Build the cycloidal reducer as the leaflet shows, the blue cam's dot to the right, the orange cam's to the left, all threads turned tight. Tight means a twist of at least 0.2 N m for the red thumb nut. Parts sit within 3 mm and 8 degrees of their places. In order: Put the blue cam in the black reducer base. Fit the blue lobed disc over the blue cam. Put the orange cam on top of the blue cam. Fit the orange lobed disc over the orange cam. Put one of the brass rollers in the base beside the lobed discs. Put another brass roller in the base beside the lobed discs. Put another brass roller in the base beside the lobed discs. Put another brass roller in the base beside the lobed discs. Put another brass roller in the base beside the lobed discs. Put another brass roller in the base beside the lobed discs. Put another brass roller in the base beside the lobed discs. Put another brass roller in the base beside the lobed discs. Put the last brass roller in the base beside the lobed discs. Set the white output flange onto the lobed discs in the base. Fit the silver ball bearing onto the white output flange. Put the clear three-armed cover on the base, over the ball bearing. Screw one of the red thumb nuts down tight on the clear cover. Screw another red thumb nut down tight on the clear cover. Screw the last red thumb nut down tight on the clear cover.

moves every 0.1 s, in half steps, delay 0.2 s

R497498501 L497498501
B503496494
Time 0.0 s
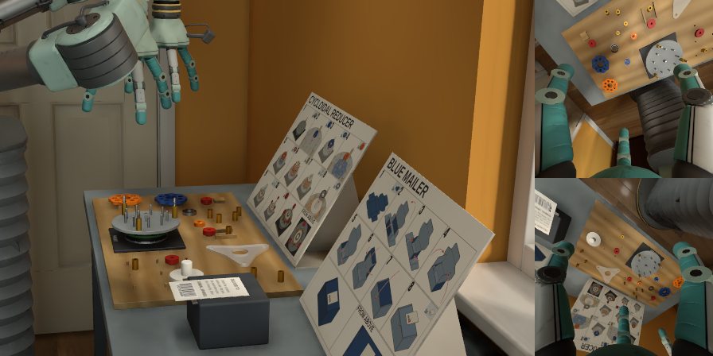C516 R442578632500600500467500594142t500418647i571541647m429541647e439544567 L448582709500600500534500406142t500582647i571459647m429459647e392529752

B511488481
B518480468
B520478466
B514485478
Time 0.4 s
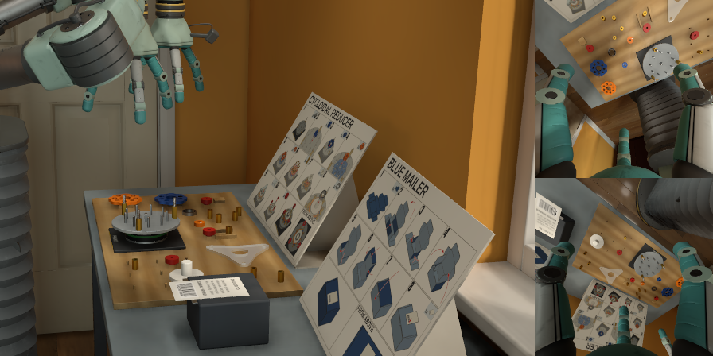C516 R443577627500600500470501595142t500418647i571541647m429541647e439544563 L452582704501600499530499405142t500582647i571459647m429459647e397529749

hold
hold
hold
hold
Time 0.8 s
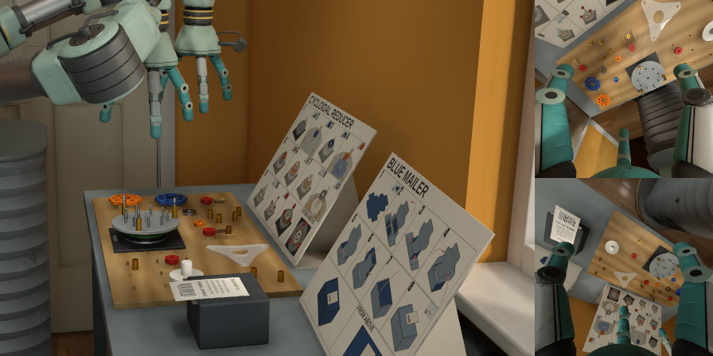C516 R451579615499600501475499597142t500418647i571541647m429541647e441544551 L464583691499600501525501403142t500582647i571459647m429459647e411529740

hold
hold
hold
hold
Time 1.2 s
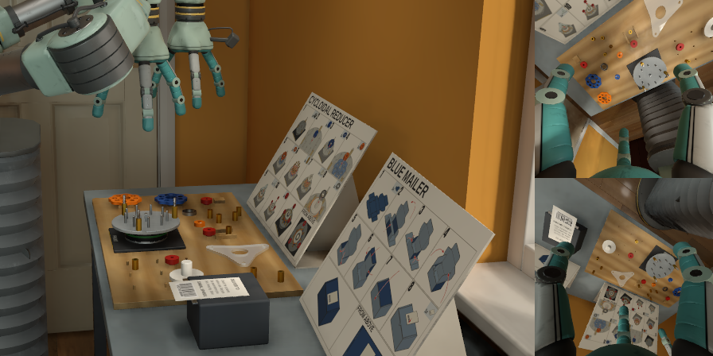C516 R449578617500600500475500597142t500418647i571541647m429541647e440544552 L462582693500600500525500403142t500582647i571459647m429459647e410529740

hold
hold
hold
R501498498t500501500i499500500m501500500 L497500501t500499500i499500500m501500500
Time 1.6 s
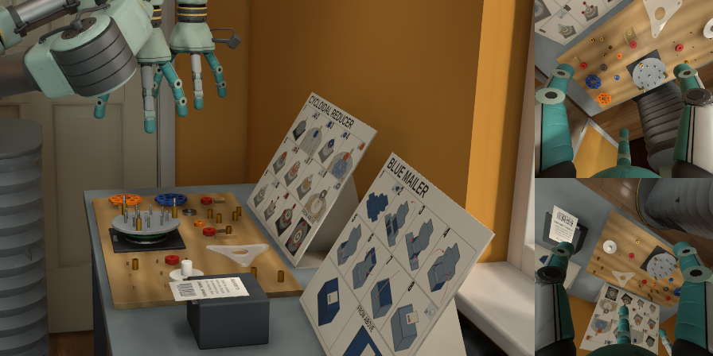C516 R449578616500600500475500597142t500418647i571541647m429541647e440544552 L463582693500600500525500403142t500582647i571459647m429459647e410529740

R512494492t500509500i492496500m508496500 L492508503t500491500i492505500m508505500
R529488481t500512500i490494500m510494500 L483520511t500488500i490506500m510506500
R560490461t500511500i491494500m509494500 L474544518500502500500t500489500i490506500m510506500
R588496443t500508499i491495499m509495499 L467570526t500492500i491505500m509505500
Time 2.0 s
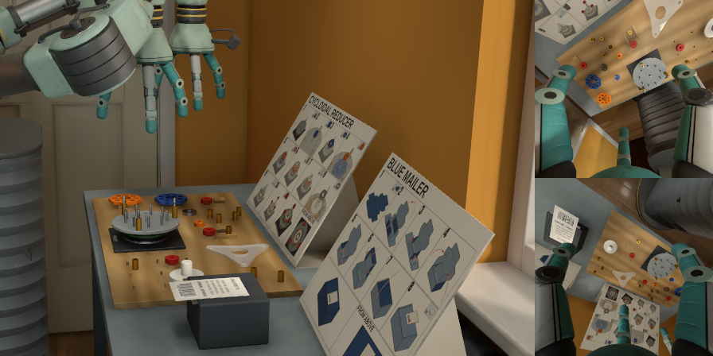C516 R451577616500600500475500597137t500423647i566539647m434539647e440544552 L462583693500600500525500403138t500577647i566462647m434462647e410529741

R600502435t500506500i491495500m509495500 L462594528500504500500t500494500i490506500m510506500
R594504439t500505500i491495500m509495500 L462610528500506500500t500495500i490506500m510506500
R571502454t500506500i490494500m510494500 L460618527500506500500t500495500i490505500m510505500
R546500470t500507500i490494500m510494500 L462620528498506499500t500493500i490506500m510506500
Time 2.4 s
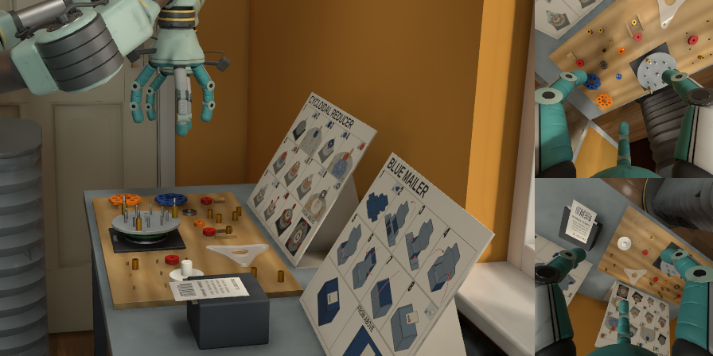C516 R463577607499600500475499597115t500434647i556532647m444532647e437542547 L457594697500600500524500403115t500567647i556468647m444468647e409536748

R521498484t500508500i490494500m510494500 L462620528498506499500t500492500i490506500m510506500
Rt500508500i490494500m510494500 L462620526t500492500i490506500m510506500
Rt500508500i490494500m510494500 L465616523500504500500t500492500i490506500m510506500
Rt500508500i490494500m510494500 L469610520500504500500t500491500i489506500m510506500
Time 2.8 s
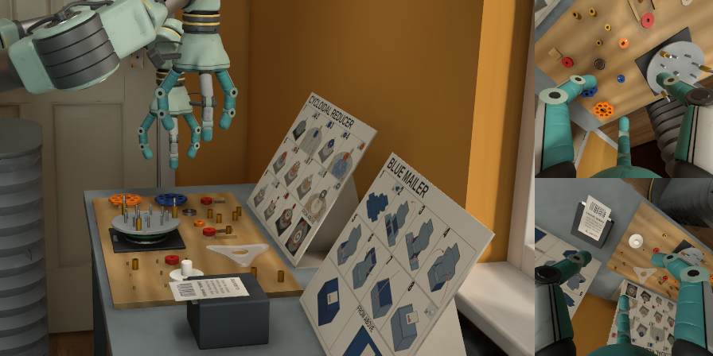C516 R474578600499600500475500597089t500443647i543525647m457525647e436541546 L450619702500600500519500402088t500558647i543475647m457475647e407549757

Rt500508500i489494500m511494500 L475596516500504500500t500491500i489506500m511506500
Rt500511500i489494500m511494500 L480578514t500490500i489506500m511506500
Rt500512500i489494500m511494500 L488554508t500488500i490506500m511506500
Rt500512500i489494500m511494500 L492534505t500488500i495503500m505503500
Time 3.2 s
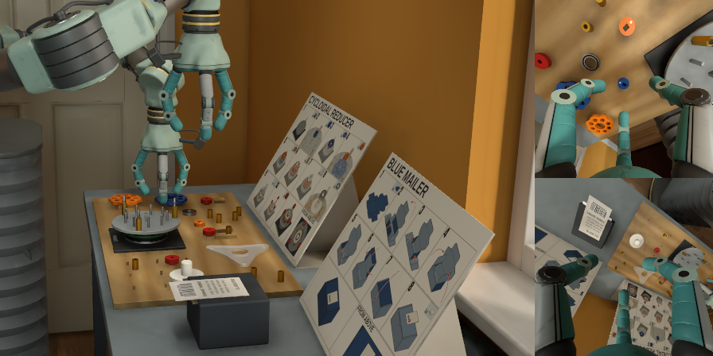C516 R474578600500600500475500597064t500452647i532518647m468518647e436541546 L445638706500600500517500402063t500547647i531482647m469482647e405562761

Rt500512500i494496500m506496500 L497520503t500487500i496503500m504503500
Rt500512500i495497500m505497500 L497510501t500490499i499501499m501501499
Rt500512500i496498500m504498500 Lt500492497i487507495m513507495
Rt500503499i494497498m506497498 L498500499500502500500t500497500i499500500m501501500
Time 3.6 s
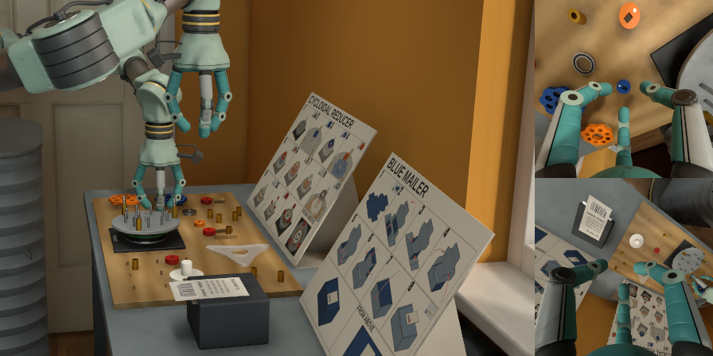C516 R474578600500600500475500597038t500467647i521512647m479512647e436541546 L444645707500600500517500401042t500532647i524487647m476487647e405567762

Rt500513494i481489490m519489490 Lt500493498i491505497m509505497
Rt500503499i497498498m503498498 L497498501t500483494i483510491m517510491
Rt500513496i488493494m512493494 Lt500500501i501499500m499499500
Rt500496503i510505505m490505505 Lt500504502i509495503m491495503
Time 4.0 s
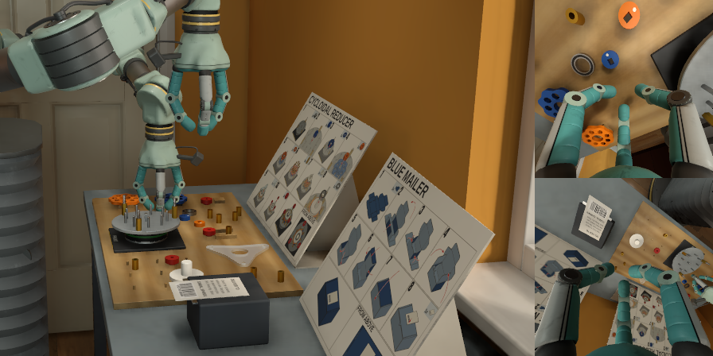C516 R474578600500600500475500597013t500479644i510506643m490506643e436541546 L444645706500600500516500401026t500525645i517490645m483491645e405567762

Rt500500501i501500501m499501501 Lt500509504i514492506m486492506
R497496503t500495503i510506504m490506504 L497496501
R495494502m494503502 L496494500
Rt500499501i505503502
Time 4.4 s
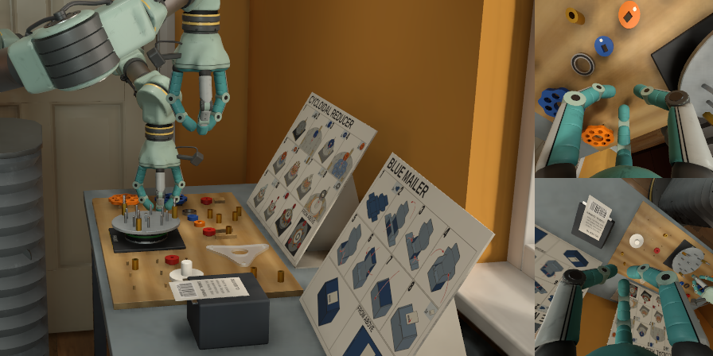C516 R474578600500600500475500597016t500480645i512507644m488507644e436541546 L444645707500600500516500401032t500525646i520488646m480488646e405567762

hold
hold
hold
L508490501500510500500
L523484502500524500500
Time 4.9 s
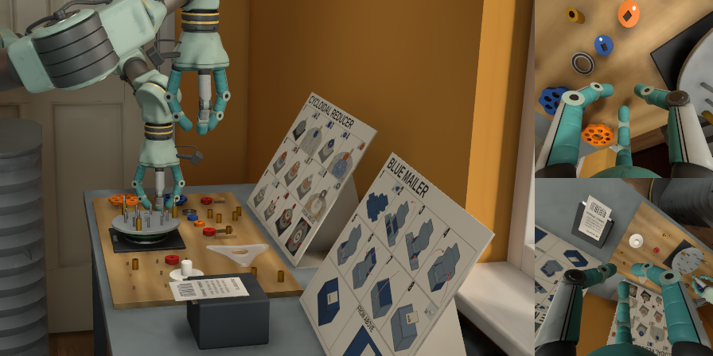C516 R474577600500600500475500597025t500479646i517510646m482510646e436541546 L444645706500600500516500401034t500525646i522487646m478488646e405567762

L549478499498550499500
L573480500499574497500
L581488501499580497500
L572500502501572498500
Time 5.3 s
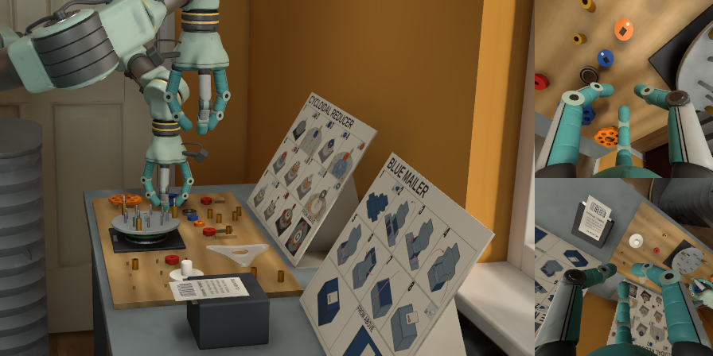C516 R474577600500600500475500597025t500479646i518510646m482510646e436541546 L450643707500600500497500400034t500525646i522487646m478488646e406565760

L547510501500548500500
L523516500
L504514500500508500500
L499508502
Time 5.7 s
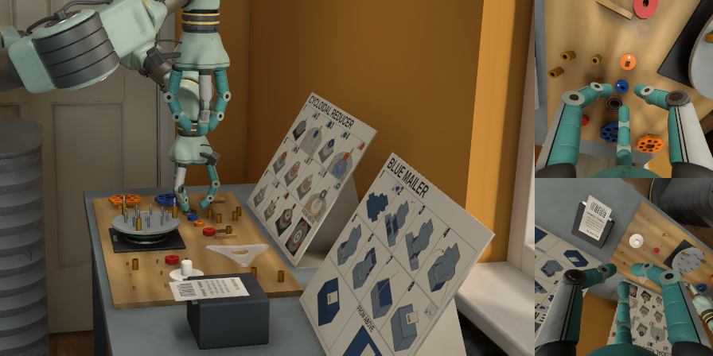C516 R474577600500600500475500597025t500479646i518510646m482510646e436541546 L462643706500600500458500409034t500525646i522487646m478488646e412563753

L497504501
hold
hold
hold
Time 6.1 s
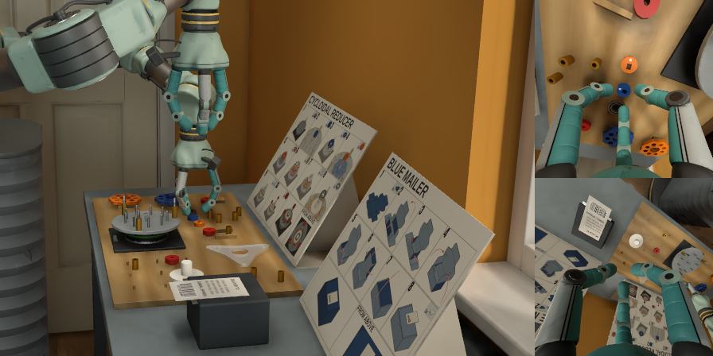C516 R474577600500600500475500597025t500479646i518510646m482510646e436541546 L462645707500600500457500410034t500525646i522487646m478488646e412564752

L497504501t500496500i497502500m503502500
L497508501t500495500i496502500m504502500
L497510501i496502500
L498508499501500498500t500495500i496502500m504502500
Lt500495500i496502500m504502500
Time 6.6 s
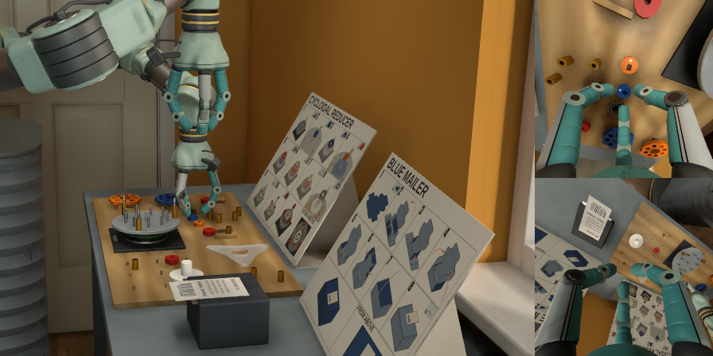C516 R474577600500600500475500597025t500479646i518510646m482510646e436541546 L462646707500600500457500410030t500523646i520488646m480489646e412565752

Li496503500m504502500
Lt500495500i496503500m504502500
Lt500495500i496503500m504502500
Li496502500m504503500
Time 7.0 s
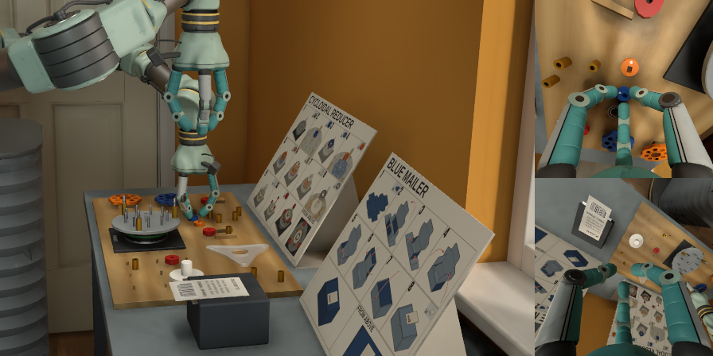C516 R474577600500600500475500597025t500479646i518510646m482510646e436541546 L462647706500600500457500410019t500517646i516491647m484491647e413566752

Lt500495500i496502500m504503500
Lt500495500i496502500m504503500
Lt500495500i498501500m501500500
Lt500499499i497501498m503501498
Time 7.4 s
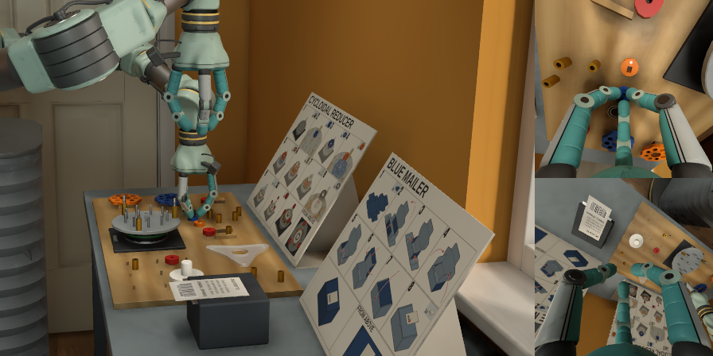C516 R474577600500600500475500597025t500479646i518510646m482510646e436541546 L462647706500600500457500410010t500512646i512493647m488493647e413566752

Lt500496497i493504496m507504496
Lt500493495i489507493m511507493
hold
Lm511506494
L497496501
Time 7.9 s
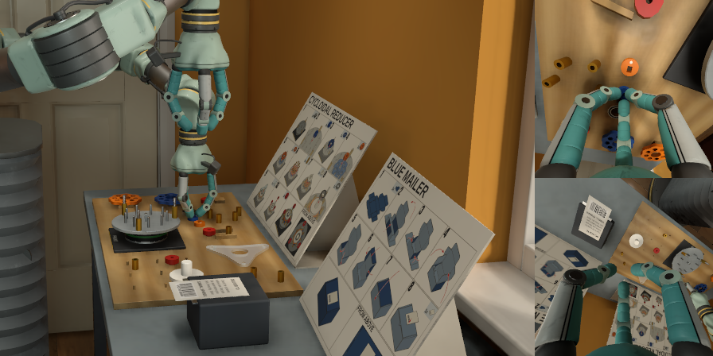C516 R474577600500600500475500597025t500479646i518510646m482510646e436541546 L462647706500600500457500410009t500511647i511494647m488494647e413566752

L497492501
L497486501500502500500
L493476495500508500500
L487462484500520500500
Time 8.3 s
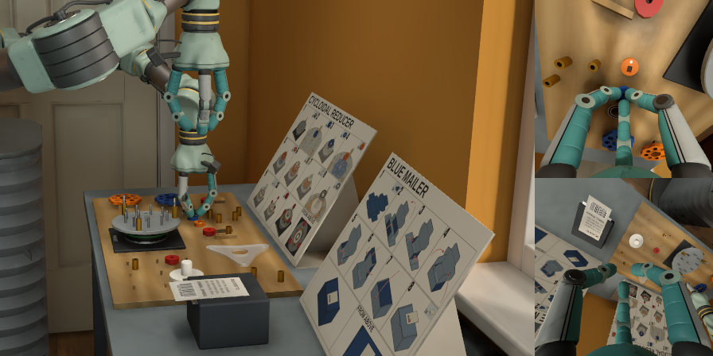C516 R474577600500600500475500597025t500479646i518510646m482510646e436541546 L462647706500600500457500410009t500511646i511494647m488494647e413565752

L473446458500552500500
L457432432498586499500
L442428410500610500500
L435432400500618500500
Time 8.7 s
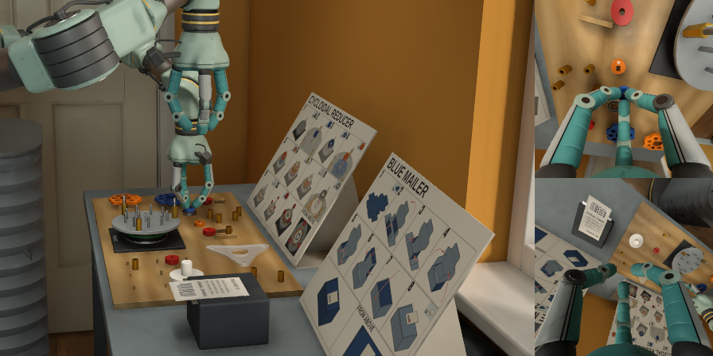C516 R474577600500600500475500597025t500479646i518510646m482510646e436541546 L460640702500600500440500420009t500511646i511494647m488494647e413561751

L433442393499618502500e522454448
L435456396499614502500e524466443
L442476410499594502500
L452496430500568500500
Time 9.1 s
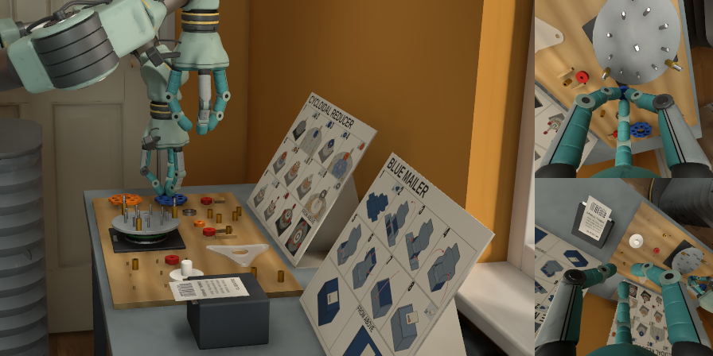C516 R474577600500600500475500597025t500479646i518510646m482510646e436541546 L449629684500600500402500480009t500511646i511494647m488494647e415550745

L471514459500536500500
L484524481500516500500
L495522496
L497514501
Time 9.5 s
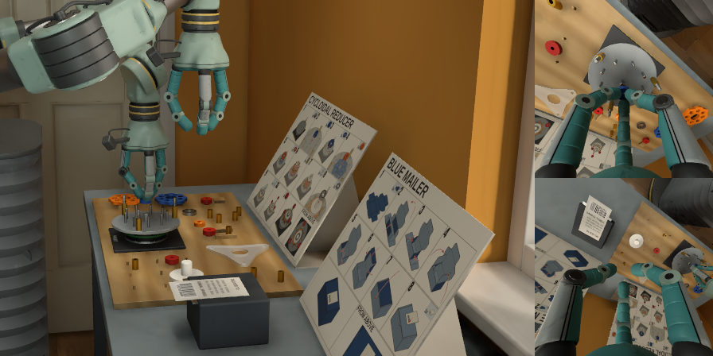C516 R474577600500600500475500597025t500479646i518510646m482510646e436541546 L441628672500600500402500519009t500511646i511494647m488494647e419548736

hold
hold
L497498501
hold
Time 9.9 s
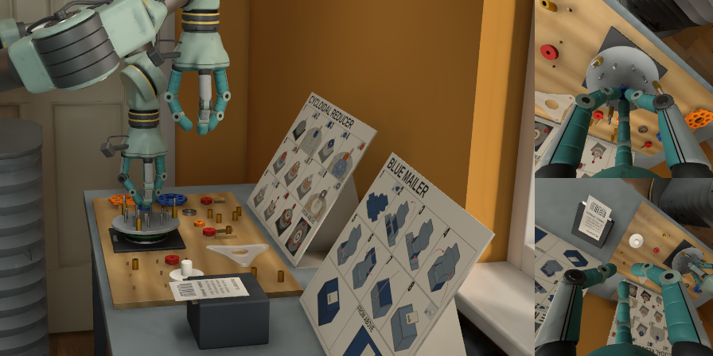C516 R474577600500600500475500597025t500479646i518510646m482510646e436541546 L441631672500600500402500520009t500511646i511494647m488494647e420550735

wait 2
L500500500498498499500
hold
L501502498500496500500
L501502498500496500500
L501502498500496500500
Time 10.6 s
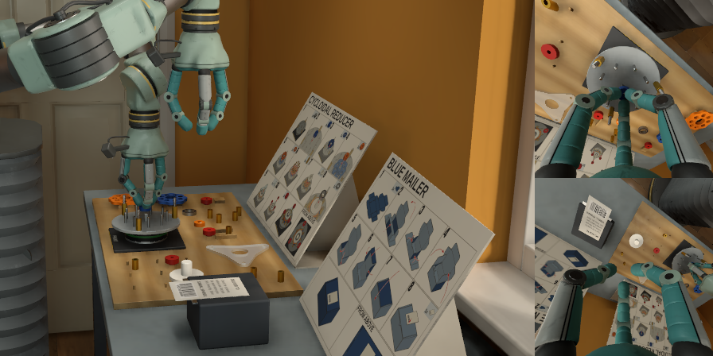C516 R474577600500600500475500597025t500479646i518510646m482510646e436541546 L441632672500600499402500519009t500511646i511494647m488494647e420550735

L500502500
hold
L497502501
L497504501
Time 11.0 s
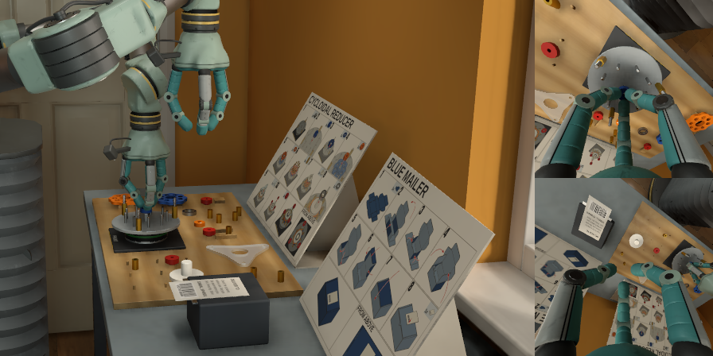C516 R474577600500600500475500597025t500479646i518510646m482510646e436541546 L442632671500600500401500517009t500511646i511494647m488494647e420551735

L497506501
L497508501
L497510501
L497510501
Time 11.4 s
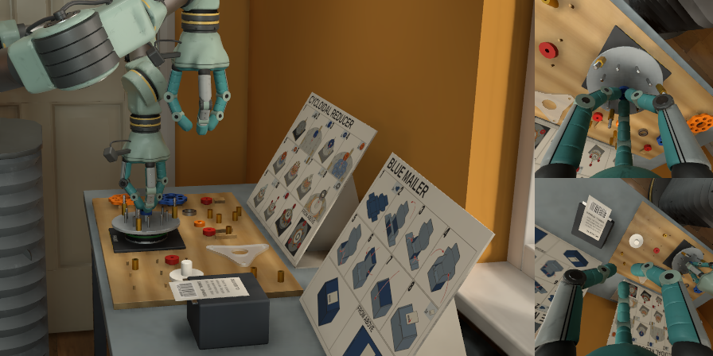C516 R474577600500600500475500597025t500479646i518510646m482510646e436541546 L442634671500600500401500517009t500511646i511494647m488494647e420552735

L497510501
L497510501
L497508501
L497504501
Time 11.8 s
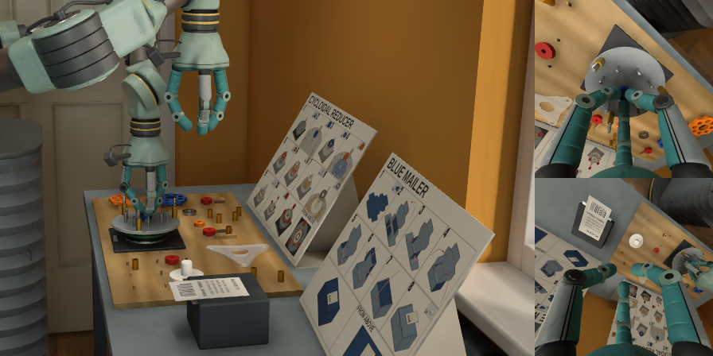C516 R474577600500600500475500597025t500479646i518510646m482510646e436541546 L442636671500600499401500517009t500511646i511494647m488494647e421553734

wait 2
Li489506494
L497496501t500496498i493504496m507504496
L497494501t500503499i500500498m500500498
L497490501t500508500i505497499m496497499
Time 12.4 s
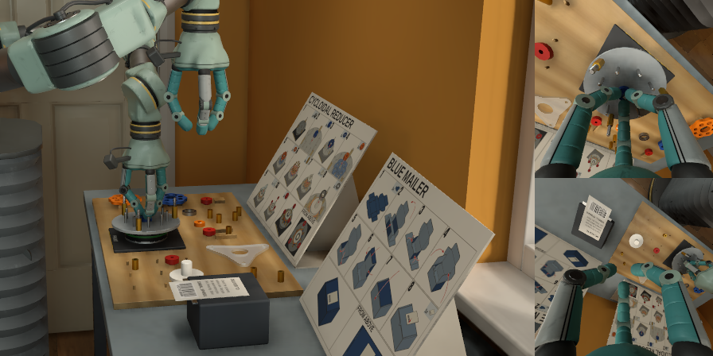C516 R474577600500600500475500597025t500479646i518510646m482510646e436541546 L442637671500600500401500517009t500511646i511494647m488494647e421554734

L497486501t500508500i505496500m495496500
L497482501i505496501
L497476501i503498501
L497474501i501500500
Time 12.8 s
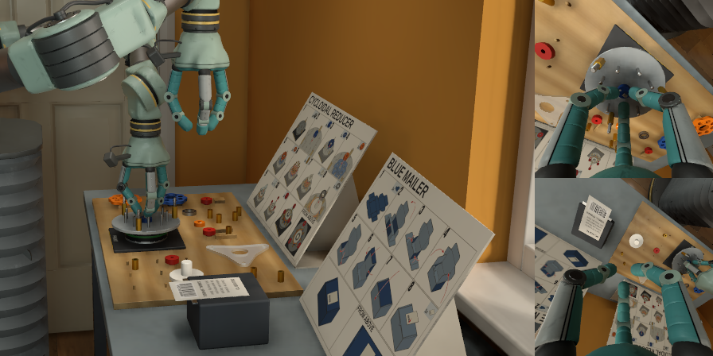C516 R474577600500600500475500597025t500479646i518510646m482510646e436541546 L442636671500600500401500517017t500517646i514492646m486492646e421553734

L497480501
hold
hold
hold
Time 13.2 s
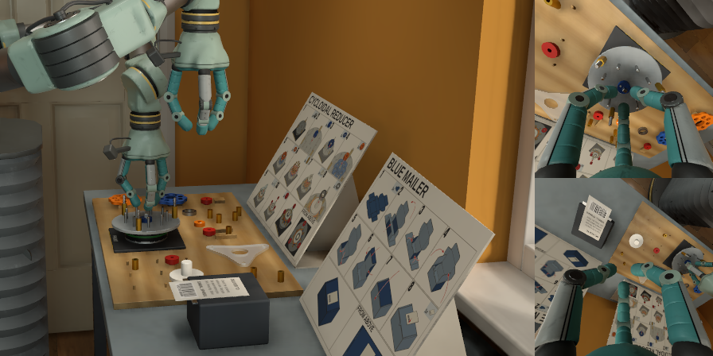C516 R474577600500600500475500597025t500479646i518510646m482510646e436541546 L442632671500600500401500517022t500519646i516491646m484490646e420551735

L498480506500494500500t500509500i508495500m492496500
L499464519500486500500t500517500i515491500m485492500
L501454554500468500500t500524500i521487500m479488500
L504458591500448500500t500523500i521488500m479488500
L507478629500430500500
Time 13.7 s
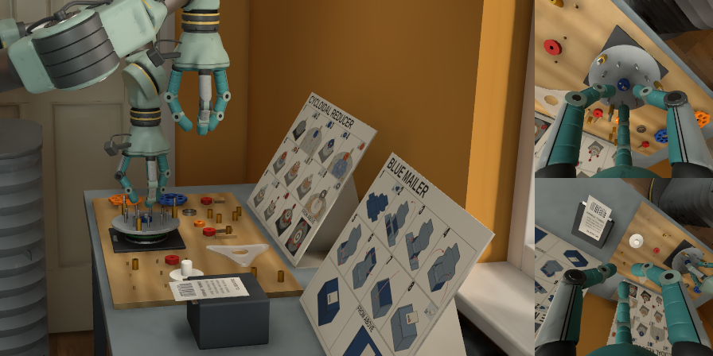C516 R474577600500600500475500597025t500479646i518510646m482510646e436541546 L442629672500600500401500514036t500527646i522487646m478487646e419549736

L508502648500420500500t500508500
L509526657500414500500
L509540655500414500500
L508548653502416501500
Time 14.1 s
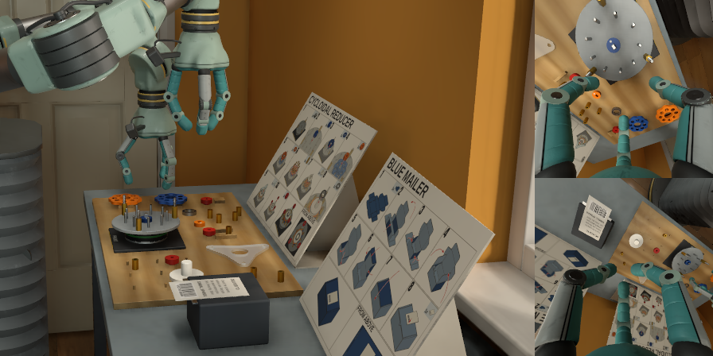C516 R474577600500600500475500597025t500479646i518510646m482510646e436541546 L444625692500600499403500476081t500549646i542476646m458476647e410547752

L509554647502420501500
L507552629502432501500
L505550605503448499500
L502540569501470498500
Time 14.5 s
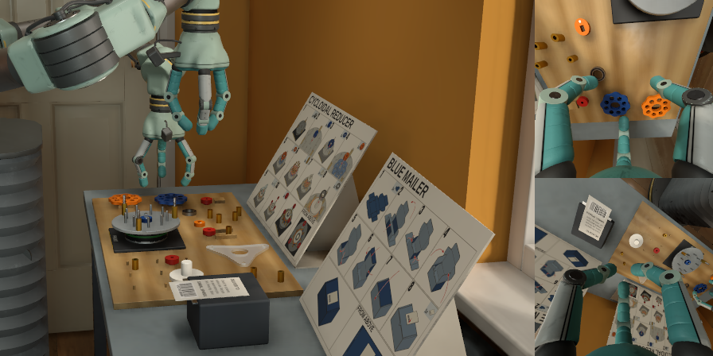C516 R474577600500600500475500597025t500479646i518510646m482510646e436541546 L446632716500600499424499435083t500550647i543476646m457475646e398554768

L501530537501486498500
L499518515
L499510504
hold
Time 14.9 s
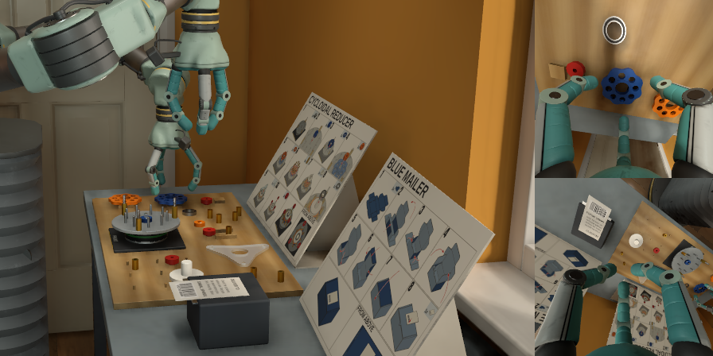C516 R474577601500600500475500597025t500479646i518510646m482510646e436541546 L447642734500600500447500415083t500550647i543476646m457475646e392560773

L498500499
hold
hold
L498498499
hold
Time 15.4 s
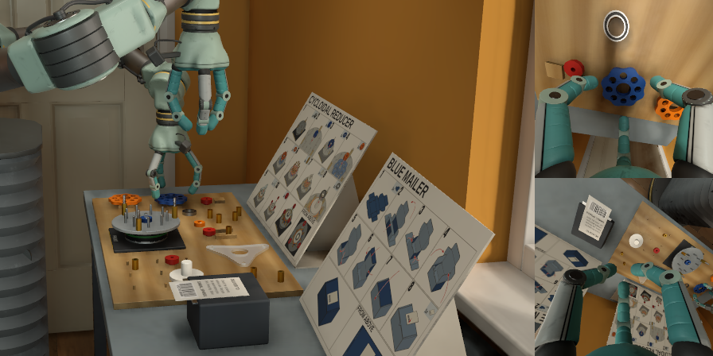C516 R474577600500600500475500597025t500479646i518510646m482510646e436541546 L447643735500600500448500415083t500550647i543476646m457475646e392561773

hold
L498498499
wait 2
L501504496t500495500i496502500m504502500
L502510494
L502512494t500495500i496502500m504502500
L501508498t500495500i496502500m504503500
Lt500495500i496502500m504503500
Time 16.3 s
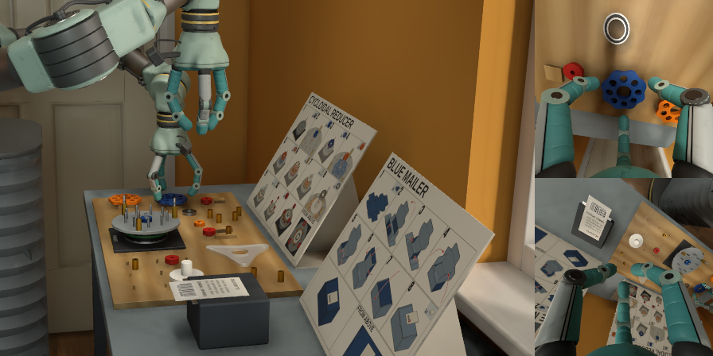C516 R474577600500600500475500597025t500479646i518510646m482510646e436541546 L447644734500600500448500415077t500547647i541477646m460477646e393561773

Lt500495500i496502500m504502500
Lt500495500i496502500m504502500
Lt500495500i496502500m504502500
Lt500495500i496503500m504502500
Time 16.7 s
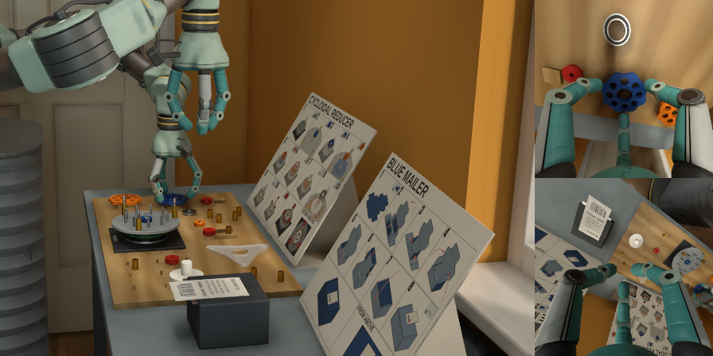C516 R474577600500600500475500597025t500479646i518510646m482510646e436541546 L448646734500600500448500415066t500540647i536479646m464479647e393562773

Lt500495500i496503500m504502500
Lt500495500i496503500m504502500
Lt500495500i496502500m504503500
Lt500499500i499501500m501501500
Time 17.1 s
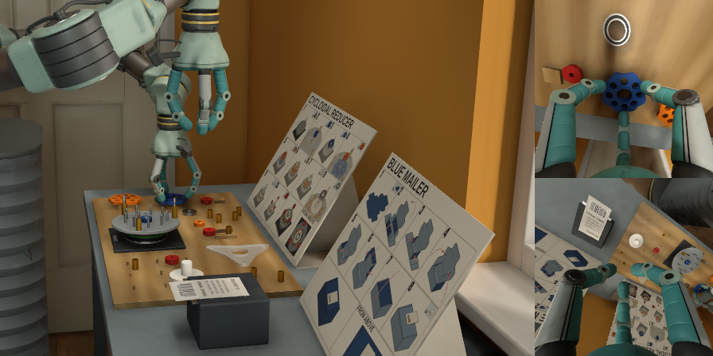C516 R474577600500600500475500597025t500479646i518510646m482510646e436541546 L448646734500600500448500415056t500534647i532482646m468482647e393562773

Lt500495498i494503498m506503498
Lt500492497i490506497m510506497
Lt500490497i488507496m512507496
hold
L498496499
L498492499
L496486499
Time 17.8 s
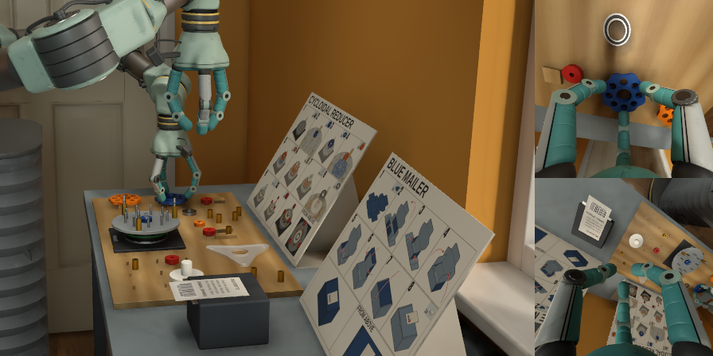C516 R474577600500600500475500597025t500479646i518510646m482510646e436541546 L448646734500600500448500415055t500534647i532482647m469482647e393562773

L497472497
L495456490499502502500
L495434457499506502500
L493420418500512500500
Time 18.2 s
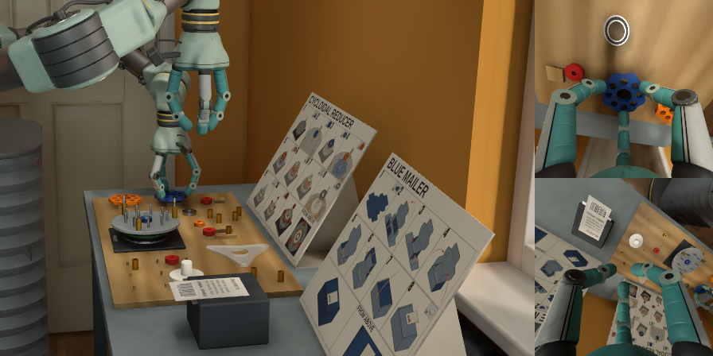C516 R474577601500600500475500597025t500479646i518510646m482510646e436541546 L447643734500600500448500415055t500534647i532482647m469482647e393561773

L489420378500516500500
R498498499 L486432356500518500500
L485446342500518500500
L484460340500518500500
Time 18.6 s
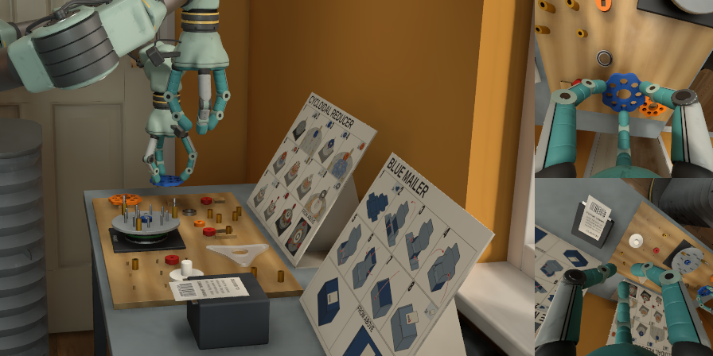C516 R474577601500600500475500597025t500479646i518510646m482510646e436541546 L446630718500600500441500419055t500534647i532482647m469482647e397554768

L483474337500518500500
L483490342500518500500
L484514361500516500500
L488534391498512499500
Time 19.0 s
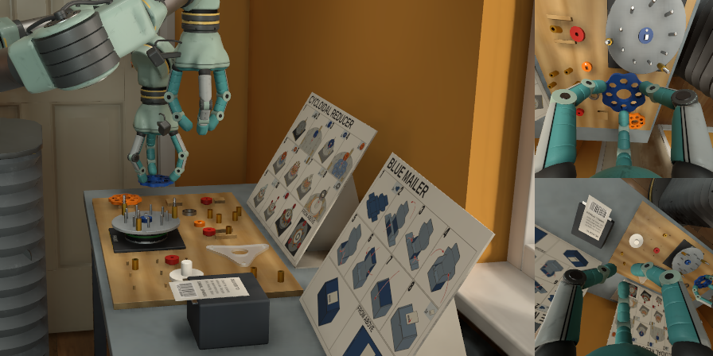C516 R474577600500600500475500597025t500479646i518510646m482510646e436541546 L444623689500600500433500426055t500534647i532482647m469482647e410548752

L490544436
L495540473
L497528497
L497516501
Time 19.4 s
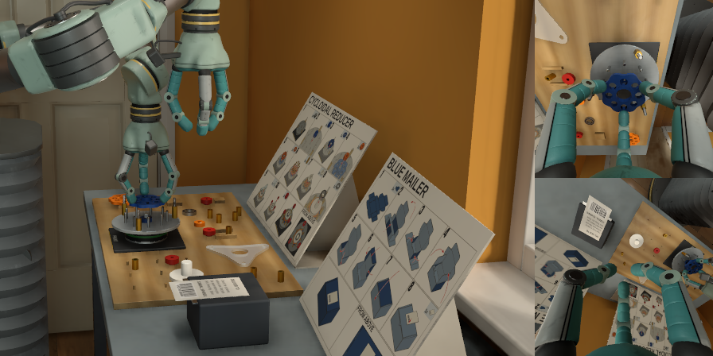C516 R474577600500600500475500597025t500479646i518510646m482510646e436541546 L442629671500600500428500431055t500534647i532482647m469482647e420552736

hold
hold
hold
hold
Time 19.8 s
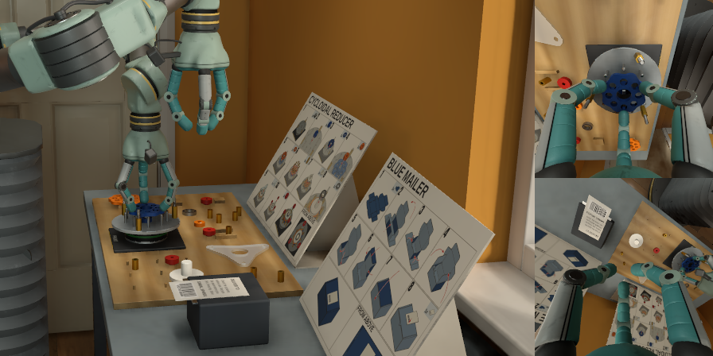C516 R474577601500600500475500597025t500479646i518510646m482510646e436541546 L442633671500600500428500431055t500534647i532482647m469482647e420555735

hold
hold
hold
L497496503
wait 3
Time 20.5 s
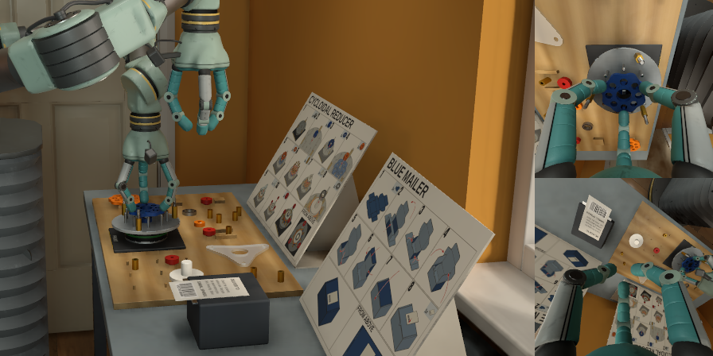C516 R474577600500600500475500597025t500479646i518510646m482510646e436541546 L442633671500600500428500431055t500534647i532482647m469482647e420555735

L497498501
L497502501
L497508501
L497512501
L497512501
L498508499
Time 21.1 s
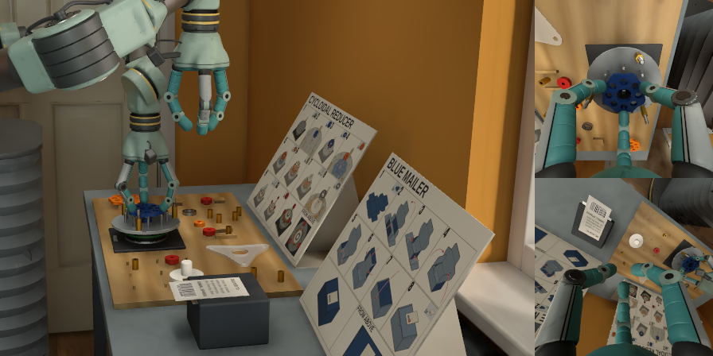C516 R474577600500600500475500597025t500479646i518510646m482510646e436541546 L442633671500600500428500431055t500534647i532482647m469482647e420555736

L498506499
L499502502
L500500504
L498498506500500500500
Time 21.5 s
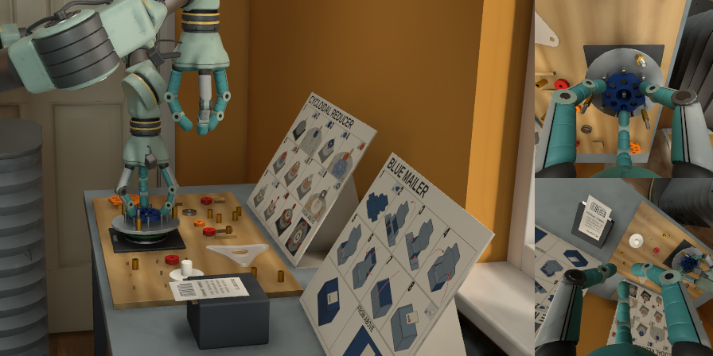C516 R474577600500600500475500597025t500479646i518510646m482510646e436541546 L442635671500600500428500431055t500534647i532482647m469482647e421557735

L495498507
L492498503
L492498499
L493498495
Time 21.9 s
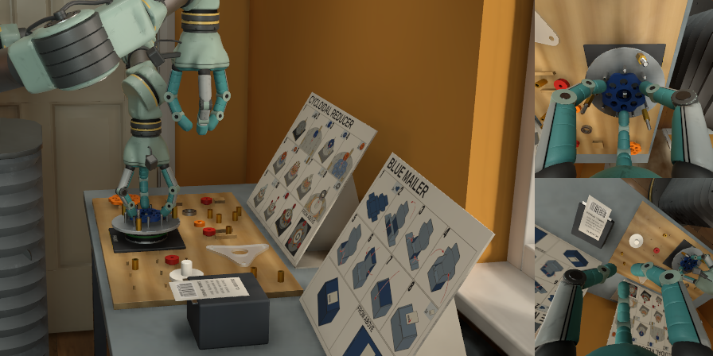C516 R474577600500600500475500597025t500479646i518510646m482510646e436541546 L442636671500600500428500431055t500534647i532482647m469482647e421557736

L496498494
L501498496
L504500500
L501500503
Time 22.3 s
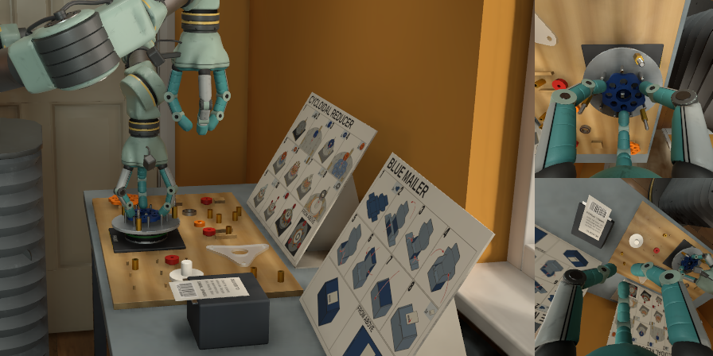C516 R474577600500600500475500597025t500479646i518510646m482510646e436541546 L441636671500600500428500431055t500533647i532482647m469482647e421557735

L496502505e499512502
L496504505e500514504
L497506503
L497502501
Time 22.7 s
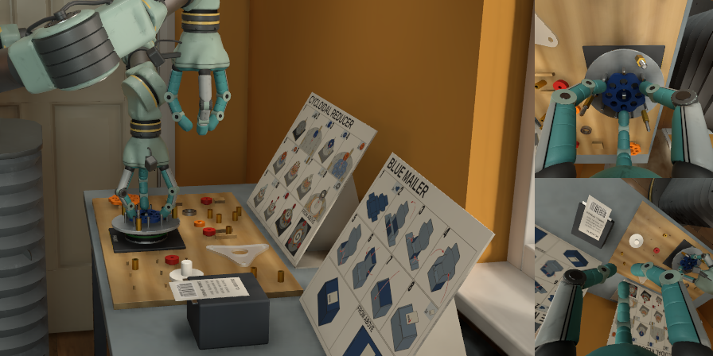C516 R474577600500600500475500597025t500479646i518510646m482510646e436541546 L442636671500600500428500431055t500534647i532482647m469482647e421557735

hold
hold
hold
hold
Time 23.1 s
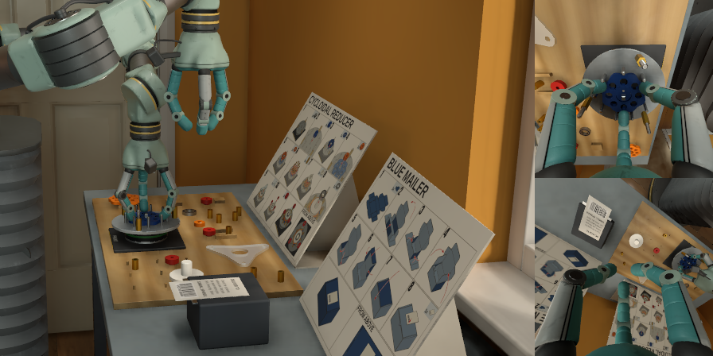C516 R474577600500600500475500597025t500479646i518510646m482510646e436541546 L442637671500600500428500431055t500534647i532482647m469482647e421559735

Lt500492498i489506497m511506497
L497494501t500498499i494503498m505503498
L497492501t500504500i500499500m499499500
L497490501t500506500i503498500m496498500
L497486501t500507500
L497482501t500504500
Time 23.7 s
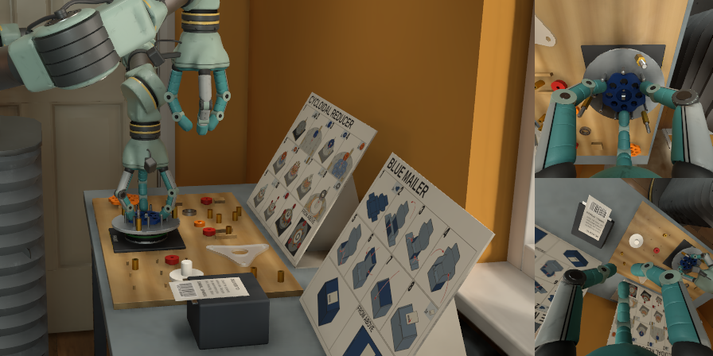C516 R474577600500600500475500597025t500479646i518510646m482510646e436541546 L442637671500600500428500431055t500534646i532482647m469482647e421559735

L497478501
L497476501
L497482501
hold
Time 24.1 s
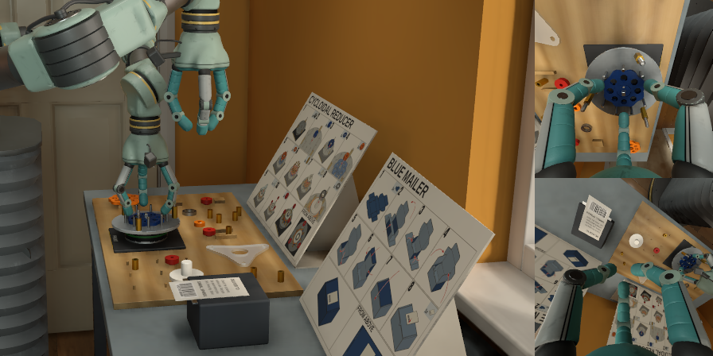C516 R474577600500600500475500597025t500479646i518510646m482510646e436541546 L442634671500600500428500431064t500540647i534480647m465480647e421557736

hold
hold
L503484508t500492500i493504500m507504500
L513472518500498500500t500488500i489506500m511506500
L534462541500496500500t500488500i489506500
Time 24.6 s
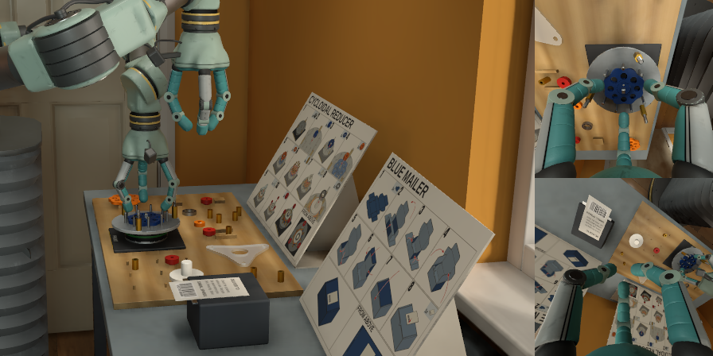C516 R474577600500600500475500597025t500479646i518510646m482510646e436541546 L442632671500600500428500431064t500540647i534480647m465480647e420555736

L556462566500494500500t500498499i497502499m503501499
L577476589500492500500t500495499i493504498m507504498
L586496599500492500500t500499500i499501500m501501500
L582530593500492500500t500495500i494503499m505503499
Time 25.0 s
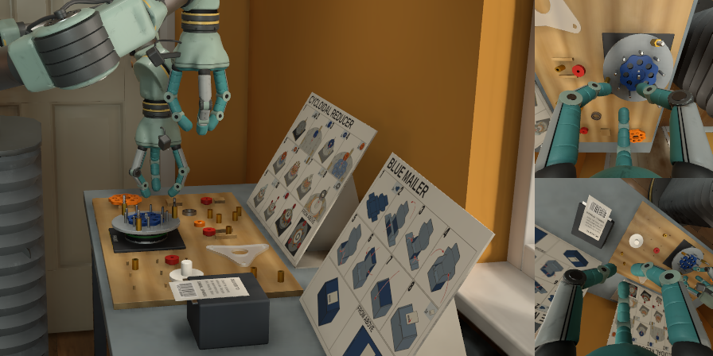C516 R474577600500600500475500597025t500479646i518510646m482510646e436541546 L449626679500600500430500429042t500530646i525486646m475485646e418552739

L570558580500492500500t500494498i492505497m507504497
L545578556t500499500i499500500m501500500
L525580531501496498500t500498499i497502499m503502499
L508564512t500502501i502499502m498499502
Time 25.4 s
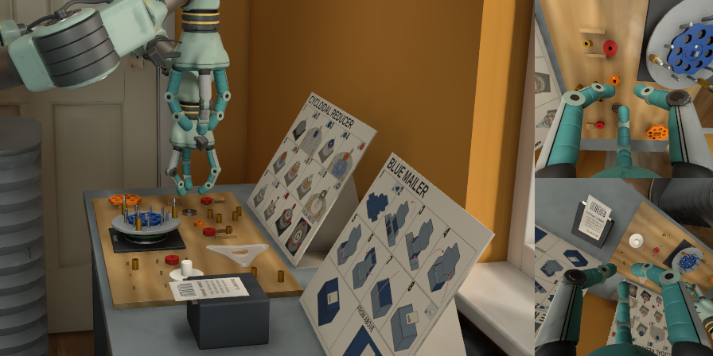C516 R474577600500600500475500597025t500479646i518510646m482510646e436541546 L464633695499600500434499425029t500524645i518490644m481489644e416554744

L500544504t500497499i497502499m503502499
L497524501t500501502i504498502m497499502
L497512501t500501501
hold
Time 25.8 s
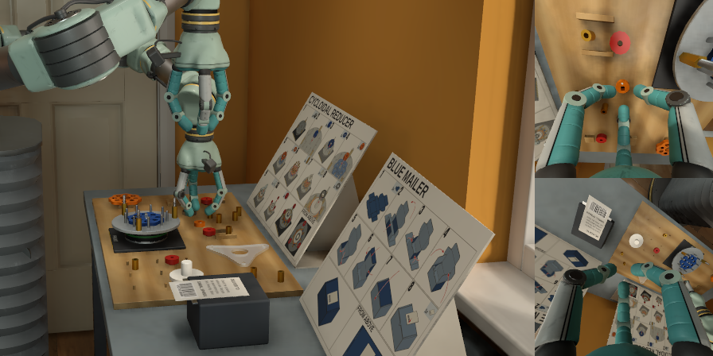C516 R474577600500600500475500597025t500479646i518510646m482510646e436541546 L466644697499600500434500425028t500523645i518490645m481489645e417562744

L497500501
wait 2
L498498499
L501498498
L503500499
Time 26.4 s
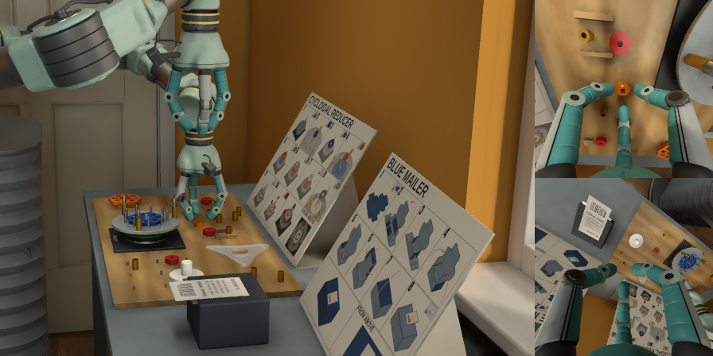C516 R474577600500600500475500597025t500479646i518510646m482510646e436541546 L466645697500600500434500425034t500525646i522487647m478488647e417564744

L503500499
hold
L498498499
hold
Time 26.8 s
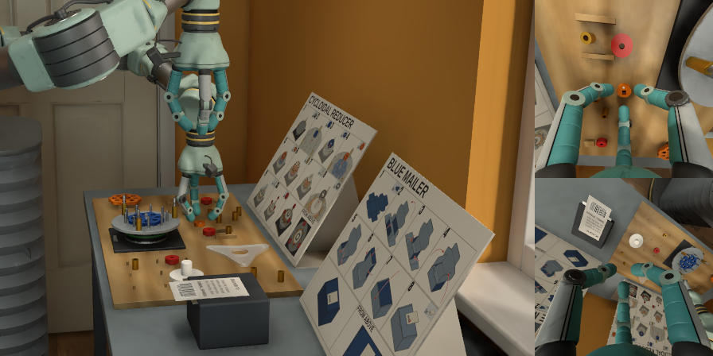C516 R474577600500600500475500597025t500479646i518510646m482510646e436541546 L467646697500600500434500425034t500525646i522487647m478488647e418564743

hold
L497502501t500495500i495503500m505502500
L498506499
L498508499i495503500m505502500
L497506501t500495500i495503500m505503500
Lt500495500i495503500m505503500
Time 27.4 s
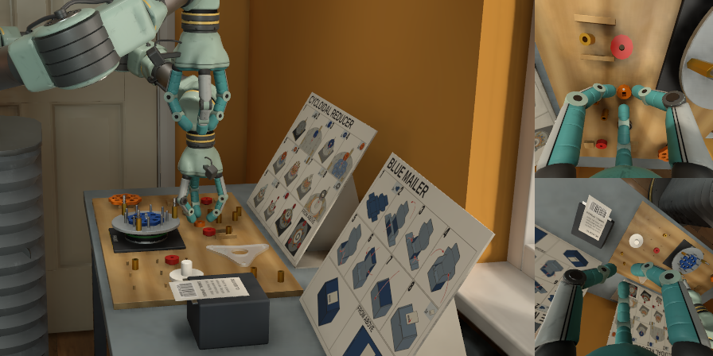C516 R474577600500600500475500597025t500479646i518510646m482510646e436541546 L467647696500600500434500425026t500521646i518490647m482489647e418565742

L497500501i495503500m505503500
Lt500495500i495503499m505503499
Lt500495500i495503499m505503499
Li495503500m505503500
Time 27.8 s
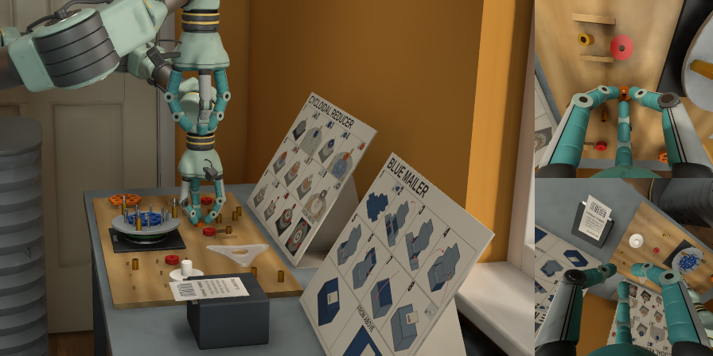C516 R474577600500600500475500597025t500479646i518510646m482510646e436541546 L467648697500600500434500425015t500516646i513493647m487492647e418565742

Lt500495500m500501500
Lt500495500i500500499m500500499
Lt500499499i497502498m504502498
Lt500496497i493504496m508504496
Lt500494496i488507494m512507494
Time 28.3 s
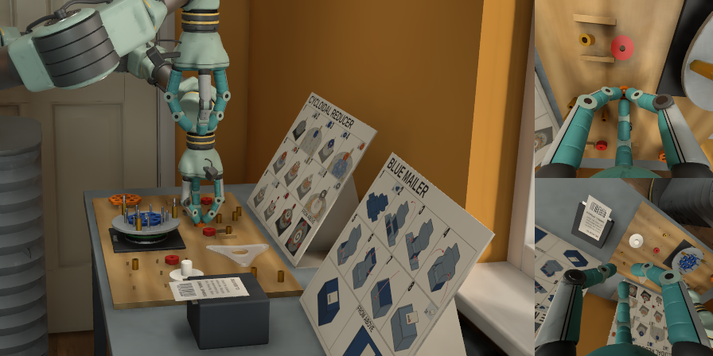C516 R474577600500600500475500597025t500479646i518510646m482510646e436541546 L467647696500600500434500425008t500511647i510494648m488494648e418565742

Lt500493496m513507493
hold
hold
L497496501
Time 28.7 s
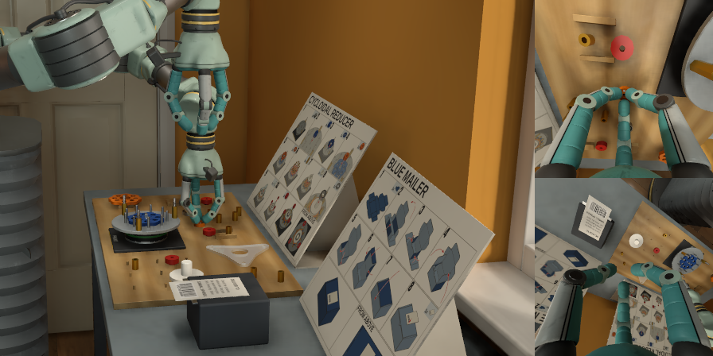C516 R474577600500600500475500597025t500479646i518510646m482510646e436541546 L467647696500600500434500425008t500511647i511494647m488494647e418565742

L497494501
L497488501500498500500
L496476500500486500500t500495497i491505495m510505495
L496460500500468500500
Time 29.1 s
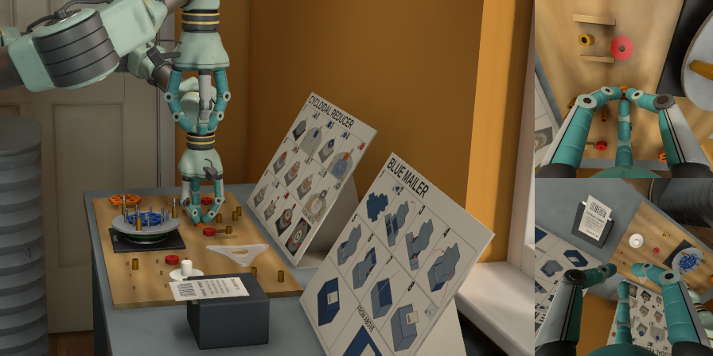C516 R474577600500600500475500597025t500479646i518510646m482510646e436541546 L467647696500600500434500425008t500511646i511495647m488494647e418565742

L493446497500436500500
L489438494500408500500
L483436487500390500500
L480438484500384500500t500494498i489505495m510505495e495488507
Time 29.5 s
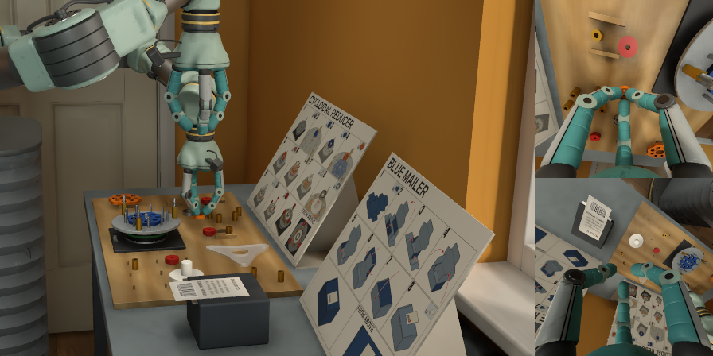C516 R474577600500600500475500597025t500479646i518510646m482510646e436541546 L467643696500600500444500417008t500512646i511495647m488494647e418562743

L472444477500382500500t500493497i488505494m511506494
L469448473500382500500t500492496i488506493m512507493
L463456469500382500500t500492496
L460460465500382500500i488506493
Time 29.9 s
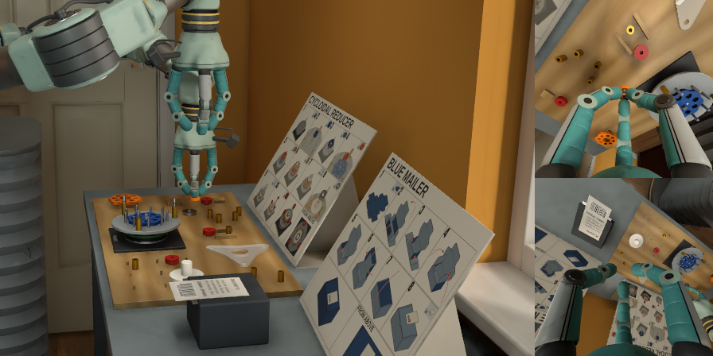C516 R474577600500600500475500597025t500479646i518510646m482510646e436541546 L464631693500600500516500401008t500512647i511495648m488494647e417559745

L455470461500380500500
L454478459500380500500
L452486458500380500500
L452492456499382502500
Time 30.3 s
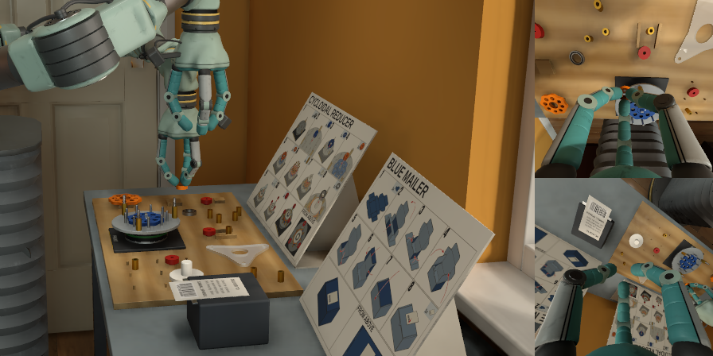C516 R474577600500600500475500597025t500479646i518510646m482510646e436541546 L457624687500600500578500437008t500512647i510495648m488494647e416558745

L451500456499382502500e511542483
Re504502506 L452508458499382502500e510552478
L453524461500388500500
L458534463500402500500
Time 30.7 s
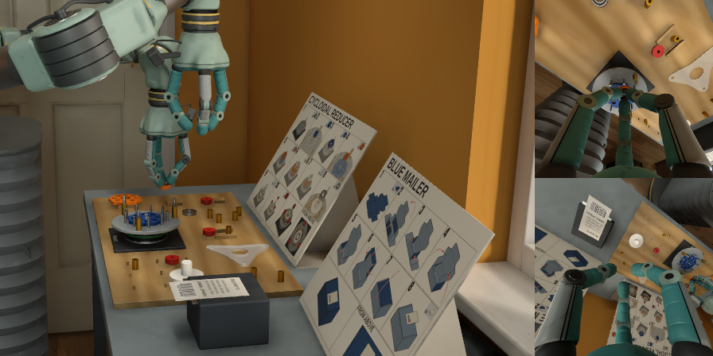C516 R474577600500600500475500597025t500479646i518510646m482510646e436541546 L449622679500600500600500506008t500512647i510495648m488494647e418562742

L471538474500436500500
L483534487500468500500
L494524498
L497514501
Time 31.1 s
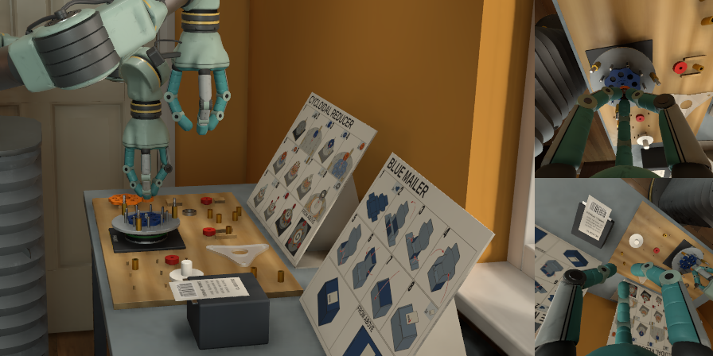C516 R474577600500600500475500597025t500479646i518510646m482510646e436541546 L442628672500600500579500561008t500512647i510495648m488494647e419573739

hold
hold
L497498501
hold
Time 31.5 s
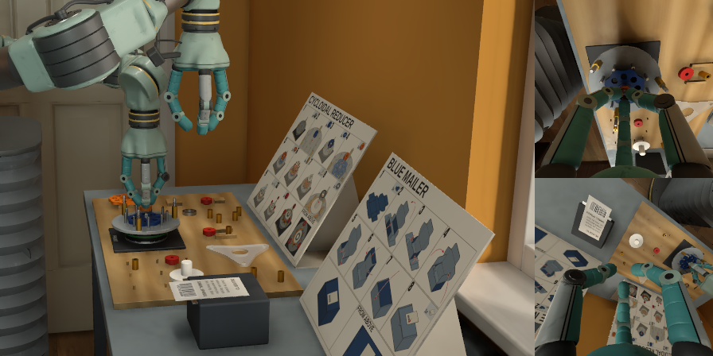C516 R474577600500600500475500597025t500479646i518510646m482510646e436541546 L441632672500600500576500565008t500512647i510495648m488494647e419575739

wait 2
L497502503
L497504503
L497506501
L497504501
L497504501
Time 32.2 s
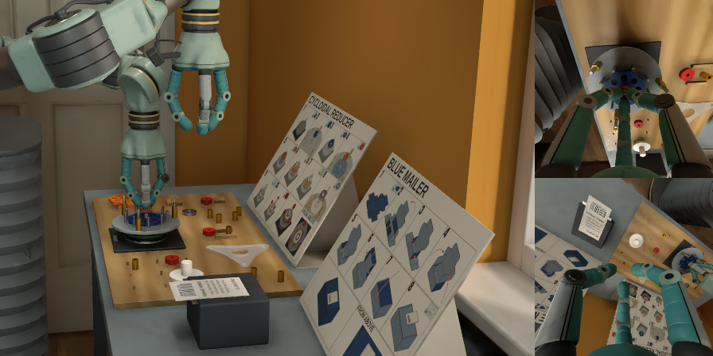C516 R474577600500600500475500597025t500479646i518510646m482510646e436541546 L441632672500600500576500565008t500512647i510495648m488494647e419576739

L497504501
L497506501
L497506501
L497506501
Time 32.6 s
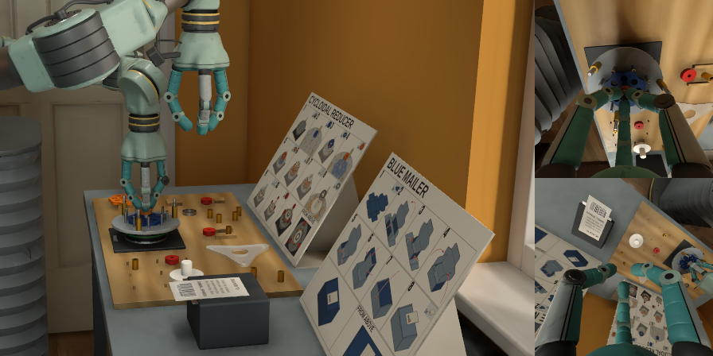C516 R474577600500600500475500597025t500479646i518510646m482510646e436541546 L441633672500600500576500565008t500512647i510495648m488494647e419577739

L497504501
hold
hold
hold
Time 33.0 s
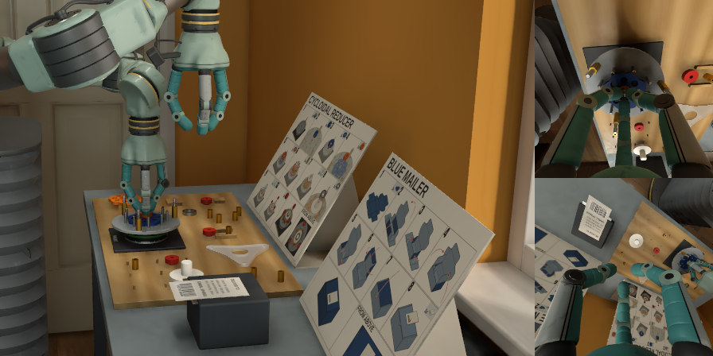C516 R474577600500600500475500597025t500479646i518510646m482510646e436541546 L441635672500600500576500565008t500512647i510495648m488494647e419578739

hold
L497496501t500496497i492504495m509504495
L497492501t500502499i500499498m501500498
L497490501t500507500i505496499m496497499
L497488501t500507501i506495500m495496500
L497488501
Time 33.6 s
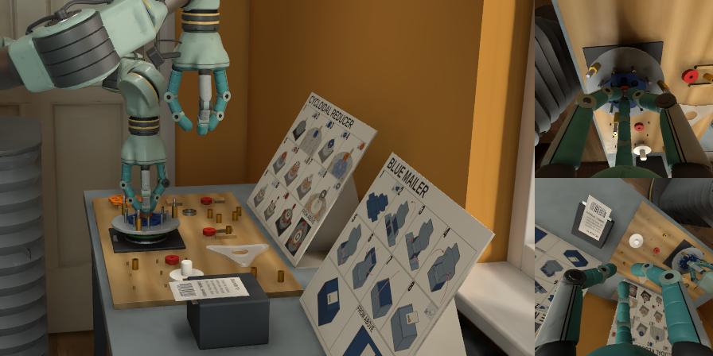C516 R474577600500600500475500597025t500479646i518510646m482510646e436541546 L441635672500600500576500565009t500513646i511495647m488494646e419577739

L497486501
L497484501m499499500
L497486501
hold
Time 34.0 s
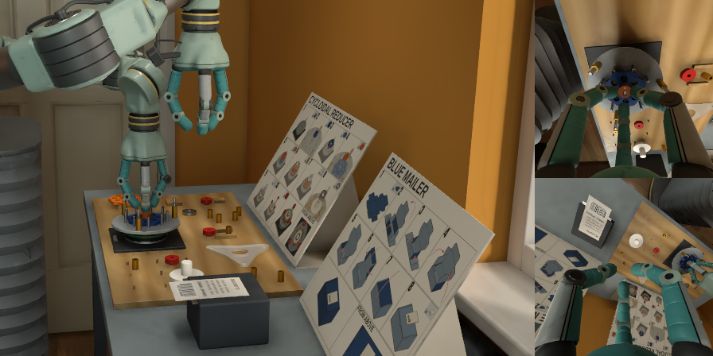C516 R474577600500600500475500597025t500479646i518510646m482510646e436541546 L441633672500600500576500565022t500519647i516490647m484491647e419576739

hold
hold
L496480505500502500500t500504500i503499500m497498500
L492462516500504500500t500512500i510494500m490494500
L481444550500510500500t500520500i517490500m483490500
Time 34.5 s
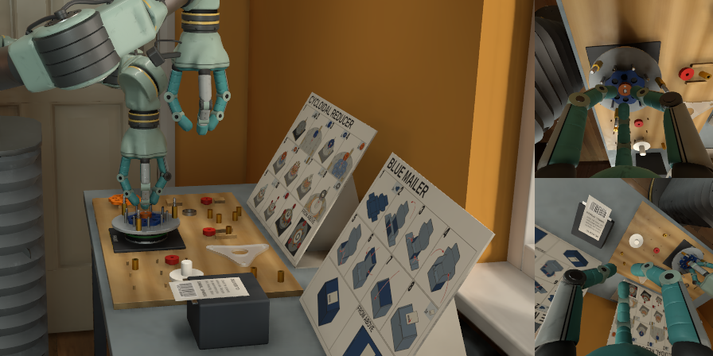C516 R474577600500600500475500597025t500479646i518510646m482510646e436541546 L441632672500600500576500565022t500519647i516490647m484491647e419575739

L467444588500516500500t500525500i522487500m478487500
L457462625500520500500t500520499i519489499m481489500
L447486645500524500500
L444512652499526502500t500505500
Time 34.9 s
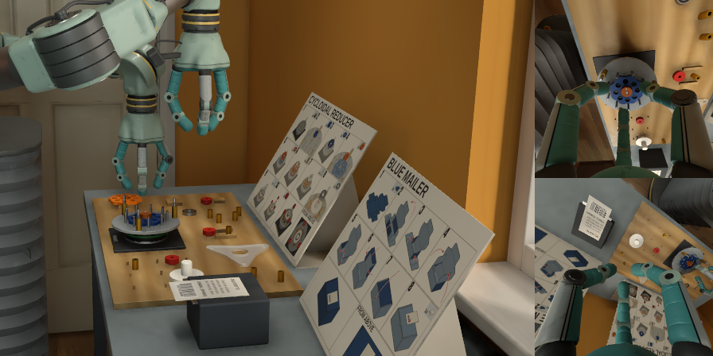C516 R474577600500600500475500597025t500479646i518510646m482510646e436541546 L439624679500600500580500560057t500538647i531482647m469482647e416569746

L444528652500526500500
L447544647502524501500
L449558639502524501500
L458568617502520501500
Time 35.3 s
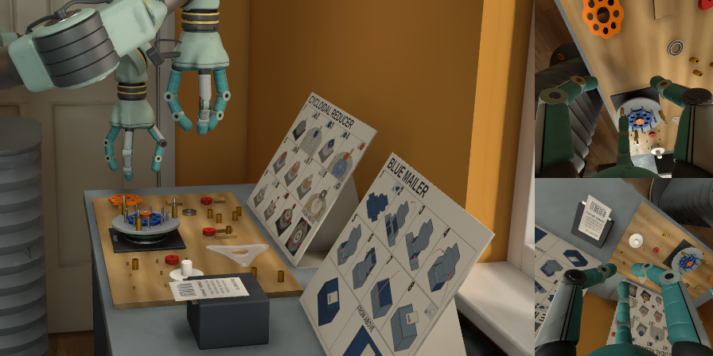C516 R474577601500600500475500597025t500479646i518510646m482510646e436541546 L431624702500600499587500549083t500550647i542475646m458475647e398567769

L466572590500516500500
L479562554500510500500
L489546528
L496528509
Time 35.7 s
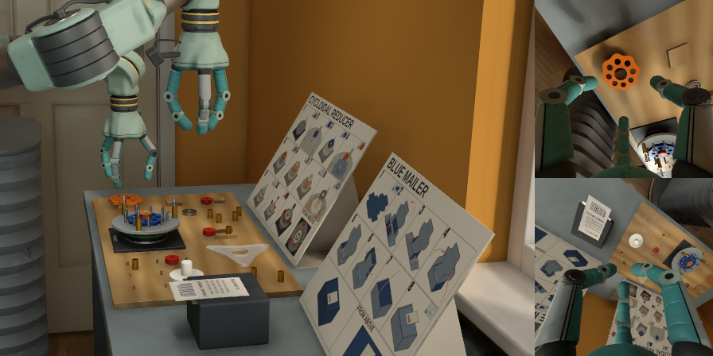C516 R474577601500600500475500597025t500479646i518510646m482510646e436541546 L422636728500600500593500536084t500550647i543475646m457475647e378571782

L497514501
hold
L498500499
hold
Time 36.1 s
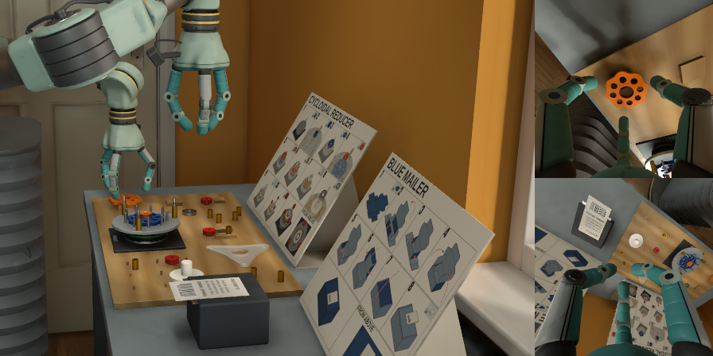C516 R474577601500600500475500597025t500479646i518510646m482510646e436541546 L421643731500600500594500534084t500550647i543475646m457475647e375574784

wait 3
L499498497
hold
L499498497
hold
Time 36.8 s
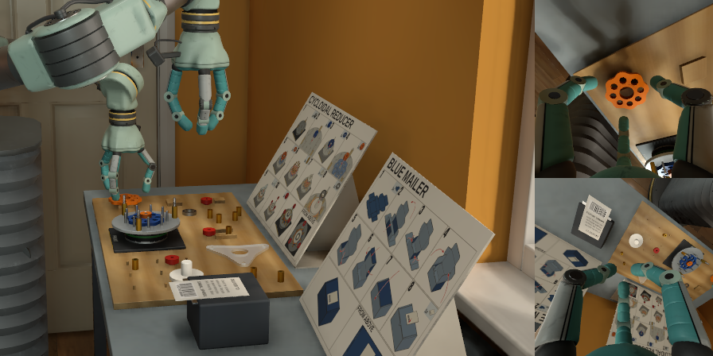C516 R474577601500600500475500597025t500479646i518510646m482510646e436541546 L421643731500600500594500534084t500550647i543475646m457475647e375575784

hold
L501498498
L501498496501502498500
L504498495
hold
L501498496
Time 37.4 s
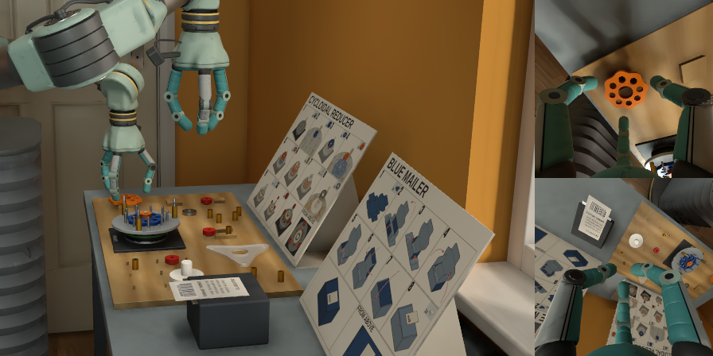C516 R474577601500600500475500597025t500479646i518510646m482510646e436541546 L421643731500600500594500534084t500550647i543475646m457475647e375575783

hold
hold
hold
L497504501t500496500i496502500m504502500
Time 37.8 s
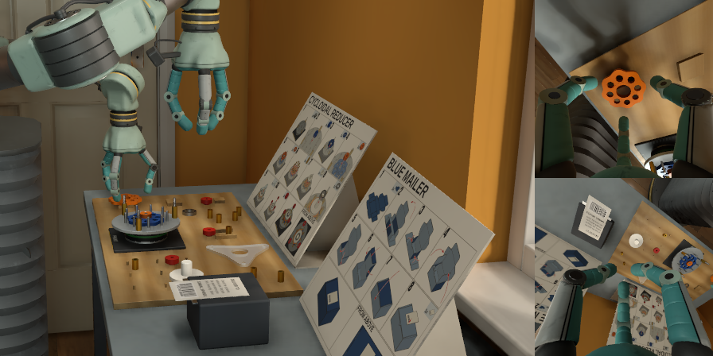C516 R474577601500600500475500597025t500479646i518510646m482510646e436541546 L422643730500600500594500533084t500550647i543475646m457475647e376575783

L497510501t500495500i496503500m504503500
L497512501m504503500
Lt500495500i496503501m504503500
L498502499t500495500i496502500m504502500
Lt500495500i496502500m504502500
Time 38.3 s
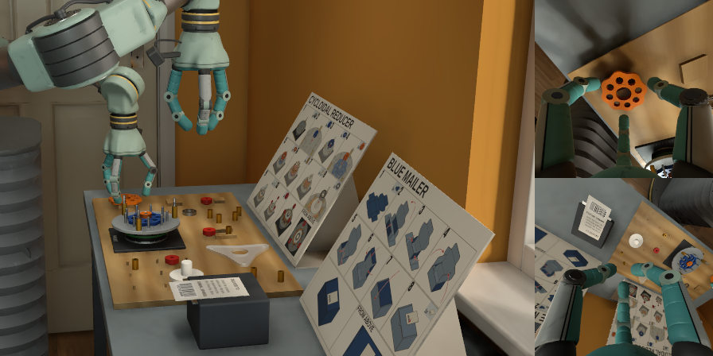C516 R474577601500600500475500597025t500479646i518510646m482510646e436541546 L422645730500600500594500533076t500546647i540477646m460477647e376576783

Lt500494500i495502500m505502500
Lt500494500i496502500m504502500
L498498499499500502500t500494500i496503500m504503500
Lt500494500i496503500m504503500
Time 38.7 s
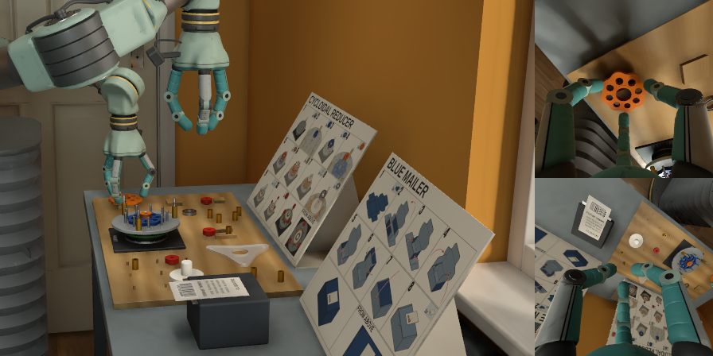C516 R474577601500600500475500597025t500479646i518510646m482510646e436541546 L422646730500600500594500533064t500539647i535480647m465480647e376576783

Lt500494500i496503500m505503500
Lt500494500i501500500m505502500
Lt500497499i498501499m502501499
Lt500494498i493504498m507504498
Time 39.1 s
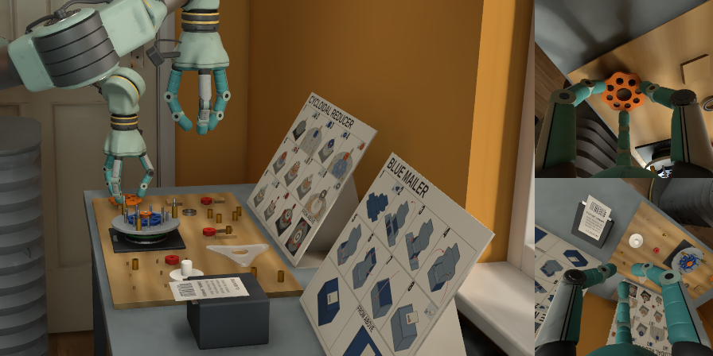C516 R474577601500600500475500597025t500479646i518510646m482510646e436541546 L422645730500600500594500533056t500534647i533481647m469482647e376576783

Lt500491497i488507497m510507496
Lt500490497i487508497m512508496
hold
Li487508496
L498496499
L498494499
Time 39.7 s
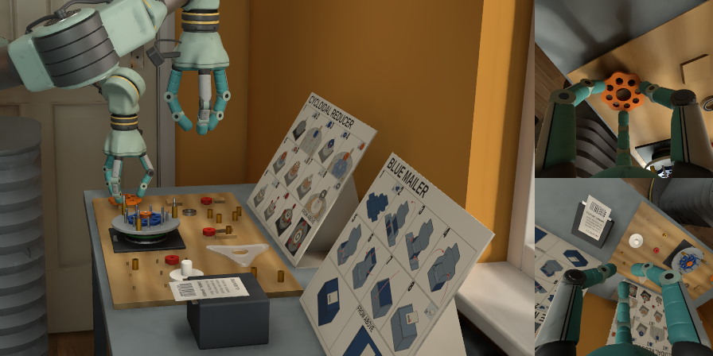C516 R474577601500600500475500597025t500479646i518510646m482510646e436541546 L422646730500600500594500533056t500533647i533481647m469481647e376576783

L498490499
L498480499
L499466497501502498500
L506444479501508498500
L518424442500520500500
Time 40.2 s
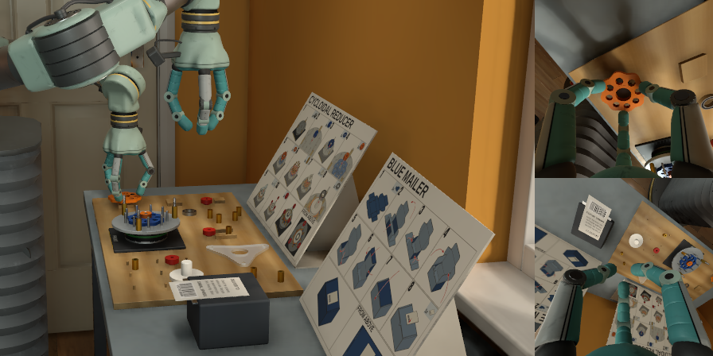C516 R474577601500600500475500597025t500479646i518510646m482510646e436541546 L422644730500600500594501533056t500533647i533481647m469481647e376575783

L532418405500532500500
L541422374500540500500
L548436358500544500500
L549450349500544500500
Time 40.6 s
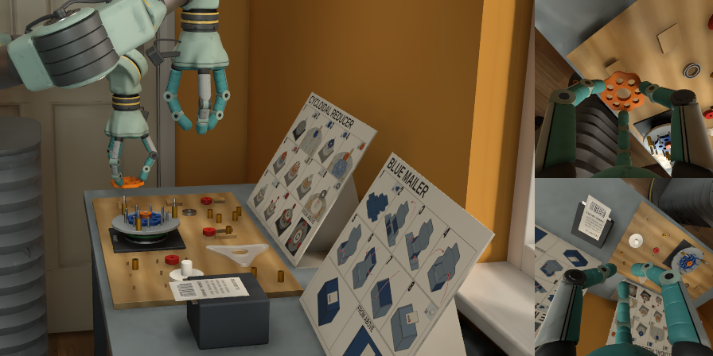C516 R474577601500600500475500597025t500479646i518510646m482510646e436541546 L426631719500600500598500520056t500533647i533481647m469481647e384569779

L549464348500544500500
L549478348500544500500
L544498361500538500500
L536522383498530499500
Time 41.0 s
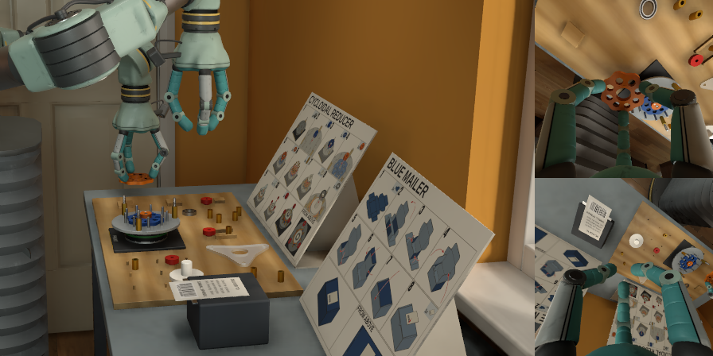C516 R474577600500600500475500597025t500479646i518510646m482510646e436541546 L435623692500600501600500493056t500533647i533481647m469481647e406563760

L523538421498520499500
L511542459
L502534488
L498522499
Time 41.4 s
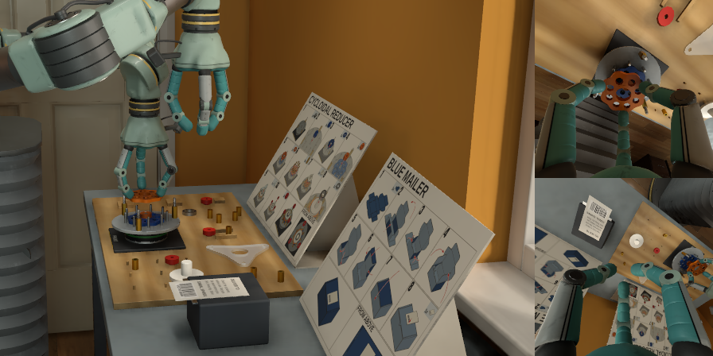C516 R474577600500600500475500597025t500479646i518510646m482510646e436541546 L441627673499600501597501475056t500533647i533481647m469481647e419564740

hold
L497502501
hold
hold
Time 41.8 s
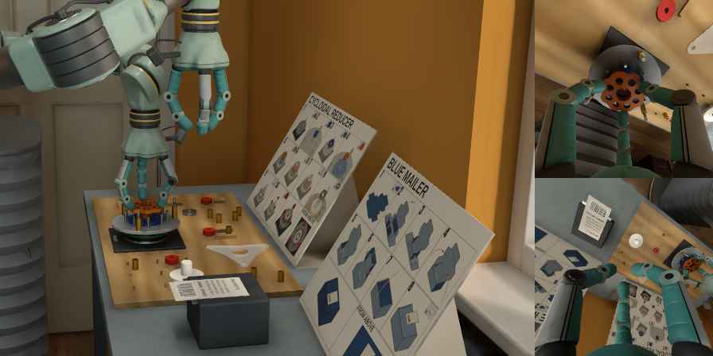C516 R474577601500600500475500597025t500479646i518510646m482510646e436541546 L442631672500600500597500475056t500533647i533481647m469481647e420567738

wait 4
L497498503
hold
hold
hold
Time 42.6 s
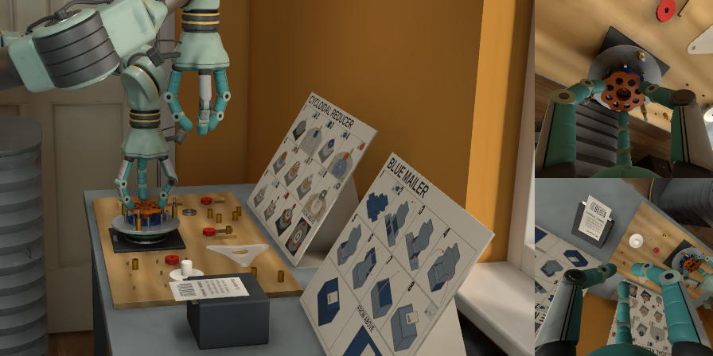C516 R474577600500600500475500597025t500479646i518510646m482510646e436541546 L442631672500600500597500475056t500533647i533481647m469481647e420567738

L497498501500502500500
L497500501
L499502502
L499506502
L497506501
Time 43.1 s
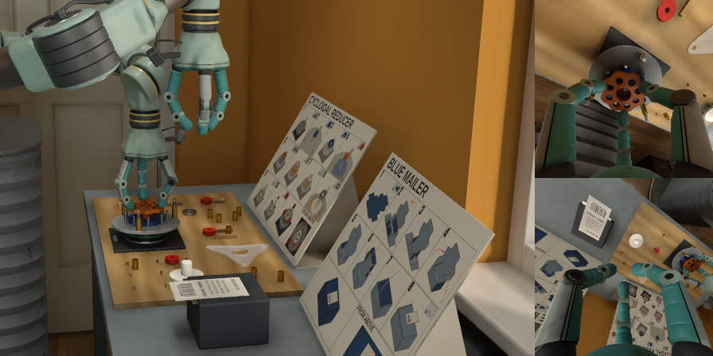C516 R474577600500600500475500597025t500479646i518510646m482510646e436541546 L442632672500600500596500474056t500533647i533481647m469481647e420567739

L497506503
L499504504
L497502503
L495500502
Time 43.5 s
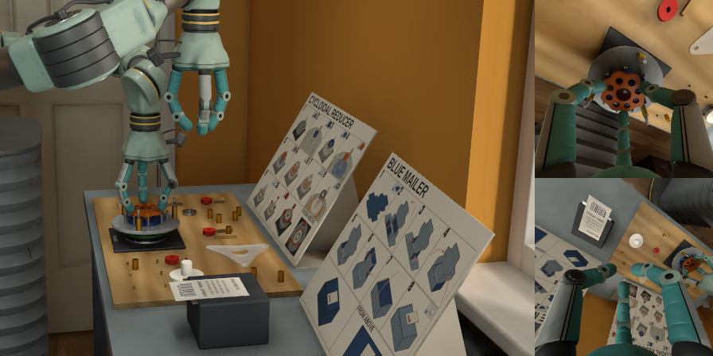C516 R474577600500600500475500597025t500479646i518510646m482510646e436541546 L442633672500600500596500474056t500533647i533481647m469481647e420568739

L494498498
L495498496
L498498495
L503498497
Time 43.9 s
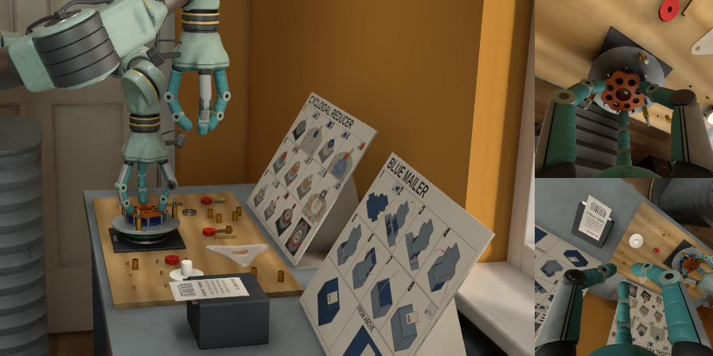C516 R474577600500600500475500597025t500479646i518510646m482510646e436541546 L441634673500600500596500474056t500533647i533481647m469481647e420569739

L504498501
L504500506
L499500508
L495500507
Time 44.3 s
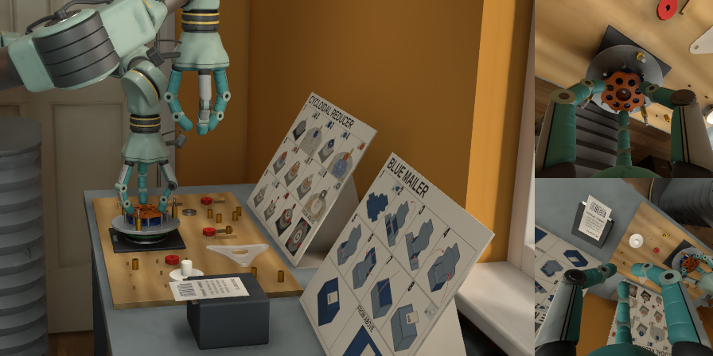C516 R474577600500600500475500597025t500479646i518510646m482510646e436541546 L442634672500600500596500474056t500533647i533481647m469481647e420569738

hold
L494504500
L496506500
L496510500
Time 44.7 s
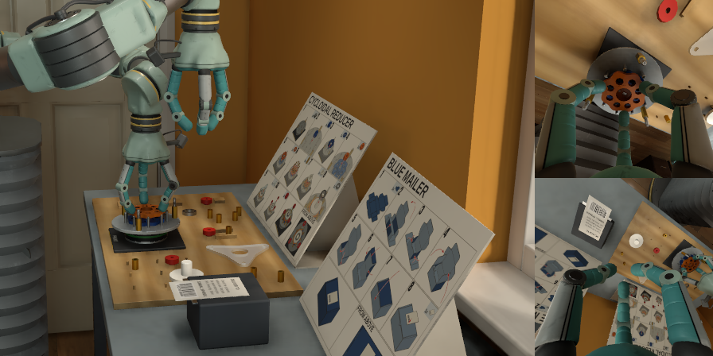C516 R474577600500600500475500597025t500479646i518510646m482510646e436541546 L442634672500600500596500474056t500533647i532481647m468482647e420569739

L496510500
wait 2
L496506500
L496502500
L496500500
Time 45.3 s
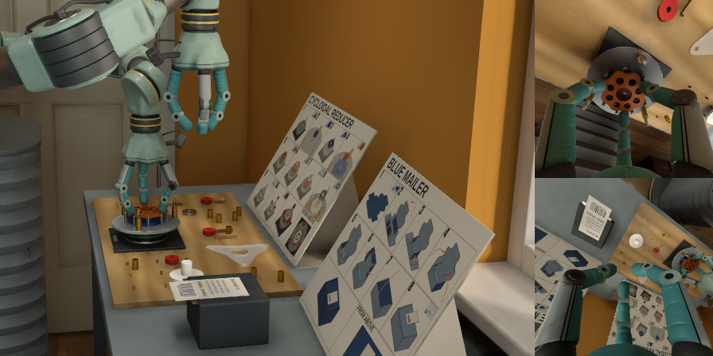C516 R474577600500600500475500597025t500479646i518510646m482510646e436541546 L442634672500600500597500474056t500534647i533482647m469482646e420569739

L496496500
L496494500
L497490501
hold
hold
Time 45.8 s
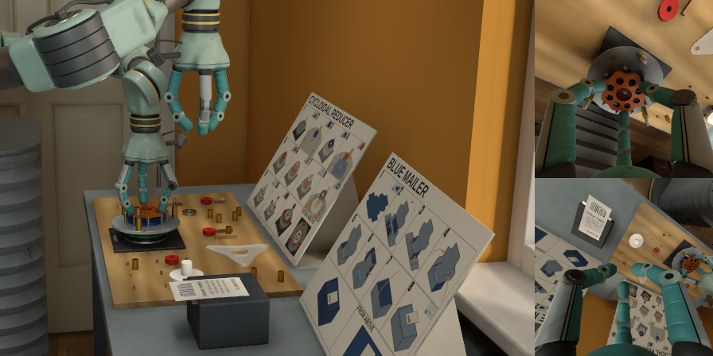C516 R474577600500600500475500597025t500479646i518510646m482510646e436541546 L442634672499600500596501474056t500534647i533481647m469482647e420569738

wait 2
L497498501
L496500500
L496502500
L494504500
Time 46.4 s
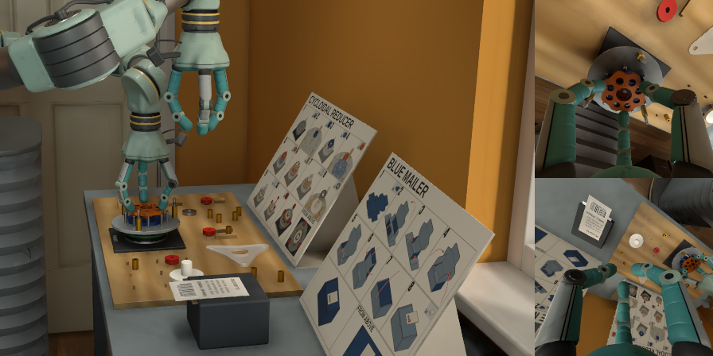C516 R474577600500600500475500597025t500479646i518510646m482510646e436541546 L442633672500600500596500474056t500534647i533481647m469482647e420568739

hold
L499500497
hold
L504500501
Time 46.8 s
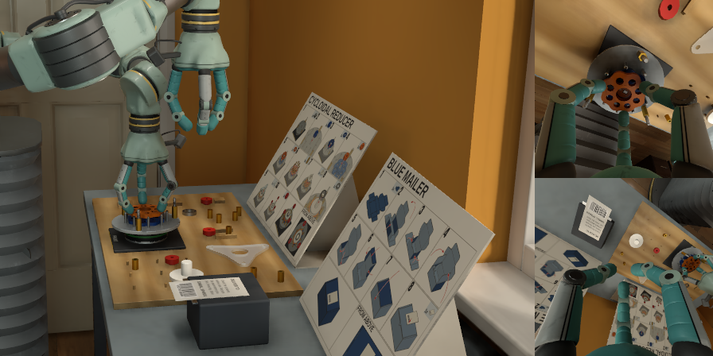C516 R474577600500600500475500597025t500479646i518510646m482510646e436541546 L441634672500600500596500474056t500534647i533481647m469482647e420569738

L502500505
L499500508
L496500509
L493498506
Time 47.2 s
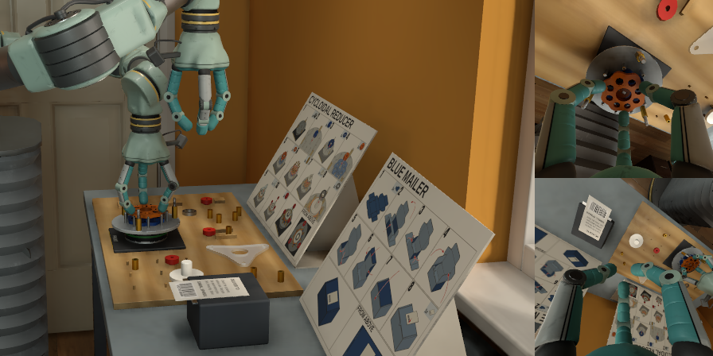C516 R474577600500600500475500597025t500479646i518510646m482510646e436541546 L442634672500600500596500474056t500533647i532481647m469482647e420569738

L493498502
L492498499
L494498498
L498500499
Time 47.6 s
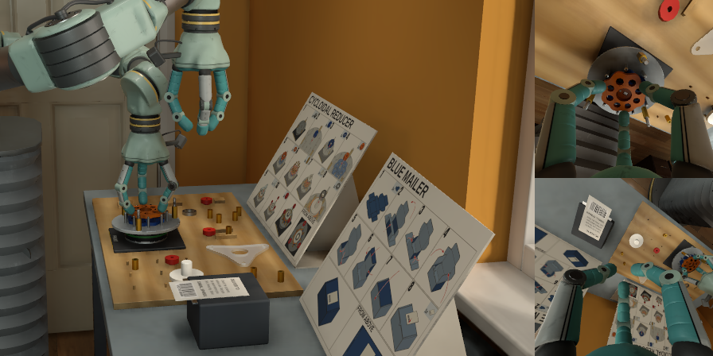C516 R474577600500600500475500597025t500479646i518510646m482510646e436541546 L442634672500600500596500474056t500534647i532481647m468482647e419569739

L500502500500502500500
L499506502
L499506502
hold
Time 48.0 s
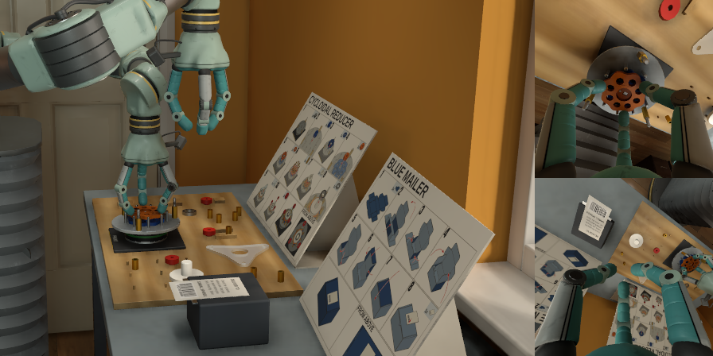C516 R474577600500600500475500597025t500479646i518510646m482510646e436541546 L442634672500600500596500473056t500534647i532481647m469482647e420569739

hold
hold
L497496501
Lt500493498i491505498m509505498
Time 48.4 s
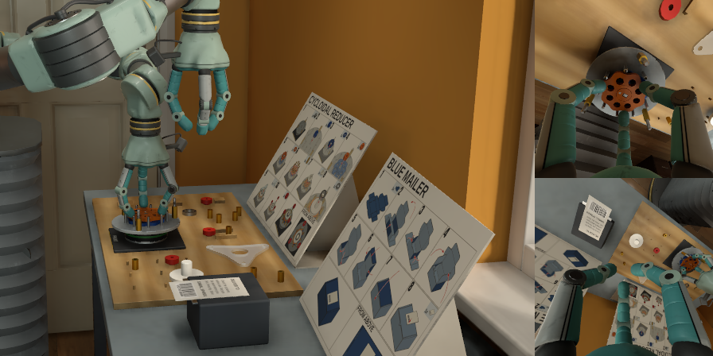C516 R474577600500600500475500597025t500479646i518510646m482510646e436541546 L442635672500600500596500473056t500534647i532481647m469482647e420570739

L497492501t500501499i497502499m502501499
L497490501t500506500i502499500m497498500
L497486501t500507500
L497484501i503498500m496498500
Lt500502500m498499500
L497492501
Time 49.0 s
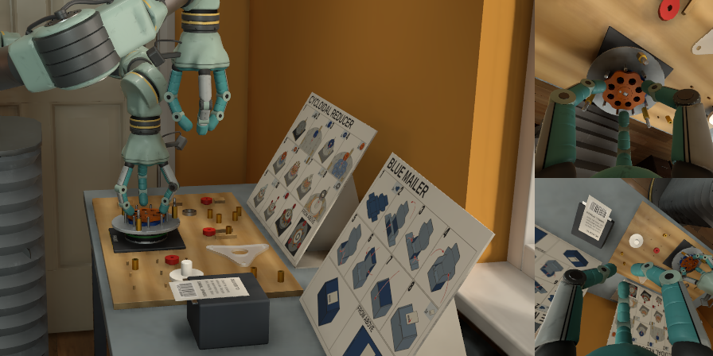C516 R474577600500600500475500597025t500479646i518510646m482510646e436541546 L442634672500600500596500473060t500538647i533481646m467481647e420569739

hold
hold
L506486502t500491500i493504500m507504500
L519478505500498500500t500487500i490506500m511506500
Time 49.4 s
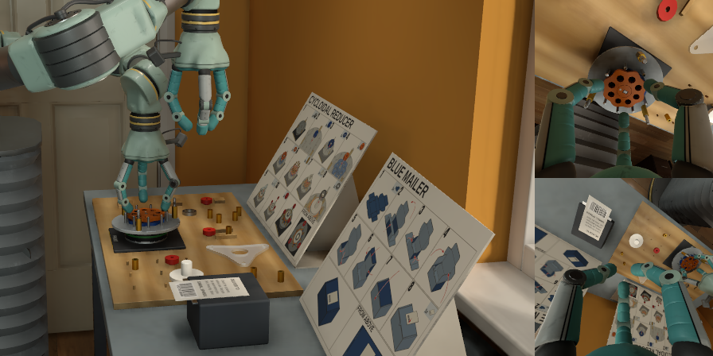C516 R474577600500600500475500597025t500479646i518510646m482510646e436541546 L442633672500600500596500473064t500540647i535480646m465480647e420568739

L552472515500496500500t500487500i490506500
L583476523500494500500t500487500i490506500m511506500
L612484532498492499500t500494500i491505500m505503500
L626498535499492497500t500495500i496502500m505503500
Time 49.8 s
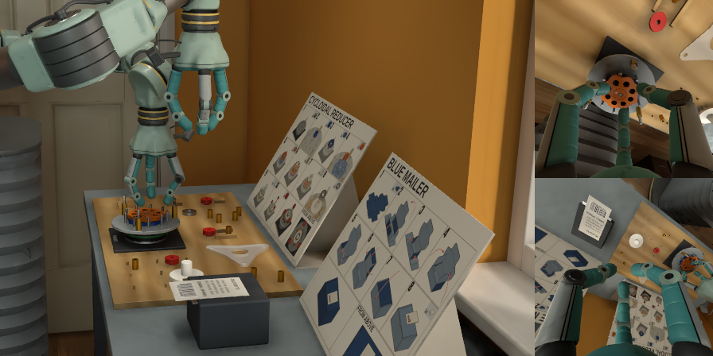C516 R474577600500600500475500597025t500479646i518510646m482510646e436541546 L445630673500600500597501474044t500529647i527485647m474485647e420566738

L628518536499492497500i496502500m504502500
L622532533501492498500t500495498i497502498m505503498
L594548527501494498500t500499500i498501500m502501500
L567556521501496498500
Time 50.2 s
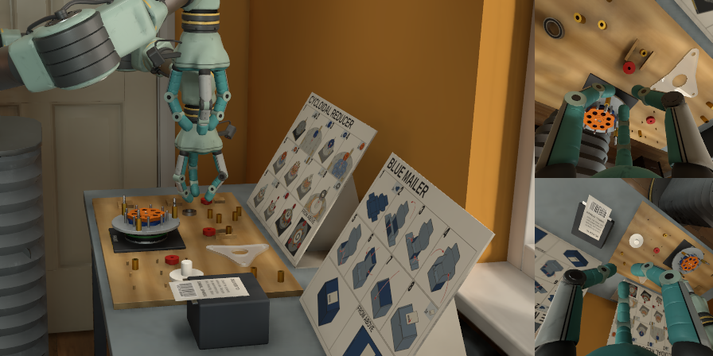C516 R474577600500600500475500597025t500479646i518510646m482510646e436541546 L470630679499600499598501479028t500521647i520489647m481489647e422564733

L534550511
L513538505
L501522503
L497514501
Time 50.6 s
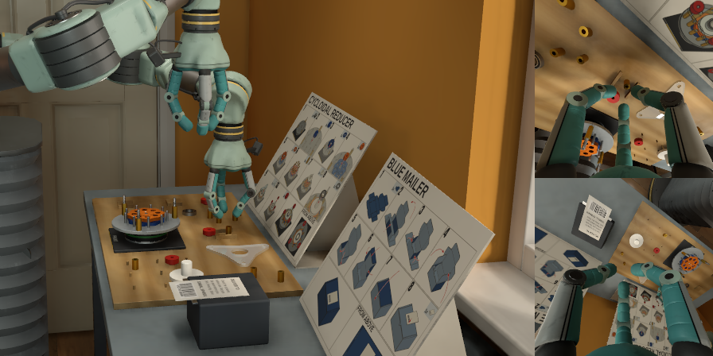C516 R474577600500600500475500597025t500479646i518510646m482510646e436541546 L482640683499600500598501482025t500520647i518489647m482489647e425570724

hold
hold
hold
L498508499t500495500i496502500m504502500
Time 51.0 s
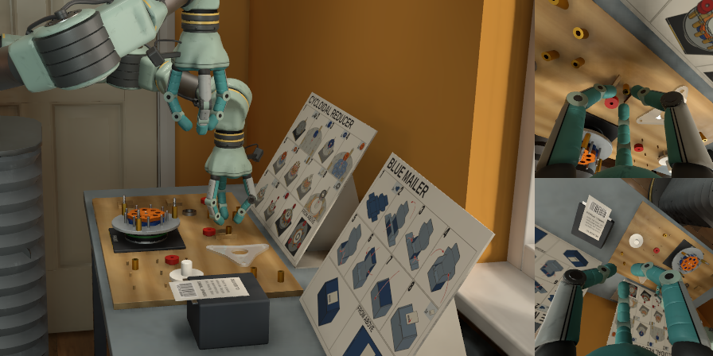C516 R474577600500600500475500597025t500479646i518510646m482510646e436541546 L482643683500600500598500482026t500520647i518490647m482489647e425572723

L501518498501500498500t500494500m505503500
L501522498t500494500i496502500
L501516498t500494500i496503500m505503500
Lt500494500i496503500m505503500
Lt500494500i496503500m505503500
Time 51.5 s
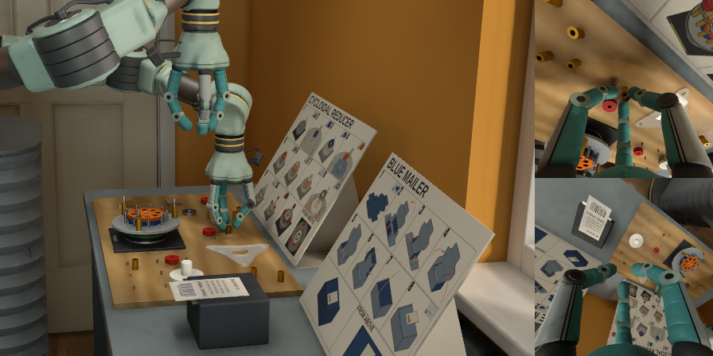C516 R474577600500600500475500597025t500479646i518510646m482510646e436541546 L483645682500600500598500482017t500515647i515491647m486492647e425574722

Li495503500m505503500
Lt500497498i498501499m503502498
L497498503t500494496i494503496m507505495
Lt500491494i490505493m511507492
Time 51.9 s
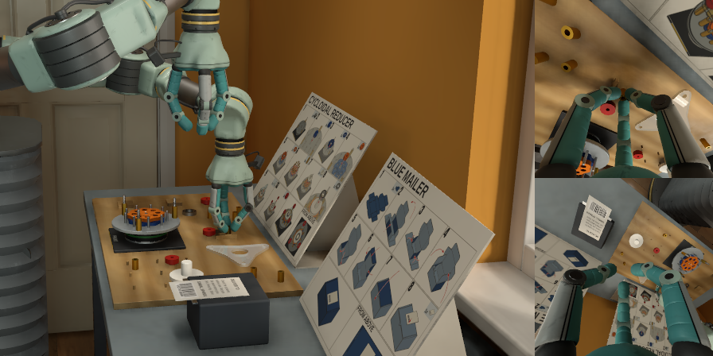C516 R474577600500600500475500597025t500479646i518510646m482510646e436541546 L483647682500600500598500482009t500511648i512493647m489493648e425574721

Lt500490495i489506493m513508492
hold
L496494500m512507493
L496488500
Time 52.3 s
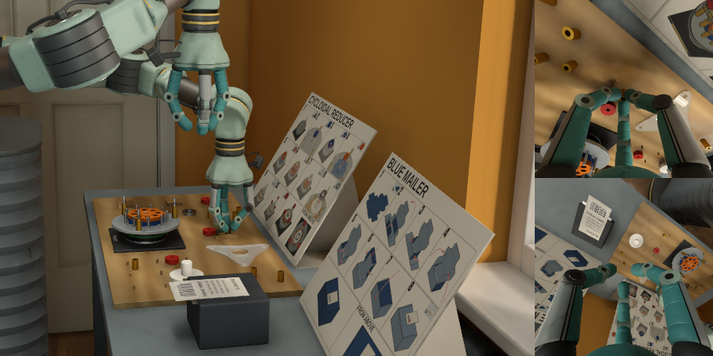C516 R474577600500600500475500597025t500479646i518510646m482510646e436541546 L483647682500600500598500482006t500509646i511494646m490494647e425575721

L494478500e501500498
L487466495500498500500
L460450483500496500500
L433434468500494500500t500493496i492504496m510507494
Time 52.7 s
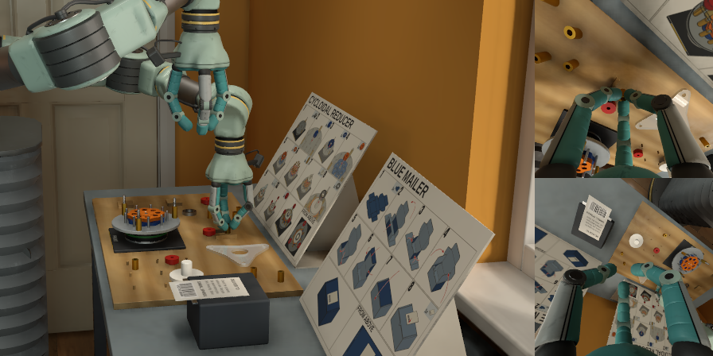C516 R474577600500600500475500597025t500479646i518510646m482510646e436541546 L483646682500600500598500482006t500509646i511494646m490494647e425574722

L404430455500492500500t500494497i493503497m509506495
L391432448500492500500i492504496m510506494
L388444447499492502500t500492496i491505495m511507493
L395454449499492502500t500491496i490506495m512507493
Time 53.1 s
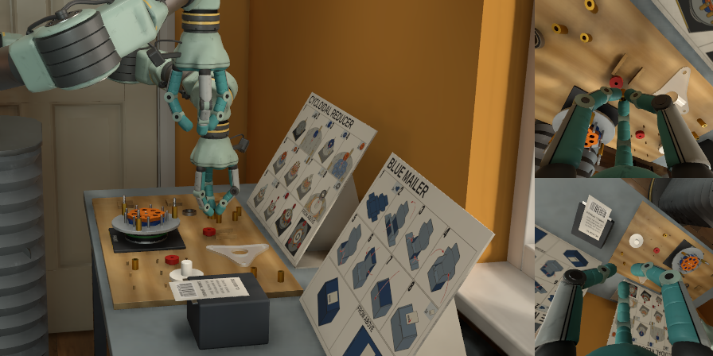C516 R474577600500600500475500597025t500479646i518510646m482510646e436541546 L473635677501600500599499485007t500509646i511494646m490494647e424569728

L415470459499494502500
L435484469499496502500
L462504481i490505494
L479516492
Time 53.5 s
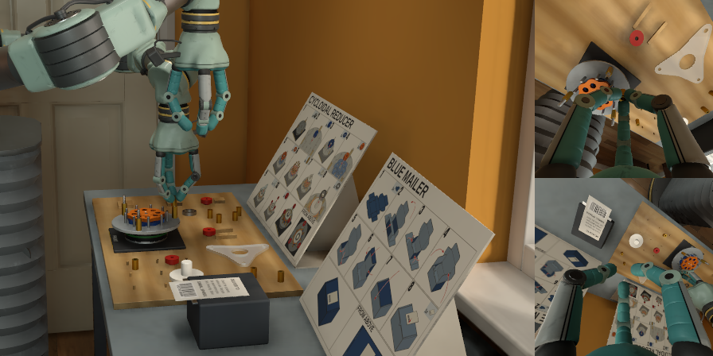C516 R474577600500600500475500597025t500479646i518510646m482510646e436541546 L457628669501600500599499489006t500509647i511494646m490494647e423564731

L494518498
L497510501
L497504501
hold
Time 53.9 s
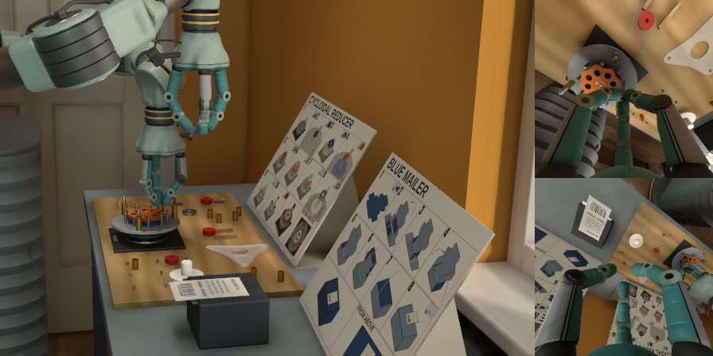C516 R474577600500600500475500597025t500479646i518510646m482510646e436541546 L450628666500600500600500490006t500509647i511494646m490494647e423566730

hold
hold
L499498502
L502502501
L502504501
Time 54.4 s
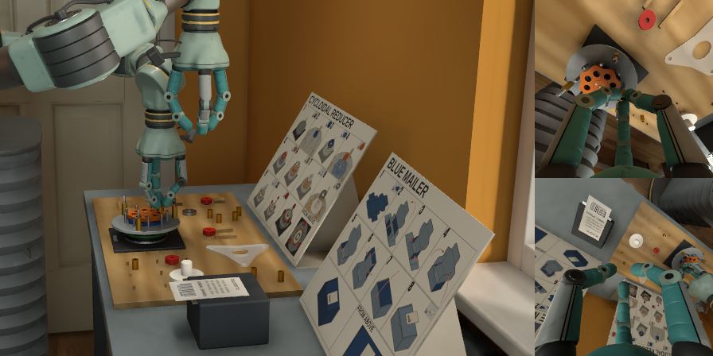C516 R474577600500600500475500597025t500479646i518510646m482510646e436541546 L450630666500600500600500490006t500509647i511494646m490494647e423567730

L500506500
L498504499
L497504501
L497506501
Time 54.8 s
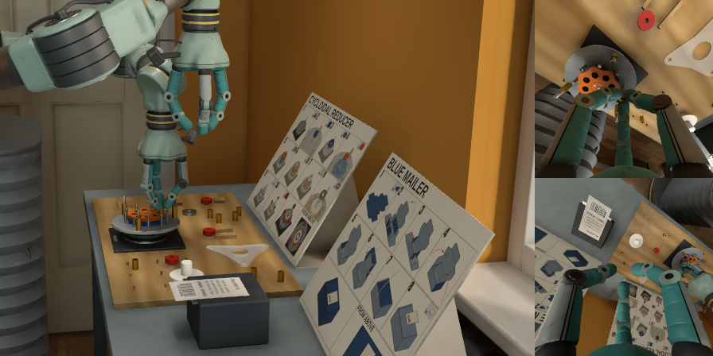C516 R474577600500600500475500597025t500479646i518510646m482510646e436541546 L451631665500600500600500490006t500509647i511494646m490494647e423567730

L497508501
L497508501
L497508501
L497508501
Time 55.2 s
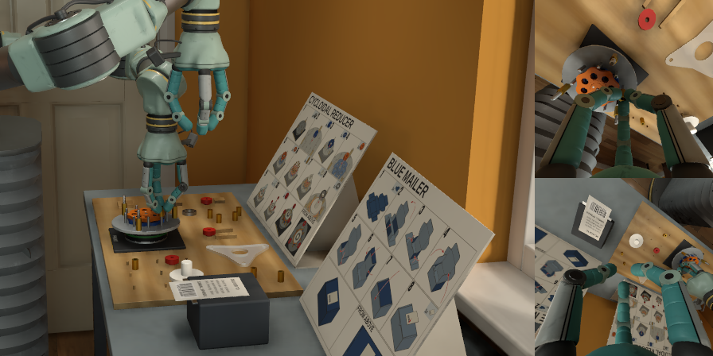C516 R474577600500600500475500597025t500479646i518510646m482510646e436541546 L451632665500600500600500490006t500509647i511494646m490494647e423568730

L497508501
L497506501
hold
Li490504495m512508493
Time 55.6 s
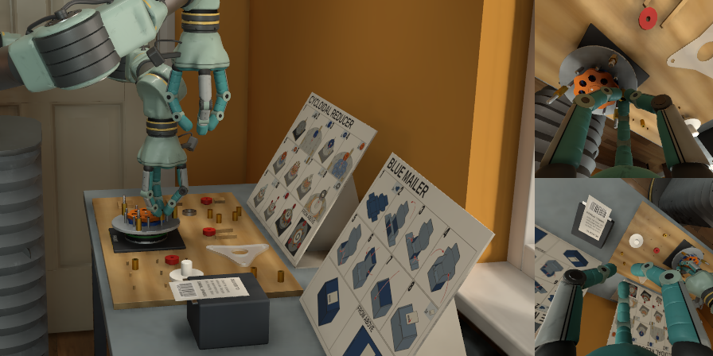C516 R474577600500600500475500597025t500479646i518510646m482510646e436541546 L451634665500600500600500490006t500509647i511494646m490494647e423570730

hold
hold
Lt500495498i495502498m506504497
L497496501t500499500i500501500m501500500
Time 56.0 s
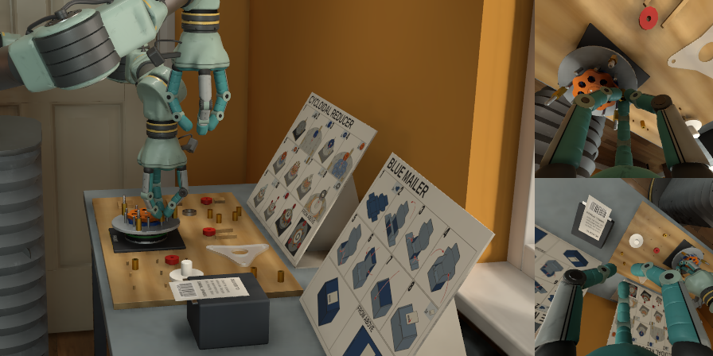C516 R474577600500600500475500597025t500479646i518510646m482510646e436541546 L451635665500600500600500490006t500509647i510494646m490494647e423570730

L497492501t500502500i501500500m499499500
L497488501t500503500i502499500m498499500
L499478504t500504499i503498499m497498499
L501466509t500509499i507496499m493496499
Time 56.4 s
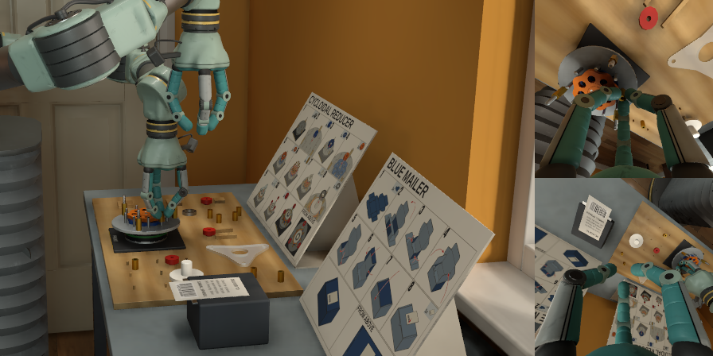C516 R474577600500600500475500597025t500479646i518510646m482510646e436541546 L451634665500600500600500490009t500511647i512494647m489493647e423570730

L513452535i506496500m495497500
L526448566t500506500i503498501m496498500
L542458599
L548476621
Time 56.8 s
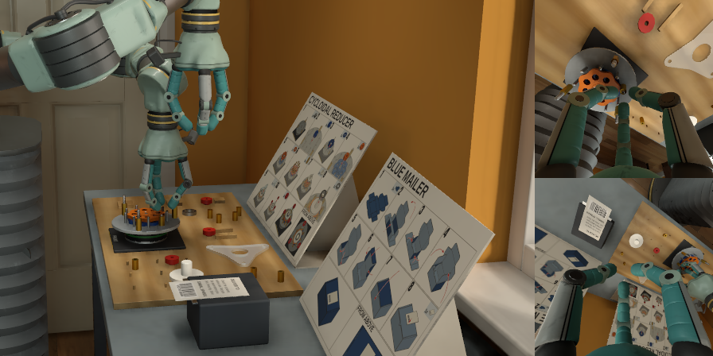C516 R474577600500600500475500597025t500479646i518510646m482510646e436541546 L452630667500600500600500490022t500518646i517491646m484490646e423566731

L553496631
L552514633
L552532629
L546548616
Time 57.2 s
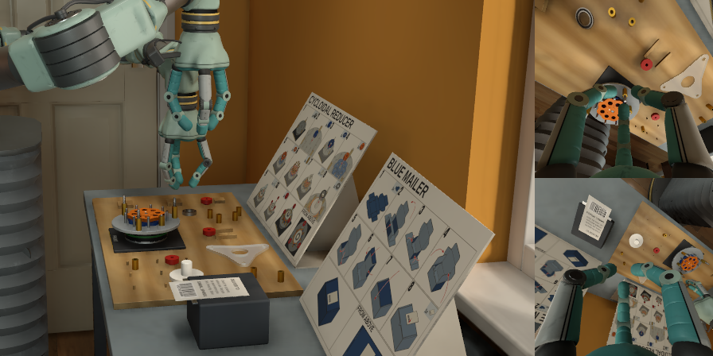C516 R474577600500600500475500597025t500479646i518510646m482510646e436541546 L459624684500600500600500490025t500521646i517490647m482490647e418561743

L535564588e486550520
L521570557e493556508
L508560529e498548499
L502542511501498498500e502532494
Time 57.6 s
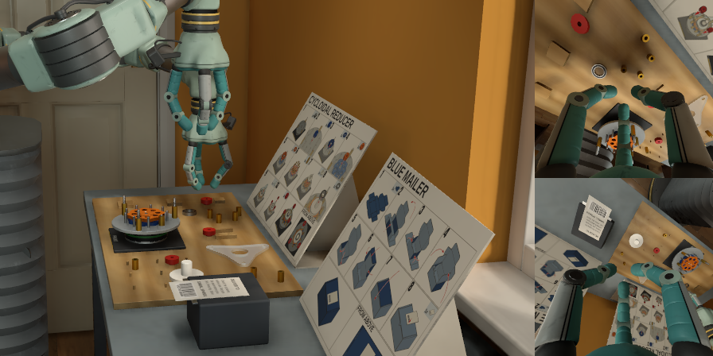C516 R474577600500600500475500597025t500479646i518510646m482510646e436541546 L468631706500600500600500490025t500521646i517490647m482490647e413565750

L499522502e502516494
L498510499
L497504501
hold
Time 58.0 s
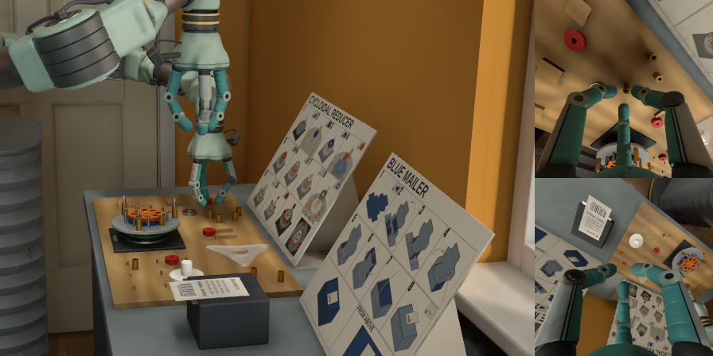C516 R474577600500600500475500597025t500479646i518510646m482510646e436541546 L471642711500600500600500491025t500521646i517490647m482490647e413572751

hold
hold
hold
L499508497t500495500i496503500m504503500
L502518494
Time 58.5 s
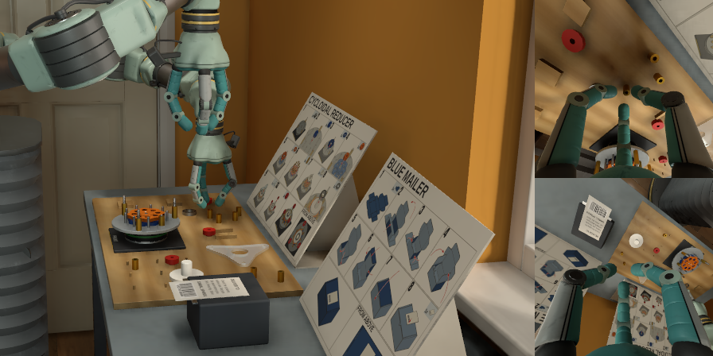C516 R474577600500600500475500597025t500479646i518510646m482510646e436541546 L471643711500600500600500491025t500521646i517490647m482490647e413572751

L501522496t500495500i495503500m504503500
L501516498t500495500i495502500m505502500
Lt500495500i495502500m505502500
Lt500495500i495503500m505502500
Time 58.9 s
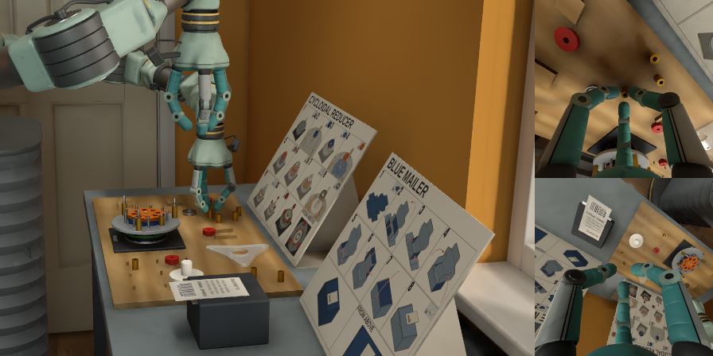C516 R474577600500600500475500597025t500479646i518510646m482510646e436541546 L471645710500600500600500491017t500516647i514492647m485492647e413574750

Lt500495500i495503500m505503500
Lt500498499i496502498m503502498
Lt500495497i492504495m507505495
Lt500491494i488507491m511507492
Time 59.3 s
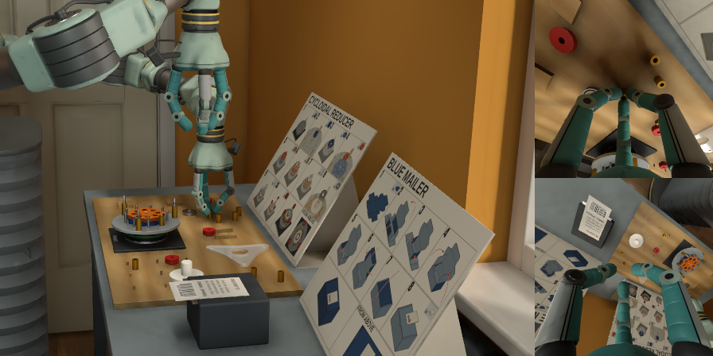C516 R474577600500600500475500597025t500479646i518510646m482510646e436541546 L471646710500600500600500491009t500512647i510494648m489493648e413575749

Li489507493
Li490506494
L497494501t500492496i491506494m510505494
L497490501
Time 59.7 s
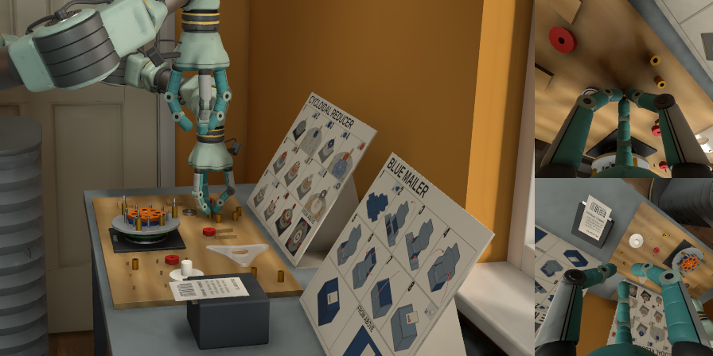C516 R474577600500600500475500597025t500479646i518510646m482510646e436541546 L471647710500600500600500491006t500512646i509494646m490494646e413575749

L494478498t500491496
L486464491
L465446468
L440436445
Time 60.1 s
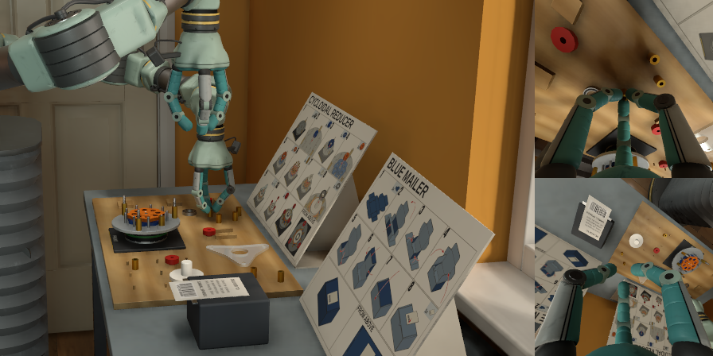C516 R474577600500600500475500597025t500479646i518510646m482510646e436541546 L471645710500600500600500491006t500512646i509494646m490494646e413574749

L418432422
L405434413
L404444408
L409454414
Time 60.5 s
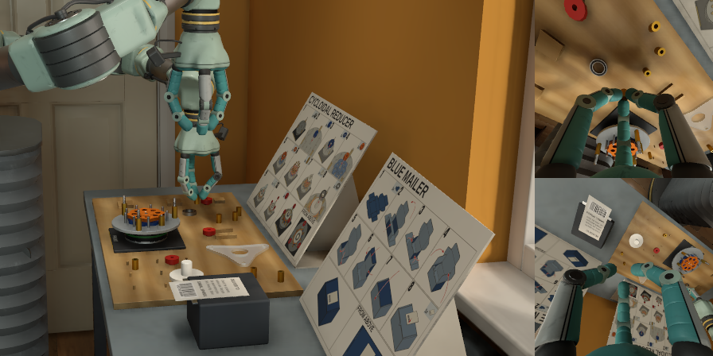C516 R474577600500600500475500597025t500479646i518510646m482510646e436541546 L465637704501600500600499491006t500511646i509494646m490494646e413568751

L424470429i491507495m509507495
L441484446
L465502468
L482516487
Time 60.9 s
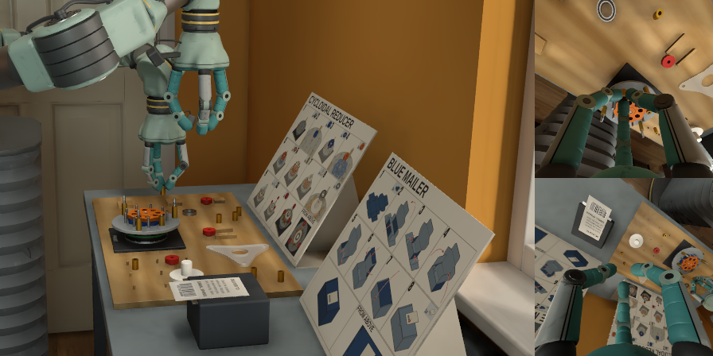C516 R474577600500600500475500597025t500479646i518510646m482510646e436541546 L447627686501600500600499491006t500511646i509494646m490494646e414564749

L494518498
L497512501
hold
L497500501
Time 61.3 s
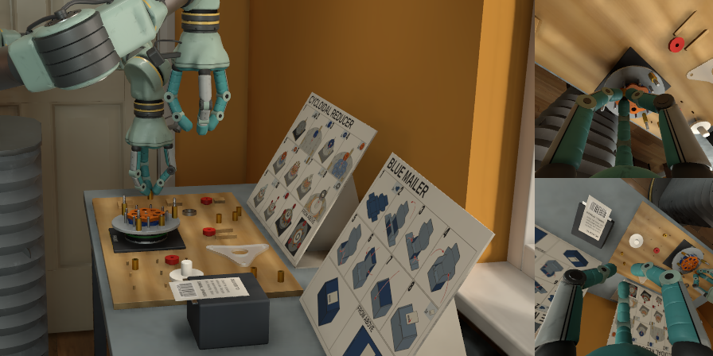C516 R474577600500600500475500597025t500479646i518510646m482510646e436541546 L443629682500600500600500491007t500512646i509494646m490494646e416566747

hold
hold
L497500501
L497502501
L497504503
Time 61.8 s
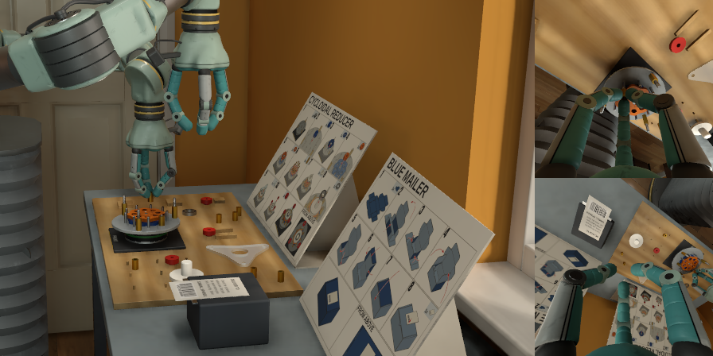C516 R474577600500600500475500597025t500479646i518510646m482510646e436541546 L443630682500600500600500491007t500512646i509494646m490494646e416566747

L497506501t500491495i491508494m509506495
L497506501
L497506501
L499506502
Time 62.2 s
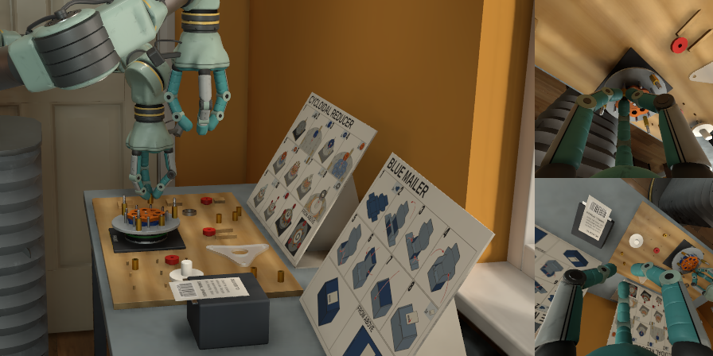C516 R474577600500600500475500597025t500479646i518510646m482510646e436541546 L443631682500600500600500491007t500512646i509495646m490494646e415567747

L499506502
L497508501
L497508501
L497508501
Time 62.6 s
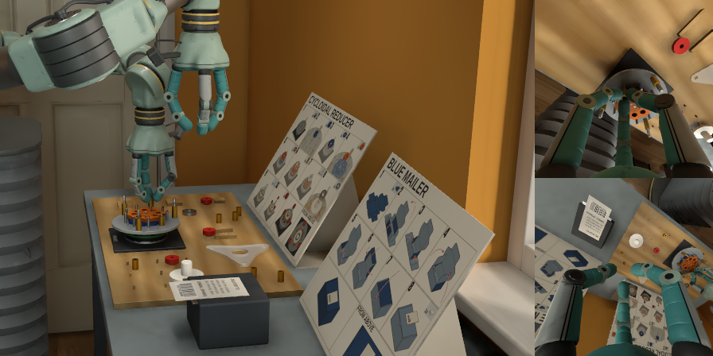C516 R474577600500600500475500597025t500479646i518510646m482510646e436541546 L443632682500600500600500491007t500512646i509495646m490494646e415568747

L497508501
L497506501
hold
L497500501
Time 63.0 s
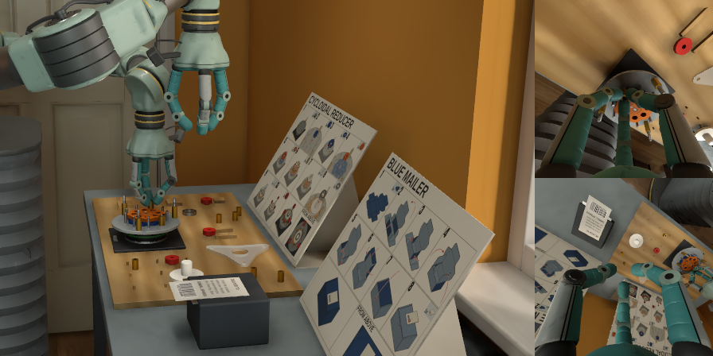C516 R474577600500600500475500597025t500479646i518510646m482510646e436541546 L443634682500600500600500491007t500512646i509495646m490494646e415569747

hold
hold
Lt500495498i495504497m505503498
L497496501t500499500i499500500m501500500
L497492501t500502500i501499500m499499500
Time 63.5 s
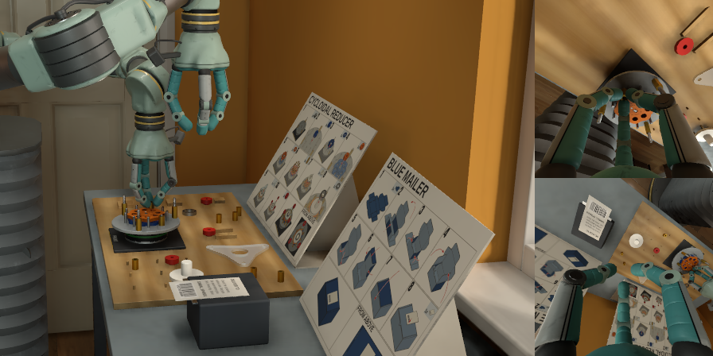C516 R474577600500600500475500597025t500479646i518510646m482510646e436541546 L443635682500600500600500491007t500512646i509495646m490494646e415570747

L497488501t500503500i503499500m498499500
L502484505t500504499i503499499m497498499
L515480512t500507500i507496500m494497500
L546488532t500505500
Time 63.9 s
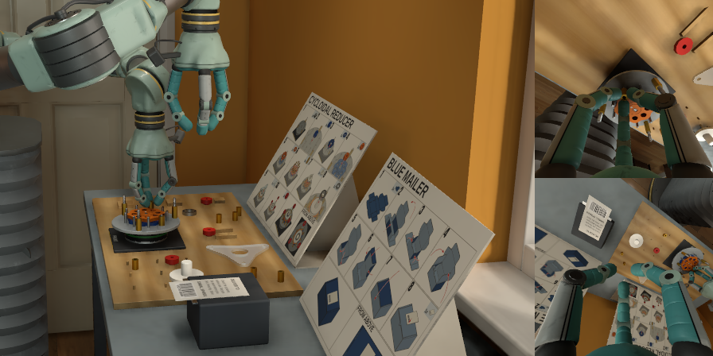C516 R474577600500600500475500597025t500479646i518510646m482510646e436541546 L443634682500600500600500491011t500514647i511494647m488493647e415569747

L581500552
L610518572t500501500m498499500
L623528581
L614532577500502500500
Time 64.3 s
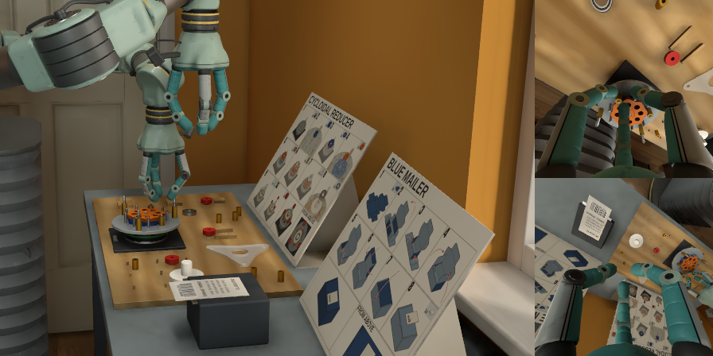C516 R474577600500600500475500597025t500479646i518510646m482510646e436541546 L450632687500600500600500491023t500520646i517490647m483491647e415567748

L597534567
L563530543
L536526524
L512520509
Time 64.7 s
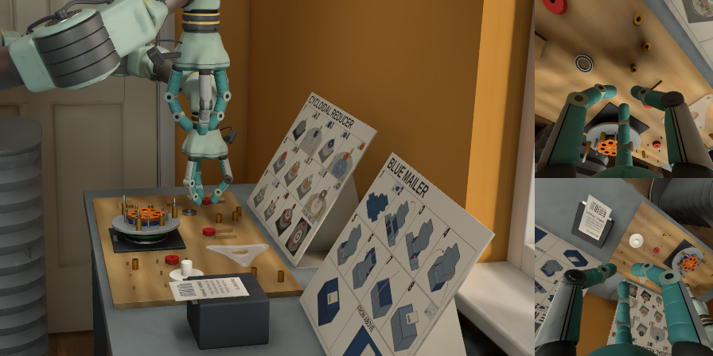C516 R474577601500600500475500597025t500479646i518510646m482510646e436541546 L469637699499600500600501491025t500520646i518490647m482490647e417569744

L502514505
hold
hold
hold
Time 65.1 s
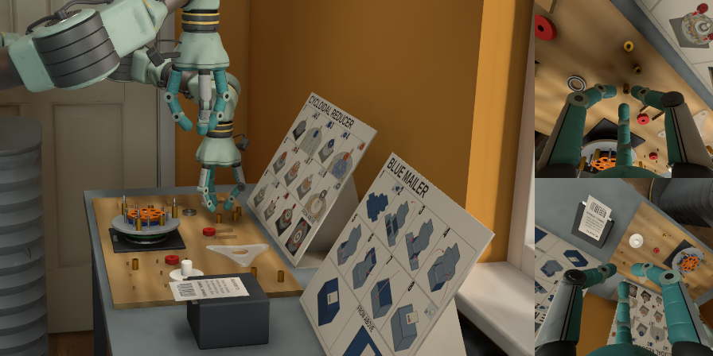C516 R474577600500600500475500597025t500479646i518510646m482510646e436541546 L476642703499600500600501490025t500520646i518490647m482490647e418571742

L501508498t500496500i496502500m504502500
L503518497t500495500i495503500
L503520497m504502500
L501514498t500495500i495503500m504502500
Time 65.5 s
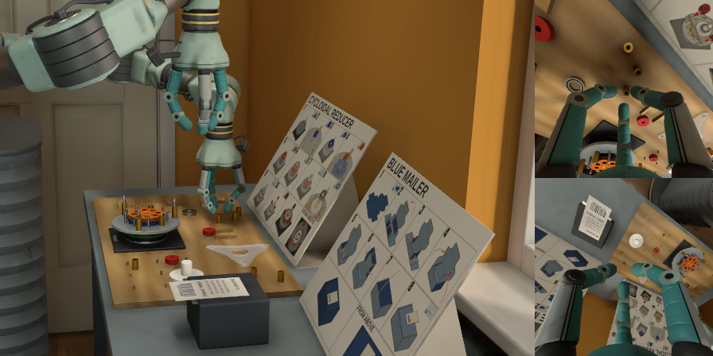C516 R474577600500600500475500597025t500479646i518510646m482510646e436541546 L476644703500600500600500490022t500518646i517490647m484491647e418572742

Lt500495500i495503500m504502500
L497502501t500495500i495503500m504503500
Lt500495500i495503499m505503500
Lt500499499i497502498m503501498
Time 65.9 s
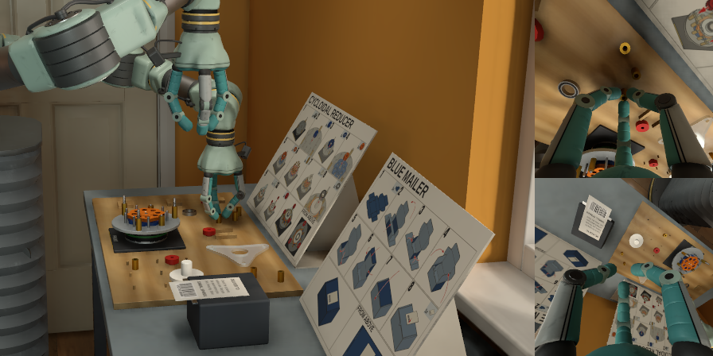C516 R474577600500600500475500597025t500479646i518510646m482510646e436541546 L477646702500600500600500490010t500512647i511494647m488493647e418574740

Lt500496497i493504495m507504495
Lt500492495i489506493m511506493
Li488506493
L496496500i489505494
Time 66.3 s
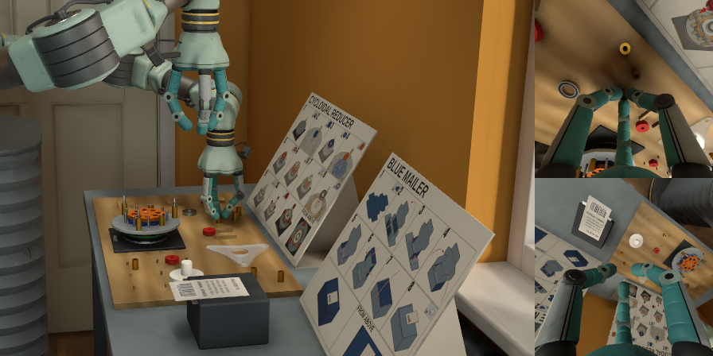C516 R474577600500600500475500597025t500479646i518510646m482510646e436541546 L477647702500600500600500490007t500512646i510495647m489494646e418574740

L496494500m511506494
L496488500
L494476500
L488460493
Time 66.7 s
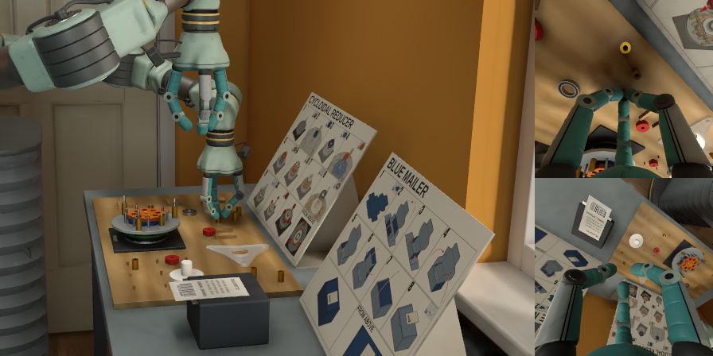C516 R474577600500600500475500597025t500479646i518510646m482510646e436541546 L477646702500600500600500490006t500511646i509495646m489494646e418574740

L465440474e495476513
L437426452
L409424431
L392432418
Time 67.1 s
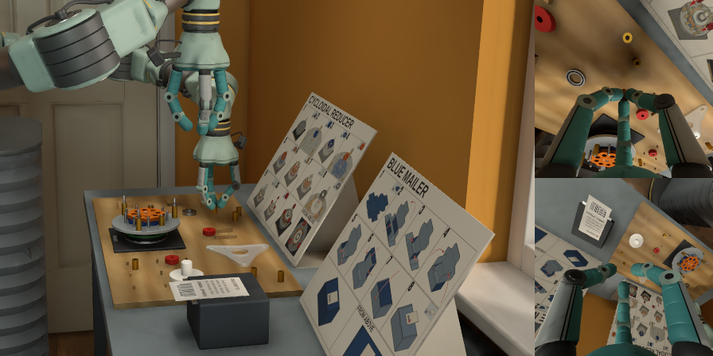C516 R474577600500600500475500597025t500479646i518510646m482510646e436541546 L473639700500600500600500490006t500511646i509495646m489494646e418571742

L384444411
L381454408
L380466410
L386476412
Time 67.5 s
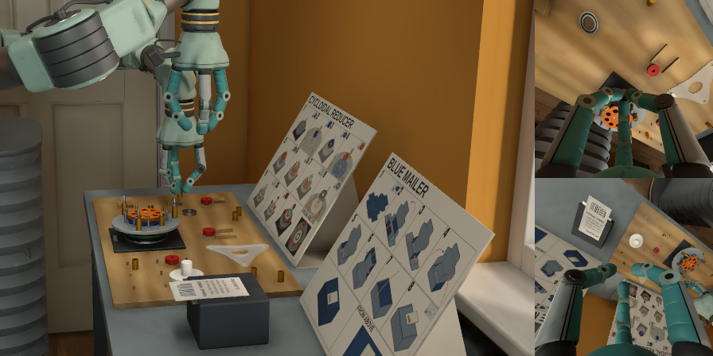C516 R474577600500600500475500597025t500479646i518510646m482510646e436541546 L455628685501600500600499490006t500511646i509495646m489494646e417565745

L404494427
L425510444
L454522468
L478526485
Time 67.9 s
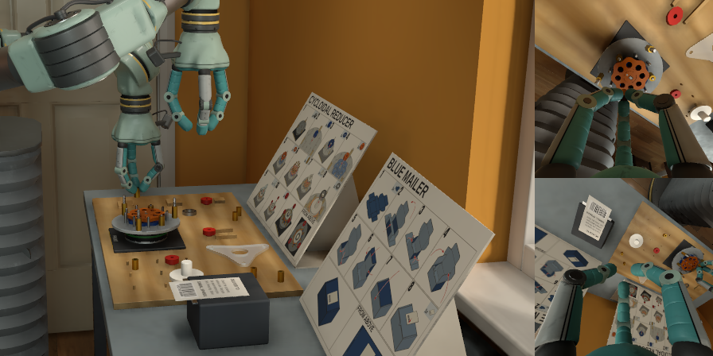C516 R474577600500600500475500597025t500479646i518510646m482510646e436541546 L436625670501600500600499490006t500511646i509495646m489494646e419564739

L493522497
L497514501i489504495m511507494
L497506501
hold
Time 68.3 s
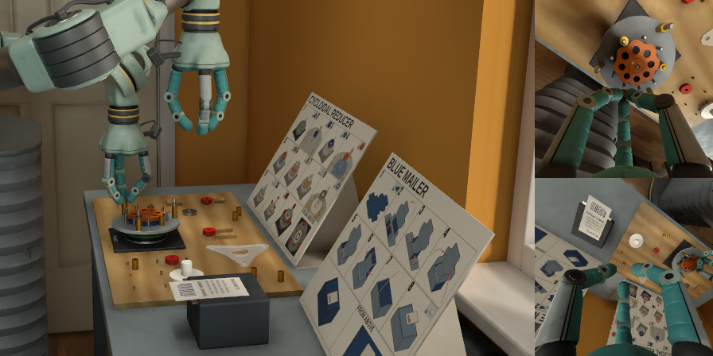C516 R474577600500600500475500597025t500479646i518510646m482510646e436541546 L432629667500600500600500490006t500511646i509495646m489494646e421568736

hold
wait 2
L499500502
L499504502
L499506502
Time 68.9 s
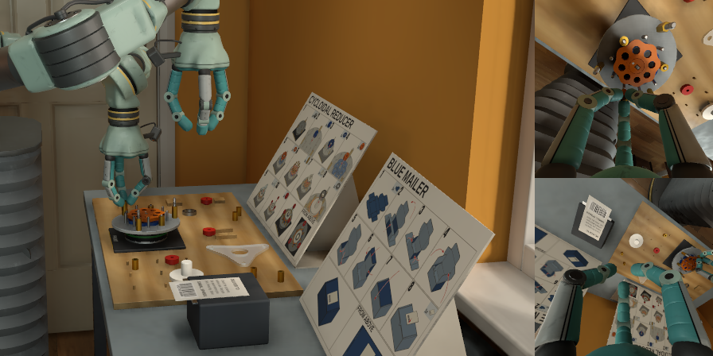C516 R474577600500600500475500597025t500479646i518510646m482510646e436541546 L432630667500600500600500490006t500511646i509495647m489494646e421568736

L497506501
L497504501
L497506501
L497506501
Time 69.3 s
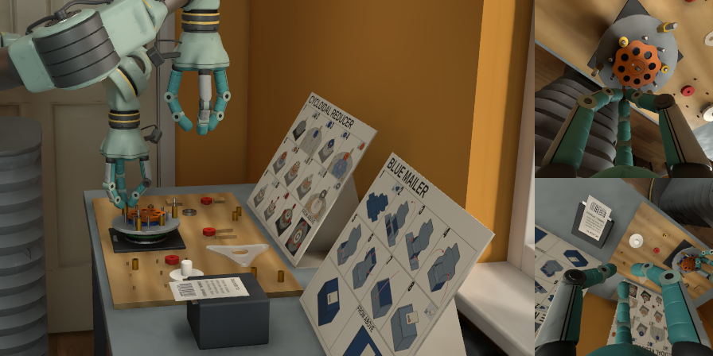C516 R474577600500600500475500597025t500479646i518510646m482510646e436541546 L432631667500600500600500490006t500511646i509495647m489494646e421569736

L497508501
L497508501
L497508501
L497508501
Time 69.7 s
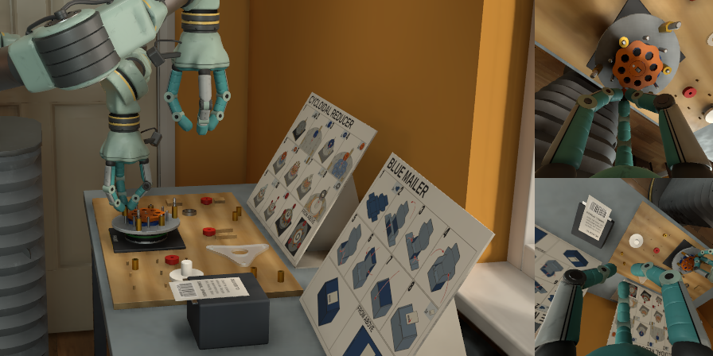C516 R474577600500600500475500597025t500479646i518510646m482510646e436541546 L432632667500600500600500490006t500511646i509495647m489494646e421570736

L497506501
hold
L497500501
hold
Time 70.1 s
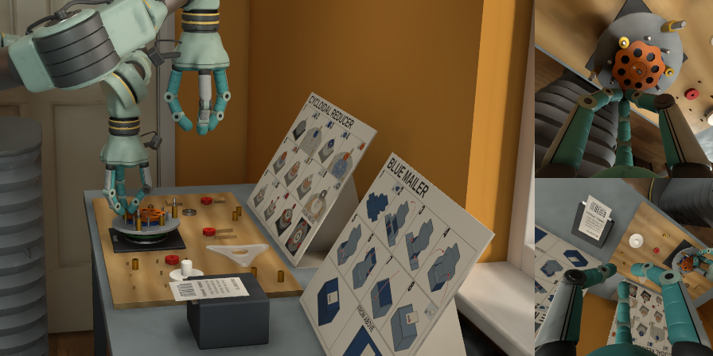C516 R474577600500600500475500597025t500479646i518510646m482510646e436541546 L432634667500600500600500490006t500511646i509495647m489494646e420571736

hold
Lt500496498i495502497m506504497
L497496501t500499500i499500500m501500500
L497492501t500502500i501499500m499499500
L497488501t500503500i502499500m498499500
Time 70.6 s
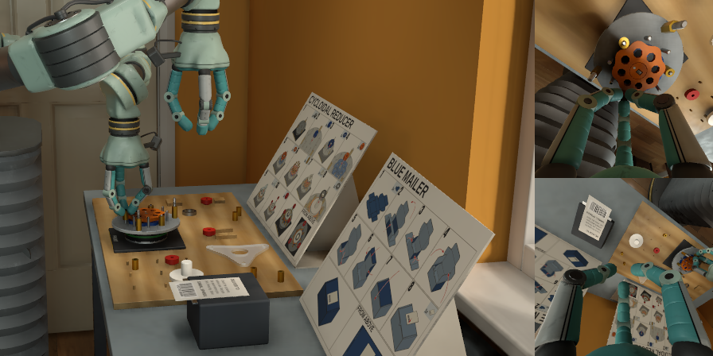C516 R474577600500600500475500597025t500479646i518510646m482510646e436541546 L432635668500600500600500490007t500511646i509495647m489494647e420572736

L501474503t500504499i503498499m497498499
L511462511t500507500i508495500m494496500
L542452535i507496500m495497500
L575456563500502500500
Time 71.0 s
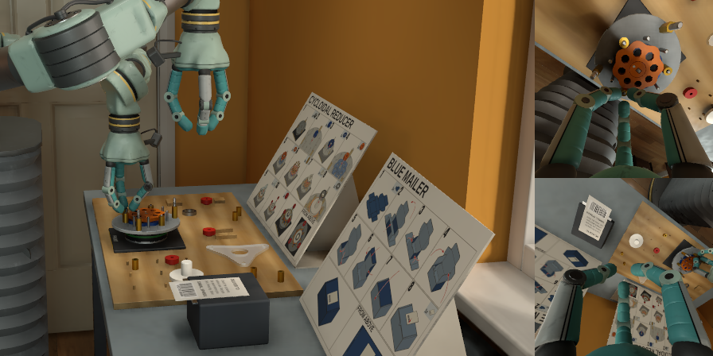C516 R474577600500600500475500597025t500479646i518510646m482510646e436541546 L433632668500600500600500490013t500515646i512493646m486492646e420570737

L605468585498504499500
L619486597498506499500t500501500
L626502601500508500500
L627514604501508498500
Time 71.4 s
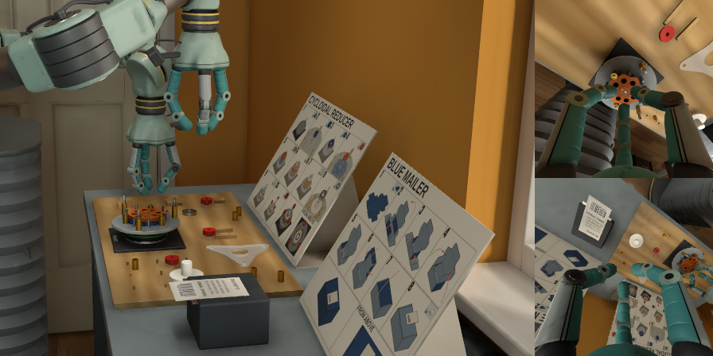C516 R474577600500600500475500597025t500479646i518510646m482510646e436541546 L447625678500600499599500489024t500520646i518490647m482490647e418564742

L624528601501506498500
L619540597501506498500
L603556584
L581562567501504496500
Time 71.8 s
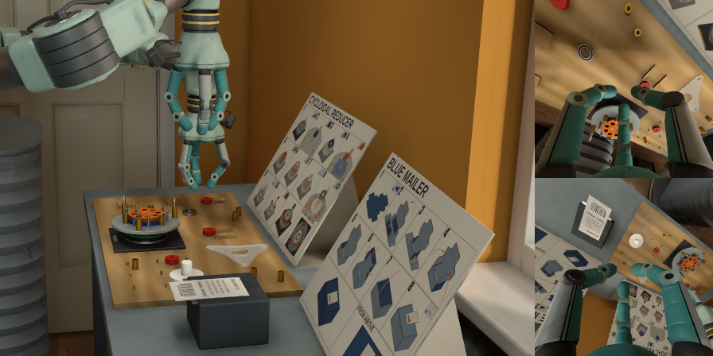C516 R474577600500600500475500597025t500479646i518510646m482510646e436541546 L467628694499600499599501485025t500520646i518490647m482490647e417562744

L548558542
L523546519
L504530506501502498500
L497516501
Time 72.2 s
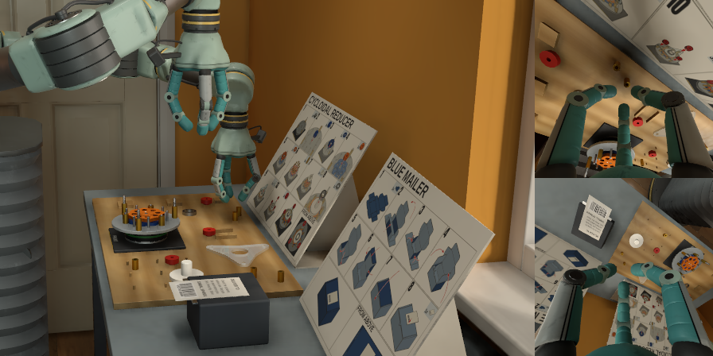C516 R474577600500600500475500597025t500479646i518510646m482510646e436541546 L483638707499600499598500483025t500520646i518490647m482490647e420568738

hold
hold
hold
hold
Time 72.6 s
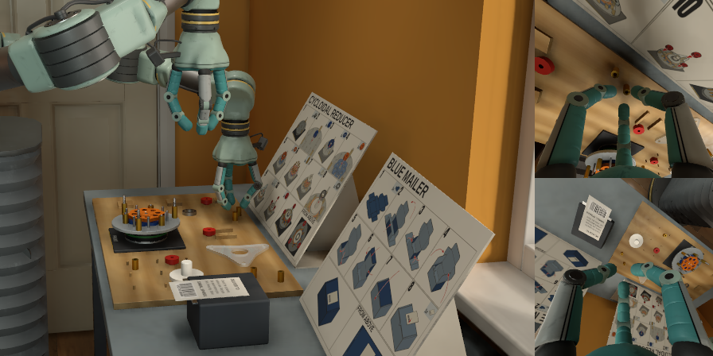C516 R474577600500600500475500597025t500479646i518510646m482510646e436541546 L484642708500600500598500482025t500520646i518490647m482490647e420571737

hold
L499508497t500497500i496502500m504502500
L502520494t500496500
L502522494t500496500i495503500m504502500
L501516498t500496501i495503500m505503500
Lt500496501i495503500
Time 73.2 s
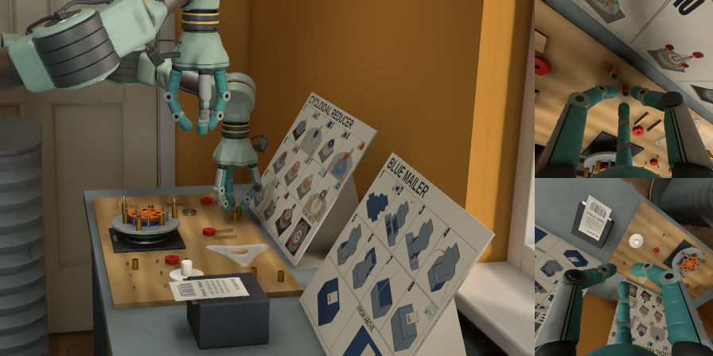C516 R474577600500600500475500597025t500479646i518510646m482510646e436541546 L485643708500600500598500482022t500519646i517490647m483490647e421572736

Lt500495500i495503500m505503500
Lt500494500i495503500m505503500
Li499501500m501500500
Lt500496498i495503497m505503497
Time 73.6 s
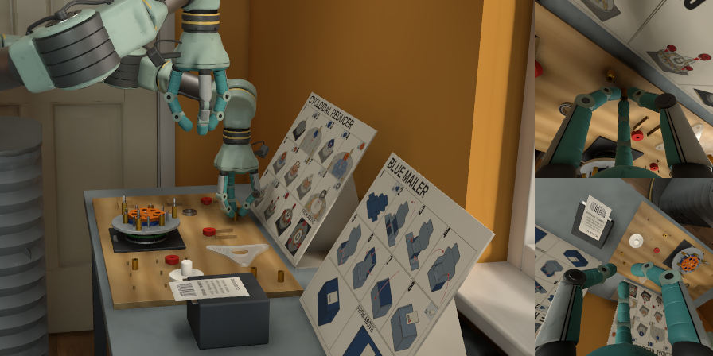C516 R474577600500600500475500597025t500479646i518510646m482510646e436541546 L485647707500600500598500482010t500513647i511494647m489493647e421574735

Lt500494496i490506494m509505494
Lt500492495i487508492m513508492
Lt500492495i488507492m512507493
L496494500i488506493
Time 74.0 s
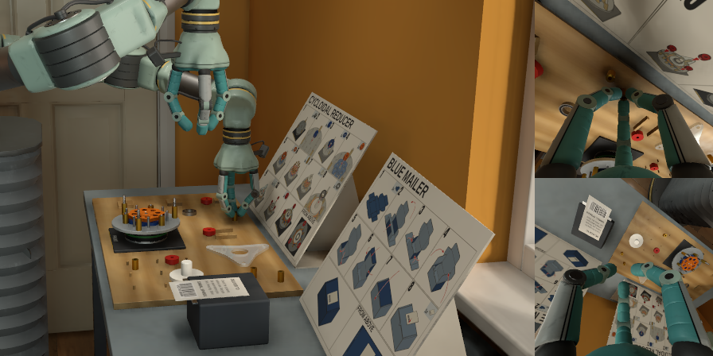C516 R474577600500600500475500597025t500479646i518510646m482510646e436541546 L485647707500600500598500482007t500512647i510494647m490494647e421574735

L496490500i488505493
L491474496500502500500m511506493
L481458488500508500500
L456434468500522500500e490464526
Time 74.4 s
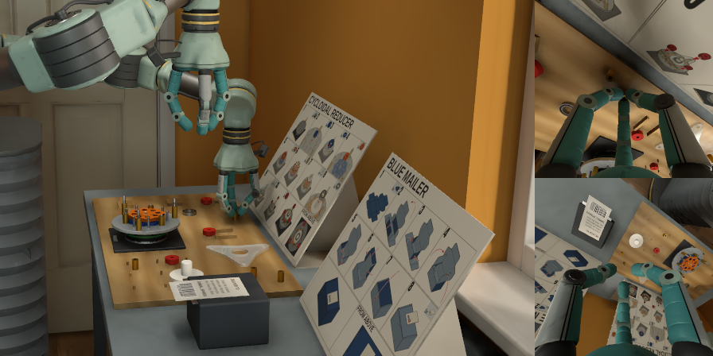C516 R474577600500600500475500597025t500479646i518510646m482510646e436541546 L485646707500600500598500482006t500511646i509496646m490494647e421573735

L428418447500538500500e487452536
L402412426500550500500e485448535
L388416417500556500500
L381430412499556502500
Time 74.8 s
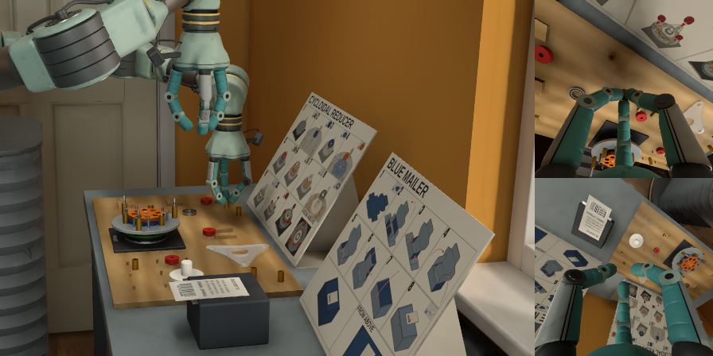C516 R474577600500600500475500597025t500479646i518510646m482510646e436541546 L481639703500600500597500474006t500511646i509495646m490494646e419567740

L385448414499554502500
L400480426499544502500
L423508443499532502500i488504494m511507494
L453528465499518502500
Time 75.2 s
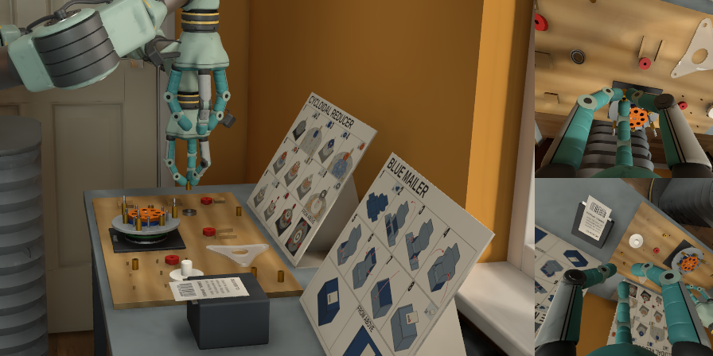C516 R474577600500600500475500597025t500479646i518510646m482510646e436541546 L459624687501600500580499440006t500511646i509495646m490494646e417558743

L478534485
L493526497
L497516501
hold
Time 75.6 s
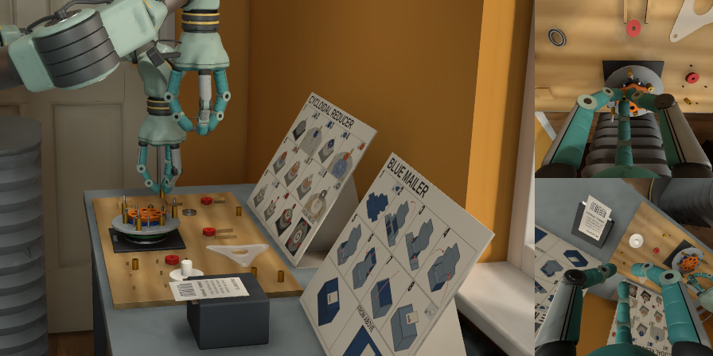C516 R474577600500600500475500597025t500479646i518510646m482510646e436541546 L449627679500600500571500429006t500511646i509495646m489494647e418560742

hold
hold
hold
L499500502
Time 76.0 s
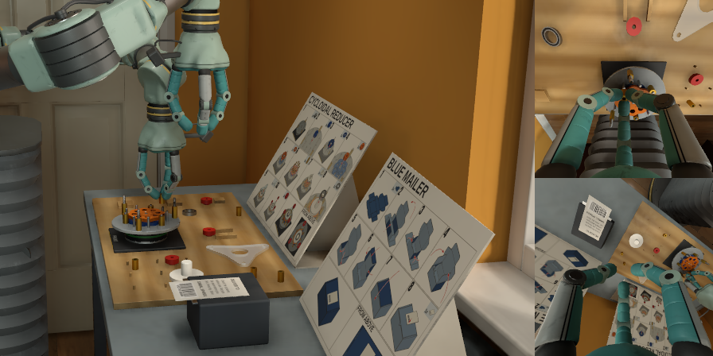C516 R474577600500600500475500597025t500479646i518510646m482510646e436541546 L449629679500600500571500429006t500511646i509495646m489494647e418562742

L499504502500502500500
L499506504t500493497m512506493
L497506501
L497506501
L497506501
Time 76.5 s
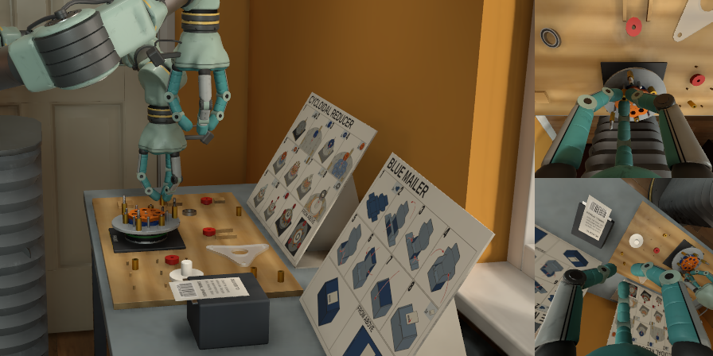C516 R474577600500600500475500597025t500479646i518510646m482510646e436541546 L449630679500600500570500429006t500511646i509495646m489494647e418562742

L497506501
L497506501
L497508501
L497508501
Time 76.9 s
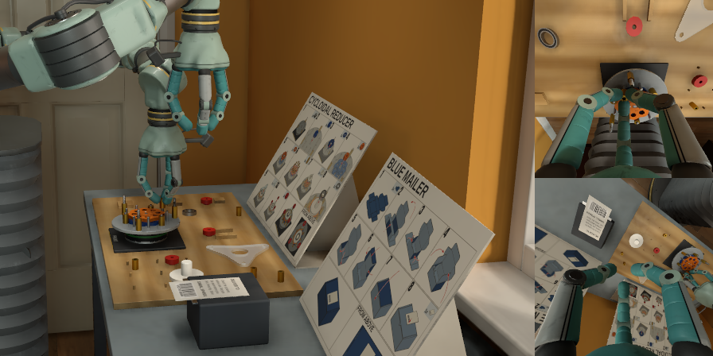C516 R474577600500600500475500597025t500479646i518510646m482510646e436541546 L449632679500600500570500428006t500511646i509495647m489494646e418563742

L497508501
L497508501
hold
hold
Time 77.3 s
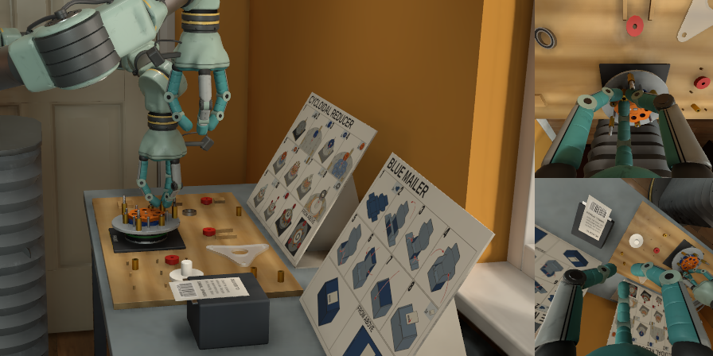C516 R474577600500600500475500597025t500479646i518510646m482510646e436541546 L449634679500600500570500429006t500511646i509495647m489494646e418564741

hold
Lt500495497i491503495m509504495
L497496501t500498499i497501498m503502498
L497492501t500501500i501500500m499500500
L497488501t500502500i502499500m498499500
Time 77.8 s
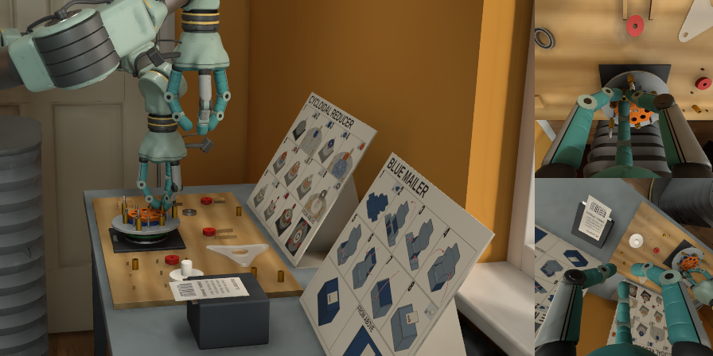C516 R474577600500600500475500597025t500479646i518510646m482510646e436541546 L449635679500600500570500429007t500511646i509495647m489494646e418565741

L497474501t500503500i503499500m497498500
L499460504t500504500i503498500m497498500
L511442515500508500500t500507500i507496500m495497500
L527436531500516500500
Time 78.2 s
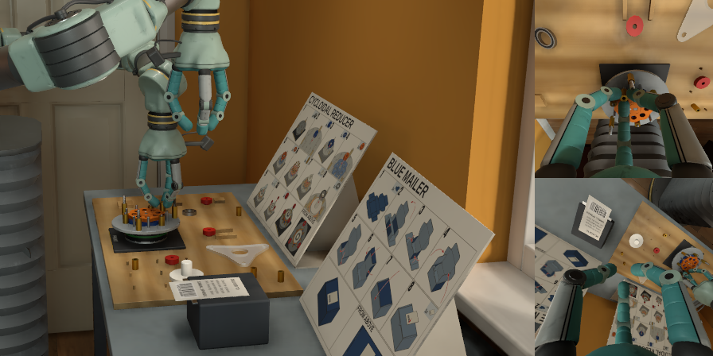C516 R474577600500600500475500597025t500479646i518510646m482510646e436541546 L449633679500600500570500428011t500514646i511494647m487493647e418564742

L556454562500526500500
L581482586500534500500i502499500
L596516603500540500500
L601536607498542499500
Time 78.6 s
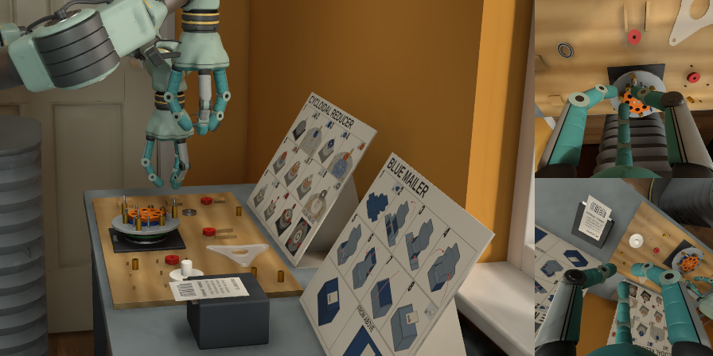C516 R474577600500600500475500597025t500479646i518510646m482510646e436541546 L453624682500600500565500424023t500520646i517490647m483491647e417556743

L597554605501542498500
L592560601501540498500
L579562586501534498500
L564556569501528498500
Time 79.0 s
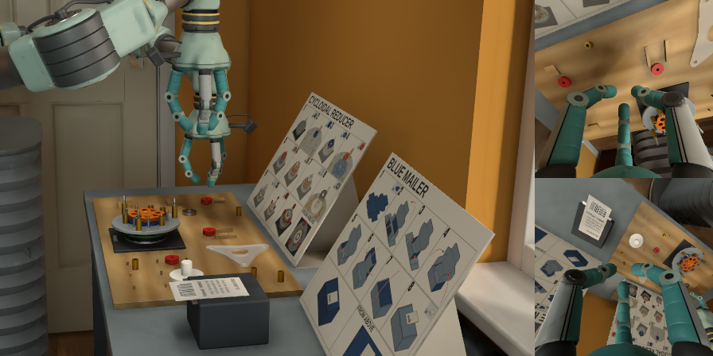C516 R474577601500600500475500597025t500479646i518510646m482510646e436541546 L472629702499600499543500410025t500520646i518490647m482490647e417558744

L539546545
L519534524501508498500
L505520510
L500512504
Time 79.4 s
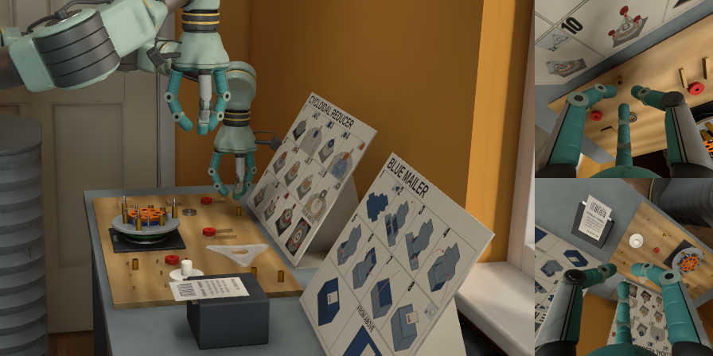C516 R474577600500600500475500597025t500479646i518510646m482510646e436541546 L485639715499600500526500403025t500520646i518490647m482490647e420565739

hold
hold
hold
L496500499501506498500
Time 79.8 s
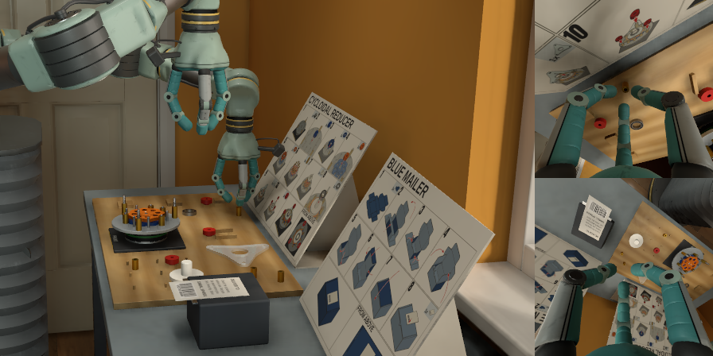C516 R474577600500600500475500597025t500479646i518510646m482510646e436541546 L486643717500600500525500403025t500520646i518490647m482490647e420568738

L499500497501510498500
L501500498501514498500
L503500497500514500500
hold
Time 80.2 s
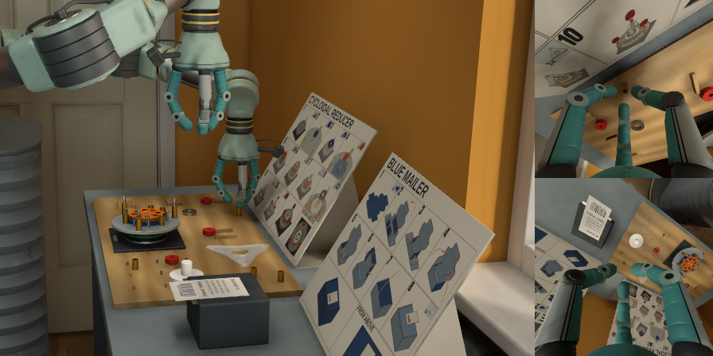C516 R474577600500600500475500597025t500479646i518510646m482510646e436541546 L486643716500600500521500402025t500520646i518490647m482490647e420568738

hold
hold
hold
L495506502t500496500i496502500m504502500
L495516502
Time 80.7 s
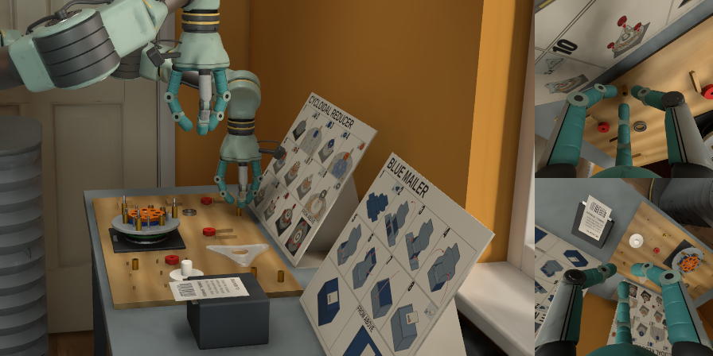C516 R474577600500600500475500597025t500479646i518510646m482510646e436541546 L487643716500600500516500401025t500520646i518490647m482490647e421568736

L495518502t500496500i496503500m504502500
L497512501t500496500i495503500m505503500
L497504501t500496500i495503500
Lt500496500i495503500m505503500
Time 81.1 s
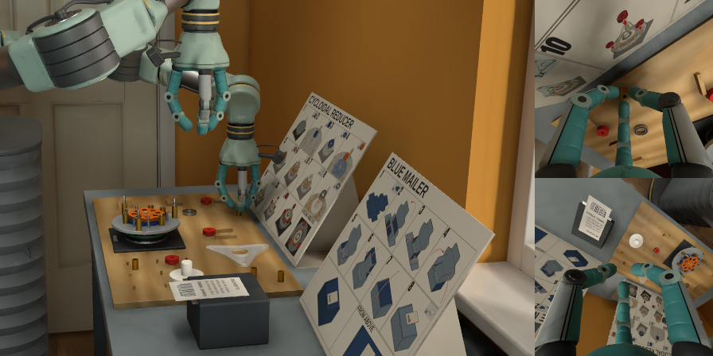C516 R474577600500600500475500597025t500479646i518510646m482510646e436541546 L487646716500600500516500401016t500516646i514492647m486492647e421570736

L496498500t500495500i495503500m505503500
Lt500499500i499501499m501501499
Lt500497498i495503497m505503497
Lt500494496i491505494m509505494
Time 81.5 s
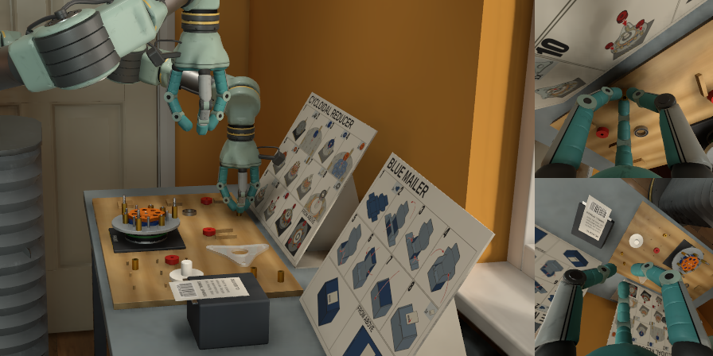C516 R474577600500600500475500597025t500479646i518510646m482510646e436541546 L487647716500600500516500401008t500513647i510494648m489494648e421570736

Lt500491495i488506493m512507493
Li489506494
L496494500i490506494m510506494
L496490500
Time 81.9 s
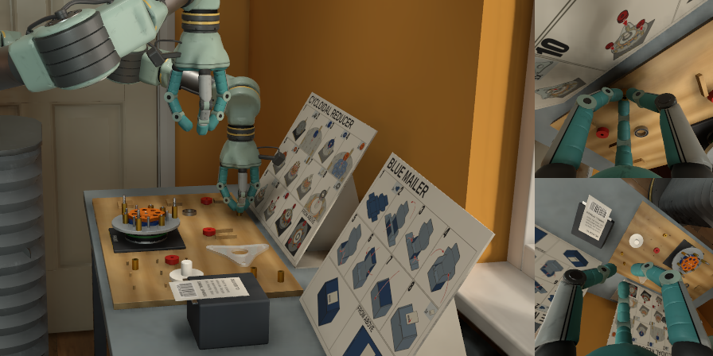C516 R474577600500600500475500597025t500479646i518510646m482510646e436541546 L487647716500600500516500401007t500513646i509495646m490494646e421570736

L493478497
L485466488498496499500
L466450461498486499500
L444440434500478500500e490468526
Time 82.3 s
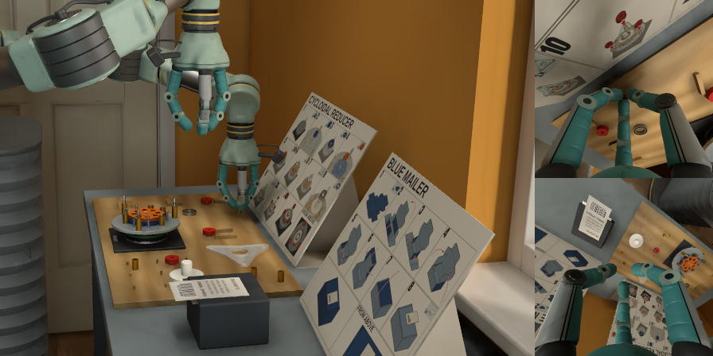C516 R474577600500600500475500597025t500479646i518510646m482510646e436541546 L487645716500600500516500401006t500512646i509495646m491494646e421570736

L427434410500470500500i491507494e490466522
L415436397500464500500e494464511
L411440391500460500500e501468496
L408446388499460502500
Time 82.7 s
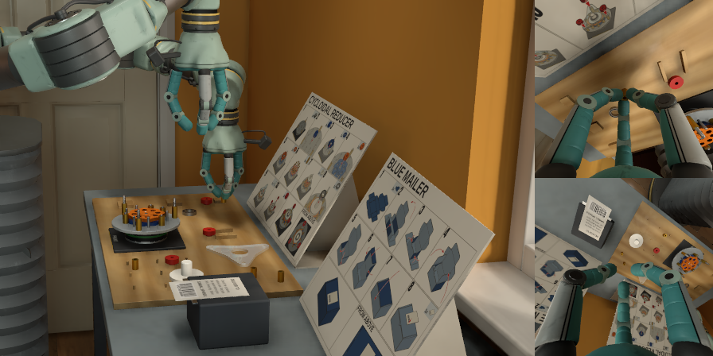C516 R474577600500600500475500597025t500479646i518510646m482510646e436541546 L477635703501600500530500405006t500513646i509495646m491494646e419563741

L408452386499462502500
L407460385499462502500
L408470388500462500500
L410480393500464500500
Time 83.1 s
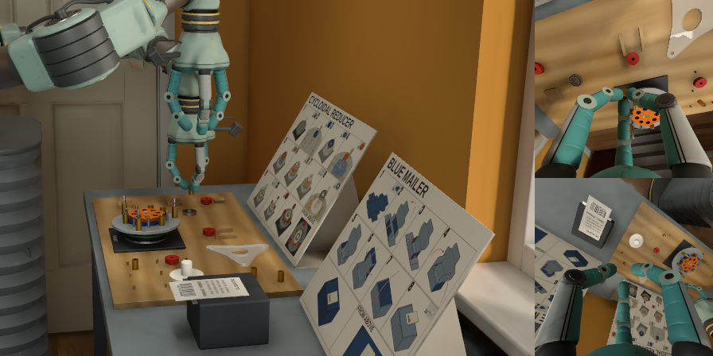C516 R474577600500600500475500597025t500479646i518510646m482510646e436541546 L463626686501600500550500413006t500513646i509495646m491495646e419558740

L426502412499472502500i491507495m509507495
L444522434499482502500
L467534464499490502500
L482532485
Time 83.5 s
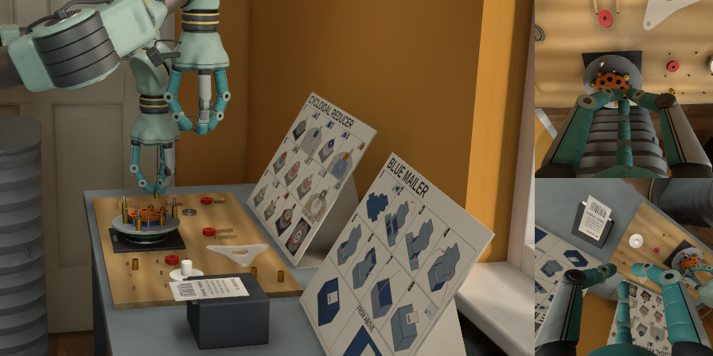C516 R474577600500600500475500597025t500479646i518510646m482510646e436541546 L447624665501600501568500427006t500513646i509495646m491495646e422557732

L494522498
L497514501498500499500
hold
hold
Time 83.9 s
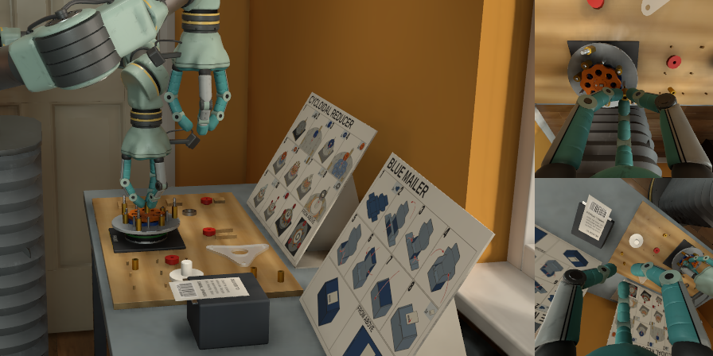C516 R474577601500600500475500597025t500479646i518510646m482510646e436541546 L444629662500600501570500429006t500513646i509495646m490495646e424562728

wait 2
L499500502
L499502502
L499504504
L497504503
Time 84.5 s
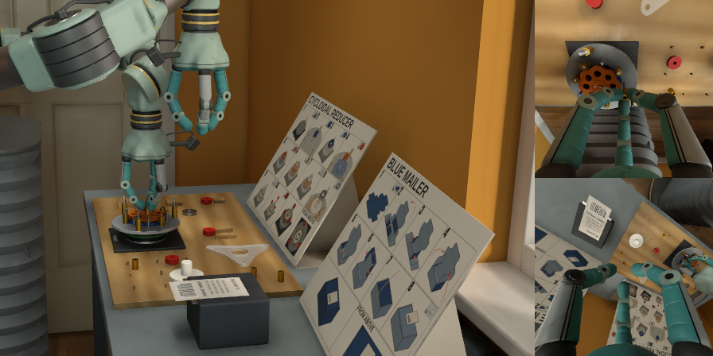C516 R474577600500600500475500597025t500479646i518510646m482510646e436541546 L444630662500600500570500429006t500513646i509495646m490495646e424563729

L497506501
L497506501
L497506501
L497508501
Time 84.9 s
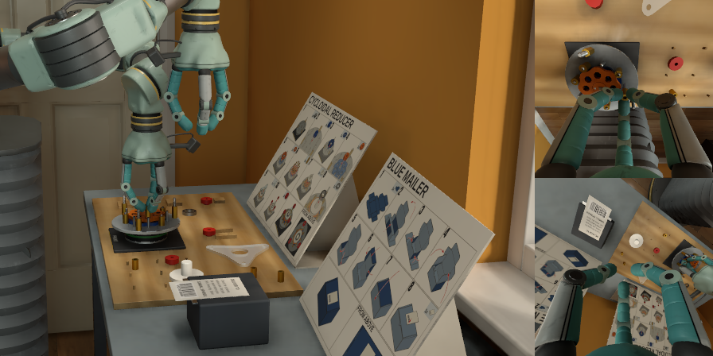C516 R474577600500600500475500597025t500479646i518510646m482510646e436541546 L444631662500600500570500429006t500513646i509495646m490495646e423564729

L497508501i492508494m509508494
L497508501
L497508501
L497508501
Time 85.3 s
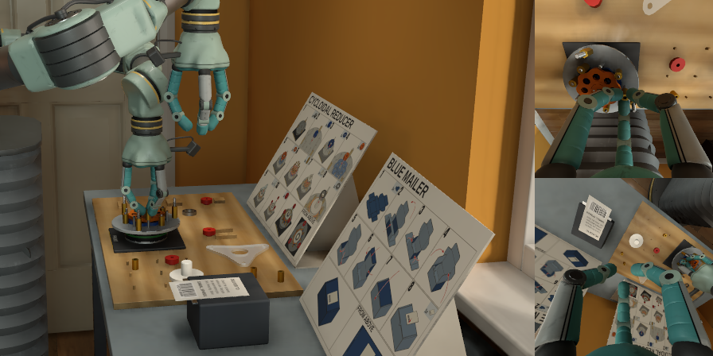C516 R474577600500600500475500597025t500479646i518510646m482510646e436541546 L444633662500600500570500429006t500513646i509495646m490495646e424565729

hold
hold
hold
Lt500493497i494505496m507505496
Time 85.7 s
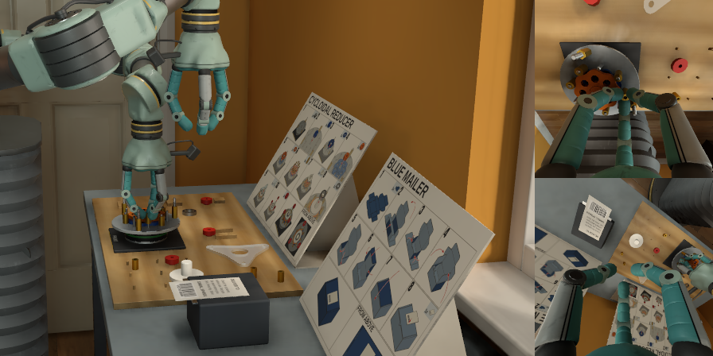C516 R474577600500600500475500597025t500479646i518510646m482510646e436541546 L444635662500600500570500429006t500513646i509496646m490496646e424566729

L497496501t500498499i498502499m502502499
L497494501t500501500i501500500m499500500
R495498502 L497488501t500502500i502499500m498499500
R485508511 L498478506t500503500i503498500m497498500
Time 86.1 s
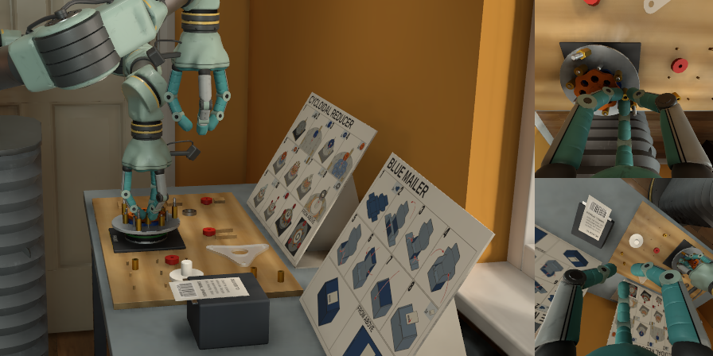C516 R474577600500600500475500597025t500479646i518510646m482510646e436541546 L444635662500600500570500429008t500514647i510496646m490495647e424566728

R471524525500498500500 L498464516t500504500i504498500m496498500
R453556546500494500500 L501446548t500512500i511493500m489493500
R435588563500492500500 L505434583t500514500i514491500m486491500
R426614572500490500500 L508426614t500511500
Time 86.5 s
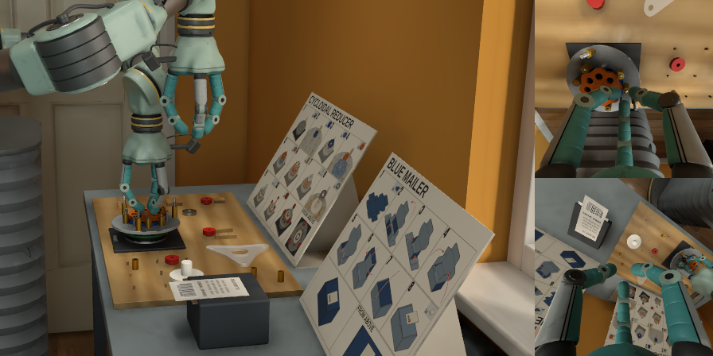C516 R471580603500600500475500597025t500479646i518510646m482510646e436542546 L444631663500600500570500429015t500518647i513494646m487493647e423564729

R424626572500488500500 L508426631
R427632569500488500500 L507430640
R428638567500488500500 L507432644e432460594
R431640564502488501500 L507436646
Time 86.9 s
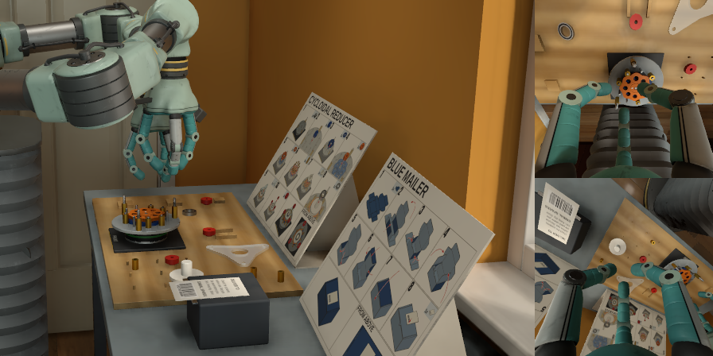C516 R460598614500600499469501595025t500479646i518510646m482510646e441555549 L446620680501600500570499429043t500530647i525486646m474486647e416554744

R434640561502488501500 L509438647
R442628553502490501500 L509442647
R451612544501492498500 L509446647
R465582530 L510450649
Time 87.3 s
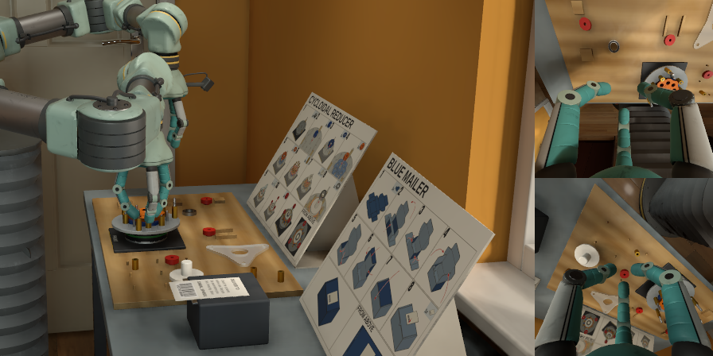C516 R448623625500600499462500593025t500479646i518510646m482510646e445572556 L448608706501600500570499429045t500531647i526485646m473485647e403547761

R481554516 L509452645
R492530505 L508460631
R497516501 L505468611
L504480581
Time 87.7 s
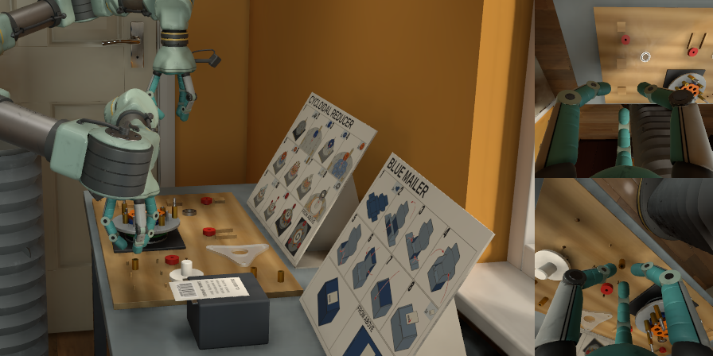C516 R442641632501600500459501591025t500479646i518510646m482510646e446584562 L450598736500600499570499429045t500531647i526485646m473485647e390542772

L502486552
R499498497 L501492526
hold
hold
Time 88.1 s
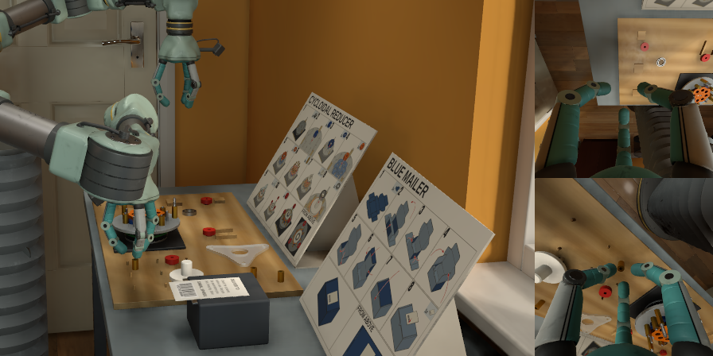C516 R442642632501600500459501591025t500479646i518510646m482510646e445586562 L451595750500600499570499429045t500531647i526485646m473485647e385540775

hold
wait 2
L500498496
R499498497
hold
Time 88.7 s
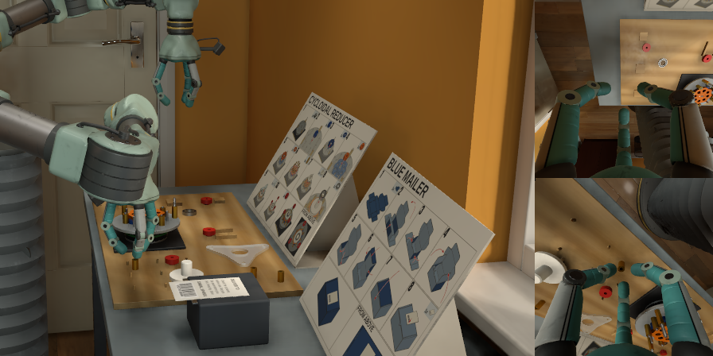C516 R442642632501600500459500591025t500479646i518510646m482510646e445586562 L451595751500600500570500429045t500531647i526485646m473485647e384539775

hold
hold
R500510496t500504500i497498500m503499500
R501520492501500503500t500505500i496498500m504498500
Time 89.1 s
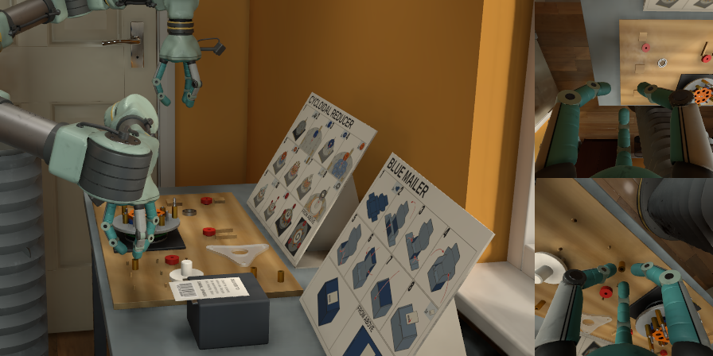C516 R442642631501600500459500591025t500479646i518510646m482510646e445586562 L451595750500600500570500429045t500531647i526485646m473485647e385539775

R501522492t500505500i496498500
R502516494t500505500i496498500m504498500
Rt500505500i496498500m504498500
Rt500505500i496498500m504498500
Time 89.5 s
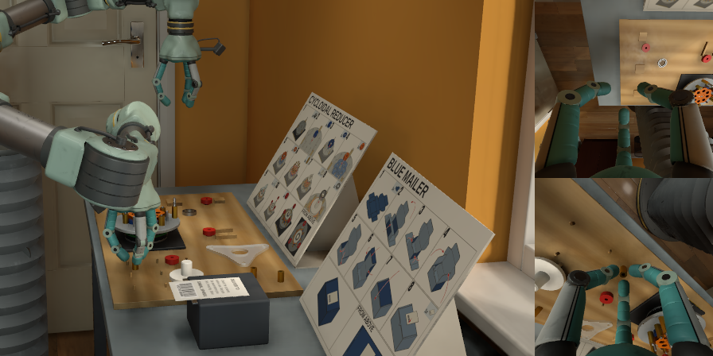C516 R442646630499600500459500591017t500484646i514508646m486508646e444588560 L451595750500600500570500429045t500531647i526485646m473485647e385539775

Rt500505500i496497500m504498500
Rt500503500i496497500m502499500
Rt500502499i496498498m504498498
Rt500505496i492496495m508495495
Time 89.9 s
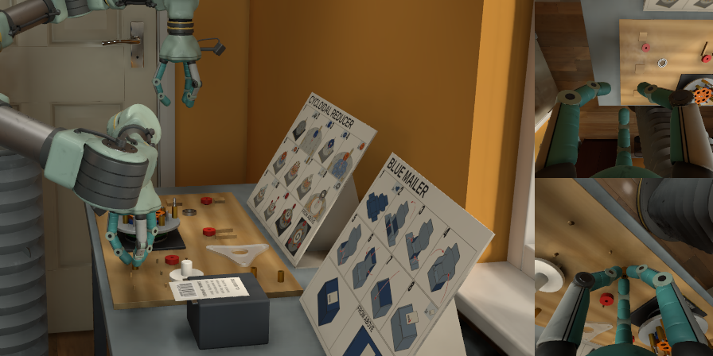C516 R442647630499600500459500591009t500489647i511507647m489507647e444588560 L451595750500600500570500429045t500531647i526485646m473485647e385539775

Rt500508495i489494493m511493493
hold
R498496499m510495494
R498490499
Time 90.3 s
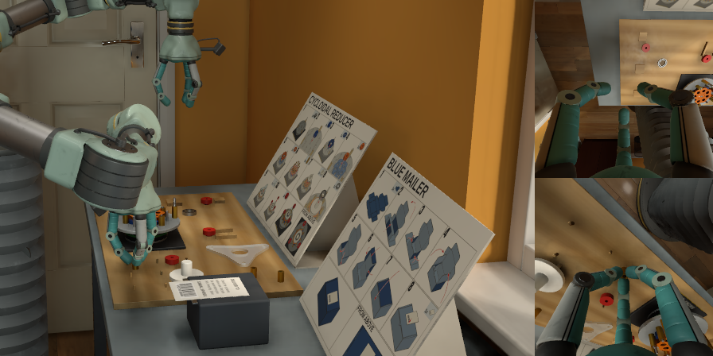C516 R442647630499600500459500591007t500489646i510506646m489506646e444588560 L451595750500600500570500429045t500531647i526485646m473485647e385539775

R497472501501498498500
R495452509501494498500
R488424536500486500500
R481404568500478500500
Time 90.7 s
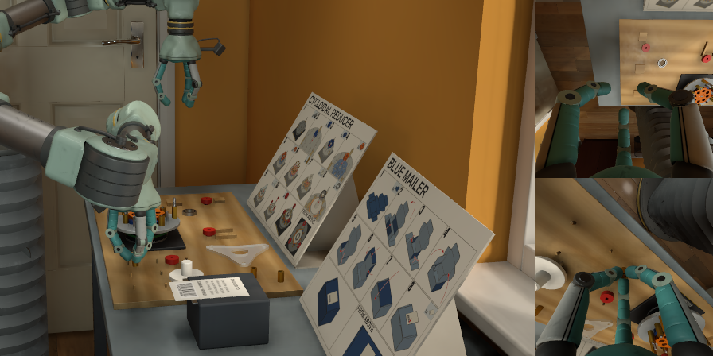C516 R442644631500600500458500591007t500490646i510506646m490506646e444587560 L451595750500600500570500429045t500531647i526485646m473485647e385539775

R473404605500472500500
R466418630500470500500
R459444647500468500500
R458464649500470500500
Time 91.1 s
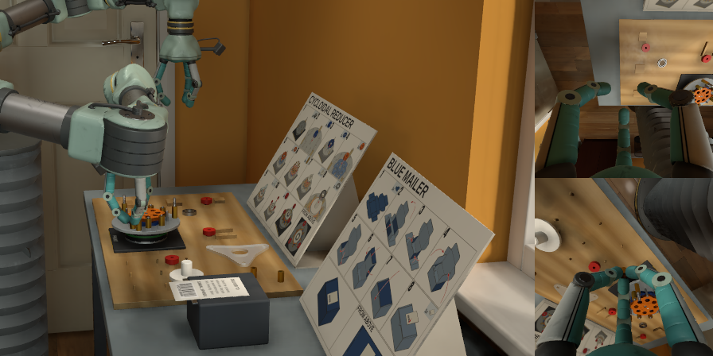C516 R439629644500600501446500584007t500490646i510506646m490506646e450579572 L451595750500600500570500429045t500531647i526485646m473485647e385539775

R463492631500474500500 L497496497
R469512604500482500500
R481526561
R490530526502496501500
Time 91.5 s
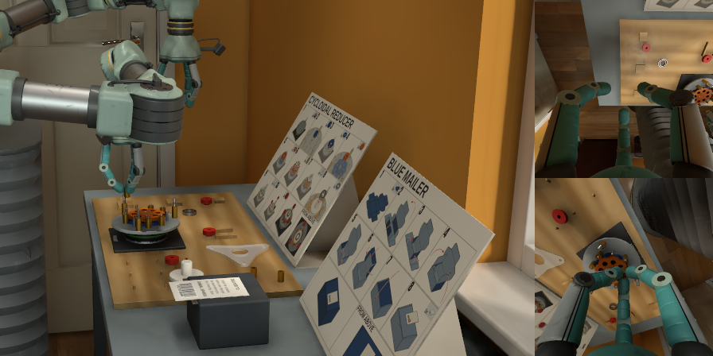C516 R432624669500600499432500574007t500490646i510506646m490506646e454573601 L451595751500600500570500429045t500531647i526485646m473485647e385539775

R499526504502498501500
R501516498
hold
R498500499
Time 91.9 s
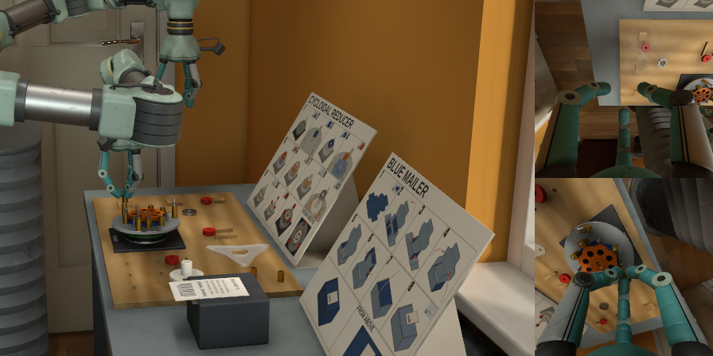C516 R431629675499600500430500571007t500490646i510506646m490506646e453576609 L451595750500600500570500429045t500531647i526485646m473485647e385539775

hold
hold
hold
hold
hold
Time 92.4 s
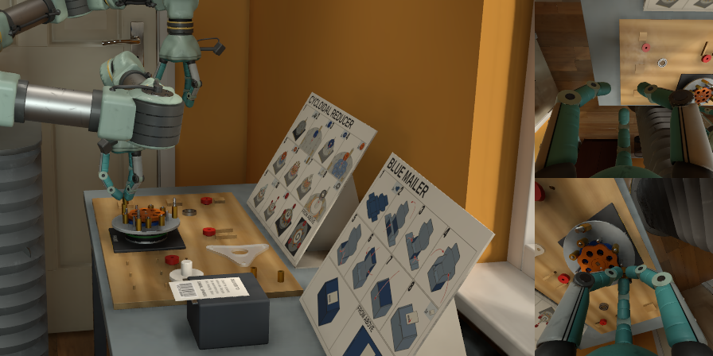C516 R431629675499600500430500571007t500490646i510506646m490506646e453577609 L451595750500600500570500429045t500531647i526485646m473485647e385539775

hold
R498498495
hold
Ri489494493m509496495
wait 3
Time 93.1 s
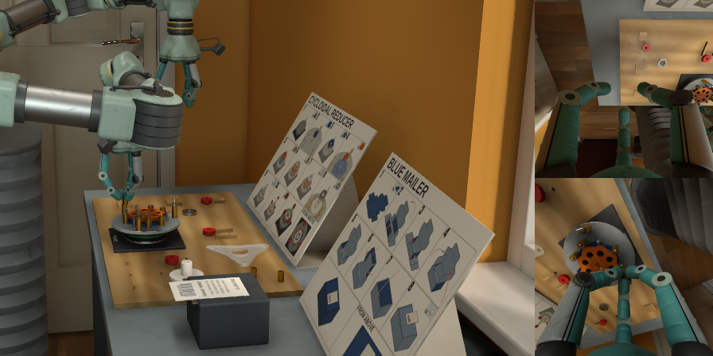C516 R431630675499600500430500571007t500490646i510506646m490506646e453577609 L451595750500600500570500429045t500531647i526485646m473485647e385539775

R500498496
R500500496
R500502494
R500502494
R502502494
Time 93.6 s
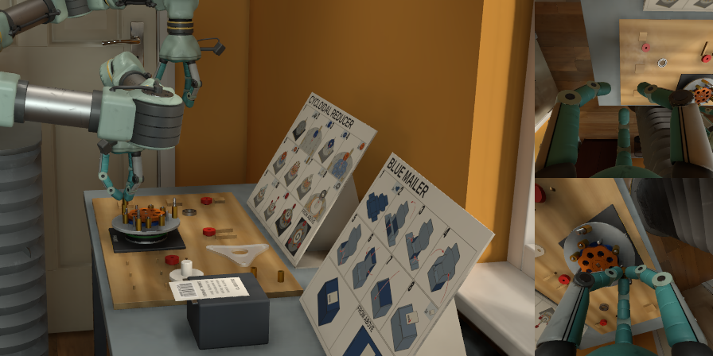C516 R431630675499600500430500571007t500490646i510505646m489506646e453577609 L451595750500600500570500429045t500531647i526485646m473485647e385539775

hold
R500500496
R499502497
R497504497
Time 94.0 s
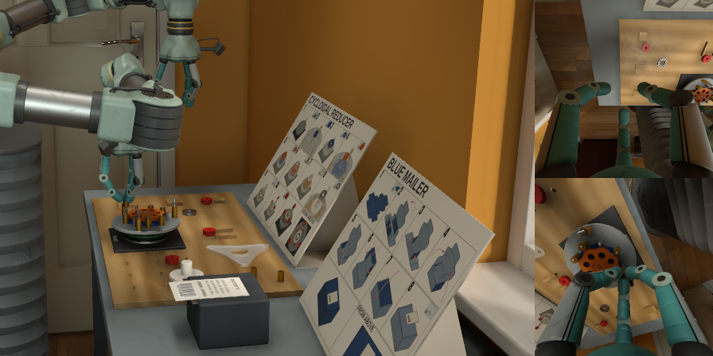C516 R432630674499600500430500571007t500490646i510505646m489506646e453578608 L451595750500600500570500429045t500531647i526485646m473485647e385539775

R499506497
R499506497
R499508497
R499508497
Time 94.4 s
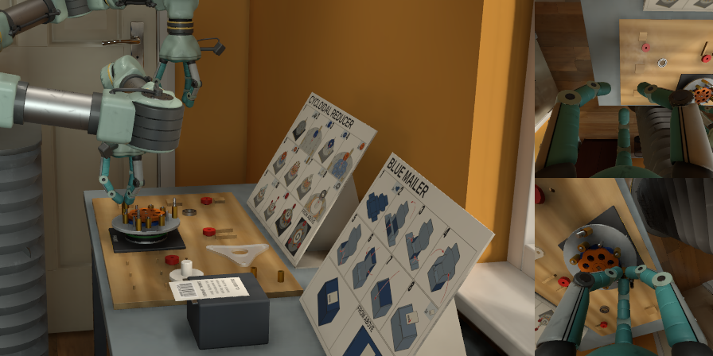C516 R431631674499600500430500571007t500490646i510505646m489506646e453578608 L451595750500600500570500429045t500531647i526485646m473485647e385539775

R499508497
R499508497
R498506499
hold
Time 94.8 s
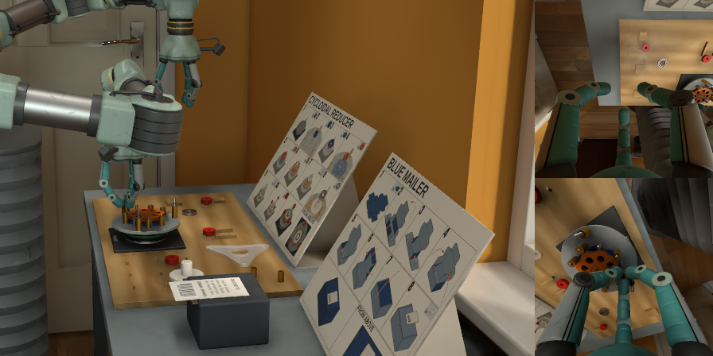C516 R432633674499600500430500571007t500490646i510505646m489506646e453580607 L451595750500600500570500429045t500531647i526485646m473485647e385539775

hold
hold
Rt500506497i492496495m507496496
R497496497t500502499i497499499m502499499
R499494497t500499500i501500500m499500500
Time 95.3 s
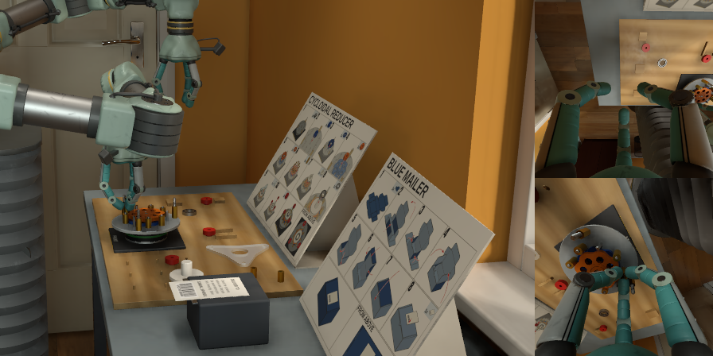C516 R432634674499600500430500571007t500490646i510505646m489506646e453580607 L451595750500600500570500429045t500531647i526485646m473485647e385539775

R499488497t500498500i502501500m498501500
R502476494t500497500i503501500m498502500
R511464487t500496500i504502500m497502500
R541462466501498498500t500493500i506503500m495503500
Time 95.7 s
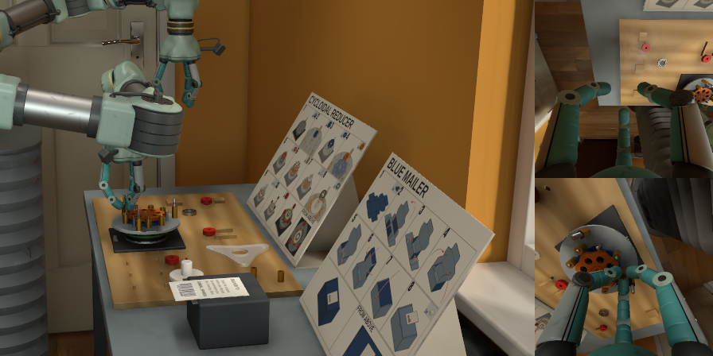C516 R432634674499600500430500571010t500488646i511506646m488506646e453580607 L451595750500600500570500429045t500531647i526485646m473485647e385539775

R574468440500494500500i505503500
R604482418500492500500t500496500
R622496405500490500500
R626510400500490500500
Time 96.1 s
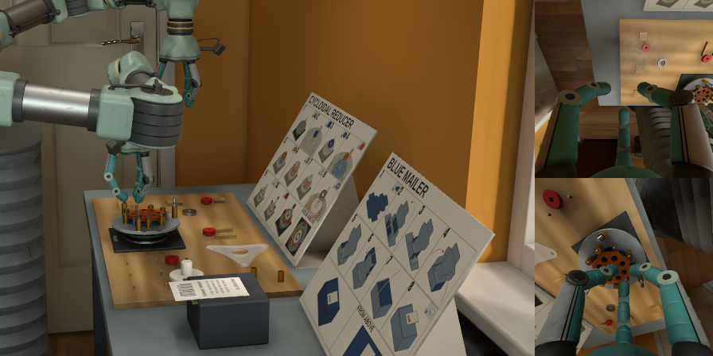C516 R438628669500600500429500570021t500482646i516509646m484509646e454575601 L451595751500600500570500429045t500531647i526485646m473485647e385539775

R628518399501490498500t500499500
R627522401501490498500
R627528401501488498500
R625532402501488498500
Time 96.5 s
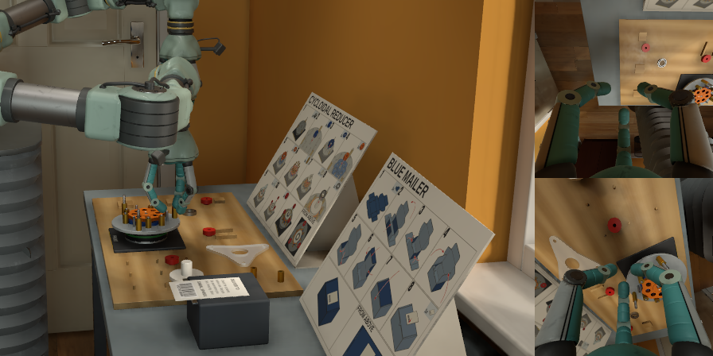C516 R460629652499600500425499566024t500480646i517510646m482510646e453571582 L451595750500600500570500429045t500531647i526485646m473485647e385539775

R620534404499490497500
R607534415499492497500
R586532430
R558528454
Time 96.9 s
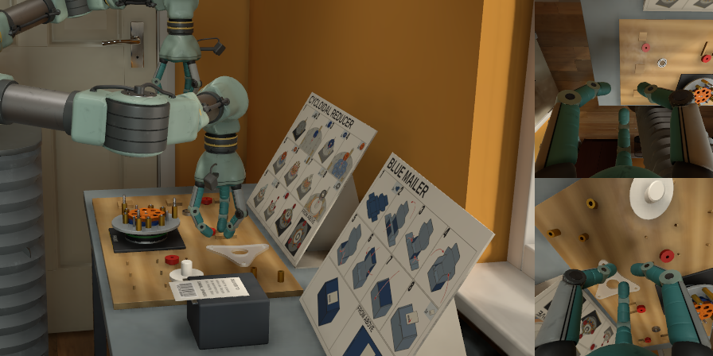C516 R480634637499600501421499561025t500479646i518510646m482510646e451572572 L451595750500600500570500429045t500531647i526485646m473485647e385539775

R531524473501498498500
R512516490
R501510496
R498504499
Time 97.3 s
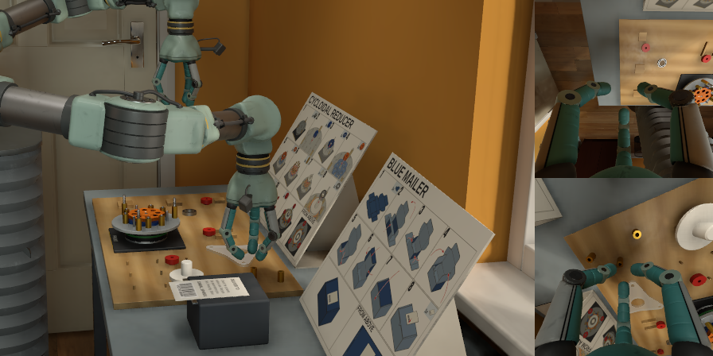C516 R496641625500600500419500559025t500479646i518510646m482510646e451573571 L451595750500600500570500429045t500531647i526485646m473485647e385539775

hold
hold
hold
hold
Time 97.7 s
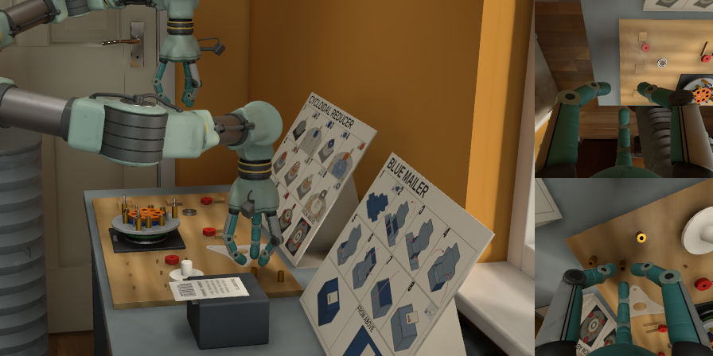C516 R496643625500600501419500558025t500479646i518510646m482510646e450575571 L451595750500600500570500429045t500531647i526485646m473485647e385539775

hold
R497496501
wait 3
R497510497498500499500t500503500i497499500m503499500
R500520494t500504500i496498500m504498500
R500524494t500504500
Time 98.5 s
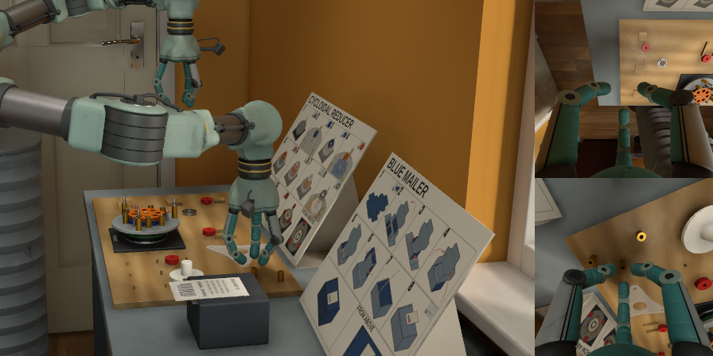C516 R496642625500600501419500558025t500479646i518510646m482510646e451574571 L451595750500600500570500429045t500531647i526485646m473485647e385539775

R500514496500500500500t500504500i496498500m504498500
R498506499t500504500i496498500m504498500
Rt500504500i496498500
Rt500504500i496498500m504498500
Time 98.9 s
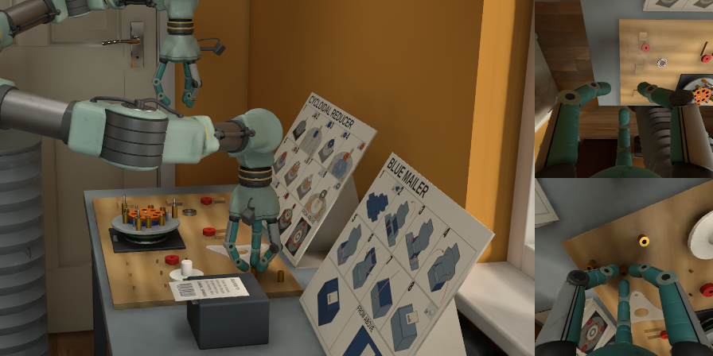C516 R497646624500600500419500558016t500484646i514508646m486508646e450576571 L451595750500600500570500429045t500531647i526485646m473485647e385539775

R496498499t500504500i496498500m504498500
Rt500499500i501500500m502499500
Rt500502498i496497497m504498497
Rt500506497i492495495m507496495
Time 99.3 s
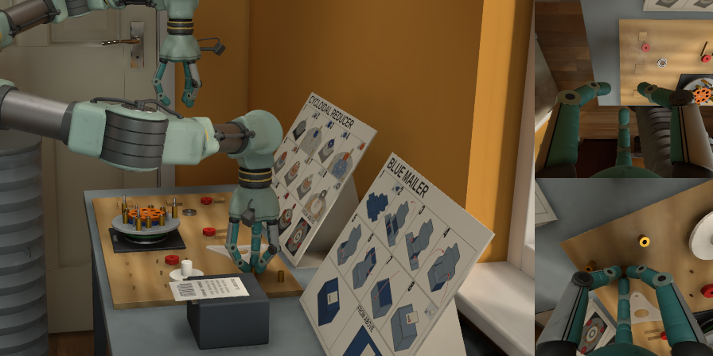C516 R497646624500600500419500558009t500488647i511507647m489506647e450577571 L451595750500600500570500429045t500531647i526485646m473485647e385539775

Rm506496496
hold
R498496499
R498494499m506497497
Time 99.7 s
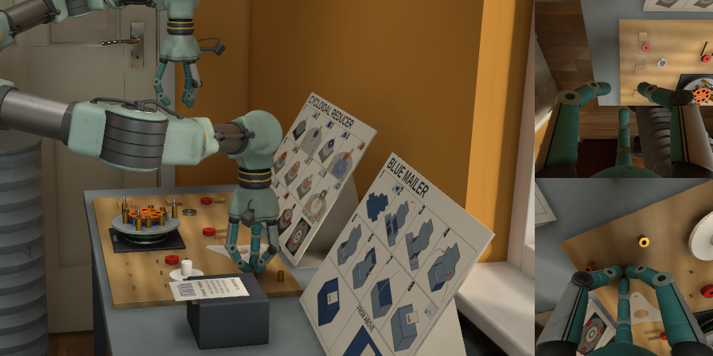C516 R496647624500600500419500558007t500488646i510506646m490506646e450577571 L451595750500600500570500429045t500531647i526485646m473485647e385539775

R495484502
R488472508
R470456529500496500500
R443446560500492500500
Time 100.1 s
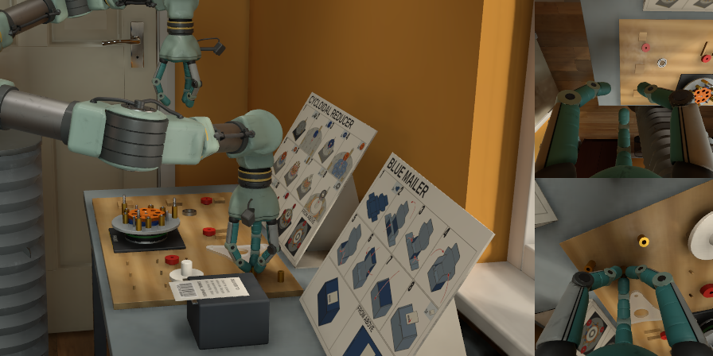C516 R496646624500600500419500558007t500488646i510506646m490506646e450576571 L451595750500600500570500429045t500531647i526485646m473485647e385539775

R417442590500490500500
R399444609500488500500
R391450617500488500500
R387454618499486502500
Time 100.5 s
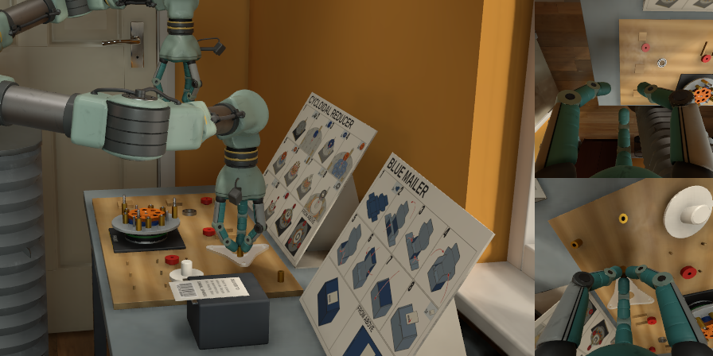C516 R488638633500600500417500555007t500488646i510506646m490506646e451572573 L451595750500600500570500429045t500531647i526485646m473485647e385539775

R388460616499488502500
R390464615499488502500
R401472604502490501500
R418482587502492501500
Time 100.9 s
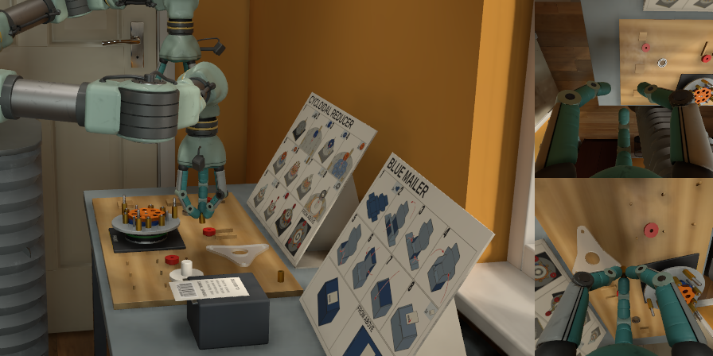C516 R469630655500600499413501548007t500488646i510506646m490506646e454568586 L451595750500600500570500429045t500531647i526485646m473485647e385539775

R441496559502494501500
R467512530
R486518510
R496516499
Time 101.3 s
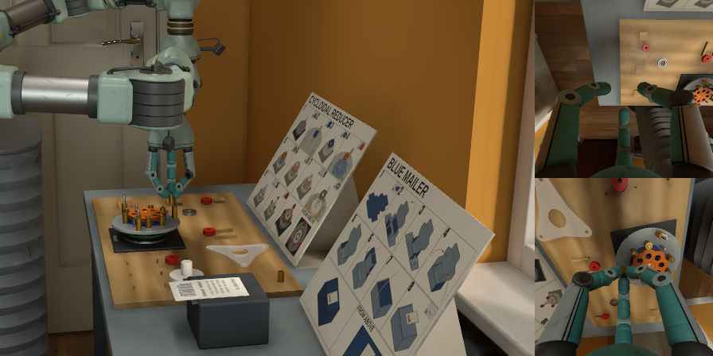C516 R453626671500600499410501544007t500488646i510506646m490506646e455568601 L451595751500600500570500429045t500531647i526485646m473485647e385539775

R499508497
hold
hold
hold
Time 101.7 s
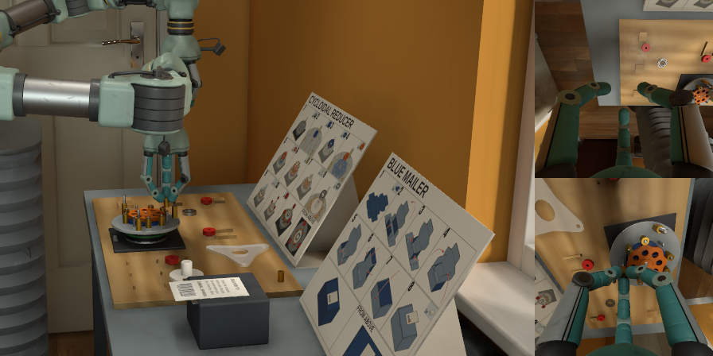C516 R452629673500600500410500543007t500488646i510506646m490506646e454570603 L451595750500600500570500429045t500531647i526485646m473485647e385539775

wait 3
R499498497
R500498496
hold
Rt500506497
hold
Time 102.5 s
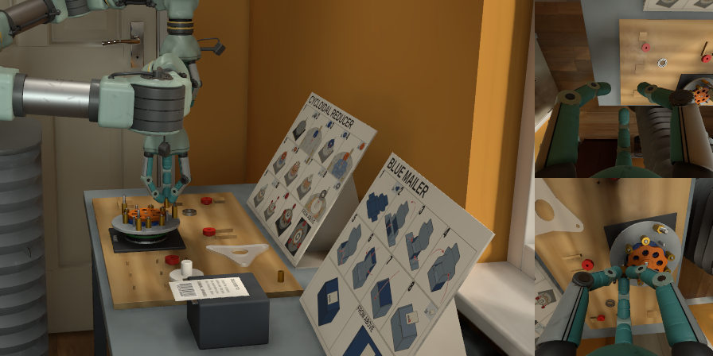C516 R452630673500600500410500543007t500488646i510506646m490506646e454570603 L451595750500600500570500429045t500531647i526485646m473485647e385539775

hold
hold
R498502499
R498504499
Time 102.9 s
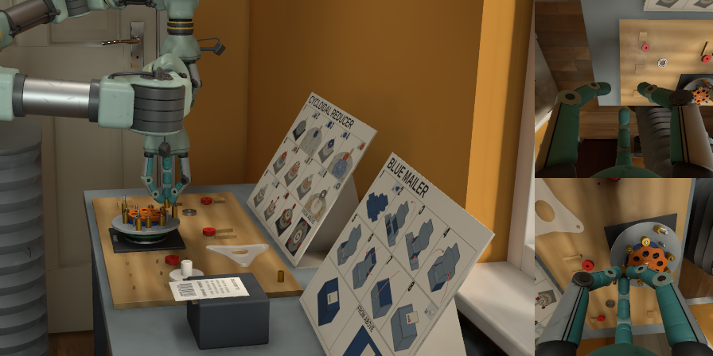C516 R452630673500600500410500543007t500488646i510506646m490506646e454570602 L451595750500600500570500429045t500531647i526485646m473485647e385539775

R497506497
R499504497
R499504497
R499506497
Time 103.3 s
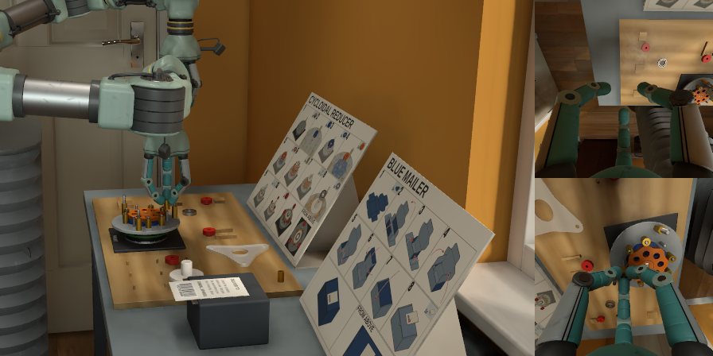C516 R452631673500600500410500543007t500488646i510506646m490506646e454571603 L451595750500600500570500429045t500531647i526485646m473485647e385539775

R497508497
R499508497
R499508497
R499508497
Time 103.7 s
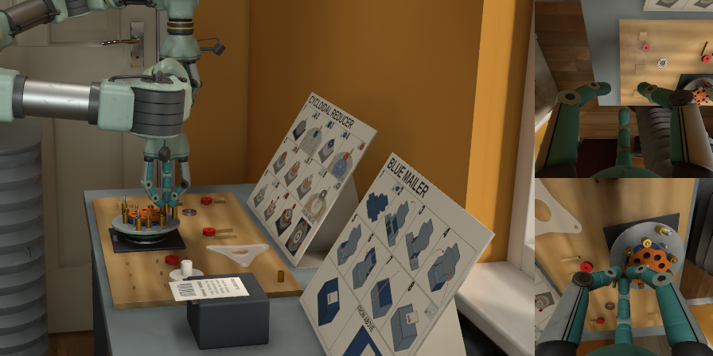C516 R452632673500600500410500543007t500488646i510506646m490506646e454572602 L451595750500600500570500429045t500531647i526485646m473485647e385539775

R496508499
R498506499
hold
Rt500507496i491495495m507497496
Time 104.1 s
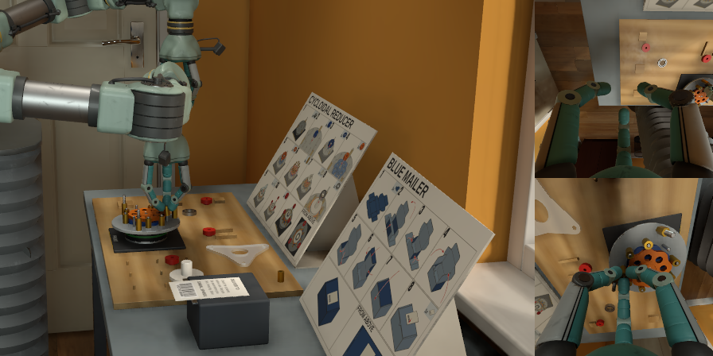C516 R452634673500600500410500543007t500488646i510506646m490506646e454573602 L451595750500600500570500429045t500531647i526485646m473485647e385539775

Rt500508496i490494495m508496496
hold
Ri490494494
Rt500504498i495497497m504498498
Rt500500499i500500499m500501500
R496496499t500499500i501501500m499501500
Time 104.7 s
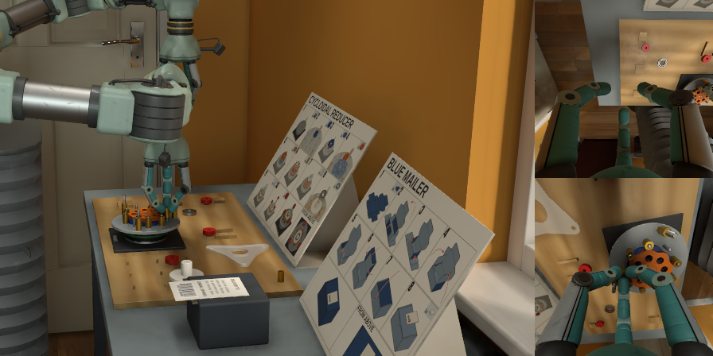C516 R452634673500600500410500543007t500488646i510506646m490505646e454573603 L451595750500600500570500429045t500531647i526485646m473485647e385539775

R497492497t500497500i502502500m497502500
R499484497t500497500i503502500m496502500
R499472497t500494500i506503500m495503500
R505468487i505503500m495503500
R516472470m496502501
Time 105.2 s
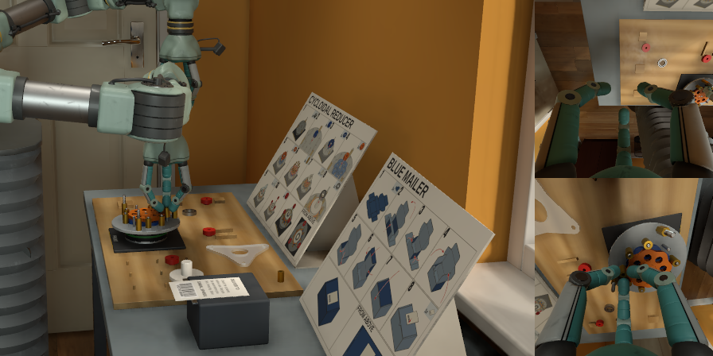C516 R452634673500600500410500543013t500485646i512507646m488507646e454573603 L451595751500600500570500429045t500531647i526485646m473485647e385539775

R536482439
R554492407
R570502383m499501500
R577508371
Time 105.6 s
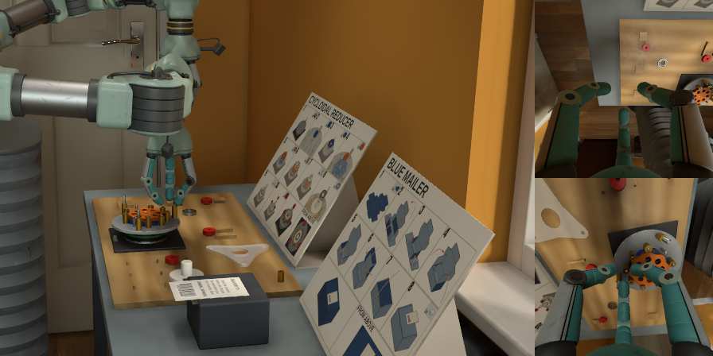C516 R455629668500600500410500543023t500480646i517510646m483510646e455569598 L451595751500600500570500429045t500531647i526485646m473485647e385539775

R578512367
R579514365
R578518367
R578524369
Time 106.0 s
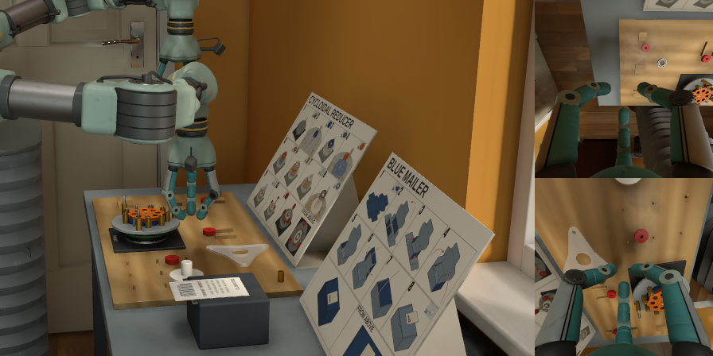C516 R468630647500600500410500543024t500480646i517510646m482510646e453568578 L451595750500600500570500429045t500531647i526485646m473485647e385539775

R571530379
R561536397
R544536425
R525532456
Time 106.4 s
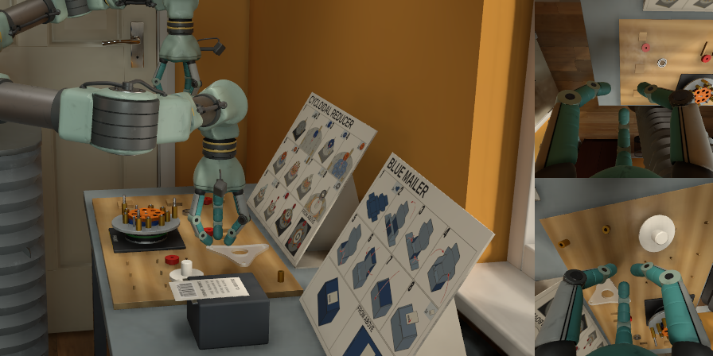C516 R482635624500600500410500543024t500480646i517510646m482510646e448569562 L451595750500600500570500429045t500531647i526485646m473485647e385539775

R510524480
R502516494
R498508499
hold
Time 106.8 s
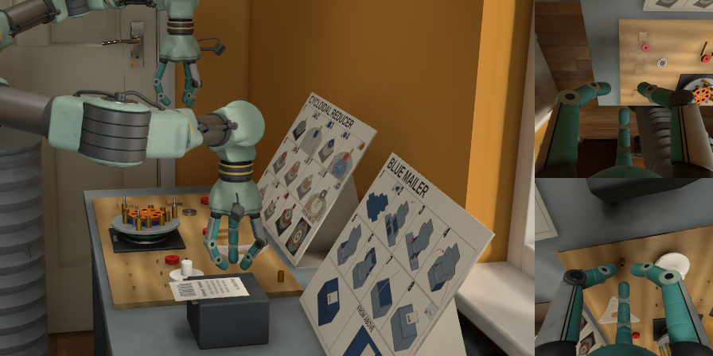C516 R488641614500600500410500543024t500480646i517510646m482510646e446572558 L451595750500600500570500429045t500531647i526485646m473485647e385539775

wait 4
R497496501
hold
hold
hold
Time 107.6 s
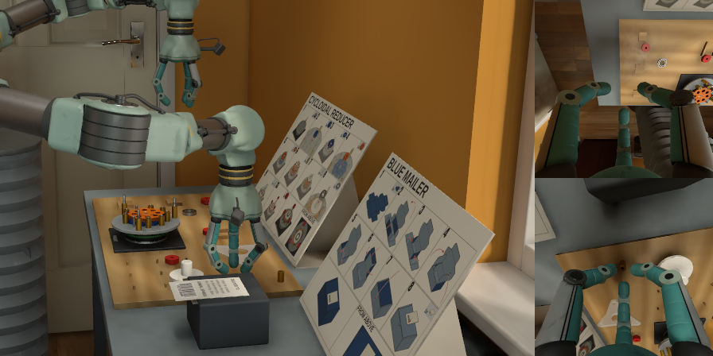C516 R488643613500600500410500543024t500480646i517510646m482510646e446572558 L451595750500600500570500429045t500531647i526485646m473485647e385539775

R499510497t500504500i497498500m503498500
R500520494m504498500
R500522494t500504500i497498500m504498500
R501516496t500504500i496498500m504498500
Rt500504500m504498500
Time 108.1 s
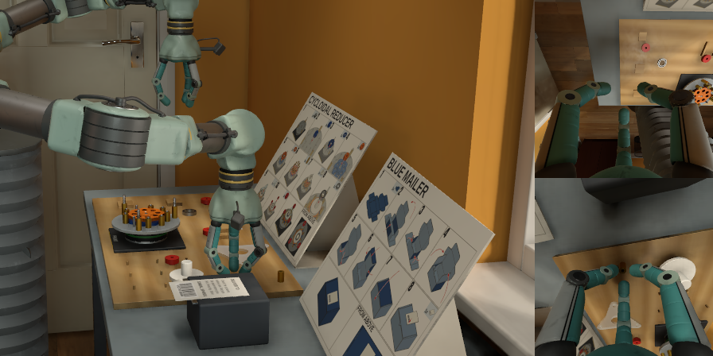C516 R489645613500600500410500543019t500483646i515509646m485509646e446573558 L451595750500600500570500429045t500531647i526485646m473485647e385539775

R498502499t500504500i496498500m504498500
Rt500504500i496498500m504497500
Rt500504500i496498500m504497500
Rt500501499i499499499m501499499
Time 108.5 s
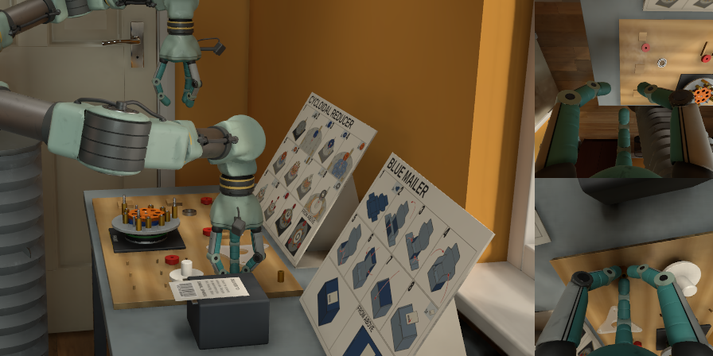C516 R489647613500600500410500543010t500487646i512507646m489507647e446575558 L451595750500600500570500429045t500531647i526485646m473485647e385539775

Rt500504498i495497497m505497497
Rt500507496i491494494m509495494
Rt500509496i490494494m511494494
R498494499
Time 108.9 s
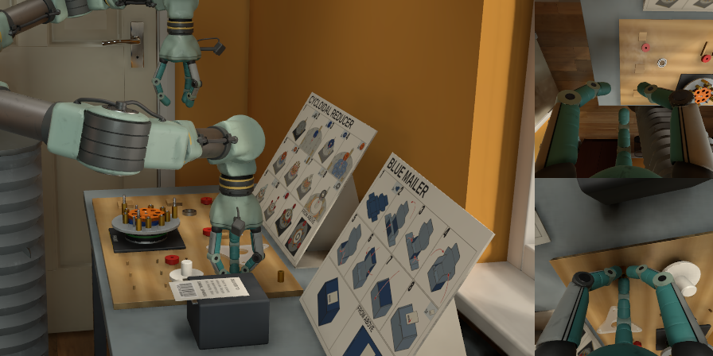C516 R489647613500600500410500543009t500488647i511507647m489506647e446575558 L451595750500600500570500429045t500531647i526485646m473485647e385539775

R497488501t500508496
R494476504m509494495
R484462513
R459444536
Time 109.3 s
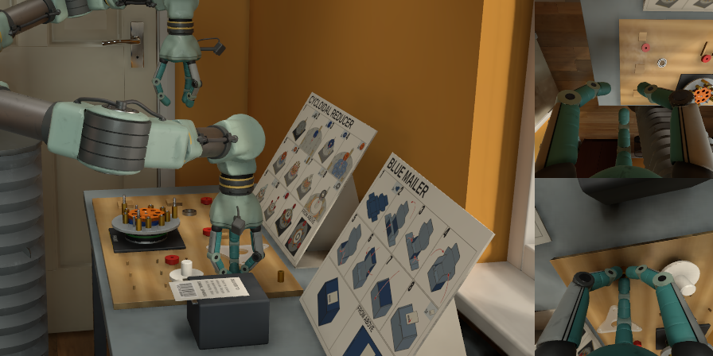C516 R489646613500600500410500543007t500489646i510506646m491506646e446575558 L451595750500600500570500429045t500531647i526485646m473485647e385539775

R434432561
R411424582
R401426593
R393430601
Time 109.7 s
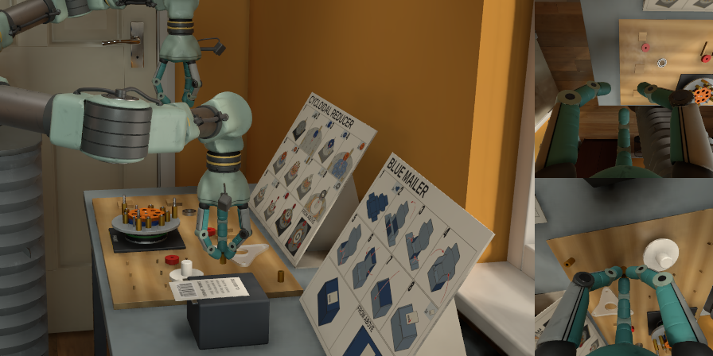C516 R481636620500600500410500543007t500489646i510506646m491506646e446570558 L451595750500600500570500429045t500531647i526485646m473485647e385539775

R391438602
R388444603
R388454603
R388468603
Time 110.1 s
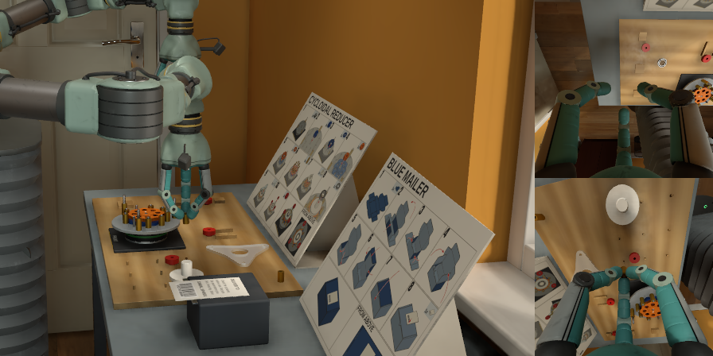C516 R465626636501600500410501543007t500489646i510506646m491506646e450565567 L451595750500600500570500429045t500531647i526485646m473485647e385539775

R391488600
R411518582e510538598
R436542557e503552570
R463550529e500550534
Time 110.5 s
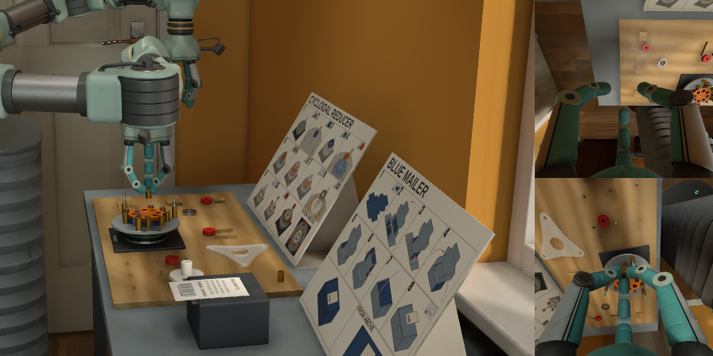C516 R445620655501600500410501543007t500489646i510506646m491506646e454564585 L451595750500600500570500429045t500531647i526485646m473485647e385539775

R483540511
R496526500i491493495
R499514497
hold
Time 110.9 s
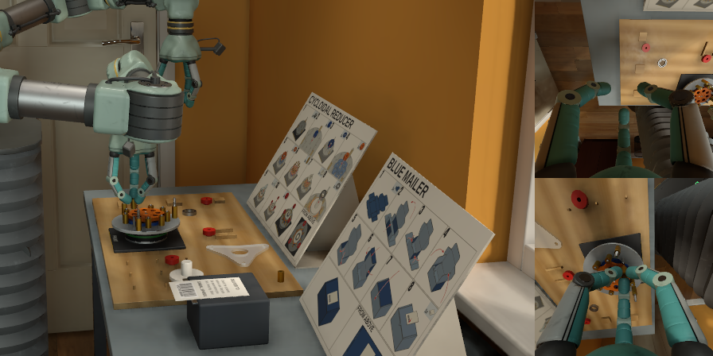C516 R437628662500600500410500543007t500489646i510506646m491506646e454571595 L451595750500600500570500429045t500531647i526485646m473485647e385539775

hold
hold
R499498497
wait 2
R500498496
hold
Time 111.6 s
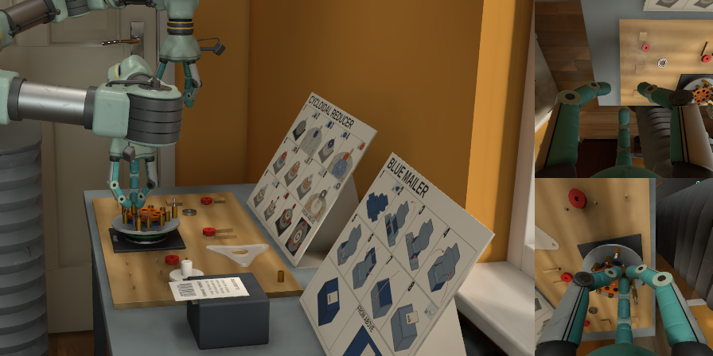C516 R437630662500600500410500543007t500489646i510506646m491506646e454573595 L451595750500600500570500429045t500531647i526485646m473485647e385539775

hold
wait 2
R499500497
R497504497
R497506497m508493495
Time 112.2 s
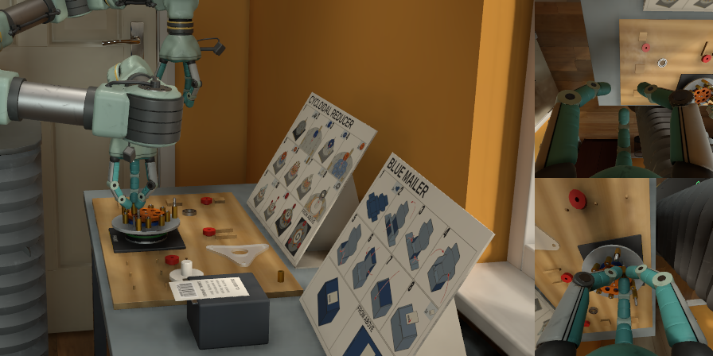C516 R437630662500600500410500543007t500489646i510506646m491506646e454573594 L451595750500600500570500429045t500531647i526485646m473485647e385539775

R497506497
R499506497
R499506497
R499506497
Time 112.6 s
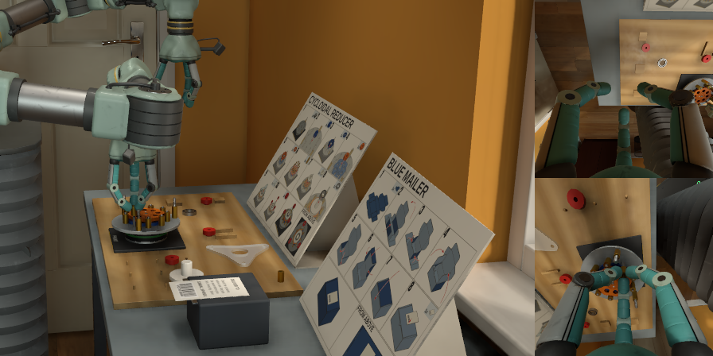C516 R437631662500600500410500543007t500489646i510506646m490505646e454574594 L451595750500600500570500429045t500531647i526485646m473485647e385539775

R499508497
R499508497
R499508497
R499508497
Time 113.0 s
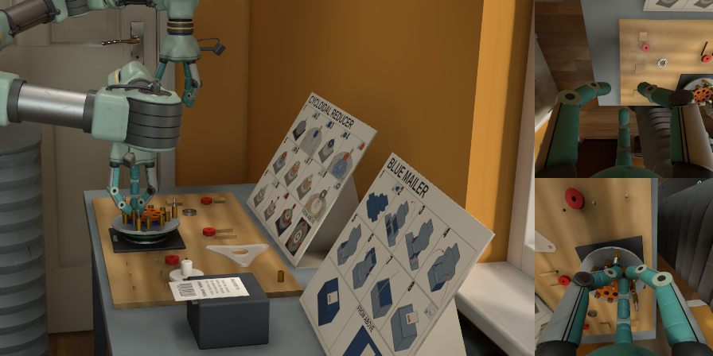C516 R437633662500600500410500543007t500489646i510506646m490505646e454575594 L451595750500600500570500429045t500531647i526485646m473485647e385539775

R498508499
hold
R499502497
hold
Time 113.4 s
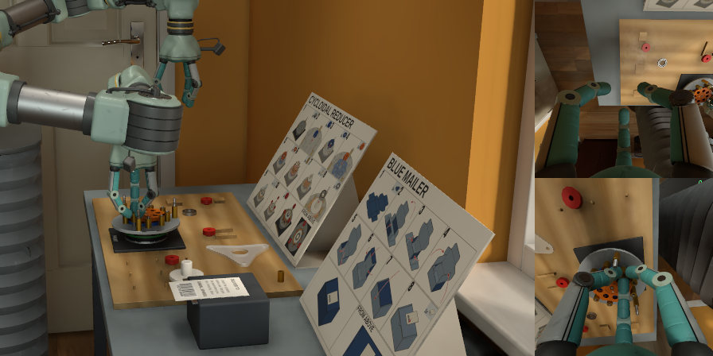C516 R437634662500600500410500543007t500489646i510506646m490505646e454576594 L451595750500600500570500429045t500531647i526485646m473485647e385539775

Rt500509495m508495495
hold
Rt500507496i494495496m506496496
R499496497t500502499i498498499m502498499
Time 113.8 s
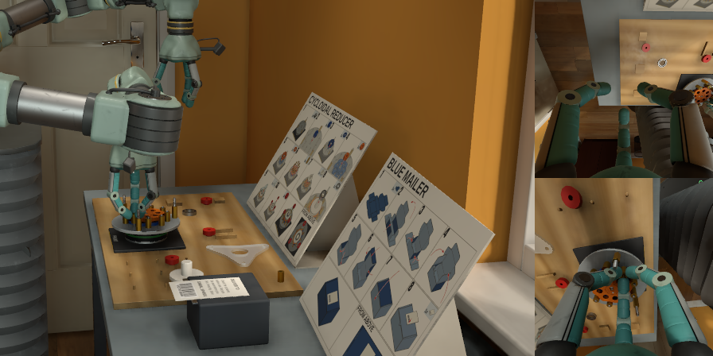C516 R437635662500600500410500543007t500489646i510506646m490505646e454576594 L451595750500600500570500429045t500531647i526485646m473485647e385539775

Rt500499500i501500500m499500500
R498492499t500498500i502501500m498501500
R498488499t500497500i503502500m497501500
R498476499t500496500i504502500m496502500
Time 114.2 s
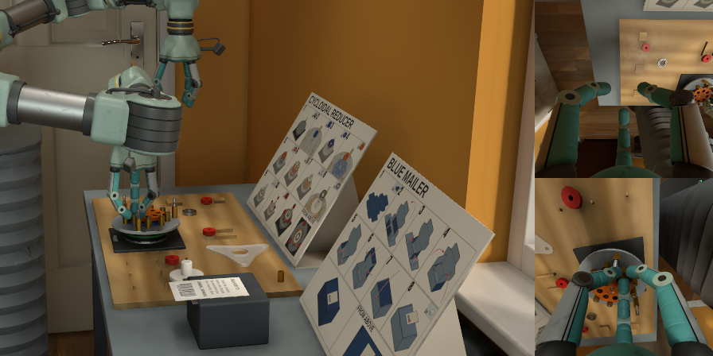C516 R437635662500600500410500543009t500487646i511506646m489506646e454576594 L451595750500600500570500429045t500531647i526485646m473485647e385539775

R501464496t500493500i505503500m494503500
R518454486m495503500
R541452471i503502500
R578462453
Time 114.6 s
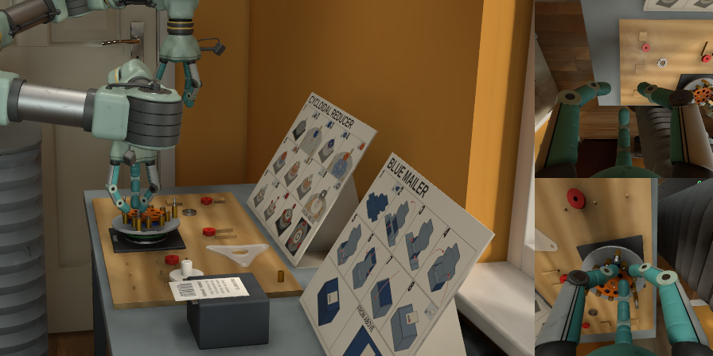C516 R438630662500600500410500543020t500482646i515509646m485508646e454574594 L451595750500600500570500429045t500531647i526485646m473485647e385539775

R606478435
R625494425
R630506421
R632514422
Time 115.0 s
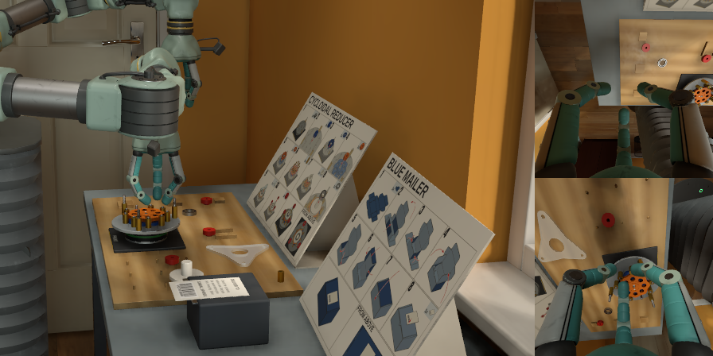C516 R449625655500600500410500543025t500479646i517510646m482510646e454568585 L451595750500600500570500429045t500531647i526485646m473485647e385539775

R630520423
R630524423
R627528424
R627534424
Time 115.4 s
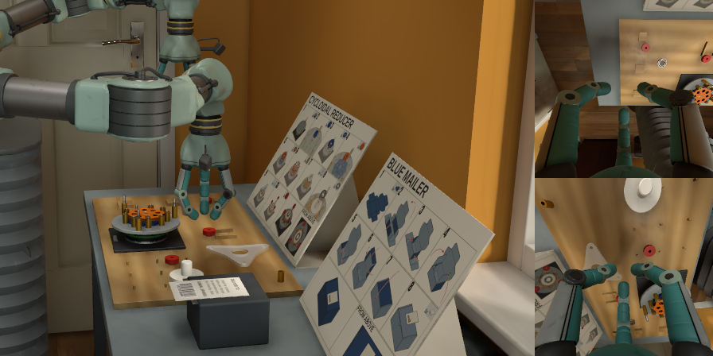C516 R473627642499600500410499543025t500479646i517510646m482510646e452566574 L451595750500600500570500429045t500531647i526485646m473485647e385539775

R621540428
R604544439
R583542450
R553538469
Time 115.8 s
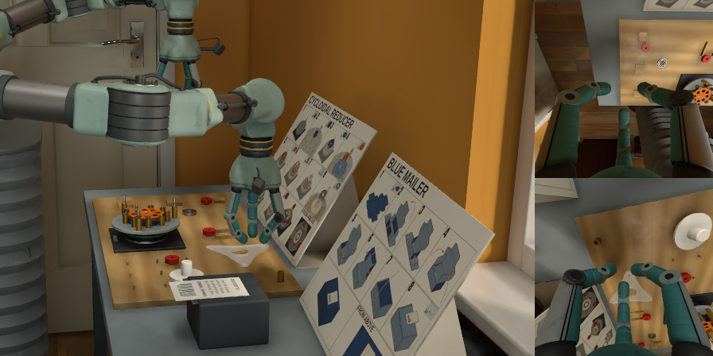C516 R499634627499600500410499543025t500479646i517510646m482510646e452568574 L451595750500600500570500429045t500531647i526485646m473485647e385539775

R525532484
R508522495
R500512500
hold
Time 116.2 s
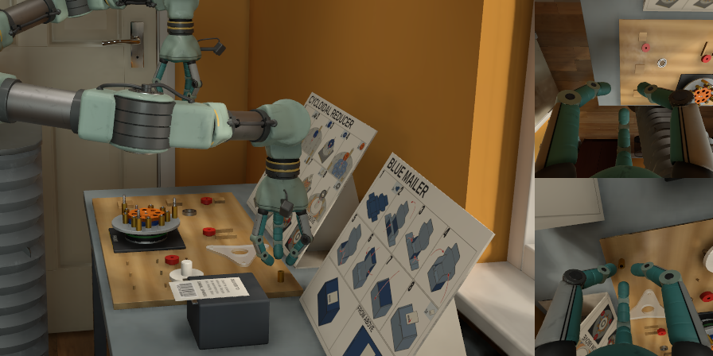C516 R508641621499600500410499543025t500479646i517510646m482510646e453572578 L451595750500600500570500429045t500531647i526485646m473485647e384539775

hold
hold
hold
hold
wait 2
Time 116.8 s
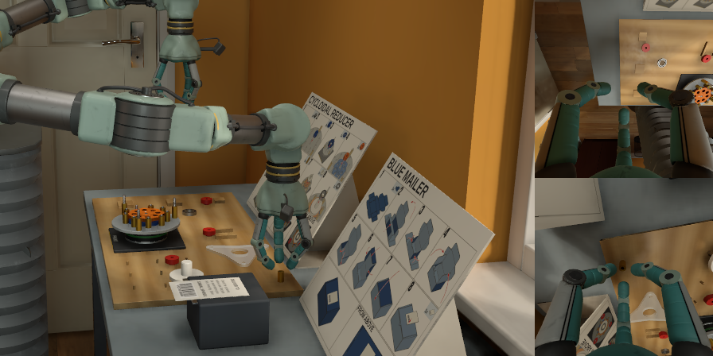C516 R509643621500600500410500543025t500479646i517510646m482510646e453573579 L451595750500600500570500429045t500531647i526485646m473485647e384539775

R496496500
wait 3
R499498497
R500500494
R500500494
R500500494
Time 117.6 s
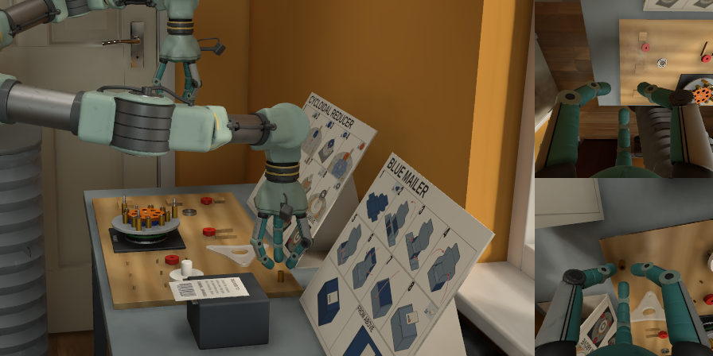C516 R508643621500600500410500543025t500479646i517510646m482510646e453573579 L451595750500600500570500429045t500531647i526485646m473485647e384539775

hold
hold
hold
R496508499t500504500i497498500m503499500
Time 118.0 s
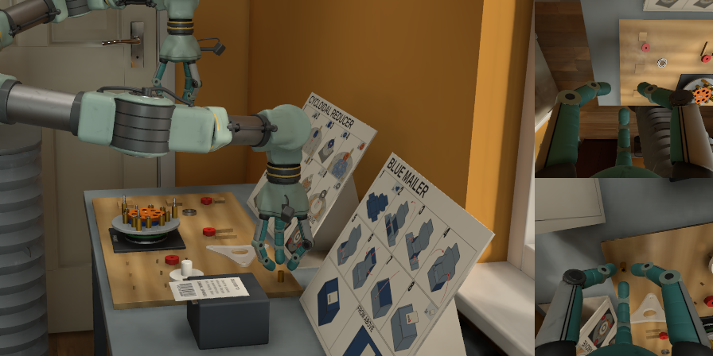C516 R509643620500600500410500543025t500479646i517510646m482510646e453573578 L451595750500600500570500429045t500531647i526485646m473485647e385539775

R496516499i496498500m504498500
R496520499t500504500i496498500
R498512499t500504500i496498500m504498500
R496506499t500504500i496498500m504498500
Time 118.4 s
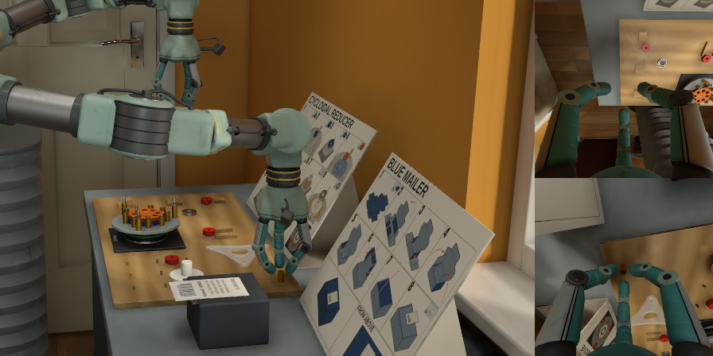C516 R509645620500600500410500543020t500482646i516509646m484509646e452574579 L451595750500600500570500429045t500531647i526485646m473485647e384539775

Rt500504500i496497500m504498500
Rt500504500i496497500m504498500
Rt500504500i496497500m504498500
Rt500501499i498499499m502499499
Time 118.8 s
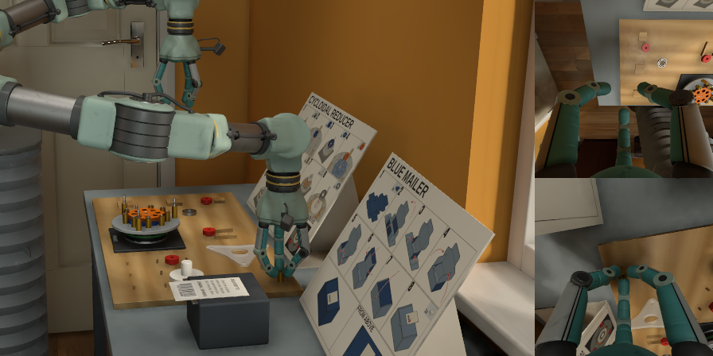C516 R509647620500600500410500543010t500487646i511506647m489507647e452575579 L451595750500600500570500429045t500531647i526485646m473485647e384539775

Rt500504497i494497496m506496496
Rt500507495i490495493m510494493
Rt500508496i489494494m510494494
R498494499
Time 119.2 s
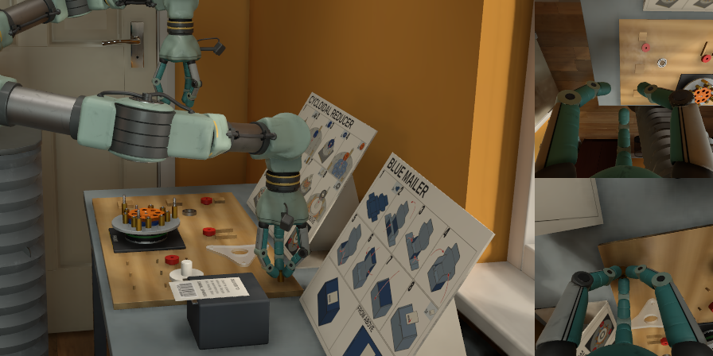C516 R509647620500600500410500543008t500488646i510505646m490506646e452575579 L451595750500600500570500429045t500531647i526485646m473485647e384539775

R498490499
R490482505
R477476515
R447468538
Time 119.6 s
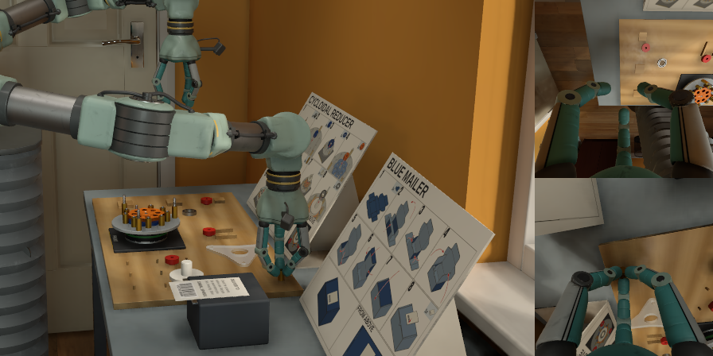C516 R509646620500600500410500543007t500488646i509505646m490506646e452575579 L451595750500600500570500429045t500531647i526485646m473485647e384539775

R418464563
R393460585502500501500
R380460596
R374462602
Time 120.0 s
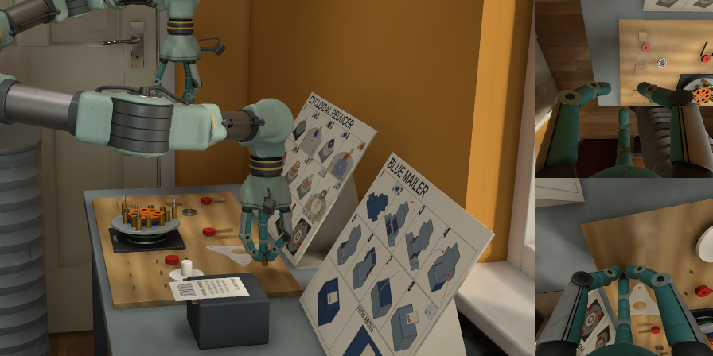C516 R499641628500600500410500543007t500488646i509505646m490506646e452572576 L451595750500600500570500429045t500531647i526485646m473485647e384539775

R372464601
R372466601
R372466601
R372466601
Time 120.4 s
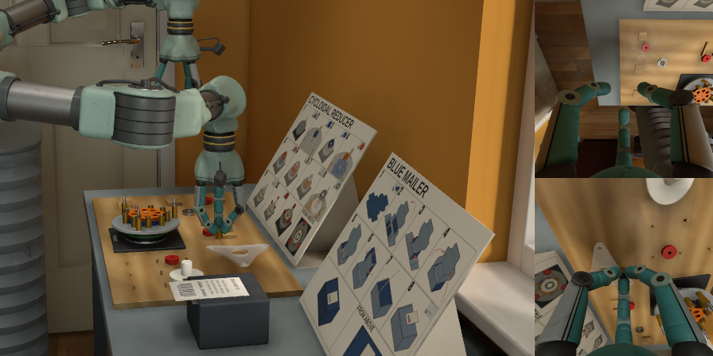C516 R477634647500600500410500543007t500488646i509505646m490506646e453570579 L451595750500600500570500429045t500531647i526485646m473485647e385539775

R373468599
R375472598
R382476592
R397482579e492512593
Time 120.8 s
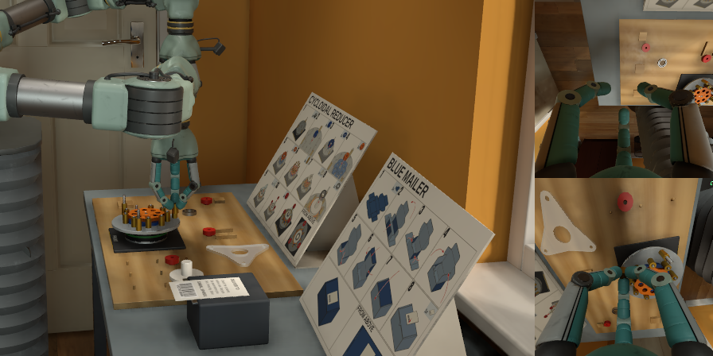C516 R457630663500600500410500543007t500488646i509505646m490506646e455569592 L451595750500600500570500429045t500531647i526485646m473485647e385539775

R420490559
R450504537
R475514516
R492518503
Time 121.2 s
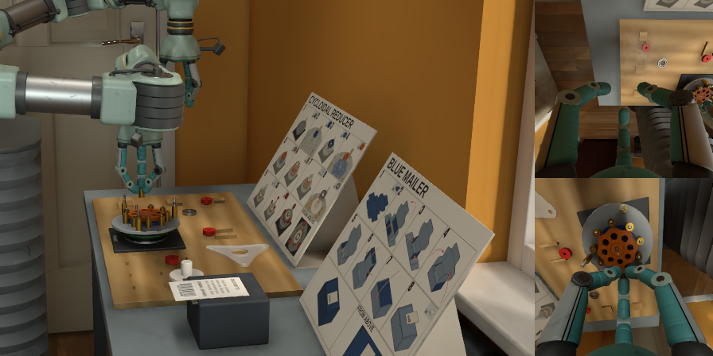C516 R437626679500600500410500543007t500488646i509505646m490506646e454570609 L451595751500600500570500429045t500531647i526485646m473485647e385539775

R499512497
hold
R499500497
hold
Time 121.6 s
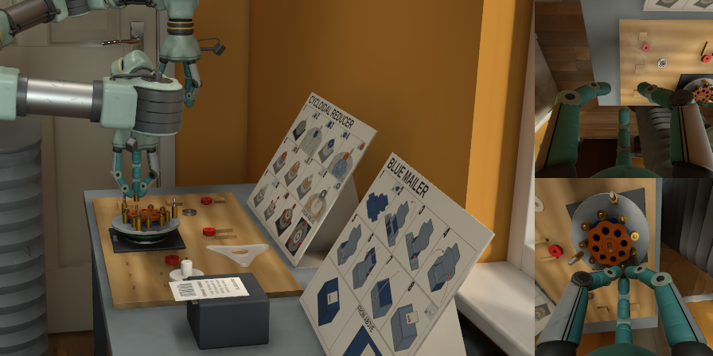C516 R436629680500600500410500543007t500488646i509505646m490506646e453572612 L451595750500600500570500429045t500531647i526485646m473485647e385539775

hold
Ri490496494m509493495
hold
hold
hold
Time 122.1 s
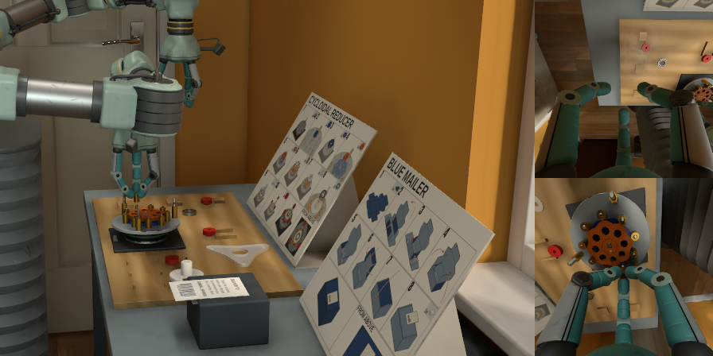C516 R436630680500600500410500543007t500488646i509505646m489505646e453573612 L451595750500600500570500429045t500531647i526485646m473485647e385539775

R500498496
Ri492495495m511495493
hold
hold
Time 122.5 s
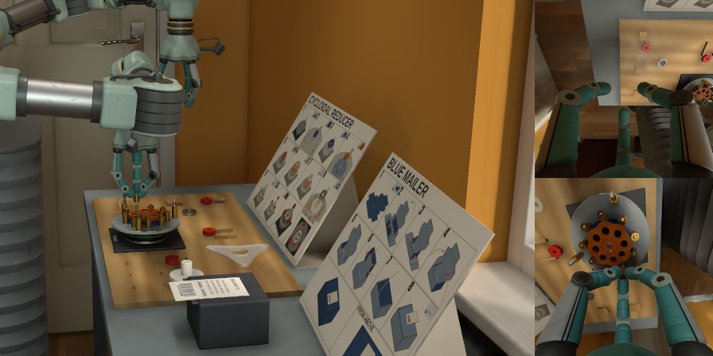C516 R436630680500600500410500543007t500488646i508505646m489505646e453573612 L451595750500600500570500429045t500531647i526485646m473485647e385539775

hold
R498500499
R498502499
R498504499
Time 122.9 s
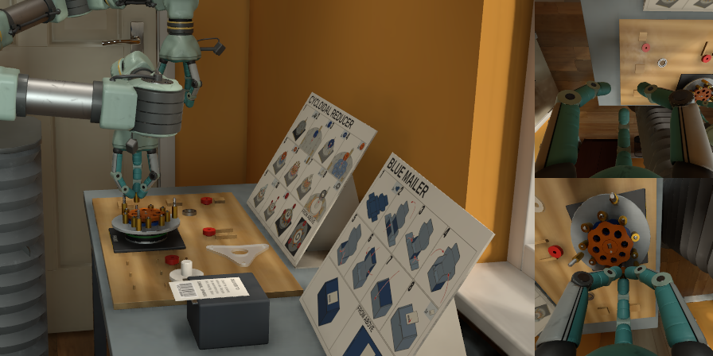C516 R436630680500600500410500543007t500488646i509505646m489505646e453573612 L451595750500600500570500429045t500531647i526485646m473485647e385539775

R499504497
R499504497
R497506497
R497506497
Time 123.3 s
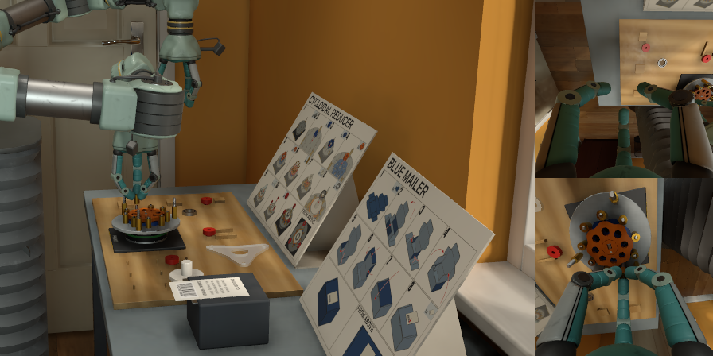C516 R436631680500600500410500543007t500488646i509505646m489505646e453573612 L451595750500600500570500429045t500531647i526485646m473485647e385539775

R497508497
R499508497
R499510497
R499508497
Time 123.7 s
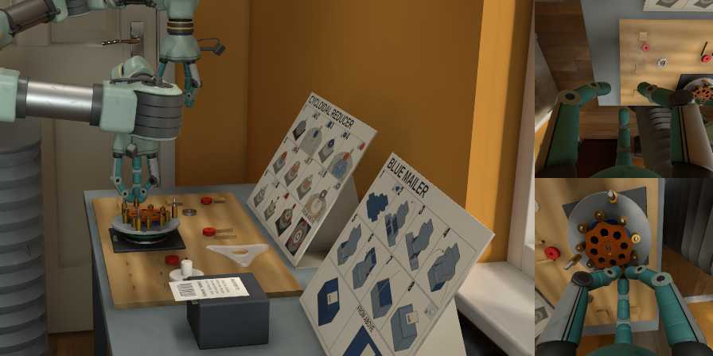C516 R436632680500600500410500543007t500488646i509505646m490505645e453574612 L451595750500600500570500429045t500531647i526485646m473485647e385539775

R499508497
hold
hold
hold
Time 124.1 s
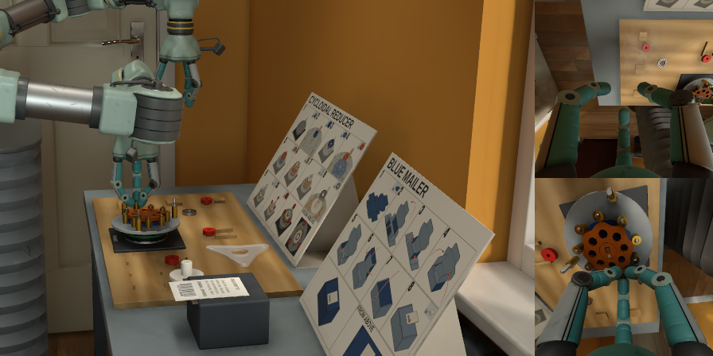C516 R436634680500600500410500543007t500488646i509505646m490505645e453576612 L451595750500600500570500429045t500531647i526485646m473485647e385539775

Rt500506497i494496496m507496496
R498496499t500502499i498499499m503499499
R498492499t500499500i501500500m499500500
R498490499t500498500i502501500m498501500
R499486497t500497500i503502500m497501500
R499484497t500496500i503502500m496502500
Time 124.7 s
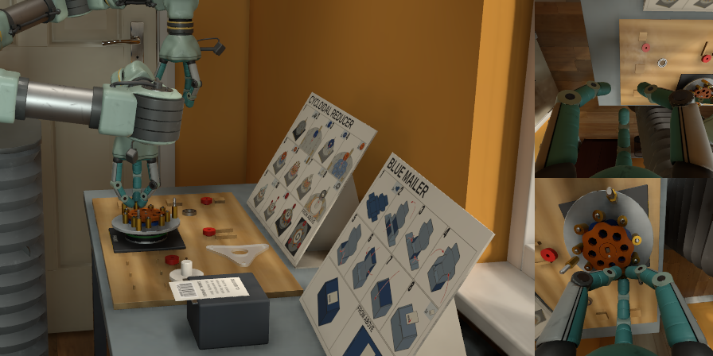C516 R436634680500600500410500543009t500487646i510505646m489506646e453576612 L451595750500600500570500429045t500531647i526485646m473485647e385539775

Rt500495500i505503500m496503500
Ri505503500
Rm498502501
Rt500499501i502502501
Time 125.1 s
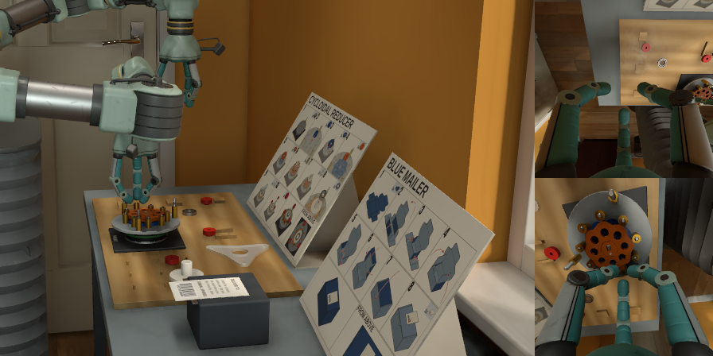C516 R436632680500600501410500543017t500483646i513507646m485508646e453574612 L451595750500600500570500429045t500531647i526485646m473485647e385539775

hold
R500494496t500495500i504503500m496503500
R504486484t500492500i506503500m494504500
R513474464t500493500i506503500
R532468427
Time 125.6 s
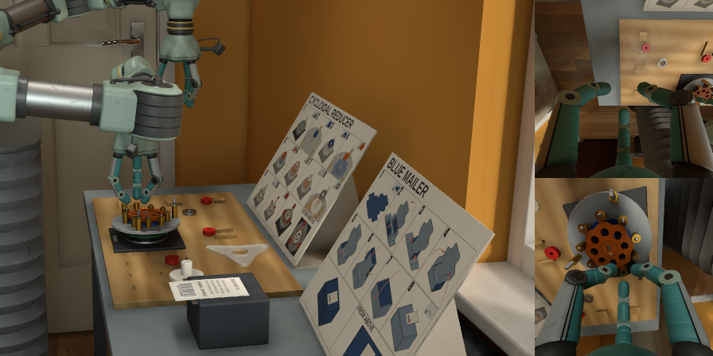C516 R436632680500600500410500543023t500480647i517510647m483510647e453574612 L451595750500600500570500429045t500531647i526485646m473485647e385539775

R551466389m498501500
R563470361
R568478350
R571486347498500499500
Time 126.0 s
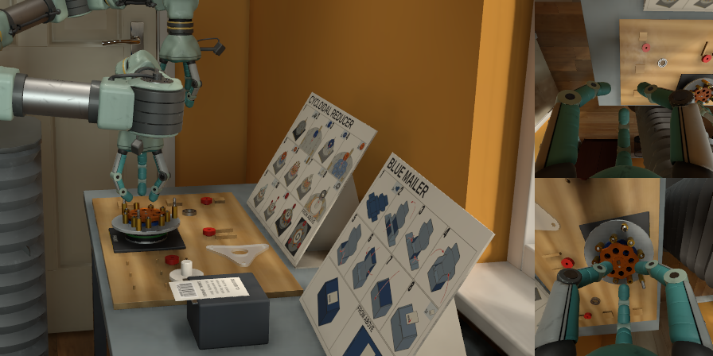C516 R441628669500600501410500543037t500473647i523513647m477513647e454571600 L451595751500600500570500429045t500531647i526485646m473485647e385539775

R569494346
R569504346
R568514350
R561530367
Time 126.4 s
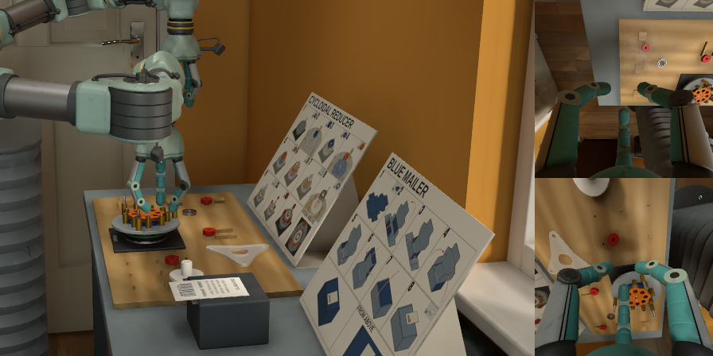C516 R454625642500600501410500543038t500473647i523513647m477514647e451567572 L451595750500600500570500429045t500531647i526485646m473485647e385539775

R550542391
R531544430
R516540463
R504526489
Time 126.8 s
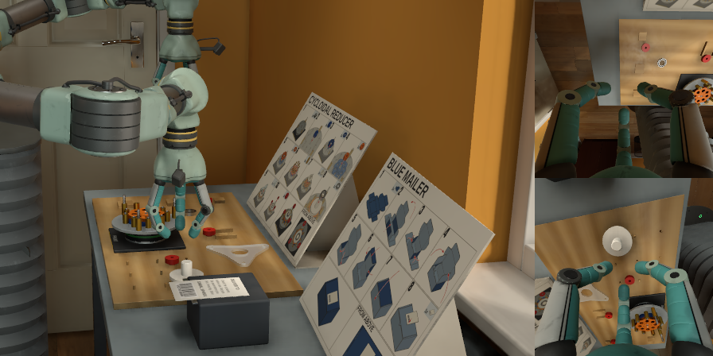C516 R465630618500600500410499543038t500473647i523513647m477514647e443567551 L451595750500600500570500429045t500531647i526485646m473485647e385539775

R499514497
hold
hold
hold
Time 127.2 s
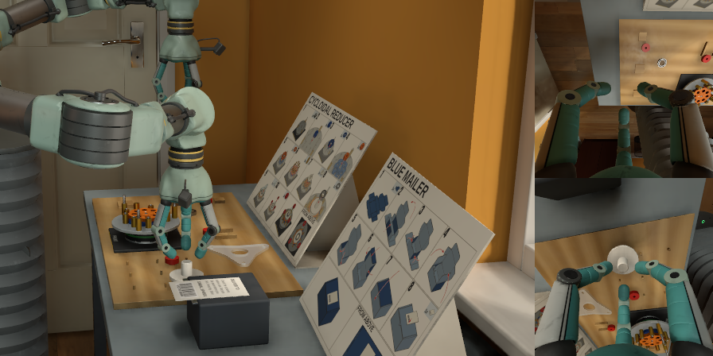C516 R467636613500600500410500543038t500473647i523513647m477514647e441570548 L451595750500600500570500429045t500531647i526485646m473485647e385539775

hold
R497498501
R495494509t500506500i496497500m505497500
R487486523500498500500
R473474554500490500500t500506500i496498500
R455466590500480500500t500502499i497499499m503498499
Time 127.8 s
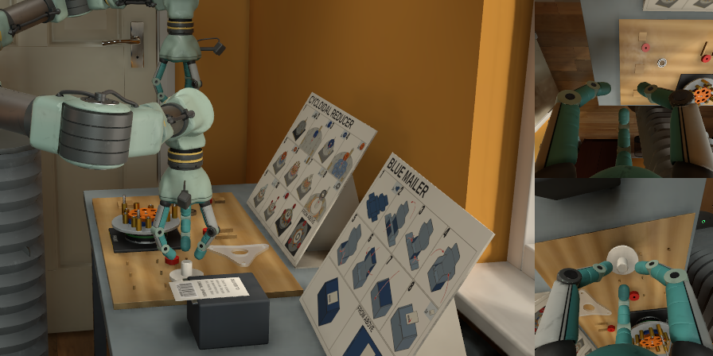C516 R467636614500600500410500543037t500474647i523513647m477513647e441570549 L451595750500600500570500429045t500531647i526485646m473485647e385539775

R441462621500472500500t500506498i493496497m507496497
R434462640500466500500t500502499i498499499m502499499
R429464646500464500500t500505499i495497498m505497498
R427470648500464500500t500506498i493496497m507496497
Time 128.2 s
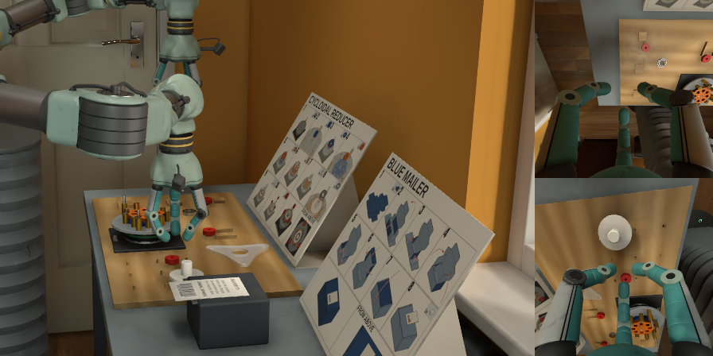C516 R460631628500600500406500534024t500480646i518510646m483510646e447568559 L451595750500600500570500429045t500531647i526485646m473485647e385539775

R426476650500464500500t500498501i502501502m498501502
R426484650502464501500
R432498639502468501500i505503503m494503503
R441516621502474501500
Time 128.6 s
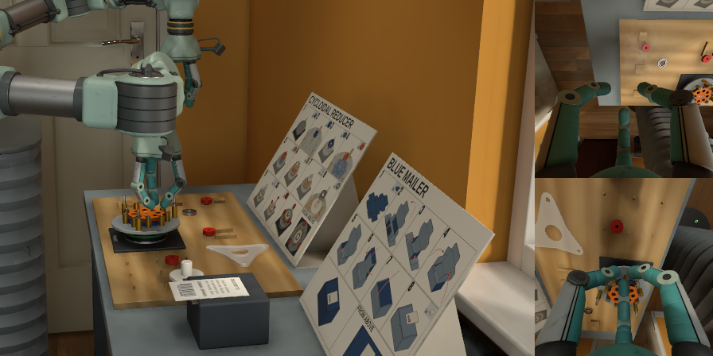C516 R450626651500600500401500515012t500486645i512507644m488507644e454566585 L451595750500600500570500429045t500531647i526485646m473485647e385539775

R457530586500482500500
R475536548
R489532517503494499500
R497526503
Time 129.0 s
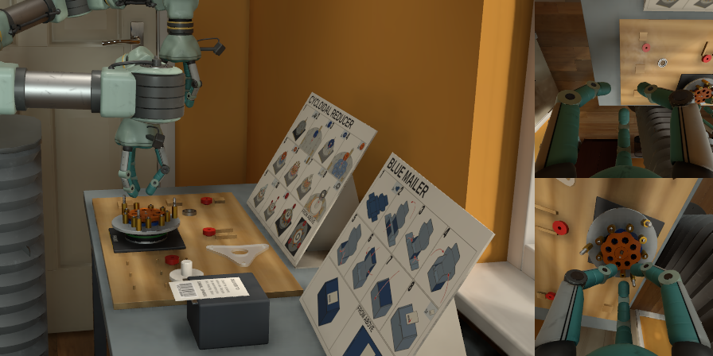C516 R438628677500600499400500495023t500481646i517510647m483510647e454567609 L451595751500600500570500429045t500531647i526485646m473485647e385539775

R497520497
R499514497
R500506496
R502502494
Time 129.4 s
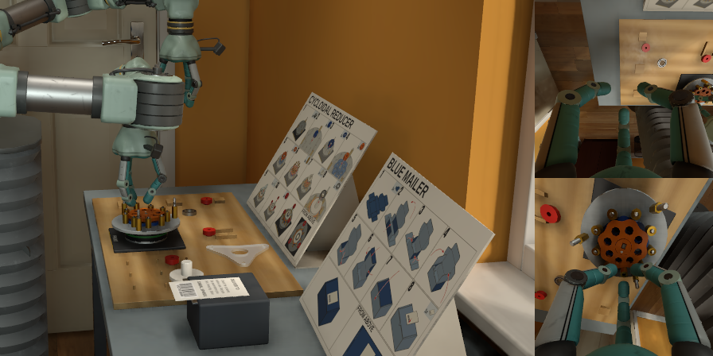C516 R436633680500600500400500492023t500481646i517510647m483510647e453571612 L451595750500600500570500429045t500531647i526485646m473485647e385539775

R503500493
R504500491
R502498490
R501498492
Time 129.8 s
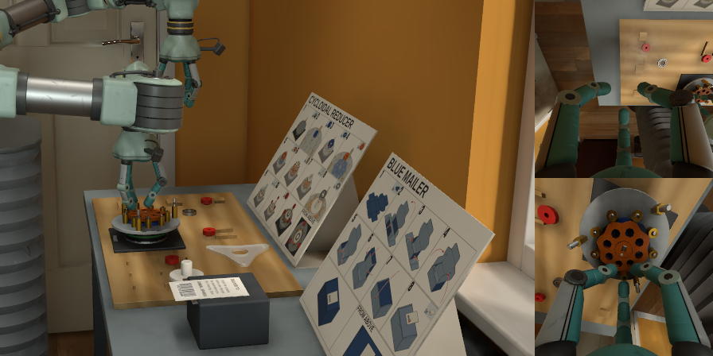C516 R437635679500600500400500492023t500481646i517510647m483510647e453571611 L451595751500600500570500429045t500531647i526485646m473485647e385539775

R500498494
R502498494
Rm502500499
R499496497
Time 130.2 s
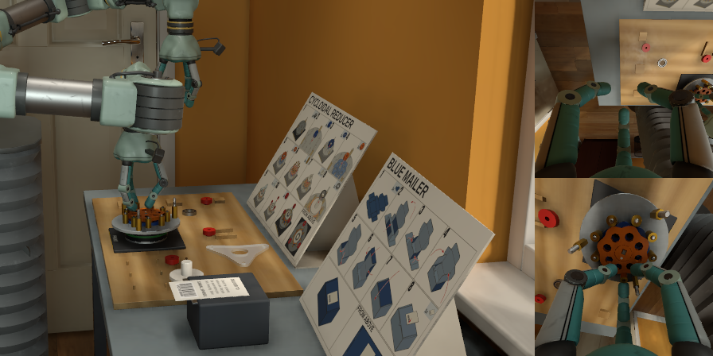C516 R437635678500600500400500492024t500481646i517510647m481510647e453571610 L451595750500600500570500429045t500531647i526485646m473485647e385539775

hold
R496494500m504498498
R495494502
hold
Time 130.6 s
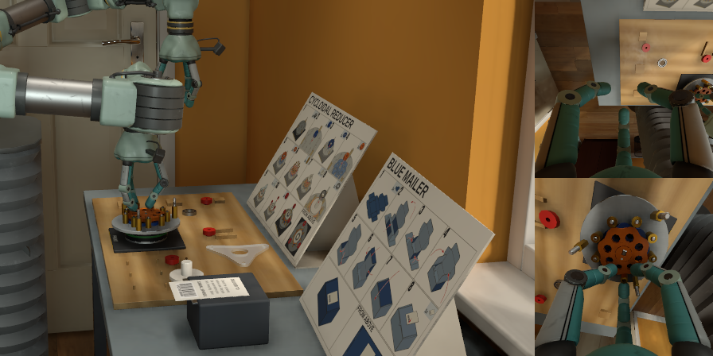C516 R437635678500600500400500492025t500480646i517510647m481511647e453571610 L451595750500600500570500429045t500531647i526485646m473485647e385539775

R498496499m503498499
hold
hold
Rm501499500
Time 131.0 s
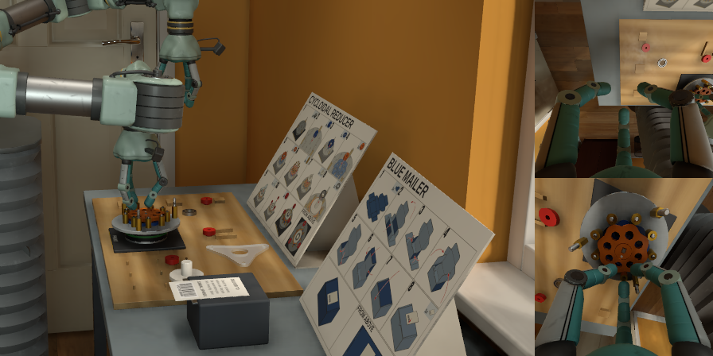C516 R437634679500600500400500492023t500480646i517510647m484510646e453571611 L451595750500600500570500429045t500531647i526485646m473485647e385539775

Rt500496500i503502500m498501500
Rt500493500i507504500m494504500
R499496497t500493500m492505500
R499494497m494503501
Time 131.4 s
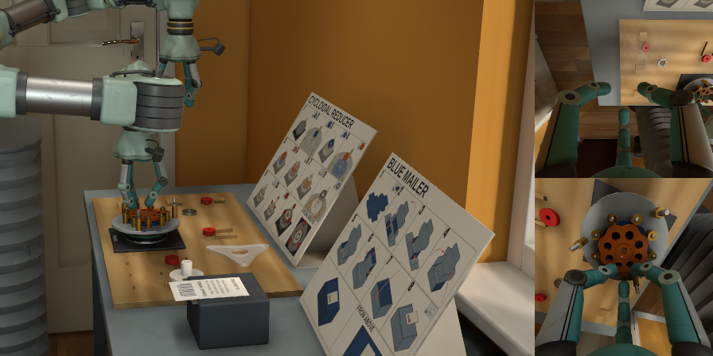C516 R437634679500600500400500492024t500480646i517510647m483510646e453571610 L451595750500600500570500429045t500531647i526485646m473485647e385539775

R499490497i502501500
R500478496
R502468490
R513460464
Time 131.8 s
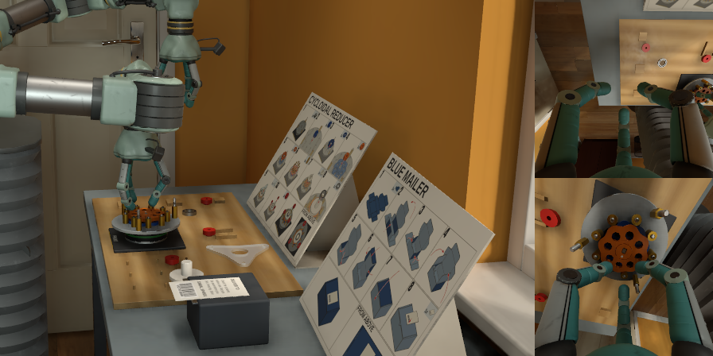C516 R437634679500600500400500492038t500473647i523514647m476514647e453571610 L451595750500600500570500429045t500531647i526485646m473485647e385539775

R528460432
R545468397
R556480376
R559494366
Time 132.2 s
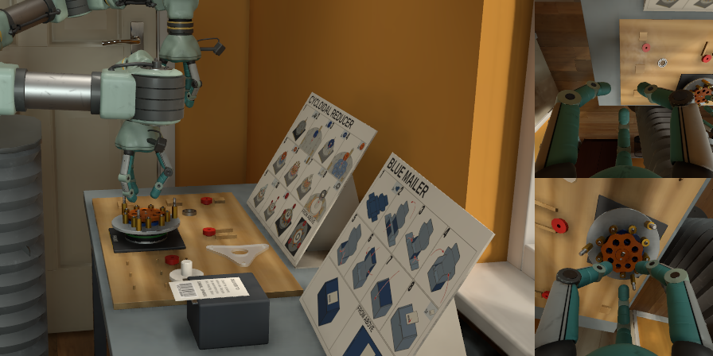C516 R440628674500600500400500492039t500473646i524514647m476514647e454566605 L451595751500600500570500429045t500531647i526485646m473485647e385539775

R561504363
R560512364
R560516364
R559520368
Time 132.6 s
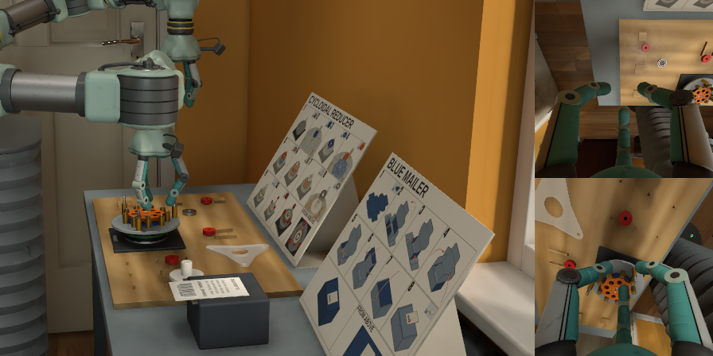C516 R449626654500600501400500492039t500473646i524514647m476514647e453564580 L451595750500600500570500429045t500531647i526485646m473485647e385539775

R555524371
R549526388
R539524408
R525522441
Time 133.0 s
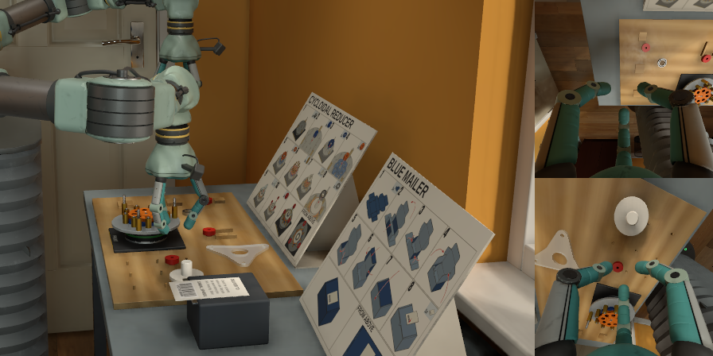C516 R461630627500600501400500492039t500473646i524514647m476514647e446564558 L451595750500600500570500429045t500531647i526485646m473485647e385539775

R513520466
R505516487
R501510496
R498504499
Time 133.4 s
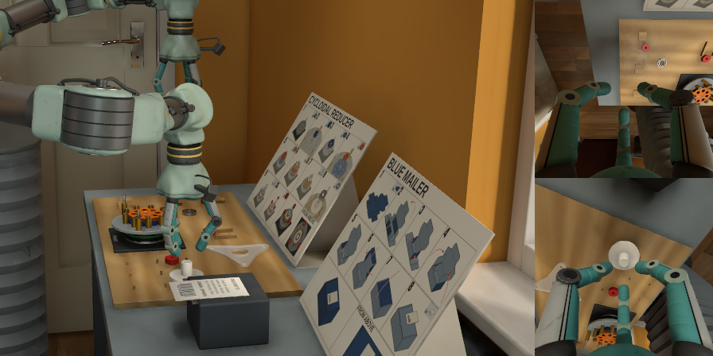C516 R466634615500600501400500492039t500473646i524514647m476514647e441566549 L451595750500600500570500429045t500531647i526485646m473485647e385539775

hold
hold
hold
hold
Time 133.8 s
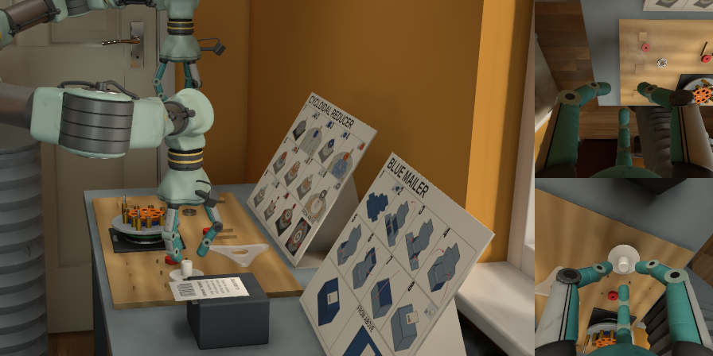C516 R467636614500600500400500492039t500473646i524514647m476514647e441567549 L451595750500600500570500429045t500531647i526485646m473485647e385539775

hold
R497498501
R497498503
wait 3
R501500498
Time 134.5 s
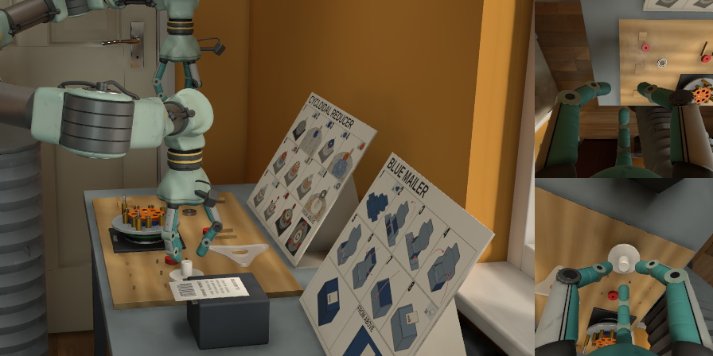C516 R467636614500600500400500492039t500473646i524514647m476514647e441567549 L451595750500600500570500429045t500531647i526485646m473485647e385539775

R501502496
R502502494
R500502494
hold
R499500497
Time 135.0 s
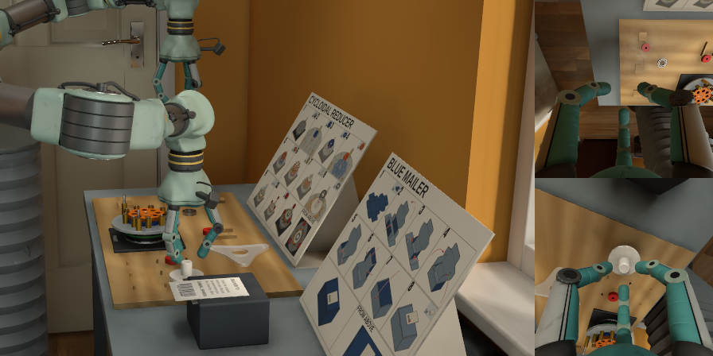C516 R467637614500600500400500492039t500473646i524514647m476514647e441567549 L451595750500600500570500429045t500531647i526485646m473485647e385539775

hold
hold
R498508499t500505500i496498500m505497500
R499520497
R499526497t500505500i496498500m505497500
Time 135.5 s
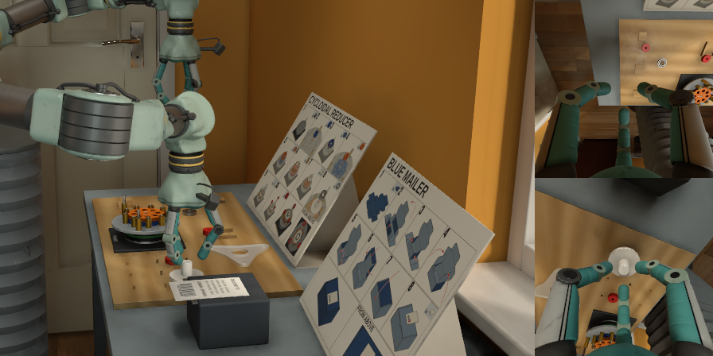C516 R467637613500600500400500492039t500473646i524514647m476514647e441567548 L451595750500600500570500429045t500531647i526485646m473485647e385539775

R498526499t500505500i496497500m505497500
R497520501t500505500i496497500m505497500
R497512501t500505500i496497500m505497500
R498506499t500505500i495498500m505497500
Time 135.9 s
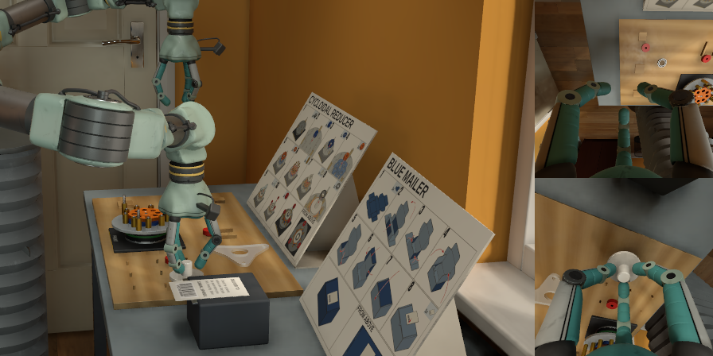C516 R468642613500600500400500492028t500479646i519511647m481510647e441570549 L451595750500600500570500429045t500531647i526485646m473485647e385539775

Rt500505500i495498500m505497500
Rt500499500i495498500m503498500
Rt500502499i497498499m505498498
Rt500507496i492495495m510495494
R498498499t500511495i488493492m514492491
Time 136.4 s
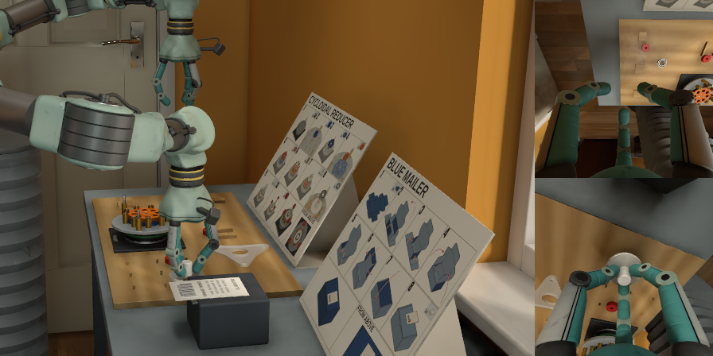C516 R468643613500600500400500492017t500483647i514508648m486508648e441571549 L451595750500600500570500429045t500531647i526485646m473485647e385539775

Rt500512495i486493492m515492491
Rt500509496i489494494m512493493
R498494499t500507497i491496495m509495495
R498488499i491495495m509494495
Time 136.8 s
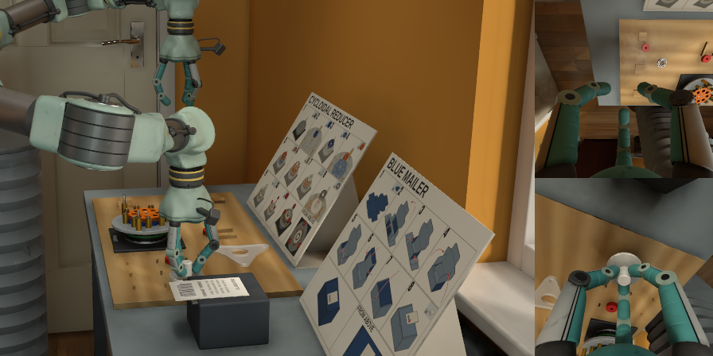C516 R468644613500600500400500492014t500485646i514507646m488507647e441571549 L451595750500600500570500429045t500531647i526485646m473485647e385539775

R498476499
R496460505
R490434522500494500500
R479414545500488500500
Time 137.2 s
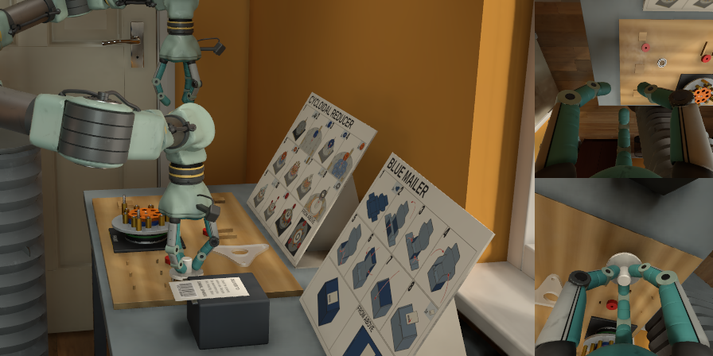C516 R468641613500600500400500492015t500485646i514508646m487507647e441570549 L451595750500600500570500429045t500531647i526485646m473485647e385539775

R464412578500482500500
R451424606499478502500
R444442624497476501500
R439458633500476500500
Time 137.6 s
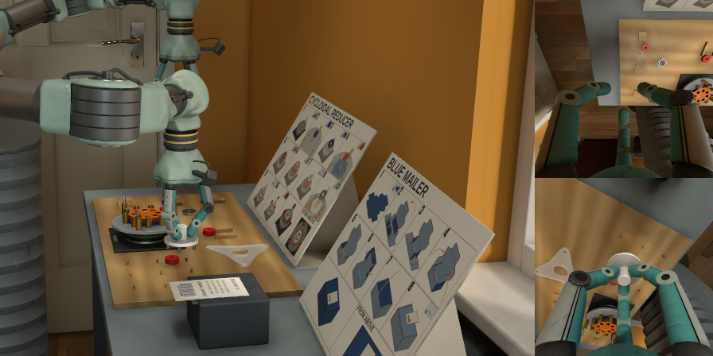C516 R463628622500600501401500485015t500485646i514508646m487507647e444563553 L451595750500600500570500429045t500531647i526485646m473485647e385539775

R438470635500476500500
R436482634500476500500
R440492631500476500500
R442504625502478501500
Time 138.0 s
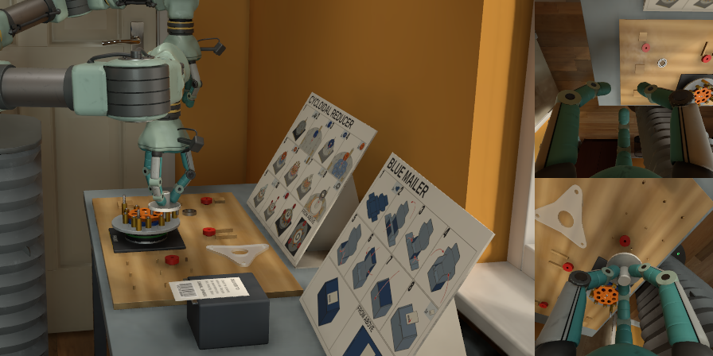C516 R453621646500600499405500470015t500485646i514508646m487507647e452559573 L451595750500600500570500429045t500531647i526485646m473485647e385539775

R452516604502484501500
R462526578502490501500
R477530543
R489528517
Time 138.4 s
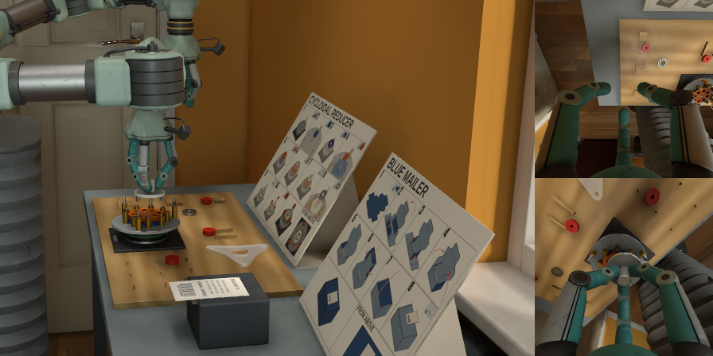C516 R444622668500600499409499458015t500485646i514508646m487507647e455559597 L451595751500600500570500429045t500531647i526485646m473485647e385539775

R497522503
R499512497
R499504497501498498500
hold
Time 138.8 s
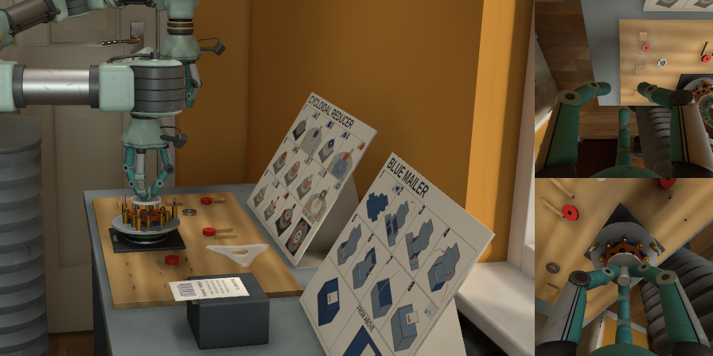C516 R442627672500600500410500457015t500485646i514508646m487507647e454563603 L451595750500600500570500429045t500531647i526485646m473485647e385539775

hold
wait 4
R500498496
hold
hold
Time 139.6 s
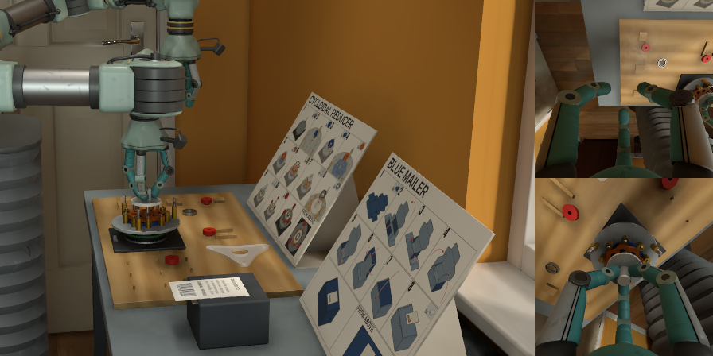C516 R442628672500600500410500457015t500485646i514508646m487507647e454563603 L451595750500600500570500429045t500531647i526485646m473485647e385539775

hold
hold
R497500497
R496504499
R496508499
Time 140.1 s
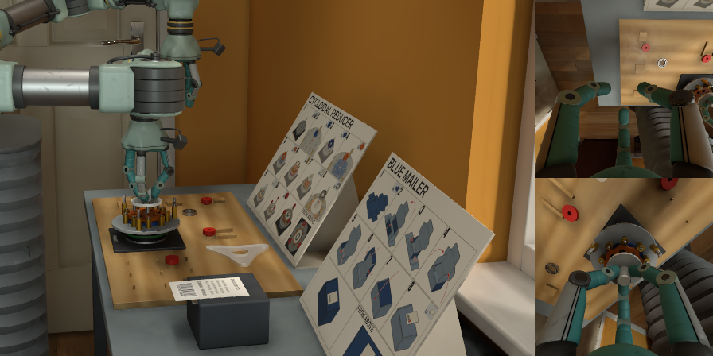C516 R442628672500600500410500457015t500485646i514508646m487507647e454563603 L451595750500600500570500429045t500531647i526485646m473485647e385539775

R498508499
R498506499
R499506497
R499506497
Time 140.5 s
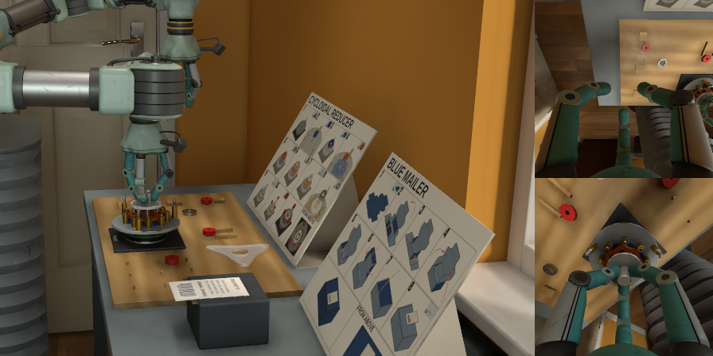C516 R442629672500600500410500457015t500485646i514508646m487507647e454564603 L451595750500600500570500429045t500531647i526485646m473485647e385539775

R499508497
R499508497
R498508499
R498508499
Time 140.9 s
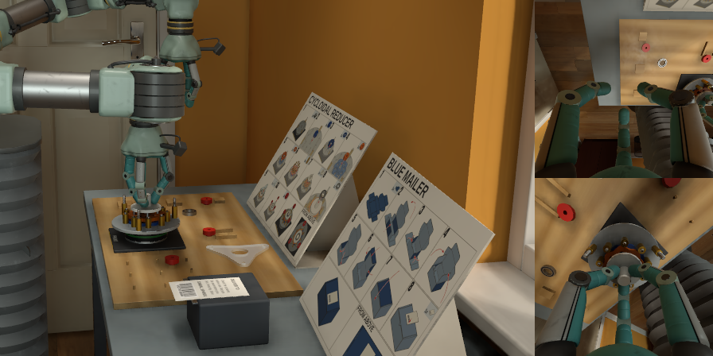C516 R442631672500600500410500457015t500485646i514508646m487507647e454565603 L451595750500600500570500429045t500531647i526485646m473485647e385539775

R498506499
R499504497
hold
hold
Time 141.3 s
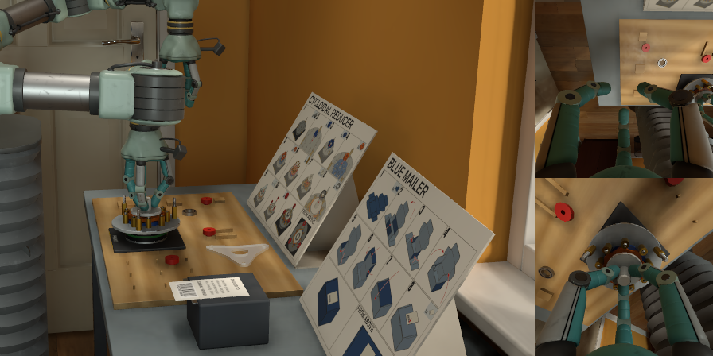C516 R442633672500600500410500457015t500485646i514508646m487507647e454567603 L451595750500600500570500429045t500531647i526485646m473485647e385539775

hold
Rt500506497i493497497m507495496 L500508483500502500500
R499496497t500502499i498499499m502498499 L505524465500506500500
R499492497t500499500i501500500m499500500 L513556438502514501500
R499488497t500498500i502501500m498501500 L518584419502520501500
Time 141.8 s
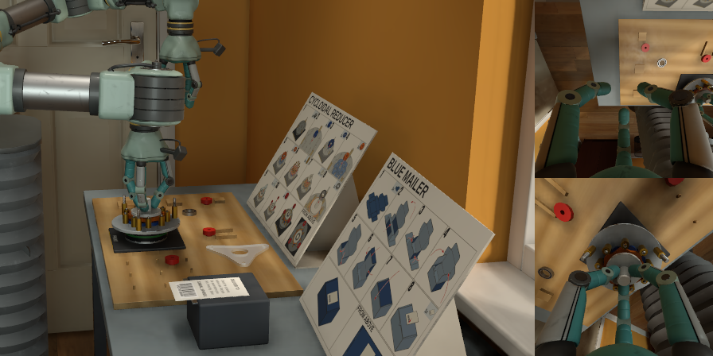C516 R442633672500600500410500457015t500485646i514508646m487507647e454567603 L451596749500600500570500428045t500531647i526485646m473485647e385539775

R500474494t500497500i503501500m497502500 L519612405500526500500
R505456487t500496500i504502500m497502500 L520624403500528500500
R525432462t500496500i503502500m496503500 L518632408498530499500
R546414434 L516630414500530500500
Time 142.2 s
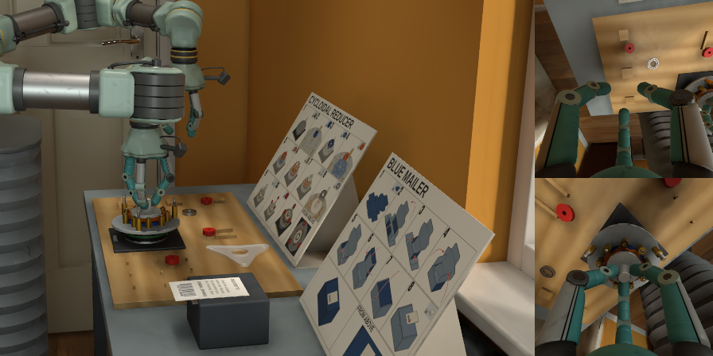C516 R442631671500600500410500457021t500482646i517509646m484509647e454566603 L455612735500600500560501420045t500531647i526485646m473485647e393546771

R566410405 L514622424499526497500
R577416388t500499500 L511604436501520498500
R584426380 L507578458501512498500
R587432377 L502552477
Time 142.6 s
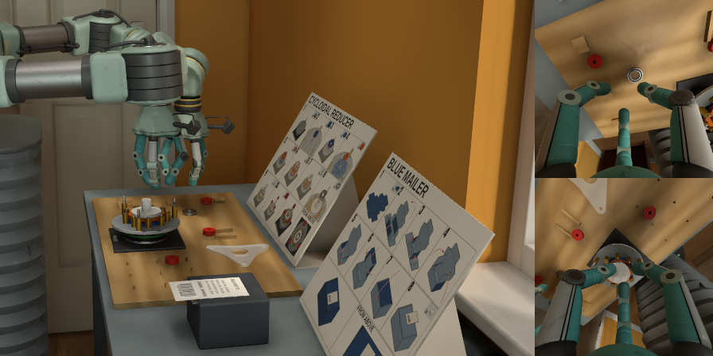C516 R451616659501600500410500457027t500479646i519511646m481511647e454556592 L458635721500600500545500411045t500531647i526485646m473485647e403560764

R588438375 L499528491498502499500
R589442373 L498514499
R589448373
R588452375
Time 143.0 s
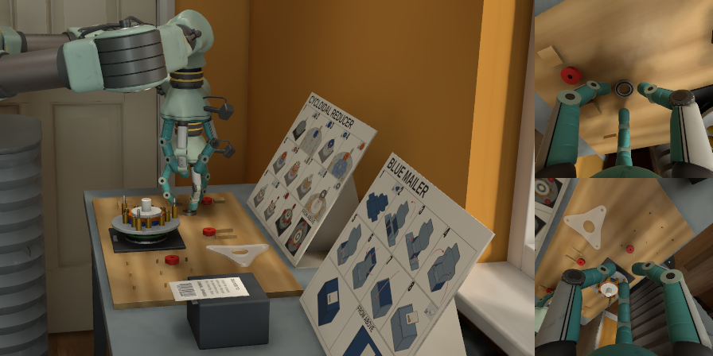C516 R467605637500600500410500457028t500478646i519511646m481511647e450547571 L459645716500600500542500409045t500531647i526485646m473485647e406567760

R579460387
R569468402
R548478429
R533486453498500499500
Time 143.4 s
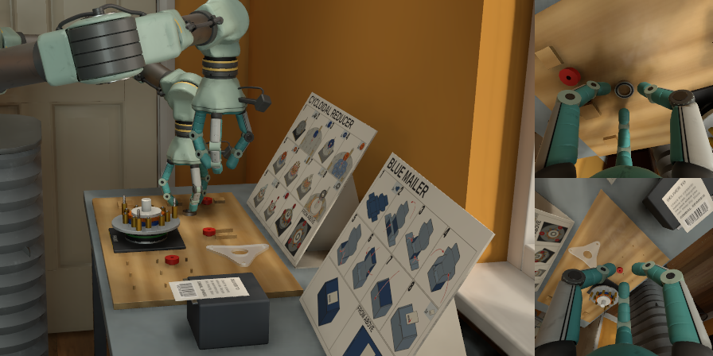C516 R482597616500600501410500457028t500478646i519511646m481511647e443542558 L459645716500600500542500409045t500531647i526485646m473485647e406568760

R515492478
hold
hold
hold
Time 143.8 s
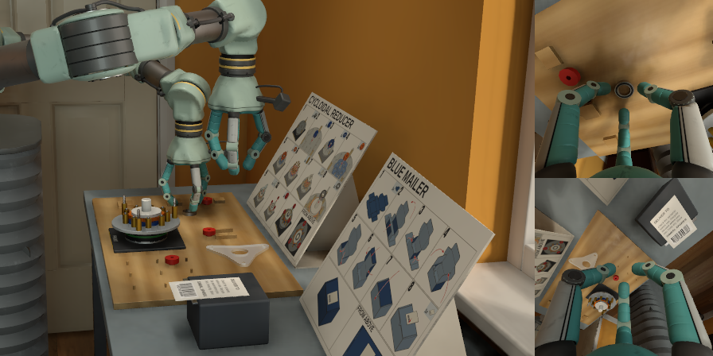C516 R488595607500600500410500457028t500478646i519511646m481511647e441540555 L459645716500600500542500409045t500531647i526485646m473485647e406568760

hold
hold
hold
R496496505 L497498501
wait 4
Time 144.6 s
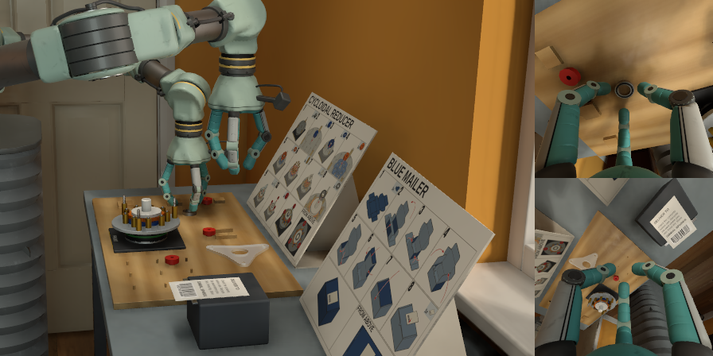C516 R488595608500600500410500457028t500478646i519511646m481511647e441540555 L459645717500600500542500409045t500531647i526485646m473485647e406568760

L500504500t500495500i496502500m505502500
L501510498
R497498501 L501512498t500495500i496502500m505503500
L500508500t500495500i496502500m504503500
Lt500495500i496502500m504503500
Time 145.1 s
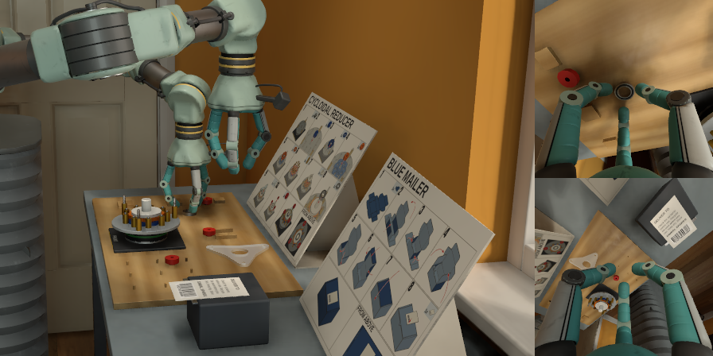C516 R488595608500600500410500457028t500478646i519511646m481511647e441540555 L459646717500600500542500409039t500527647i524486646m476486647e406568760

L497500501t500495500i496502500m505503500
Lt500495500i496502500m505503500
Lt500495500i496502500m505503500
Lt500495500i496502500m505503500
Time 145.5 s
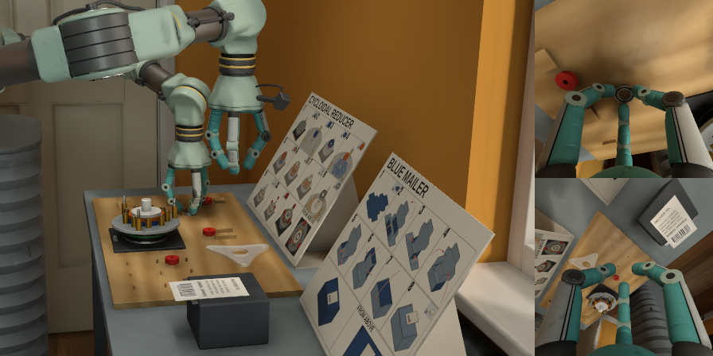C516 R488595608500600500410500457028t500478646i519511646m481511647e441540555 L459648716500600500541500409027t500521647i519489647m482490647e407569759

Lt500495500i496503500m505503500
Lt500494500i496503500m505503500
Lt500494500i496503500m506503499
Lt500499499i499501499m502501499
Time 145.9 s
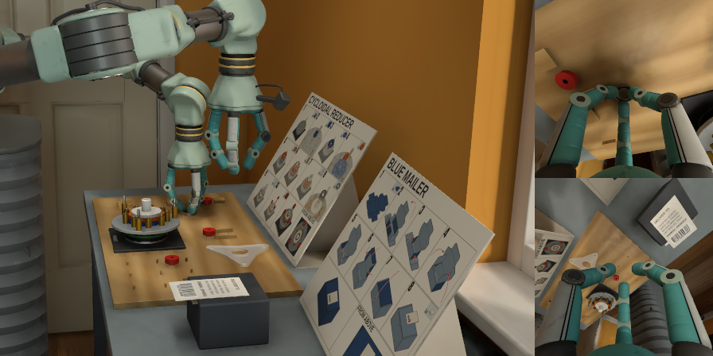C516 R488595608500600500410500457028t500478646i519511646m481511647e441540555 L459648716500600500542500409016t500515647i515491647m486492647e407569759

Lt500496497i494503497m507504496
Lt500492496i490506495m511506494
Lt500490495i487507493m513508492
hold
L498498499
L498494499
L498490499
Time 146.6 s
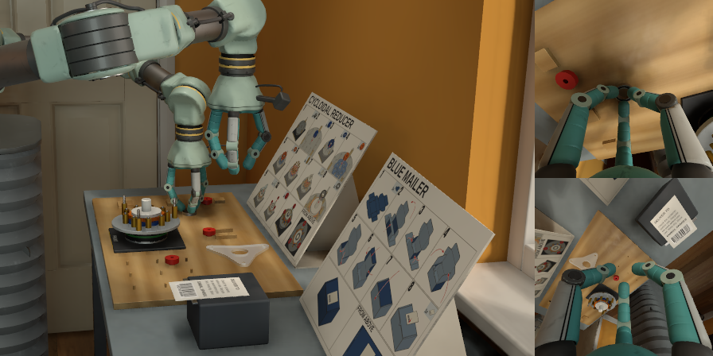C516 R488595608500600500410500457028t500478646i519511646m481511647e442540555 L459648716500600500542500409016t500514647i515491647m486492647e407569759

L493478489
L487466473
L474446439
L461432406
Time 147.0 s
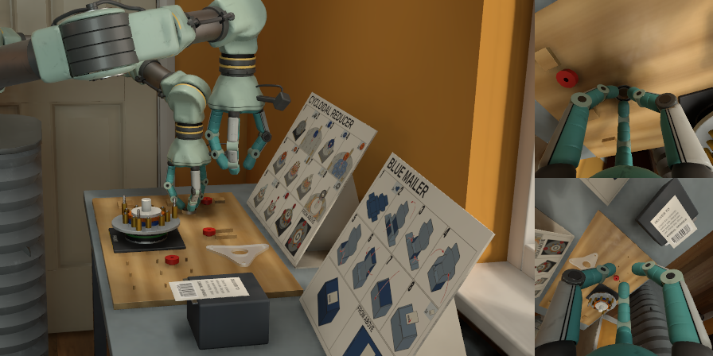C516 R488595608500600500410500457028t500478646i519511646m481511647e442540555 L459646716500600500542500409016t500514647i515492647m487492647e407568759

L452422379
L445420370
L445424368
L446430372e544474423
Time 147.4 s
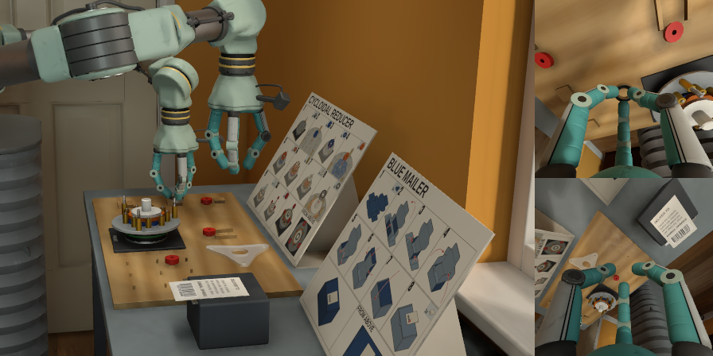C516 R488595608500600500410500457028t500478646i519511646m481511647e441540555 L454636702500600500542500409016t500514647i515492647m487492647e410562755

L454446391
L462462415500500500500
L477488448
L486508475
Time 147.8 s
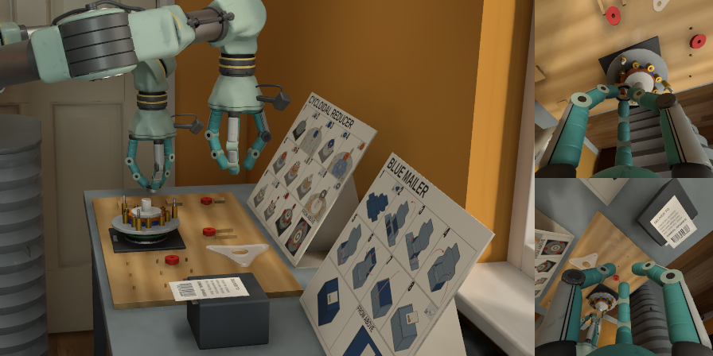C516 R488595608500600500410500457028t500478646i519511646m481511647e442540555 L444623677500600500542500409016t500514647i516492647m487492647e417556743

L494516493
L497512501
L499504502
hold
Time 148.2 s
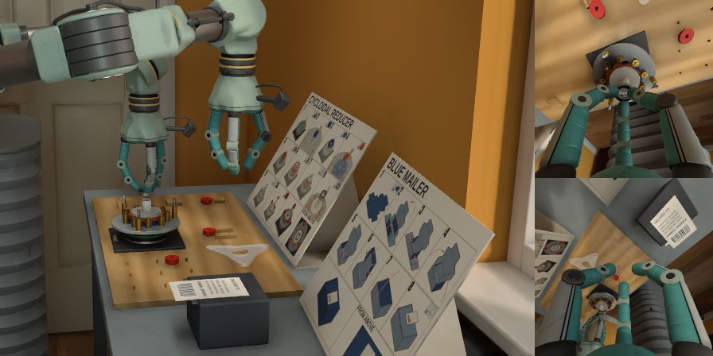C516 R488595608500600500410500457028t500478646i519511646m481511647e442540555 L442624672500600501542500409016t500514647i515492647m487492647e420557738

hold
L497498501
L497500501
L498504499
L498506499
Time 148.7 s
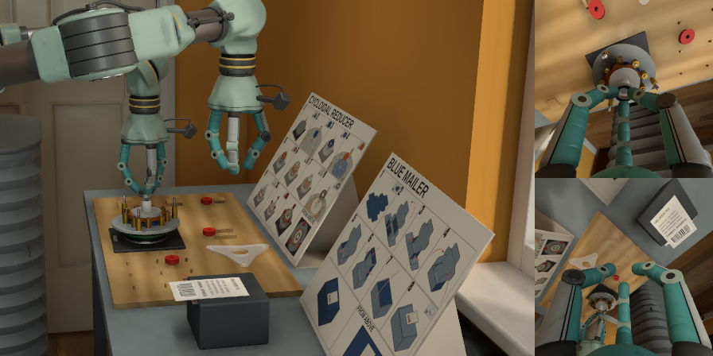C516 R488595608500600500410500457028t500478646i519511646m481511647e442540555 L442624672500600500542500409016t500514647i515492647m487492647e420557738

L498506499
L497504501
L497504501
L497506503
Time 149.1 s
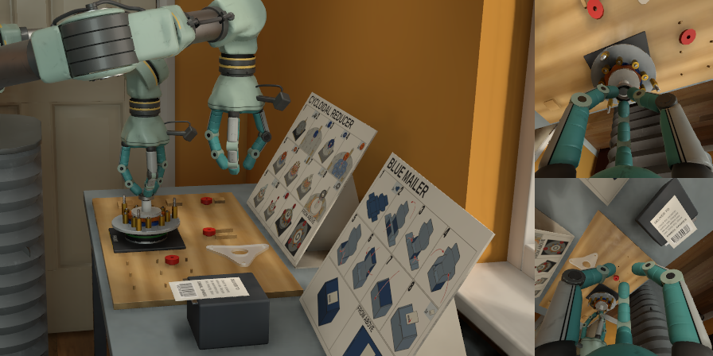C516 R488595608500600500410500457028t500478646i519511646m481511647e442540555 L442626671500600500542500409016t500514647i515492647m487492647e420558738

L497508503
L497508503
L497508501
L495508502
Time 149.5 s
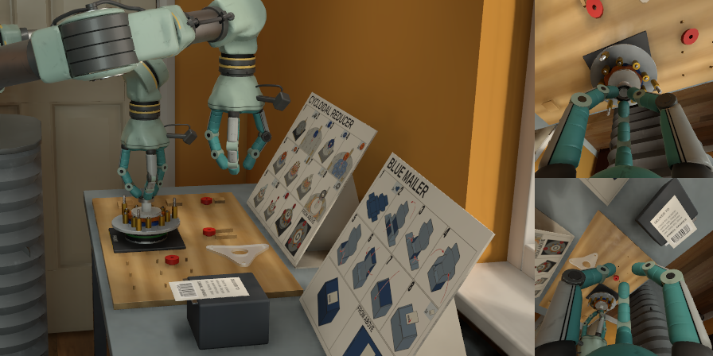C516 R488595608500600500410500457028t500478646i519511646m481511647e442540555 L442627672500600500542500409016t500514647i515492647m487492647e420559738

L495508502
hold
hold
hold
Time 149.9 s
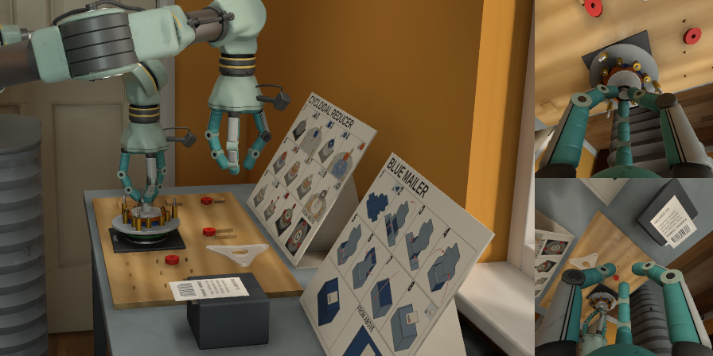C516 R488595608500600500410500457028t500478646i519511646m481511647e442540555 L442629672500600500541500409016t500514647i515492647m487492647e420560738

R498504516500504500500t500493500i506504500m494503499 L497500501t500491496i488506494m512507493
R497516535500510500500t500485500i513508500m487507499 L497498501t500499498i495502496m505503496
R497540565500522500500t500478500i519512500m480511500 L497496501t500508500i504497499m495498499
R498562591500536500500t500479500i519511500m481511500 L497492503t500513500i508495499m490495499
R497584608500548500500 L497478507t500514500i509494500m488493500
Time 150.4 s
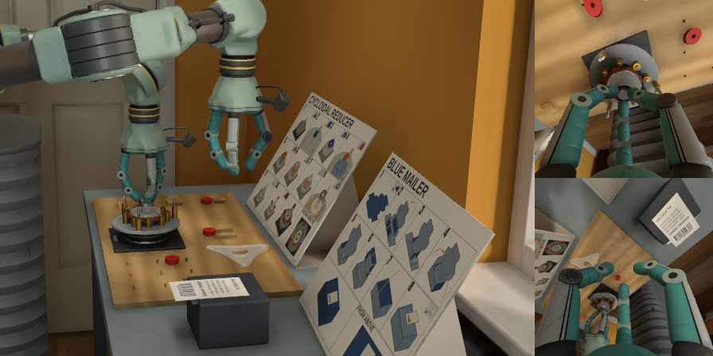C516 R488596610500600500409500459039t500472647i524514647m477513646e443541557 L442629672500600500542500409016t500514647i516492647m487492647e420561738

R496598612500554500500 L500462517t500508500m492495500
R497606610501556498500m497502500 L504444551t500502500i503498500
R496610607501558498500 L508432586m499500500
R497612604501558498500 L510426619
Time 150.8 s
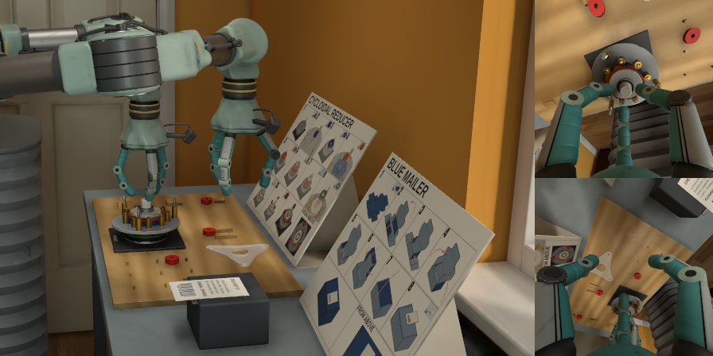C516 R489610627499600500401499484080t500452647i541524647m459524646e449550569 L442626673500600500542500409038t500528646i523487646m477486646e419558739

R497610599501554498500 L512428637
R496602584503546499500 L515434647
R496588567503536499500 L516438649
R497564542501522498500 L516440649
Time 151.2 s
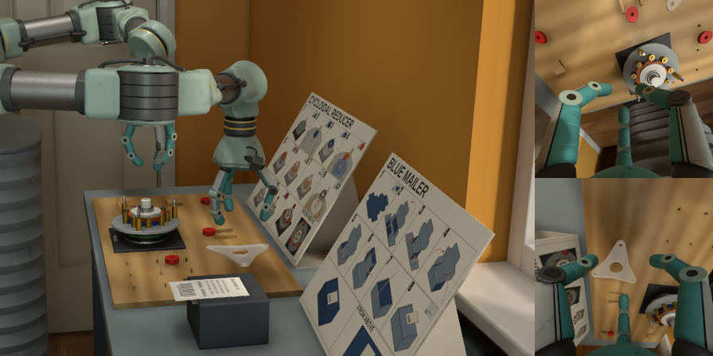C516 R489631646500600500402500519082t500451647i542524646m458524647e454564585 L444614691500600500541500409039t500527646i524486646m476486646e410549753

R498542523 L516444649
R497524507 L515448651
R497514501 L514452649
L513460635
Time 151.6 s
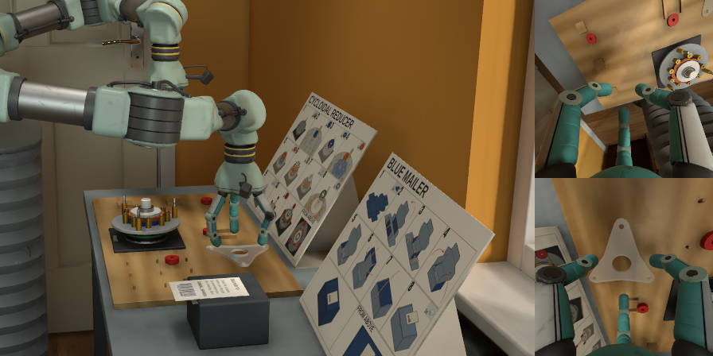C516 R488644656500600500406500535082t500451647i542524646m458524647e454574595 L447604718500600500542500409039t500527646i524486646m476486646e396542767

L512468614
L509478583
L505486553
L501492526
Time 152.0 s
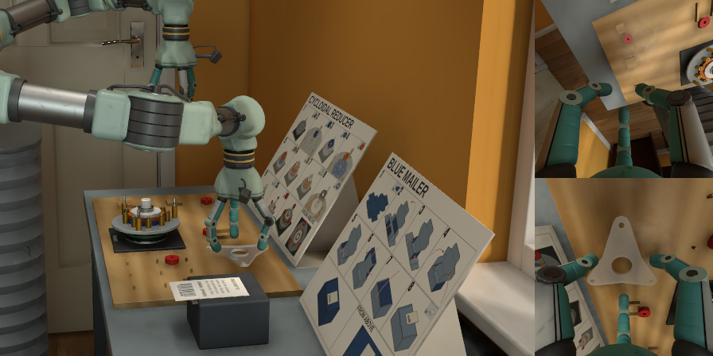C516 R488646656500600500406500535082t500451647i542524646m458524647e454575595 L450597743500600499542499409039t500527646i524486646m476486646e386539774

hold
L498496499
hold
hold
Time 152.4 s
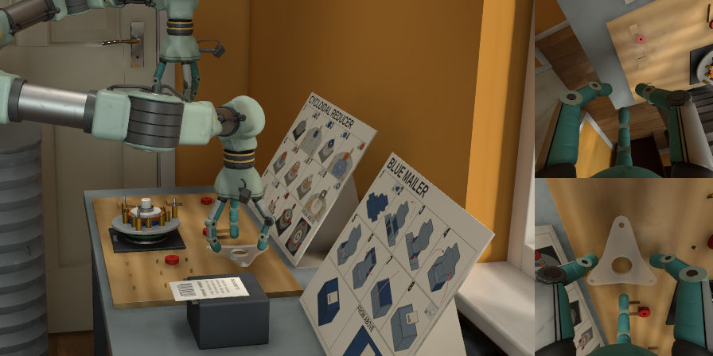C516 R488646656500600500406500535082t500451647i542524646m458524647e454575595 L451595751500600500541500409039t500527646i524486646m476486646e384538775

hold
hold
R500498496 L498498493
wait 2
L499496497
R497496497
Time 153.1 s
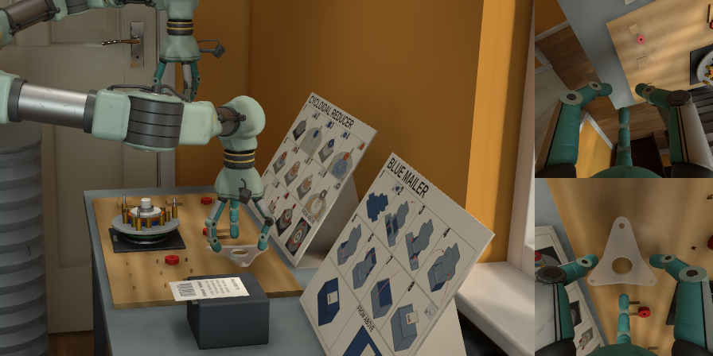C516 R489646656500600500406500535082t500451647i542524646m458524647e454575595 L451595751500600500542500409039t500527646i524486646m476486646e384538775

hold
R499496497
R500498496
R503500493
R502500490
R502500490
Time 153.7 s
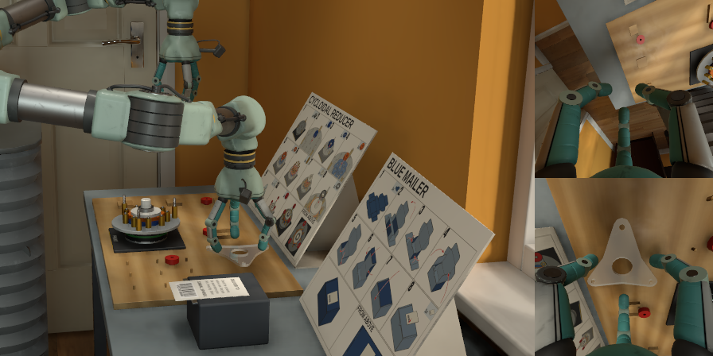C516 R489646655500600500406500535082t500451647i542524646m458524647e454575595 L451595750500600500542500409039t500527646i524486646m476486646e384538775

hold
hold
hold
R499502497t500504500i496498500m504498500
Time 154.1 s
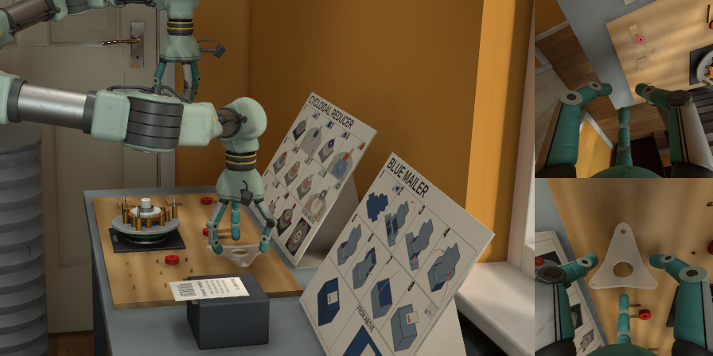C516 R489647654500600500406500535082t500451647i542524646m458524647e454575594 L451595750500600500542500409039t500527646i524486646m476486646e384538775

R499506497t500505500
R499508497t500505500i496497500m504497500
R498506499t500505500i496497500m504497500
R498502499502502501500t500505500i496497500m504497500
Rt500505500i496498500m504498500
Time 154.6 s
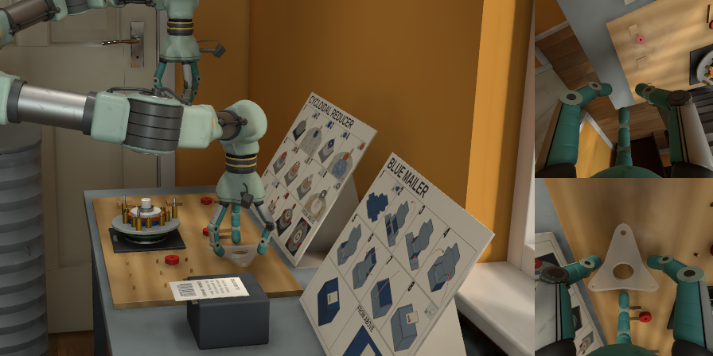C516 R489648654500600500406500535073t500456647i539522647m461522647e454576594 L451595750500600500542500409039t500527646i524486646m476486646e384538775

Rt500505500i496498500m504498500
R499496497500500500500t500505500i496498500m504498500
Rt500505500i496498500m504498500
Rt500505500i496498500m504498500
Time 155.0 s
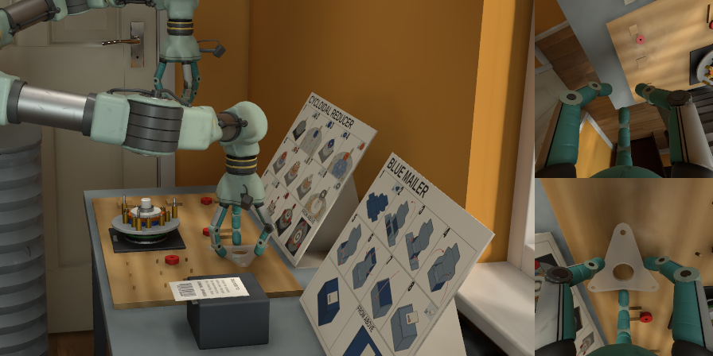C516 R489648654500600501407500536062t500462647i534520647m466520647e454577594 L451595750500600500542500409039t500527646i524486646m476486646e384538775

Rt500505500i496498500m504498500
Rt500505500i496498500m504498500
Rt500505500i496498500m500500499
Rt500502499i497498499m503498499
Rt500506498i493496498m508495498
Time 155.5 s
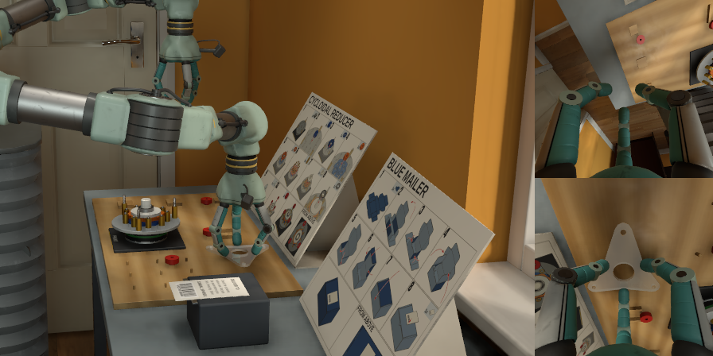C516 R489648654500600500407500536053t500468647i530517647m469518647e454576594 L451595750500600500542500409039t500527646i524486646m476486646e384538775

Rt500509497i489493496m512493497
Ri488493496m513493496
R498496499
R498492499
R496488499
R494476498
R487462501500502500500
R462438509500508500500e504476495
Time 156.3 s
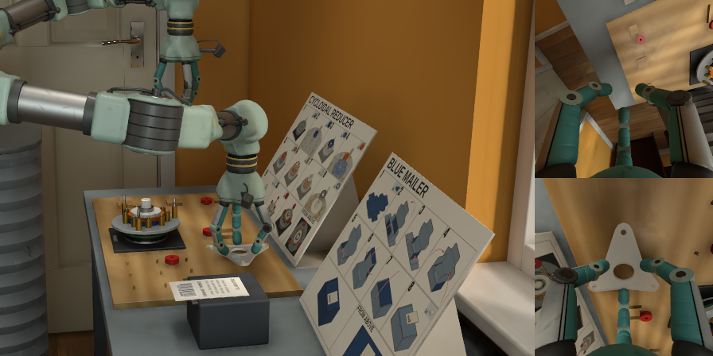C516 R489647654500600500407500535052t500468647i530518647m469518647e454576594 L451595750500600500542500409039t500527646i524486646m476486646e384538775

R434420522500514500500
R404414532500518500500
R387416538500520500500
R375426542500522500500
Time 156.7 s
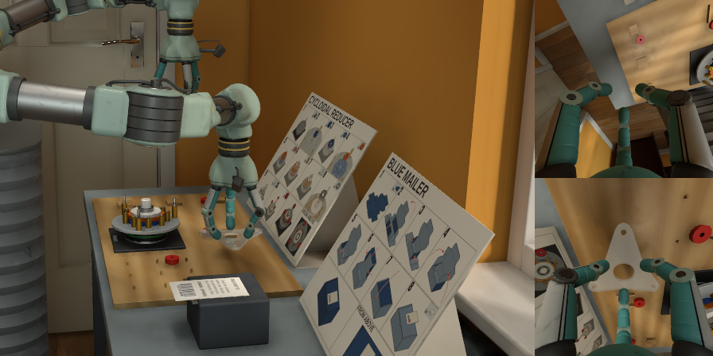C516 R486640655500600500408500538052t500468647i530518647m469518647e454572592 L451595750500600500542500409039t500527646i524486646m476486646e384538775

R370436543499522502500
R370450543499520502500
R377462541499518502500
R399482534499514502500
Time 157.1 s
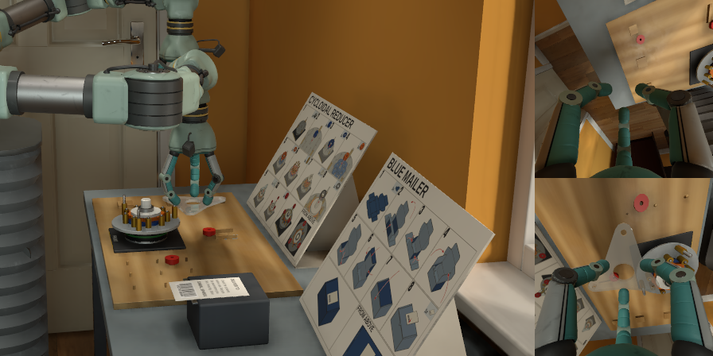C516 R463625664501600500414500551052t500468647i530518647m469518647e455565593 L451595750500600500542500409039t500527646i524486646m476486646e384538774

R424502527
R455518513501504503500
R477524504502502501500
R494520498
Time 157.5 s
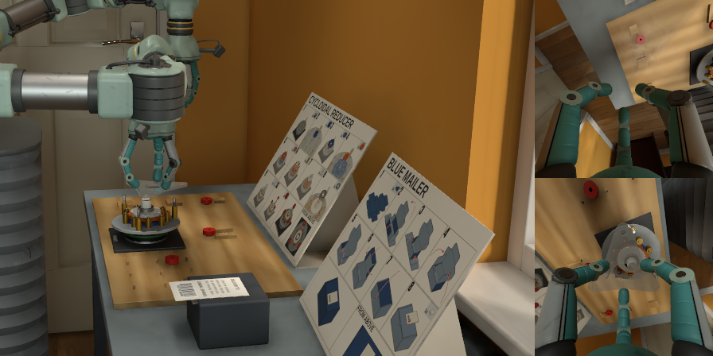C516 R444621671500600500419500559052t500468647i530518647m469518647e455565601 L451595751500600500542500409039t500527646i524486646m476486646e384538774

R499512497
R499504497
hold
hold
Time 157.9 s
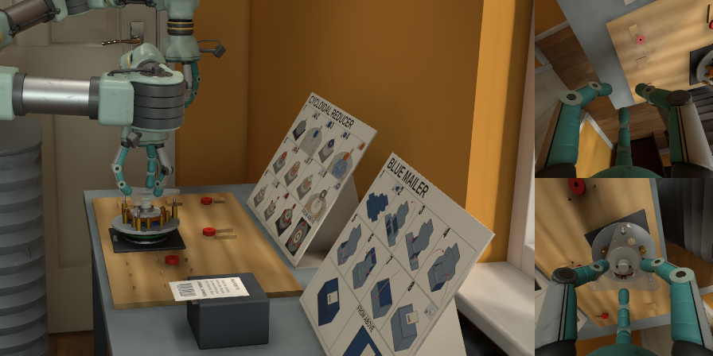C516 R442625671500600501420500559052t500468647i530518647m469518647e454569602 L451595750500600500542500409039t500527646i524486646m476486646e385538774

hold
R499498497
R499502497
R499504497500498500500
R499506497
R499506497
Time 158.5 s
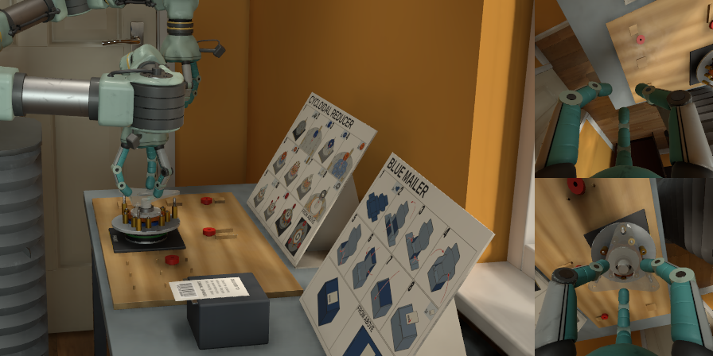C516 R442626671500600501420500559052t500468647i530518647m469518647e454569602 L451595750500600500542500409039t500527646i524486646m476486646e384538774

R498508499
R498508499
R498506499
R499506497
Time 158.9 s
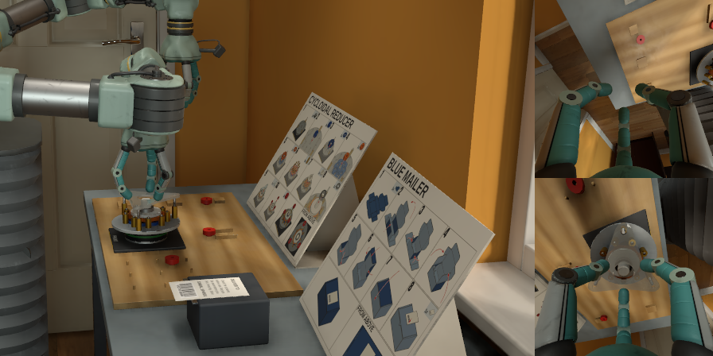C516 R442627671500600500419500559052t500468647i530518647m469518647e454570602 L451595750500600500542500409039t500527646i524486646m476486646e384538774

R499506497
R499508497
R499506497
R499506497
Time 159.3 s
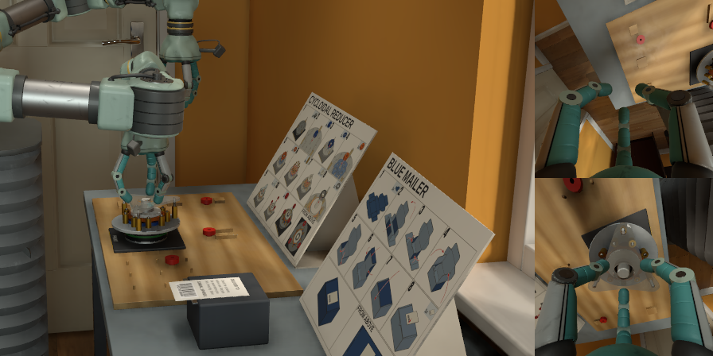C516 R442629671500600500419500559052t500468647i530518647m469518647e454571602 L451595750500600500542500409039t500527646i524486646m476486646e384538774

R498506499
R498506499
hold
R494500498
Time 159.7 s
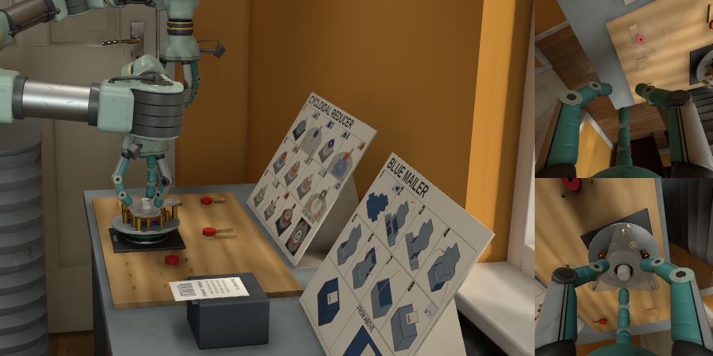C516 R442630671500600500419500559052t500468647i530518647m469518647e454572602 L451595750500600500542500409039t500527646i524486646m476486646e384538774

R495498496
R496498494
R500498494
R502500494
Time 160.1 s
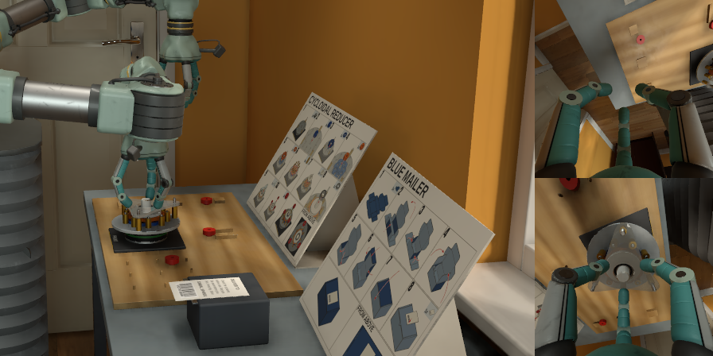C516 R442631672500600500419500559052t500468647i530517647m469518647e454573602 L451595750500600500542500409039t500527646i524486646m476486646e384538774

R501500498
R498502499
hold
hold
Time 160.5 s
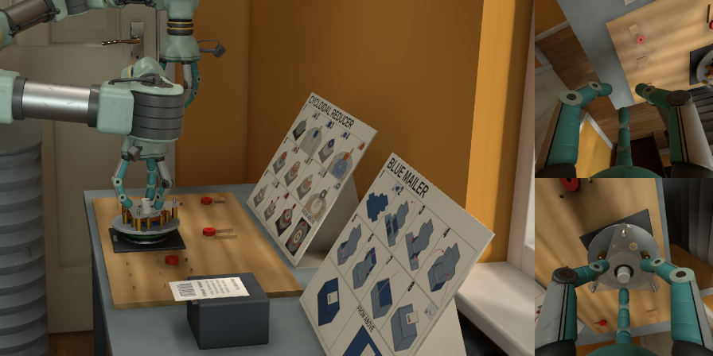C516 R442631671500600500419500559052t500468647i530518647m469518647e454573602 L451595751500600500542500409039t500527646i524486646m476486646e384538774

hold
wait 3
R499496497t500505498i492495497m509495497
R499492497t500498499i499499499m502499499
R499490497t500493500i504502500m497502500
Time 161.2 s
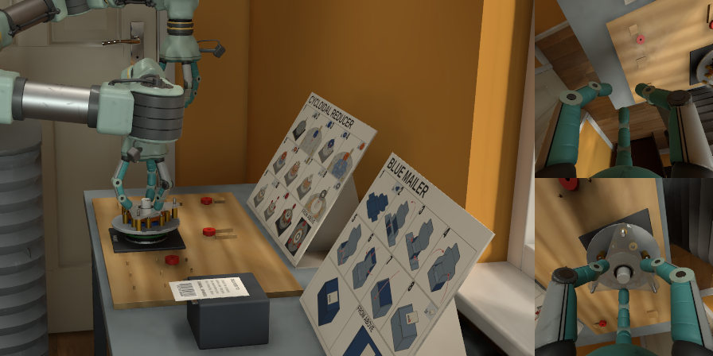C516 R442632671500600500419500559052t500468647i530518647m469518647e454573602 L451595750500600500542500409039t500527646i524486646m476486646e384538774

R499486497t500492500i505503500m496503500
R499484497
Rt500497500
Ri501501500
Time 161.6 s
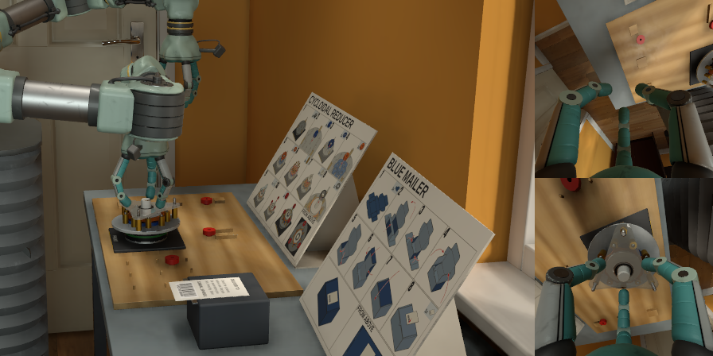C516 R442630671500600500419500559061t500461647i533519647m467519647e454572602 L451595750500600500542500409039t500527646i524486646m476486646e384538774

hold
hold
R510486502500480500500t500508500i493496500m507496500
R523476507500456500500t500512500i489494500m510494500
R538470512500424500500t500512500m510494500
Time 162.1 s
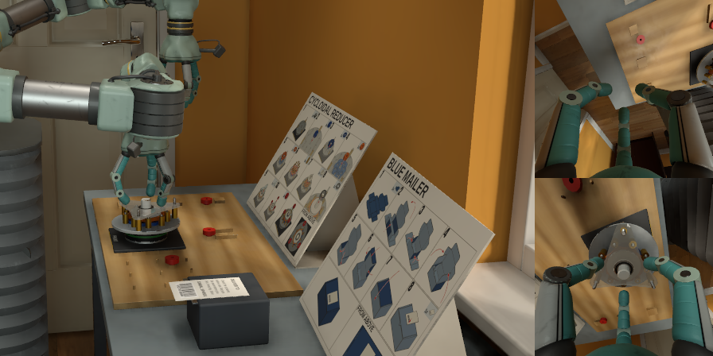C516 R442629671500600500419500559064t500460647i535520647m465520647e454572602 L451595750500600500542500409039t500527646i524486646m476486646e384538774

R546472515500400500500t500503499i495497499m505497499
R552476515501384498500t500502500i498499500m502499500
R556480517501378498500t500503499i497498499m503498499
R556486517501376498500t500507499i493496498m507496498
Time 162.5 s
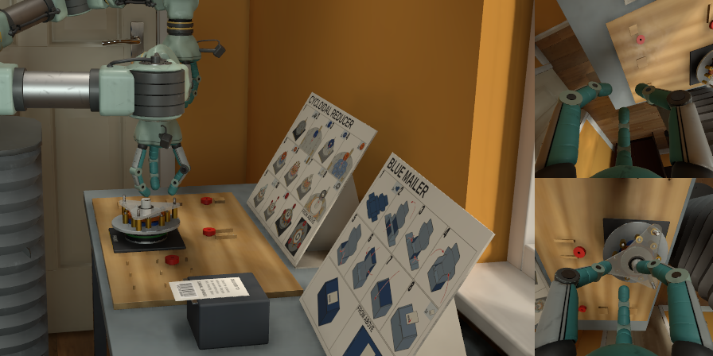C516 R448626673499600500403499523042t500471646i525515647m475515646e454564604 L451595750500600500542500409039t500527646i524486646m476486646e384538774

R558492518500376500500t500501500i499499500m501499500
R556504517500376500500i501501501m499501501
R556512517502374501500t500497501
R550524515503374499500e496508526
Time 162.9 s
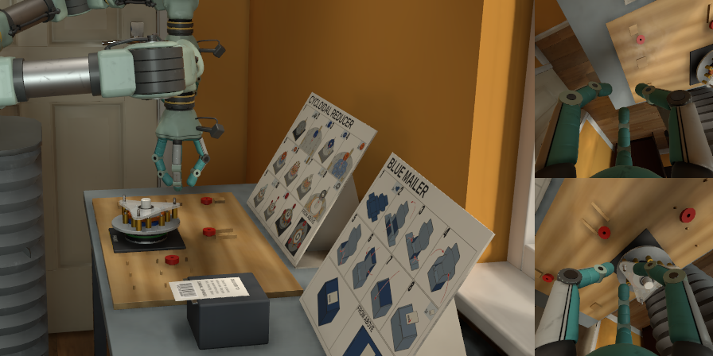C516 R458623677500600500414500450032t500475645i521512645m479512645e454557607 L451595750500600500542500409039t500527646i524486646m476486646e384538774

R544534513503376499500e497516531
R533544508501376498500i501500500e497526525
R525550507501376498500
R516556504501380498500
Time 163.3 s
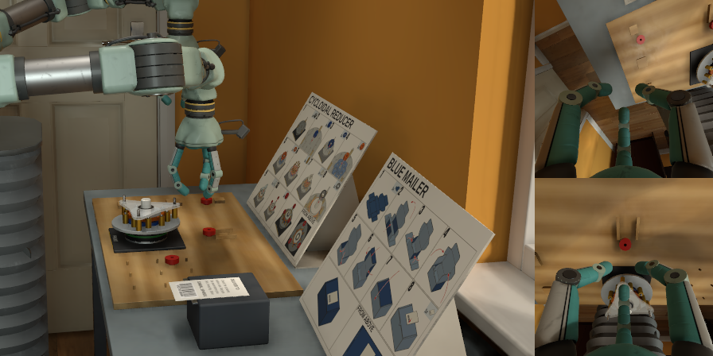C516 R468628680499600500482500402038t500473646i523514647m477514647e453556612 L451595750500600500542500409039t500527646i524486646m476486646e384538774

R510560502500390500500
R506552500500424500500
R503542499500460500500
R501526498
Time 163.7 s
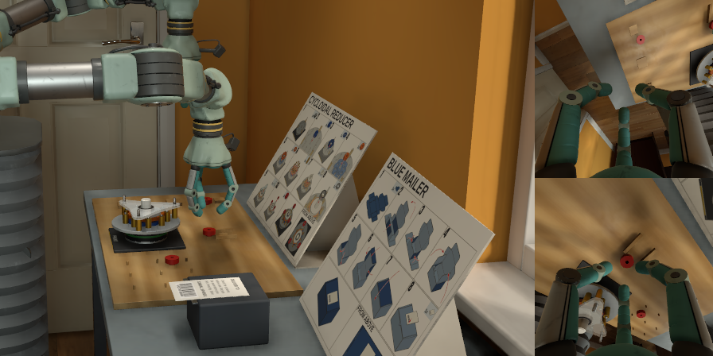C516 R472637681500600500545500411039t500473646i524514647m477514647e453561616 L451595750500600500542500409039t500527646i524486646m476486646e384538774

R497514497
hold
hold
R499498497
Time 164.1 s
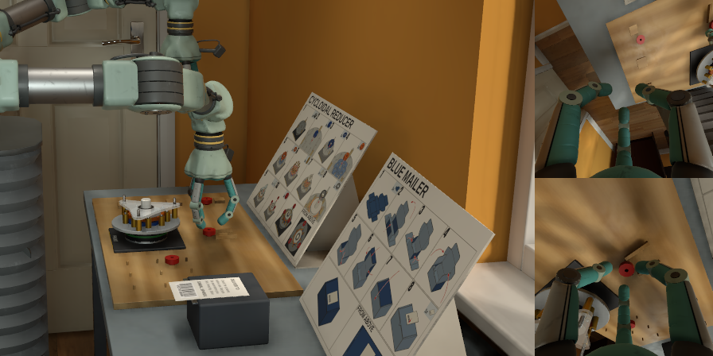C516 R472644682500600499560500420039t500473646i524514647m477514647e452564617 L451595750500600500542500409039t500527646i524486646m476486646e384538774

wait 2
R501498496
R502500494503500499500
R505500493
R504500491
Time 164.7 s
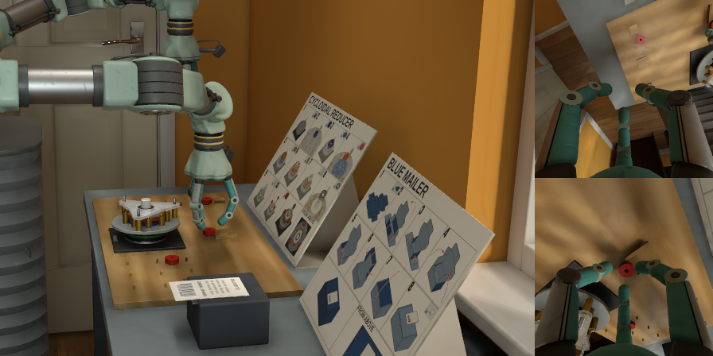C516 R472644682500600499560500420039t500473646i524514647m477514647e452565617 L451595751500600500542500409039t500527646i524486646m476486646e384538774

hold
R500498496
hold
hold
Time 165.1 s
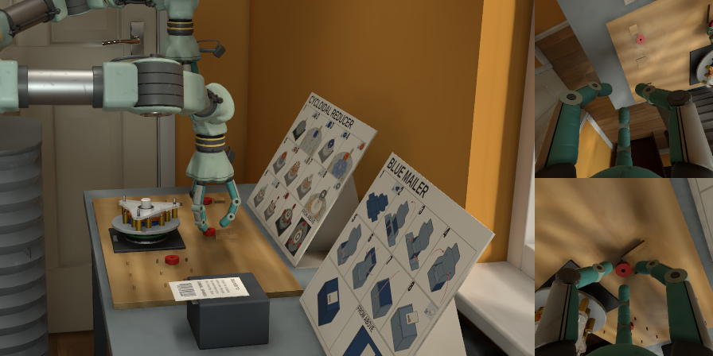C516 R473645681500600501560500420039t500473646i524514647m477514647e453565615 L451595750500600500542500409039t500527646i524486646m476486646e384538774

R499508497t500505500i495498500m504497500
R499518497
R499520497i495497500m504497500
R498514499t500505500i495497500m505497500
R496506499500500500500t500505500i496497500
R497502497i495497500m505498500
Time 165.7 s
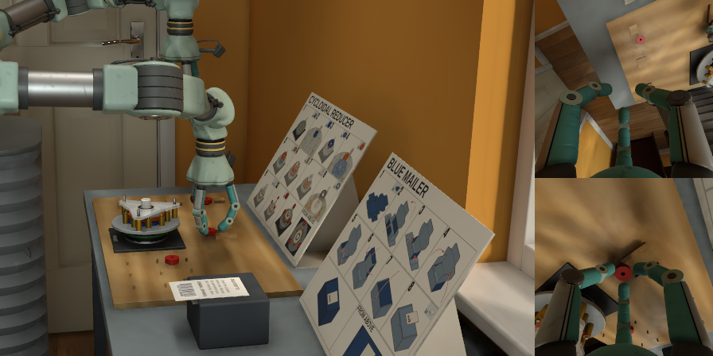C516 R473647681500600500560500420030t500477646i520512647m480511647e453567616 L451595750500600500542500409039t500527646i524486646m476486646e384538774

Rt500499500i495497500m501500500
Rt500503499i496497498m504497498
Rt500507497i491495495m509494495
Rt500512495i487493492m514492493
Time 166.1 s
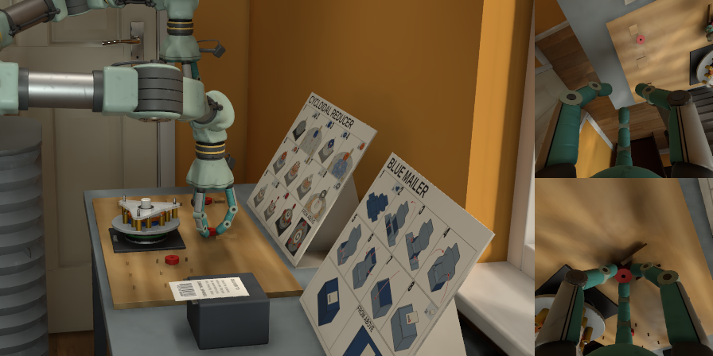C516 R473648681500600500560500420023t500480647i517510647m483510647e453568616 L451595750500600500542500409039t500527646i524486646m476486646e384538774

Rt500508496i491495495m510495495
Rt500508497
R498494499m510494495
R499490497500498500500i490495495
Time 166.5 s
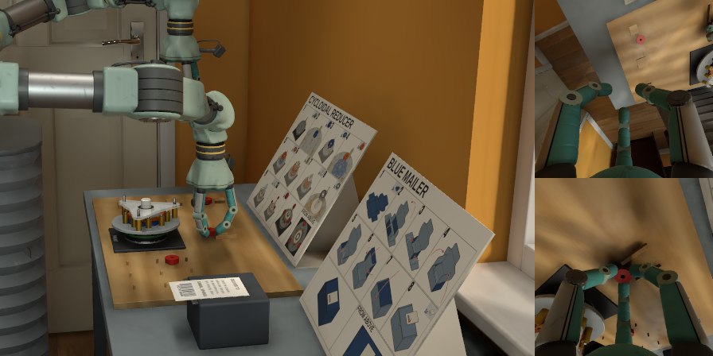C516 R473649681500600500560500420021t500481646i515509646m484509646e453568616 L451595751500600500542500409039t500527646i524486646m476486646e384538774

R498476499500488500500
R494464498500472500500t500508496m510493495
R489450496500442500500t500509496i490494495
R483440494500414500500
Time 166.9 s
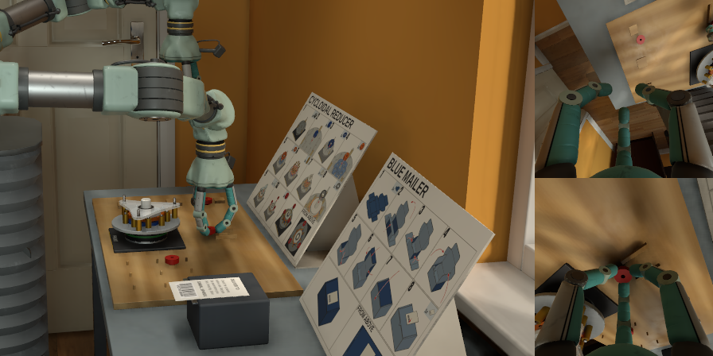C516 R473647681500600500561500421021t500481646i515509646m484509646e453567616 L451595750500600500542500409039t500527646i524486646m476486646e384538774

R477436493500394500500i489493494m512493494
R470438495500388500500t500510495i487493493m513492493
R462442492500386500500
R458444493500386500500
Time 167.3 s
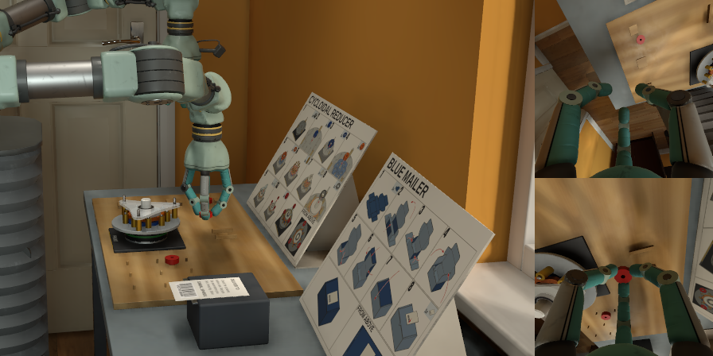C516 R471638680500600500590500457021t500481646i515509646m484509646e453559615 L451595750500600500542500409039t500527646i524486646m476486646e384538774

R454448491500386500500
R450452490499388502500
R450464490499404502500
R454476491500426500500
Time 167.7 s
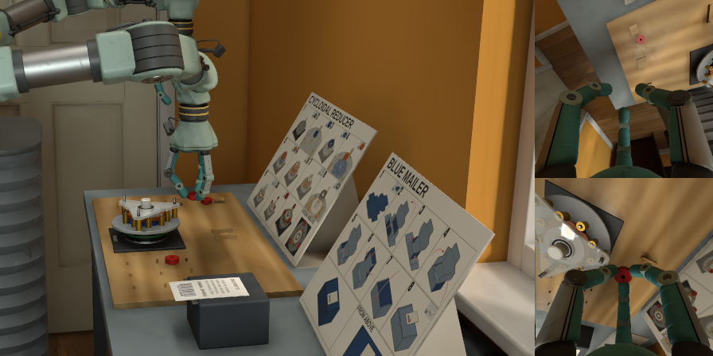C516 R465629680500600500599500517021t500482646i515509646m484509646e452549612 L451595751500600500542500409039t500527646i524486646m476486646e384538774

R468496494500456500500
R484510496
R495516496
R499512497
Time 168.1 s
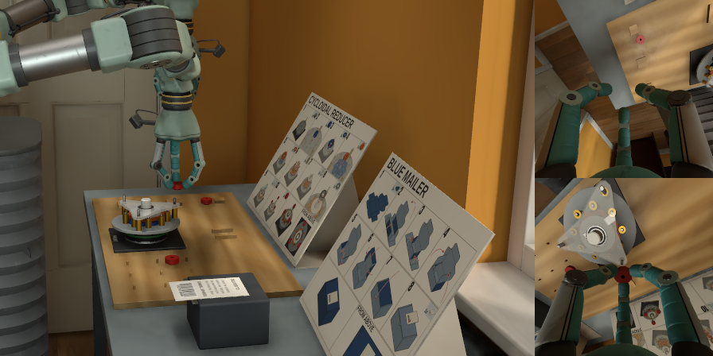C516 R456624678500600500573500569021t500482646i515509646m484509646e451544611 L451595750500600500542500409039t500527646i524486646m476486646e384538774

hold
hold
R499498497500500500500
hold
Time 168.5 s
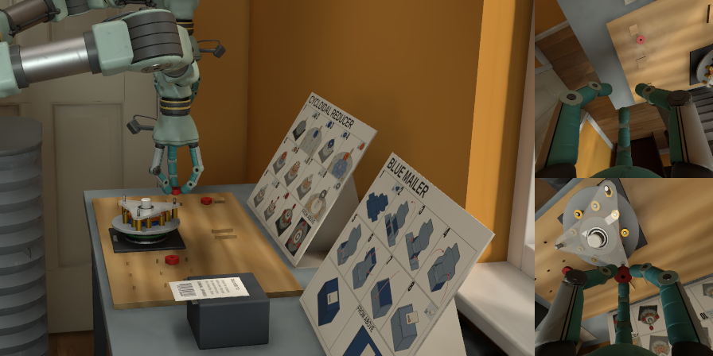C516 R456626678500600500571500570021t500482646i515509646m484509646e451545611 L451595750500600500542500409039t500527646i524486646m476486646e384538774

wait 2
R496500499
R494502498
R494506498
R497506497t500510496i488492494m513491493
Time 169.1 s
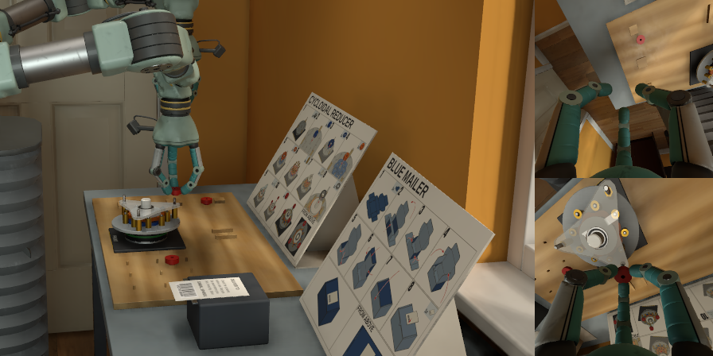C516 R456626678500600500571500570021t500482646i515509646m484509646e452546611 L451595750500600500542500409039t500527646i524486646m476486646e384538774

R499506497
R499506497
R499508497
R499508497
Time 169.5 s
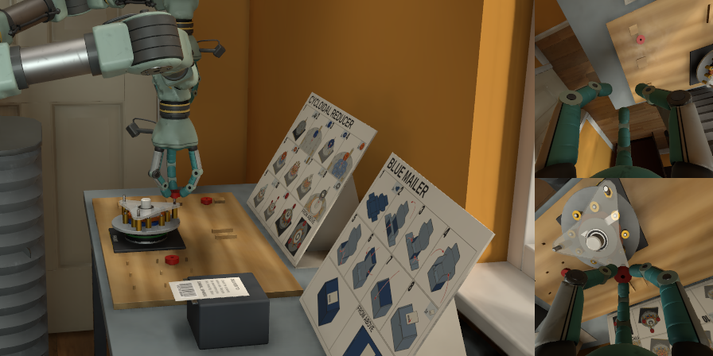C516 R456628678500600500571500570021t500481646i515508646m484509646e452546611 L451595750500600500542500409039t500527646i524486646m476486646e384538774

R499510497
R499508497
R499506497
hold
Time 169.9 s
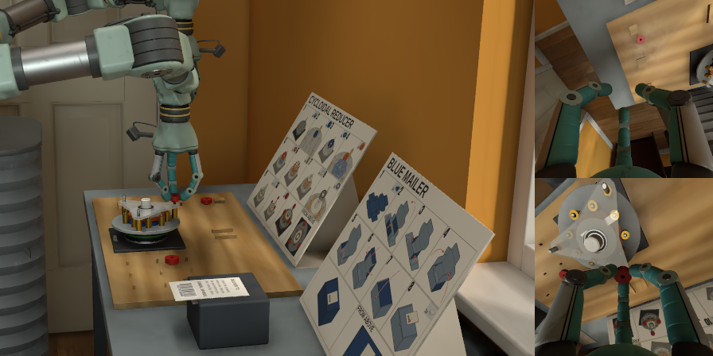C516 R456630678500600500571500570021t500481646i515508646m484509646e452548612 L451595750500600500542500409039t500527646i524486646m476486646e384538774

hold
R499500497500524500500
R499500497500552500500
R499500497500588500500e504520495
R500500496500614500500
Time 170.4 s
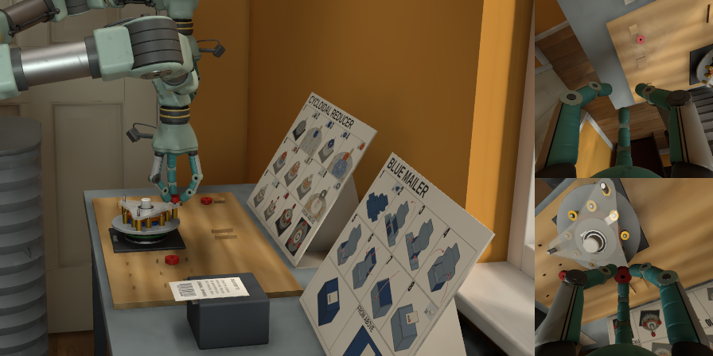C516 R456630678500600500573500568021t500481646i515508646m484509646e452548612 L451595750500600500542500409039t500527646i524486646m476486646e384538774

R500500496500632500500
R500500496500638500500i488494493m512490493
R500500496500640500500
R498500495500640500500
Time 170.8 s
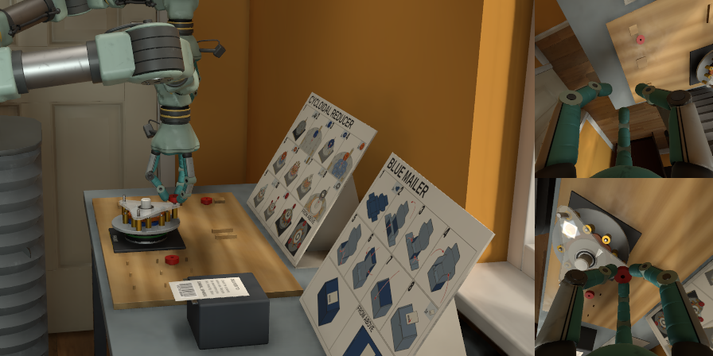C516 R456630678500600500597500523020t500481646i515508646m484509646e453551611 L451595750500600500542500409039t500527646i524486646m476486646e385538774

R498500495501640498500
R498500495501640498500
R498500495500640500500e504534495
R497500497500640500500
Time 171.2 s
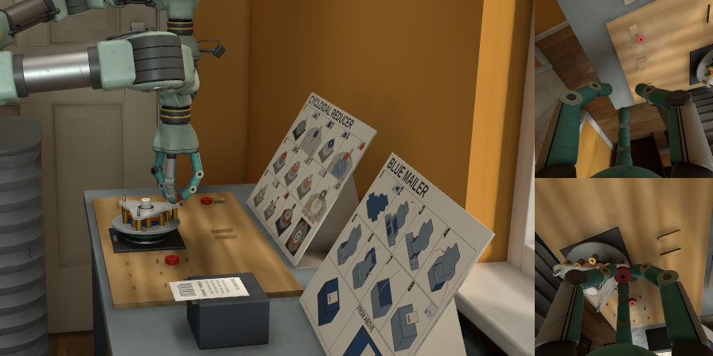C516 R456630678500600500574500433021t500481646i515508646m484509646e453554609 L451595750500600500542500409039t500527646i524486646m476486646e384538774

R497500497500640500500
R495500496500638500500
R495500496500638500500
R497500497500638500500
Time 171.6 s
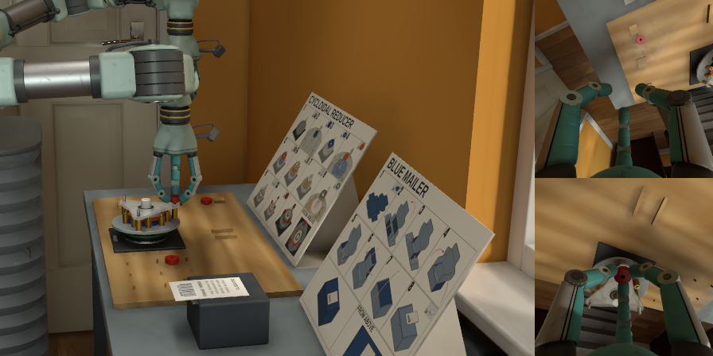C516 R456630678500600500498500400020t500481646i515508646m484509646e454559608 L451595750500600500542500409039t500527646i524486646m476486646e384538774

R496500499500640500500
R496500499500640500500e499544502
R496500499500640500500
R496500499500640500500
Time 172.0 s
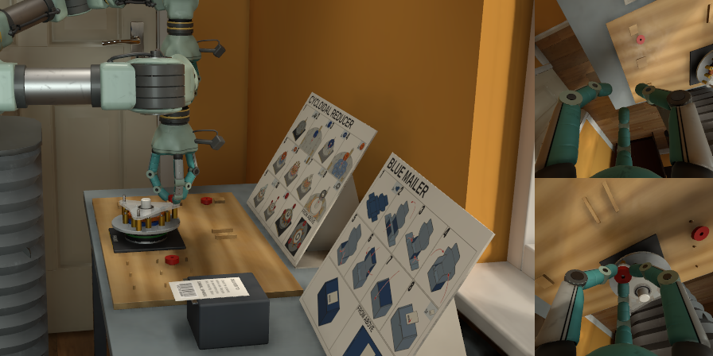C516 R456631677500600500424500435020t500481646i515508646m484509646e454564607 L451595750500600500542500409039t500527646i524486646m476486646e384538774

R496500499500640500500
R498500499500638500500
R498500499500638500500
R498500499500638500500
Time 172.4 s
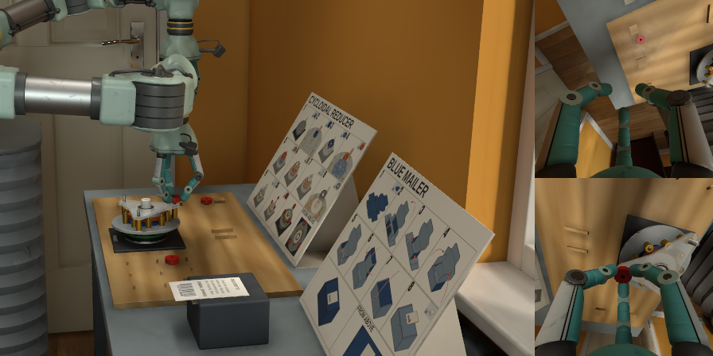C516 R455631678500600500401500515021t500481646i515508646m484509646e454571607 L451595750500600500542500409039t500527646i524486646m476486646e384538774

R498500499500640500500
R500500500499640502500
R500500500500640500500
R501500498500632500500
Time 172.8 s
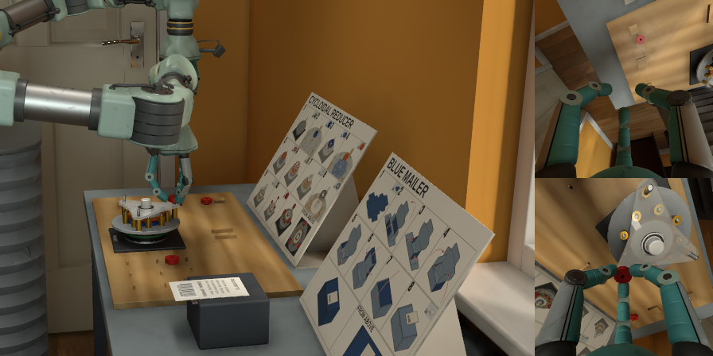C516 R455631678500600500446500584021t500481646i515508646m484509646e453577608 L451595750500600500542500409039t500527646i524486646m476486646e384538774

R499500497500592500500t500511495i488494495m511490494
hold
R499500497502514501500
hold
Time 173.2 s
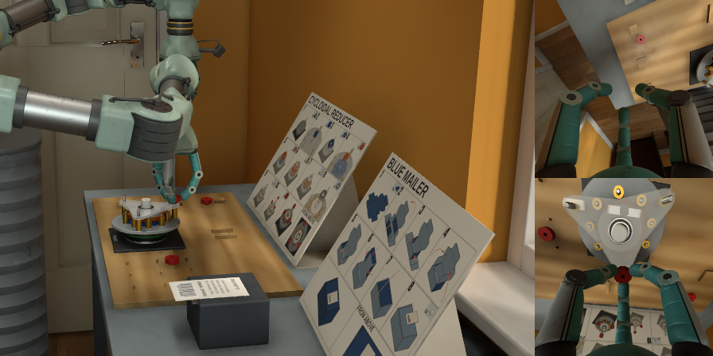C516 R455631678500600500515500599020t500481646i515508646m484509646e452583609 L451595750500600500542500409039t500527646i524486646m476486646e384538774

hold
R499498497
hold
hold
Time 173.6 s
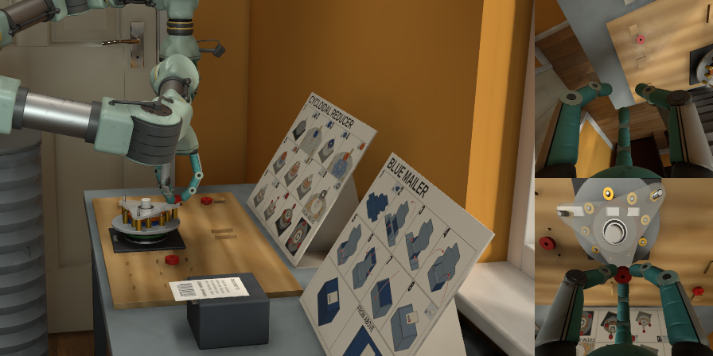C516 R455631678500600500526500596021t500481646i515509646m484508646e452583609 L451595750500600500542500409039t500527646i524486646m476486646e385538774

hold
R499498497
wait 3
Ri489494494
R499500497500494500500t500505498i495497498m505495497
R499500497500480500500t500499500i500500501m500500501
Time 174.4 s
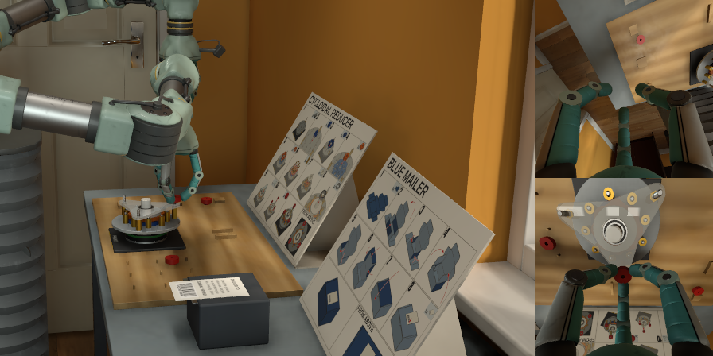C516 R455630678500600500526500597021t500481646i515509646m484508646e452583609 L451595750500600500542500409039t500527646i524486646m476486646e384538774

R499500497500442500500t500498500i501501500m499501500
R499500497500404500500t500497500i503501500m498502500
R500500496500376500500
R500498496500368500500
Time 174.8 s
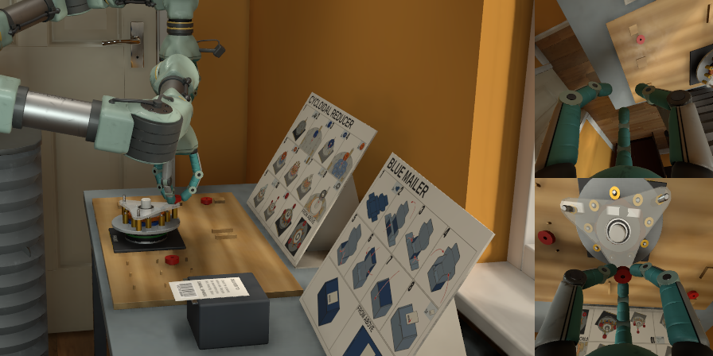C516 R455631678500600500513500599023t500479646i516510647m482509647e452582609 L451595750500600500542500409039t500527646i524486646m476486646e384538774

R500496496500366500500t500501500
R497496497500366500500t500501500i501501500m499500500
R499496497502366501500t500501500
R499498497502366501500t500499500i501501500m499501500
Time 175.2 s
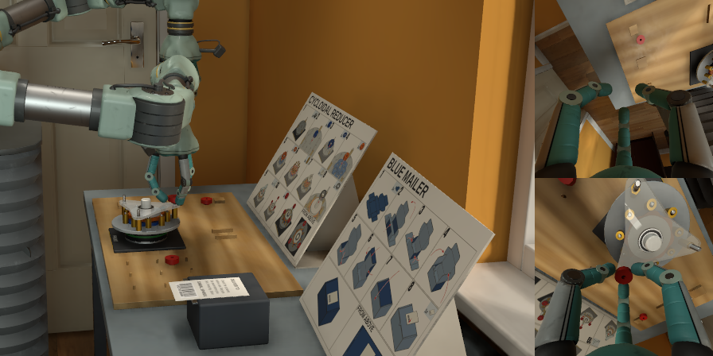C516 R455631678500600499439500579027t500478646i519510647m481510646e453575608 L451595750500600500542500409039t500527646i524486646m476486646e384538774

R499496497500366500500
R499496497501364498500e501472503
R498496499500364500500
R499498497502366501500
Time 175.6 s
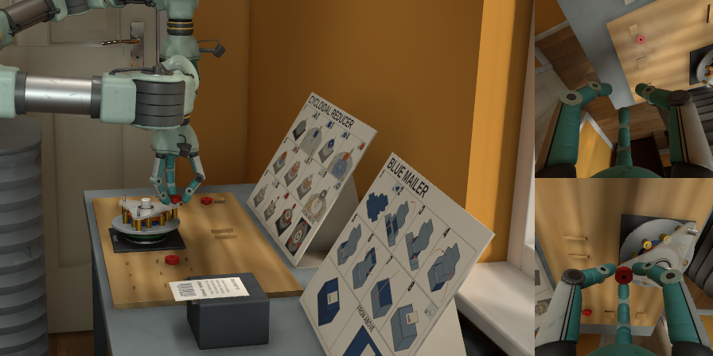C516 R456631678500600500402500519028t500478646i519511647m480511646e454568608 L451595750500600500542500409039t500527646i524486646m476486646e384538774

R499496497500366500500
R497498497500366500500
R496496499500366500500
R497498497500366500500
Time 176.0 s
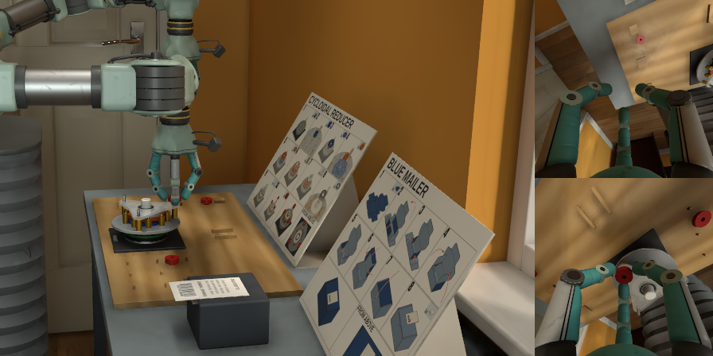C516 R456631678500600500427500432029t500477646i520511647m480511647e454563608 L451595751500600500542500409039t500527646i524486646m476486646e384538774

R499496497502366501500
R499498497500364500500
R499496497500364500500
R499498497500366500500
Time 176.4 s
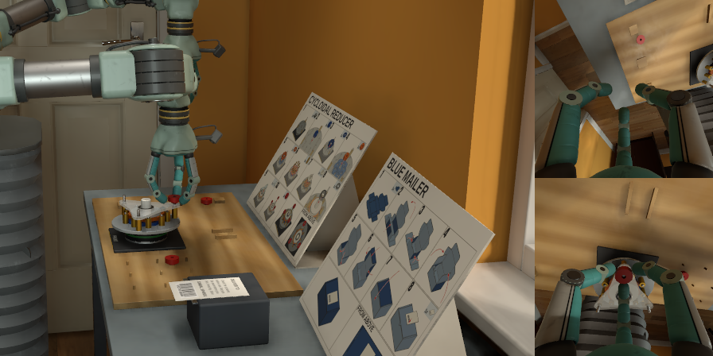C516 R455631678500600500501500400029t500477646i520511647m480511647e454557609 L451595751500600500542500409039t500527646i524486646m476486646e384538774

R499496497500366500500e498488506
R498498499500366500500
R499496497500364500500
R499496497500366500500
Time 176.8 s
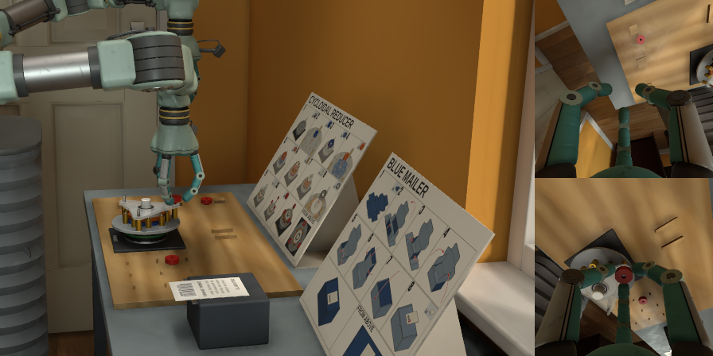C516 R456631678500600500575500434029t500477646i520511647m480511647e453553610 L451595750500600500542500409039t500527646i524486646m476486646e384538774

R499496497500366500500
R497498497500366500500
R499498497500364500500
R497498497499372502500
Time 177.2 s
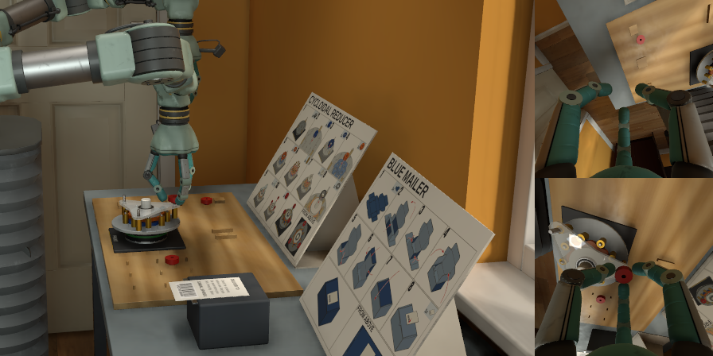C516 R456631678500600500599500511029t500477646i520511647m480511647e453550611 L451595750500600500542500409039t500527646i524486646m476486646e384538774

R498496499499412502500
R499496497500456500500
hold
R499498497
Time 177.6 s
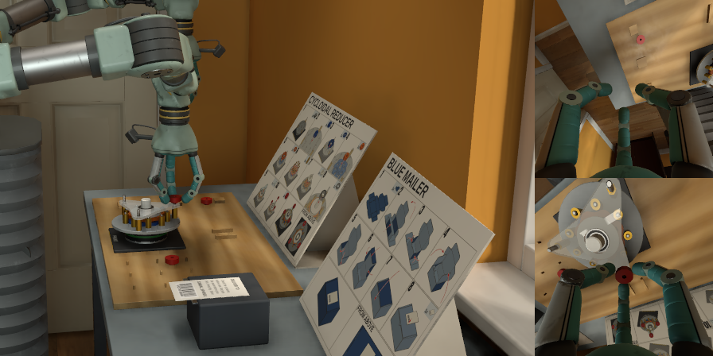C516 R456631678500600500569500572029t500477646i520511647m480511647e452547612 L451595750500600500542500409039t500527646i524486646m476486646e384538774

hold
Rt500503500i496498500m504498500
R498498499500504500500t500504500i495498500
R498498499500510500500t500504500i495497500m504498500
R497498497500526500500t500502500i498499500m504498500
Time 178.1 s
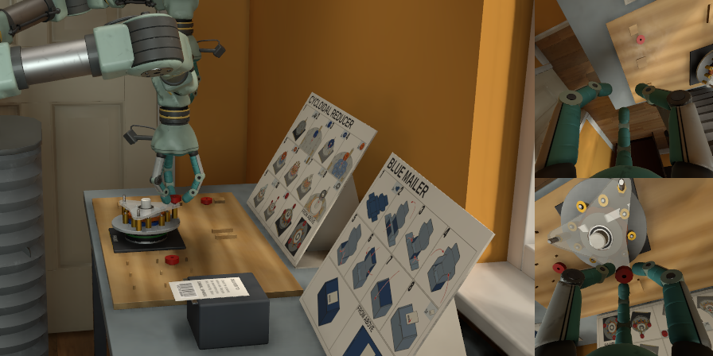C516 R456631678500600500561500580029t500478646i519511647m480511647e452547611 L451595750500600500542500409039t500527646i524486646m476486646e384538774

R497498497500548500500t500502499i496498498m504498498
R499498497500582500500t500506497i491495495m508495495
R499498497500612500500t500510495i485492492m513491492
R499498497500632500500t500511495
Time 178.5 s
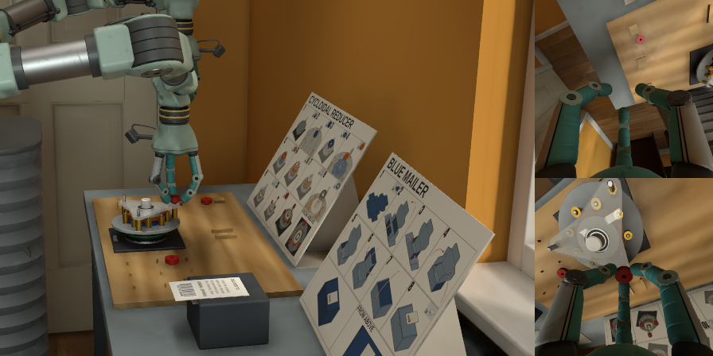C516 R456631678500600500571500570023t500480647i517509647m484510647e452548611 L451595750500600500542500409039t500527646i524486646m476486646e384538774

R499496497500640500500t500510496e505524493
R499496497501642498500i486494493
R499496497501642498500
R497496497501642498500m512492494
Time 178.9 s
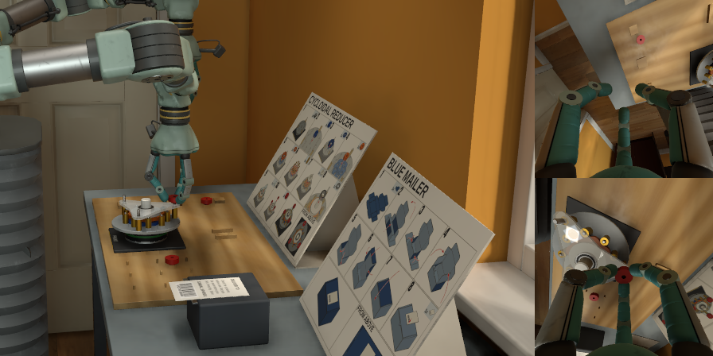C516 R456631678500600500600500503021t500481646i516508646m484509646e452550611 L451595751500600500542500409039t500527646i524486646m476486646e384538774

R499496497500642500500
R499496497500642500500
R499496497500642500500e503530497
R497496497501642498500
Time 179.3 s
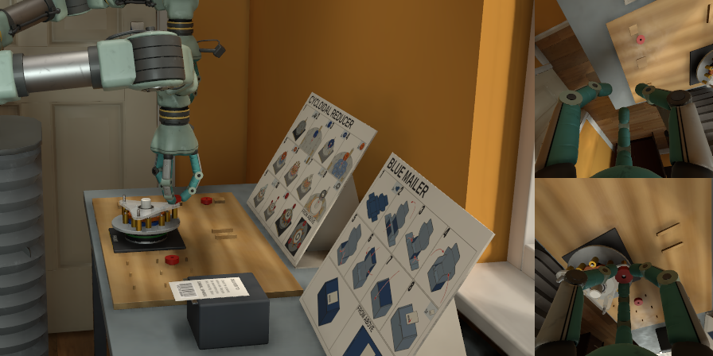C516 R456631678500600500566500425021t500481646i516508646m484509646e453554610 L451595751500600500542500409039t500527646i524486646m476486646e384538774

R497496497501642498500
R497496497500642500500
R499496497500642500500
R499496497500642500500
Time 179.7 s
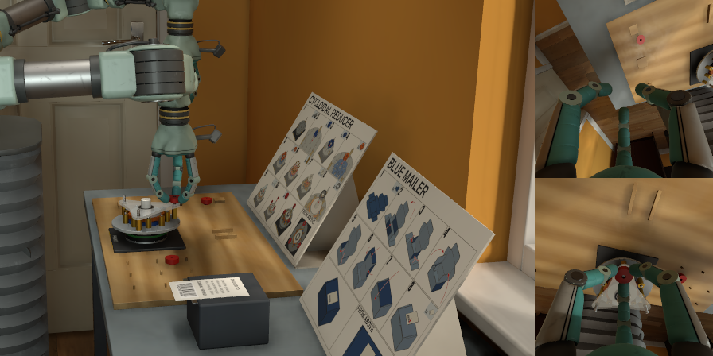C516 R456631678500600500496500400021t500481646i516508646m484509646e454559608 L451595751500600500542500409039t500527646i524486646m476486646e384538774

R499496497500642500500
R499496497500642500500e500540500 Le505502498
R498496499500640500500
R496496499500640500500i486494493m512491493
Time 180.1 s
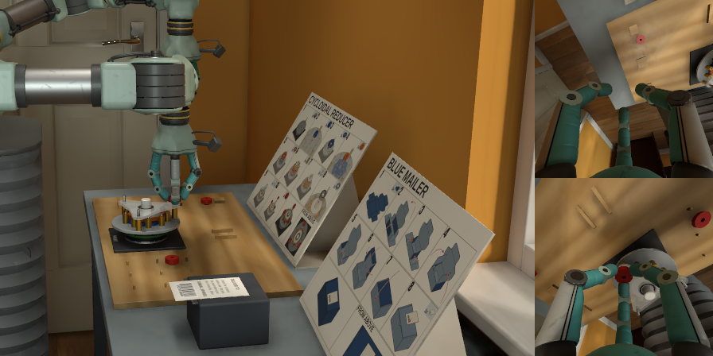C516 R456631678500600500414500448021t500481646i516508646m484509646e454563608 L451595751500600500542500409039t500527646i524486646m476486646e384538774

R498496499500642500500
R499496497500642500500
R499496497500642500500
R499496497500640500500
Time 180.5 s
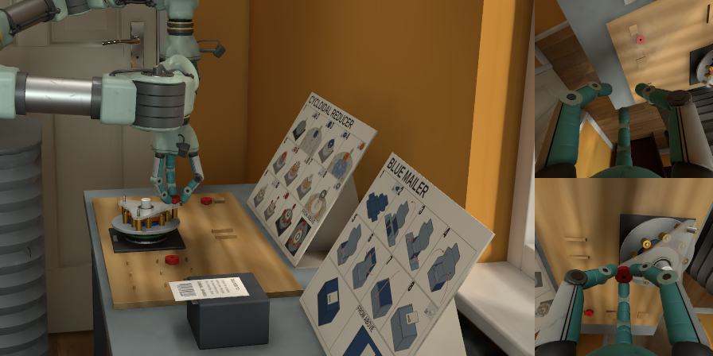C516 R456631678500600500402500522021t500481646i516509646m484509646e454570607 L451595750500600500542500409039t500527646i524486646m476486646e384538775

R499496497500642500500
R499496497500642500500
R499496497500634500500e491544512
R499496497500592500500
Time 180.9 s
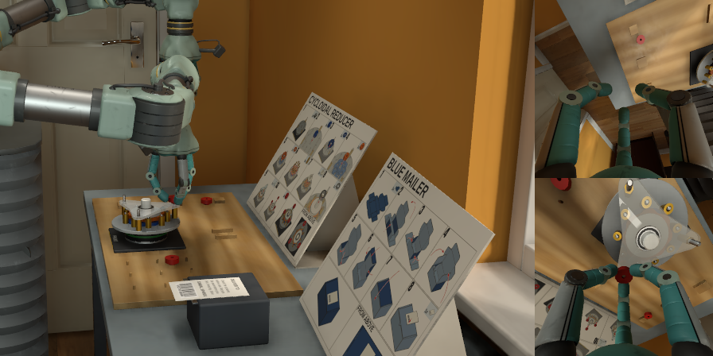C516 R456631678500600500464500593021t500481646i516509646m484509646e453577607 L451595751500600500542500409039t500527646i524486646m476486646e384538775

R499496497500546500500
hold
hold
hold
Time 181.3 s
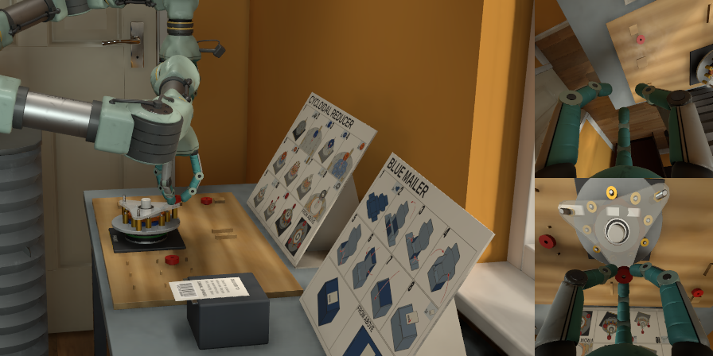C516 R456631678499600500525500597021t500481646i516509646m484509646e452583608 L451595751500600500542500409039t500527646i524486646m476486646e384538775

hold
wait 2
R499494497
hold
hold
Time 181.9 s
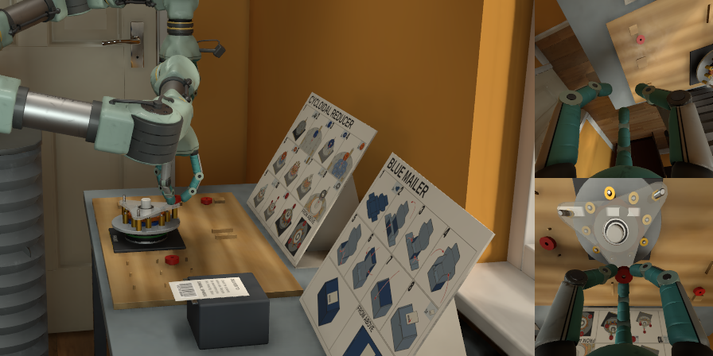C516 R456631678500600500526500597021t500481646i516509646m484509646e452583608 L451595750500600500542500409039t500527646i524486646m476486646e384538774

R499494497500494500500t500506498i492496497m507495497
R499494497500480500500t500501500i499500500m501500500
R499494497500442500500t500499500i501501500m499501500
R499496497500404500500t500497500i502501500m498501500
R499498497500378500500i502500499m498502499
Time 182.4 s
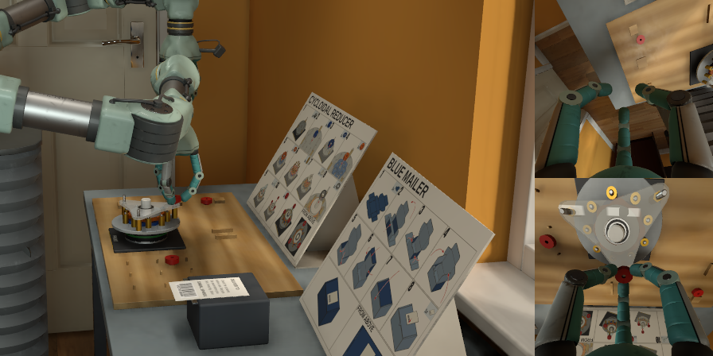C516 R456631678500600500524500597021t500481646i516509647m484509646e452582608 L451595750500600500542500409039t500527646i524486646m476486646e384538774

R497498497500368500500
R497498497500366500500m499501500
R499498497502364501500i502501500
R499498497502366501500
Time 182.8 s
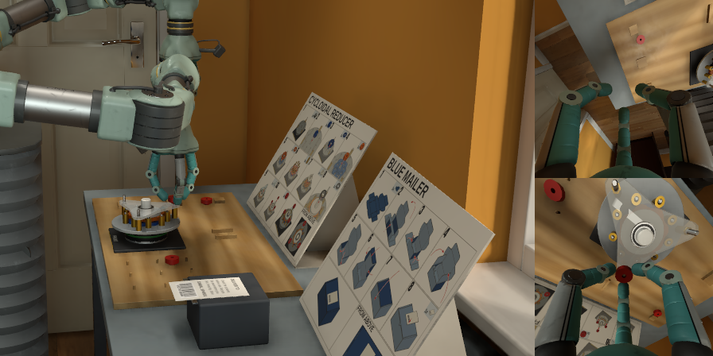C516 R456631678500600499467500594027t500478647i518511647m481510646e453576608 L451595750500600500542500409039t500527646i524486646m476486646e384538774

R499496497500366500500m500501500
R499496497501366498500
R498496499500366500500
R497498497500366500500t500499500m499500500
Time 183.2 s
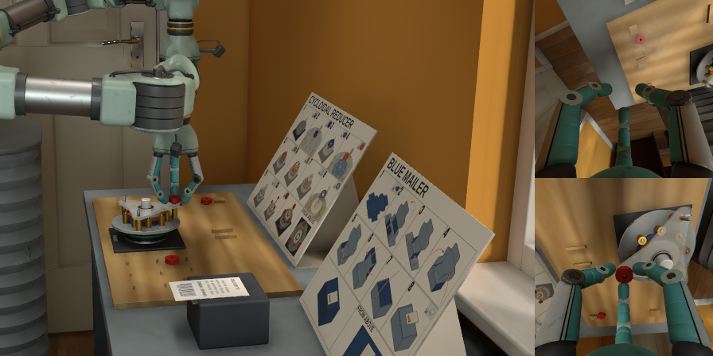C516 R456631678500600500404500529029t500478647i520511647m481511646e454569607 L451595750500600500542500409039t500527646i524486646m476486646e384538774

R497498497500366500500e500480506
R497498497502364501500
R499496497502364501500
R499496497500366500500
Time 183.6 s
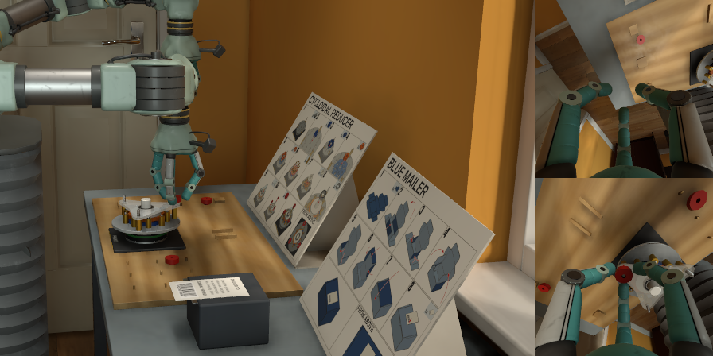C516 R456631678500600499414500449030t500477647i520512647m480511646e454563608 L451595751500600500542500409039t500527646i524486646m476486646e384538774

R499498497500366500500
R499498497500366500500
R499498497500366500500
R498496499500366500500
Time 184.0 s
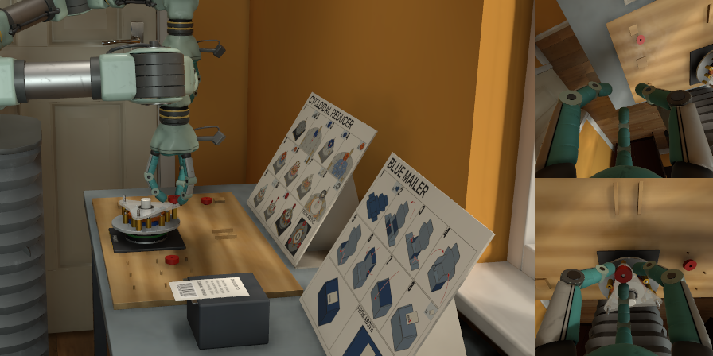C516 R456631678500600500480500402031t500477647i520512647m480511646e454558608 L451595750500600500542500409039t500527646i524486646m476486646e384538775

R498498499500366500500
R499496497502364501500
R499498497502364501500
R499496497500366500500
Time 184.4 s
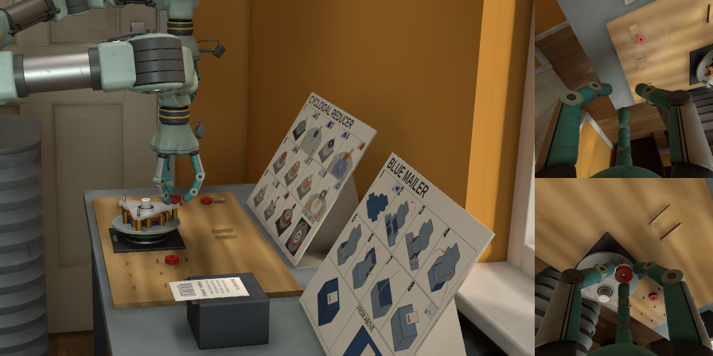C516 R456631678500600500559500419031t500477647i520512647m480511646e453554610 L451595750500600500542500409039t500527646i524486646m476486646e384538775

R497498497500366500500
R497498497500366500500
R499498497500366500500
R499496497500366500500
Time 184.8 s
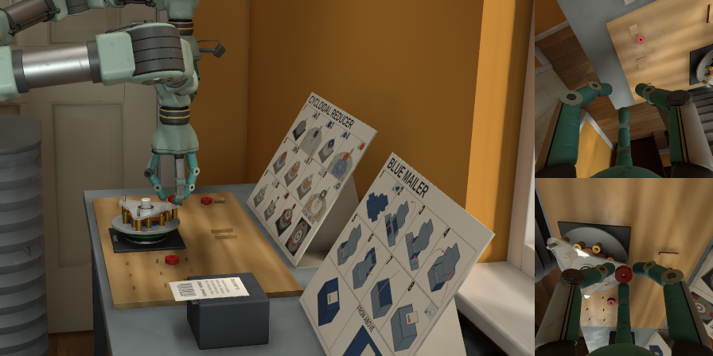C516 R456631678500600500599500490031t500477647i520512647m480511646e453550611 L451595750500600500542500409039t500527646i524486646m476486646e384538775

R499496497500372500500
R499496497500410500500
hold
hold
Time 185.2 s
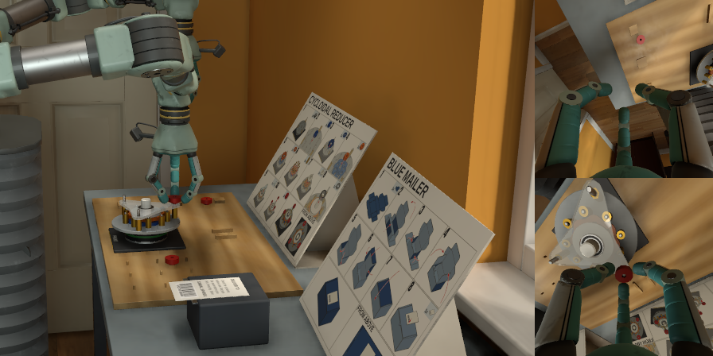C516 R456630678500600500575500566031t500477647i520512647m480511646e452547611 L451595750500600500542500409039t500527646i524486646m476486646e384538775

hold
hold
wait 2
R496500499
hold
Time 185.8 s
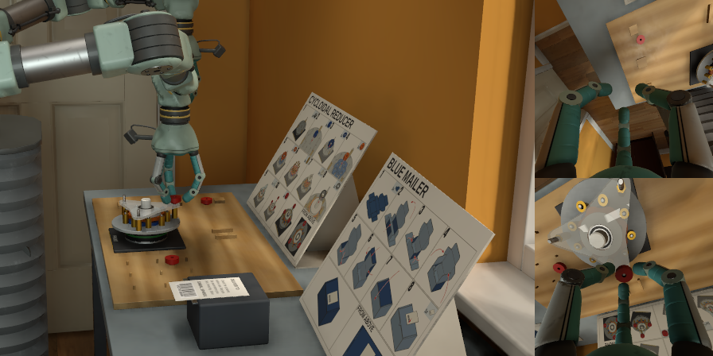C516 R456630678500600500561500579031t500477647i520512647m480511646e452546612 L451595750500600500542500409039t500527646i524486646m476486646e384538775

hold
hold
R499498497500504500500t500504500i496498500m503498500e502512501
R499498497500510500500t500505500i495497500m504498500
R499498497500526500500t500505500m504498500
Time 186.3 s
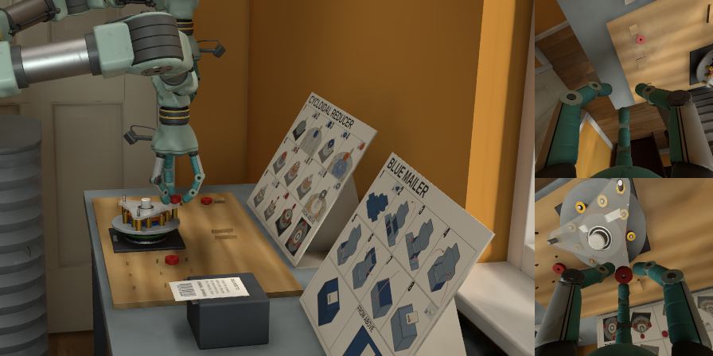C516 R456631678500600500561500579031t500477647i520512647m480511646e452547612 L451595750500600500542500409039t500527646i524486646m476486646e384538775

R499496497500546500500t500505500i495497500m504498500
R499498497500580500500t500502499i496498498m503498499
R499498497500612500500t500506497i491496495m508495496
R499498497501632498500t500510495i486493492m512491493
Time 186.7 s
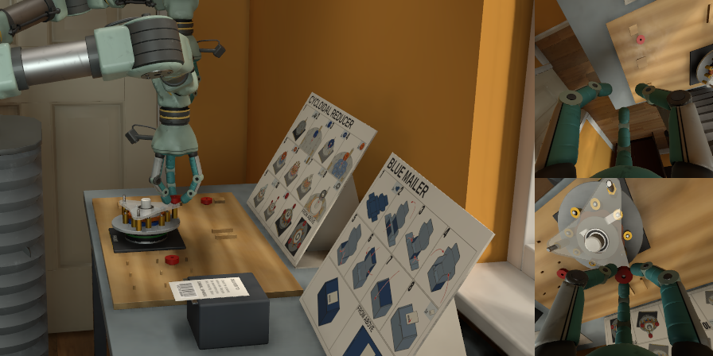C516 R456631678500600500572501570023t500481647i517509647m483510647e452548612 L451595750500600500542500409039t500527646i524486646m476486646e384538774

R497498497501640498500t500511495i485493492m513491492
R497496497501642498500
R497496497502642501500
R497496497502642501500m511491494
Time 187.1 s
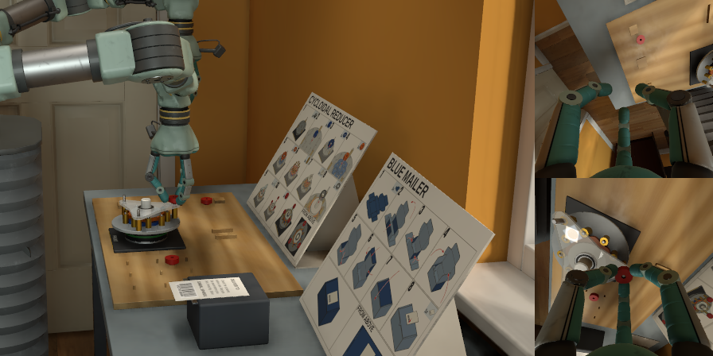C516 R456631678500600500600500503021t500482646i516509646m484510646e453550611 L451595751500600500542500409039t500527646i524486646m476486646e384538774

R497496497500642500500
R499496497500642500500e504532495
R499496497500642500500
R497496497500642500500
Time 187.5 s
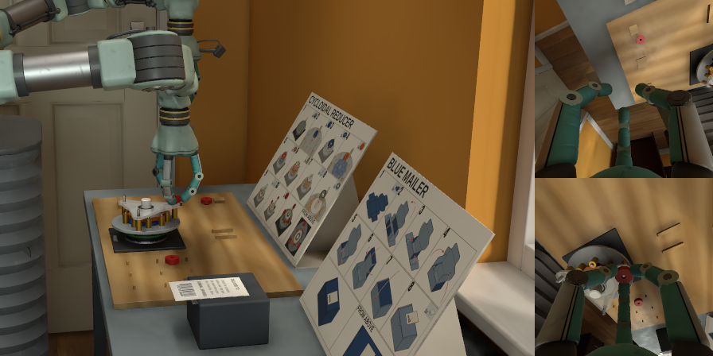C516 R456631678500600500574500433021t500482646i516509646m484510646e453554609 L451595750500600500542500409039t500527646i524486646m476486646e384538775

R497496497500642500500
R496496499500642500500
R498498499500642500500
R499496497500640500500
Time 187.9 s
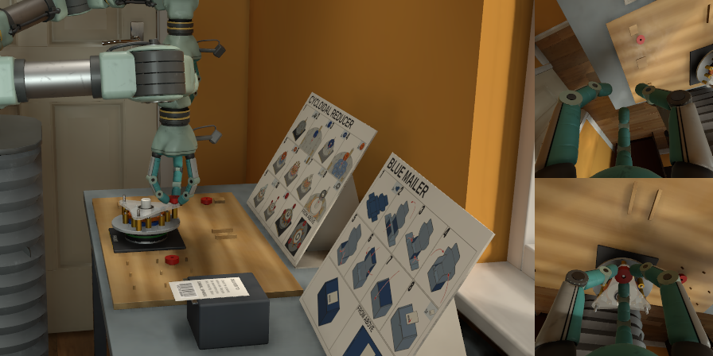C516 R456631678500600500485500401021t500482646i516509646m484509646e454559608 L451595750500600500542500409039t500527646i524486646m476486646e384538775

R499496497498640499500
R499496497498642499500
R498498499500642500500i488493493m512491493
R499498497500642500500e498544499
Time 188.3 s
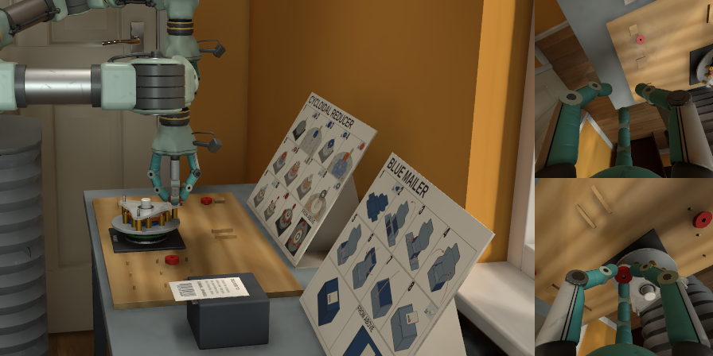C516 R456631678500600500415500448021t500482646i515509646m484509646e454564608 L451595750500600500542500409039t500527646i524486646m476486646e384538775

R499498497500642500500
R499498497500642500500
R499498497500642500500
R499498497500640500500
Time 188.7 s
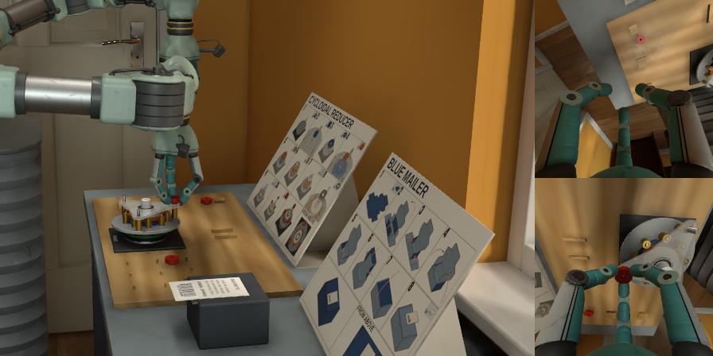C516 R455631678500600500405500533021t500482646i515509646m484509646e454570607 L451595750500600500542500409039t500527646i524486646m476486646e384538775

R499496497500642500500
R499496497500642500500
R499498497500634500500
R499498497500592500500
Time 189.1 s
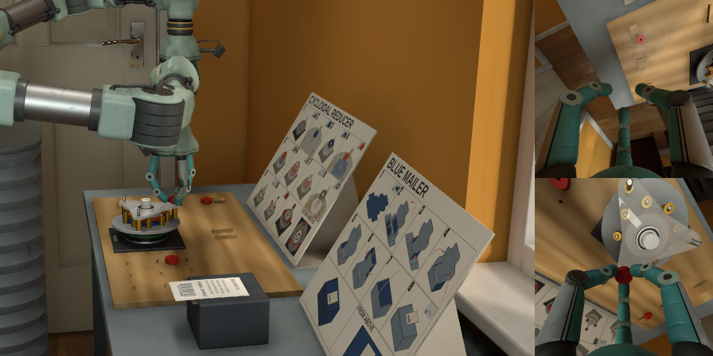C516 R456631678500600500464500593021t500482646i516509646m484509646e453577608 L451595751500600500542500409039t500527646i524486646m476486646e384538775

R497496497500546500500
hold
hold
hold
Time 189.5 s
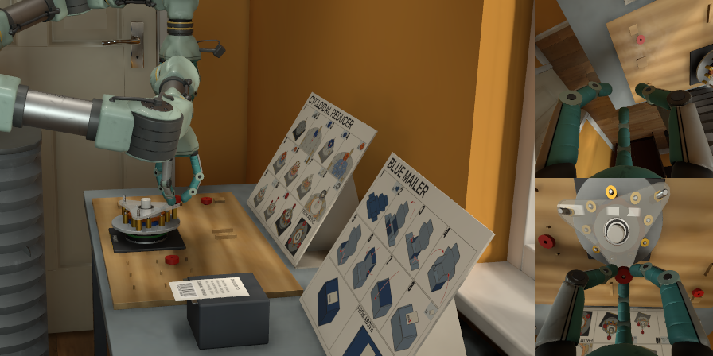C516 R456631678500600500526500597021t500482646i516509646m484509646e452582608 L451595750500600500542500409039t500527646i524486646m476486646e385538775

hold
hold
R499496497500494500500t500505498i494496497m506495497
R499496497500480500500t500499500i500499500m501500500
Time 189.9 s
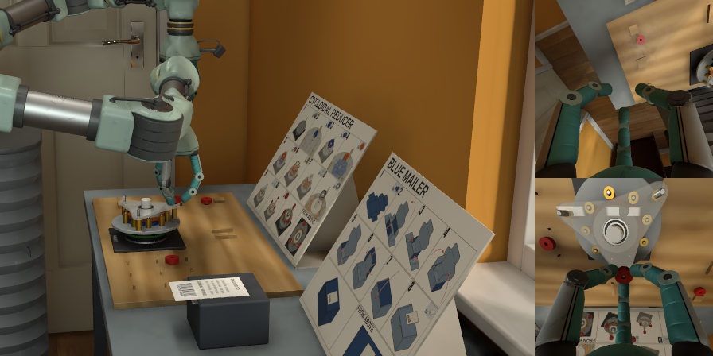C516 R456631678500600500526500596021t500482646i515509646m484509646e452582608 L451595751500600500542500409039t500527646i524486646m476486646e384538775

R499496497500442500500t500498500i501501500m499501500
R499498497500402500500t500497500i502501500m498501500
R499498497500376500500i502501500m498501500
R499498497500368500500
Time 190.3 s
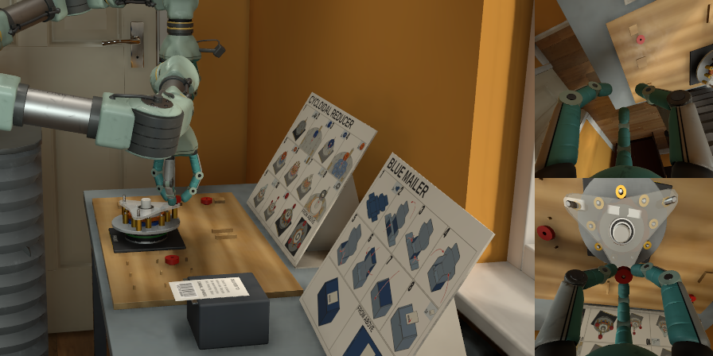C516 R455631678500600500505500600024t500480647i517511647m482510647e452581608 L451595750500600500542500409039t500527646i524486646m476486646e384538775

R499496497500366500500t500499500e504472501
R499496497502366501500t500499500i501500500
R499498497502366501500i501500500
R499496497500366500500t500499500i501500500
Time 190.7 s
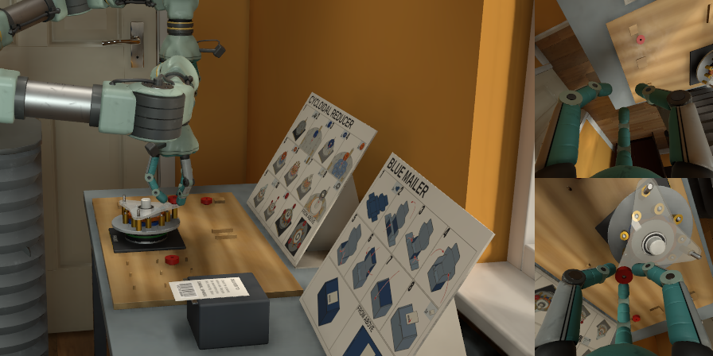C516 R456631678500600499431501573028t500478647i518511647m481511647e453574608 L451595750500600500542500409039t500527646i524486646m476486646e384538775

R496498499500366500500i501500500m499501500
R496496499500366500500
R499498497500366500500
R499496497502364501500
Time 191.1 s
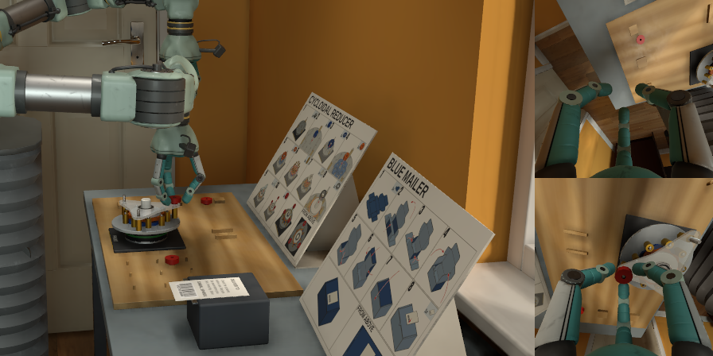C516 R456631678500600500400500498029t500477647i519511647m480511647e454568608 L451595750500600500542500409039t500527646i524486646m476486646e384538774

R499496497502364501500
R499498497502366501500
R499498497500366500500
R499498497501366498500
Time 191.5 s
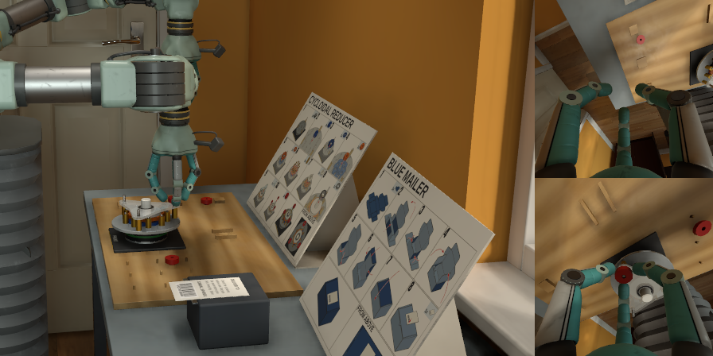C516 R456631678500600500435500424030t500477647i520511647m480512647e454562608 L451595750500600500542500409039t500527646i524486646m476486646e384538774

R499496497501366498500
R499496497500366500500
R497498497500366500500
R498498499500364500500
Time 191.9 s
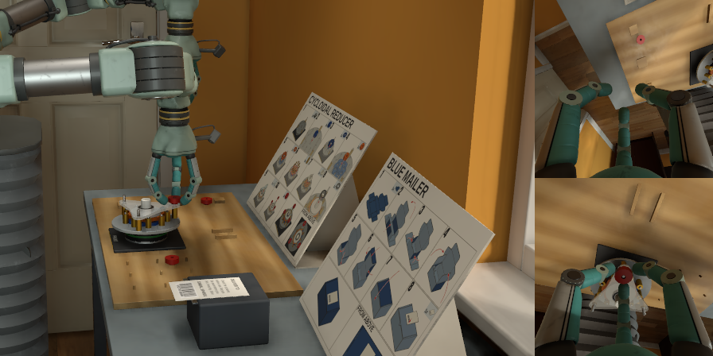C516 R456631678500600500511500401030t500477647i520511647m480512647e454557609 L451595751500600500542500409039t500527646i524486646m476486646e384538774

R498498499500364500500
R498496499500364500500e498490506
R499496497500366500500
R498498495500366500500
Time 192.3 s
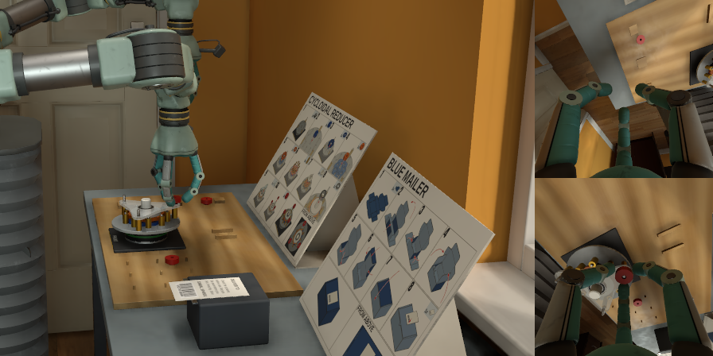C516 R456631678500600500582500442030t500477647i520511647m480512647e453553610 L451595750500600500542500409039t500527646i524486646m476486646e384538774

R500498496500366500500
R499498497499366502500
R498496499500366500500
R498498499500372500500
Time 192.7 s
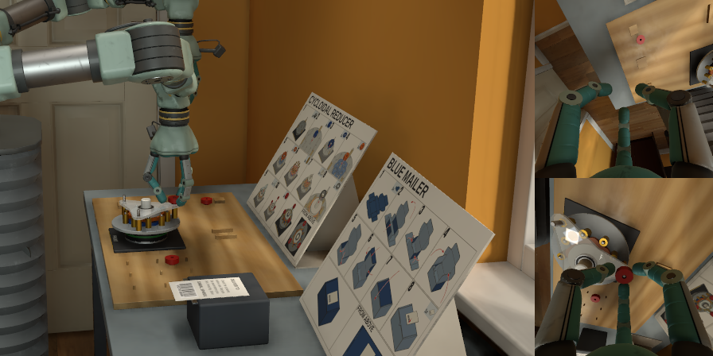C516 R456631678500600500598500521030t500477647i520511647m480512647e453550611 L451595750500600500542500409039t500527646i524486646m476486646e384538774

R497498497500410500500
hold
R499496497
hold
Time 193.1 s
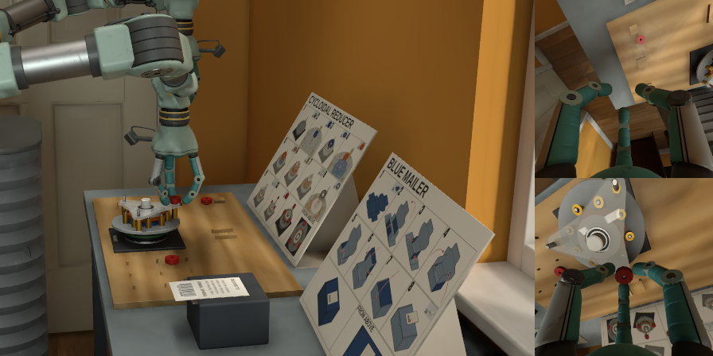C516 R456631678500600500562500578030t500477647i520511647m480512647e452547612 L451595751500600500542500409039t500527646i524486646m476486646e384538775

hold
R498498499500504500500t500504500i496498500m504498500
R498498499500510500500t500505500i496497500
R497498497500526500500t500505500i496497500m504498500
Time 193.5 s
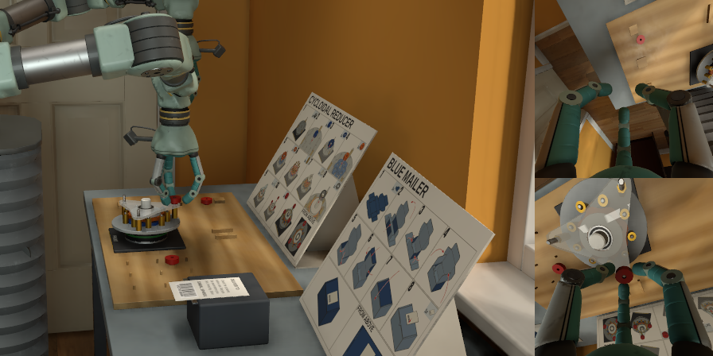C516 R456631678500600500561500579030t500477647i520511647m480512647e452547612 L451595750500600500542500409039t500527646i524486646m476486646e384538775

R499498497500546500500t500501500i498499500m505497500
R499498497500582500500t500502499i498499499m502499499
R499498497500612500500t500505497i492496496m506495496
R499498497501634498500t500509496i488495494m509493494
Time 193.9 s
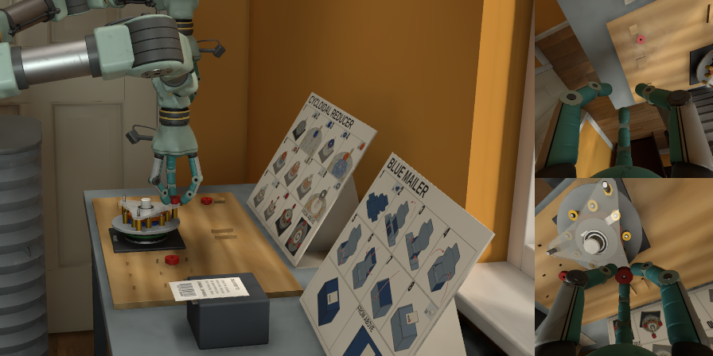C516 R456631678500600500575501566023t500481647i518509647m484510647e452548612 L451595751500600500542500409039t500527646i524486646m476486646e384538774

R497498497501640498500i487495494
R497496497501642498500t500509497i486495494m510492495e505524493
R497496497502642501500t500510496i485494493m512492494
R499496497500642500500m513491493
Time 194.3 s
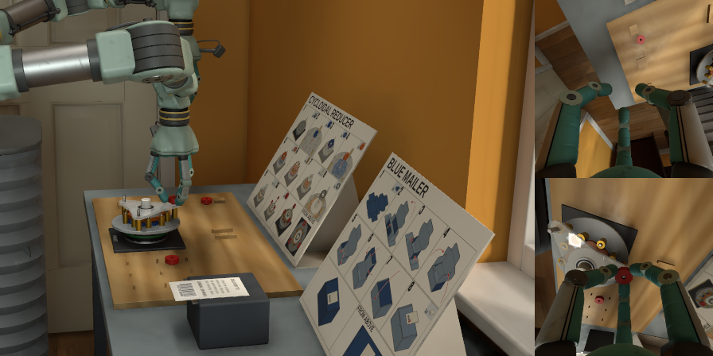C516 R456631678500600500600500492021t500482646i517508646m484510646e452550611 L451595751500600500542500409039t500527646i524486646m476486646e384538774

R500496496500642500500
R497496497500642500500i485494493
R497496497500642500500
R497496497500642500500
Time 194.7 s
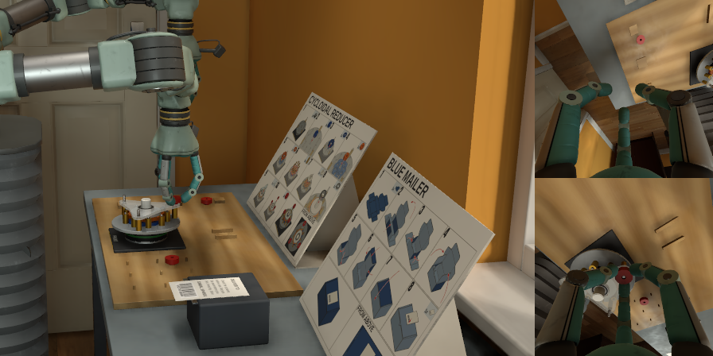C516 R456631678500600500558500418020t500482646i516508646m484510646e453554610 L451595751500600500542500409039t500527646i524486646m476486646e384538775

R497496497500642500500
R497496497500642500500e503536499
R497496497500640500500
R496496499500640500500i485495493
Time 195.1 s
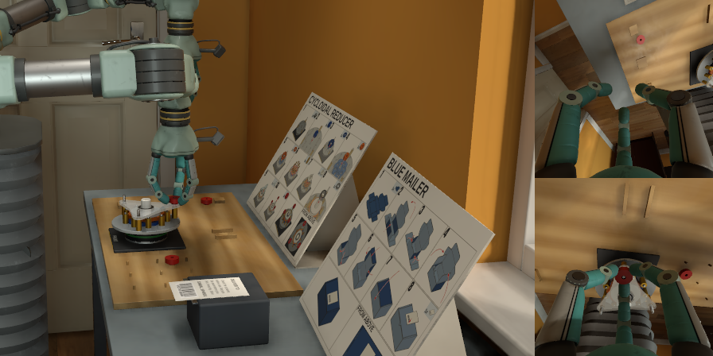C516 R456631678500600500485500401020t500482646i516508646m484510646e454558609 L451595750500600500542500409039t500527646i524486646m476486646e384538775

R496496499500642500500
R496496499500642500500
R496496499500642500500
R496496499500642500500
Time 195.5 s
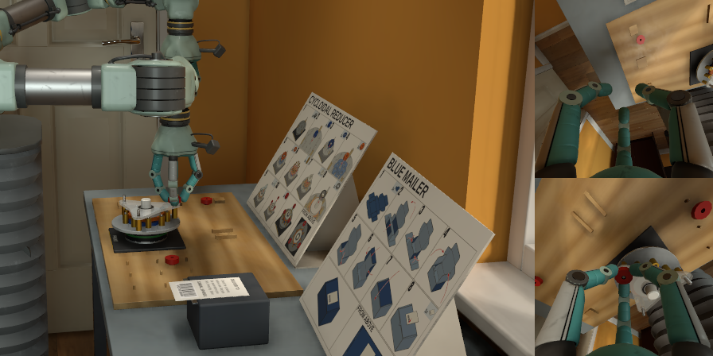C516 R456631678500600500409500458020t500482646i516508646m484510646e454564608 L451595750500600500542500409039t500527646i524486646m476486646e384538775

R498496499500642500500
R498496499500640500500
R498496499500640500500
R498496499500642500500i484496493m513490493
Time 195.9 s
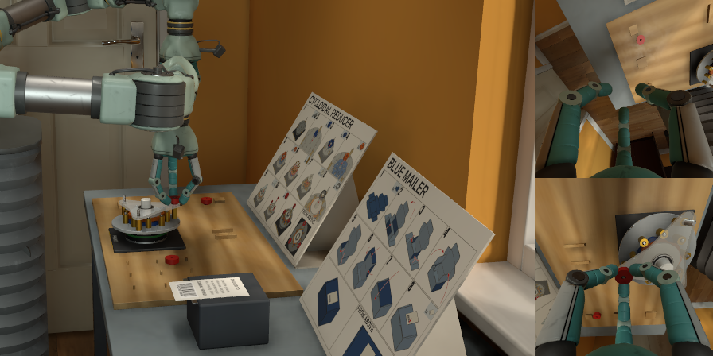C516 R456631678500600500406500533020t500482646i516508646m484510646e454569607 L451595750500600500542500409039t500527646i524486646m476486646e384538775

R498496499500642500500e494544504
R499496497500642500500
R501496498500634500500
R501496498500592500500
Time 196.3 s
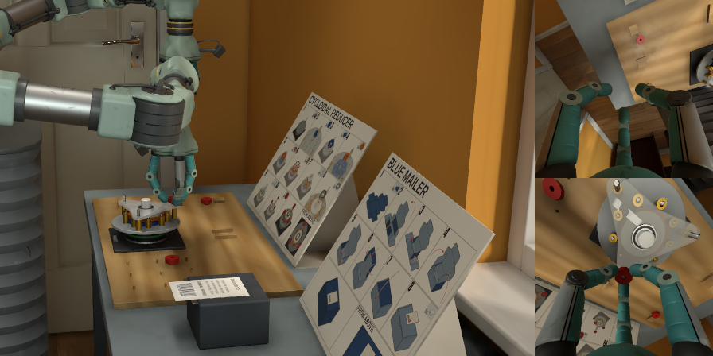C516 R455631678500600500475500597020t500482646i515509646m483509646e453576608 L451595750500600500542500409039t500527646i524486646m476486646e384538775

R501496498500546500500
hold
hold
hold
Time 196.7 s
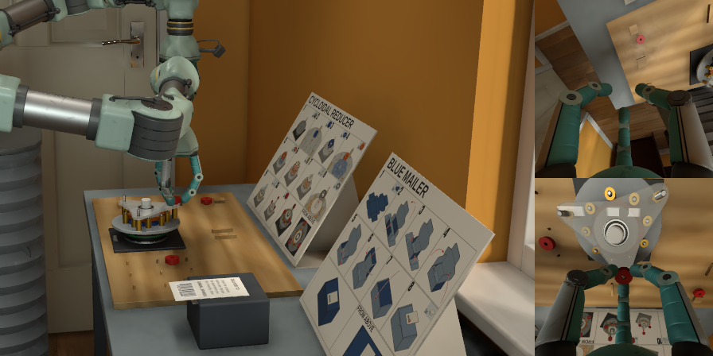C516 R455631678499600500526500597020t500482646i515509646m483509646e452581608 L451595751500600500542500409039t500527646i524486646m476486646e384538774

R501496498501492498500t500505498i493497497m507496497
R501496498501478498500t500501500i499500500m501500500
R501496498500438500500t500499500i501501500m499501500
R501496498500398500500t500497500i502501500m498502500
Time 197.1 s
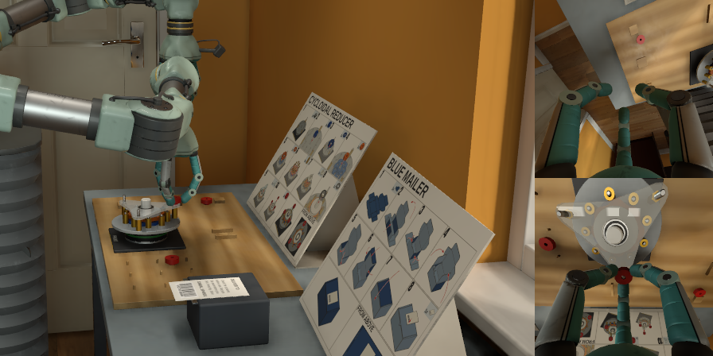C516 R455631678500600500525500597021t500482647i515509647m483509647e452581608 L451595750500600500542500409039t500527646i524486646m476486646e384538774

R499496497500370500500t500497499i503502499m497502499
R499496497500362500500
R497498497500360500500i502501500m499501500
R499498497500360500500
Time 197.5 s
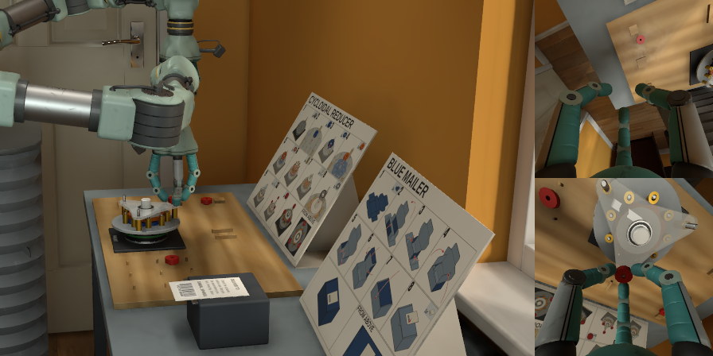C516 R456631678500600500465500594027t500478646i518511646m481511646e453577608 L451595750500600500542500409039t500527646i524486646m476486646e385538774

R497498497500360500500e502472501
R499498497500360500500i501500500
R499498497502360501500t500499501
R499496497502360501500
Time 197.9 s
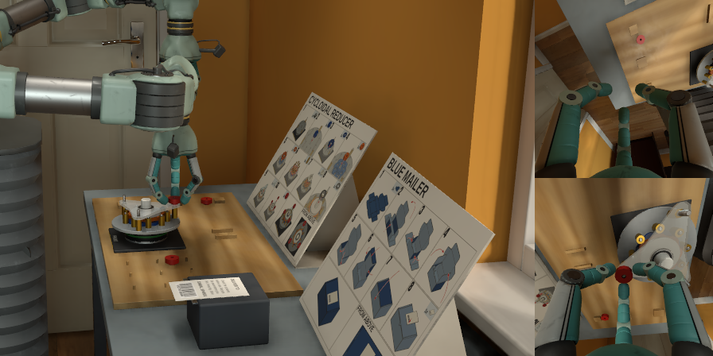C516 R456631678500600499406500534029t500478646i519512647m480511647e454570608 L451595750500600500542500409039t500527646i524486646m476486646e384538774

R499496497500360500500
R497496497500360500500
R497498497500360500500
R499498497500360500500
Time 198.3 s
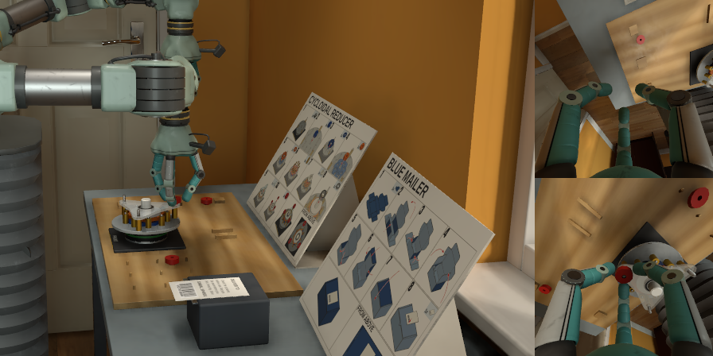C516 R456631678500600500413500450030t500477647i520512646m480511647e454564608 L451595750500600500542500409039t500527646i524486646m476486646e384538774

R499498497500360500500
R499496497502362501500
R499496497502362501500
R499498497500360500500
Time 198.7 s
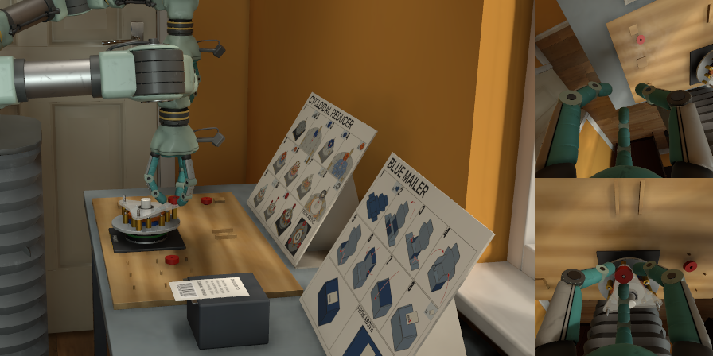C516 R456631678500600499472500404030t500477647i520512647m480511647e454558609 L451595750500600500542500409039t500527646i524486646m476486646e384538775

R498498499500360500500
R498496499500360500500
R499496497502360501500e499492504
R499496497502360501500
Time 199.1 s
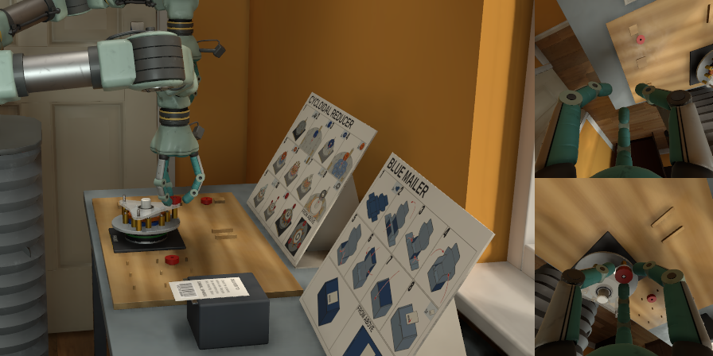C516 R456631678500600500563500422030t500477647i520512647m480511647e453554610 L451595750500600500542500409039t500527646i524486646m476486646e384538775

R498498495500360500500
R497498497500368500500
R498498499500408500500
R499498497500454500500
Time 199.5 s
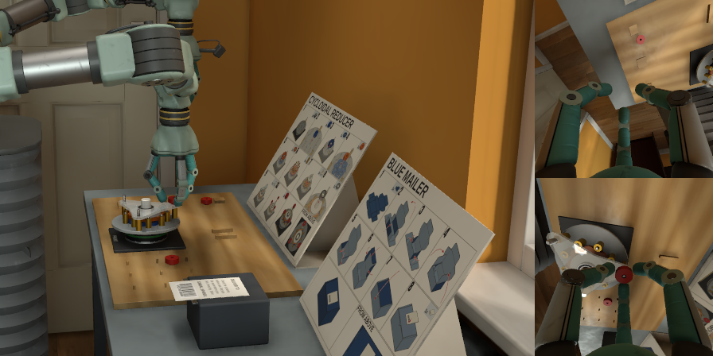C516 R456631678500600500599500487030t500477647i520512647m480511647e453551610 L451595750500600500542500409039t500527646i524486646m476486646e384538774

hold
hold
hold
R498498499500504500500t500505500i497498500m504498500
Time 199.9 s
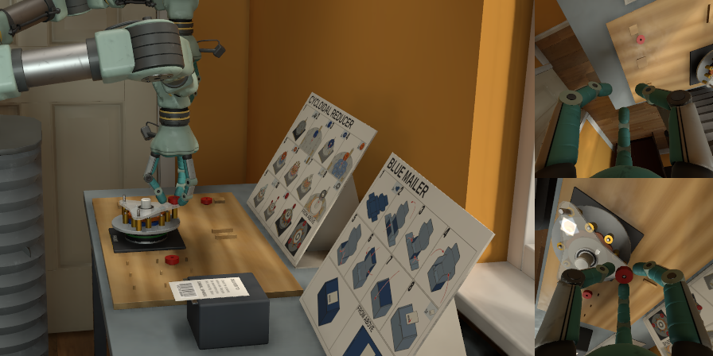C516 R456631678500600500596500528030t500477647i520512647m480511647e452549611 L451595750500600500542500409039t500527646i524486646m476486646e384538774

R498498499500510500500t500506500i496498500
R498498499500526500500t500506500i496498500m504498500
R499496497500546500500i496497500m501500500
R499496497501580498500t500502499i499500500m501499499
R499498497501612498500t500509496i492495496m509494496
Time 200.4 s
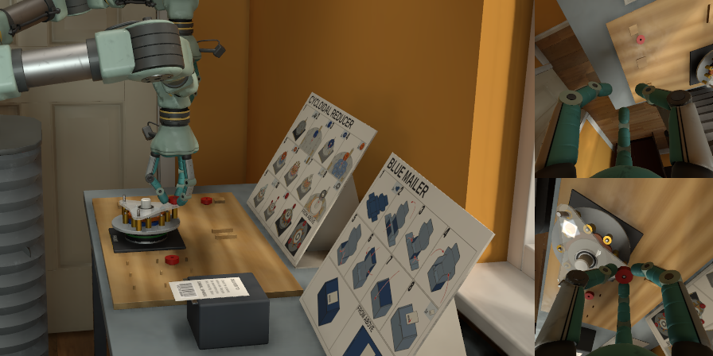C516 R455631678500600500598500521024t500481647i517510647m482510647e452550611 L451595750500600500542500409039t500527646i524486646m476486646e384538774

R499498497500630500500t500514493i485492491m515490491
R499498497500638500500t500515493i483491490m517489491
R499496497500638500500t500516492i481490489m518489490
R499496497501640498500t500517491i480489488m519489489
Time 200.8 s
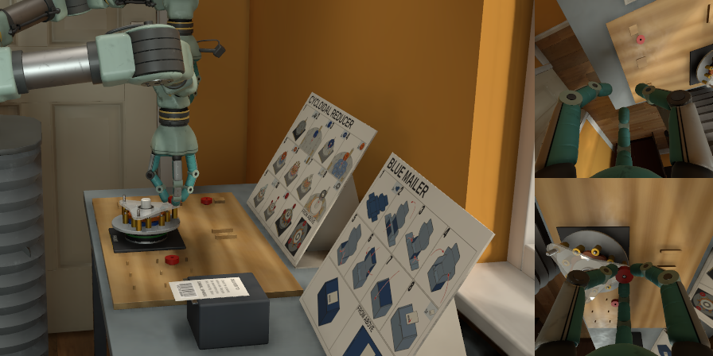C516 R455631678500600500596500472022t500482647i517509647m484510646e453551610 L451595750500600500542500409039t500527646i524486646m476486646e384538774

R499496497501640498500t500518491i479488487m520489488
R499496497501640498500e503530497
R499496497500638500500
R499496497500638500500
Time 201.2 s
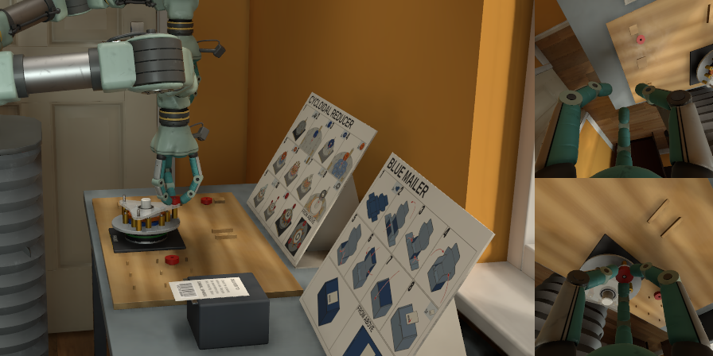C516 R455631678500600500532500405020t500483647i516509646m484509646e453555609 L451595751500600500542500409039t500527646i524486646m476486646e384538774

R500496496500640500500
R500496496500640500500
R500496496500640500500
R498496495500638500500
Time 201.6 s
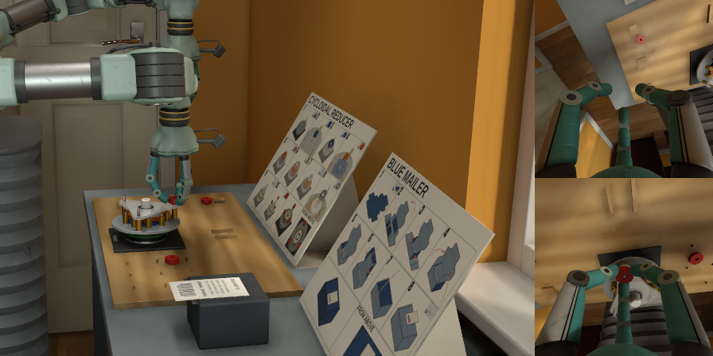C516 R456631678500600500449500414020t500483647i516509646m485509646e454560608 L451595751500600500542500409039t500527646i524486646m476486646e384538774

R497496497500638500500
R497496497500638500500e499536502
R497496497500628500500
R497496497500614500500i477491487m517486489
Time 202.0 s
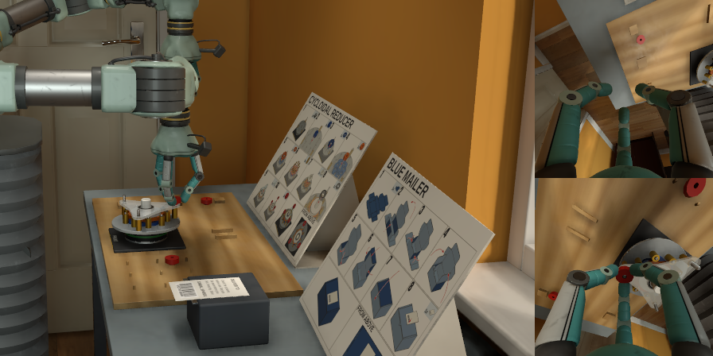C516 R456631678500600500402500482020t500483647i517508646m485509646e454565608 L451595751500600500542500409039t500527646i524486646m476486646e384538774

R496496499500596500500t500514493i479497490m513484491
R496496499500582500500t500516492i476499489m513480489
R496496499500574500500i474499487m513478488
R496496499500568500500i474500487
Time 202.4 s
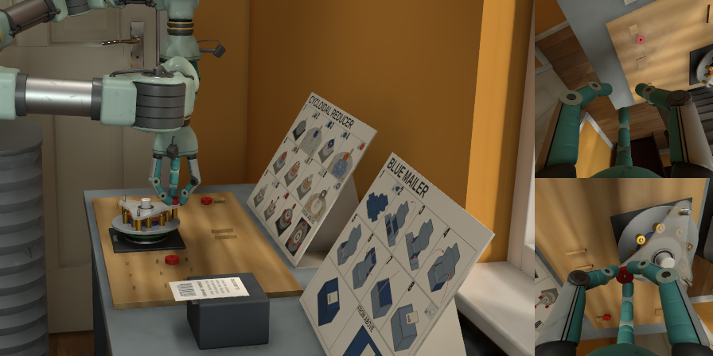C516 R456632678500600500414500552019t500484646i518503645m489514646e454570607 L451595750500600500542500409039t500527646i524486646m476486646e384538774

R496496499500554500500t501517491i474501487m512477488
R496496499500538500500t501517491i473502487m512476488
R498496499500528500500i473503488m511475488
R499498497500496500500i472504488m511474488
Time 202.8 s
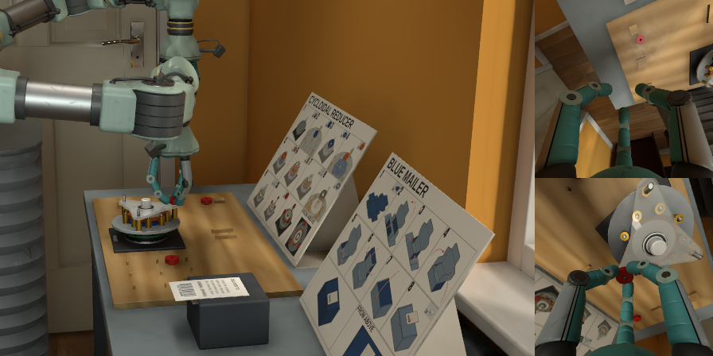C516 R456632677500600500443500582019t500484646i517503645m488515646e454573607 L451595750500600500542500409039t500527646i524486646m476486646e384538774

Rt501517491i472505487m511473487
Rt501517491m510472487
hold
Rt501516492i473504488
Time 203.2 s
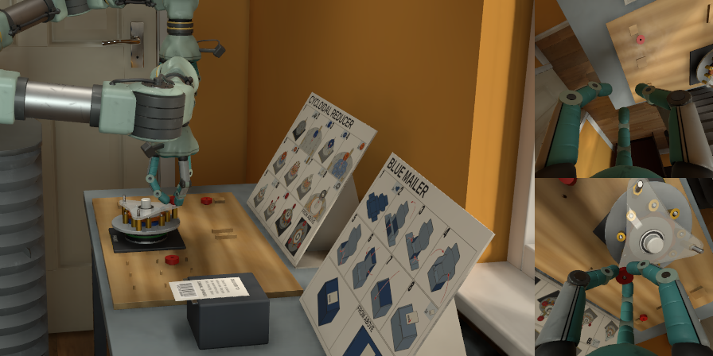C516 R456632677500600500446501584019t500484646i517504645m487514646e454574607 L451595750500600500542500409039t500527646i524486646m476486646e384538774

Rt501513494i479500491m512480490
R498496499t500504498i493500498m504494498
R498494499t500499500i501500500m499500500
R498492499t500498500i501502500m498500500
R499488497500500500500t500497500i502503500m496501500
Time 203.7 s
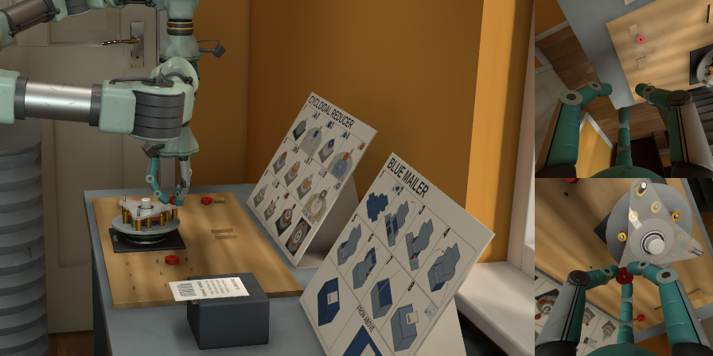C516 R456632677500600500445500583020t500484646i517503645m487514646e454573607 L451595750500600500542500409039t500527646i524486646m476486646e384538774

R498480495500494500500t500496500i502504500m496501500
R499472487500484500500t500491500i506508500m491501500
R499472468500452500500t500493500i504507500m493499500
R502476449500420500500i503506501
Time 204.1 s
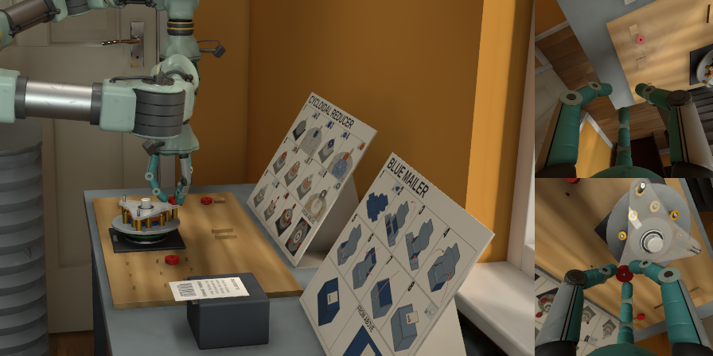C516 R456630677500600500444501583026t500480647i520505646m484516646e454572607 L451595750500600500542500409039t500527646i524486646m476486646e384538774

R503486435500396500500
R503494430500386500500m499499501
R500502432499384502500i500501500
R502506432499382502500m499499500
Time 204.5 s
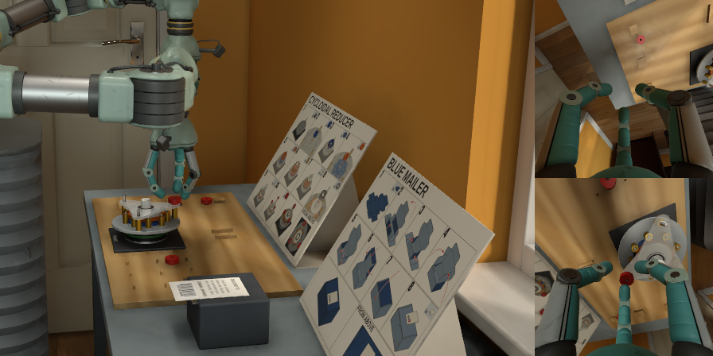C516 R456626670501600500416501554038t500473647i524513647m477515646e455566600 L451595751500600500542500409039t500527646i524486646m476486646e384538774

R501512434499382502500
R501516434502382501500
R501520434500382500500
R501522436500382500500
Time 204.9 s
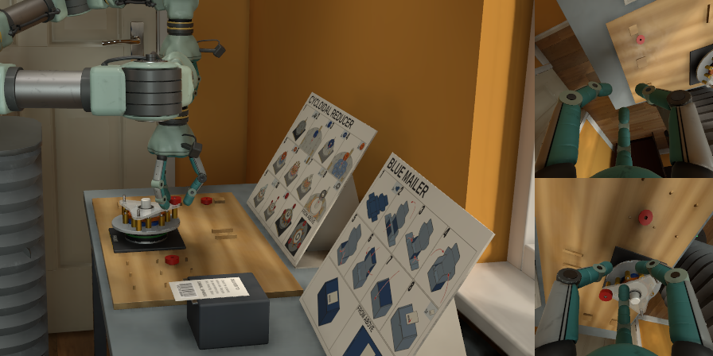C516 R457627658500600500401500484039t500473647i524514647m477514647e454561588 L451595750500600500542500409039t500527646i524486646m476486646e384538774

R502528439500382500500
R500534442500384500500
R502544449500388500500
R501550458500398500500
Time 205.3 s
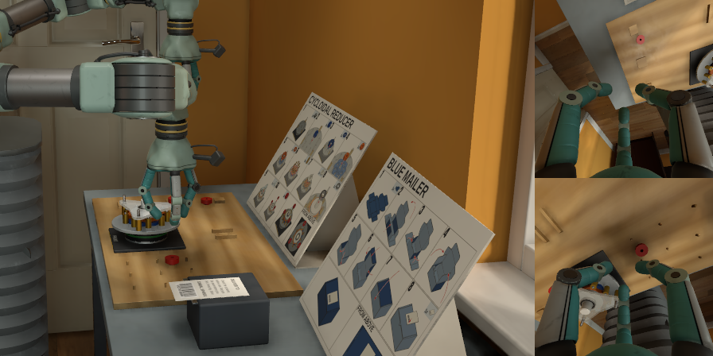C516 R457632647500600500437500422039t500473647i524514647m476513646e453559578 L451595750500600500542500409039t500527646i524486646m476486646e384538774

R500548472500428500500
R499538487500462500500
R498524495500486500500
R498512499
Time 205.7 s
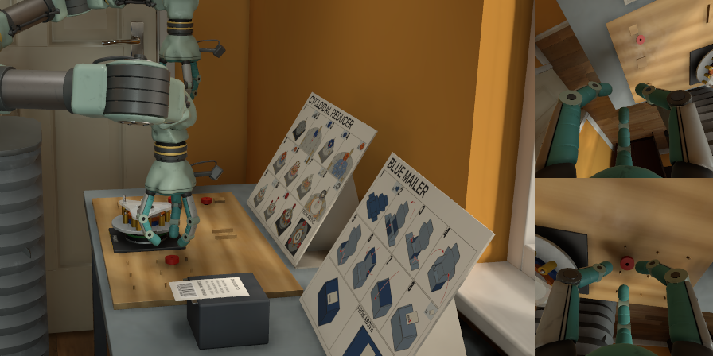C516 R458641639500600500494500400039t500473647i524514647m476513646e452560573 L451595750500600500542500409039t500527646i524486646m476486646e384538774

R498504499
R498500499
hold
hold
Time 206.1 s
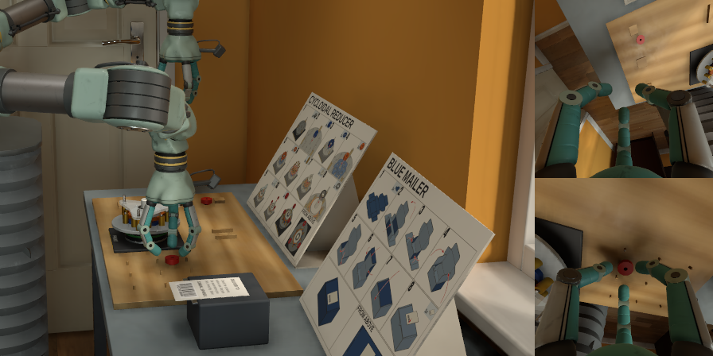C516 R458644639500600500501500400039t500473647i524514647m476513646e452562573 L451595750500600500542500409039t500527646i524486646m476486646e384538774

R501510496t500505500i496498500m504498500
R504520495
R504524495t500505500i496498500
R503516497t500505500i496498500m504498500
Rt500505500i496498500m504498500
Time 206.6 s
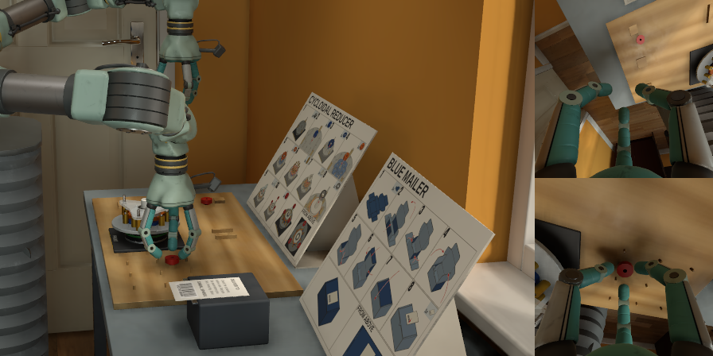C516 R458646639499600500500500400033t500476647i522512647m479512646e452563573 L451595750500600500542500409039t500527646i524486646m476486646e384538774

R498502499t500505500i496498500m504498500
Rt500505500i496497500m504498500
Rt500500499i498499500m499500500
Rt500504498i495497498m505497498
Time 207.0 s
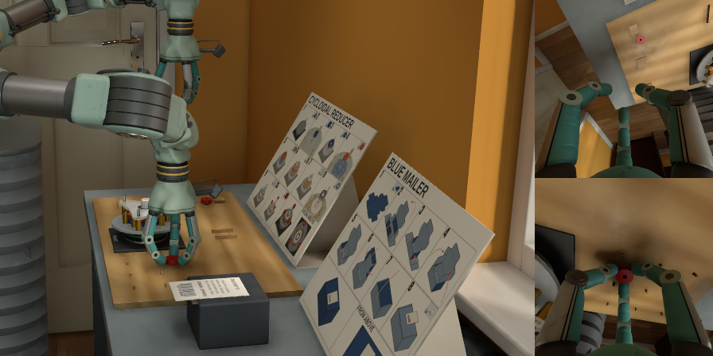C516 R459648638499600500500500400025t500481647i518510647m482511647e452565573 L451595750500600500542500409039t500527646i524486646m476486646e384538774

Rt500508496i489494494m510493495
Rt500510496i488493494m512492494
Rt500507497i491495495m510494495
R498494499t500507497
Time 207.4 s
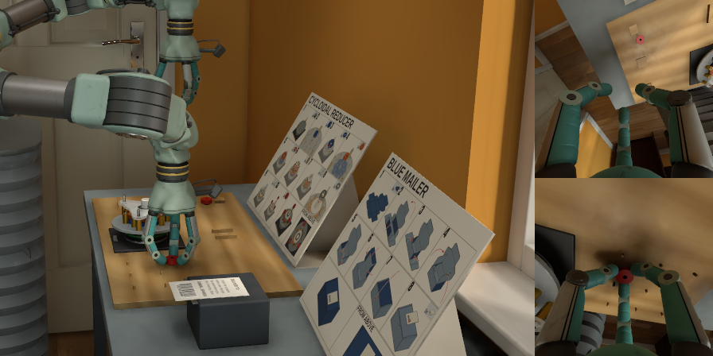C516 R459649639500600500500500400022t500483646i517510647m483510647e452565573 L451595750500600500542500409039t500527646i524486646m476486646e384538774

R498490499503498499500
R496476500503486499500
R492466503500466500500
R488458510500434500500
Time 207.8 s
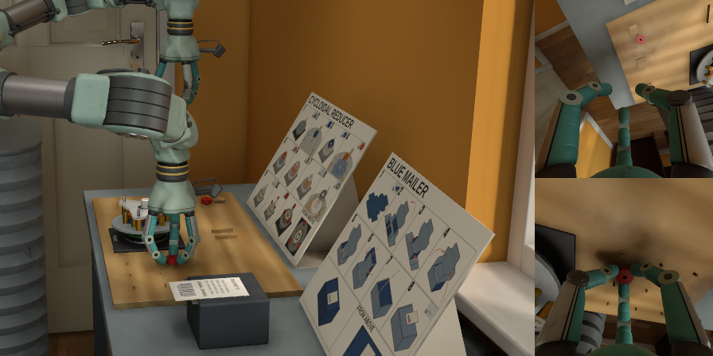C516 R459648639500600500501500400021t500483646i516509646m483510646e452565573 L451595750500600500542500409039t500527646i524486646m476486646e384538774

R484456515500406500500
R478456519500390500500
R475458521500384500500t500509496i489495495m511493494
R472458524500382500500t500510495i488494494m513492493
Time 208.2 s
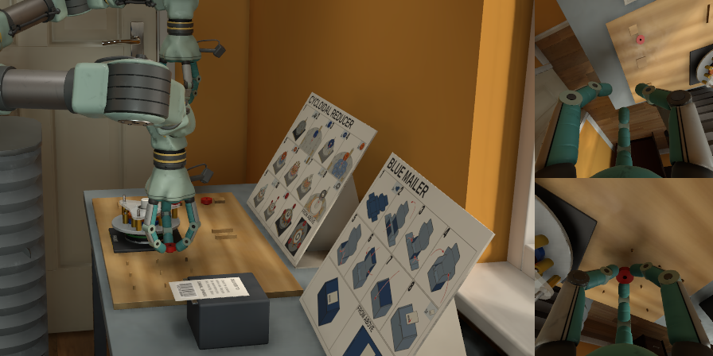C516 R457642640500600501535501406021t500483646i516509646m483510646e452559574 L451595750500600500542500409039t500527646i524486646m476486646e384538774

R472460524500380500500i487494494
R471462525500380500500
R471464525500380500500
R470464527500380500500
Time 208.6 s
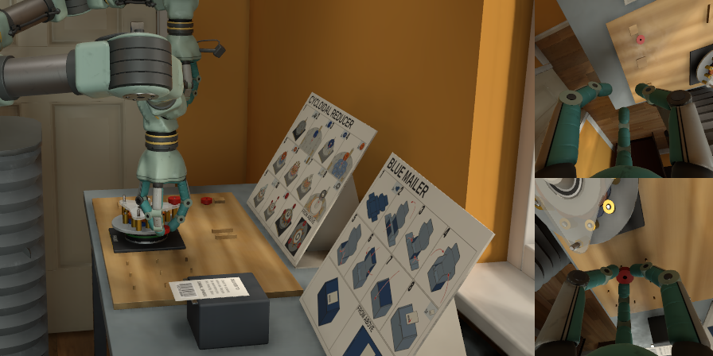C516 R453635644500600500588500453020t500484646i516509646m483510646e452550579 L451595750500600500542500409039t500527646i524486646m476486646e384538774

R470464527500380500500
R468466528499382502500
R466468528499384502500
R465472530500394500500
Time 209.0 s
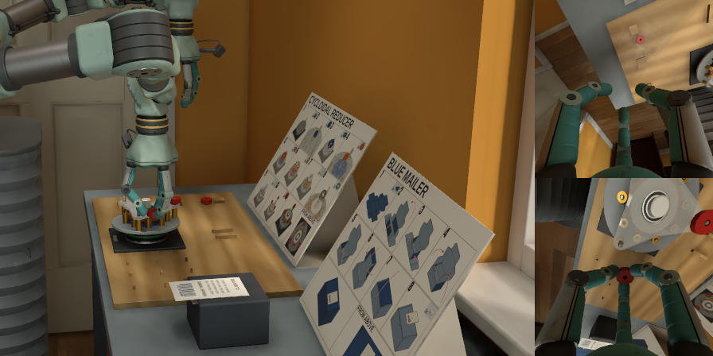C516 R448629650500600500597500525020t500484646i516509646m483510646e451542585 L451595750500600500542500409039t500527646i524486646m476486646e384538774

R467478530502410501500
R475494521500444500500
R486510510500474500500
R496516500500492500500
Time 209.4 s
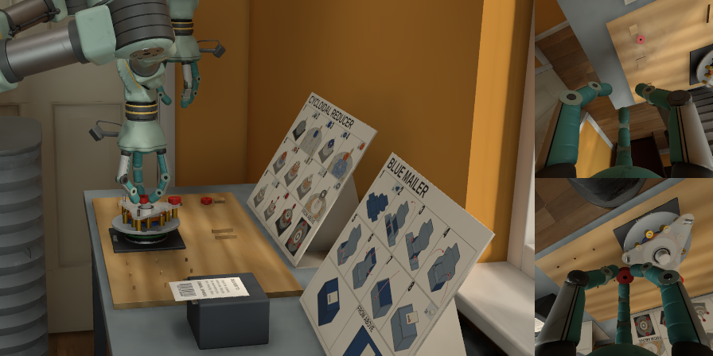C516 R443624654500600499565501576020t500484646i516509646m483510646e450537591 L451595750500600500542500409039t500527646i524486646m476486646e384538774

R499512497
R499506497
hold
hold
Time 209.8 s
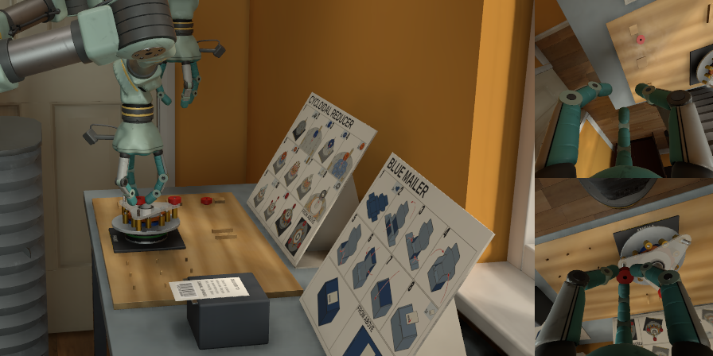C516 R440626657500600499550501586020t500484646i516509646m483510646e451538594 L451595750500600500542500409039t500527646i524486646m476486646e384538774

hold
hold
R499500497
R498502495t500509496m514491493
R498504495
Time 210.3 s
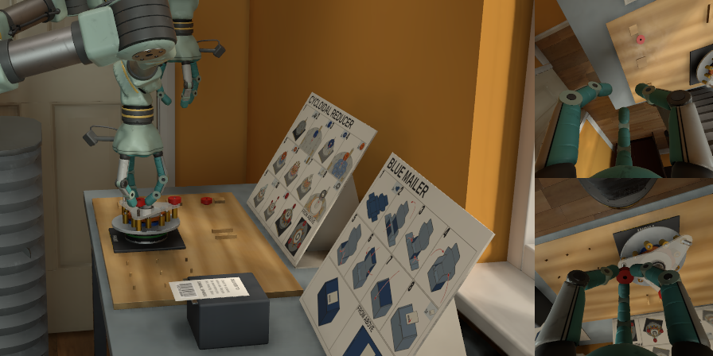C516 R440626657499600499550501586020t500484646i516509646m483510646e451538594 L451595750500600500542500409039t500527646i524486646m476486646e384538774

R497504497
R498506499
R498506499
R499508497
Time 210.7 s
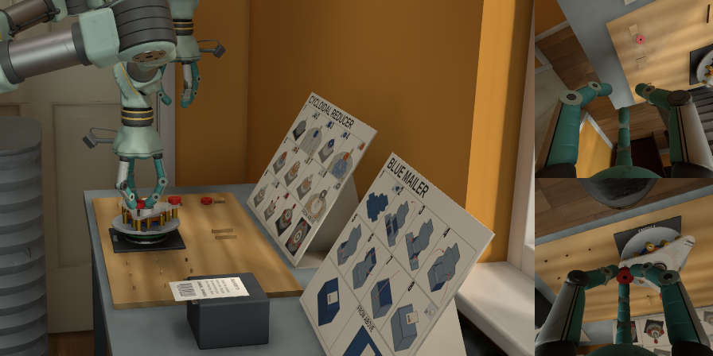C516 R440627656499600499550501586020t500484646i516509646m483510646e451538594 L451595750500600500542500409039t500527646i524486646m476486646e384538774

R499508497
R497510497
R499510497
hold
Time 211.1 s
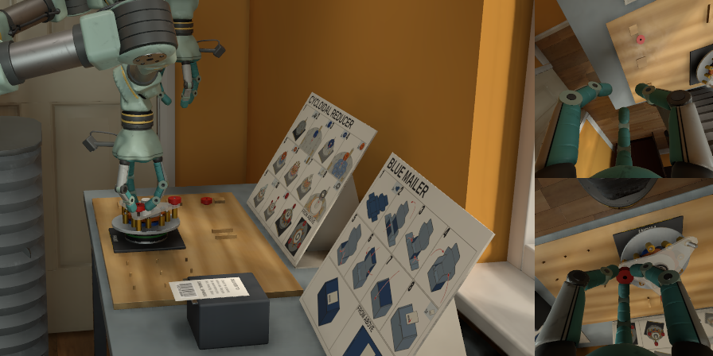C516 R440629656499600499550501586020t500483646i516509646m483510646e451540594 L451595750500600500542500409039t500527646i524486646m476486646e384538774

R499502497
Ri486495494
hold
hold
hold
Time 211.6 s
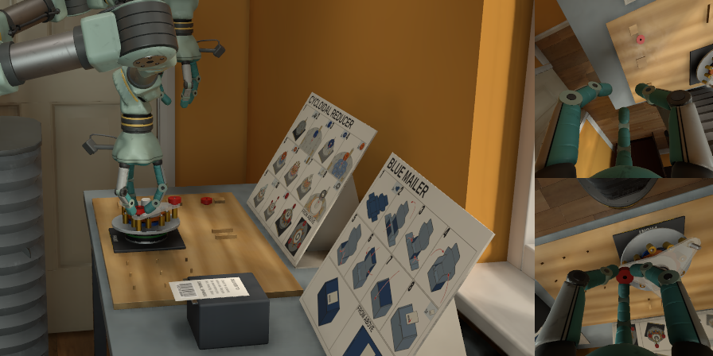C516 R440630656500600499550501586020t500483646i516509646m484510646e452541594 L451595750500600500542500409039t500527646i524486646m476486646e384538774

R499500497500524500500
R498500499500552500500
R498500499500588500500
R498500499501614498500
R498500499501630498500
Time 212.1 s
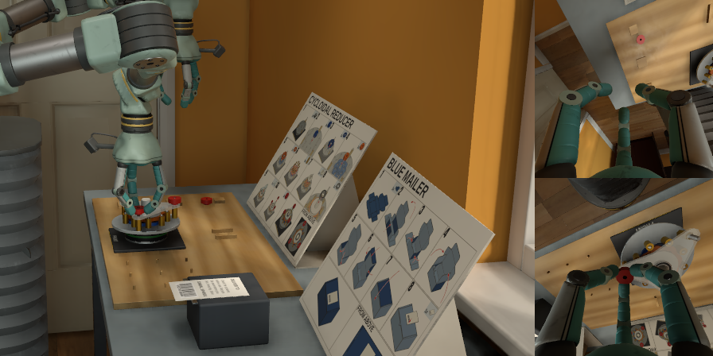C516 R440630656499600499566501575020t500483646i516509646m484510646e452541594 L451595750500600500542500409039t500527646i524486646m476486646e385538774

R498500499500638500500
R500500500502638501500
R500500500502638501500
R500500500500638500500
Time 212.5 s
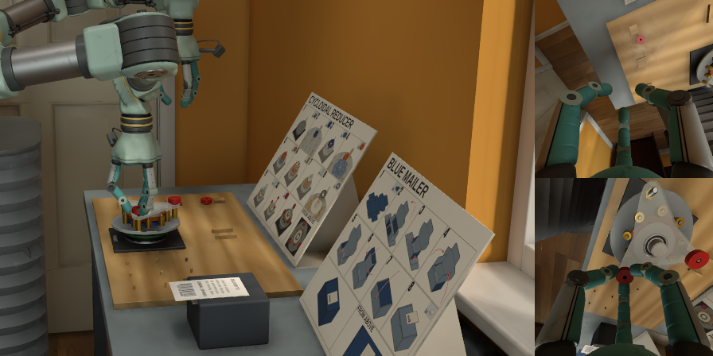C516 R440630657500600500600500506020t500483646i516509646m484510646e453545593 L451595750500600500542500409039t500527646i524486646m476486646e385538774

R500500500500638500500
R501500498500638500500
R501500498500638500500
R501498498500638500500
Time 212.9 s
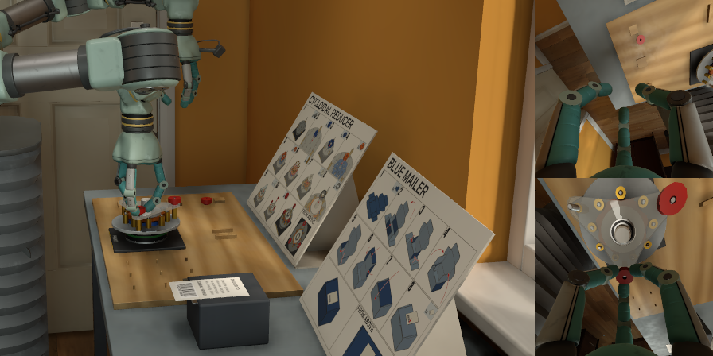C516 R440631657500600500571500430020t500483646i516509646m484510646e454550591 L451595750500600500542500409039t500527646i524486646m476486646e385538774

R501500498500638500500
R501500496501638498500
R501500496501638498500i486497494m513490492
R500500496500638500500
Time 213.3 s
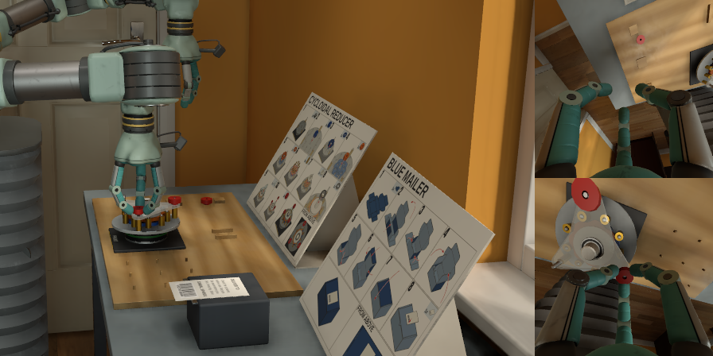C516 R441631657500600500494500400020t500483646i516509646m484510646e454556590 L451595750500600500542500409039t500527646i524486646m476486646e384538774

R500500496500638500500
R500500496500638500500
R499500497500638500500
R497498497500638500500
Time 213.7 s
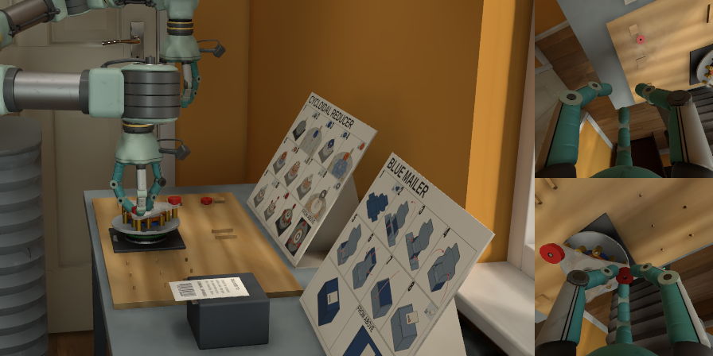C516 R441631657500600500421500439020t500483646i515510646m483509646e454563588 L451595750500600500542500409039t500527646i524486646m476486646e384538774

R497498497500638500500i487495494m514492493
R497500497500636500500
R497500497500636500500
R497498497500636500500
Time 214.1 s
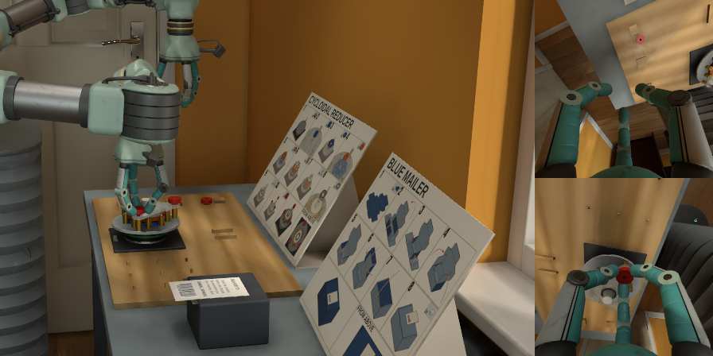C516 R441631656500600500402500520020t500483646i515510646m483509646e454570588 L451595750500600500542500409039t500527646i524486646m476486646e384538774

R496498499500638500500
R496498499500638500500
R498500499500630500500
R498500499500590500500
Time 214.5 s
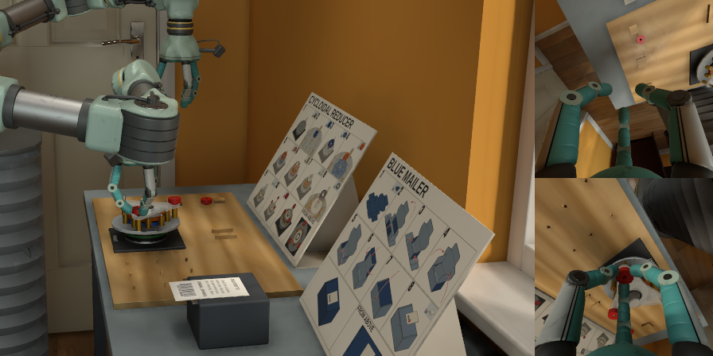C516 R440631656500600500450500586020t500483646i516509646m483510646e453578588 L451595750500600500542500409039t500527646i524486646m476486646e384538774

hold
R499498497500514500500
hold
hold
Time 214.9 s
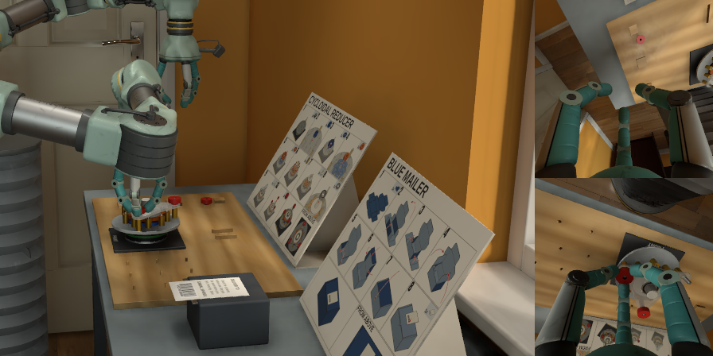C516 R440631656500600500497500600020t500483646i516509646m483510646e452584589 L451595750500600500542500409039t500527646i524486646m476486646e384538774

R501498498500492500500t500507497i489496495m511493494
R501498498500478500500t500503499i496498498m504497498
R500498500501442498500t500499500i501500500m499500500
R500498500501404498500t500498500i502501500m498501500e504474500
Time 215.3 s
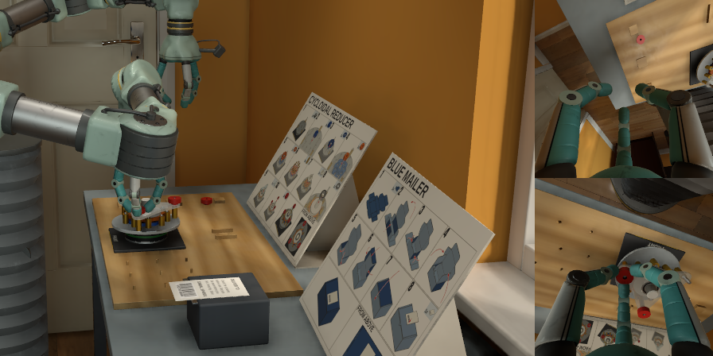C516 R440631656500600499496501600021t500483646i516509646m483510646e452584588 L451595750500600500542500409039t500527646i524486646m476486646e385538774

R500500500500376500500t500497500i502501500m497502500
R500500500500366500500i502501500m498502500
R498498499500366500500
R496496499500366500500m501500500
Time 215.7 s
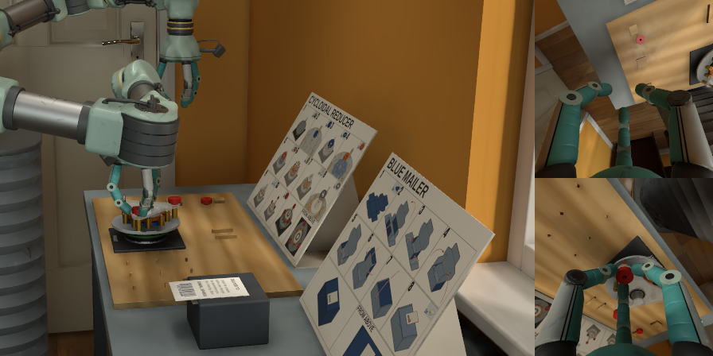C516 R441631656500600500441501581026t500480646i518511647m481511646e453579588 L451595750500600500542500409039t500527646i524486646m476486646e385538774

R496496499500366500500t500499500
R498496499500366500500t500498500m501500500
R499498497500366500500
R499498497500366500500i501500500m499500500
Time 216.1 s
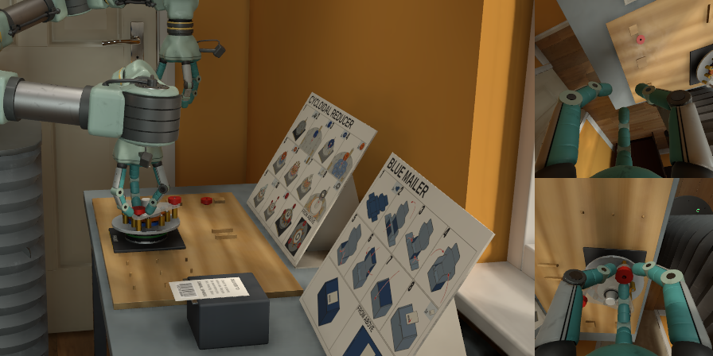C516 R440631657500600500401501511028t500479646i519511647m481511646e454571588 L451595750500600500542500409039t500527646i524486646m476486646e384538774

R499498497500366500500
R497496497500366500500
R496496499500364500500
R498496499500364500500
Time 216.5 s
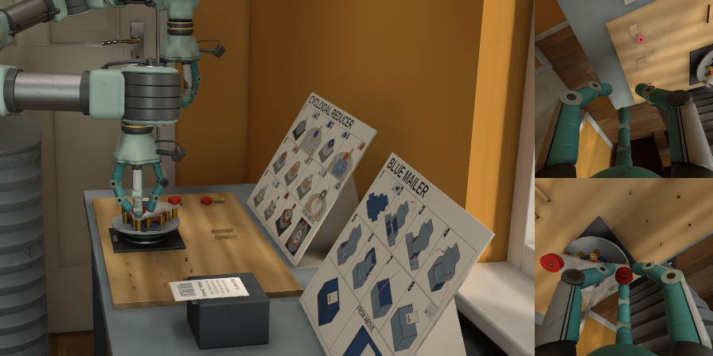C516 R441631657501600500425500434029t500477647i520511647m480511646e454564589 L451595750500600500542500409039t500527646i524486646m476486646e384538774

R498498499500366500500
R499498497500366500500
R499498497499366502500
R499496497500366500500
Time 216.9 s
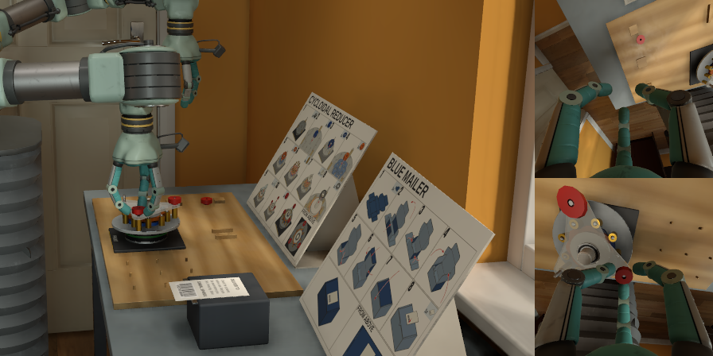C516 R440631657500600500499500400030t500477647i520511647m480511646e454557590 L451595750500600500542500409039t500527646i524486646m476486646e384538774

R499496497502366501500
R499498497502366501500
R499498497500364500500
R498498499500364500500
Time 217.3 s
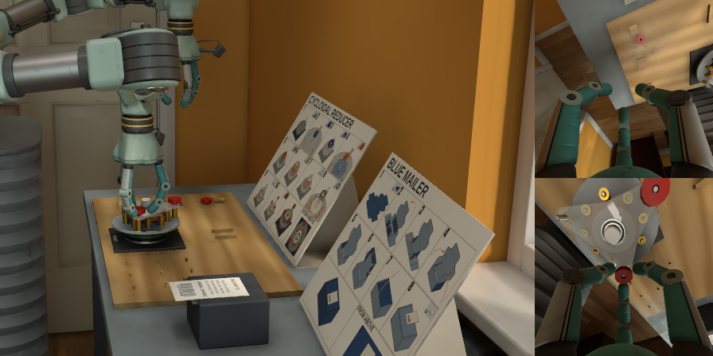C516 R440631657500600500573500432030t500477647i520511647m480511646e454551591 L451595750500600500542500409039t500527646i524486646m476486646e384538774

R498498499500366500500
R499498497500366500500
R499496497500366500500
R499496497500366500500
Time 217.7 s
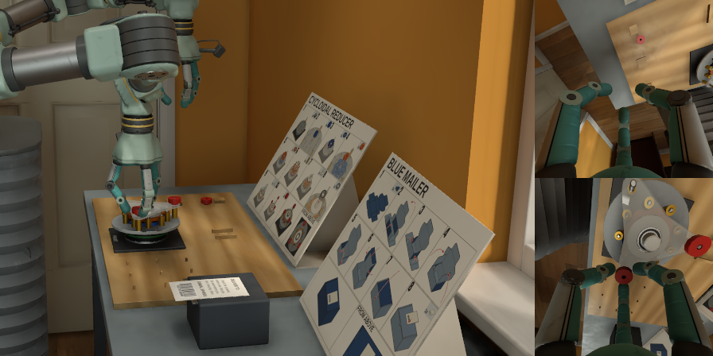C516 R440631657500600500600500498030t500477647i520511647m480511646e453545593 L451595750500600500542500409039t500527646i524486646m476486646e384538774

R498498499500366500500
R499498497500372500500
R499498497500410500500
hold
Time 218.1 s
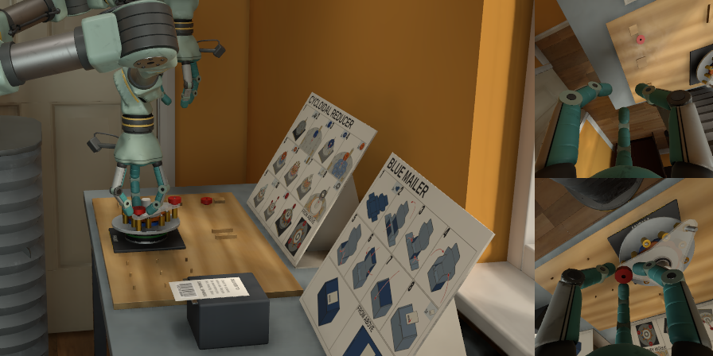C516 R440631657500600500561500579030t500477647i520511647m480511646e452541595 L451595750500600500542500409039t500527646i524486646m476486646e384538774

hold
hold
hold
R499498497500504500500t500505500i496498500m504498500
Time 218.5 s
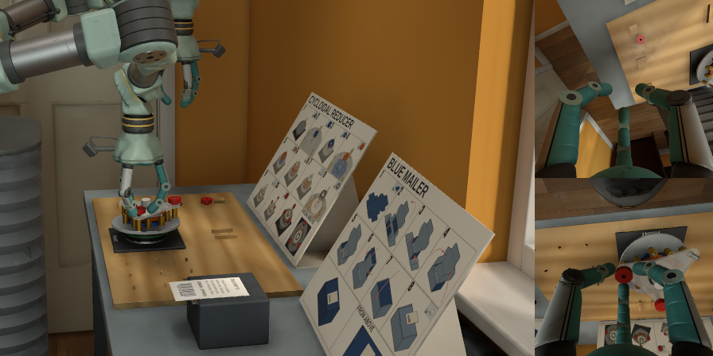C516 R441631657500600500536501593030t500477647i520511647m480511646e451539595 L451595750500600500542500409039t500527646i524486646m476486646e384538774

R499498497500510500500
R499498497500526500500t500505500i496498500
R498498499500546500500t500499500i495497500m504498501
R498498499500582500500t500499500i500500499
R498498499500612500500t500503499i497499499m502499499
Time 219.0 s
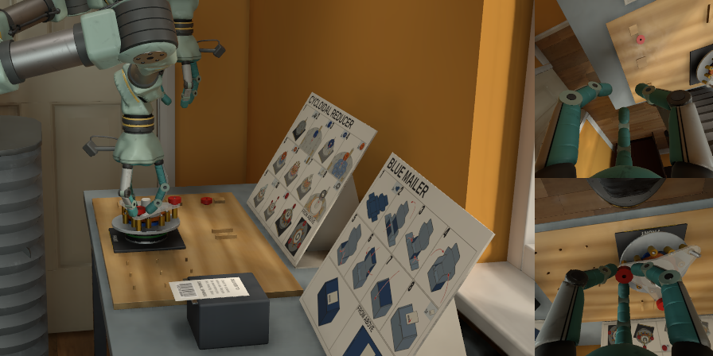C516 R441631657500600499541501591024t500481647i518510647m483510646e451539595 L451595750500600500542500409039t500527646i524486646m476486646e384538774

R497498497501634498500t500509497i492497496m506496496
R497498497501640498500t500513495i487494494m510492493
R499498497500642500500t500513494i485493492m512491492
R499498497500642500500i486493493m512490493
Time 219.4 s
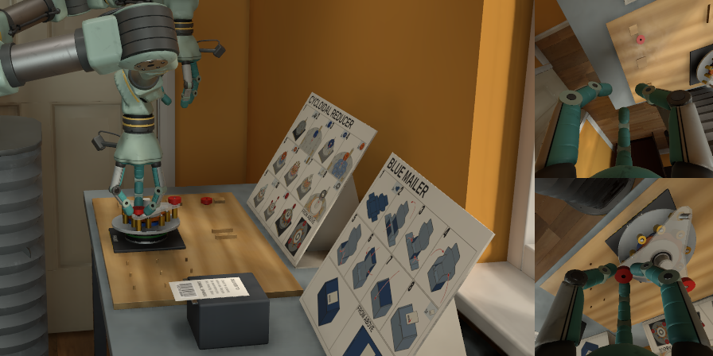C516 R441631657499600499586501551022t500480647i517509647m485510647e452542594 L451595751500600500542500409039t500527646i524486646m476486646e384538774

R499498497500642500500
R499496497501642498500i486494494m511490493
R499496497500642500500
R499496497500640500500
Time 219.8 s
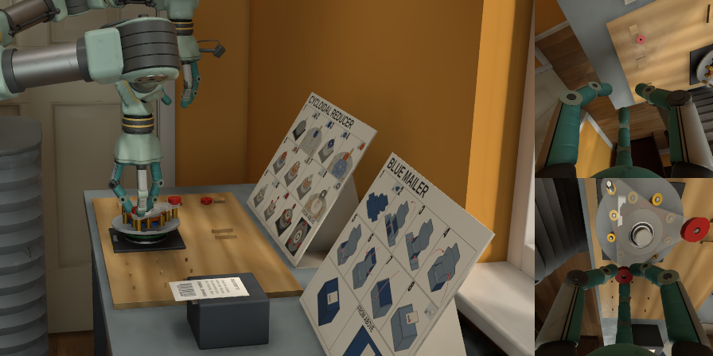C516 R440631657499600500594501467020t500482646i516508646m485510646e453547592 L451595751500600500542500409039t500527646i524486646m476486646e384538774

R499496497500640500500
R499496497501642498500
R497496497501642498500
R497496497500642500500e502544494
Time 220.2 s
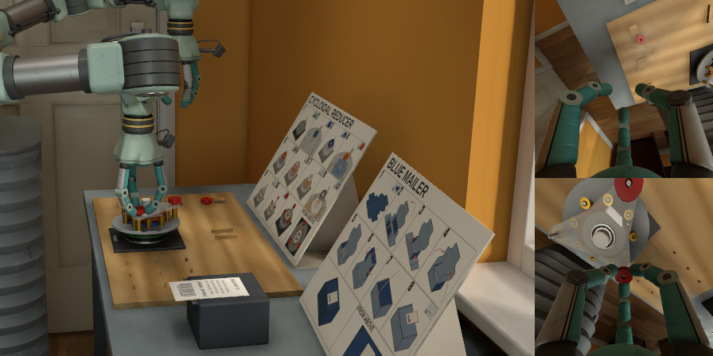C516 R441631657499600500535500406020t500482647i516508646m484510646e454553590 L451595750500600500542500409039t500527646i524486646m476486646e384538774

R499496497500642500500
R498496499500642500500
R498496499500642500500i487494494m512489493
R498496499500642500500
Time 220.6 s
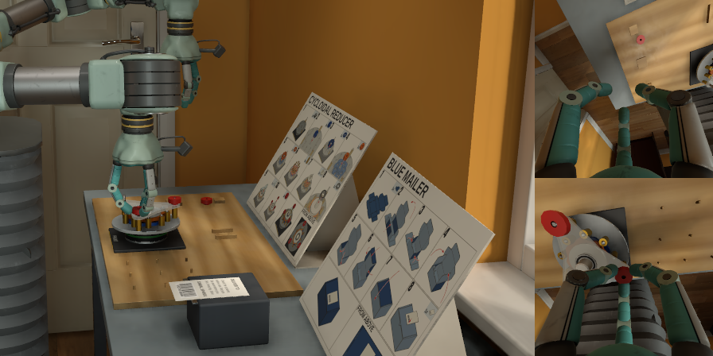C516 R441631657500600500450500413020t500482647i516508646m484510646e454560589 L451595750500600500542500409039t500527646i524486646m476486646e384538774

R498496499500640500500
R498496499500640500500
R498496499500642500500
R498496499500642500500
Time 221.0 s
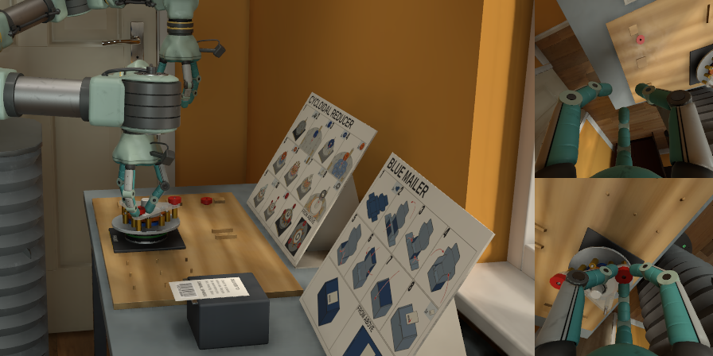C516 R440631657500600500402500483020t500482646i516509647m484509646e454567588 L451595750500600500542500409039t500527646i524486646m476486646e384538774

R498496499500642500500
R498496499501642498500
R498496499501642498500
R501496498500632500500
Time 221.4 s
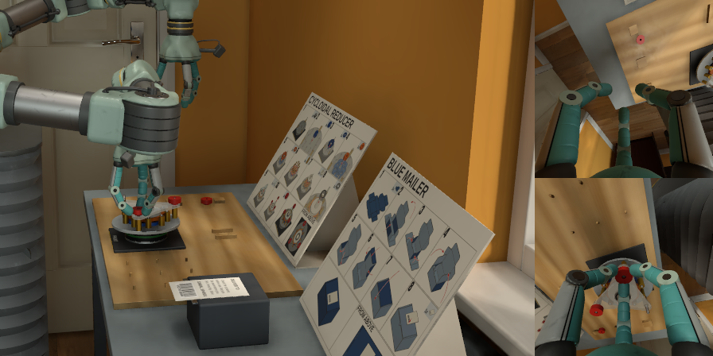C516 R440631657500600500417500556020t500482646i516509647m484509646e454575588 L451595750500600500542500409039t500527646i524486646m476486646e384538774

R501496498500592500500
R501496498500546500500
hold
hold
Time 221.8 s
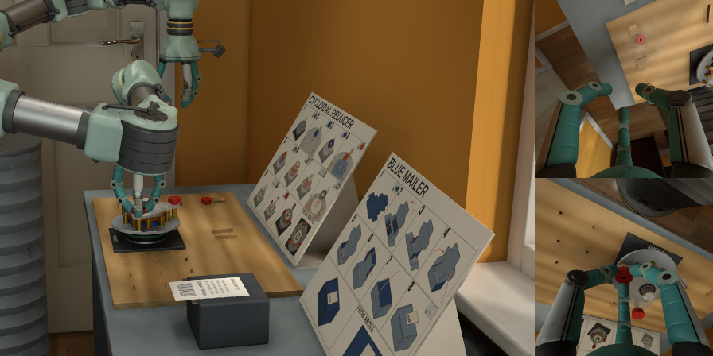C516 R440631657500600500492500600021t500482646i516509647m484509646e453583589 L451595750500600500542500409039t500527646i524486646m476486646e384538774

Rt500511495m512488492
Rt500509496i489495495m510491494
R499496497500492500500t500503499i496498498m504496498
R499496497500482500500t500499500i501500500m499500500
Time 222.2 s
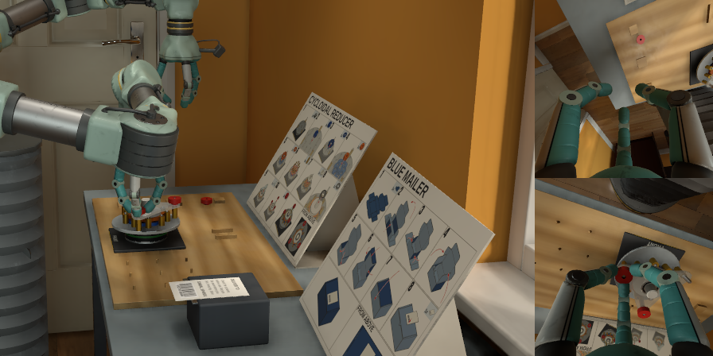C516 R440631657500600500498500600020t500482646i516509647m484509646e453583589 L451595750500600500542500409039t500527646i524486646m476486646e384538774

R499496497500444500500t500498500i502501500m498501500
R499496497501406498500t500497500i503501500m497502500
R499498497501378498500i502501500e504466500
R499498497500368500500i502501500
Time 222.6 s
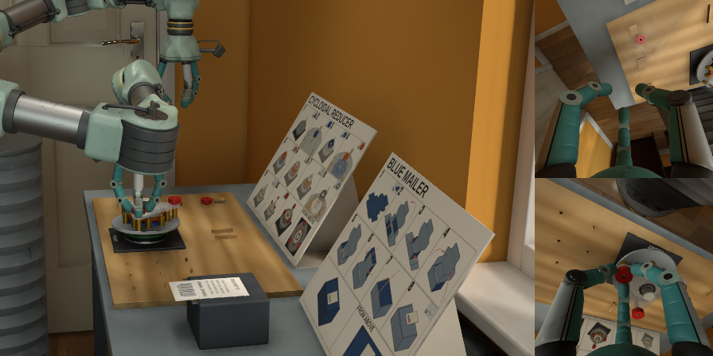C516 R441631657500600500479500598025t500479647i518510647m482510647e453582589 L451595750500600500542500409039t500527646i524486646m476486646e384538774

R499498497500366500500
R499498497500366500500
R498498499500366500500
R496498499500366500500
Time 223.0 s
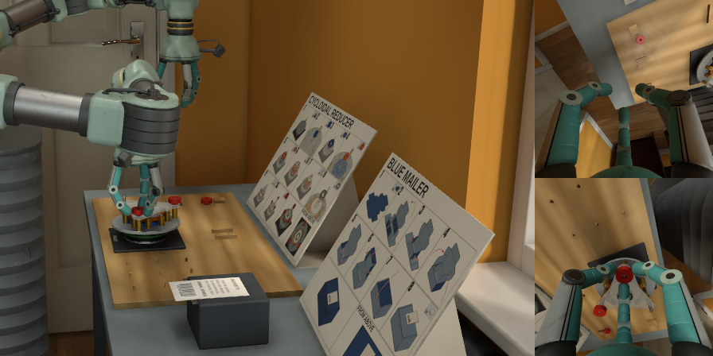C516 R441631657500600500420500561029t500478647i520511647m481511647e454575588 L451595750500600500542500409039t500527646i524486646m476486646e384538774

R496496499500364500500t500499500
R499496497500364500500
R499496497500366500500
R499498497500366500500
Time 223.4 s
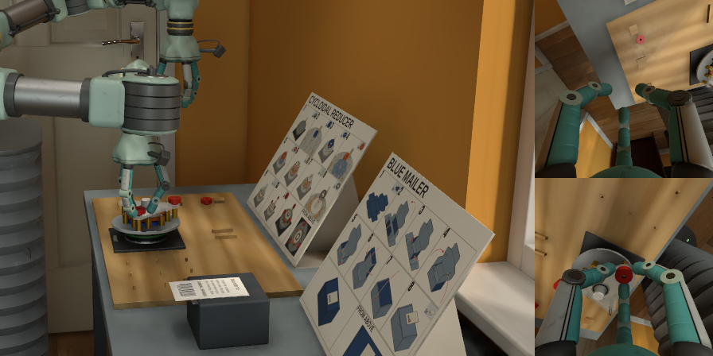C516 R440631657500600500404500471029t500477647i520511647m481511647e454567588 L451595750500600500542500409039t500527646i524486646m476486646e384538774

R499498497500366500500
R499498497500366500500
R498498499502366501500
R498498499502366501500
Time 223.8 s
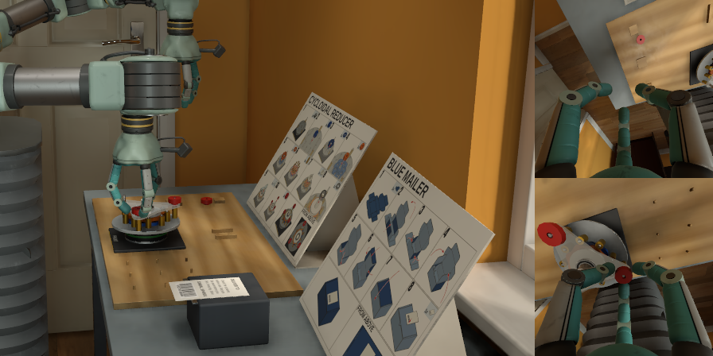C516 R441631657500600500457500410030t500477647i520511647m481511647e454560589 L451595750500600500542500409039t500527646i524486646m476486646e384538774

R499498497500364500500
R499496497500366500500
R499496497500366500500
R499498497500366500500
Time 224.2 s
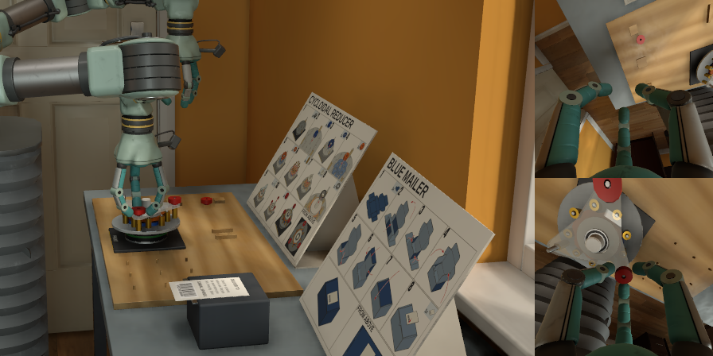C516 R441631657500600500538500407030t500477647i520511647m481511647e454554590 L451595750500600500542500409039t500527646i524486646m476486646e384538774

R499498497500364500500
R498498499500364500500
R498496499500366500500
R499498497500366500500
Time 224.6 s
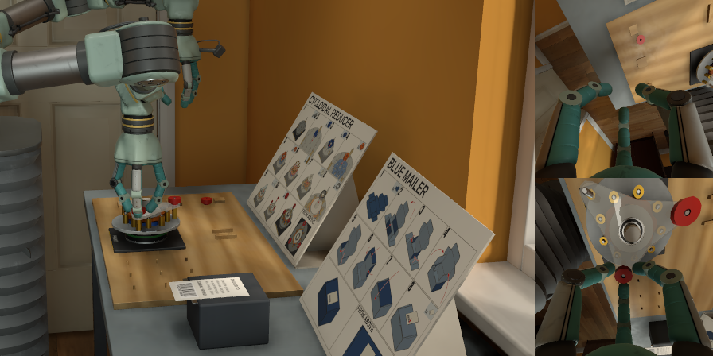C516 R441631657500600500594500466030t500477647i520511647m481511647e453548592 L451595750500600500542500409039t500527646i524486646m476486646e384538774

R499498497500366500500
R497498497500366500500
R498496499500366500500
R498498499500370500500
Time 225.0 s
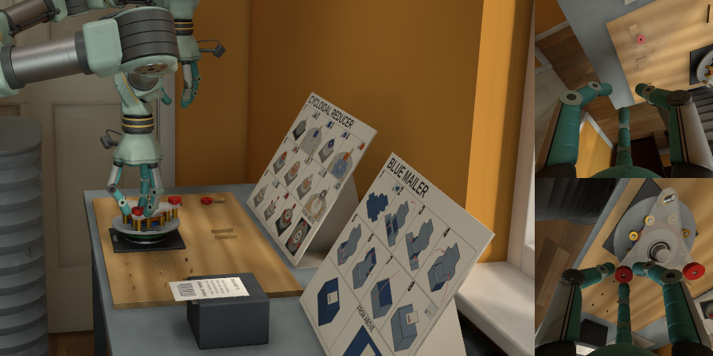C516 R441631657500600500589500546030t500477647i520511647m481511647e452543594 L451595750500600500542500409039t500527646i524486646m476486646e384538774

R499498497500406500500
hold
R497498497500486500500
hold
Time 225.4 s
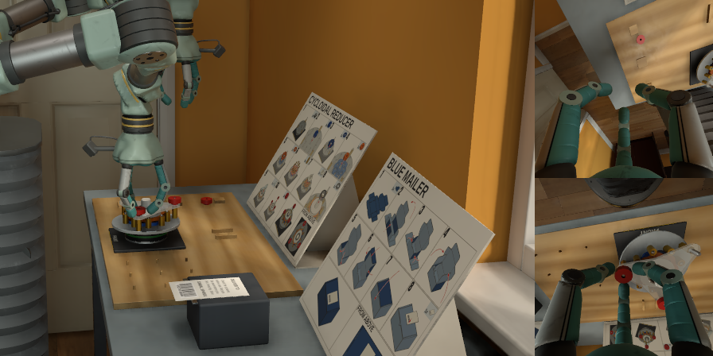C516 R441631657500600500541500591030t500477647i520511647m481511647e451539595 L451595750500600500542500409039t500527646i524486646m476486646e384538774

hold
R499496497500504500500t500504500i496498500m503498500
R499496497500510500500t500506500i495497500m504497500
R499498497500526500500t500506500i495497500m504497500
R499498497500546500500t500506500m502499500
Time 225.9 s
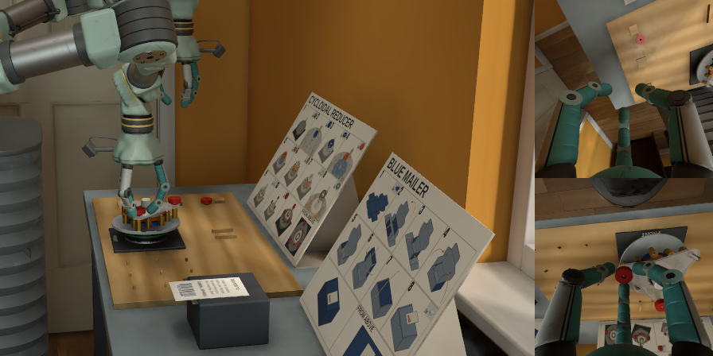C516 R440631657500600500536500593030t500477647i520511647m481511647e451539595 L451595750500600500542500409039t500527646i524486646m476486646e384538774

R499498497500582500500t500504498i494498497m504497498
R498498499500614500500t500507496i489495494m510494495
R498500499500634500500t500511494i484492491m514491492
R499498497500640500500m514491492
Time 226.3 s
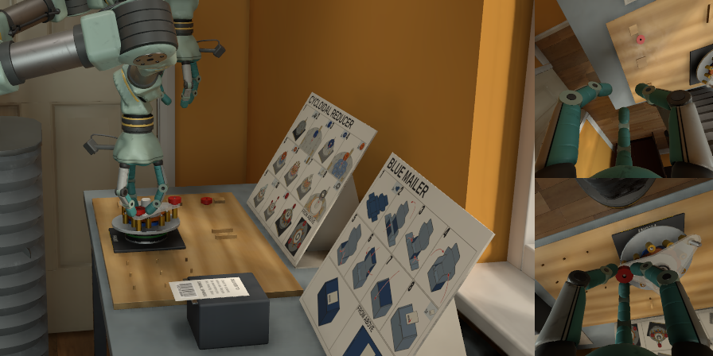C516 R440631656500600499559501581023t500482648i517509648m483511647e451540595 L451595750500600500542500409039t500527646i524486646m476486646e384538774

R499498497501640498500
R499498497501640498500m513493493
R498498499501642498500
R499496497500642500500
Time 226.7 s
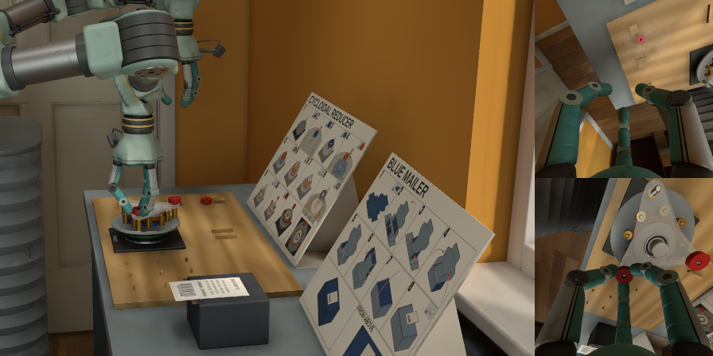C516 R440631657499600500600501510020t500482647i516508647m484509646e452545593 L451595750500600500542500409039t500527646i524486646m476486646e384538774

R501496498500642500500
R501498498500642500500
R501498498501642498500
R499496497501642498500
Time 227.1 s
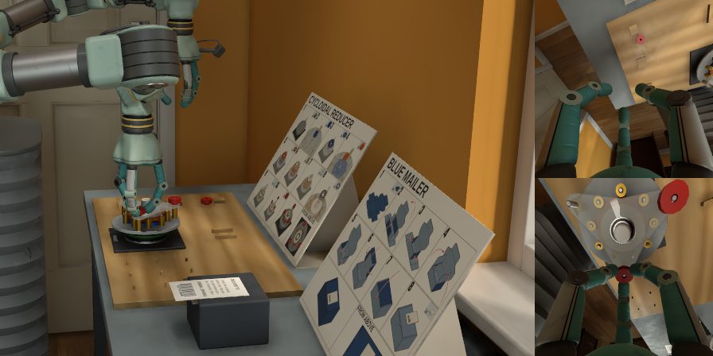C516 R440631657499600500571500430021t500482647i516508647m484509646e453550591 L451595750500600500542500409039t500527646i524486646m476486646e384538774

R499498497501642498500
R499498497500642500500
R499496497500642500500
R499496497500642500500
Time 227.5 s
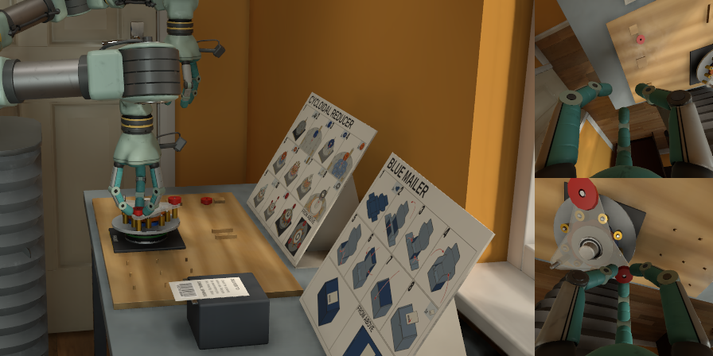C516 R440631657500600500492500400020t500482647i516508647m484509646e454556589 L451595751500600500542500409039t500527646i524486646m476486646e384538774

R499498497500642500500
R499498497500640500500
R499498497500640500500
R499496497500642500500
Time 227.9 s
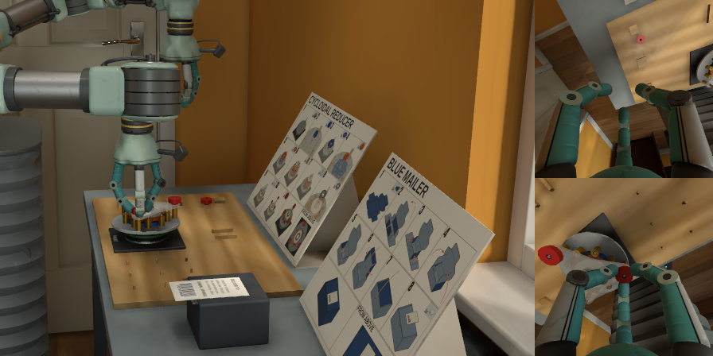C516 R440631657500600500418500443020t500482647i516509647m484509646e454563588 L451595751500600500542500409039t500527646i524486646m476486646e384538774

R499496497500642500500
R499496497500642500500
R497498497500642500500
R497498497500642500500e493552506
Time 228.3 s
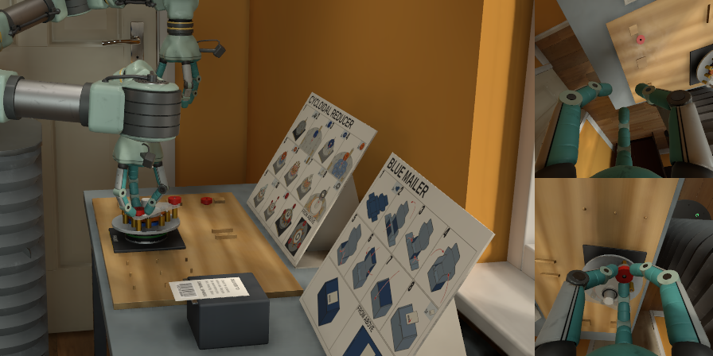C516 R441631657500600500403500526020t500482647i516509647m484509646e454571588 L451595750500600500542500409039t500527646i524486646m476486646e384538774

R497496497500640500500
R499496497500632500500
R498496499500592500500
R498496499500548500500
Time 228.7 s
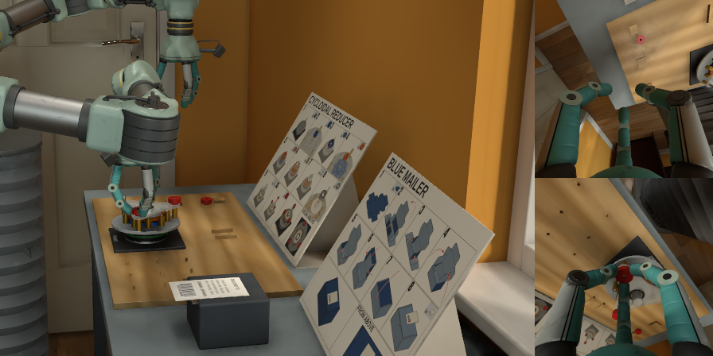C516 R441631657500600500458500591020t500482647i516509647m484509646e453579588 L451595750500600500542500409039t500527646i524486646m476486646e384538774

hold
hold
hold
hold
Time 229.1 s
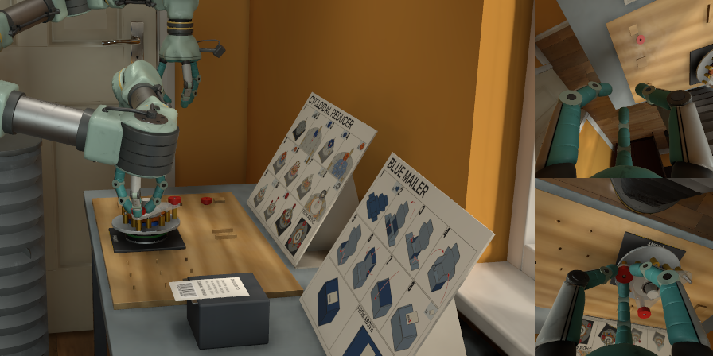C516 R441631657500600499498501600020t500482647i516509647m484509646e453583589 L451595750500600500542500409039t500527646i524486646m476486646e384538774

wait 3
Rt500511495i484494493m513494494
hold
hold
R498496499500492500500t500505497i492496496m507497497
R498496499500480500500t500499500i500499500m500499500
R498496499500442500500t500498500i501500500m499501500
R498496499500404500500t500498500i502501500m498502500
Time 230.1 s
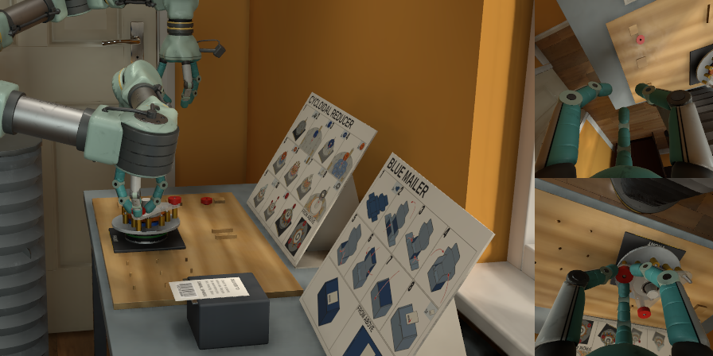C516 R441631657500600499498501600021t500482646i516509647m484509646e453583589 L451595750500600500542500409039t500527646i524486646m476486646e384538774

R498496499500376500500t500497500i503501500m498502500
R499498497500368500500m498501500
R499498497502366501500m499500500
R499498497502366501500
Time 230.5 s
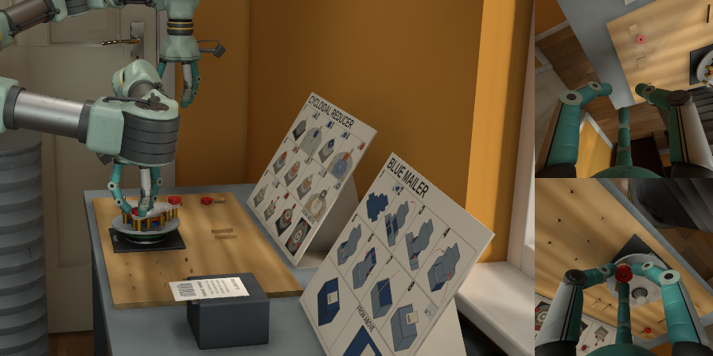C516 R440631657500600499450501586027t500479647i519511647m482511647e454578589 L451595750500600500542500409039t500527646i524486646m476486646e384538774

R499498497500366500500i500501500
R497498497500366500500i500501499m499501500
R497498497500366500500
R499496497500364500500
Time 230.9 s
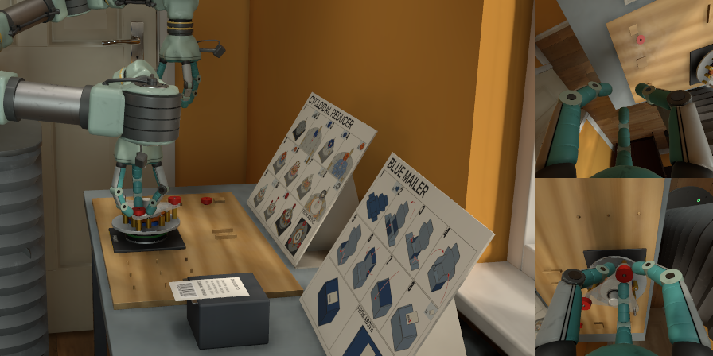C516 R441631657500600500402500521029t500477647i520511647m481511647e454570588 L451595750500600500542500409039t500527646i524486646m476486646e384538774

R499496497500364500500
R499498497500366500500
R498498499502366501500
R498498499502366501500
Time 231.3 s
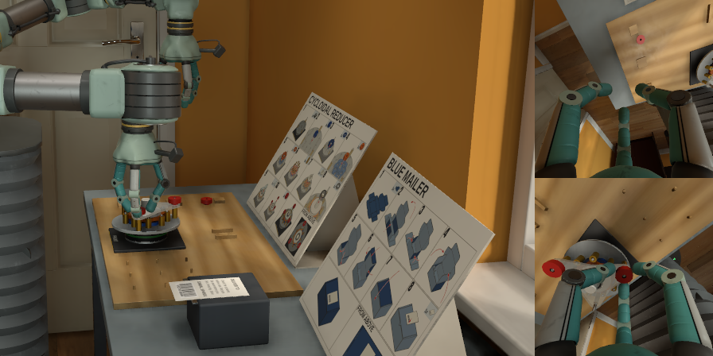C516 R441631657500600500419500441030t500477647i520511646m480512647e454562589 L451595750500600500542500409039t500527646i524486646m476486646e384538774

R498496499500366500500
R499498497500366500500
R499496497500366500500
R499498497500366500500
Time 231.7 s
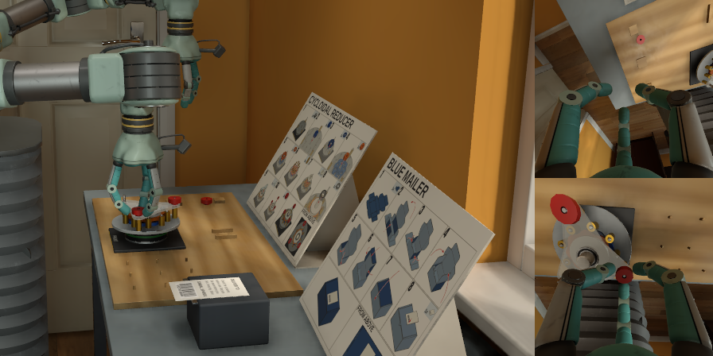C516 R441631657500600500488500401030t500477647i520511646m480512647e454556590 L451595750500600500542500409039t500527646i524486646m476486646e384538774

R499498497500364500500
R499498497502364501500
R499498497502366501500
R499496497500366500500
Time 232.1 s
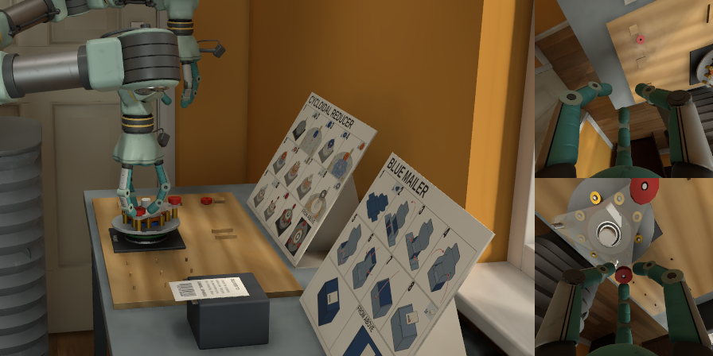C516 R441631657500600500566500425030t500477647i520511646m480512647e453550591 L451595750500600500542500409039t500527646i524486646m476486646e384538774

R496498499500366500500
R498498499500366500500
R499498497500366500500
R499496497500364500500
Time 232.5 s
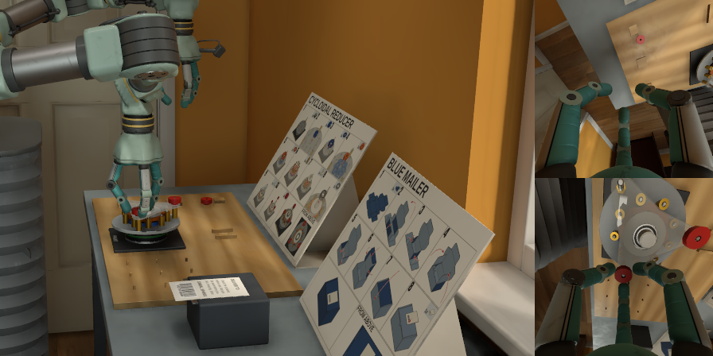C516 R441631657500600500600500498030t500477647i520511646m480512647e452545593 L451595750500600500542500409039t500527646i524486646m476486646e384538774

R499498497500364500500
R498498499500372500500
R499498497500412500500
R497498497500456500500
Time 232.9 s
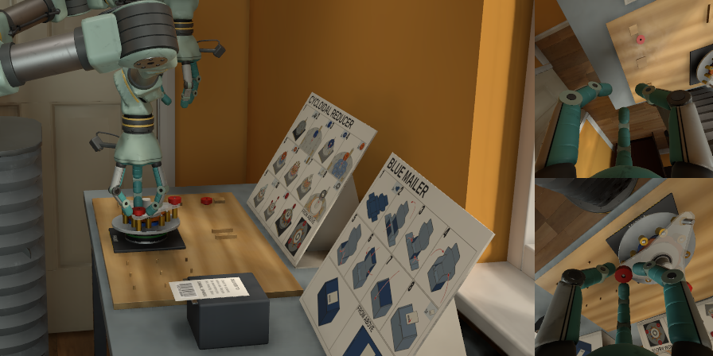C516 R441631657500600500576500565030t500477647i520511646m480512647e451541595 L451595750500600500542500409039t500527646i524486646m476486646e384538774

hold
R499498497
hold
Rt500505500i497498500m504498500
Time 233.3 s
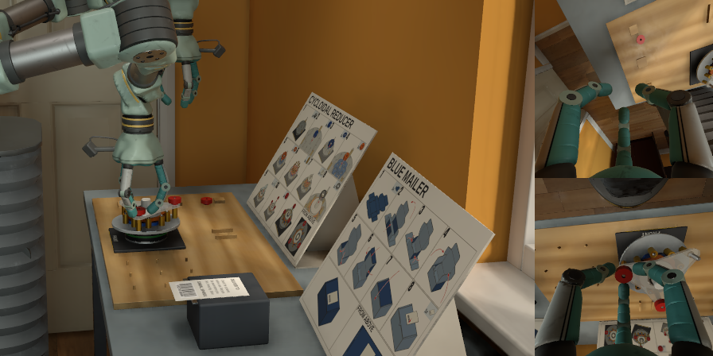C516 R440631657500600500535501594030t500477647i520511646m480512647e451539596 L451595750500600500542500409039t500527646i524486646m476486646e384538774

R498496499500504500500t500506500i496498500
R498496499500510500500m505497500
R498498499500526500500t500500499i498499500m505497500
R498498499500548500500t500500499i501500500m502499500
R499498497500582500500t500507497i494497497m505497497
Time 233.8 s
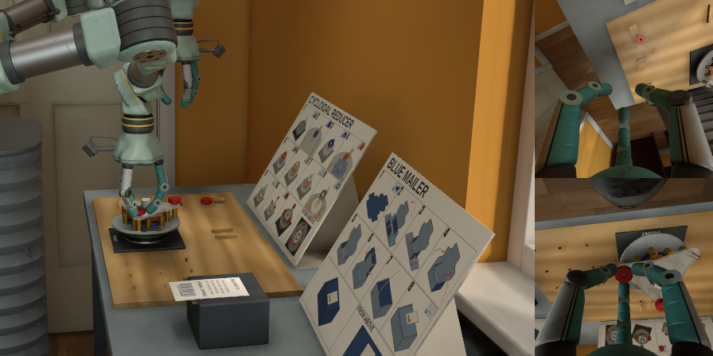C516 R441631657500600499537501593024t500481648i518510647m483510647e451539596 L451595750500600500542500409039t500527646i524486646m476486646e384538774

R497498497500612500500t500511496i490495495m508494495
R497498497500632500500t500509497i493497497m504495496
R496498499501640498500i494496497m505493496
R498498499501642498500t500509497i493494497m507492496
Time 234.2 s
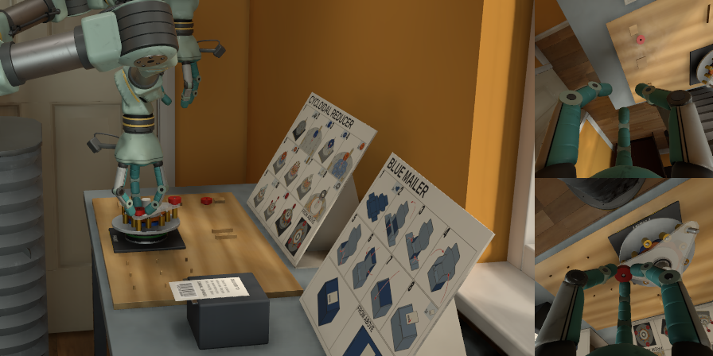C516 R441631657499600499573501568021t500481647i516510646m485510647e452541595 L451595750500600500542500409039t500527646i524486646m476486646e384538774

R498498499501642498500t500510496i492493496m509491495
R499498497500642500500t500511495i491492495m510491494
R499498497500642500500t500512495i490492494m512490493
R498498499500642500500i489491494m512489493
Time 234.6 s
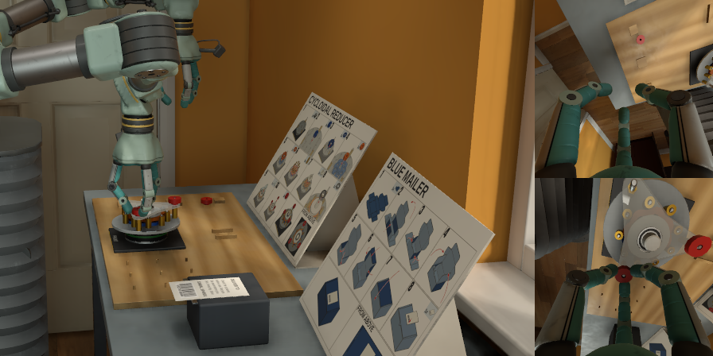C516 R440631657500600500599500488021t500482647i515510646m485510646e453545593 L451595750500600500542500409039t500527646i524486646m476486646e384538774

R498498499501642498500
R498498499501642498500
R498498499501642498500
R498498499500642500500
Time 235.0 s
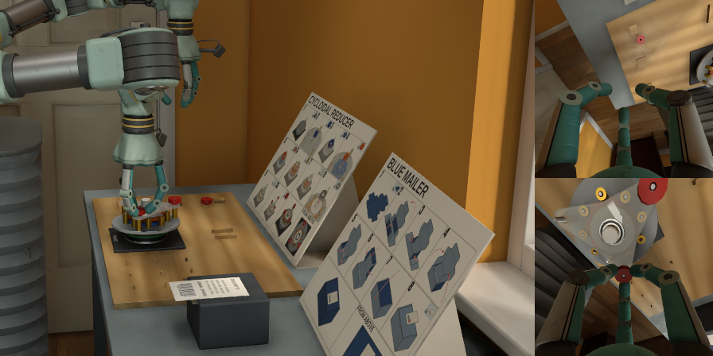C516 R440631657499600500563500422020t500482647i515510646m485510646e454551591 L451595750500600500542500409039t500527646i524486646m476486646e384538774

R500498500500642500500
R500498500500640500500
R500498500500640500500
R501498498500642500500
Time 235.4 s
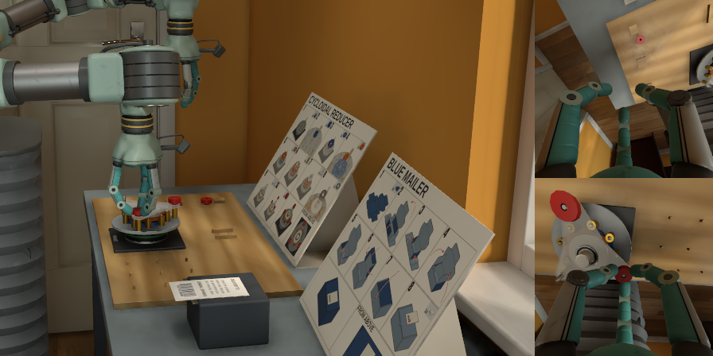C516 R440631657500600500470500405020t500482647i515510646m485510646e454557589 L451595750500600500542500409039t500527646i524486646m476486646e384538774

R501498498500642500500m511488493
R499498497500642500500
R499498497500642500500
R501498498500642500500
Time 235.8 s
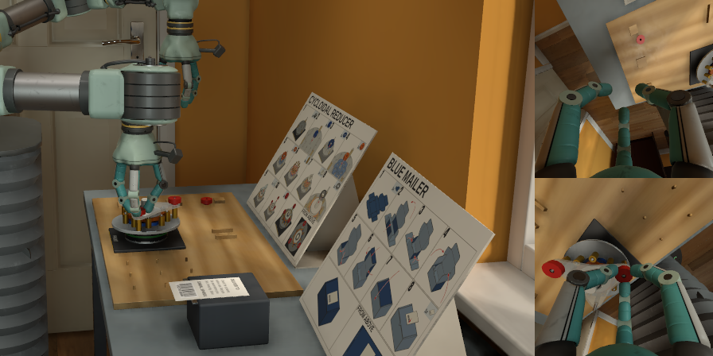C516 R440631657500600500412500452020t500482647i515510646m485510646e454564588 L451595750500600500542500409039t500527646i524486646m476486646e384538774

R501498498498642499500e497552503
R499498497498642499500
R499498497500642500500
R499498497500642500500
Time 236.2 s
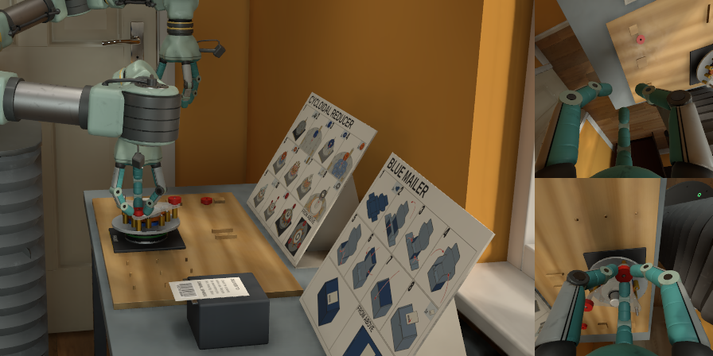C516 R440631657500600500411500546020t500482647i515510646m485510646e454572588 L451595750500600500542500409039t500527646i524486646m476486646e384538774

R499498497500632500500i490490494
R499498497500592500500
R499498497500546500500
Rt500511495i492492495m508489494
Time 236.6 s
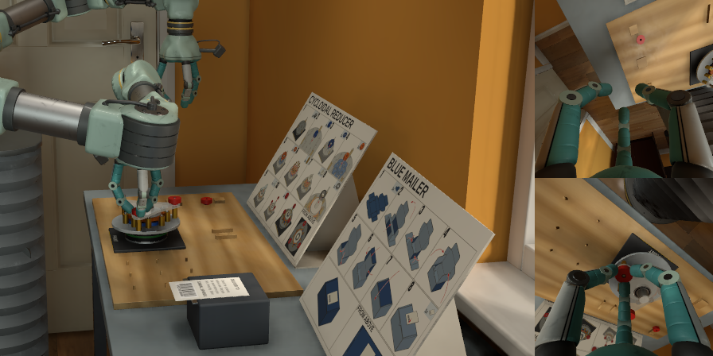C516 R440631657500600500468500595020t500482647i516510646m485510646e453581589 L451595751500600500542500409039t500527646i524486646m476486646e384538774

Rt500510496i493493496m506490495
Rt500509496i494494497m506490496
Rt500507497i495495497m505493497
R499498497500494500500t500503499i498498499m502497499
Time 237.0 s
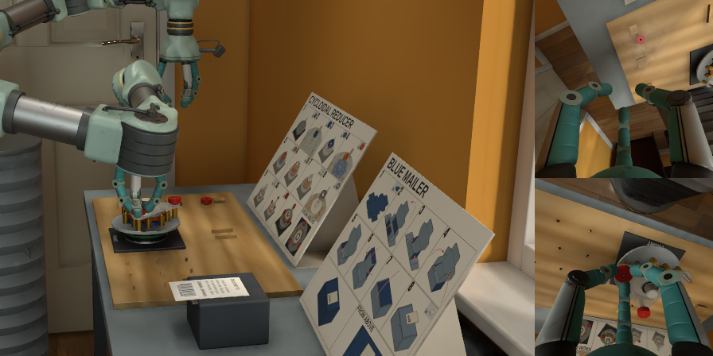C516 R441631657500600499498501600020t500482647i516509646m485510646e453583589 L451595751500600500542500409039t500527646i524486646m476486646e384538774

R499498497500482500500t500499500i501500500m500501500
R499498497500444500500t500498500i502501500m498501500
R499498497501402498500t500497500i503501500m497501500
R499498497501372498500t500497500i503501500m497501500
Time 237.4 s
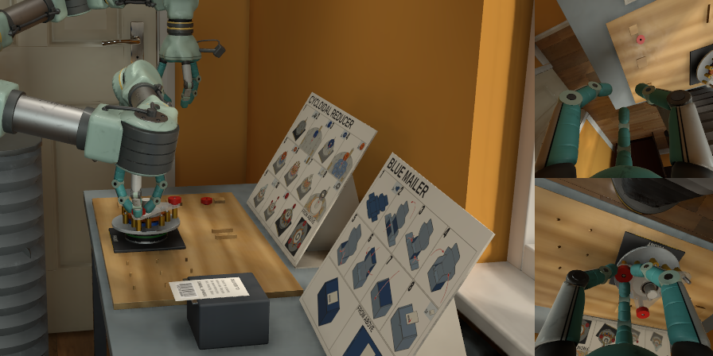C516 R441631657500600499494501600022t500481647i517510646m484510647e453582589 L451595750500600500542500409039t500527646i524486646m476486646e384538774

R499498497500362500500
R498498499500360500500t500498500
R498496499500360500500t500499499
R497496497502360501500m499500500
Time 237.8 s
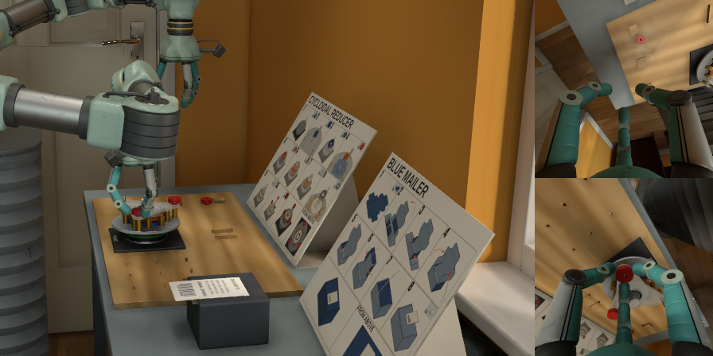C516 R441631657501600499432501573029t500477647i520512646m481511647e454576588 L451595750500600500542500409039t500527646i524486646m476486646e384538774

R497496497500360500500
R499498497500360500500
R498498499500360500500
R498498499500360500500
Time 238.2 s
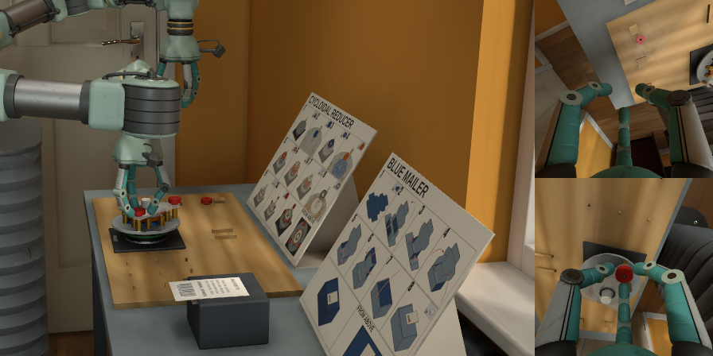C516 R441631657501600500400501496030t500477646i520512646m481512647e454567588 L451595750500600500542500409039t500527646i524486646m476486646e384538774

R499496497500360500500
R499496497500360500500
R499496497500360500500
R498498499500360500500
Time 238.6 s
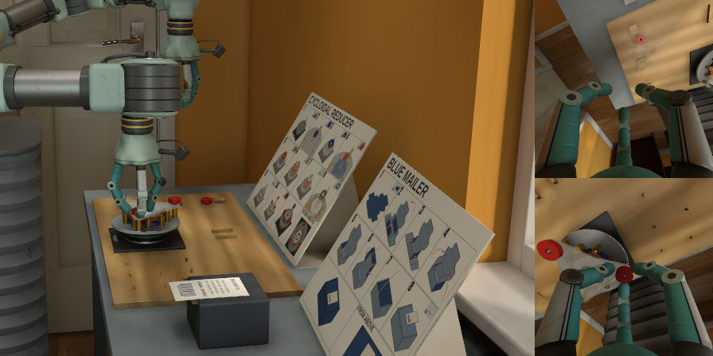C516 R441631657501600500439500421031t500476646i520512646m480512647e454560589 L451595750500600500542500409039t500527646i524486646m476486646e384538774

R499498497500360500500
R499498497500360500500
R499498497500360500500
R499498497500360500500
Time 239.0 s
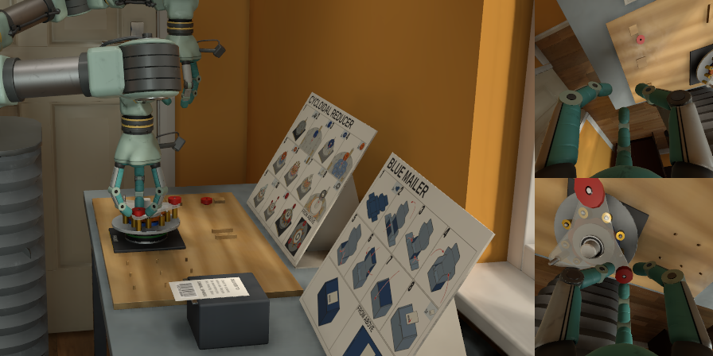C516 R440631657500600500521500402031t500476646i520512646m480512647e454553590 L451595750500600500542500409039t500527646i524486646m476486646e384538774

R497498497500360500500
R499496497500360500500
R498498499500360500500
R498498499500360500500
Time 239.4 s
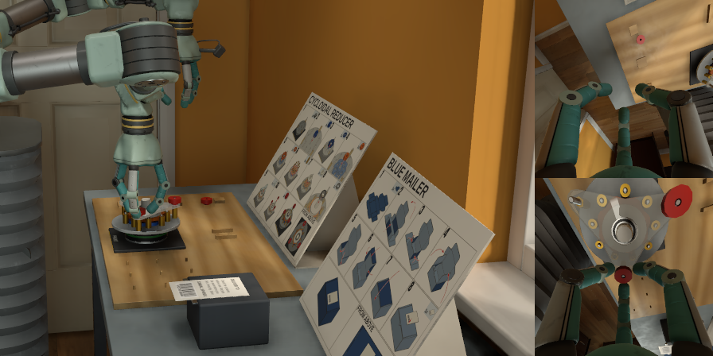C516 R441631657500600500588500452031t500476646i520512646m480512647e453547592 L451595750500600500542500409039t500527646i524486646m476486646e384538774

R499498497500364500500
R499496497500402500500
hold
R498498499500484500500
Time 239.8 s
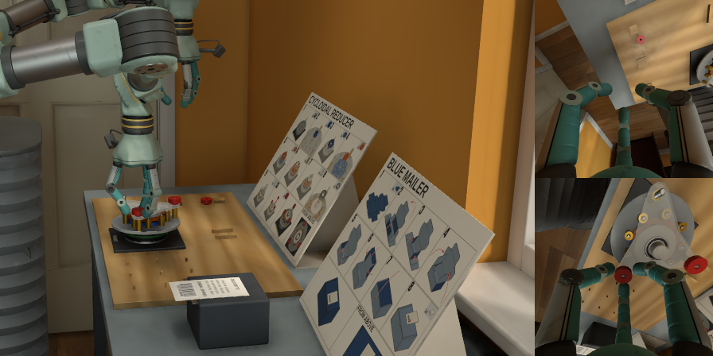C516 R441631657500600500597500526031t500476646i520512646m480512647e452543594 L451595750500600500542500409039t500527646i524486646m476486646e384538774

hold
hold
R497498497500504500500t500503500i497498500m503498500
R497498497500512500500t500505500i496497500m505497500
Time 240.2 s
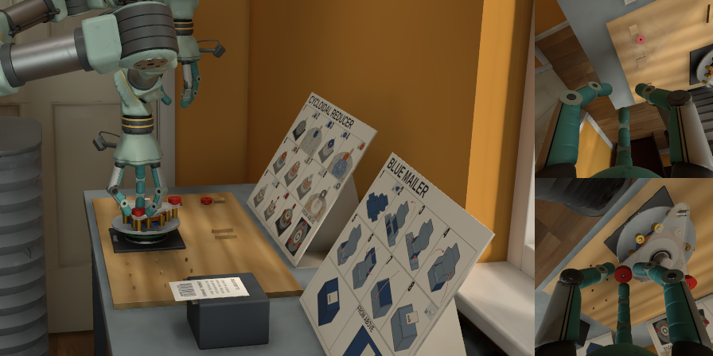C516 R441631657500600500583500556031t500476646i520512646m480512647e452541595 L451595750500600500542500409039t500527646i524486646m476486646e384538774

R499498497500526500500
R499498497500546500500t500505500i496497500m505497500
R499498497500580500500t500499500i498499500m500499499
R498498499500612500500t500507497i491496496m508494495
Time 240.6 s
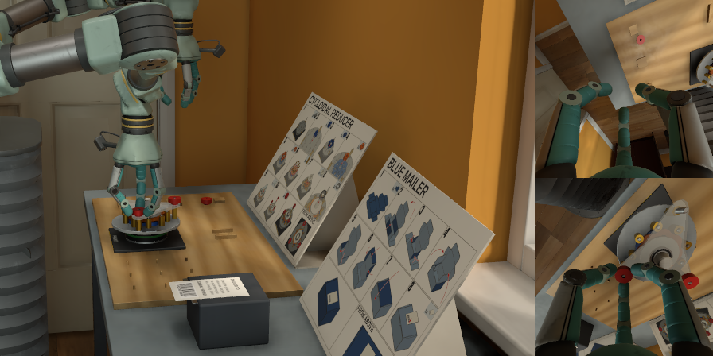C516 R440631657500600500585500552025t500479647i518510647m483510647e452542594 L451595750500600500542500409039t500527646i524486646m476486646e384538774

R498498499500632500500t500512494i485493492m515490491
R499498497500638500500t500514493i483492490m517489490
R499498497500640500500t500514493i482492490m519488489
R499496497501640498500t500515493i480491489m520487488
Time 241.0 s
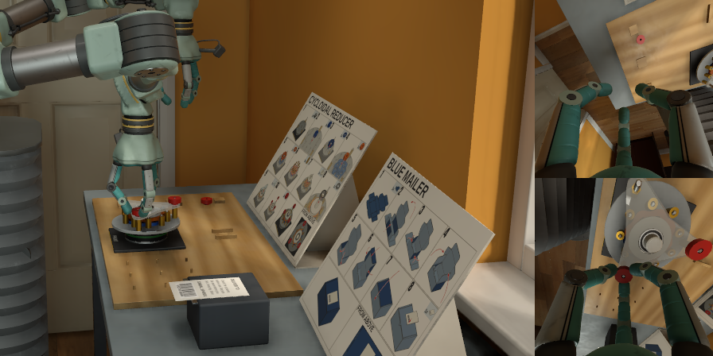C516 R440631657499600499600500492021t500481646i516508646m484510646e453545593 L451595750500600500542500409039t500527646i524486646m476486646e384538774

R497496497501640498500t500516492i479491488m521486487
R497496497501638498500i479492488
R499496497500640500500
R499496497500640500500
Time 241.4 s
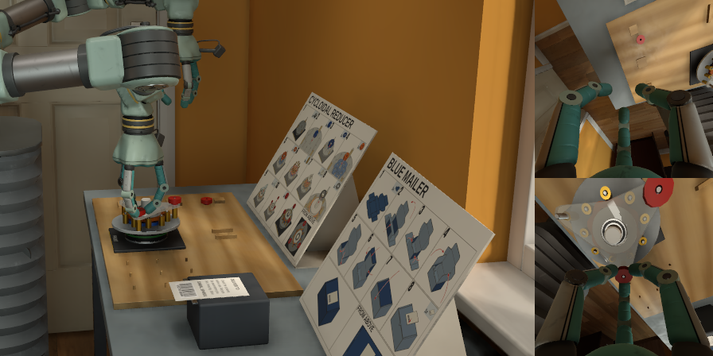C516 R441631657500600500559500419020t500482646i516507646m485510646e453550591 L451595750500600500542500409039t500527646i524486646m476486646e384538774

R498496499500640500500
R498496499501640498500
R498496499501640498500i478493488m520485487
R498496499501640498500
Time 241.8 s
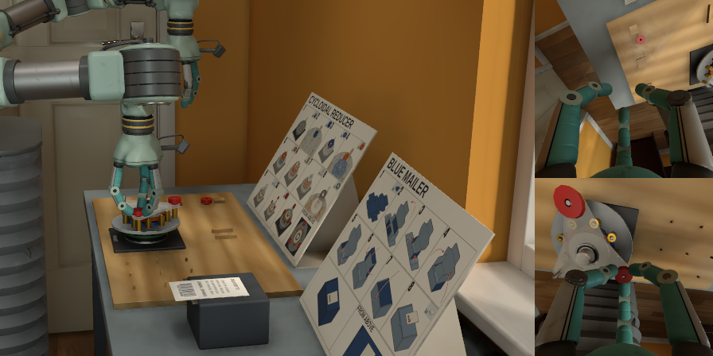C516 R441631657500600500477500403020t500482646i516507646m485510646e454557590 L451595750500600500542500409039t500527646i524486646m476486646e384538774

R498496499500638500500
R498496499500636500500
R498498499500628500500t500513494i481495490m517487489
R498496499500616500500t500511495i482496492m515488491
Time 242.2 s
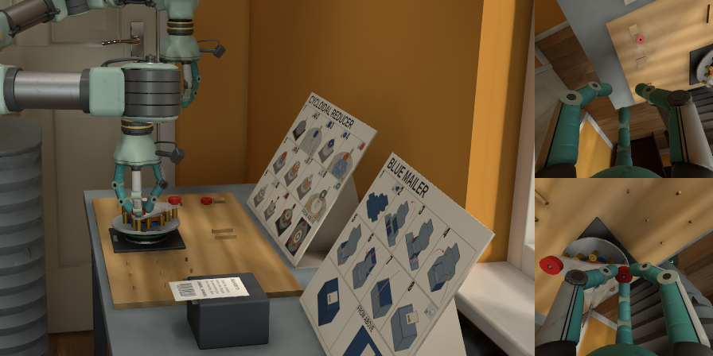C516 R440631657500600500411500454020t500482646i516508646m485510646e454563589 L451595750500600500542500409039t500527646i524486646m476486646e384538774

R498496499500596500500t500513494i480495490m517486489
R499496497500582500500t500515493i477495488m518484488
R499498497500574500500i475495487m519483487
R499496497500568500500m518482487
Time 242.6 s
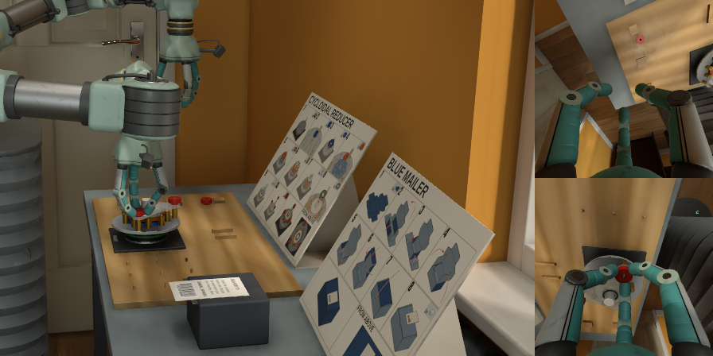C516 R440631657500600500403500525020t500482646i517507646m486511646e454570588 L451595750500600500542500409039t500527646i524486646m476486646e384538774

R498496499500554500500i474497487
R498496499500540500500i474498487m516480487
R498496499501528498500
R498496499501524498500i473500487m516479487
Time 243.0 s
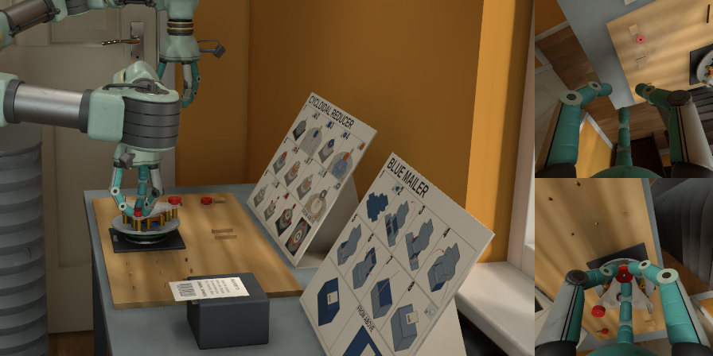C516 R441631657500600500421500562020t500483646i518505646m487512646e454573588 L451595750500600500542500409039t500527646i524486646m476486646e384538774

R498496499500524500500
R498498499500526500500i472501487m515478487
R499498497500494500500
Ri472501486m514476487
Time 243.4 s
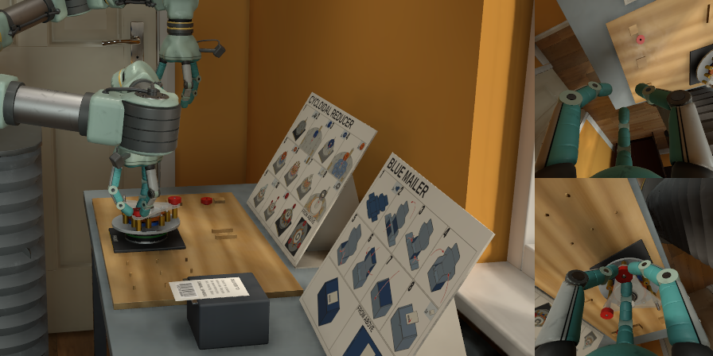C516 R440631657500600500432500573020t500483646i518505646m487512646e454575588 L451595750500600500542500409039t500527646i524486646m476486646e384538774

hold
hold
hold
Rt500510496i482498492m512486492 L506508489500494500500
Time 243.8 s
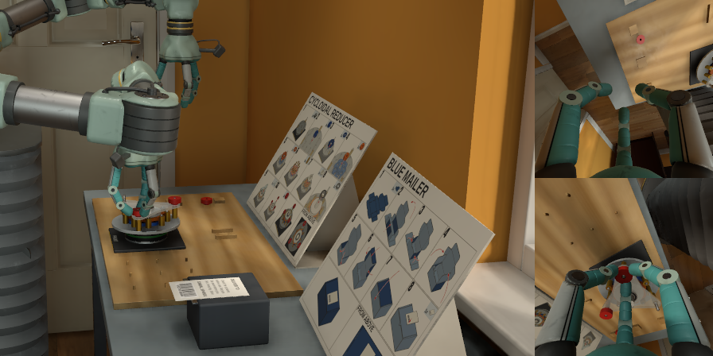C516 R440631657500600500430500571020t500482646i516507646m486512646e454575588 L451595750500600500542500409039t500527646i524486646m476486646e384538774

R499496497t500503499i499496499m502496499 L515524482500486500500
R499492497t500499500i504497501m499501500 L528556470500464500500
R500488496t500498499i504499500m497501500 L538586463500440500500
R501476492500502500500t500497499i505499500m496501500 L544612457500422500500
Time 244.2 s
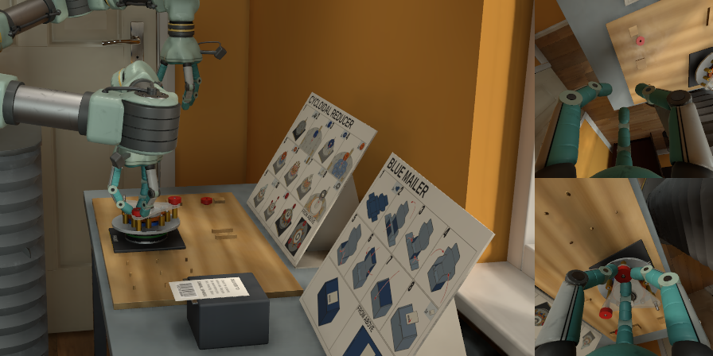C516 R440631657500600500430500571020t500481646i513512646m487512647e454575588 L452597749500600500545500410039t500527646i524486646m476486646e386539774

R503460482i504498500 L545624455501412498500
R508438452t500499500m497501500 L542630458501410498500
R514422418t500499501i502500501m497500500 L538628461501412498500
R522414386m498499500 L532616467501424498500
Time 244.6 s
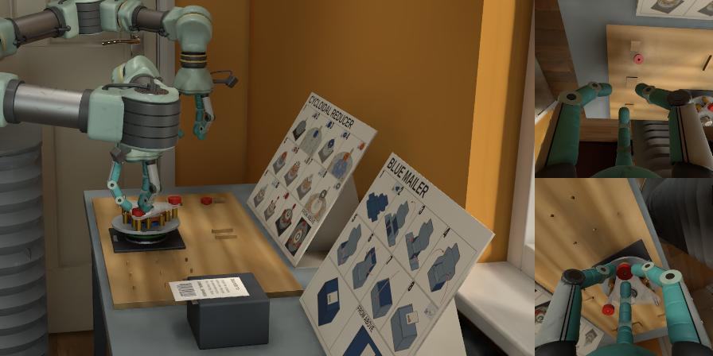C516 R441628656500600500431500572027t500478646i518510646m483513647e454572587 L460615743499600500578500437039t500527646i524486646m476486646e395551770

R526414369i500502500 L524596471501440498500
R527418361m499499500 L513568482501464498500
R528424359500500500500i500501500 L506544489500482500500
R529428357 L501524498
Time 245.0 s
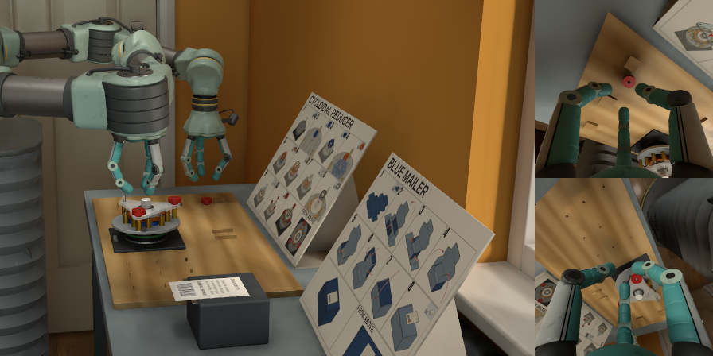C516 R445614638501600500431500572030t500477647i520510647m481513647e450562569 L466637737500600500598501480039t500527646i524486646m476486646e402566764

R530434359m500499500 L500512500
R526446369 L498504499
R523458389
R516472418
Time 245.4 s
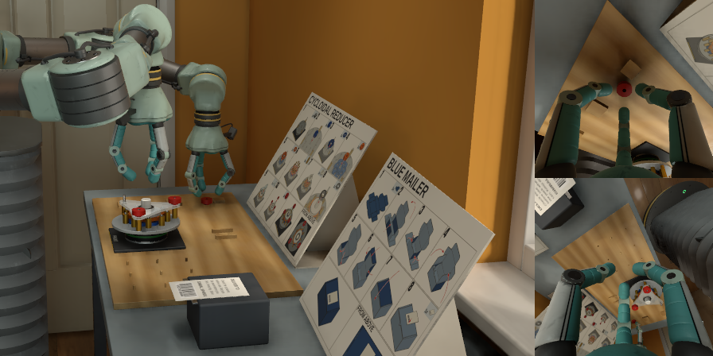C516 R450601613501600501431500572030t500477647i520511647m480512647e438554544 L467643736499600500599501488039t500527646i524486646m476486646e404570763

R510482446
R504492474
hold
R498496499 L497498501
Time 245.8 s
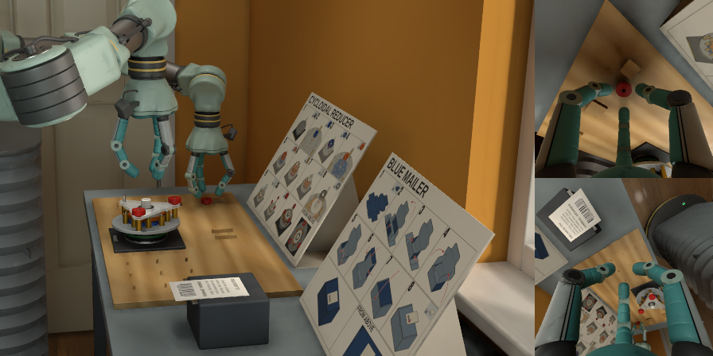C516 R454595596500600501431500572030t500477647i520511647m480511647e427551532 L467644735499600500599501488039t500527646i524486646m476486646e404570763

hold
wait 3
L497498503
R497500503 L496498505
hold
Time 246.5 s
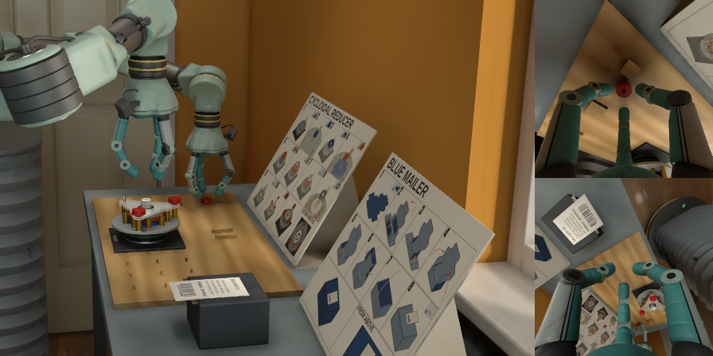C516 R454595594500600500431500572030t500477647i520511647m480511647e426551531 L467644735499600500599501488039t500527646i524486646m476486646e404571763

hold
hold
L499510502t500496500i497502500m503501500
L499520502499502497500t500495500
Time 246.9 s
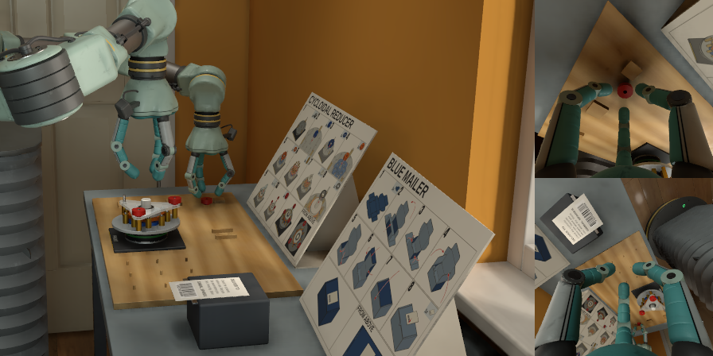C516 R454595595500600500431500572030t500477647i520511647m480511647e427551532 L467644736499600500599501488039t500527646i524486646m476486646e404571763

L499524502i497502500m504502500
R499496502 L499516502t500495500i497502500m503502500
L497508501t500495500i497502500m503502500
Li497502500m503502500
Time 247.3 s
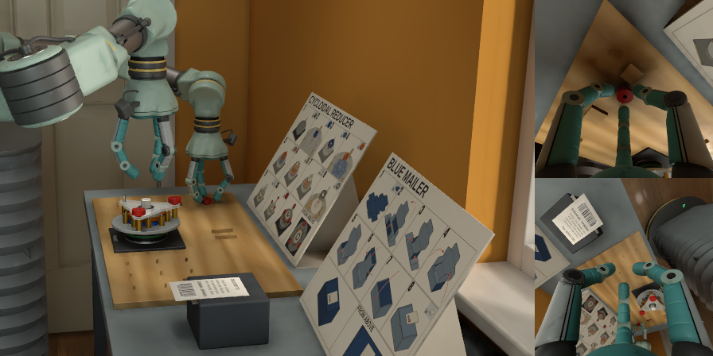C516 R454595595500600500431500572030t500477647i520511647m480511647e427551532 L468647736500600500599500487032t500523646i521488646m479488646e403572763

Lt500495500i496502500m503502500
Lt500499500m504502500
Lt500501500i496502500m499500500
hold
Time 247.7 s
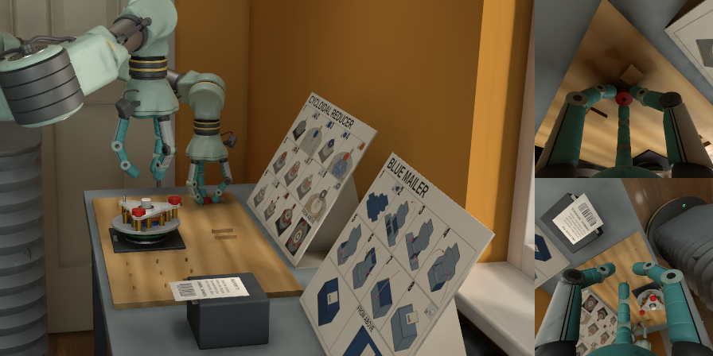C516 R454595595500600500431500572030t500477647i520511647m480511647e427551532 L468648736500600500599500487024t500518647i518490646m481489647e403573763

Lt500497499i499500499m503502499
Lt500493498i495503497m508505497
L498494499m508504497
L498490499500498500500t500494498i493504497m508505497
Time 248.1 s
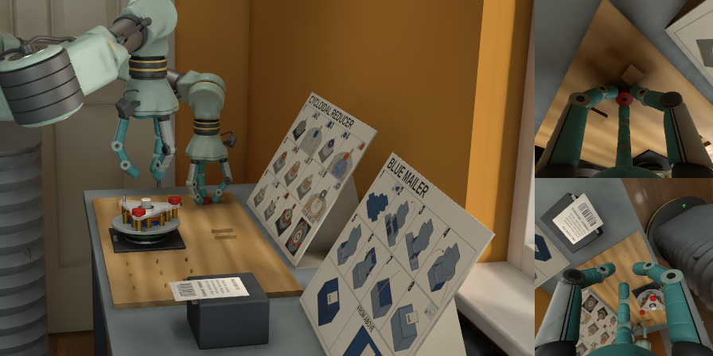C516 R454595595500600500431500572030t500477647i520511647m480511647e427551532 L467648736500600500599500487023t500518647i516491646m481489647e403573763

L495476496500494500500t500493497i492504497m509506496
L490460488500482500500i491505496m510506495
L472440462500452500500i492504496
L454430435500418500500
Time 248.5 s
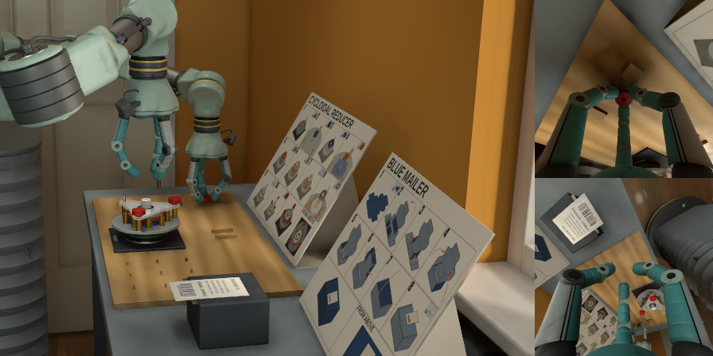C516 R454595595500600500431500572030t500477647i520511647m480511647e427551532 L467646736500600500599500489021t500517647i515491646m482490646e403573763

L438432415500396500500t500492496i492504496m511506495e496496505
L433442406500388500500t500490496i490505495m513507494e501510498
L431452401499384502500t500489495i488506494m514508493
L428456396499382502500t500490495
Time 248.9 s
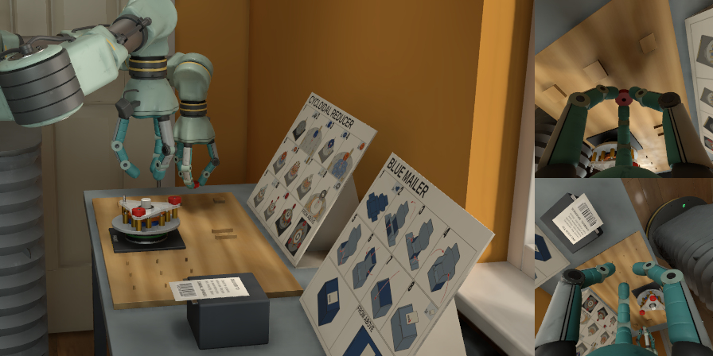C516 R454595595500600500431500572030t500477647i520511647m480511647e427551532 L459635724501600500593499538020t500517646i515492646m482490646e402569765

L427460393499380502500m514509493
L423464392500380500500
L422468391500380500500
L422470389499380502500
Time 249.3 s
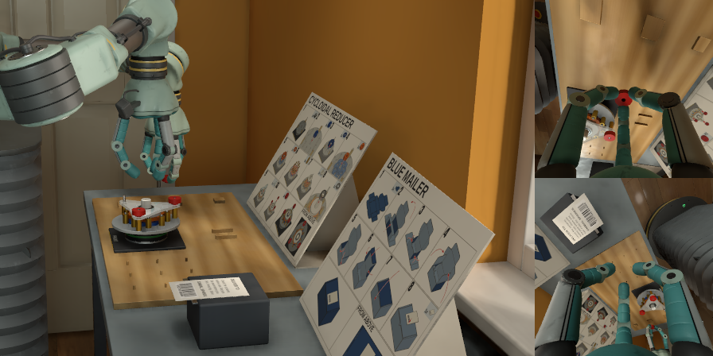C516 R454595595500600500431500572030t500477647i520511647m480511647e427551532 L447627705501600500544499590020t500516646i515491645m482489646e404571762

L429478398499396502500
L438486415499424502500
L457500443500456500500
L475514469498478499500
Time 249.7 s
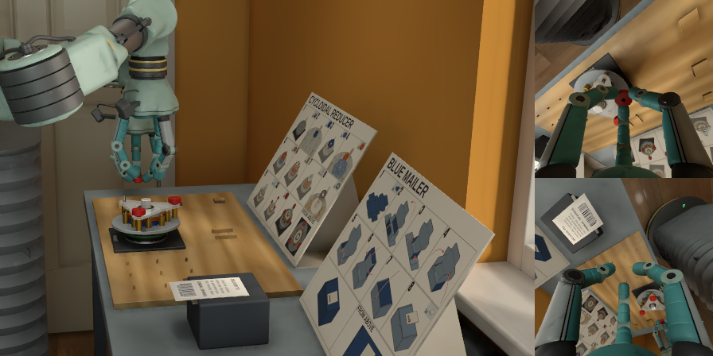C516 R454595595500600500431500572030t500477647i520511647m480511647e427551532 L434623686500600501477499597020t500516646i515491645m482489646e411577752

L489518489
L496516499t500494497i492503496m510507495
L497508501
hold
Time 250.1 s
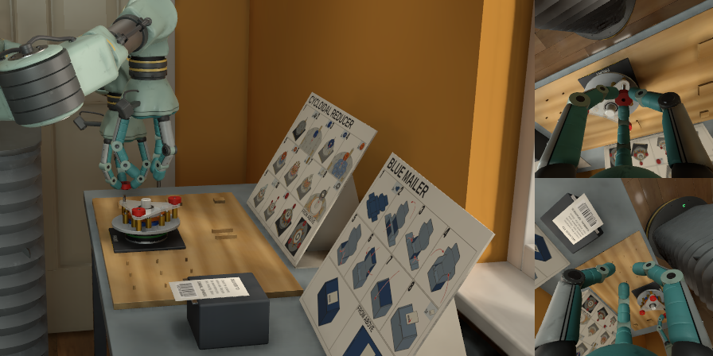C516 R454595595500600500431500572030t500477647i520511647m480511647e427551532 L430625680500600500464500593020t500516646i515491645m482489646e414582747

Li493503497m511506495
hold
hold
hold
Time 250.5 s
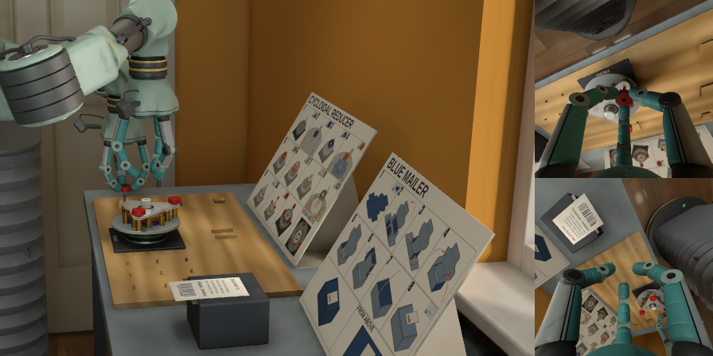C516 R454595595500600500431500572030t500477647i520511647m480511647e427551532 L430626680500600500464500593020t500517646i515491645m482490646e414583747

L497500503
L495504502500502500500
L495506502
L496506500
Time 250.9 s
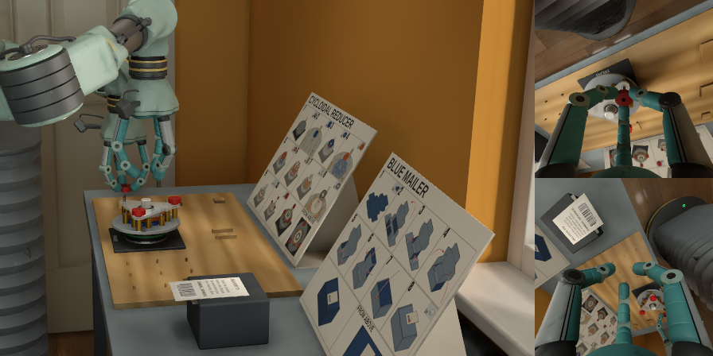C516 R454595595500600500431500572030t500477647i520511647m480511647e427551532 L430626680500600500464500593020t500517646i515491646m482490646e414583747

L497506501
L497506501
L497508501
L497510501
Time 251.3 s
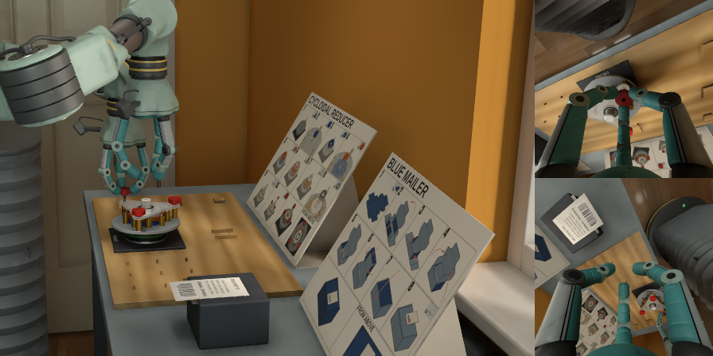C516 R454595595500600500431500572030t500477647i520511647m480511647e427551532 L429628680500600500465500594020t500517646i515491646m482490646e413584747

L497510501
L497508501
L497504501
hold
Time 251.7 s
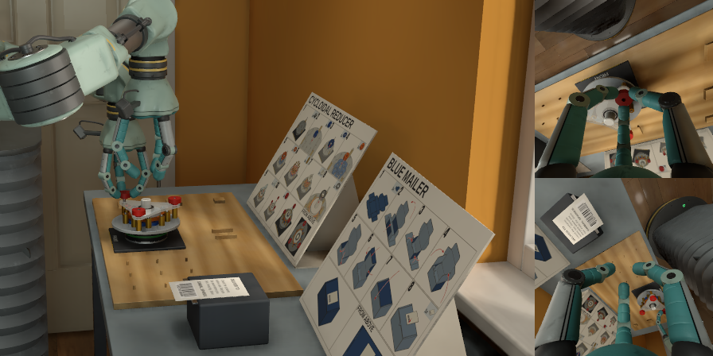C516 R454595595500600500431500572030t500477647i520511647m480511647e427551532 L429630680500600500465500594020t500517646i515491646m482490646e413585747

Lt500492497i491504496m512506495
Lt500491496i489505495m513507494
Lt500489496i488505495m515508493
Li488505494m514508493
hold
L499500502500510500500
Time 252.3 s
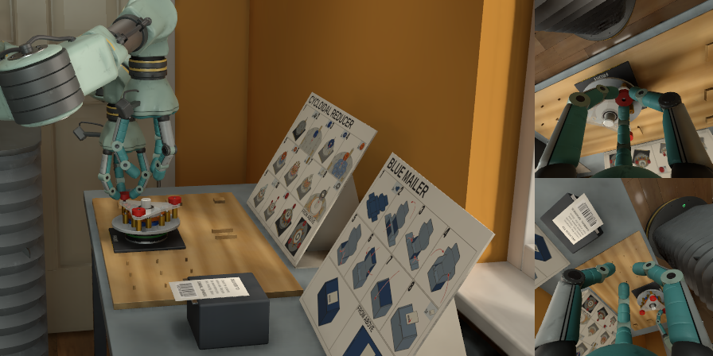C516 R454595595500600500431500572030t500477647i520511647m480511647e427551532 L429630681500600500464500593020t500517646i515492646m483490646e413585747

L499500502500532500500
L499500502500562500500
L499500502500596500500
L499500502500620500500
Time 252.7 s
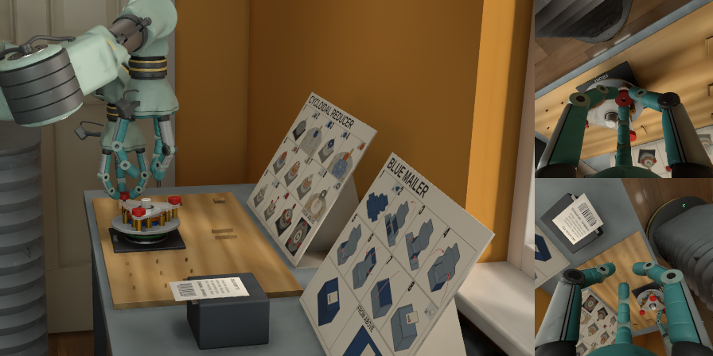C516 R454595595500600500431500572030t500477647i520511647m480511647e427551532 L429630681500600500471500596020t500517647i515491646m483490646e413585747

L501500503500632500500
L501500503500636500500
L501500503500636500500e502462505
L500500500500636500500
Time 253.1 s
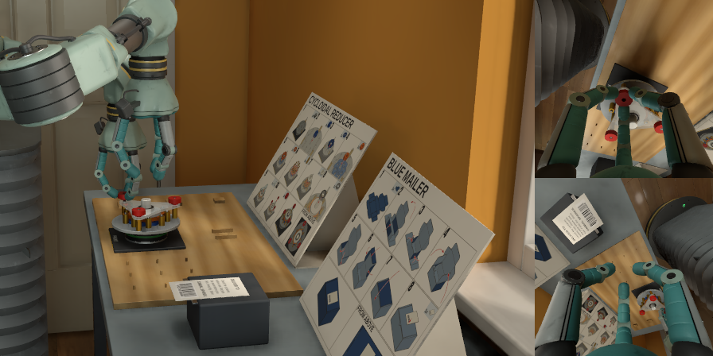C516 R454595595500600500431500572030t500477647i520511647m480511647e427551532 L429630681500600501545499589020t500516647i515491646m483490646e413578748

L500500500499636502500
L500500500499636502500
L500500500500636500500
L498500499498634499500
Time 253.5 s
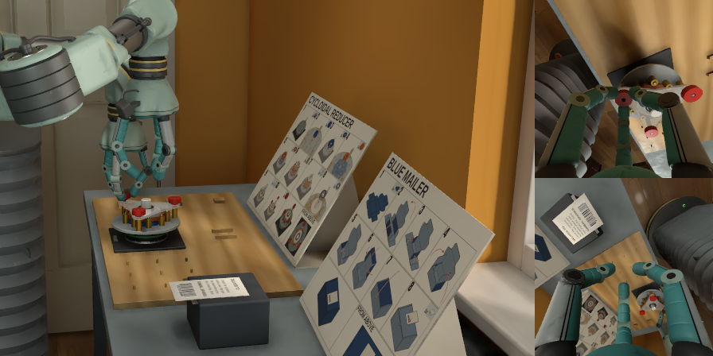C516 R454595595500600500431500572030t500477647i520511647m480511647e427551532 L430630681501600501593499536020t500516647i515491646m483490646e414570749

L498500499498634499500
L498500499500634500500
L498500499500634500500
L496500499500634500500
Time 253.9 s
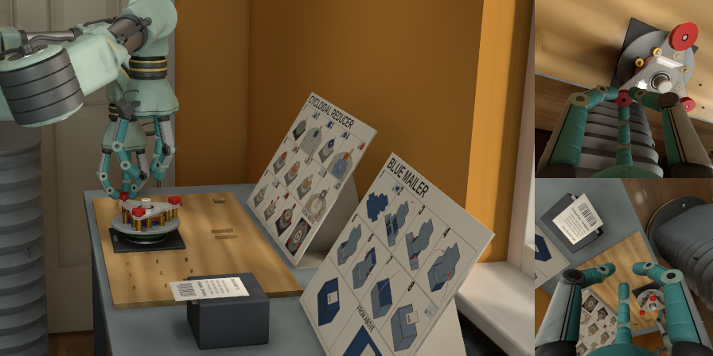C516 R454595595500600500431500572030t500477647i520511647m480511647e427551532 L430630681501600500590499455020t500516646i515491646m482490646e414562749

L496500500500636500500
L496500500500636500500t501490495i489506495m515507493
L496500500500636500500
L496500500500634500500
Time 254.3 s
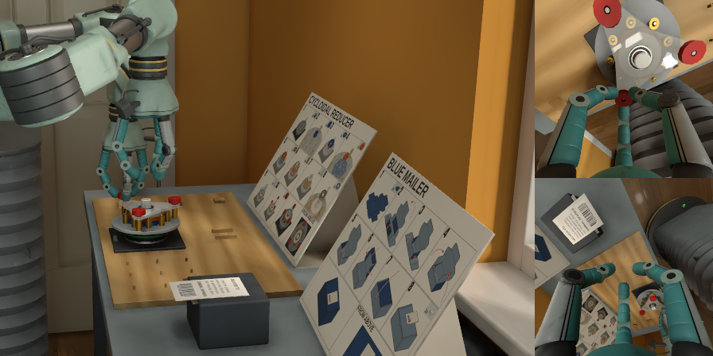C516 R454595595500600500431500572030t500477647i520511647m480511647e427551532 L430630680500600500517500401020t500516647i514491645m482490646e415555747

L496500500500634500500
L495500502500634500500
L497500503500634500500
L497500503500634500500
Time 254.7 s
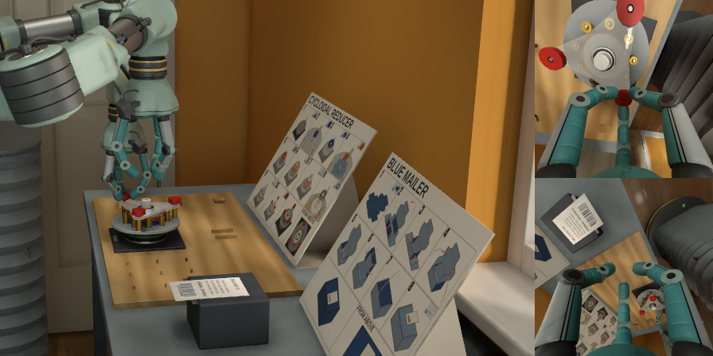C516 R454595595500600500431500572030t500477647i520511647m480511647e427551532 L430630680500600500438500421020t500516646i515491646m483489646e415549745

L497500503500634500500
L497500503500636500500
L497500503500636500500
L499500504500614500500
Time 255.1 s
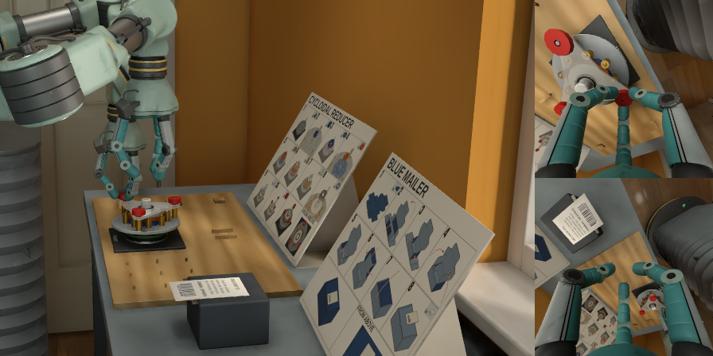C516 R454595595500600500431500572030t500477647i520511647m480511647e427551532 L429630680500600500402500482020t500516646i515491646m483489646e415544743

L499500502500570500500
hold
hold
hold
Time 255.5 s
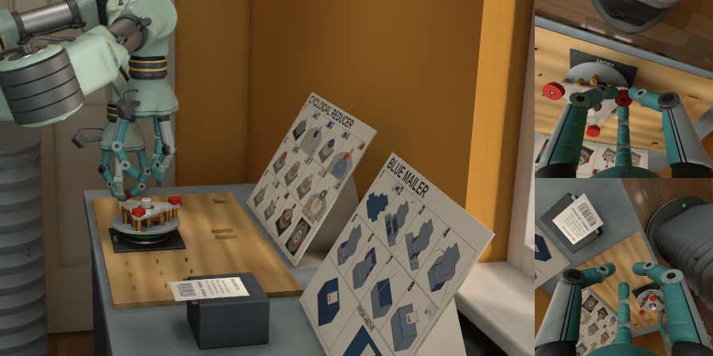C516 R454595595500600500431500572030t500477647i520511647m480511647e427551532 L429631680499600500414499551020t500516646i515491646m483489646e415540741

L497498501500500500500
hold
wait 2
L499500502500492500500t501491495i489504495m513507493
L499500502500478500500t500496498i495502498m506503497
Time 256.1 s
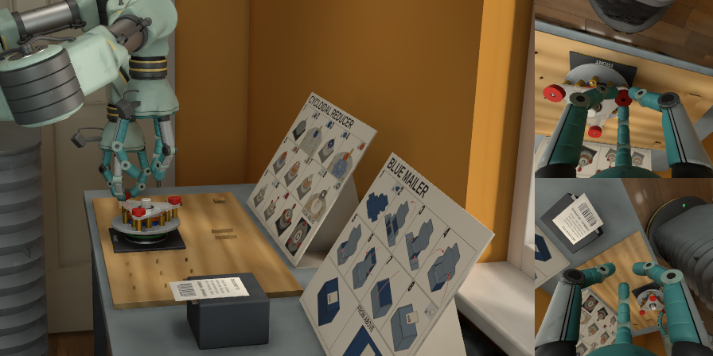C516 R454595595500600500431500572030t500477647i520511647m480511647e427551532 L429630680499600501415499553020t500516646i515491646m483489646e415539741

L502500501500442500500t500501500i501500500m499500500
L502500501501404498500t500502500i501499500m498499500
L501500503501376498500t500503500i502498500m497499500
L499498502501366498500i501497500m497499500
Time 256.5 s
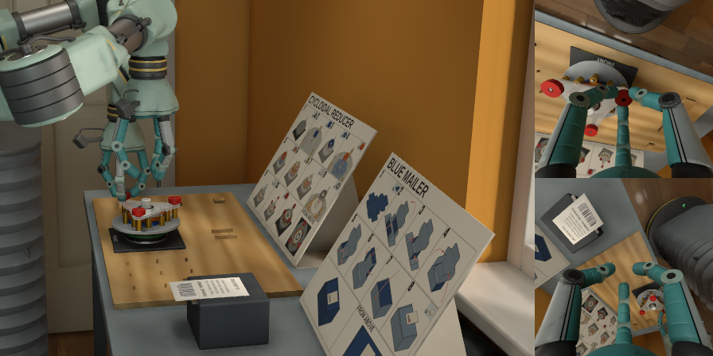C516 R454595595500600500431500572030t500477647i520511647m480511647e427551532 L429631680499600501408499540021t500517646i516492646m483488646e415540741

L499498502498364499500i501498500
L499496502498366499500m501501500
L497498503500366500500
L497498503500366500500
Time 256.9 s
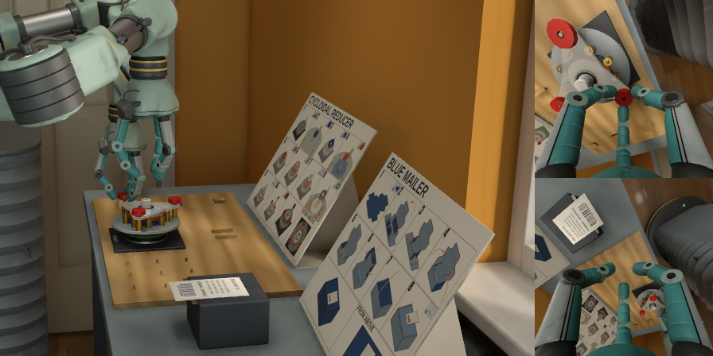C516 R454595595500600500431500572030t500477647i520511647m480511647e427551532 L430631680499600500407500464028t500521646i518489646m480487646e415545743

L497498501501364498500
L497498501501364498500
L497498501500366500500
L497498501500366500500
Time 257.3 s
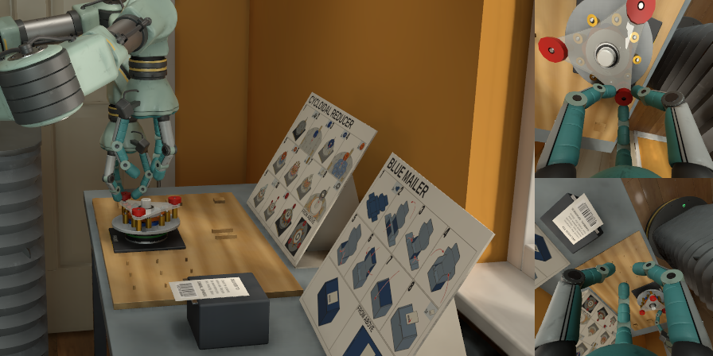C516 R454595595500600500431500572030t500477647i520511647m480511647e427551532 L430631681499600500454499411027t500521646i519489646m481488646e415550746

L497498501500366500500
L497498501500364500500
L497498501500366500500
L497498501500366500500t500502500
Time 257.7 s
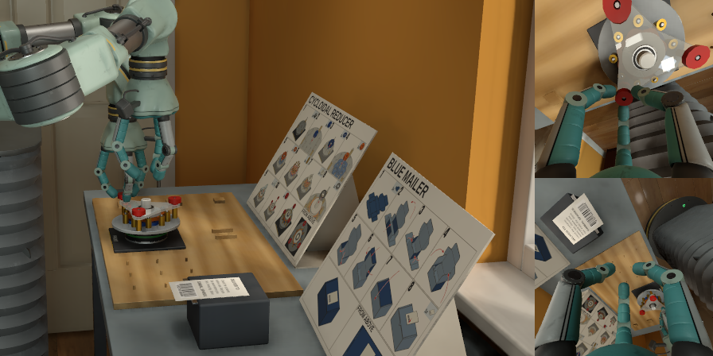C516 R454595595500600500431500572030t500477647i520511647m480511647e427551532 L430631681500600500545500411027t500521646i519489646m481489646e415556748

L497498501500366500500
L497498501501364498500
L497498501501366498500i501500500m499500501
L498498499500366500500
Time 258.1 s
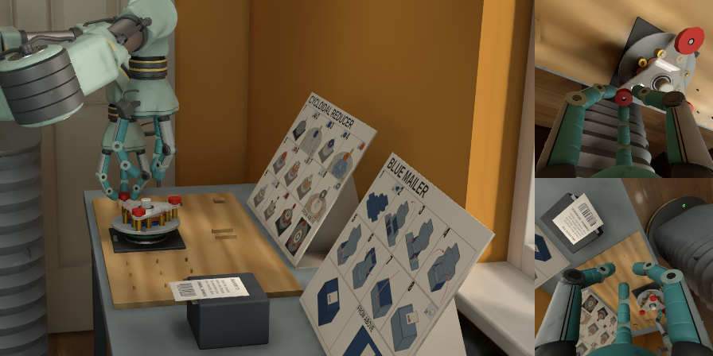C516 R454595595500600500431500572030t500477647i520511647m480511647e427551532 L430631681500600500593500463027t500521646i519489646m481489646e414563749

L498496499500366500500
L497498501500366500500
L497498501500366500500
L497498501500366500500
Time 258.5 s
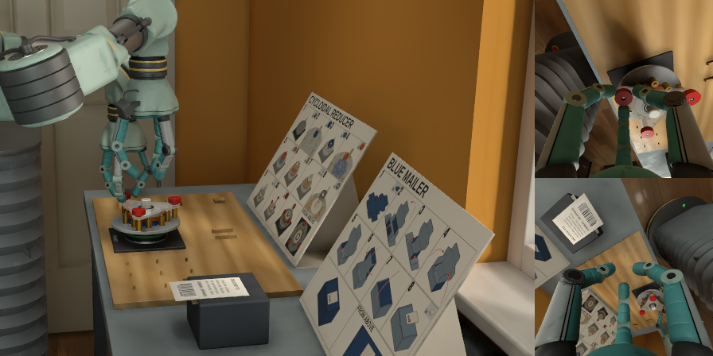C516 R454595595500600500431500572030t500477647i520511647m480511647e427551532 L430631681500600500584500554029t500522646i519489646m480488647e414571749

L497498501500364500500i500499500
L497498501500364500500
L497498501500366500500
L497498501500374500500
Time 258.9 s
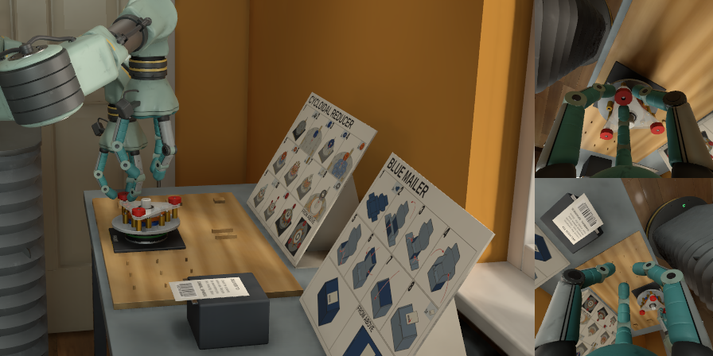C516 R454595595500600500431500572030t500477647i520511647m480511647e427551532 L430630681500600500517500599029t500522646i519489646m480488647e413578748

L497498501500412500500
L497498501500456500500
hold
hold
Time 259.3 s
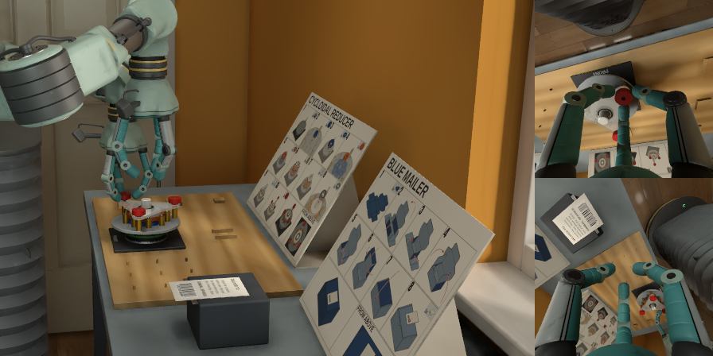C516 R454595595500600500431500572030t500477647i520511647m480511647e427551532 L430631681500600500445500584029t500522646i519488646m480488647e413586747

hold
L497498501500504500500t500495500i497503500m505503500
L497498501500510500500
L497498501500526500500i496502500
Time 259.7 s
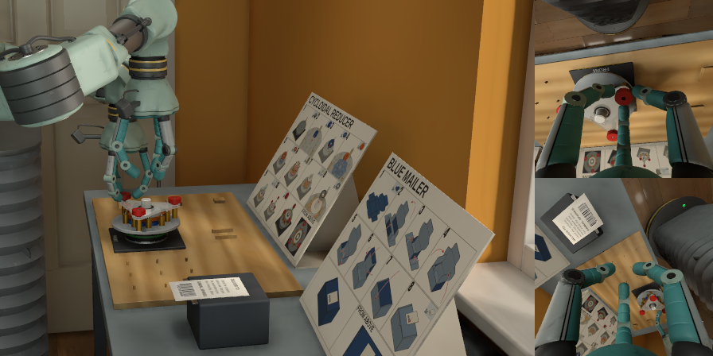C516 R454595595500600500431500572030t500477647i520511647m480511647e427551532 L430631681500600500441500580029t500522646i519488646m480488647e413586747

L497498501500546500500t500499500i499500500m502501499e501492503
L497498501500582500500t500496498i495503498m507503497
L497498501500614500500t500492496i490507495m512506494
L497498501500634500500t500489495i487509493m515508492
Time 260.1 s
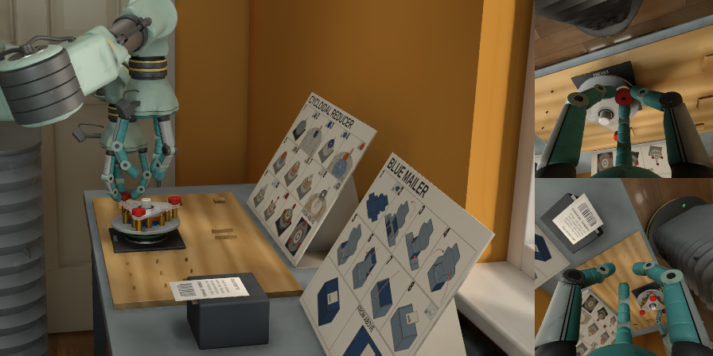C516 R454595595500600500431500572030t500477647i520511647m480511647e427551532 L430631681500600501457499590023t500519647i517489647m483491647e413585747

L497496501500640500500
L497496501498640499500m514507493
L497496501498640499500i489509494
L497496501500640500500
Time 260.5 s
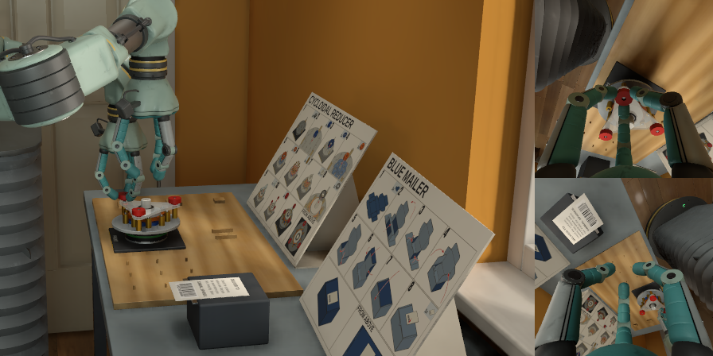C516 R454595595500600500431500572030t500477647i520511647m480511647e427551532 L430631680500600501536499593021t500518646i516490646m484491646e414578748

L497496501500642500500
L497496501500642500500
L499496502500642500500
L499496502500640500500
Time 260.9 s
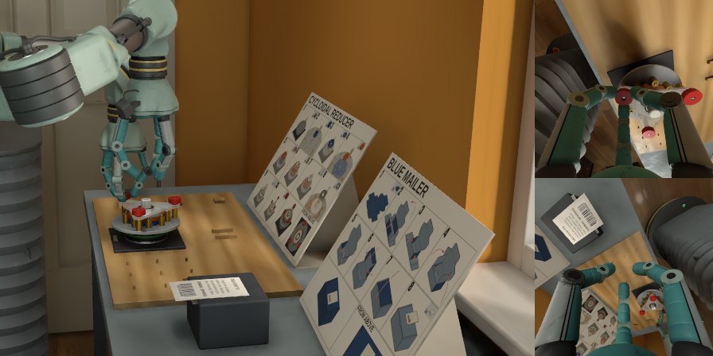C516 R454595595500600500431500572030t500477647i520511647m480511647e427551532 L430631680500600500595500532021t500518646i516490646m485491646e414569749

L499496502500640500500
L499496502498640499500
L497496501498642499500
L497496501500642500500
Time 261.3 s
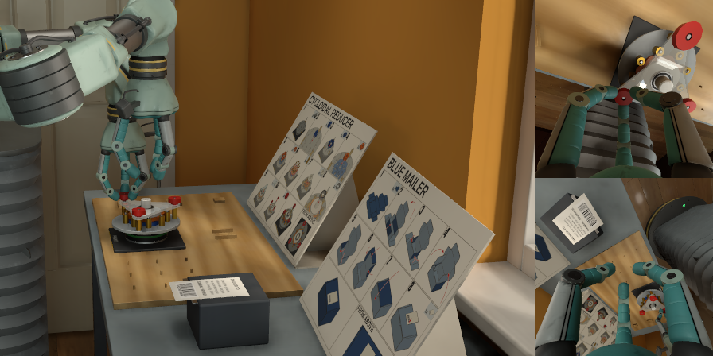C516 R454595595500600500431500572030t500477647i520511647m480511647e427551532 L430631680500600500591500458021t500518646i516490646m484491646e415561748

L497496501500642500500
L499496502500642500500
L499496502500642500500
L497496501500642500500
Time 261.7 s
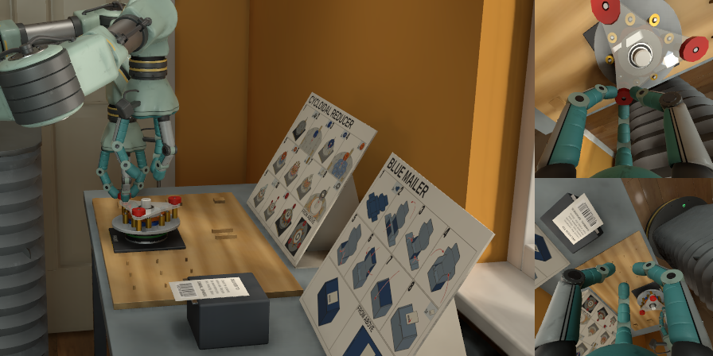C516 R454595595500600500431500572030t500477647i520511647m480511647e427551532 L430631680500600500515500401021t500518646i516490646m484491646e415554747

L497496501500640500500
L497496501500640500500i489510493
L497496501500642500500
L497496501500642500500
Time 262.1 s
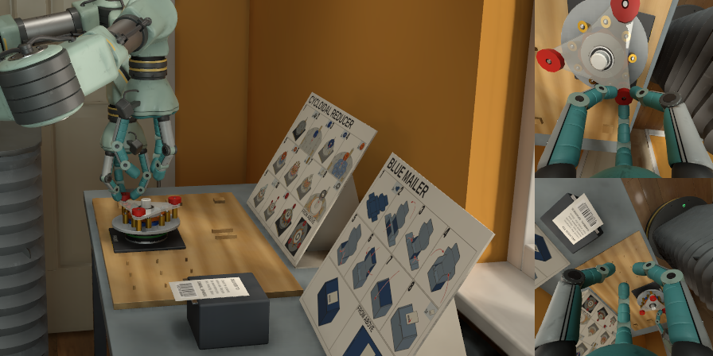C516 R454595595500600500431500572030t500477647i520511647m480511647e427551532 L430631681500600500434500425021t500518646i516490646m484491646e415547745

L497496501499642502500
L497496501499642502500
L497498501500634500500
L497496501500592500500
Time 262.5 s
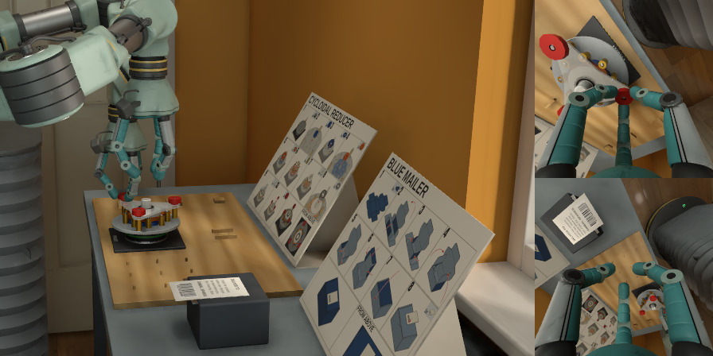C516 R454595595500600500431500572030t500477647i520511647m480511647e427551532 L430631681499600500400499503021t500518646i517491646m485491646e415542742

L497496501500546500500
hold
hold
hold
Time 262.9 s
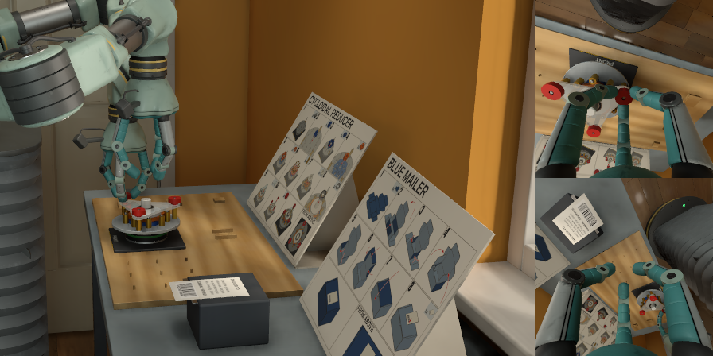C516 R454595595500600500431500572030t500477647i520511647m480511647e427551532 L430631681499600501414499552021t500518646i517491646m485491646e415539741

L497496501500494500500t500492496i491507495m509506495
L497496501500480500500t500497499i497502499m503502499
L497496501500442500500t500501500i501500500m499500500
L497496501500402500500t500502500i502499500m498499500
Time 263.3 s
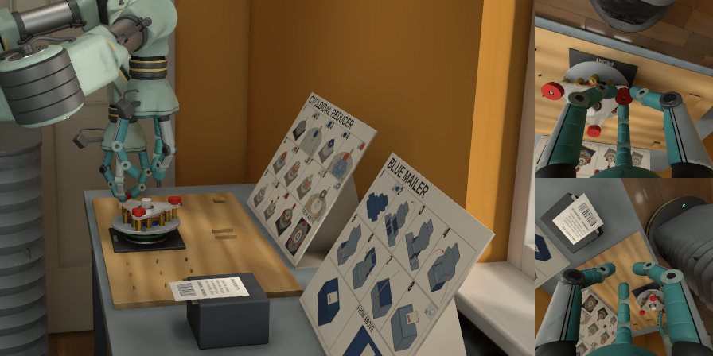C516 R454595595500600500431500572030t500477647i520511647m480511647e427551532 L430631681499600501414499551021t500518646i517491646m485491646e415539741

L497498501501376498500t500503500i502498500m497499500
L497498501501368498500
L496498500500366500500i501499500
L497498501500366500500m498499500
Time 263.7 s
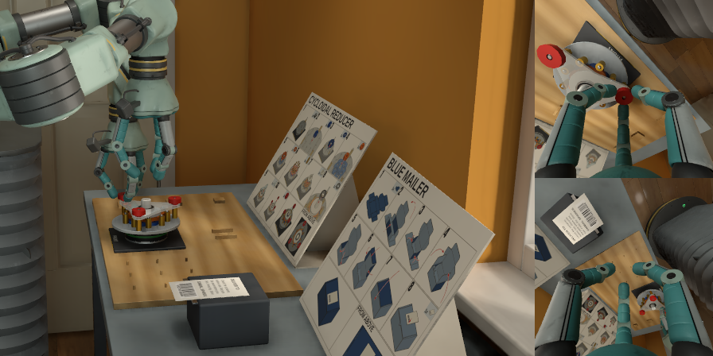C516 R454595595500600500431500572030t500477647i520511647m480511647e427551532 L430631681499600500400499494027t500522647i519490646m482489647e415541742

L497498501500366500500
L497498501501366498500i500499500
L497498501501364498500t500501500
L497498501501364498500
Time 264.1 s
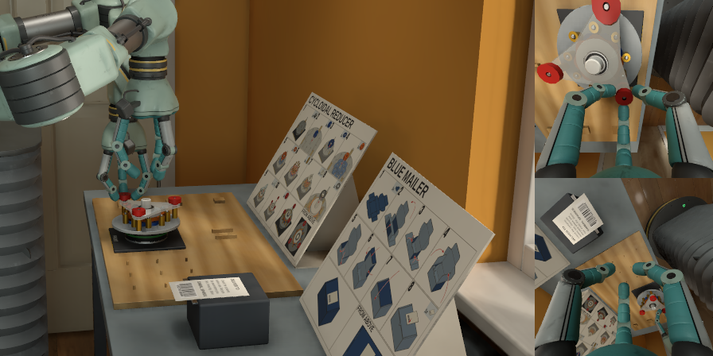C516 R454595595500600500431500572030t500477647i520511647m480511647e427551532 L430631680499600500437499422029t500522647i520489646m481488647e415546744

L497498501500366500500
L497498501500366500500e499544513
L497498501500366500500
L497498501501364498500
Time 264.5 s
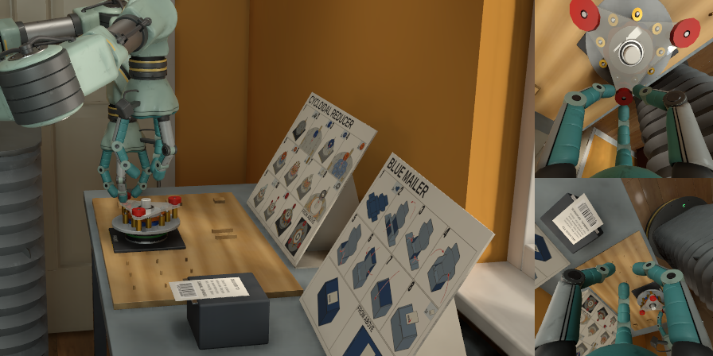C516 R454595595500600500431500572030t500477647i520511647m480511647e427551532 L430631680500600500515500401030t500523647i519489646m480488647e415552746

L497498501501366498500
L497498501500366500500
L497498501500366500500
L497498501500364500500
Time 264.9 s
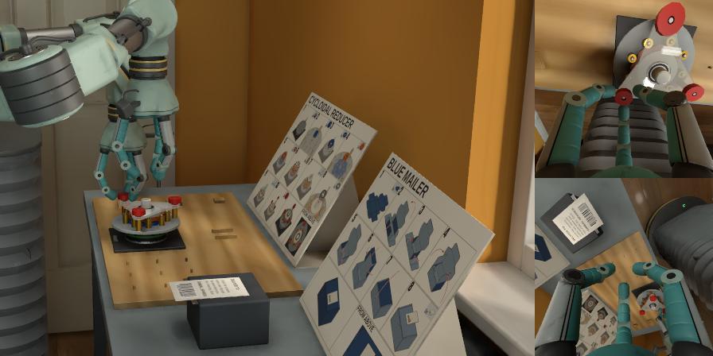C516 R454595595500600500431500572030t500477647i520511647m480511647e427551532 L430631680500600500584500445030t500523647i519489646m480488647e415559748

L497498501501366498500
L497498501500366500500
L497498501500366500500
L497498501500364500500
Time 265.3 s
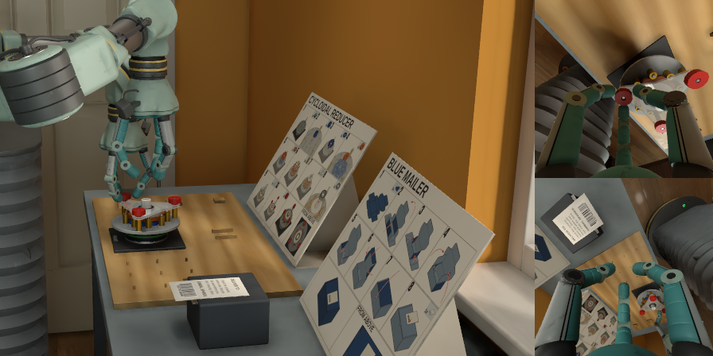C516 R454595595500600500431500572030t500477647i520511647m480511647e427551532 L430631681500600500597500525030t500523647i519489646m480488647e414566749

L497498501500366500500
L498498499500366500500
L498498499500366500500
L497498501500366500500
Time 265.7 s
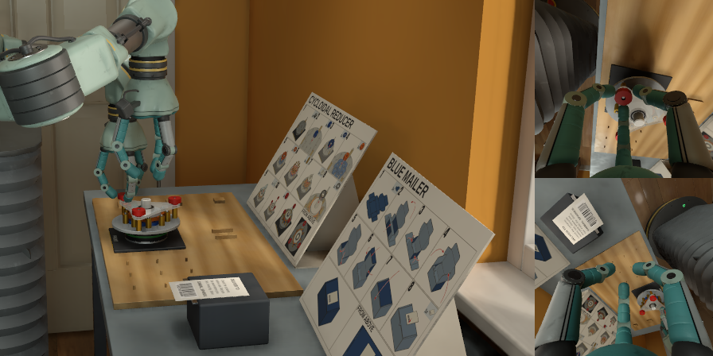C516 R454595595500600500431500572030t500477647i520511647m480511647e427551532 L430631681500600500547500589030t500523647i519489646m480488647e414574749

L497498501500366500500
L497500501500374500500
L497500501500412500500
L497498501500456500500
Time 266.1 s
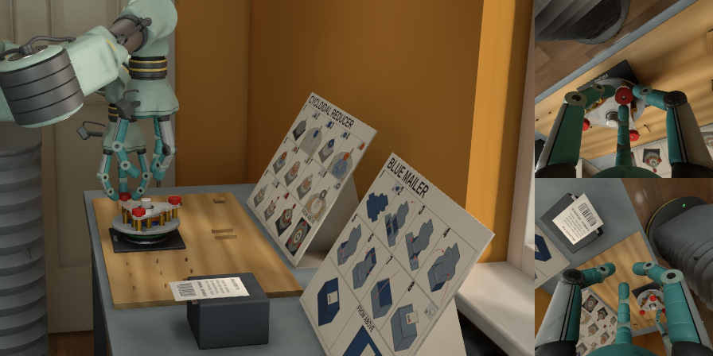C516 R454595595500600500431500572030t500477647i520511647m480511647e427551532 L430631680500600500476500597030t500523647i519489646m480488647e413582748

hold
hold
hold
L497498501500504500500t500495500i496502500m505503500
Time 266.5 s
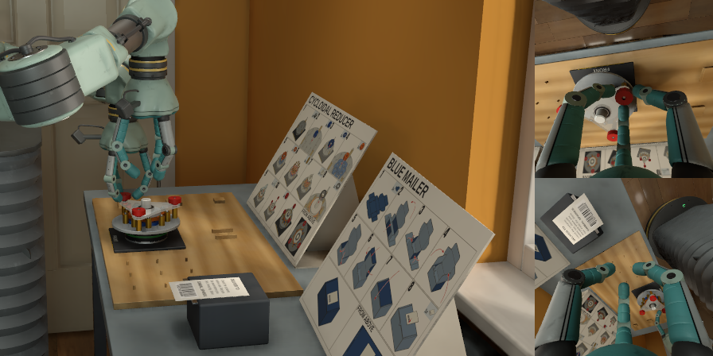C516 R454595595500600500431500572030t500477647i520511647m480511647e427551532 L430631680500600500440500580030t500523647i519489646m480488647e413586747

L497498501500510500500
L497498501500526500500t500495500i496503500m505503500
L497498501500546500500t500500499i496503500m501501500
L497498501501582498500t500497499i498502499m504503498
L497498501500612500500t500493497i493505496m510505495
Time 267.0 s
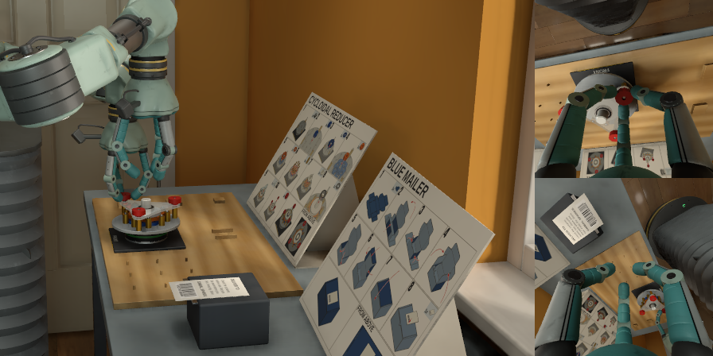C516 R454595595500600500431500572030t500477647i520511647m480511647e427551532 L430631680499600500446500584024t500520647i517490647m483490648e413585747

L497498503500632500500t500490497i491506495m513506494
L497498503500638500500t500491496i491507495e502462505
L497498503500642500500t500490496i490508494m513506494
L497498501500642500500t500490495i489510493m515507492
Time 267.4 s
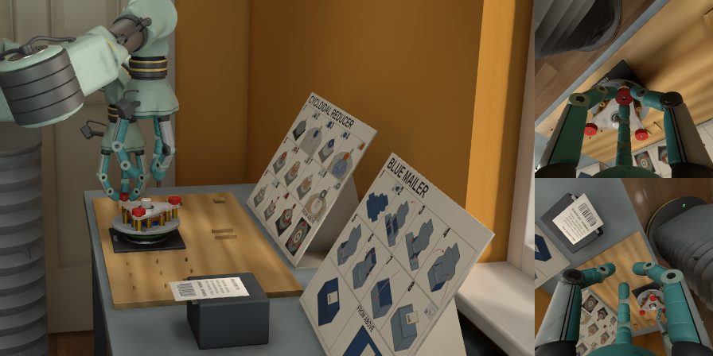C516 R454595595500600500431500572030t500477647i520511647m480511647e427551532 L430631680500600500504500600021t500519647i515490646m484491647e414579748

L497498501500642500500i488510493m515508492
L497498501500640500500
L497496501498642499500
L499496502498642499500
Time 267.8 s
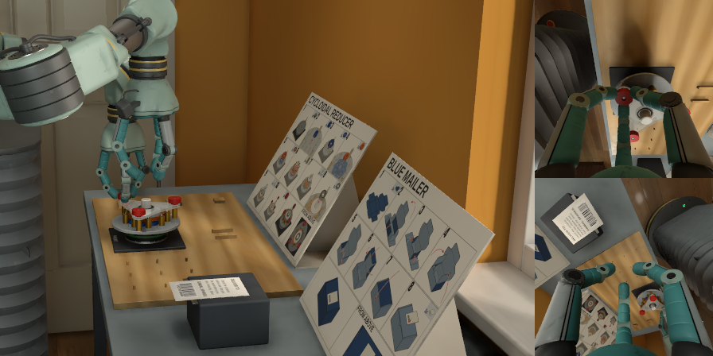C516 R454595595500600500431500572030t500477647i520511647m480511647e427551532 L430631680500600501579499561020t500518646i515490646m484491647e414571748

L499496502500642500500
L499496502500640500500
L499496502500640500500
L499498502498642499500
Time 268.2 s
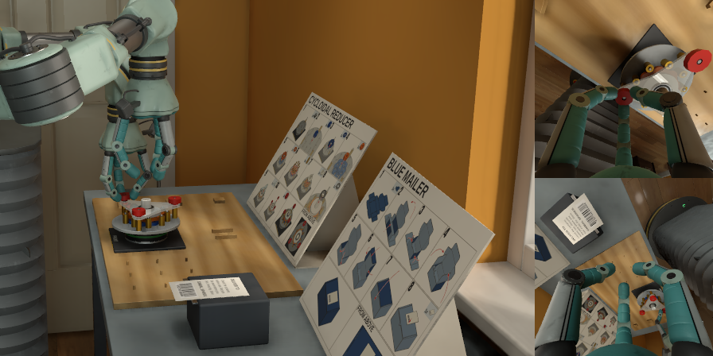C516 R454595595500600500431500572030t500477647i520511647m480511647e427551532 L430631680500600500598500478020t500518646i515490646m484491647e415563748

L499498502498642499500
L497496501500642500500i489511493m515507493
L497496501500640500500
L498496499500642500500
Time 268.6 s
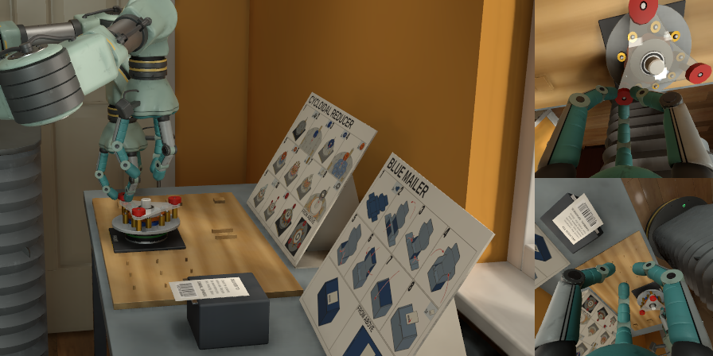C516 R454595595500600500431500572030t500477647i520511647m480511647e427551532 L430631681500600499546500411020t500518646i515490646m484491647e415556748

L498496499500642500500
L498496499500642500500
L497498501498642499500
L497496501498642499500
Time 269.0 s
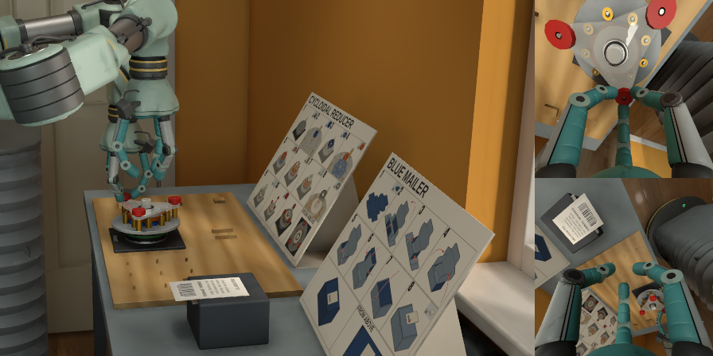C516 R454595595500600500431500572030t500477647i520511647m480511647e427551532 L430631681500600500462500408020t500518646i515491646m485490647e415549745

L497496501500642500500
L497496501500640500500
L497498501500640500500
L496498500500634500500
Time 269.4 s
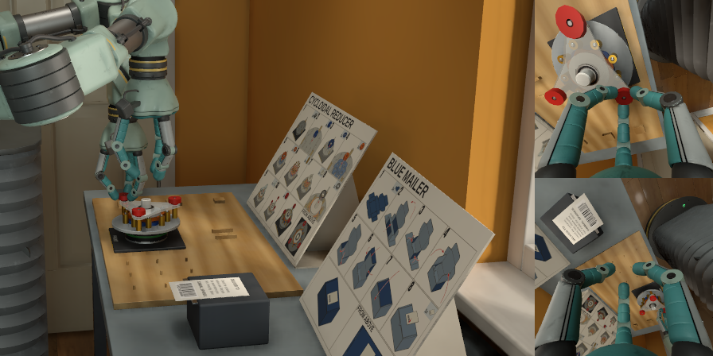C516 R454595595500600500431500572030t500477647i520511647m480511647e427551532 L430631681500600500404500471020t500519646i515491646m485490647e415543743

L496496500500594500500
hold
hold
L497498501500502500500
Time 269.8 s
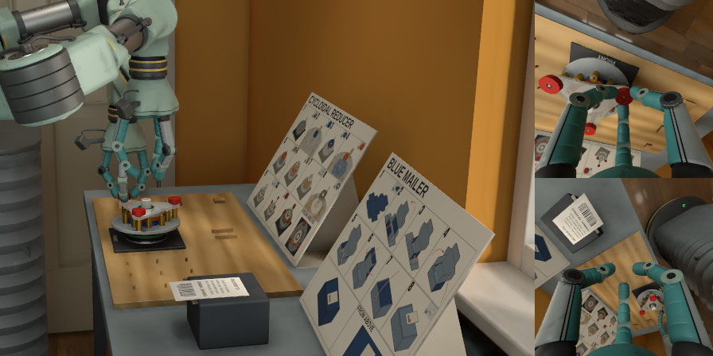C516 R454595595500600500431500572030t500477647i520511647m480511647e427551532 L430631680500600500412500547020t500519646i515491646m485490647e415539741

hold
Lm513508493
Lt500493498i493507496m509505496
L497496501500492500500t500498499i497502499m503502499
L496496500500480500500t500501500i501500500m500499500
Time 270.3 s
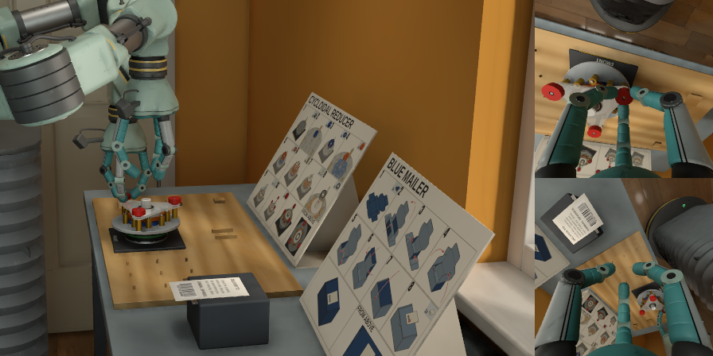C516 R454595595500600500431500572030t500477647i520511647m480511647e427551532 L430631680500600500415500552020t500519646i515491646m485491647e415539740

L496498500500442500500t500502500i502499500m498499500
L497498501500404500500t500503500i503498500m498498500
L497498501500376500500
L497498501500368500500i501499500
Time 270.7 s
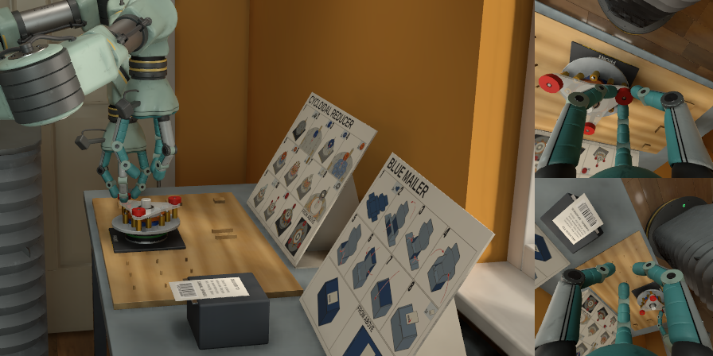C516 R454595595500600500431500572030t500477647i520511647m480511647e427551532 L430631680500600500408499540024t500520647i517490647m483489647e415539741

L497498501500366500500i501500500m498500500
L497498501500366500500i501500500m498500499
L499498502501364498500
L497498503501364498500
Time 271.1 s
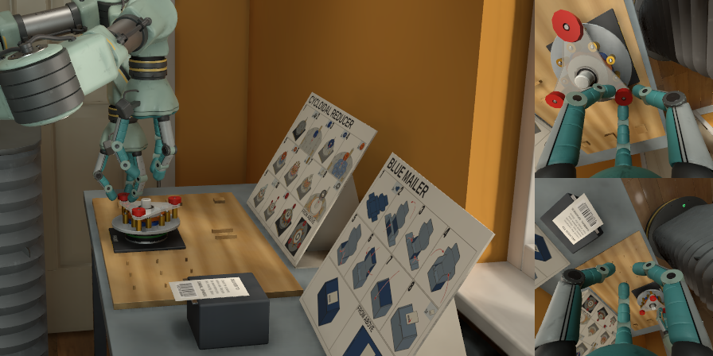C516 R454595595500600500431500572030t500477647i520511647m480511647e427551532 L430631680499600500411499454028t500523647i519489647m481488647e415544743

L497498501501366498500
L497498501500366500500
L497498501500366500500
L497498501500366500500
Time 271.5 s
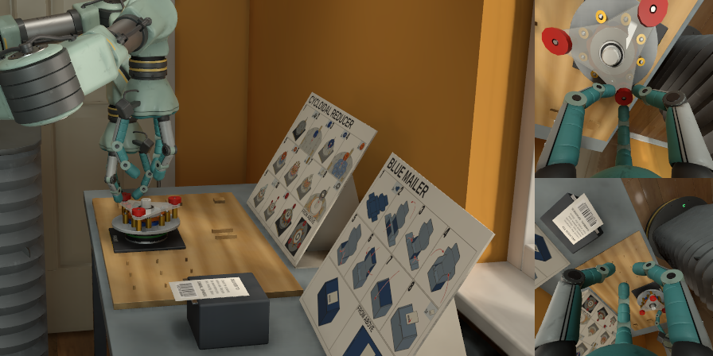C516 R454595595500600500431500572030t500477647i520511647m480511647e427551532 L430631680500600500474500403030t500523647i520489647m480488646e415549745

L497498501500366500500
L497498501501366498500
L497498501501364498500
L497498501500364500500
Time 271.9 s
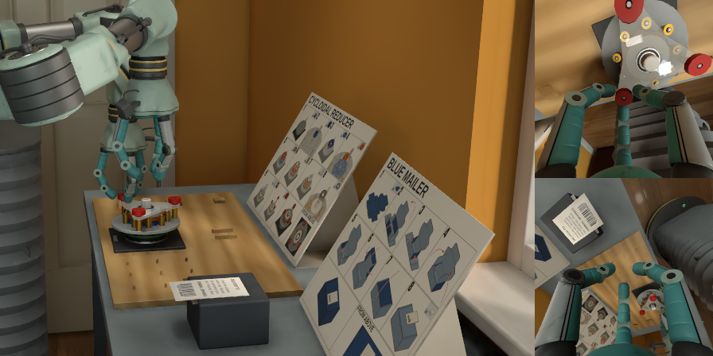C516 R454595595500600500431500572030t500477647i520511647m480511647e427551532 L430631681500600500554500416030t500523647i520489647m480488646e415555747

L497498501500366500500
L497498501500366500500
L497498501500366500500
L497498501500366500500
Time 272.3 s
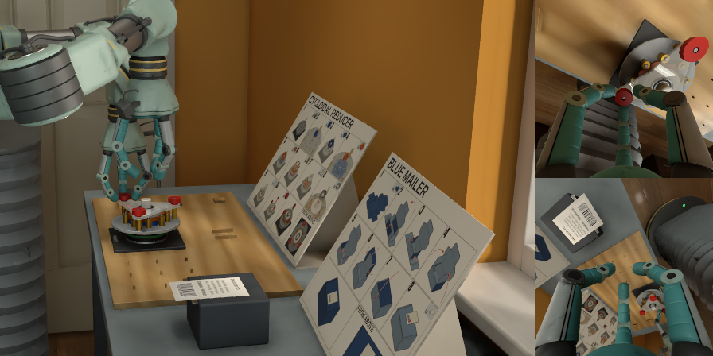C516 R454595595500600500431500572030t500477647i520511647m480511647e427551532 L430631681500600500599500484030t500523647i520489647m480488646e415562749

L497498501500366500500
L498498499500366500500
L498498499500364500500
L497498501500364500500
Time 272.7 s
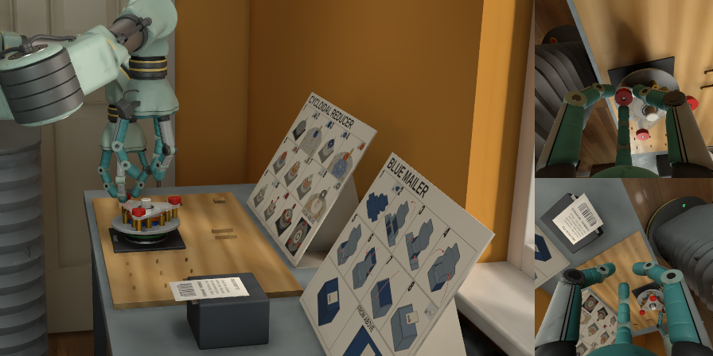C516 R454595595500600500431500572030t500477647i520511647m480511647e427551532 L430631681500600500579500562030t500523647i520489647m480488646e414569749

L497498501502366501500
L497498501502366501500
L497498501500366500500e496552488
L497498501501374498500
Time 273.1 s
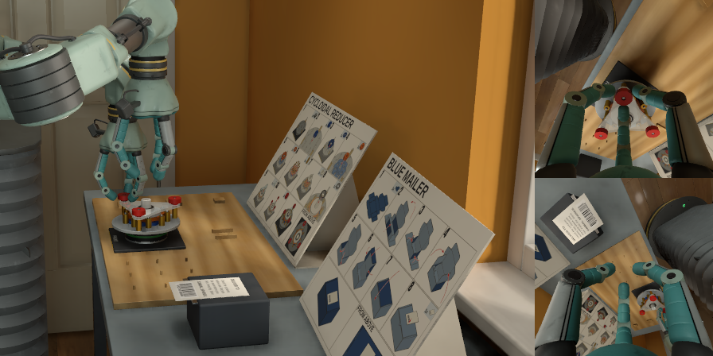C516 R454595595500600500431500572030t500477647i520511647m480511647e427551532 L430631681500600500517500599030t500523647i520489647m480488646e413577749

L497498501501412498500
L497496501500456500500
hold
L497498501500498500500
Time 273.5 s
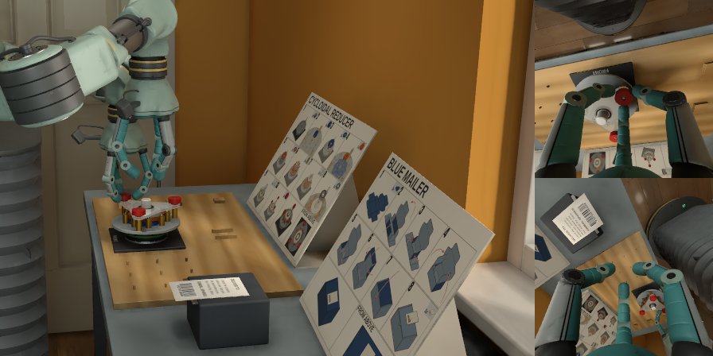C516 R454595595500600500431500572030t500477647i520511647m480511647e427551532 L430631681500600500442500582030t500523647i520489647m480488646e413585747

hold
Lt500495500i496502500m503502500
L497498501500504500500m504503500
L497498501500512500500t500495500i495503500
L497498501500526500500t500500499i495503500m504502500
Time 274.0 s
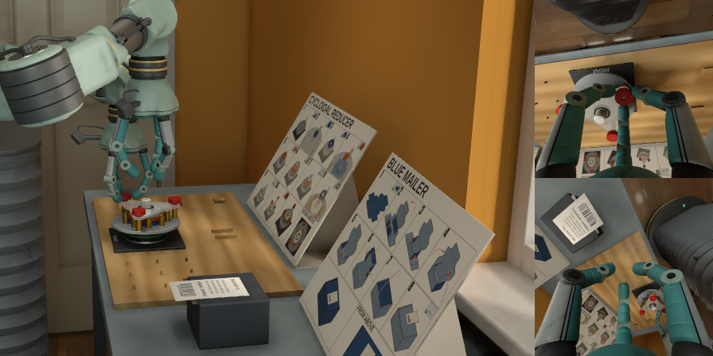C516 R454595595500600500431500572030t500477647i520511647m480511647e427551532 L430631681500600500440500580027t500521647i518489647m481489646e413586747

L499498502500546500500t500497499i497502499m502501499
L499498502500582500500t500492497i493505496m508504496
L499498502500612500500t500488495i488508492m513506493
L499498502498632499500t500487495i487509492m514507493
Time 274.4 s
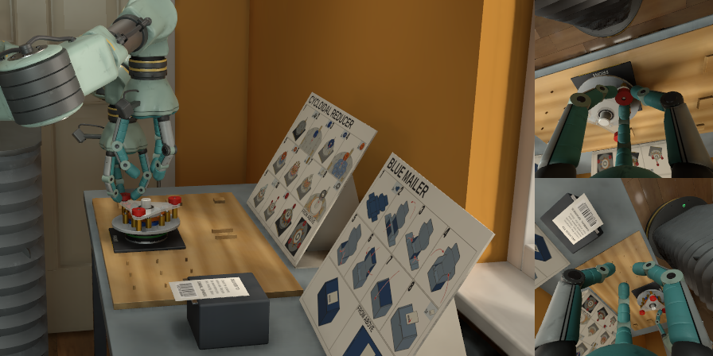C516 R454595595500600500431500572030t500477647i520511647m480511647e427551532 L430631680500600501457499590023t500520647i516490647m483491647e413584747

L497498501498640499500
L498498499498642499500t500489495
L498498499500642500500
L498496499500640500500
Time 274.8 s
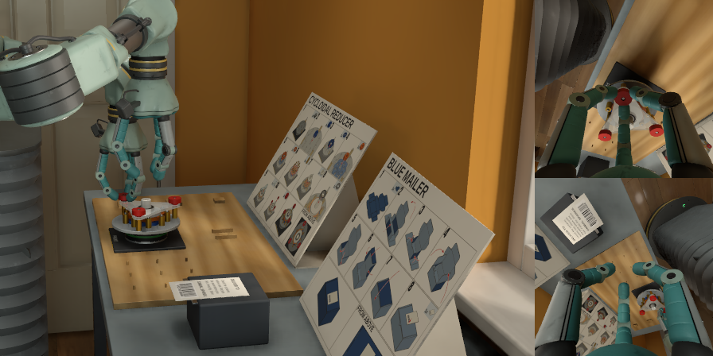C516 R454595595500600500431500572030t500477647i520511647m480511647e427551532 L430631681500600500536500593020t500518647i516490646m484491646e414577748

L497496501500640500500
L497496501500642500500
L497496501500642500500
L497498501500642500500
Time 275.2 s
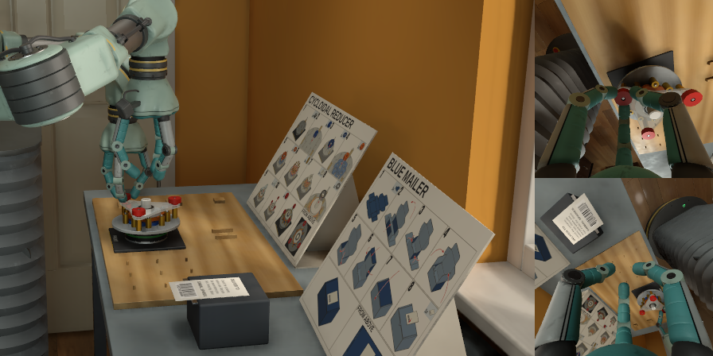C516 R454595595500600500431500572030t500477647i520511647m480511647e427551532 L430631681500600500594500533020t500518647i516490646m484491646e414568749

L497498501498642499500
L497498501498642499500i488510493m514505494
L497496503500640500500
L497496503500640500500
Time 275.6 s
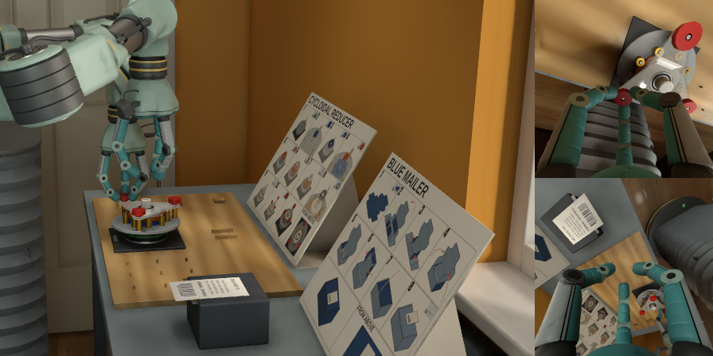C516 R454595595500600500431500572030t500477647i520511647m480511647e427551532 L430631680501600500585500448020t500518646i515490646m484491646e415560748

L497498503500640500500
L497498501500642500500
L499498502500642500500
L499498502500642500500
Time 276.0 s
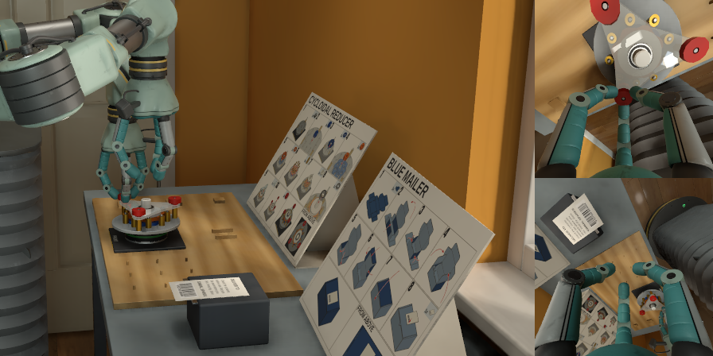C516 R454595595500600500431500572030t500477647i520511647m480511647e427551532 L430631680500600500516500401020t500518647i516491646m484491646e415553747

L499498502500642500500
L499498502500642500500
L499498502500642500500
L499496502500640500500
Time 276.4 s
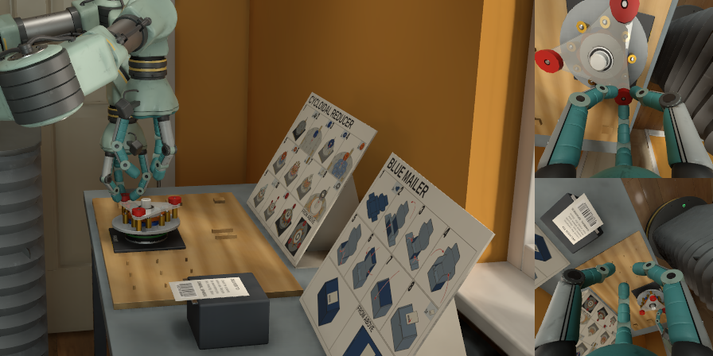C516 R454595595500600500431500572030t500477647i520511647m480511647e427551532 L430631680500600500442500418020t500518647i516491646m484491646e415547744

L499498502500640500500
L499498502500642500500
L499498502498634499500m512507493
L499498502498594499500
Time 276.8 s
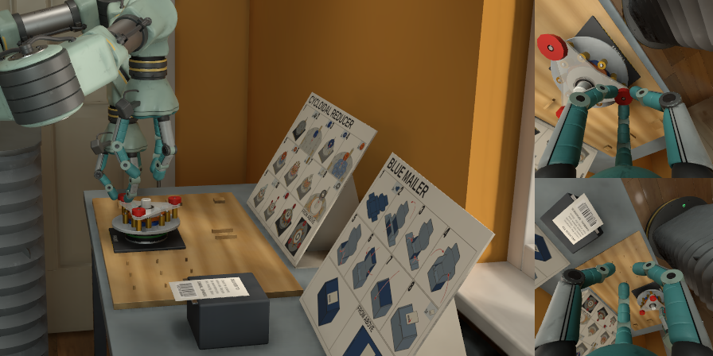C516 R454595595500600500431500572030t500477647i520511647m480511647e427551532 L430631681499600500400499502020t500518647i516491646m485491646e415542742

hold
L497496501500514500500
Lt500490496i488507494m510505495
Lt500492496i490505495m508503496
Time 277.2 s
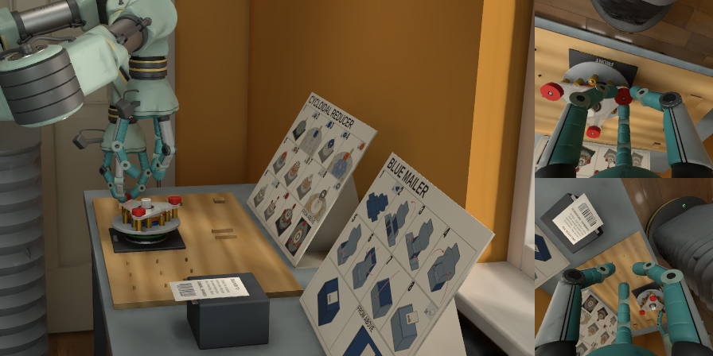C516 R454595595500600500431500572030t500477647i520511647m480511647e427551532 L430631681500600500414500551020t500518647i516491646m485491646e415539741

Lt500494497i492505496m507503497
L497498501500492500500t500497499i497502499m503501499
L499498502500480500500t500501500i501500500m500501500
L497498501500442500500t500502500i502499500m499499500
L497498501500402500500t500503500i502499500m497499500
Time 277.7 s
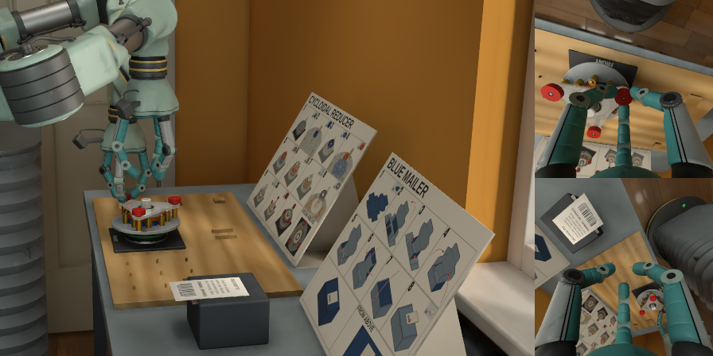C516 R454595595500600500431500572030t500477647i520511647m480511647e427551532 L430631681499600500414499551022t500519647i516491647m484491646e415539740

L498498499500372500500i501498500
L497498501500360500500
L497498501501356498500t500501500i501499500
L497498501501356498500
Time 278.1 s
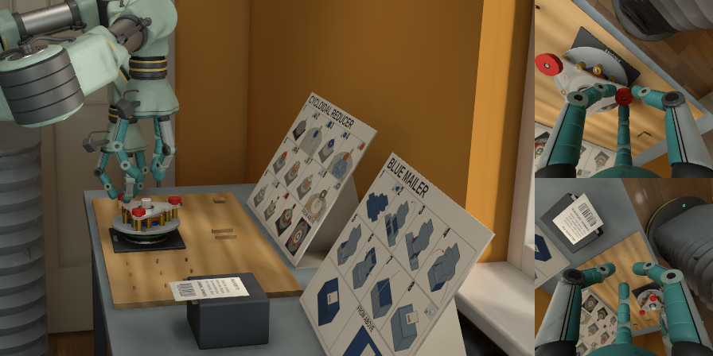C516 R454595595500600500431500572030t500477647i520511647m480511647e427551532 L430631681499600500400499503027t500522647i519490647m482490646e415541742

L497498501500356500500m500499500
L497498501500358500500m499499500
L497498501500358500500
L497498501500358500500
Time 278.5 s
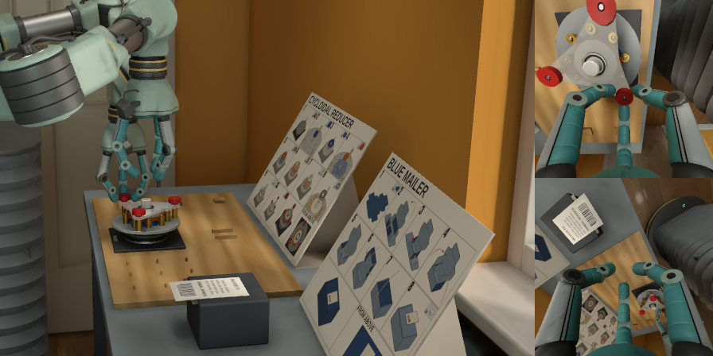C516 R454595595500600500431500572030t500477647i520511647m480511647e427551532 L430631680500600500434500425029t500523647i520489647m481489646e415546744

L497498501500356500500
L497498501500356500500
L497498501500356500500
L497498501501356498500
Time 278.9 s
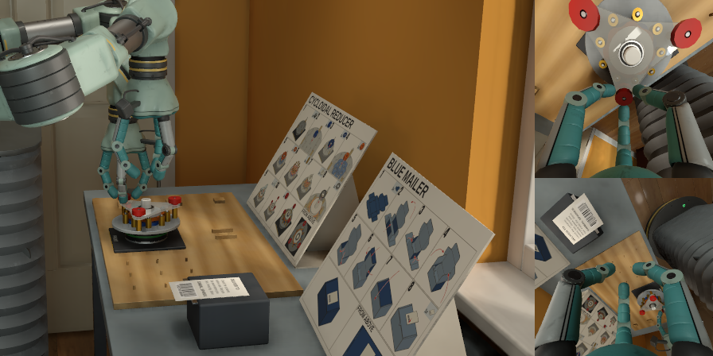C516 R454595595500600500431500572030t500477647i520511647m480511647e427551532 L430631680500600500505500400030t500523647i520489647m480489646e415552747

L497498501501356498500
L497498501500358500500
L497498501500358500500
L497498501500358500500
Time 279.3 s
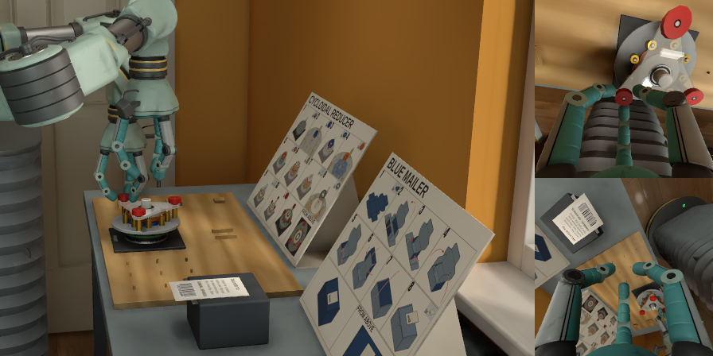C516 R454595595500600500431500572030t500477647i520511647m480511647e427551532 L430631681500600500587499451030t500523647i520489647m480489646e415559748

L497498501500356500500
L498498499500356500500
L497498501500356500500e498556495
L497498501500358500500
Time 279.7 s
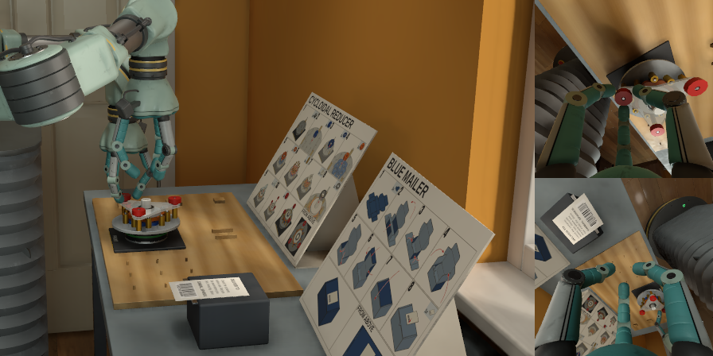C516 R454595595500600500431500572030t500477647i520511647m480511647e427551532 L430631681500600500593500536030t500523647i520489647m480489646e414567749

L497498501500358500500
L497498501500362500500
L498498499500402500500
L497498501500448500500
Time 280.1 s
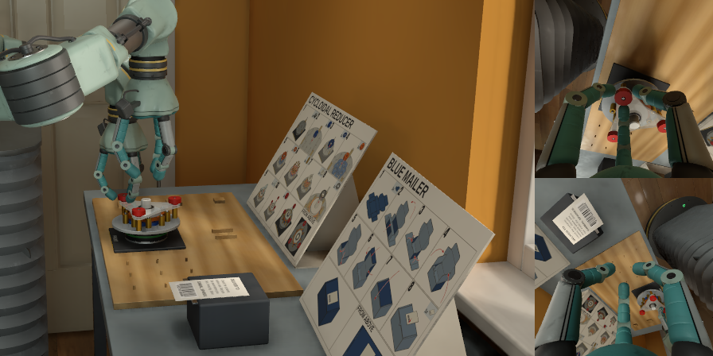C516 R454595595500600500431500572030t500477647i520511647m480511647e427551532 L430631681500600500531500595030t500523647i520489647m480489646e413576749

L497498501
hold
hold
L497498501500506500500t500496500i496502500m502501501
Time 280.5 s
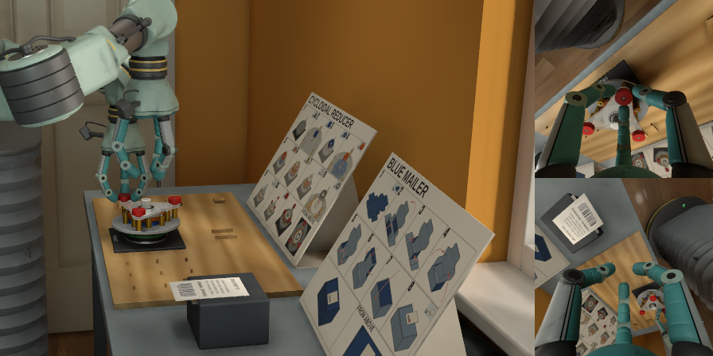C516 R454595595500600500431500572030t500477647i520511647m480511647e427551532 L430631680500600500487500599030t500523647i520489647m480489646e413581748

L497498501500512500500t500494500i495503500m504502501
L497498501500526500500i495503500m504502500
L497498501500546500500t500499500i494503500m505503500
L497498501500582500500t500497499i497501499m503502499
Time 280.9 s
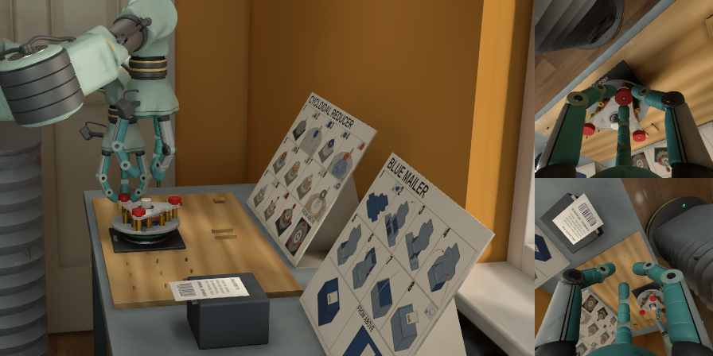C516 R454595595500600500431500572030t500477647i520511647m480511647e427551532 L430631681500600500490500599025t500520647i518490647m481489647e413580748

L497498501500614500500t500491496i490507494m511506495
L497498501500634500500t500484492i483511488m519509489
L497498501500640500500t500481490i478515485m524512485
L497496501498642499500m523511486
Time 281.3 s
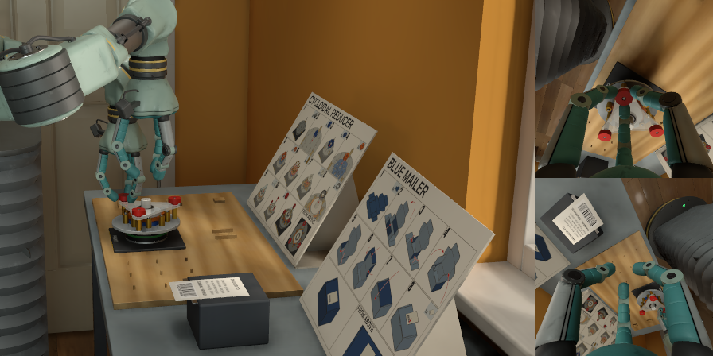C516 R454595595500600500431500572030t500477647i520511647m480511647e427551532 L430631680500600500533500594022t500519647i516490648m482491647e414576748

L497496501498642499500
L497496501498642499500m522509487
L497496501500642500500i479515486
L497496501500642500500
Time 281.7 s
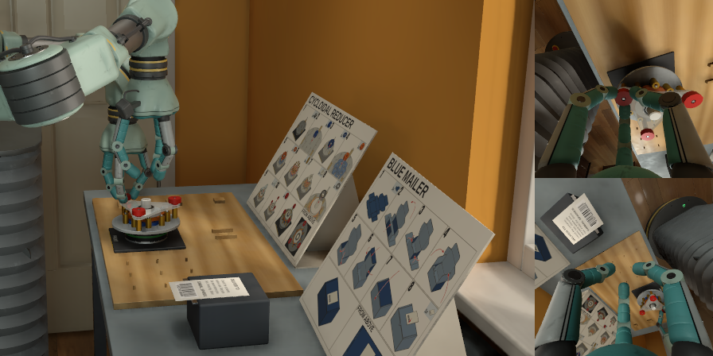C516 R454595595500600500431500572030t500477647i520511647m480511647e427551532 L430631680500600500594500535020t500517646i515491647m483492646e414567749

L497496501500642500500
L497496501498642499500
L497496501498642499500
L497496501500642500500
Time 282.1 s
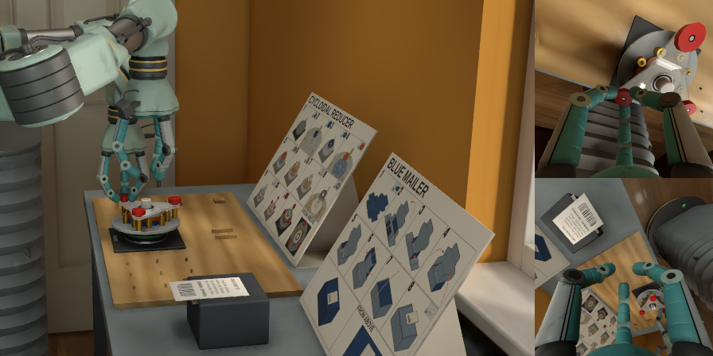C516 R454595595500600500431500572030t500477647i520511647m480511647e427551532 L430632680500600500587500450020t500517646i515491647m484492646e415559748

L497496501500642500500
L499496502500644500500i479515486m523508487
L499496502498642499500
L499496502498630499500
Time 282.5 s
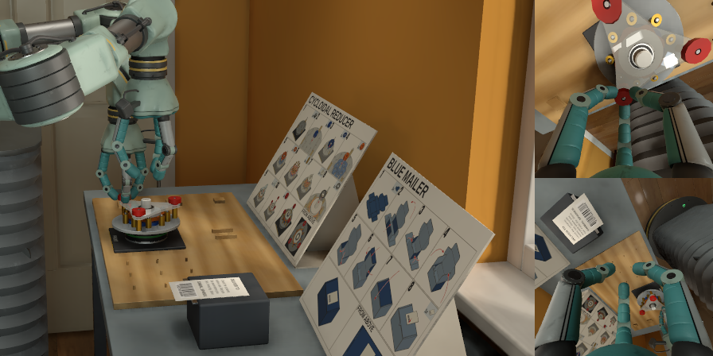C516 R454595595500600500431500572030t500477647i520511647m480511647e427551532 L430632680500600500517500401019t500517646i515491647m484492646e415552746

L497496501500616500500
L497496501500598500500i481518486m524508487
L497496501500584500500
L497496503500576500500i484520487m525507487
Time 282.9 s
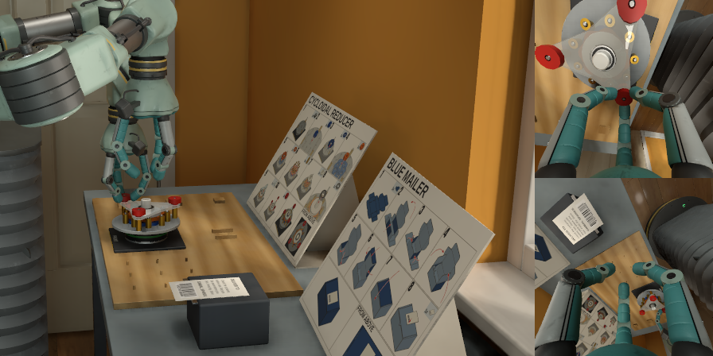C516 R454595595500600500431500572030t500477647i520511647m480511647e427551532 L430632680500600500440500420019t500517646i513489646m483492646e415547744

L497496503500570500500
L497496503500556500500i485522487m526505487
L497496503500540500500
L497496503500530500500i487524486m526504486
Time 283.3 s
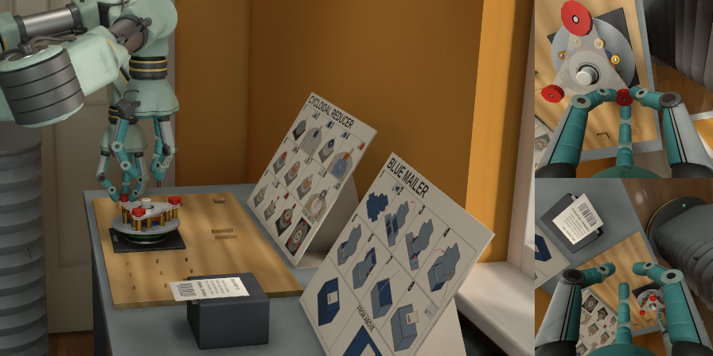C516 R454595595500600500431500572030t500477647i520511647m480511647e427551532 L430632680500600500409500457020t500518646i512488646m483493646e415544743

L497498501500490500500
Li487525486m526503487
hold
Lt499482491i487525486
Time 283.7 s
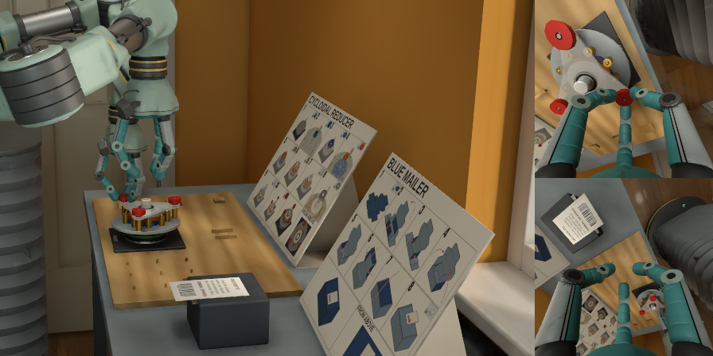C516 R454595595500600500431500572030t500477647i520511647m480511647e427551532 L430632680499600500404499473019t500518646i512488646m483493646e415543742

hold
Lt500489495i489514492m514505493
L497496501t500498499i498503499m503501499
L497494501t500501500i501499500m499500500
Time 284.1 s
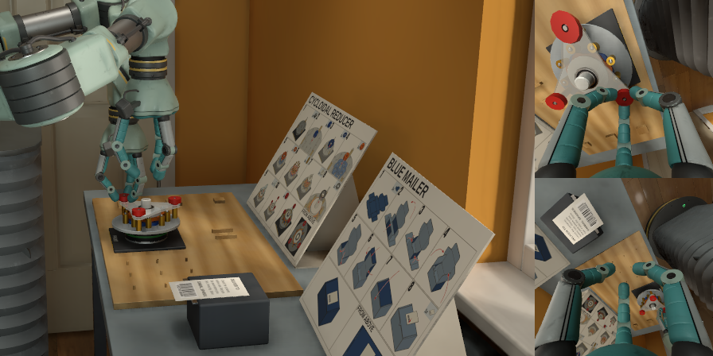C516 R454595595500600500431500572030t500477647i520511647m480511647e427551532 L430632680499600500406499465019t500518646i513489646m484491646e415544743

L497492501t500502500i503499500m498498500
L497484501t500503500i504499500m498498500
L497470501
L497454501
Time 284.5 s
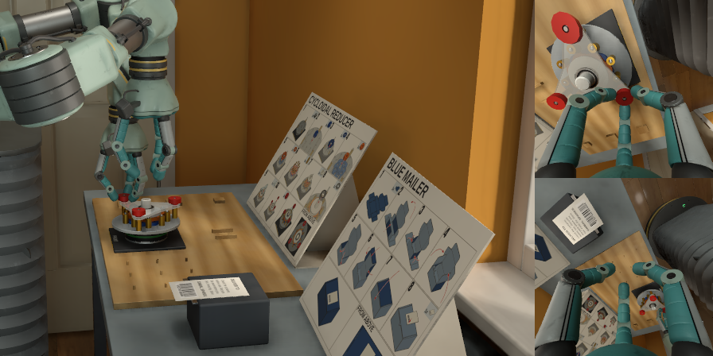C516 R454595595500600500431500572030t500477647i520511647m480511647e427551532 L430631680499600500406499466025t500520647i514487646m481491647e415543743

L497436501i503500500m500499500
L497420501t500501500i503501500m500499500
L497412501i503502500
L497416501
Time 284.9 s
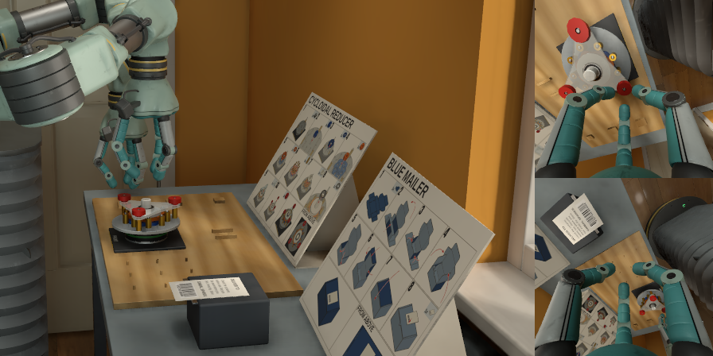C516 R454595595500600500431500572030t500477647i520511647m480511647e427551532 L430623680500600500406500466028t500522647i517487646m480490647e413539743

L497430501
L497450501
L497472501
hold
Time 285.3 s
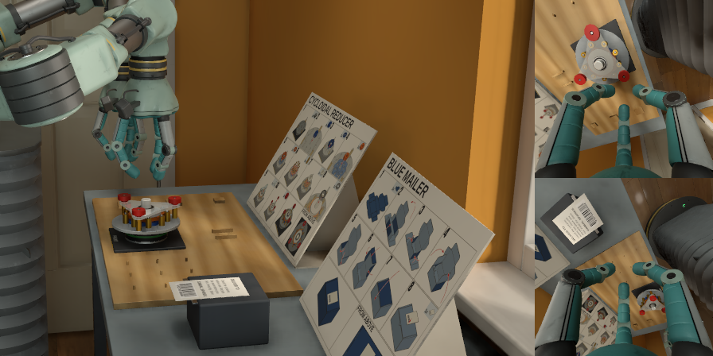C516 R454595595500600500431500572030t500477647i520511647m480511647e427551532 L430609680500600500406500466030t500523647i520488647m480489647e409529744

hold
hold
hold
hold
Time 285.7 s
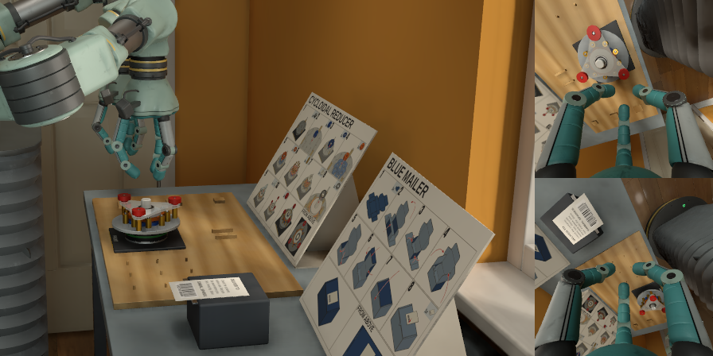C516 R454595595500600500431500572030t500477647i520511647m480511647e427551532 L430607680499600500406499466030t500523647i520488647m480489647e408527744

hold
hold
hold
hold
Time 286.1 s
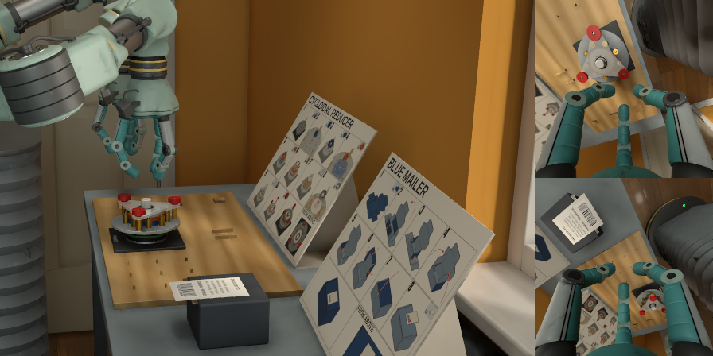C516 R454595595500600500431500572030t500477647i520511647m480511647e427551532 L430607680499600500406499466030t500523647i520488647m480489647e408527744

hold
hold
hold
hold
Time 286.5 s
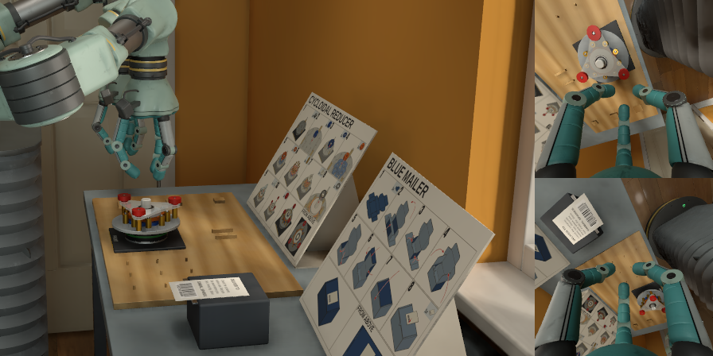C516 R454595595500600500431500572030t500477647i520511647m480511647e427551532 L430607680499600500406499466030t500523647i520488647m480489647e408527744

done
